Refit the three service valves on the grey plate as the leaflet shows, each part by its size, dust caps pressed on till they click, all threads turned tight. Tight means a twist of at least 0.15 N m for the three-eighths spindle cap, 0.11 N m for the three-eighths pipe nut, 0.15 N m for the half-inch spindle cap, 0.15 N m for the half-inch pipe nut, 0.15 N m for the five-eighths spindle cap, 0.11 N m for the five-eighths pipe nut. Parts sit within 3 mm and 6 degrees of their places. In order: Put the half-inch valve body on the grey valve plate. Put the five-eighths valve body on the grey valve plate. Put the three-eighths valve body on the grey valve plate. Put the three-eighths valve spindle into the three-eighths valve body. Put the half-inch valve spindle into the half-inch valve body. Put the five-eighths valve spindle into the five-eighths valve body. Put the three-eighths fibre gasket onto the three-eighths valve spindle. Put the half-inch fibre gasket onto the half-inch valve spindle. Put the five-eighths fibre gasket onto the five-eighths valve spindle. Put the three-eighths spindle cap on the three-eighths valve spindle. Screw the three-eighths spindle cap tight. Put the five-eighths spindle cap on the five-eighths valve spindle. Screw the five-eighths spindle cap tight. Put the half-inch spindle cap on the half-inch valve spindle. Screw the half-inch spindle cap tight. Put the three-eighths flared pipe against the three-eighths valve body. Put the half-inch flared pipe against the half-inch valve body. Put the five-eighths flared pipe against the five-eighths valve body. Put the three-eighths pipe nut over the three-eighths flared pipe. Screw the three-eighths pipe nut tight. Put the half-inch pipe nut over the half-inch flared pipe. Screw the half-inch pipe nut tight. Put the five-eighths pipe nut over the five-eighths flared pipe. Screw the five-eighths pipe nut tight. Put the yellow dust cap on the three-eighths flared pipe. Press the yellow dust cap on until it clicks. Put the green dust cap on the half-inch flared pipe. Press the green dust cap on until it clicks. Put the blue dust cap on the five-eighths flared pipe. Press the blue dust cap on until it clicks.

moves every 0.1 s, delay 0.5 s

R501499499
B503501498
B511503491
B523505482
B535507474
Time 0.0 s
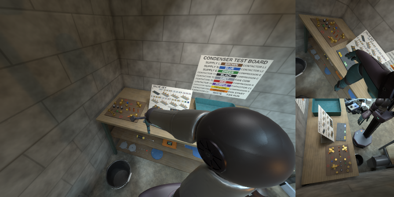C537 R502641362500600500491500600096t515488623i521606624m504606625r487607622l472604602e530534269 E493537

B545510467
B553511460
B559512455
B564513452
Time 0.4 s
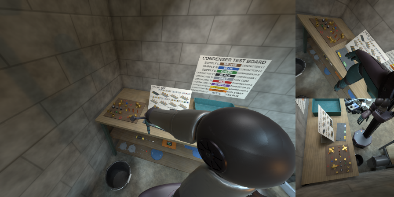C537 R503640365500600500493500600096t515488623i521606624m504606625r487607622l472604602e530534273 E493537

B566513450
B565512450
R502500500 B562512453
B558512456
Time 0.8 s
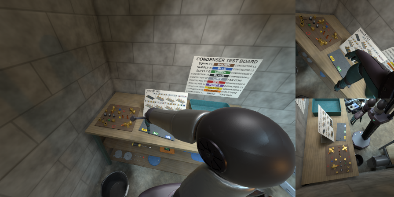C537 R500638369500600500493500600096t515488623i521606624m504606625r487607622l472604602e527532276 E493537

B551511461
B543509467
B533507475
B522505483
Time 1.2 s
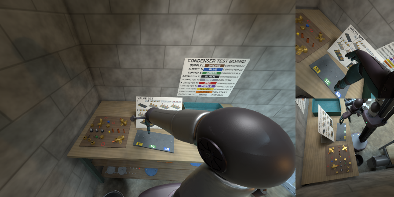C537 R501639368500600500493500600096t515488623i521606624m504606625r487607622l472604602e528533274 E493537

B510502492
hold
hold
hold
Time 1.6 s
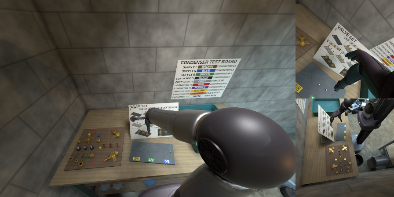C537 R502643368500600500490500599096t515488623i521606624m504606625r487607622l472604602e532537275 E493537

hold
hold
hold
hold
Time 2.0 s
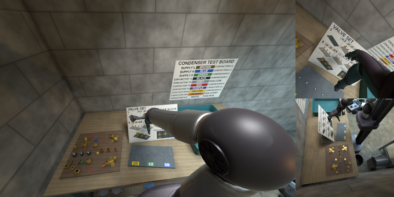C537 R501642359500600500487500599096t515488623i521606624m504606625r487607622l472604602e534536267 E493537

R501501499
R501506499e500506500
R501514499e500515500
R501524499e500523501
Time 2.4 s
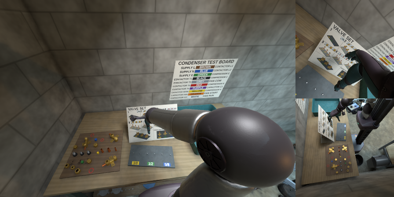C537 R499642362500600500489500599096t515488623i521606624m504606625r487607622l472604602e529536269 E493537

R501531499e498527503
R501532499e498528504
R501530500e499528502
R501528500e499528501
R501527499e500528500
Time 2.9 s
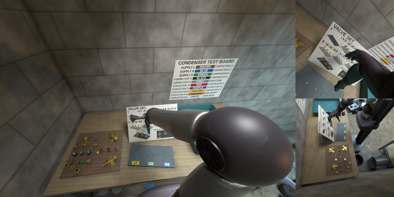C537 R499644362500600500489500599096t515488623i521606624m504606625r487607622l472604602e529538269 E493537

R501526499e500528499
R501523499e502528497
R501516499e503523496
hold
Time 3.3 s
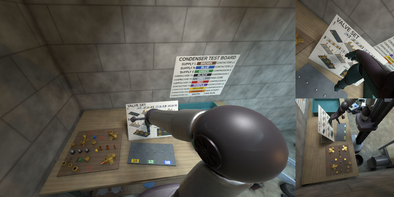C537 R500647362500600500488500599096t515488623i521606624m504606625r487607622l472604602e530540271 E493537

hold
hold
hold
E503503
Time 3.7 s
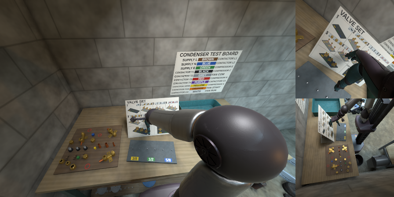C537 R501642362500600500486500599096t515488623i521606624m504606625r487607622l472604602e534535271 E493537

E521519
E549544
E575568
E585576
E570563
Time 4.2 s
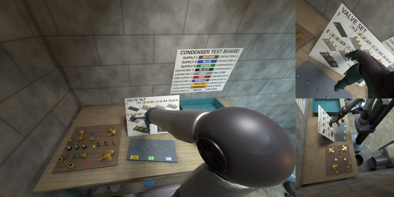C537 R500640367500600500489500599096t515488623i521606624m504606625r487607622l472604602e530534274 E493537

R501499499
hold
hold
hold
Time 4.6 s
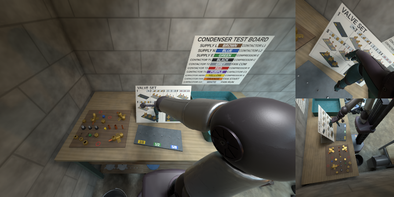C543 R514639363500600500501500600096t515488623i521606624m504606625r487607622l472604602e534532267 E505548

hold
hold
hold
hold
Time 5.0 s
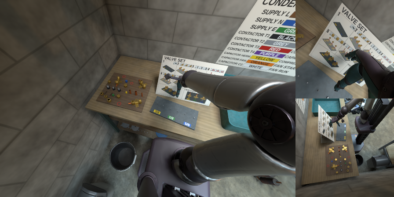C557 R551634356500600500528500596096t515488623i521606624m504606625r487607622l472604602e544528259 E516558

Ri501500500r500494501l500499500
Ri502500500m501500500r500467498l502482507
Rm502500500r502438474l505451500
Ri502500500m502500500r502444453l507437475
Rr503468451l505455455
Rl503483458
Rr500499490l500499479
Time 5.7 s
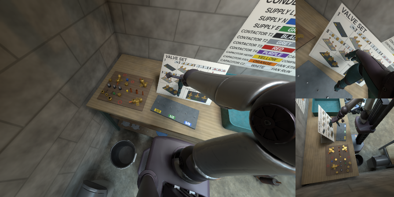C558 R552634355500600500529500596096t515488623i522605624m504606625r487596623l472600604e544528258 E516558

Rl501500496
R498498499t500510501i500486501m500489500r500501496l501501497
R494495499500499500500t500512501i500485501m500488500
R485493498500497499500t500513501i500487500m500488500l500501498
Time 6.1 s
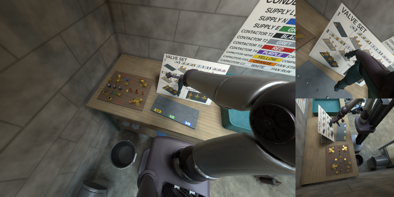C558 R552634355500600500529500596096t515488623i524605624m506606625r490540572l478538567e544528258 E516558

R474492497500495498500t500512500i500489500m500488500
R462493497499493497500t500513500i500488500m500488500
R451495496499491496500t500512500i500488500m500488500
R442497496499490495500t500512500i500488500m500488500
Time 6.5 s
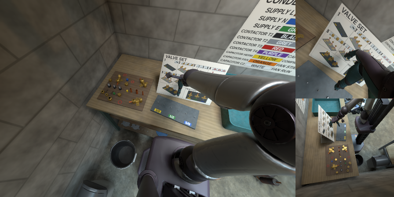C558 R552633355500600500529500596085t515496624i524594626m506598625r490540567l479539560e544528258 E516558

R437499495500489495500t500511500i500488500m500488500
R434501494500489495500t500510500i500495500m500488500
R433503494500489495500t500509500i500495500m500495500
R433505494500488495500t500503500m500495500
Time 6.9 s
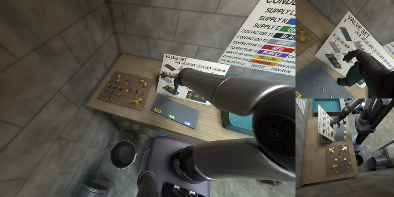C558 R541631355503600499522500598056t515511624i524580625m506584625r490540566l479539560e544527256 E516558

R433507494500488495500t500503500
R434510494500488495500t500506499i499496499m500495499l500500499
R435514494501489495500t500502500i500499500m500499500l501500500
R438519494501489495500
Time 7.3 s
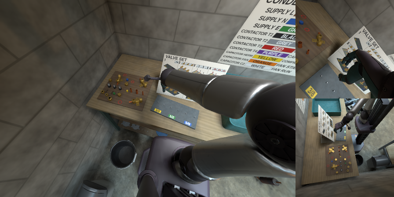C558 R521631354509600499510500599032t515523624i524570626m506570625r490540566l479539560e542528259 E516558

R443524495501490496500i500502500
R452528495501491496500i500501500
R464531496501493497500
R476530497
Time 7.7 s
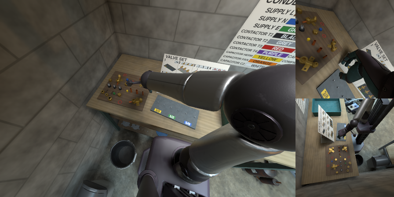C558 R500634352515599501497500600023t515528624i523566625m506566625r490540566l478539559e537529267 E516558

R487526498
R494519499
hold
hold
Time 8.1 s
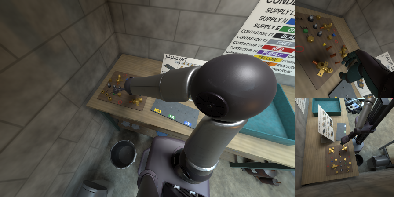C558 R483643351520598504487499599026t515526624i524568625m506567625r490540566l479539559e527533276 E516558

hold
R501500498
hold
hold
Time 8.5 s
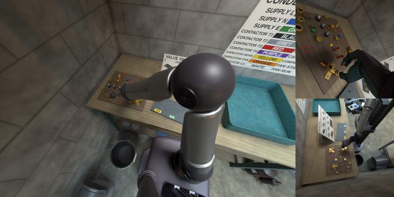C558 R480650351521598504485499599026t515526624i524568625m506567625r490540566l479539559e522536280 E516558

R502505499500499500500
R502511499
R503521499500498500500
R502527499
R502530499
R501529499
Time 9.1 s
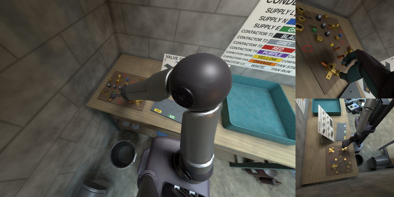C558 R480651351520598504485499599026t515526624i524568625m506567625r490540566l479539559e522536280 E516558

R501524499
R501519499
hold
R501505499
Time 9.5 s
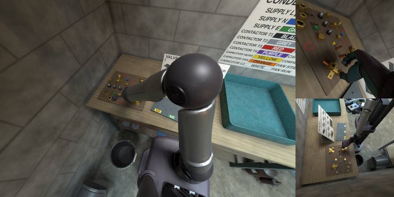C558 R480657351520598505484499599026t515526624i524568625m506567625r490540566l479539559e518538284 E516558

hold
hold
R500500499
hold
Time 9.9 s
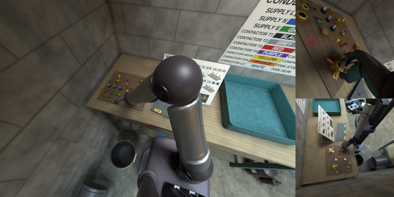C558 R481665351520598505483499599026t515526624i524568625m506567625r490540566l479539559e514542286 E516558

Rt500505500i500495500m500495500
hold
Rt500505500i500495500m500495500
Rt500505500i500495500m500495500
R501499499t500500499i500495500m500495500
Rt500499500i500494500m500499500
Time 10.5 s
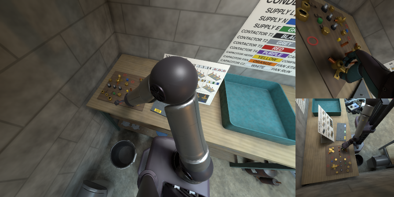C558 R480666351520598505483499599026t515526624i524568625m506567625r490540566l479539559e513542287 E516558

Rt501508498i499497499m500497498
Rt502517495i499494497m500494496r500500497l500500497
Rt502523492i498492496m500491495
Rt502521493i498491496
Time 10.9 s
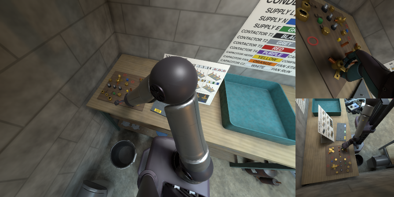C558 R480666351520598505483499599015t515531625i524561626m506561626r490540566l479539559e513542287 E516558

Rm499490496r500500497l501500498
Rl501501498
Ri499490497r500500497l501501498
Rr500500497l500500498
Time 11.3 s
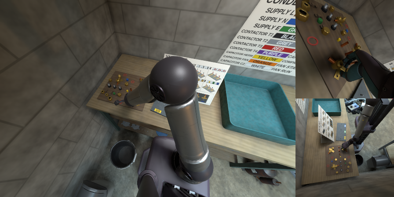C558 R481666351520598505483499599013t515532624i524560625m506560625r490540564l479539557e513542287 E516558

hold
Rr500501497l500500498
hold
hold
R501498499m500491496r500501498l500501499
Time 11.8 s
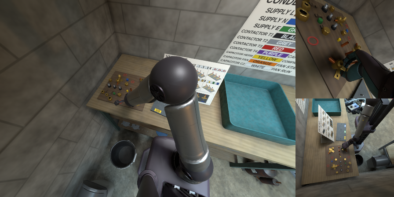C558 R481666351520598505483499599013t515533624i524560625m506560625r490540560l479540554e513542287 E516558

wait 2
R501492498r500502499l500501499
R502486498500501500500
R507480497500506500500
R514478496500511500500
R520480495500517500500
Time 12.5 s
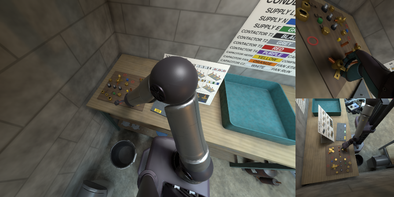C558 R481666351520598505483499599013t515533624i524560625m506560625r490541556l478541552e513542287 E516558

R523484494500521500500
R525489493500523500500
R525491493500524500500
R526493493500525500500
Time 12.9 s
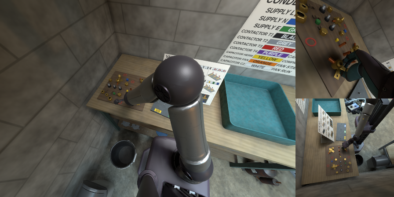C558 R482661350521598504488499599013t515533624i524560625m506560625r490543556l478542551e516539284 E516558

R527494493500525500500
R528495493500525500500
R528495493500525500500
R528495493500525500500
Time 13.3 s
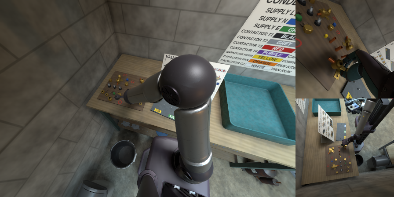C558 R490658348521598499512499599013t515533624i524560625m506560625r490543556l478542551e518538282 E516558

R528496493500525500500
R528496493500524500500
R528497493500524500500
R529497493500524499500
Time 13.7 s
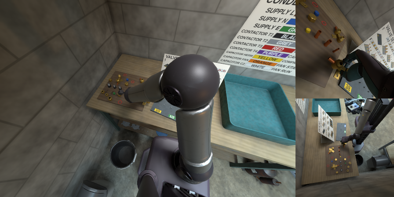C558 R498656346519598493539499592013t515533624i524560625m506560625r490543556l478542551e519537282 E516558

R529497493500525499500
R529497493499525500500
R529497492500525500500
R529497492500524500500
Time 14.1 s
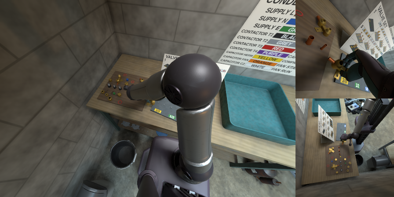C558 R507656344516598488563499578013t515533624i524560625m506560625r490543556l478542551e520537282 E516558

R529498492500524500500
R529498493500524500500
R529498493500525500500
R529498493500525500500
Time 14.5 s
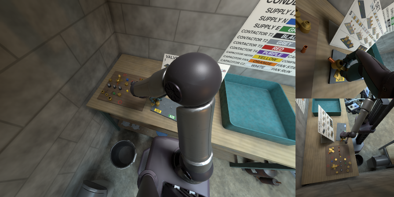C558 R516655342513598484582499558013t515533624i524560625m506560625r490543556l478542551e521538283 E517558

R529499492500525500500
R529499492500525500500
R528499492500524500500
R528499493500524500500
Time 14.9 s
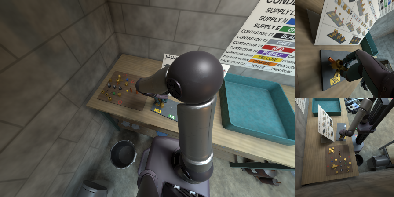C558 R525655340508598481594499534013t515533624i524560625m506560625r490543556l478542551e522538285 E516558

R527500492500524500500
R528500493500525500500
R527501493500525500500
R527502493500525500500
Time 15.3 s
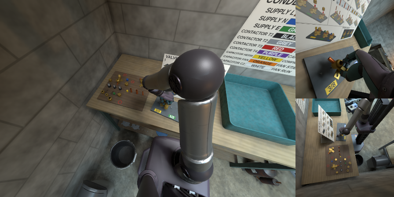C558 R534656337502598480600499507013t515533624i524560625m506560625r490543556l478542551e524538287 E516558

R526503492500523500500
R521506493500518500500
R515508495500512500500
R509507497500507500500
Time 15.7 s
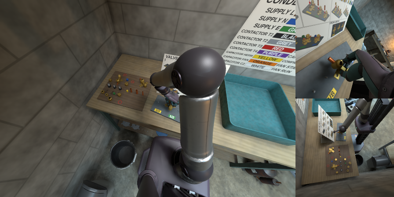C558 R542656335497598480598499480013t515533624i524560625m506560625r490543556l478542551e526539290 E516558

hold
hold
hold
hold
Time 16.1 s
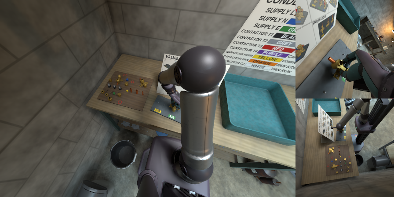C558 R549658333492598481591499459013t515533624i524560625m506560625r490543556l478542551e528541294 E516558

R500498499500499500500
R500499498500498500500
R499500498
R500503498
R500504499
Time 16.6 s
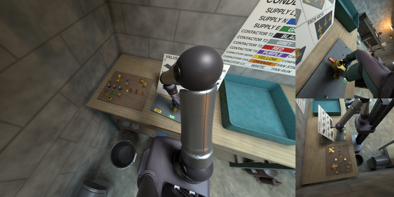C558 R550660333492598481590499456013t515533624i524560625m506560625r490543556l478542551e528542295 E516558

R500506499
R500506499
R501506499
R501505498
R501506499
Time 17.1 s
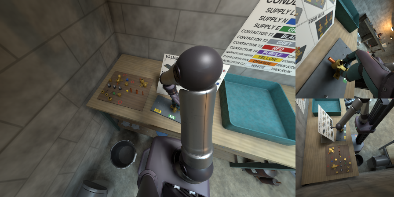C558 R549660333492598481591499458013t515533624i524560625m506560625r490543556l478542551e528542296 E516558

R501505499
hold
R501501499
hold
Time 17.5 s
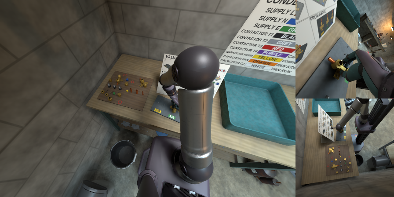C558 R549663333492598481591499458013t515533624i524560625m506560625r490543556l478542551e527543297 E516558

hold
hold
R501500499t501515495i498492497m500493497
Rt500505499i499497499m500498499
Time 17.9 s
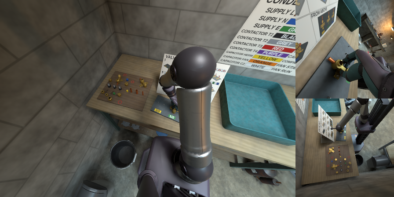C558 R549665333492598480591499458013t515533624i524560625m506560625r490543556l478542551e527544298 E516558

Rt500499500i500501500m500501500
Rt500497500i501503500m500503500
Rt500495500i500505500m500505500
Rt500494500i500507500m500506500r500498504l501498503
Rt500496500i500505500l500499503
Ri500502500r500498507l501498506
R500498499r500500504l500499504
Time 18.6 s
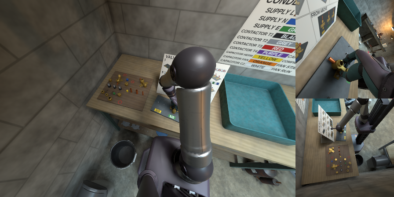C558 R549665333492598481591499458016t515530625i524562626m507562625r490543556l478542551e527544299 E516558

R500493499r500500503
R499486500500499500500t500497500r500500502l500500502
R496477503501498500500
R490470509501495500500t501500500r500500502l500500502
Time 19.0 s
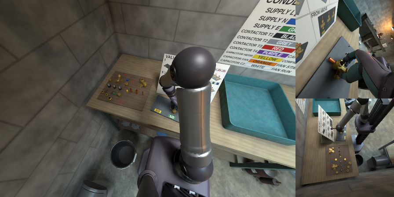C558 R549665333492598481591499458025t515528624i524567625m507568625r490541560l478540554e527544299 E516558

R480468520502490499500t500501500r500500502
R469470531503485499500l501500501
R461476539504481499500r500499501
R456481543505479499500
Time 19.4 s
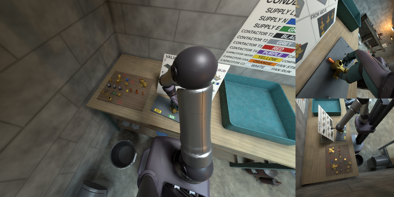C558 R549662333492598481591499458028t515525624i524568625m507568625r490541564l478540558e527543296 E516558

R455486545505479499500
R454490547505478499500
R453493547505478500500l500499500
R453495547505478500500
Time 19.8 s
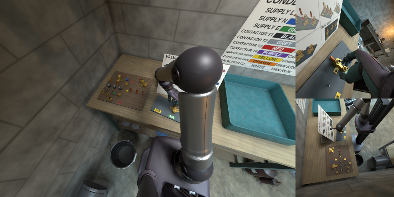C558 R541652342496598483596499471027t515526624i524568625m507568625r490541566l479540559e525541293 E516558

R453497547505479501500
R453499547506478501500
R453501547506478501500
R454502547506478501500e485522518
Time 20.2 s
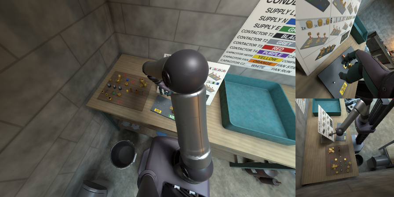C558 R526649358501599487600499495027t515526624i524568625m507568625r490540566l479539559e519544295 E516558

R455505545505478502500
R458508543505479502500
R464510537504482502500
R471512530504485502500
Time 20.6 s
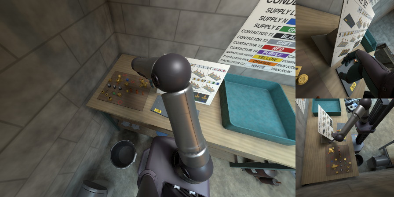C558 R511648373503600493598499519027t515526624i524568625m507568625r490540566l479539559e513550300 E516558

R480514520503490502500
R488514512502494501500
R495510505
R498505502
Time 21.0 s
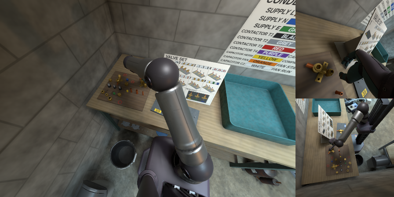C558 R497651388502600498591499541027t515526624i524568625m507568625r490540566l479539559e509557306 E516558

hold
hold
hold
R501505498
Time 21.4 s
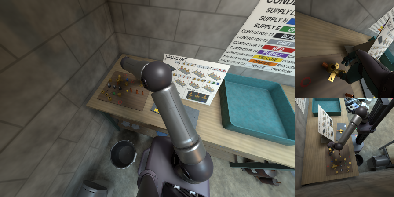C558 R492655394501600500587499549027t515526624i524568625m507568625r490540566l479539559e507562308 E516558

R500512498
R500519498
R500523499
R501522499
R501519499
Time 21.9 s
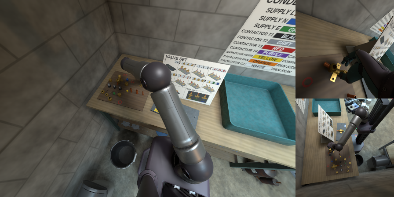C558 R492656394501600500587499549027t515526624i524568625m507568625r490540566l479539559e507563309 E516558

R501511499
hold
hold
hold
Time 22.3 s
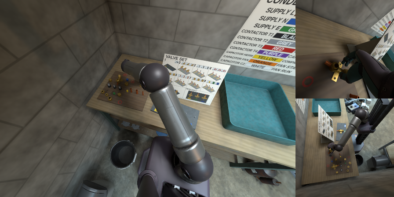C558 R492662394501600500587499549027t515526624i524568625m507568625r490540566l479539559e505566310 E516558

hold
Rt500504500i500495500m500495500
hold
Rt500504500i500495500m500495500
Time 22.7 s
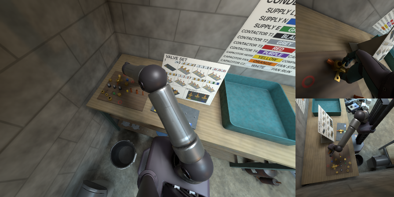C558 R492666394501600500587499549027t515526624i524568625m507568625r490540566l479539559e504567311 E516558

Rt500504500i500494500m500495500
Ri500495500m500495500
Rt500499500i500494500m500495500
Rt500504499i499497499m500498499
Rt501512496i499495497m499496497r500501498l500501498
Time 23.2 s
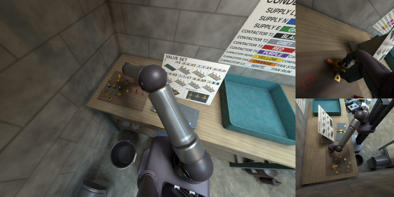C558 R492666394501600500587499549019t515529624i524563625m507563625r490540566l479539559e504567311 E516558

Rt502520494i498492497m499493496r500500497l501500497
R500499498t502521493i498491496m499492496
Rt502519494i498490497r500500497l501500497
Rm500491496r500500497
Rl500500498
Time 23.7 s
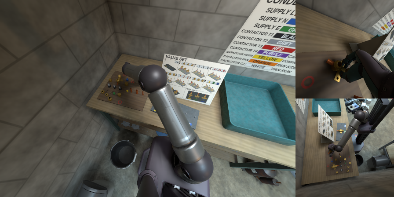C558 R492666394501600500587499549014t515530624i524559626m507560625r490540566l479539559e504567311 E516558

Rr499500497l500500498
hold
Rr500501497l500501498
R501498499
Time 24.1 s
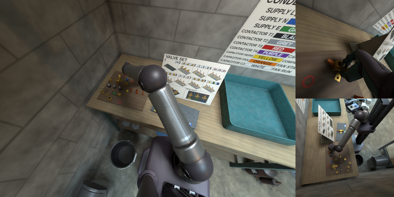C558 R492666394501600500587499549013t515532624i524560625m506560625r491540562l479539555e504567311 E516558

R501493499
R501486499r499501499l500501499
R501474498
R503462497
R507449493501501501500r500501499l500501499
R513441489500504500500
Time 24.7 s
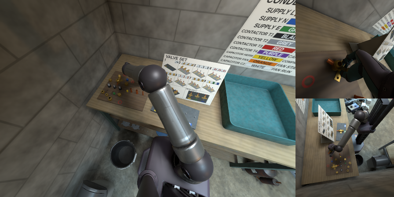C558 R492666394501600500587499549013t515532624i524560626m507560625r491541558l479540552e504567311 E516558

R521439482500507500500
R529442475500510500500
R536449468500512500500e524465473
R541455463500514500500e526466471
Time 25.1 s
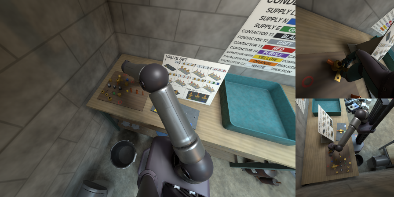C558 R495656391501600500587499549013t515532624i524559626m507560625r490541557l478541552e509560306 E516558

R546463459500516500500
R549470457500517500500
R551476455500517500500
R552481455499517500500
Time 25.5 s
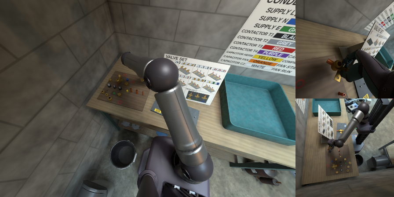C558 R502637384501600501590499543013t515532624i524559626m507560625r490542556l478542551e517547296 E516558

R552486454499517500500
R553490453499517500500
R554493453500517499500
R553497453500517500500
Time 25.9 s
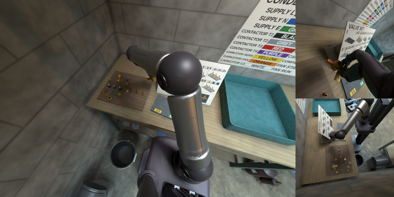C558 R513629375501600501597499526013t515532624i524559626m507560625r490542556l478542551e521540289 E516558

R553501453500518500500
R553504453499518500500
R553508453499518500500
R552512454499517500500
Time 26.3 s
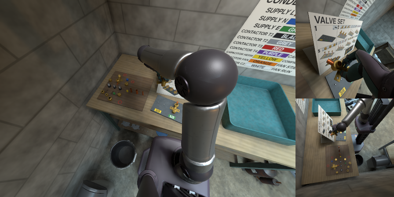C558 R529625361501600500600499508013t515532624i524559626m507560625r490542556l478542551e528534279 E516558

R551518455500517500500
R549524456500516499500
R546531458500516499500
R542537462500515499500
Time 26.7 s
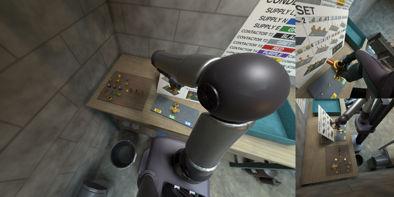C558 R546626346501600500599499488013t515532624i524559626m507560625r490542556l478542551e534530270 E516558

R535544468500513500500
R528548475500510500500
R519548483
R512543489500503500500
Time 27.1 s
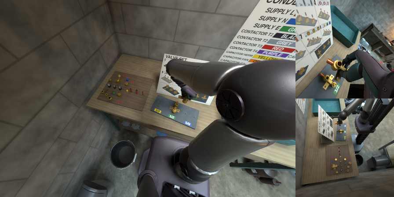C558 R562633333501600500595499470013t515532624i524559626m507560625r490542556l478542551e538529267 E516558

R506534493
R502524496
R501513497
hold
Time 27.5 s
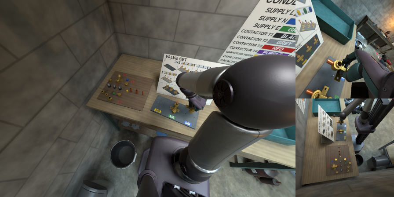C558 R573647323501600500590499457013t515532624i524559626m507560625r490542556l478542551e537531275 E516558

hold
R501499499
hold
hold
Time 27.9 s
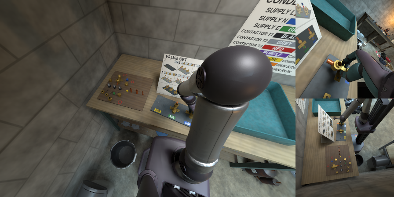C558 R575659321501600499590499456013t515532624i524559626m507560625r490542556l478542551e534535284 E516558

hold
hold
R500500499
R500502499
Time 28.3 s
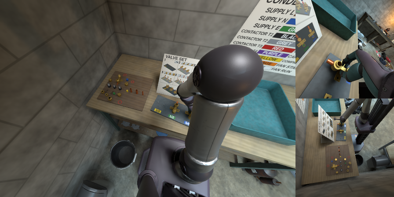C558 R575660321501600500590499456013t515532624i524559626m507560625r490542556l478542551e534535284 E516558

R500504499
R501504499
R501505499
R501505499
R501506499
R500505499
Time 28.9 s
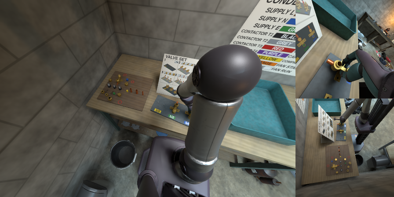C558 R575660321501600500590499456013t515532624i524559626m507560625r490542556l478542551e534535285 E516558

R501504499
R501503499
hold
R501501499
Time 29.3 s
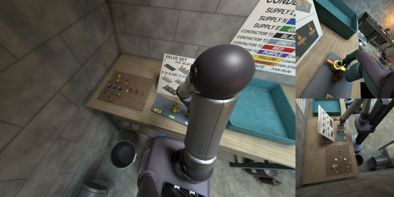C558 R575663321501600499590499456013t515532624i524559626m507560625r490542556l478542551e533536287 E516558

hold
hold
hold
R500500499t502514496i499492498m499494498r500501500
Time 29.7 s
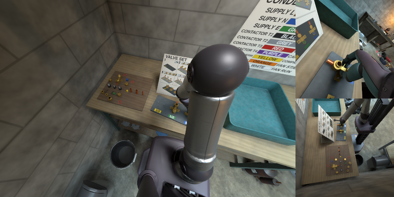C558 R575665321501600499590499456013t515532624i524559626m507560625r490542556l478542551e533537289 E516558

Rt501505499i500497499m500498499
Rt500499500i500501500m500501500r500499500
Rt500497500i500503500m500503500r500499500
Rt500495500i500505500m500505500
R501500499t500494500i500508500m500507500r500500503l500498504
R501500499t500497500i500506499m500505500r500499504l500499503
Ri500503500r500499508l501498506
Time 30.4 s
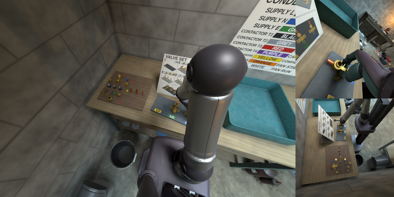C558 R575665321501600500590499456014t515531624i524560626m507560625r490543556l478542551e533537289 E516558

R501499499l500500503
R501493499l500500503
R500485499r500500502l500500502
R494475503500497499500
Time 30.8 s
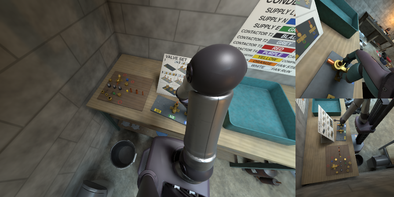C558 R575665321501600500590499456026t515526624i524566626m507567625r490541558l478541553e533537289 E516558

R487469507499493498500r500500501
R479470512498486497500l500500501
R474475515497481496500
R470482516497478495500
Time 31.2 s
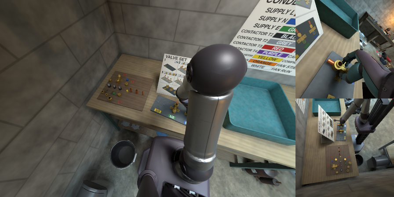C558 R575664321501600500590499456027t515525624i524568626m507568625r490540565l478540557e533537288 E516558

R469486517497476495500
R468489518498476495500l501499501
R469490518498476495500
R468492518499476495500
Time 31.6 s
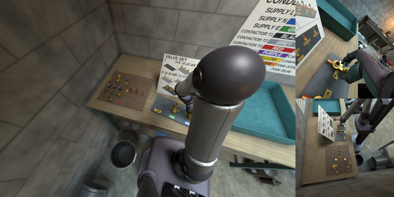C558 R571655324503600499593496464027t515525624i524568626m507568625r490540566l478540559e533533280 E516558

R468493518499475495500
R467494518499475495500
R467494518499475496500
R466495519500475496500
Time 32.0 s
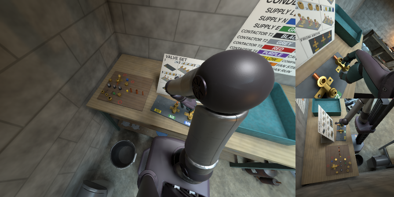C558 R561651330510599497599490490027t515525624i524568626m507568625r490540566l479539559e531532277 E516558

R466495519500475496500
R466496519501475496500
R466496518501476497500
R466496518501476497500
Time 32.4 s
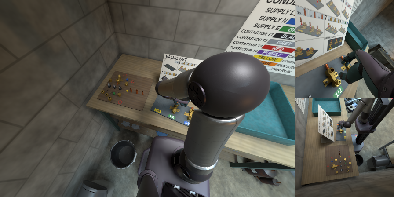C558 R551648336516599499597484517027t515525624i524568626m507568625r490540566l479539560e528533275 E516558

R466496519500475497500
R466497519500475497500
R466497520501475498500
R466497519501475498500
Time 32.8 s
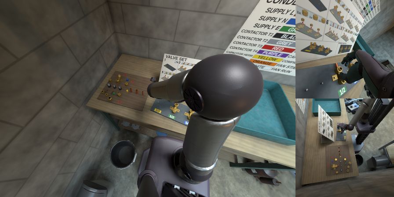C558 R540647343520598504588480543027t515525624i524568626m507568625r490540566l479539560e526533275 E516558

R466497519501475498500
R466497519501475498500
R465498520501475499500
R465498520500475499500
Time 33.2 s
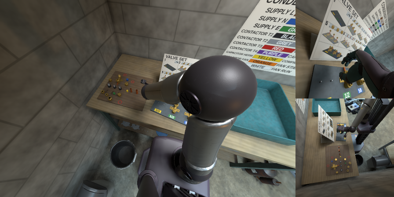C558 R529646349522597509572477565027t515525624i524568626m507568625r490540566l479539560e524533275 E516558

R465498520500475499500
R466499519500475499500
R466499520500475499500
R466499520500475499500
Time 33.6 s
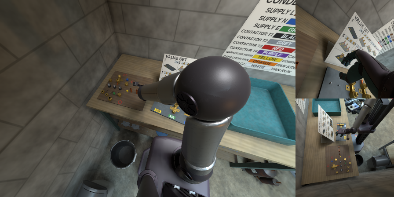C558 R518645356521597516551475582027t515525624i524568626m507568625r490540566l479539560e523534275 E516558

R466499520500475499500
R466499520500475499500
R467499520499475499500
R467499520499475499500
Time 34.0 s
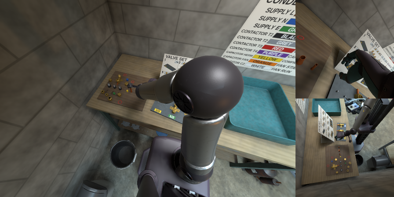C558 R506645363517596521526475593027t515525624i524568626m507568625r490540566l479539560e522534277 E516558

R467499520499475499500
R467500520499476499500
R466500520499476499500
R466500520498476498500
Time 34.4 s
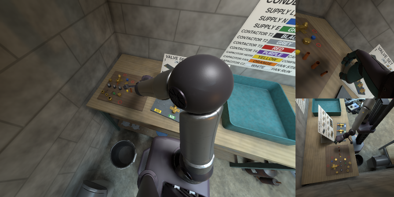C558 R495645370512596524499476597027t515525624i524568626m507568625r490540566l479539560e521536280 E516558

R467500520498475498500
R467500520498475498500
R467500520498476498500
R467500520499476497500e485517519
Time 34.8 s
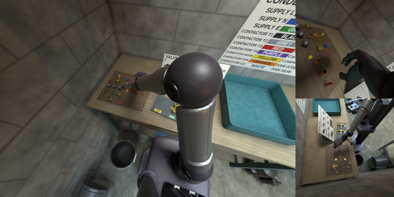C558 R484645377507596525473477593027t515525624i524568626m507568625r490540566l479539560e520538285 E516558

R467500519499476497500
R467501519499476497500
R469501520498476497500
R468502519498476496500
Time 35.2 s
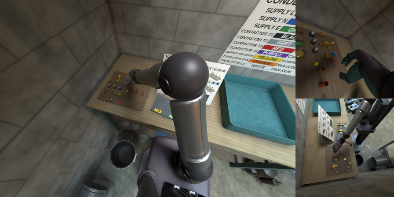C558 R473646384503597524448481583027t515525624i524568626m507568625r490540566l479539560e517543291 E517558

R469503519499477496500
R469504518499477496500
R469505518499477495500
R470506518499477495500
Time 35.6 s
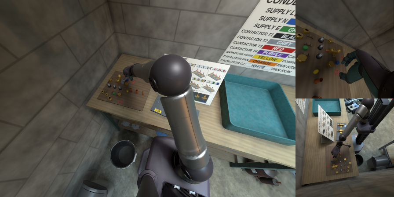C558 R462647391500597523427485567027t515525624i524568626m507568625r490540566l479539560e512549298 E516558

R470507518500477495500
R471510517500478495500
R473512516500479495500
R479515512500485496500
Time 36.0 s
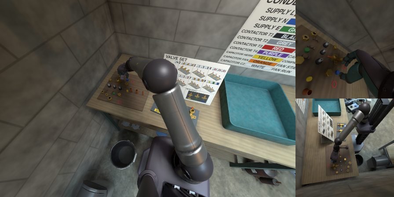C558 R452648397500598521412490546027t515525624i524568626m507568625r490540566l479539560e507559305 E517558

R485515507501491498500
R492511503501496499500
hold
hold
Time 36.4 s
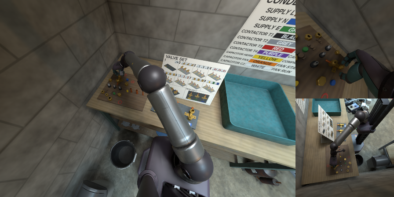C558 R444647398500598520402496521027t515525624i524568626m507568625r490540566l479539560e505570310 E516558

hold
hold
R501505498
R501511497
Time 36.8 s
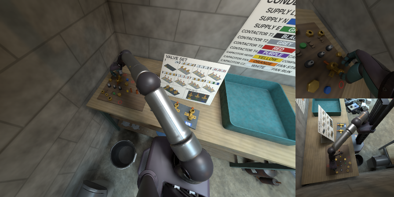C558 R441652401501598521401499510027t515525624i524568626m507568625r490540566l479539560e505579314 E516558

R501519497
R500522498e502511506
R501522498e502512507
R501518499e502511506
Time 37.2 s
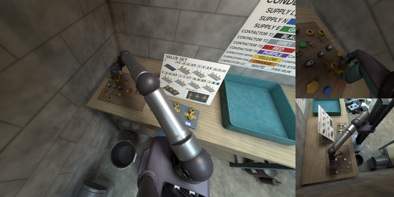C558 R439653401501598521401499511027t515525624i524568626m507568625r490540566l479539560e503579314 E516558

R501511499e500508503
hold
hold
hold
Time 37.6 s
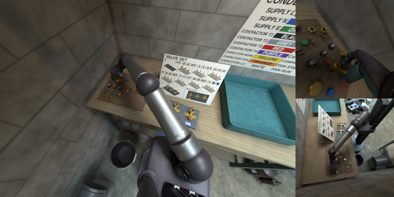C558 R439659401501598521401499511027t515525624i524568626m507568625r490540566l479539560e503582315 E516558

hold
Rt500505500i500493499m500495500
hold
Ri500494500m500495500
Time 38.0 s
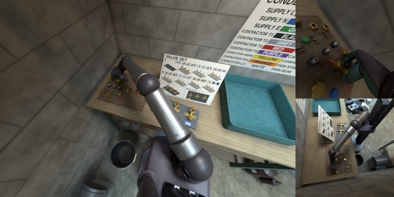C558 R439662401501598521401499511027t515525624i524568626m507568625r490540566l479539560e503583315 E516558

Rt500504500i500496500m500495500
Ri500496500m500495500
Rt500499500i499500500m500495500
Rt501504499i499497499m500498499
Rt501512496i498494498m499495497r500500498l500500498
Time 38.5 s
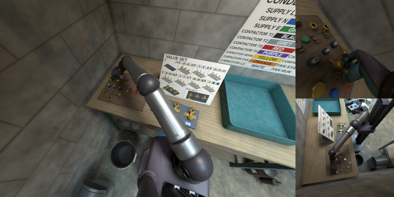C558 R439662401501598521401499511018t515530624i524562625m507563625r490540566l479539560e503583315 E516558

Rt502520494i499490497m499492496r500500497
Rt502520494m499491496l501500497
Rt502519494i499490497r500500497l501501497
Rr500500497
Rl500500498
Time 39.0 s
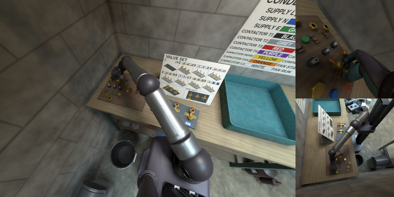C558 R439662401501598521401499511014t515531624i524560625m507560625r490540566l479539559e503583315 E516558

Rr500500497l500500498
hold
Rr500501497l500501498
R501498498
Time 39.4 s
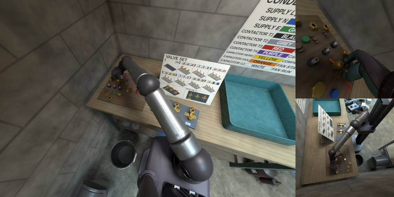C558 R439662401501598521401499511013t515532624i524560626m506560625r490540561l479540556e503583316 E516558

R501492498
R502485498i498489496r499501498l500501498
R507474494
R514466490500502501500
R528463480500506502500r500502499l500501499
R540466472500510503500
R548473466501515504500
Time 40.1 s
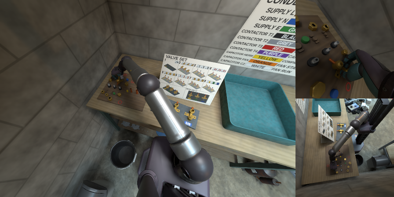C558 R440662401501598521401499510013t515532624i524560626m506560625r490541558l479540553e505582316 E516558

R550480464501519505500
R546486466502521505500e530449469
R542490469502522505500
R538492472502523504500
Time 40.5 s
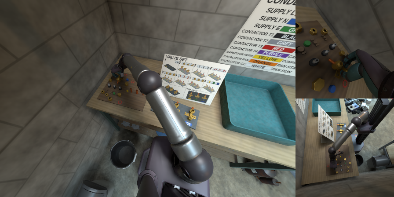C558 R445653398501598521401498514013t515532624i524560626m506560625r490543556l478542551e509568310 E516558

R535494474502523504500
R533495476502523504500
R531497477502523503500e535481490
R528499479501521502500e549488502
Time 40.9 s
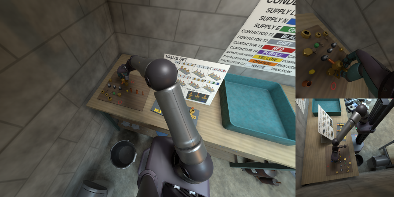C558 R457650392499597522406492534013t515532624i524560625m506560625r490543556l478542551e514553304 E516558

R524499481501519501500e554495509
R522498483502518501500e549499509
R521497483503519502500
R521496482503521502500
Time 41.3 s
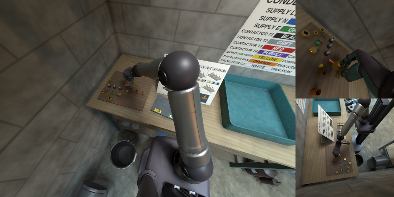C558 R468648385500597525419486556013t515532624i524560625m506560625r490543556l478542551e524544297 E516558

R521496483503522502500
R521497483503523501500
R521497484503524501500
R521498484503524501500
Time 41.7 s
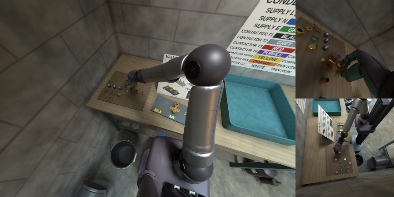C558 R476649379505597526433484573013t515532624i524560625m506560625r490543556l478542551e540543300 E516558

R521498484502524501500
R520499485502524500500
R519499485502524500500
R518499486502524500500
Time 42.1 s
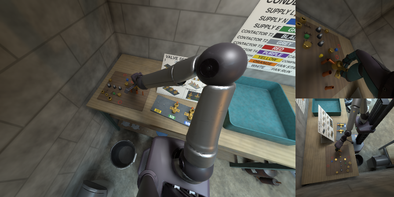C558 R482648374509596527453480586013t515532624i524560625m506560625r490543556l478542551e542541297 E516558

R518499486501524500500
R517499487501524499500
R517499487500525499500
R516499488500525499500
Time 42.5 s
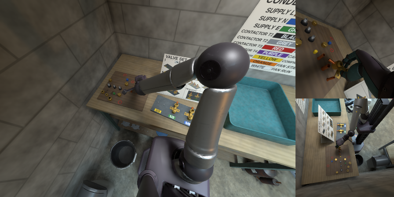C558 R489648370515595527478477595013t515532624i524559625m506560625r490543556l478542551e539540295 E516558

R517500488500525500500
R516500489500524500500
R516500489500524500500
R515499489499524500500
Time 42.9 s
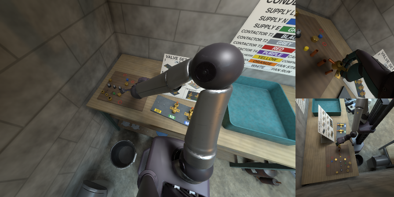C558 R495648366522595523504475597013t515532624i524559625m506560625r490543556l478542551e536540295 E516558

R515500489499525500500
R515500490499525500500
R515500490499525500500e496509512
R515500491499525501500
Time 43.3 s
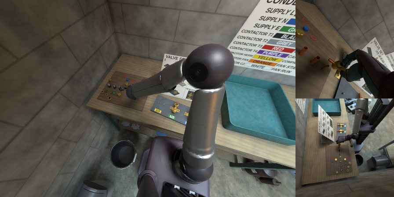C558 R500649362527595516530475592013t515532624i524559625m506560625r490543556l478542551e533542297 E516558

R515500491498525501500
R514500491498525502500
R514500491498525502500
R514500491499525502500
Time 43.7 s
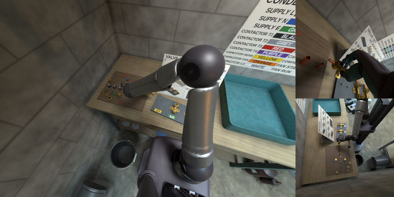C558 R505649359530595508554476581013t515532624i524559625m506560625r490543556l478542551e530544299 E516558

R514501491499525502500
R514501491499525502500
R514501492498525503500
R514501492499525503500
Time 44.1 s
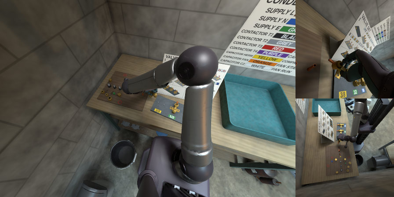C558 R509650356530596497575479563013t515532624i524559625m506560625r490543556l478542551e530546302 E516558

R514501492499525504500e509506509
R513501492499525504500
R513501492499525505500
R513502492500525505500
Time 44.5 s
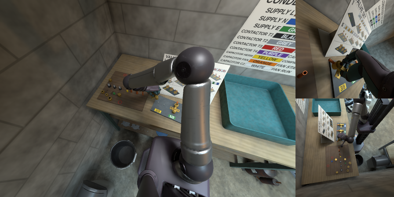C558 R513651353525596489590481540013t515532624i524559625m506560625r490543556l478542551e530548305 E516558

R513503492500525505500
R513503492500525505500
R513504492501525505500
R514505492501525506500
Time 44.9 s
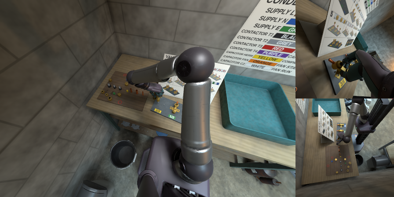C558 R517652350517597481598486514013t515532624i524559625m506560625r490543556l478542551e533550307 E516558

R514507491502525506500e518501503
R513510491502523505500
R510513493501516504500t501519494
R506514495
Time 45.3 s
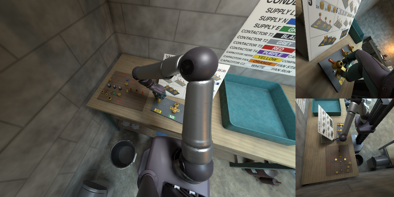C558 R521653348506597478599491486013t515532624i524559625m506560625r490543556l478542551e537550308 E516558

hold
R502504498
R501500498
hold
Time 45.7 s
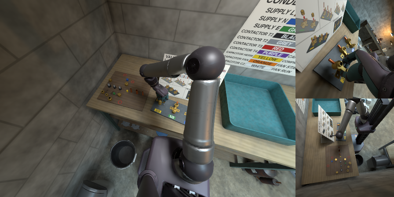C558 R524656346494598480592497461013t515532624i524560625m506560625r490543556l478542551e542550309 E516558

hold
hold
hold
R501499499501501500500
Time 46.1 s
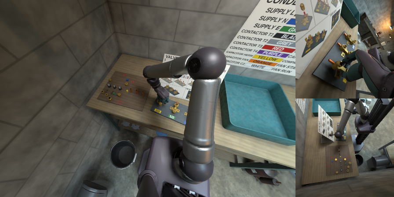C557 R525658347492598480590499457013t514532624i524559625m506560625r490543556l478542551e542550312 E516558

R501499500501502500500
R501501500
R501503500500502500500
R501505499
R501505499
R501506499
R501506499
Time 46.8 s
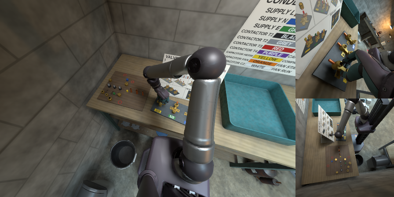C558 R525660345492598481589499455013t514532624i524559625m506560625r490543556l478542551e542551310 E516558

R501506499
R501505499
R501504499
R501503499
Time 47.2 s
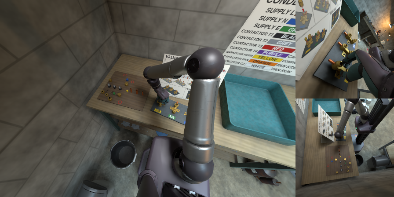C557 R525661347492598481589499455013t514532624i524559625m506560625r490543556l478542551e542551314 E516558

hold
hold
hold
R501500499t502513496i498493497m500494497
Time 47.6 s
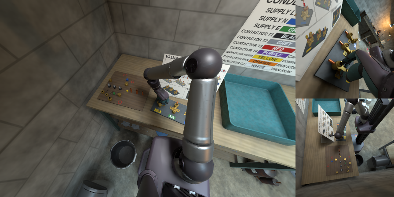C558 R525664345492598481589499454013t514532624i524559625m506560625r490543556l478542551e542554313 E516558

Rt500503499i500498499m500499499
Rt500498500i500502500m500502500
Rt500497500i500504500m500504500
R500500499t500495500i500507500m500506500r500499501l500500501
Rt501495500r500498504l500498504
Rt502494500i500504500l500499503
Rr500498506l500499504
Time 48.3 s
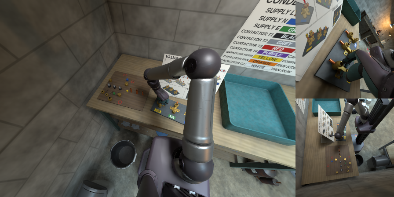C558 R525665345492598481589499454014t514531624i524560625m506561625r490543556l478542551e542554313 E516558

R500498499t502494501r500500504
R500493499t501493501r500500504l501498504
R499486499500499500500r500500503
R497477500500498500500t500494501l501499503
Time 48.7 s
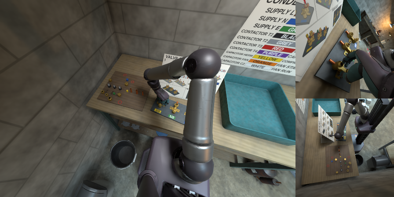C558 R526665345492598481589499454022t514529624i524567625m506567625r490542558l478541553e541554313 E516558

R491471503500496500500t500500501r500500502
R480470508500491500500t500504500r500500501e493494494
R468474513500485500500l500500501e487501500
R460483516500482500500
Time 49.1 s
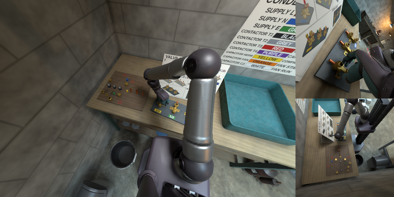C558 R525664345492598481589499454026t516526624i524567625m506567625r490541563l478539557e541553312 E516558

R457493517500481500500t499501500
R462503515500483500500
R469509512501485500500
R480513507
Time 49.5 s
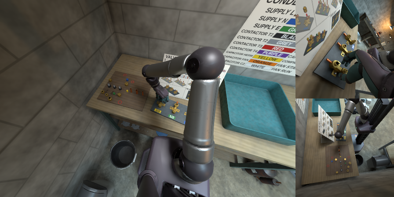C558 R521656347493598480592499460028t516524625i524567625m506567625r490541566l479539559e540551310 E516558

R489512503501495500500
R496509500
R499504500500499500500
hold
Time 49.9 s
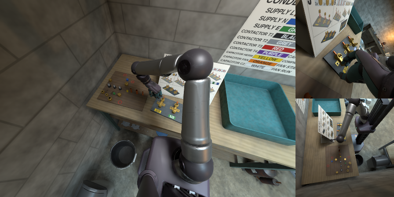C558 R509654352497598479598499479026t515526624i524567625m506567625r490541566l478539560e532555313 E516558

hold
hold
hold
Rt500495501i499508502m499495497
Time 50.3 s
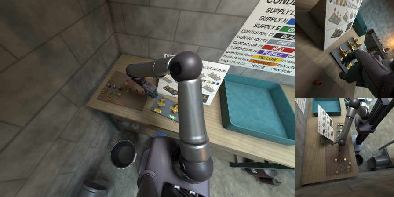C558 R505657354498598479599498485026t515526625i524567625m506567625r490541566l478539560e530557314 E516558

Rt500482502i497521503m499482483
Rt500470500i494530500m499476463
Rt500468498i495529497m500482459
Rt500477497i494519496m501496471
Rm501499487
Rm501500494
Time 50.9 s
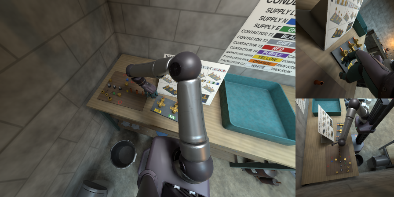C558 R505658354499598479599498486029t515524625i524572626m506564623r490541566l478539560e530558315 E516558

Rm500500496
hold
hold
hold
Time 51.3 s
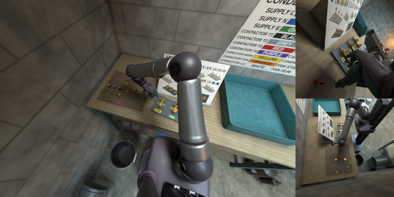C558 R505658354499598479599498485069t515490624i517604624m506544580r490541566l478539560e530558315 E516558

hold
hold
R495496501501496500500t500513502i499488502
R489493503501492500500t500518502i499482502
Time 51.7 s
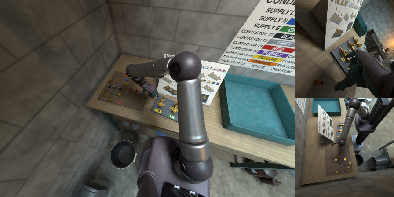C558 R505658354499598479599498485072t515488623i516606624m506544575r490541566l478539560e530558315 E516558

R481491506502485500500i500484501
R476492508502480500500t500512500i500489500e489502499
R473494510502477500500t500511500i500489500
R472495510503476500500t500513500i500488500
R470496510503475500500t500512500i500489500
R470496510503475501500t500509500i500488500
R469497511503474501500t500509500i500494500
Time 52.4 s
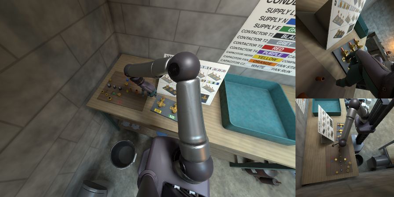C558 R501656355501598480600498496046t515504625i515588625m506544575r490541566l478539560e527557314 E516558

R469497511503475501500t500507500i500494500
R469498511503475501500t500504500i500496500
R469498511503475501500t500503499i500494499m500500499
R469498511503474501500t501513496i502484496m500500497r500500498l501500498e492504500
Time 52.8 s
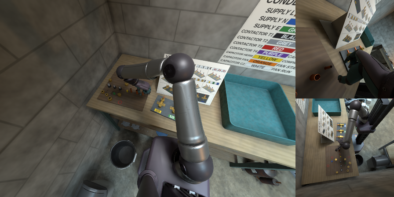C558 R492655359506598483598498522026t515518625i515575626m506544575r490541566l478539560e523558313 E516558

R468498512503474502500t500501500i500499500m501500500r500500501l501500500
R468498512503474502500m500500501
R469498512502475502500i499508502l500500501
R468499511502475502500
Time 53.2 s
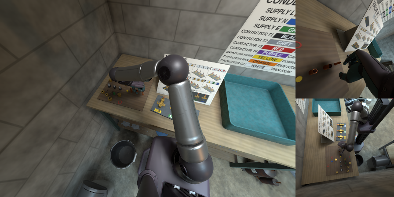C558 R482654364509599488588498548015t515526625i515568626m506544575r490541566l478539560e519559312 E516558

R468499511502475502500
R469499511502475502500
R470499511502475503500
R470500512502474503500
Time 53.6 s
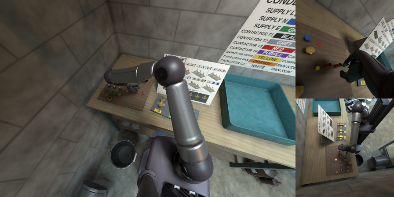C558 R472654368510599493570498571010t515529624i515564625m506544574r490541566l479539559e517560312 E516558

R469500512502474503500e502506506
R470500512502475503500
R470500512501475503500
R470500511501475503500
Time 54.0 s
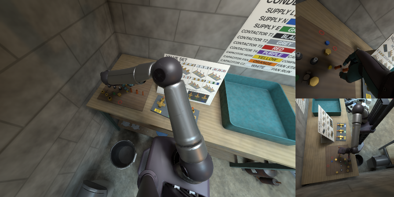C558 R462654372509600497548498588012t515527625i515566626m506544574r490541566l479539560e515560312 E516558

R470500511501474503500
R471500511501474503500
R472501511501475503500
R473503511500475503500
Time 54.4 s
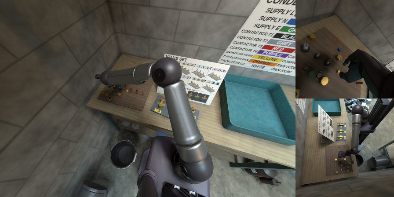C558 R451654377507600501522497598012t515527625i515566626m506544574r490541566l479539560e516562314 E516558

R473503511500476504500
R477505509500480503500e504521515
R482506508501485503500
R490505504501491502500
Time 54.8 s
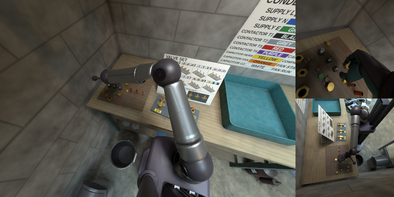C558 R442654381504600503493497600012t515527625i515566626m506544574r490541566l479539560e517565317 E516558

R495502501
hold
R500499499500499500500
hold
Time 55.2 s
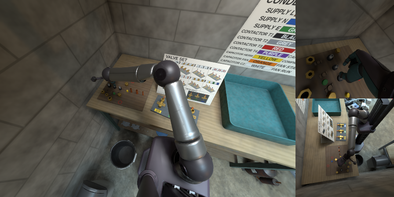C558 R435653380500600503468497595012t515527625i515566626m506544574r490541566l479539560e520568316 E516558

hold
hold
hold
hold
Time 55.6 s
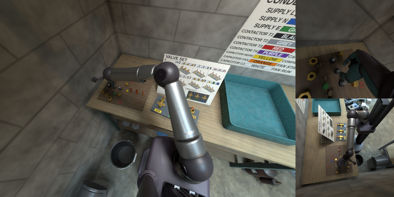C558 R433662381498600504463496593012t515527625i515566626m506544574r490541566l479539560e520577317 E516558

hold
R500499498
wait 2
R500505498t501505499i500496499r500500499
R500511498t501512497i501489497m500500498r500500498l500500498
R500516498t500506499i500495499m500500499r500500499l500500499
R501516499t501511497i501490497m500500497r500500498l500501498
R501511499t499495501i499505501m500500501r500500501l500500501
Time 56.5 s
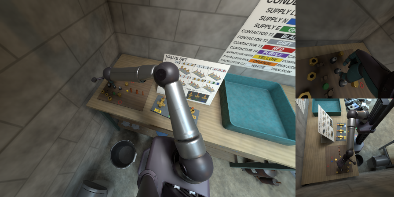C558 R433653389499600504463496593012t515527625i515566626m506544574r490541566l479539560e520568325 E516558

Ri499506502
Rt500492502i499507502
Rt500496501
Rt500499501i500501500
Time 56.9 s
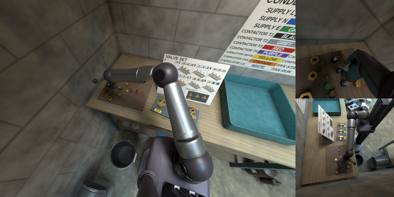C558 R433657389499600503463496593000t515536623i516558624m506544573r490541565l479539558e519570325 E516558

hold
Rt500506500i500495500
Ri500496500
Rt500506500i500495500
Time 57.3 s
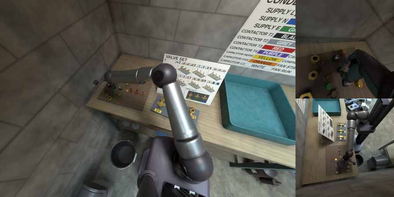C558 R432668381499600503463496593009t515530624i515564625m506544574r490541566l478539559e518580318 E516558

Rt500505500i501495500
Rt500504500i501495500
Rt500501500i500499500
Rt501506498i501494498m500500499r500500499
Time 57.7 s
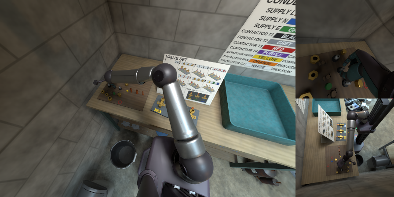C558 R432668381499600504463496593003t515534624i515561625m506544574r490541566l478539559e518579318 E516558

Rt501512496i501489496m500500497r500500497l501500498
Rt501515494i502486494
Rm500500497r500500497l501501497
Rt502515495i503486495m500500497r500500497
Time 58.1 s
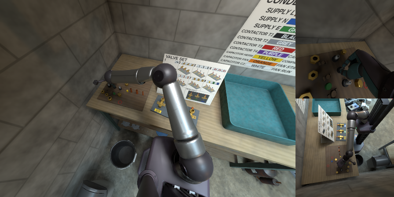C558 R433658389499600504463496593000t515536625i516558626m506544574r490541566l478539559e519570325 E516558

Rm500500497l501500498
Rm500500497r500500497l500500498
hold
Rt502513495i501485494m500500497r500500497l500500498
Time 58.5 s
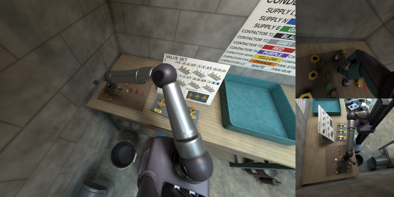C558 R432668381499600504463496593000t515538624i516557625m506544571r490541563l479539557e518579318 E516558

hold
R501498499m500500497r500501498l500501498
R501493499
R502485498t503514495m500501497r499501498
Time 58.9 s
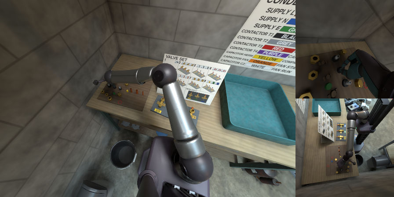C558 R432668381499600504463496593000t515538624i518557626m506544568r490541560l479540555e518579318 E516558

R507475496
R516468493i502486495r499501499l500501499
R531467488e530470491
R547470483e540463487
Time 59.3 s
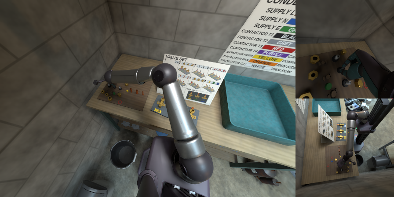C558 R432667381499600503463496593000t515538624i516557625m506544565r490541558l479540552e518579318 E516558

R559477479e547460482
R565482476e548459477
R568487475e547462473
R569490475
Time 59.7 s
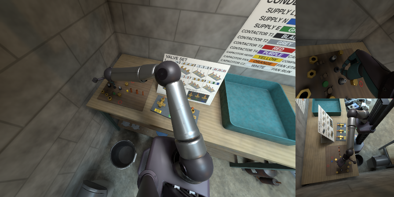C558 R436659379498600504463496593000t516538624i516557625m506545563r490542556l478541551e523573316 E516558

R570492474
R570494474
R570496474e536471461
R570497474e534474460
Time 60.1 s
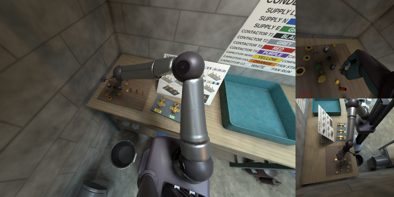C558 R454648377498600504463495593000t516538624i516557625m506545563r490542556l478542551e537555313 E516558

R570498474e531477458
R570499474
R570501474t501512496i502488496r500501499
R569502475t500508498i501492498
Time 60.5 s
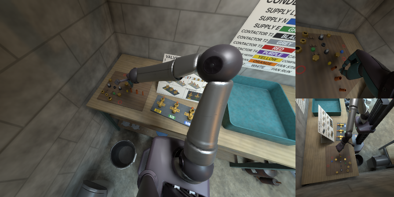C558 R476646369498600504463495593000t516538624i516557625m506545563r490542556l478542551e549544301 E516558

R568504475t500507498i501493498m500500501r500501500
R565505476i501493498r500500501
R558508478t501507498m500499502l501500501
R548510482r500500501
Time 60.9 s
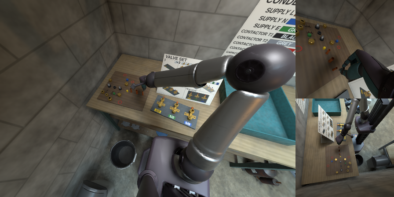C558 R498645362498600504463496593000t516538624i516557625m506545563r490542556l478542551e558536287 E516558

R533514487r500500501
R521514492
hold
R504504498
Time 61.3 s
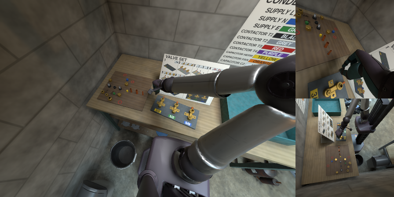C558 R519647354498600504463496593000t515537624i516557626m506545564r490543557l478542551e563533275 E517558

hold
hold
hold
hold
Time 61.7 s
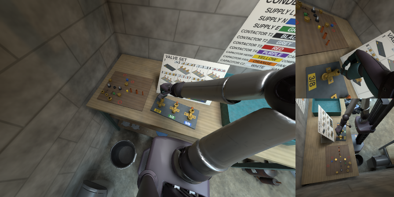C558 R527651351498600504463496593000t515537625i516557626m507544564r490543557l479542552e561532273 E516558

R501500499
R501500500
R500501500
R500502500
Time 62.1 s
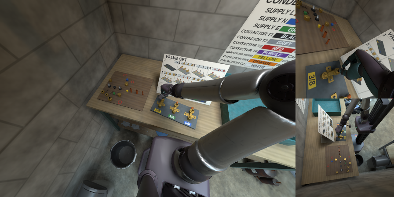C558 R528651351499600504463496593000t515537625i516557626m507544564r490543558l479542552e560532273 E516558

R500502499
R501502499
R501502499
R501503499
R500503499
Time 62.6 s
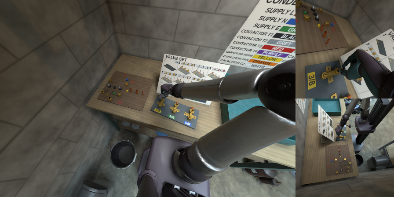C558 R528652351499600503463496593000t515537625i516557626m507544564r490543558l479542552e559532274 E516558

R500503499
R500504499
R501505498
R501506498
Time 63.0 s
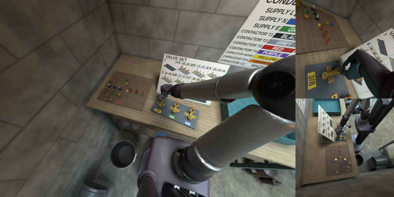C558 R528653351499600503463496593000t515537625i516557626m507544564r490543558l479542552e557532275 E516558

R501506499
R501507499
R500507499
R500506498
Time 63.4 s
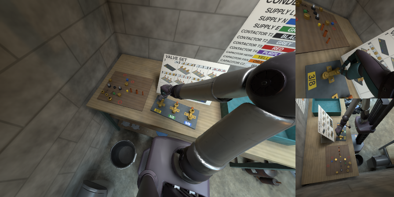C558 R528654351499600503463496593000t515537625i516557626m507544564r490543558l479542552e555532276 E516558

R501505498
R501503499
hold
hold
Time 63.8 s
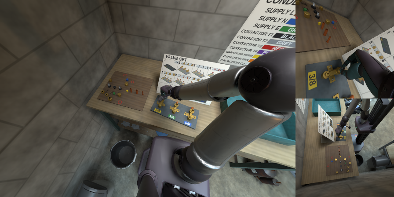C558 R528657351499600503463496593000t516537625i516557626m507544564r490543558l479542552e552532278 E516558

hold
hold
hold
R501500499
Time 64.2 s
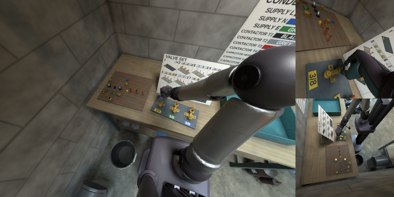C558 R528658351499600503463496593000t516537625i516557626m507544564r490543558l479542552e551533280 E516558

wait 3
Rt500503499i501496499
Rt500499500i500499500
Rt500498500i500502500
Rt500496500i499504500
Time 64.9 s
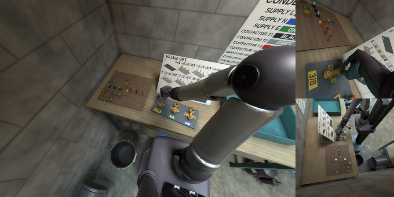C558 R528658351499600504463496593000t516537625i516557626m507544564r490543558l479542552e551533280 E516558

Rt500493499i499508499m500500502r500500502l500499502
Rm500501504r500500503l500498504
Rt500496500i500504500m500500504r500498506l500500503
Rm500500504l500500503
R500496499i500499500r500500502l500500502
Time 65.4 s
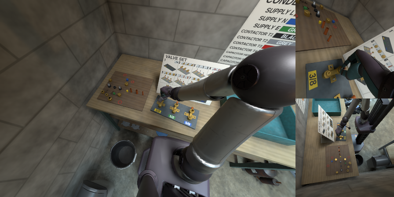C558 R528658351499600504463496593001t516535625i516558626m506544565r490543558l479542552e551533280 E516558

R500490499t500501500m500500502r500500502
R495486501m500500502r500500502l500500501
R486485504m500500502r500499503l500500501
R472487509m500500502
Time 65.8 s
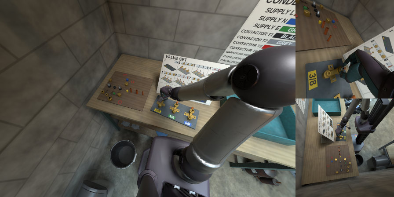C558 R528658351499600504463496593011t515529624i515565626m507544568r490541562l478541556e551533280 E516558

R458490515m500500502
R446492518l501499501
R439495521m499500502
R435496521
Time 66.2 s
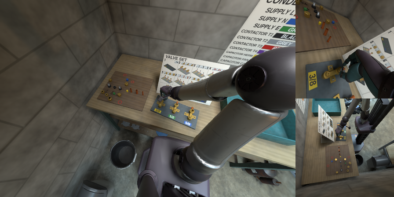C558 R527656351499600504463496593010t515529624i515565625m507544571r490541565l478540558e553532277 E517558

R434496522l500500501
R434497522
R435498522e462514518
R435499522e465516519
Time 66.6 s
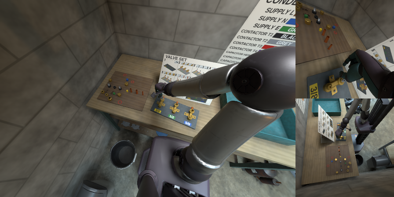C558 R514653357499600503463496593010t515529624i515564625m507544573r490540566l478540559e544533280 E516558

R435499522
R434500522
R434501522
R435503522
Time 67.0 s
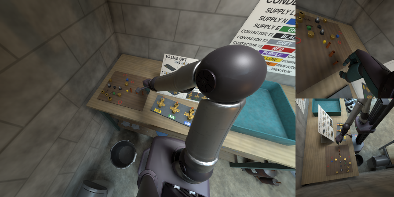C558 R493652364499600503463497593010t515529624i515564625m506544574r490540566l478539560e530536286 E516558

R437504521
R443505519
R450506516
R462508512
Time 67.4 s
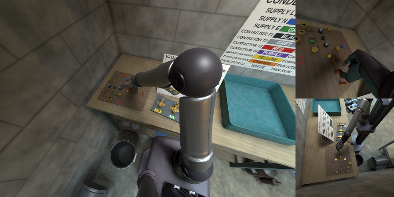C558 R472652372499600503463497593010t515529624i515564625m506544574r490540566l478539560e520542293 E516558

R474509508
R484508504
R492505502
hold
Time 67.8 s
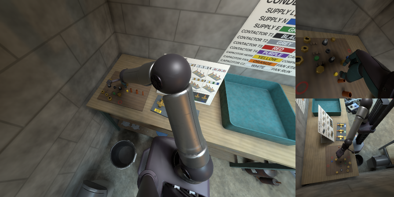C558 R452654379499600503463497593010t515529624i515564625m506544574r490540566l478539560e511551299 E516558

hold
hold
hold
R501505499
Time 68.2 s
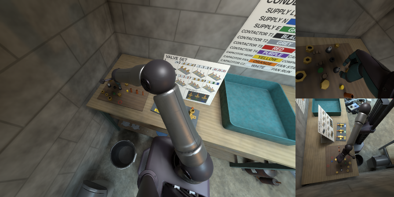C558 R445654377499600503462497593010t515529624i515564625m506544574r490540566l478539560e509552298 E516558

R502512499
R502516498
R501515498
R500510498
hold
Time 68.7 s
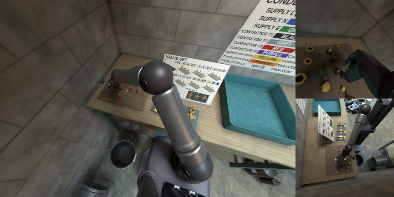C558 R442657382499600504463496593010t515529624i515564625m506544574r490540566l478539560e506556302 E516558

hold
hold
hold
R501499499t499505500i500495500
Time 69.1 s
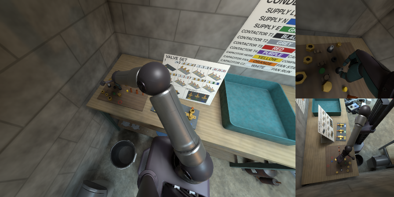C558 R443662382499600504463496593010t515529624i515564625m506544574r490540566l478539560e504558303 E516558

hold
Rt500505500
Rt500505500i500495500
Rt500504500i500495500
Rt500500499i500498500
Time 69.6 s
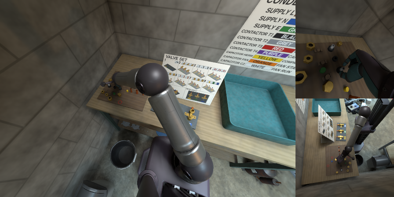C558 R443663382499600504463496593009t515530624i515564625m506544574r490540566l478539560e503559303 E516558

Rt501505498i501495498m500500499r500500499l501500499
Rt501511496i502490496m501500497r500500497l501500497
Rt502515495i503487495
Ri502488495m500500497r500500497
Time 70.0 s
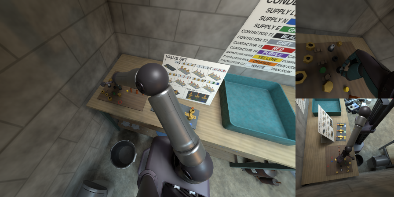C558 R443663382499600504463496593001t515535625i516559626m506544574r490540566l478539560e503559303 E516558

Rm500500497r500500497l500500498
Ri501487495m500500497r500500497l501500498
Rm500500497r500500497l501501498
Rm500500497r500500497l500501498
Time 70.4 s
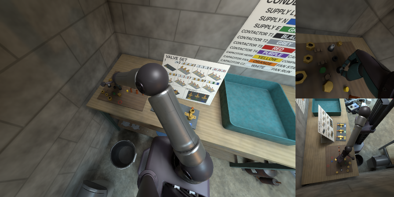C558 R445660377499600504462496593000t515535624i517557625m507544572r490540564l479540557e506555298 E516558

hold
Rm500500497r500501497l500500498
R501498499
R501493499m500500497l500501498
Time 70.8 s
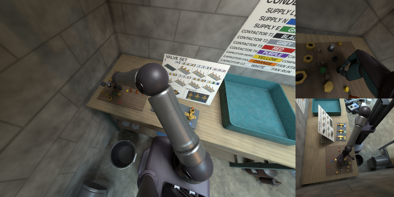C558 R445660377499600504462496593000t515536624i516557625m506544568r490540560l479540554e506555298 E516558

R501486498
R506477497500501500500m500501498r499501499
R513471494
R528469489500503500500
R541471483500504500500r500501499l500500499
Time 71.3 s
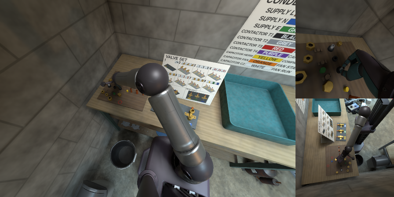C558 R445659377499600504462496593000t515536624i516557625m507544565r490541557l479541552e506555298 E516558

R553477478500506500500
R560482476500507500500
R563486475499507500500
R564489475499507500500
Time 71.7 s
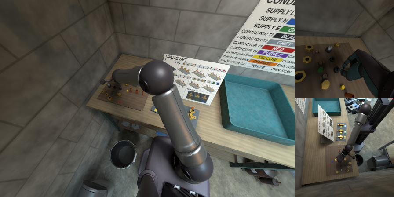C558 R448652376499600504464496593000t515536624i516557625m507545563r490542557l478542551e511550295 E516558

R565491475500507500500
R565493474500507500500
R565494473500507499500
R565495473499507500500
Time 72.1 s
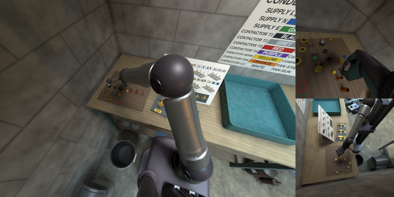C558 R464649374499600504470496595000t515536624i516557625m507545563r490542556l478542551e516543290 E516558

R565497473499507500500
R566498474500507500500
R565498474500507499500
R565499474500507499500
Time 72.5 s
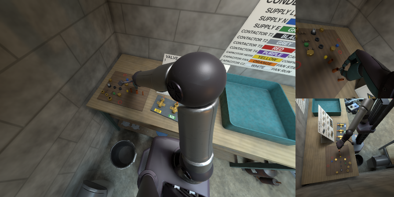C558 R484646366499600504478496597000t515536624i516557625m507545563r490542556l478542551e523535280 E516558

R565500474500507500500
R565501474500507500500
R563501474500507500500
R561502475499507500500
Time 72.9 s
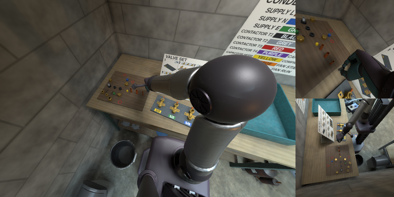C558 R505645358499600504486496599000t515536624i516557625m507545563r490542556l478542551e530531271 E516558

R559503476499507500500
R557505478500506500500
R551506480500506500500
R544508482499505500500
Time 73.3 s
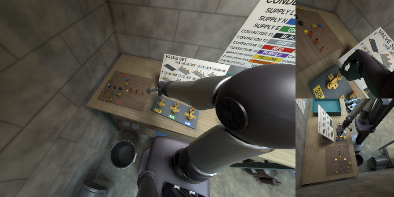C558 R525646350499600504493496600000t515536624i516557625m507545563r490542556l478542551e538528263 E516558

R533510486
R522512490
R512510495500501499500
hold
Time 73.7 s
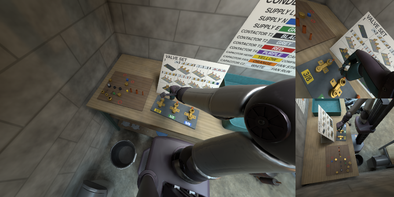C558 R543647343500600504501496600000t515536624i516557625m507545563r490542556l478542551e544528259 E516558

R502503499
hold
R501500499
hold
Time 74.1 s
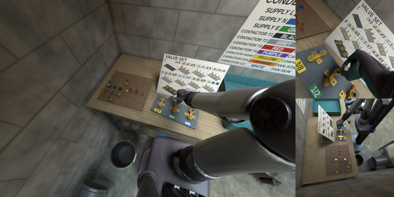C558 R552651340500600503504497600000t515536624i516557625m507545563r490542556l478542551e545528261 E516558

hold
R501501499
R501503500
R500504500
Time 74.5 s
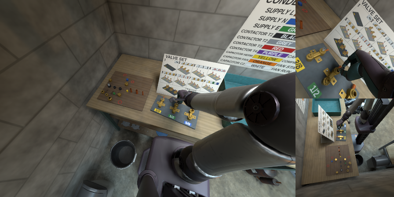C558 R553652340501600504504496600000t515536624i516557625m507545563r490542556l478542551e544528262 E516558

R500504500
R500503499
R501503499
R501503499
R501503499
R500505499
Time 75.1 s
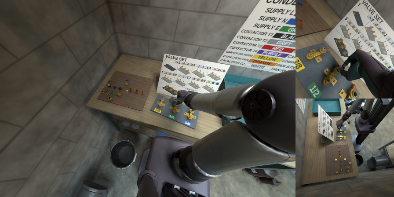C558 R553652340501600504504496600000t515536624i516557625m507545563r490542556l478542551e544528263 E516558

R500506499
R501507498
R501507498
R500507498
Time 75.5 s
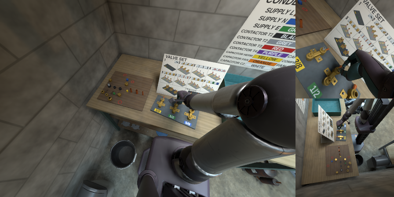C558 R553654340501600504504496600000t515536624i516557625m507545563r490542556l478542551e543528265 E516558

R500507499
R501505499
R501503499
R500502499
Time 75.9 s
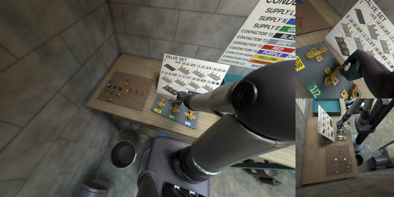C558 R553656340501600504504496600000t515536624i516557625m507545563r490542556l478542551e542529268 E516558

hold
hold
hold
Rt502512496i502489496r500501500
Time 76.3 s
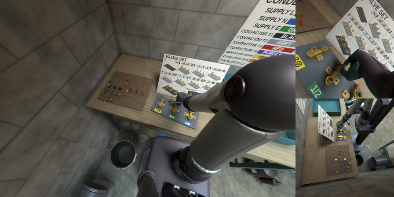C558 R553658339501600504504496600000t515536624i516557625m507545563r490542556l478542551e542530271 E516558

Rt501505499i501495499
R501499499500500501500t500499500i500501500r500499500
Rt500497500i500502500r500499500
Rt500496500i499504500
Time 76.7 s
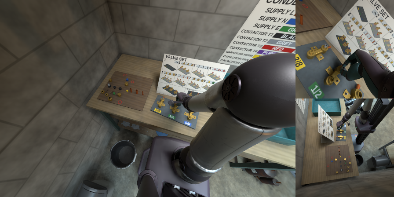C558 R552658339501600504504496600000t515536624i516557625m507545563r490542556l478542551e541530271 E516558

Rt500494500i499506500m500500502r500499502l500499501
Ri499506500m500498507r500499506l501498505
Rm500499504r500499505l501499504
Rm500499507l501499506
R501495499m500500505r500500502
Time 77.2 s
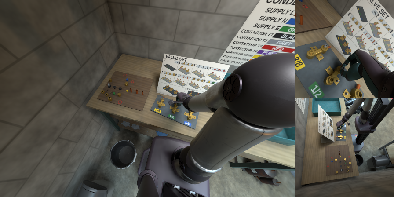C558 R552658339500600504504496600004t515533624i516560625m507545563r490542556l478542551e542530271 E516558

R500489499r500500502l500499504
R493486502r500500502l500500502
R482486505m499500502r500500502
R468490511500499500500r500500502
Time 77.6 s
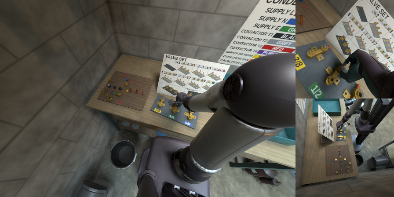C558 R552658339500600504504496600011t515528624i515566625m507544569r490541561l479540555e542530271 E516558

R456492515500498500500r500500502
R446494519500497500500
R439495521500496500500
R436496522
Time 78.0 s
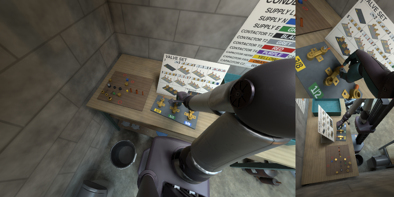C558 R550655340500600504504496600012t515528624i515566625m507544573r490541564l478539559e542529266 E516558

R433497523500497500500
R432497523501497500500
R431498523501496500500
R431498523
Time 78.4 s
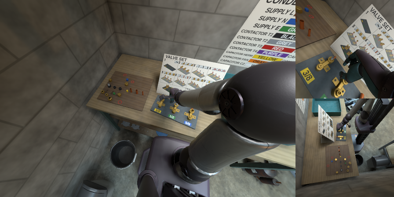C558 R535653346500600503501497600011t515528624i515566625m506543574r490541565l478539559e535529267 E516558

R431498524500497500500
R431499524500497500500
R431499524500497501500
R431500524501497501500
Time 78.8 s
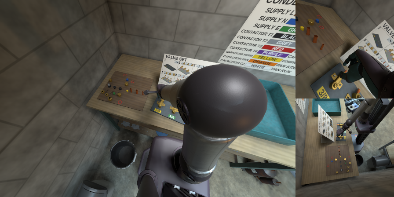C558 R514652354500600503498497600011t515528624i515566625m506543574r490541566l478539559e519533269 E516558

R431500523501497501500
R431500523500496500500
R431500523
R432501524500497500500
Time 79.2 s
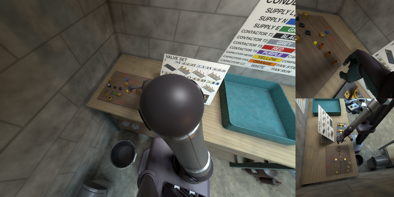C558 R492652362500600503495497600011t515528624i515566625m506543574r490541566l478539559e506539271 E516558

R432502524501497501500
R432502524501497501500
R433502524501497501500
R433503524500496500500
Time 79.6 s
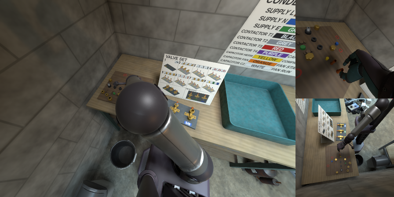C558 R470652370500600503491497600011t515528624i515566625m506543574r490541566l478539559e495547274 E517558

R434504523
R439505521500497501500
R447506518501497501500
R458506514
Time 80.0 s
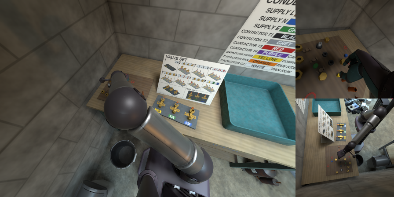C558 R450649374500600503488497599011t515528624i515566625m506543574r490541566l478539559e488554275 E516558

R470507510
R481507506
R490505502
hold
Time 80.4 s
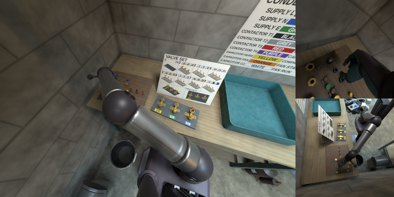C558 R430651381500600503484497599011t515528624i515566625m506543574r490541566l478539559e481568282 E516558

hold
hold
hold
hold
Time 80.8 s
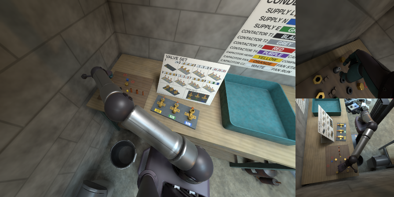C558 R421654384500600504483496598011t515528624i515566625m506543574r490541566l478539559e479576286 E516558

R501505500
R501511501
R501516501
R501515500
R501511499
hold
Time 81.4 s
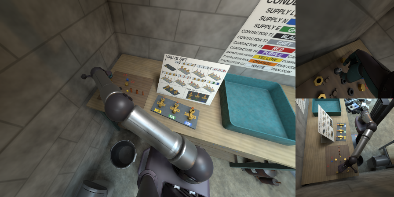C558 R421654384499600504483496598011t515528624i515566625m506543574r490541566l478539559e478576286 E516558

hold
hold
hold
Rt500504500i500495500
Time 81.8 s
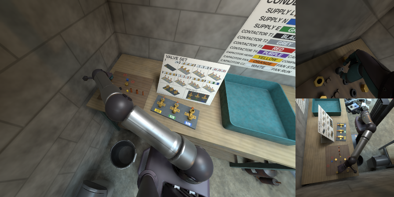C558 R421659385499600504483496598011t515528624i515566625m506543574r490541566l478539559e478579287 E516558

hold
Rt500504500i500495500
Rt500503500i501495500
Rt500503500i501495500
Rt500503500i501495500
Ri500497499
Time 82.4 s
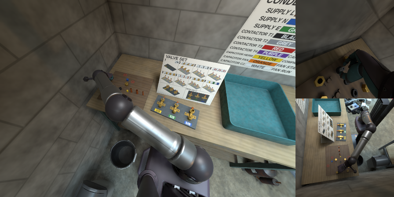C558 R421660385499600504483496598009t515530624i515564626m506543574r490541566l478539559e478579287 E516558

Rt501508498i501492497m500500498r500500498l501500499
Rt502514495i502487494m501500497r500500497l501500497
hold
Rt501515495i502486495m500500497r500500497
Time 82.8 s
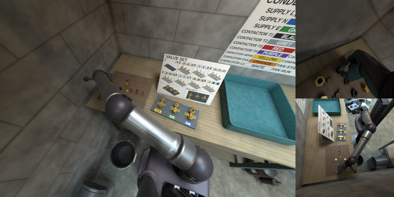C558 R421660385499600504483496598004t515532624i516559626m506544574r490541566l478539559e478579287 E516558

Rm500500497r500500497l500500498
Rm500500497l500500498
Rm500500497r500500497l500501498
hold
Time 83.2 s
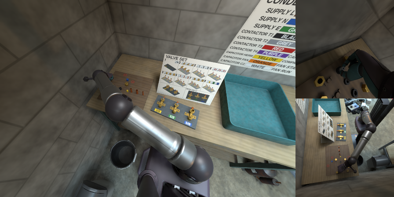C558 R421660385499600504483496598002t515533624i516557625m506544572r490541563l479539557e478579287 E516558

Rm500500497r500501497l500501498
hold
Rm500500497l500501498
Rm500500497r499501499l500501498
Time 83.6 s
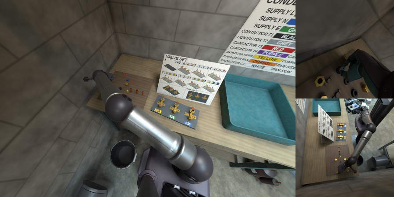C558 R421660385499600504483496598002t515533624i516557625m507544568r490540559l479540554e478579287 E516558

R501498498
hold
Rm500501499r500501499
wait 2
R501492499
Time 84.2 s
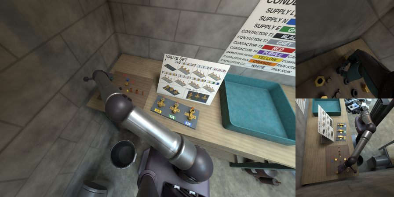C558 R421660385499600504483496598002t515533624i516557625m507544564r490542557l478542551e478579287 E516558

R502486499
R508477496
R518472492500501500500e505476488
R533471486500503500500
R547473481500505500500
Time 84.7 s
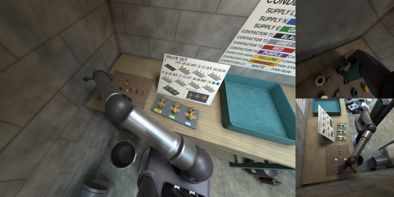C558 R421659384499600504483496598002t515533624i516557625m507545563r490543556l478542551e478579287 E516558

R558479476500507500500
R564483475500508500500
R566488473499508500500
R567490473499508499500
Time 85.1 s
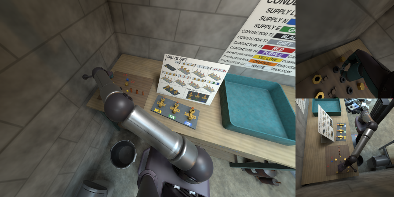C558 R426652383499600504484496599002t515533624i516557625m507545563r490543556l478542551e480572283 E516558

R568492473499508499500
R568492473500508499500
R568494473500508500500
R568495473500507500500
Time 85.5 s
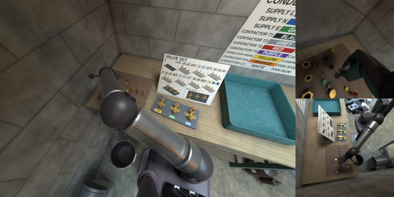C558 R444646376499600504492496600002t515534624i516557625m507545563r490543556l478542551e485557274 E516558

R567496473500507500500
R568496473499507499500
R568497473499508499500
R568497473499508499500
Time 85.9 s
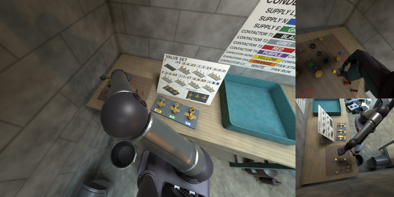C558 R466643368500600504501496600002t515534624i516557625m507545563r490543556l478542551e492546266 E516558

R568498473500508500500
R567498473500507500500
R568499473500507500500
R567499473500507500500
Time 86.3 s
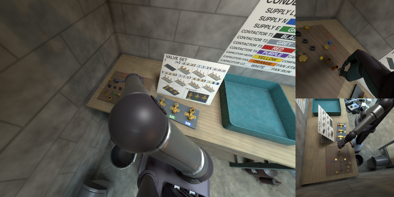C558 R485646364500600504509496600002t515534624i516557625m507545563r490543556l478542551e498542264 E517558

R568499473500507500500
R567500472500508500500
R567500472500508499500
R567501473499508499500t502515495i502487495
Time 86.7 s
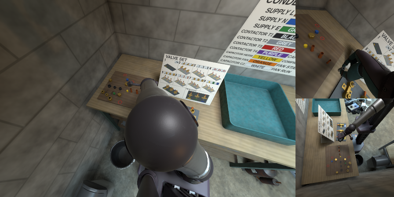C558 R507645355500600504517496598002t515534624i516557625m507545563r490543556l478542551e506537259 E517558

R567501473499508500500
R568502473500508500500
R568503473500508500500
R567504473500508499500
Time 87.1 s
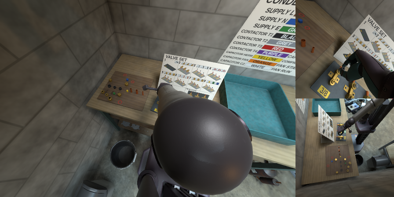C558 R528645347500600504525496597002t515534624i516557625m507545563r490543556l478542551e516532255 E516558

R565505474500508499500
R562505475500507499500
R549505480500506500500
R535505486
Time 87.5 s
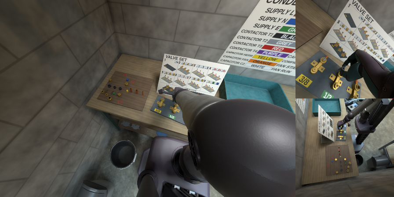C558 R549646339501600504534496594002t515534624i516557625m507545563r490543556l478542551e526529253 E516558

R524504490500503500500
R520504492
R517505493500502499500
R514509495
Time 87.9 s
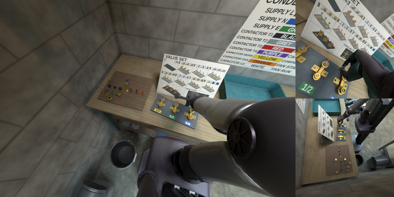C558 R569647331501600504541496591002t515534624i516557625m507545563r490543556l478542551e538528253 E517558

R510510496
hold
hold
hold
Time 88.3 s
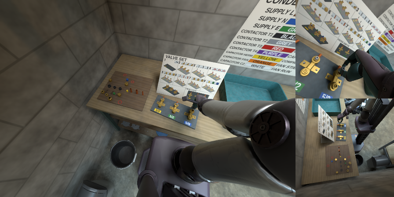C558 R576649328502600504543496590002t515534624i516557625m507545563r490543556l478542551e542527253 E517558

hold
hold
hold
hold
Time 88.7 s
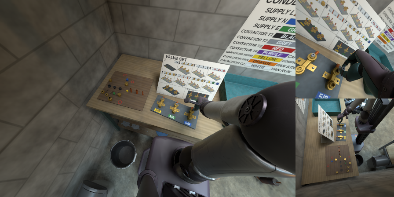C558 R578651327502600503544496590002t515534624i516557625m507545563r490543556l478542551e541528258 E516558

R500500500
R500501500
hold
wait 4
R500502500
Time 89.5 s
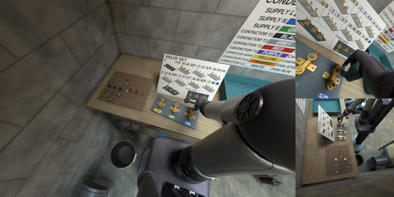C558 R578652327502600503544496590002t515534624i516557625m507545563r490543556l478542551e540528259 E516558

R500503500
R500504500
R500503499
R501503499
R501504499
R501505499
R500506499
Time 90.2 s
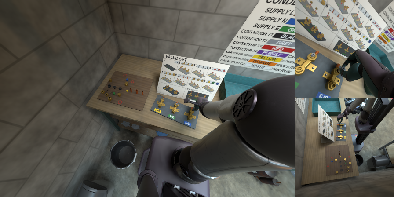C558 R578652328502600503544496590002t515534624i516557625m507545563r490543556l478542551e539528261 E516558

R500507499
R500507499
R500507499
R500507499
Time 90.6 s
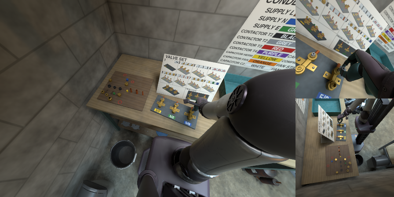C558 R578654327502600503544496590002t515534624i516557625m507545563r490543556l478542551e538528264 E516558

R500505499
R500504499
R501503499
hold
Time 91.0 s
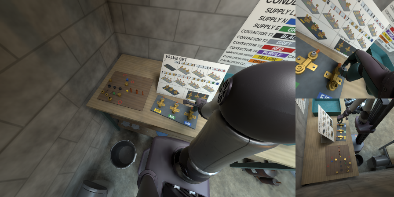C558 R578656327502600503544496590002t515534624i516557625m507545563r490543556l478542551e537529268 E516558

hold
hold
Ri502488496
Rt501507498i501494498
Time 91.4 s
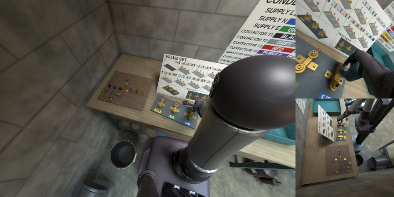C558 R578658327502600503544496590002t515534624i516557625m507545563r490543556l478542551e536530271 E516558

Rt500499500i500501500
Rt500497500i500502500
Rt500495500i500504500
hold
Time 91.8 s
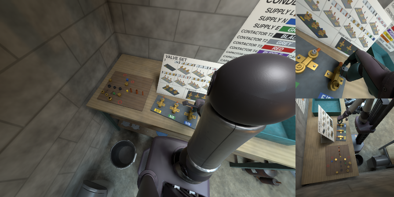C558 R578658327502600503544496590002t515534624i516557625m507545563r490543556l478542551e536530272 E516558

Ri499504500m500500501
Ri499503500m500501504r500498503l500499501
Rm500499507r500498506l501498505
R500496499m500497506r500499505l500498504
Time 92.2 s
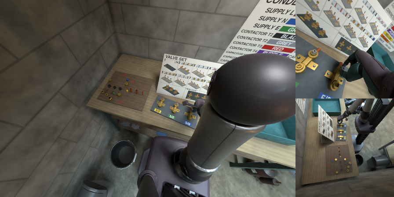C558 R578658327502600503544496590006t515531624i516559626m507545563r490543556l478542551e536530272 E516558

R500489499i500501500m500499506r500500503l501498504
R497482501m500499504r500500502l501498503
R493478504r500500502l501499503
R489476507500499500500m499500502r500500502
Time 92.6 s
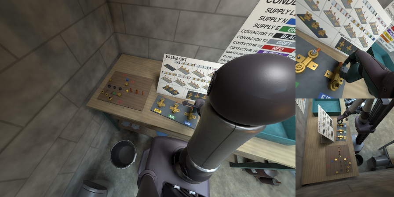C558 R578658327502600503544496590011t515528624i515564626m507545565r490541557l478541551e536530272 E516558

R483480511500498501500r500500502
R477485514500497501500r500500502l500501501
R472490517m500500501r500500502
R469494520500497500500l500501501
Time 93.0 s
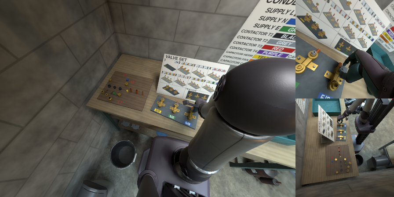C558 R578655327502600504544496590011t515528624i515565626m507543572r490541562l479538557e538528263 E516558

R467498521500497500500
R470504519500497500500
R477508515
R486509509
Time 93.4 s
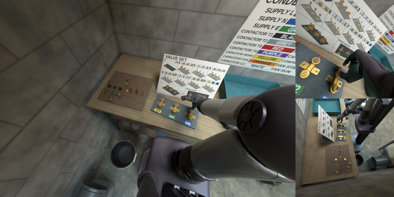C558 R572649331501600504542496591011t515528624i515566626m506543573r490541565l479539558e538528256 E516558

R493507504
hold
hold
hold
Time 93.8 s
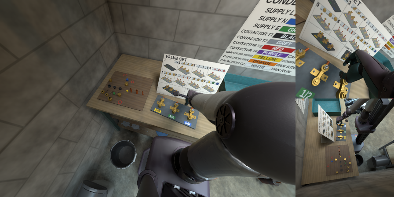C558 R562648338502600503539496592011t515528624i515566626m506543574r490541566l479539559e531529260 E516558

hold
Ri500501500
Rt499492502i499510502
Rt499478503i499525502
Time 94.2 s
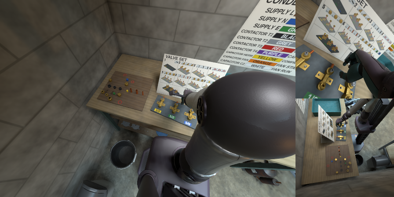C558 R560650340502600503539496592011t515528624i515566626m506543574r490541566l479539559e529530263 E516558

Rt500468500i500533499
Rt501468497i501529496
hold
hold
Rt500496499
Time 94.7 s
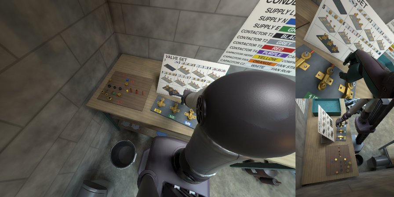C558 R559651340501600503539496592024t514520626i514576628m506543574r490541566l479539559e529530263 E516558

hold
R499497500500499500500t500514501i500490501
R496492502t500512501i500489501
R489488507500498500500t500512500i500487500
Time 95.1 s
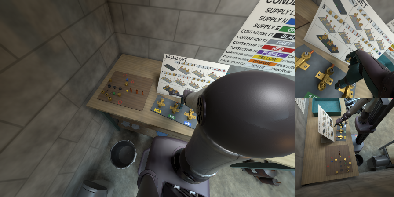C558 R559651340501600503539496592070t515489623i515605624m506543574r490541566l479539559e529530263 E516558

R480485513500496500500t500508497i500487490
R468486521500493500500t500511490i500486484
R457487528499491500500t501513483i501489484
R449490534499489501500i501491491
R444492537499489501500t500509491i500496497
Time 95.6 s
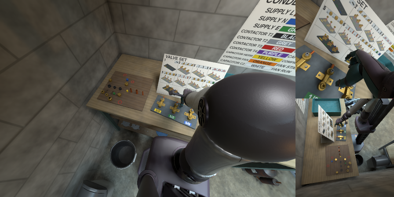C558 R558649341501600503538496592053t515500624i515593625m506543574r490541566l479539559e529529261 E516558

R443495538500488501500t499503497i500496499
R441497538500488501500t500504499
R441499538500488501500i500496499
R441500538499489501500t500501500i500500501
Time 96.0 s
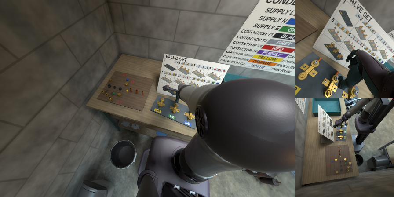C558 R546645349501600503530497595030t517515609i516577608m506543574r490541566l479539559e527530261 E516558

R441502538499489501500t500503499i500497499m500500499
R441503538500489500500t500501500i500501500m500501500
R441505538500489500500i500501500
R441506538500489500500m500500501
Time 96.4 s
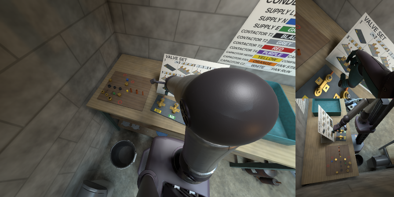C558 R528644362501600502517498599023t516520606i517573607m506543574r490541566l479539559e523532268 E516558

R442508538500489501500
R443511537500488501500t500499500
R443514537500488501500
R444517536500489501500
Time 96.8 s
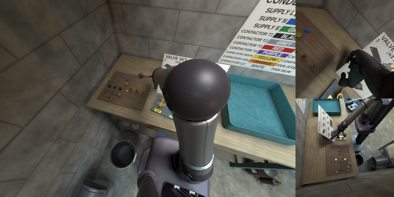C558 R509645374501600501505499600021t516521606i517572607m506544574r490541566l479539559e517537278 E516558

R446521535500489501500
R450527532500490500500
R458532528500491500500
R468535520500493500500
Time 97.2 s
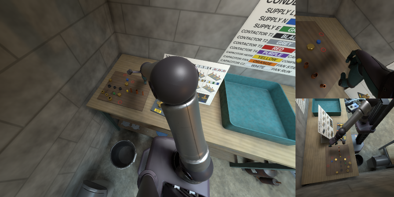C558 R490648387500600500492500600022t516521606i517573607m506543575r490541566l479539559e512544290 E517558

R479534513
R489529507
R495521503501499501500
R498512500
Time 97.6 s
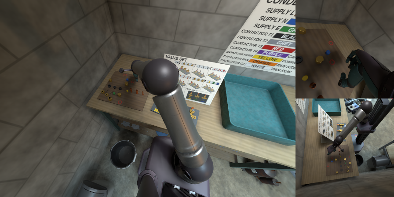C558 R473656398501600499481501598023t516520606i517573607m506543575r490541566l479539559e507555302 E516558

hold
hold
hold
hold
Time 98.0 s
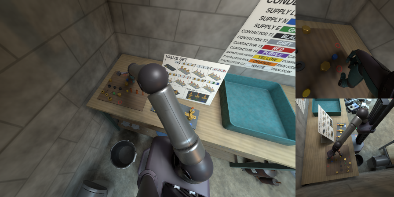C558 R470663397501600499477501597023t516520606i517573607m506543575r490541566l479539559e506560303 E516558

R501499499
hold
hold
R501498499
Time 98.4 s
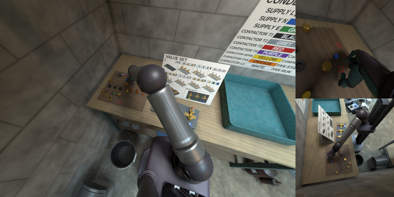C558 R468668401500600500477500597023t516520606i517573607m506543575r490541566l479539559e503564308 E516558

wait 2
R501500498
R501502498
R501504499
R501506499
R501507499
R501507499
R501506499
R501506499
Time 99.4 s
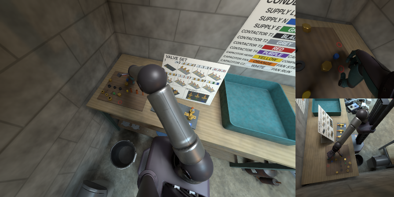C558 R468668401500600500477500597023t516520606i517573607m506543575r490541566l479539559e503564308 E516558

R501506499
R501507499
hold
hold
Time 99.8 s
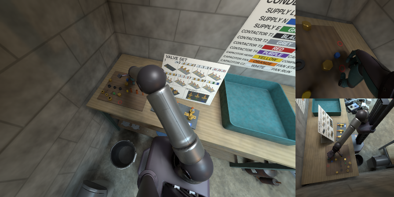C558 R468671401500600500477500597023t516520606i517573607m506543575r490541566l479539559e503566309 E516558

hold
R500500498t501505500i501496501
hold
Ri501495500
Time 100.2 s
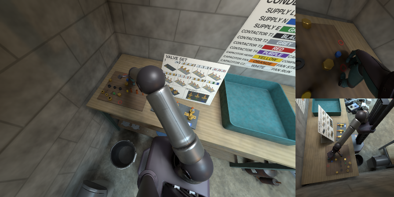C558 R468673401500600500477500597023t516520606i517573607m506543575r490541566l479539559e502567310 E516558

Rt500502500i500495500
Rt500502500i500495500
Ri500495500
Rt500502500i500495500
Rt500503500i500495500
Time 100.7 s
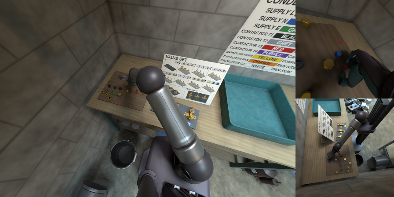C558 R468673402500600500477500597017t517524606i517571608m506543575r490541566l479539559e502567310 E516558

Rt500503500i500496501
R501501499t500500499i500499500
R501501499t500502498i500497498m500500498r500500499l500500499
Rt501503498i501497498m500500497r500500497l501500497
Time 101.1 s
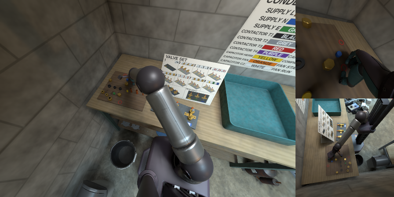C558 R468673401500600500477500597013t517527606i517565607m506543575r490541566l479539559e502567310 E516558

Rt501504499i501496499m500500497
R501499499m500500497r500500497
Rm500500497r500500497l500500498
Rm500500497l500500498
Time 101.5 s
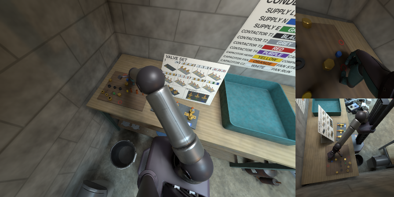C558 R468673402500600500477500597011t517527607i518564608m506543574r490541566l479539559e502567310 E516558

hold
Rt500503498m500500497r500500497l500501498
hold
R501497499
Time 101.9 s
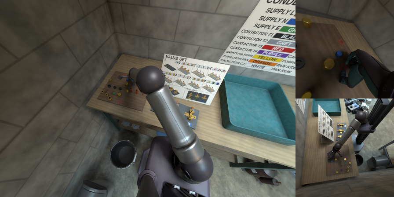C558 R468673402500600500477500597011t518528607i518564608m506543571r490541563l479539556e502567310 E516558

R501492499m500501498r500501499l500501499
R502485497
R506474495
R514468488r499501499
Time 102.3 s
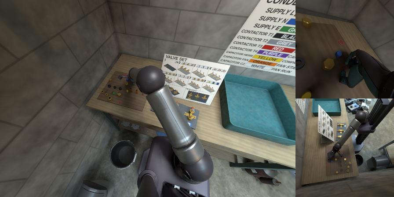C558 R468673402500600500477500597011t518528607i518564608m506543567r490541559l479540553e502567310 E516558

R527465478
R539468467
R548474460
R554480456
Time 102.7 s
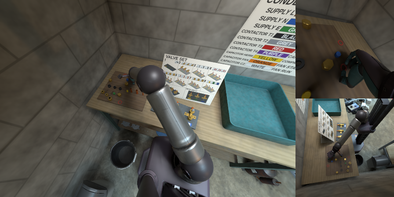C558 R470666396500600500476500597011t518528607i518565608m506544565r490541558l478541552e506561304 E516558

R556486454
R558489453
R557492452
R558495452
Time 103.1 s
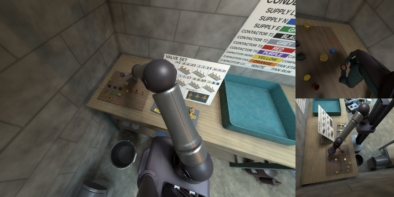C558 R481656388500600500476500597011t518528607i518565608m506544565r490542557l478541552e514549297 E516558

R558497451
R557499452
R556500453
R552502457
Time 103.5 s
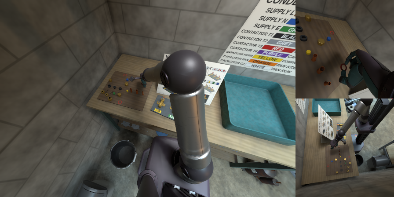C558 R497656378500600501477499597011t518528607i518565608m506544565r490542557l478541552e524541292 E517558

R546504462
R536506470
R524509479
R514509487
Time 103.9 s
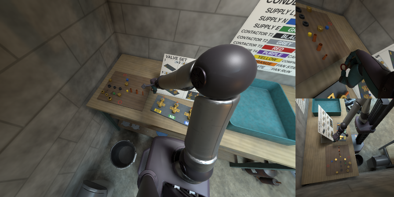C558 R515655363500600500477500597011t518528607i518565608m506544565r490542557l478541552e538534284 E516558

R507507493
hold
hold
hold
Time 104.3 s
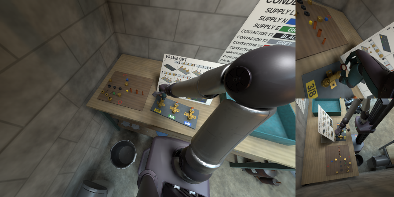C558 R527657353500600500477500597011t518528607i518565608m506544565r489542557l478541552e548532279 E516558

hold
hold
R501500499
R501501498
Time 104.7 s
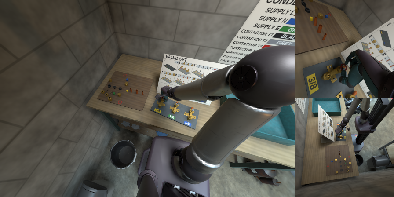C558 R529659352500600500477500597011t518528607i518565608m506544565r489542557l478541552e550533280 E516558

R502503498t499502499i500494497
R501505498
R501506499
R501507499
R501506499
R501505499
Rt500501499i501496498
R500503499m500500501r500500501l501500501
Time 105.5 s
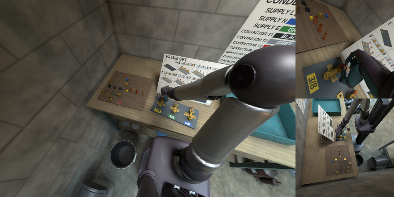C558 R529660351500600500477500597011t517528607i518564608m506544565r489542557l478541552e550533281 E516558

R500502498m500500502r500500502
R500502498l501499502
R501502498m500500502
R502502499
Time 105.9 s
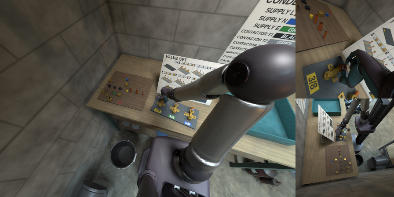C558 R529662351500600500477500597011t517528607i518564608m506544565r489542557l478541552e549534283 E516558

R502502499
R501502499
R501502499
R500502499
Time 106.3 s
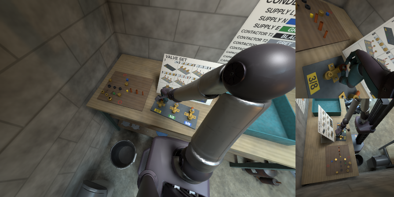C558 R529663351500600500477500597011t517528607i518564608m506544567r490542559l479541554e549534284 E516558

R500502499
hold
Rr500499501
hold
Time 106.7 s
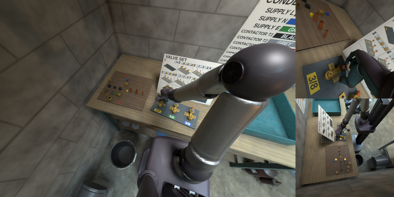C558 R529664351500600500477500597011t517528607i518564608m506544567r490542560l479540554e549535285 E516558

hold
hold
hold
hold
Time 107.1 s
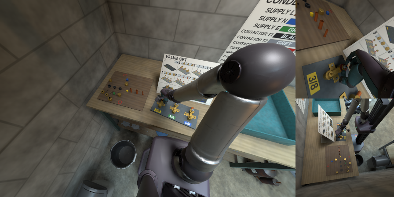C558 R529665351500600500477500597011t517528607i518564608m506544567r490541560l479540554e549535286 E516558

hold
Ri500498499
Rt500500499i500499500
Rt500498500i500502500
Rt500495500i500504500
Rt499491502i499510500m500500501r500500501l500500501
Rt499493501m500499504r500500502l500500502
Rt499496499m500499505r500499504
Rm500500505l500500502
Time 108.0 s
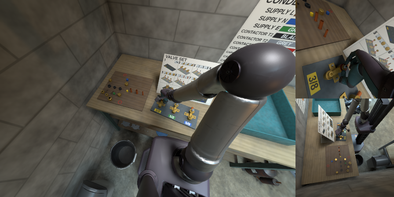C558 R529665351500600500477500597012t517527607i518564608m506544567r490541560l479540555e549535286 E516558

R500496498m500500503r500500502l500500502
R500490498r500500502
R499484500
R497480502l501500501
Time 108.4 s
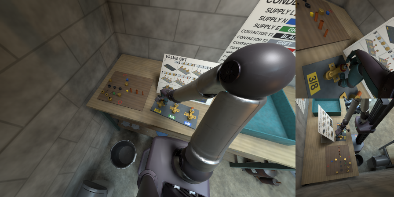C558 R529665351500600500477500597024t517519608i517574608m506543571r490541562l478540556e549535286 E516558

R490481509
R479484518
R467489528l500499501
R457493537
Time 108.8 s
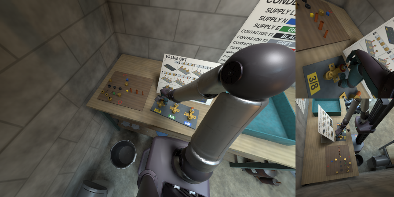C558 R529663351500600500477500597025t516519606i517574608m506543574r490540565l478540558e549534283 E516558

R451495542
R447496544
R446497545
R446498545
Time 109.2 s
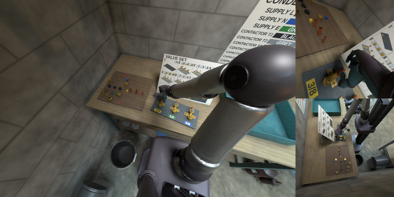C558 R523657357500600500477500597025t516519606i517574608m506543574r490540566l479540559e545533282 E516558

R447499545
R447499545
R447500545
R446501545
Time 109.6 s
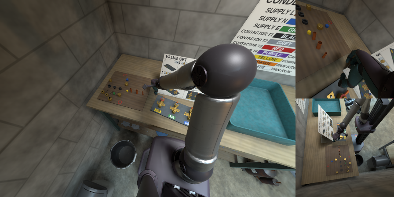C558 R507656370500600499477501597025t516519606i517574608m506543574r490540566l478539560e531537289 E516558

R446502545
R446503545
R447504545
R447506545
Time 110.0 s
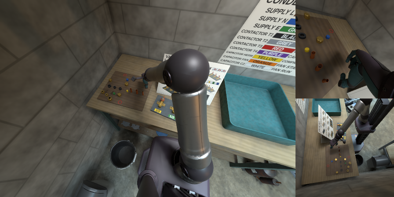C558 R490656386500600499477501597025t516519606i517574608m506543574r490540566l478539560e519545297 E516558

R448508544
R450510543
R455512539
R461515533
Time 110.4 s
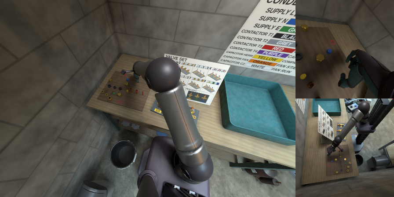C558 R473658401500600499477501597025t516519606i517574608m506543574r490540566l478539560e508557305 E516558

R470516525
R481517515
R490514508
hold
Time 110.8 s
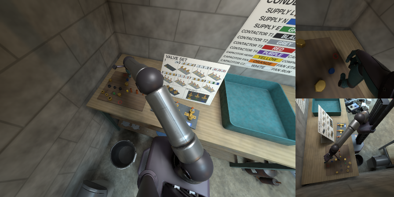C558 R459658410500600499476501597025t516519606i517574608m506543574r490540566l478539560e502572310 E516558

hold
hold
hold
hold
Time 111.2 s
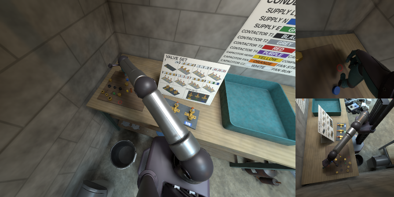C558 R452663417500600499476501597025t516519606i517574608m506543574r490540566l478539560e502587315 E516558

R501501499
R501504499
R501506499
R501506499
R501506499
R501506498
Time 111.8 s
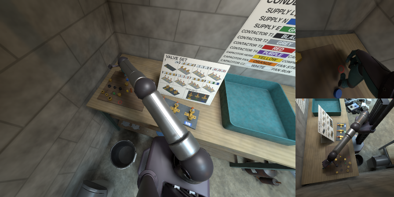C558 R450664418500600500476500597025t516519606i517574608m506543574r490540566l478539560e500589315 E516558

R501507498
R501507498
R501507498
R501506499
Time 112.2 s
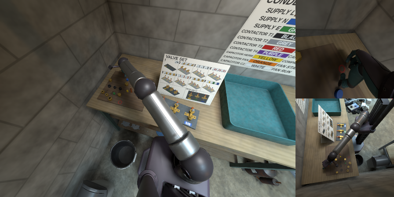C558 R450666418500600500476500597025t516519606i517574608m506543574r490540566l478539560e500590316 E516558

hold
hold
R501499498
Rt500501500i499501501
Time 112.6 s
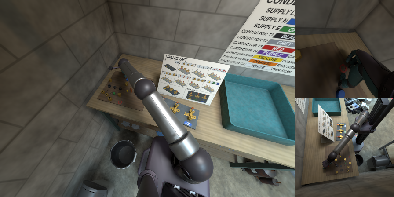C558 R450669418500600500476500597025t516519606i517574608m506543574r490540566l478539560e499591316 E516558

hold
hold
hold
R501499499
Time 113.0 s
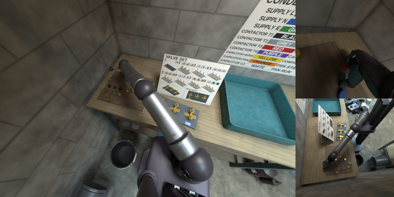C558 R448673422500600500477500597024t516519606i517574607m506543574r490540566l478539560e497596320 E516558

Rt500504500i500495500
Rt501504500
Ri501495500
Rt501503500i501495500
Ri500495500
Rt500502500i500495500
Rt500502500i500495500
Rt500503500i500495500
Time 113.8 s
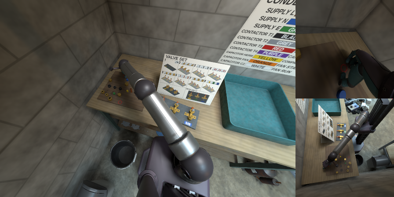C558 R450670418500600500476500597019t517523606i517570607m506543574r490540566l478539560e499592316 E516558

Rt500500499i500499500
Rt500503498i501497498m500500498r500501498l501500498
R501500498m500500497r500500497
Rt500504499i501495498m500500497l501500497
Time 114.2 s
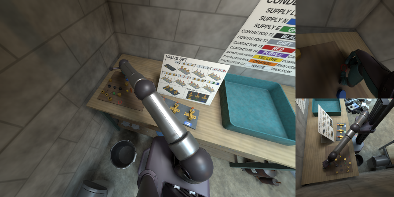C558 R450670418500600500476500597013t517526606i517565608m506543574r490540566l478539560e499592316 E516558

Rm500500497r500500497
Rm500500497r500500497l501500497
Rm500500497
Rm500500497r500500497l500500498
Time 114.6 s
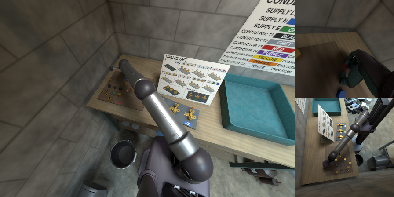C558 R450670418500600500476500597013t518526606i518565608m506543572r490540564l479539558e499592316 E516558

R501499499
R501496499m500500497r500501498l500501498
R501491498
R503482496
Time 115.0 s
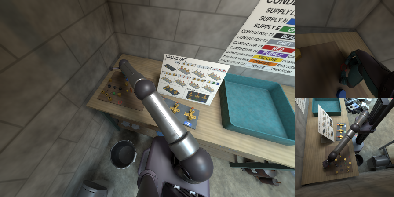C558 R448673422500600500477500597013t517527607i518566608m506543568r490540561l479539555e497595320 E516558

R507472493m500501499r500501499l500501499
R518468485500501500500
R530466476500502500500
R542470466500503500500
R549475460500503500500
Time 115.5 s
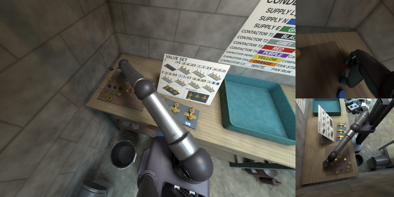C558 R450668418500600500476500597013t517527607i518565608m506544565r490541559l479540553e499590316 E516558

R554481456500503500500
R556486455499503500500
R557489454499503499500
R557490454499503499500
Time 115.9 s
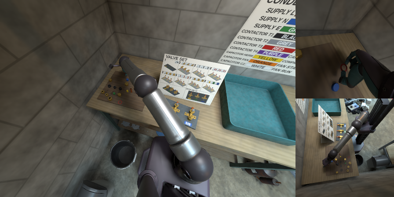C558 R458659413500600500477500597013t517527607i518565608m506544564r490541558l479541552e504574310 E516558

R557492454500503499500
R557493454500503500500
R558495454499503500500
R558495454499503500500
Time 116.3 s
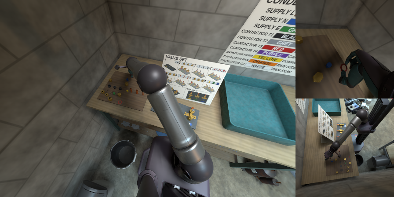C558 R471656405499600500481500598013t517527607i518565608m506544564r490541558l479541552e507558304 E516558

R557496454499503500500
R557497454500504500500
R557498454t500502499i501496499m500500501r499501500
R557498454500503500500t500501499m500500502r499501501l500500501
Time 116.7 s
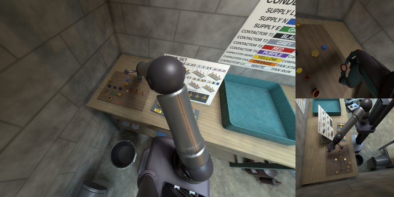C558 R489654390500600501485499599013t517527607i518565608m506544564r490541558l479541552e515546295 E516558

R557499454499503500500m500500503r500500501l500500502
R557500454499503500500i500496498r500500502
R556501455499503499500
R555501456500503499500
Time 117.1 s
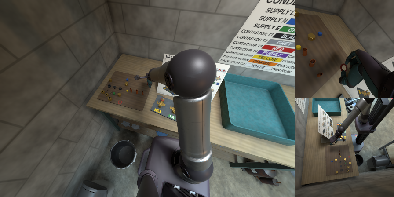C558 R507653376500600500488500599013t517527607i518565608m506544564r490541558l479541552e526537286 E516558

R553502457500503499500
R552504458500503500500
R548506461500503500500e532496477
R543508466500503500500e526498482
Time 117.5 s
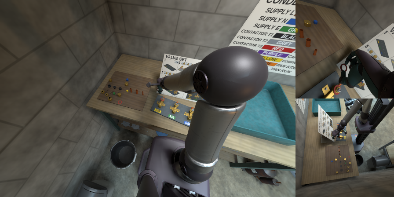C558 R525653362499600500492500600013t518527607i518565608m506544567r490542559l478541554e538532278 E516558

R533510473e518500491
R522512482e512501501
R513511489e506502507
hold
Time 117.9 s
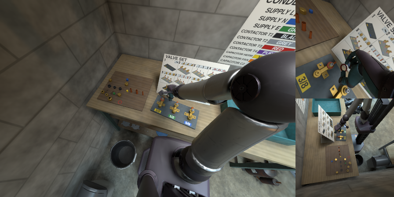C558 R542654348500600500495500600013t518526607i517565608m506544567r490542560l478541554e550530270 E517558

hold
hold
hold
hold
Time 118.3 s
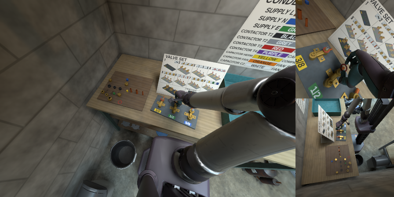C558 R552657340500600500497500600013t518526607i517565608m506544567r490542560l478541554e555530269 E516558

R501501500
R501503500
R501505500
R501506500
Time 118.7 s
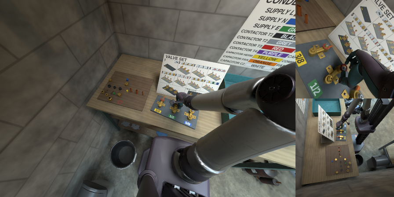C558 R553659339500600500497500600013t518526607i517565608m506544567r490542560l478541554e555530269 E516558

R500507499
R501507499
R500506499
hold
R499503499
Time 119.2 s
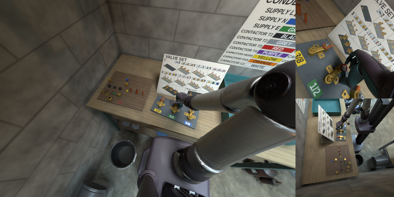C558 R553660340500600500497500600013t518526607i517565608m506544567r490542560l478541554e555530271 E516558

R499502499
R500502498
R501502498
R502502499
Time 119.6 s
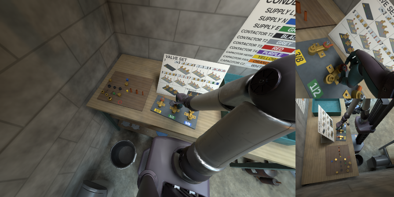C558 R553662340500600500497500600013t518526607i517565608m506544567r490542560l478541554e555531274 E516558

R501502500
R501502500
R500503499
hold
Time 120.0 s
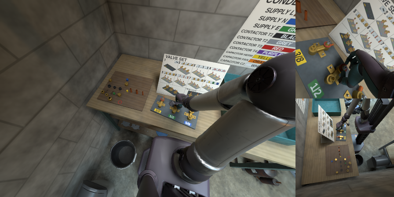C558 R553663340500600500497500600013t518526607i517565608m506544567r490542560l478541554e555532275 E516558

R500502499
hold
hold
hold
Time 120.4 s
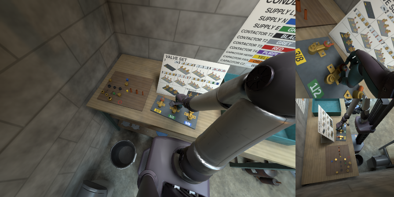C558 R553664340500600500497500600013t518526607i517565608m506544567r490542560l478541554e555532276 E516558

Rt499501499i501497499
Ri500499500
Rt500499500i500501500
Rt500496501i499503500
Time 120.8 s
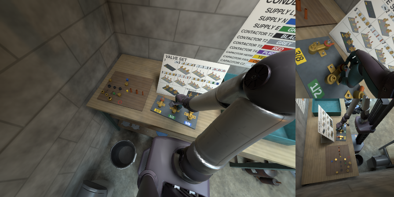C558 R553665340500600500497500600013t518526607i517565608m506544567r490542560l478541554e555532277 E516558

Rt500494501i499506500
Rt499492501i499509500m500499503r500500502l500499502
Rt499495499i499507499m500499505l501498503
Rm500499505l501499504
Rm500500504r500500502l501499503
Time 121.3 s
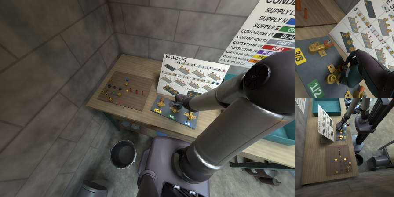C558 R553665340500600500497500600015t518525607i517566608m506544567r490542560l478541554e555532277 E516558

Rr500500502
Rr500500502l500500502
R500493499m500500501l500500501
R500487499r500499501
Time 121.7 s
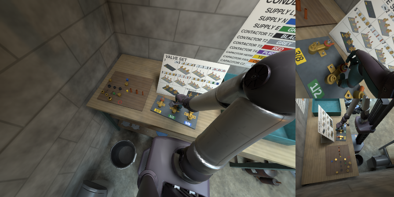C558 R553665340500600500497500600026t517518607i516575608m506543572r490542562l479539557e555532277 E516558

R497481499r500499501
R491480499500498500500
R477483501500494500500r500499501
R463487503500489500500
R448492505500484500500
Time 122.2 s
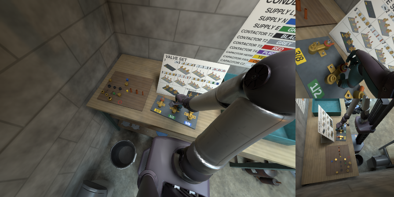C558 R553664340500600500497500600026t517518607i516575607m506543574r490542564l479539559e555532275 E516558

R438494505500482500500
R432497505500480501500
R429498505500480501500
R429499506500480501500
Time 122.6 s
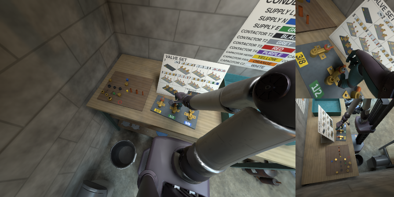C558 R549658340500600500494500600026t517518607i516575607m506543574r490541565l479539560e553530269 E516558

R429500505500480500500
R429500505500480500500
R429501505500481500500
R429502505500481501500
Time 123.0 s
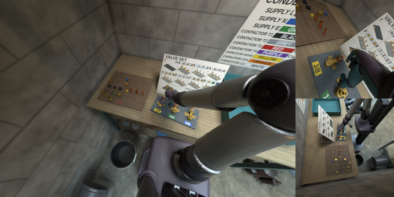C558 R529656342500600500474500597026t517518607i516575607m506543574r490540566l479539560e550530271 E516558

R429502506500481501500
R430503505500480501500
R430504505500480501500
R430506505500480501500
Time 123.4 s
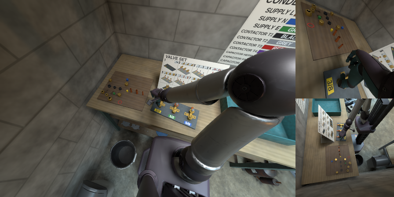C558 R507656344501600500454501589026t517518607i516575607m506543574r490540566l479539560e544532278 E516558

R431507506501481501500
R433509505501481501500
R437511505501481501500
R445514504500483501500
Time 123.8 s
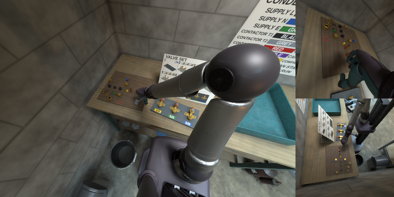C558 R484657347501600499436501577026t517518607i516575607m506543574r490540566l479539560e538536288 E516558

R455517503500487501500
R470518501500491500500
R482517500
R492511499
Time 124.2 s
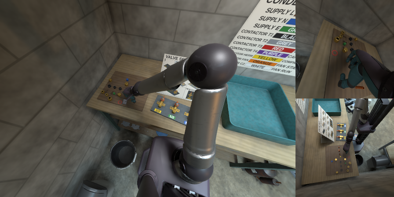C558 R462660349500600500421501561026t517518607i516575607m506543574r490540566l479539560e533544300 E516558

R497506499
hold
hold
hold
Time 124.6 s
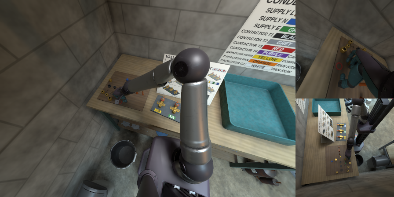C558 R448665350500600499413501549026t517518607i516575607m506543574r490540566l479539560e528552309 E516558

hold
R501502499
R501504499
R501506499
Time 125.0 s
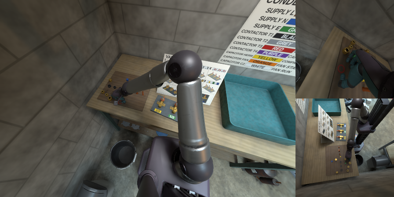C558 R446668350500600500412501548026t517518607i516575607m506543574r490540566l479539560e527553310 E516558

R500506499
R500507499
R501507499
R501507499
R501507499
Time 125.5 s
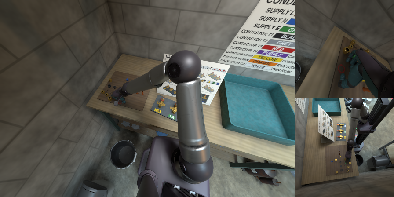C558 R446669350500600500412501548026t517518607i516575607m506543574r490540566l479539560e526554310 E516558

R501507499
R501505499
hold
hold
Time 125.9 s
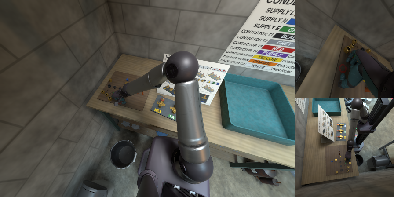C558 R446672350500600500412501548026t517518607i516575607m506543574r490540566l479539560e525555311 E516558

R501499499
Ri500501501
hold
hold
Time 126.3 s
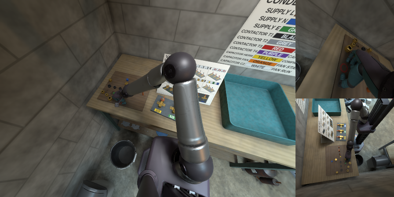C558 R446673350500600500412500548026t517518606i516575607m506543574r490540566l479539560e524556312 E516558

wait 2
Rt500505500i500495501
Ri500495500
hold
R501500498i500495500
Ri500495500
Rt500498500i501495500
Rt500496500i501495500
Ri501495500
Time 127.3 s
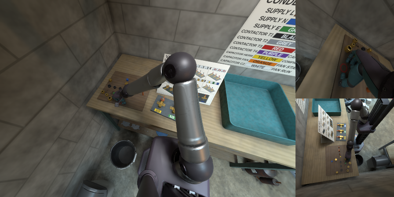C558 R446673350500600500412500548020t517522607i517571608m506543574r490540566l479539560e525556312 E516558

Ri500495500
Ri500495500
Ri500495500
Ri501495500
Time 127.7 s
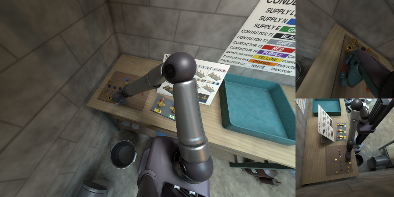C558 R446673350500600500412501548017t517522606i517566607m506543574r490540566l479539560e524556311 E516558

Rt500501500i500499500
Rt500504499i501498498m500500498r500500498l500500499
Rt500505499i501497498m500500497r500500497l501500497
Rt500505499i501496498m500500497
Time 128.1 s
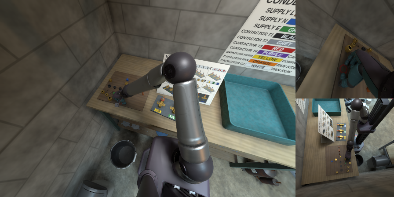C558 R446673350500600500412501548018t516519607i518561608m506543574r490540566l479539560e524556311 E516558

R500500499m500500497r500500497l501501497
Rm500500497r500500497l501500497
Rt499503498m500500497
Rm500500497r500500497l500500498
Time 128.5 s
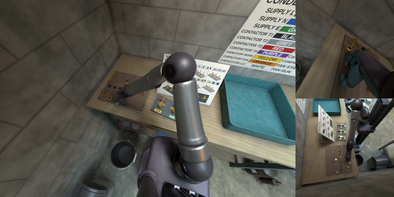C558 R446673350500600500412501548017t517520607i518561608m506543573r490540565l479539559e524556311 E516558

R500499499
R500495499m500500497r500501498l500501499
R501490499
R505482498
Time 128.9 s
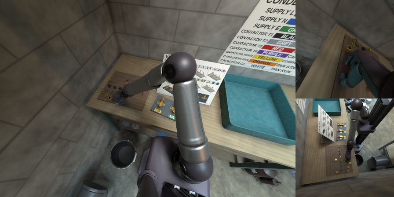C558 R446673350500600500412501548016t517521608i518562608m506544569r490540561l479539555e524556312 E516558

R512474497501502501500m500501499r499501499l500501499
R527470495501506501500
R542471492500510500500
R556476490500513500500
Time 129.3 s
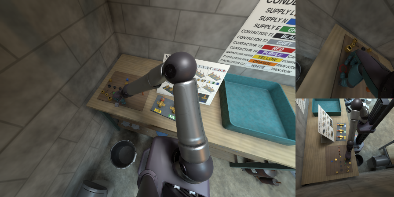C558 R446672350501600499412501548016t517522607i518562609m506544566r490541559l479540553e525555311 E516558

R564481489500515500500
R568485488500516500500
R570488488500516500500
R570490488499516499500
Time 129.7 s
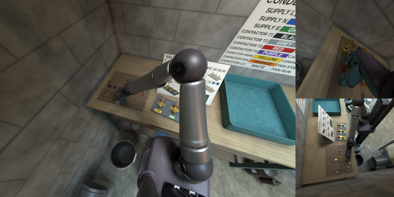C558 R453664349500600500415500552016t517522607i518562609m506544565r490541558l478541552e531548305 E517558

R571492487499516499500
R571493487500516499500
R571495487500516500500
R571496487500516500500
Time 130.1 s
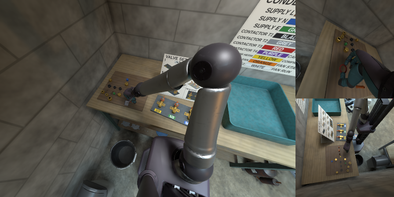C558 R474658346499600500425499566016t517522607i518562609m506544565r490541558l478541552e540539293 E516558

R571496487500515500500
R571497487500515499500
R571497487500515499500
R570498488499515500500
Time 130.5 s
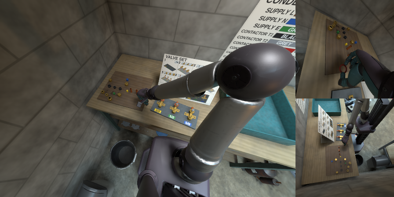C558 R496656342500600500438500578016t517522607i518562609m506544565r490541558l478541552e549533282 E516558

R570498488499515500500
R570499488500516500500
R571499488500516500500
R571500487500516499500
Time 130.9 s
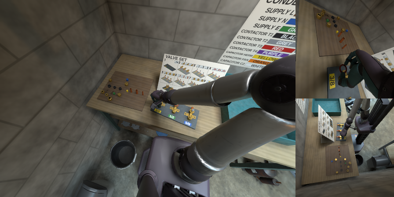C558 R519655338500600500452500588016t517522607i518562609m506544565r490541558l478541552e559531272 E516558

R572501487500516499500
R570501488500517499500
R567502488500516500500
R560503489500515500500
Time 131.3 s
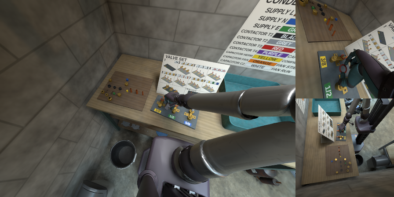C558 R540655335499600500468500595016t517522607i518562609m506544565r490541558l478541552e570532261 E516558

R552505491500513500500
R538507493500509499500
R525509495
R514508497500503499500
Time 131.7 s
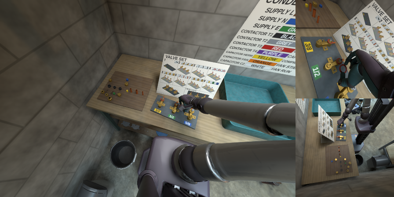C558 R563655331500600500485500599016t517522607i518562609m506544565r490541558l478541552e579534251 E516558

hold
hold
hold
hold
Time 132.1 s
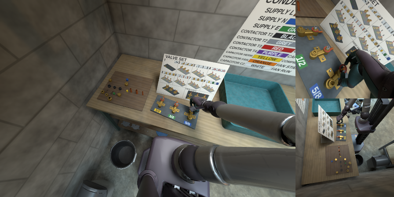C558 R577658329500600500497500600016t517522607i518562609m506544565r490541558l478541552e584537247 E516558

hold
hold
hold
R499500500
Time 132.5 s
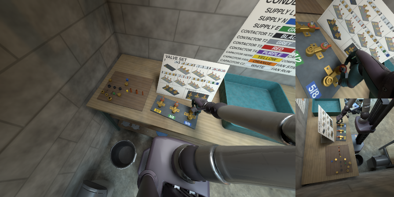C558 R578659329500600500498500600016t517522607i518562609m506544565r490541558l478541552e584537248 E516558

Rt498502498i501493497r500501499
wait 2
Rt498501499i500495497
Rt499501499m500500501r500500501l500500501
R500501499m500500502r500500502
R500503499i501495498m500499503l501499502
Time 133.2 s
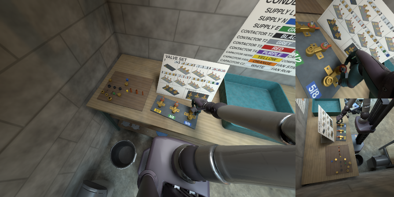C558 R578659329500600500498500600017t517522607i518562609m506544565r490542557l478541552e583537249 E516558

R500505499r500499502
R500506500
R500507499
R500506499
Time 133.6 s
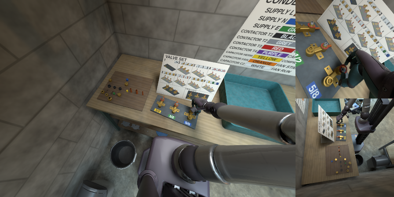C558 R578659329500600500498500600017t516521607i518562608m506544565r490542558l478541553e583537249 E516558

R500505499
R500503500
R499502500
R499502499
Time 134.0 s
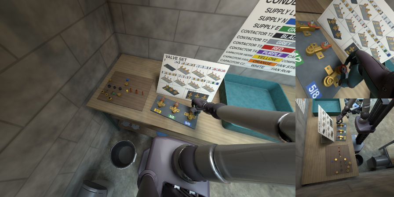C558 R578661329500600500498500600017t516521607i518562608m506543567r490541560l479540554e584537251 E516558

R500502499
R500502499
R501502500
R501503500
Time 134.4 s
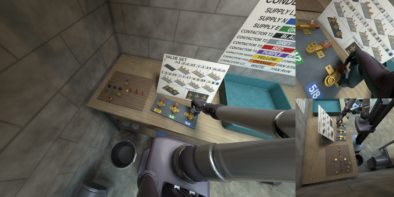C558 R578662329500600500498500600017t516521607i518562608m506543568r490541560l479540554e584537253 E516558

R500503500
R499503499
R499502499
hold
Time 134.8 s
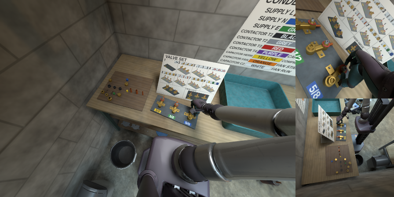C558 R578663329500600500498500600017t516521607i518562608m506543568r490541560l479540554e584537254 E516558

hold
R500500499
hold
hold
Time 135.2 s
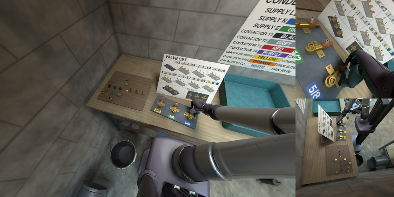C558 R578664329500600500498500600016t516521607i518561608m506543568r490541560l479540554e584537256 E516558

Rt500501499i501497498
Rt500501500i500499500
Rt500498500i500502500
Rt499496500i499504500
Rt499492502i499511499m500500501r500500501l500500501
Rt500497500i499512500m500500504r500500502l500500502
Rt501502499i499509499m500500505l500499504
Rm500500505r500500502
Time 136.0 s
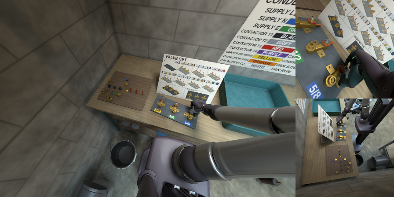C558 R578664329500600500498500600017t516521607i518562609m506543568r490541560l479540554e584537256 E516558

R500498500r500500502
R500493500r500500502l500500502
R499485500t500501500r500500502
R498478500i500499500r500500502
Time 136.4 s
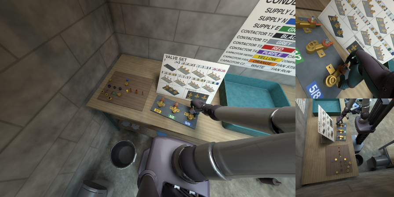C558 R578664329500600500498500600028t516515608i517573608m506543570r490541561l479540556e584537256 E516558

R493474502500499500500
R482475508500498500500r500499501
R470480513
R460488518500497500500
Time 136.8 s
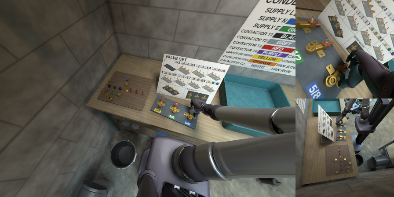C558 R578663329500600500498500600025t517519607i516575607m506543574r490541564l478539559e584537254 E516558

R457495519500497500500
R461501517500497501500
R469505514
R478509509500498501500
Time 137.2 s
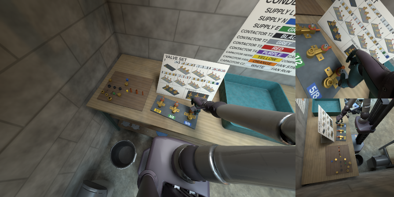C558 R575656330500600500497500600024t517519607i516574607m506543574r490540566l478539560e580535248 E516558

R487509506
hold
hold
hold
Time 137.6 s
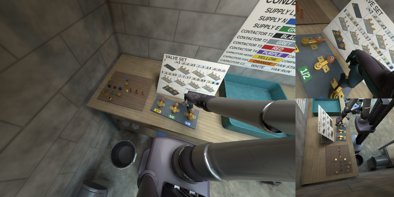C558 R562654336500600500494500600024t517519607i516574607m506543574r490540566l478539560e570532258 E517558

hold
hold
R500500499
hold
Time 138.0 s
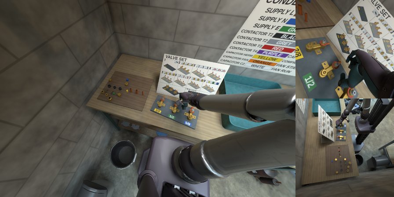C558 R558657338499600500492500600024t517519607i516574607m506543574r490540566l478539560e568531263 E516558

Rt500499502i499503504
Rt501493511i498511513
Rt502482516i498522516
Rt500473514i500523512
Rt498476506i501518504
Ri501510500
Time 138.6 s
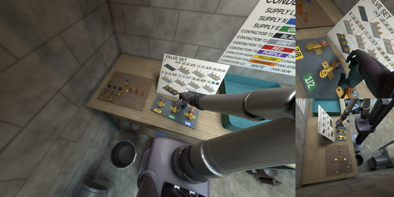C558 R558657338499600500492500600025t517519607i516575608m506543574r490540566l478539560e568531263 E516558

hold
hold
Rt499499500
hold
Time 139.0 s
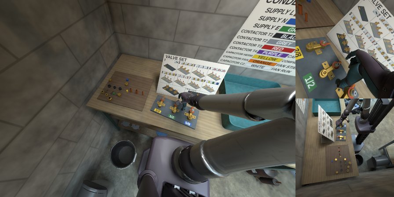C558 R558657338499600500492500600064t517493624i515602625m506543574r490540566l478539560e568531263 E516558

hold
R496495501t500504501i500497501
R490490503500499499500t500514501i500488501
R479486509500498499500i500488501
R468486514500496500500t500511500i500489500
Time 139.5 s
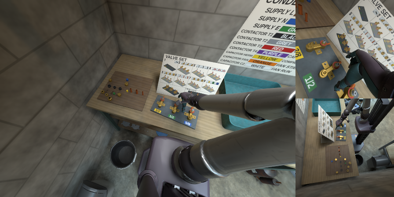C558 R558657338499600500492500600071t515488623i515604624m506543574r490540566l478539560e568531263 E516558

R458487519501494500500t500509499i500490499
R451490522501493500500t500512500i500489500
R447492523501493500500t500513500i500488500
R446493524500493500500t500512500i500493500
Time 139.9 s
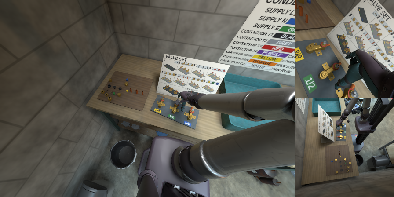C558 R555655339500600500492500600054t515499625i515593626m506543574r490540566l478539560e565531262 E516558

R445494524500493500500t500508500i500495500
R442495526500493501500t500502500i500496500
R438496527501492500500t500502500
R435496528501492500500t500504499i500494499
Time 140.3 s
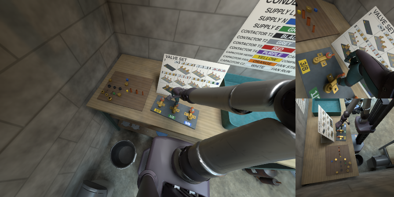C558 R541651346500600500485500599035t515512624i515581625m506543574r490540566l478539560e557530267 E516558

R434497529501492500500t500499500i500499500e470509527
R434497529500492500500t500501500e473511529
R435498529501492501500t500499500
R435498529501492501500
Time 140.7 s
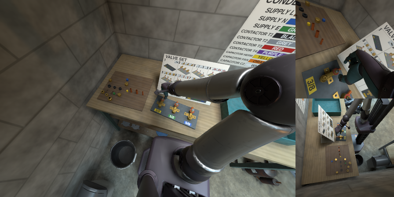C558 R523650355500600500477500597025t515518624i515574625m506543574r490540566l478539560e547531274 E516558

R434499528501492501500
R434499529501492500500
R434500529500492500500
R435501529500492500500
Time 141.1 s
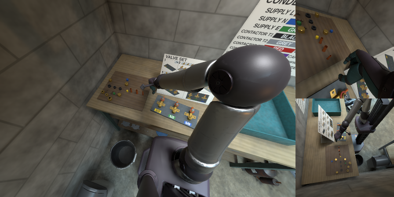C558 R502649365500600500469500595023t515520624i515573625m506543574r490540566l478539560e538534283 E516558

R435501529501492501500
R435502528501492501500
R435502528501492501500
R435503528501492500500
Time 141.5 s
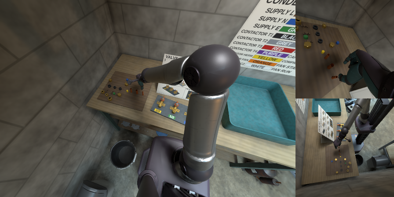C558 R481649375500600500461500592023t515520624i515573625m506543574r490540566l478539560e529540293 E516558

R436504529501492501500
R436505529501491501500
R437507529501491501500
R438509528501492501500
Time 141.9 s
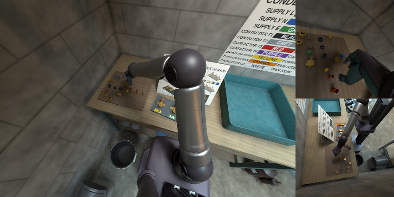C558 R460650384500600500452500588023t515520624i515573625m506543574r490540566l478539560e521549303 E516558

R442511526501493501500
R450513522501494501500
R461514518501495500500
R474515511
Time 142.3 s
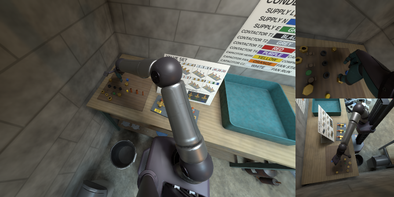C558 R439652394500600500444500583023t515520624i515573625m506543574r490540566l478539560e513564313 E517558

R485514506
R493510502500499501500
hold
hold
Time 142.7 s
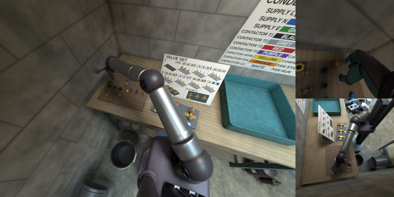C558 R424653397500600500438499578023t515520624i515573625m506543574r490540566l478539560e504580315 E516558

hold
hold
hold
hold
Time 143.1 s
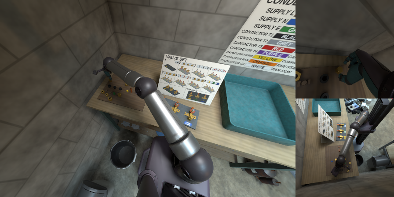C558 R420657399499600500436499577023t515520624i515573625m506543574r490540566l478539560e501589316 E516558

R502498498
R502497498
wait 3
R501507498500501500500t500502501i500498500
R502514499t500504500i500495499
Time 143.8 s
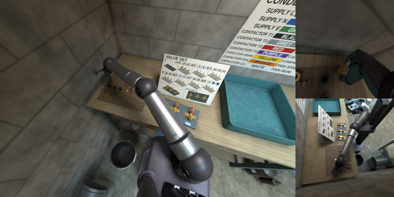C558 R420657399499600500436499577023t515520624i515573625m506543574r490540566l478539560e501589316 E516558

R502520498t501517497i502483496m500500498r500500498l501500498
R501519499t500507499i500493499m500501500r500501500l501500500
R501513498t502517496i502484496m500500498r500501498l501500498
Rt499493501i498509502m500500502r500500501l500500501
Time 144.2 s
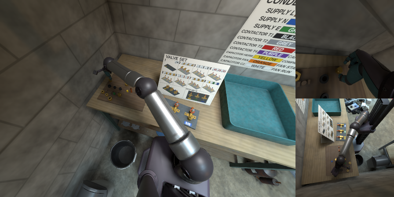C558 R420657399499600500437499577023t515520624i515573625m506543574r490540566l478539560e501589316 E517558

Rt500493502i499509502
Rt499492502i498511502
Rt500496501i500504501r500500501
Rt500500499i500499500
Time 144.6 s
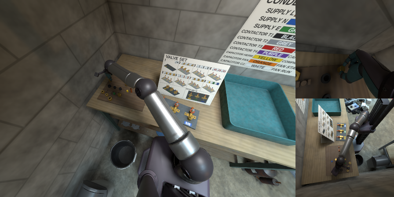C558 R420662399499600500437499578009t515529623i516563624m506544573r490541565l479539559e500591317 E516558

Rt500502499
Rt500507500i500493500
Rt500505500
Rt500504500i500494500
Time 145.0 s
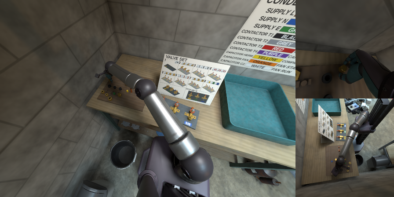C558 R420664399499600500437499578021t515522625i515573626m506543574r490540566l479539560e500592317 E517558

Rt500505500i500493500
Ri500493500
Rt500499500i500497499
R501499499t500505498i501493497m500500499r500500499l500500499
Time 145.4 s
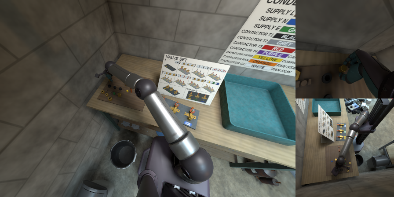C558 R420664399499600500437499578013t515527625i515567626m506543574r490540566l479539560e500592317 E516558

Rt501511497i502488496m500500497r500500497l500500497
Rt502516495i503486495l501500497
Ri502487496m500500497r500500497
Rt502516496i502486496m500500497r500500497l501501497
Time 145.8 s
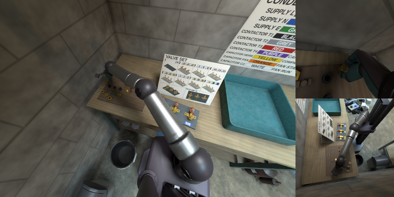C558 R420664399499600500437499578010t515528625i515563627m506543574r490540566l479539560e500592317 E516558

Rt501515496m500500497
Rm500500497r500500497
Ri502485495m500500497r500500497l500500498
hold
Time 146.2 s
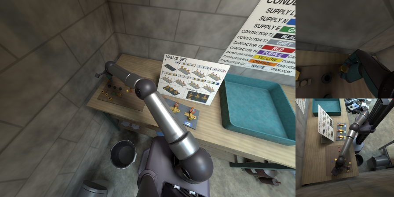C558 R420664399499600500437499578009t515529624i516562625m506544572r490540563l479539557e500592317 E516558

R501495498t502514496m500500497r500501497l500500498
R501490498
R505481497m500500497l500501499
R511473494
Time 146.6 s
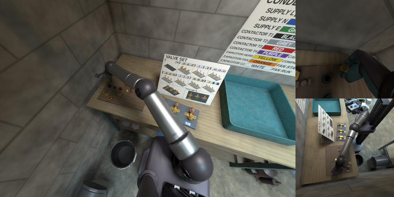C558 R420664399499600500437499578008t515529624i515562626m507544568r490540560l479540554e500592317 E516558

R523469488m500501498r499501499l500501499
R537469481
R550474476e541436490
R558479472r500502499e545438487
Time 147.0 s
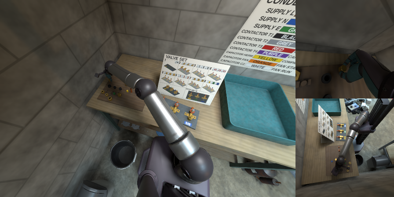C558 R421662399499600500437499578009t515529624i515562626m507544565r490541557l479540552e501590316 E516558

R562484469e546444484
R563487468e545449481
R564490467e544455479
R564492468e543461478
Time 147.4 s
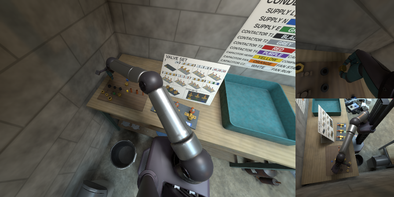C558 R430652395499600501437499578009t515529624i515562626m507545563r490542556l478541551e510573314 E517558

R564493468e543465478
R564494468e544469478
R564495468e544473477
R564496468e545476476
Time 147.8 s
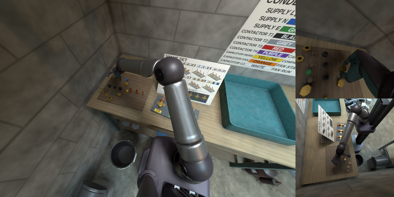C558 R447651390499600501437498578009t515529624i515562626m507545563r490543556l478541551e522558313 E516558

R564497468e546480475
R564497468e547482475
R564498468e549486474
R564498469e550489473
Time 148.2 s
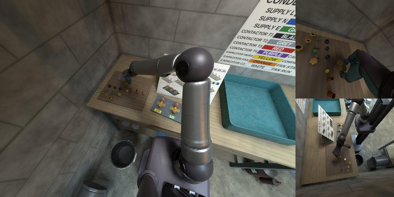C558 R468650380499600501437498578009t515529624i515562626m507545563r490543556l478541551e536547305 E516558

R564500469e552492472
R564500469e553495470
R563501469e553498469
R561502470e552501467
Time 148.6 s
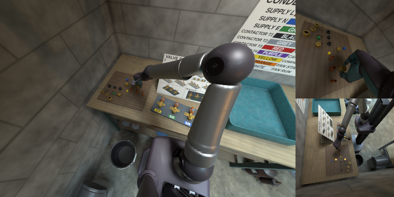C558 R488649370499600501437498578009t515529624i515562626m507545563r490543556l478541551e551541297 E516558

R556503472e548504469
R549504476e542506472
R538506481e533507479
R526509487e522506489
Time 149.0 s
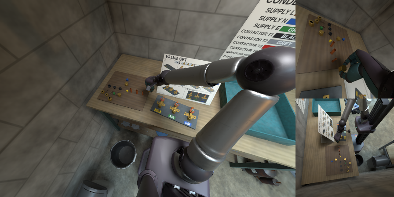C558 R508649361499600501437499578009t515529624i515562626m507545563r490543556l478541551e567539287 E516558

R515509491e512505496
Re505502500
hold
hold
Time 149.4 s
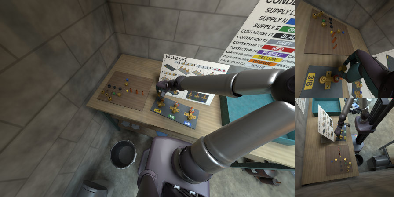C558 R524650353499600501437499578009t515529624i515562626m507545563r490543556l478541551e581540278 E516558

hold
hold
hold
hold
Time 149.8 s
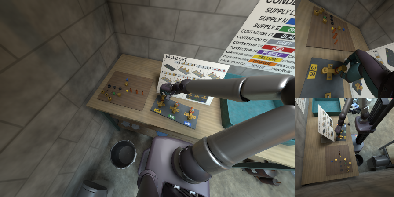C558 R528653351499600500437499578009t515529624i515562626m507545563r490543556l478541551e584541277 E516558

R500500499
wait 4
R499500500
hold
R499502500
R499504499
R500506499
R500507499
R500507499
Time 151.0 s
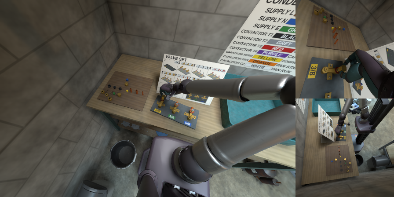C558 R528653351499600500437499578009t515529624i515562626m507545563r490543556l478541551e584542278 E516558

R500507499
R500506499
R500504499
R501503499
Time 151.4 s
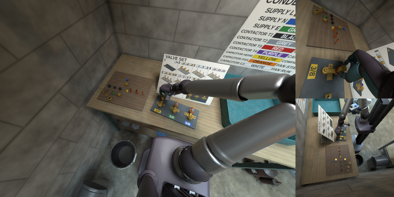C558 R528655352499600500437499578009t515529624i515562626m507545563r490543556l478541551e583542279 E516558

R500499499t500514496l500501500
hold
hold
hold
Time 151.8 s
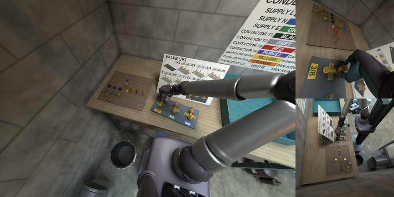C558 R527657352499600500437499578009t515529624i515562626m507545563r490543556l478541551e583543281 E516558

hold
hold
R501497498
R501496498
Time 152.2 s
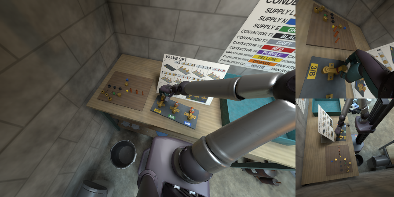C558 R527657352499600500437499578009t515529624i515562626m507545563r490543556l478542551e583543281 E516558

R501496498
hold
R500498499
hold
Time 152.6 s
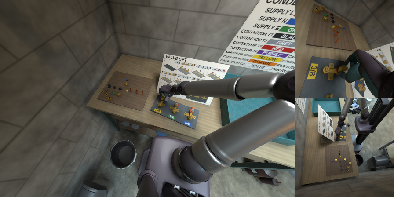C558 R527657352499600500437499578009t515529624i515562626m507545563r490543556l478542551e583543281 E516558

hold
hold
R500500499
R501502500
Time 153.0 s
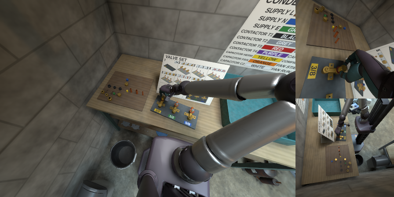C558 R528656351499600500437499578009t514529624i515562626m507545563r490543556l478542551e583542280 E516558

R500504500
R500504499
R500504499
R500503498
R500499499
Rt503514496
hold
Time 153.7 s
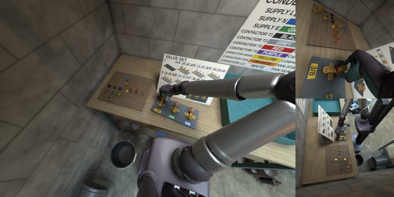C558 R528657352499600500437499578009t514529624i515562626m507545563r490543556l478542551e583543281 E516558

hold
hold
hold
R501497498
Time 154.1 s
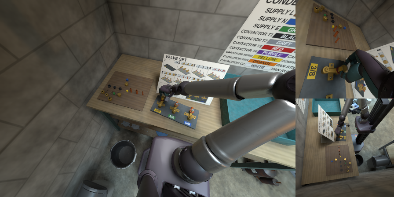C558 R527657352499600500437499578009t514529624i515562626m507545563r490543556l478542551e583543281 E516558

R501496498
R501495498
hold
R500498499
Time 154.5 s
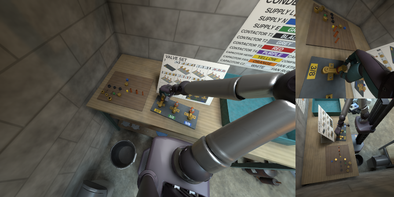C558 R527657352499600500437499578009t515529624i515562626m507545563r490543556l478542551e583543281 E516558

hold
hold
hold
R500500499
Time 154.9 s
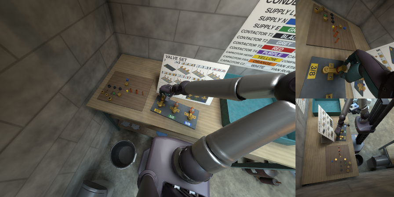C558 R528656351499600500437499578009t515529624i515562626m507545563r490543556l478542551e583542280 E516558

R500501499
R500503499
R500504499
R500504499
R500504498
hold
R500499499
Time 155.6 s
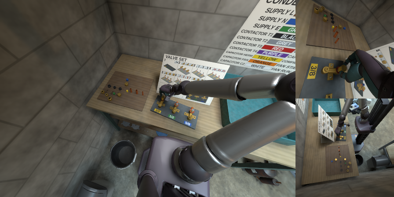C558 R528656352499600500437499578009t515529624i515562626m507545563r490543556l478542551e583543281 E516558

hold
hold
hold
hold
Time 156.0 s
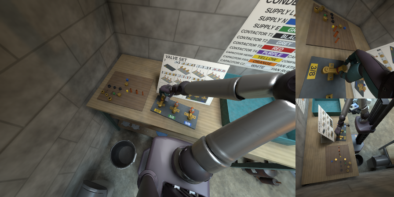C558 R527657352499600501437499578009t515530624i515562626m507545563r490543556l478542551e583543282 E516558

hold
R501497498
R501495498t501513497
hold
hold
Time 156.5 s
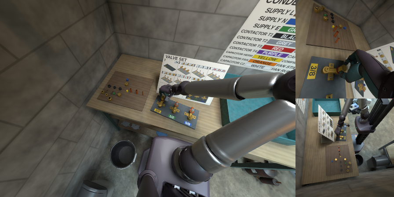C558 R527657352499600500437499578009t515529624i515562626m507545563r490543556l478542551e583543281 E516558

Rt501515496
hold
hold
hold
R499500500
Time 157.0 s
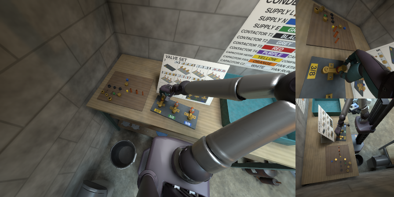C558 R528656351499600500437499578009t515529624i515562626m507545563r490543556l478542551e583542280 E516558

R500502500
R500504500
R500505499
R500504499
hold
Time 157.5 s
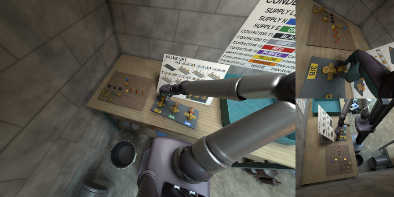C558 R528656352499600500437499578009t515529624i515562626m507545563r490543556l478542551e583542280 E516558

R500499499
hold
hold
hold
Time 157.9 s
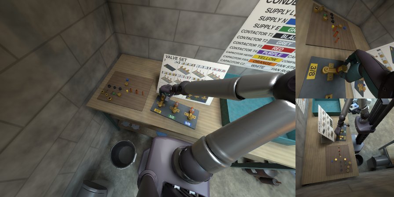C558 R527657352499600501437499578009t515529624i515562626m507545563r490543556l478542551e583543281 E516558

hold
hold
R500497498
R500495498
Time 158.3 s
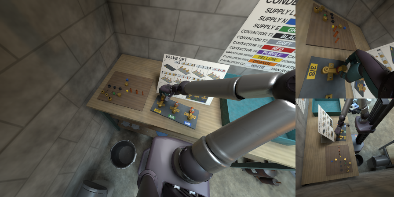C558 R527657352499600500437499578009t515529624i515562626m507545563r490543556l478542551e583543281 E516558

hold
hold
hold
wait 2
R500499498
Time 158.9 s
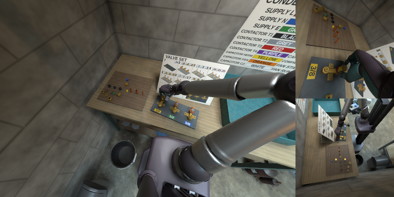C558 R527656352499600500437499578009t515529624i515562626m507545563r490543556l478542551e583542280 E516558

R500501498
R501503498
R501504498
R501504499
R500503499
R500503499
hold
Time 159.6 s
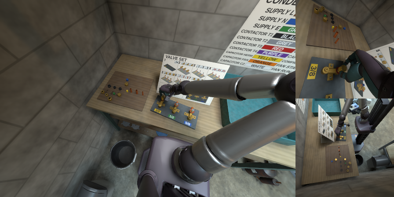C558 R527656352499600500437499578009t515529624i515562626m507545563r490543556l478542551e583542281 E516558

hold
hold
Rt501511497i502489497m500500501
Rt500500499i500500499m500500502r500499501l500500501
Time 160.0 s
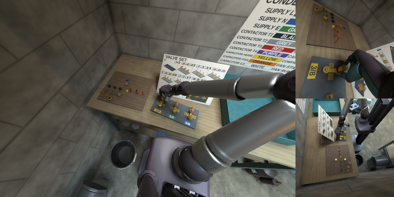C558 R528658352499600500437499578009t515529624i515562626m507545563r490543556l478542551e583543282 E516558

Rt499495500i500505500m500500503r500499502l500499502
Rt496496500i503504500r500499503
Rt491499500i509501500m500500502l501499502
Rt487504500i513496500m500500502r500500502l501500502
Rt487507500i512493500
Rt494509500i506492500m500500502r500500501
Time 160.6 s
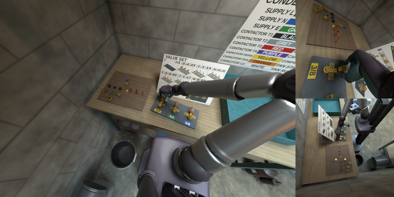C558 R527658352499600500437499578012t515527624i515563625m507545565r490543557l478542552e583543282 E516558

Rt503511500i498490499r500500501l500500501
Rt509513499i493488497
Rt511508500i493490497r500500501
Rt511507499m500500501
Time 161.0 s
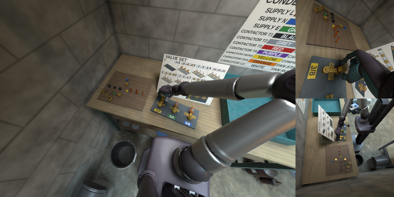C558 R528658352499600500437499578010t502528624i528562626m507545567r490542559l478541554e583543282 E516558

Rt511507499i495491496
Rt511508498i495490496
R500500498t510509497i494490495
Rt511510497l500500501
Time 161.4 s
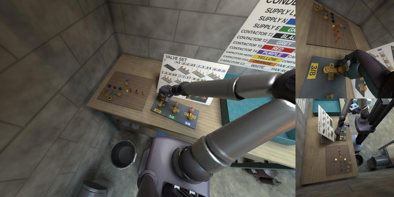C558 R527658352499600500437499578001t502535625i527557626m507545569r490542560l478541555e583543282 E516558

Rt511511496i495489495
Rt511512496i496489496
Rr500500501
Rt504500500i496501500l501500500
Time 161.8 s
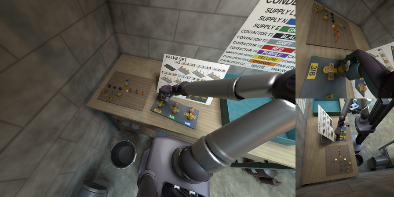C558 R527658352499600500437499578005t507531625i524559626m507545569r490542561l478541555e583543282 E516558

Rt502498500i498503500
Rt502496500i499505500
Rt500497500i502504500
Rt494499500i507501500
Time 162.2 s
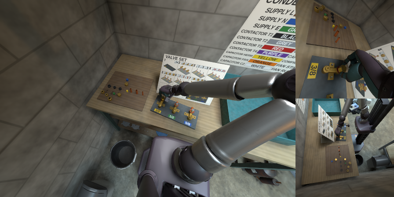C558 R528658351499600500437499578009t513529625i517561626m507545569r490542561l478541556e583543282 E516558

Rt488503500i512497500
Rt486507500i513493500
Rt491508499i508493499
Rt499510499i500491498
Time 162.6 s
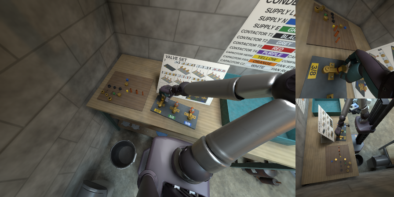C558 R527658351499600500437499578015t515525625i516565626m507545570r490542562l478541556e583543282 E516558

Rt507512499i494489497
Rt510512499i493487497
Rt511508499i494490497
Rt511507499
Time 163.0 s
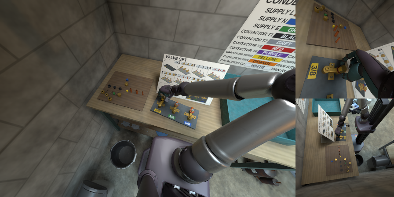C558 R527658351499600500437499578007t501530625i530560626m507545570r490542562l478541556e583543282 E516558

Rt511508498i495491496
Rt511509498i495490496
Rt511510497i494490495
Rt511511497i494490496
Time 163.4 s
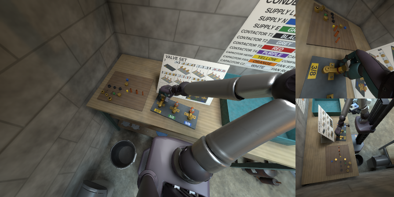C558 R527658352499600500437499578002t503534625i527557626m507545570r490542562l478541556e583543282 E516558

Rt511512496i494489495
Ri496488496
Rt509513496
Rt503499500i498501500
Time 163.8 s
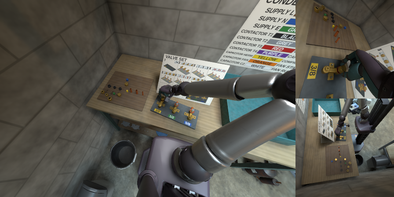C558 R527658352499600500437499578006t507531625i524559626m507545570r490542562l478541556e583543282 E516558

Rt502496500i499504500
Rt500496500i500505500
Rt496498500i505503500
Rt490501500i510499500
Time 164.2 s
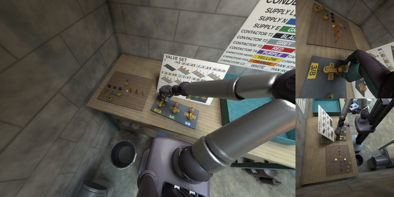C558 R528658351499600500437499578009t513529625i516561626m507545570r490542562l478541556e583543282 E516558

Rt486506500i513495500
Rt488507500i511493500
Rt496509499i504492499
Rt505511499i497489498
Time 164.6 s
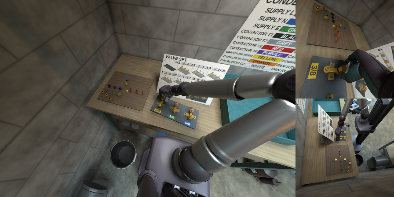C558 R527658351499600500437499578015t514525625i517566626m507545570r490542562l478541556e583543282 E516558

Rt510513498i493487496
Rt511508500i493490497
Rt511507499
Rt511507499
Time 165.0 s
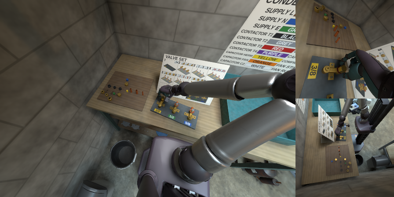C558 R527658351499600500437499578006t500531625i531559626m507545570r490542562l478541556e583543282 E516558

Rt511508498i495490496
Rt510509497i494490495
Rt511510497i494490495
Ri494489495
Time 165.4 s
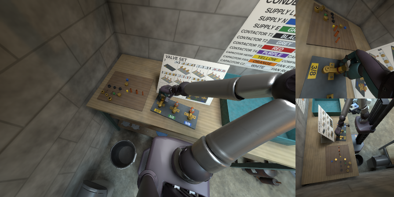C558 R527658351499600500437499578003t504533625i527558626m507545570r490542562l478541556e583543282 E516558

Rt510512496
Rt509513496i497488496
Rt503500499i497500500
Rt502497500i499503500
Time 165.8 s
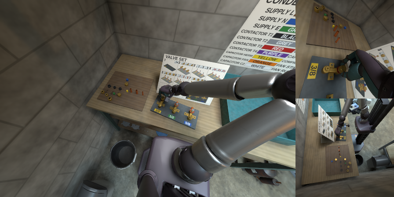C558 R527658351499600500437499578007t508530625i522560626m507545570r490542562l478541556e583543282 E516558

Rt501496500i500505500
Rt498497500i503503500
Rt492500500i508501500
Rt487504500i512496500
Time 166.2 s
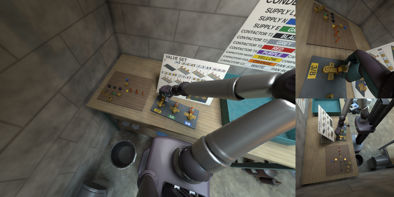C558 R528658351499600500437499578010t514528625i516562626m507545570r490542562l478541556e583543282 E516558

Rt487507500i512493500
Rt493508499i507492499
Rt501510499i499491498
Rt508512499i494488497
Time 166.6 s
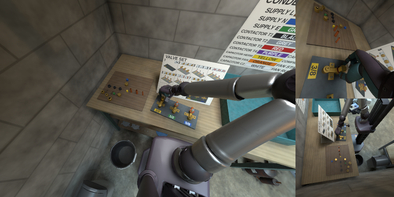C558 R527658351499600500437499578015t512525625i519566626m507545570r490542562l478541556e583543282 E516558

Rt510512498i493487496
Rt511507500i494490497
Rt511507499
Rt511507499i494491496
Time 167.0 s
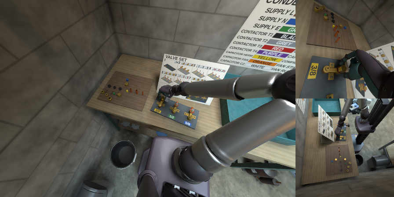C558 R527658351499600500437499578003t501533624i530558625m507545570r490542562l478541556e583543282 E516558

Rt511509498i494490496
Rt511510497i494490495
Rt511511496i494489495
Rt511512496i495488495
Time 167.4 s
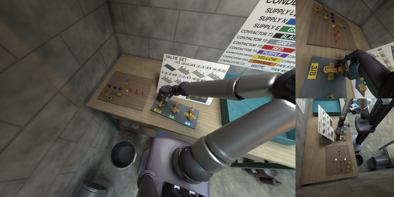C558 R527658352499600500437499578003t504533625i527558626m507545570r490542562l478541556e583543282 E516558

Ri496488496
hold
Rt502499500i498502500
Rt501496500i500505500
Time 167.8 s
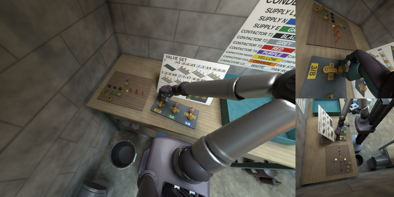C558 R528658352499600500437499578007t509530625i521561626m507545570r490542562l478541556e583543282 E516558

Rt499496500i501504500
R500500499t495498500i506502500
Rt489502500i511498500
Rt486506500i513494500
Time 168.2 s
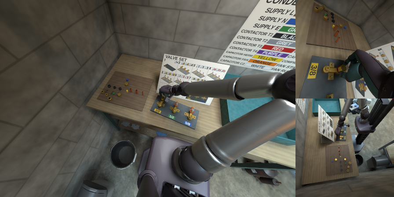C558 R528658351499600500437499578010t514528625i515562626m507545570r490542562l478541556e583543282 E516558

Rt490508499i509493499
Rt498509499i502492499
Rt506511499i496489498
Rt510512499i493487497
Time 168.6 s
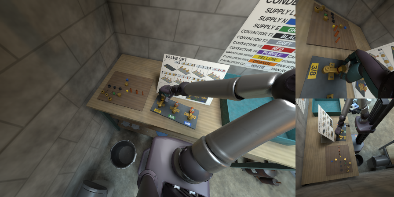C558 R527658351499600500437499578015t510525625i521565626m507545570r490542562l478541556e583543282 E516558

Rt511508500i494490497
Rt511507499
Ri495490496
Rt510509497i494490495
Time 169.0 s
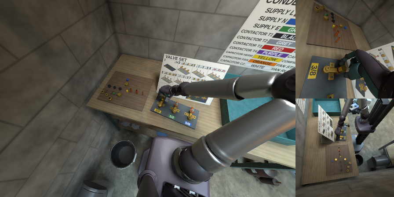C558 R527658351499600500437499578002t501534624i529557626m507545570r490542562l478541556e583543282 E516558

Rt510509497i493490495
Rt511510496
Rt511511497i495489496
Rt510513496
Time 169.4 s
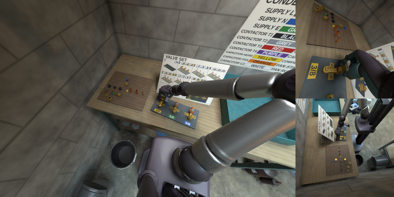C558 R527658352499600500437499578004t505533625i527558626m507545570r490542562l478541556e583543282 E516558

Ri498488496
Rt503499500i497501500
Rt501496500i498504500
Rt501496500i499504500
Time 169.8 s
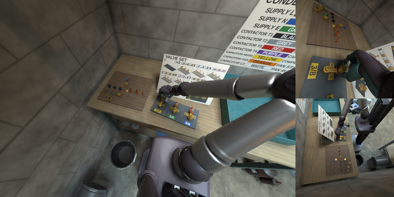C558 R528658351499600500437499578008t510529625i520561626m507545570r490542562l478541556e583543282 E516558

Rt497497500i503503500
Rt491501500i509500500
Rt487505500i513496500
Rt487507500i512493500
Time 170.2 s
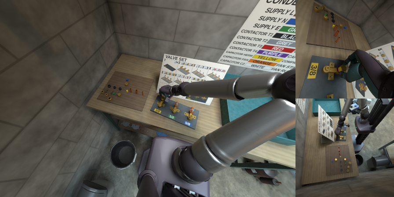C558 R527658351499600500437499578012t514527625i515563626m507545570r490542562l478541556e583543282 E516558

Rt494508499i505492499
Rt503510499i498490498
Rt510513498i494487496
Rt512508500i494489497
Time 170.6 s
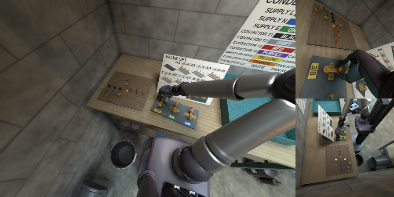C558 R527658351499600500437499578013t506526625i524565626m507545570r490542562l478541556e583543282 E516558

Ri494490497
Rt511507499
Rt510508498i493490496
Rt511509497
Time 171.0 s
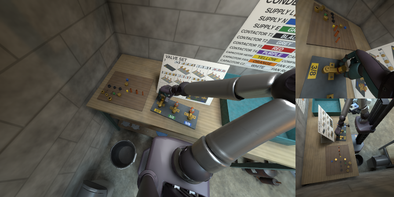C558 R527658351499600500437499578001t502535624i529557626m507545570r490542562l478541556e583543282 E516558

Rt511510497i494489495
Rt511511496i495489495
Rt510512496i495488495
Rt509513496
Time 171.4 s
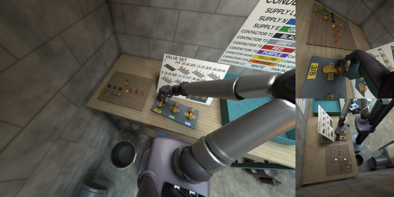C558 R527658352499600500437499578004t505532625i526559627m507545570r490542562l478541556e583543282 E516558

Rt503500500i497500500
Rt502498500i499503500
Rt501496500i500505500
Rt499497499i502503499
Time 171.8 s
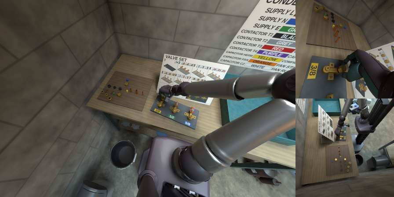C558 R528658351499600500437499578009t512529625i518561626m507545570r490542562l478541556e583543282 E516558

Rt494499500i507501500
Rt488503500i512497500
Rt487507500i513494500
Rt491508500i508493500
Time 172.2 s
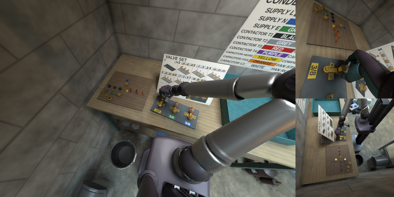C558 R527658351499600500437499578013t514526625i515564626m507545570r490542562l478541556e583543282 E516558

Rt500509500i501491499
Rt507512499i495488497
Rt510512498i493487496
Rt511508499i494490497
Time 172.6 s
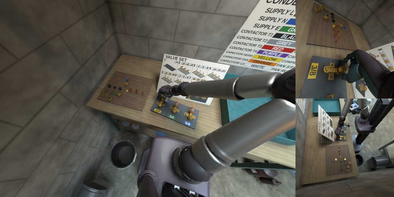C558 R527658351499600500437499578011t504527625i527563626m507545570r490542562l478541556e583543282 E516558

Ri494490496
Rt511507499i494490496
Rt511508498i494490496
Rt511509497i493490495
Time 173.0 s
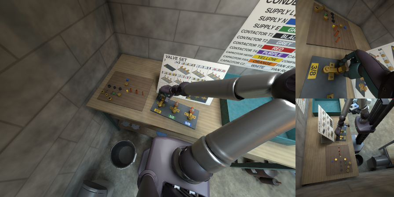C558 R527658351499600500437499578001t502535624i529557626m507545570r490542562l478541556e583543282 E516558

Rt511510496
Rt511512496i495489495
Ri496488496
Rt508513496
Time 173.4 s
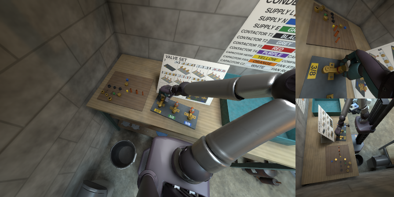C558 R527658352499600500437499578005t506532625i526559626m507545570r490542562l478541556e583543282 E516558

Rt503499500i497501500
Rt501496500i499504500
Rt500496500i501504500
Rt496498500i505502500
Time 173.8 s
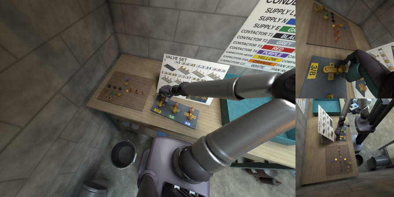C558 R528658351499600500437499578009t512529625i518561626m507545570r490542562l478541556e583543282 E516558

Rt490501500i510499500
Rt486505500i513495500
Rt488507500i511494500
Rt496509499i504492499
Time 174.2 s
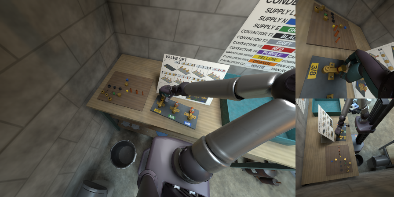C558 R527658351499600500437499578014t515526625i515565626m507545570r490542562l478541556e583543282 E516558

Rt505511499i497489498
Rt510513498i493487496
Rt511508500
Ri494490496
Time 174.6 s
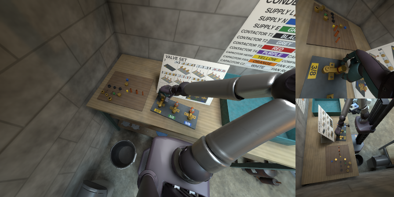C558 R527658351499600500437499578009t501529625i529562626m507545570r490542562l478541556e583543282 E516558

Rt511507499i494490496
Rt511508498i494490496
Rt511509497i493490496
Rt511510496
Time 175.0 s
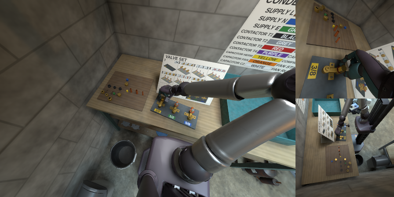C558 R527658351499600500437499578001t503535624i528557626m507545570r490542562l478541556e583543282 E516558

Rt511511496i494489495
Rt510512496i496488495
hold
Rt503500500i497500500
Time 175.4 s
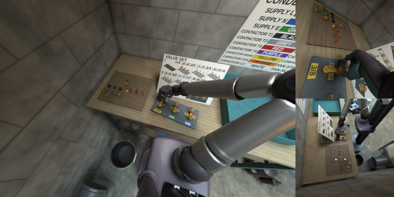C558 R527658352499600500437499578006t507531625i524560626m507545570r490542562l478541556e583543282 E516558

Rt501497500i498503500
Rt501496500i499504500
Rt498497500i502503500
Rt492500500i508501500
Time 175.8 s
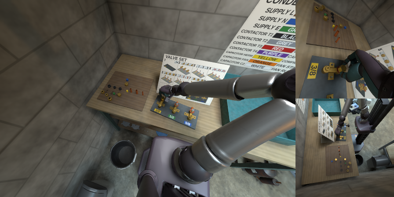C558 R528658351499600500437499578009t513529625i517561626m507545570r490542562l478541556e583543282 E516558

Rt487504500i512497500
Rt487507500i513493500
Rt493508499i507492499
Rt502510499i500490498
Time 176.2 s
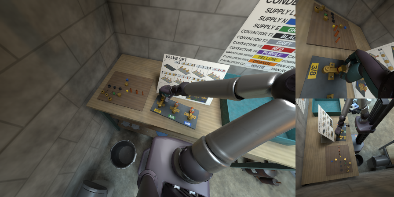C558 R527658351499600500437499578015t514525625i516565626m507545570r490542562l478541556e583543282 E516558

Rt509512499i494488497
Rt510512499i493487496
Rt511507500i494490497
Rt511507499i494490496
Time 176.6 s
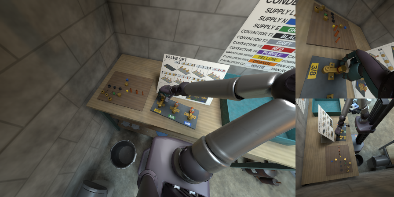C558 R527658351499600500437499578007t500531625i530560626m507545570r490542562l478541556e583543282 E516558

R500500499i494490496
Rt511509497i494490495
Rt511510497i494489495
Rt511511496i494489495
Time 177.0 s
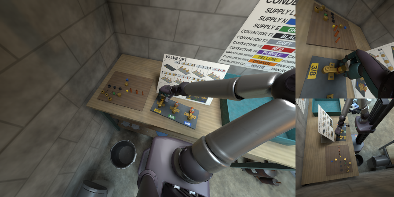C558 R527658351499600500437499578002t503534625i528557626m507545570r490542562l478541556e583543282 E516558

Rt511512496i495489495
Ri496488496
Rt508513496
Rt503498500i498502500
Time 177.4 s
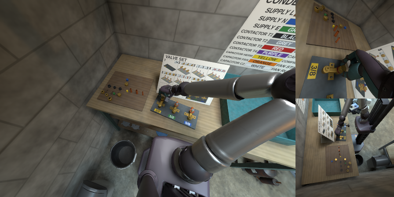C558 R527658352499600500437499578006t507531625i524560626m507545570r490542562l478541556e583543282 E516558

Rt501496500i499505500
Rt499496500i500504500
Rt494498500i505502500
Rt489502500i511498500
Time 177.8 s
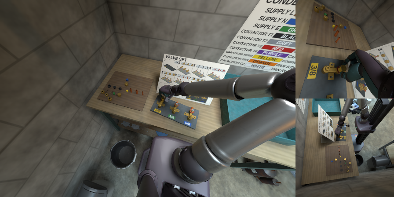C558 R527658351499600500437499578009t514529625i516562626m507545570r490542562l478541556e583543282 E516558

Rt486506500i513494500
Rt490508500i509493500
Rt498509500i502492499
Rt506511499i496489497
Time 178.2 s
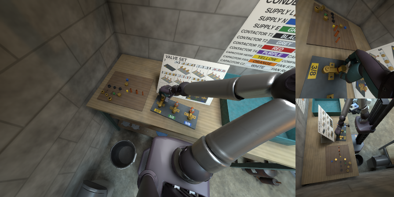C558 R527658351499600500437499578015t513525625i517566626m507545570r490542562l478541556e583543282 E516558

Rt510513498i493487496
Rt511508499i494489497
Rt511507499
Rt511507499i495490496
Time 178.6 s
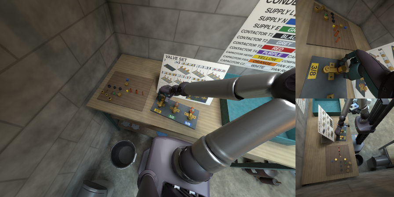C558 R527658351499600500437499578005t500532625i530559626m507545570r490542562l478541556e583543282 E516558

Rt510508498i494490496
Rt511509497i494489495
Rt511510496i494489495
Rt511511496i495488495
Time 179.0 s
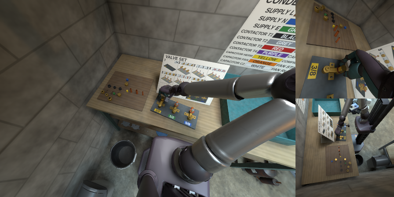C558 R527658352499600500437499578003t504533625i527558626m507545570r490542562l478541556e583543282 E516558

Rt510512496i495488495
hold
Rt503500500i498501500
Rt501497500i500504500
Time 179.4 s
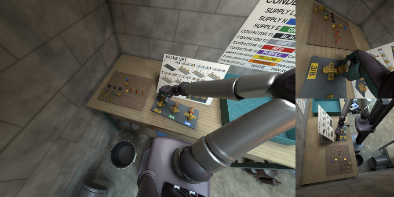C558 R527658352499600500437499578007t509530625i522560626m507545570r490542562l478541556e583543282 E516558

Rt500496500i500504500
Rt497497500i504503500
Rt491500500i509500500
Rt487505500i513496500
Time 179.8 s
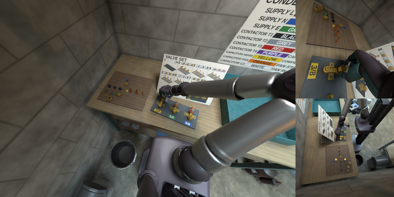C558 R527659351499600500437499578010t514528625i515562626m507545570r490542562l478541556e583543282 E516558

Rt487507500i511493500
Rt494508499i505492499
Rt503510499i498490498
Rt510513499i494487497
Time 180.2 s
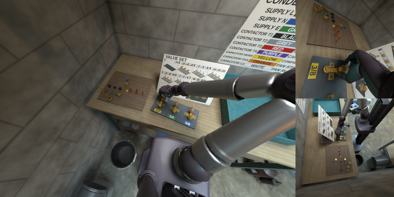C558 R527658351499600500437499578015t511525625i520566626m507545570r490542562l478541556e583543282 E516558

R501500499t512508500i494489497
Ri494490497
Rt511507499i494490496
Rt510508498i494490496
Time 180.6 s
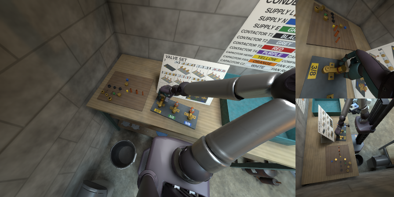C558 R527658351499600500437499578003t501534624i530558625m507545570r490542562l478541556e583543282 E516558

Rt510509497i493490495
Rt510510496
Rt510511496i494489495
Rt510512496i496488496
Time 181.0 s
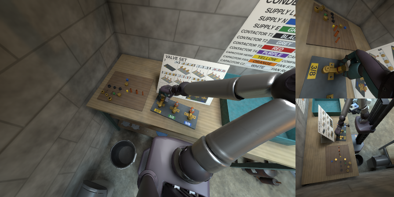C558 R527658352499600500437499578004t505533625i527558626m507545570r490542562l478541556e583543282 E516558

hold
Rt503500500i497500500
Rt501498500i498502500
Rt501496500i499504500
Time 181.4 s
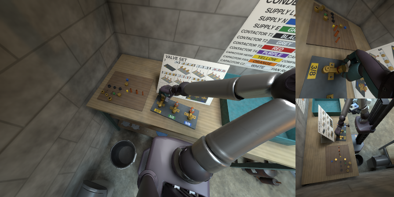C558 R528659352499600500437499578008t510530625i520561626m507545570r490542562l478541556e583543282 E516558

Rt499497500i502503500
Rt494499500i507501500
Rt488503500i512497500
Rt487506500i513494500
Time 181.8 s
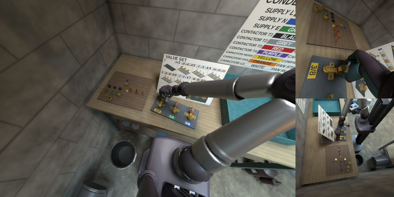C558 R527659351499600500437499578011t514528625i515563626m507545570r490542562l478541556e583543282 E516558

Rt491508499i508493499
Rt500509499i501491498
Rt507512499i495488497
Rt510512499i492487496
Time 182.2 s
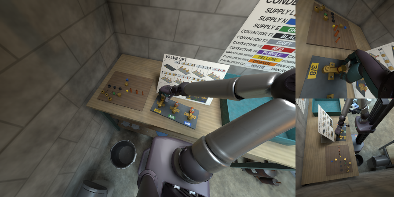C558 R527659351499600500437499578014t508526625i522565626m507545570r490542562l478541556e583543282 E516558

Rt510507500i493490497
Rt511507499
Ri495490496
Rt510509498i494490496
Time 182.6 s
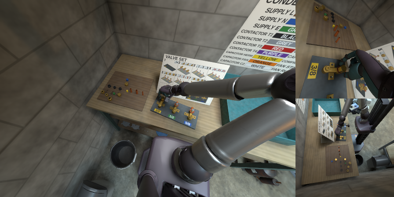C558 R527659352499600500437499578001t502534624i530557625m507545570r490542562l478541556e583543282 E516558

Rt511510497i494489495
Ri494489495
Rt510512496i495488495
Rt509513496
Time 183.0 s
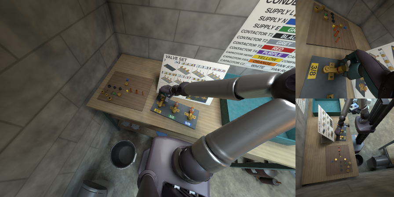C558 R528658352499600500437499578004t506532625i526559626m507545570r490542562l478541556e583543282 E516558

Rt508513496i499487496
Rt502499499i499501500
Rt501496499i499504500
Rt500496500i500504500
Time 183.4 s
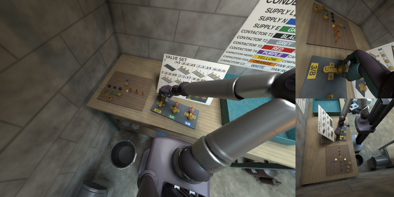C558 R528659352499600500437499578009t511529625i519561626m507545570r490542562l478541556e583543282 E516558

Rt495498500i504502500
Rt490501500i510499500
Rt486505500i513495500
Rt488507500i511494500
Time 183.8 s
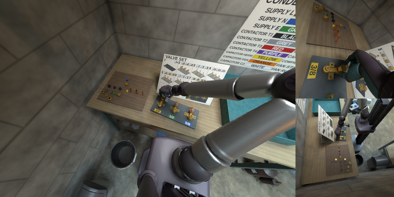C558 R527659351499600500437499578012t515527624i516563626m507545570r490542562l478541556e583543282 E516558

Rt496509500i504492499
Rt505511499i497489497
Rt510513498i493487496
Rt511508499
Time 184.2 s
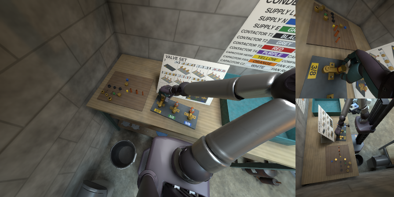C558 R527659351499600500437499578013t505526625i525564626m507545570r490542562l478541556e583543282 E516558

Ri494490497
Rt511507499
Ri494490496
Rt511509497i494490495
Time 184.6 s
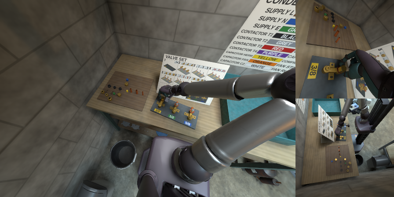C558 R527659351499600500437499578001t502535624i529557625m507545570r490542562l478541556e583543282 E516558

Rt511510497i493489495
Rt511511496
Rt510512496i495488496
Rt509513496
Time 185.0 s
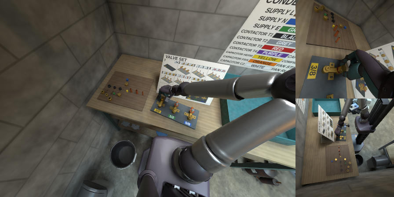C558 R528659352499600500437499578004t506532625i526559626m507545570r490542562l478541556e583543282 E516558

Rt504500500i497500500
Rt502497500i499503500
Rt501496500i500504500
Rt498497499i503503499
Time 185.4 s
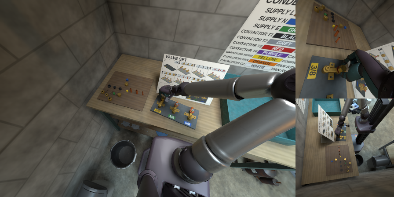C558 R528659352499600500437499578009t511529625i518561626m507545570r490542562l478541556e583543282 E516558

Rt492500500i508501500
Rt487504500i512497500
Rt486507500i512494500
Rt493508500i507492500
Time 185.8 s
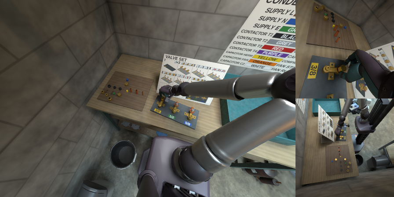C558 R527659351499600500437499578013t515526625i515564626m507545570r490542562l478541556e583543282 E516558

Rt501510499i499490498
R500500499t509512499i494488497
Rt510512498i493487496
Rt511507500i494490497
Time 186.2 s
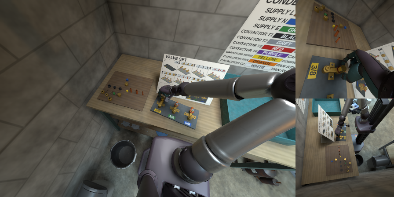C558 R527659351499600500437499578011t503528625i528563626m507545570r490542562l478541556e583543282 E516558

Rt511507499
Rt511507499i494490496
Rt511509497i494490495
Rt511510497i494490495
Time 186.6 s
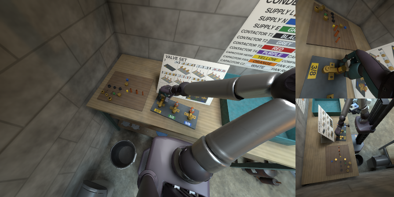C558 R527659351499600500437499578001t502535624i528557626m507545570r490542562l478541556e583543282 E516558

Rt511511496i494489495
Rt510512497
Rt510513496i497488496
hold
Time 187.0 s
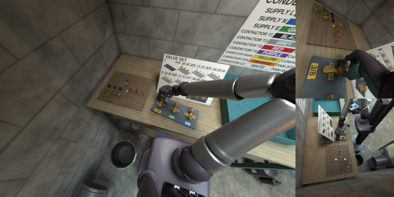C558 R527659352499600500437499578005t506531625i524559626m507545570r490542562l478541556e583543282 E516558

Rt503498500i498502500
Rt501495500i499505500
Rt500496500i501504500
Rt495498500i506502500
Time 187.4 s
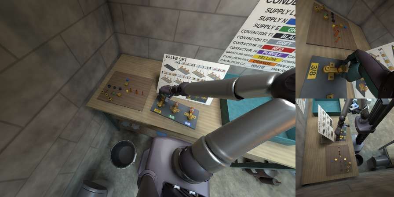C558 R527659352499600500437499578009t512529625i517561626m507545570r490542562l478541556e583543282 E516558

Rt489502500i511498500
Rt486506500i513494500
Rt490508499i509493499
Rt498509499i502492499
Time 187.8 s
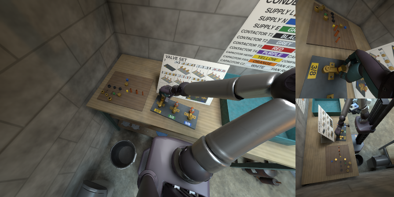C558 R527659351499600500437499578015t514525625i516565626m507545570r490542562l478541556e583543282 E516558

Rt506511499i495489498
Rt510512499i493487497
Rt511508500i494489497
Ri495490496
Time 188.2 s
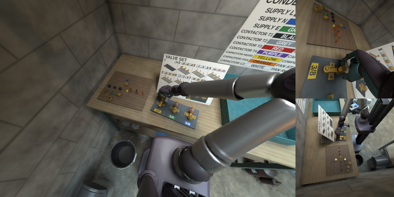C558 R527659351499600500437499578008t501529625i530561626m507545570r490542562l478541556e583543282 E516558

Rt510508499i494490496
Rt510509497
Rt511509497i493490495
Rt511510496i494489495
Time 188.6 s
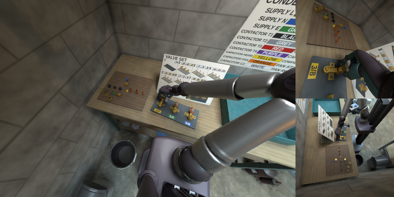C558 R527659352499600500437499578002t503534625i528557626m507545570r490542562l478541556e583543282 E516558

Rt511511496i494489495
Ri496488496
Rt508513496
Rt502500500i498501500
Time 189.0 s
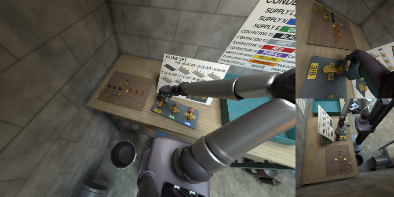C558 R527659352499600500437499578006t507531625i524560626m507545570r490542562l478541556e583543282 E516558

Rt501497500i499504500
Rt500496500i500504500
Rt497497500i503503500
Rt491500500i509500500
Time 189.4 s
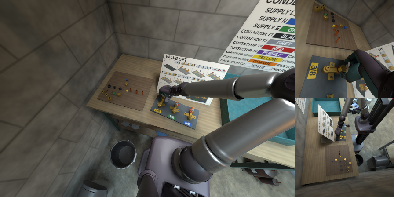C558 R527659351499600500437499578009t514529625i516562626m507545570r490542562l478541556e583543282 E516558

Rt487505500i513496500
Rt487507500i512493500
Rt494508500i505492499
Rt503510499i498490498
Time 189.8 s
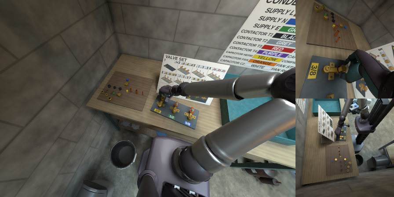C558 R527659351499600500437499578015t514525625i516566626m507545570r490542562l478541556e583543282 E516558

Rt510513498i494487496
Rt512508499i494489497
Ri494490497
Rt511507499
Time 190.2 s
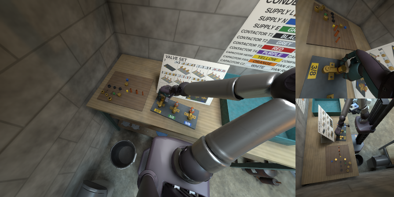C558 R527659351499600500437499578006t499531625i530560626m507545570r490542562l478541556e583543282 E516558

Rt510508498i493490495
Rt510509497
Rt511510497i494489495
Rt511511497i495489496
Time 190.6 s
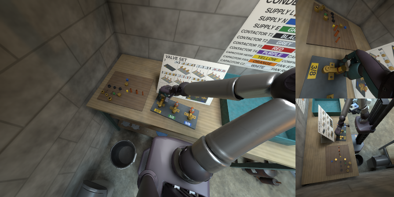C558 R527659352499600500437499578003t504534625i528558626m507545570r490542562l478541556e583543282 E516558

Rt511512497i495488496
hold
Rt504500499i497500499
Rt502498499i498502499
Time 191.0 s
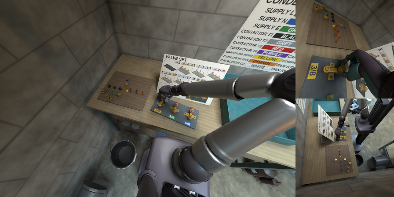C558 R527659352499600500437499578007t508531625i523560626m507545570r490542562l478541556e583543282 E516558

Rt501496499i499504499
Rt499497500i501503500
Rt494499500i507501500
Rt488503500i512497500
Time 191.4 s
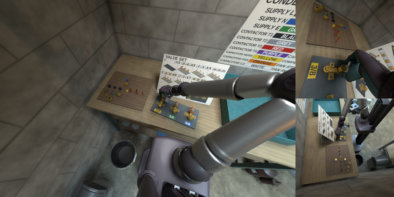C558 R527659351499600500437499578010t514528625i516562626m507545570r490542562l478541556e583543282 E516558

Rt486507500i513494500
Rt491508500i508493500
Rt500509500i501491499
Rt508512499i495488497
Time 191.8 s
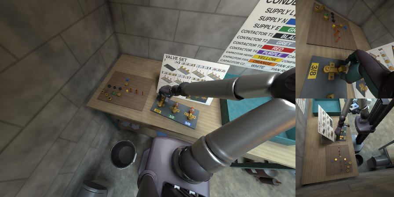C558 R527659351499600500437499578015t513525624i517566626m507545570r490542562l478541556e583543282 E516558

Rt510512498i493487496
Rt511508499i494490497
Rt511507499
Rt511507499i494490496
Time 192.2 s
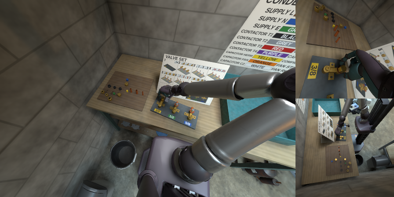C558 R527659351499600500437499578004t500533625i530559626m507545570r490542562l478541556e583543282 E516558

Rt510508498i493490496
Rt511509497i493489495
Rt511510496i494489495
Rt511512496i495488495
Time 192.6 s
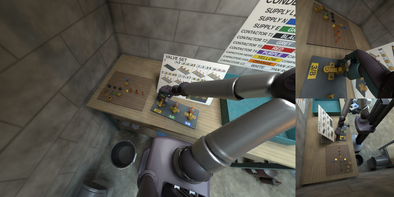C558 R527659352499600500437499578003t504533625i528558626m507545570r490542562l478541556e583543282 E516558

hold
Rt508513496
Rt502499500i498501500
Rt501496500i499504500
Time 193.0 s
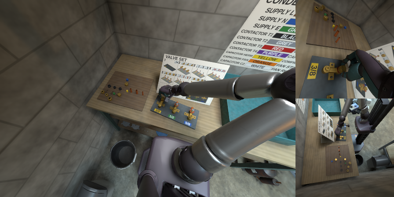C558 R527659352499600500437499578008t509530625i521561626m507545570r490542562l478541556e583543282 E516558

Rt500496500i500505500
Rt496498500i504503500
Rt490501500i510499500
Rt487505500i513495500
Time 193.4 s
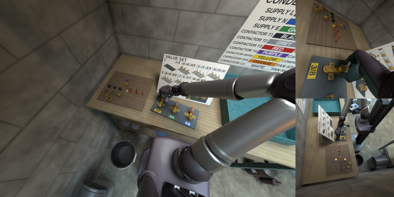C558 R527659352499600500437499578010t514528625i516562626m507545570r490542562l478541556e583543282 E516558

Rt488507500i511493500
Rt496509499i504492499
Rt505511499i497489498
Rt510513498i493487496
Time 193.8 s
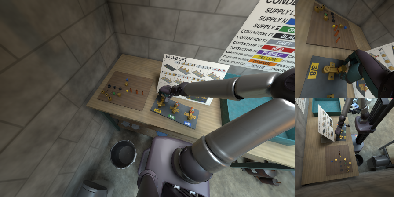C558 R527659351499600500437499578015t510525625i520566626m507545570r490542562l478541556e583543282 E516558

Rt511508500i493489497
hold
Rt510507499i494490496
Rt510509498
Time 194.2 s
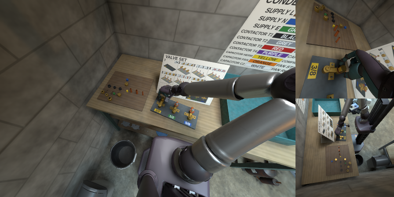C558 R527659351499600500437499578002t501534624i530558626m507545570r490542562l478541556e583543282 E516558

Rt511509497i494489495
Rt511510496i494489495
Rt511511496i494489495
Rt510512496
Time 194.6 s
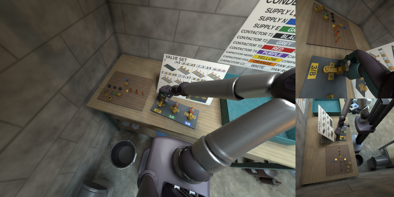C558 R527659352499600500437499578004t505533625i526559627m507545570r490542562l478541556e583543282 E516558

Ri498487496
Rt503500500i497500500
Rt502497500i498503500
Rt502496500i500504500
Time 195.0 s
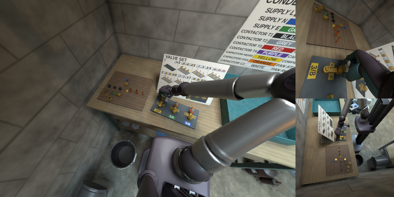C558 R527659352499600500437499578008t510530625i520561626m507545570r490542562l478541556e583543282 E516558

Rt499497500i503503500
Rt492500500i508500500
Rt487504500i512496500
Rt486507500i512493500
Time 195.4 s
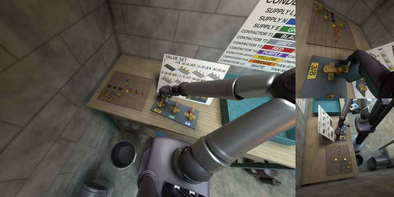C558 R527659351499600500437499578012t514527625i515563626m507545570r490542562l478541556e583543282 E516558

R500500499t493508499i507493499
Rt501510499i499491498
Rt509512499i494488497
Rt510512499i492487496
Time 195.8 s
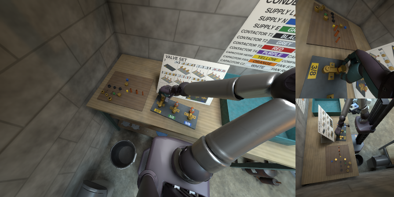C558 R527659351499600500437499578014t507526625i523564626m507545570r490542562l478541556e583543282 E516558

Rt511507500i494490497
Rt511507499
Rt512508498i495490496
Ri494490495
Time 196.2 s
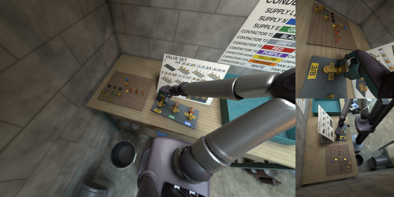C558 R527659352499600500437499578002t501534624i529557626m507545570r490542562l478541556e583543283 E516558

Rt512510497i494489495
Rt512511497i494489496
Rt512511497i495488496
Rt512512497i496488496
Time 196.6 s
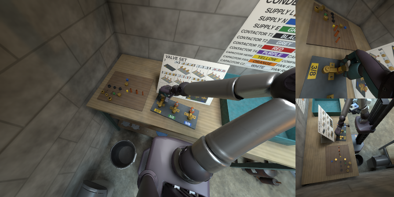C558 R527659352499600500437499578004t504532625i526559626m507545570r490542562l478541556e583543283 E516558

hold
R501499498500501500500t508509498i500490497
Rt505499499i500500499
Rt504493500i499505500
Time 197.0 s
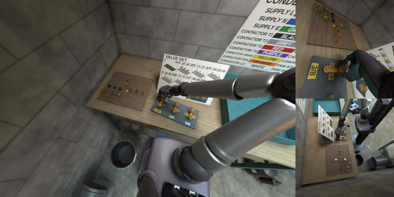C558 R527659351499600500437499578008t507530624i519561626m507545570r490542562l478541556e583543283 E516558

hold
hold
hold
hold
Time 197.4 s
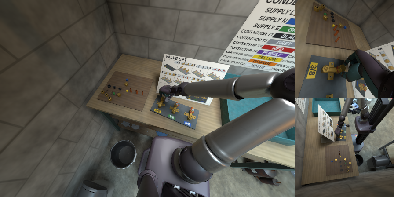C557 R527658354499600501437499577008t511530624i516561626m507545570r490542562l478541556e583542285 E516558

hold
Rt500501500i500501500m500500502r500499501l500500501
Ri500502499m499500502r500500502l500500502
Rm499500502
R500500499500503500500t500501500m500500502r500500502l500499501
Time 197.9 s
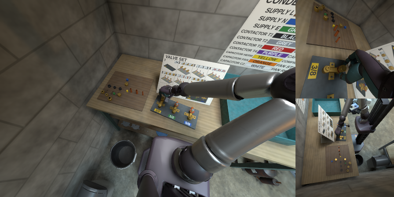C558 R528659351499600500438499578016t515524624i515566626m507545570r490542562l478541556e583543282 E516558

R500500499500510500500i500501500
R500500498500516500500m500499501l500499501
R500499499500520500500m500499501r500499501
R500499499501522499500
R500499499501523499500m500499501l501499501
R500498500501520500500r500499501
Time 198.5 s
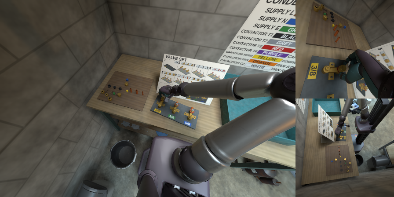C558 R527659351499600500440499580016t515525624i515567625m507545573r490542564l478540558e581542282 E516558

R501497499501513500500
hold
hold
R501499499
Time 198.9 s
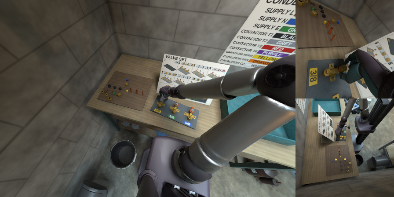C558 R527660351500600500460500592015t515526624i515568625m507544574r490541565l478540559e563535282 E516558

hold
Rt500505500i500497500
Ri500496500
Rt500505500
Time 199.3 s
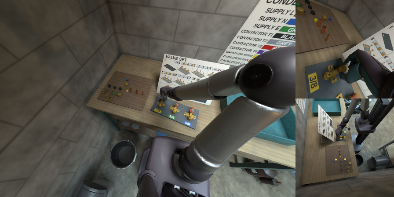C558 R528659351499600501471499596015t515526624i515568625m506543574r490540566l479539560e555533281 E516558

Rt500499500i500496500
Ri500496500
Rt501502500i499500500
Rt502516496i502488496m500500499r500500499l500500499
Rt503530489i504475489m500500497r500500497l500500497
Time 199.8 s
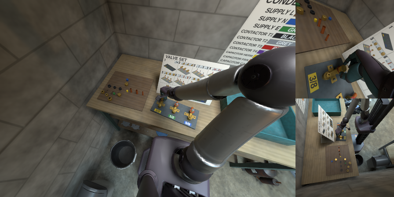C558 R528659351500600501471499596011t515528625i515565625m506543574r490540566l479539560e555533280 E516558

Rt504539482i507465482l501500497
Ri507466482m500500497r500500497
Ri507465482m500500497r500500497l501501497
Rm500500497
Rm500500497r500500497
Rm500500497r500500497l500500498
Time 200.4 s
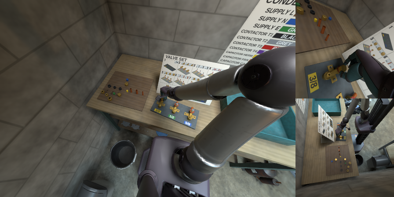C558 R528659351500600501471499596007t515530624i515562625m507543572r490540564l479539558e555533281 E516558

hold
R500499499500502500500t505537482m500500497r500501497l500500498
R500499499500506500500
R500499499500509500500
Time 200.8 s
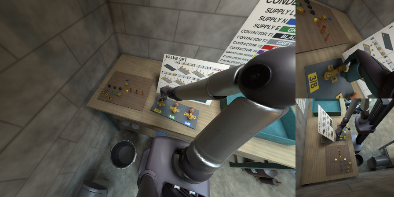C558 R528659351500600501471499596007t515531624i516562625m507544569r490540561l479540555e555533281 E516558

R500499499500511500500m500501498r499501499l500501499
R500499499500512500500
R501499499500513500500
R501499499500513500500t508537482r500502499l500501499
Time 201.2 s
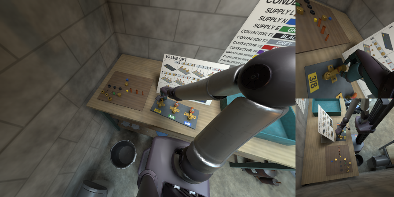C558 R528659351500600501472499596007t515531624i516562625m507544566r491541558l479540552e553533280 E516558

R501499499500513500500
R501499499500513500500
R501499499500513499500
R501500499500513499500
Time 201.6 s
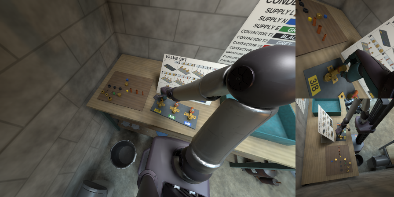C558 R527659351500600501483499599007t512531624i516562625m507545563r490542556l479541551e545532279 E516558

R501499500500512499500t512537482
R501499500501511500500
R501499499500509500500
R501500499500507500500t515538482i506467482
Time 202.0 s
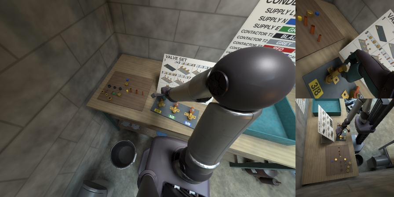C558 R528659351499600501498499600007t510531624i516561625m507545563r490543556l478542551e535532278 E516558

R501500499500506500500
R501500499500505500500
R501499499500505500500
R501499499500504500500t516538481i506468483
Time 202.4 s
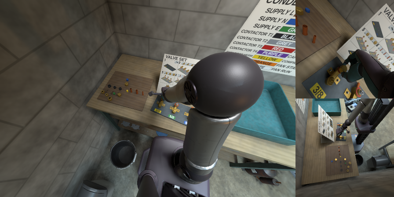C558 R528659351500600501511499599007t509531624i517561625m507545563r490543556l478542551e525533276 E517558

R501500499500505500500
R502500499500505500500
R501500499500505500500t517538481
R501500499500505500500
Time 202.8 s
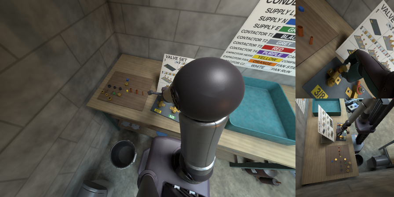C558 R528659351500600501517499599007t509531624i516561625m507545563r490543556l478542551e520534274 E516558

R501499499500505500500
R501499499500505500500t518538481
R501500499500505500500
R501500499500505500500
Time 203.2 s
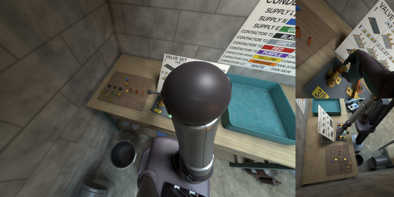C558 R528659351500600501521499598007t509531624i516561625m507545563r490543556l478542551e516535273 E516558

R501499499500500500500
Rt519539480
hold
hold
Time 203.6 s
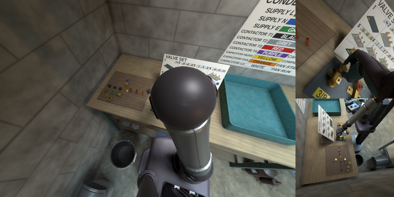C558 R528659351500600501526499597007t510531624i516561625m507545563r490543556l478542551e511537272 E516558

hold
Rt516536484i505471486
Rt509517495i502486495
Rt500499500i500501500
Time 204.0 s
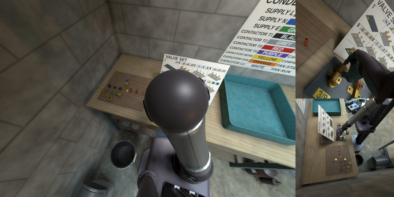C558 R528659351500600501526499597007t511531624i516561625m507545563r490543556l478542551e512537272 E517558

Rt500497500i500502500
Rt501496500i500504500
Rt503490500i499510500m500499504r500499502l500499501
Rt504491500i499511500m500499507r500498506l500498505
Rt504495500i499506500m500498507r500498504l500498504
Rt502500500i499501500m499500506r500497504l501499506
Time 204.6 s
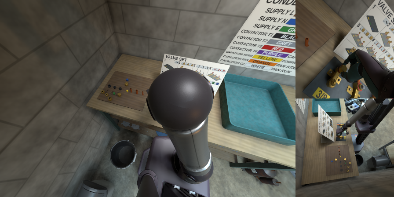C558 R528659351500600501526499597010t510529624i517563625m507545563r490543556l478542551e512537272 E516558

R500495499m499500504r500498504
R500489499m500501503l501500504
R497484501500499500500l500500502
R492482504500498500500r500500502
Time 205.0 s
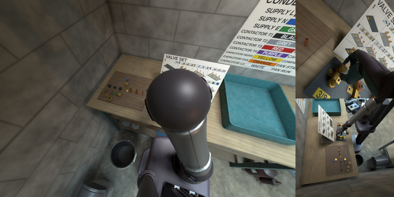C558 R528659351500600501526499596023t513520624i516573625m507543568r490541559l478540553e511537272 E516558

R481484510500494500500m500500501r500501501
R469487517500490500500r500501501
R457491524500486500500r500501501
R448494529500484500500
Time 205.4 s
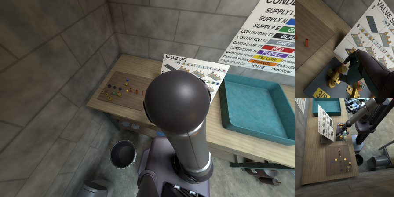C558 R528657351500600501526499596022t515521624i515573625m506543573r490539564l479539558e509537269 E516558

R443496531501483500500
R441498532501482500500
R441499533501482501500
R441500533500482501500
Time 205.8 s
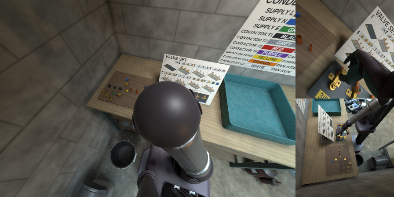C558 R521652355500600501519499598022t515521624i515573625m507543574r490540565l478539559e505538267 E516558

R441500533500483501500e488517526
R440501533501483501500e486520526
R440503533501482501500
R440504532501482501500
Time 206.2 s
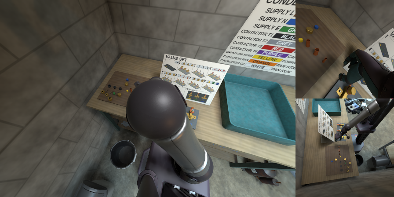C558 R503651365501600501500499600022t515521624i515573625m506543574r490540566l478539559e502542272 E516558

R443506532501482501500
R445508530501483500500
R452510527500485500500
R459513522500487501500
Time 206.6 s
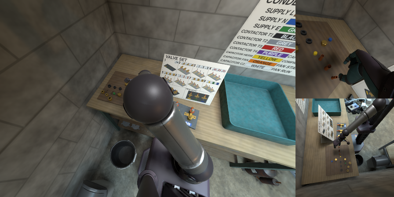C558 R484652376500600501481499598022t515521624i515573625m506543574r490540566l478539559e498547281 E516558

R470514516500491501500
R482515510501494501500
R491511505
hold
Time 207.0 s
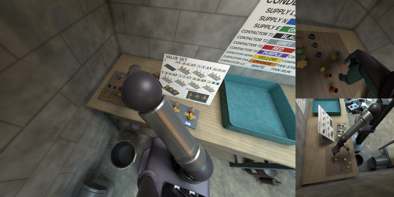C558 R465654387500600501462499593022t515521624i515573625m506543574r490540566l478539559e495555291 E516558

hold
R500500499
hold
hold
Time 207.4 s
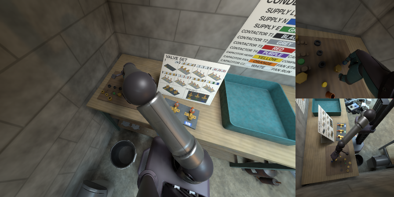C558 R458655388500600501453499588022t515521624i515573625m506543574r490540566l478539559e496558292 E516558

R501507499
R501514499
R501519499
R501518499e495510506
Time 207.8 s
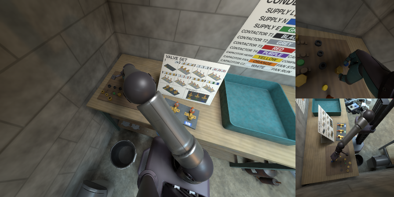C558 R455660393499600501452499588022t515521624i515573625m506543574r490540566l478539559e494562298 E516558

R501512499
hold
hold
hold
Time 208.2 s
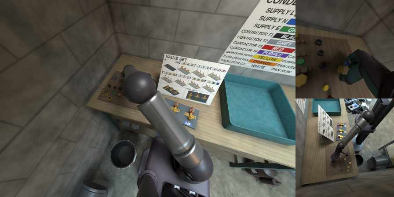C558 R455664393499600501453499588022t515521624i515573625m506543574r490540566l478539559e494563299 E516558

hold
R500499498t500505500i500496500
hold
Ri500495500
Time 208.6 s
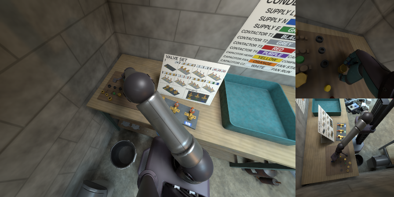C558 R457664388499600501452499588022t515521624i515573625m506543574r490540566l478539559e496562296 E516558

Rt500504500i500495500
Rt500504500
Ri500495500
Rt500501500i500499500
Rt501506498i501494498m500500499r500500499
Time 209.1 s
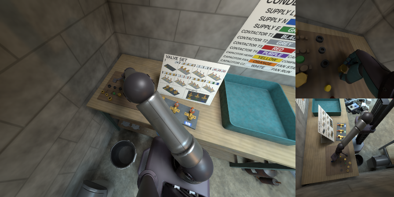C558 R457664388499600501452499588016t515525624i515569625m506543574r490540566l478539559e495562295 E516558

Rt502512497i502489497m500500497r500500497l500500498
Rt502515496i502486496l501500497
Rm500500497r500500497
Rm500500497r500500497l501501498
Rt501514496m500500497r500500497l501500498
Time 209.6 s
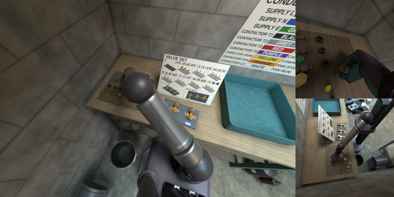C558 R455667393499600501452499588013t515527624i515566625m507543574r490540566l478539559e493565300 E516558

Rm500500497r500500497l500500498
hold
Ri502486496m500500497r500501497l500500498
R501498499
R501492499m500500497l500501498
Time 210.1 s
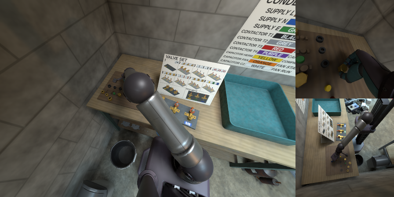C558 R457664388499600501452499588011t515528624i515565625m507544570r490540561l479540556e495562295 E516558

R502485499m500500497r499501498
R508476495
R518471490
R533470482m500501499r500502499l500501499
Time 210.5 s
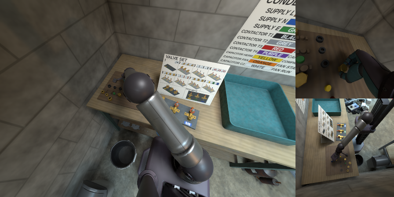C558 R457664388499600501452499588011t515528624i516565625m507544566r491541558l479540553e495562295 E516558

R547473475
R556478469
R561483466
R563486465
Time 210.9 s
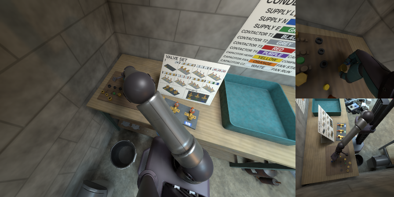C558 R459658387499600501452498588011t515528624i516565625m507544563r490542556l478541552e497558293 E516558

R564489465e553469485
R565491465e553473483
R565493465
R565494464
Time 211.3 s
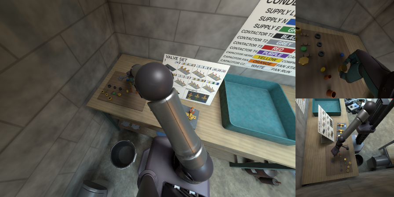C558 R475651379499600502452498588012t515528624i516565625m507545562r490543556l478542551e511544289 E516558

R565495464
R565495464
R565496464
R565497465
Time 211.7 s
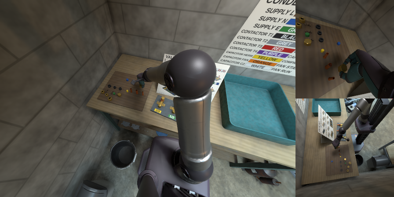C558 R493651373499600502453498588012t515528624i516565625m507545562r490543556l478542551e526538288 E516558

R565498465e522491471
R565499465e514492472
R564499464
R564499464
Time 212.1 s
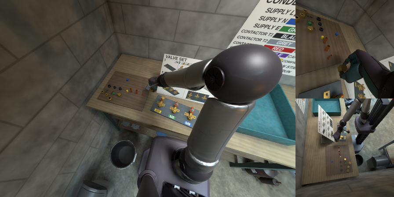C558 R514649362499600502453498588012t515528624i516565625m507545562r490543556l478542551e543533280 E516558

R565500464
R565501465
R565501465
R563502466
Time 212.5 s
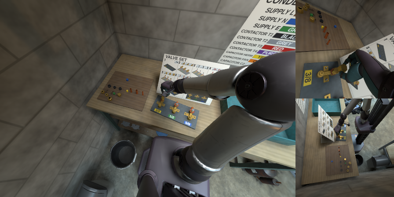C558 R534649351499600502453498588012t515528624i516565625m507545562r490543556l478542551e549530271 E516558

R560503467
R554504470
R545505475
R533507482
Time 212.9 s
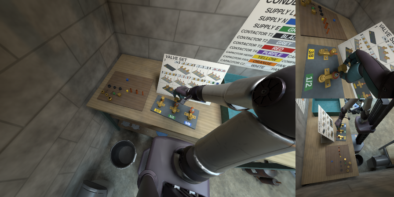C558 R555649340499600502452498588012t515528624i516565625m507545562r490543556l478542551e551529266 E516558

R521509488
R511508493
hold
hold
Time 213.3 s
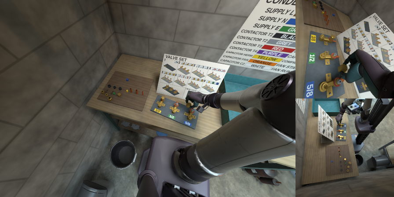C558 R572650330499600502452498588012t515528624i516565625m507545562r490543556l478542551e555529266 E516558

hold
hold
R500500499
R500502498
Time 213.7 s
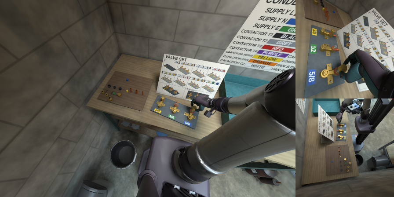C558 R578653327499600501452498588012t515528624i516565625m507545562r490543556l478542551e558530268 E516558

R500504498
R500506498
R500506499
R500507499
R500507499
R500507499
R500506499
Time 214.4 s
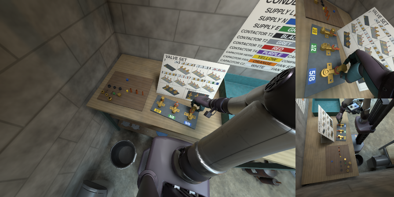C558 R578654327499600501452499588012t515528624i516565625m507545562r490543556l478542551e559531269 E516558

R500505499
hold
R500499499
hold
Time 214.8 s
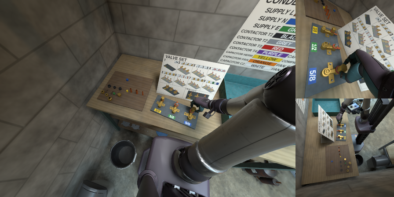C558 R578656327499600501452499588012t515528624i516565625m507545562r490543556l478542551e560531271 E516558

hold
hold
hold
hold
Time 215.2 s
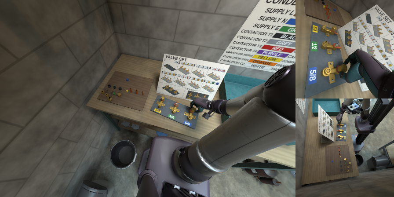C558 R578657327499600502453498588012t515528624i516565625m507545562r490543556l478542551e561532272 E516558

R500497499
R500496499
R499495499
hold
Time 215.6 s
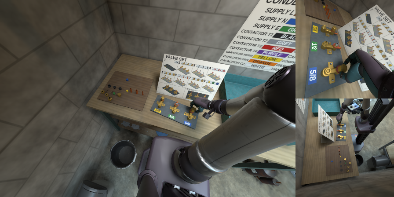C558 R578657327499600501453498588012t515528624i516565625m507545562r490543556l478542551e561531271 E516558

R500498500
hold
hold
R500500499
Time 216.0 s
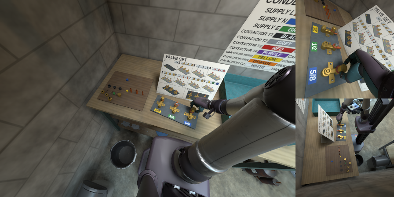C558 R578656327499600501452499588012t515528624i516565625m507545562r490543556l478542551e560531271 E516558

hold
R500501499
R500502500
R500504500
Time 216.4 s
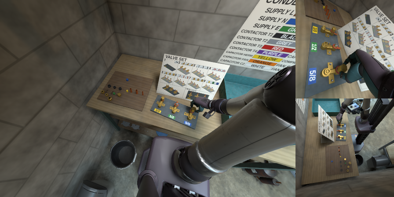C558 R578656327499600501452499588012t515528624i516565625m507545562r490543556l478542551e560531271 E516558

R500505500
R500504499
R500503499
R500502499
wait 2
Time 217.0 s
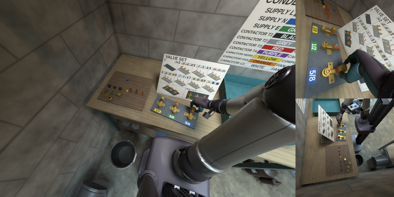C558 R578657327499600501452499588012t515528624i516565625m507545562r490543556l478542551e561532272 E516558

hold
Rt501506498i501494498m500500501r500500501l500500501
Rt500496500i500504500m500500502r500499502
Rt498495500i502505500m500500503l500499502
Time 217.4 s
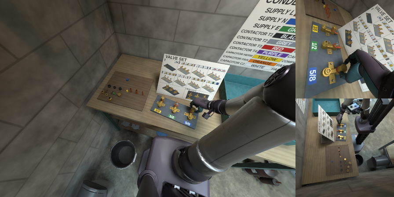C558 R578658327499600501452499588012t515528624i516565625m507545562r490543556l478542551e562532272 E516558

Rt493497500i507503500m500500503r500499502l501499502
R500500499t487502500i513498500r500500502l501499502
Rt485507500i514493500m500500502r500500502
Rt489509500i509492500l500500501
Rt498510500i502491499m500499502r500500501l500500501
Rt506512500i495489498r500500501
Rt511512499i493487497m500500501
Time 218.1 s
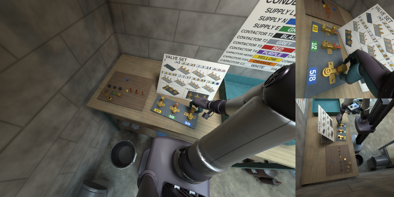C558 R578658327499600501452499588018t511524624i520569625m507545566r490542558l478541553e562532272 E516558

Rt511507499i494490497r500500501l500500501
Rt511507499i494491497
Rt511507499i493491496m500500501
Rt511508498i492491496
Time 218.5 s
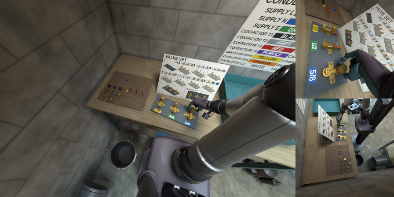C558 R578658327499600501452499588003t499534624i531560625m507544568r490542560l478541555e562532272 E516558

Rt512509497i493491496
Rt513510497i493490496
Rt512511496i494489496
Rt511512496i495488496r500500501
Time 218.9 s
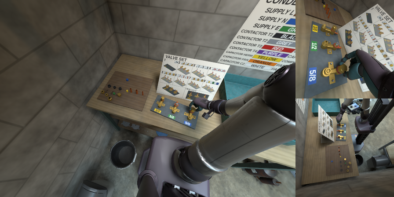C558 R578658327499600501452498588004t503533624i529560626m507544568r490542561l478541555e562532272 E516558

hold
Rt504500500i498501500
Rt502497500i499505500
Rt501496500i499505500
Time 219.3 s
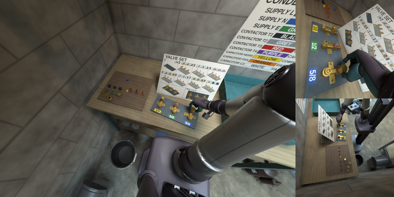C558 R578658327499600501452498588010t509529625i521564626m507544569r490542561l478541556e562532272 E516558

Rt496498499i504503499
Rt488501500i510499500
Rt483506500i515495500
Rt485508500i514492500
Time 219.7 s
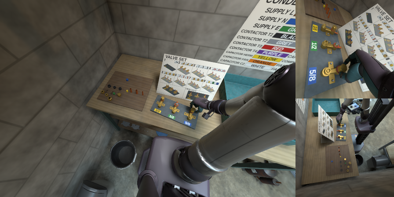C558 R578658327499600501452498588013t516526625i515565626m507544569r490542562l478541556e562532272 E516558

Rt494509499i506491499
Rt504511499i498489498
Rt510513499i493488497
Rt511508500
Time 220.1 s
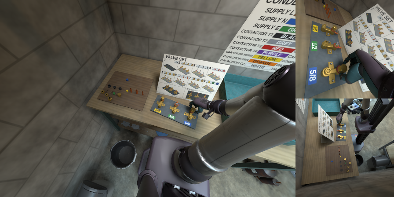C558 R578658327499600501452499588017t509524624i522568625m507544569r490542562l478541556e562532272 E516558

Ri494491497
R500500499t511507499i493491497
Rt511507498i492491496
Rt512508497i492491496
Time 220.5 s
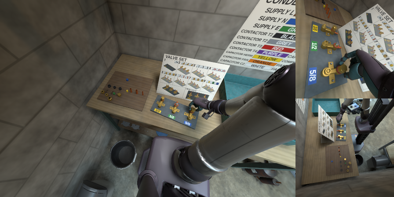C558 R578658327499600501452499588002t500534624i531559625m507544569r490542562l478541556e562532272 E516558

Rt512510497i493490496
Rt512511496i494490496
Rt511512496i495489496
Rt510513496
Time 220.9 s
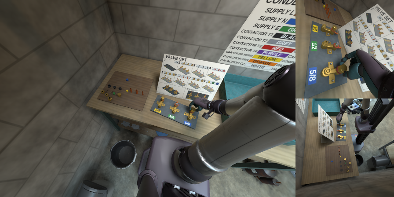C558 R578658327499600501452498588005t503532625i528561626m507544569r490542562l478541556e562532272 E516558

Rt505500500i497501500
Rt503498500i498503500
Rt502496500i498505500
Rt498497499i501504499
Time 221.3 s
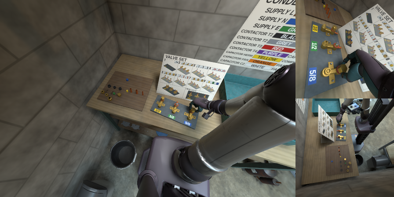C558 R578658327499600501452498588011t511528625i519564626m507544569r490542562l478541556e562532272 E516558

Rt491499500i508501500
Rt485504500i514496500
Rt484508500i515492500
Rt490509500i509492500
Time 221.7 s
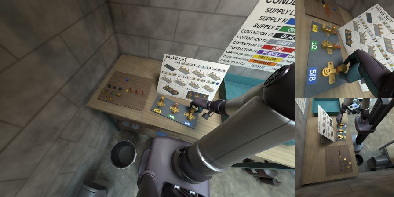C558 R578658327499600501452498588015t516525625i515567625m507544569r490542562l478541556e562532272 E516558

Rt500511499i501491499
Rt508512499i495488498
Rt511512498i493487496
Rt511507500i494490497
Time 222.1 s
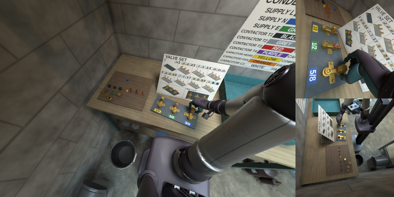C558 R578658327499600501452499588015t505525625i526567625m507544569r490542562l478541556e562532272 E516558

Rt511507499i493491496
Rt511507499i493491496
Rt512508498i493491496
Rt512509497i493490496
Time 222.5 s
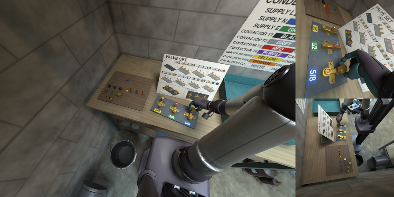C558 R578658327499600501452499588002t500535624i530559625m507544569r490542562l478541556e562532272 E516558

Rt513510496i493490495
Rt512511496i493489496
Rt511513496
hold
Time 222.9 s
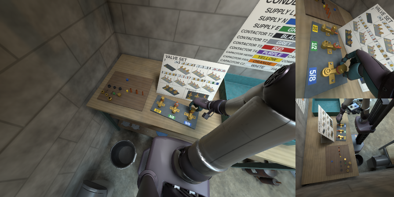C558 R578658327499600501452498588006t504532625i527561626m507544569r490542562l478541556e562532272 E516558

Rt503499500i498502500
Rt502496500i499504500
Rt500496500i499504500
Rt495498500i505502500
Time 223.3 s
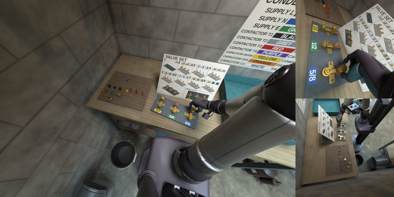C558 R578658327499600501452499588011t512528624i518564625m507544569r490542562l478541556e562532273 E516558

Rt487502500i512498500
Rt484506500i516494500
Rt487509499i512492499
Rt495509499i504491499
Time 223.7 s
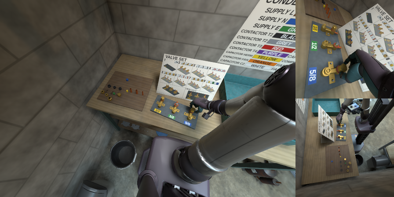C558 R578658327499600501452498588015t516525624i515568625m507544569r490542562l478541556e562532272 E516558

Rt504511499i496489498
Rt510512499i493487497
Rt511507500i493490497
hold
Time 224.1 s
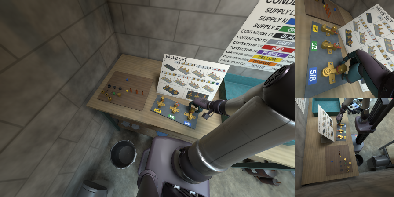C558 R578658327499600501452499588012t502527625i529565626m507544569r490542562l478541556e562532272 E516558

Rt511507499i493491496
Rt511508498i493490496
Rt512508497i493490495
Rt512509497i493489496
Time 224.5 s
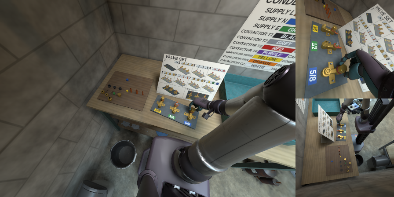C558 R578658327499600501452498588002t501535624i530559625m507544569r490542562l478541556e562532272 E516558

Rt512510496i493489495
Rt511512496i494488496
hold
Rt504500500i498500500
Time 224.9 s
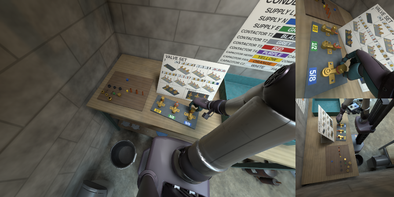C558 R578658327499600501452498588007t505531625i526563626m507544569r490542562l478541556e562532272 E516558

Rt502497500i499503500
Rt501496500i499504500
Rt497497500i502503500
R500500499t490500500i509500500
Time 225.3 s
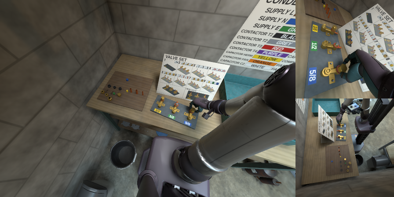C558 R578658327499600501452499588011t514528624i516565625m507544569r490542562l478541556e562532273 E516558

Rt484505500i515496500
Rt484508500i515493500
Rt492509499i508492499
Rt502511499i499489498
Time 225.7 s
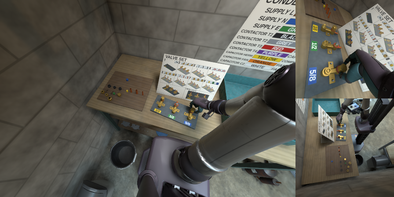C558 R578658327499600501452499588016t516525624i515568625m507544569r490542562l478541556e562532272 E516558

Rt509512499i493487497
Rt510511499i493487497
Rt511507500i494490497
Rt511507499i494491496
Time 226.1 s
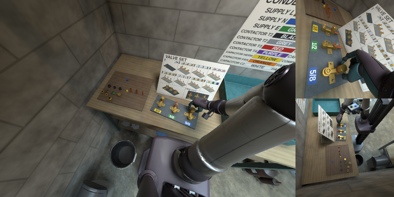C558 R578658327499600501452499588010t499529625i531564626m507544569r490542562l478541556e562532273 E516558

Rt512507498i493491496
R500500499t512507497i492490495
Rt512508497i492490496
Rt512510497i493489496
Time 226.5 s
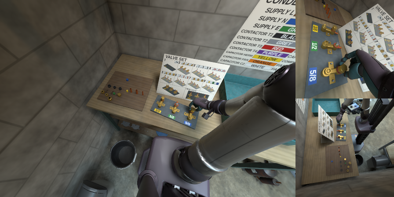C558 R578658327499600501452498588002t501535624i530560626m507544569r490542562l478541556e562532273 E516558

Rt511512496i494488496
Rt510513496i496488496
hold
Rt503498500i498502500
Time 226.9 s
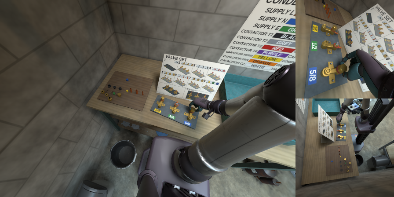C558 R578658327499600501452498588008t506531624i525563626m507544569r490542562l478541556e562532273 E516558

Rt502496500i499505500
Rt499496500i500505500
Rt493498500i507502500
Rt486503500i513497500
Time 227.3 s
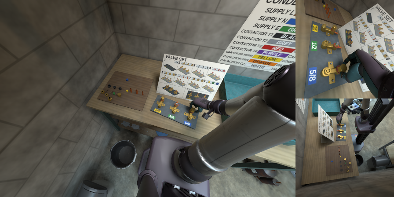C558 R578658327499600501452499588012t515528625i516565625m507544569r490542562l478541556e562532273 E516558

Rt483507500i515493500
Rt488509499i510492499
Rt498510499i503491499
Rt507512499i496488498
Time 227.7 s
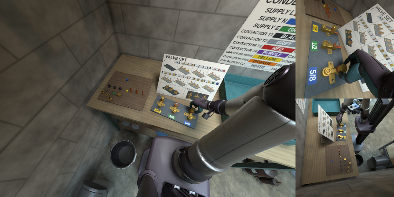C558 R578658327499600501452499588017t516524625i515569625m507544569r490542562l478541556e562532273 E516558

Rt510512499i493487497
Rt510507500i493490497
Rt510507499
Rt511507498i493491496
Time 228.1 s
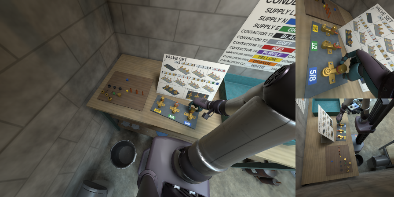C558 R578658327499600501452499588007t498531624i531562625m507544569r490542562l478541556e562532273 E516558

Rt512507498i493491496
Rt512508497i492490495
Rt512510497i493490496
Rt511511496i493489496
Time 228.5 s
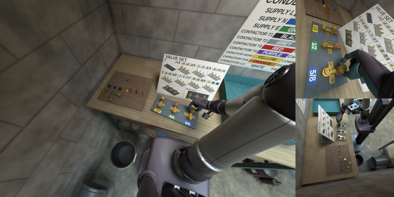C558 R578658327499600501452498588003t502534625i529560626m507544569r490542562l478541556e562532273 E516558

Rt510512496
Rt509513496
Rt504499500i498501500
Rt502497500i498504500
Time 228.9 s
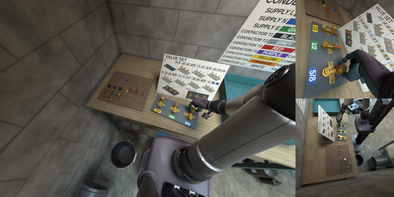C558 R578658327499600501452498588009t508530624i523564626m507544569r490542562l478541556e562532273 E516558

Rt501496500i499505500
Rt496497500i504503500
R500500499t488501500i511499500
Rt483506500i515494500
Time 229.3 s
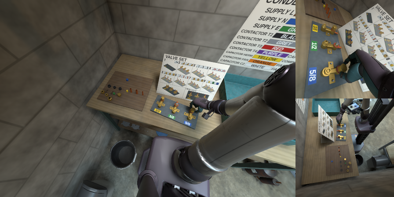C558 R578658327499600501452499588012t515527624i516565625m507544569r490542562l478541556e562532273 E516558

Rt485508499i514492499
Rt494509499i506492499
Rt504511499i498489498
Rt510513499i493487497
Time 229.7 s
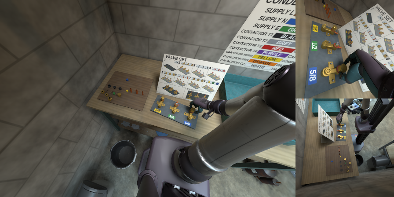C558 R578658327499600501452499588018t514523624i517569625m507544569r490542562l478541556e562532273 E516558

Rt511508500i493489497
Ri493491497
Rt511507499
Rt511507498i493491496
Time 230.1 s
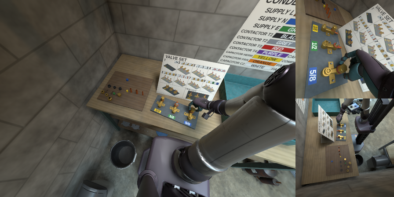C558 R578658327499600501452499588005t499532624i532561625m507544569r490542562l478541556e562532273 E516558

Rt512508497i493490496
Rt512509497i492490496
Rt512510497i493489496
Rt511512496i494488496
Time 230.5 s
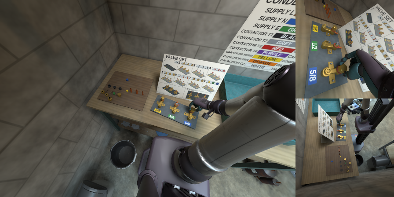C558 R578658327499600501452498588004t503533625i529560626m507544569r490542562l478541556e562532273 E516558

Rt509513496
Rt504500499i496500499
Rt503498500i498503500
Rt502496500i499505500
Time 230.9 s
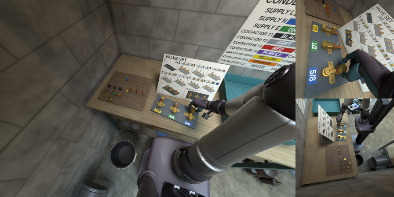C558 R578658327499600501452498588010t509529624i522564626m507544569r490542562l478541556e562532273 E516558

Rt499497500i502503500
Rt491499500i508501500
Rt485504500i514496500
Rt483508500i515493500
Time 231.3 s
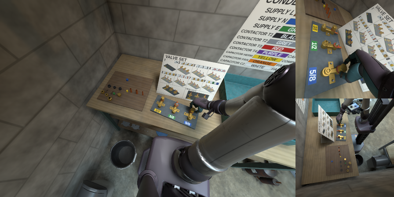C558 R578659327499600501452498588013t515527624i515566625m507544569r490542562l478541556e562532273 E516558

Rt490509499i509492499
Rt500510499i501490498
Rt507512499i494488497
Rt510512499i492487497
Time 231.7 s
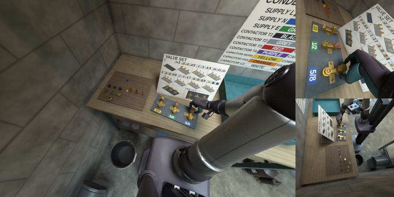C558 R578659327499600501452499588017t511524624i520569626m507544569r490542562l478541556e562532273 E516558

Rt510507499i493490497
Rt511507499
Rt511507498i494490496
Rt511508498i493490496
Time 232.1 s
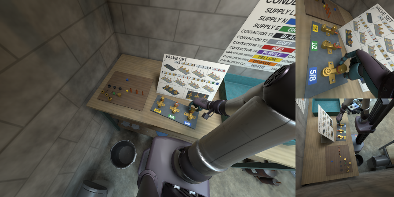C558 R578658327499600501452499588003t500534624i531560625m507544569r490542562l478541556e562532273 E516558

Rt512509497i492490495
Rt512510497i492490496
Rt512511496i494489495
Ri496488496
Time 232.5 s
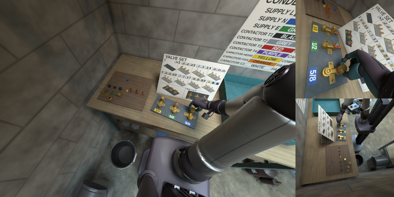C558 R578658327499600501452498588004t503533624i528561626m507544569r490542562l478541556e562532273 E516558

Rt508513496
Rt503499500i498501500
Rt502496500i498504500
Rt500496500i499504500
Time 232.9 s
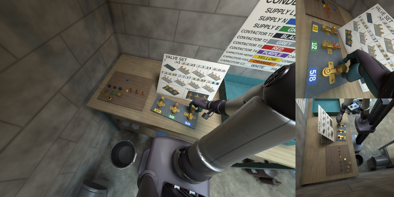C558 R578658327499600501452498588010t510529625i520564626m507544569r490542562l478541556e562532273 E516558

Rt494498500i505502500
Rt487502500i512499500
Rt484506500i516494500
Rt487509500i512492500
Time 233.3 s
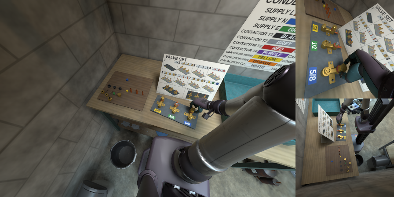C558 R578659327499600501452499588013t516527624i515566625m507544569r490542562l478541556e562532273 E516558

Rt496509499i505491499
Rt505511499i497489498
Rt510512498i493487496
Rt511507500i493490497
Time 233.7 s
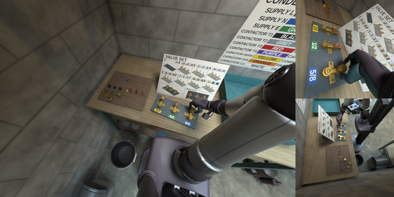C558 R578659327499600501452499588016t507525625i523568625m507544569r490542562l478541556e562532273 E516558

hold
Rt511506499i493491497
R500500499t511507498i493491496
Rt512508497i492490496
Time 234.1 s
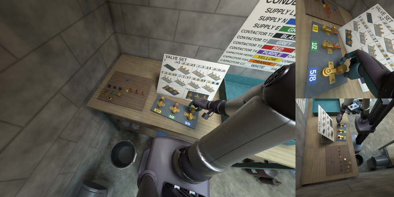C558 R578658327499600501452499588002t501535624i531559625m507544569r490542562l478541556e562532273 E516558

Rt512509497i492490496
Rt512511496i493489495
Rt511512496i495488496
hold
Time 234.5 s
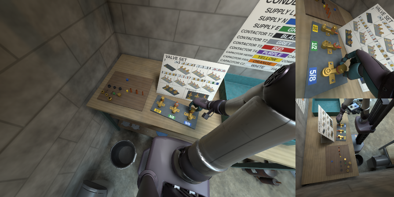C558 R578658327499600501452498588005t504533625i528561626m507544569r490542562l478541556e562532273 E516558

Rt504500500i497501500
Rt502497500i498503500
Rt502496500i499505500
Rt497497499i502503499
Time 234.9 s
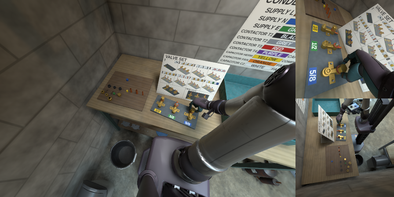C558 R578659327499600501452499588011t512528624i519564625m507544569r490542562l478541556e562532273 E516558

Rt490500500i510500500
Rt484505500i515495500
Rt484508500i515492500
Rt492509499i508492499
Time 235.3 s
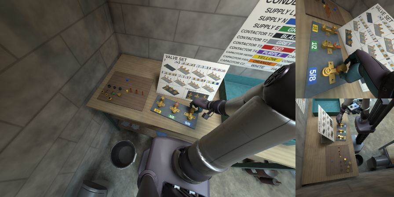C558 R578659327499600501452498588015t516526625i515567625m507544569r490542562l478541556e562532273 E516558

Rt502511499i499490498
Rt509512499i493488497
Rt509512499i492487497
Rt510507500i493490498
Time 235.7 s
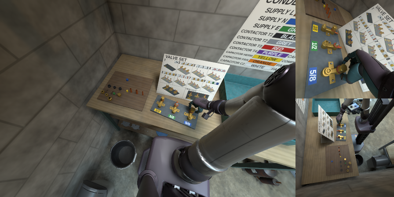C558 R578659327499600501452499588014t504526625i527567626m507544569r490542562l478541556e562532273 E516558

Rt511507499i494491497
Rt512507499i494491496
Rt512508497i493491495
Rt512509497i492490496
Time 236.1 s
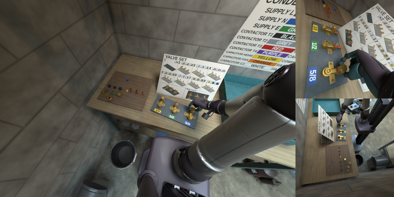C558 R578659327499600501452498588002t501535624i530559625m507544569r490542562l478541556e562532273 E516558

Rt512510496i492489495
R500500499t511511496i494488496
Rt510513496i496488496
hold
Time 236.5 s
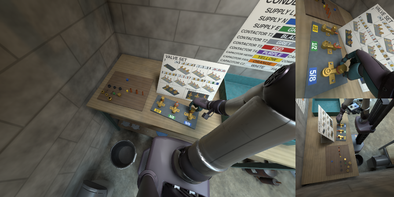C558 R578658327499600501452498588006t504532625i527561626m507544569r490542562l478541556e562532273 E516558

Rt503498500i499502500
Rt501496500i499505500
Rt499496500i501505500
Rt493498500i507502500
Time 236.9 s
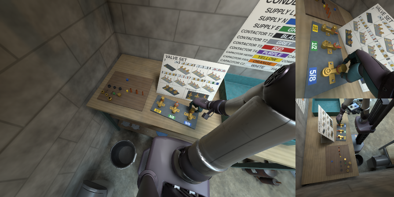C558 R578659327499600501452499588011t513528624i517564625m507544569r490542562l478541556e562532273 E516558

Rt486503500i513497500
Rt483507500i515493500
Rt488509500i510492500
Rt498510499i503491499
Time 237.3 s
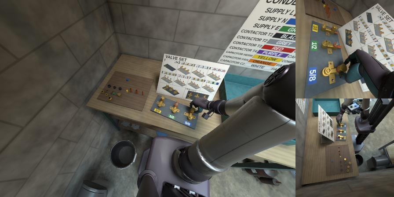C558 R578659327499600501452499588016t516525624i515568625m507544569r490542562l478541556e562532273 E516558

Rt507512499i496489498
Rt510513498i493487496
Rt510507500i493490497
Rt510506499
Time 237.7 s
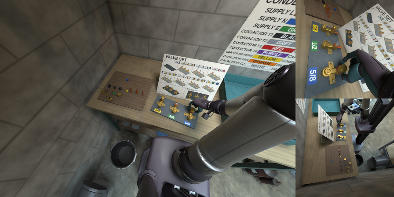C558 R578659327499600501452499588012t501527625i530565625m507544569r490542562l478541556e562532273 E516558

Rt511506498i493491496
Rt512507498i493491496
Rt512508497i492490495
Rt512510497i493490496
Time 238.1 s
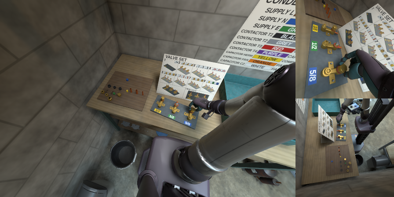C558 R578659327499600501452498588001t501535624i530559625m507544569r490542562l478541556e562532273 E516558

Rt512511496i494489496
Ri495488496
Rt509513496
Rt504500500i498501500
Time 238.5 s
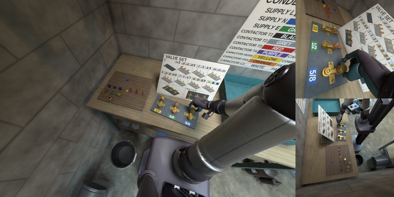C558 R578659327499600501452498588007t505531624i525562626m507544569r490542562l478541556e562532273 E516558

Rt502497500i499505500
Rt501496500
Rt496498500i504503500
Rt489501500i511499500
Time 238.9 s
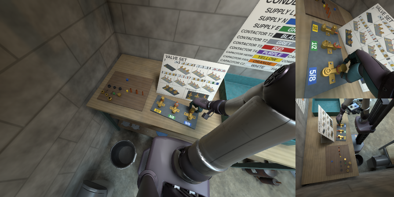C558 R578659327499600501452499588012t514527624i516564625m507544569r490542562l478541556e562532273 E516558

Rt483506500i515495500
Rt485508500i514492500
Rt493509499i506491499
Rt504511499i498489498
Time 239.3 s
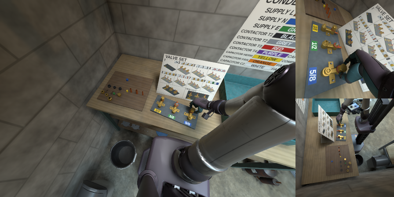C558 R578659327499600501452498588017t516524624i515569625m507544569r490542562l478541556e562532273 E516558

Rt510513499i493487497
Rt511508499i493490497
Rt510507499
Rt511506499i493491497
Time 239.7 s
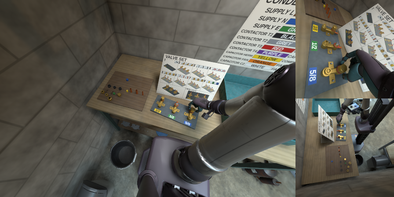C558 R578659327499600501452499588009t499529625i532563626m507544569r490542562l478541556e562532273 E516558

Rt511507498i493491496
Rt512508498i493491496
Rt512509497i493490496
Rt512511497i493489496
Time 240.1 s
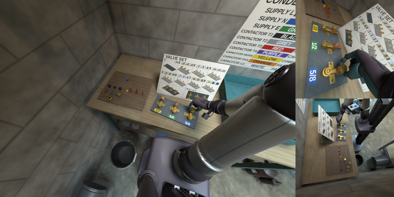C558 R578659327499600501452498588002t502534624i530559625m507544569r490542562l478541556e562532273 E516558

Rt512512496i494489496
Ri496488496
Rt505500499i497501499
Rt503498500i498503500
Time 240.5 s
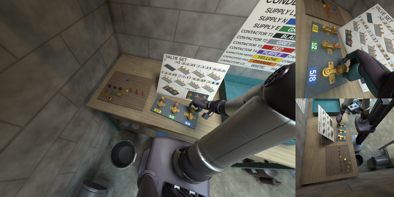C558 R578659327499600501452498588008t506530624i524563626m507544569r490542562l478541556e562532273 E516558

Rt502496500i499505500
Rt498497500i501503500
R500500499t491499500i508501500
Rt484504500i514496500
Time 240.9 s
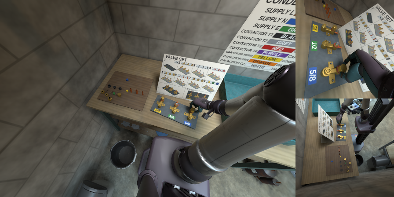C558 R578659327499600501452499588012t515527625i516565625m507544569r490542562l478541556e562532273 E516558

Rt484508500i516493500
Rt490509499i510492499
Rt500510499i501490498
Rt508512499i494488497
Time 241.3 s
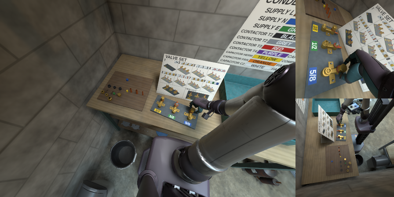C558 R578659327499600501452499588018t515524624i516569625m507544569r490542562l478541556e562532273 E516558

Rt510512499i492487497
Rt510507500i493490498
Rt511507499i494491497
Rt511507498i493491496
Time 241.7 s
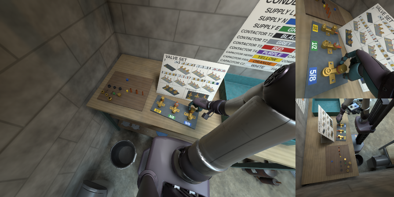C558 R578659327499600501452499588007t498531624i532562625m507544569r490542562l478541556e562532273 E516558

Rt512508497i493491495
Rt512509497i493490496
Rt512510497i493490496
Rt511511496i493489496
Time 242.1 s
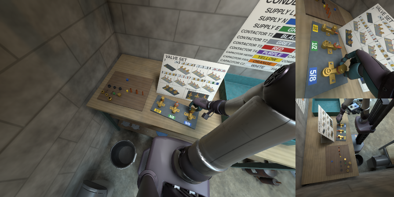C558 R578659327499600501452498588003t502534625i529560626m507544569r490542562l478541556e562532273 E516558

Rt510513496
Rt508514496
Rt503499500i499502500
Rt502496499i499505500
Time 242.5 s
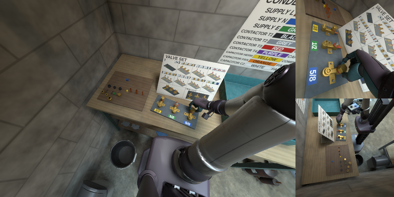C558 R578659327499600501452498588009t508530624i523563626m507544569r490542562l478541556e562532273 E516558

Rt500496500
Rt494498500i505502500
Rt487502500i512498500
Rt483507500i516494500
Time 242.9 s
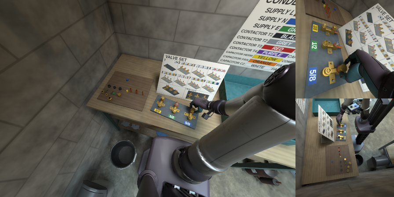C558 R578659327499600501452499588012t516527624i515565625m507544569r490542562l478541556e562532273 E516558

Rt487509500i512492500
Rt495509500i504491499
Rt505511499i497489498
Rt510513498i493487496
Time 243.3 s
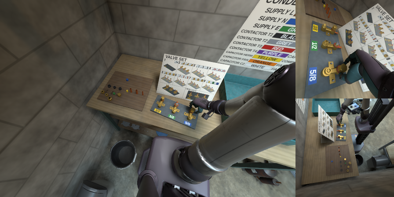C558 R578659327499600501452499588018t513524624i518569625m507544569r490542562l478541556e562532273 E516558

Rt511507499i493490497
hold
Rt511506499i494491497
Rt511507498i493491496
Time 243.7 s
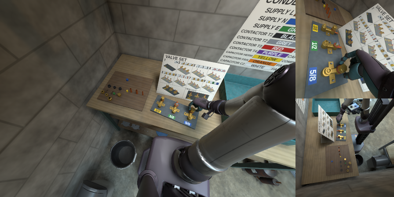C558 R578659327499600501452499588004t499533624i531561625m507544569r490542562l478541556e562532273 E516558

Rt512508498i493491496
Rt512509497i492490496
Rt512511496i494489496
Rt511512496i494488496
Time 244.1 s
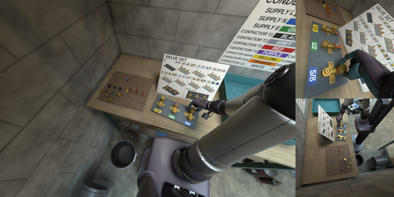C558 R578659327499600501452498588004t503533624i528561626m507544569r490542562l478541556e562532273 E516558

Rt510513496
Rt504500500i497501500
Rt502497500i499504500
Rt501496500i499505500
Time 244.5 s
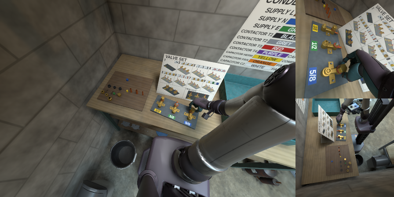C558 R578659327499600501452498588010t509529625i521564626m507544569r490542562l478541556e562532273 E516558

Rt497497499i503503499
Rt490500500i510500500
Rt484505500i515495500
Rt484508500i514492500
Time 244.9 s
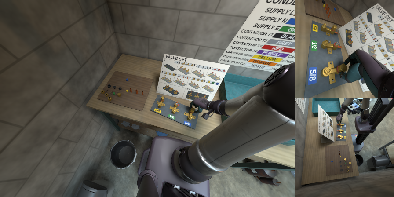C558 R578659327499600501452499588013t516527625i515566626m507544569r490542562l478541556e562532273 E516558

Rt492509499i508491499
Rt502511499i500490498
Rt509513499i494488497
Rt510512499i492488497
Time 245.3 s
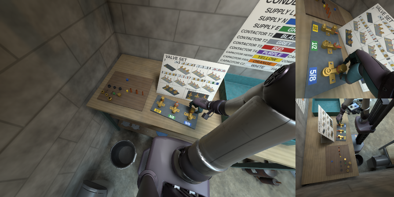C558 R578659327499600501452499588017t510524624i521569625m507544569r490542562l478541556e562532273 E516558

Rt510507500i493491498
Rt511506499
Rt511507498i493491496
Rt512508497i493491495
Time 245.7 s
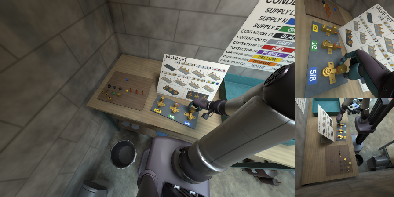C558 R578659327499600501452499588002t500534624i532559625m507544569r490542562l478541556e562532273 E516558

Rt512509497i492490495
Rt512510497i493490496
Rt512511496i494489496
Rt510513496i496488496
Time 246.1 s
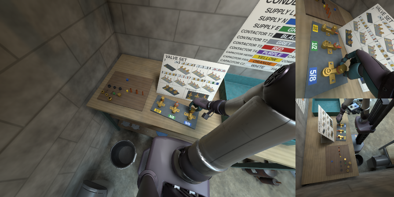C558 R578659327499600501452498588004t503533625i528561626m507544569r490542562l478541556e562532273 E516558

Rt508514496
Rt503498499i498502500
Rt501496499i499505500
Rt499496500i501505500
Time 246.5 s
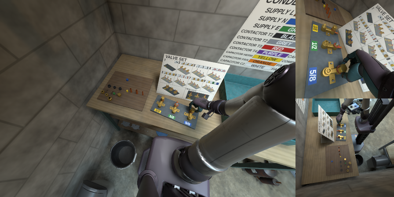C558 R578659327499600501452499588011t510528625i520564625m507544569r490542562l478541556e562532273 E516558

Rt493498500i507502500
R500500499t486503500i513497500
Rt483508500i515493500
Rt488509500i511492500
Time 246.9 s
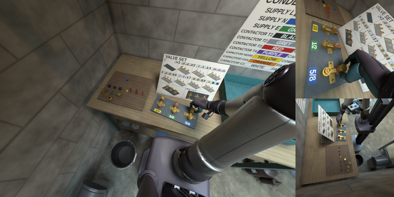C558 R578659327499600501452499588014t516526624i515566625m507544569r490542562l478541556e562532273 E516558

Rt498510500i503491499
Rt506512499i495488497
Rt510512498i492487496
Rt510507499i493490497
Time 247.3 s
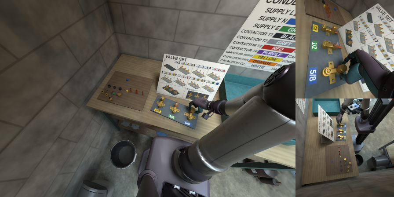C558 R578659327499600501452499588016t507525624i525568625m507544569r490542562l478541556e562532273 E516558

Rt511506499i494491497
Ri494491497
Rt511507498i493491496
Rt512508498i493491496
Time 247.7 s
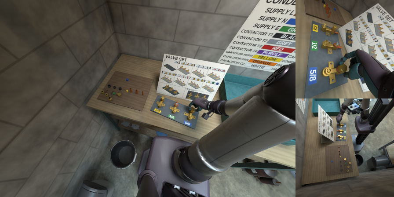C558 R578659327499600501452499588001t501535624i530559625m507544569r490542562l478541556e562532273 E516558

Rt513509497i493490496
Rt512511496i494489496
Rt511512496i495488496
hold
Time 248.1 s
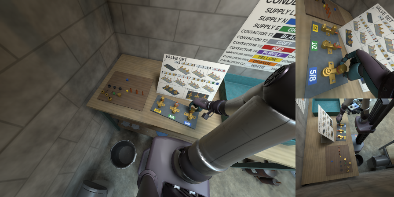C558 R578659327499600501452498588005t504532624i527561626m507544569r490542562l478541556e562532273 E516558

Rt504500500i497501500
Rt502497500i498504500
Rt501496500i499505500
Rt496497500i504503500
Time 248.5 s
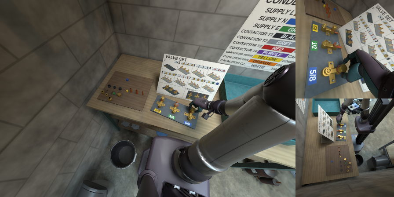C558 R578659327499600501452499588011t512528624i519564625m507544569r490542562l478541556e562532273 E516558

Rt489501500i511499500
Rt484506500i516494500
Rt485508499i514492499
Rt493509499i506491499
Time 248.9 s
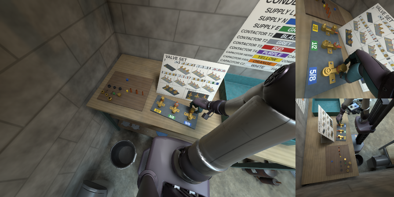C558 R578659327499600501452498588015t516525624i515567625m507544569r490542562l478541556e562532273 E516558

Rt503511499i497490498
Rt510513499i493488497
Rt511508500i493490497
Rt510507500
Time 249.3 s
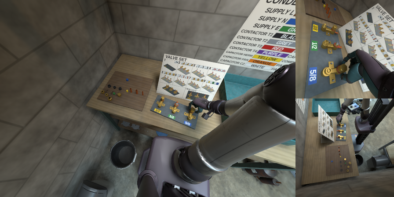C558 R578659327499600501452499588013t503527625i528566626m507544569r490542562l478541556e562532273 E516558

Rt511506499i494491497
Rt511507498i493491496
Rt512508497i492491496
Rt512509497i492490496
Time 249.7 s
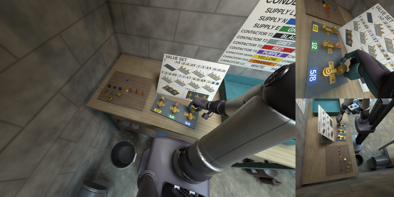C558 R578659327499600501452499588001t501535624i530559625m507544569r490542562l478541556e562532273 E516558

Rt512510497i493489496
Rt511512496i495488496
Rt510513496i497488496
Rt504500500i497501500
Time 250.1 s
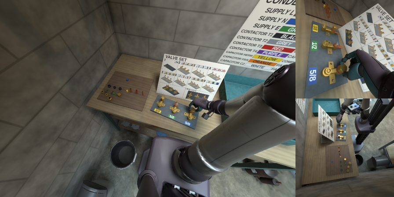C558 R578659327499600501452498588006t505532624i526562626m507544569r490542562l478541556e562532273 E516558

Rt503498500i499503500
Rt502496500i499505500
Rt499497499i502503499
Rt491499500i508501500
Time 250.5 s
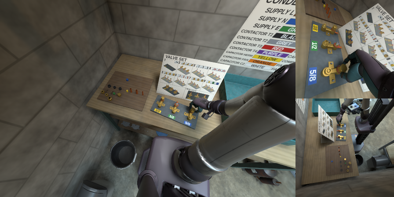C558 R578659327499600501452499588012t513528625i517564625m507544569r490542562l478541556e562532273 E516558

Rt485504500i514496500
Rt483508500i515493500
Rt490509499i509492499
Rt500510499i501490498
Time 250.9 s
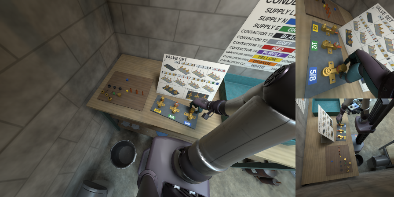C558 R578659327499600501452499588016t517525625i515568625m507544569r490542562l478541556e562532273 E516558

Rt507512499i494488498
Rt510512499i493487497
Rt510507500i493490498
Rt511507499
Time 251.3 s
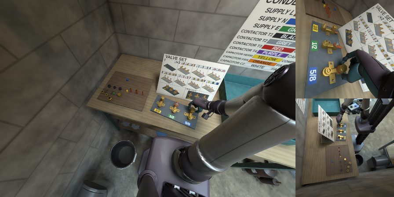C558 R578659327499600501452499588011t500528625i531564625m507544569r490542562l478541556e562532273 E516558

Rt511507498i493491496
Rt512508497i493491495
Rt512509497i492491495
Rt513510497i493490496
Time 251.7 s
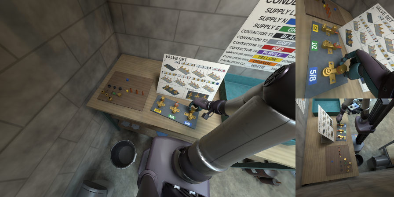C558 R578659327499600501452498588001t501535624i530559625m507544569r490542562l478541556e562532273 E516558

R500500499i494489496
Rt510513496i496488496
Rt509513496
Rt504499499i498502500
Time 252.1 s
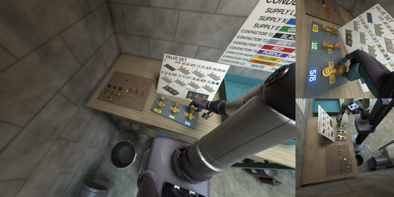C558 R578659327499600501452498588007t506531624i525562625m507544569r490542562l478541556e562532273 E516558

Rt503496499i498505500
Rt501496500i499505500
Rt495498500i505503500
Rt487502500i512498500
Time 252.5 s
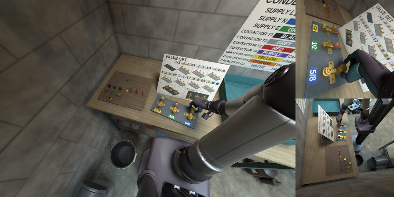C558 R578659327499600501452499588011t513528625i517565625m507544569r490542562l478541556e562532273 E516558

Rt483507500i516493500
Rt487509500i512491500
Rt495509500i504491499
Rt505511499i496489498
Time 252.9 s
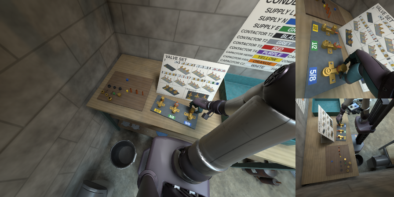C558 R578659327499600501452499588018t516524624i515569625m507544569r490542562l478541556e562532273 E516558

Rt510512499i493488497
Rt511508499
Ri494491497
Rt511507499i493491496
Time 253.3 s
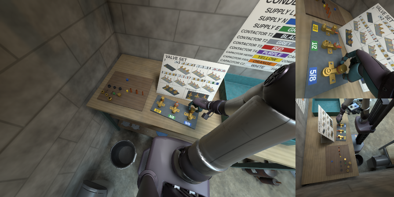C558 R578659327499600501452499588008t499530624i532562625m507544569r490542562l478541556e562532273 E516558

Rt512507498i493491496
Rt513508498i493491496
Rt514509497i493490496
Rt514510497i492490496
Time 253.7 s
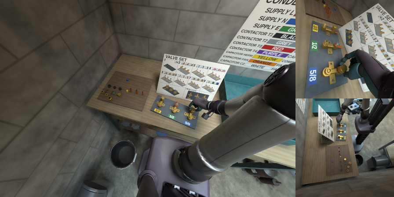C558 R578659327499600501452498588002t502534624i530559626m507544569r490542562l478541556e562532273 E516558

Rt514511497i493489496
Rt514512497
Rt510511497i498489496
Rt510505498i499496498
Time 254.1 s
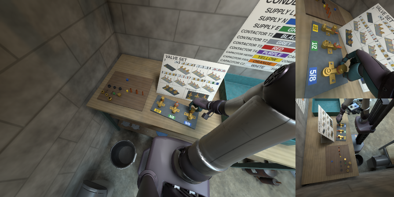C558 R578659327499600501452498588007t504531624i525562626m507544569r490542562l478541556e562532273 E516558

Rt510497500i498503500
Rt510495500i498505500
hold
Rt502499500
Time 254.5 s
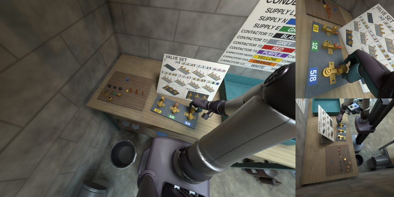C558 R577659327499600501452498588011t507528624i517564625m507544569r490542562l478541556e563532273 E516558

Rt499500500i500501500
Ri501500500
Rt500500501i501500500m500500501
Rt500500501m500500502r500500502l501499502
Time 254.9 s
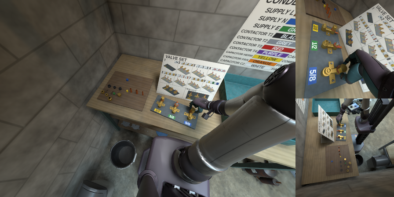C558 R578659327499600501452499588017t515524624i515569625m507544569r490542562l478541556e562532273 E516558

Ri500501500l501498503
Rm499500504
R500500499500495500500r500499502l500500502
R500500499500488500500
R500500499500483500500m500500501l500500501
R500500499500481500500r500499501
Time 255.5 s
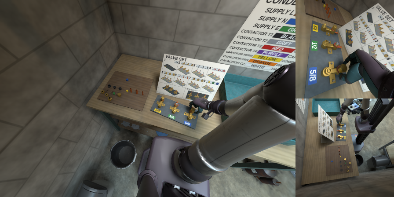C558 R578659327499600501452499588019t516523625i516570625m507544571r490542563l479540557e562532273 E516558

R500500499500480500500
R500500499500479500500
R500499499500479500500
R500499499500480500500
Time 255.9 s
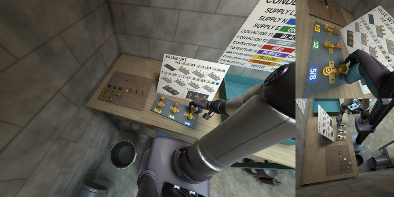C558 R578659327499600501444499583019t516523625i516571625m506544574r490541565l479539559e564533274 E516558

R500499499500486500500
hold
hold
R499500499500499501500
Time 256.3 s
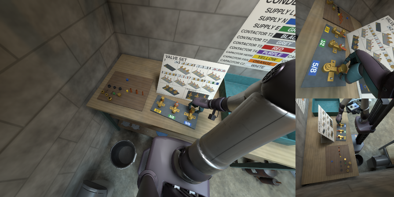C558 R578659327499600501427499568019t516523625i516571625m506544574r490540566l479539560e566534277 E516558

hold
hold
R500499499500500500500
Rt499506500i499496500
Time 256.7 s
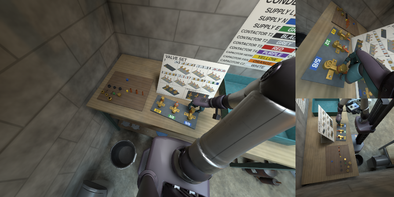C558 R578659327499600501419499559019t516523625i516571625m506544574r490540566l479539560e567535279 E516558

hold
Rt500506500i500496500
Rt500500499i500495500
Ri500495500
Rt500502499i500499500
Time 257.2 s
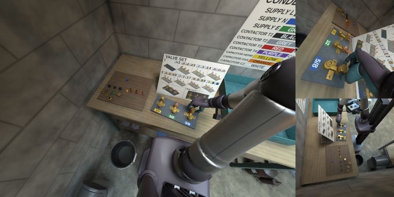C558 R577659327498600501419498559019t516523625i516571625m506544574r490540566l479539560e567536279 E516558

Rt501517496i502488496m500500499r500500499l500500499
Rt503531490i504475490m500500497r500500497l501500497
Rt505540482i507465482
Rm500500497r500500497l501501497
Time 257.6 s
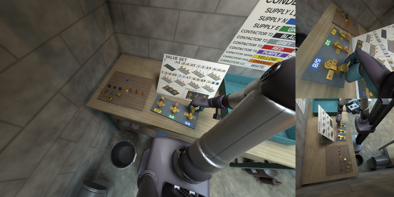C558 R577659327499600501419498559014t515526624i515566626m506544574r490540566l479539560e567535279 E516558

Ri507465482m500500497r500500497l501500497
Ri507465483m500500497
Rm500500497r500500497l500500498
hold
Rm500500497r499500497l500501498
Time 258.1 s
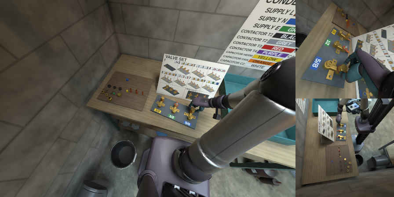C558 R577659327499600501419498559010t515529624i515565625m506544571r490540563l479539557e567536279 E516558

hold
hold
Rm500500497r500501499l500501499
R500499499500502500500
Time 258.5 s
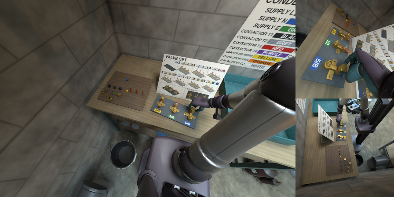C558 R577659327499600501419498559010t515529624i515565625m506544567r491540559l479539554e567536279 E516558

R500499499500505500500
R500499499500509500500m500501499r500501499l500501499
R500500499500511500500
R500500499500512500500
R500499500500513500500r500502499
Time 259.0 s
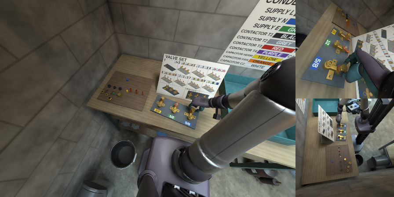C558 R577659327499600501419498559010t515529624i515565625m506544563r490541557l478541552e567535279 E516558

R500499500500513500500
R500499500501513500500
R500500500501513500500t510538482
R501499500500513499500
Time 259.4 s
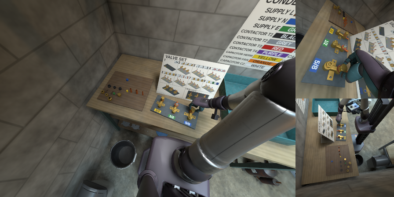C558 R577659327499600501426499567010t513529624i516565625m506545562r490542556l478542551e566535278 E516558

R501499500500512499500
R501499500500510499500t514538482
R501499501500508500500
R502499500500506500500
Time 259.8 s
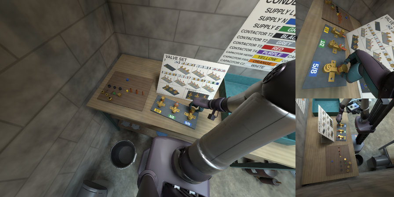C558 R577659327498600501435498576010t510529624i516564625m506545562r490543556l478542551e565534276 E516558

R502499500500505500500
R500500499500499500500t516539482
hold
Rt517539482
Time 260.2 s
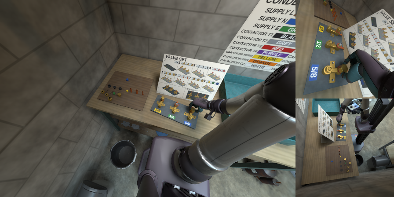C558 R577659327499600501444499583010t508530624i517564625m506545562r490543556l478542551e564533274 E516558

hold
Rt518539482
Rt510521494i502481494
Rt499500500i500499500
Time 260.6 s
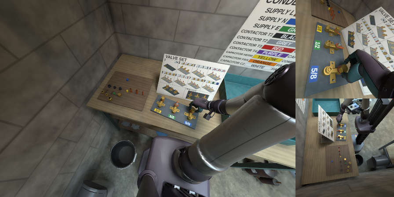C558 R577659327499600501445499583010t509530624i517564625m506545562r490543556l478542551e564533274 E517558

Rt500498500i500502500
Rt500496500i500504500
Rt503490500i499509500m500499503r500499502l500499501
Rt505491500i498510500m500499507r500496503l501497503
Rt505495500i498505500m500498507r500499505l500499504
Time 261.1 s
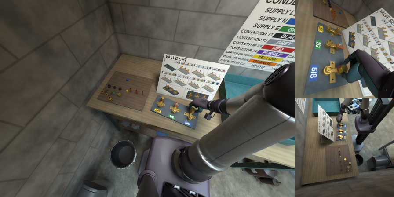C558 R577659327499600501444499583011t509529624i517565625m506545562r490543556l478542551e564533274 E516558

Rt504500500i499500500m500499507r500499503l500499503
R500495499m500500505r499501505l500500502
R500489499i500498500m500501504r500499505l500500503
R496483500t501501500r500499505
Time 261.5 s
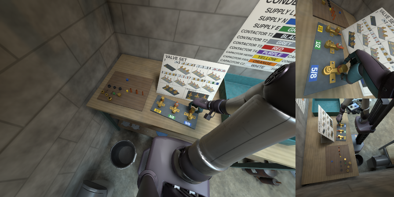C558 R577659327499600501445499583023t511520624i516573626m506544565r490542557l478540552e564533274 E516558

R489480502500501500500r500500502l500500503
R476481506500504500500r500500501
R460484511500508500500l501500501
R446488515500512500500l501500501
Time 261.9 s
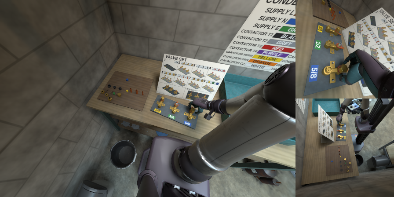C558 R577658327499600501445499583023t514520624i515573626m506543573r490541563l478539556e563532273 E516558

R436491517500514500500
R432493518501515500500
R430495518501515500500
R430496518501514500500
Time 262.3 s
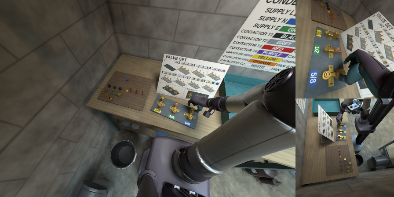C558 R571652329499600501448499585023t515520624i515573626m506544574r490540566l478540559e556530267 E516558

R430497518500514500500
R438498516500512500500
R453498511500510500500
R468499507500507500500e489501506
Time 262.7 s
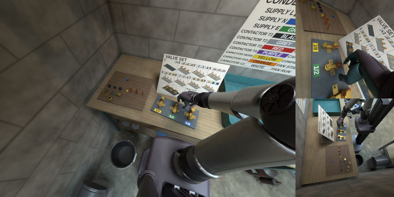C558 R550650335499600501462499592023t515520624i515573626m506544574r490540566l479540559e549528261 E516558

R477498505501505500500e483500504
R480499504501504500500e478501503
R481499505501504500500e477501502
R480499505500504500500e476502502
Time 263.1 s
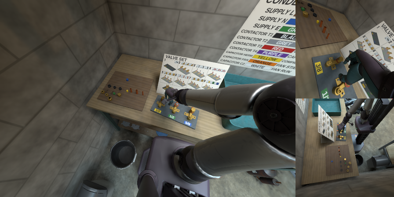C558 R530650341500600501475499597023t515520624i515573626m506544574r490540566l479540559e547528262 E516558

R478499506500504500500
R473499507500505500500
R467499508500506500500e467505502
R462498510501507500500e468506503
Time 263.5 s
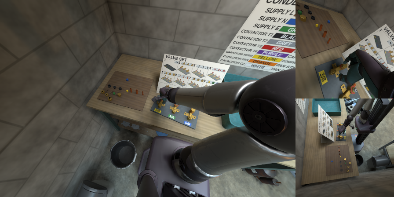C558 R523650343500600501480499598023t515520624i515573626m506544574r490540566l479540559e541528263 E516558

R454499512501509500500e466508506
R444500516501511500500e463510510
R436501519501513500500e459514514
R431502519500514500500e458517516
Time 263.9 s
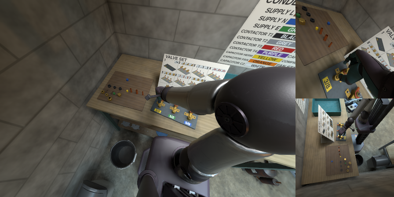C558 R515650345500600501486499599023t515520624i515573626m506544574r490540566l479540559e532529264 E516558

R430503518500514500500e457520517
R429504517500514500500e456523517
R429505518500514500500e455526518
R430506518500515500500e454530519
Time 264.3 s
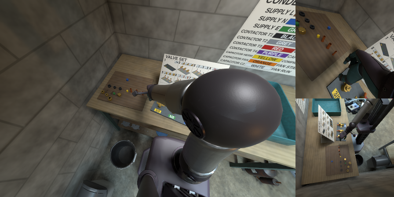C558 R498650350500600501497499600023t515520624i515573626m506544574r490540566l479540559e521532267 E516558

R431508518500515501500e455534520
R433510517500514501500e460536525
R441513515501513500500e465537526
R450514513501511500500e471536525
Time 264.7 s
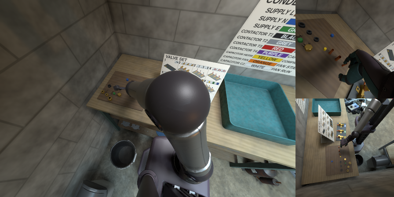C558 R476651357501600501513499599023t515520624i515573626m506544574r490540566l479540559e507539272 E516558

R464516509501508500500e480530523
R477516506
R488512503500502501500
R495507501
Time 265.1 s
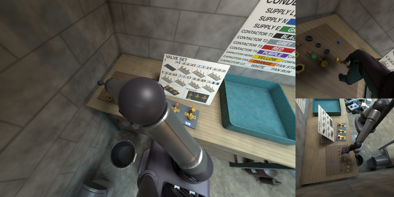C558 R454654363501600501528499596023t515520624i515573626m506544574r490540566l479540559e494550280 E516558

hold
hold
hold
R501502499500506500500t500501500i500498500
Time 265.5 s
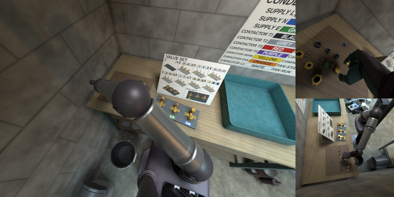C558 R447656361501600501535499594023t515520624i515573626m506544574r490540566l479540559e492554281 E516558

R501505499500511500500t500503500i500495499
R501510499500513500500t501512498i501487497m500500498r500500498l500500498
R500515499500510500500t500504500i500496499m499500500r499500500l500499500
R501516499500506500500t500498501i500504501m500500501r500500501e494513509
R501515499i499507502r500500501l500500501e497511510
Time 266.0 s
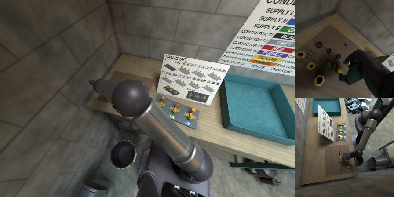C558 R446657361501600501535499594023t515520624i515573626m506544574r490540566l479540559e491555282 E516558

R501510499e499507508
Rt500499500e499505505
hold
hold
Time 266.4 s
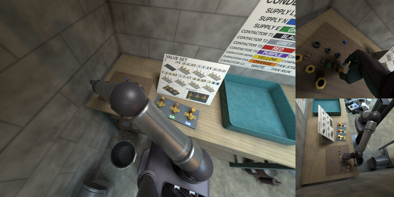C558 R446660361501600501547499588012t515527623i516565624m506544573r490540565l479539559e488559284 E516558

hold
Rt500506500i500494500
hold
Ri500494500
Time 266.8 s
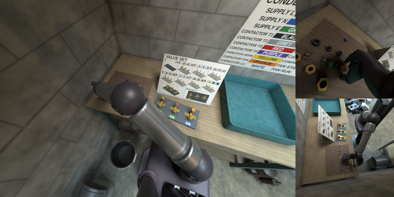C558 R446664361501600500548499588019t515523625i515571626m506544574r490540566l478539559e488561285 E516558

Rt500500499i500494500
Rt500501500i500498500
Rt501506499i501494498m500500499
R501499499t501513497i502490496m500500497r500500497l501500498
Rt501516495i502486495
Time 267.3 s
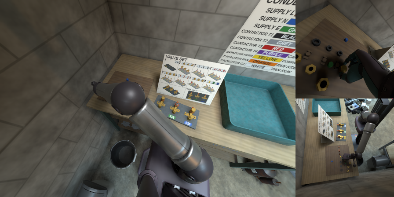C558 R446664361501600500548499588013t515527625i515566626m506544574r490540566l478539559e488561285 E516558

Rm500500497r500500497l501501497
Rt501514496m500500497r500500497
Rm500500497r500500497l501500498
Rm500500497r500500497l500500498
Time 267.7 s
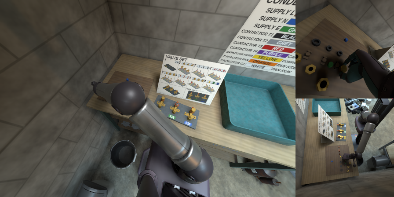C558 R446664361501600501548499588011t515527625i515564626m506544574r490540566l478539559e488561285 E516558

hold
Rm500500497r500501497l500500498
hold
R501496499m500500497r500501497l500501498
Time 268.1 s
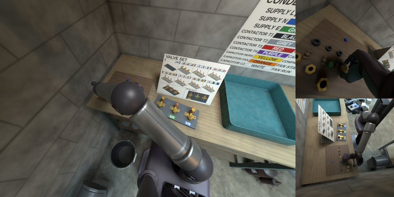C558 R446664361501600501548499588010t515529624i515563625m507544570r490540562l479540556e488561285 E516558

R501490499
R504481498m500500497r500501498l500501498
R510472497500501500500
R522468494500502500500
R538469490500503500500m500501499r499502499l500501500
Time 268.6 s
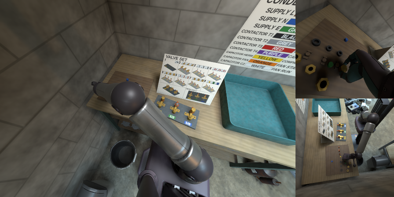C558 R446664361501600501548499588010t515529624i515563625m507544566r490541558l479540553e488560285 E516558

R552473487500503500500e528464483
R562479484500503500500e531464480
R567484483500504500500e532467480
R569488483500504500500e533470481
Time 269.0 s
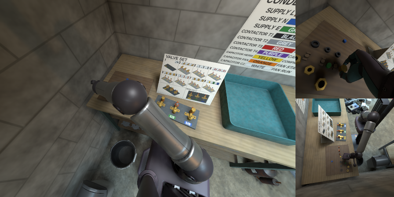C558 R448658361501600501548499588010t515529624i515563625m507544563r490542556l478541551e492556284 E516558

R570490483500504499500
R570492483500504499500
R570493482500504499500
R569494482500504500500
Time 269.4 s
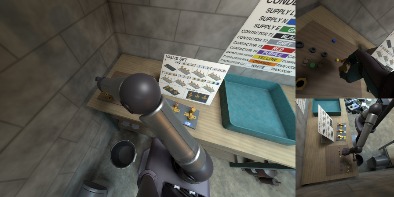C558 R464650357501600501551499586010t515529624i515563625m507545562r490543556l478542551e502544278 E516558

R570495482500504500500e531482481
R570496483500504500500e529484481
R570498482500504500500e528486482
R570498482500504500500e528488483
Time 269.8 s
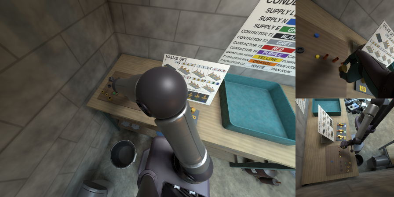C558 R484650356501600501555499583010t515529624i515563625m507545562r490543556l478542551e511539277 E516558

R570499482499504499500
R570500482499504499500
R568501483500504500500
R567502483500504500500
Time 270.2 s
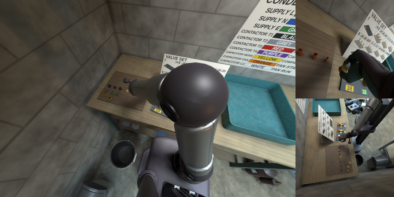C558 R505649351501600501559499581010t515529624i515563625m507545562r490543556l478542551e520533271 E516558

R561503484
R553504486500503500500
R541506489
R528509492
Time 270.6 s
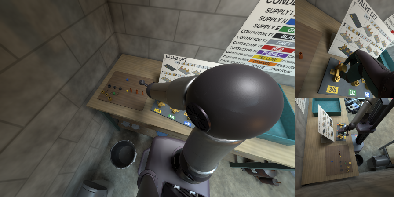C558 R528649346501600500562499578010t515529624i515563625m507545562r490543556l478542551e529530266 E516558

R517509495
R508506498500501499500
R504503499
hold
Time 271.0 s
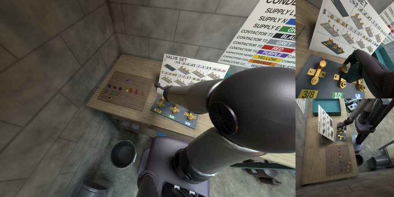C558 R546650341501600500565499576010t515529624i515563625m507545562r490543556l478542551e534529264 E516558

hold
hold
hold
R500501498
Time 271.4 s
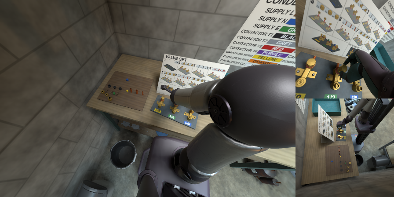C558 R552653340501600500566499575010t515529624i515563625m507545562r490543556l478542551e533529266 E516558

R500503498
R500505498
R501506499e491503505
R501507499e490503506
R501507499e490503506
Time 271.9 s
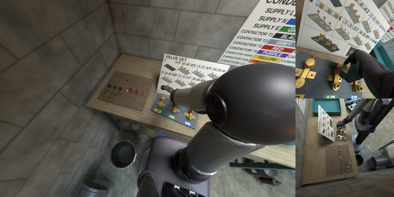C558 R552653340502600500566499575010t515529624i515563625m507545562r490543556l478542551e533529266 E516558

R501507499
R500507499
R500505499
R501504499
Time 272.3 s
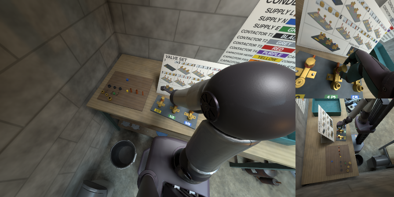C558 R552655340502600500566499575010t515529624i515563625m507545562r490543556l478542551e531530268 E516558

hold
hold
hold
hold
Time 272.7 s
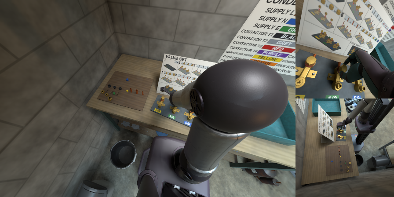C558 R552657340502600500566499575010t515529624i515563625m507545562r490543556l478542551e528531270 E516558

Rt501506498i501494498m500500501r500500501l500500501
Rt500496500i500504500m500500502r500499502
Rt498495500i501505500m500500503l500499502
Rt493497500i507503500r500499502l501499502
Rt488502500i512498500m500499502r500500502l501499502
Rt486507500i514494500m500499502r500500502
Rt490508500i509492500l500500501
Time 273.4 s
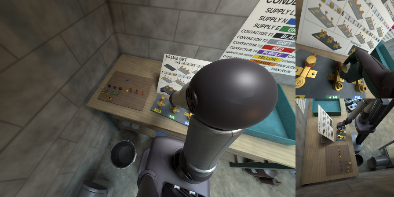C558 R552658340502600500566499575011t515528624i515564625m507545563r490543556l478542551e527531271 E516558

Rt498509500i502491499m500500502r500500501l500500501
Rt506511499i495489497r500500501
Rt510513498i493487496
Rt511508499i494491497l501500501
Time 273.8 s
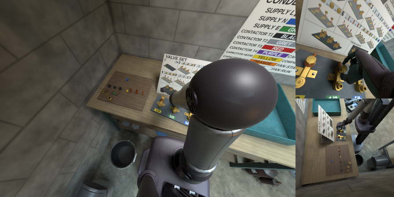C558 R552658340502600500566499575014t506526624i525566625m507544566r490542559l478541554e527531271 E516558

Rt511507499i495492497r500500501
Rt511508499i494492497m500500501
Rt511509498
Rt512510497i494491496
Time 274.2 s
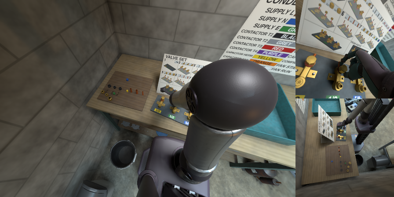C558 R552658340502600500566499575001t501534624i529557624m507544568r490542560l478541555e527531271 E516558

Rt512510497i494491496
Rt512511497i494490496
Rt511513496i496489496
hold
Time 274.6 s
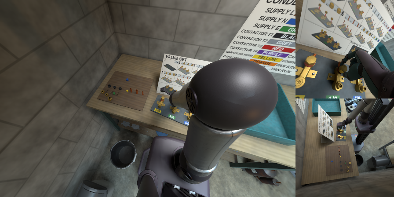C558 R552658340502600500566499575005t504532624i525559625m507544568r490542561l479541556e527531271 E516558

Rt503499499i498501499
Rt501496500i499504500
Ri500505500
Rt496498500i504503500
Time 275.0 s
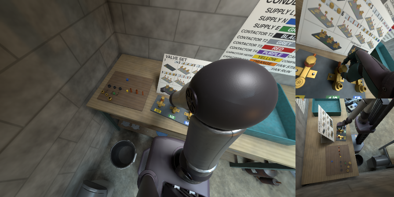C558 R552658340502600500566499575010t511529625i518563625m507544569r490542561l479541556e527531271 E516558

Rt490501500i510499500
Rt485505500i513495500
Rt487507500i512493500
Rt495509499i505492499
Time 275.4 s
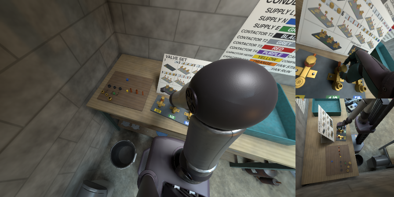C558 R552658340502600500566499575014t515526624i515566625m507544569r490542561l479541556e527532271 E516558

Rt504511499i498490498
Rt509513499i493487497
Rt512508500
R501500499t511508499i495491497
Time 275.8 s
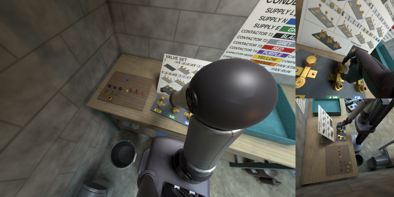C558 R552658340502600500566499575012t503527625i527565625m507544569r490542561l479541556e527531271 E516558

Rt511508498i495492496
Rt511509498i494491496
Rt511509497i493491496
Rt511510497i493491496
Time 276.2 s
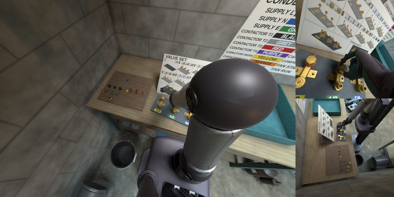C558 R552658340502600500566499575001t501534624i528557625m507544569r490542561l479541556e527531271 E516558

Rt511511496i494490496
Rt511512496i496489496
Ri497488496
Rt504500500i497501500
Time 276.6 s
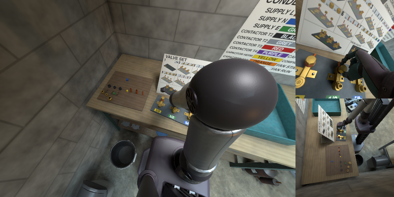C558 R552658340502600500566499575005t505532625i525560625m507544569r490542561l479541556e527531271 E516558

Rt501498500i498503500
Rt501496500i500505500
Rt498497499i502503499
Rt493499500i508501500
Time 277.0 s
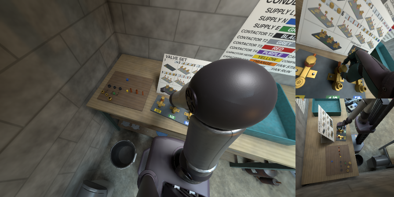C558 R552658340502600500566499575010t512528624i518563625m507544569r490542561l479541556e527532271 E516558

Rt487504500i513497500
Rt486507500i514493500
Rt491508500i508492500
Rt500510500i500491499
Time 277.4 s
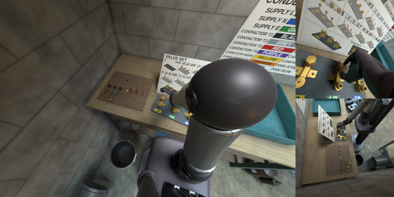C558 R552658340502600500566499575015t515525624i515567625m507544569r490542561l479541556e527532271 E516558

Rt508512499i494488497
Rt510513498i492488496
Rt511508499i494491497
Rt511507499
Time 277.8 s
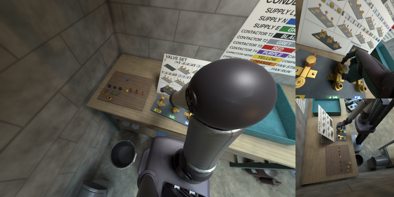C558 R552658340502600500566499575010t501529624i530563625m507544569r490542561l479541556e527532271 E516558

Rt511508498i495491496
Rt511509498i494491496
Rt512509497i494491496
Ri494490496
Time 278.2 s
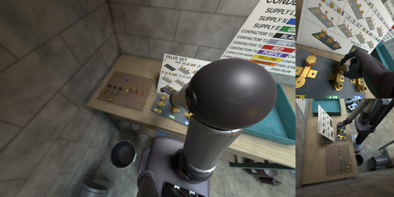C558 R552658340502600500566499575002t501535624i528558625m507544569r490542561l479541556e527532271 E516558

Rt511512496i495489496
Rt510513496i496488496
Ri498488496
Rt503499499i498502499
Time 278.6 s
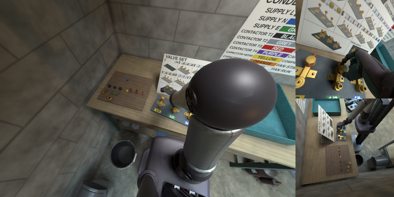C558 R552658340502600500566499575006t506531625i524561625m507544569r490542561l479541556e527532271 E516558

Rt501496499i499505499
Ri501505500
Rt495498500i505502500
Rt489502500i511498500
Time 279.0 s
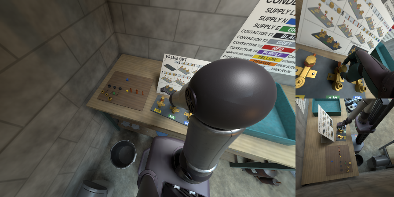C558 R552658340502600500566499575010t513528625i517563625m507544569r490542561l479541556e527532271 E516558

Rt485506500i513494500
Rt488508500i510492500
Rt496509500i503492499
Rt505511500i496489498
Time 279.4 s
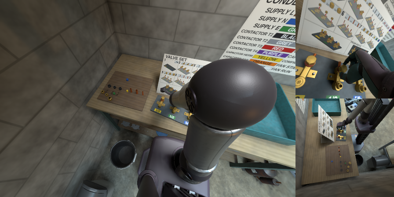C558 R552658340502600500566499575016t514525624i516568625m507544569r490542561l479541556e527532271 E516558

Rt510512499i493488497
Rt512508499
Ri495491497
Rt511508498i495491496
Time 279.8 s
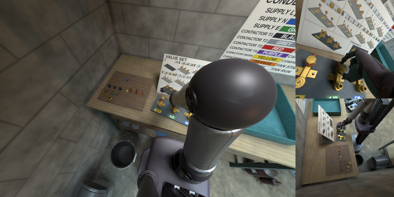C558 R552658340502600500566499575007t499530624i530561625m507544569r490542561l479541556e527532271 E516558

Rt510509498i494491496
Rt511509497
Rt512510497i494490496
Rt512511496i495489495
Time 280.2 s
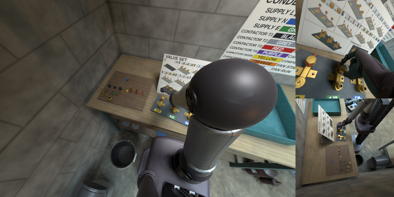C558 R552658340502600500566499575003t502534624i528559626m507544569r490542561l479541556e527532271 E516558

Rt511512496i495489495
Rt509513496
Rt504500500i497501500
Rt502497500i498504500
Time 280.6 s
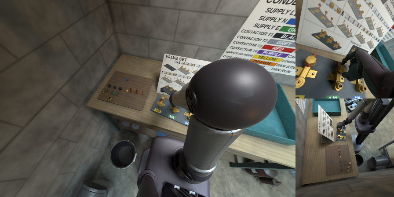C558 R552658340502600500566499575007t506531624i524561626m507544569r490542561l479541556e527532271 E516558

Rt501496500i499505500
Rt497497500i503503500
R501500499t491500500i509500500
Rt486504500i513495500
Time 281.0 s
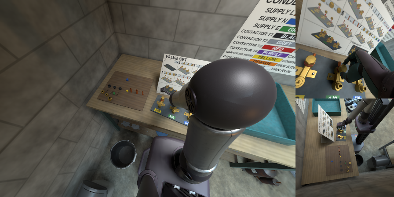C558 R552658339502600500566499575010t513528624i517563625m507544569r490542561l479541556e527532271 E516558

Rt487507500i513493500
Rt493509499i506492499
Rt502511499i499490498
Rt509513499i494488497
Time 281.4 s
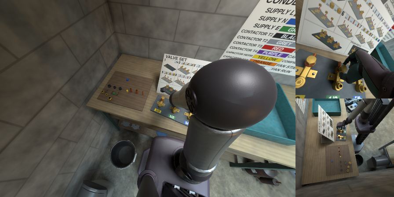C558 R552658340502600500566499575016t513525624i517568625m507544569r490542561l479541556e527532271 E516558

Rt510512499i493488497
Rt511507499i494491497
Rt511507499
Rt511508498i494491496
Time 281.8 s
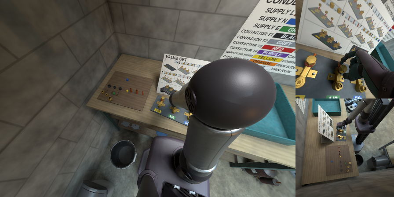C558 R552658340502600500566499575005t499532624i531560625m507544569r490542561l479541556e527532271 E516558

Rt511509498i494491496
Rt512510497i494491496
Rt512511497i494490496
Rt511512496i495489496
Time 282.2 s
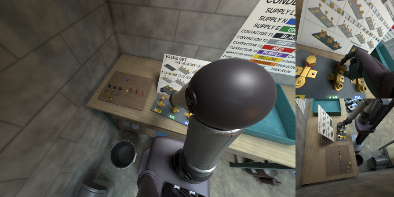C558 R552658340502600501566499575003t502533624i527559625m507544569r490542561l479541556e527532271 E516558

Rt510513496i496488496
hold
Rt502498499i498502499
Rt501495500i500505500
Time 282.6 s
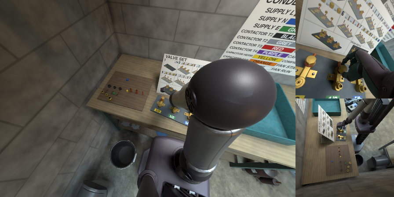C558 R552658340502600500566499575008t508530625i522562625m507544569r490542561l479541556e527532271 E516558

Rt499496500i502504500
Rt494499500i507502500
Rt488503500i512497500
Rt485507500i513494500
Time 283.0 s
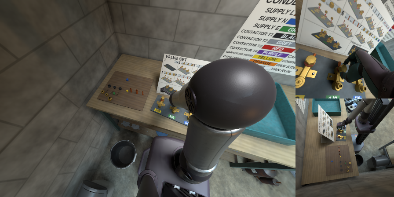C558 R552658340502600500566499575010t514528625i516563625m507544569r490542561l479541556e527532271 E516558

Rt490508500i509492500
Rt498509499i501491499
Rt507512499i495489498
Rt510512498i493488496
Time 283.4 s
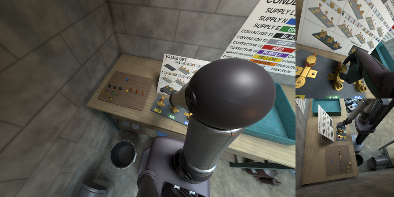C558 R552658340502600500566499575016t511525624i520567625m507544569r490542561l479541556e527532271 E516558

Rt511508500i494491497
Rt511507499
Rt511508498i494491496
Rt511509498
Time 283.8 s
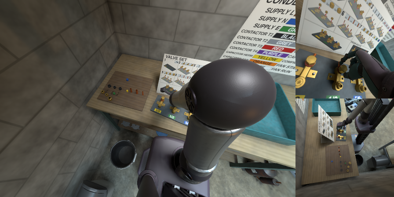C558 R552658340502600500566499575003t500533624i530558625m507544569r490542561l479541556e527532271 E516558

Rt512509497i494490495
Rt512510497i494490496
Ri494489496
Rt510512496
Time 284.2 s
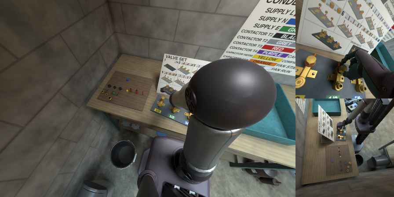C558 R552658340502600500566499575004t503533625i527559626m507544569r490542561l479541556e527532271 E516558

Rt509513496i498488496
Rt503499499i498501499
Rt502496500i499504500
Rt500496500i500505500
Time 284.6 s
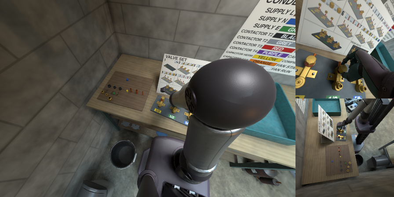C558 R552658340502600500566499575009t509529624i521562625m507544569r490542561l479541556e527532271 E516558

Rt496498500i504503500
Rt490501500i510499500
Rt485505500i513495500
Rt487507500i512493500
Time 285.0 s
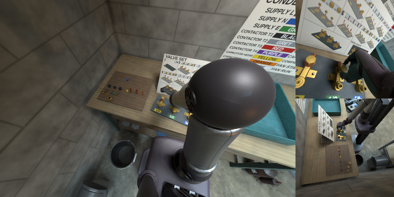C558 R552658340502600500566499575012t514527624i516564625m507544569r490542561l479541556e527532271 E516558

Rt495509499i505492499
Rt504511499i498489498
Rt510513499i493487497
Rt512508500
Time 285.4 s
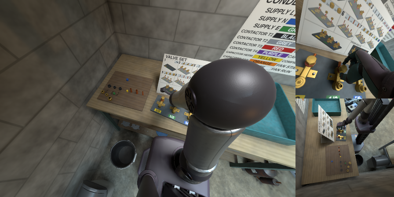C558 R552658340502600500566499575015t508525624i523567625m507544569r490542561l479541556e527532271 E516558

Ri494491497
Rt511508499i494491496
Rt511509498i494491496
Rt511509497i494491495
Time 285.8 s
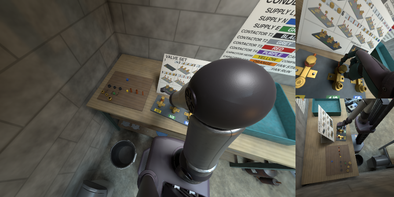C558 R552658340502600500566499575002t500534624i530558625m507544569r490542561l479541556e527532271 E516558

Rt512510496i494490495
Ri494490495
Rt511512496i495489496
Ri496488496
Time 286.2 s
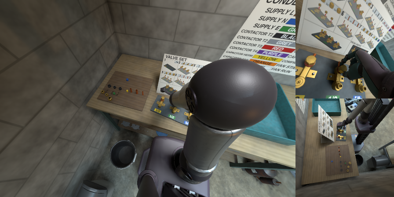C558 R552658340502600500566499575005t504532625i527559626m507544569r490542561l479541556e527532271 E516558

Rt504500500i497500500
Rt502497500i499503500
Rt501496500i500505500
Rt498497500i502503500
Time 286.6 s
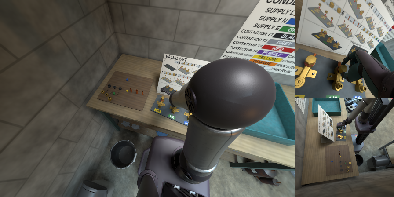C558 R552658340502600500566499575009t510529624i520563625m507544569r490542561l479541556e527532271 E516558

R501500499t492500500i507501500
Rt486504500i512496500
Rt486507500i514493500
Rt491508499i508492499
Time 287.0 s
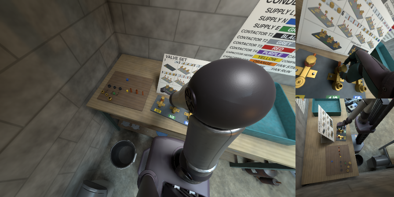C558 R552658340502600500566499575013t515526624i516565625m507544569r490542561l479541556e527532271 E516558

Rt501510499i501491498
Rt508512499i494488497
Rt510512499i493488497
Rt511508500i494491498
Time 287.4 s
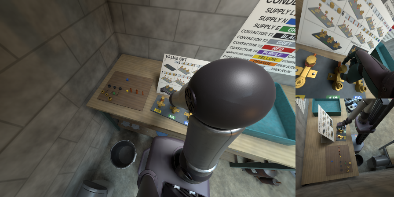C558 R552658340502600500566499575013t505527625i525566625m507544569r490542561l479541556e527532271 E516558

Rt511508499
Rt511508498i494491496
Rt511509497
Rt512510497i494491496
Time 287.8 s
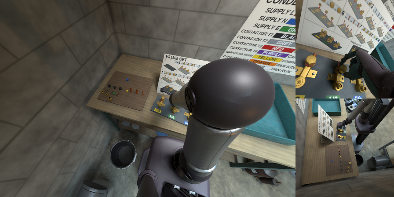C558 R552658340502600500566499575001t501534624i529558625m507544569r490542561l479541556e527532271 E516558

Rt512511497i494490496
Rt511512496i494490495
Rt510513496i495489496
hold
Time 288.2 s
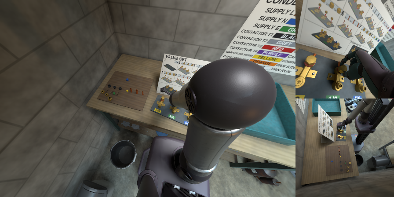C558 R552658340502600501566499575005t504532625i526560626m507544569r490542561l479541556e527532271 E516558

Rt503499500i498502500
Rt501496500i500504500
Rt500496500i501504500
Rt495498500i506502500
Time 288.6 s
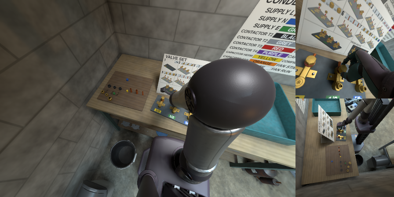C558 R552658340502600500566499575010t511529625i518563625m507544569r490542561l479541556e527532271 E516558

Rt489502500i511498500
Rt485506500i513494500
Rt488508499i510492499
Rt496509499i503492499
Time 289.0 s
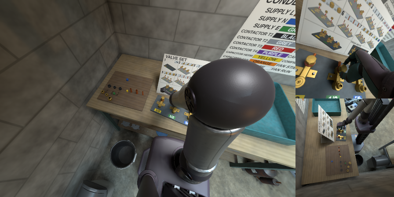C558 R552658340502600500566499575014t515526625i515566625m507544569r490542561l479541556e527532271 E516558

Rt506511499i497490498
Rt510512499i493488497
Rt512508499i494491497
hold
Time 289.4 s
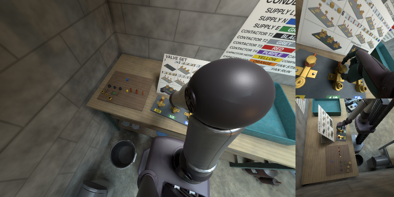C558 R552658340502600500566499575011t502528625i528564625m507544569r490542561l479541556e527532271 E516558

Rt511508499i495491497
Rt511509498i495491496
Rt511509497i494491496
Rt512510497i494490496
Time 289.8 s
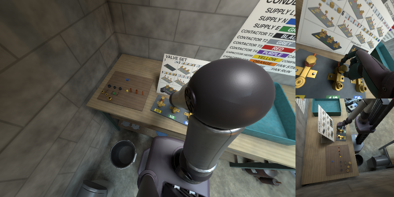C558 R552658340502600500566499575002t501534624i528558625m507544569r490542561l479541556e527532271 E516558

Ri494490496
Rt511512496i495489496
Ri496488496
Rt504500499i496501499
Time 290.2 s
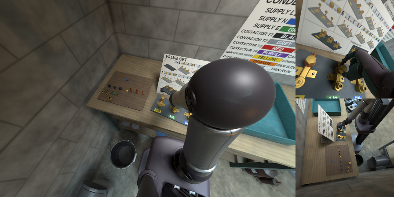C558 R552658340502600500566499575005t505532625i526560625m507544569r490542561l479541556e527532271 E516558

Rt502497500i498504500
Rt501496500i500505500
Rt498497500i504503500
Rt491500500i509500500
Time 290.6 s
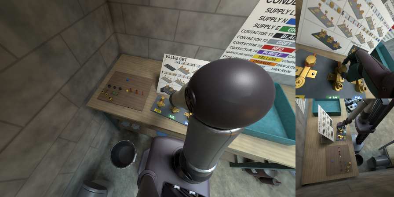C558 R552658340502600500566499575010t512529625i518563625m507544569r490542561l479541556e527532271 E516558

Rt486505500i513495500
Rt486508500i513493500
Rt493508499i507492499
Rt502510499i499490498
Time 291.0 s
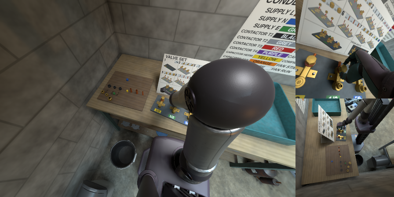C558 R552658340502600500566499575015t515525624i515567625m507544569r490542561l479541556e527532271 E516558

Rt509512499i493488497
Rt510512499i493488497
Rt511508499i494491497
Rt511508499i495491497
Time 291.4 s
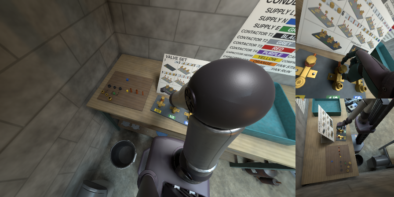C558 R552658340502600500566499575009t500530625i530562625m507544569r490542561l479541556e527532271 E516558

Rt511508498i494491496
Rt512509498i494491496
Rt512510497i494491496
Rt512511496i494490495
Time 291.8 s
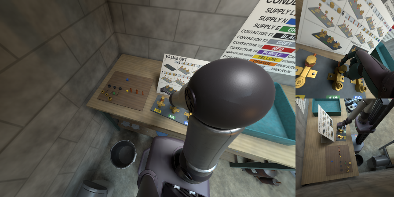C558 R552658340502600500566499575002t501534624i528558625m507544569r490542561l479541556e527532271 E516558

Rt511512496i495489496
Rt510513496i496488496
Ri498488496
Rt502498500i498502500
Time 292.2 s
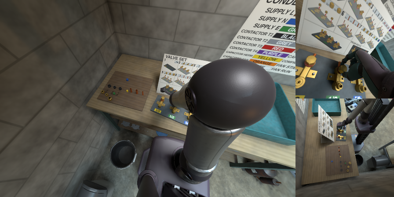C558 R552658340502600500566499575007t506531625i524561626m507544569r490542561l479541556e527532271 E516558

Rt501495500i500505500
Rt499496500i502504500
Rt493498499i506502499
R501500499t487503500i511497500
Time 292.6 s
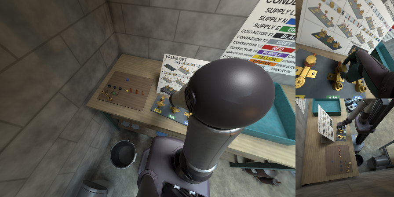C558 R552658340502600500566499575010t514529624i516563625m507544569r490542561l479541556e527532271 E516558

Rt485507500i513494500
Rt490508500i510493500
Rt499510499i503491499
Rt507512499i496489498
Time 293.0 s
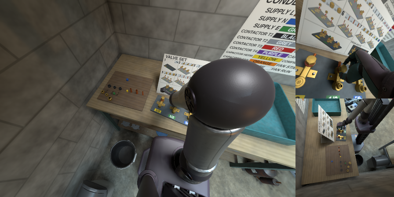C558 R552658340502600500566499575016t514525625i516567625m507544569r490542561l479541556e527532271 E516558

Rt510512498i493487496
Rt511508499i494491497
Rt511507499
Rt511507499i494492497
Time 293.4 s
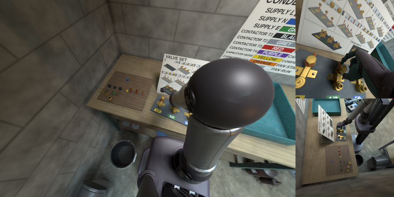C558 R552658340502600500566499575007t499531624i531561625m507544569r490542561l479541556e527532271 E516558

Rt511508498i493492496
Rt511509497
Rt512510497i494490496
Ri495489496
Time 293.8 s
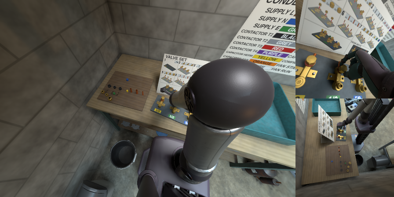C558 R552658340502600500566499575002t502534624i528558625m507544569r490542561l479541556e527532271 E516558

Rt510512496i495489496
Rt509513496
Rt503499499i497501499
Rt501497500i499504500
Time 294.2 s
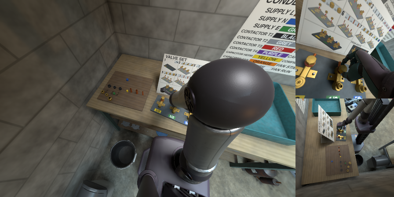C558 R552658340502600500566499575007t507530624i523561625m507544569r490542561l479541556e527532271 E516558

Rt500496500i501505500
Rt496498500i505503500
Rt490501500i510499500
Rt486505500i513495500
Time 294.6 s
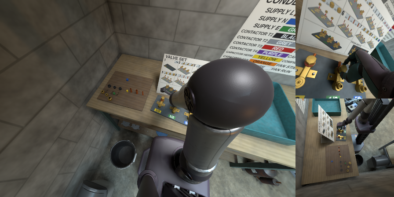C558 R552658340502600500566499575010t514528624i515563625m507544569r490542561l479541556e527532271 E516558

Rt487507500i512493500
Rt495509499i505492499
Rt504511499i498490498
Rt510513499i493487497
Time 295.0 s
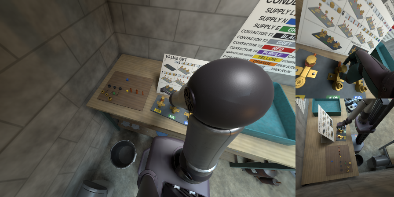C558 R552658340502600500566499575016t512525624i518568625m507544569r490542561l479541556e527532271 E516558

Rt512508500
Ri495491497
Ri494492496
Rt511508498
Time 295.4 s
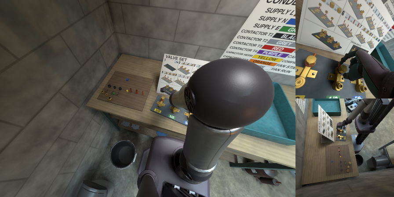C558 R552658340502600500566499575004t499533624i531559625m507544569r490542561l479541556e527532271 E516558

Rt511509497i493491496
Rt512510497i494490496
Rt512511496i494490496
Rt511512496i495489496
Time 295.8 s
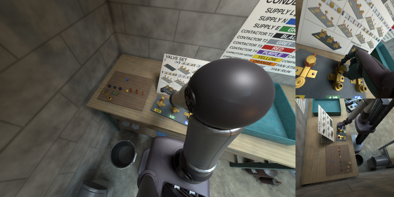C558 R552658340502600500566499575003t503533625i528558625m507544569r490542561l479541556e527532271 E516558

hold
Rt504500499i497501499
Rt502498500i499503500
Rt501496500i499505500
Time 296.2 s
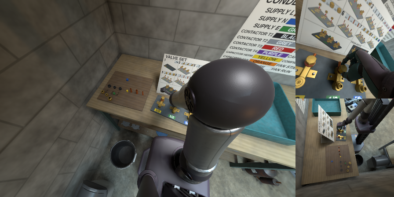C558 R552658340502600500566499575008t508530625i522562626m507544569r490542561l479541556e527532271 E516558

Rt498497500i502503500
R501500499t492499500i507501500
Rt487504500i513496500
Rt486507500i513493500
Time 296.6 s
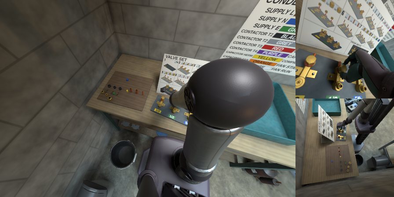C558 R552658340502600500566499575012t514527624i516564625m507544569r490542561l479541556e527532271 E516558

Rt491508499i508492499
Rt500510499i500491498
Rt508512499i495489497
Rt510512499i493488497
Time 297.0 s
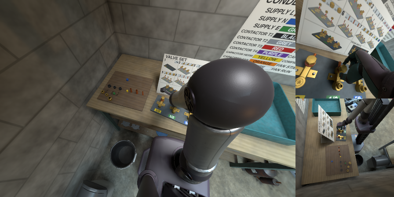C558 R552658340502600500566499575016t510525624i520567625m507544569r490542561l479541556e527532272 E516558

Rt511508500i494491498
Rt511507499
Rt511508498i494491496
Rt511509497
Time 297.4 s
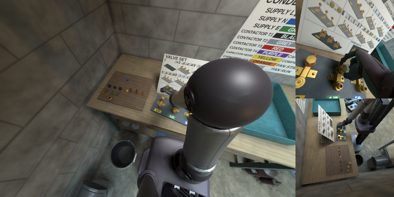C558 R552658340502600500566499575002t500534624i530558624m507544569r490542561l479541556e527532272 E516558

Rt512510497i494491495
Ri494490496
Rt511512497i494489496
Rt510513496
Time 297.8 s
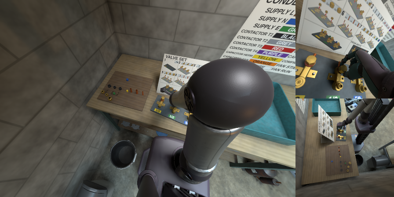C558 R552658340502600501566499575004t503532625i527559626m507544569r490542561l479541556e527532271 E516558

Ri498488496
Rt503499499i499502499
Rt501496499i499505499
Ri501504500
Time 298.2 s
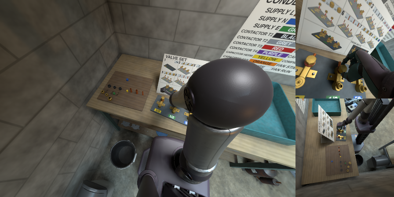C558 R552658340502600500566499575009t509529625i520562625m507544569r490542561l479541556e527532271 E516558

Rt495498500i505502500
Rt489502500i511498500
Rt485506500i513494500
Rt489508500i511493500
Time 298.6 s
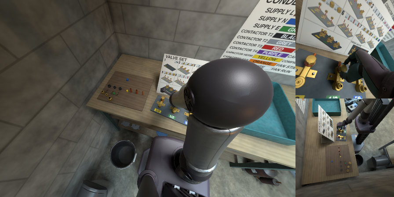C558 R552658340502600500566499575012t514527624i515564625m507544569r490542561l479541556e527532272 E516558

Rt497509500i504492500
Rt505511499i497489498
Rt510512499i493487497
Rt511508500i494490497
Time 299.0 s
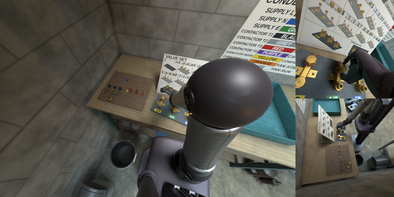C558 R552658340502600500566499575014t507526624i523566625m507544569r490542561l479541556e527532272 E516558

Ri494491497
Rt511508498
Rt511509498i494491496
Rt511509497i493491496
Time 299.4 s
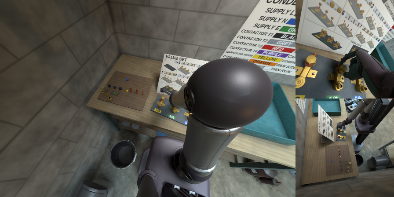C558 R552658340502600500566499575001t501534624i530558625m507544569r490542561l479541556e527532272 E516558

Rt512510497i493491495
Rt512511496i494490495
Rt511512496i496489496
Rt509513496i497488496
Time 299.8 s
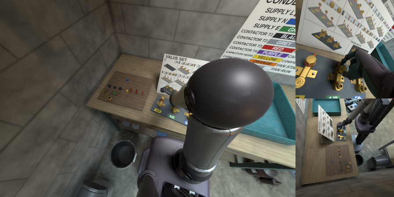C558 R552658340502600500566499575004t504532625i527559626m507544569r490542561l479541556e527532272 E516558

Rt503500500i497501500
Rt501497500i498503500
Rt500496500i500505500
Rt497497499i503503499
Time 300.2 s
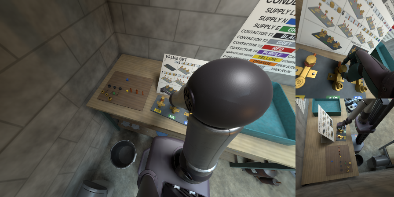C558 R552659340502600500566499575009t511529624i519563625m507544569r490542561l479541556e527532272 E516558

Rt491500500i509500500
Rt486504500i513495500
Rt487507500i513493500
Rt493509499i506492499
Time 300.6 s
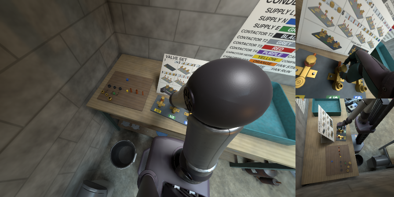C558 R552658340502600500566499575013t514526624i515565625m507544569r490542561l479541556e527532272 E516558

Rt502511499i499491498
Rt509512499i494488497
Rt510512499i493488497
Rt511507500i494491498
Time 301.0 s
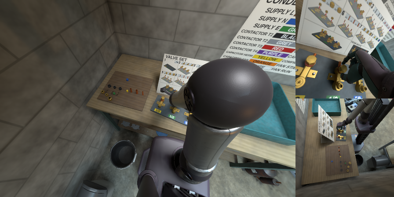C558 R552658340502600500566499575013t503526624i526565625m507544569r490542561l479541556e527532272 E516558

Rt511507499
Rt512508498i495491496
Rt511509497i494491495
Rt512510497i494491495
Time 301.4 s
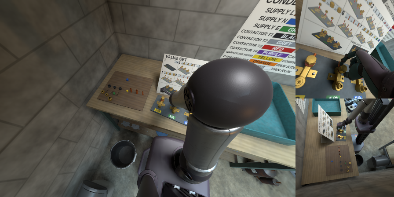C558 R552658340502600500566499575001t501534624i529558625m507544569r490542561l479541556e527532272 E516558

Ri494490496
Rt511512496i495489496
Ri496488496
Rt508513496i498488496
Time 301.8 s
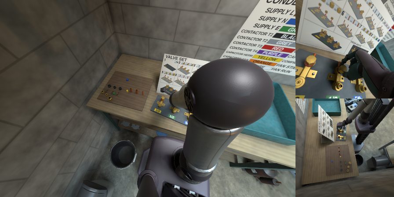C558 R552658340502600501566499575005t505532624i526560626m507544569r490542561l479541556e527532272 E516558

Rt502498500i498502500
Rt501496500i499505500
Rt499496500i501505500
Rt494498500i507502500
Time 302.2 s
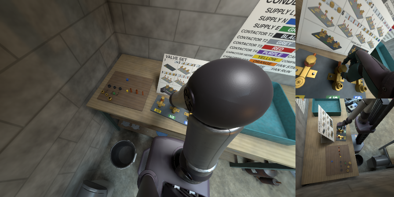C558 R552658340502600500566499575010t512529624i518563625m507544569r490542561l479541556e527532272 E516558

R501500499t488503500i512497500
Rt486507500i514493500
Rt490508500i509492500
Rt499509499i502491499
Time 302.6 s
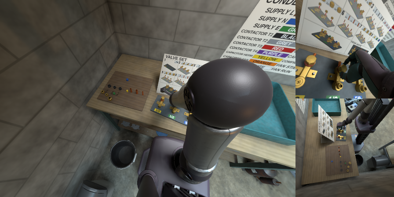C558 R552658340502600500566499575014t514526624i515566625m507544569r490542561l479541556e527532272 E516558

Rt506511499i495489498
Rt510513498i493488496
Rt511508500i494491497
Rt511508499
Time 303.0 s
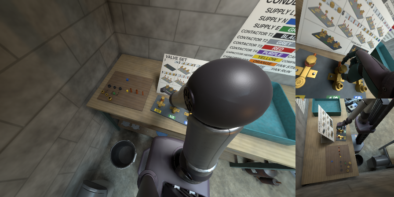C558 R552659340502600500566499575010t501528625i529563625m507544569r490542561l479541556e526532272 E516558

Rt511508498i494491496
Rt511509498i494491496
Rt512509497i494491495
Rt512510497i494490496
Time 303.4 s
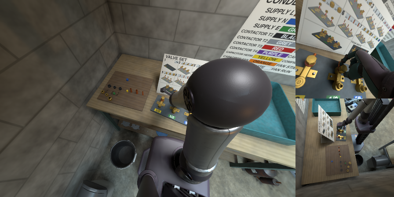C558 R552659340502600500566499575002t501534624i528558625m507544569r490542561l479541556e526532272 E516558

Rt511511496i494489496
Rt510512496
Rt509513496i498488496
Rt503499500i498501500
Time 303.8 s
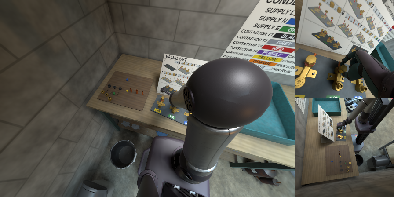C558 R552659340502600500566499575006t505531625i524561626m507544569r490542561l479541556e526532272 E516558

Rt501496500i498504500
Ri500505500
Rt496498499i504503499
Rt490501500i510499500
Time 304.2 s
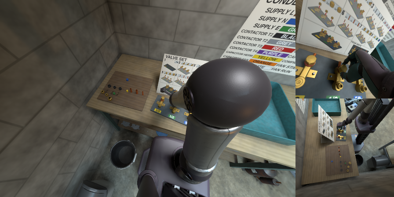C558 R552659340502600500566499575010t513528624i517563625m507544569r490542561l479541556e526532272 E516558

Rt486505500i514495500
Rt487507500i512493500
Rt495509499i505492499
Rt503511499i497490498
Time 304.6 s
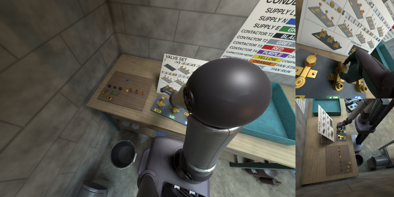C558 R552659340502600500566499575016t514525624i516567625m507544569r490542561l479541556e526532272 E516558

Rt509513499i493487497
Rt512508500i494490497
hold
Rt511508499i494491497
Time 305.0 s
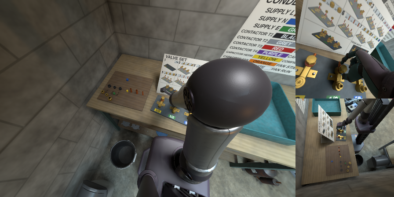C558 R552659340502600500566499575008t499530624i531562625m507544569r490542561l479541556e526532272 E516558

Rt511509498i494491496
Rt511509497i493491496
Rt512510496i494490495
Rt511511496i494490495
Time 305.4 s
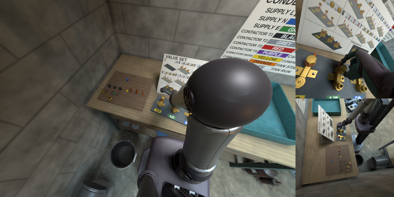C558 R552658340502600500566499575003t502533624i528558625m507544569r490542561l479541556e527532272 E517558

Rt511512496
Ri497488496
Rt503500500i497500500
Rt502497500i498503500
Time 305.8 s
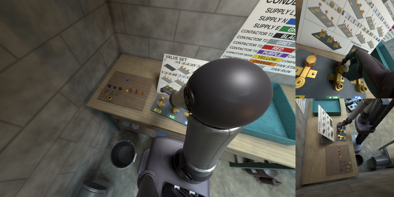C558 R552659340502600500566499575007t506530625i523561626m507544569r490542561l479541556e526532272 E516558

Rt501496500i500504500
Rt498497500i502503500
Rt492500500i507501500
Rt487504500i513497500
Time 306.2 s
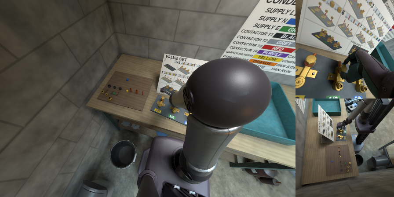C558 R552659340502600500566499575010t514528624i516563625m507544569r490542561l479541556e526532272 E516558

Rt486507500i513493500
Rt492508500i509492500
Rt500510499i500491498
Rt508512499i495488497
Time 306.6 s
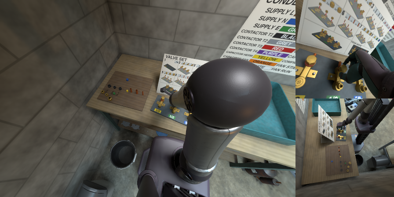C558 R552659340502600500566499575016t513525624i517567625m507544569r490542561l479541556e526532272 E516558

Rt511512498i493488496
Rt511507499i494491497
Rt511507499
Rt511508498i494491496
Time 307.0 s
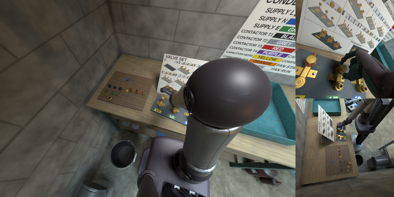C558 R552659340502600500566499575006t499531624i531560625m507544569r490542561l479541556e526532272 E516558

Rt511509498i494491496
Rt512510497i494491496
Rt512510497i494490496
Rt511511496i494489496
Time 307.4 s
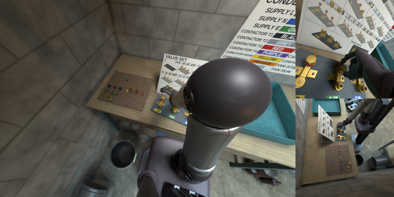C558 R552659340502600500566499575003t502533624i528558625m507544569r490542561l479541556e526532272 E516558

Rt510512496
Rt509513496
Rt503499500i498502500
Rt502496500i499505500
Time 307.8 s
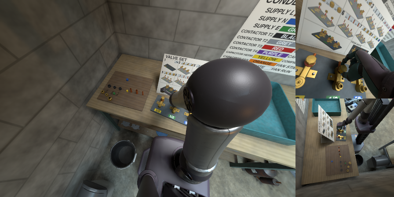C558 R552659340502600500566499575007t507530624i523561625m507544569r490542561l479541556e526532272 E516558

Rt500496500i500505500
Rt495498500i505502500
R501500499t489502500i511498500
Rt486506500i514494500
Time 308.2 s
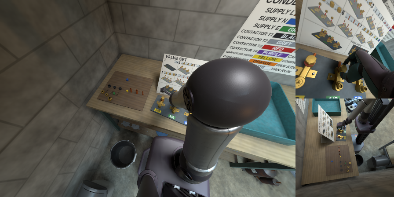C558 R552659340502600500566499575010t514528624i516563625m507544569r490542561l479541556e526532272 E516558

Rt489508499i511492499
Rt496509500i503492499
Rt505511499i496489498
Rt510513499i493488497
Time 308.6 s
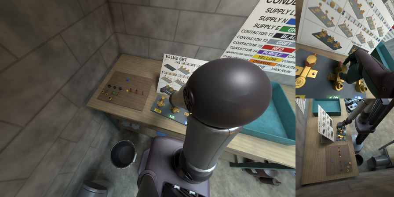C558 R552659340502600500566499575016t512524624i518567625m507544569r490542561l479541556e526532272 E516558

Rt512509499i494491497
hold
Ri494491496
Rt511509498i494491496
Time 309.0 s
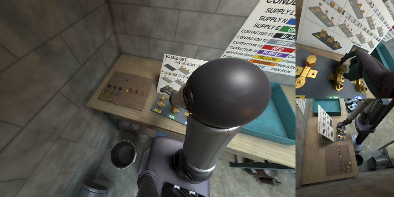C558 R552659340502600500566499575004t499532624i530559625m507544569r490542561l479541556e526532272 E516558

Rt512509497i494491496
Rt513510497i494490496
Rt513511497i494490496
Rt513512497i495489496
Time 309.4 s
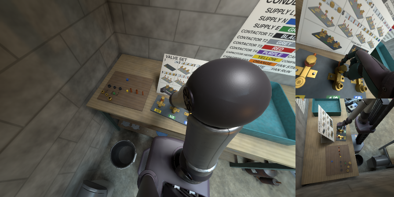C558 R552659340502600500566499575004t503533624i527559625m507544569r490542561l479541556e526532272 E516558

Rt513513496
Rt509512496i498489496
Rt508505498i498496498
Rt508498500i498504500
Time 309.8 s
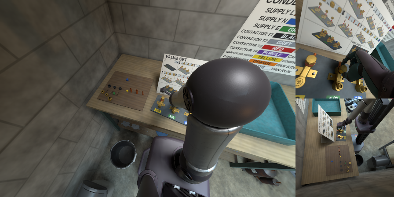C558 R552659340502600500566499575008t506530624i522561625m507544569r490542561l479541556e526532272 E516558

Rt508496501i499506500
hold
hold
hold
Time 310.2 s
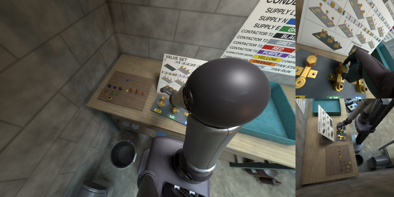C558 R552659340501600500565499576010t507528624i517562625m507544569r490542561l479541556e526532272 E516558

hold
Rm500500501
Rt500501500m499500502r500498503l500499502
Rl500498503
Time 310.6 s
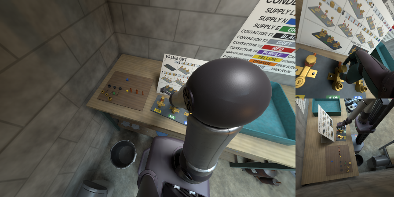C558 R552659340502600500566499575017t514524624i515568625m507544569r490542561l479541556e526532272 E516558

R501500499500499501500m500500502r500498503
R501500499500494501500m500500502r500500502l501499502
R502499499501487500500m500500502r500500502
R502499499501482500500m500500502
R502500498500479500500m500500502
R501500498499479500500
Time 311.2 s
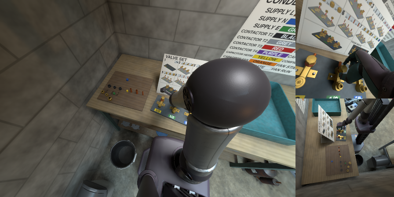C558 R552659340501600500566499575017t515524624i515569625m506544571r490540564l478539558e526532272 E516558

R501500498499478500500
R500499499500478500500
R501499499501478501500
R501498499501484501500
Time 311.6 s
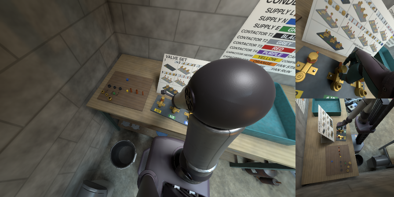C558 R552659340501600501553498585018t515524625i515569625m506544573r490540566l479539559e528531271 E517558

hold
R500498499500496500500
hold
R500500499
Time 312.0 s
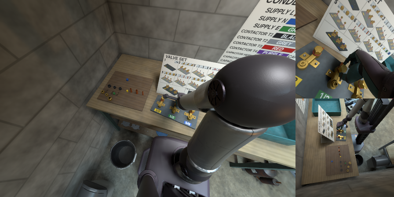C558 R552659340501600501531499595017t515524624i515569625m506544574r490540566l479539559e539530271 E516558

hold
Rt500505500i500496500
hold
Rt500505500
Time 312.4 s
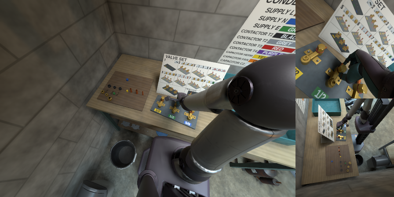C558 R552659340501600501523499597017t515524624i515569625m506544574r490540566l479539559e543530270 E516558

Rt500499500i500496500
Ri500496500
Rt500506498i500496499
Rt502522494i503483494m500500498r500501498l500501498
Rt504535486i506471486m500500497r500500497l500500497
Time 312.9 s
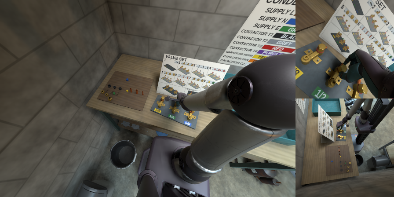C558 R552659339501600501523499597012t515527625i515565625m506544574r490540566l479539559e543530270 E516558

Rt505539482i507466482
Ri507465482m500500497r500500497l501500497
Rm500500497r500500497
Rm500500497l501501498
Rm500500497r500500497l500500498
hold
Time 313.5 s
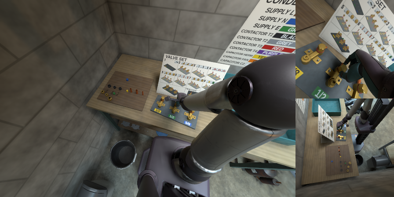C558 R552659339501600501523499597009t515530624i515563625m506544571r490540563l479539557e543530271 E516558

Rm500500497r500501497l500500498
hold
R501499499500503500500m500500497l500501498
R501499499500507500500r500501498
R501499499500510500500
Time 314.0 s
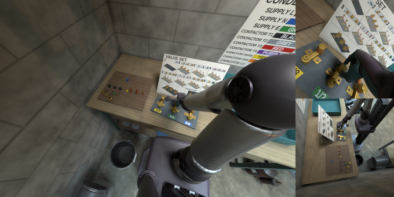C558 R552659339501600501523499597008t515530624i516563625m507544567r490540559l479540554e543530271 E516558

R501499500500512500500
R501499500500512500500m500501499r499502499l500501499
R501499500500513500500
R501499499501513500500
R502499499501513500500
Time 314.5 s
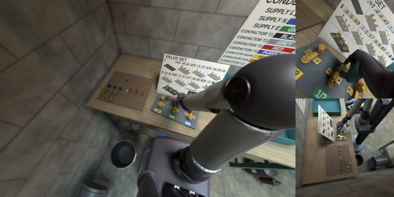C558 R552659339501600501527499596008t514530624i516563625m507544564r490541557l478540551e541530271 E516558

R502500499500513499500t510537482
R502499499500513499500
R502499500500513500500
R502499499500513500500t513538482i505467483
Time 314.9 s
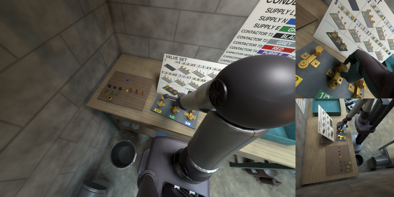C558 R552659339500600500539500592009t511530624i516563625m507545563r490543556l478541551e533530271 E516558

R502499499500511500500
R501499499500508500500t515539482i505467483
R501499499500506500500
R501499499500505500500t517539482
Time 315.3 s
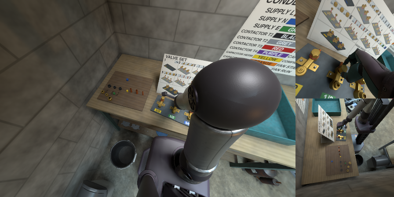C558 R552659339501600501552499586008t509530624i517562625m507545563r490543556l478542550e524532271 E516558

R501499499500505500500
R501499499500505500500t519539481i505468483
R501499499500505500500
R501499499500505500500
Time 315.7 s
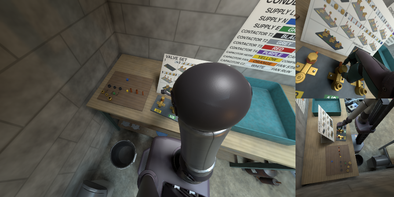C558 R552659340501600501561499579008t508530624i518562625m507545563r490543556l478542550e521533271 E516558

R502499499500505500500
R502499499500505500500t520540480i506469484
R501499498500505500500
R501499498500505500500
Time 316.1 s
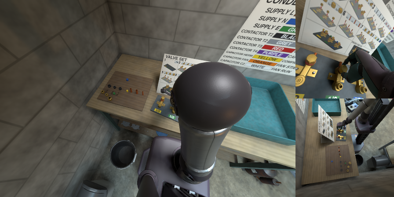C558 R552659340501600500564499576009t508530624i517562625m507545563r490543556l478542550e522533271 E516558

R501500499500500500500
Rt521540480i506469485
hold
R501499499
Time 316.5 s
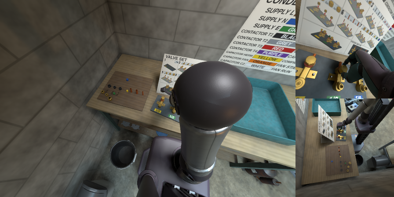C558 R552659340501600500568499574009t508529624i516562625m507545563r490543556l478542550e522533272 E516558

hold
Rt517538483i505472487
Rt510518495i502486495
Rt500499500i500501500
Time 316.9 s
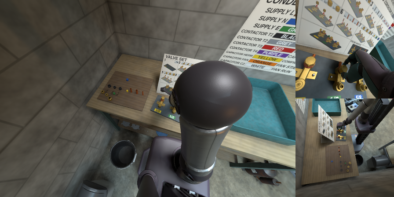C558 R552659340501600500568499573009t509529624i516562625m507545563r490543556l478542550e522533272 E516558

Rt500497500i500503500
Rt501496500i500504500
Rt503491500i499509500m500499504r500499502l500499501
Rt506492500i499509500m500499506r500498506l501498505
Rt505497500i499504500r500499504l500499504
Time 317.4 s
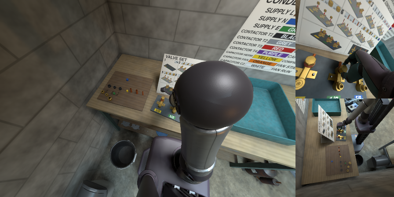C558 R552659340501600500568499574010t509528624i516563625m507545563r490543556l478542550e522533272 E516558

Rt503501500m500500506r500497504l500500505
R501495499m500500505r500498504l501499504
R500488499t501502500m499499505l501499504
R495483501500498500500
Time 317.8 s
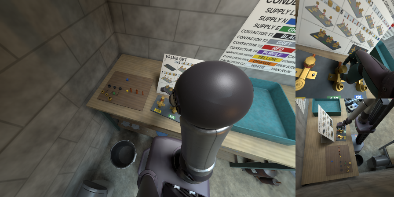C558 R552659340501600500568499573022t511520624i516571625m507544566r490542558l478540552e522533272 E516558

R488482504500496500500r500500502l500500502
R475485511501492500500
R461488517501488500500r500501501
R448492522501485500500r500501501
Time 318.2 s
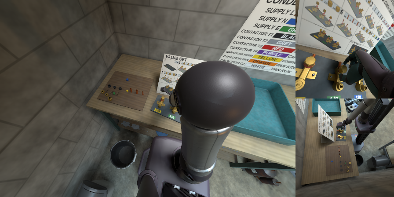C558 R552658340501600500568499573021t514521624i515571625m507544573r490539563l479539558e524532270 E517558

R441494525501483500500e486504506
R437497527501482500500e481506510
R435498528501481500500e480508512
R435499528501481500500e480509515
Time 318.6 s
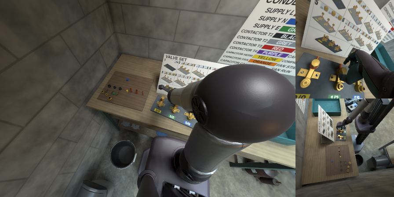C558 R546653343501600501563498578020t515522624i515571625m506543574r490539565l478539560e528530267 E516558

R435500527501481500500e481510517
R437501527501482500500e481511518
R439502526501482501500e481512519
R445504523501484501500e482512519
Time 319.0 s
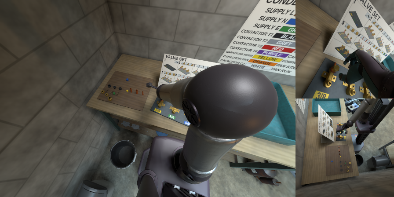C558 R526651352502600502547497588020t515522624i515571625m506543574r490540566l478539560e523532269 E516558

R453505520501485501500
R464506515501489501500
R475507511501492500500
R485506506
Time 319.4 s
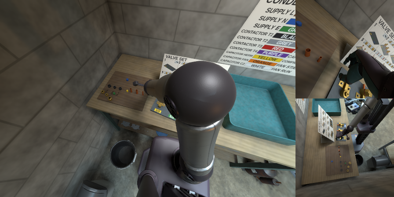C558 R506652361502600503528497596020t515522624i515571625m506543574r490540566l478539560e517535275 E516558

R493504502501498500500
R497501500
hold
hold
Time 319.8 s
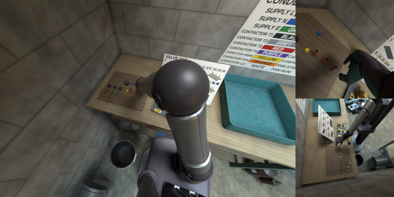C558 R492654367501600504514496599020t515522624i515571625m506543574r490540566l478539560e513539280 E516558

Rt500501500
Rt500504500i500497500
hold
Rt500504500i500497500
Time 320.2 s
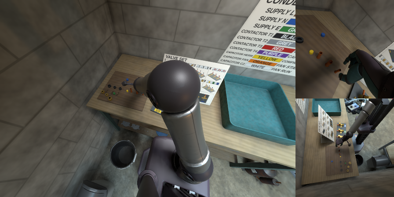C558 R490655367501600504512496599020t515522624i515571625m506543574r490540566l478539560e512540281 E516558

Rt500503500i500497500
Rt500503500i500497500
Rt500503500i500497500
Rt500503500i500497500
Ri500496500
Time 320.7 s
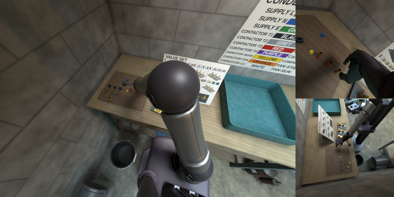C558 R490655368501600504512496599015t515526624i516569625m506543574r490540566l478539560e512540281 E516558

Rt500505499i500495499l501500499
Rt500499500i499500500l501500500
Rt500507498i500493498m500501500r500500499l500500499
Rt499498501i499502501r500500501l500500501
Rt500505499i500495499r500500499l500500499
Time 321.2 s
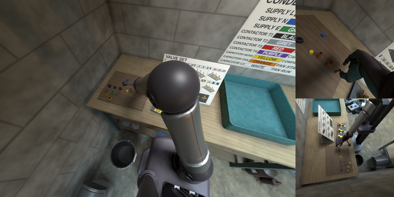C558 R490655368501600504512496599009t515530624i516565625m506543574r490540566l478539560e512540281 E516558

Rt500496501i500503501r500500501l501500500
R501505499
R501513499
R501519499
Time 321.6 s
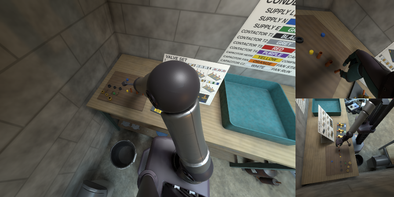C558 R490655368501600504512496599003t515534623i516561624m506544574r490540566l479539559e512540281 E516558

R500521499
R501515499
R501509499
hold
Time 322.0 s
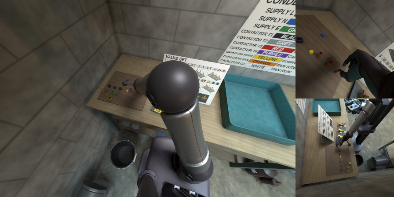C558 R491657368501600504512495599008t515531624i516563625m506544574r490540566l479539559e510541282 E516558

hold
hold
Rt500502500i500499500
Rt500504500i500496500
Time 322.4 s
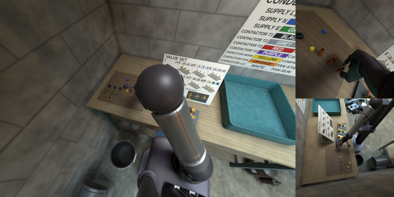C558 R491662368501600504512496599008t515530624i516563625m506544574r490540566l479539559e505544283 E517558

Rt500504500
Rt500504500i500496500
Rt500504500i500496500
Ri500496500
Rt500504500i501495500
Rt500503499i500496499r500500499
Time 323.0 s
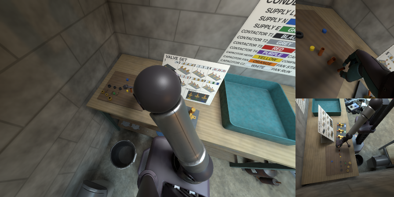C558 R491663368501600504512496599005t515533624i516561625m506544574r490540566l479539559e505544283 E516558

Rt501508497i502492497m500500498r500500497l500500498
Rt501514495i502487494m500500497
Rr500500497l500500497
Rt501514495i502487495m500500497r500500497
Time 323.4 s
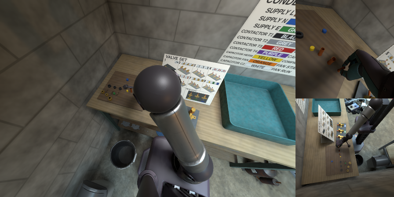C558 R491663368501600504512496599000t515536624i516558626m506544574r490540566l479539559e505544283 E516558

Rm500500497r500500497l501501497
Rt502514495m500500497r500500497
Rm500500497r500500497l501501498
Rm500500497l500500498
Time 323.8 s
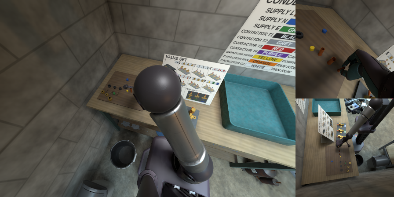C558 R491663368501600504512496599000t515537624i516556625m506544572r490540564l479539558e505544283 E516558

Rm500500497r500501497l500500498
R501497499
R501492499m500500497l500501498
R501484499
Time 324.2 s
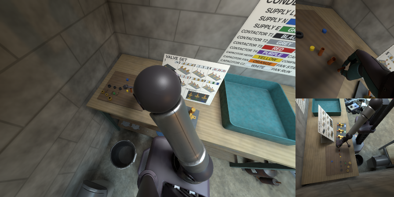C558 R491663368501600504512496599000t515537624i516556625m506544568r490540560l479540554e505544283 E516558

R500475499m500501498r499501499
R502468497e527483490
R509465491
R519467482r500502499l500501500
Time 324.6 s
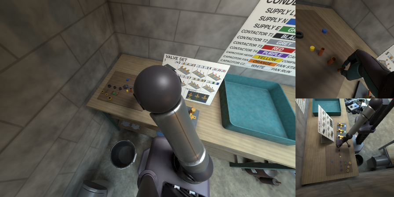C558 R491662368501600504512496599000t515537624i516556625m506544565r490541557l479540552e505544283 E516558

R531473472
R540480464
R547487459
R549493456
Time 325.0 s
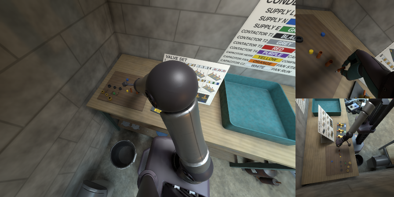C558 R491653367501600505512495599000t515537624i516556625m506545563r490541557l478541551e513539280 E516558

R549498457
R545501459
R539504465
R531508472
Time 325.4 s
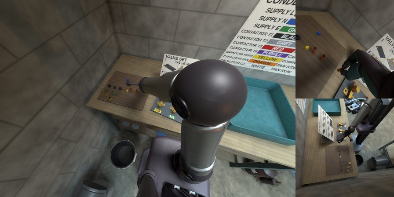C558 R502646357500600505512495599000t515537624i516556625m506545563r490543556l478542551e525532270 E516558

R521511481
R513512488
hold
R503505497
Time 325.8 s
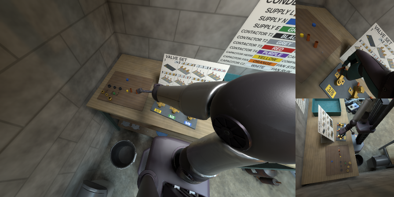C558 R517645345500600505512495599000t515537624i516556625m506545563r490543556l478542551e535528260 E517558

Rt503513495
hold
hold
hold
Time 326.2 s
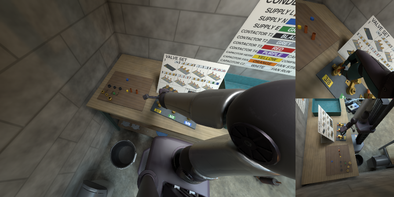C558 R522649340501600505512495599000t515537624i516556625m506545563r490543556l478542551e536528259 E516558

R501500499
R501502499e494501501
R501503499
R501504499
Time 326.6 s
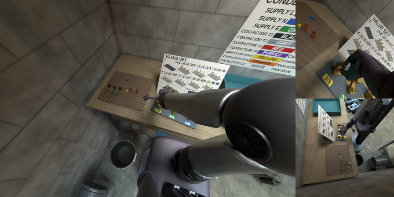C558 R522649340501600504512495599000t516537624i516556625m506545563r490543556l478542551e536528259 E516558

R501503499
R501503499
R501503499
R500502498
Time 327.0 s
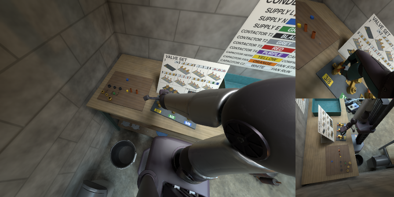C558 R522650340501600504512496599000t516537624i516556625m506545563r490543556l478542551e534528259 E516558

hold
hold
R501500499
hold
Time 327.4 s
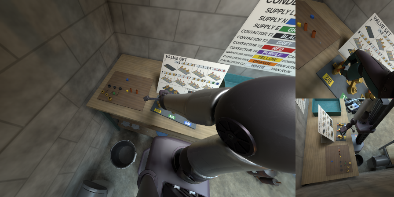C558 R522651340501600504512495599000t516537624i516556625m506545563r490543556l478542551e533529260 E516558

hold
hold
Rt501509498i501491497
Rt500502499i500498499
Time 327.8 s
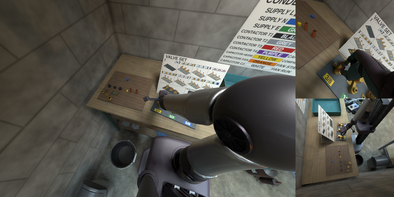C558 R522652339501600505512495599000t516537624i516556625m506545563r490543556l478542551e533529260 E516558

Rt500499500i500502500
Rt500497500i500504500
Rt500494500i499507500m500500501r500499501l500500501
Rt500493500i499507500m500499505r500498504l501498503
Rt500495500i499505500m500498507r500499503l501497504
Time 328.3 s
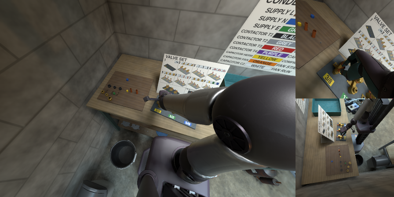C558 R522652339501600504512495599000t516537624i516556625m506545563r490543556l478542551e533529261 E516558

Rm500499505r500499506l500499504
R501497499r500499505l500499502
R501491499m500500502r500500504l500500502
R499485500m500500502r500500502
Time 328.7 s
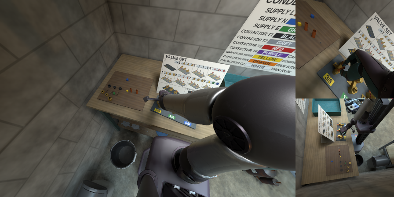C558 R522652339501600504512496599006t516532624i516562625m506545564r490543556l478542551e533529261 E516558

R494481504m500500502r500500502l500500503
R484482509m500500502l500500502
R471486518m500500502
R458490526m500500502r500500501l501500501
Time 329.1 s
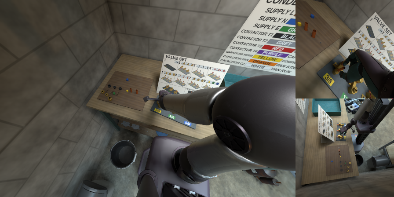C558 R522651339501600504512496599011t516529624i515565625m506544569r490541563l478540556e534528260 E516558

R448494532m500500502
R442497535
R440499537e461514531
R439501537e461517532
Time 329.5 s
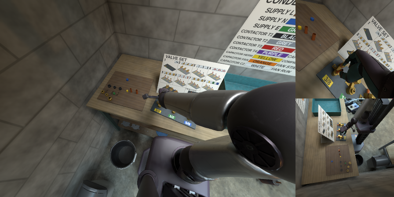C558 R519646341501600505512495599011t516529624i515565625m506543572r490541565l478539558e536528258 E516558

R439504537e461520533
R439506537e462522534
R441510536e463525534
R446513534e465527533
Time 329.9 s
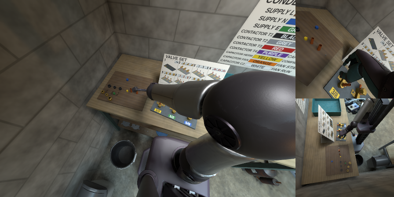C558 R503644352501600504512496599011t516529624i515565625m506543574r490541566l479539559e526531267 E516558

R454517528e468527529
R465519522e473525523
R477520514e478521516
R487518507
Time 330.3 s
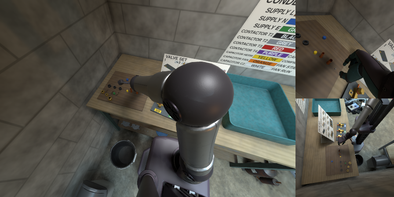C558 R483645364501600504512496599011t516529624i515565625m506543574r490541566l479539559e514537277 E516558

hold
hold
hold
hold
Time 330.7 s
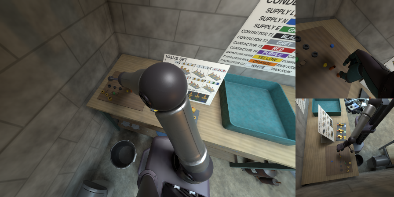C558 R469651373501600504512496599011t516529624i515565625m506543574r490541566l479539559e505546286 E516558

R500508499
R500515499
R500521499
R501520499
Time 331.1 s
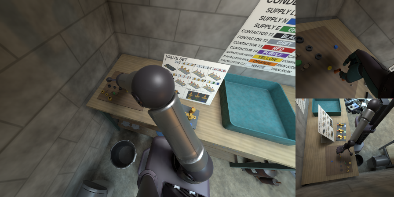C558 R469659370501600504512496599011t516529624i515565625m506543574r490541566l479539559e504552283 E516558

R501514499
hold
hold
hold
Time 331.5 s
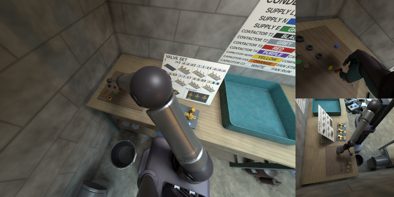C558 R469654378501600504513496599011t516529624i515565625m506543574r490541566l479539559e502545291 E516558

hold
Rt499504500i500496500
hold
Ri500496500
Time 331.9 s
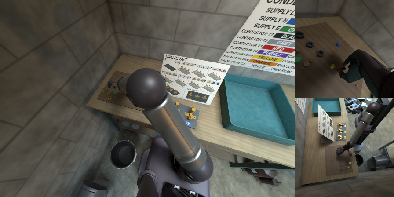C558 R469658378501600504513496599011t516529624i515565625m506543574r490541566l479539559e501547292 E516558

Rt500503500i500495500
Rt500503500
Ri500495500
Rt500499500
Rt501504499i501495498
Rt501510497i501491496m500500497r500500497l500500498
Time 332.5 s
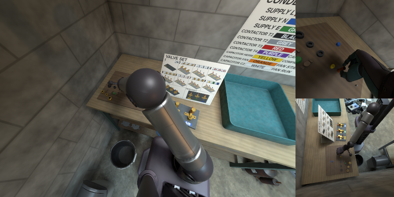C558 R469658378501600504513496599005t515532624i515561625m506543574r490541566l479539559e501547292 E516558

Rt502515495i502488495
Rm500500497r500500497l501500497
Rm500500497r500500497
Rt501513496m500500497r500500497l501501498
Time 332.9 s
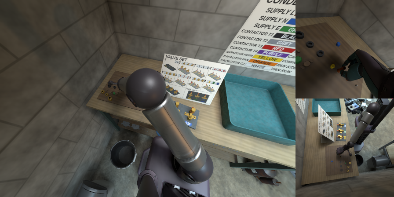C558 R469658378501600504513496599003t515533624i516558626m506543574r490541566l479539559e501547292 E516558

Rm500500497r500500497l500500498
Rm500500497r500500497l500500498
hold
Rm500500497r500501497l500501498
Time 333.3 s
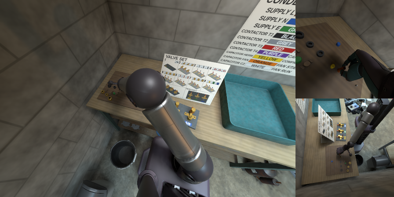C558 R469658378501600504513496599000t515535624i516557625m506544571r490541563l479539557e501547292 E516558

R501493499
R501486499m500500497l500501498
R501475499r499501498e511488495
R502465498e516484492
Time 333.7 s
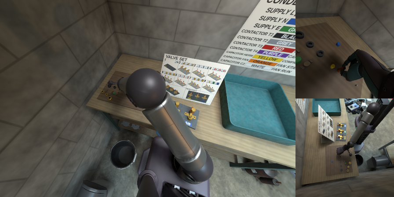C558 R469658378501600504513496599001t515535624i516557625m507544567r490541559l479540554e501547292 E516558

R508456494500501500500t502513496m500501499l500501499e523478486
R517450489500502500500e530474481
R530452482500504500500e534471474
R541458475500506500500e536471469
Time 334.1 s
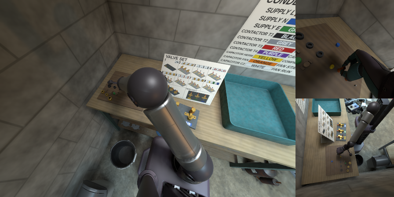C558 R469664371501600504513496599001t515535624i516557625m507544564r490542557l478541552e503554284 E516558

R551468469500508500500e536473466
R555476466500508500500e537476465
R558483465500509500500e536479466
R560487465499509500500e537482467
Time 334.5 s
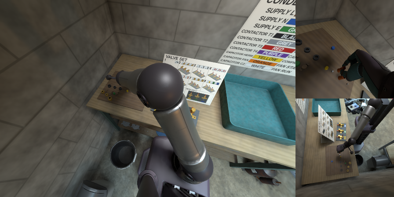C558 R473641368500600505514495599001t515535624i516557625m507545563r490542556l478542551e512538278 E517558

R560491465499509500500
R561494464499509500500
R561497464500509499500
R561499464500509499500
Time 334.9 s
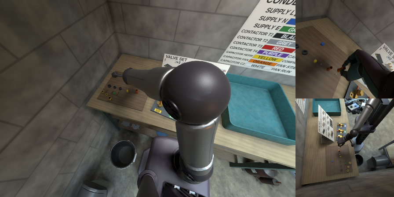C558 R487636363501600505523495597001t515535624i516557625m507545563r490542556l478542551e521533271 E516558

R560502464500509500500
R560504464500509500500
R560508464500509500500
R559511465499509500500
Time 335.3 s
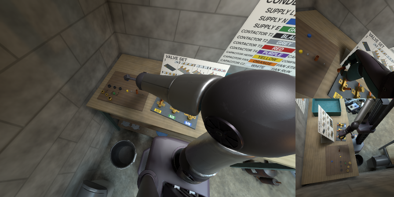C558 R506634351501600504532495594001t515535624i516557625m507545563r490542556l478542551e533529261 E516558

R556516467499508499500
R551521470499508499500
R540526475500506499500
R530529482500505500500
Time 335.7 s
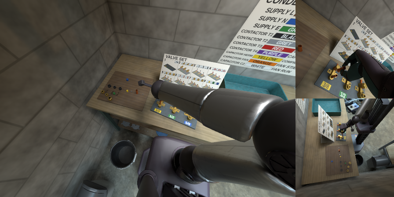C558 R525635340501600505542495591001t515535624i516557625m507545563r490542556l478542551e545527250 E516558

R518527489
R509522494
R504514497
hold
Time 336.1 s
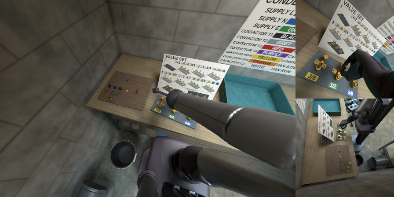C558 R542641331502600504549495587001t515535624i516557625m507545563r490542556l478542551e550528244 E516558

hold
hold
hold
hold
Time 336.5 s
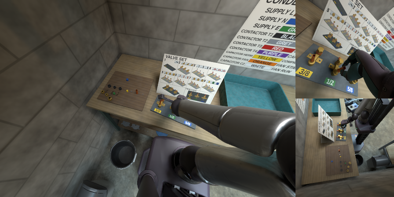C558 R546648328502600504551496586001t515535624i516557625m507545563r490542556l478542551e545527249 E516558

R500501500
R500503499
R500504499
R500504499
R501504499
R501503500
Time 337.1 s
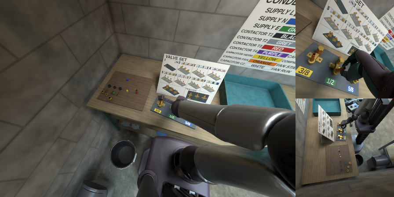C558 R547649328502600504551496586001t515535624i516557625m507545563r490542556l478542551e545527250 E516558

R501503500
hold
R501501499
hold
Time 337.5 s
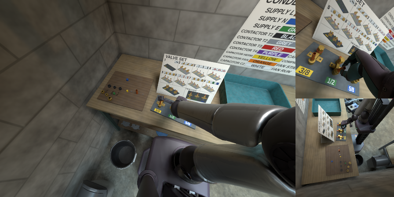C558 R546650328502600504551496586001t515535624i516557625m507545563r490542556l478542551e544527252 E516558

hold
hold
Rt501510497i501491497r500501500
Rt500503499i500497499
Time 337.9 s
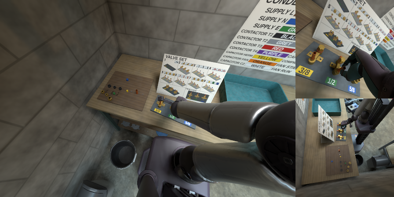C558 R546651328502600504551496586001t515535624i516557625m507545563r490542556l478542551e543527253 E516558

Rt500499500i500501500r500499500
Rt500497500i500503500r500499500
Rt500495500i499505500
Rt500493500i499508500m500498503r500499504l500498504
Rt500495500m500498505l500499503
Rm500499507r500499507l501498506
R501499500l501500503
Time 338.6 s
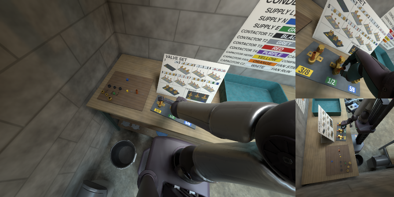C558 R546651328502600504551496586004t515533624i516559625m507545563r490542556l478542551e543527253 E516558

R501493499r500499503l500500503
R500487500m500500502r500500502l500500502
R496481502500499500500m499500502r500500502
R489479506500498501500r500500502
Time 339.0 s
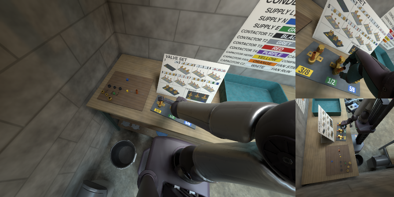C558 R546651328502600504551496586012t515527624i515567625m507543568r490541560l478540554e543527253 E516558

R477480514501496502500m500500502l501500501
R464484522502493503500m500500502r500500501
R454489529502491504500
R448493533502490504500l500499501
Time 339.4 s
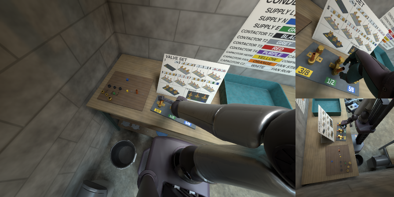C558 R546648328502600504551495586013t515527624i515567625m507543571r490540564l478540558e546527249 E516558

R445496535502490505500m500501501
R444498535502490505500
R444500535502490505500e468505530
R444501535502490505500e466507529
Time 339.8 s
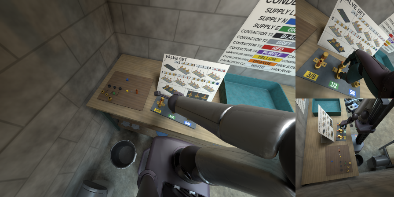C558 R537643334499600506546495589013t515527624i515567625m506543573r490540566l479540559e546527249 E516558

R444502535502490505500
R444504535502490505500
R444506535502490506500
R446509535502490506500
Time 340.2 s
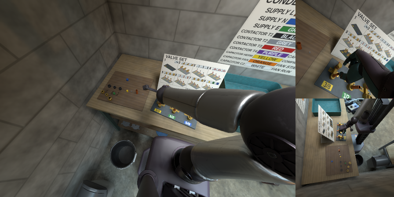C558 R519642346494600507536496593013t515527624i515567625m506544574r490540566l479539560e537528259 E517558

R448512534501490506500
R452515531501491505500e470519533
R461519525501493504500e470519528
R469521519501494503500e469519522
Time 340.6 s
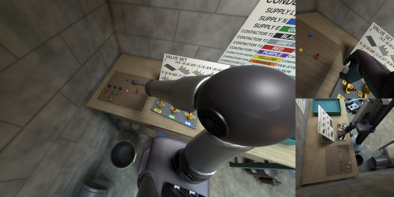C558 R500643357488599507526496596013t515527624i515567625m506544574r490540566l479539560e527531269 E516558

R480521512e472517515
R489518506e476514508
R496512503501499501500e483509503
hold
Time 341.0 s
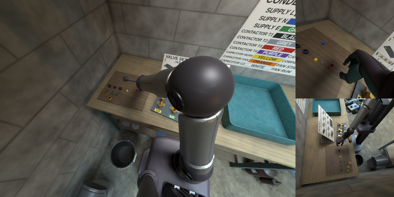C558 R484648368482598507516496599013t515527624i515567625m506544574r490540566l479539560e518537279 E516558

hold
hold
hold
hold
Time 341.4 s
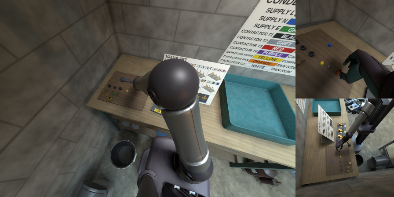C558 R479655371480598506513496599013t515527624i515567625m506544574r490540566l479539560e511541283 E516558

R501507498500501500500
R502515498
R501520498500501500500
R501520499
R501514499
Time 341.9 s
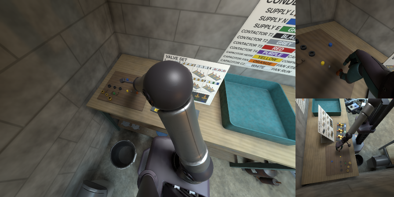C558 R479655371480598507513496599013t515527624i515567625m506544574r490540566l479539560e510542283 E516558

R501507499
hold
hold
hold
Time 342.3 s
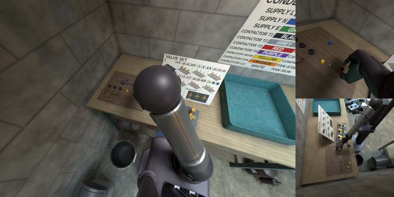C558 R479661371480598507514496599013t515527624i515567625m506544574r490540566l479539560e502546283 E517558

Rt500503500i500496500
hold
Ri500496500
Rt500503500i500495500
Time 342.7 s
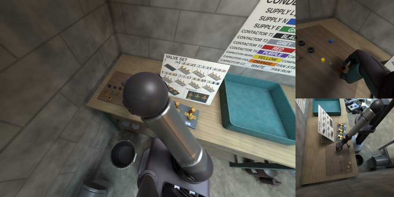C558 R479662371480598507514496599013t515527624i515567625m506544574r490540566l479539560e499548282 E516558

hold
Rt500503500i501495500
Rt500503500i501495500
Rt500499500i500498500
Rt501504499i501495498m500500499r500500499l500500499
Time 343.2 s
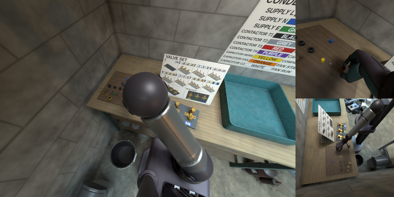C558 R479663371480598507514496599009t515529624i515563625m506544574r490540566l479539560e499548282 E516558

Rt501510497i501490496m500500497r500500497l501500498
Rt501514496i502488495l501501497
Rt501514496m500500497r500500497
Ri502488496m500500497r500500497l501501497
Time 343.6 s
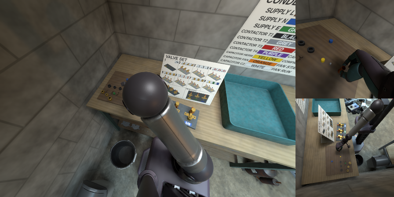C558 R479662371480598507514496599005t515531624i516559626m506544574r490540566l479539560e499548282 E516558

Rm500500497r500500497
Rm500500497r500500497l500500498
Rm500500497r500500497l500500498
hold
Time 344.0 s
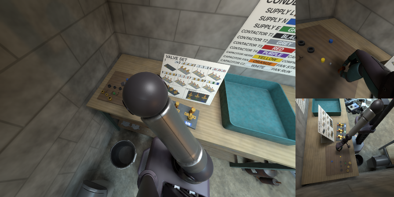C558 R479663371480598507514496599004t515532624i516557625m506544572r490540563l479539557e499548282 E516558

Rm500500497r500501497l500501498
R501498499
R501493499
R501486499m500501497r500501499l500501499
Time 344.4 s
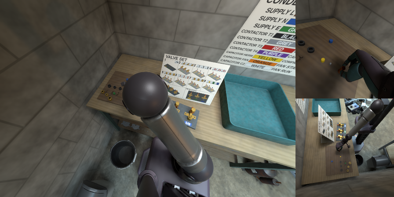C558 R479663371480598507514496599003t515532624i516557625m507544567r490540559l479540553e499548282 E516558

R501475499
R502464499
R507453500501500500500t502514496r499502499e554474497
R515446502502500500500e552475489
R528447506504500500500
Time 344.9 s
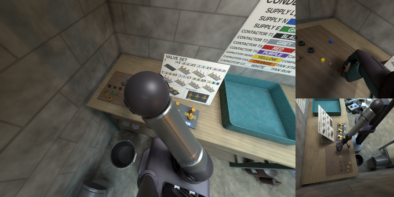C558 R479661371480598507514496599004t515532624i516557625m507545564r490541557l478541552e501546282 E517558

R541452511506500499500
R552460515508499499500
R558466516509499499500
R563472514509499499500
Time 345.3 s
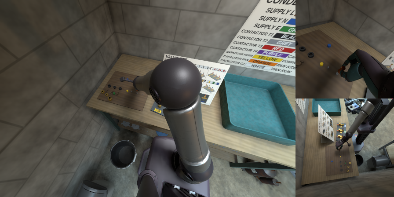C558 R481648372480598508514495599004t515532624i516558625m507545563r490543556l478542551e517538282 E516558

R566476511509499499500
R568480506508499500500
R569482502508499500500
R570486495507499500500
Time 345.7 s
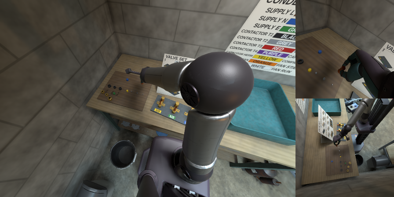C558 R495634376481597515513487598004t515532624i516558625m507545563r490543556l478542551e529533276 E516558

R570488490506498500500
R568491482504497500500
R567493475503497500500
R563496467501497500500
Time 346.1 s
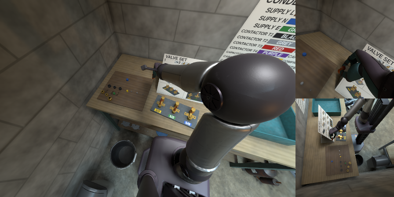C558 R516627380481595524512478597004t515532624i516558625m507545563r490543556l478542551e535530271 E517558

R559499460499496500500
R554502454497496500500
R549504448496496500500
R542507444494495500500
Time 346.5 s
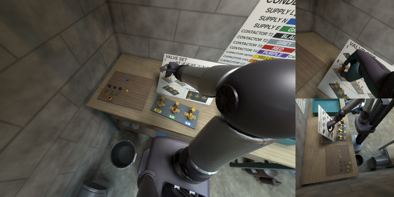C558 R538624376480594529509473596004t515533624i516558625m507545563r490543556l478542551e539529266 E517558

R537510440493495500500
R531513438492495499500
R526515437491495499500
R521518436491495499500
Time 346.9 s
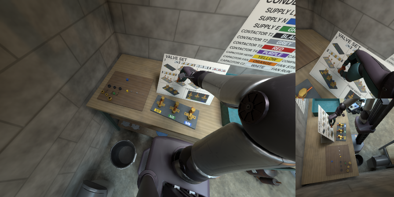C558 R556624362479594527505474596004t515533624i516558625m507545563r490543556l478542551e543528259 E516558

R517522436490495500500
R513527440490496500500
R510531446491496499500
R507535459493497499500
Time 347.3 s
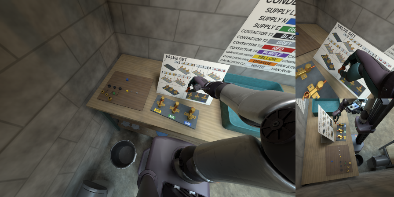C558 R566628343479596518500481598004t515533624i516558625m507545563r490543556l478542551e544527250 E516558

R506536472495498499500
R504532485
R503525493498499500500
R501516497
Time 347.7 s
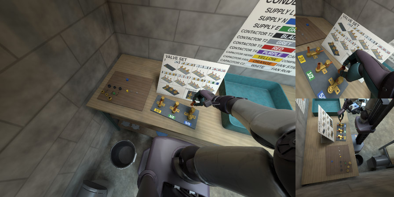C558 R571636323478597508495491599004t515533624i516558625m507545563r490543556l478542551e544527246 E516558

hold
R500503499
hold
hold
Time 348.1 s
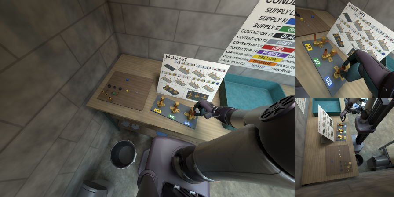C558 R572646316479598503493495600004t515533624i516558625m507545563r490543556l478542551e545528257 E516558

hold
R500501500
R500503500
R500504500
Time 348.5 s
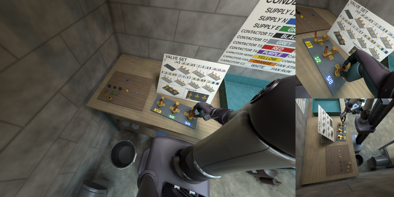C558 R572648316479598502493496600004t515533624i516558625m507545563r490543556l478542551e546528261 E516558

R500504500
R500504499
R500503499
R500502499
hold
R501501499
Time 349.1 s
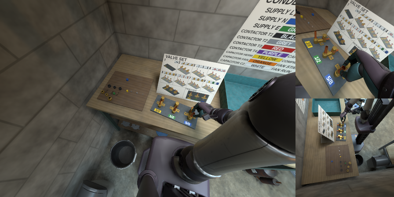C558 R572649316479598503493496600004t515533624i516558625m507545563r490543556l478542551e546528263 E516558

hold
hold
hold
Rt502510497i502491497
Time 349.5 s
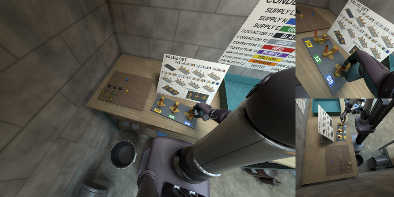C558 R572650316479598503493496600004t515533624i516558625m507545563r490543556l478542551e547528264 E516558

Rt501503499i501497499
Rt500499500i500501500
Rt500497500i499503500
Rt500495500i499505500
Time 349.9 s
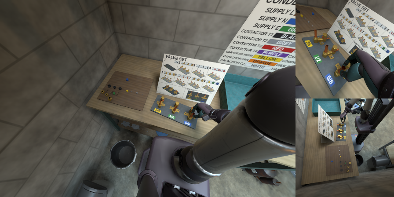C558 R572651316479598503493496600004t515533624i516558625m507545563r490543556l478542551e547529265 E516558

Rt500491500i499511500m500499505r500498504l500499502
Rt499494500i499509500m500499504r500499503l501497503
Rm500499508r500498507l500499504
Rm500500504l500499502
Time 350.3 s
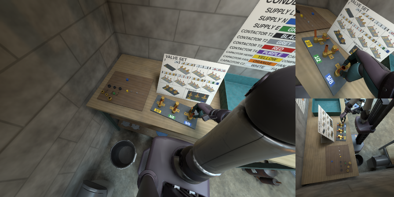C558 R572651316479598503493496600006t516531624i516559626m507545563r490543556l478542551e547529265 E516558

Rm500501504r500500504l500500502
R500499500m500500502r500500502l501500502
R500493499t500501500m499500502r500500502
R499487500m499500502l501500502
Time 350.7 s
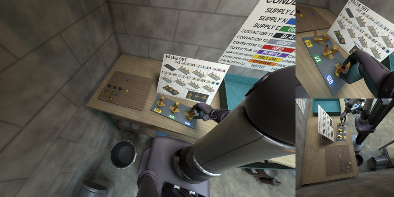C558 R572651316479598503493496600018t515524624i515569625m507544566r490541559l478540554e547529265 E516558

R495483501500499500500m500500502r500500502l500500502
R488484503500497500500m500500502
R474487508500493500500
R461490512500489500500m500500501l501500501
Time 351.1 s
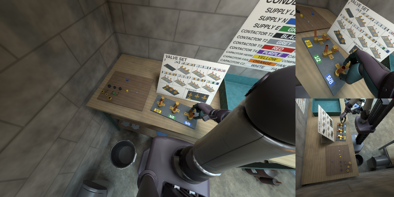C558 R572651316479598502493496600019t515523624i515570625m507544571r490541564l478540557e547528264 E516558

R448493517500485500500
R440495519500483501500
R436497520500481501500
R434497521500481501500
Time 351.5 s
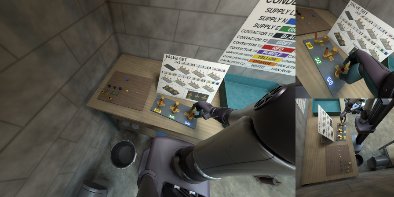C558 R570646317479598502491496600018t515524624i515570625m506544573r490541566l478540559e545527255 E516558

R433498521500481501500
R433499521500481501500
R433499521500481501500
R433500521500482501500
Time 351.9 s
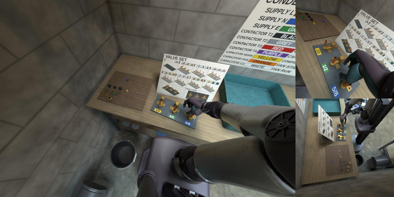C558 R554644322479598498475496597018t515524624i515570625m506544574r490541566l479540559e544527251 E516558

R433500522500482501500
R432500521500482501500
R432501521500482501500
R433501521500482500500e477508535
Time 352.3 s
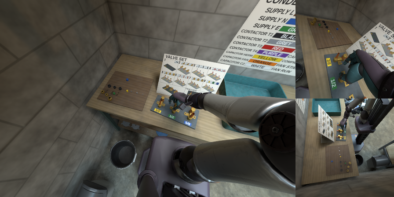C558 R533643329479598493455497589018t515524624i515570625m506544574r490541566l479540559e543527256 E516558

R433502521500482500500e474511536
R433502521500482500500e472513535
R433502521499482501500
R433502521499482501500
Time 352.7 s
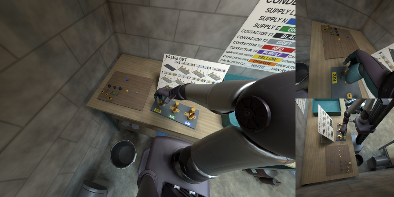C558 R511644336481597488438497579018t515524624i515570625m506544574r490541566l479540559e539529266 E516558

R434503520500482501500
R433504520500482501500
R433505520500482501500e465527533
R433505520500482500500
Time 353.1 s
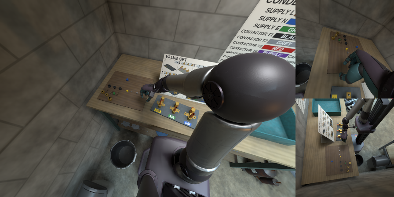C558 R490645343484597484424498564018t515524624i515570625m506544574r490541566l479540559e531533277 E516558

R434507520500482500500
R434508520500482500500
R434510520500482501500
R434511520500482501500e460551532
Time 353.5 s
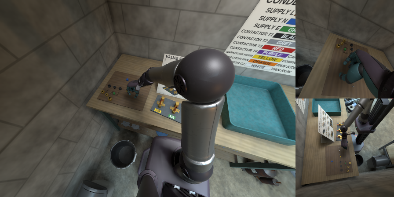C558 R468646350487597480412498548018t515524624i515570625m506544574r490541566l479540559e521540289 E516558

R437514519500482501500
R441517518500483500500
R450520514500485500500
R461522511500489500500
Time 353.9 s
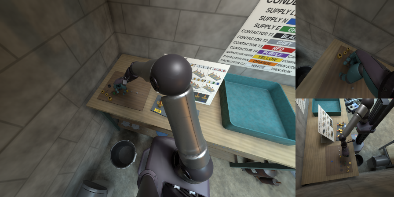C558 R449643360492597477404499529018t515524624i515570625m506544574r490541566l479540559e511547302 E516558

R475522506
R486519503500497501500
R494512501
R498506500
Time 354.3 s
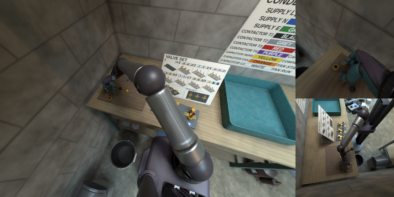C558 R429649359497597476400499509018t515524624i515570625m506544574r490541566l479540559e500567305 E516558

hold
hold
hold
R501506498
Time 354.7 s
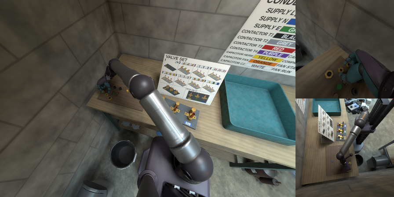C558 R421656361499597475400499501018t515524624i515570625m506544574r490541566l479540559e497578308 E516558

R501513498501501500500
R501518498
R501518498
R501512498
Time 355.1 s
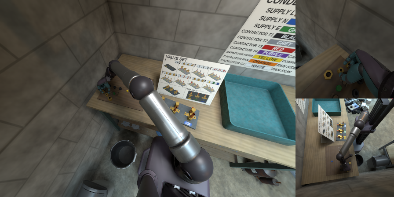C558 R421658361499597475400499501018t515524624i515570625m506544574r490541566l479540559e496579309 E516558

R501507499
hold
hold
hold
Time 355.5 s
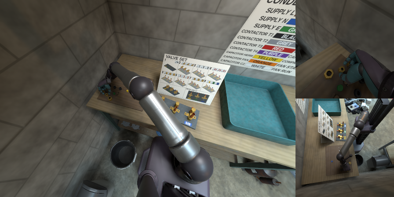C558 R421662361499597476400499501018t515524624i515570625m506544574r490541566l479540559e496580309 E516558

Rt500504500i500495500
hold
Ri500494500
Rt500503500i500494500
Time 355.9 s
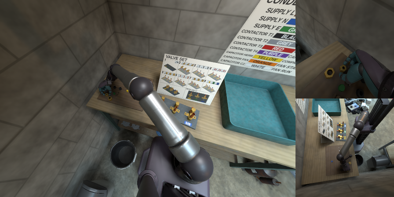C558 R421665361499597476400499501018t515524624i515570625m506544574r490541566l479540559e496581310 E516558

Rt500503500i500494500
Rt500503500i500496500
Ri501495499
Rt501509498i502489497m500500498r500500498l500500498
Rt502515496i503483494m500500497r500500497
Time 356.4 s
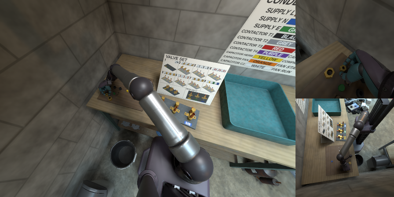C558 R421665361499597476400499501011t515528624i515564626m506544574r490541566l479540559e496581310 E516558

Rt502517495i503483494m500500497l500500497
Rt502519494i503482493m500500497r500500497
Rm500500497r500500497l501501498
Rm500500497l501501498
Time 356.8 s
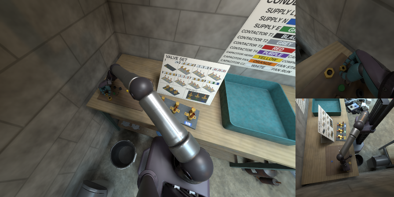C558 R421664361499597476400499501009t515529624i515562626m506544574r490541566l479540559e496581310 E516558

Rt501518495m500500497r500500497l501501498
hold
Rt502518495m500500497r500501497l500500498
hold
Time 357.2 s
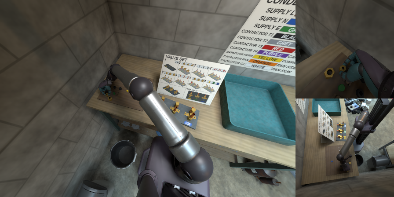C558 R421665361499597476400499501008t515530624i516561626m506544569r490540562l479540556e496581310 E516558

R501495499i502483494m500500497r500501497l500500498
R501489498
R502480498
R506470497t502518494m500501499r500501499l500501499
R516463495500502500500e508470489
R530458492500504500500e515455484
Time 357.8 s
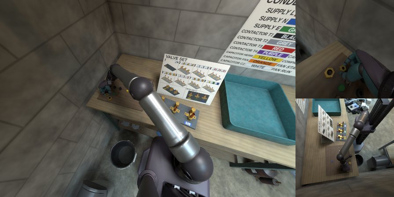C558 R421664361499597476400499501008t515529624i516561625m507544565r490541558l479541553e496581310 E516558

R544460488500505500500e523446480
R555465485500506500500e530444479
R563473484500507500500e534447478
R566478483499508500500e535452477
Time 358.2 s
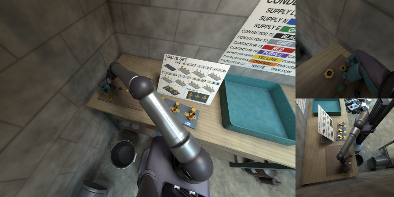C558 R421658361498597476400499502008t515530624i515561626m507545563r490542557l478541551e498576308 E516558

R568482482499508500500
R569486481499507499500
R569489481500507499500
R569491481500507499500
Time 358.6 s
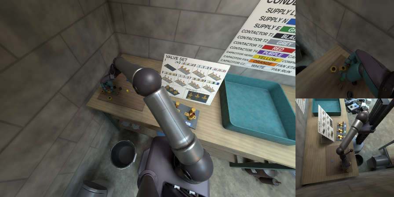C558 R435646358497597476400499507008t515530624i515561626m507545563r490542556l478542551e506558301 E516558

R569492482500507500500e530474477
R569493482500507500500e528478477
R569495482500507500500e526480478
R569496482499508499500e526483479
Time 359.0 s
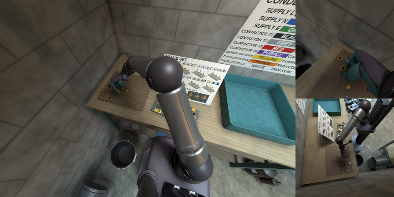C558 R454644357494597476401498517008t515530624i515561626m507545563r490542556l478542551e516548298 E516558

R569497482499508499500e525485480
R569498482499508499500e523487481
R568499482500507500500e521489483
R566501482500507500500
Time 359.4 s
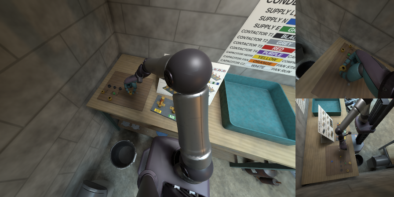C558 R476642352492597477403498525008t515530624i515561626m507545563r490542556l478542551e526540291 E516558

R561503483500507500500
R553504485500506500500
R541506489500505500500
R528509492
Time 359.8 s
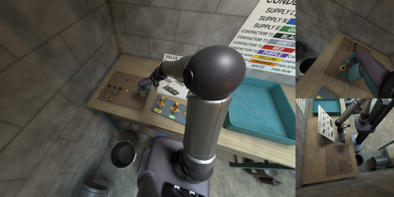C558 R498641346491597477406499533008t515530624i515561626m507545563r490542556l478542551e533535284 E516558

R516508495
R508506497
R503502498500500499500
hold
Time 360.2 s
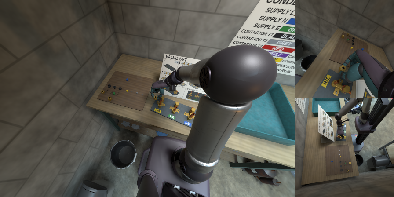C558 R516642342489597479409498541008t515530624i515561626m507545563r490542556l478542551e538533282 E516558

hold
hold
R501500499
R501502499
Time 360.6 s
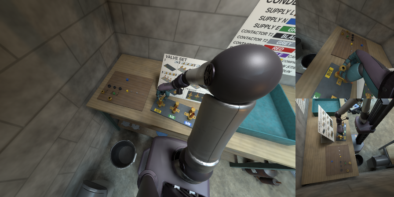C558 R522645340488597479409498542008t515530624i515561626m507545563r490542556l478542551e539534283 E516558

R501504498
R501505498
R501506498
R501507499
R501507499
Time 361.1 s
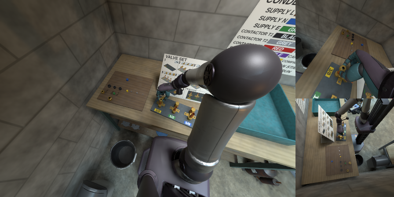C558 R522645340489597479409499542008t515530624i515561626m507545563r490542556l478542551e539534283 E516558

R501507499
R500506498
R500505498
R500504498
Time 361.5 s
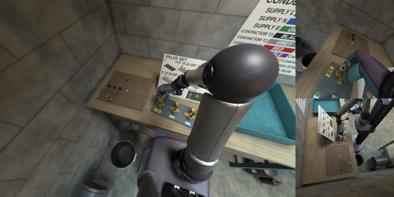C558 R522647340489597478409499542008t515530624i515561626m507545563r490542556l478542551e539534284 E516558

R501503499
R501503499
R501504499
R500506498
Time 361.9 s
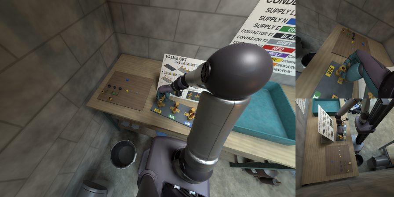C558 R522649340489597478409499542008t515530624i515561626m507545563r490542556l478542551e539535286 E516558

R500507498
R501507498
R501507499
R501507499
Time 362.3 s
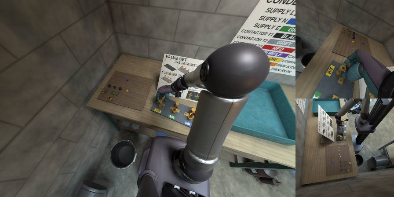C558 R522651340489597478409499542008t515530624i515561626m507545563r490542556l478542551e539536287 E516558

R501507499
R501506499
R501506498
R501507499e497504507
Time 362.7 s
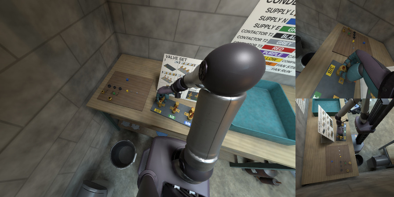C558 R522653340489597478409499542008t515530624i515561626m507545563r490542556l478542551e539537289 E516558

R500507499t503518494r499501499
R500506499
R501504499
hold
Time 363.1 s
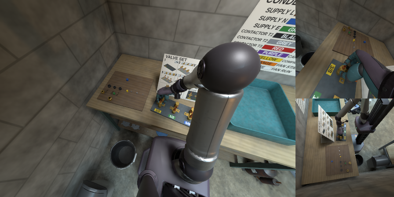C558 R522656340489597479409499542008t515530624i515561626m507545563r490542556l478542551e539537291 E516558

hold
hold
Rt500506498i501494498m500500501r500500501l500500501
Rt500496500i500504500m500500502r500499502l500499502
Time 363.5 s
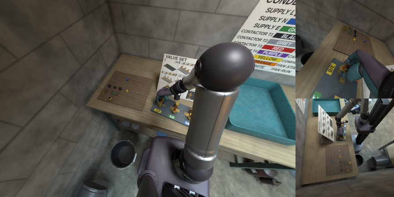C558 R522658340489597478409499542008t516530624i515561626m507545563r490543556l478542551e539539293 E516558

Rt499495500i502504500m500500503
Rt494497500i506503500m500500503r500499502l501499502
Rt489501500i511499500r500500502
Rt486506500i512495500m500500502l501500502
Rt491507500i509493500r500500502
Rt498509500i501491499m500500502
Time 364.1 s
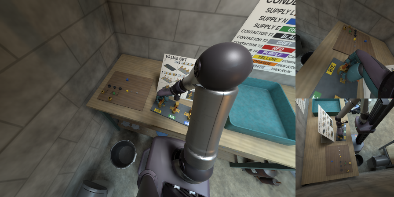C558 R522658340489597479409499542012t516527624i516564626m507545565r490542558l478541552e539539293 E516558

Rt506511499i495488497
Rt510513498i493487496l500500501
Rt511508499i494490497
Rr500500501
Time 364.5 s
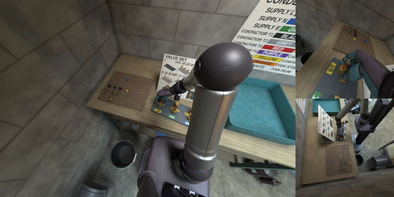C558 R522658340489597479409499542008t502530624i529561626m507545568r490542560l478541554e539539293 E516558

Rt511508498i495490496
Rt510509497i494489495m500500501
Rt511510496i494489495
Rt511511496i494489495
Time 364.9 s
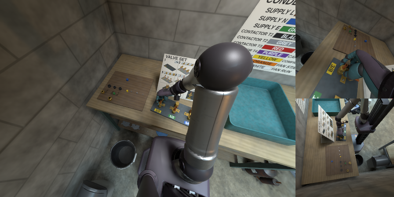C558 R522658340489597479409499542001t504535624i527558626m507545569r490542561l478541555e539539293 E516558

Rt511513496i496488496
Ri497488496
hold
R500500498t503500499i498501500
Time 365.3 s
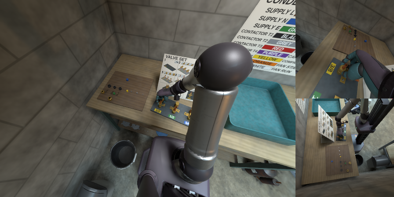C558 R522658340489597479409499542006t508531625i522560626m507545570r490542562l478541556e539539293 E516558

Rt503497499i499504500
Rt502497499i499505500
Rt497498500i503503500
Rt490500500i509500500
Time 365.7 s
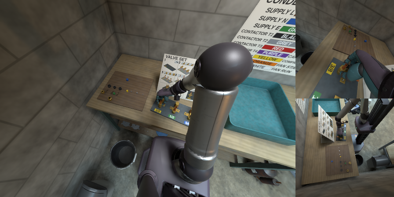C558 R522658340489597479409499542008t515529625i516561626m507545570r490542562l478541556e539539293 E516558

Rt485504500i513496500
Rt486507500i512494500
Rt494508500i505492500
Rt503511499i498490498
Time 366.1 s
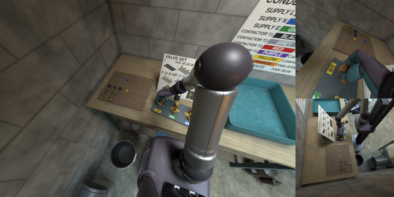C558 R522659340489597479409499542014t517526624i516565626m507545570r490542562l478541556e539539293 E516558

Rt510513498i494487496
Rt512509499i494490497
hold
Rt511508499
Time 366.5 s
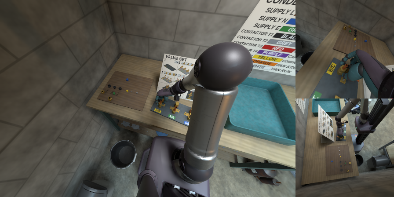C558 R522659340489597479409499542006t501532624i530560626m507545570r490542562l478541556e539539293 E516558

Rt511509498i495490496
Rt512510497i494490495
Rt512510496i493490495
Rt512512496i494489495
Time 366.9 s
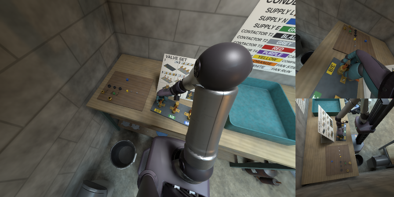C558 R522659340489597479409499542002t505534624i527558626m507545570r490542562l478541556e539539293 E516558

Rt511513496i496488496
hold
Rt504501499i498501500
Rt503499499i499503500
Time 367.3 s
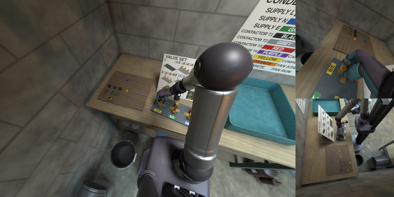C558 R522659340489597479409499542007t509531625i522560626m507545570r490542562l478541556e539539293 E516558

Rt503497499i499505500
Rt499498500i500504500
Rt492499500i506502500
Rt487503500i512497500
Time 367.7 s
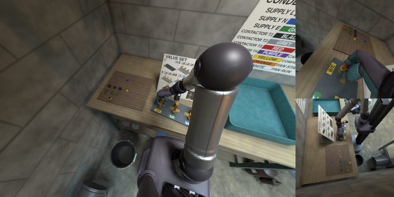C558 R522659340489597479409499542009t515529625i516561626m507545570r490542562l478541556e539539293 E516558

Rt486506500i514494500
Rt491508500i508493500
Rt500510499i501491498
Rt507512499i494488497
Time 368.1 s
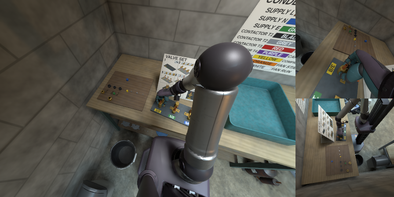C558 R522659340489597478409499542014t515526624i517566626m507545570r490542562l478541556e539539293 E516558

Rt510512498i493487496
Rt511508499i494490497
Rt511508499
Rt512508498i495490496
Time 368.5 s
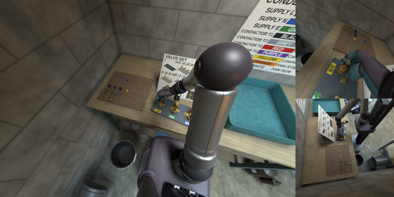C558 R522659340489597479409499542003t502533624i529558626m507545570r490542562l478541556e539539293 E516558

Rt511510497i494490496
Rt512511496
Ri494489495
Rt511513496
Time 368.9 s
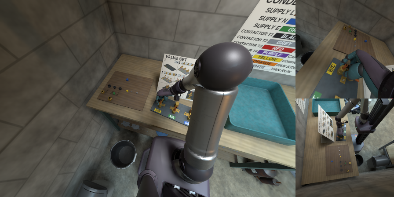C558 R522659340489597479409499542003t505533625i526558626m507545570r490542562l478541556e539539293 E516558

Rt510514496i497488496
hold
Rt504500499i499502500
Rt503497499i499505500
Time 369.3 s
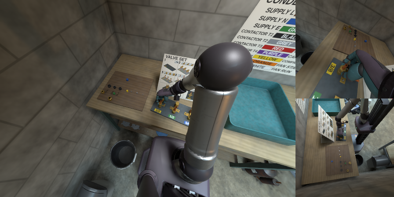C558 R522659340489597479409499542007t510530625i520560626m507545570r490542562l478541556e539539293 E516558

Rt501497499
Rt496498500i504503500
Rt489501500i510499500
Rt485505500i513495500
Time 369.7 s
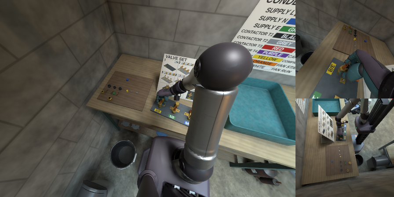C558 R522659340489597479409499542009t516529625i516561626m507545570r490542562l478541556e539539293 E516558

Rt488507500i511493500
Rt496509500i504492499
Rt505511499i497489497
Rt509513498i493487496
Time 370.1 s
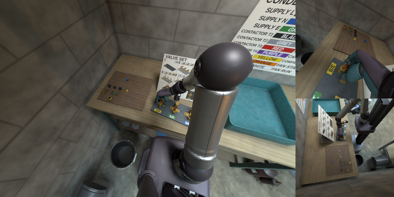C558 R522659340489597478409499542014t513526624i520565626m507545570r490542562l478541556e539539293 E516558

Rt511509499i494490497
Rt511508499i494490497
Rt511508498
Rt511509498i494490496
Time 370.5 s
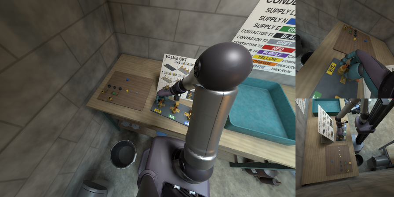C558 R522659340489597479409499542002t502534624i529557625m507545570r490542562l478541556e539539293 E516558

Rt511510497
Rt512511496i494489495
Ri495489496
Rt511514496i496488496
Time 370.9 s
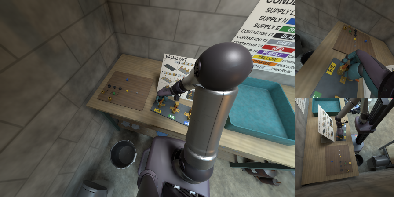C558 R522659340489597479409499542004t505533625i526558626m507545570r490542562l478541556e539539293 E516558

Ri498488496
Rt505501500i498501500
Rt503498499i498504500
Rt502497499i499505500
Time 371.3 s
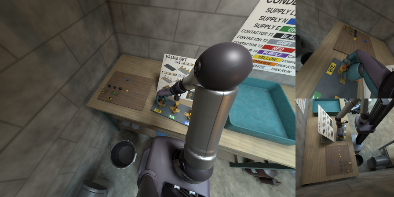C558 R522659340489597479409499542008t511529625i519560626m507545570r490542562l478541556e539539293 E516558

Rt498497499i502503499
Rt491500500i508501500
Rt486504500i513497500
Rt486507500i513494500
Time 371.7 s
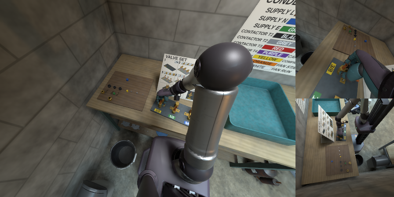C558 R522659340489597479409499542011t516528625i515563626m507545570r490542562l478541556e539539293 E516558

Rt493508500i507492500
Rt502510499i499490498
Rt508512499i493487497
Rt510512498i493487496
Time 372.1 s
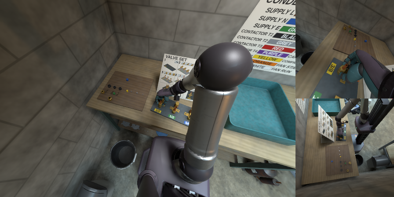C558 R522659340489597478409499542013t509527624i523565626m507545570r490542562l478541556e539539293 E516558

Rt511508499i494490497
R501500499i495491496
Rt511509498i494491496
Rt511510497i494490495
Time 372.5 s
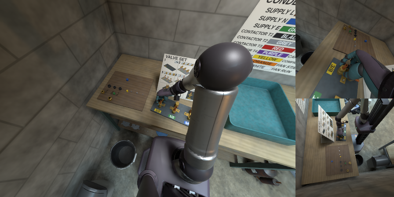C558 R522659340489597479409499542001t503535624i528557626m507545570r490542562l478541556e539539293 E516558

Rt511511496i494489495
Rt511512496
Rt510513496i496488496
Rt509514495
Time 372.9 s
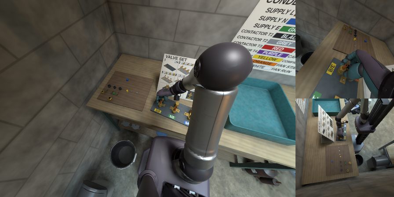C558 R522659340489597479409499542004t506532625i525559626m507545570r490542562l478541556e539539293 E516558

hold
Rt503499499i499503500
Rt502496500i499505500
Rt500496500i500505500
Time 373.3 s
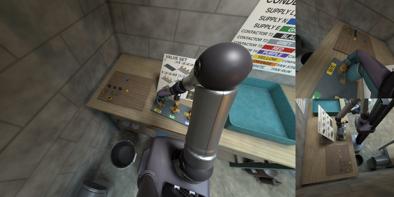C558 R522659340489597479409499542008t512529625i518560626m507545570r490542562l478541556e539539293 E516558

Rt494498500i505502500
Rt488502500i511498500
Rt486506500i514494500
Rt490508500i510493500
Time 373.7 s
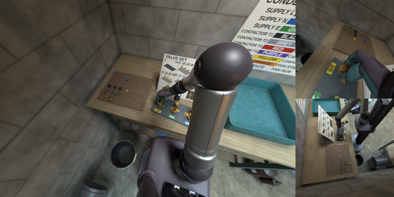C558 R522659340489597479409499542011t516528624i515563626m507545570r490542562l478541556e539539293 E516558

Rt498509500i502492499
Rt506512499i496489497
Rt509513498i493487496
Rt511508499i494490497
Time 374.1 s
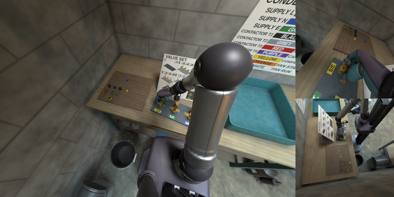C558 R522659340489597479409499542011t506528624i525563626m507545570r490542562l478541556e539539293 E516558

Rt511508499
Rt511508498i494490496
Rt511509497
Rt511510496i494489495
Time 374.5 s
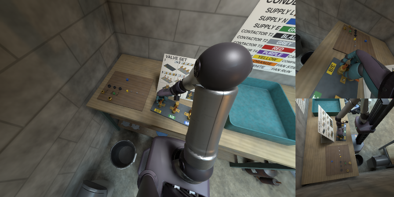C558 R522659340489597479409499542001t503535624i528557626m507545570r490542562l478541556e539539293 E516558

Rt512512496i495489495
Ri495489496
Rt510514496
hold
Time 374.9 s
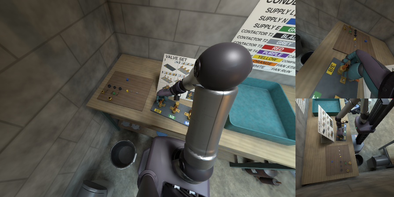C558 R522659340489597479409499542005t507532625i524559626m507545570r490542562l478541556e539539293 E516558

Rt504500499i498501500
Rt503497499i499504500
Rt502496500i499505500
Rt497498500i503503500
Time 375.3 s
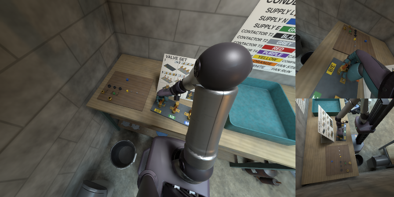C558 R522659340489597479409499542008t514529625i517561626m507545570r490542562l478541556e539539293 E516558

Rt490500500i509500500
Rt485505500i513496500
Rt486507500i512494500
Rt494508500i505492499
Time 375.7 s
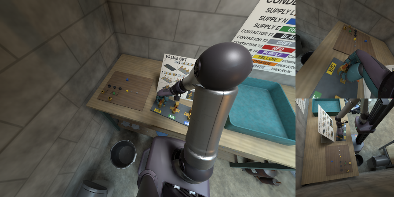C558 R522659340489597479409499542013t517527624i515564626m507545570r490542562l478541556e539539293 E516558

Rt504511499i498489498
Rt509513498i493487496
Rt512509499
hold
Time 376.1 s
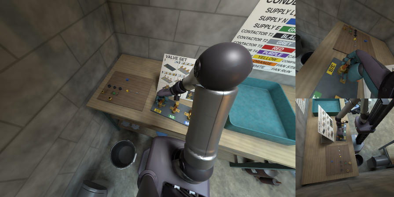C558 R522659340489597479409499542009t503529625i528562626m507545570r490542562l478541556e539539293 E516558

Ri495490496
Rt511509498i494490496
Rt512510497i494490496
Rt512511496i494489496
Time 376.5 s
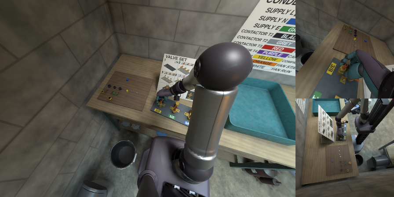C558 R522659340489597479409499542001t503535624i527558626m507545570r490542562l478541556e539539293 E516558

Rt511512495i495488495
Rt510513495
Rt509514496i498488496
Rt505501500i498501500
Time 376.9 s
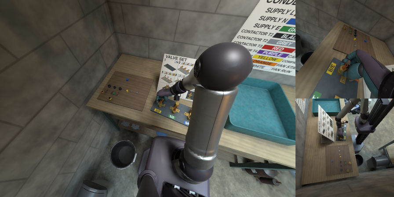C558 R522659340489597479409499542006t507531625i523560626m507545570r490542562l478541556e539539293 E516558

Rt503498500i498503500
Rt503497499i499505500
R500500499t499497499i501503499
Rt492499500i506501500
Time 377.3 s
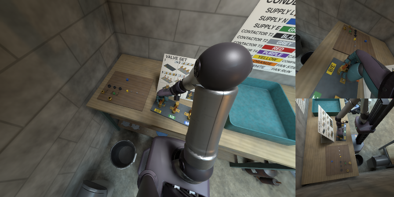C558 R522659340489597479409499542009t514529624i517561626m507545570r490542562l478541556e539539293 E516558

Rt487503500i512498500
Rt485506500i513494500
Rt491508500i508493500
Rt500510500i501491499
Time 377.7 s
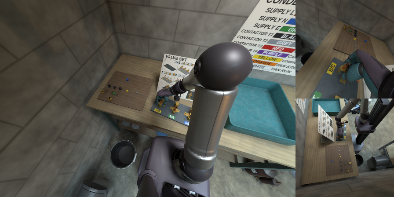C558 R522659340489597479409499542013t517526624i515565626m507545570r490542562l478541556e539539293 E516558

Rt508512499i495488497
Rt510513498i493487496
Rt511508499i494490497
Rt511508499
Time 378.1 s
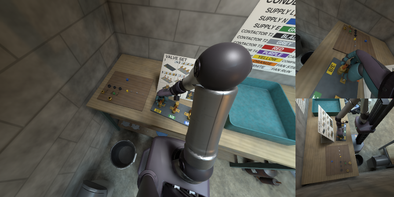C558 R522659340489597478409499542007t501531624i529560626m507545570r490542562l478541556e539539293 E516558

Rt512508498i495490496
Ri494490495
Rt512511496i494490495
Ri494489496
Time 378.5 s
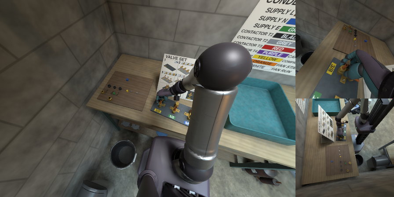C558 R522659340489597479409499542002t503535624i527558626m507545570r490542562l478541556e539539293 E516558

Rt511513496
Rt510514495i497488496
hold
Rt504500499i498502500
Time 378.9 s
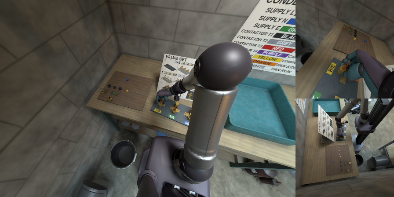C558 R522659340489597479409499542007t508531625i522560626m507545570r490542562l478541556e539539293 E516558

Rt503497499i499505500
Rt501497500
Rt496498500i504503500
Rt489501500i510499500
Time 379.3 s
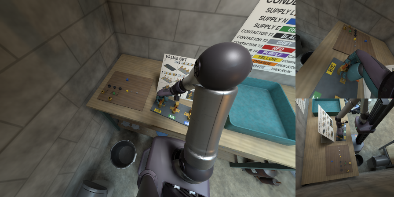C558 R522659340489597479409499542009t515529625i516561626m507545570r490542562l478541556e539539293 E516558

Rt485505500i514495500
Rt488508500i511493500
Rt496509500i504492499
Rt505511499i497489498
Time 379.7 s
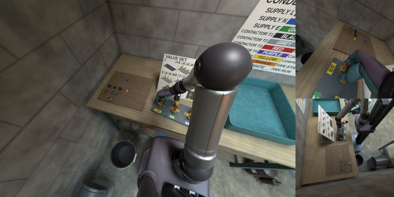C558 R522659340489597478409499542014t516526624i516565626m507545570r490542562l478541556e539539293 E516558

Rt509513498i493487496
Rt512509499i494490497
Rt511508499i494491496
Rt511508498
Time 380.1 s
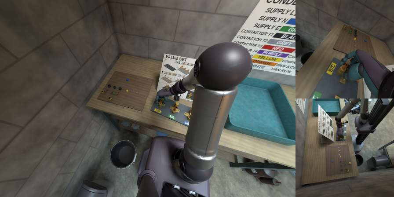C558 R522659340489597479409499542004t501532624i530559626m507545570r490542562l478541556e539539293 E516558

Rt511509498i494490496
Rt511510497i494490496
Rt512511496i494489495
Rt511513496i495489496
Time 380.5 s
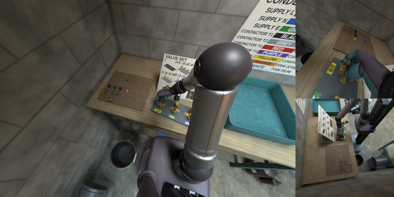C558 R522659340489597479409499542003t504534625i527558626m507545570r490542562l478541556e539539293 E516558

Rt511514496
hold
Rt504501499i498501500
Rt503498499i498504500
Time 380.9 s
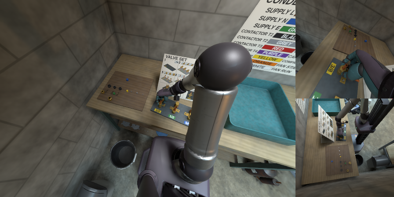C558 R522659340489597479409499542007t509530625i521560626m507545570r490542562l478541556e539539293 E516558

Rt502497499i498505500
Rt499498500i502503500
Rt492500500i508501500
Rt486504500i513497500
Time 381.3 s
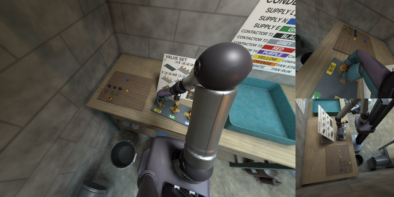C558 R522659340489597479409499542009t515529625i516561626m507545570r490542562l478541556e539539293 E516558

Rt486506500i513494500
Rt493508499i507493499
Rt502510499i499490498
Rt508512499i493487497
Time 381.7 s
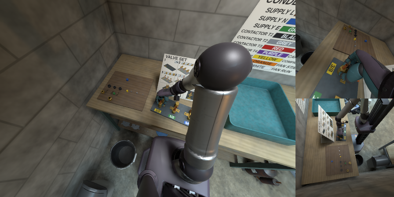C558 R522659340489597478409499542014t514526624i518565626m507545570r490542562l478541556e539539293 E516558

Rt510512498i493487496
Rt511508499i494490497
Rt511508499
Rt512509498i495490496
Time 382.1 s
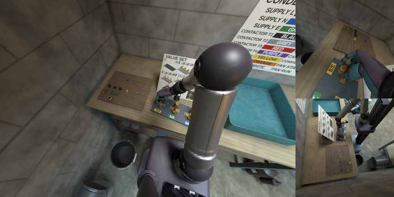C558 R522659340489597479409499542003t502533624i530558625m507545570r490542562l478541556e539539293 E516558

R501500498t511510497i494490495
Rt511511496
Rt511512496i494489495
Rt511513496i496488496
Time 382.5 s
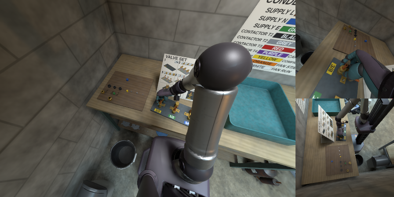C558 R522659340489597479409499542004t505533625i526558626m507545570r490542562l478541556e539539293 E516558

Rt510514496
hold
Rt504499499i499502500
Rt503496499i499505500
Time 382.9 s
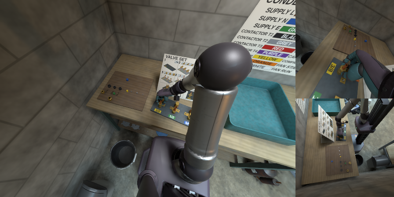C558 R522659340489597479409499542008t510530624i520560626m507545570r490542562l478541556e539539293 E516558

Rt500496500
Rt494498500i505502500
Rt488502500i511498500
Rt485506500i513495500
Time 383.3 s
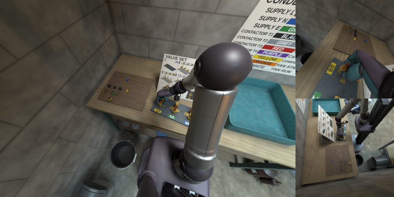C558 R522659340489597479409499542009t516529625i516561626m507545570r490542562l478541556e539539293 E516558

Rt490508500i510493500
Rt498509500i502492499
Rt506512499i496488497
Rt510513498i493487496
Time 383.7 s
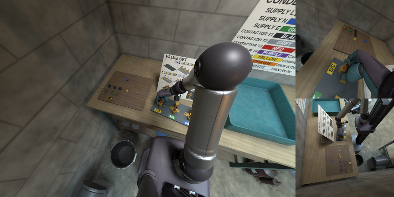C558 R522659340489597479409499542014t511526624i521565626m507545570r490542562l478541556e539539293 E516558

Rt511509499i494490497
Rt511508499
Rt511508498i494490496
Rt511509497
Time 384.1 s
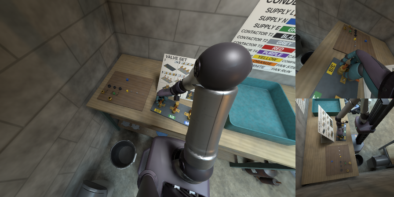C558 R522659340489597479409499542002t502534624i529557626m507545570r490542562l478541556e539539293 E516558

Rt511511496i494490495
Rt512512496i495489495
Ri495489496
Rt510514496
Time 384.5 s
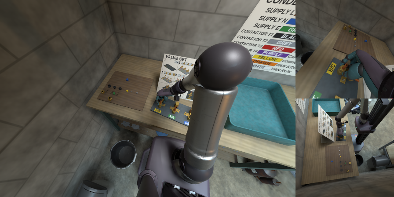C558 R522659340489597479409499542004t505533625i526558626m507545570r490542562l478541556e539539293 E516558

hold
Rt504500499i498501500
Rt503497499i498504500
Rt502496500i498505500
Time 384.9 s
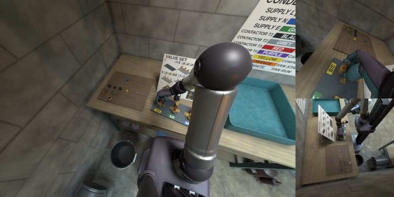C558 R522659340489597479409499542008t511529625i519560626m507545570r490542562l478541556e539539293 E516558

Rt497498500i503503500
Rt490501500i509500500
Rt486505500i514496500
Rt487507500i512494500
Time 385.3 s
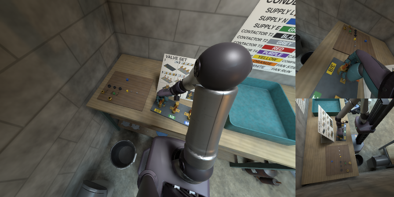C558 R522659340489597479409499542011t516528624i515563626m507545570r490542562l478541556e539539293 E516558

Rt494508500i505492499
Rt503511499i497489498
Rt509513498i493487496
Rt512509499
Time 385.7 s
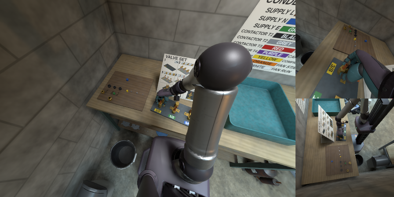C558 R522659340489597479409499542012t508527624i524564626m507545570r490542562l478541556e539539293 E516558

Ri495490497
Rt512508498i495490496
Rt511509498i494490496
Rt512510497
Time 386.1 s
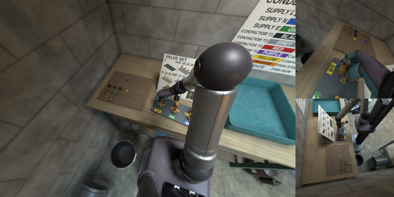C558 R522659340489597479409499542001t502535624i528557626m507545570r490542562l478541556e539539293 E516558

Rt512511496i495489495
Ri495489496
Rt511513496
Rt509514496
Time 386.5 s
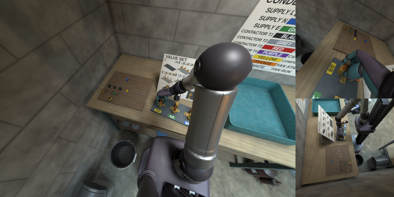C558 R522659340489597479409499542005t506532625i525559626m507545570r490542562l478541556e539539293 E516558

Rt505501500i498501500
Rt503498499i498503500
Rt503496499i498505500
R500500499t499497499i500503499
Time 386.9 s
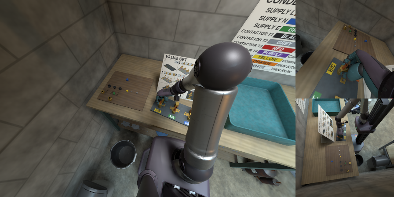C558 R522659340489597479409499542008t512529625i518561626m507545570r490542562l478541556e539539293 E516558

Rt493499500i507501500
Rt487503500i512498500
Rt486507500i514494500
Rt491508500i508493500
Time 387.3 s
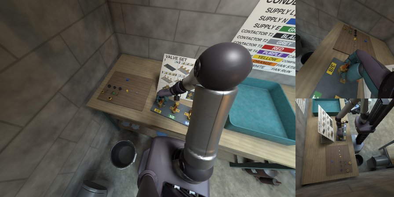C558 R522659340489597479409499542012t517527624i515564626m507545570r490542562l478541556e539539293 E516558

Rt500510500i501491499
Rt507512499i494488497
Rt510513498i493487496
Rt511509499i494490497
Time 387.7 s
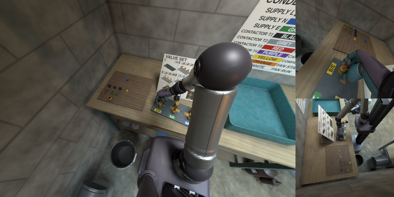C558 R522659340489597478409499542011t505528624i526563626m507545570r490542562l478541556e539539293 E516558

Rt512508498
Ri495490496
Rt511510497i494490495
Rt511511497i494490495
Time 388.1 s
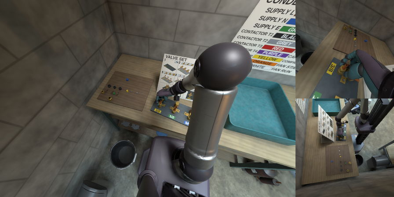C558 R522659340489597479409499542001t503535624i527557626m507545570r490542562l478541556e539539293 E516558

Rt512512496i495489495
Rt511513496i496488496
Rt510514495i497488496
hold
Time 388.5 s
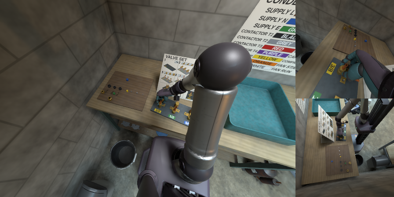C558 R522659340489597479409499542005t507532625i524559626m507545570r490542562l478541556e539539293 E516558

Rt504500499i498502500
Rt503497499i499505500
Rt501497500i499505500
Rt496498500i504503500
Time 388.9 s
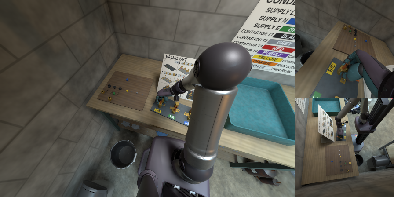C558 R522659340489597479409499542009t513529625i517560626m507545570r490542562l478541556e539539293 E516558

Rt489502500i510500500
Rt486506500i514495500
Rt489508500i511493500
Rt496509500i504492499
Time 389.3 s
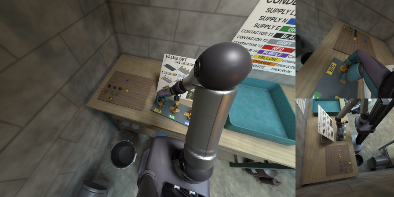C558 R522659340489597479409499542013t517526624i515564626m507545570r490542562l478541556e539539293 E516558

Rt504511499i496489498
Rt509513498i493487496
Rt512509499i494490497
hold
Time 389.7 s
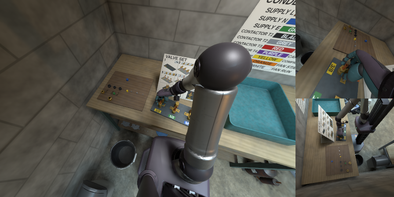C558 R522659340489597479409499542008t503530624i529561626m507545570r490542562l478541556e539539293 E516558

Rt512508498i495490496
Ri494490496
Rt512510497
Rt512511496i494489495
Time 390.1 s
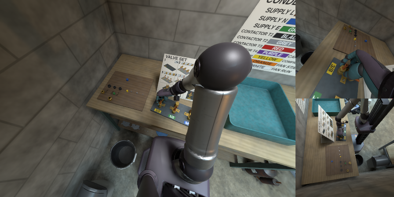C558 R522659340489597479409499542001t503535624i527557626m507545570r490542562l478541556e539539293 E516558

Rt512513496i495489496
hold
Rt509515495
Rt504501499i498501500
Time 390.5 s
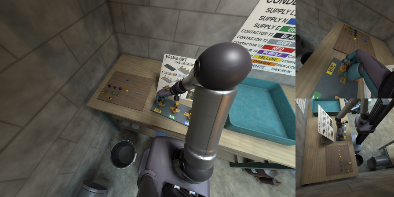C558 R522659340489597479409499542006t507531625i523559626m507545570r490542562l478541556e539539293 E516558

Rt503498499i498504500
Rt503497500i499505500
Rt499498500i502504500
Rt492500500i508501500
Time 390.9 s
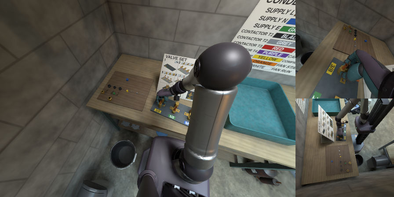C558 R522659340489597479409499542009t514529625i517561626m507545570r490542562l478541556e539539293 E516558

Rt486504500i512497500
Rt486507500i513494500
Rt493508499i507493499
Rt501510499i499490498
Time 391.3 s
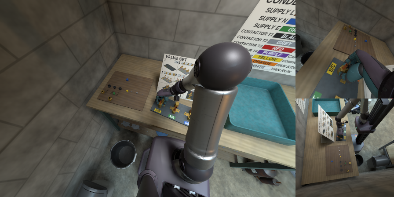C558 R522659340489597478409499542014t517526624i516565626m507545570r490542562l478541556e539539293 E516558

Rt508512499i493487497
Rt510512498i493487496
Rt511508499i494490497
R501500499t511508498
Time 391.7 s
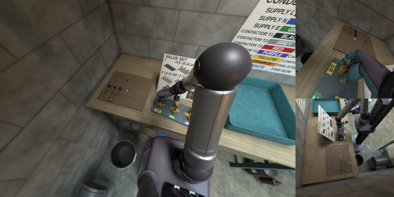C558 R522659340489597479409499542006t502531624i530560626m507545570r490542562l478541556e539539293 E516558

Rt512509498i495490496
Rt512510497i495490495
Rt511511497i494490495
Rt511512496
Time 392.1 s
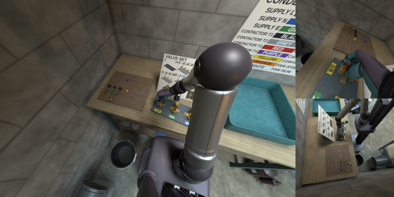C558 R522659340489597479409499542002t503534624i527558626m507545570r490542562l478541556e539539293 E516558

Rt511513496i496488496
hold
hold
Rt504499499i498503500
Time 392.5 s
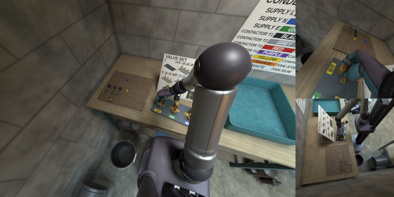C558 R522659340489597479409499542007t509531625i522560626m507545570r490542562l478541556e539539293 E516558

Rt503496499i498505500
Rt501497500i499505500
Rt494499500i505502500
Rt488502500i511498500
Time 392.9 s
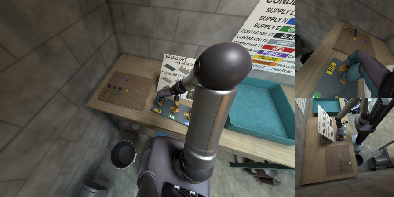C558 R522659340489597479409499542009t515529625i516561626m507545570r490542562l478541556e539539293 E516558

Rt485506500i514495500
Rt490507500i510493500
Rt498509500i502492499
Rt506512499i495488497
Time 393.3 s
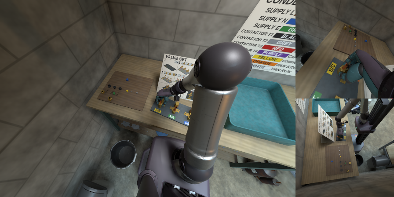C558 R522659340489597478409499542014t516526624i516565626m507545570r490542562l478541556e539539293 E516558

Rt510513498i493487496
Rt511509499i494490497
Rt512508499
Rt512508498i495490496
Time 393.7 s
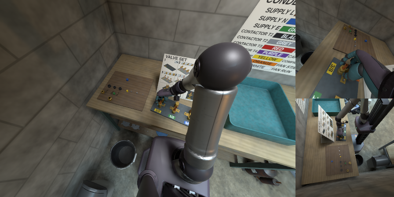C558 R522659340489597479409499542004t502532624i530559626m507545570r490542562l478541556e539539293 E516558

Rt511510497i494490495
Rt511511496
Rt511512496i494489496
Rt511513496
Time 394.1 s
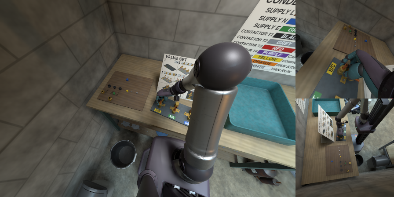C558 R522659340489597479409499542003t505533625i526558626m507545570r490542562l478541556e539539293 E516558

Rt510514496i496488496
hold
Rt504500499i498501500
Rt503497499i500505500
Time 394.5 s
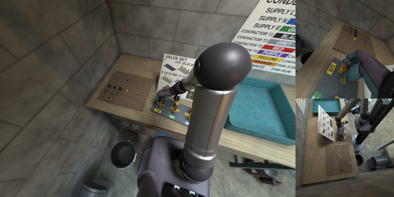C558 R522659340489597479409499542007t510530625i521560626m507545570r490542562l478541556e539539293 E516558

Rt502497499i499505500
Rt497498500i503503500
Rt490501500i509500500
Rt485505500i513496500
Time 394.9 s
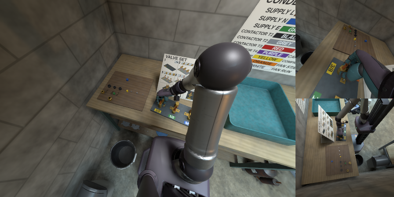C558 R522659340489597479409499542009t515528625i515561626m507545570r490542562l478541556e539539293 E516558

Rt487507500i512494500
Rt494508499i505492499
Rt504511499i498490498
Rt509513498i493487496
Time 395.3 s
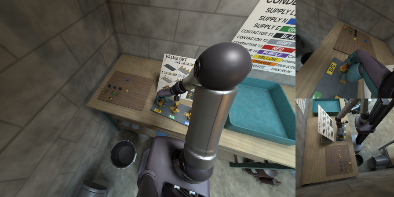C558 R522659340489597478409499542014t513526624i519565626m507545570r490542562l478541556e539539293 E516558

Rt512509500i494489497
Rt511508499
Rt511508498i495490496
Rt511509498i494490496
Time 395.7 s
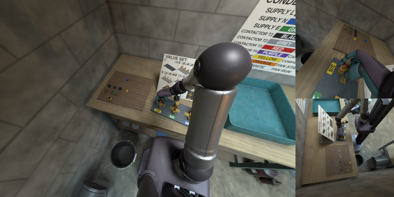C558 R522659340489597479409499542002t502534624i529558625m507545570r490542562l478541556e539539293 E516558

Rt511510497i493490495
Rt512511496
Ri495489496
Rt510514496
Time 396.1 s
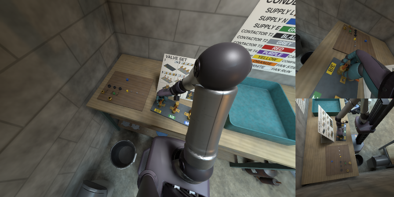C558 R522659340489597479409499542003t505533625i527558626m507545570r490542562l478541556e539539293 E516558

Rt509515496i498488496
Rt505501500i498501500
Rt504498499i498503500
Rt503497499i498505500
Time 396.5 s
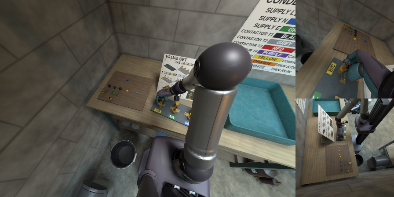C558 R522659340489597479409499542008t511530624i520560626m507545570r490542562l478541556e539539293 E516558

Rt500498500i501504500
R500500499t493499500i507502500
Rt487503500i512497500
Rt485506500i513494500
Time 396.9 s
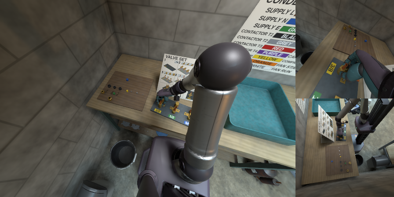C558 R522659340489597479409499542011t516528625i516563626m507545570r490542562l478541556e539539293 E516558

Rt491508500i508493500
Rt500510499i501491498
Rt508513499i495488497
Rt510513498i493487496
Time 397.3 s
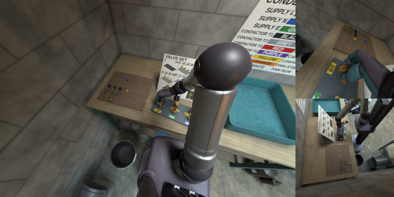C558 R522659340489597478409499542014t510526624i522565626m507545570r490542562l478541556e539539294 E516558

Rt512509499i494490497
hold
Rt512509498i495490496
Rt512510497i494490496
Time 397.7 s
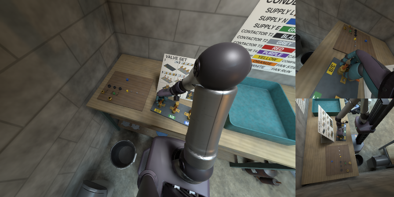C558 R522659340489597479409499542002t502534624i529557625m507545570r490542562l478541556e539539294 E516558

Rt512511496i493490495
Rt512512496
Rt511513496i495489496
Rt510515495
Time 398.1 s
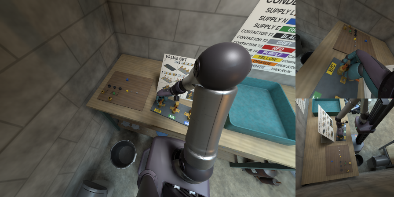C558 R522659340489597479409499542004t505532625i526558626m507545570r490542562l478541556e539539294 E516558

hold
Rt504500499i499502500
Rt503497499i499505500
Rt501497500
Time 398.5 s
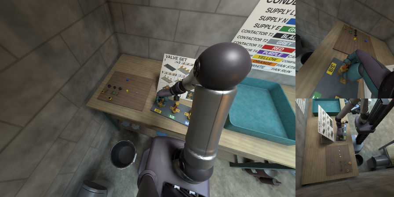C558 R522659340489597479409499542009t511529625i518560626m507545570r490542562l478541556e539539294 E516558

Rt496499500i504503500
Rt489502500i510500500
Rt486505500i514496500
Rt488507500i511493500
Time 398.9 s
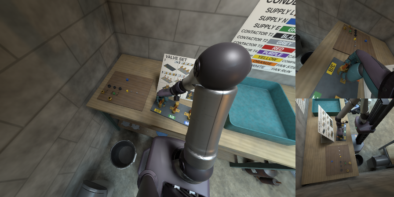C558 R522659340489597479409499542012t516527624i515563626m507545570r490542562l478541556e539539293 E516558

Rt496509500i504492499
Rt505512499i497489498
Rt510513498i493487496
Rt512509499i494490497
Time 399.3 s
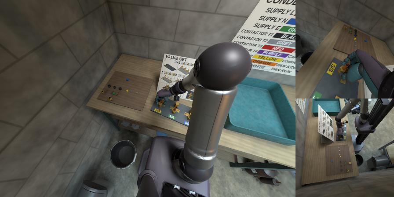C558 R522659340489597478409499542012t507527624i524564626m507545570r490542562l478541556e539539294 E516558

hold
Rt512508498i495490496
Ri494490496
Rt512510497i494490496
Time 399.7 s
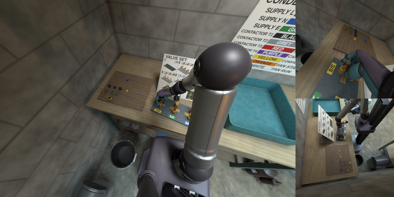C558 R522659340489597479409499542001t502535624i528557626m507545570r490542562l478541556e539539294 E516558

Rt512512496i494490495
Ri495489496
Rt511514496
hold
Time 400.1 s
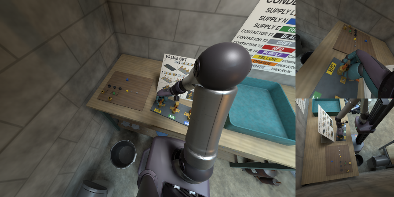C558 R522659340489597479409499542005t506532625i525558626m507545570r490542562l478541556e539539293 E516558

Rt507501500i498501500
Rt507498500i498504500
Rt507496500i498505500
Rt501498499i501503499
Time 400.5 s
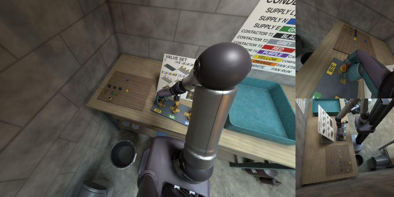C558 R522659340489597479409499542008t510529624i517561626m507545570r490542562l478541556e539539293 E516558

Rt493501499i508500499
Rt487505500i513497500
Rt486507500i513494500
Rt493508500i507493500
Rt501510499i499490498
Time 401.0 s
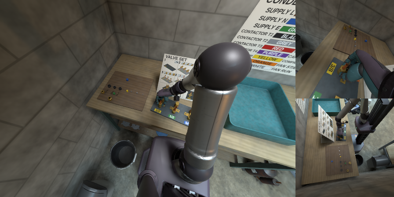C558 R522659340489597479409499542014t516526625i515565626m507545570r490542562l478541556e539539294 E516558

Rt508512499i494487497
Rt510513498i493487496
Rt511510499i494490497
Rt511510498
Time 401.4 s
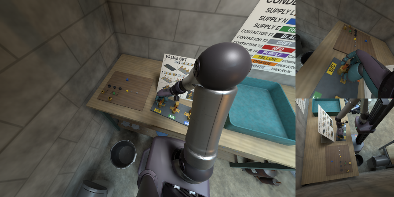C558 R522659340489597479409499542008t502530624i529562626m507545570r490542562l478541556e539539294 E516558

Rt512510498i495490496
Rt512510497i494490496
Rt512511496i494490495
Rt512512496i494489495
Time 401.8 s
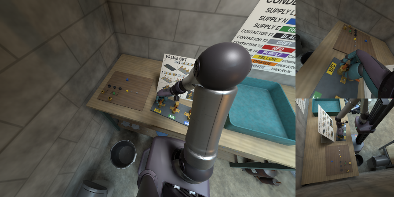C558 R522659340489597479409499542003t503533625i527557626m507545570r490542562l478541556e539539293 E516558

Rt512513496i496489496
hold
Rt512514496i499488496
R501499499500501500500t509498500i498503500
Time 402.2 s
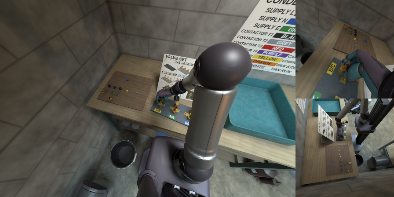C558 R522659340489597479409499542005t507531625i523559626m507545570r490542562l478541556e539539294 E516558

Rt509495500i498505500
Rt506496500
Rt497499500i505502500
Rt489503500i511498500
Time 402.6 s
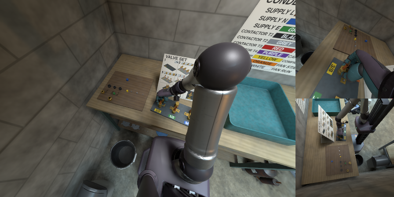C558 R522659340489597478409499542008t509530624i517561626m507545570r490542562l478541556e539539294 E516558

Rt485507500i513495500
Rt489508500i509493500
Rt498509500i502491499
Rt506512499i496488497
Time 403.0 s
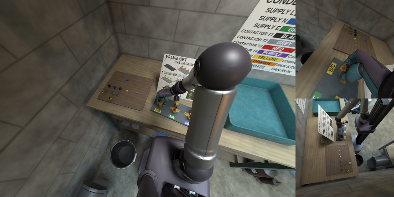C558 R522659340489597478409499542015t515525624i516565626m507545570r490542562l478541556e539539293 E516558

Rt510513498i493487496
Rt511510499i494490497
Rt511509498i495490496
Rt511510498i495490496
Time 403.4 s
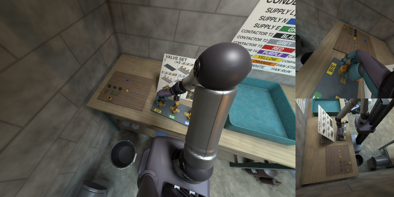C558 R522659340489597478410499543005t501532625i529559626m507545570r490542562l478541556e539539293 E516558

Rt512510497
Ri494490495
Rt513512496i495490495
Ri495489496
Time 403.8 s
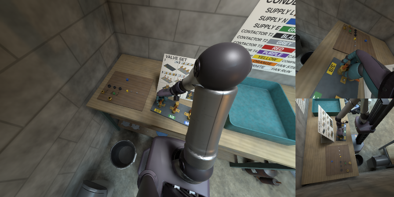C558 R522659340489597478410499543004t504533625i526558626m507545570r490542562l478541556e539539293 E516558

Rt513513496
Ri498488496
Rt509499500i497502500
Rt509496500i498505500
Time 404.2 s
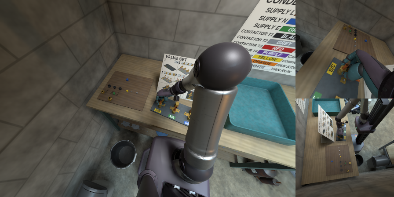C558 R522659340489597478409499542006t507531624i521559626m507545570r490542562l478541556e539539293 E516558

Rt507496500
Rt499499499i502502499
Rt491502500i509500500
Rt486505500i513496500
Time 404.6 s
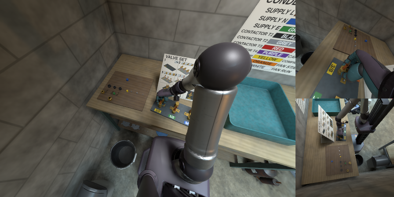C558 R522659340489597478409499542009t510529624i516561626m507545570r490542562l478541556e539539294 E516558

R501500499t487507500i513494500
Rt494508500i505492499
Rt503511499i498490498
Rt509513498i493487496
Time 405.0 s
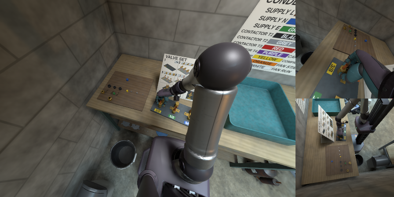C558 R522659340489597478409499543014t513526624i518565626m507545570r490542562l478541556e539539293 E516558

Rt512510499i494489497
Ri494490497
Rt511509498
Rt511510497i494490495
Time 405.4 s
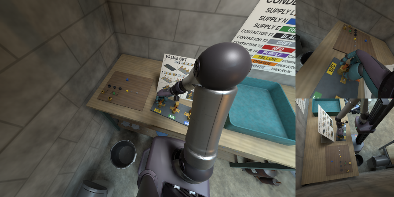C558 R522659340489597478410499543003t502533624i529558626m507545570r490542562l478541556e539539294 E516558

Ri494490495
Rt511511496i494490495
Rt512512496i495489496
Rt512512496i496488496
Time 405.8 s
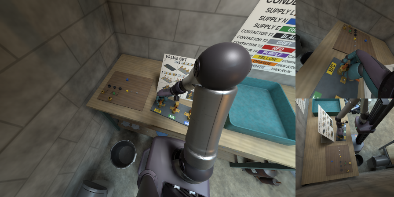C558 R522659340489597478410499543004t505533625i526558626m507545570r490542562l478541556e539539294 E516558

Rt512513496
R501499499t509500500i498501500
Rt509497500i499503500
Rt508496500i499505500
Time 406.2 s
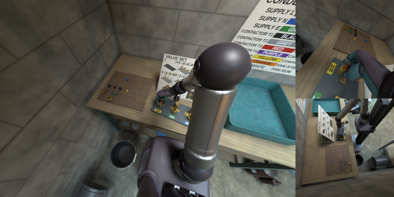C558 R522660340489597478409499542007t508531624i520560626m507545570r490542562l478541556e539539294 E516558

Rt502498500i500503500
Rt494500500i506501500
Rt487504500i512497500
Rt485507500i513494500
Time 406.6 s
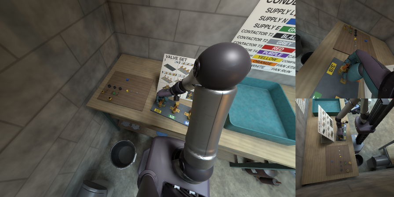C558 R522660340489597478409499542012t513527624i516563626m507545570r490542562l478541556e539539294 E517558

Rt491508500i508493499
Rt500510499i501491498
Rt508512499i495488497
Rt510513498i493487496
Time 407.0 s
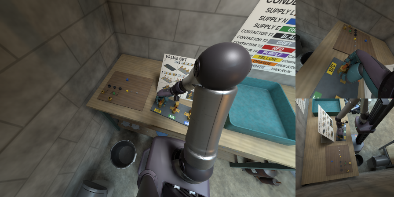C558 R522659340489597478410499543014t510526624i521565626m507545570r490542562l478541556e539539294 E516558

Rt511509499i494490497
Rt511509498
Rt512510498i495490496
Rt511510497i494490496
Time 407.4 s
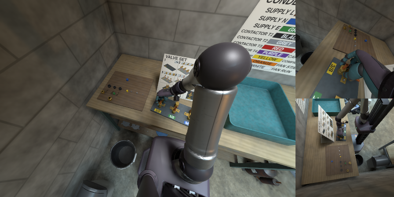C558 R522659340489597478410499543003t503533624i529558625m507545570r490542562l478541556e539539294 E516558

Rt512511497
Rt512512496i495489495
Rt512512496i495489495
Rt512513496
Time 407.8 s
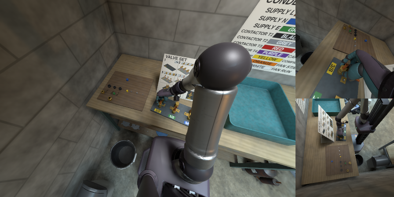C558 R522659340489597478410499543004t506532625i526558626m507545570r490542562l478541556e539539294 E516558

Ri499488496
Rt509499500i499502500
Rt509496500i499505500
Rt507496500
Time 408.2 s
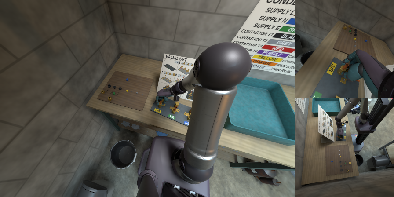C558 R522660340489597478409499542007t508531624i519560626m507545570r490542562l478541556e539539294 E516558

Rt498498500i503502500
Rt490502500i510499500
Rt485506500i513495500
Rt489508500i511493500
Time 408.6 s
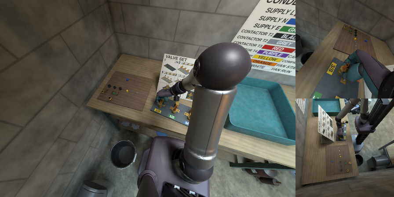C558 R522659340489597478409499542012t514527624i516564626m507545570r490542562l478541556e539539294 E516558

Rt496509499i504492499
Rt505511499i497489498
Rt509513498i493487496
Rt511510499i494489497
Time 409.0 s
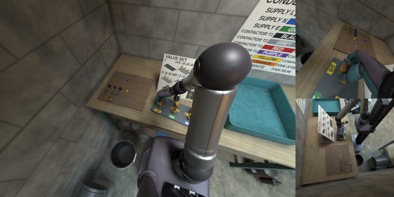C558 R522659340489597478410499543012t507527624i524564626m507545570r490542562l478541556e539539294 E516558

Rt511509499i495490497
Rt511510498i495490496
Rt511510497
Rt512511496i494490495
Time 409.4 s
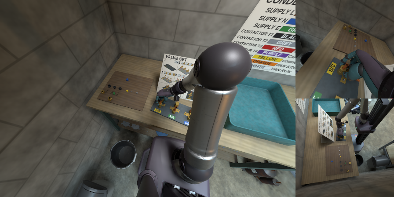C558 R522659340489597478410499543003t503533624i528557626m507545570r490542562l478541556e539539294 E516558

Ri494490495
Rt512512497i494489496
Rt512513496
hold
Rt510499500i498501500
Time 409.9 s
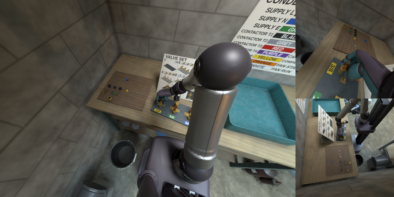C558 R522659340489597478409499543005t506532624i525558626m507545570r490542562l478541556e539539294 E516558

Rt509497500i498504499
Rt508496500i498505499
Rt500498500i501503500
Rt492501500i507500500
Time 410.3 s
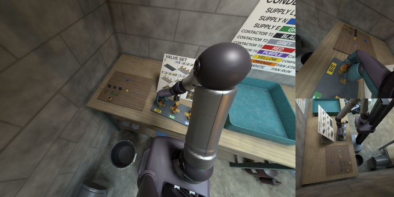C558 R522659340489597478409499542007t508531624i517561626m507545570r490542562l478541556e539539294 E516558

Rt486504500i512496500
Rt486507500i513493500
Rt493508500i507493500
Rt502510499i500490498
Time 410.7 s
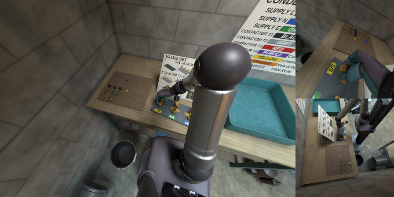C558 R522659340489597478409499542014t517526624i515565625m507545570r490542562l478541556e539539294 E516558

Rt509513499i494487497
Rt510513498i493487496
Rt511509499i494490497
Rt511509498
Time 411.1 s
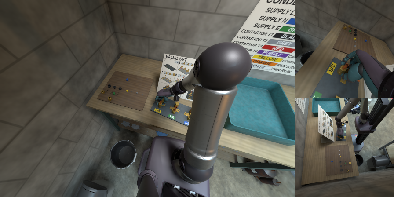C558 R522659340489597478410499543008t502530624i529561626m507545570r490542562l478541556e539539294 E516558

Rt512510498i495490496
Rt512510497i494490495
Rt512511496i494490495
Rt512512496i494489495
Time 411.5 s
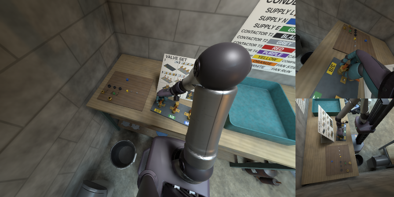C558 R522659340489597478410499543003t503533625i527557626m507545570r490542562l478541556e539539293 E516558

Rt512513496
Rt512513496i497488496
hold
Rt509498500i498503500
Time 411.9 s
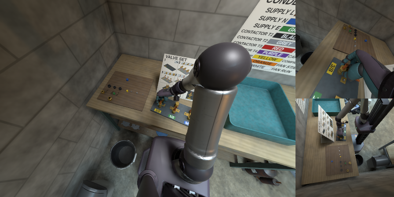C558 R522659340489597478409499543005t507532625i523559626m507545570r490542562l478541556e539539294 E516558

Rt509496500i499505500
Rt506496500
Rt497499500i505502500
R500500498t488503500i511498500
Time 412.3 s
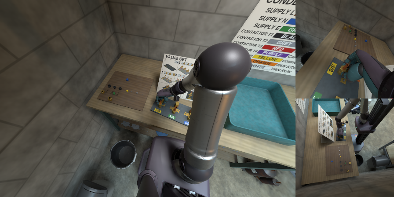C558 R522660340489597478409499542008t509530624i517561626m507545570r490542562l478541556e539539294 E516558

Rt485506500i513495500
Rt489508500i509493500
Rt498509500i502491499
Rt506512499i496488497
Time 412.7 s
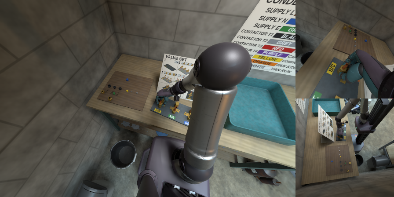C558 R522659340489597478409499542015t516525624i515565626m507545570r490542562l478541556e539539294 E516558

Rt510513498i493487496
Rt511510499i494490497
Rt511509498
Rt512509498i496490496
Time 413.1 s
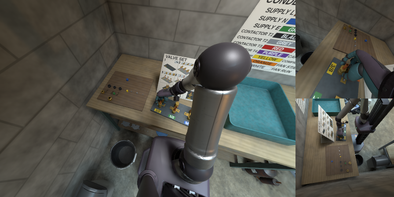C558 R522660340489597478410499543006t501531624i529560626m507545570r490542562l478541556e539539294 E516558

Rt512510497i495490495
Rt512511496i494490495
Rt512512496i494490495
Rt512512496i495489496
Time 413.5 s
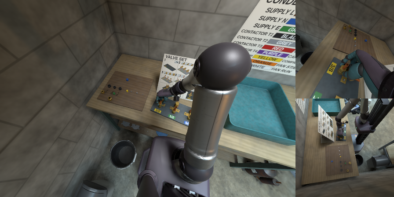C558 R522660340489597478410499543003t504533625i526558626m507545570r490542562l478541556e539539294 E516558

Rt512513496
hold
Rt509499500i498502500
Rt509496500i498505500
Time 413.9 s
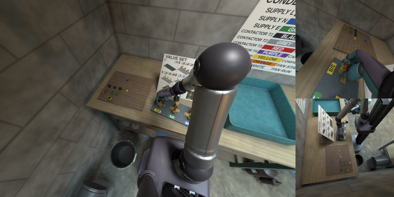C558 R522660340489597478409499542006t507531624i522559626m507545570r490542562l478541556e539539294 E516558

Rt507496500i498505500
Rt499499500i502502500
Rt491502500i509499500
Rt485505500i513496500
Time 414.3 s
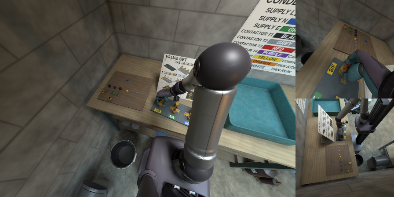C558 R522660340489597478409499542008t509530624i517561626m507545570r490542562l478541556e539539294 E516558

Rt487507500i513494500
Rt494508500i505492499
Rt504511499i498490498
Rt509513498i493487496
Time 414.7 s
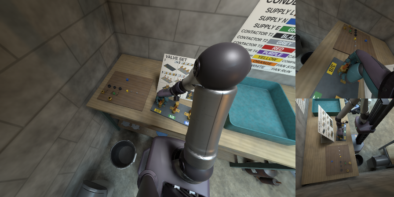C558 R522660340489597478409499543015t515525624i516566626m507545570r490542562l478541556e539539294 E516558

Rt512510499
Ri495490497
Rt511509498i495490496
Rt511510497i494490496
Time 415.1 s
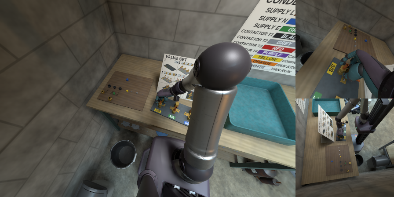C558 R522660340489597478410499543004t501532624i530558626m507545570r490542562l478541556e539539294 E516558

Rt512511497i494490496
Rt512511497i494490496
Rt512512496
Rt512513496i496489496
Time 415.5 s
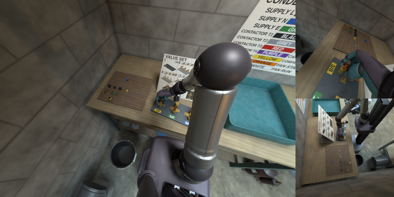C558 R522660340489597478410499543004t505532625i526558626m507545570r490542562l478541556e539539294 E516558

Rt512514496
Rt509500500i497501500
Rt509498500i498504500
Rt508496500i498505500
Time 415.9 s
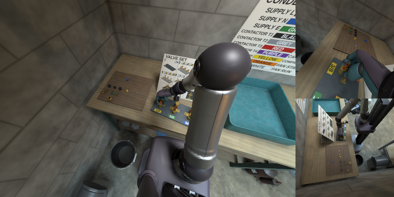C558 R522660340489597478409499542007t508531624i520560626m507545570r490542562l478541556e539539294 E516558

Rt502498499i500503499
Rt494500500i506501500
Rt488504500i512497500
Rt485507500i513494500
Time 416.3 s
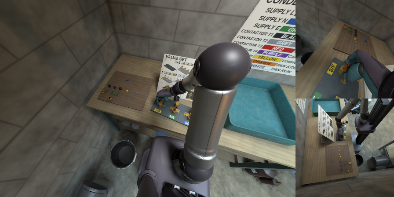C558 R522660340489597478409499542012t513527624i516563626m507545570r490542562l478541556e539539294 E516558

Rt491508500i508493499
Rt500509499i501491498
Rt508512499i495488497
Rt510513498i493487496
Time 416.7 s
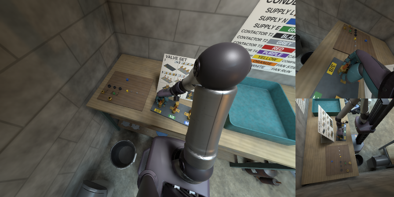C558 R522660340489597478410499543014t510526624i521565626m507545570r490542562l478541556e539539294 E516558

Rt511510499i494490497
hold
Rt512510498i495490496
Rt512510497i494490496
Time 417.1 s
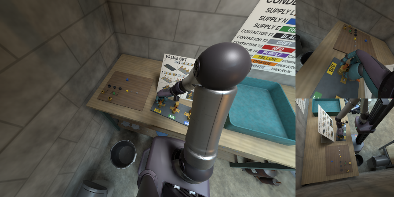C558 R522660340489597478410499543003t503533624i529557625m507545570r490542562l478541556e539539294 E516558

Rt512511496
Rt512512496i494489496
Rt512513496
Rt513513496
Ri499488496
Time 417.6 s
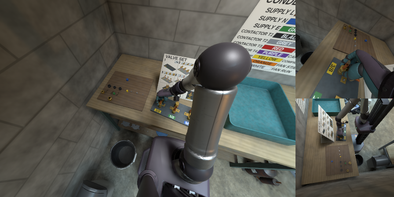C558 R522660340489597478410499543004t505532625i525558626m507545570r490542562l478541556e539539294 E516558

Rt510499500i498503500
Rt509496500i498505499
Rt506496500i498505499
Rt498499500i504502500
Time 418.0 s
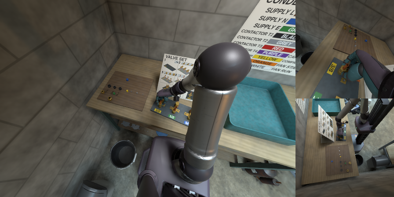C558 R522660340489597478409499542007t508530624i518560626m507545570r490542562l478541556e539539294 E516558

Rt490502500i510499500
Rt485506500i513495500
Rt488508500i510493500
Rt496509499i504492499
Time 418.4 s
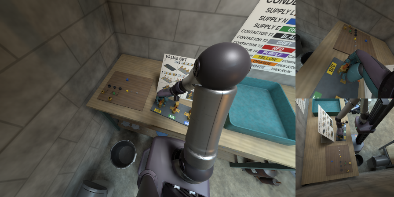C558 R522660340489597478409499542014t516526624i515565626m507545570r490542562l478541556e539539294 E516558

Rt505511499i497489498
Rt510513498i494487496
Rt512510499i494490497
hold
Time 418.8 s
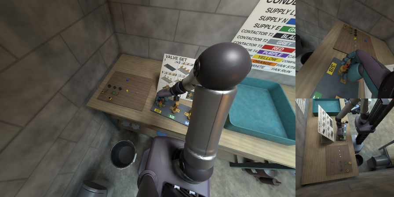C558 R522660340489597478410499543008t502530624i528562626m507545570r490542562l478541556e539539294 E516558

Rt511510498i494490496
Rt511510497i494490496
Rt512511497i494490496
Rt512511496i495490495
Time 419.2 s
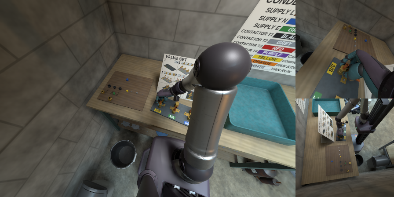C558 R522660340489597478410499543003t504533625i528557626m507545570r490542562l478541556e539539294 E516558

Rt512512496i495489495
Rt512513496i496489496
Rt512513496
Rt509500500i498501500
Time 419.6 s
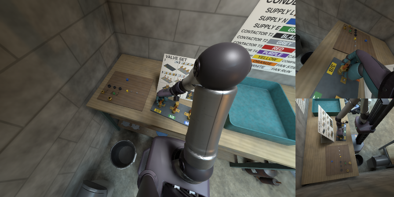C558 R522660340489597478409499542005t506531624i523559626m507545570r490542562l478541556e539539294 E516558

Rt509497500i498504500
Rt508496500i499505500
Rt501498500i502503500
Rt493501500i508500500
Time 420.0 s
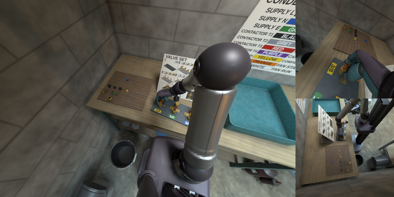C558 R522660340489597478409499542008t508530624i516561626m507545570r490542562l478541556e539539294 E516558

Rt486504500i512496500
Rt486507500i513494500
Rt493508500i507493499
Rt502510499i500490498
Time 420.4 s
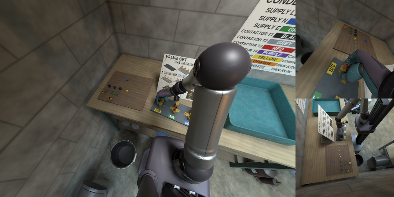C558 R522660340489597478409499542015t517525624i515566626m507545570r490542562l478541556e539539294 E516558

Rt508513499i494487497
Rt510513498i493487496
Rt511510499i494490497
Ri494490496
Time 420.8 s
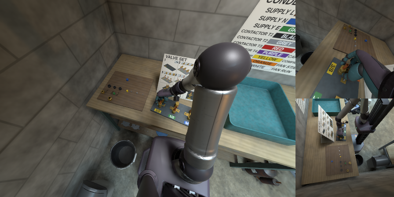C558 R522660340489597478410499543007t501531624i530560626m507545570r490542562l478541556e539539294 E516558

Rt511510498i494490496
Rt512510497
Rt513511496i495490495
Rt513512496i495489495
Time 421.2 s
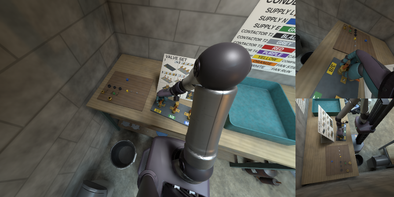C558 R522660340489597478410499543003t504533625i527557626m507545570r490542562l478541556e539539294 E516558

Rt512513496i495489496
Rt512513496
hold
Rt509509498i500492497
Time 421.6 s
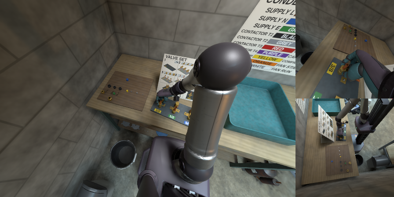C558 R522660340489597478409499542006t507531625i523559626m507545570r490542562l478541556e539539294 E516558

Rt508500499i498500499
Rt509496500i498505500
Rt507496500
hold
hold
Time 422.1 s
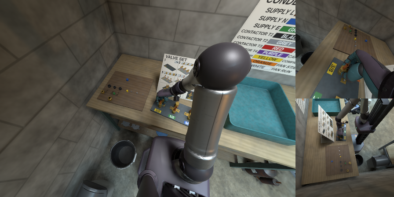C558 R522660340489597478409499542008t509530624i517561626m507545570r490542562l478541556e539539294 E516558

Rt499500500
Rt499500500
Rt499501500i500501499m500500502r500500502l500500501
Rt498501500i500502499m499500502l501498503
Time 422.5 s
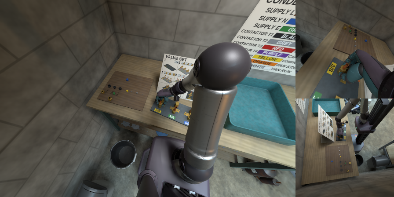C558 R522660340489597478410499543015t517525624i515566626m507545570r490542562l478541556e539539294 E516558

Rr500500502
Rt499504500i500495500m500498503r500499503l501499503
Ri500496500
Rt500499500i500496500m500499502r500499502
Rt500502500
Rt501506499i501494499m500500499r500500499l500500499
Rt501512497i501490497m500500497r500500497l500500497
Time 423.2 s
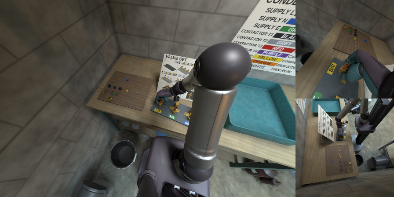C558 R522660340489597478410499543014t515526624i515566625m506545572r490541564l479539559e539539294 E516558

Rt501513497i502489497l501500497
Rt501513497i502488497m500500497r500500497
Rm500500497r500500497l501501497
Rm500500497
Rt502512497i501489496m500500497r500500497
Rm500500497r500501497l500500498
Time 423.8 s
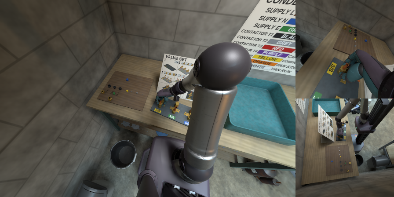C558 R522660340489597478409499543011t515527624i515563625m506544572r490540564l479539558e539539294 E516558

hold
Rm500500497r500501497l500500498
hold
Rm500500497r500501498l500501498
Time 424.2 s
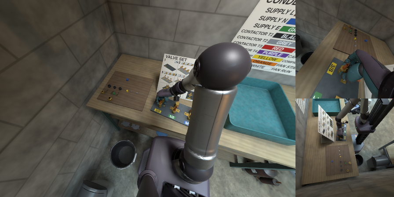C558 R522660340489597478409499542010t514528624i516562626m506544569r490540561l479540555e539539294 E516558

hold
hold
Rt503512497m500501499r499501499l500501499
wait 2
Rt500506498i501494498m500499502r500499501l500499501
Rt499496500i500504500m500499503r501499502l501499502
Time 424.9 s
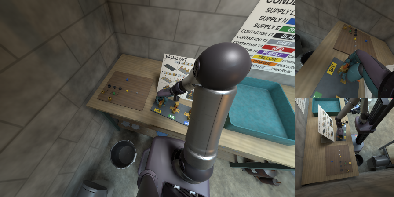C558 R522660340489597478409499542011t515528624i516562625m507545563r490543556l478542551e539539294 E516558

Rt498496500i502504500m500499503r501499503l501499503
Rt493498500i507503500m500500503r500500503
Rt488502500i512498500
Rt486506500i513494500m500500502r500500502l500500501
Rt490508500i509492500l500500501
Rt498509500i501491499m500500501
Rt507512499i495489497m500500501r500500501l500500501
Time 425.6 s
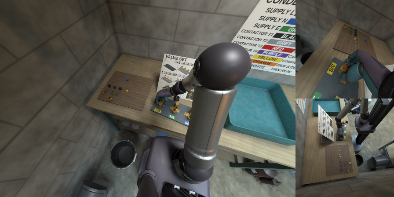C558 R522660340489597478409499543015t514524624i517566625m507544566r490541558l478541553e539539294 E516558

Rt511512499i493487496
Rt511507500i494491497m500500501
Rt511507499m500500501r500499501
Ri494491496l501499501
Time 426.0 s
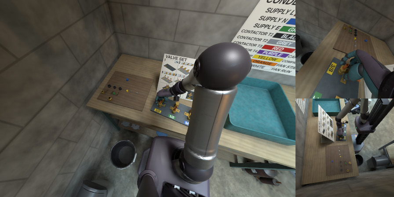C558 R522660340489597478410499543006t499530624i531560625m507544568r490542560l478541554e539539294 E516558

Rt511508498i494491496
Rt511509497i493492496
Rt512509497i493491496
Rt512510497i494491496
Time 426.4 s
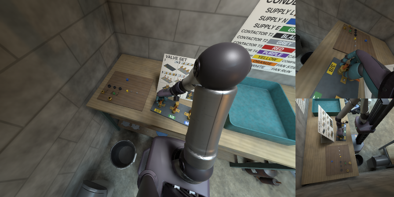C558 R522660340489597478410499543002t503533625i528557625m507544569r490542561l478541555e539539294 E516558

Ri496490496m500500501
Rt511512497
Rt507497500i497503500
Rt507494500i498506500
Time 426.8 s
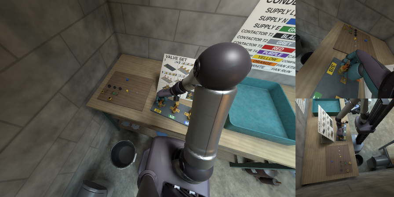C558 R522660340489597478409499543005t507531624i523559625m507544569r490541562l479540556e539539294 E516558

hold
R501500499t498497500i504503500
Rt489501500i510499500
Rt484505500i514495500
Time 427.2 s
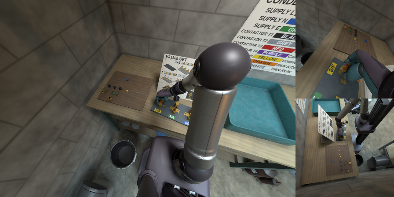C558 R522660340489597478409499542008t509529624i517561625m507544570r490541562l479540556e539539294 E516558

Rt486508500i513493500
Rt494509500i505492499
Rt504511499i498490498
Rt510513499i493487497
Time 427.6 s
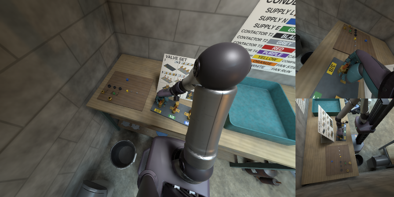C558 R522660340489597478409499543016t514524624i517566625m507544570r490541562l479540556e539539294 E516558

Rt512508499
Ri494491497
Rt511507499i494491496
Rt510508498i493491495
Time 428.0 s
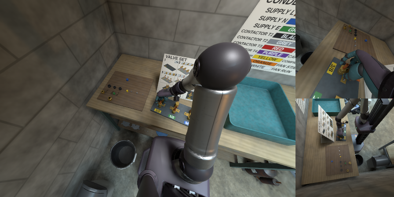C558 R522660340489597478410499543004t499532625i531558625m507544570r490541562l479540556e539539294 E516558

Rt510508498i493491496
Rt511509497i493491496
Rt512510497
Ri496490496
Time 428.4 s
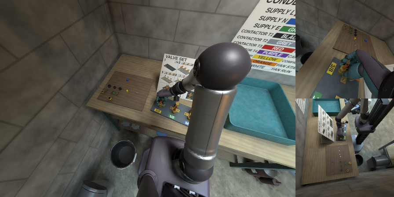C558 R522660340489597478410499543003t504533625i528557626m507544570r490541562l479540556e539539294 E516558

R501499499t511511496
Rt508511497
Rt507505499i499495498
Rt507497500i498503499
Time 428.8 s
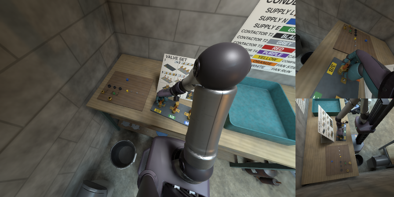C558 R522660340489597478409499542006t507531624i521559625m507544570r490541562l479540556e539539294 E516558

Rt507494500i498506500
hold
Rt501497500
hold
Rt499499500i501501500
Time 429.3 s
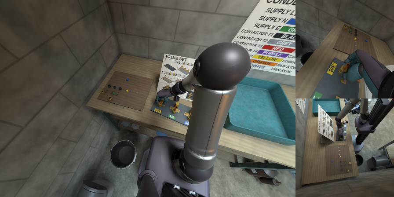C558 R522660340489597478409499542008t509529624i517561625m507544570r490541562l479540556e539539294 E516558

Rt500501500i500501500
Ri500502500m500500502r500500502l500500501
Rl500500503
Rm500500502
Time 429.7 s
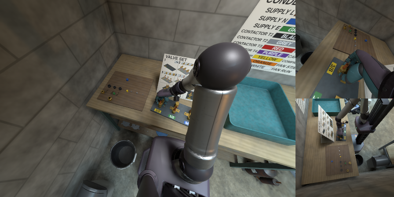C558 R522660340489597478410499543017t515523624i516567625m507544570r490541562l479540556e539539294 E516558

R501499499500495500500m500500502r500500502
R500499499500489500500l500500501
R500499500500483500500r500500502
R500500499500480501500
R500500499500479501500
R501500499500479500500
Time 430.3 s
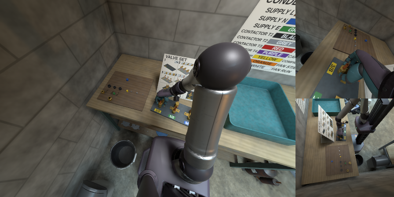C558 R522660340489597478409499542017t515524624i515569625m507543573r491540564l479540559e539539294 E516558

R501499499500484500500
R501499499500490500500
hold
hold
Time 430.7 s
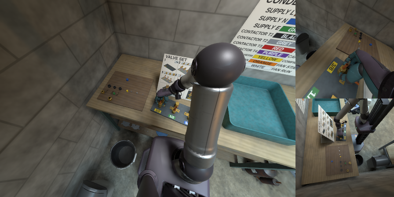C558 R522660340493597477403499523017t515524624i515569625m507543574r491540566l479539559e539541297 E516558

hold
Rt500504500i500495500
hold
Ri500495500
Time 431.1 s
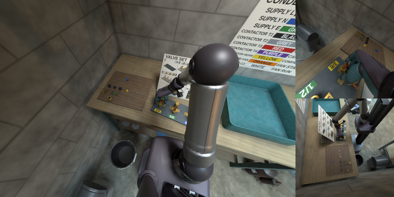C558 R522660340497597476400499509017t515524624i515569625m507543574r491540566l479539559e538543299 E516558

Rt500503500i500495500
Ri500495500
Rt500503501i500499500
Rt500508498i501490497r500500499
Rt502522492i504476490m500500497r500500497l500500498
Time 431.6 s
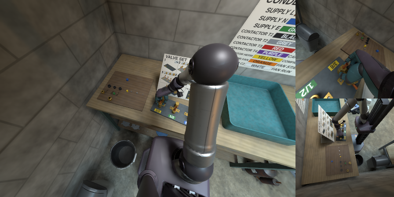C558 R522660340497597476400499508011t515527624i515565625m507543574r491540566l479539559e538543300 E516558

Rt504534484i507464481
Rt504535483i508463480m500500497r499500497l501500497
Rt505536483i508463480m500500497r499500497
Rm500500497l501501498
Rm500500497r500500497l501500498
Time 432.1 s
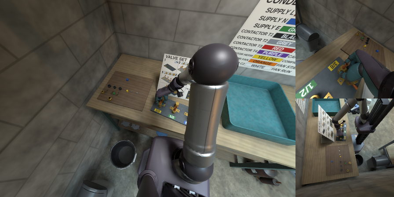C558 R522660340497597476400499509008t515530624i515563626m507544574r491540566l479539559e538543300 E516558

Rm500500497l500500498
Rm500500497r500501497l500500498
hold
Rm500500497r500501497l500501498
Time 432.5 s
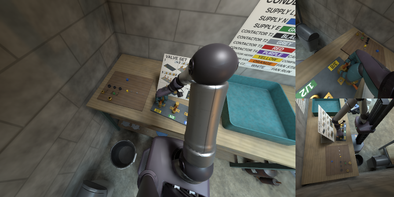C558 R522660340497597476400499509006t515531624i515561625m507544570r490540562l479540556e538543300 E516558

R500499499500503500500
R501499499500506500500
R501499499500510500500m499501499r500501499l500501499e498497496
R501499499500512500500
R501499499500513500500
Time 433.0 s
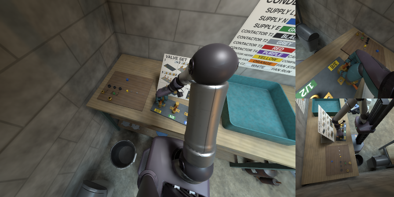C558 R522660340497597476400499508006t515531624i515561625m507544565r490541558l478540553e538543300 E516558

R501499499500513500500
R501499499500513500500
R501499500500513500500
R501499500501511500500
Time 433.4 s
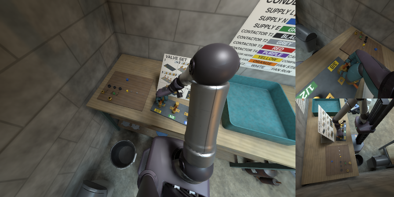C558 R522660340495597476401499517007t514531624i516561625m506545563r490542556l478542551e538542299 E516558

R501499500501508500500
R501500500501506500500t511535483r500501499
R501500500500505500500
R502500501500505500500
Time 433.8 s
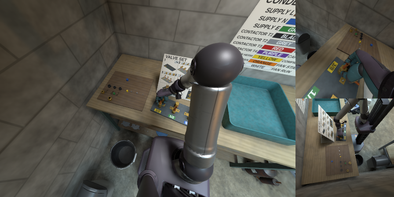C558 R522660340491597476405499530006t511532623i516561625m506545563r490542556l478542551e538541297 E516558

R502499500500505500500t513535483i507464481
R502499500500505500500
R502499500501505500500
R501500500501505500500
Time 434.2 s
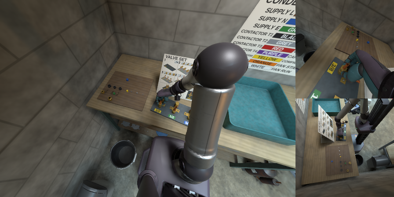C558 R522660340490597478407499537006t510532623i516561625m506545563r490543556l478542551e539540295 E516558

R502500501501505500500t515535483
R502500501500505500500
R502499501500505500500
R501499499500499500500t517536483
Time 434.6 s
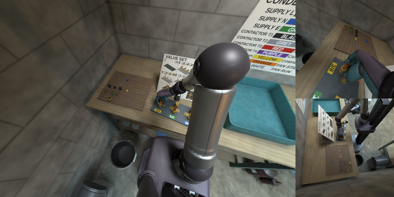C558 R522660340489597478409499542006t510532623i516561625m506545563r490543556l478542551e539539294 E516558

hold
hold
hold
Rt518536482
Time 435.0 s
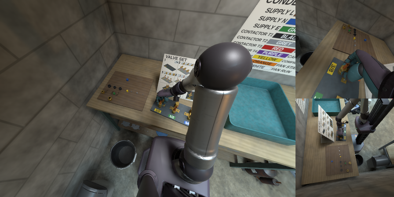C558 R522660340488597478411499546006t509532623i517561625m506545563r490543556l478542551e539539294 E516558

Rt511521493i503479492
Rt501502500i500498500
Rt499498500i499502500
Rt500496500i499504500
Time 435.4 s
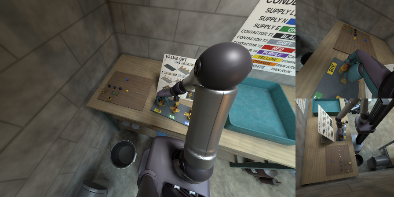C558 R522660340489597478410499543006t510531623i517561626m506545563r490543556l478542551e539539294 E516558

Rt502492500i499508499m500500502r500499502l500499501
Rt505492500i499508499m500498504r500498504l501498503
Rt504495501i498505500m500498508r500498507l501497504
Rt503499501i499501500m500499507l501499505
R500497499m500500506
R500490499t501501500m500501503r500500502l500500503
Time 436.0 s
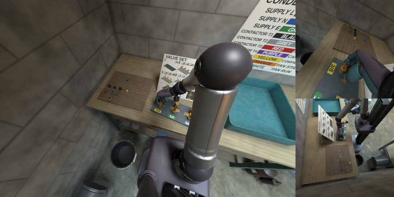C558 R522660340489597478410499544013t510527623i517566626m506545563r490543556l478542551e539539294 E516558

R499480499m500500502r500500502
R498469500m500501502l500500502
R491459502500501500500r500500502
R478454505500503500500
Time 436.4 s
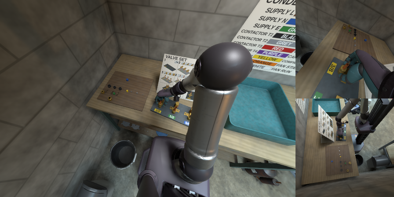C558 R522660340489597478410499544019t514522624i515571626m506543571r490541563l479539557e539539294 E516558

R464454509500505500500
R452459512500507500500
R443466515500508500500
R438473517501508500500
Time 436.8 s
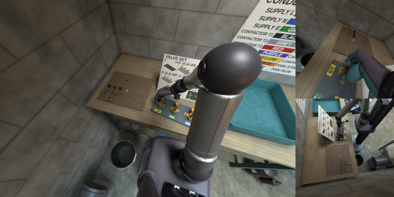C558 R521652340488597478410499544019t515523624i515571625m506544574r490541565l478539559e539536287 E516558

R435480517501508501500e483500495
R434484518501508501500
R433488518501509501500
R432492518501509501500
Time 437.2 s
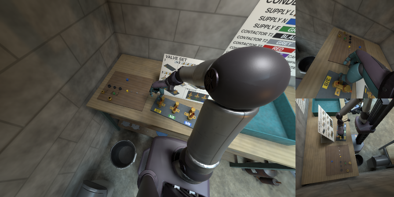C558 R507638344487597479413500550019t515523624i515571625m506544574r490541566l478539559e537532277 E516558

R432494518501509501500
R432497518500509500500
R432499518500509500500
R432502518501509500500e462517513
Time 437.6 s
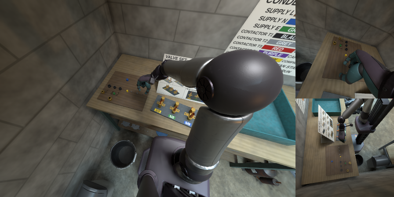C558 R486633350486597480418499557019t515523624i515571625m506544574r490541566l478539559e532532277 E516558

R432505518501509501500e458520512
R432508517501508501500
R433511517501508501500
R434514517501509500500
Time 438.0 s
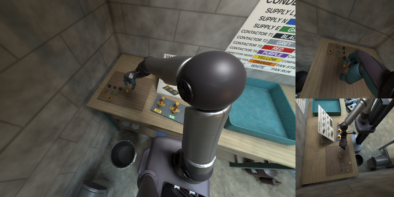C558 R465632357484597482424500565019t515523624i515571625m506544574r490541566l478539559e523536281 E516558

R435518517501509500500
R437523517501509500500
R441530516501508501500e451545509
R448538514501507501500
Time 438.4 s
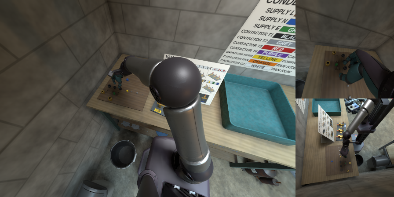C558 R443634363482597483430499572019t515523624i515571625m506544574r490541566l478539559e510543285 E516558

R458543511501506501500
R470544507
R483539504501503500500
R492532501
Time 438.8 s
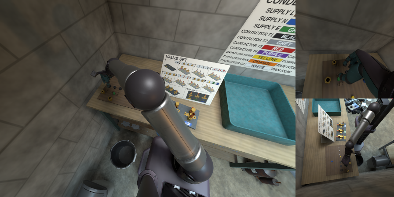C558 R422641369481597485438499578019t515523624i515571625m506544574r490541566l478539559e494555289 E516558

R497522500
R500513500
hold
hold
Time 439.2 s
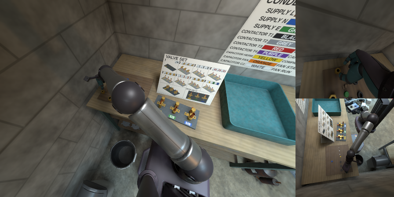C558 R413651368480597487441499581019t515523624i515571625m506544574r490541566l478539559e487564287 E517558

hold
hold
R501507498500501500500
R501514498500503500500
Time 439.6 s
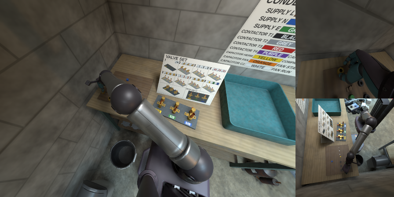C558 R412657368480597487442499582019t515523624i515571625m506544574r490541566l478539559e486567289 E516558

R501519498
R500518498
R501512498
R501506499
hold
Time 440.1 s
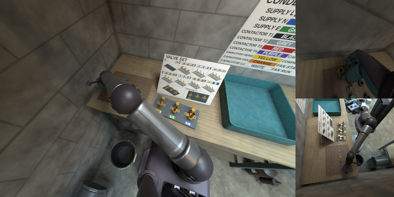C558 R412659368480597487443499582019t515523624i515571625m506544574r490541566l478539559e485568289 E516558

hold
hold
Rt501504500i500495500
hold
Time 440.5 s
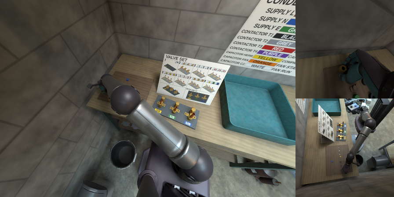C558 R412664368480597488444499583019t515523624i515571625m506544574r490541566l478539559e484570290 E516558

Ri500495500
Rt500503500i500495500
Rt500503500i500495500
Rt500503500i500495500
Ri500496499
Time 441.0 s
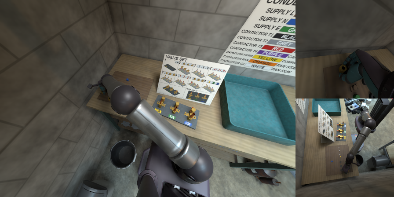C558 R412664368480597488444499583015t515526624i515568626m506544574r490541566l478539559e484570290 E516558

Rt500508498i501490497m500500498r500500498l500500499
Rt501515495i502484494m500500497r500500497l501500497
Rt502517495i503484494
Rt502518495i503483494m500500497r500500497
Rm500500497r500500497l501500498
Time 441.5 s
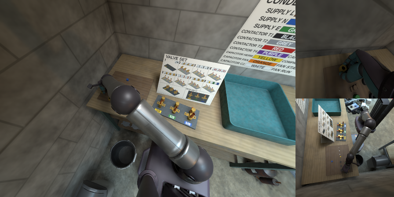C558 R412664368480597488444499583011t515528624i515564626m506544574r490541566l478539559e484570290 E516558

Rm500500497l500500498
Rm500500497r500500497l500500498
Rm500500497l500500498
Rm500500497r500501497l500501498
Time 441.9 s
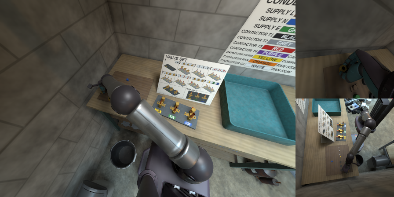C558 R412664368480597488444499583009t515528624i516562625m506544572r490540563l479539557e484570290 E516558

hold
R501496499m500500497r499501498l500501498
R501490499
R503480498
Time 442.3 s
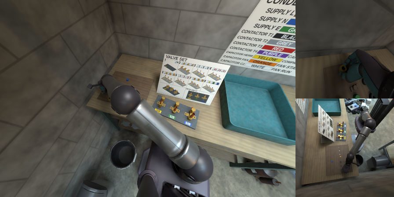C558 R412664368480597488444499583009t515529624i516562625m506544568r491540559l479539554e484570290 E516558

R508470496m500501498r500501499l500501499
R518463493500499500500e512473488
R533460489500498500500e523461487
R547463484500498500500e533454488
R557468481500497500500e543451490
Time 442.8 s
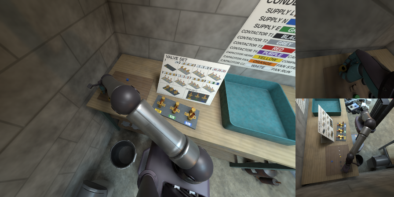C558 R412663368480597488444499583009t515529624i516562625m506544564r490541557l478541552e485569289 E516558

R563475478500497500500e548454492
R566480478500497500500e551458493
R567484478500497500500e552463492
R568486477500497500500e551467491
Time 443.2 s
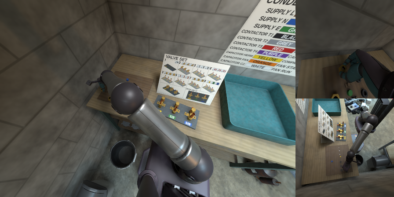C558 R418652366480597488444499583010t515529624i516562625m506545562r490542556l478542551e491558286 E516558

R568488477499496500500
R569490477
R569492477499496499500
R569493477
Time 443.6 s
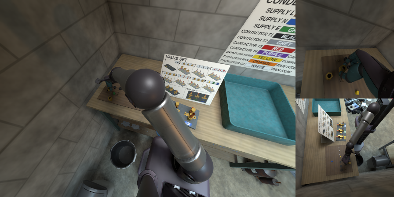C558 R438644360479597488441498581010t515529624i516562625m506545562r490542556l478542551e507543283 E516558

R568494477500497500500
R568494477500497500500
R569495477500497500500
R569496477500497500500e524489475
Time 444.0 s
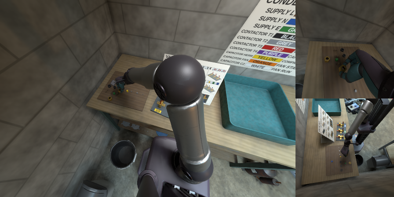C558 R457644358480597487439498579010t515529624i516562625m506545562r490542556l478542551e521537284 E516558

R569497477500497500500
R568497477499497500500
R568498477499497500500
R569499477499496500500
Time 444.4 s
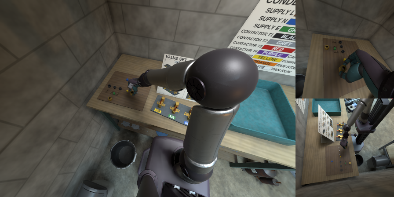C558 R479642350480597486437498577010t515529624i516562625m506545562r490542556l478542551e534532277 E516558

R569500477
R569500477500497499500
R568501477500497499500
R566501478500497500500
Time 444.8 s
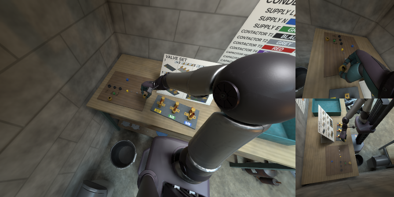C558 R500641343481597486434498575010t515529624i516562625m506545562r490542556l478542551e540530270 E516558

R561503480499497500500
R554504482499497500500
R542506486
R529509490
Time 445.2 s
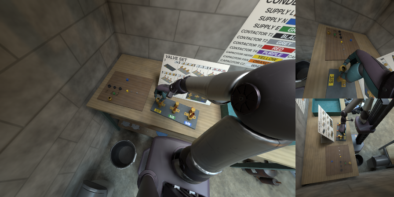C558 R522641336481597485432498573010t515529624i516562625m506545562r490542556l478542551e544529266 E516558

R517509494
hold
hold
hold
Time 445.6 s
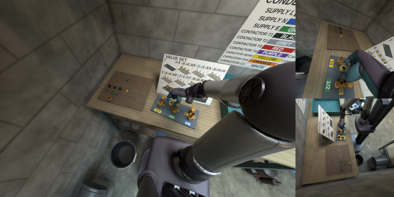C558 R541642330482597485429498571010t515529624i516562625m506545562r490542556l478542551e547529268 E516558

hold
R500500499
R500501499
R500503499i502484495r500501500
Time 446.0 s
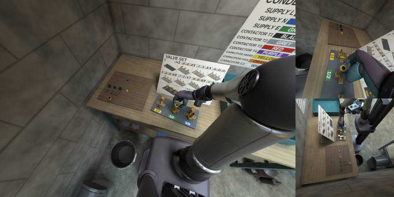C558 R546644328482597484429498570010t515529624i516562625m506545562r490542556l478542551e548530271 E516558

R500505499
R500506499
R500507499
R500507499
R500507499
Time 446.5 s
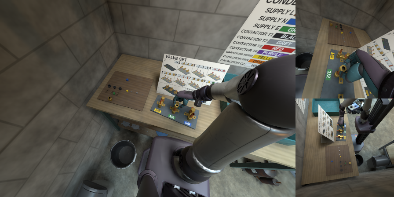C558 R546645328482597484429498570010t515529624i515562625m506545562r490542556l478542551e548530271 E516558

R501507499e498502508
R501506499
R500504499
R500503499
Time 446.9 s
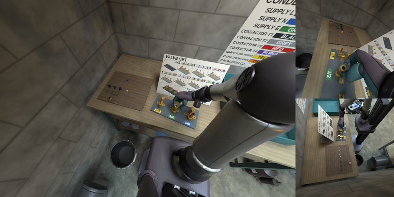C558 R546647328482597484429498570010t515529624i515563626m506545562r490543556l478542551e548530273 E516558

R500503499
R501504499
R501506499
R501507499
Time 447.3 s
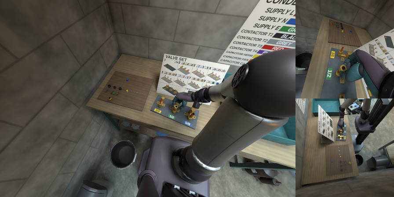C558 R546649328482597484429498570010t515529624i515563626m506545562r490543556l478542551e548531275 E516558

R500507499
R500507499
R500507499
R500507498
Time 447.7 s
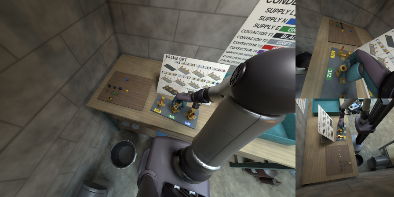C558 R546651328482597484429498570010t515529624i515563626m506545562r490543556l478542551e548531277 E516558

R500507498
R500507499
R501507499
R501507499
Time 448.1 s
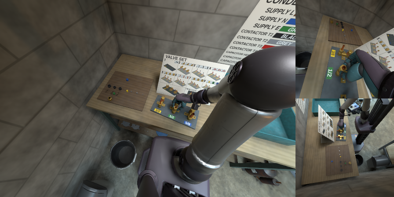C558 R546653328482597484429498570010t515529624i515563626m506545562r490543556l478542551e549532279 E516558

R501506499
R500505499
R500504499
hold
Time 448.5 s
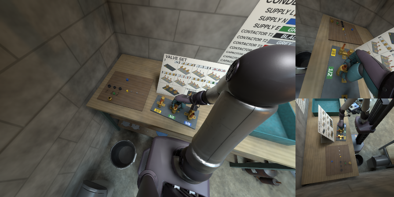C558 R546656328482597484429498570010t515529624i515563626m506545562r490543556l478542551e549533282 E516558

R500501499
hold
hold
Rt500506498i501494498m500500501r500500501l500500501
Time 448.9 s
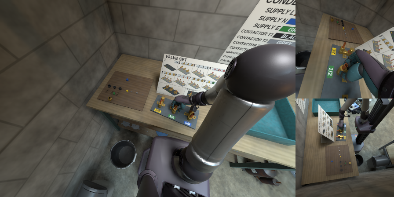C558 R546658328482597484429498570010t515529624i515563626m506545562r490543556l478542551e550534284 E516558

Rt500496500i500504500m500500502r500499502
Rt498495500i501505500m500500503r500499503l500499502
Rt493497500i506503500l501499502
Rt488502500i512498500m500500502r500500502l501499502
Rt486506500i513494500m500499502
Rt490508500i509493500r500500501l500500501
Rt499509500i502492499m500500502r500500501l500500501
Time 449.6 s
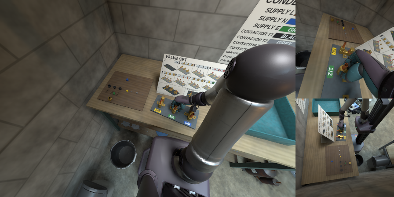C558 R546658328482597484429498570013t515527624i515564625m506545563r490542557l478542552e550534284 E516558

Rt507512499i496489497r500500501
Rt510513498i493487496r500500501
Rt511508499i494490497l500500501
Rr500500501
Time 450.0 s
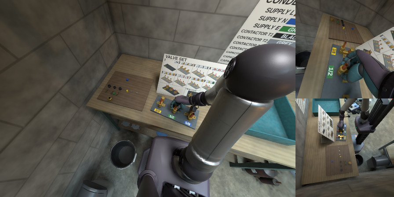C558 R546658328482597484429498570010t502528624i528563626m506545566r490542560l479540554e550534284 E516558

Rt511508499i494491497m500500501
Rt512509498i494490496
Rt512510497i494490496
Rt512511496i494490495
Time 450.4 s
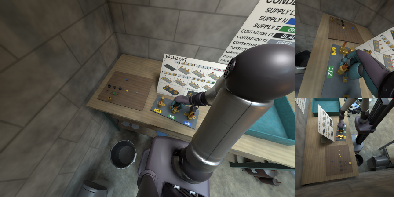C558 R546658328482597484429498570001t502535624i528558625m506545568r490542561l478540555e550534284 E516558

Rt512512496
Ri496489496
Rt509514496
Rt503500499i497501500
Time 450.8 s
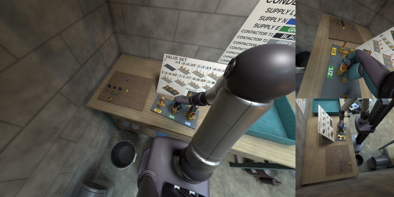C558 R546658328482597484429498570006t506531625i524560626m506545569r490542562l478540555e550534284 E516558

Rt502497499i498504500
Rt501496499i499505500
Rt497498500i504503500
Rt491501500i510500500
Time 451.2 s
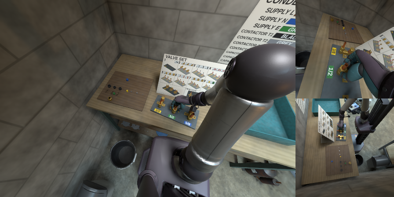C558 R546658328482597484429498570010t513528625i518562625m506545569r490542562l478540555e550534284 E516558

Rt486505500i513495500
Rt487507500i511493500
Rt495508500i505492499
Rt504511499i498490498
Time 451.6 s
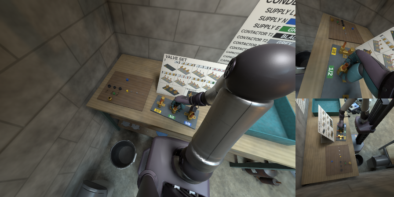C558 R546658328482597484429498570015t515525624i515566625m506545569r490542562l478540555e550534284 E516558

Rt509513499i493487497
Rt511509499
Rt511508500i494490497
Rt512508499
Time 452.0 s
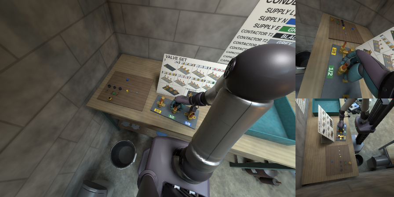C558 R546658328482597484429498570008t500530624i530561626m506545569r490542562l478540555e550534284 E516558

Rt511509498i494490496
Rt512509497i494490495
Rt512510496i494490495
Rt511512496i494489495
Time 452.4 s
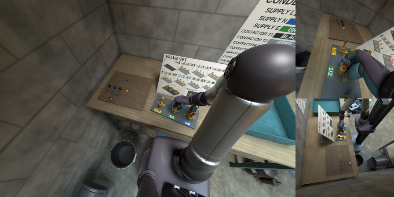C558 R546658328482597484429498570003t502534624i528559626m506545569r490542562l478540555e550534284 E516558

Rt511513496
Ri497488496
Rt504501500i497501500
Rt503498499i498503500
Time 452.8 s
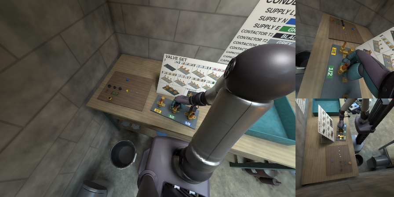C558 R546658328482597484429498570007t507530625i523561626m506545569r490542562l478540555e550534284 E516558

Rt502496499i499505500
R500500499t499497500i502503500
Rt493499500i507501500
Rt487504500i512497500
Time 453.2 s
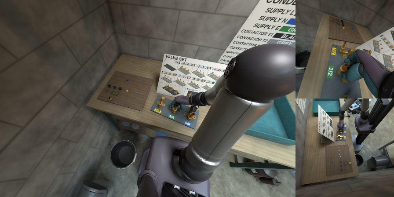C558 R546658328482597484429498570010t513528625i517562625m506545569r490542562l478540555e550534284 E516558

Rt486507500i513494500
Rt492508500i508493500
Rt500510500i500491499
Rt508512499i495488497
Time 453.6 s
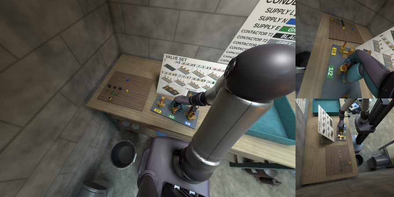C558 R546658328482597484429498570016t514525624i517567626m506545569r490542562l478540555e550534284 E516558

Rt510513498i493486496
Rt512508499i494489497
hold
Rt512508499i494490496
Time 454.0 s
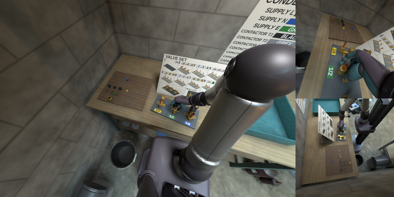C558 R546658328482597484429498570006t500531624i530560626m506545569r490542562l478540555e550534284 E516558

Rt512509498i493490496
Rt512510497i493490495
Rt512511496i494489495
Rt511513496i495489495
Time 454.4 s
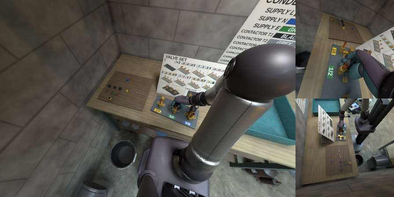C558 R546658328482597484429498570003t503534624i528559626m506545569r490542562l478540555e550534284 E516558

Rt510514496i496488496
Rt509514496
Rt504499499i498502500
Rt502496499i500505500
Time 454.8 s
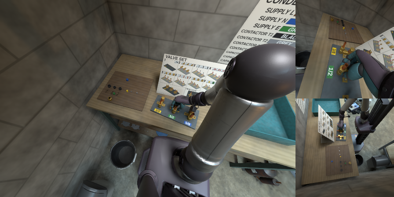C558 R546658328482597484429498570008t508530625i522561626m506545569r490542562l478540555e550534284 E516558

Ri501505500
Rt495498500i505502500
Rt489502500i510498500
Rt485506500i513494500
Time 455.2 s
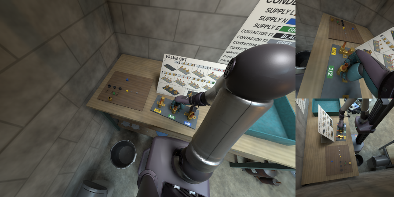C558 R546658328482597484429498570010t514528625i515562626m506545569r490542562l478540555e550534284 E516558

Rt489508500i510493500
Rt497509500i504492499
Rt506511500i497490498
Rt510513498i493487496
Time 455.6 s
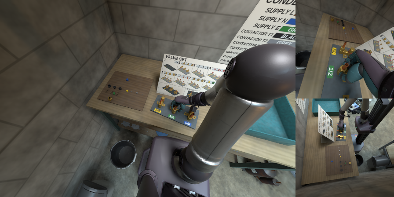C558 R546658328482597484429498570016t513525624i518567626m506545569r490542562l478540555e550534284 E516558

Rt512509499i494490497
Ri494490497
Ri494490496
Rt511509498i494490496
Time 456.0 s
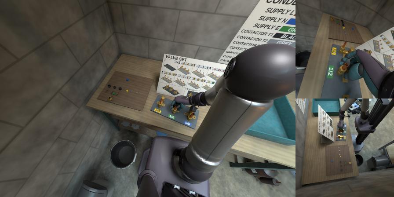C558 R546658328482597484429498570004t500533624i530559625m506545569r490542562l478540555e550534284 E516558

Rt511510497i494490496
Rt512511496i494489495
Rt512512496i495489496
R501500498i496488496
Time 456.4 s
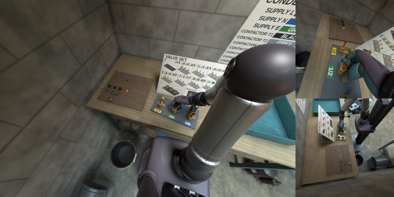C558 R546658328482597484429498570004t504532625i527559626m506545569r490542562l478540555e550534284 E516558

Rt509514496
Rt504501500i497501500
Rt502497500i498504500
Rt501496499i499505499
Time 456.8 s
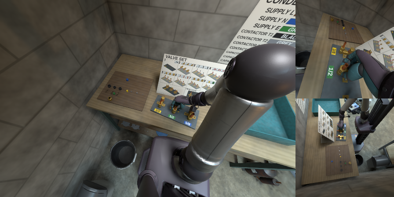C558 R546658328482597484429498570009t509529625i521561626m506545569r490542562l478540555e550534284 E516558

Rt498497499i503503499
Rt492500500i509500500
Rt487504500i513496500
Rt486507500i512493500
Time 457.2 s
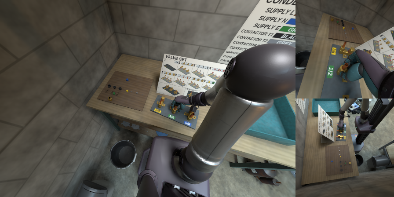C558 R546658328482597484429498570011t514528625i516563626m506545569r490542562l478540555e550534284 E516558

Rt493508500i506492500
Rt502510500i499490499
Rt509513499i494487497
Rt510513498i493487496
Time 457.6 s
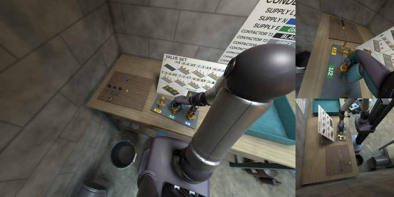C558 R546658328482597484429498570016t510525624i521567626m506545569r490542562l478540555e550534284 E516558

Rt512508499i494490496
Ri494490496
Rt512508498i494490496
Rt511509497i493490495
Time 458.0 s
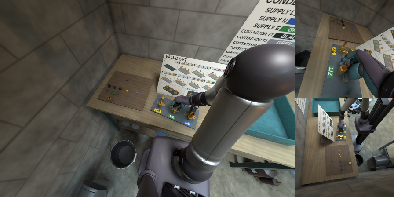C558 R546658328482597484429498570003t501533625i530558626m506545569r490542562l478540555e550534284 E516558

Rt511511497
Rt512512496i494489495
Rt511513496i495489496
Rt510514496
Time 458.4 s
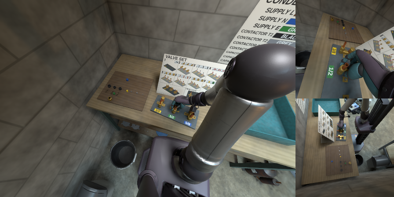C558 R546658328482597484429498570005t504532625i527559626m506545569r490542562l478540555e550534284 E516558

hold
Rt502499499i498503500
Rt502496499i499505500
Rt500496499i501505500
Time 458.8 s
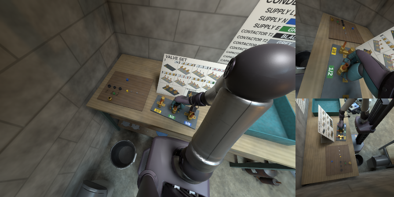C558 R546658328482597484429498570009t510529625i520562625m506545569r490542562l478540555e550534284 E516558

Rt494499500i506502500
Rt488503500i511498500
Rt486507500i513494500
Rt490508500i509492500
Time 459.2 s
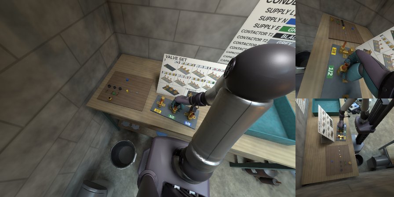C558 R546658328482597484429498570012t515527625i516564625m506545569r490542562l478540555e550534284 E516558

Rt498509500i502491499
Rt506511499i495488497
Rt510513498i493487496
Rt512508499i494490497
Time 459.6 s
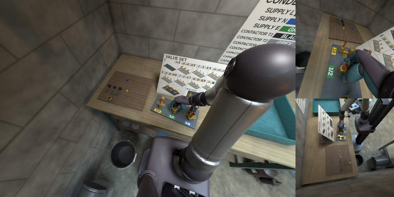C558 R546658328482597484429498570014t507526624i524566625m506545569r490542562l478540555e550534284 E516558

Ri494490497
Rt512508499i494490496
Rt512509498i494490496
Ri494490495
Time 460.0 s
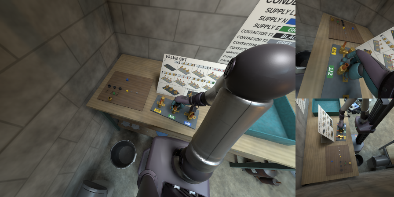C558 R546658328482597484429498570002t501534624i529558625m506545569r490542562l478540555e550534284 E516558

Rt512511496i494489495
Rt511512496i494489496
Rt511513496
hold
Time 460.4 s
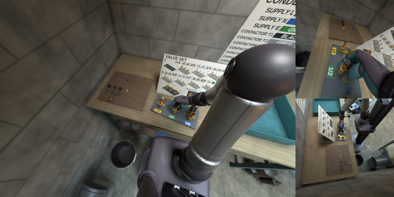C558 R546658328482597484429498570005t505532625i526560626m506545569r490542562l478540555e550534284 E516558

Rt504500499i498501500
Rt502497499i499504500
Rt501496500i499505500
R500500499t496498500i503503500
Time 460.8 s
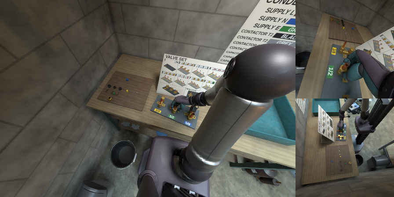C558 R546658328482597484429498570010t511529625i518562625m506545569r490542562l478540555e550534284 E516558

Rt490501500i509499500
Rt486505500i513495500
Rt487507500i512493500
Rt495508500i505492499
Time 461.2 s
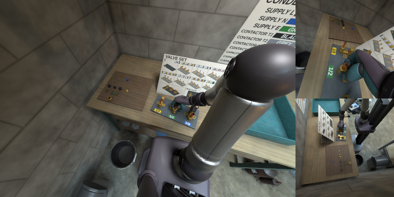C558 R546658328482597484429498570013t515526624i516565626m506545569r490542562l478540555e550534284 E516558

Rt504511499i498490498
Rt510513498i494487496
Rt512509499i493489497
hold
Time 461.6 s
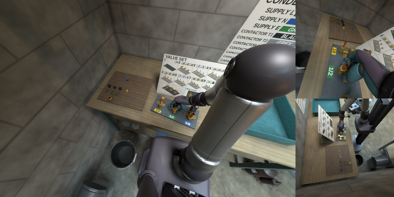C558 R546659328482597484429498570012t504527624i527564626m506545569r490542562l478540555e550534284 E516558

Rt512508499
Rt511509498i494490496
Rt512510497
Ri494490495
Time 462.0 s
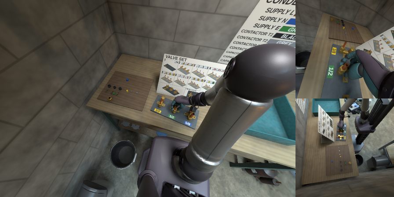C558 R546659328482597484429498570002t501535624i529558625m506545569r490542562l478540555e550534284 E516558

Rt512512496i495489495
Rt511513496i495489496
Rt510514496
Rt504501499i496501500
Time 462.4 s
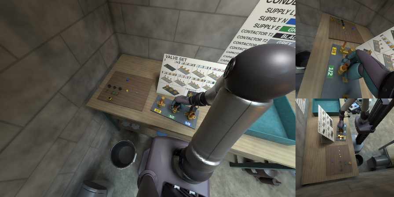C558 R546658328482597484429498570006t505531625i525560626m506545569r490542562l478540555e550534284 E516558

Rt503498500i498503500
Rt502496500i499505500
Rt499497500i502503500
Rt493500500i508501500
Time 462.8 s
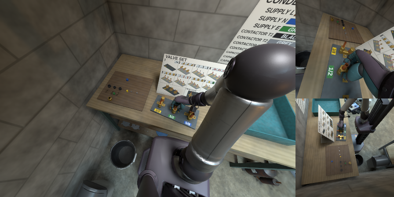C558 R546659328482597484429498570010t512528625i518562626m506545569r490542562l478540555e550534284 E516558

Rt487504500i512497500
Rt486507500i513494500
Rt492508499i508493499
Rt500510499i500491498
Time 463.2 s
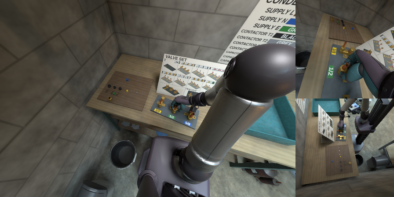C558 R546659328482597484429498570015t515526625i515566626m506545569r490542562l478540555e550534284 E516558

Rt508512499i495488497
Rt511513498i493487496
Rt512508499i494489497
Rt512508499i494490497
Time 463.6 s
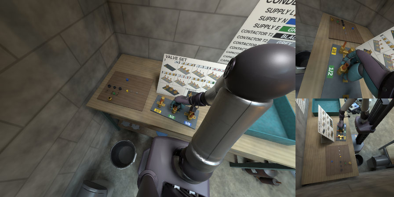C558 R546659328482597484429498570010t501529625i529563626m506545569r490542562l478540555e550534284 E516558

Ri494490496
Rt512509498i494490496
Rt512510497i493490496
Rt512511496
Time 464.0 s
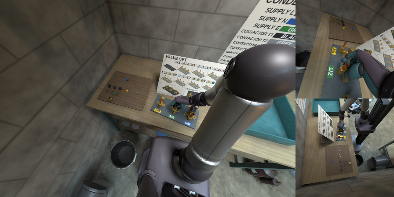C558 R546659328482597484429498570002t502535624i529558625m506545569r490542562l478540555e550534284 E516558

Rt511512496i494489496
Rt510514496
Rt509514496
Rt504500500i498502500
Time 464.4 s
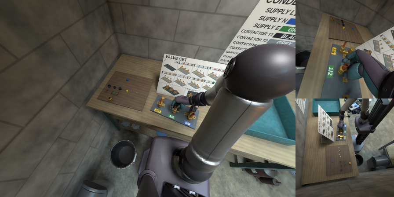C558 R546659328482597484429498570006t506531625i525560626m506545569r490542562l478540555e550534284 E516558

Rt503497500i499505500
Rt501497500
Rt496498499i505503499
Rt489502500i510499500
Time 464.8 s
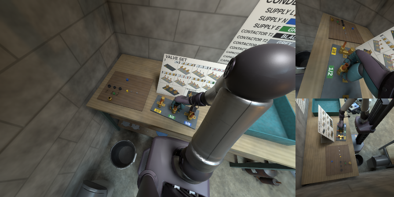C558 R546659328482597484429498570010t513528625i517562626m506545569r490542562l478540555e550534284 E516558

Rt485505500i513495500
Rt488508500i510493500
Rt497509499i504492499
Rt506511499i497489498
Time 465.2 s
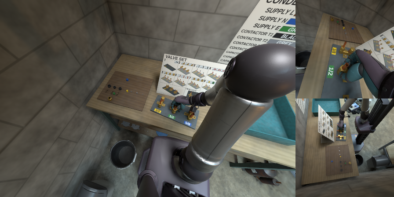C558 R546659328482597484429498570015t515525625i516566626m506545569r490542562l478540555e550534284 E516558

Rt510513498i493487496
Rt512508499i494489497
Ri494490497
Rt512508499
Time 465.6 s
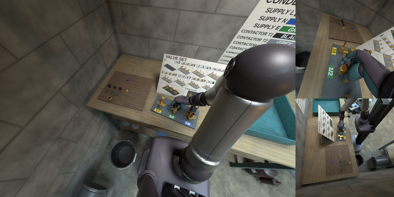C558 R546659328482597484429498570007t500531625i530561626m506545569r490542562l478540555e550534284 E516558

Rt511509498i493490496
Rt512510497
Rt512511496i494490495
Rt512512496i495489495
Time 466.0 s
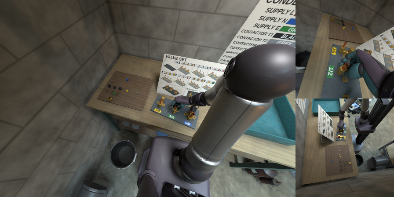C558 R546659328482597484429498570003t503534624i528559626m506545569r490542562l478540555e550534284 E516558

Rt511513496i495489496
hold
Rt504500500i497501500
Rt502498500i499504500
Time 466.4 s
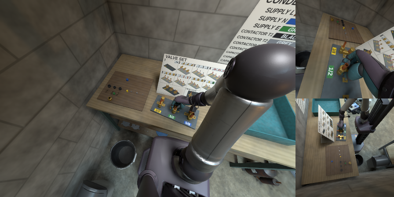C558 R546659328482597484429498570008t507530625i523561626m506545569r490542562l478540555e550534284 E516558

Rt502496500i500505500
Rt498498500i503503500
Rt491500499i508500500
Rt486504500i512496500
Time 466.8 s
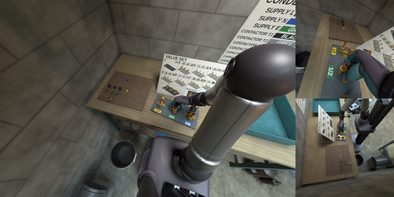C558 R546659328482597484429498570010t514528625i516562626m506545569r490542562l478540555e550534284 E516558

Rt487507500i513493500
Rt494508500i507493500
Rt502511499i499490498
Rt508513498i493487496
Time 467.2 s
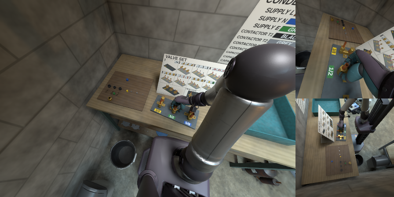C558 R546659328482597484429498570016t514525625i517567626m506545569r490542562l478540555e550534284 E516558

Rt510513498i493487496
Rt512508499i494490497
hold
Rt513508499i494490496
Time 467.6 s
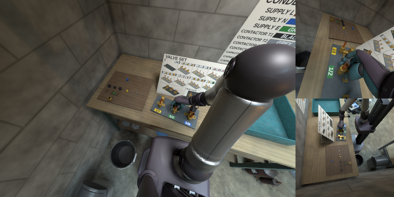C558 R546659328482597484429498570006t500532625i531560626m506545569r490542562l478540555e550534284 E516558

Rt512509498i493490496
Rt512510497i493490495
Rt512511496i494489495
Rt511513496i496489496
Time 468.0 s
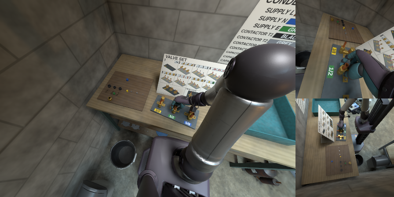C558 R546658328482597484429498570003t502534624i528559626m506545569r490542562l478540555e550534284 E516558

Rt510514496i497488496
hold
Rt503499499i498503500
Rt502496499i500505500
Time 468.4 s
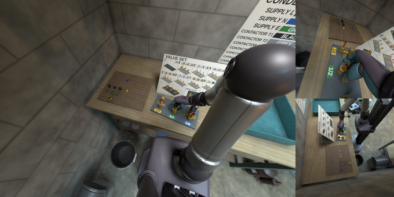C558 R546659328482597484429498570008t508529625i521561626m506545569r490542562l478540555e550534284 E516558

Rt500497499i502505500
R500500499t494499500i506502500
Rt488503500i511498500
Rt486506500i513494500
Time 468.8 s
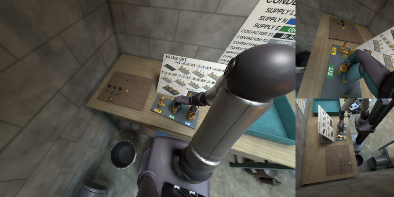C558 R546659328482597484429498570010t514528625i515562625m506545569r490542562l478540555e550534284 E516558

Rt490508500i509493500
Rt498509500i502491499
Rt506512499i495489497
Rt510513498i493487496
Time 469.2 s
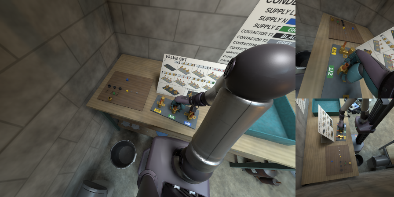C558 R546659328482597484429498570016t512525624i519567626m506545569r490542562l478540555e550534284 E516558

Rt512508499i494490497
hold
Rt512508499i495490497
Rt512509498i494490496
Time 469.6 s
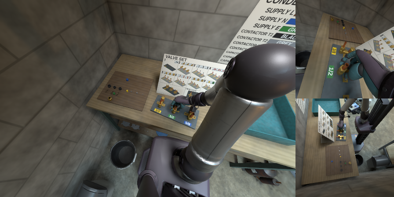C558 R546659328482597484429498570004t500533624i530559625m506545569r490542562l478540555e550534284 E516558

Rt512510497i494490495
Rt512511496i494490495
Rt512512496i495489496
Rt511513496i496489496
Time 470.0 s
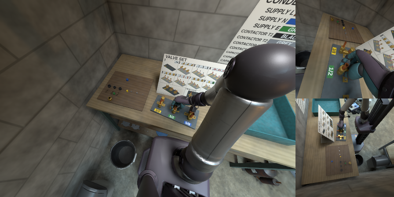C558 R546659328482597484429498570004t504532625i527559626m506545569r490542562l478540555e550534284 E516558

Ri497488496
Rt504500500i497501500
Rt502497500i498505500
Rt501497499i500505500
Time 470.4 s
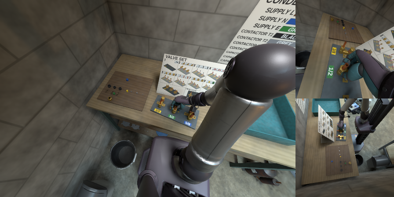C558 R546659328482597484429498570009t509529625i521561625m506545569r490542562l478540555e550534284 E516558

Rt497498500i504503500
Rt491501500i510499500
Rt486505500i513495500
Rt487507500i511493500
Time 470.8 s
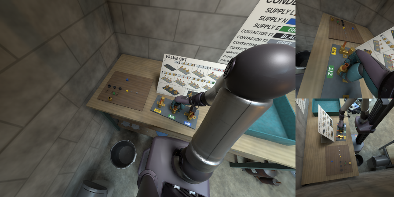C558 R546659328482597484429498570012t514527625i515563626m506545569r490542562l478540555e550534284 E516558

Rt495508499i505492499
Rt504511499i498490498
Rt510513499i494488497
Rt512509499i493490497
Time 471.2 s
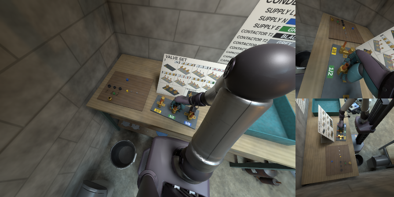C558 R546659328482597484429498570015t509525625i522566626m506545569r490542562l478540555e550534284 E516558

hold
Rt511508498
Rt511509498i494490496
Rt511510498
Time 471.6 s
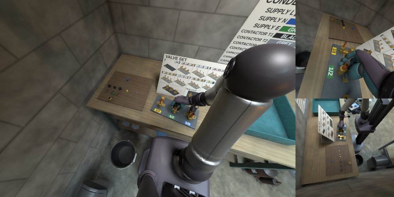C558 R546659328482597484429498570003t501534624i530558625m506545569r490542562l478540555e550534284 E516558

Rt512511497i494490496
Rt512512496i495489495
Rt511513496i495489496
Rt510514496
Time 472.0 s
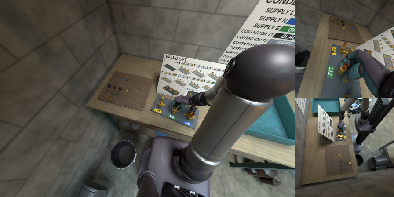C558 R546659328482597484429498570005t504532624i526559626m506545569r490542562l478540555e550534284 E516558

Rt504501499i497501500
Rt503498499i499503500
Rt502497500i499505500
Rt499498500i502504500
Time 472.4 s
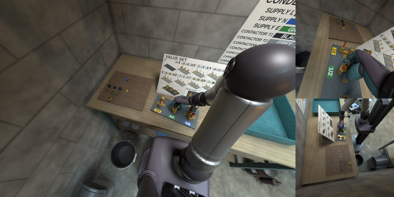C558 R546659328482597484429498570009t510529625i520561626m506545569r490542562l478540555e550534284 E516558

Rt492500500i507501500
Rt487504500i512497500
Rt486507500i513493500
Rt492508500i508493500
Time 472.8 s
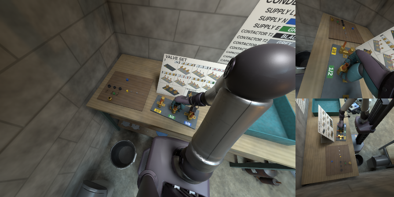C558 R546659328482597484429498570013t515526624i516564626m506545569r490542562l478540555e550534284 E516558

Rt500509499i500491498
Rt508512499i494488497
Rt511513498i493487496
Rt512508499i494490497
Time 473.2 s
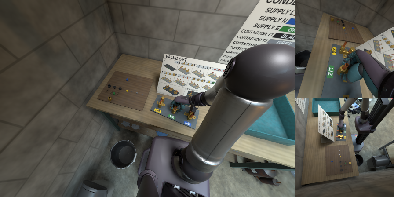C558 R546659328482597484429498570013t506527625i525565626m506545569r490542562l478540555e550534284 E516558

hold
Rt512508498i494490496
Rt512510498i494490496
Rt512511497i494490495
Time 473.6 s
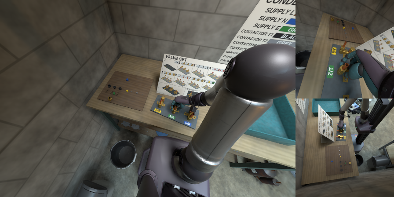C558 R546659328482597484429498570003t501534624i529558626m506545569r490542562l478540555e550534284 E516558

Rt512512496i495490495
Rt511513496i495489496
Rt510514496i496488496
Rt509514496
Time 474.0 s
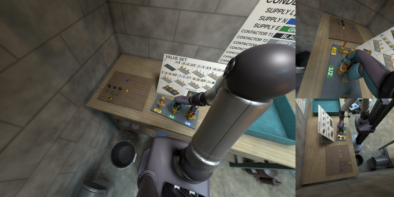C558 R546659328482597484429498570006t505531625i525559626m506545569r490542562l478540555e550534284 E516558

Rt504499499i498502500
Rt502496499i499505500
Rt500497499i500505500
R500500499t495499500i505503500
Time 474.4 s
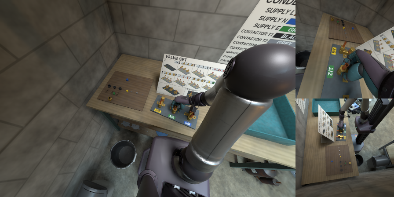C558 R546659328482597484429498570010t511529625i518562626m506545569r490542562l478540555e550534284 E516558

Rt489502500i511499500
Rt486506500i514494500
Rt489508500i510492500
Rt497509500i503492499
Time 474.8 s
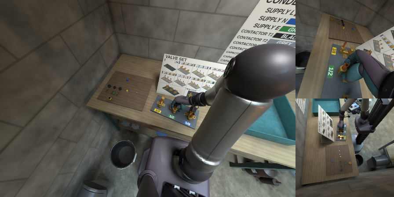C558 R546659328482597484429498570014t515526624i515565625m506545569r490542562l478540555e550534284 E516558

Rt505511500i496489498
Rt510513498i493487496
Rt512509499i494490497
Rt512508499
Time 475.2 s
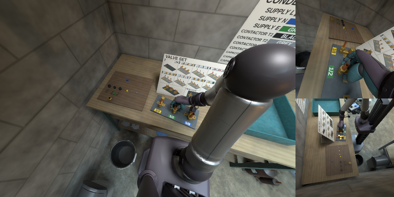C558 R546659328482597484429498570011t503528624i528563626m506545569r490542562l478540555e550534284 E516558

Rt512508499i495490497
Rt512509498i494490496
Rt512510497i493490495
Rt512511496
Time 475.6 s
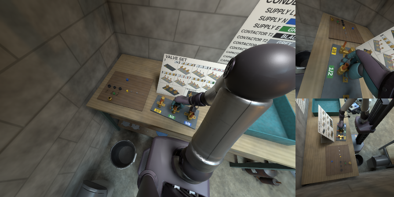C558 R546659328482597484429498570002t501534624i528558626m506545569r490542562l478540555e550534284 E516558

Rt512513496i495489496
Ri496489496
Rt510514496
Rt504501500i497501500
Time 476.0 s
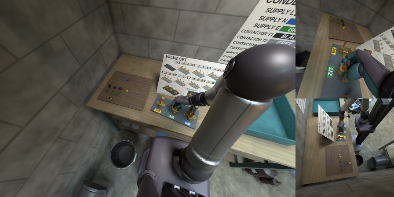C558 R546659328482597484429498570007t506531625i525560626m506545569r490542562l478540555e550534284 E516558

Rt503498499i499504500
Rt502497499i500505500
Rt498498499i503503500
Rt491500500i508500500
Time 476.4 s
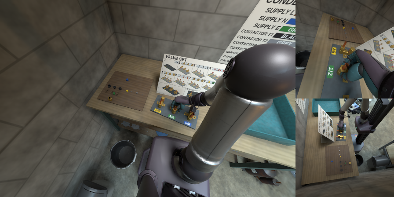C558 R546659328482597484429498570010t512528625i517562626m506545569r490542562l478540555e550534284 E516558

Rt486504500i512496500
Rt487507500i513494500
Rt494508500i507493500
Rt502510500i499490499
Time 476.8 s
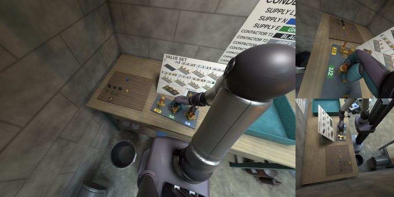C558 R546659328482597484429498570015t515526624i516566625m506545569r490542562l478540555e550534284 E516558

Rt508513499i493487497
Rt510513498i493487496
Rt512509499i494490496
hold
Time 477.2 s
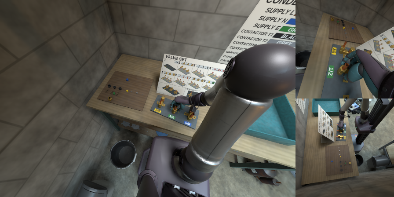C558 R546659328482597484429498570009t501529624i530562626m506545569r490542562l478540555e550534284 E516558

Rt512509498i494491496
Rt512510497i494490495
Rt512511497i493490496
Rt512512496
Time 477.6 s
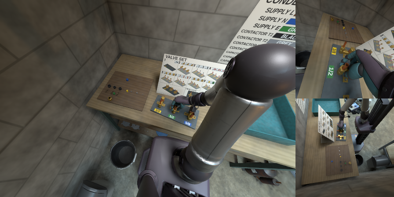C558 R546659328482597484429498570003t501534624i528558626m506545569r490542562l478540555e550534284 E516558

Rt511513496i495489496
Rt510514496
hold
Rt503499499i499503500
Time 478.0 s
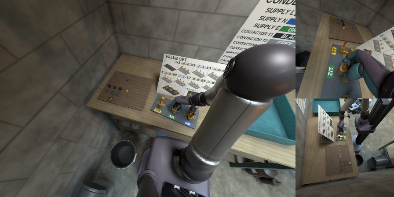C558 R546659328482597484429498570007t506530625i524560626m506545569r490542562l478540555e550535285 E516558

Rt502497499i500505500
Rt500497499i501505500
Rt494499500i506502500
Rt488503500i511498500
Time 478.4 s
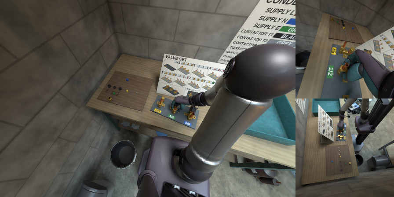C558 R546659328482597484429498570010t513528625i516562626m506545569r490542562l478540555e550534284 E516558

Rt486506500i513494500
Rt490508500i509493500
Rt498509500i502491499
Rt506512499i495489497
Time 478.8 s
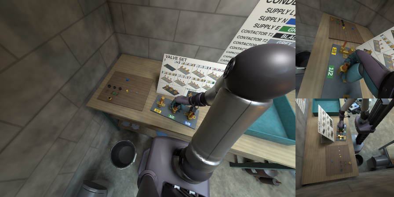C558 R546659328482597484429498570015t515525624i516566626m506545569r490542562l478540555e550534284 E516558

Rt510513498i493487496
Rt512509499i494490497
hold
Rt512508499i494490496
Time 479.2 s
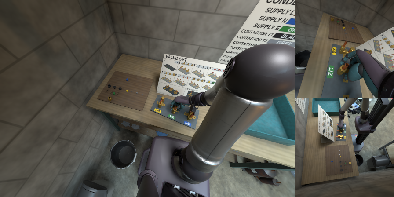C558 R546659328482597484429498570007t500531624i530561626m506545569r490542562l478540555e550534284 E516558

R500500498t512509498i494490496
Rt512510497i493490495
Rt512511496
Rt512512496i495489496
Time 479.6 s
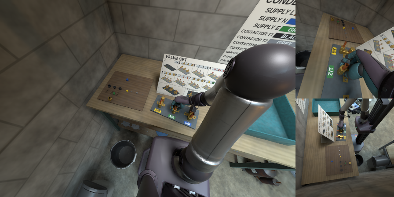C558 R546659328482597484429498570003t502534624i528558626m506545569r490542562l478540555e550534284 E516558

Rt511513496i496489496
Rt510514496
Rt505500500i497501500
Rt503497500i499504500
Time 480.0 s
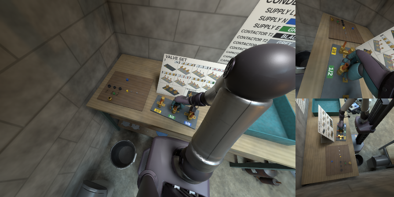C558 R546659328482597484429498570008t507530625i522561626m506545569r490542562l478540555e550535285 E516558

Rt502496500i500505500
Rt497498500i504503500
Rt490501500i509500500
Rt486505500i513495500
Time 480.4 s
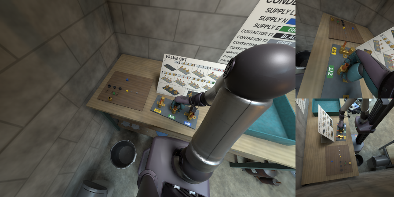C558 R546659328482597484429498570010t513528625i516562625m506545569r490542562l478540555e550535284 E516558

Rt487507500i512493500
Rt495509499i505492499
Rt504511499i498490498
Rt510513498i493487496
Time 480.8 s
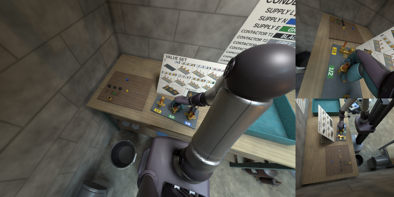C558 R546659328482597484429498570016t513525625i518567626m506545569r490542562l478540555e550534285 E516558

Rt512509499i493490497
Rt512508499
hold
Rt511510498i495490496
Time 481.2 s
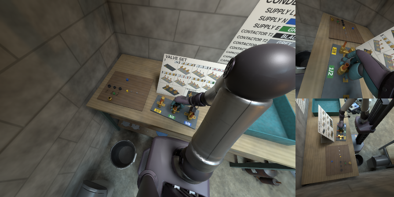C558 R546659328482597484429498570005t500532624i530559625m506545569r490542562l478540555e550534285 E516558

Rt511510497i494490496
Rt512511497i494490496
Rt512512496i495489496
Rt511513496i496489496
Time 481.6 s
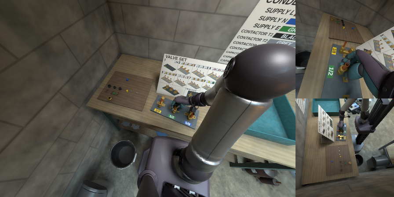C558 R546659328482597484429498570005t504532625i526559626m506545569r490542562l478540555e550534285 E516558

Rt510514496
Rt505501500i497501500
Rt503498500i498503500
Rt502497500i499505500
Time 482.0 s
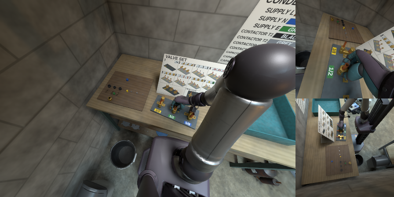C558 R546659328482597484429498570009t508529625i521561626m506545569r490542562l478540555e550534285 E516558

Rt499497499i502503499
Rt493500500i507501500
Rt487503500i512497500
Rt486507500i513494500
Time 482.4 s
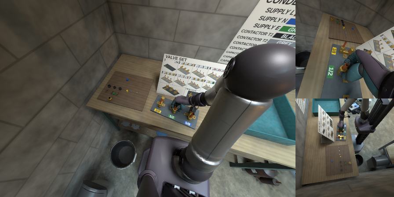C558 R546659328482597484429498570011t514527625i516563626m506545569r490542562l478540555e550534284 E516558

Rt492508499i508493499
Rt500510499i500491499
Rt508512499i495488498
Rt511513499i493487497
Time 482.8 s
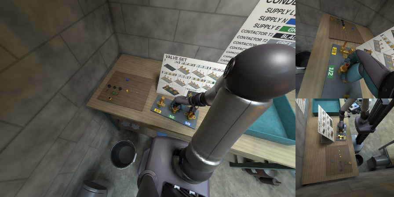C558 R546659328482597484429498570016t511525625i520566626m506545569r490542562l478540555e550534285 E516558

Rt512509500i494490497
Rt512509499i494491496
Rt512509498i494491496
Rt512510497i494490495
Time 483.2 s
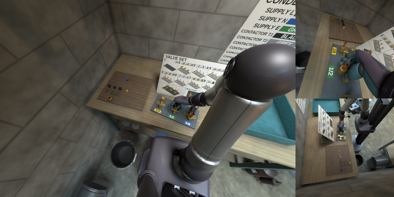C558 R546659328482597484429498570004t500533624i530559625m506545569r490542562l478540555e550534285 E516558

Rt512511496i494490495
Rt511512496i494489496
Rt511513496i495489496
Rt510514496i496488496
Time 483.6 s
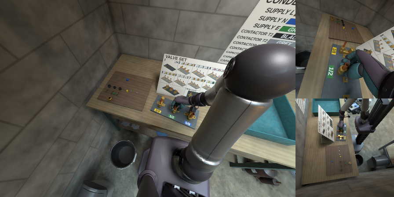C558 R546659328482597484429498570005t504531625i527559626m506545569r490542562l478540555e550534284 E516558

hold
Rt503500499i498502500
Rt502497499i500505500
Rt500497499i501505500
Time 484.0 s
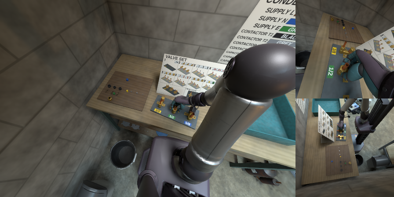C558 R546659328482597484429498570010t510528625i520561626m506545569r490542562l478540555e550534284 E516558

Rt495498500i505503500
Rt489502500i511499500
Rt486506500i513495500
Rt489508500i510493500
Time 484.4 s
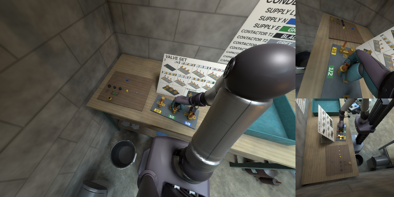C558 R546659328482597484429498570012t515527624i515563626m506545569r490542562l478540555e550534284 E516558

Rt496509500i503492499
Rt505511500i497489498
Rt510513499i493487497
Rt512509499i494490497
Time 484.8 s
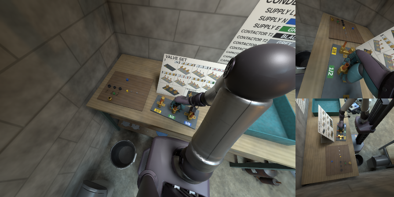C558 R546659328482597484429498570015t508526624i523566626m506545569r490542562l478540555e550534285 E516558

R500500499
Rt512509498i495490496
Rt512510498i494490496
Rt512510497i493490496
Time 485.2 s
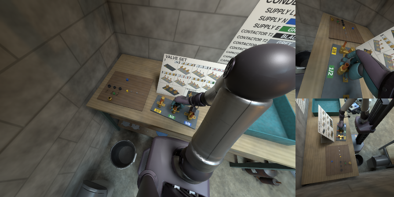C558 R546659328482597484429498570003t501534624i529558625m506545569r490542562l478540555e550534285 E516558

Rt513511497
Ri495489495
Rt512514496i496489496
hold
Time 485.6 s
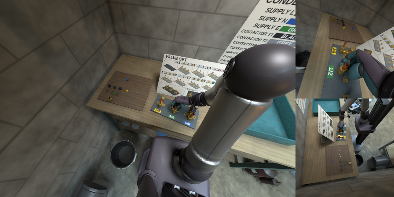C558 R546659328482597484429498570005t504531625i526559626m506545569r490542562l478540555e550535285 E516558

Rt508513496i499489496
Rt507506498i499496498
Rt507498500i498503500
Rt507496500i498505500
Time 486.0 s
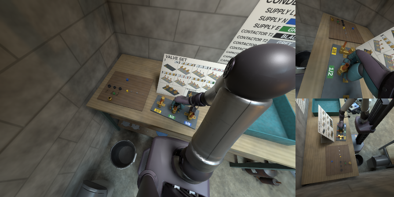C558 R546659328482597484429498570009t508529625i520561626m506545569r490542562l478540555e550535285 E516558

Rt505497500
hold
hold
hold
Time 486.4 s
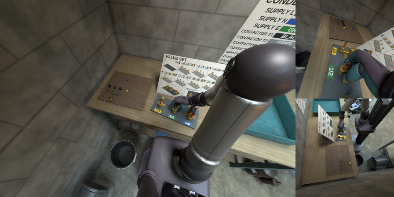C558 R546659328482597484429498570011t510528624i517563625m506545569r490542562l478540555e551535285 E516558

Rm500500501
Rt500501500i500501500m500499504r500500502l500500502
hold
R500499499500499500500m500499504
R500500499500494500500r499500502l500500501
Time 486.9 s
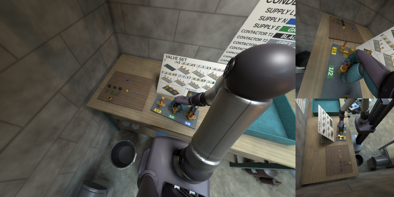C558 R546659328482597484429498570017t515524624i515567625m506545569r490542562l478540555e550535285 E516558

R500500499500488500500l500500501
R500500500500483500500t500501500r500499501
R501499500500481500500r500499501
R500499500500480500500l501499501
R500499499500480500500r500499501
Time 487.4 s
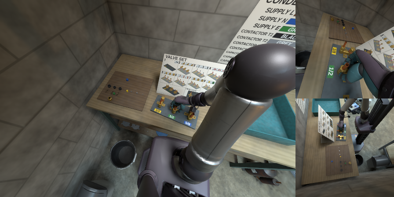C558 R546659328482597484428499569016t515524624i515568626m507544574r490542564l478540557e550535285 E516558

R500500499500480500500
R500500499500480500500
R500500499500485500500
hold
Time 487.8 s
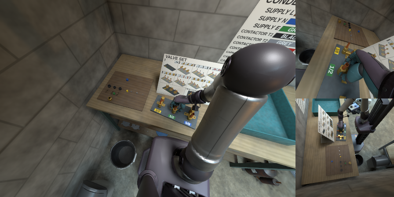C558 R546659328486597480416499554016t515525624i515568626m507544574r490541565l478540558e551536288 E516558

hold
hold
hold
R501499499t500504500i500495500
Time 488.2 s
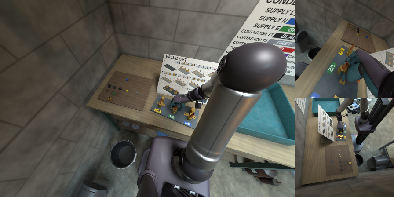C558 R546659328490597478406499535015t515525624i515568626m507544574r490540566l479539559e551538292 E516558

hold
Rt500504500i500495500
Rt500501500i500499499
Rt501512497i502486496m500500499r500500499
Rt502526491i504473489m500500497r500500497l500500497
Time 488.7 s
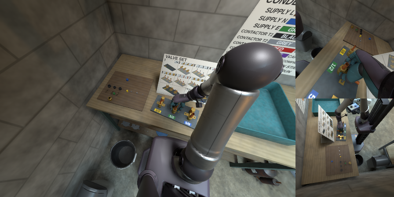C558 R546659328491597478405499532014t515526624i515567626m507544574r490540566l479539559e551538292 E516558

Rt504537483i507463481l501500497
Rm500500497r500500497
Ri507464481m500500497r500500497l501501498
Rm500500497l501500498
Ri507463481m500500497r500500497l500500498
Rm500500497r500500497l500500498
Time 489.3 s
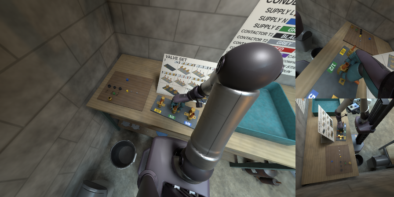C558 R546659328491597478405499532008t515530624i515563625m507544572r490540564l479539558e551538292 E516558

hold
Rm500500497r500501497l500501498
hold
R500499499500503500500
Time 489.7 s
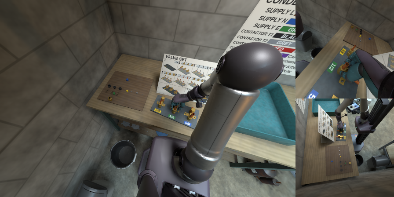C558 R546659328491597478405499532007t515531624i516563625m507544569r490540561l479540555e551538292 E516558

R500499499500507500500m500501498r500501499l500501499e497498498
R501499499500511500500
R501499499500512500500
R501499499500513500500r499501499
R501499499501513500500
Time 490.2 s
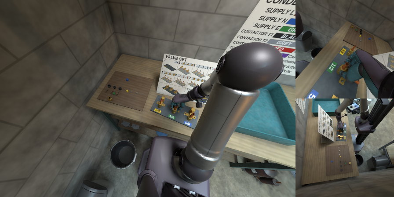C558 R546659328491597478405499532007t515531624i516563625m507544565r490541557l478541552e551538292 E516558

R501500499501513500500
R501500499501513500500t508535483r500501499
R501500500500510500500
R501500500500508500500
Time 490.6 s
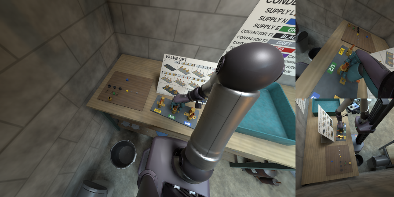C558 R546659328489597478409499542008t513531624i516563625m507545563r490542557l478542551e551537291 E516558

R501500500500506500500t511535484
R501499500500505500500
R501499500500505500500
R501500500500505500500t512536483i506464481
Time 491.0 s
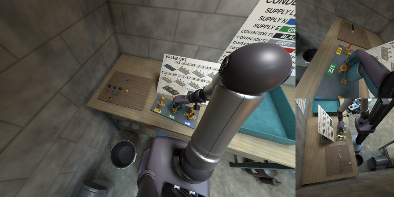C558 R546659328486597481416498554008t511531623i517563625m507545563r490543556l478542551e551536288 E516558

R501500500501505500500
R501500500501505500500
R501499500501505500500
R501499500500505500500
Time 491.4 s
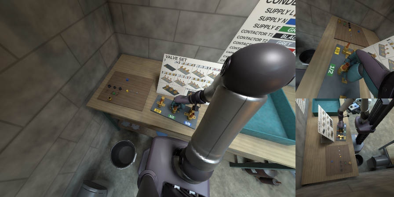C558 R546659328485597481420499559008t511531623i517563625m507545563r490543556l478542551e551536287 E516558

R501500500500505500500t513536482
R500500499500499500500
hold
hold
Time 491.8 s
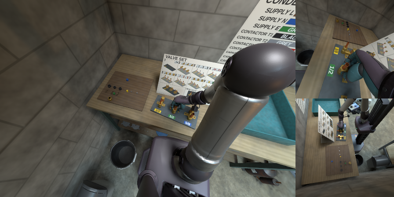C558 R546659328484597482423499563008t511531623i517562625m507545563r490543556l478542551e551535286 E516558

Rt513536483
hold
R501499499500502500500
R501499499500505500500t514537482
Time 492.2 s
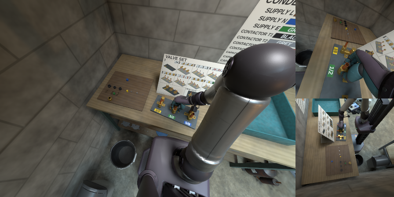C558 R546659328484597482424499565008t512531623i517563625m507545563r490543556l478542551e551535286 E516558

R502499499500509500500
R502500499500512500500
R502500499500513500500
R500499499500498500500
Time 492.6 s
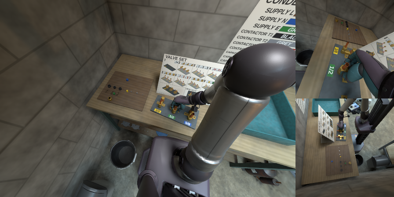C558 R546659328484597482423499564008t512531623i516563625m507545563r490543556l478542551e551535286 E516558

hold
hold
Rt514537482i506465482
hold
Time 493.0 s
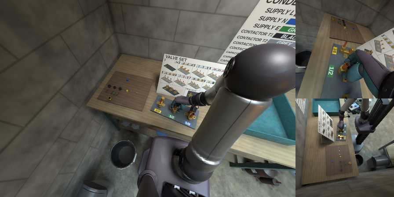C558 R546659328482597484430499571008t513531623i517563625m507545563r490543556l478542551e551535285 E516558

Rt510525490i503476490
Rt502506499i500494499
Rt500499500i501501500
Rt500497500i501503500
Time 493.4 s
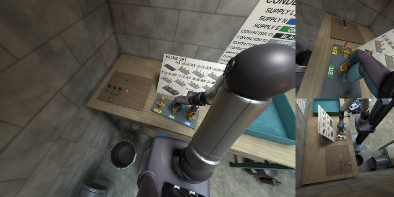C558 R546659328483597482426499567008t514530624i516563625m507545563r490543556l478542551e551535285 E516558

Rt501494500i501506500m500500501r500500501l500500501
Rt502492500i500509500m500499505r500498504l501498503
Ri499507500m500499506r500497505l501498505
Rt501497501i499503500m499500506r500498506l500499503
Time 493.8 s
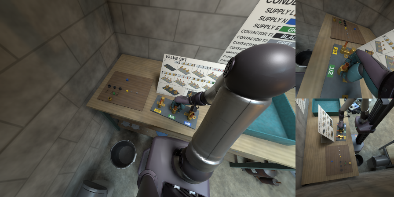C558 R546659328483597482426499567010t513529624i515564626m507545563r490543556l478542551e551535285 E516558

R501498499m499500506l500500502
R501491499m500500505l500500502
R500482499i500499500m500499504r500500502
R497469499t501501500m500500502r500500502
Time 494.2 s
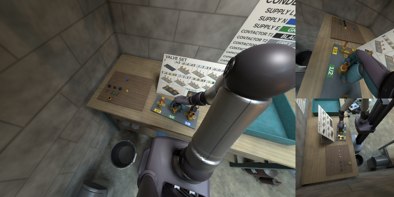C558 R546659328483597483426499567021t514521624i516572626m507544567r490541559l479540554e551535285 E516558

R490460501r500500502l500500502
R477453504500499500500t500501500r500500502
R463453508500498500500
R449458511l501500501
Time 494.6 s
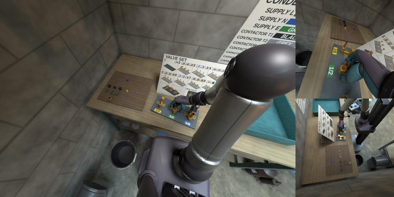C558 R547657328483597483426499567022t515521625i515573626m506544573r490540563l478540557e550534283 E516558

R440466513500498500500
R434474514500498500500
R431480515500498501500
R430485515501498501500l500499500
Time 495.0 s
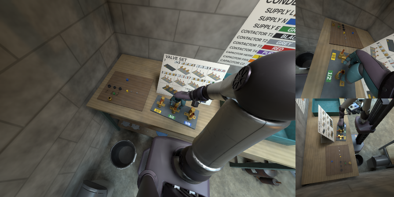C558 R541644329483597483426499567021t515522625i515572626m506544574r490540566l478540559e546529270 E516558

R429488515501498501500
R429491515501498501500
R429494515500498501500
R429497515501498500500
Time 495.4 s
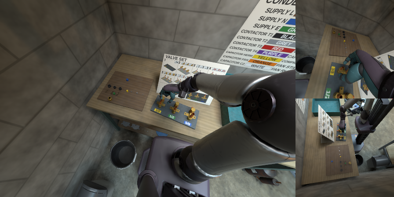C558 R521634334484597482424500565021t515522625i515572626m506544574r490540566l479540559e544528262 E516558

R429500515501498500500e479507526
R428502515501498500500
R428504515501498501500
R429507516501498501500
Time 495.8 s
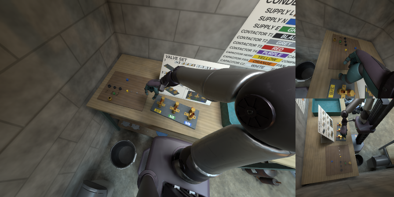C558 R498631340484597482422499563021t515522625i515572626m506544574r490540566l479539559e541529265 E516558

R430510515500498501500
R431513515500498501500
R431517515501498501500
R433522514501498501500e457528530
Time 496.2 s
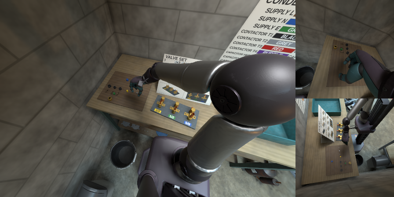C558 R475632345485597481421500561021t515522625i515572626m506544574r490540566l479539559e534531274 E516558

R436529514501498500500
R443536512501498500500
R452542511
R465544508
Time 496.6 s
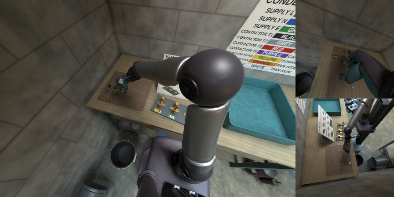C558 R452636350485597481419499559021t515522625i515572626m506544574r490540566l479539559e524537285 E516558

R478542505
R488535502
R495526501
R499516500
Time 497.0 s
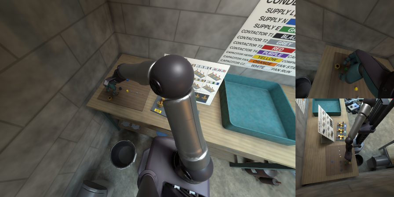C558 R433646355486597481418499557021t515522625i515572626m506544574r490540566l479539559e511547294 E517558

hold
R501502499
R501500498500499500500
hold
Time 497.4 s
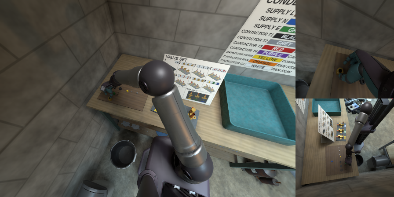C558 R429655352486597481418499557021t515522625i515572626m506544574r490540566l479539559e508551296 E516558

hold
R501506499500503500500
R502513500500505500500
R502519499500505500500
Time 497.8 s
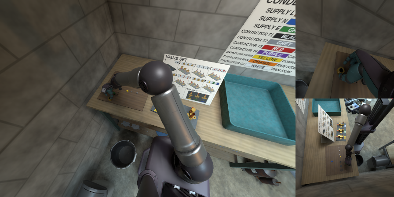C558 R427660356485597481418499557021t515522625i515572626m506544574r490540566l479539559e506556302 E516558

R501518499
R501513499
hold
hold
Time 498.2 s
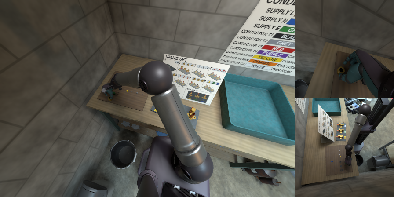C558 R427662357485597481419499558021t515522625i515572626m506544574r490540566l479539559e506557302 E516558

hold
hold
Rt500506500i500494500
hold
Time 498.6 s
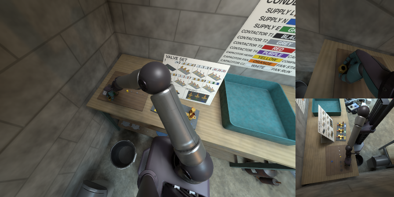C558 R429664352485597481420499560021t515522625i515572626m506544574r490540566l479539559e508555300 E516558

Rt500506500i500494500
Rt500506500i500494500
Rt500501500i500496500
Rt501507498i501493498
Rt501513496i502487496m500500497r500500497l501501498
Rt502519494i503482494
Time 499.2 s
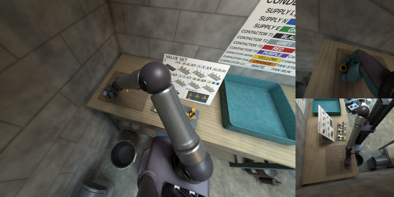C558 R427667357485597482420499560014t515526625i516567626m506544574r490540566l479539559e505559305 E516558

Ri502483494m500500497r500500497l501501497
Rt502519494i502482494m500500497r500500497
Rm500500497r500500497l500500498
Rm500500497r500500497l500500498
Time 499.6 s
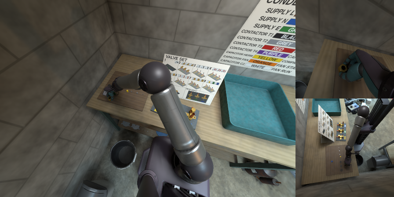C558 R427667357485597482420499560012t515527625i516565626m506544574r490540566l479539559e505559305 E516558

hold
Rm500500497r500501497l500501498
R501498499
R501493499
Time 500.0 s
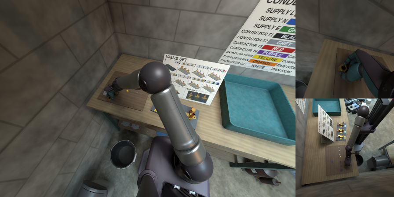C558 R429664352485597482420499560011t515529624i515565626m506544570r490540562l479540556e508556300 E516558

R501486499t501518495m500500497r500501498l500501498
R505475497e500486486
R511467496e505480481
R524462492500501500500m500501499r499501499e516472478
R538462488500502500500e527468477
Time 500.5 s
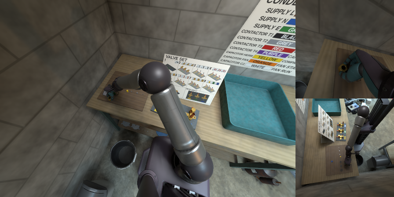C558 R429664352485597482420499560011t515529624i515565626m506544566r490541558l478541553e508555300 E516558

R551466485e536465477
R559471483500503500500e540467476
R563477481e542470476
R565481480500503500500e541473475
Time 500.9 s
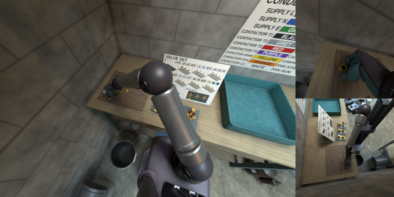C558 R431656351485597482420499560011t515529625i515565625m506544563r490541557l478542551e510550295 E516558

R567485480e539476473
R567487480499502500500
R568490480499502500500
R568491480499503500500
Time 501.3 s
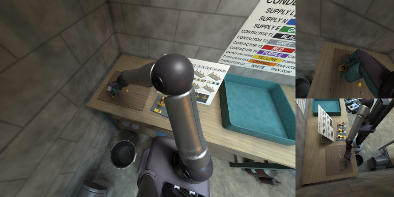C558 R445649352484597483422498563011t515529625i515565625m506545563r490542556l478542551e520542292 E516558

R568492480500503500500
R568493480500503499500
R568494480
R568495480500502499500
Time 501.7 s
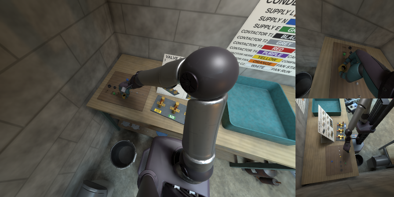C558 R465644346483597483424498565011t515529625i515565625m506545563r490542556l478542551e533535283 E516558

R568495480499502500500
R568496480499503500500
R568496480
R568497480500503500500
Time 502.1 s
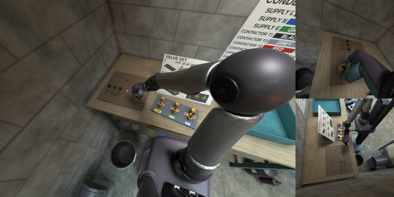C558 R487642340483597484426498568011t515529625i515565625m506545563r490542556l478542551e541530272 E516558

R568497480
R568498480500502500500
R568499480499502499500
R569500480499503499500
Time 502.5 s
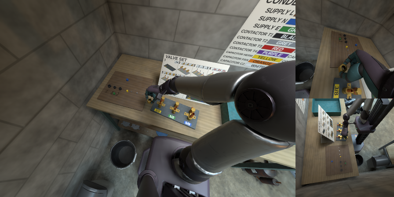C558 R508640334482597484428498570011t515529625i515565625m506545563r490542556l478542551e545528263 E516558

R569500481499503499500
R569501481499503500500
R567502481
R563503482500502500500
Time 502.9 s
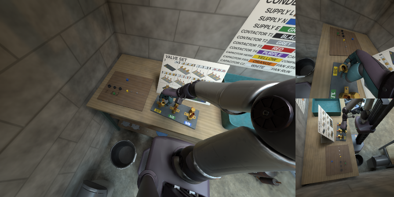C558 R530640328481597485430498571011t515529625i515565625m506545563r490542556l478542551e546528259 E516558

R556504484500502499500
R547505486500502499500e512505520
R534507490
R522509493
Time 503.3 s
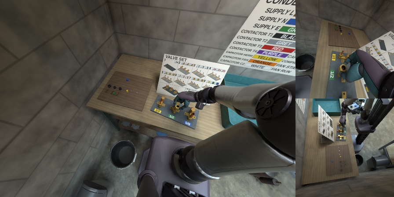C558 R551640322481597485433498574011t515529625i515565625m506545563r490542556l478542551e549528262 E516558

R511507496
Rt503518494r500501499
hold
hold
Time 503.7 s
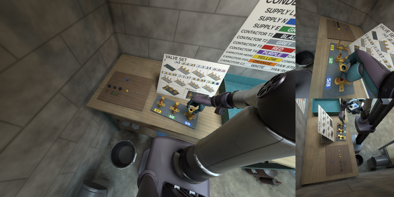C558 R568641317481597486434498576011t515529625i515565625m506545563r490542556l478542551e553529268 E516558

hold
R500500499
R499501500
R499502500
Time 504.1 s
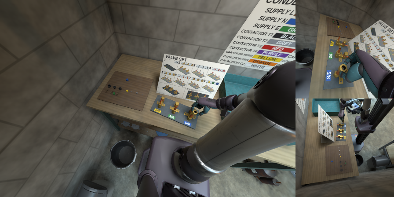C558 R572643316481597486435498576011t515529624i515565625m506545563r490542556l478542551e554530270 E516558

R499504500
R499505499
R500507499
R500507499
R500507499
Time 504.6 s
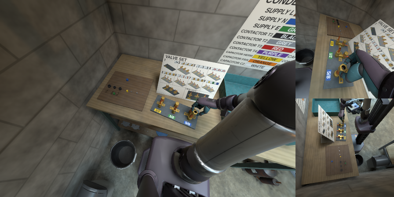C558 R572644316481597486435499576011t515529624i515565625m506545563r490543556l478542551e555530270 E516558

R500507499
R500507499
R500507499
R500505499
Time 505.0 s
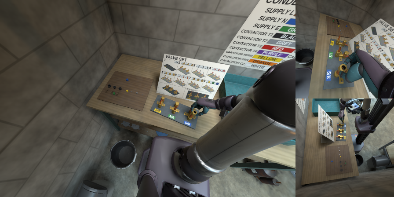C558 R572645316481597486435499576011t515529624i515565625m506545563r490543556l478542551e555531272 E516558

R500504499
R500503499
R500503499
R500503499
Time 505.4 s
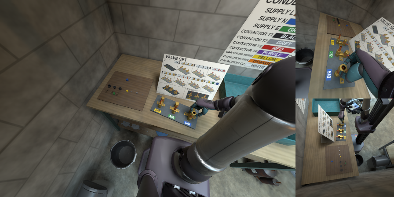C558 R572648316481597485435499576011t515529624i515565625m506545563r490543556l478542551e557531274 E516558

R500504499
R500505499t501518495
R500506499
R500506499
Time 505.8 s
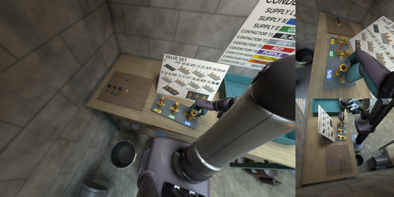C558 R572649316481597486435499576011t515529624i515565625m506545563r490543556l478542551e557532275 E516558

R500507499
R500507499
R500507499
R500507499
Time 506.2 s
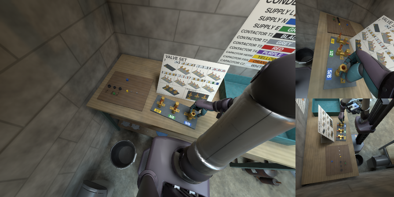C558 R572651316481597486435499576011t515529624i515565625m506545563r490543556l478542551e558532276 E516558

R500507499
R500507499
R500507499
R500507499
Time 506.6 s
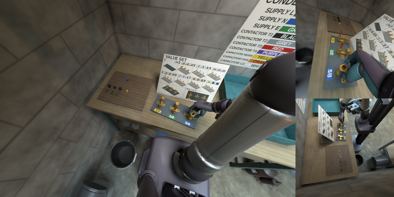C558 R572653316481597486435499576011t515528624i515565625m506545563r490543556l478542551e560533278 E516558

R500506499
R500504499
hold
hold
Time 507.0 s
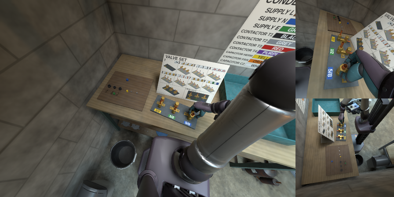C558 R572656316481597486435499576011t515528624i515565625m506545563r490543556l478542551e561534280 E516558

Rt501511497i501489497m500500501r500500501
Rt500500499i500500499m500500502l500500501
Rt500495500i501505500m500500503r500499502l500499502
Rt496496500i504504500r500499502
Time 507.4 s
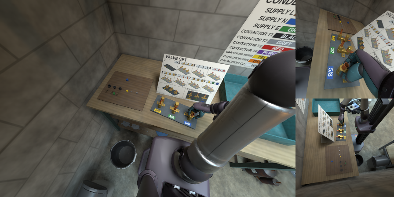C558 R572658316481597486435499576011t515528624i515565625m506545563r490543556l478542551e562535281 E516558

Rt490500500i510500500m500500502r500499502l501499502
R500500499t485505500i514495500m500500502r500500502l501500502
Rt486508500i513493500
Rt494509500i506492500m500500502r500500501
Rt503511500i498490499r500500501l500500501
Rt509513499i493487497
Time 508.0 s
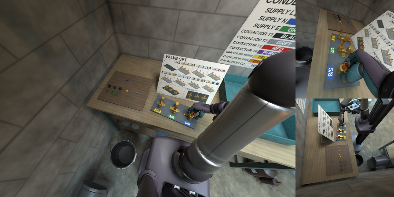C558 R572658316481597486435499576017t513524624i518569625m506545566r490542558l478541553e562535282 E516558

Rt512508500i493489497r500500501
hold
Rt512507499i494490496m500500501
Rt511508498i493490496l501500501
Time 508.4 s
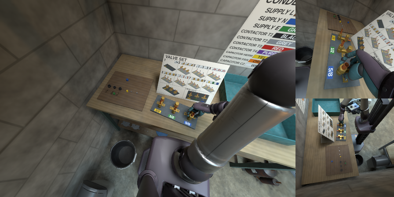C558 R572658316481597486435499576005t499533624i532561626m506545568r490542560l478541555e562535282 E516558

Rt512508497i492490495
Rt512509497i492490496
Rt512511497i493489496
Rt512513496i495488496
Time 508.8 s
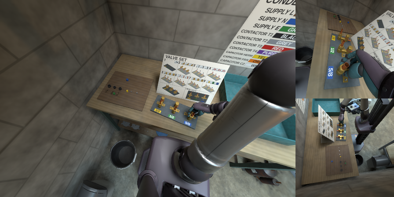C558 R572658316481597486435499576004t502534625i529561626m506545568r490542561l478541555e562535282 E516558

hold
Rt505501499i497501500r500500501
Rt503499499i498503500
Rt502496499i498505500
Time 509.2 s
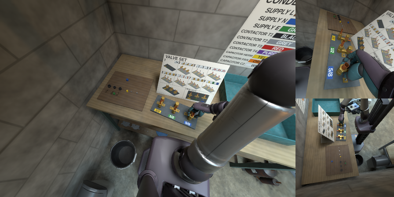C558 R572658316481597486435498576010t508529625i521563626m506545569r490542561l479541556e562535282 E516558

Rt499497500i500503500
Rt492499500i507501500
Rt486503500i514497500
Rt484508500i515493500
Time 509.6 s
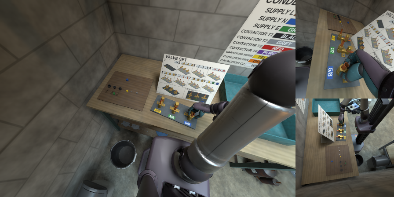C558 R572658316481597486435498576013t515527625i516565626m506545569r490542562l479541556e562535282 E516558

Rt490509500i510492500
Rt499510500i502490499
Rt507512499i495488497
Rt510512499i492487496
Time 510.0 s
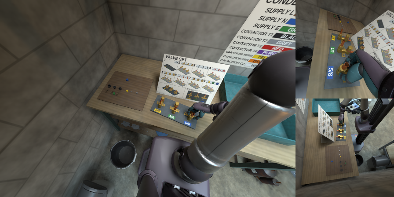C558 R572658316481597486435499576017t511524624i519569626m506545569r490542562l479541556e562535282 E516558

Rt511508500i493490497
Rt511507499
Rt512508498i494490496
Rt512509498i493490496
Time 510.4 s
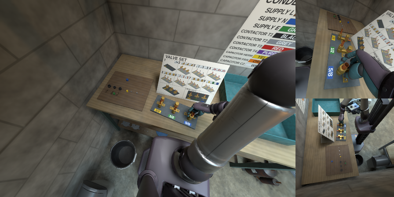C558 R572658316481597486435499576003t500534625i531560626m506545569r490542562l479541556e562535282 E516558

Rt512509497i492490495
Rt512511497i492489496
Rt512512496i494488496
Rt511514496i496488496
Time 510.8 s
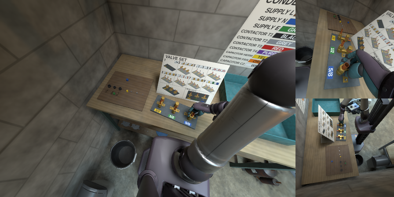C558 R572658316481597486435499576005t503533625i528561626m506545569r490542562l479541556e562535282 E516558

hold
Rt504500499i498501500
Rt502497499i499505500
Rt500496499
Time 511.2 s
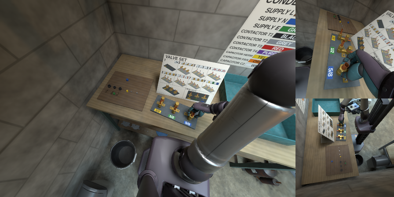C558 R572658316481597486435498576011t510528625i520564626m506545569r490542562l479541556e562535282 E516558

Rt495498500i504503500
Rt488501500i511499500
Rt484506500i515494500
Rt486508500i513492500
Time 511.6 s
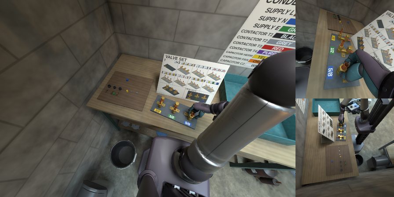C558 R572658316481597486435498576013t516527625i515566626m506545569r490542562l479541556e562535282 E516558

Rt495509500i505491499
Rt504512500i497489498
Rt510513499i493487497
Rt511508499i493489497
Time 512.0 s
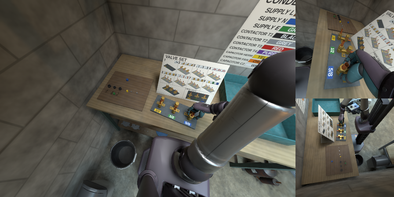C558 R572658316481597486435499576017t508525625i523568626m506545569r490542562l479541556e562535282 E516558

Rt511507499
Rt511507499i493490496
Rt512508498i493490496
Rt512509497i492490495
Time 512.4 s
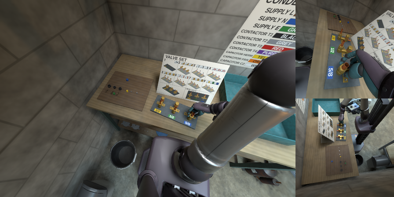C558 R572658316481597486435499576003t500534625i531560625m506545569r490542562l479541556e562535282 E516558

Rt513511497i493490496
Rt512512496i494489496
Rt511513496i495488496
hold
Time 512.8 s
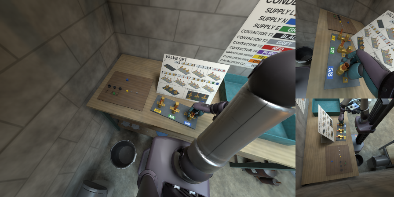C558 R572658316481597486435499576006t503532625i527561626m506545569r490542562l479541556e562535282 E516558

Rt504501499i497501500
Rt503498499i499504500
Rt502497499i499505500
R500500499t498497500i502503500
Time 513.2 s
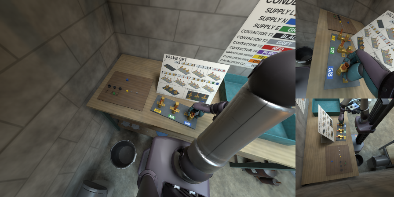C558 R572658316481597486435498576011t511528625i519564626m506545569r490542562l479541556e562535282 E516558

Rt490500500i508501500
Rt484504500i514496500
Rt484508500i514493500
Rt491509500i508492499
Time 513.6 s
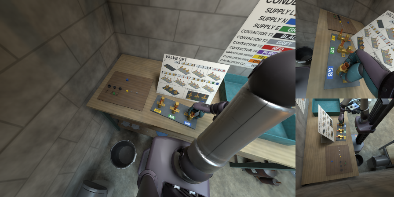C558 R572658316481597486435498576015t516526624i515567626m506545569r490542562l479541556e562535282 E516558

Rt501511500i500490499
Rt509513499i494487497
Rt511512499i493486497
Rt512507500i494489497
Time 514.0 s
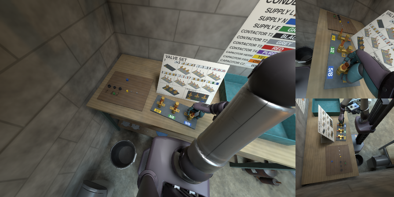C558 R572658316481597486435499576015t504526624i526567626m506545569r490542562l479541556e562535282 E516558

Rt512507499i494490496
Ri493490496
Rt512508497i492490495
Rt513509497i492490496
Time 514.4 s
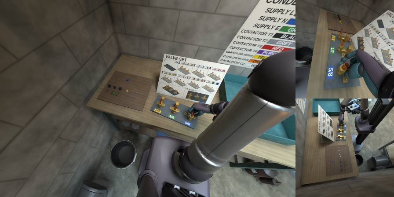C558 R572658316481597486435499576002t500535624i530560626m506545569r490542562l479541556e562535282 E516558

Rt513511496i493489495
Rt512512496i494489496
Rt511514496
hold
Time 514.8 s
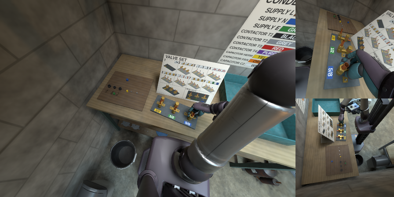C558 R572658316481597486435499576006t504532625i527562626m506545569r490542562l479541556e562535282 E516558

Rt504499499i498502500
Rt502497499i498505500
Rt500497499i499505500
Rt494498500i506502500
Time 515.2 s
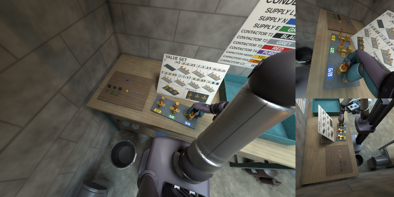C558 R572658316481597486435498576012t512528625i518564625m506545569r490542562l479541556e562535282 E516558

Rt486502500i512498500
Rt483507500i515494500
Rt488509500i511492500
Rt497510500i504491499
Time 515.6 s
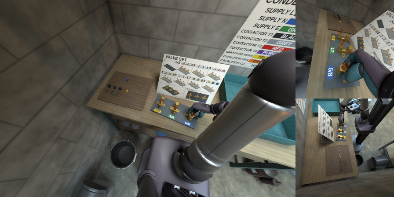C558 R572658316481597486435498576016t516525624i515567625m506545569r490542562l479541556e562535282 E516558

Rt506512500i496488498
Rt510513499i492487497
Rt511508500i493489497
Rt512507499i494490496
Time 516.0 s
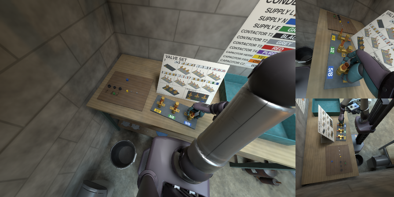C558 R572658316481597486435499576012t501528624i529565626m506545569r490542562l479541556e562535282 E516558

Ri494490496
Rt512508498i493490496
Rt512509497i492490496
Rt513511497i493489496
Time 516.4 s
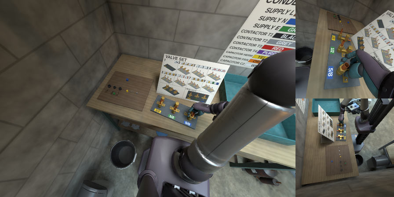C558 R572658316481597486435499576003t500535625i529560626m506545569r490542562l479541556e562535282 E516558

Rt512512496i494489496
Rt511514496i496488496
hold
Rt504500499i497501500
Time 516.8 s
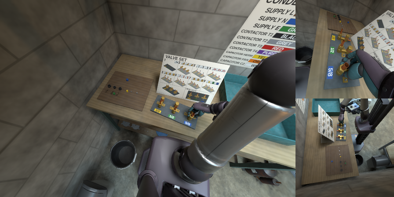C558 R572658316481597486435499576008t505531625i525562626m506545569r490542562l479541556e562535282 E516558

Rt503497499i498504500
Rt502497499i499505500
Rt497498500i503503500
Rt490501500i510500500
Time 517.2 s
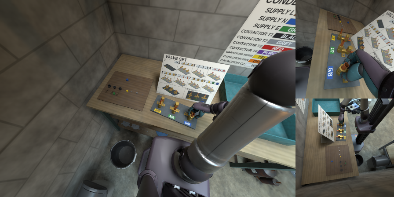C558 R572658316481597486435498576012t513527625i517564626m506545569r490542562l479541556e562535282 E516558

Rt484505500i515495500
Rt485508500i514493500
Rt493509500i507492499
Rt502511500i498490498
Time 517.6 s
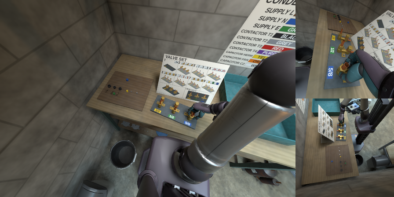C558 R572658316481597486435499576017t516525624i515568626m506545569r490542562l479541556e562535282 E516558

Rt509513499i493487497
R500500499t512508499i493489497
hold
Rt512507499i494490496
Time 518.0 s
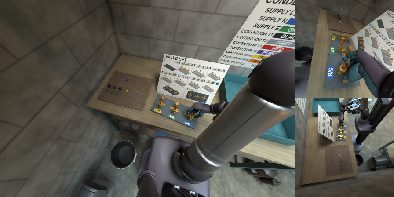C558 R572658316481597486435499576010t499529625i531564626m506545569r490542562l479541556e562535282 E516558

Rt511509498i493490496
Rt512509498i493490496
Rt512510497i492490496
Rt512512496i493489496
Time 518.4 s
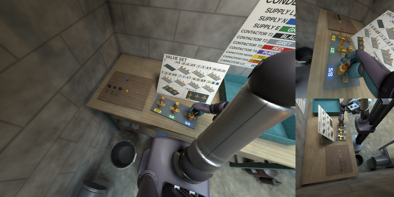C558 R572658316481597486435499576004t501534625i529560626m506545569r490542562l479541556e562535282 E516558

Rt512513496i494489496
hold
Rt505501499i497501500
Rt503499499i498503500
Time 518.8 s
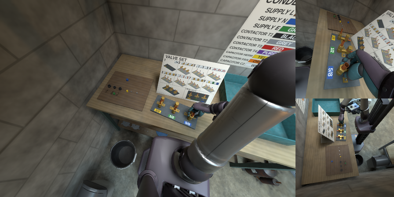C558 R572658316481597486435499576009t506530625i524562626m506545569r490542562l479541556e562535282 E516558

Rt502497499i498505500
Rt500497500i501504500
Rt492499500i507501500
Rt486503500i514497500
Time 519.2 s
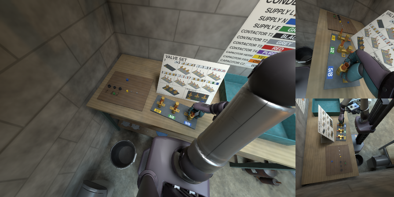C558 R572658316481597486435498576012t514527625i516564626m506545569r490542562l479541556e562535282 E516558

Rt484508500i515493500
Rt490509500i510492499
Rt499510500i502490499
Rt507512499i495488497
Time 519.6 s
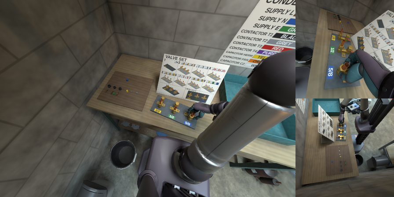C558 R572658316481597486435499576018t515524624i515569626m506545569r490542562l479541556e562535282 E516558

Rt510513499i492487497
Rt511508500i493490497
Rt511508499
Rt512508498i494490496
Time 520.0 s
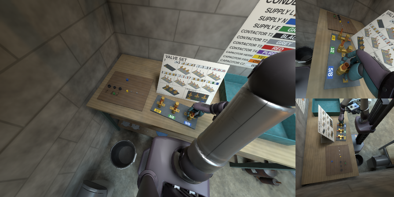C558 R572658316481597486435499576007t499531625i532562625m506545569r490542562l479541556e562535282 E516558

Rt512509498i493490496
Rt513510497i492490495
Rt512511497i492490496
Rt512513496i493489496
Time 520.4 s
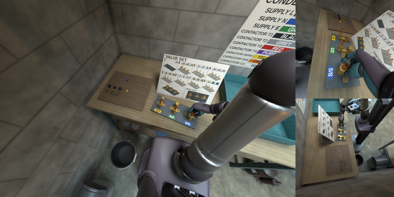C558 R572658316481597486435499576004t501533625i529560626m506545569r490542562l479541556e562535282 E516558

Rt511514496
hold
Rt504500499i499502500
Rt502497499i499505500
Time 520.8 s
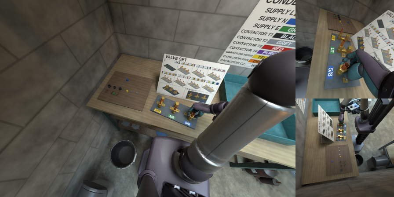C558 R572658316481597486435498576010t507529625i523563626m506545569r490542562l479541556e562535282 E516558

Rt501497499i499505500
Rt495498500i504503500
Rt488502500i511499500
Rt483506500i515494500
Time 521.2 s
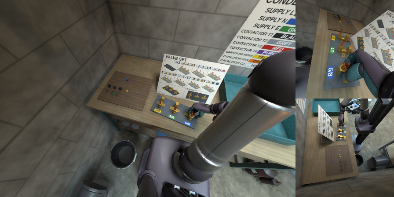C558 R572658316481597486435498576012t515527625i516564625m506545569r490542562l479541556e562535282 E516558

Rt486508500i513492500
Rt495509499i505491499
Rt505512499i497489498
Rt510513499i492487497
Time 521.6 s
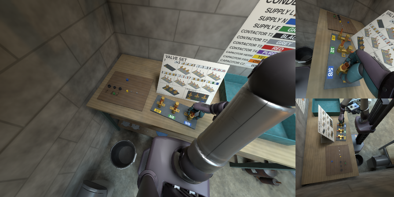C558 R572658316481597486435499576018t514524625i517569626m506545569r490542562l479541556e562535282 E516558

Rt512508500i493489497
Ri494490497
Rt512508499i494490496
Rt512508498i493490496
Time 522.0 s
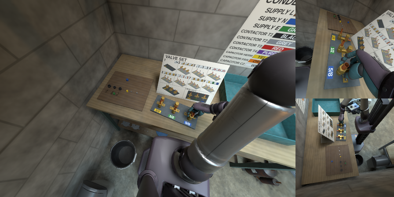C558 R572658316481597486435499576005t499533624i532561625m506545569r490542562l479541556e562535282 E516558

Rt512509497i492490495
Rt513510496i493489495
Rt512512496i494489496
Rt511513496i495488496
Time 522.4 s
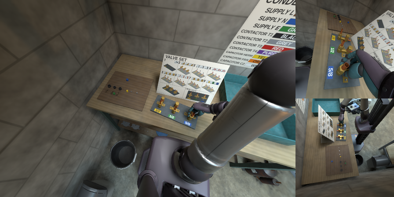C558 R572658316481597486435499576005t502533625i529561626m506545569r490542562l479541556e562535282 E516558

Rt510514496i497488497
Rt505501499i497501500
Rt503498499i499504500
Rt502497500i499505500
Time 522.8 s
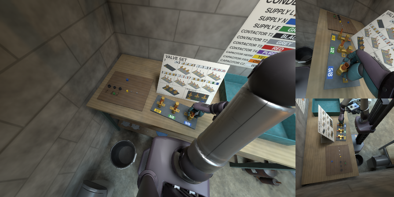C558 R572658316481597486435498576011t509528625i521563625m506545569r490542562l479541556e562535282 E516558

Rt498498500i502503500
Rt490500500i508501500
R500500499t484504500i514496500
Rt484508500i515493500
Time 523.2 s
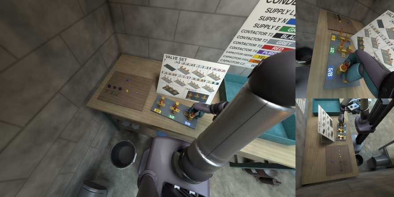C558 R572658316481597486435498576013t515527625i515565626m506545569r490542562l479541556e562535282 E516558

Rt492509500i509492500
Rt501511500i500490499
Rt509512499i494487497
Rt510512498i492487496
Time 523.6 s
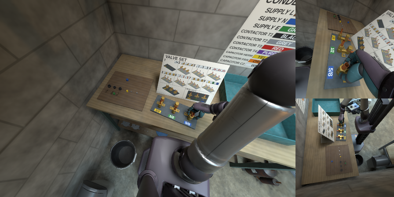C558 R572658316481597486435499576017t510525624i520569626m506545569r490542562l479541556e562535282 E516558

Rt511508499i493490496
Rt512507499
Rt512508499i494490496
Rt512509498i493490496
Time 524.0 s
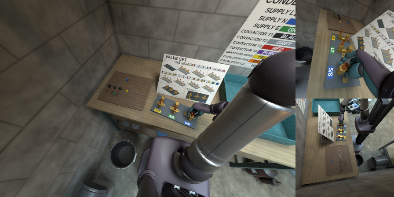C558 R572658316481597486435499576003t500534625i531560626m506545569r490542562l479541556e562535282 E516558

Rt513510497i493490496
Rt513511496i493489496
Rt512513496i494489496
Rt510514496i496488496
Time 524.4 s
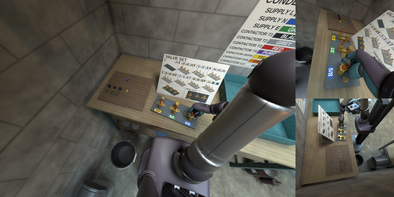C558 R572658316481597486435499576006t503532625i528561626m506545569r490542562l479541556e562535282 E516558

Rt508515496
Rt503499499i498502500
Rt502497499i499505500
Rt500497499i500505500
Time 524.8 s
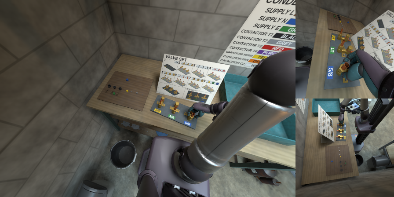C558 R572658316481597486435498576011t510528625i520564626m506545569r490542562l479541556e562535282 E516558

Rt494499500i506503500
Rt487502500i512498500
Rt483507500i515493500
Rt488509500i511492500
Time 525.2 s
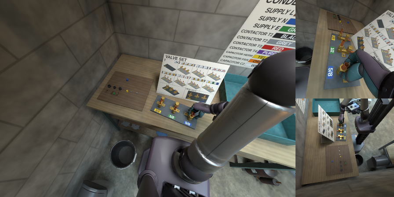C558 R572658316481597486435498576014t515526625i515565626m506545569r490542562l479541556e562535282 E516558

Rt497510500i504491499
Rt506512500i496489498
Rt510512499i492487497
Rt511508499i493490497
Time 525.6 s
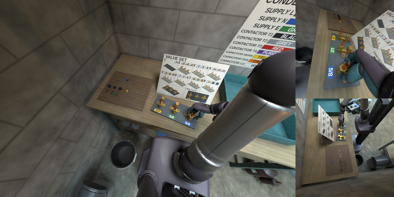C558 R572658316481597486435499576016t507525625i524568626m506545569r490542562l479541556e562535282 E516558

Rt512507499
Ri494490496
Rt512509498i494490496
Rt512510497i493490496
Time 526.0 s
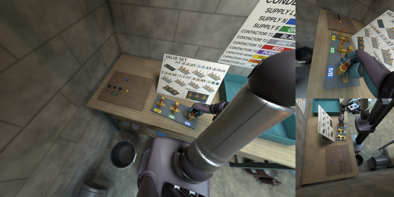C558 R572658316481597486435499576002t500535625i530560626m506545569r490542562l479541556e562535282 E516558

Rt513511496i493490495
Rt512512496i493489496
Rt512513496i495488496
hold
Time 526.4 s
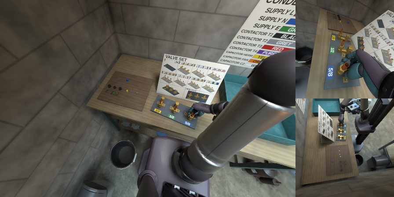C558 R572658316481597486435499576006t503532625i527561626m506545569r490542562l479541556e562535282 E516558

Rt504500499i498501500
Rt503497499i499504500
Rt502497499i499505500
Rt497498500i503503500
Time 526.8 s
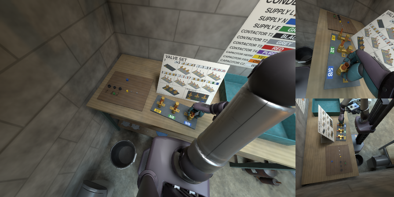C558 R572658316481597486435498576011t511528625i518564625m506545569r490542562l479541556e562535282 E516558

Rt489501500i510500500
Rt484505500i515495500
Rt485508500i514492500
Rt493509500i507492499
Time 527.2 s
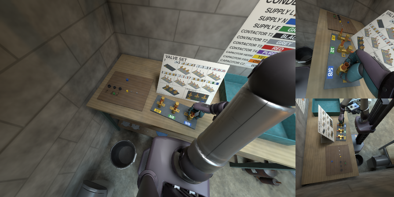C558 R572658316481597486435498576015t516525624i515567626m506545569r490542562l479541556e562535282 E516558

Rt502511500i498490498
Rt509513499i493487497
Rt512508500
R500500499i493490497
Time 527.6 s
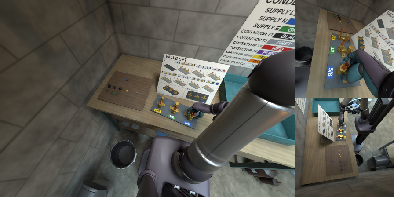C558 R572658316481597486435499576014t504527624i527566626m506545569r490542562l479541556e562535282 E516558

Rt512507499
Rt512508498i493490496
Rt512510497i493490496
Rt513511497i493490496
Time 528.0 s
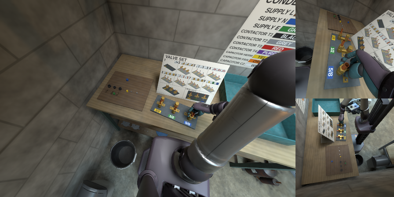C558 R572658316481597486435499576002t500535624i530560626m506545569r490542562l479541556e562535282 E516558

Rt512512496i493490495
Rt512513496i494489496
hold
Rt505501499i497501500
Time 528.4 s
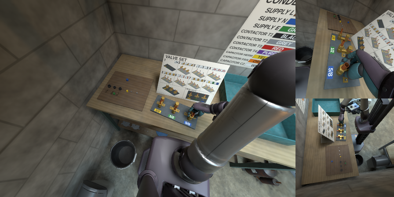C558 R572658316481597486435499576007t504531625i526561626m506545569r490542562l479541556e562535282 E516558

Rt503499499i498503500
Rt502497499i499505500
Rt500497500i501504500
Rt492499500i507501500
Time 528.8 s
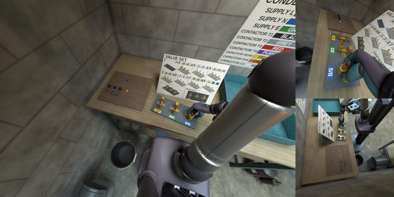C558 R572658316481597486435498576012t512527625i517564625m506545569r490542562l479541556e562535282 E516558

Rt486503500i513497500
Rt484508500i515493500
Rt489509500i510492500
Rt499510500i502490499
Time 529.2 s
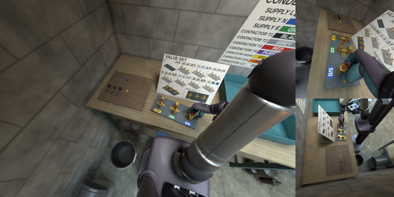C558 R572658316481597486435499576016t516525624i515568625m506545569r490542562l479541556e562535282 E516558

Rt507512499i495488497
Rt510513498i492487496
Rt511508500i493490497
Rt512507500
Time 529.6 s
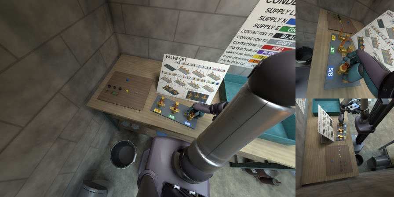C558 R572658316481597486435499576011t501528625i530565626m506545569r490542562l479541556e562535282 E516558

Rt512508499i494490497
Rt512509498i493490496
Rt513510497i493490496
Rt513511496i493489495
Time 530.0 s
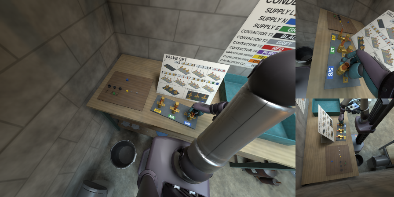C558 R572658316481597486435499576003t500534624i529560626m506545569r490542562l479541556e562535282 E516558

Rt512513496i494489496
Rt511514496i495488496
hold
Rt504500499i498502500
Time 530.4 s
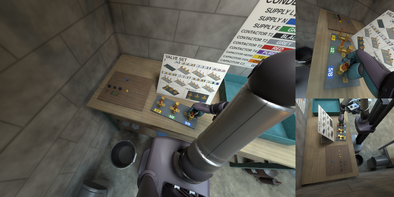C558 R572658316481597486435499576008t505530625i525562626m506545569r490542562l479541556e562535282 E516558

Rt502497499i499505500
Rt501497499
Rt495498500i504503500
Rt488502500i511499500
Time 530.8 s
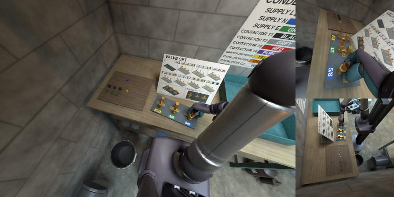C558 R572658316481597486435498576012t513527625i516564626m506545569r490542562l479541556e562535282 E516558

Rt484506500i516495500
Rt486508500i513492500
Rt495509500i505491499
Rt505512499i497489498
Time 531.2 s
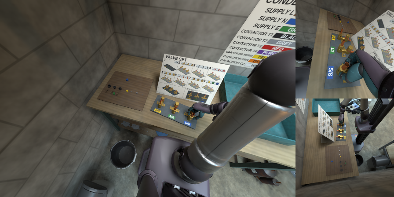C558 R572658316481597486435498576017t516525624i515568626m507545569r490542562l479541556e562535282 E516558

Rt511513499i493487497
Rt512508499i493490497
hold
Rt512508499i494491496
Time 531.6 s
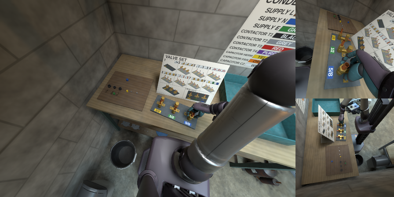C558 R572658316481597486435499576009t498529625i531563626m506545569r490542562l479541556e562535282 E516558

Rt512509498i494490496
Rt512510497i493490496
Rt513510497i493490496
Rt513512496i493489496
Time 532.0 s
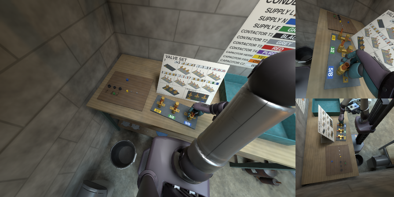C558 R572658316481597486435499576004t501533625i529560626m506545569r490542562l479541556e562535282 E516558

Rt512513496i494489496
Rt510514496
Rt505501499i497501500
Rt503498499i499504500
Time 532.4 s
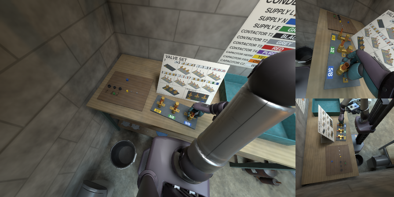C558 R572658316481597486435498576009t506530625i524562626m506545569r490542562l479541556e562535282 E516558

Rt502497499i499505500
Rt498498500i502504500
Rt490500500i508501500
Rt485504500i514496500
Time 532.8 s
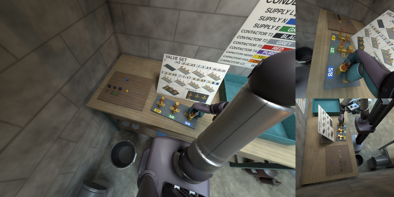C558 R572658316481597486435498576012t514527625i516564625m506545569r490542562l479541556e562535282 E516558

Rt484508500i514492500
R500500499t491509500i508491500
Rt500511500i500490499
Rt508513499i494488497
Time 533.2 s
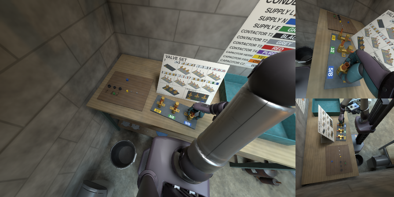C558 R572658316481597486435499576018t515524624i516569626m506545569r490542562l479541556e562535282 E516558

Rt511512499i493487496
Rt512507500i494490497
Rt512507499i494490496
Rt512507498i493490496
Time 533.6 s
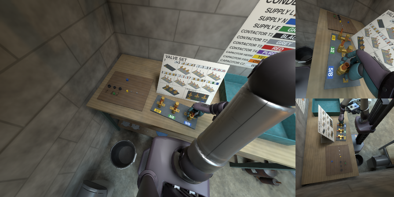C558 R572658316481597486435499576006t498532625i531561626m506545569r490542562l479541556e562535282 E516558

Rt513508498i493490496
Rt513510497i493490496
Rt513511497i493490496
Rt513513496i494489496
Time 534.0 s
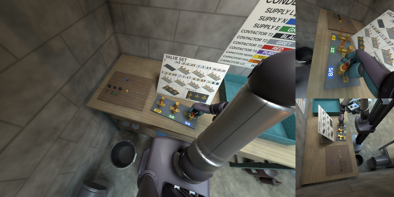C558 R572659316481597486435499576003t501534625i529560626m506545569r490542562l479541556e562535282 E516558

hold
hold
Rt504499499i498502500
Rt503496499i498505500
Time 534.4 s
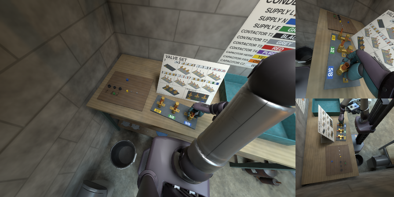C558 R572659316481597486435498576009t507529625i523563626m506545569r490542562l479541556e562535282 E516558

Rt501497500i499505500
Rt494499500i505502500
Rt487503500i512498500
Rt483507500i515494500
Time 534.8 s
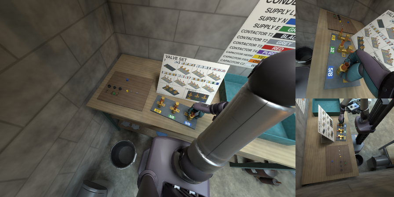C558 R572659316481597486435498576012t514527625i517564626m506545569r490542562l479541556e562535282 E516558

Rt488508500i511492500
Rt497510500i504491499
Rt506512499i496488497
Rt510513498i492487496
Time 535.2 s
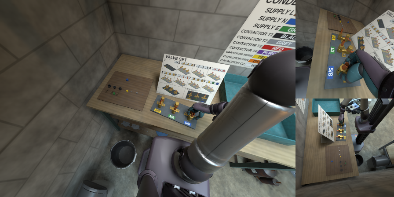C558 R572659316481597486435499576017t513524625i518569626m506545569r490542562l479541556e562535282 E516558

Rt512508499i493490497
hold
Rt512508499i494490496
Rt512509498i493490496
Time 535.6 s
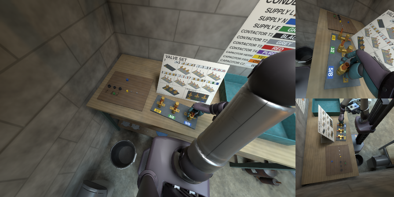C558 R572659316481597486435499576004t499533625i531560626m506545569r490542562l479541556e562535282 E516558

Rt513510497i493490496
Rt513511497i493489496
Rt512512496i494489496
Rt511513496i495488496
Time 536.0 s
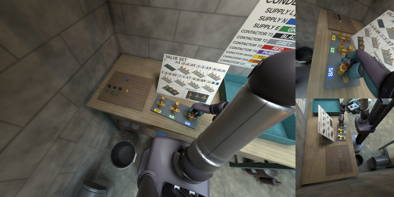C558 R572659316481597486435499576005t502533625i528561626m506545569r490542562l479541556e562535282 E516558

Rt510515495
Rt504501499i497501500
Rt503498499i499504500
Rt501497500i499505500
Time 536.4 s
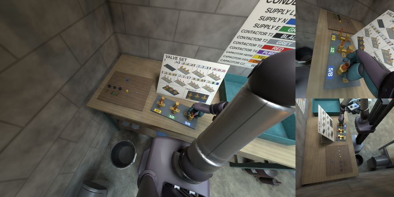C558 R572659316481597486435498576011t509528625i521563626m506545569r490542562l479541556e562535282 E516558

Rt497498500i503503500
Rt490500500i510500500
Rt484505500i515495500
Rt485508500i514493500
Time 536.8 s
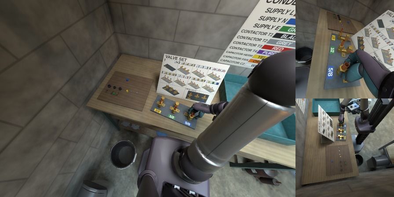C558 R572659316481597486435498576013t515527625i515565626m506545569r490542562l479541556e562535282 E516558

Rt493509500i507492499
Rt503511499i499490498
Rt509513499i493487497
Rt512509499i493489497
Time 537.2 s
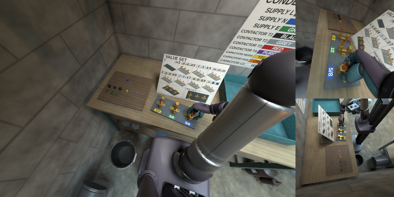C558 R572659316481597486435499576017t510525625i521568626m506545569r490542562l479541556e562535282 E516558

Ri493490497
Rt512508499
Rt511509498i493490496
Rt512510498i493490496
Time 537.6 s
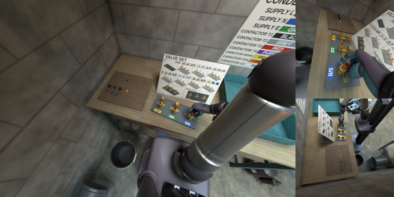C558 R572659316481597486435499576003t500534624i531560625m506545569r490542562l479541556e562535282 E516558

Rt513510497i493490496
Rt513512496i494489495
Rt512513496i494489496
Rt511514496
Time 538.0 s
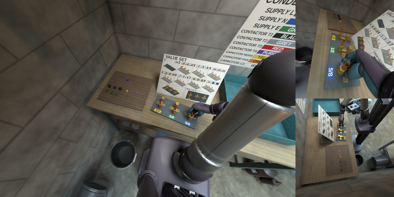C558 R572659316481597486435499576006t503532625i528561626m506545569r490542562l479541556e562535282 E516558

Rt505501499i496501500
Rt503499499i498503500
Rt502497499i499505500
Rt499497500i501504500
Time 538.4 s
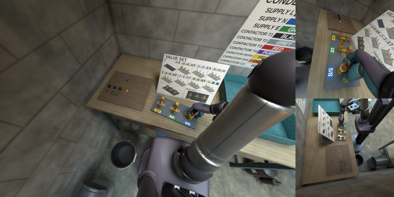C558 R572659316481597486435498576011t510528625i520564626m506545569r490542562l479541556e562535282 E516558

Rt492499500i507501500
Rt485503500i513497500
Rt484508500i515493500
R500500499t489509500i510492500
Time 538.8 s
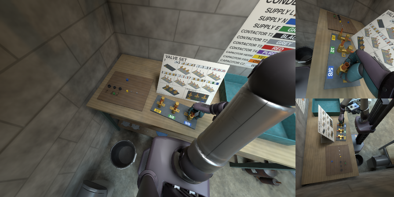C558 R572659316481597486435498576015t516526624i515566626m506545569r490542562l479541556e562535282 E516558

Rt499510500i502490499
Rt507512499i495488497
Rt511513498i493487496
Rt512508500i494490497
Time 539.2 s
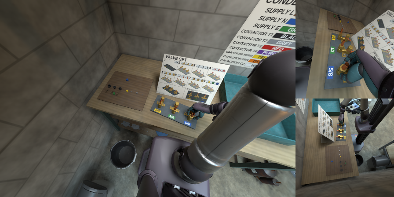C558 R572659316481597486435499576016t505525625i525567626m506545569r490542562l479541556e562535282 E516558

Rt512507500i494490497
Rt512507499i493491496
Rt512508498i492490496
Rt513510497i492490496
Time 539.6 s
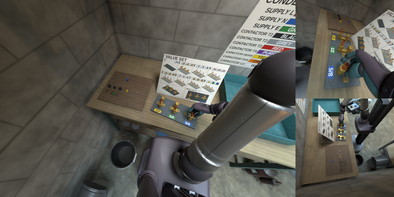C558 R572659316481597486435499576002t500534625i530559626m506545569r490542562l479541556e562535282 E516558

Rt513511496i493490496
Rt512513496i494489496
Rt511514496i496488496
hold
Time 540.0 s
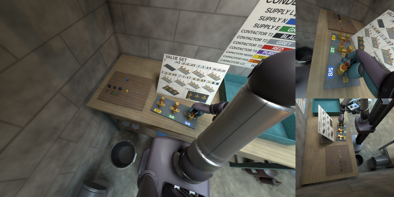C558 R572659316481597486435499576006t503532625i527561626m506545569r490542562l479541556e562535282 E516558

Rt504500499i498502500
Rt503497499i499505500
Rt501497499i499505500
Rt495498500i504503500
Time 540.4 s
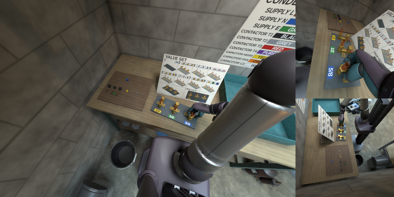C558 R572659316481597486435498576012t511528625i518564626m506545569r490542562l479541556e562535282 E516558

Rt488501500i511499500
Rt484506500i515494500
Rt486508500i513492500
Rt495510500i505491499
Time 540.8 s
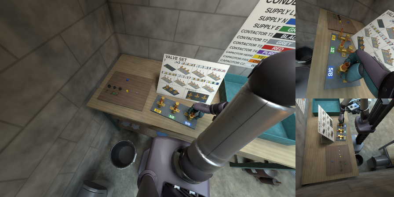C558 R572659316481597486435498576015t516525624i515567626m506545569r490542562l479541556e562535282 E516558

Rt504512499i497489498
Rt510513499i493487497
Rt512508500i493490497
Rt512507500
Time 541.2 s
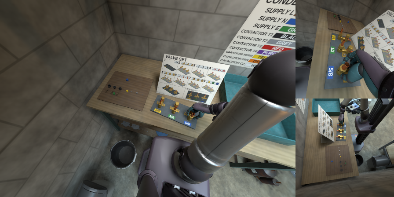C558 R572659316481597486435499576013t502527625i528566626m506545569r490542562l479541556e562535282 E516558

Rt512507499i494491496
Rt512509498i494490496
Rt512509497i493490496
Rt513510497i493490496
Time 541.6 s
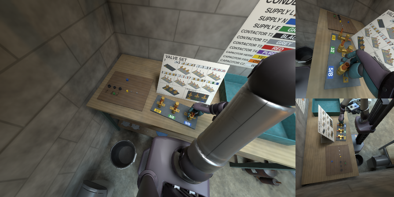C558 R572659316481597486435499576002t500535624i530559626m506545569r490542562l479541556e562535282 E516558

Rt513512496i493489496
Rt512513496i494488496
Rt511514496
Rt507501500i497501500
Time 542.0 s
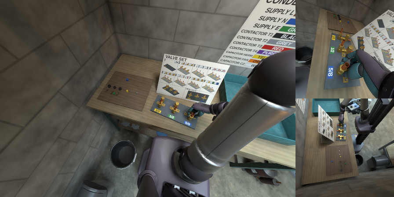C558 R572659316481597486435499576007t504531625i526562626m506545569r490542562l479541556e562535282 E516558

Rt505498500i498504500
Rt505497500i499505500
Rt500498499i502503499
Rt491500499i508500499
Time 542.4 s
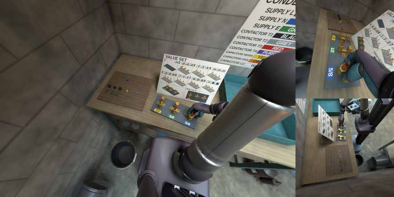C558 R572659316481597486434498575012t511528625i517564626m506545569r490542562l479541556e562535282 E516558

Rt485504500i514496500
Rt484508500i515493500
Rt491509500i509492500
Rt501511500i500490499
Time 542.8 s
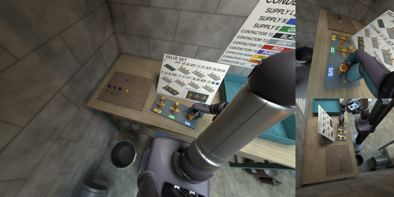C558 R572659316481597486434499576017t516525625i515568626m506545569r490542562l479541556e562535282 E516558

Rt508512499i493487497
Rt511513498i492486496
Rt512509500i493489497
Rt513507499
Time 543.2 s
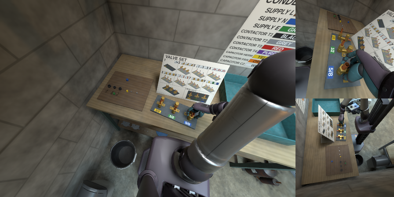C558 R572659316481597486435499576010t500529625i531564626m506545569r490542562l479541556e562535282 E516558

Rt513506499i493490496
Rt514506498i493490495
Rt515506498i493490495
Rt516507498i494490496
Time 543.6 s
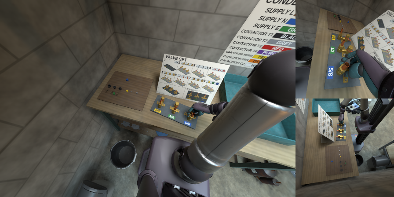C558 R572659316481597486435499576001t499536624i529560626m506545569r490542562l479541556e562535282 E516558

Rt516507498i494490496
Rt517507499i496489497
Ri498489497
Rt513504500i500493498
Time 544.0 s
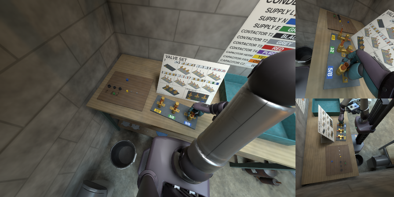C557 R572657319482597486434499575003t501535623i524562626m506545569r490542562l479541556e563534284 E516558

Rt513496501i499501499
Rt513490502i498506500
hold
Rt510494501
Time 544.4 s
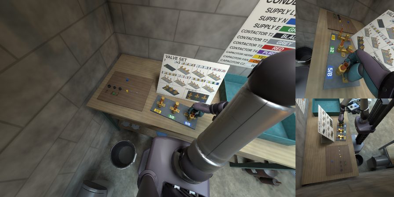C557 R572657318482597486434498575005t503534623i516563625m506545569r490542562l479541556e563534284 E516558

Rt501499500i500502500
Ri501501500
Rt500500501i500499500
R500500499t499500500i500500499m500500502r500499501l500500501
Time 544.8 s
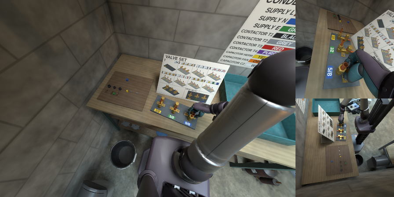C557 R572657318481597485433498575015t511526624i515567625m506545569r490542562l479541556e563534284 E516558

Ri500501500r500500502l500499503
Ri500501500r500500502l500498503
R500500499500498500500t500498500i500502501m500500502r500500502
R499499499500493500500i500501500
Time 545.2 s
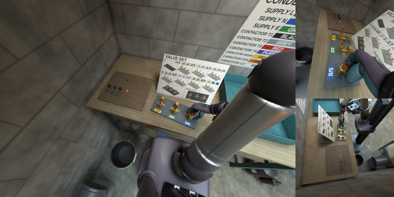C558 R572659316481597486435499576018t516524625i515569625m507545569r490542562l479541556e562535282 E516558

R499499500500488500500i500501500r500499501
R499499500500484500500m500500501r500499501
R499500500500485500500m500499501
Rr500500501
Rm500499501
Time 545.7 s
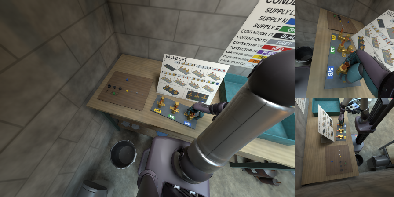C558 R572659316481597485434499575019t515523624i515571626m507545572r490541565l478539559e563536283 E516558

hold
hold
Rt500506500i500495500
hold
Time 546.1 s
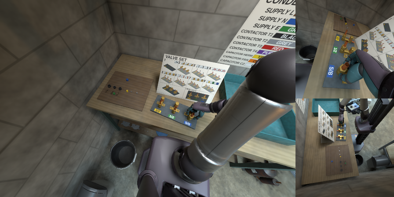C558 R572659316484597483423499564020t515522625i515571625m507544573r490540566l478539560e563537285 E516558

Ri500494500
Rt500500499i500494500
Ri500494500
Rt500506499i500495499
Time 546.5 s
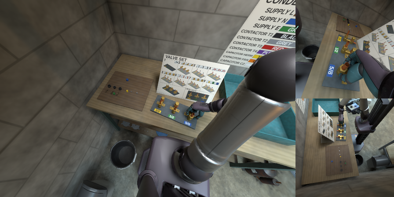C558 R572659316484597482421499562019t515523625i515571626m507543574r490540566l478539560e563537285 E516558

Rt502522494i503482493m500500498r500500498l501501498
Rt504535487i506470486m500500497r500500497
Rt504540482i507465481m500500497l501500497
Ri507465482m500500497r500500497l500500497
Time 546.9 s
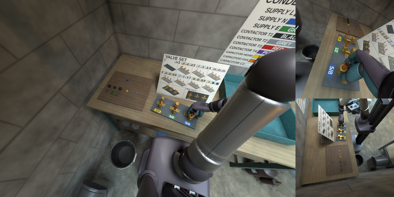C558 R572659316484597482422499562014t515525624i515564626m507543574r490540566l478539560e563537285 E516558

Rm500500497r500500497
Rt505538483m500500497r500500497l500500498
Rm500500497r500500497l501501498
hold
Rm500500497r500501497l500501498
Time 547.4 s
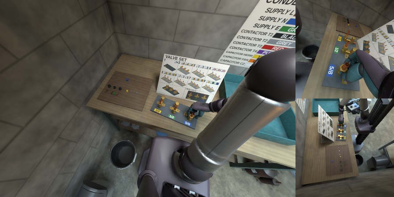C558 R572659316484597482422499562010t515528624i515563625m507544571r490540563l479539556e563537285 E516558

hold
Rm500500497l500500498
R499499500
Rm500501498r499501499l500501499
hold
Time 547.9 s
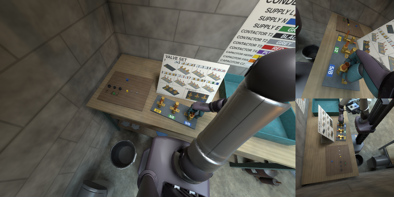C558 R572659316484597482422499562010t515528624i515563625m507544566r490540559l479540553e563537285 E516558

hold
R499499499500503500500r500501499
R500499499500507500500
R500499499500511500500
R500499499500513500500
R500499498500513500500
R500499499500513500500
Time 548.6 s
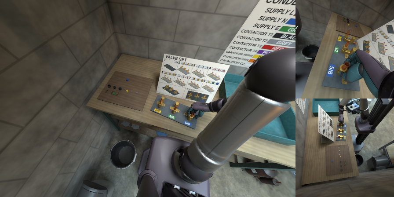C558 R572659316484597482422499562011t515528624i515563625m507545563r490542557l478542551e563537285 E516558

R500499499500513500500
R501499499501513500500
R501499499501513500500
R501499499501512500500t511538483
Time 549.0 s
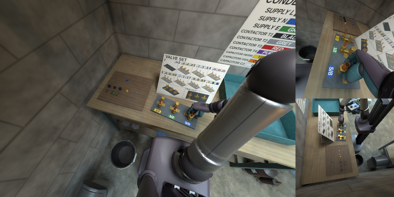C558 R572659316482597484429499570011t513528624i516563625m507545563r490542556l478542551e563536283 E516558

R501499499500510500500
R501499500500508500500
R501500500500506500500t514537483
R501500500501505500500
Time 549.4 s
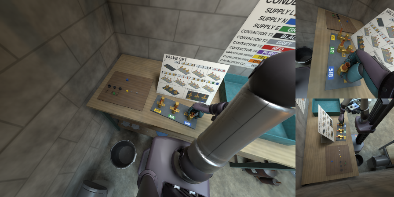C558 R571659316480597486439499580010t510529624i516563625m507545563r490542556l478542551e562535281 E516558

R501499499501505500500
R501499499501505500500
R501499499500505500500
R501499499500505500500t514538483
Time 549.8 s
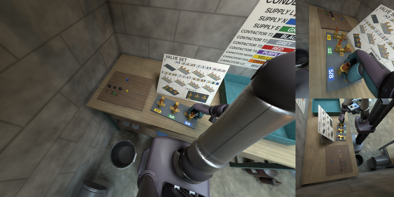C558 R572659316479597488448499585010t509529623i517563625m507545563r490542556l478542551e561534279 E516558

R500499499500505500500
R500499499501505501500
R500499499501505501500t515538483i506465482
R500499499501505500500
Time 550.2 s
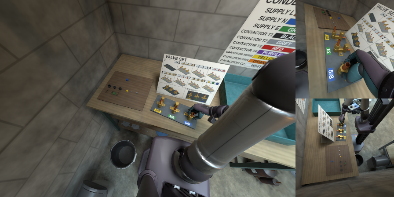C558 R572659316479597489452499588010t511529624i517563625m507545563r490542556l478542551e561534278 E516558

R500500499500499500500
Rt516538482
hold
hold
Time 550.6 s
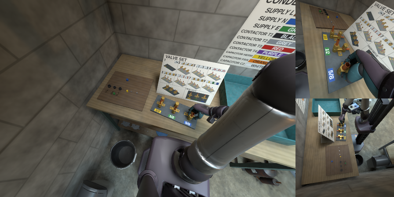C558 R572659316478597490456499590010t511529624i517563625m507545563r490542556l478542551e561533277 E516558

Rt517538482
Rt513528490i504474489
Rt504508498i501492498
Rt500499500i501501500
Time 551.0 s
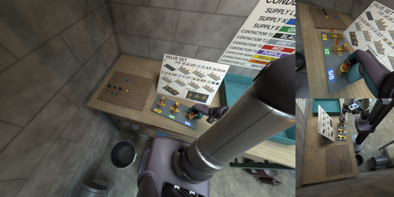C558 R572659316478597490456499590010t511529624i516563625m507545563r490542556l478542551e561533278 E517558

Rt500497500i501503500
Rt501494500i500505500m500500501r500500501
R500499499t503492500i499508500m500499505r500498503l500498504
Rt504494501m500499506r500498506l500499503
Rt503498501i499503500m499500506r500499504l501497504
R500498499m499500506l501499504
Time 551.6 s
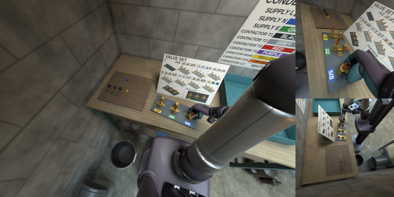C558 R572659316478597490456499590014t510527624i516566626m507545563r490542556l478542551e561533278 E516558

R500492499m499500505r500500502l501499504
R500484499t501501500m500500502
R498472500m500500502r500500502l500500502
R494462503r500500502
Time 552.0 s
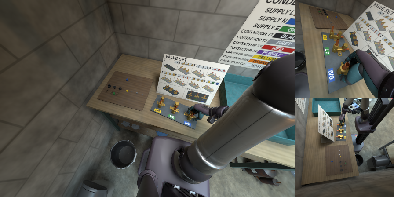C558 R572659316478597490456499590024t514519624i515573626m507544569r490540561l478540555e561533277 E516558

R482454508501500499500r500500502
R470452515501499498500r500500502
R457457521502498498500
R448464525502497498500
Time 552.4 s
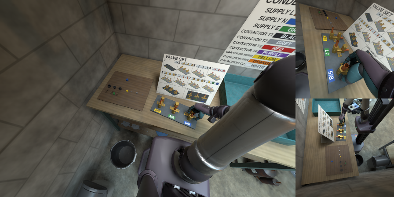C558 R572655316478597490456499590023t515521625i515573626m506544573r490541563l479539559e558532274 E516558

R443472528502497498500
R439478530503497497500
R438483531503497497500
R437487532503497497500
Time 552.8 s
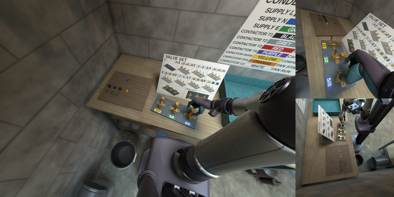C558 R564640320480598491455499589022t515521625i515573626m506543574r490541565l478539559e548528258 E516558

R436490532503497498500
R436493532503497498500
R436496532504497498500
R436498532504497498500
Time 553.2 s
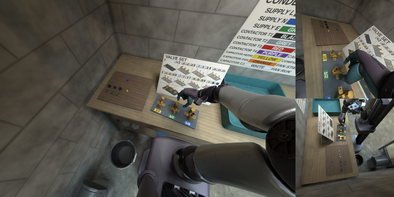C558 R545633330483598493452499588022t515521625i515573626m506543574r490541566l479539559e544527248 E516558

R436500532504497498500
R436502532503497498500
R436505532503497498500
R436507532503497498500
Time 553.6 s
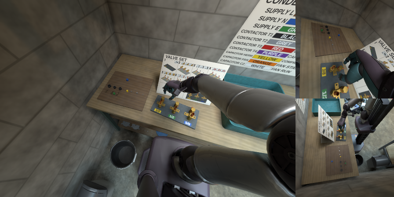C558 R525630340487599494449498586022t515521625i515573626m506543574r490541566l479539559e545527251 E516558

R436509532504497497500
R437512531504497497500
R438516531504497498500
R439520530503497498500
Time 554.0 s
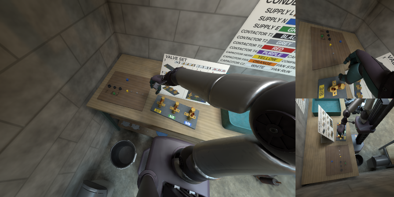C558 R505631351490599497446497584022t515521625i515573626m506543574r490541566l479539559e544528262 E516558

R441525529503497498500
R444531527503497498500
R451539524503497498500
R459544520503498498500
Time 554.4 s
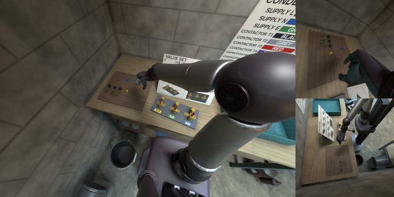C558 R485634362493600500443496582022t515521625i515573626m506543574r490541566l479539559e536532276 E516558

R471546515
R482543509502499499500
R492536505
R497526502
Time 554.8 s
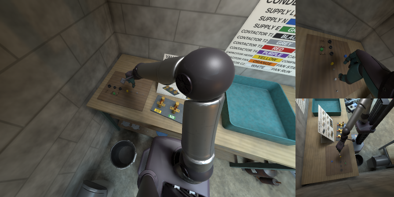C558 R466644371495600502440495580022t515521625i515573626m506543574r490541566l479539559e523539289 E516558

R499516500
hold
hold
hold
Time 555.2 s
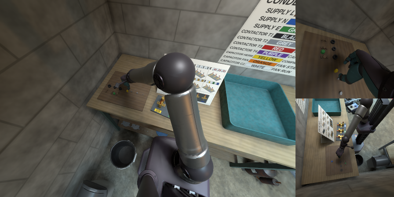C558 R461654371497600504438495579022t515521625i515573626m506543574r490541566l479539559e518544294 E517558

hold
hold
hold
R502499498
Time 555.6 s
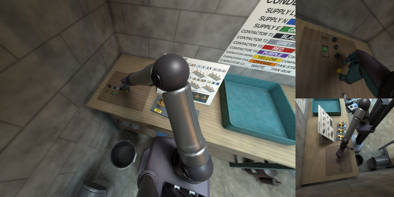C558 R458662376497600504439495579022t515521625i515573626m506543574r490541566l479539559e515550301 E516558

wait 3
R501499499t500502500i500498500
Rt500506500i500494500
hold
Rt500502500i500497500
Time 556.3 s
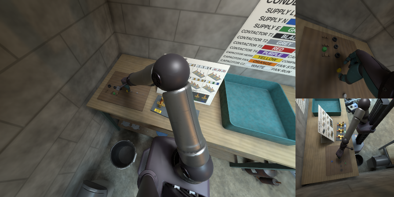C558 R458662376497600504439495579022t515521625i515573626m506543574r490541566l479539559e515550301 E516558

Rt501511497i501489497m500500499r500500499l500500499
Rt500502499i500497499m500500501r500499500l501500500
Rt501511497i501489497m500500499r500500499l501500499
R500503499t501515495i502485495m500500497r500500497l501500498
R500510498t502518494i503482494
R500515498t499491503i498509503m500500502r500500502l500500501
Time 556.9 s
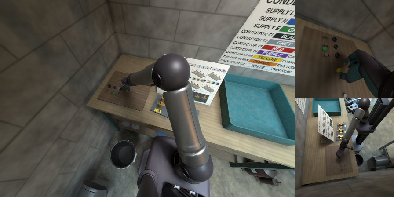C558 R458662376497600504439495579015t515526625i515568626m506543574r490541566l478539559e515550301 E516558

R501517498i498514504m500500502r500500502
R501514499m500500502r500500502
Rm500500501r500500501
hold
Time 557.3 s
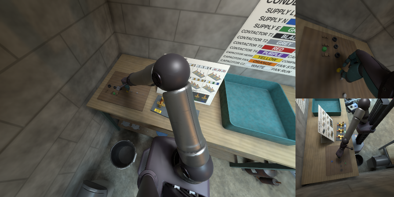C558 R458662376497600504439495579000t516540621i517553621m506543572r490540564l479539558e515551302 E516558

hold
hold
Rt500502500
Rt500506500i500496500
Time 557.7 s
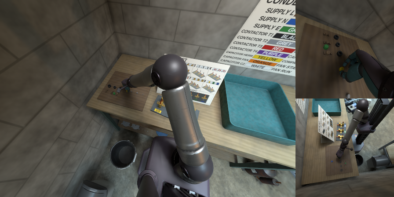C558 R458668375497600504439495579010t515529624i515565625m506543573r490540565l479539559e515553305 E516558

hold
Rt500506499
Rt500506499i500496500
Rt500505500i500496501
Rt500499500i500499500
Rt501504498i501495498m500500499r500500499
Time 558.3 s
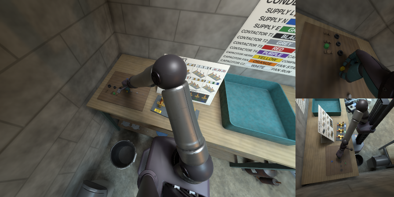C558 R458668375497600504439495579008t515530625i515564625m506543574r490540566l479539559e515553305 E516558

Rt501510496i502490496m500500497r500500497l500500498
Rt502514495i502488495l501500497
Rt501513496m500500497r500500497
Rt501513496m500500497r500500497l501501497
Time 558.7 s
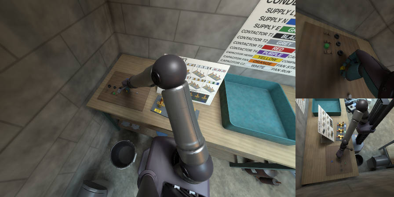C558 R458668375497600504439495579003t515534625i515561626m506543574r490540566l479539559e515553305 E516558

Rt501511497i501491498m500500497r500500497
Rt501506498i501495499m500500497r500500497l500500498
Rt500505499i500496499m500500497r500500497l500500498
Rt500504499i501495498m500500497r500501498l500501498
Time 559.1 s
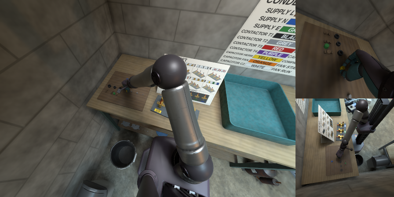C558 R458668375497600504439495579001t515535624i516559625m506543572r490540563l479539557e515553305 E516558

Rm500500497
Rm500501498r499502499
hold
hold
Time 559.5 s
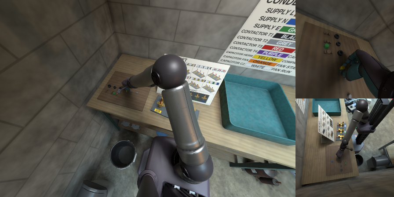C558 R458668375497600504439495579001t515535624i516560625m506544568r490540560l479539554e515553305 E516558

hold
hold
hold
hold
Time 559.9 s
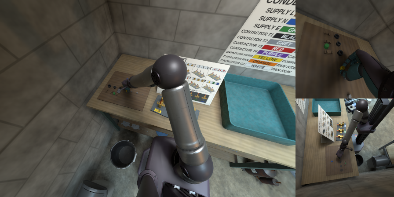C558 R458668375497600504439495579003t515535624i516560625m507545565r490542558l479541553e515553305 E516558

hold
R501493499e504498499
R501485499e505493495
R504473497e507486488
R508463494500501500500
R519457488500504500500
R531454482500506500500
R544459475500508500500
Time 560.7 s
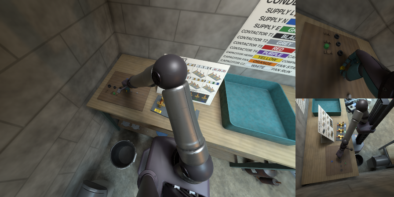C558 R458667376497600504439495579003t515535624i516560625m507545565r490542558l479541553e516553304 E517558

R553466470500510500500t501506498
R558474467500511500500t501508498i501494499
R561480465500511500500t501509497i501492498m500500499r500501499l500501499
R562485464500511500500t501510497i501490497m500500498r500501498
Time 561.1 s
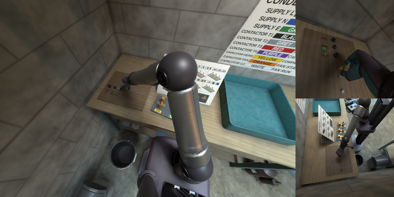C558 R463655373497600505441494581003t515535624i516560625m507545565r490542558l479541553e520545296 E516558

R564489464500511500500t501511497i502488496
R564493464499512500500t501512496i502487495l500500499
R563495464499512500500
R559498466499511499500t501513496i502487496
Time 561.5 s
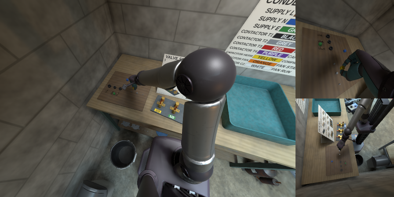C558 R480645363497600505451494587002t515536624i516561625m507545565r490542558l479541552e529535281 E516558

R555500469500510499500i502488496
R547502474500508499500
R537503479500507500500
R529504484500505500500t500508497i501491497
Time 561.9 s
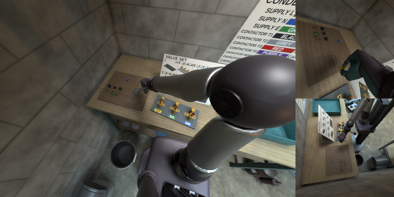C558 R500642352497600506462494592001t515536624i516559625m507545563r490543556l478542551e538529267 E516558

R524505487500504500500t500504499i501495499
R519508490499503500500m500500501r500500501l501500501e510501498
R515509492e513501503
R510508495m500500502e513501506
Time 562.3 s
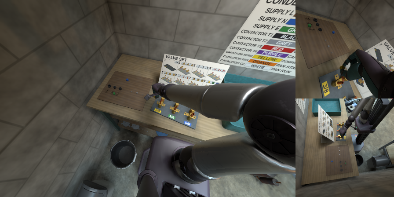C558 R515642343499600506472494596001t516536624i516560625m507545563r490543556l478541551e543528257 E516558

Re510501504
hold
R501500499
hold
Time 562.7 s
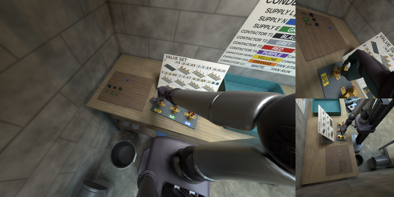C558 R521644340499600505476495597002t515535624i516560625m507545564r490543557l478541552e546527256 E516558

hold
hold
hold
R501500500
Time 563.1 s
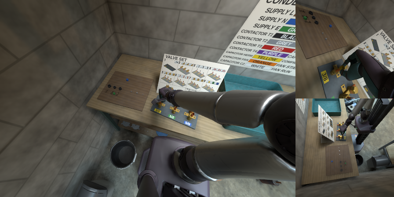C558 R523646339499600505476495597002t515535624i516560625m507545565r490543557l479541552e548528256 E516558

R502501500
R502502500
R502502499501500500500
R501503499
R501503499
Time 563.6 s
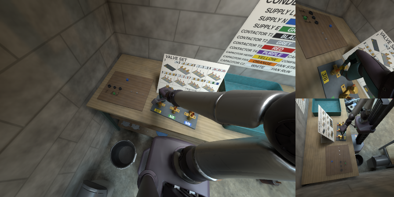C558 R523646339499600505476495597002t515535624i516560625m507545565r490543557l479541552e548528257 E516558

R500503499
R500504499
R500505499
R501506499
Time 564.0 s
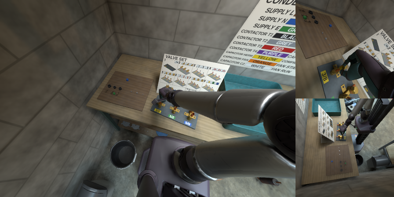C558 R523646339499600506476494597002t515535624i516560625m507545565r490543557l479541552e549528258 E516558

R501505499r500500501l500500501
R501503500
R501502499
R501502499
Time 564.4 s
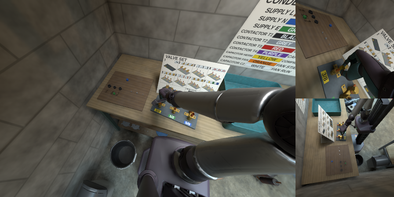C558 R523648339499600506476494597002t515535624i516560625m507545565r490543557l479541552e550528259 E516558

hold
hold
hold
Ri500496499
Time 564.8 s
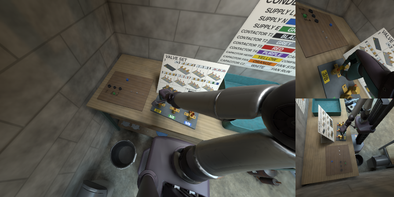C558 R523649339499600506476494597002t515535624i516560625m507545565r490543558l478541553e551528261 E516558

Rt500502500i500498500
Rt500499500i500501500
Rt500497500i500503500
Rt500495500i500505500
Ri500504500
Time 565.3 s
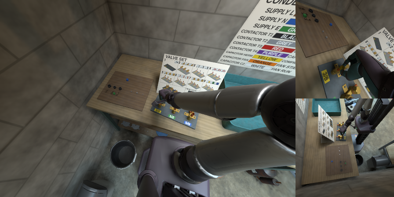C558 R523650339499600506476494597002t515535624i516560625m507545565r490543558l478541553e551528262 E516558

Rt500496500m500499503r500499503l500499502
Ri499500500m500498504r500498503l500498503
R500499499m500500503r500499503l500499502
R500496499m500500502r500500502l500500502
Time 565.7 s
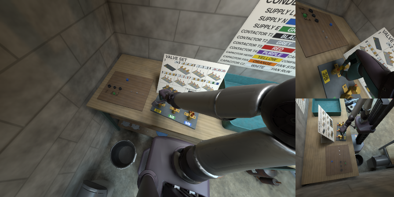C558 R523650339499600506476494597005t515533624i516562626m507545565r490543558l478541553e551528262 E516558

R500493499m500500502r500500502l501500502
R501490499m500500502r500500502
R501489498m500500502r500500502l500500502
R501489495m500500502r500500502l500500502
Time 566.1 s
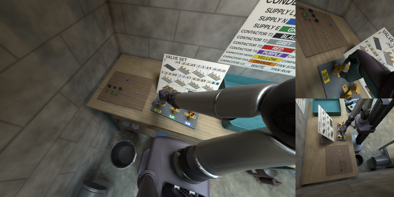C558 R523650339499600506476494597010t515529624i515566626m507543568r490541561l478540555e551528262 E516558

R501492492m499500502r500500502
R501495490m499500502
R501498490m500500502r500499501l501499501e501499490
R502500491m500500502r500499501
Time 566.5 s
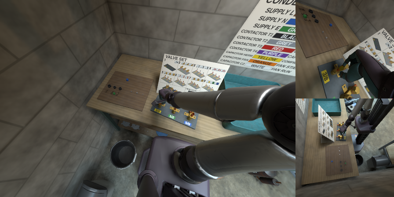C558 R523648339499600506476494597011t515529624i515565626m507543570r490541563l479540557e549528258 E516558

R502502493
R501503496
R500504498
R500505499
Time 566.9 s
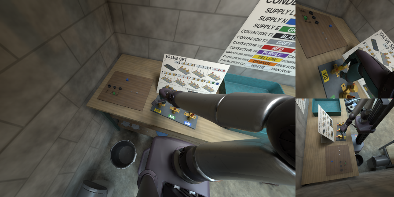C558 R523645337499600506476494597010t515529624i515565626m506543572r490541565l478540559e548527254 E516558

R501505499
hold
R502505498
R502505498i500501500
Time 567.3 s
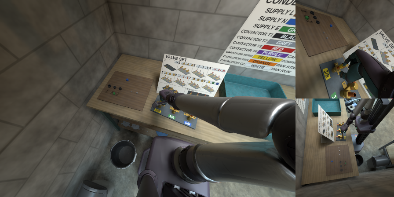C558 R523646336499600506476494597010t515529624i515565626m506543574r490540566l479539560e549527254 E516558

R502506497
hold
hold
Ri499503501
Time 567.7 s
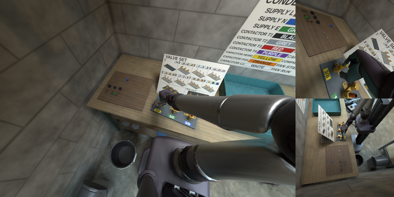C558 R523647336499600507476493597010t515529624i515565625m506543574r490540566l479539560e550528255 E516558

hold
Ri499504501
hold
hold
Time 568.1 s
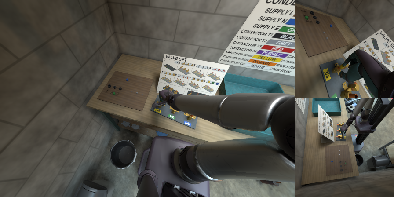C558 R523647337499600507476493597010t515529624i515564625m506543574r490540566l479539560e550528256 E516558

R502506497i499504501
R502507497i499505502
R502508496
R503508496
hold
Ri499506502
hold
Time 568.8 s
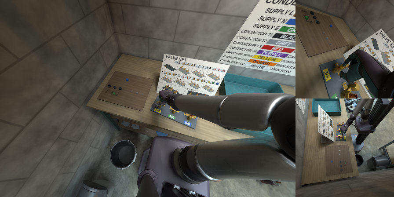C558 R523647337499600507476492597010t515529624i515564624m506543574r490540566l479539560e551528257 E516558

Ri499507502
hold
Ri499508501
hold
Ri499509501
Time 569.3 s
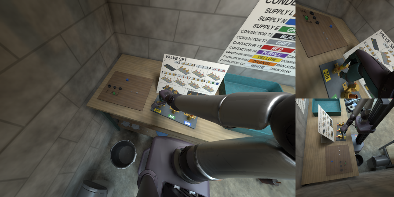C558 R522647337499600508476492597010t515529624i515563625m506543574r490540566l479539560e551528257 E516558

hold
R503505496
R503502496
R503499496i499508502
R503497497
R503496497
R502496498i500501501
Ri500495499
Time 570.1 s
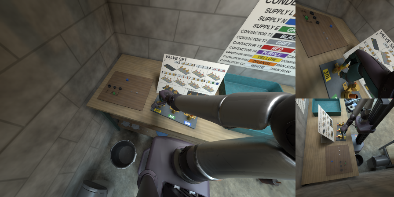C558 R522647337499600508476492597010t515529624i515565625m506543574r490540566l479539560e550528257 E516558

Ri500494499
Ri500495499
hold
R501499499
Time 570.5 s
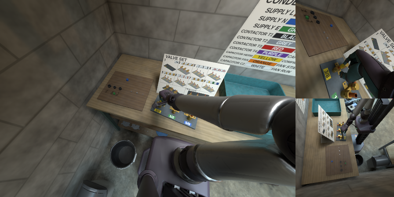C558 R523646336499600506476494597014t515529624i514572627m506543574r490540566l479539560e549527254 E516558

hold
hold
hold
hold
hold
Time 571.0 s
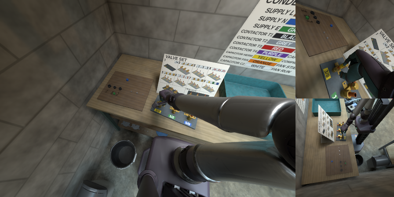C558 R523646335499600506476494597011t515528624i515566626m506543574r490540566l479539560e549527253 E516558

R501500498
R501501497
R502501497
R502502498
R501502499
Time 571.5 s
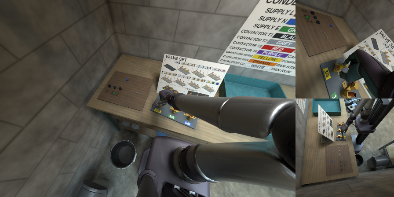C558 R523646335499600506476494597011t515528624i515566626m506543574r490540566l479539560e549527253 E516558

R501503499
R500503499
R501504499
R501504498
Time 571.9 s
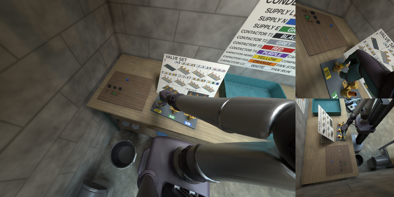C558 R523646335499600506476494597011t515528624i515566626m506543574r490540566l479539560e549527253 E516558

R501505498
hold
R502505497i500501500
hold
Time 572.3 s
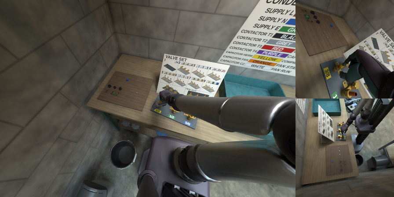C558 R523647335499600506476494597011t515528624i515565626m506543574r490540566l479539560e550527255 E516558

R502505496
hold
Ri500503501
hold
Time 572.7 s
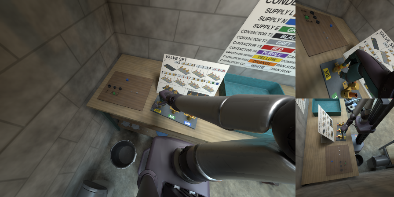C558 R523647336499600507476493597010t515528624i515564625m506543574r490540566l479539560e550528256 E516558

hold
Ri499504501
Re506501503
Ri499504502
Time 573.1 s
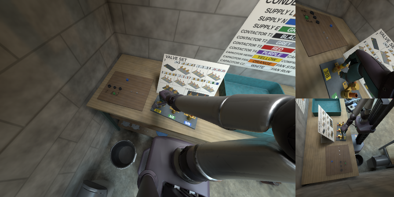C558 R523647336499600507476493597010t515528624i515564625m506543574r490540566l479539560e550528256 E516558

Re510501504
Re511502504
Ri500505501e513502505
Ri500505501e513502505
Re515502506
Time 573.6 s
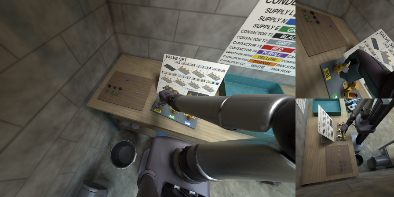C558 R523647336499600507476493597010t515528624i515564625m506543574r490540566l479539560e551528256 E517558

Ri499505502e516503506
Re519504507
Ri499506501e523505508
Re528506510
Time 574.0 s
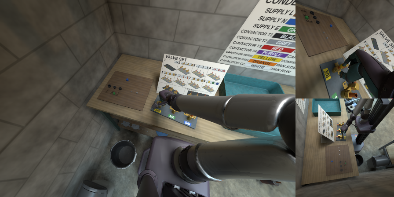C558 R523647336499600507476493597010t515528624i515564625m506543574r490540566l479539560e554528257 E516558

Re534509512
Re539511514
Re545515517
Rt501498500i500506501e550520519
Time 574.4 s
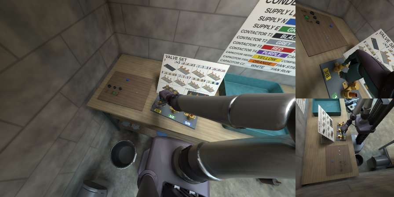C558 R523647336499600507476493597010t515528624i515565626m506543574r490540566l479539560e559529257 E516558

R501501498t500498500i500507501e539516511
R501494498t500498500e517506497
R496489500500501500500e498498491
R488485504502501500500e482491490
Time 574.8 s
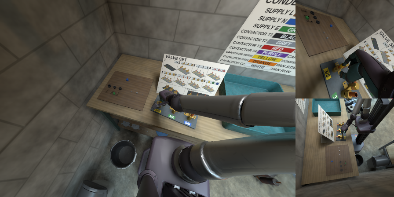C558 R523647336498600507476493597011t515528624i515566625m506543574r490540566l479539560e570531260 E516558

R476486507505503500500i500497499e480493505
R465490510509505500500i500495499e480496524
R456493513512506500500e489505547
R451495515513506500500e495514566
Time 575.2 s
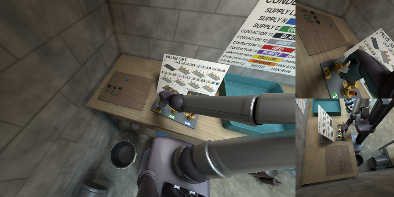C558 R523646335499600506476493597016t515526624i515572626m506543574r490540566l479539560e578535260 E516558

R449496516512506500500e495524580
R447499517510506499500e483528584
R442500519508507498500e465528580
R437502520507508497500e448528572
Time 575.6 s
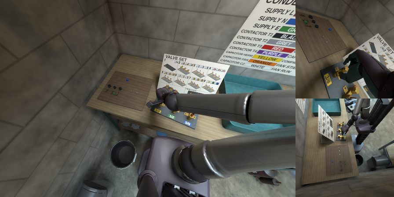C558 R514642338500599514480486597015t515526624i515569625m506543574r490540566l479539560e572533266 E516558

R433503521506508497500e438529563
R431504521504508496500e434531554
R431505521501508496500e433533546
R432507522499508496500e433535538
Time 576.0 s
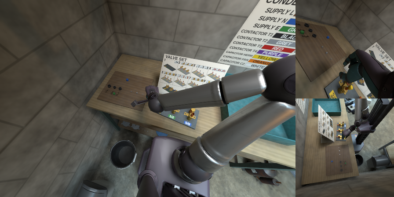C558 R497641345501597525487475596014t515526624i515568625m506543574r490540566l479539560e569541291 E516558

R432508522496509496500e434538532
R433511523494509497500e435541527
R433513523491510497500e435545522
R436517524489510497500e436549517
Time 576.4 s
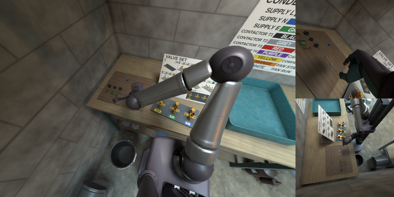C558 R476642353508595529495471596014t515526624i515568625m506543574r490540566l479539560e549551309 E516558

R439522523488510498500
R447527520488509499500
R458530516490507500500
R472530511493505500500
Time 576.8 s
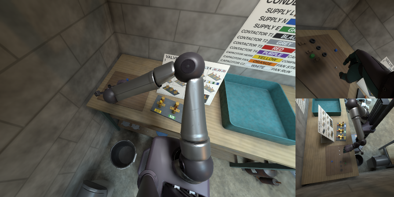C558 R455646360514597522504477597014t515526624i515568625m506543574r490540566l479539560e529563319 E517558

R484527506496503500500
R493520502
R497512500
hold
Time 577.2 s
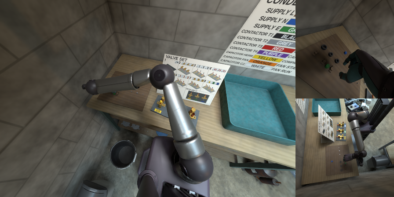C558 R439650362518598507514491599014t515526624i515568625m506543574r490540566l479539560e513576318 E516558

hold
hold
R501499499
R501500499
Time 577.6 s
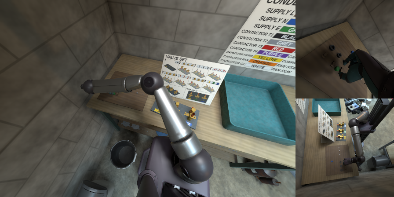C558 R435658364519598502516494599014t515526624i515568625m506543574r490540566l479539560e507583318 E516558

R500505501
R499511502500499500500
R499516502
R500517500
R501512499
R501507499
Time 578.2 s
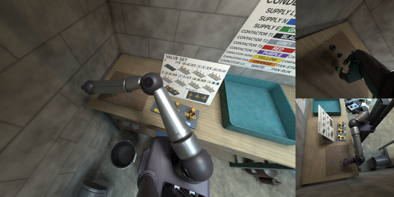C558 R435659364519598503516494599014t515526624i515568625m506543574r490540566l479539560e507583318 E516558

hold
hold
Rt500504500i500495500
Rt500505500
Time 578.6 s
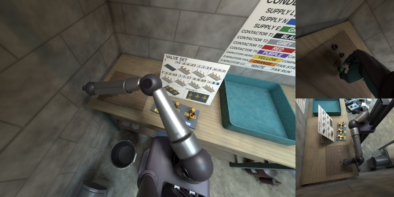C558 R434663365519598503516494599014t515526624i515568625m506543574r490540566l479539560e506586318 E516558

Ri500495500
R501500499t500506500i500495500
Rt500506500i500495500
Rt501507499i501495500
Rt501508499i501494500
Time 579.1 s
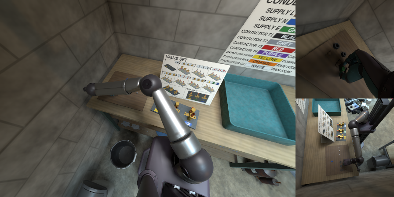C558 R434665365519598503515494599013t515526625i515566625m506543574r490540566l479539560e506586319 E516558

Rt501506498i500497499
Rt501510497i501492497m500500499r500500499l500500499
Rt502516495i502487495m500500497r500500497l500500497
Rt502518495i502486495l501500497
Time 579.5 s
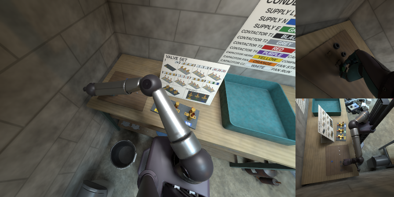C558 R434664365518598502515495599008t514529625i515560626m506543574r490540566l479539560e506586319 E516558

Rt502517495m500500497r500500497
Rm500500497r500500497l501501497
Rm500500497
Rm500500497r500500497
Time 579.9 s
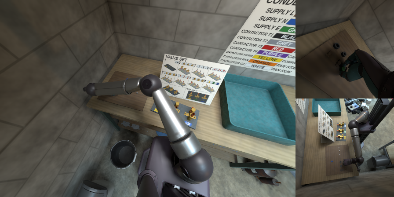C558 R434665365519598502515495599005t514531625i516559625m506543574r490540566l479539559e506586319 E516558

Rm500500497r500500497l500500498
hold
R501497499m500500497r500501497l500500498
R501491499
R503481498t502514496i502488496m500500497l500501499
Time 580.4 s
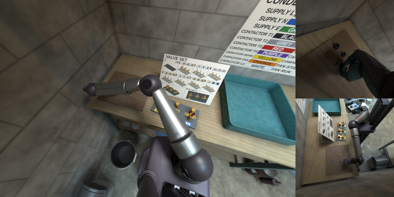C558 R434665365519598503515495599004t514531625i516558625m506544568r490540561l479540555e506586319 E516558

R507470496t501509498i501492498m500501498r499501499l500501499
R517463493500501501500t501508498i501494498r499502499
R531460488500503500500m500501500r499501500l500501500
R545462483500505500500i501492497m500500501r500501501
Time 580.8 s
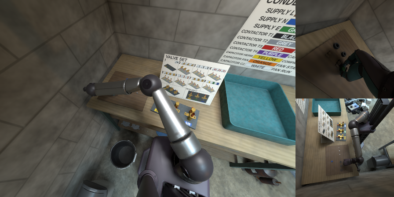C558 R434664365519598503515494599004t514532625i516559625m506544565r490541557l479540552e506586319 E516558

R555466480500506500500l500500501
R562472477500507500500t502510498i502490497
R565478476500507500500t502511497i502489496r500500499l500500499
R567483475500507499500t502513497i502488496m500500499e552468492
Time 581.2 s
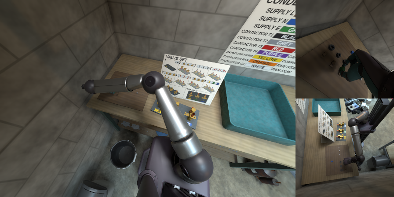C558 R439654363518598503516494598005t514532625i516560626m506545563r490542556l478541551e512578318 E517558

R568486475499508499500t501514496i502486495r500501499
R568489475499508499500t501516495i502485495r500501499
R568490475499508500500
R569492475499507500500
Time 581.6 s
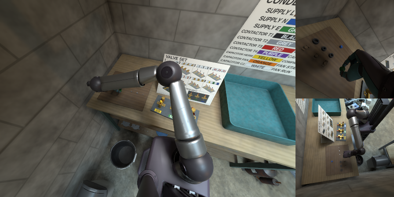C558 R457644357518598502523494597005t515532625i516559625m507545564r490542557l478541552e527565317 E516558

R569493475500507500500t502515495
R569494474500507499500e547475470
R568495474500507499500
R568497474499507499500
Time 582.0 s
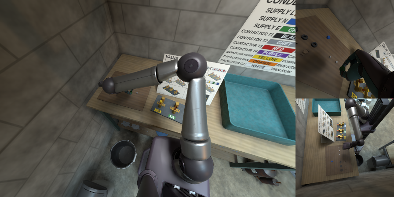C558 R476644354518598500531494595005t514532625i516559625m507545563r490543556l478541551e541559317 E516558

R569497475499507499500
R569498475499507500500t502510497i502489496m500501499
R569499475500507500500t502509498i502491497e539481449
R567501475500508500500t501507498i501492497
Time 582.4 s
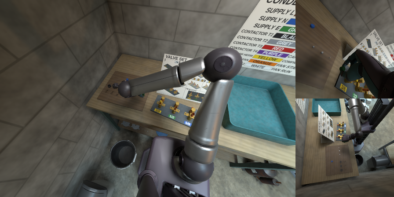C558 R497642346518598499538494592004t514532624i516559626m507545563r490543556l478541551e557550307 E516558

R565502475500508499500i501493498m500500501
R561503477499507499500t501509498i501492498m500499502r500499501l501500501
R553504479500506499500t501508498i501493498
R542506484500504500500t501508498i501492497
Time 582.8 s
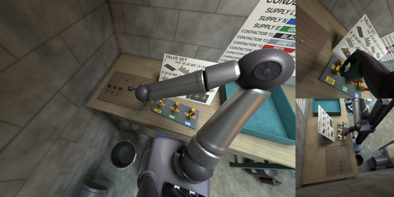C558 R519641338518598497545494589005t515532625i516559625m507545563r490543556l478541551e570542292 E516558

R529508488500503500500i501491497
R518508493i501492497r500500501l500500501
R509506496i501492498m500500501
hold
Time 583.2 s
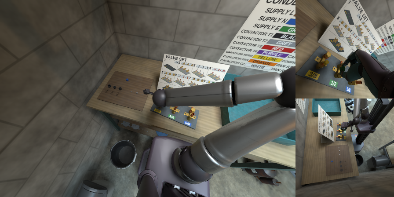C558 R539643331518598496552494585005t515532625i516560626m507545564r490542557l478541551e580539276 E517558

hold
hold
hold
R500500499
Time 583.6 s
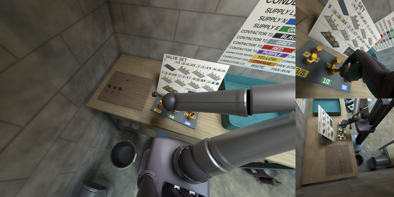C558 R546645328518598495554494584005t515531625i516559625m507545564r490542558l478541552e583539272 E516558

R501501499
hold
R501502498
R501503499
R500503499t500507498
R500503499
R500503499
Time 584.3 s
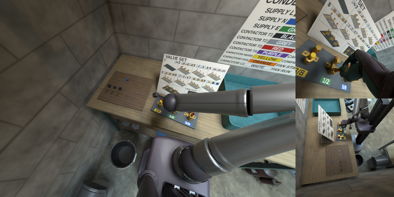C558 R546646328518598495554494584005t515531625i516559626m507544565r490542558l478541553e583539272 E516558

R500504499
R500506499t501508498i501491497
R500506499t501507498i501492497
R500505499
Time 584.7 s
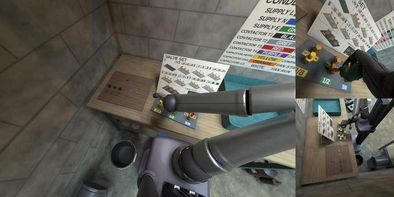C558 R547647328518598495554494584005t515531625i516559626m507544565r490542558l478541553e583539273 E516558

R501503499
R501502499i501493498
hold
hold
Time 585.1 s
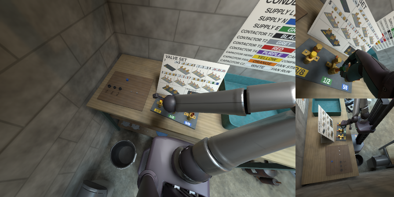C558 R546648328518598495554494584005t514531624i516559625m507544565r490542558l478541553e583540274 E516558

hold
Rt501505499i501496499
Rt500501500i500499500
Rt500498500i500502500
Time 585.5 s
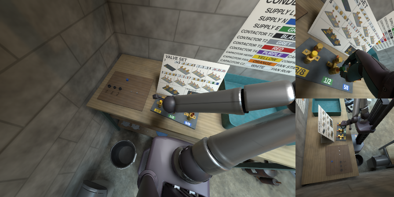C558 R546649328518598495554494584006t514531624i516559625m507545565r490542558l478541553e583540275 E516558

Rt499496500i499504500
Rt500495500i499507500m500500502r500499502l500499501
Ri499507500m500498504r500499504l500499504
Rt501499500i500504500m500500503r500499505
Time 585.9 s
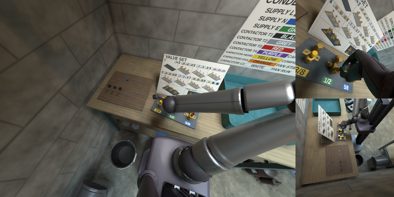C558 R546649328518598495554494584006t514530625i516559625m507545565r490542558l478541553e583540275 E516558

Rt501501500m500500502r500499505
R500498499m500500502r500499503l500500502
R500495499m500500502r500500502
R500492499m499500502r500500502l500500502
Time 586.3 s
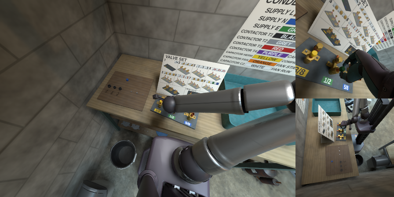C558 R547649328518598495554494584014t514525625i515565625m507544567r490541560l478540554e583540275 E516558

R499490498m499500502
R498490495m500500502l501500501
R496491492m500500502l501499501
R495493490m500500502
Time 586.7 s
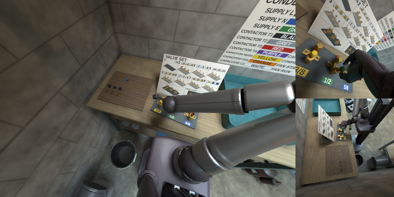C558 R546649328518598495554494584014t515526625i515567625m507543570r490540565l478540557e583540275 E516558

R494496489m500500502
R494499489
R495502491
R497503494
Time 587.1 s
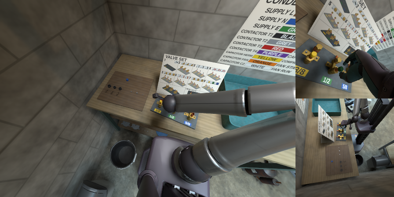C558 R546646327518598495554494584014t515526625i515567625m506543572r490540566l479540559e583539272 E516558

R499504497
R500504498
R500504499
R500505499
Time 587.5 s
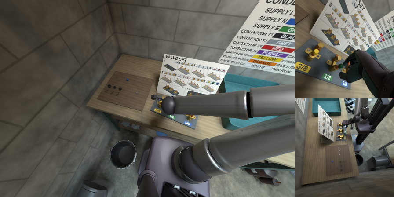C558 R544645324518598495554494584014t515526625i515567625m506543574r490540566l479539559e581538271 E516558

hold
R501506499
R501506498
hold
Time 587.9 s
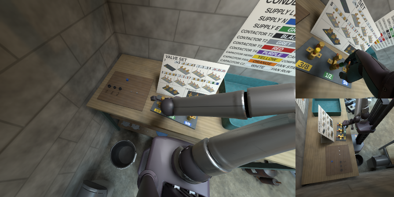C558 R544646323518598496554494584014t515526625i515567625m506543574r490540566l479539559e581538272 E516558

Ri500501501
R501506498
hold
hold
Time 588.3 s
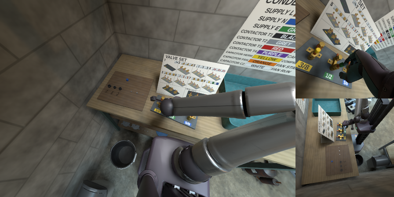C558 R543647324518598496554493584013t515526625i515566625m506543574r490540566l479539559e580538273 E516558

R501499498t500498500i500503501
R500493499i500504501
R495489504
R488486511499499501500i500502500
R476487522500498502500i500500499
R465490532501497502500e484503532
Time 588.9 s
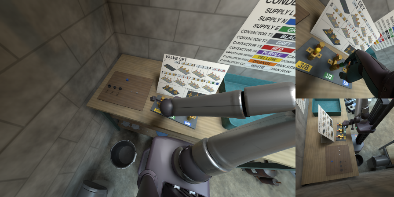C558 R543647324519598497554492584013t515526625i515566625m506543574r490540566l479539559e580538272 E516558

R456494540502497502500i500499500e479508546
R451496545502497502500e478514554
R448498547502496503500e477518557
R448499547502496503500e476521556
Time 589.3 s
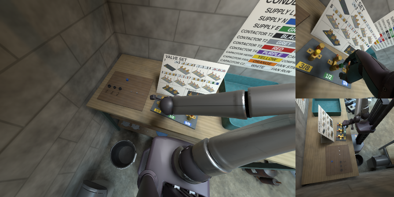C558 R541643325518598495554494584017t515525625i515570626m506543574r490540566l479539559e579538272 E516558

R448500547502496503500e475524553
R448501547502496503500
R448502547502496503500
R448502548502496503500
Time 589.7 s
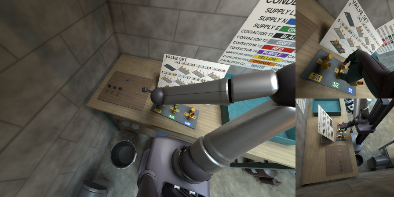C558 R528641339515599497551494586017t515525625i515569626m506543574r490540566l479539559e573541288 E516558

R448503547502497502500
R448504548502497503500
R448505547502496503500
R448506547502496503500
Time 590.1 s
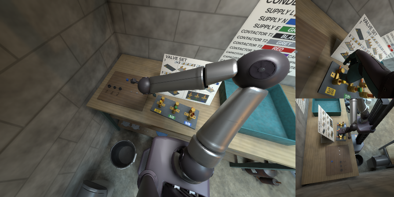C558 R511642354512599499548495588017t515525625i515569626m506543574r490540566l479539559e565549304 E516558

R449508547502496503500
R449510547502496503500
R449512547502496503500
R450514547503496504500
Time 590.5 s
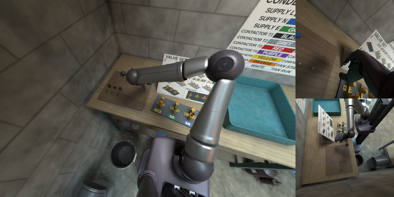C558 R494643370510600501544495589017t515525625i515569626m506543574r490540566l479539559e554558316 E516558

R452518545503496504500
R456523541
R464527534502497503500
R473529525
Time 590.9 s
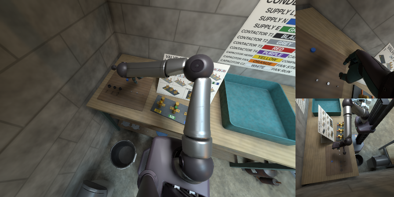C558 R477646386507600502541495591017t515525625i515569626m506543574r490540566l479539559e540569325 E516558

R483527516
R492523508
R497514503
R500507501
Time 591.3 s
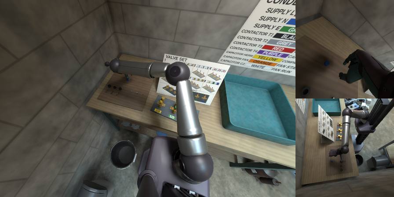C558 R461652400504600504537495593017t515525625i515569626m506543574r490540566l479539559e526583329 E516558

hold
hold
hold
R500505499
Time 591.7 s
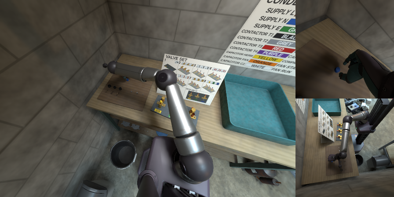C558 R459657401503600505535495593017t515525625i515569626m506543574r490540566l479539559e524587326 E516558

R500512499
R500516500
R500516499
R500511499
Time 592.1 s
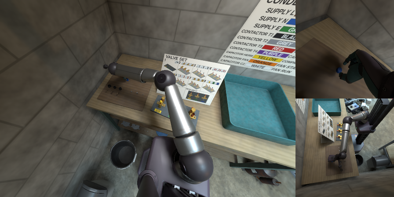C558 R456662406502600505536494593017t515525625i515569626m506543574r490540566l479539559e520590330 E516558

hold
hold
R501500499
hold
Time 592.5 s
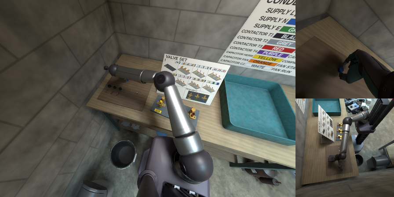C558 R455667406502600505536494593017t515525625i515569626m506543574r490540566l479539559e520593331 E516558

hold
Rt500506500i500494500
hold
Ri500493500
Rt500507499i500493499
Ri501493500
Rt500502499i500497499
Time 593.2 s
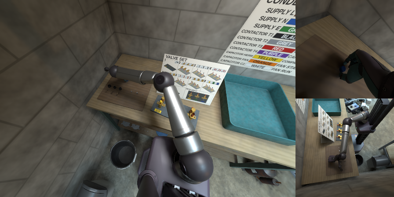C558 R455668406502600505536494593017t515524625i515569626m506543574r490540566l479539559e519594331 E516558

Rt501508498i501494498r500500499
Rt502513497i502489496m500500497r500500497l500500498
Rt502518495i503486495
Ri502487495m500500497r500500497l501500497
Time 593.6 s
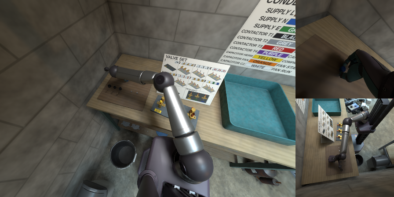C558 R455668406502600505536495593009t515528625i515561626m506543574r490540566l479539559e519594331 E516558

Rm500500497r500500497
Ri501486495m500500497l501501498
Rm500500497r500500497l500500498
hold
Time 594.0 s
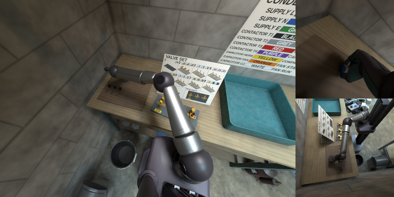C558 R455668406502600505536495593008t515528625i516559625m506544573r490540565l479539558e519594331 E516558

Rm500500497r500500497l500500498
hold
R501498499m500500497r500501497l500501498
R501493499
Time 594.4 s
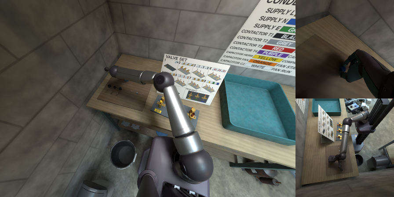C558 R455668406502600505536495593007t515529624i516560625m507544569r490540561l479540555e519594331 E516558

R502485498m500501497l500501498
R505474495r499501499
R511464491500501500500
R522460482500504500500e525471497
R535460473500507500500r500502499l500501500
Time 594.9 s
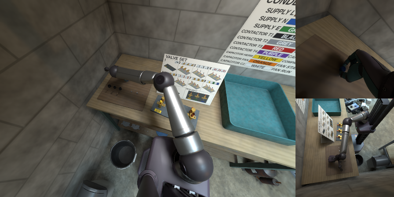C558 R455668406502600505536494593007t515530624i516560625m507544565r491541558l479540553e519594331 E516558

R545466464500510500500
R552471460500511500500
R555477457500512500500
R557482455499512500500
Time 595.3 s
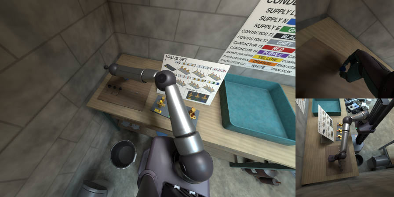C558 R460657400502600505536494593007t515530624i516560625m507545563r490542556l478541551e528584326 E516558

R558485454499512499500
R559488454499512499500
R559489454499512499500
R559491454499512500500e540471472
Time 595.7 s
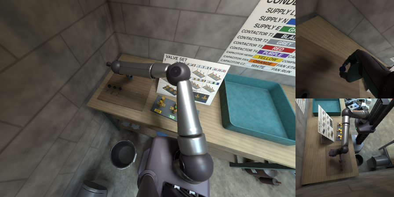C557 R470648396502600506545494589007t515530624i516560625m507545563r490543556l478542551e538572329 E516558

R559492454499512500500e539472470
R559493454499512500500
R559494454500512500500
R559495453499512500500
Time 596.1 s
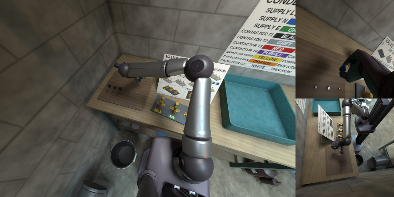C558 R489645380503600505557494582007t515530624i516560625m507545563r490543556l478542551e551562319 E516558

R559496453499512500500
R559497454499512499500e527475452
R559497454499512499500e524476449
R559498454500512500500e521477445
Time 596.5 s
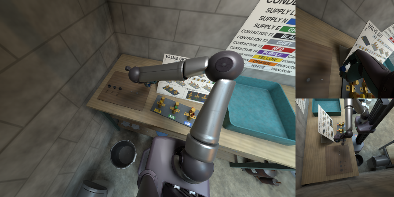C558 R507642366504600504567494574007t515530624i516560625m507545563r490543556l478542551e563552309 E516558

R559498454500512500500e517477441
R559499454500512500500e512479437
R559500454499512499500e509482436
R558501454499513499500e508487436
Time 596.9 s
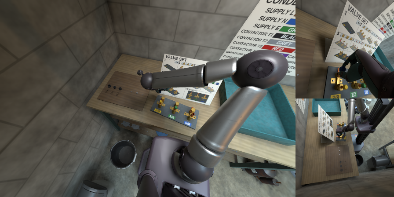C558 R526641352504600504576494565007t515530624i516560625m507545563r490543556l478542551e572544293 E516558

R557502455499512500500e512493439
R554503457499512500500e519500444
R549504461500511500500
R541505467500509500500
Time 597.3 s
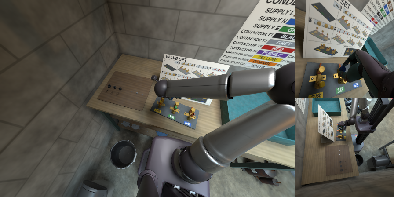C558 R544641337504600504584494554007t515530624i516560625m507545563r490543556l478542551e577537274 E516558

R530507476500507499500
R519509484
R510507492
hold
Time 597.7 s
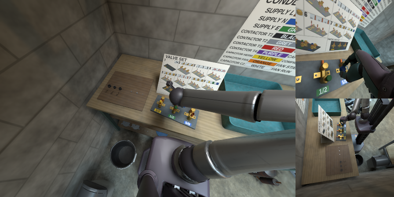C558 R562642324505600502590495543007t515530624i516560625m507545563r490543556l478542551e582536255 E517558

hold
R501500499
hold
hold
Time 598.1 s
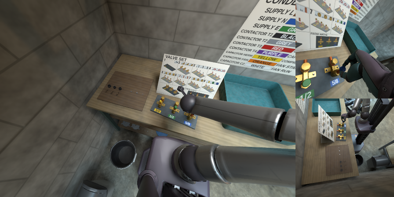C558 R571644316505600502593494536007t515530624i516560625m507545563r490543556l478542551e586538249 E516558

hold
hold
R500501500
hold
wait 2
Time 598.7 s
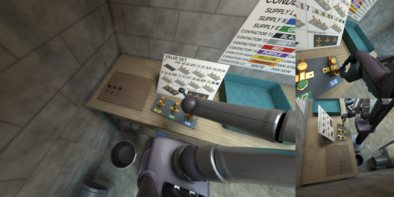C558 R572645316506600502593494536007t515530624i516560625m507545563r490543556l478542551e586538249 E516558

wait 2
R499500499
R499501499
R499502499
R500503499
R500503499
R500503499
R500503499
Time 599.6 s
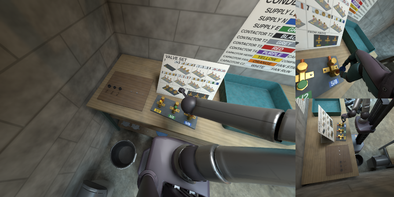C558 R572645316506600502593494536007t515530624i516560625m507545563r490543556l478542551e585537250 E516558

R500504499
R500505499
R500506499
R500505500
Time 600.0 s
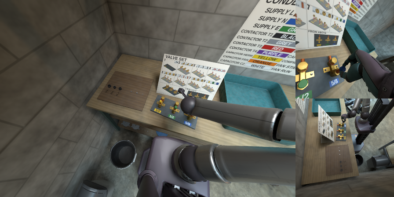C558 R572646316506600502593494536007t515530624i516560625m507545563r490543556l478542551e585537251 E516558

hold
R500502500
R500501499
hold
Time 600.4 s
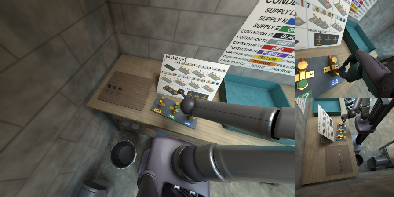C558 R572647316506600502593494536007t515530624i516560625m507545563r490543556l478542551e584537253 E516558

hold
Rt501511497i502489496
Rt500504499i501496499
Rt500499500i500501500
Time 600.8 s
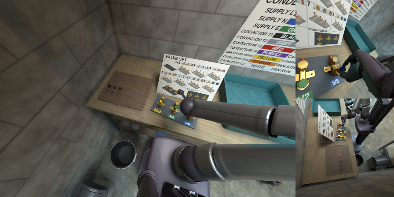C558 R572649316506600502593494536007t515530624i516560625m507545563r490543556l478542551e584537254 E516558

Rt500497500i499503500
Rt500495500i499505500
Rt500494500i499508500m500499505r500498504l501498502
Rt500498500i500506500m500499504l500499502
Ri500503500m500499508r500498507l501498506
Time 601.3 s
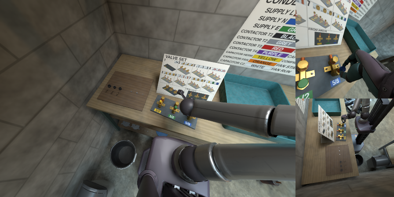C558 R572649316506600502593494536008t515529624i516560625m507545563r490543556l478542551e584537254 E516558

Rt500502500m500500504r500500504l500499503
R501497499m499501504r500500502
R500493499m499500502r500500502l500499503
R499490499m500500502
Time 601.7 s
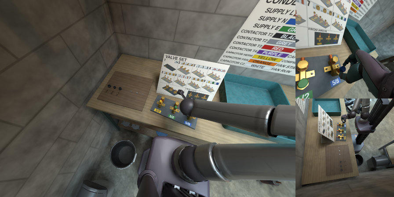C558 R572649316506600502593494536017t515524624i515567626m507544565r490542558l478541552e584537254 E516558

R498489498m500500502
R494491497m500500502r500500502l501500502
R491493495m500500502e498499494
R488496495e495497499
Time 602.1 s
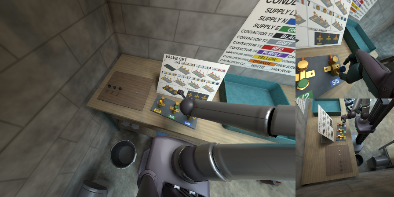C558 R572648316506600502593494536016t515525624i515569626m506544571r490541562l478539556e584537253 E516558

R488498494r500499501e494497502
R490501495e495497504
R493502496e495497504
R496504498
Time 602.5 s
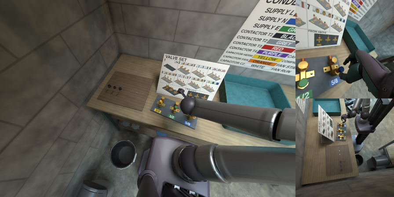C558 R571645315506600502593494536016t515525624i515569626m506543573r490541565l479539559e585537250 E516558

R498504499
R499504500
R500504500
R500505499i500499500
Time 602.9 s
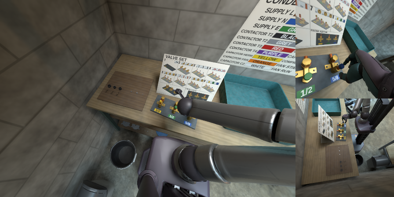C558 R567645314506600502593494536016t515525624i515569626m506543574r490540566l479539560e583536251 E516558

R500505499
R501505499
R500506499
hold
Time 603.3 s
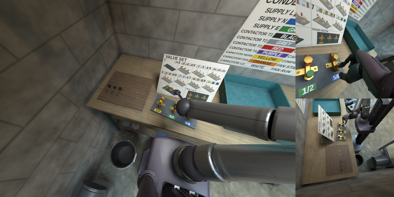C558 R566646313506600502593494536016t515525624i515569626m506543574r490540566l479539560e581535252 E516558

Ri500499500
R500505498
hold
Ri501498500
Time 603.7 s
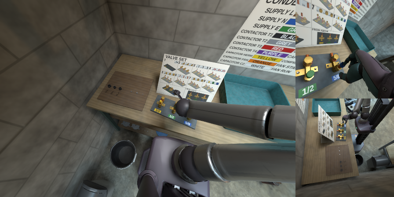C558 R567646314507600503593493536016t515525624i515569625m506543574r490540566l479539560e580535253 E516558

hold
R500502498t500488500i501512501
R500495498i501514501
R500485499i501515500
R501471500
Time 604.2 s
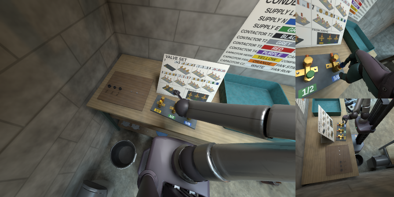C558 R567646314507600503593492536016t515525624i515569625m506543574r490540566l479539560e579535254 E516558

R501458500i499500500
R501447499i499497500
R501443498e532523470
R500445498e524519475
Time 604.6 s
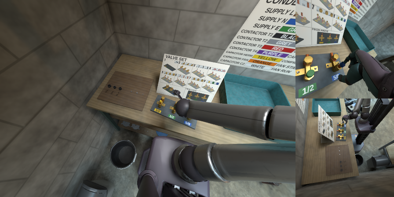C558 R566645314506600502593493536033t515515624i516581626m506544574r490540566l479539560e582536252 E517558

R500454498e515513483
R500467499e509508490
Re504504495
R500497500
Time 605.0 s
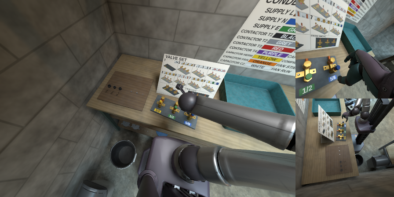C558 R566630314506600502593494536034t515513624i515581625m506544574r490540566l479539560e593543242 E516558

R500504499
R500505499
R500503499
hold
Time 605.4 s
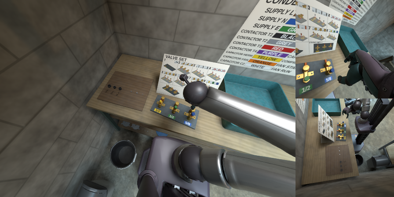C558 R566618314506600502593494536034t515513624i515581625m506544574r490540566l479539560e597546238 E516558

hold
hold
hold
hold
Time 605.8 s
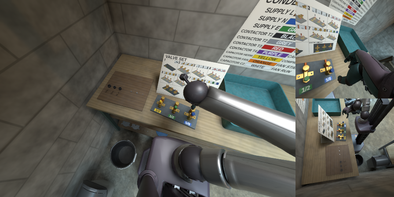C558 R567619313506600502593494536034t515513624i515581625m506544574r490540566l479539560e597546238 E516558

hold
hold
hold
hold
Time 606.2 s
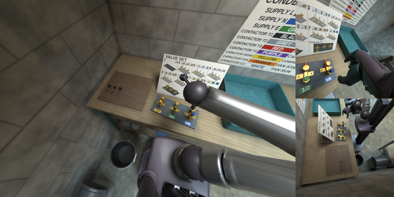C558 R567619313506600502593494536034t515513624i515581625m506544574r490540566l479539560e597546238 E516558

hold
hold
hold
hold
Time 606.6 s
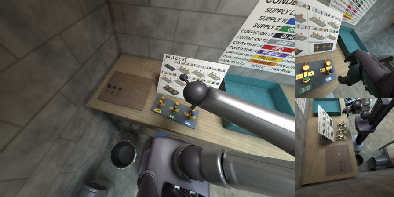C558 R567619313506600502593494536034t515513624i515581625m506544574r490540566l479539560e597546238 E516558

done
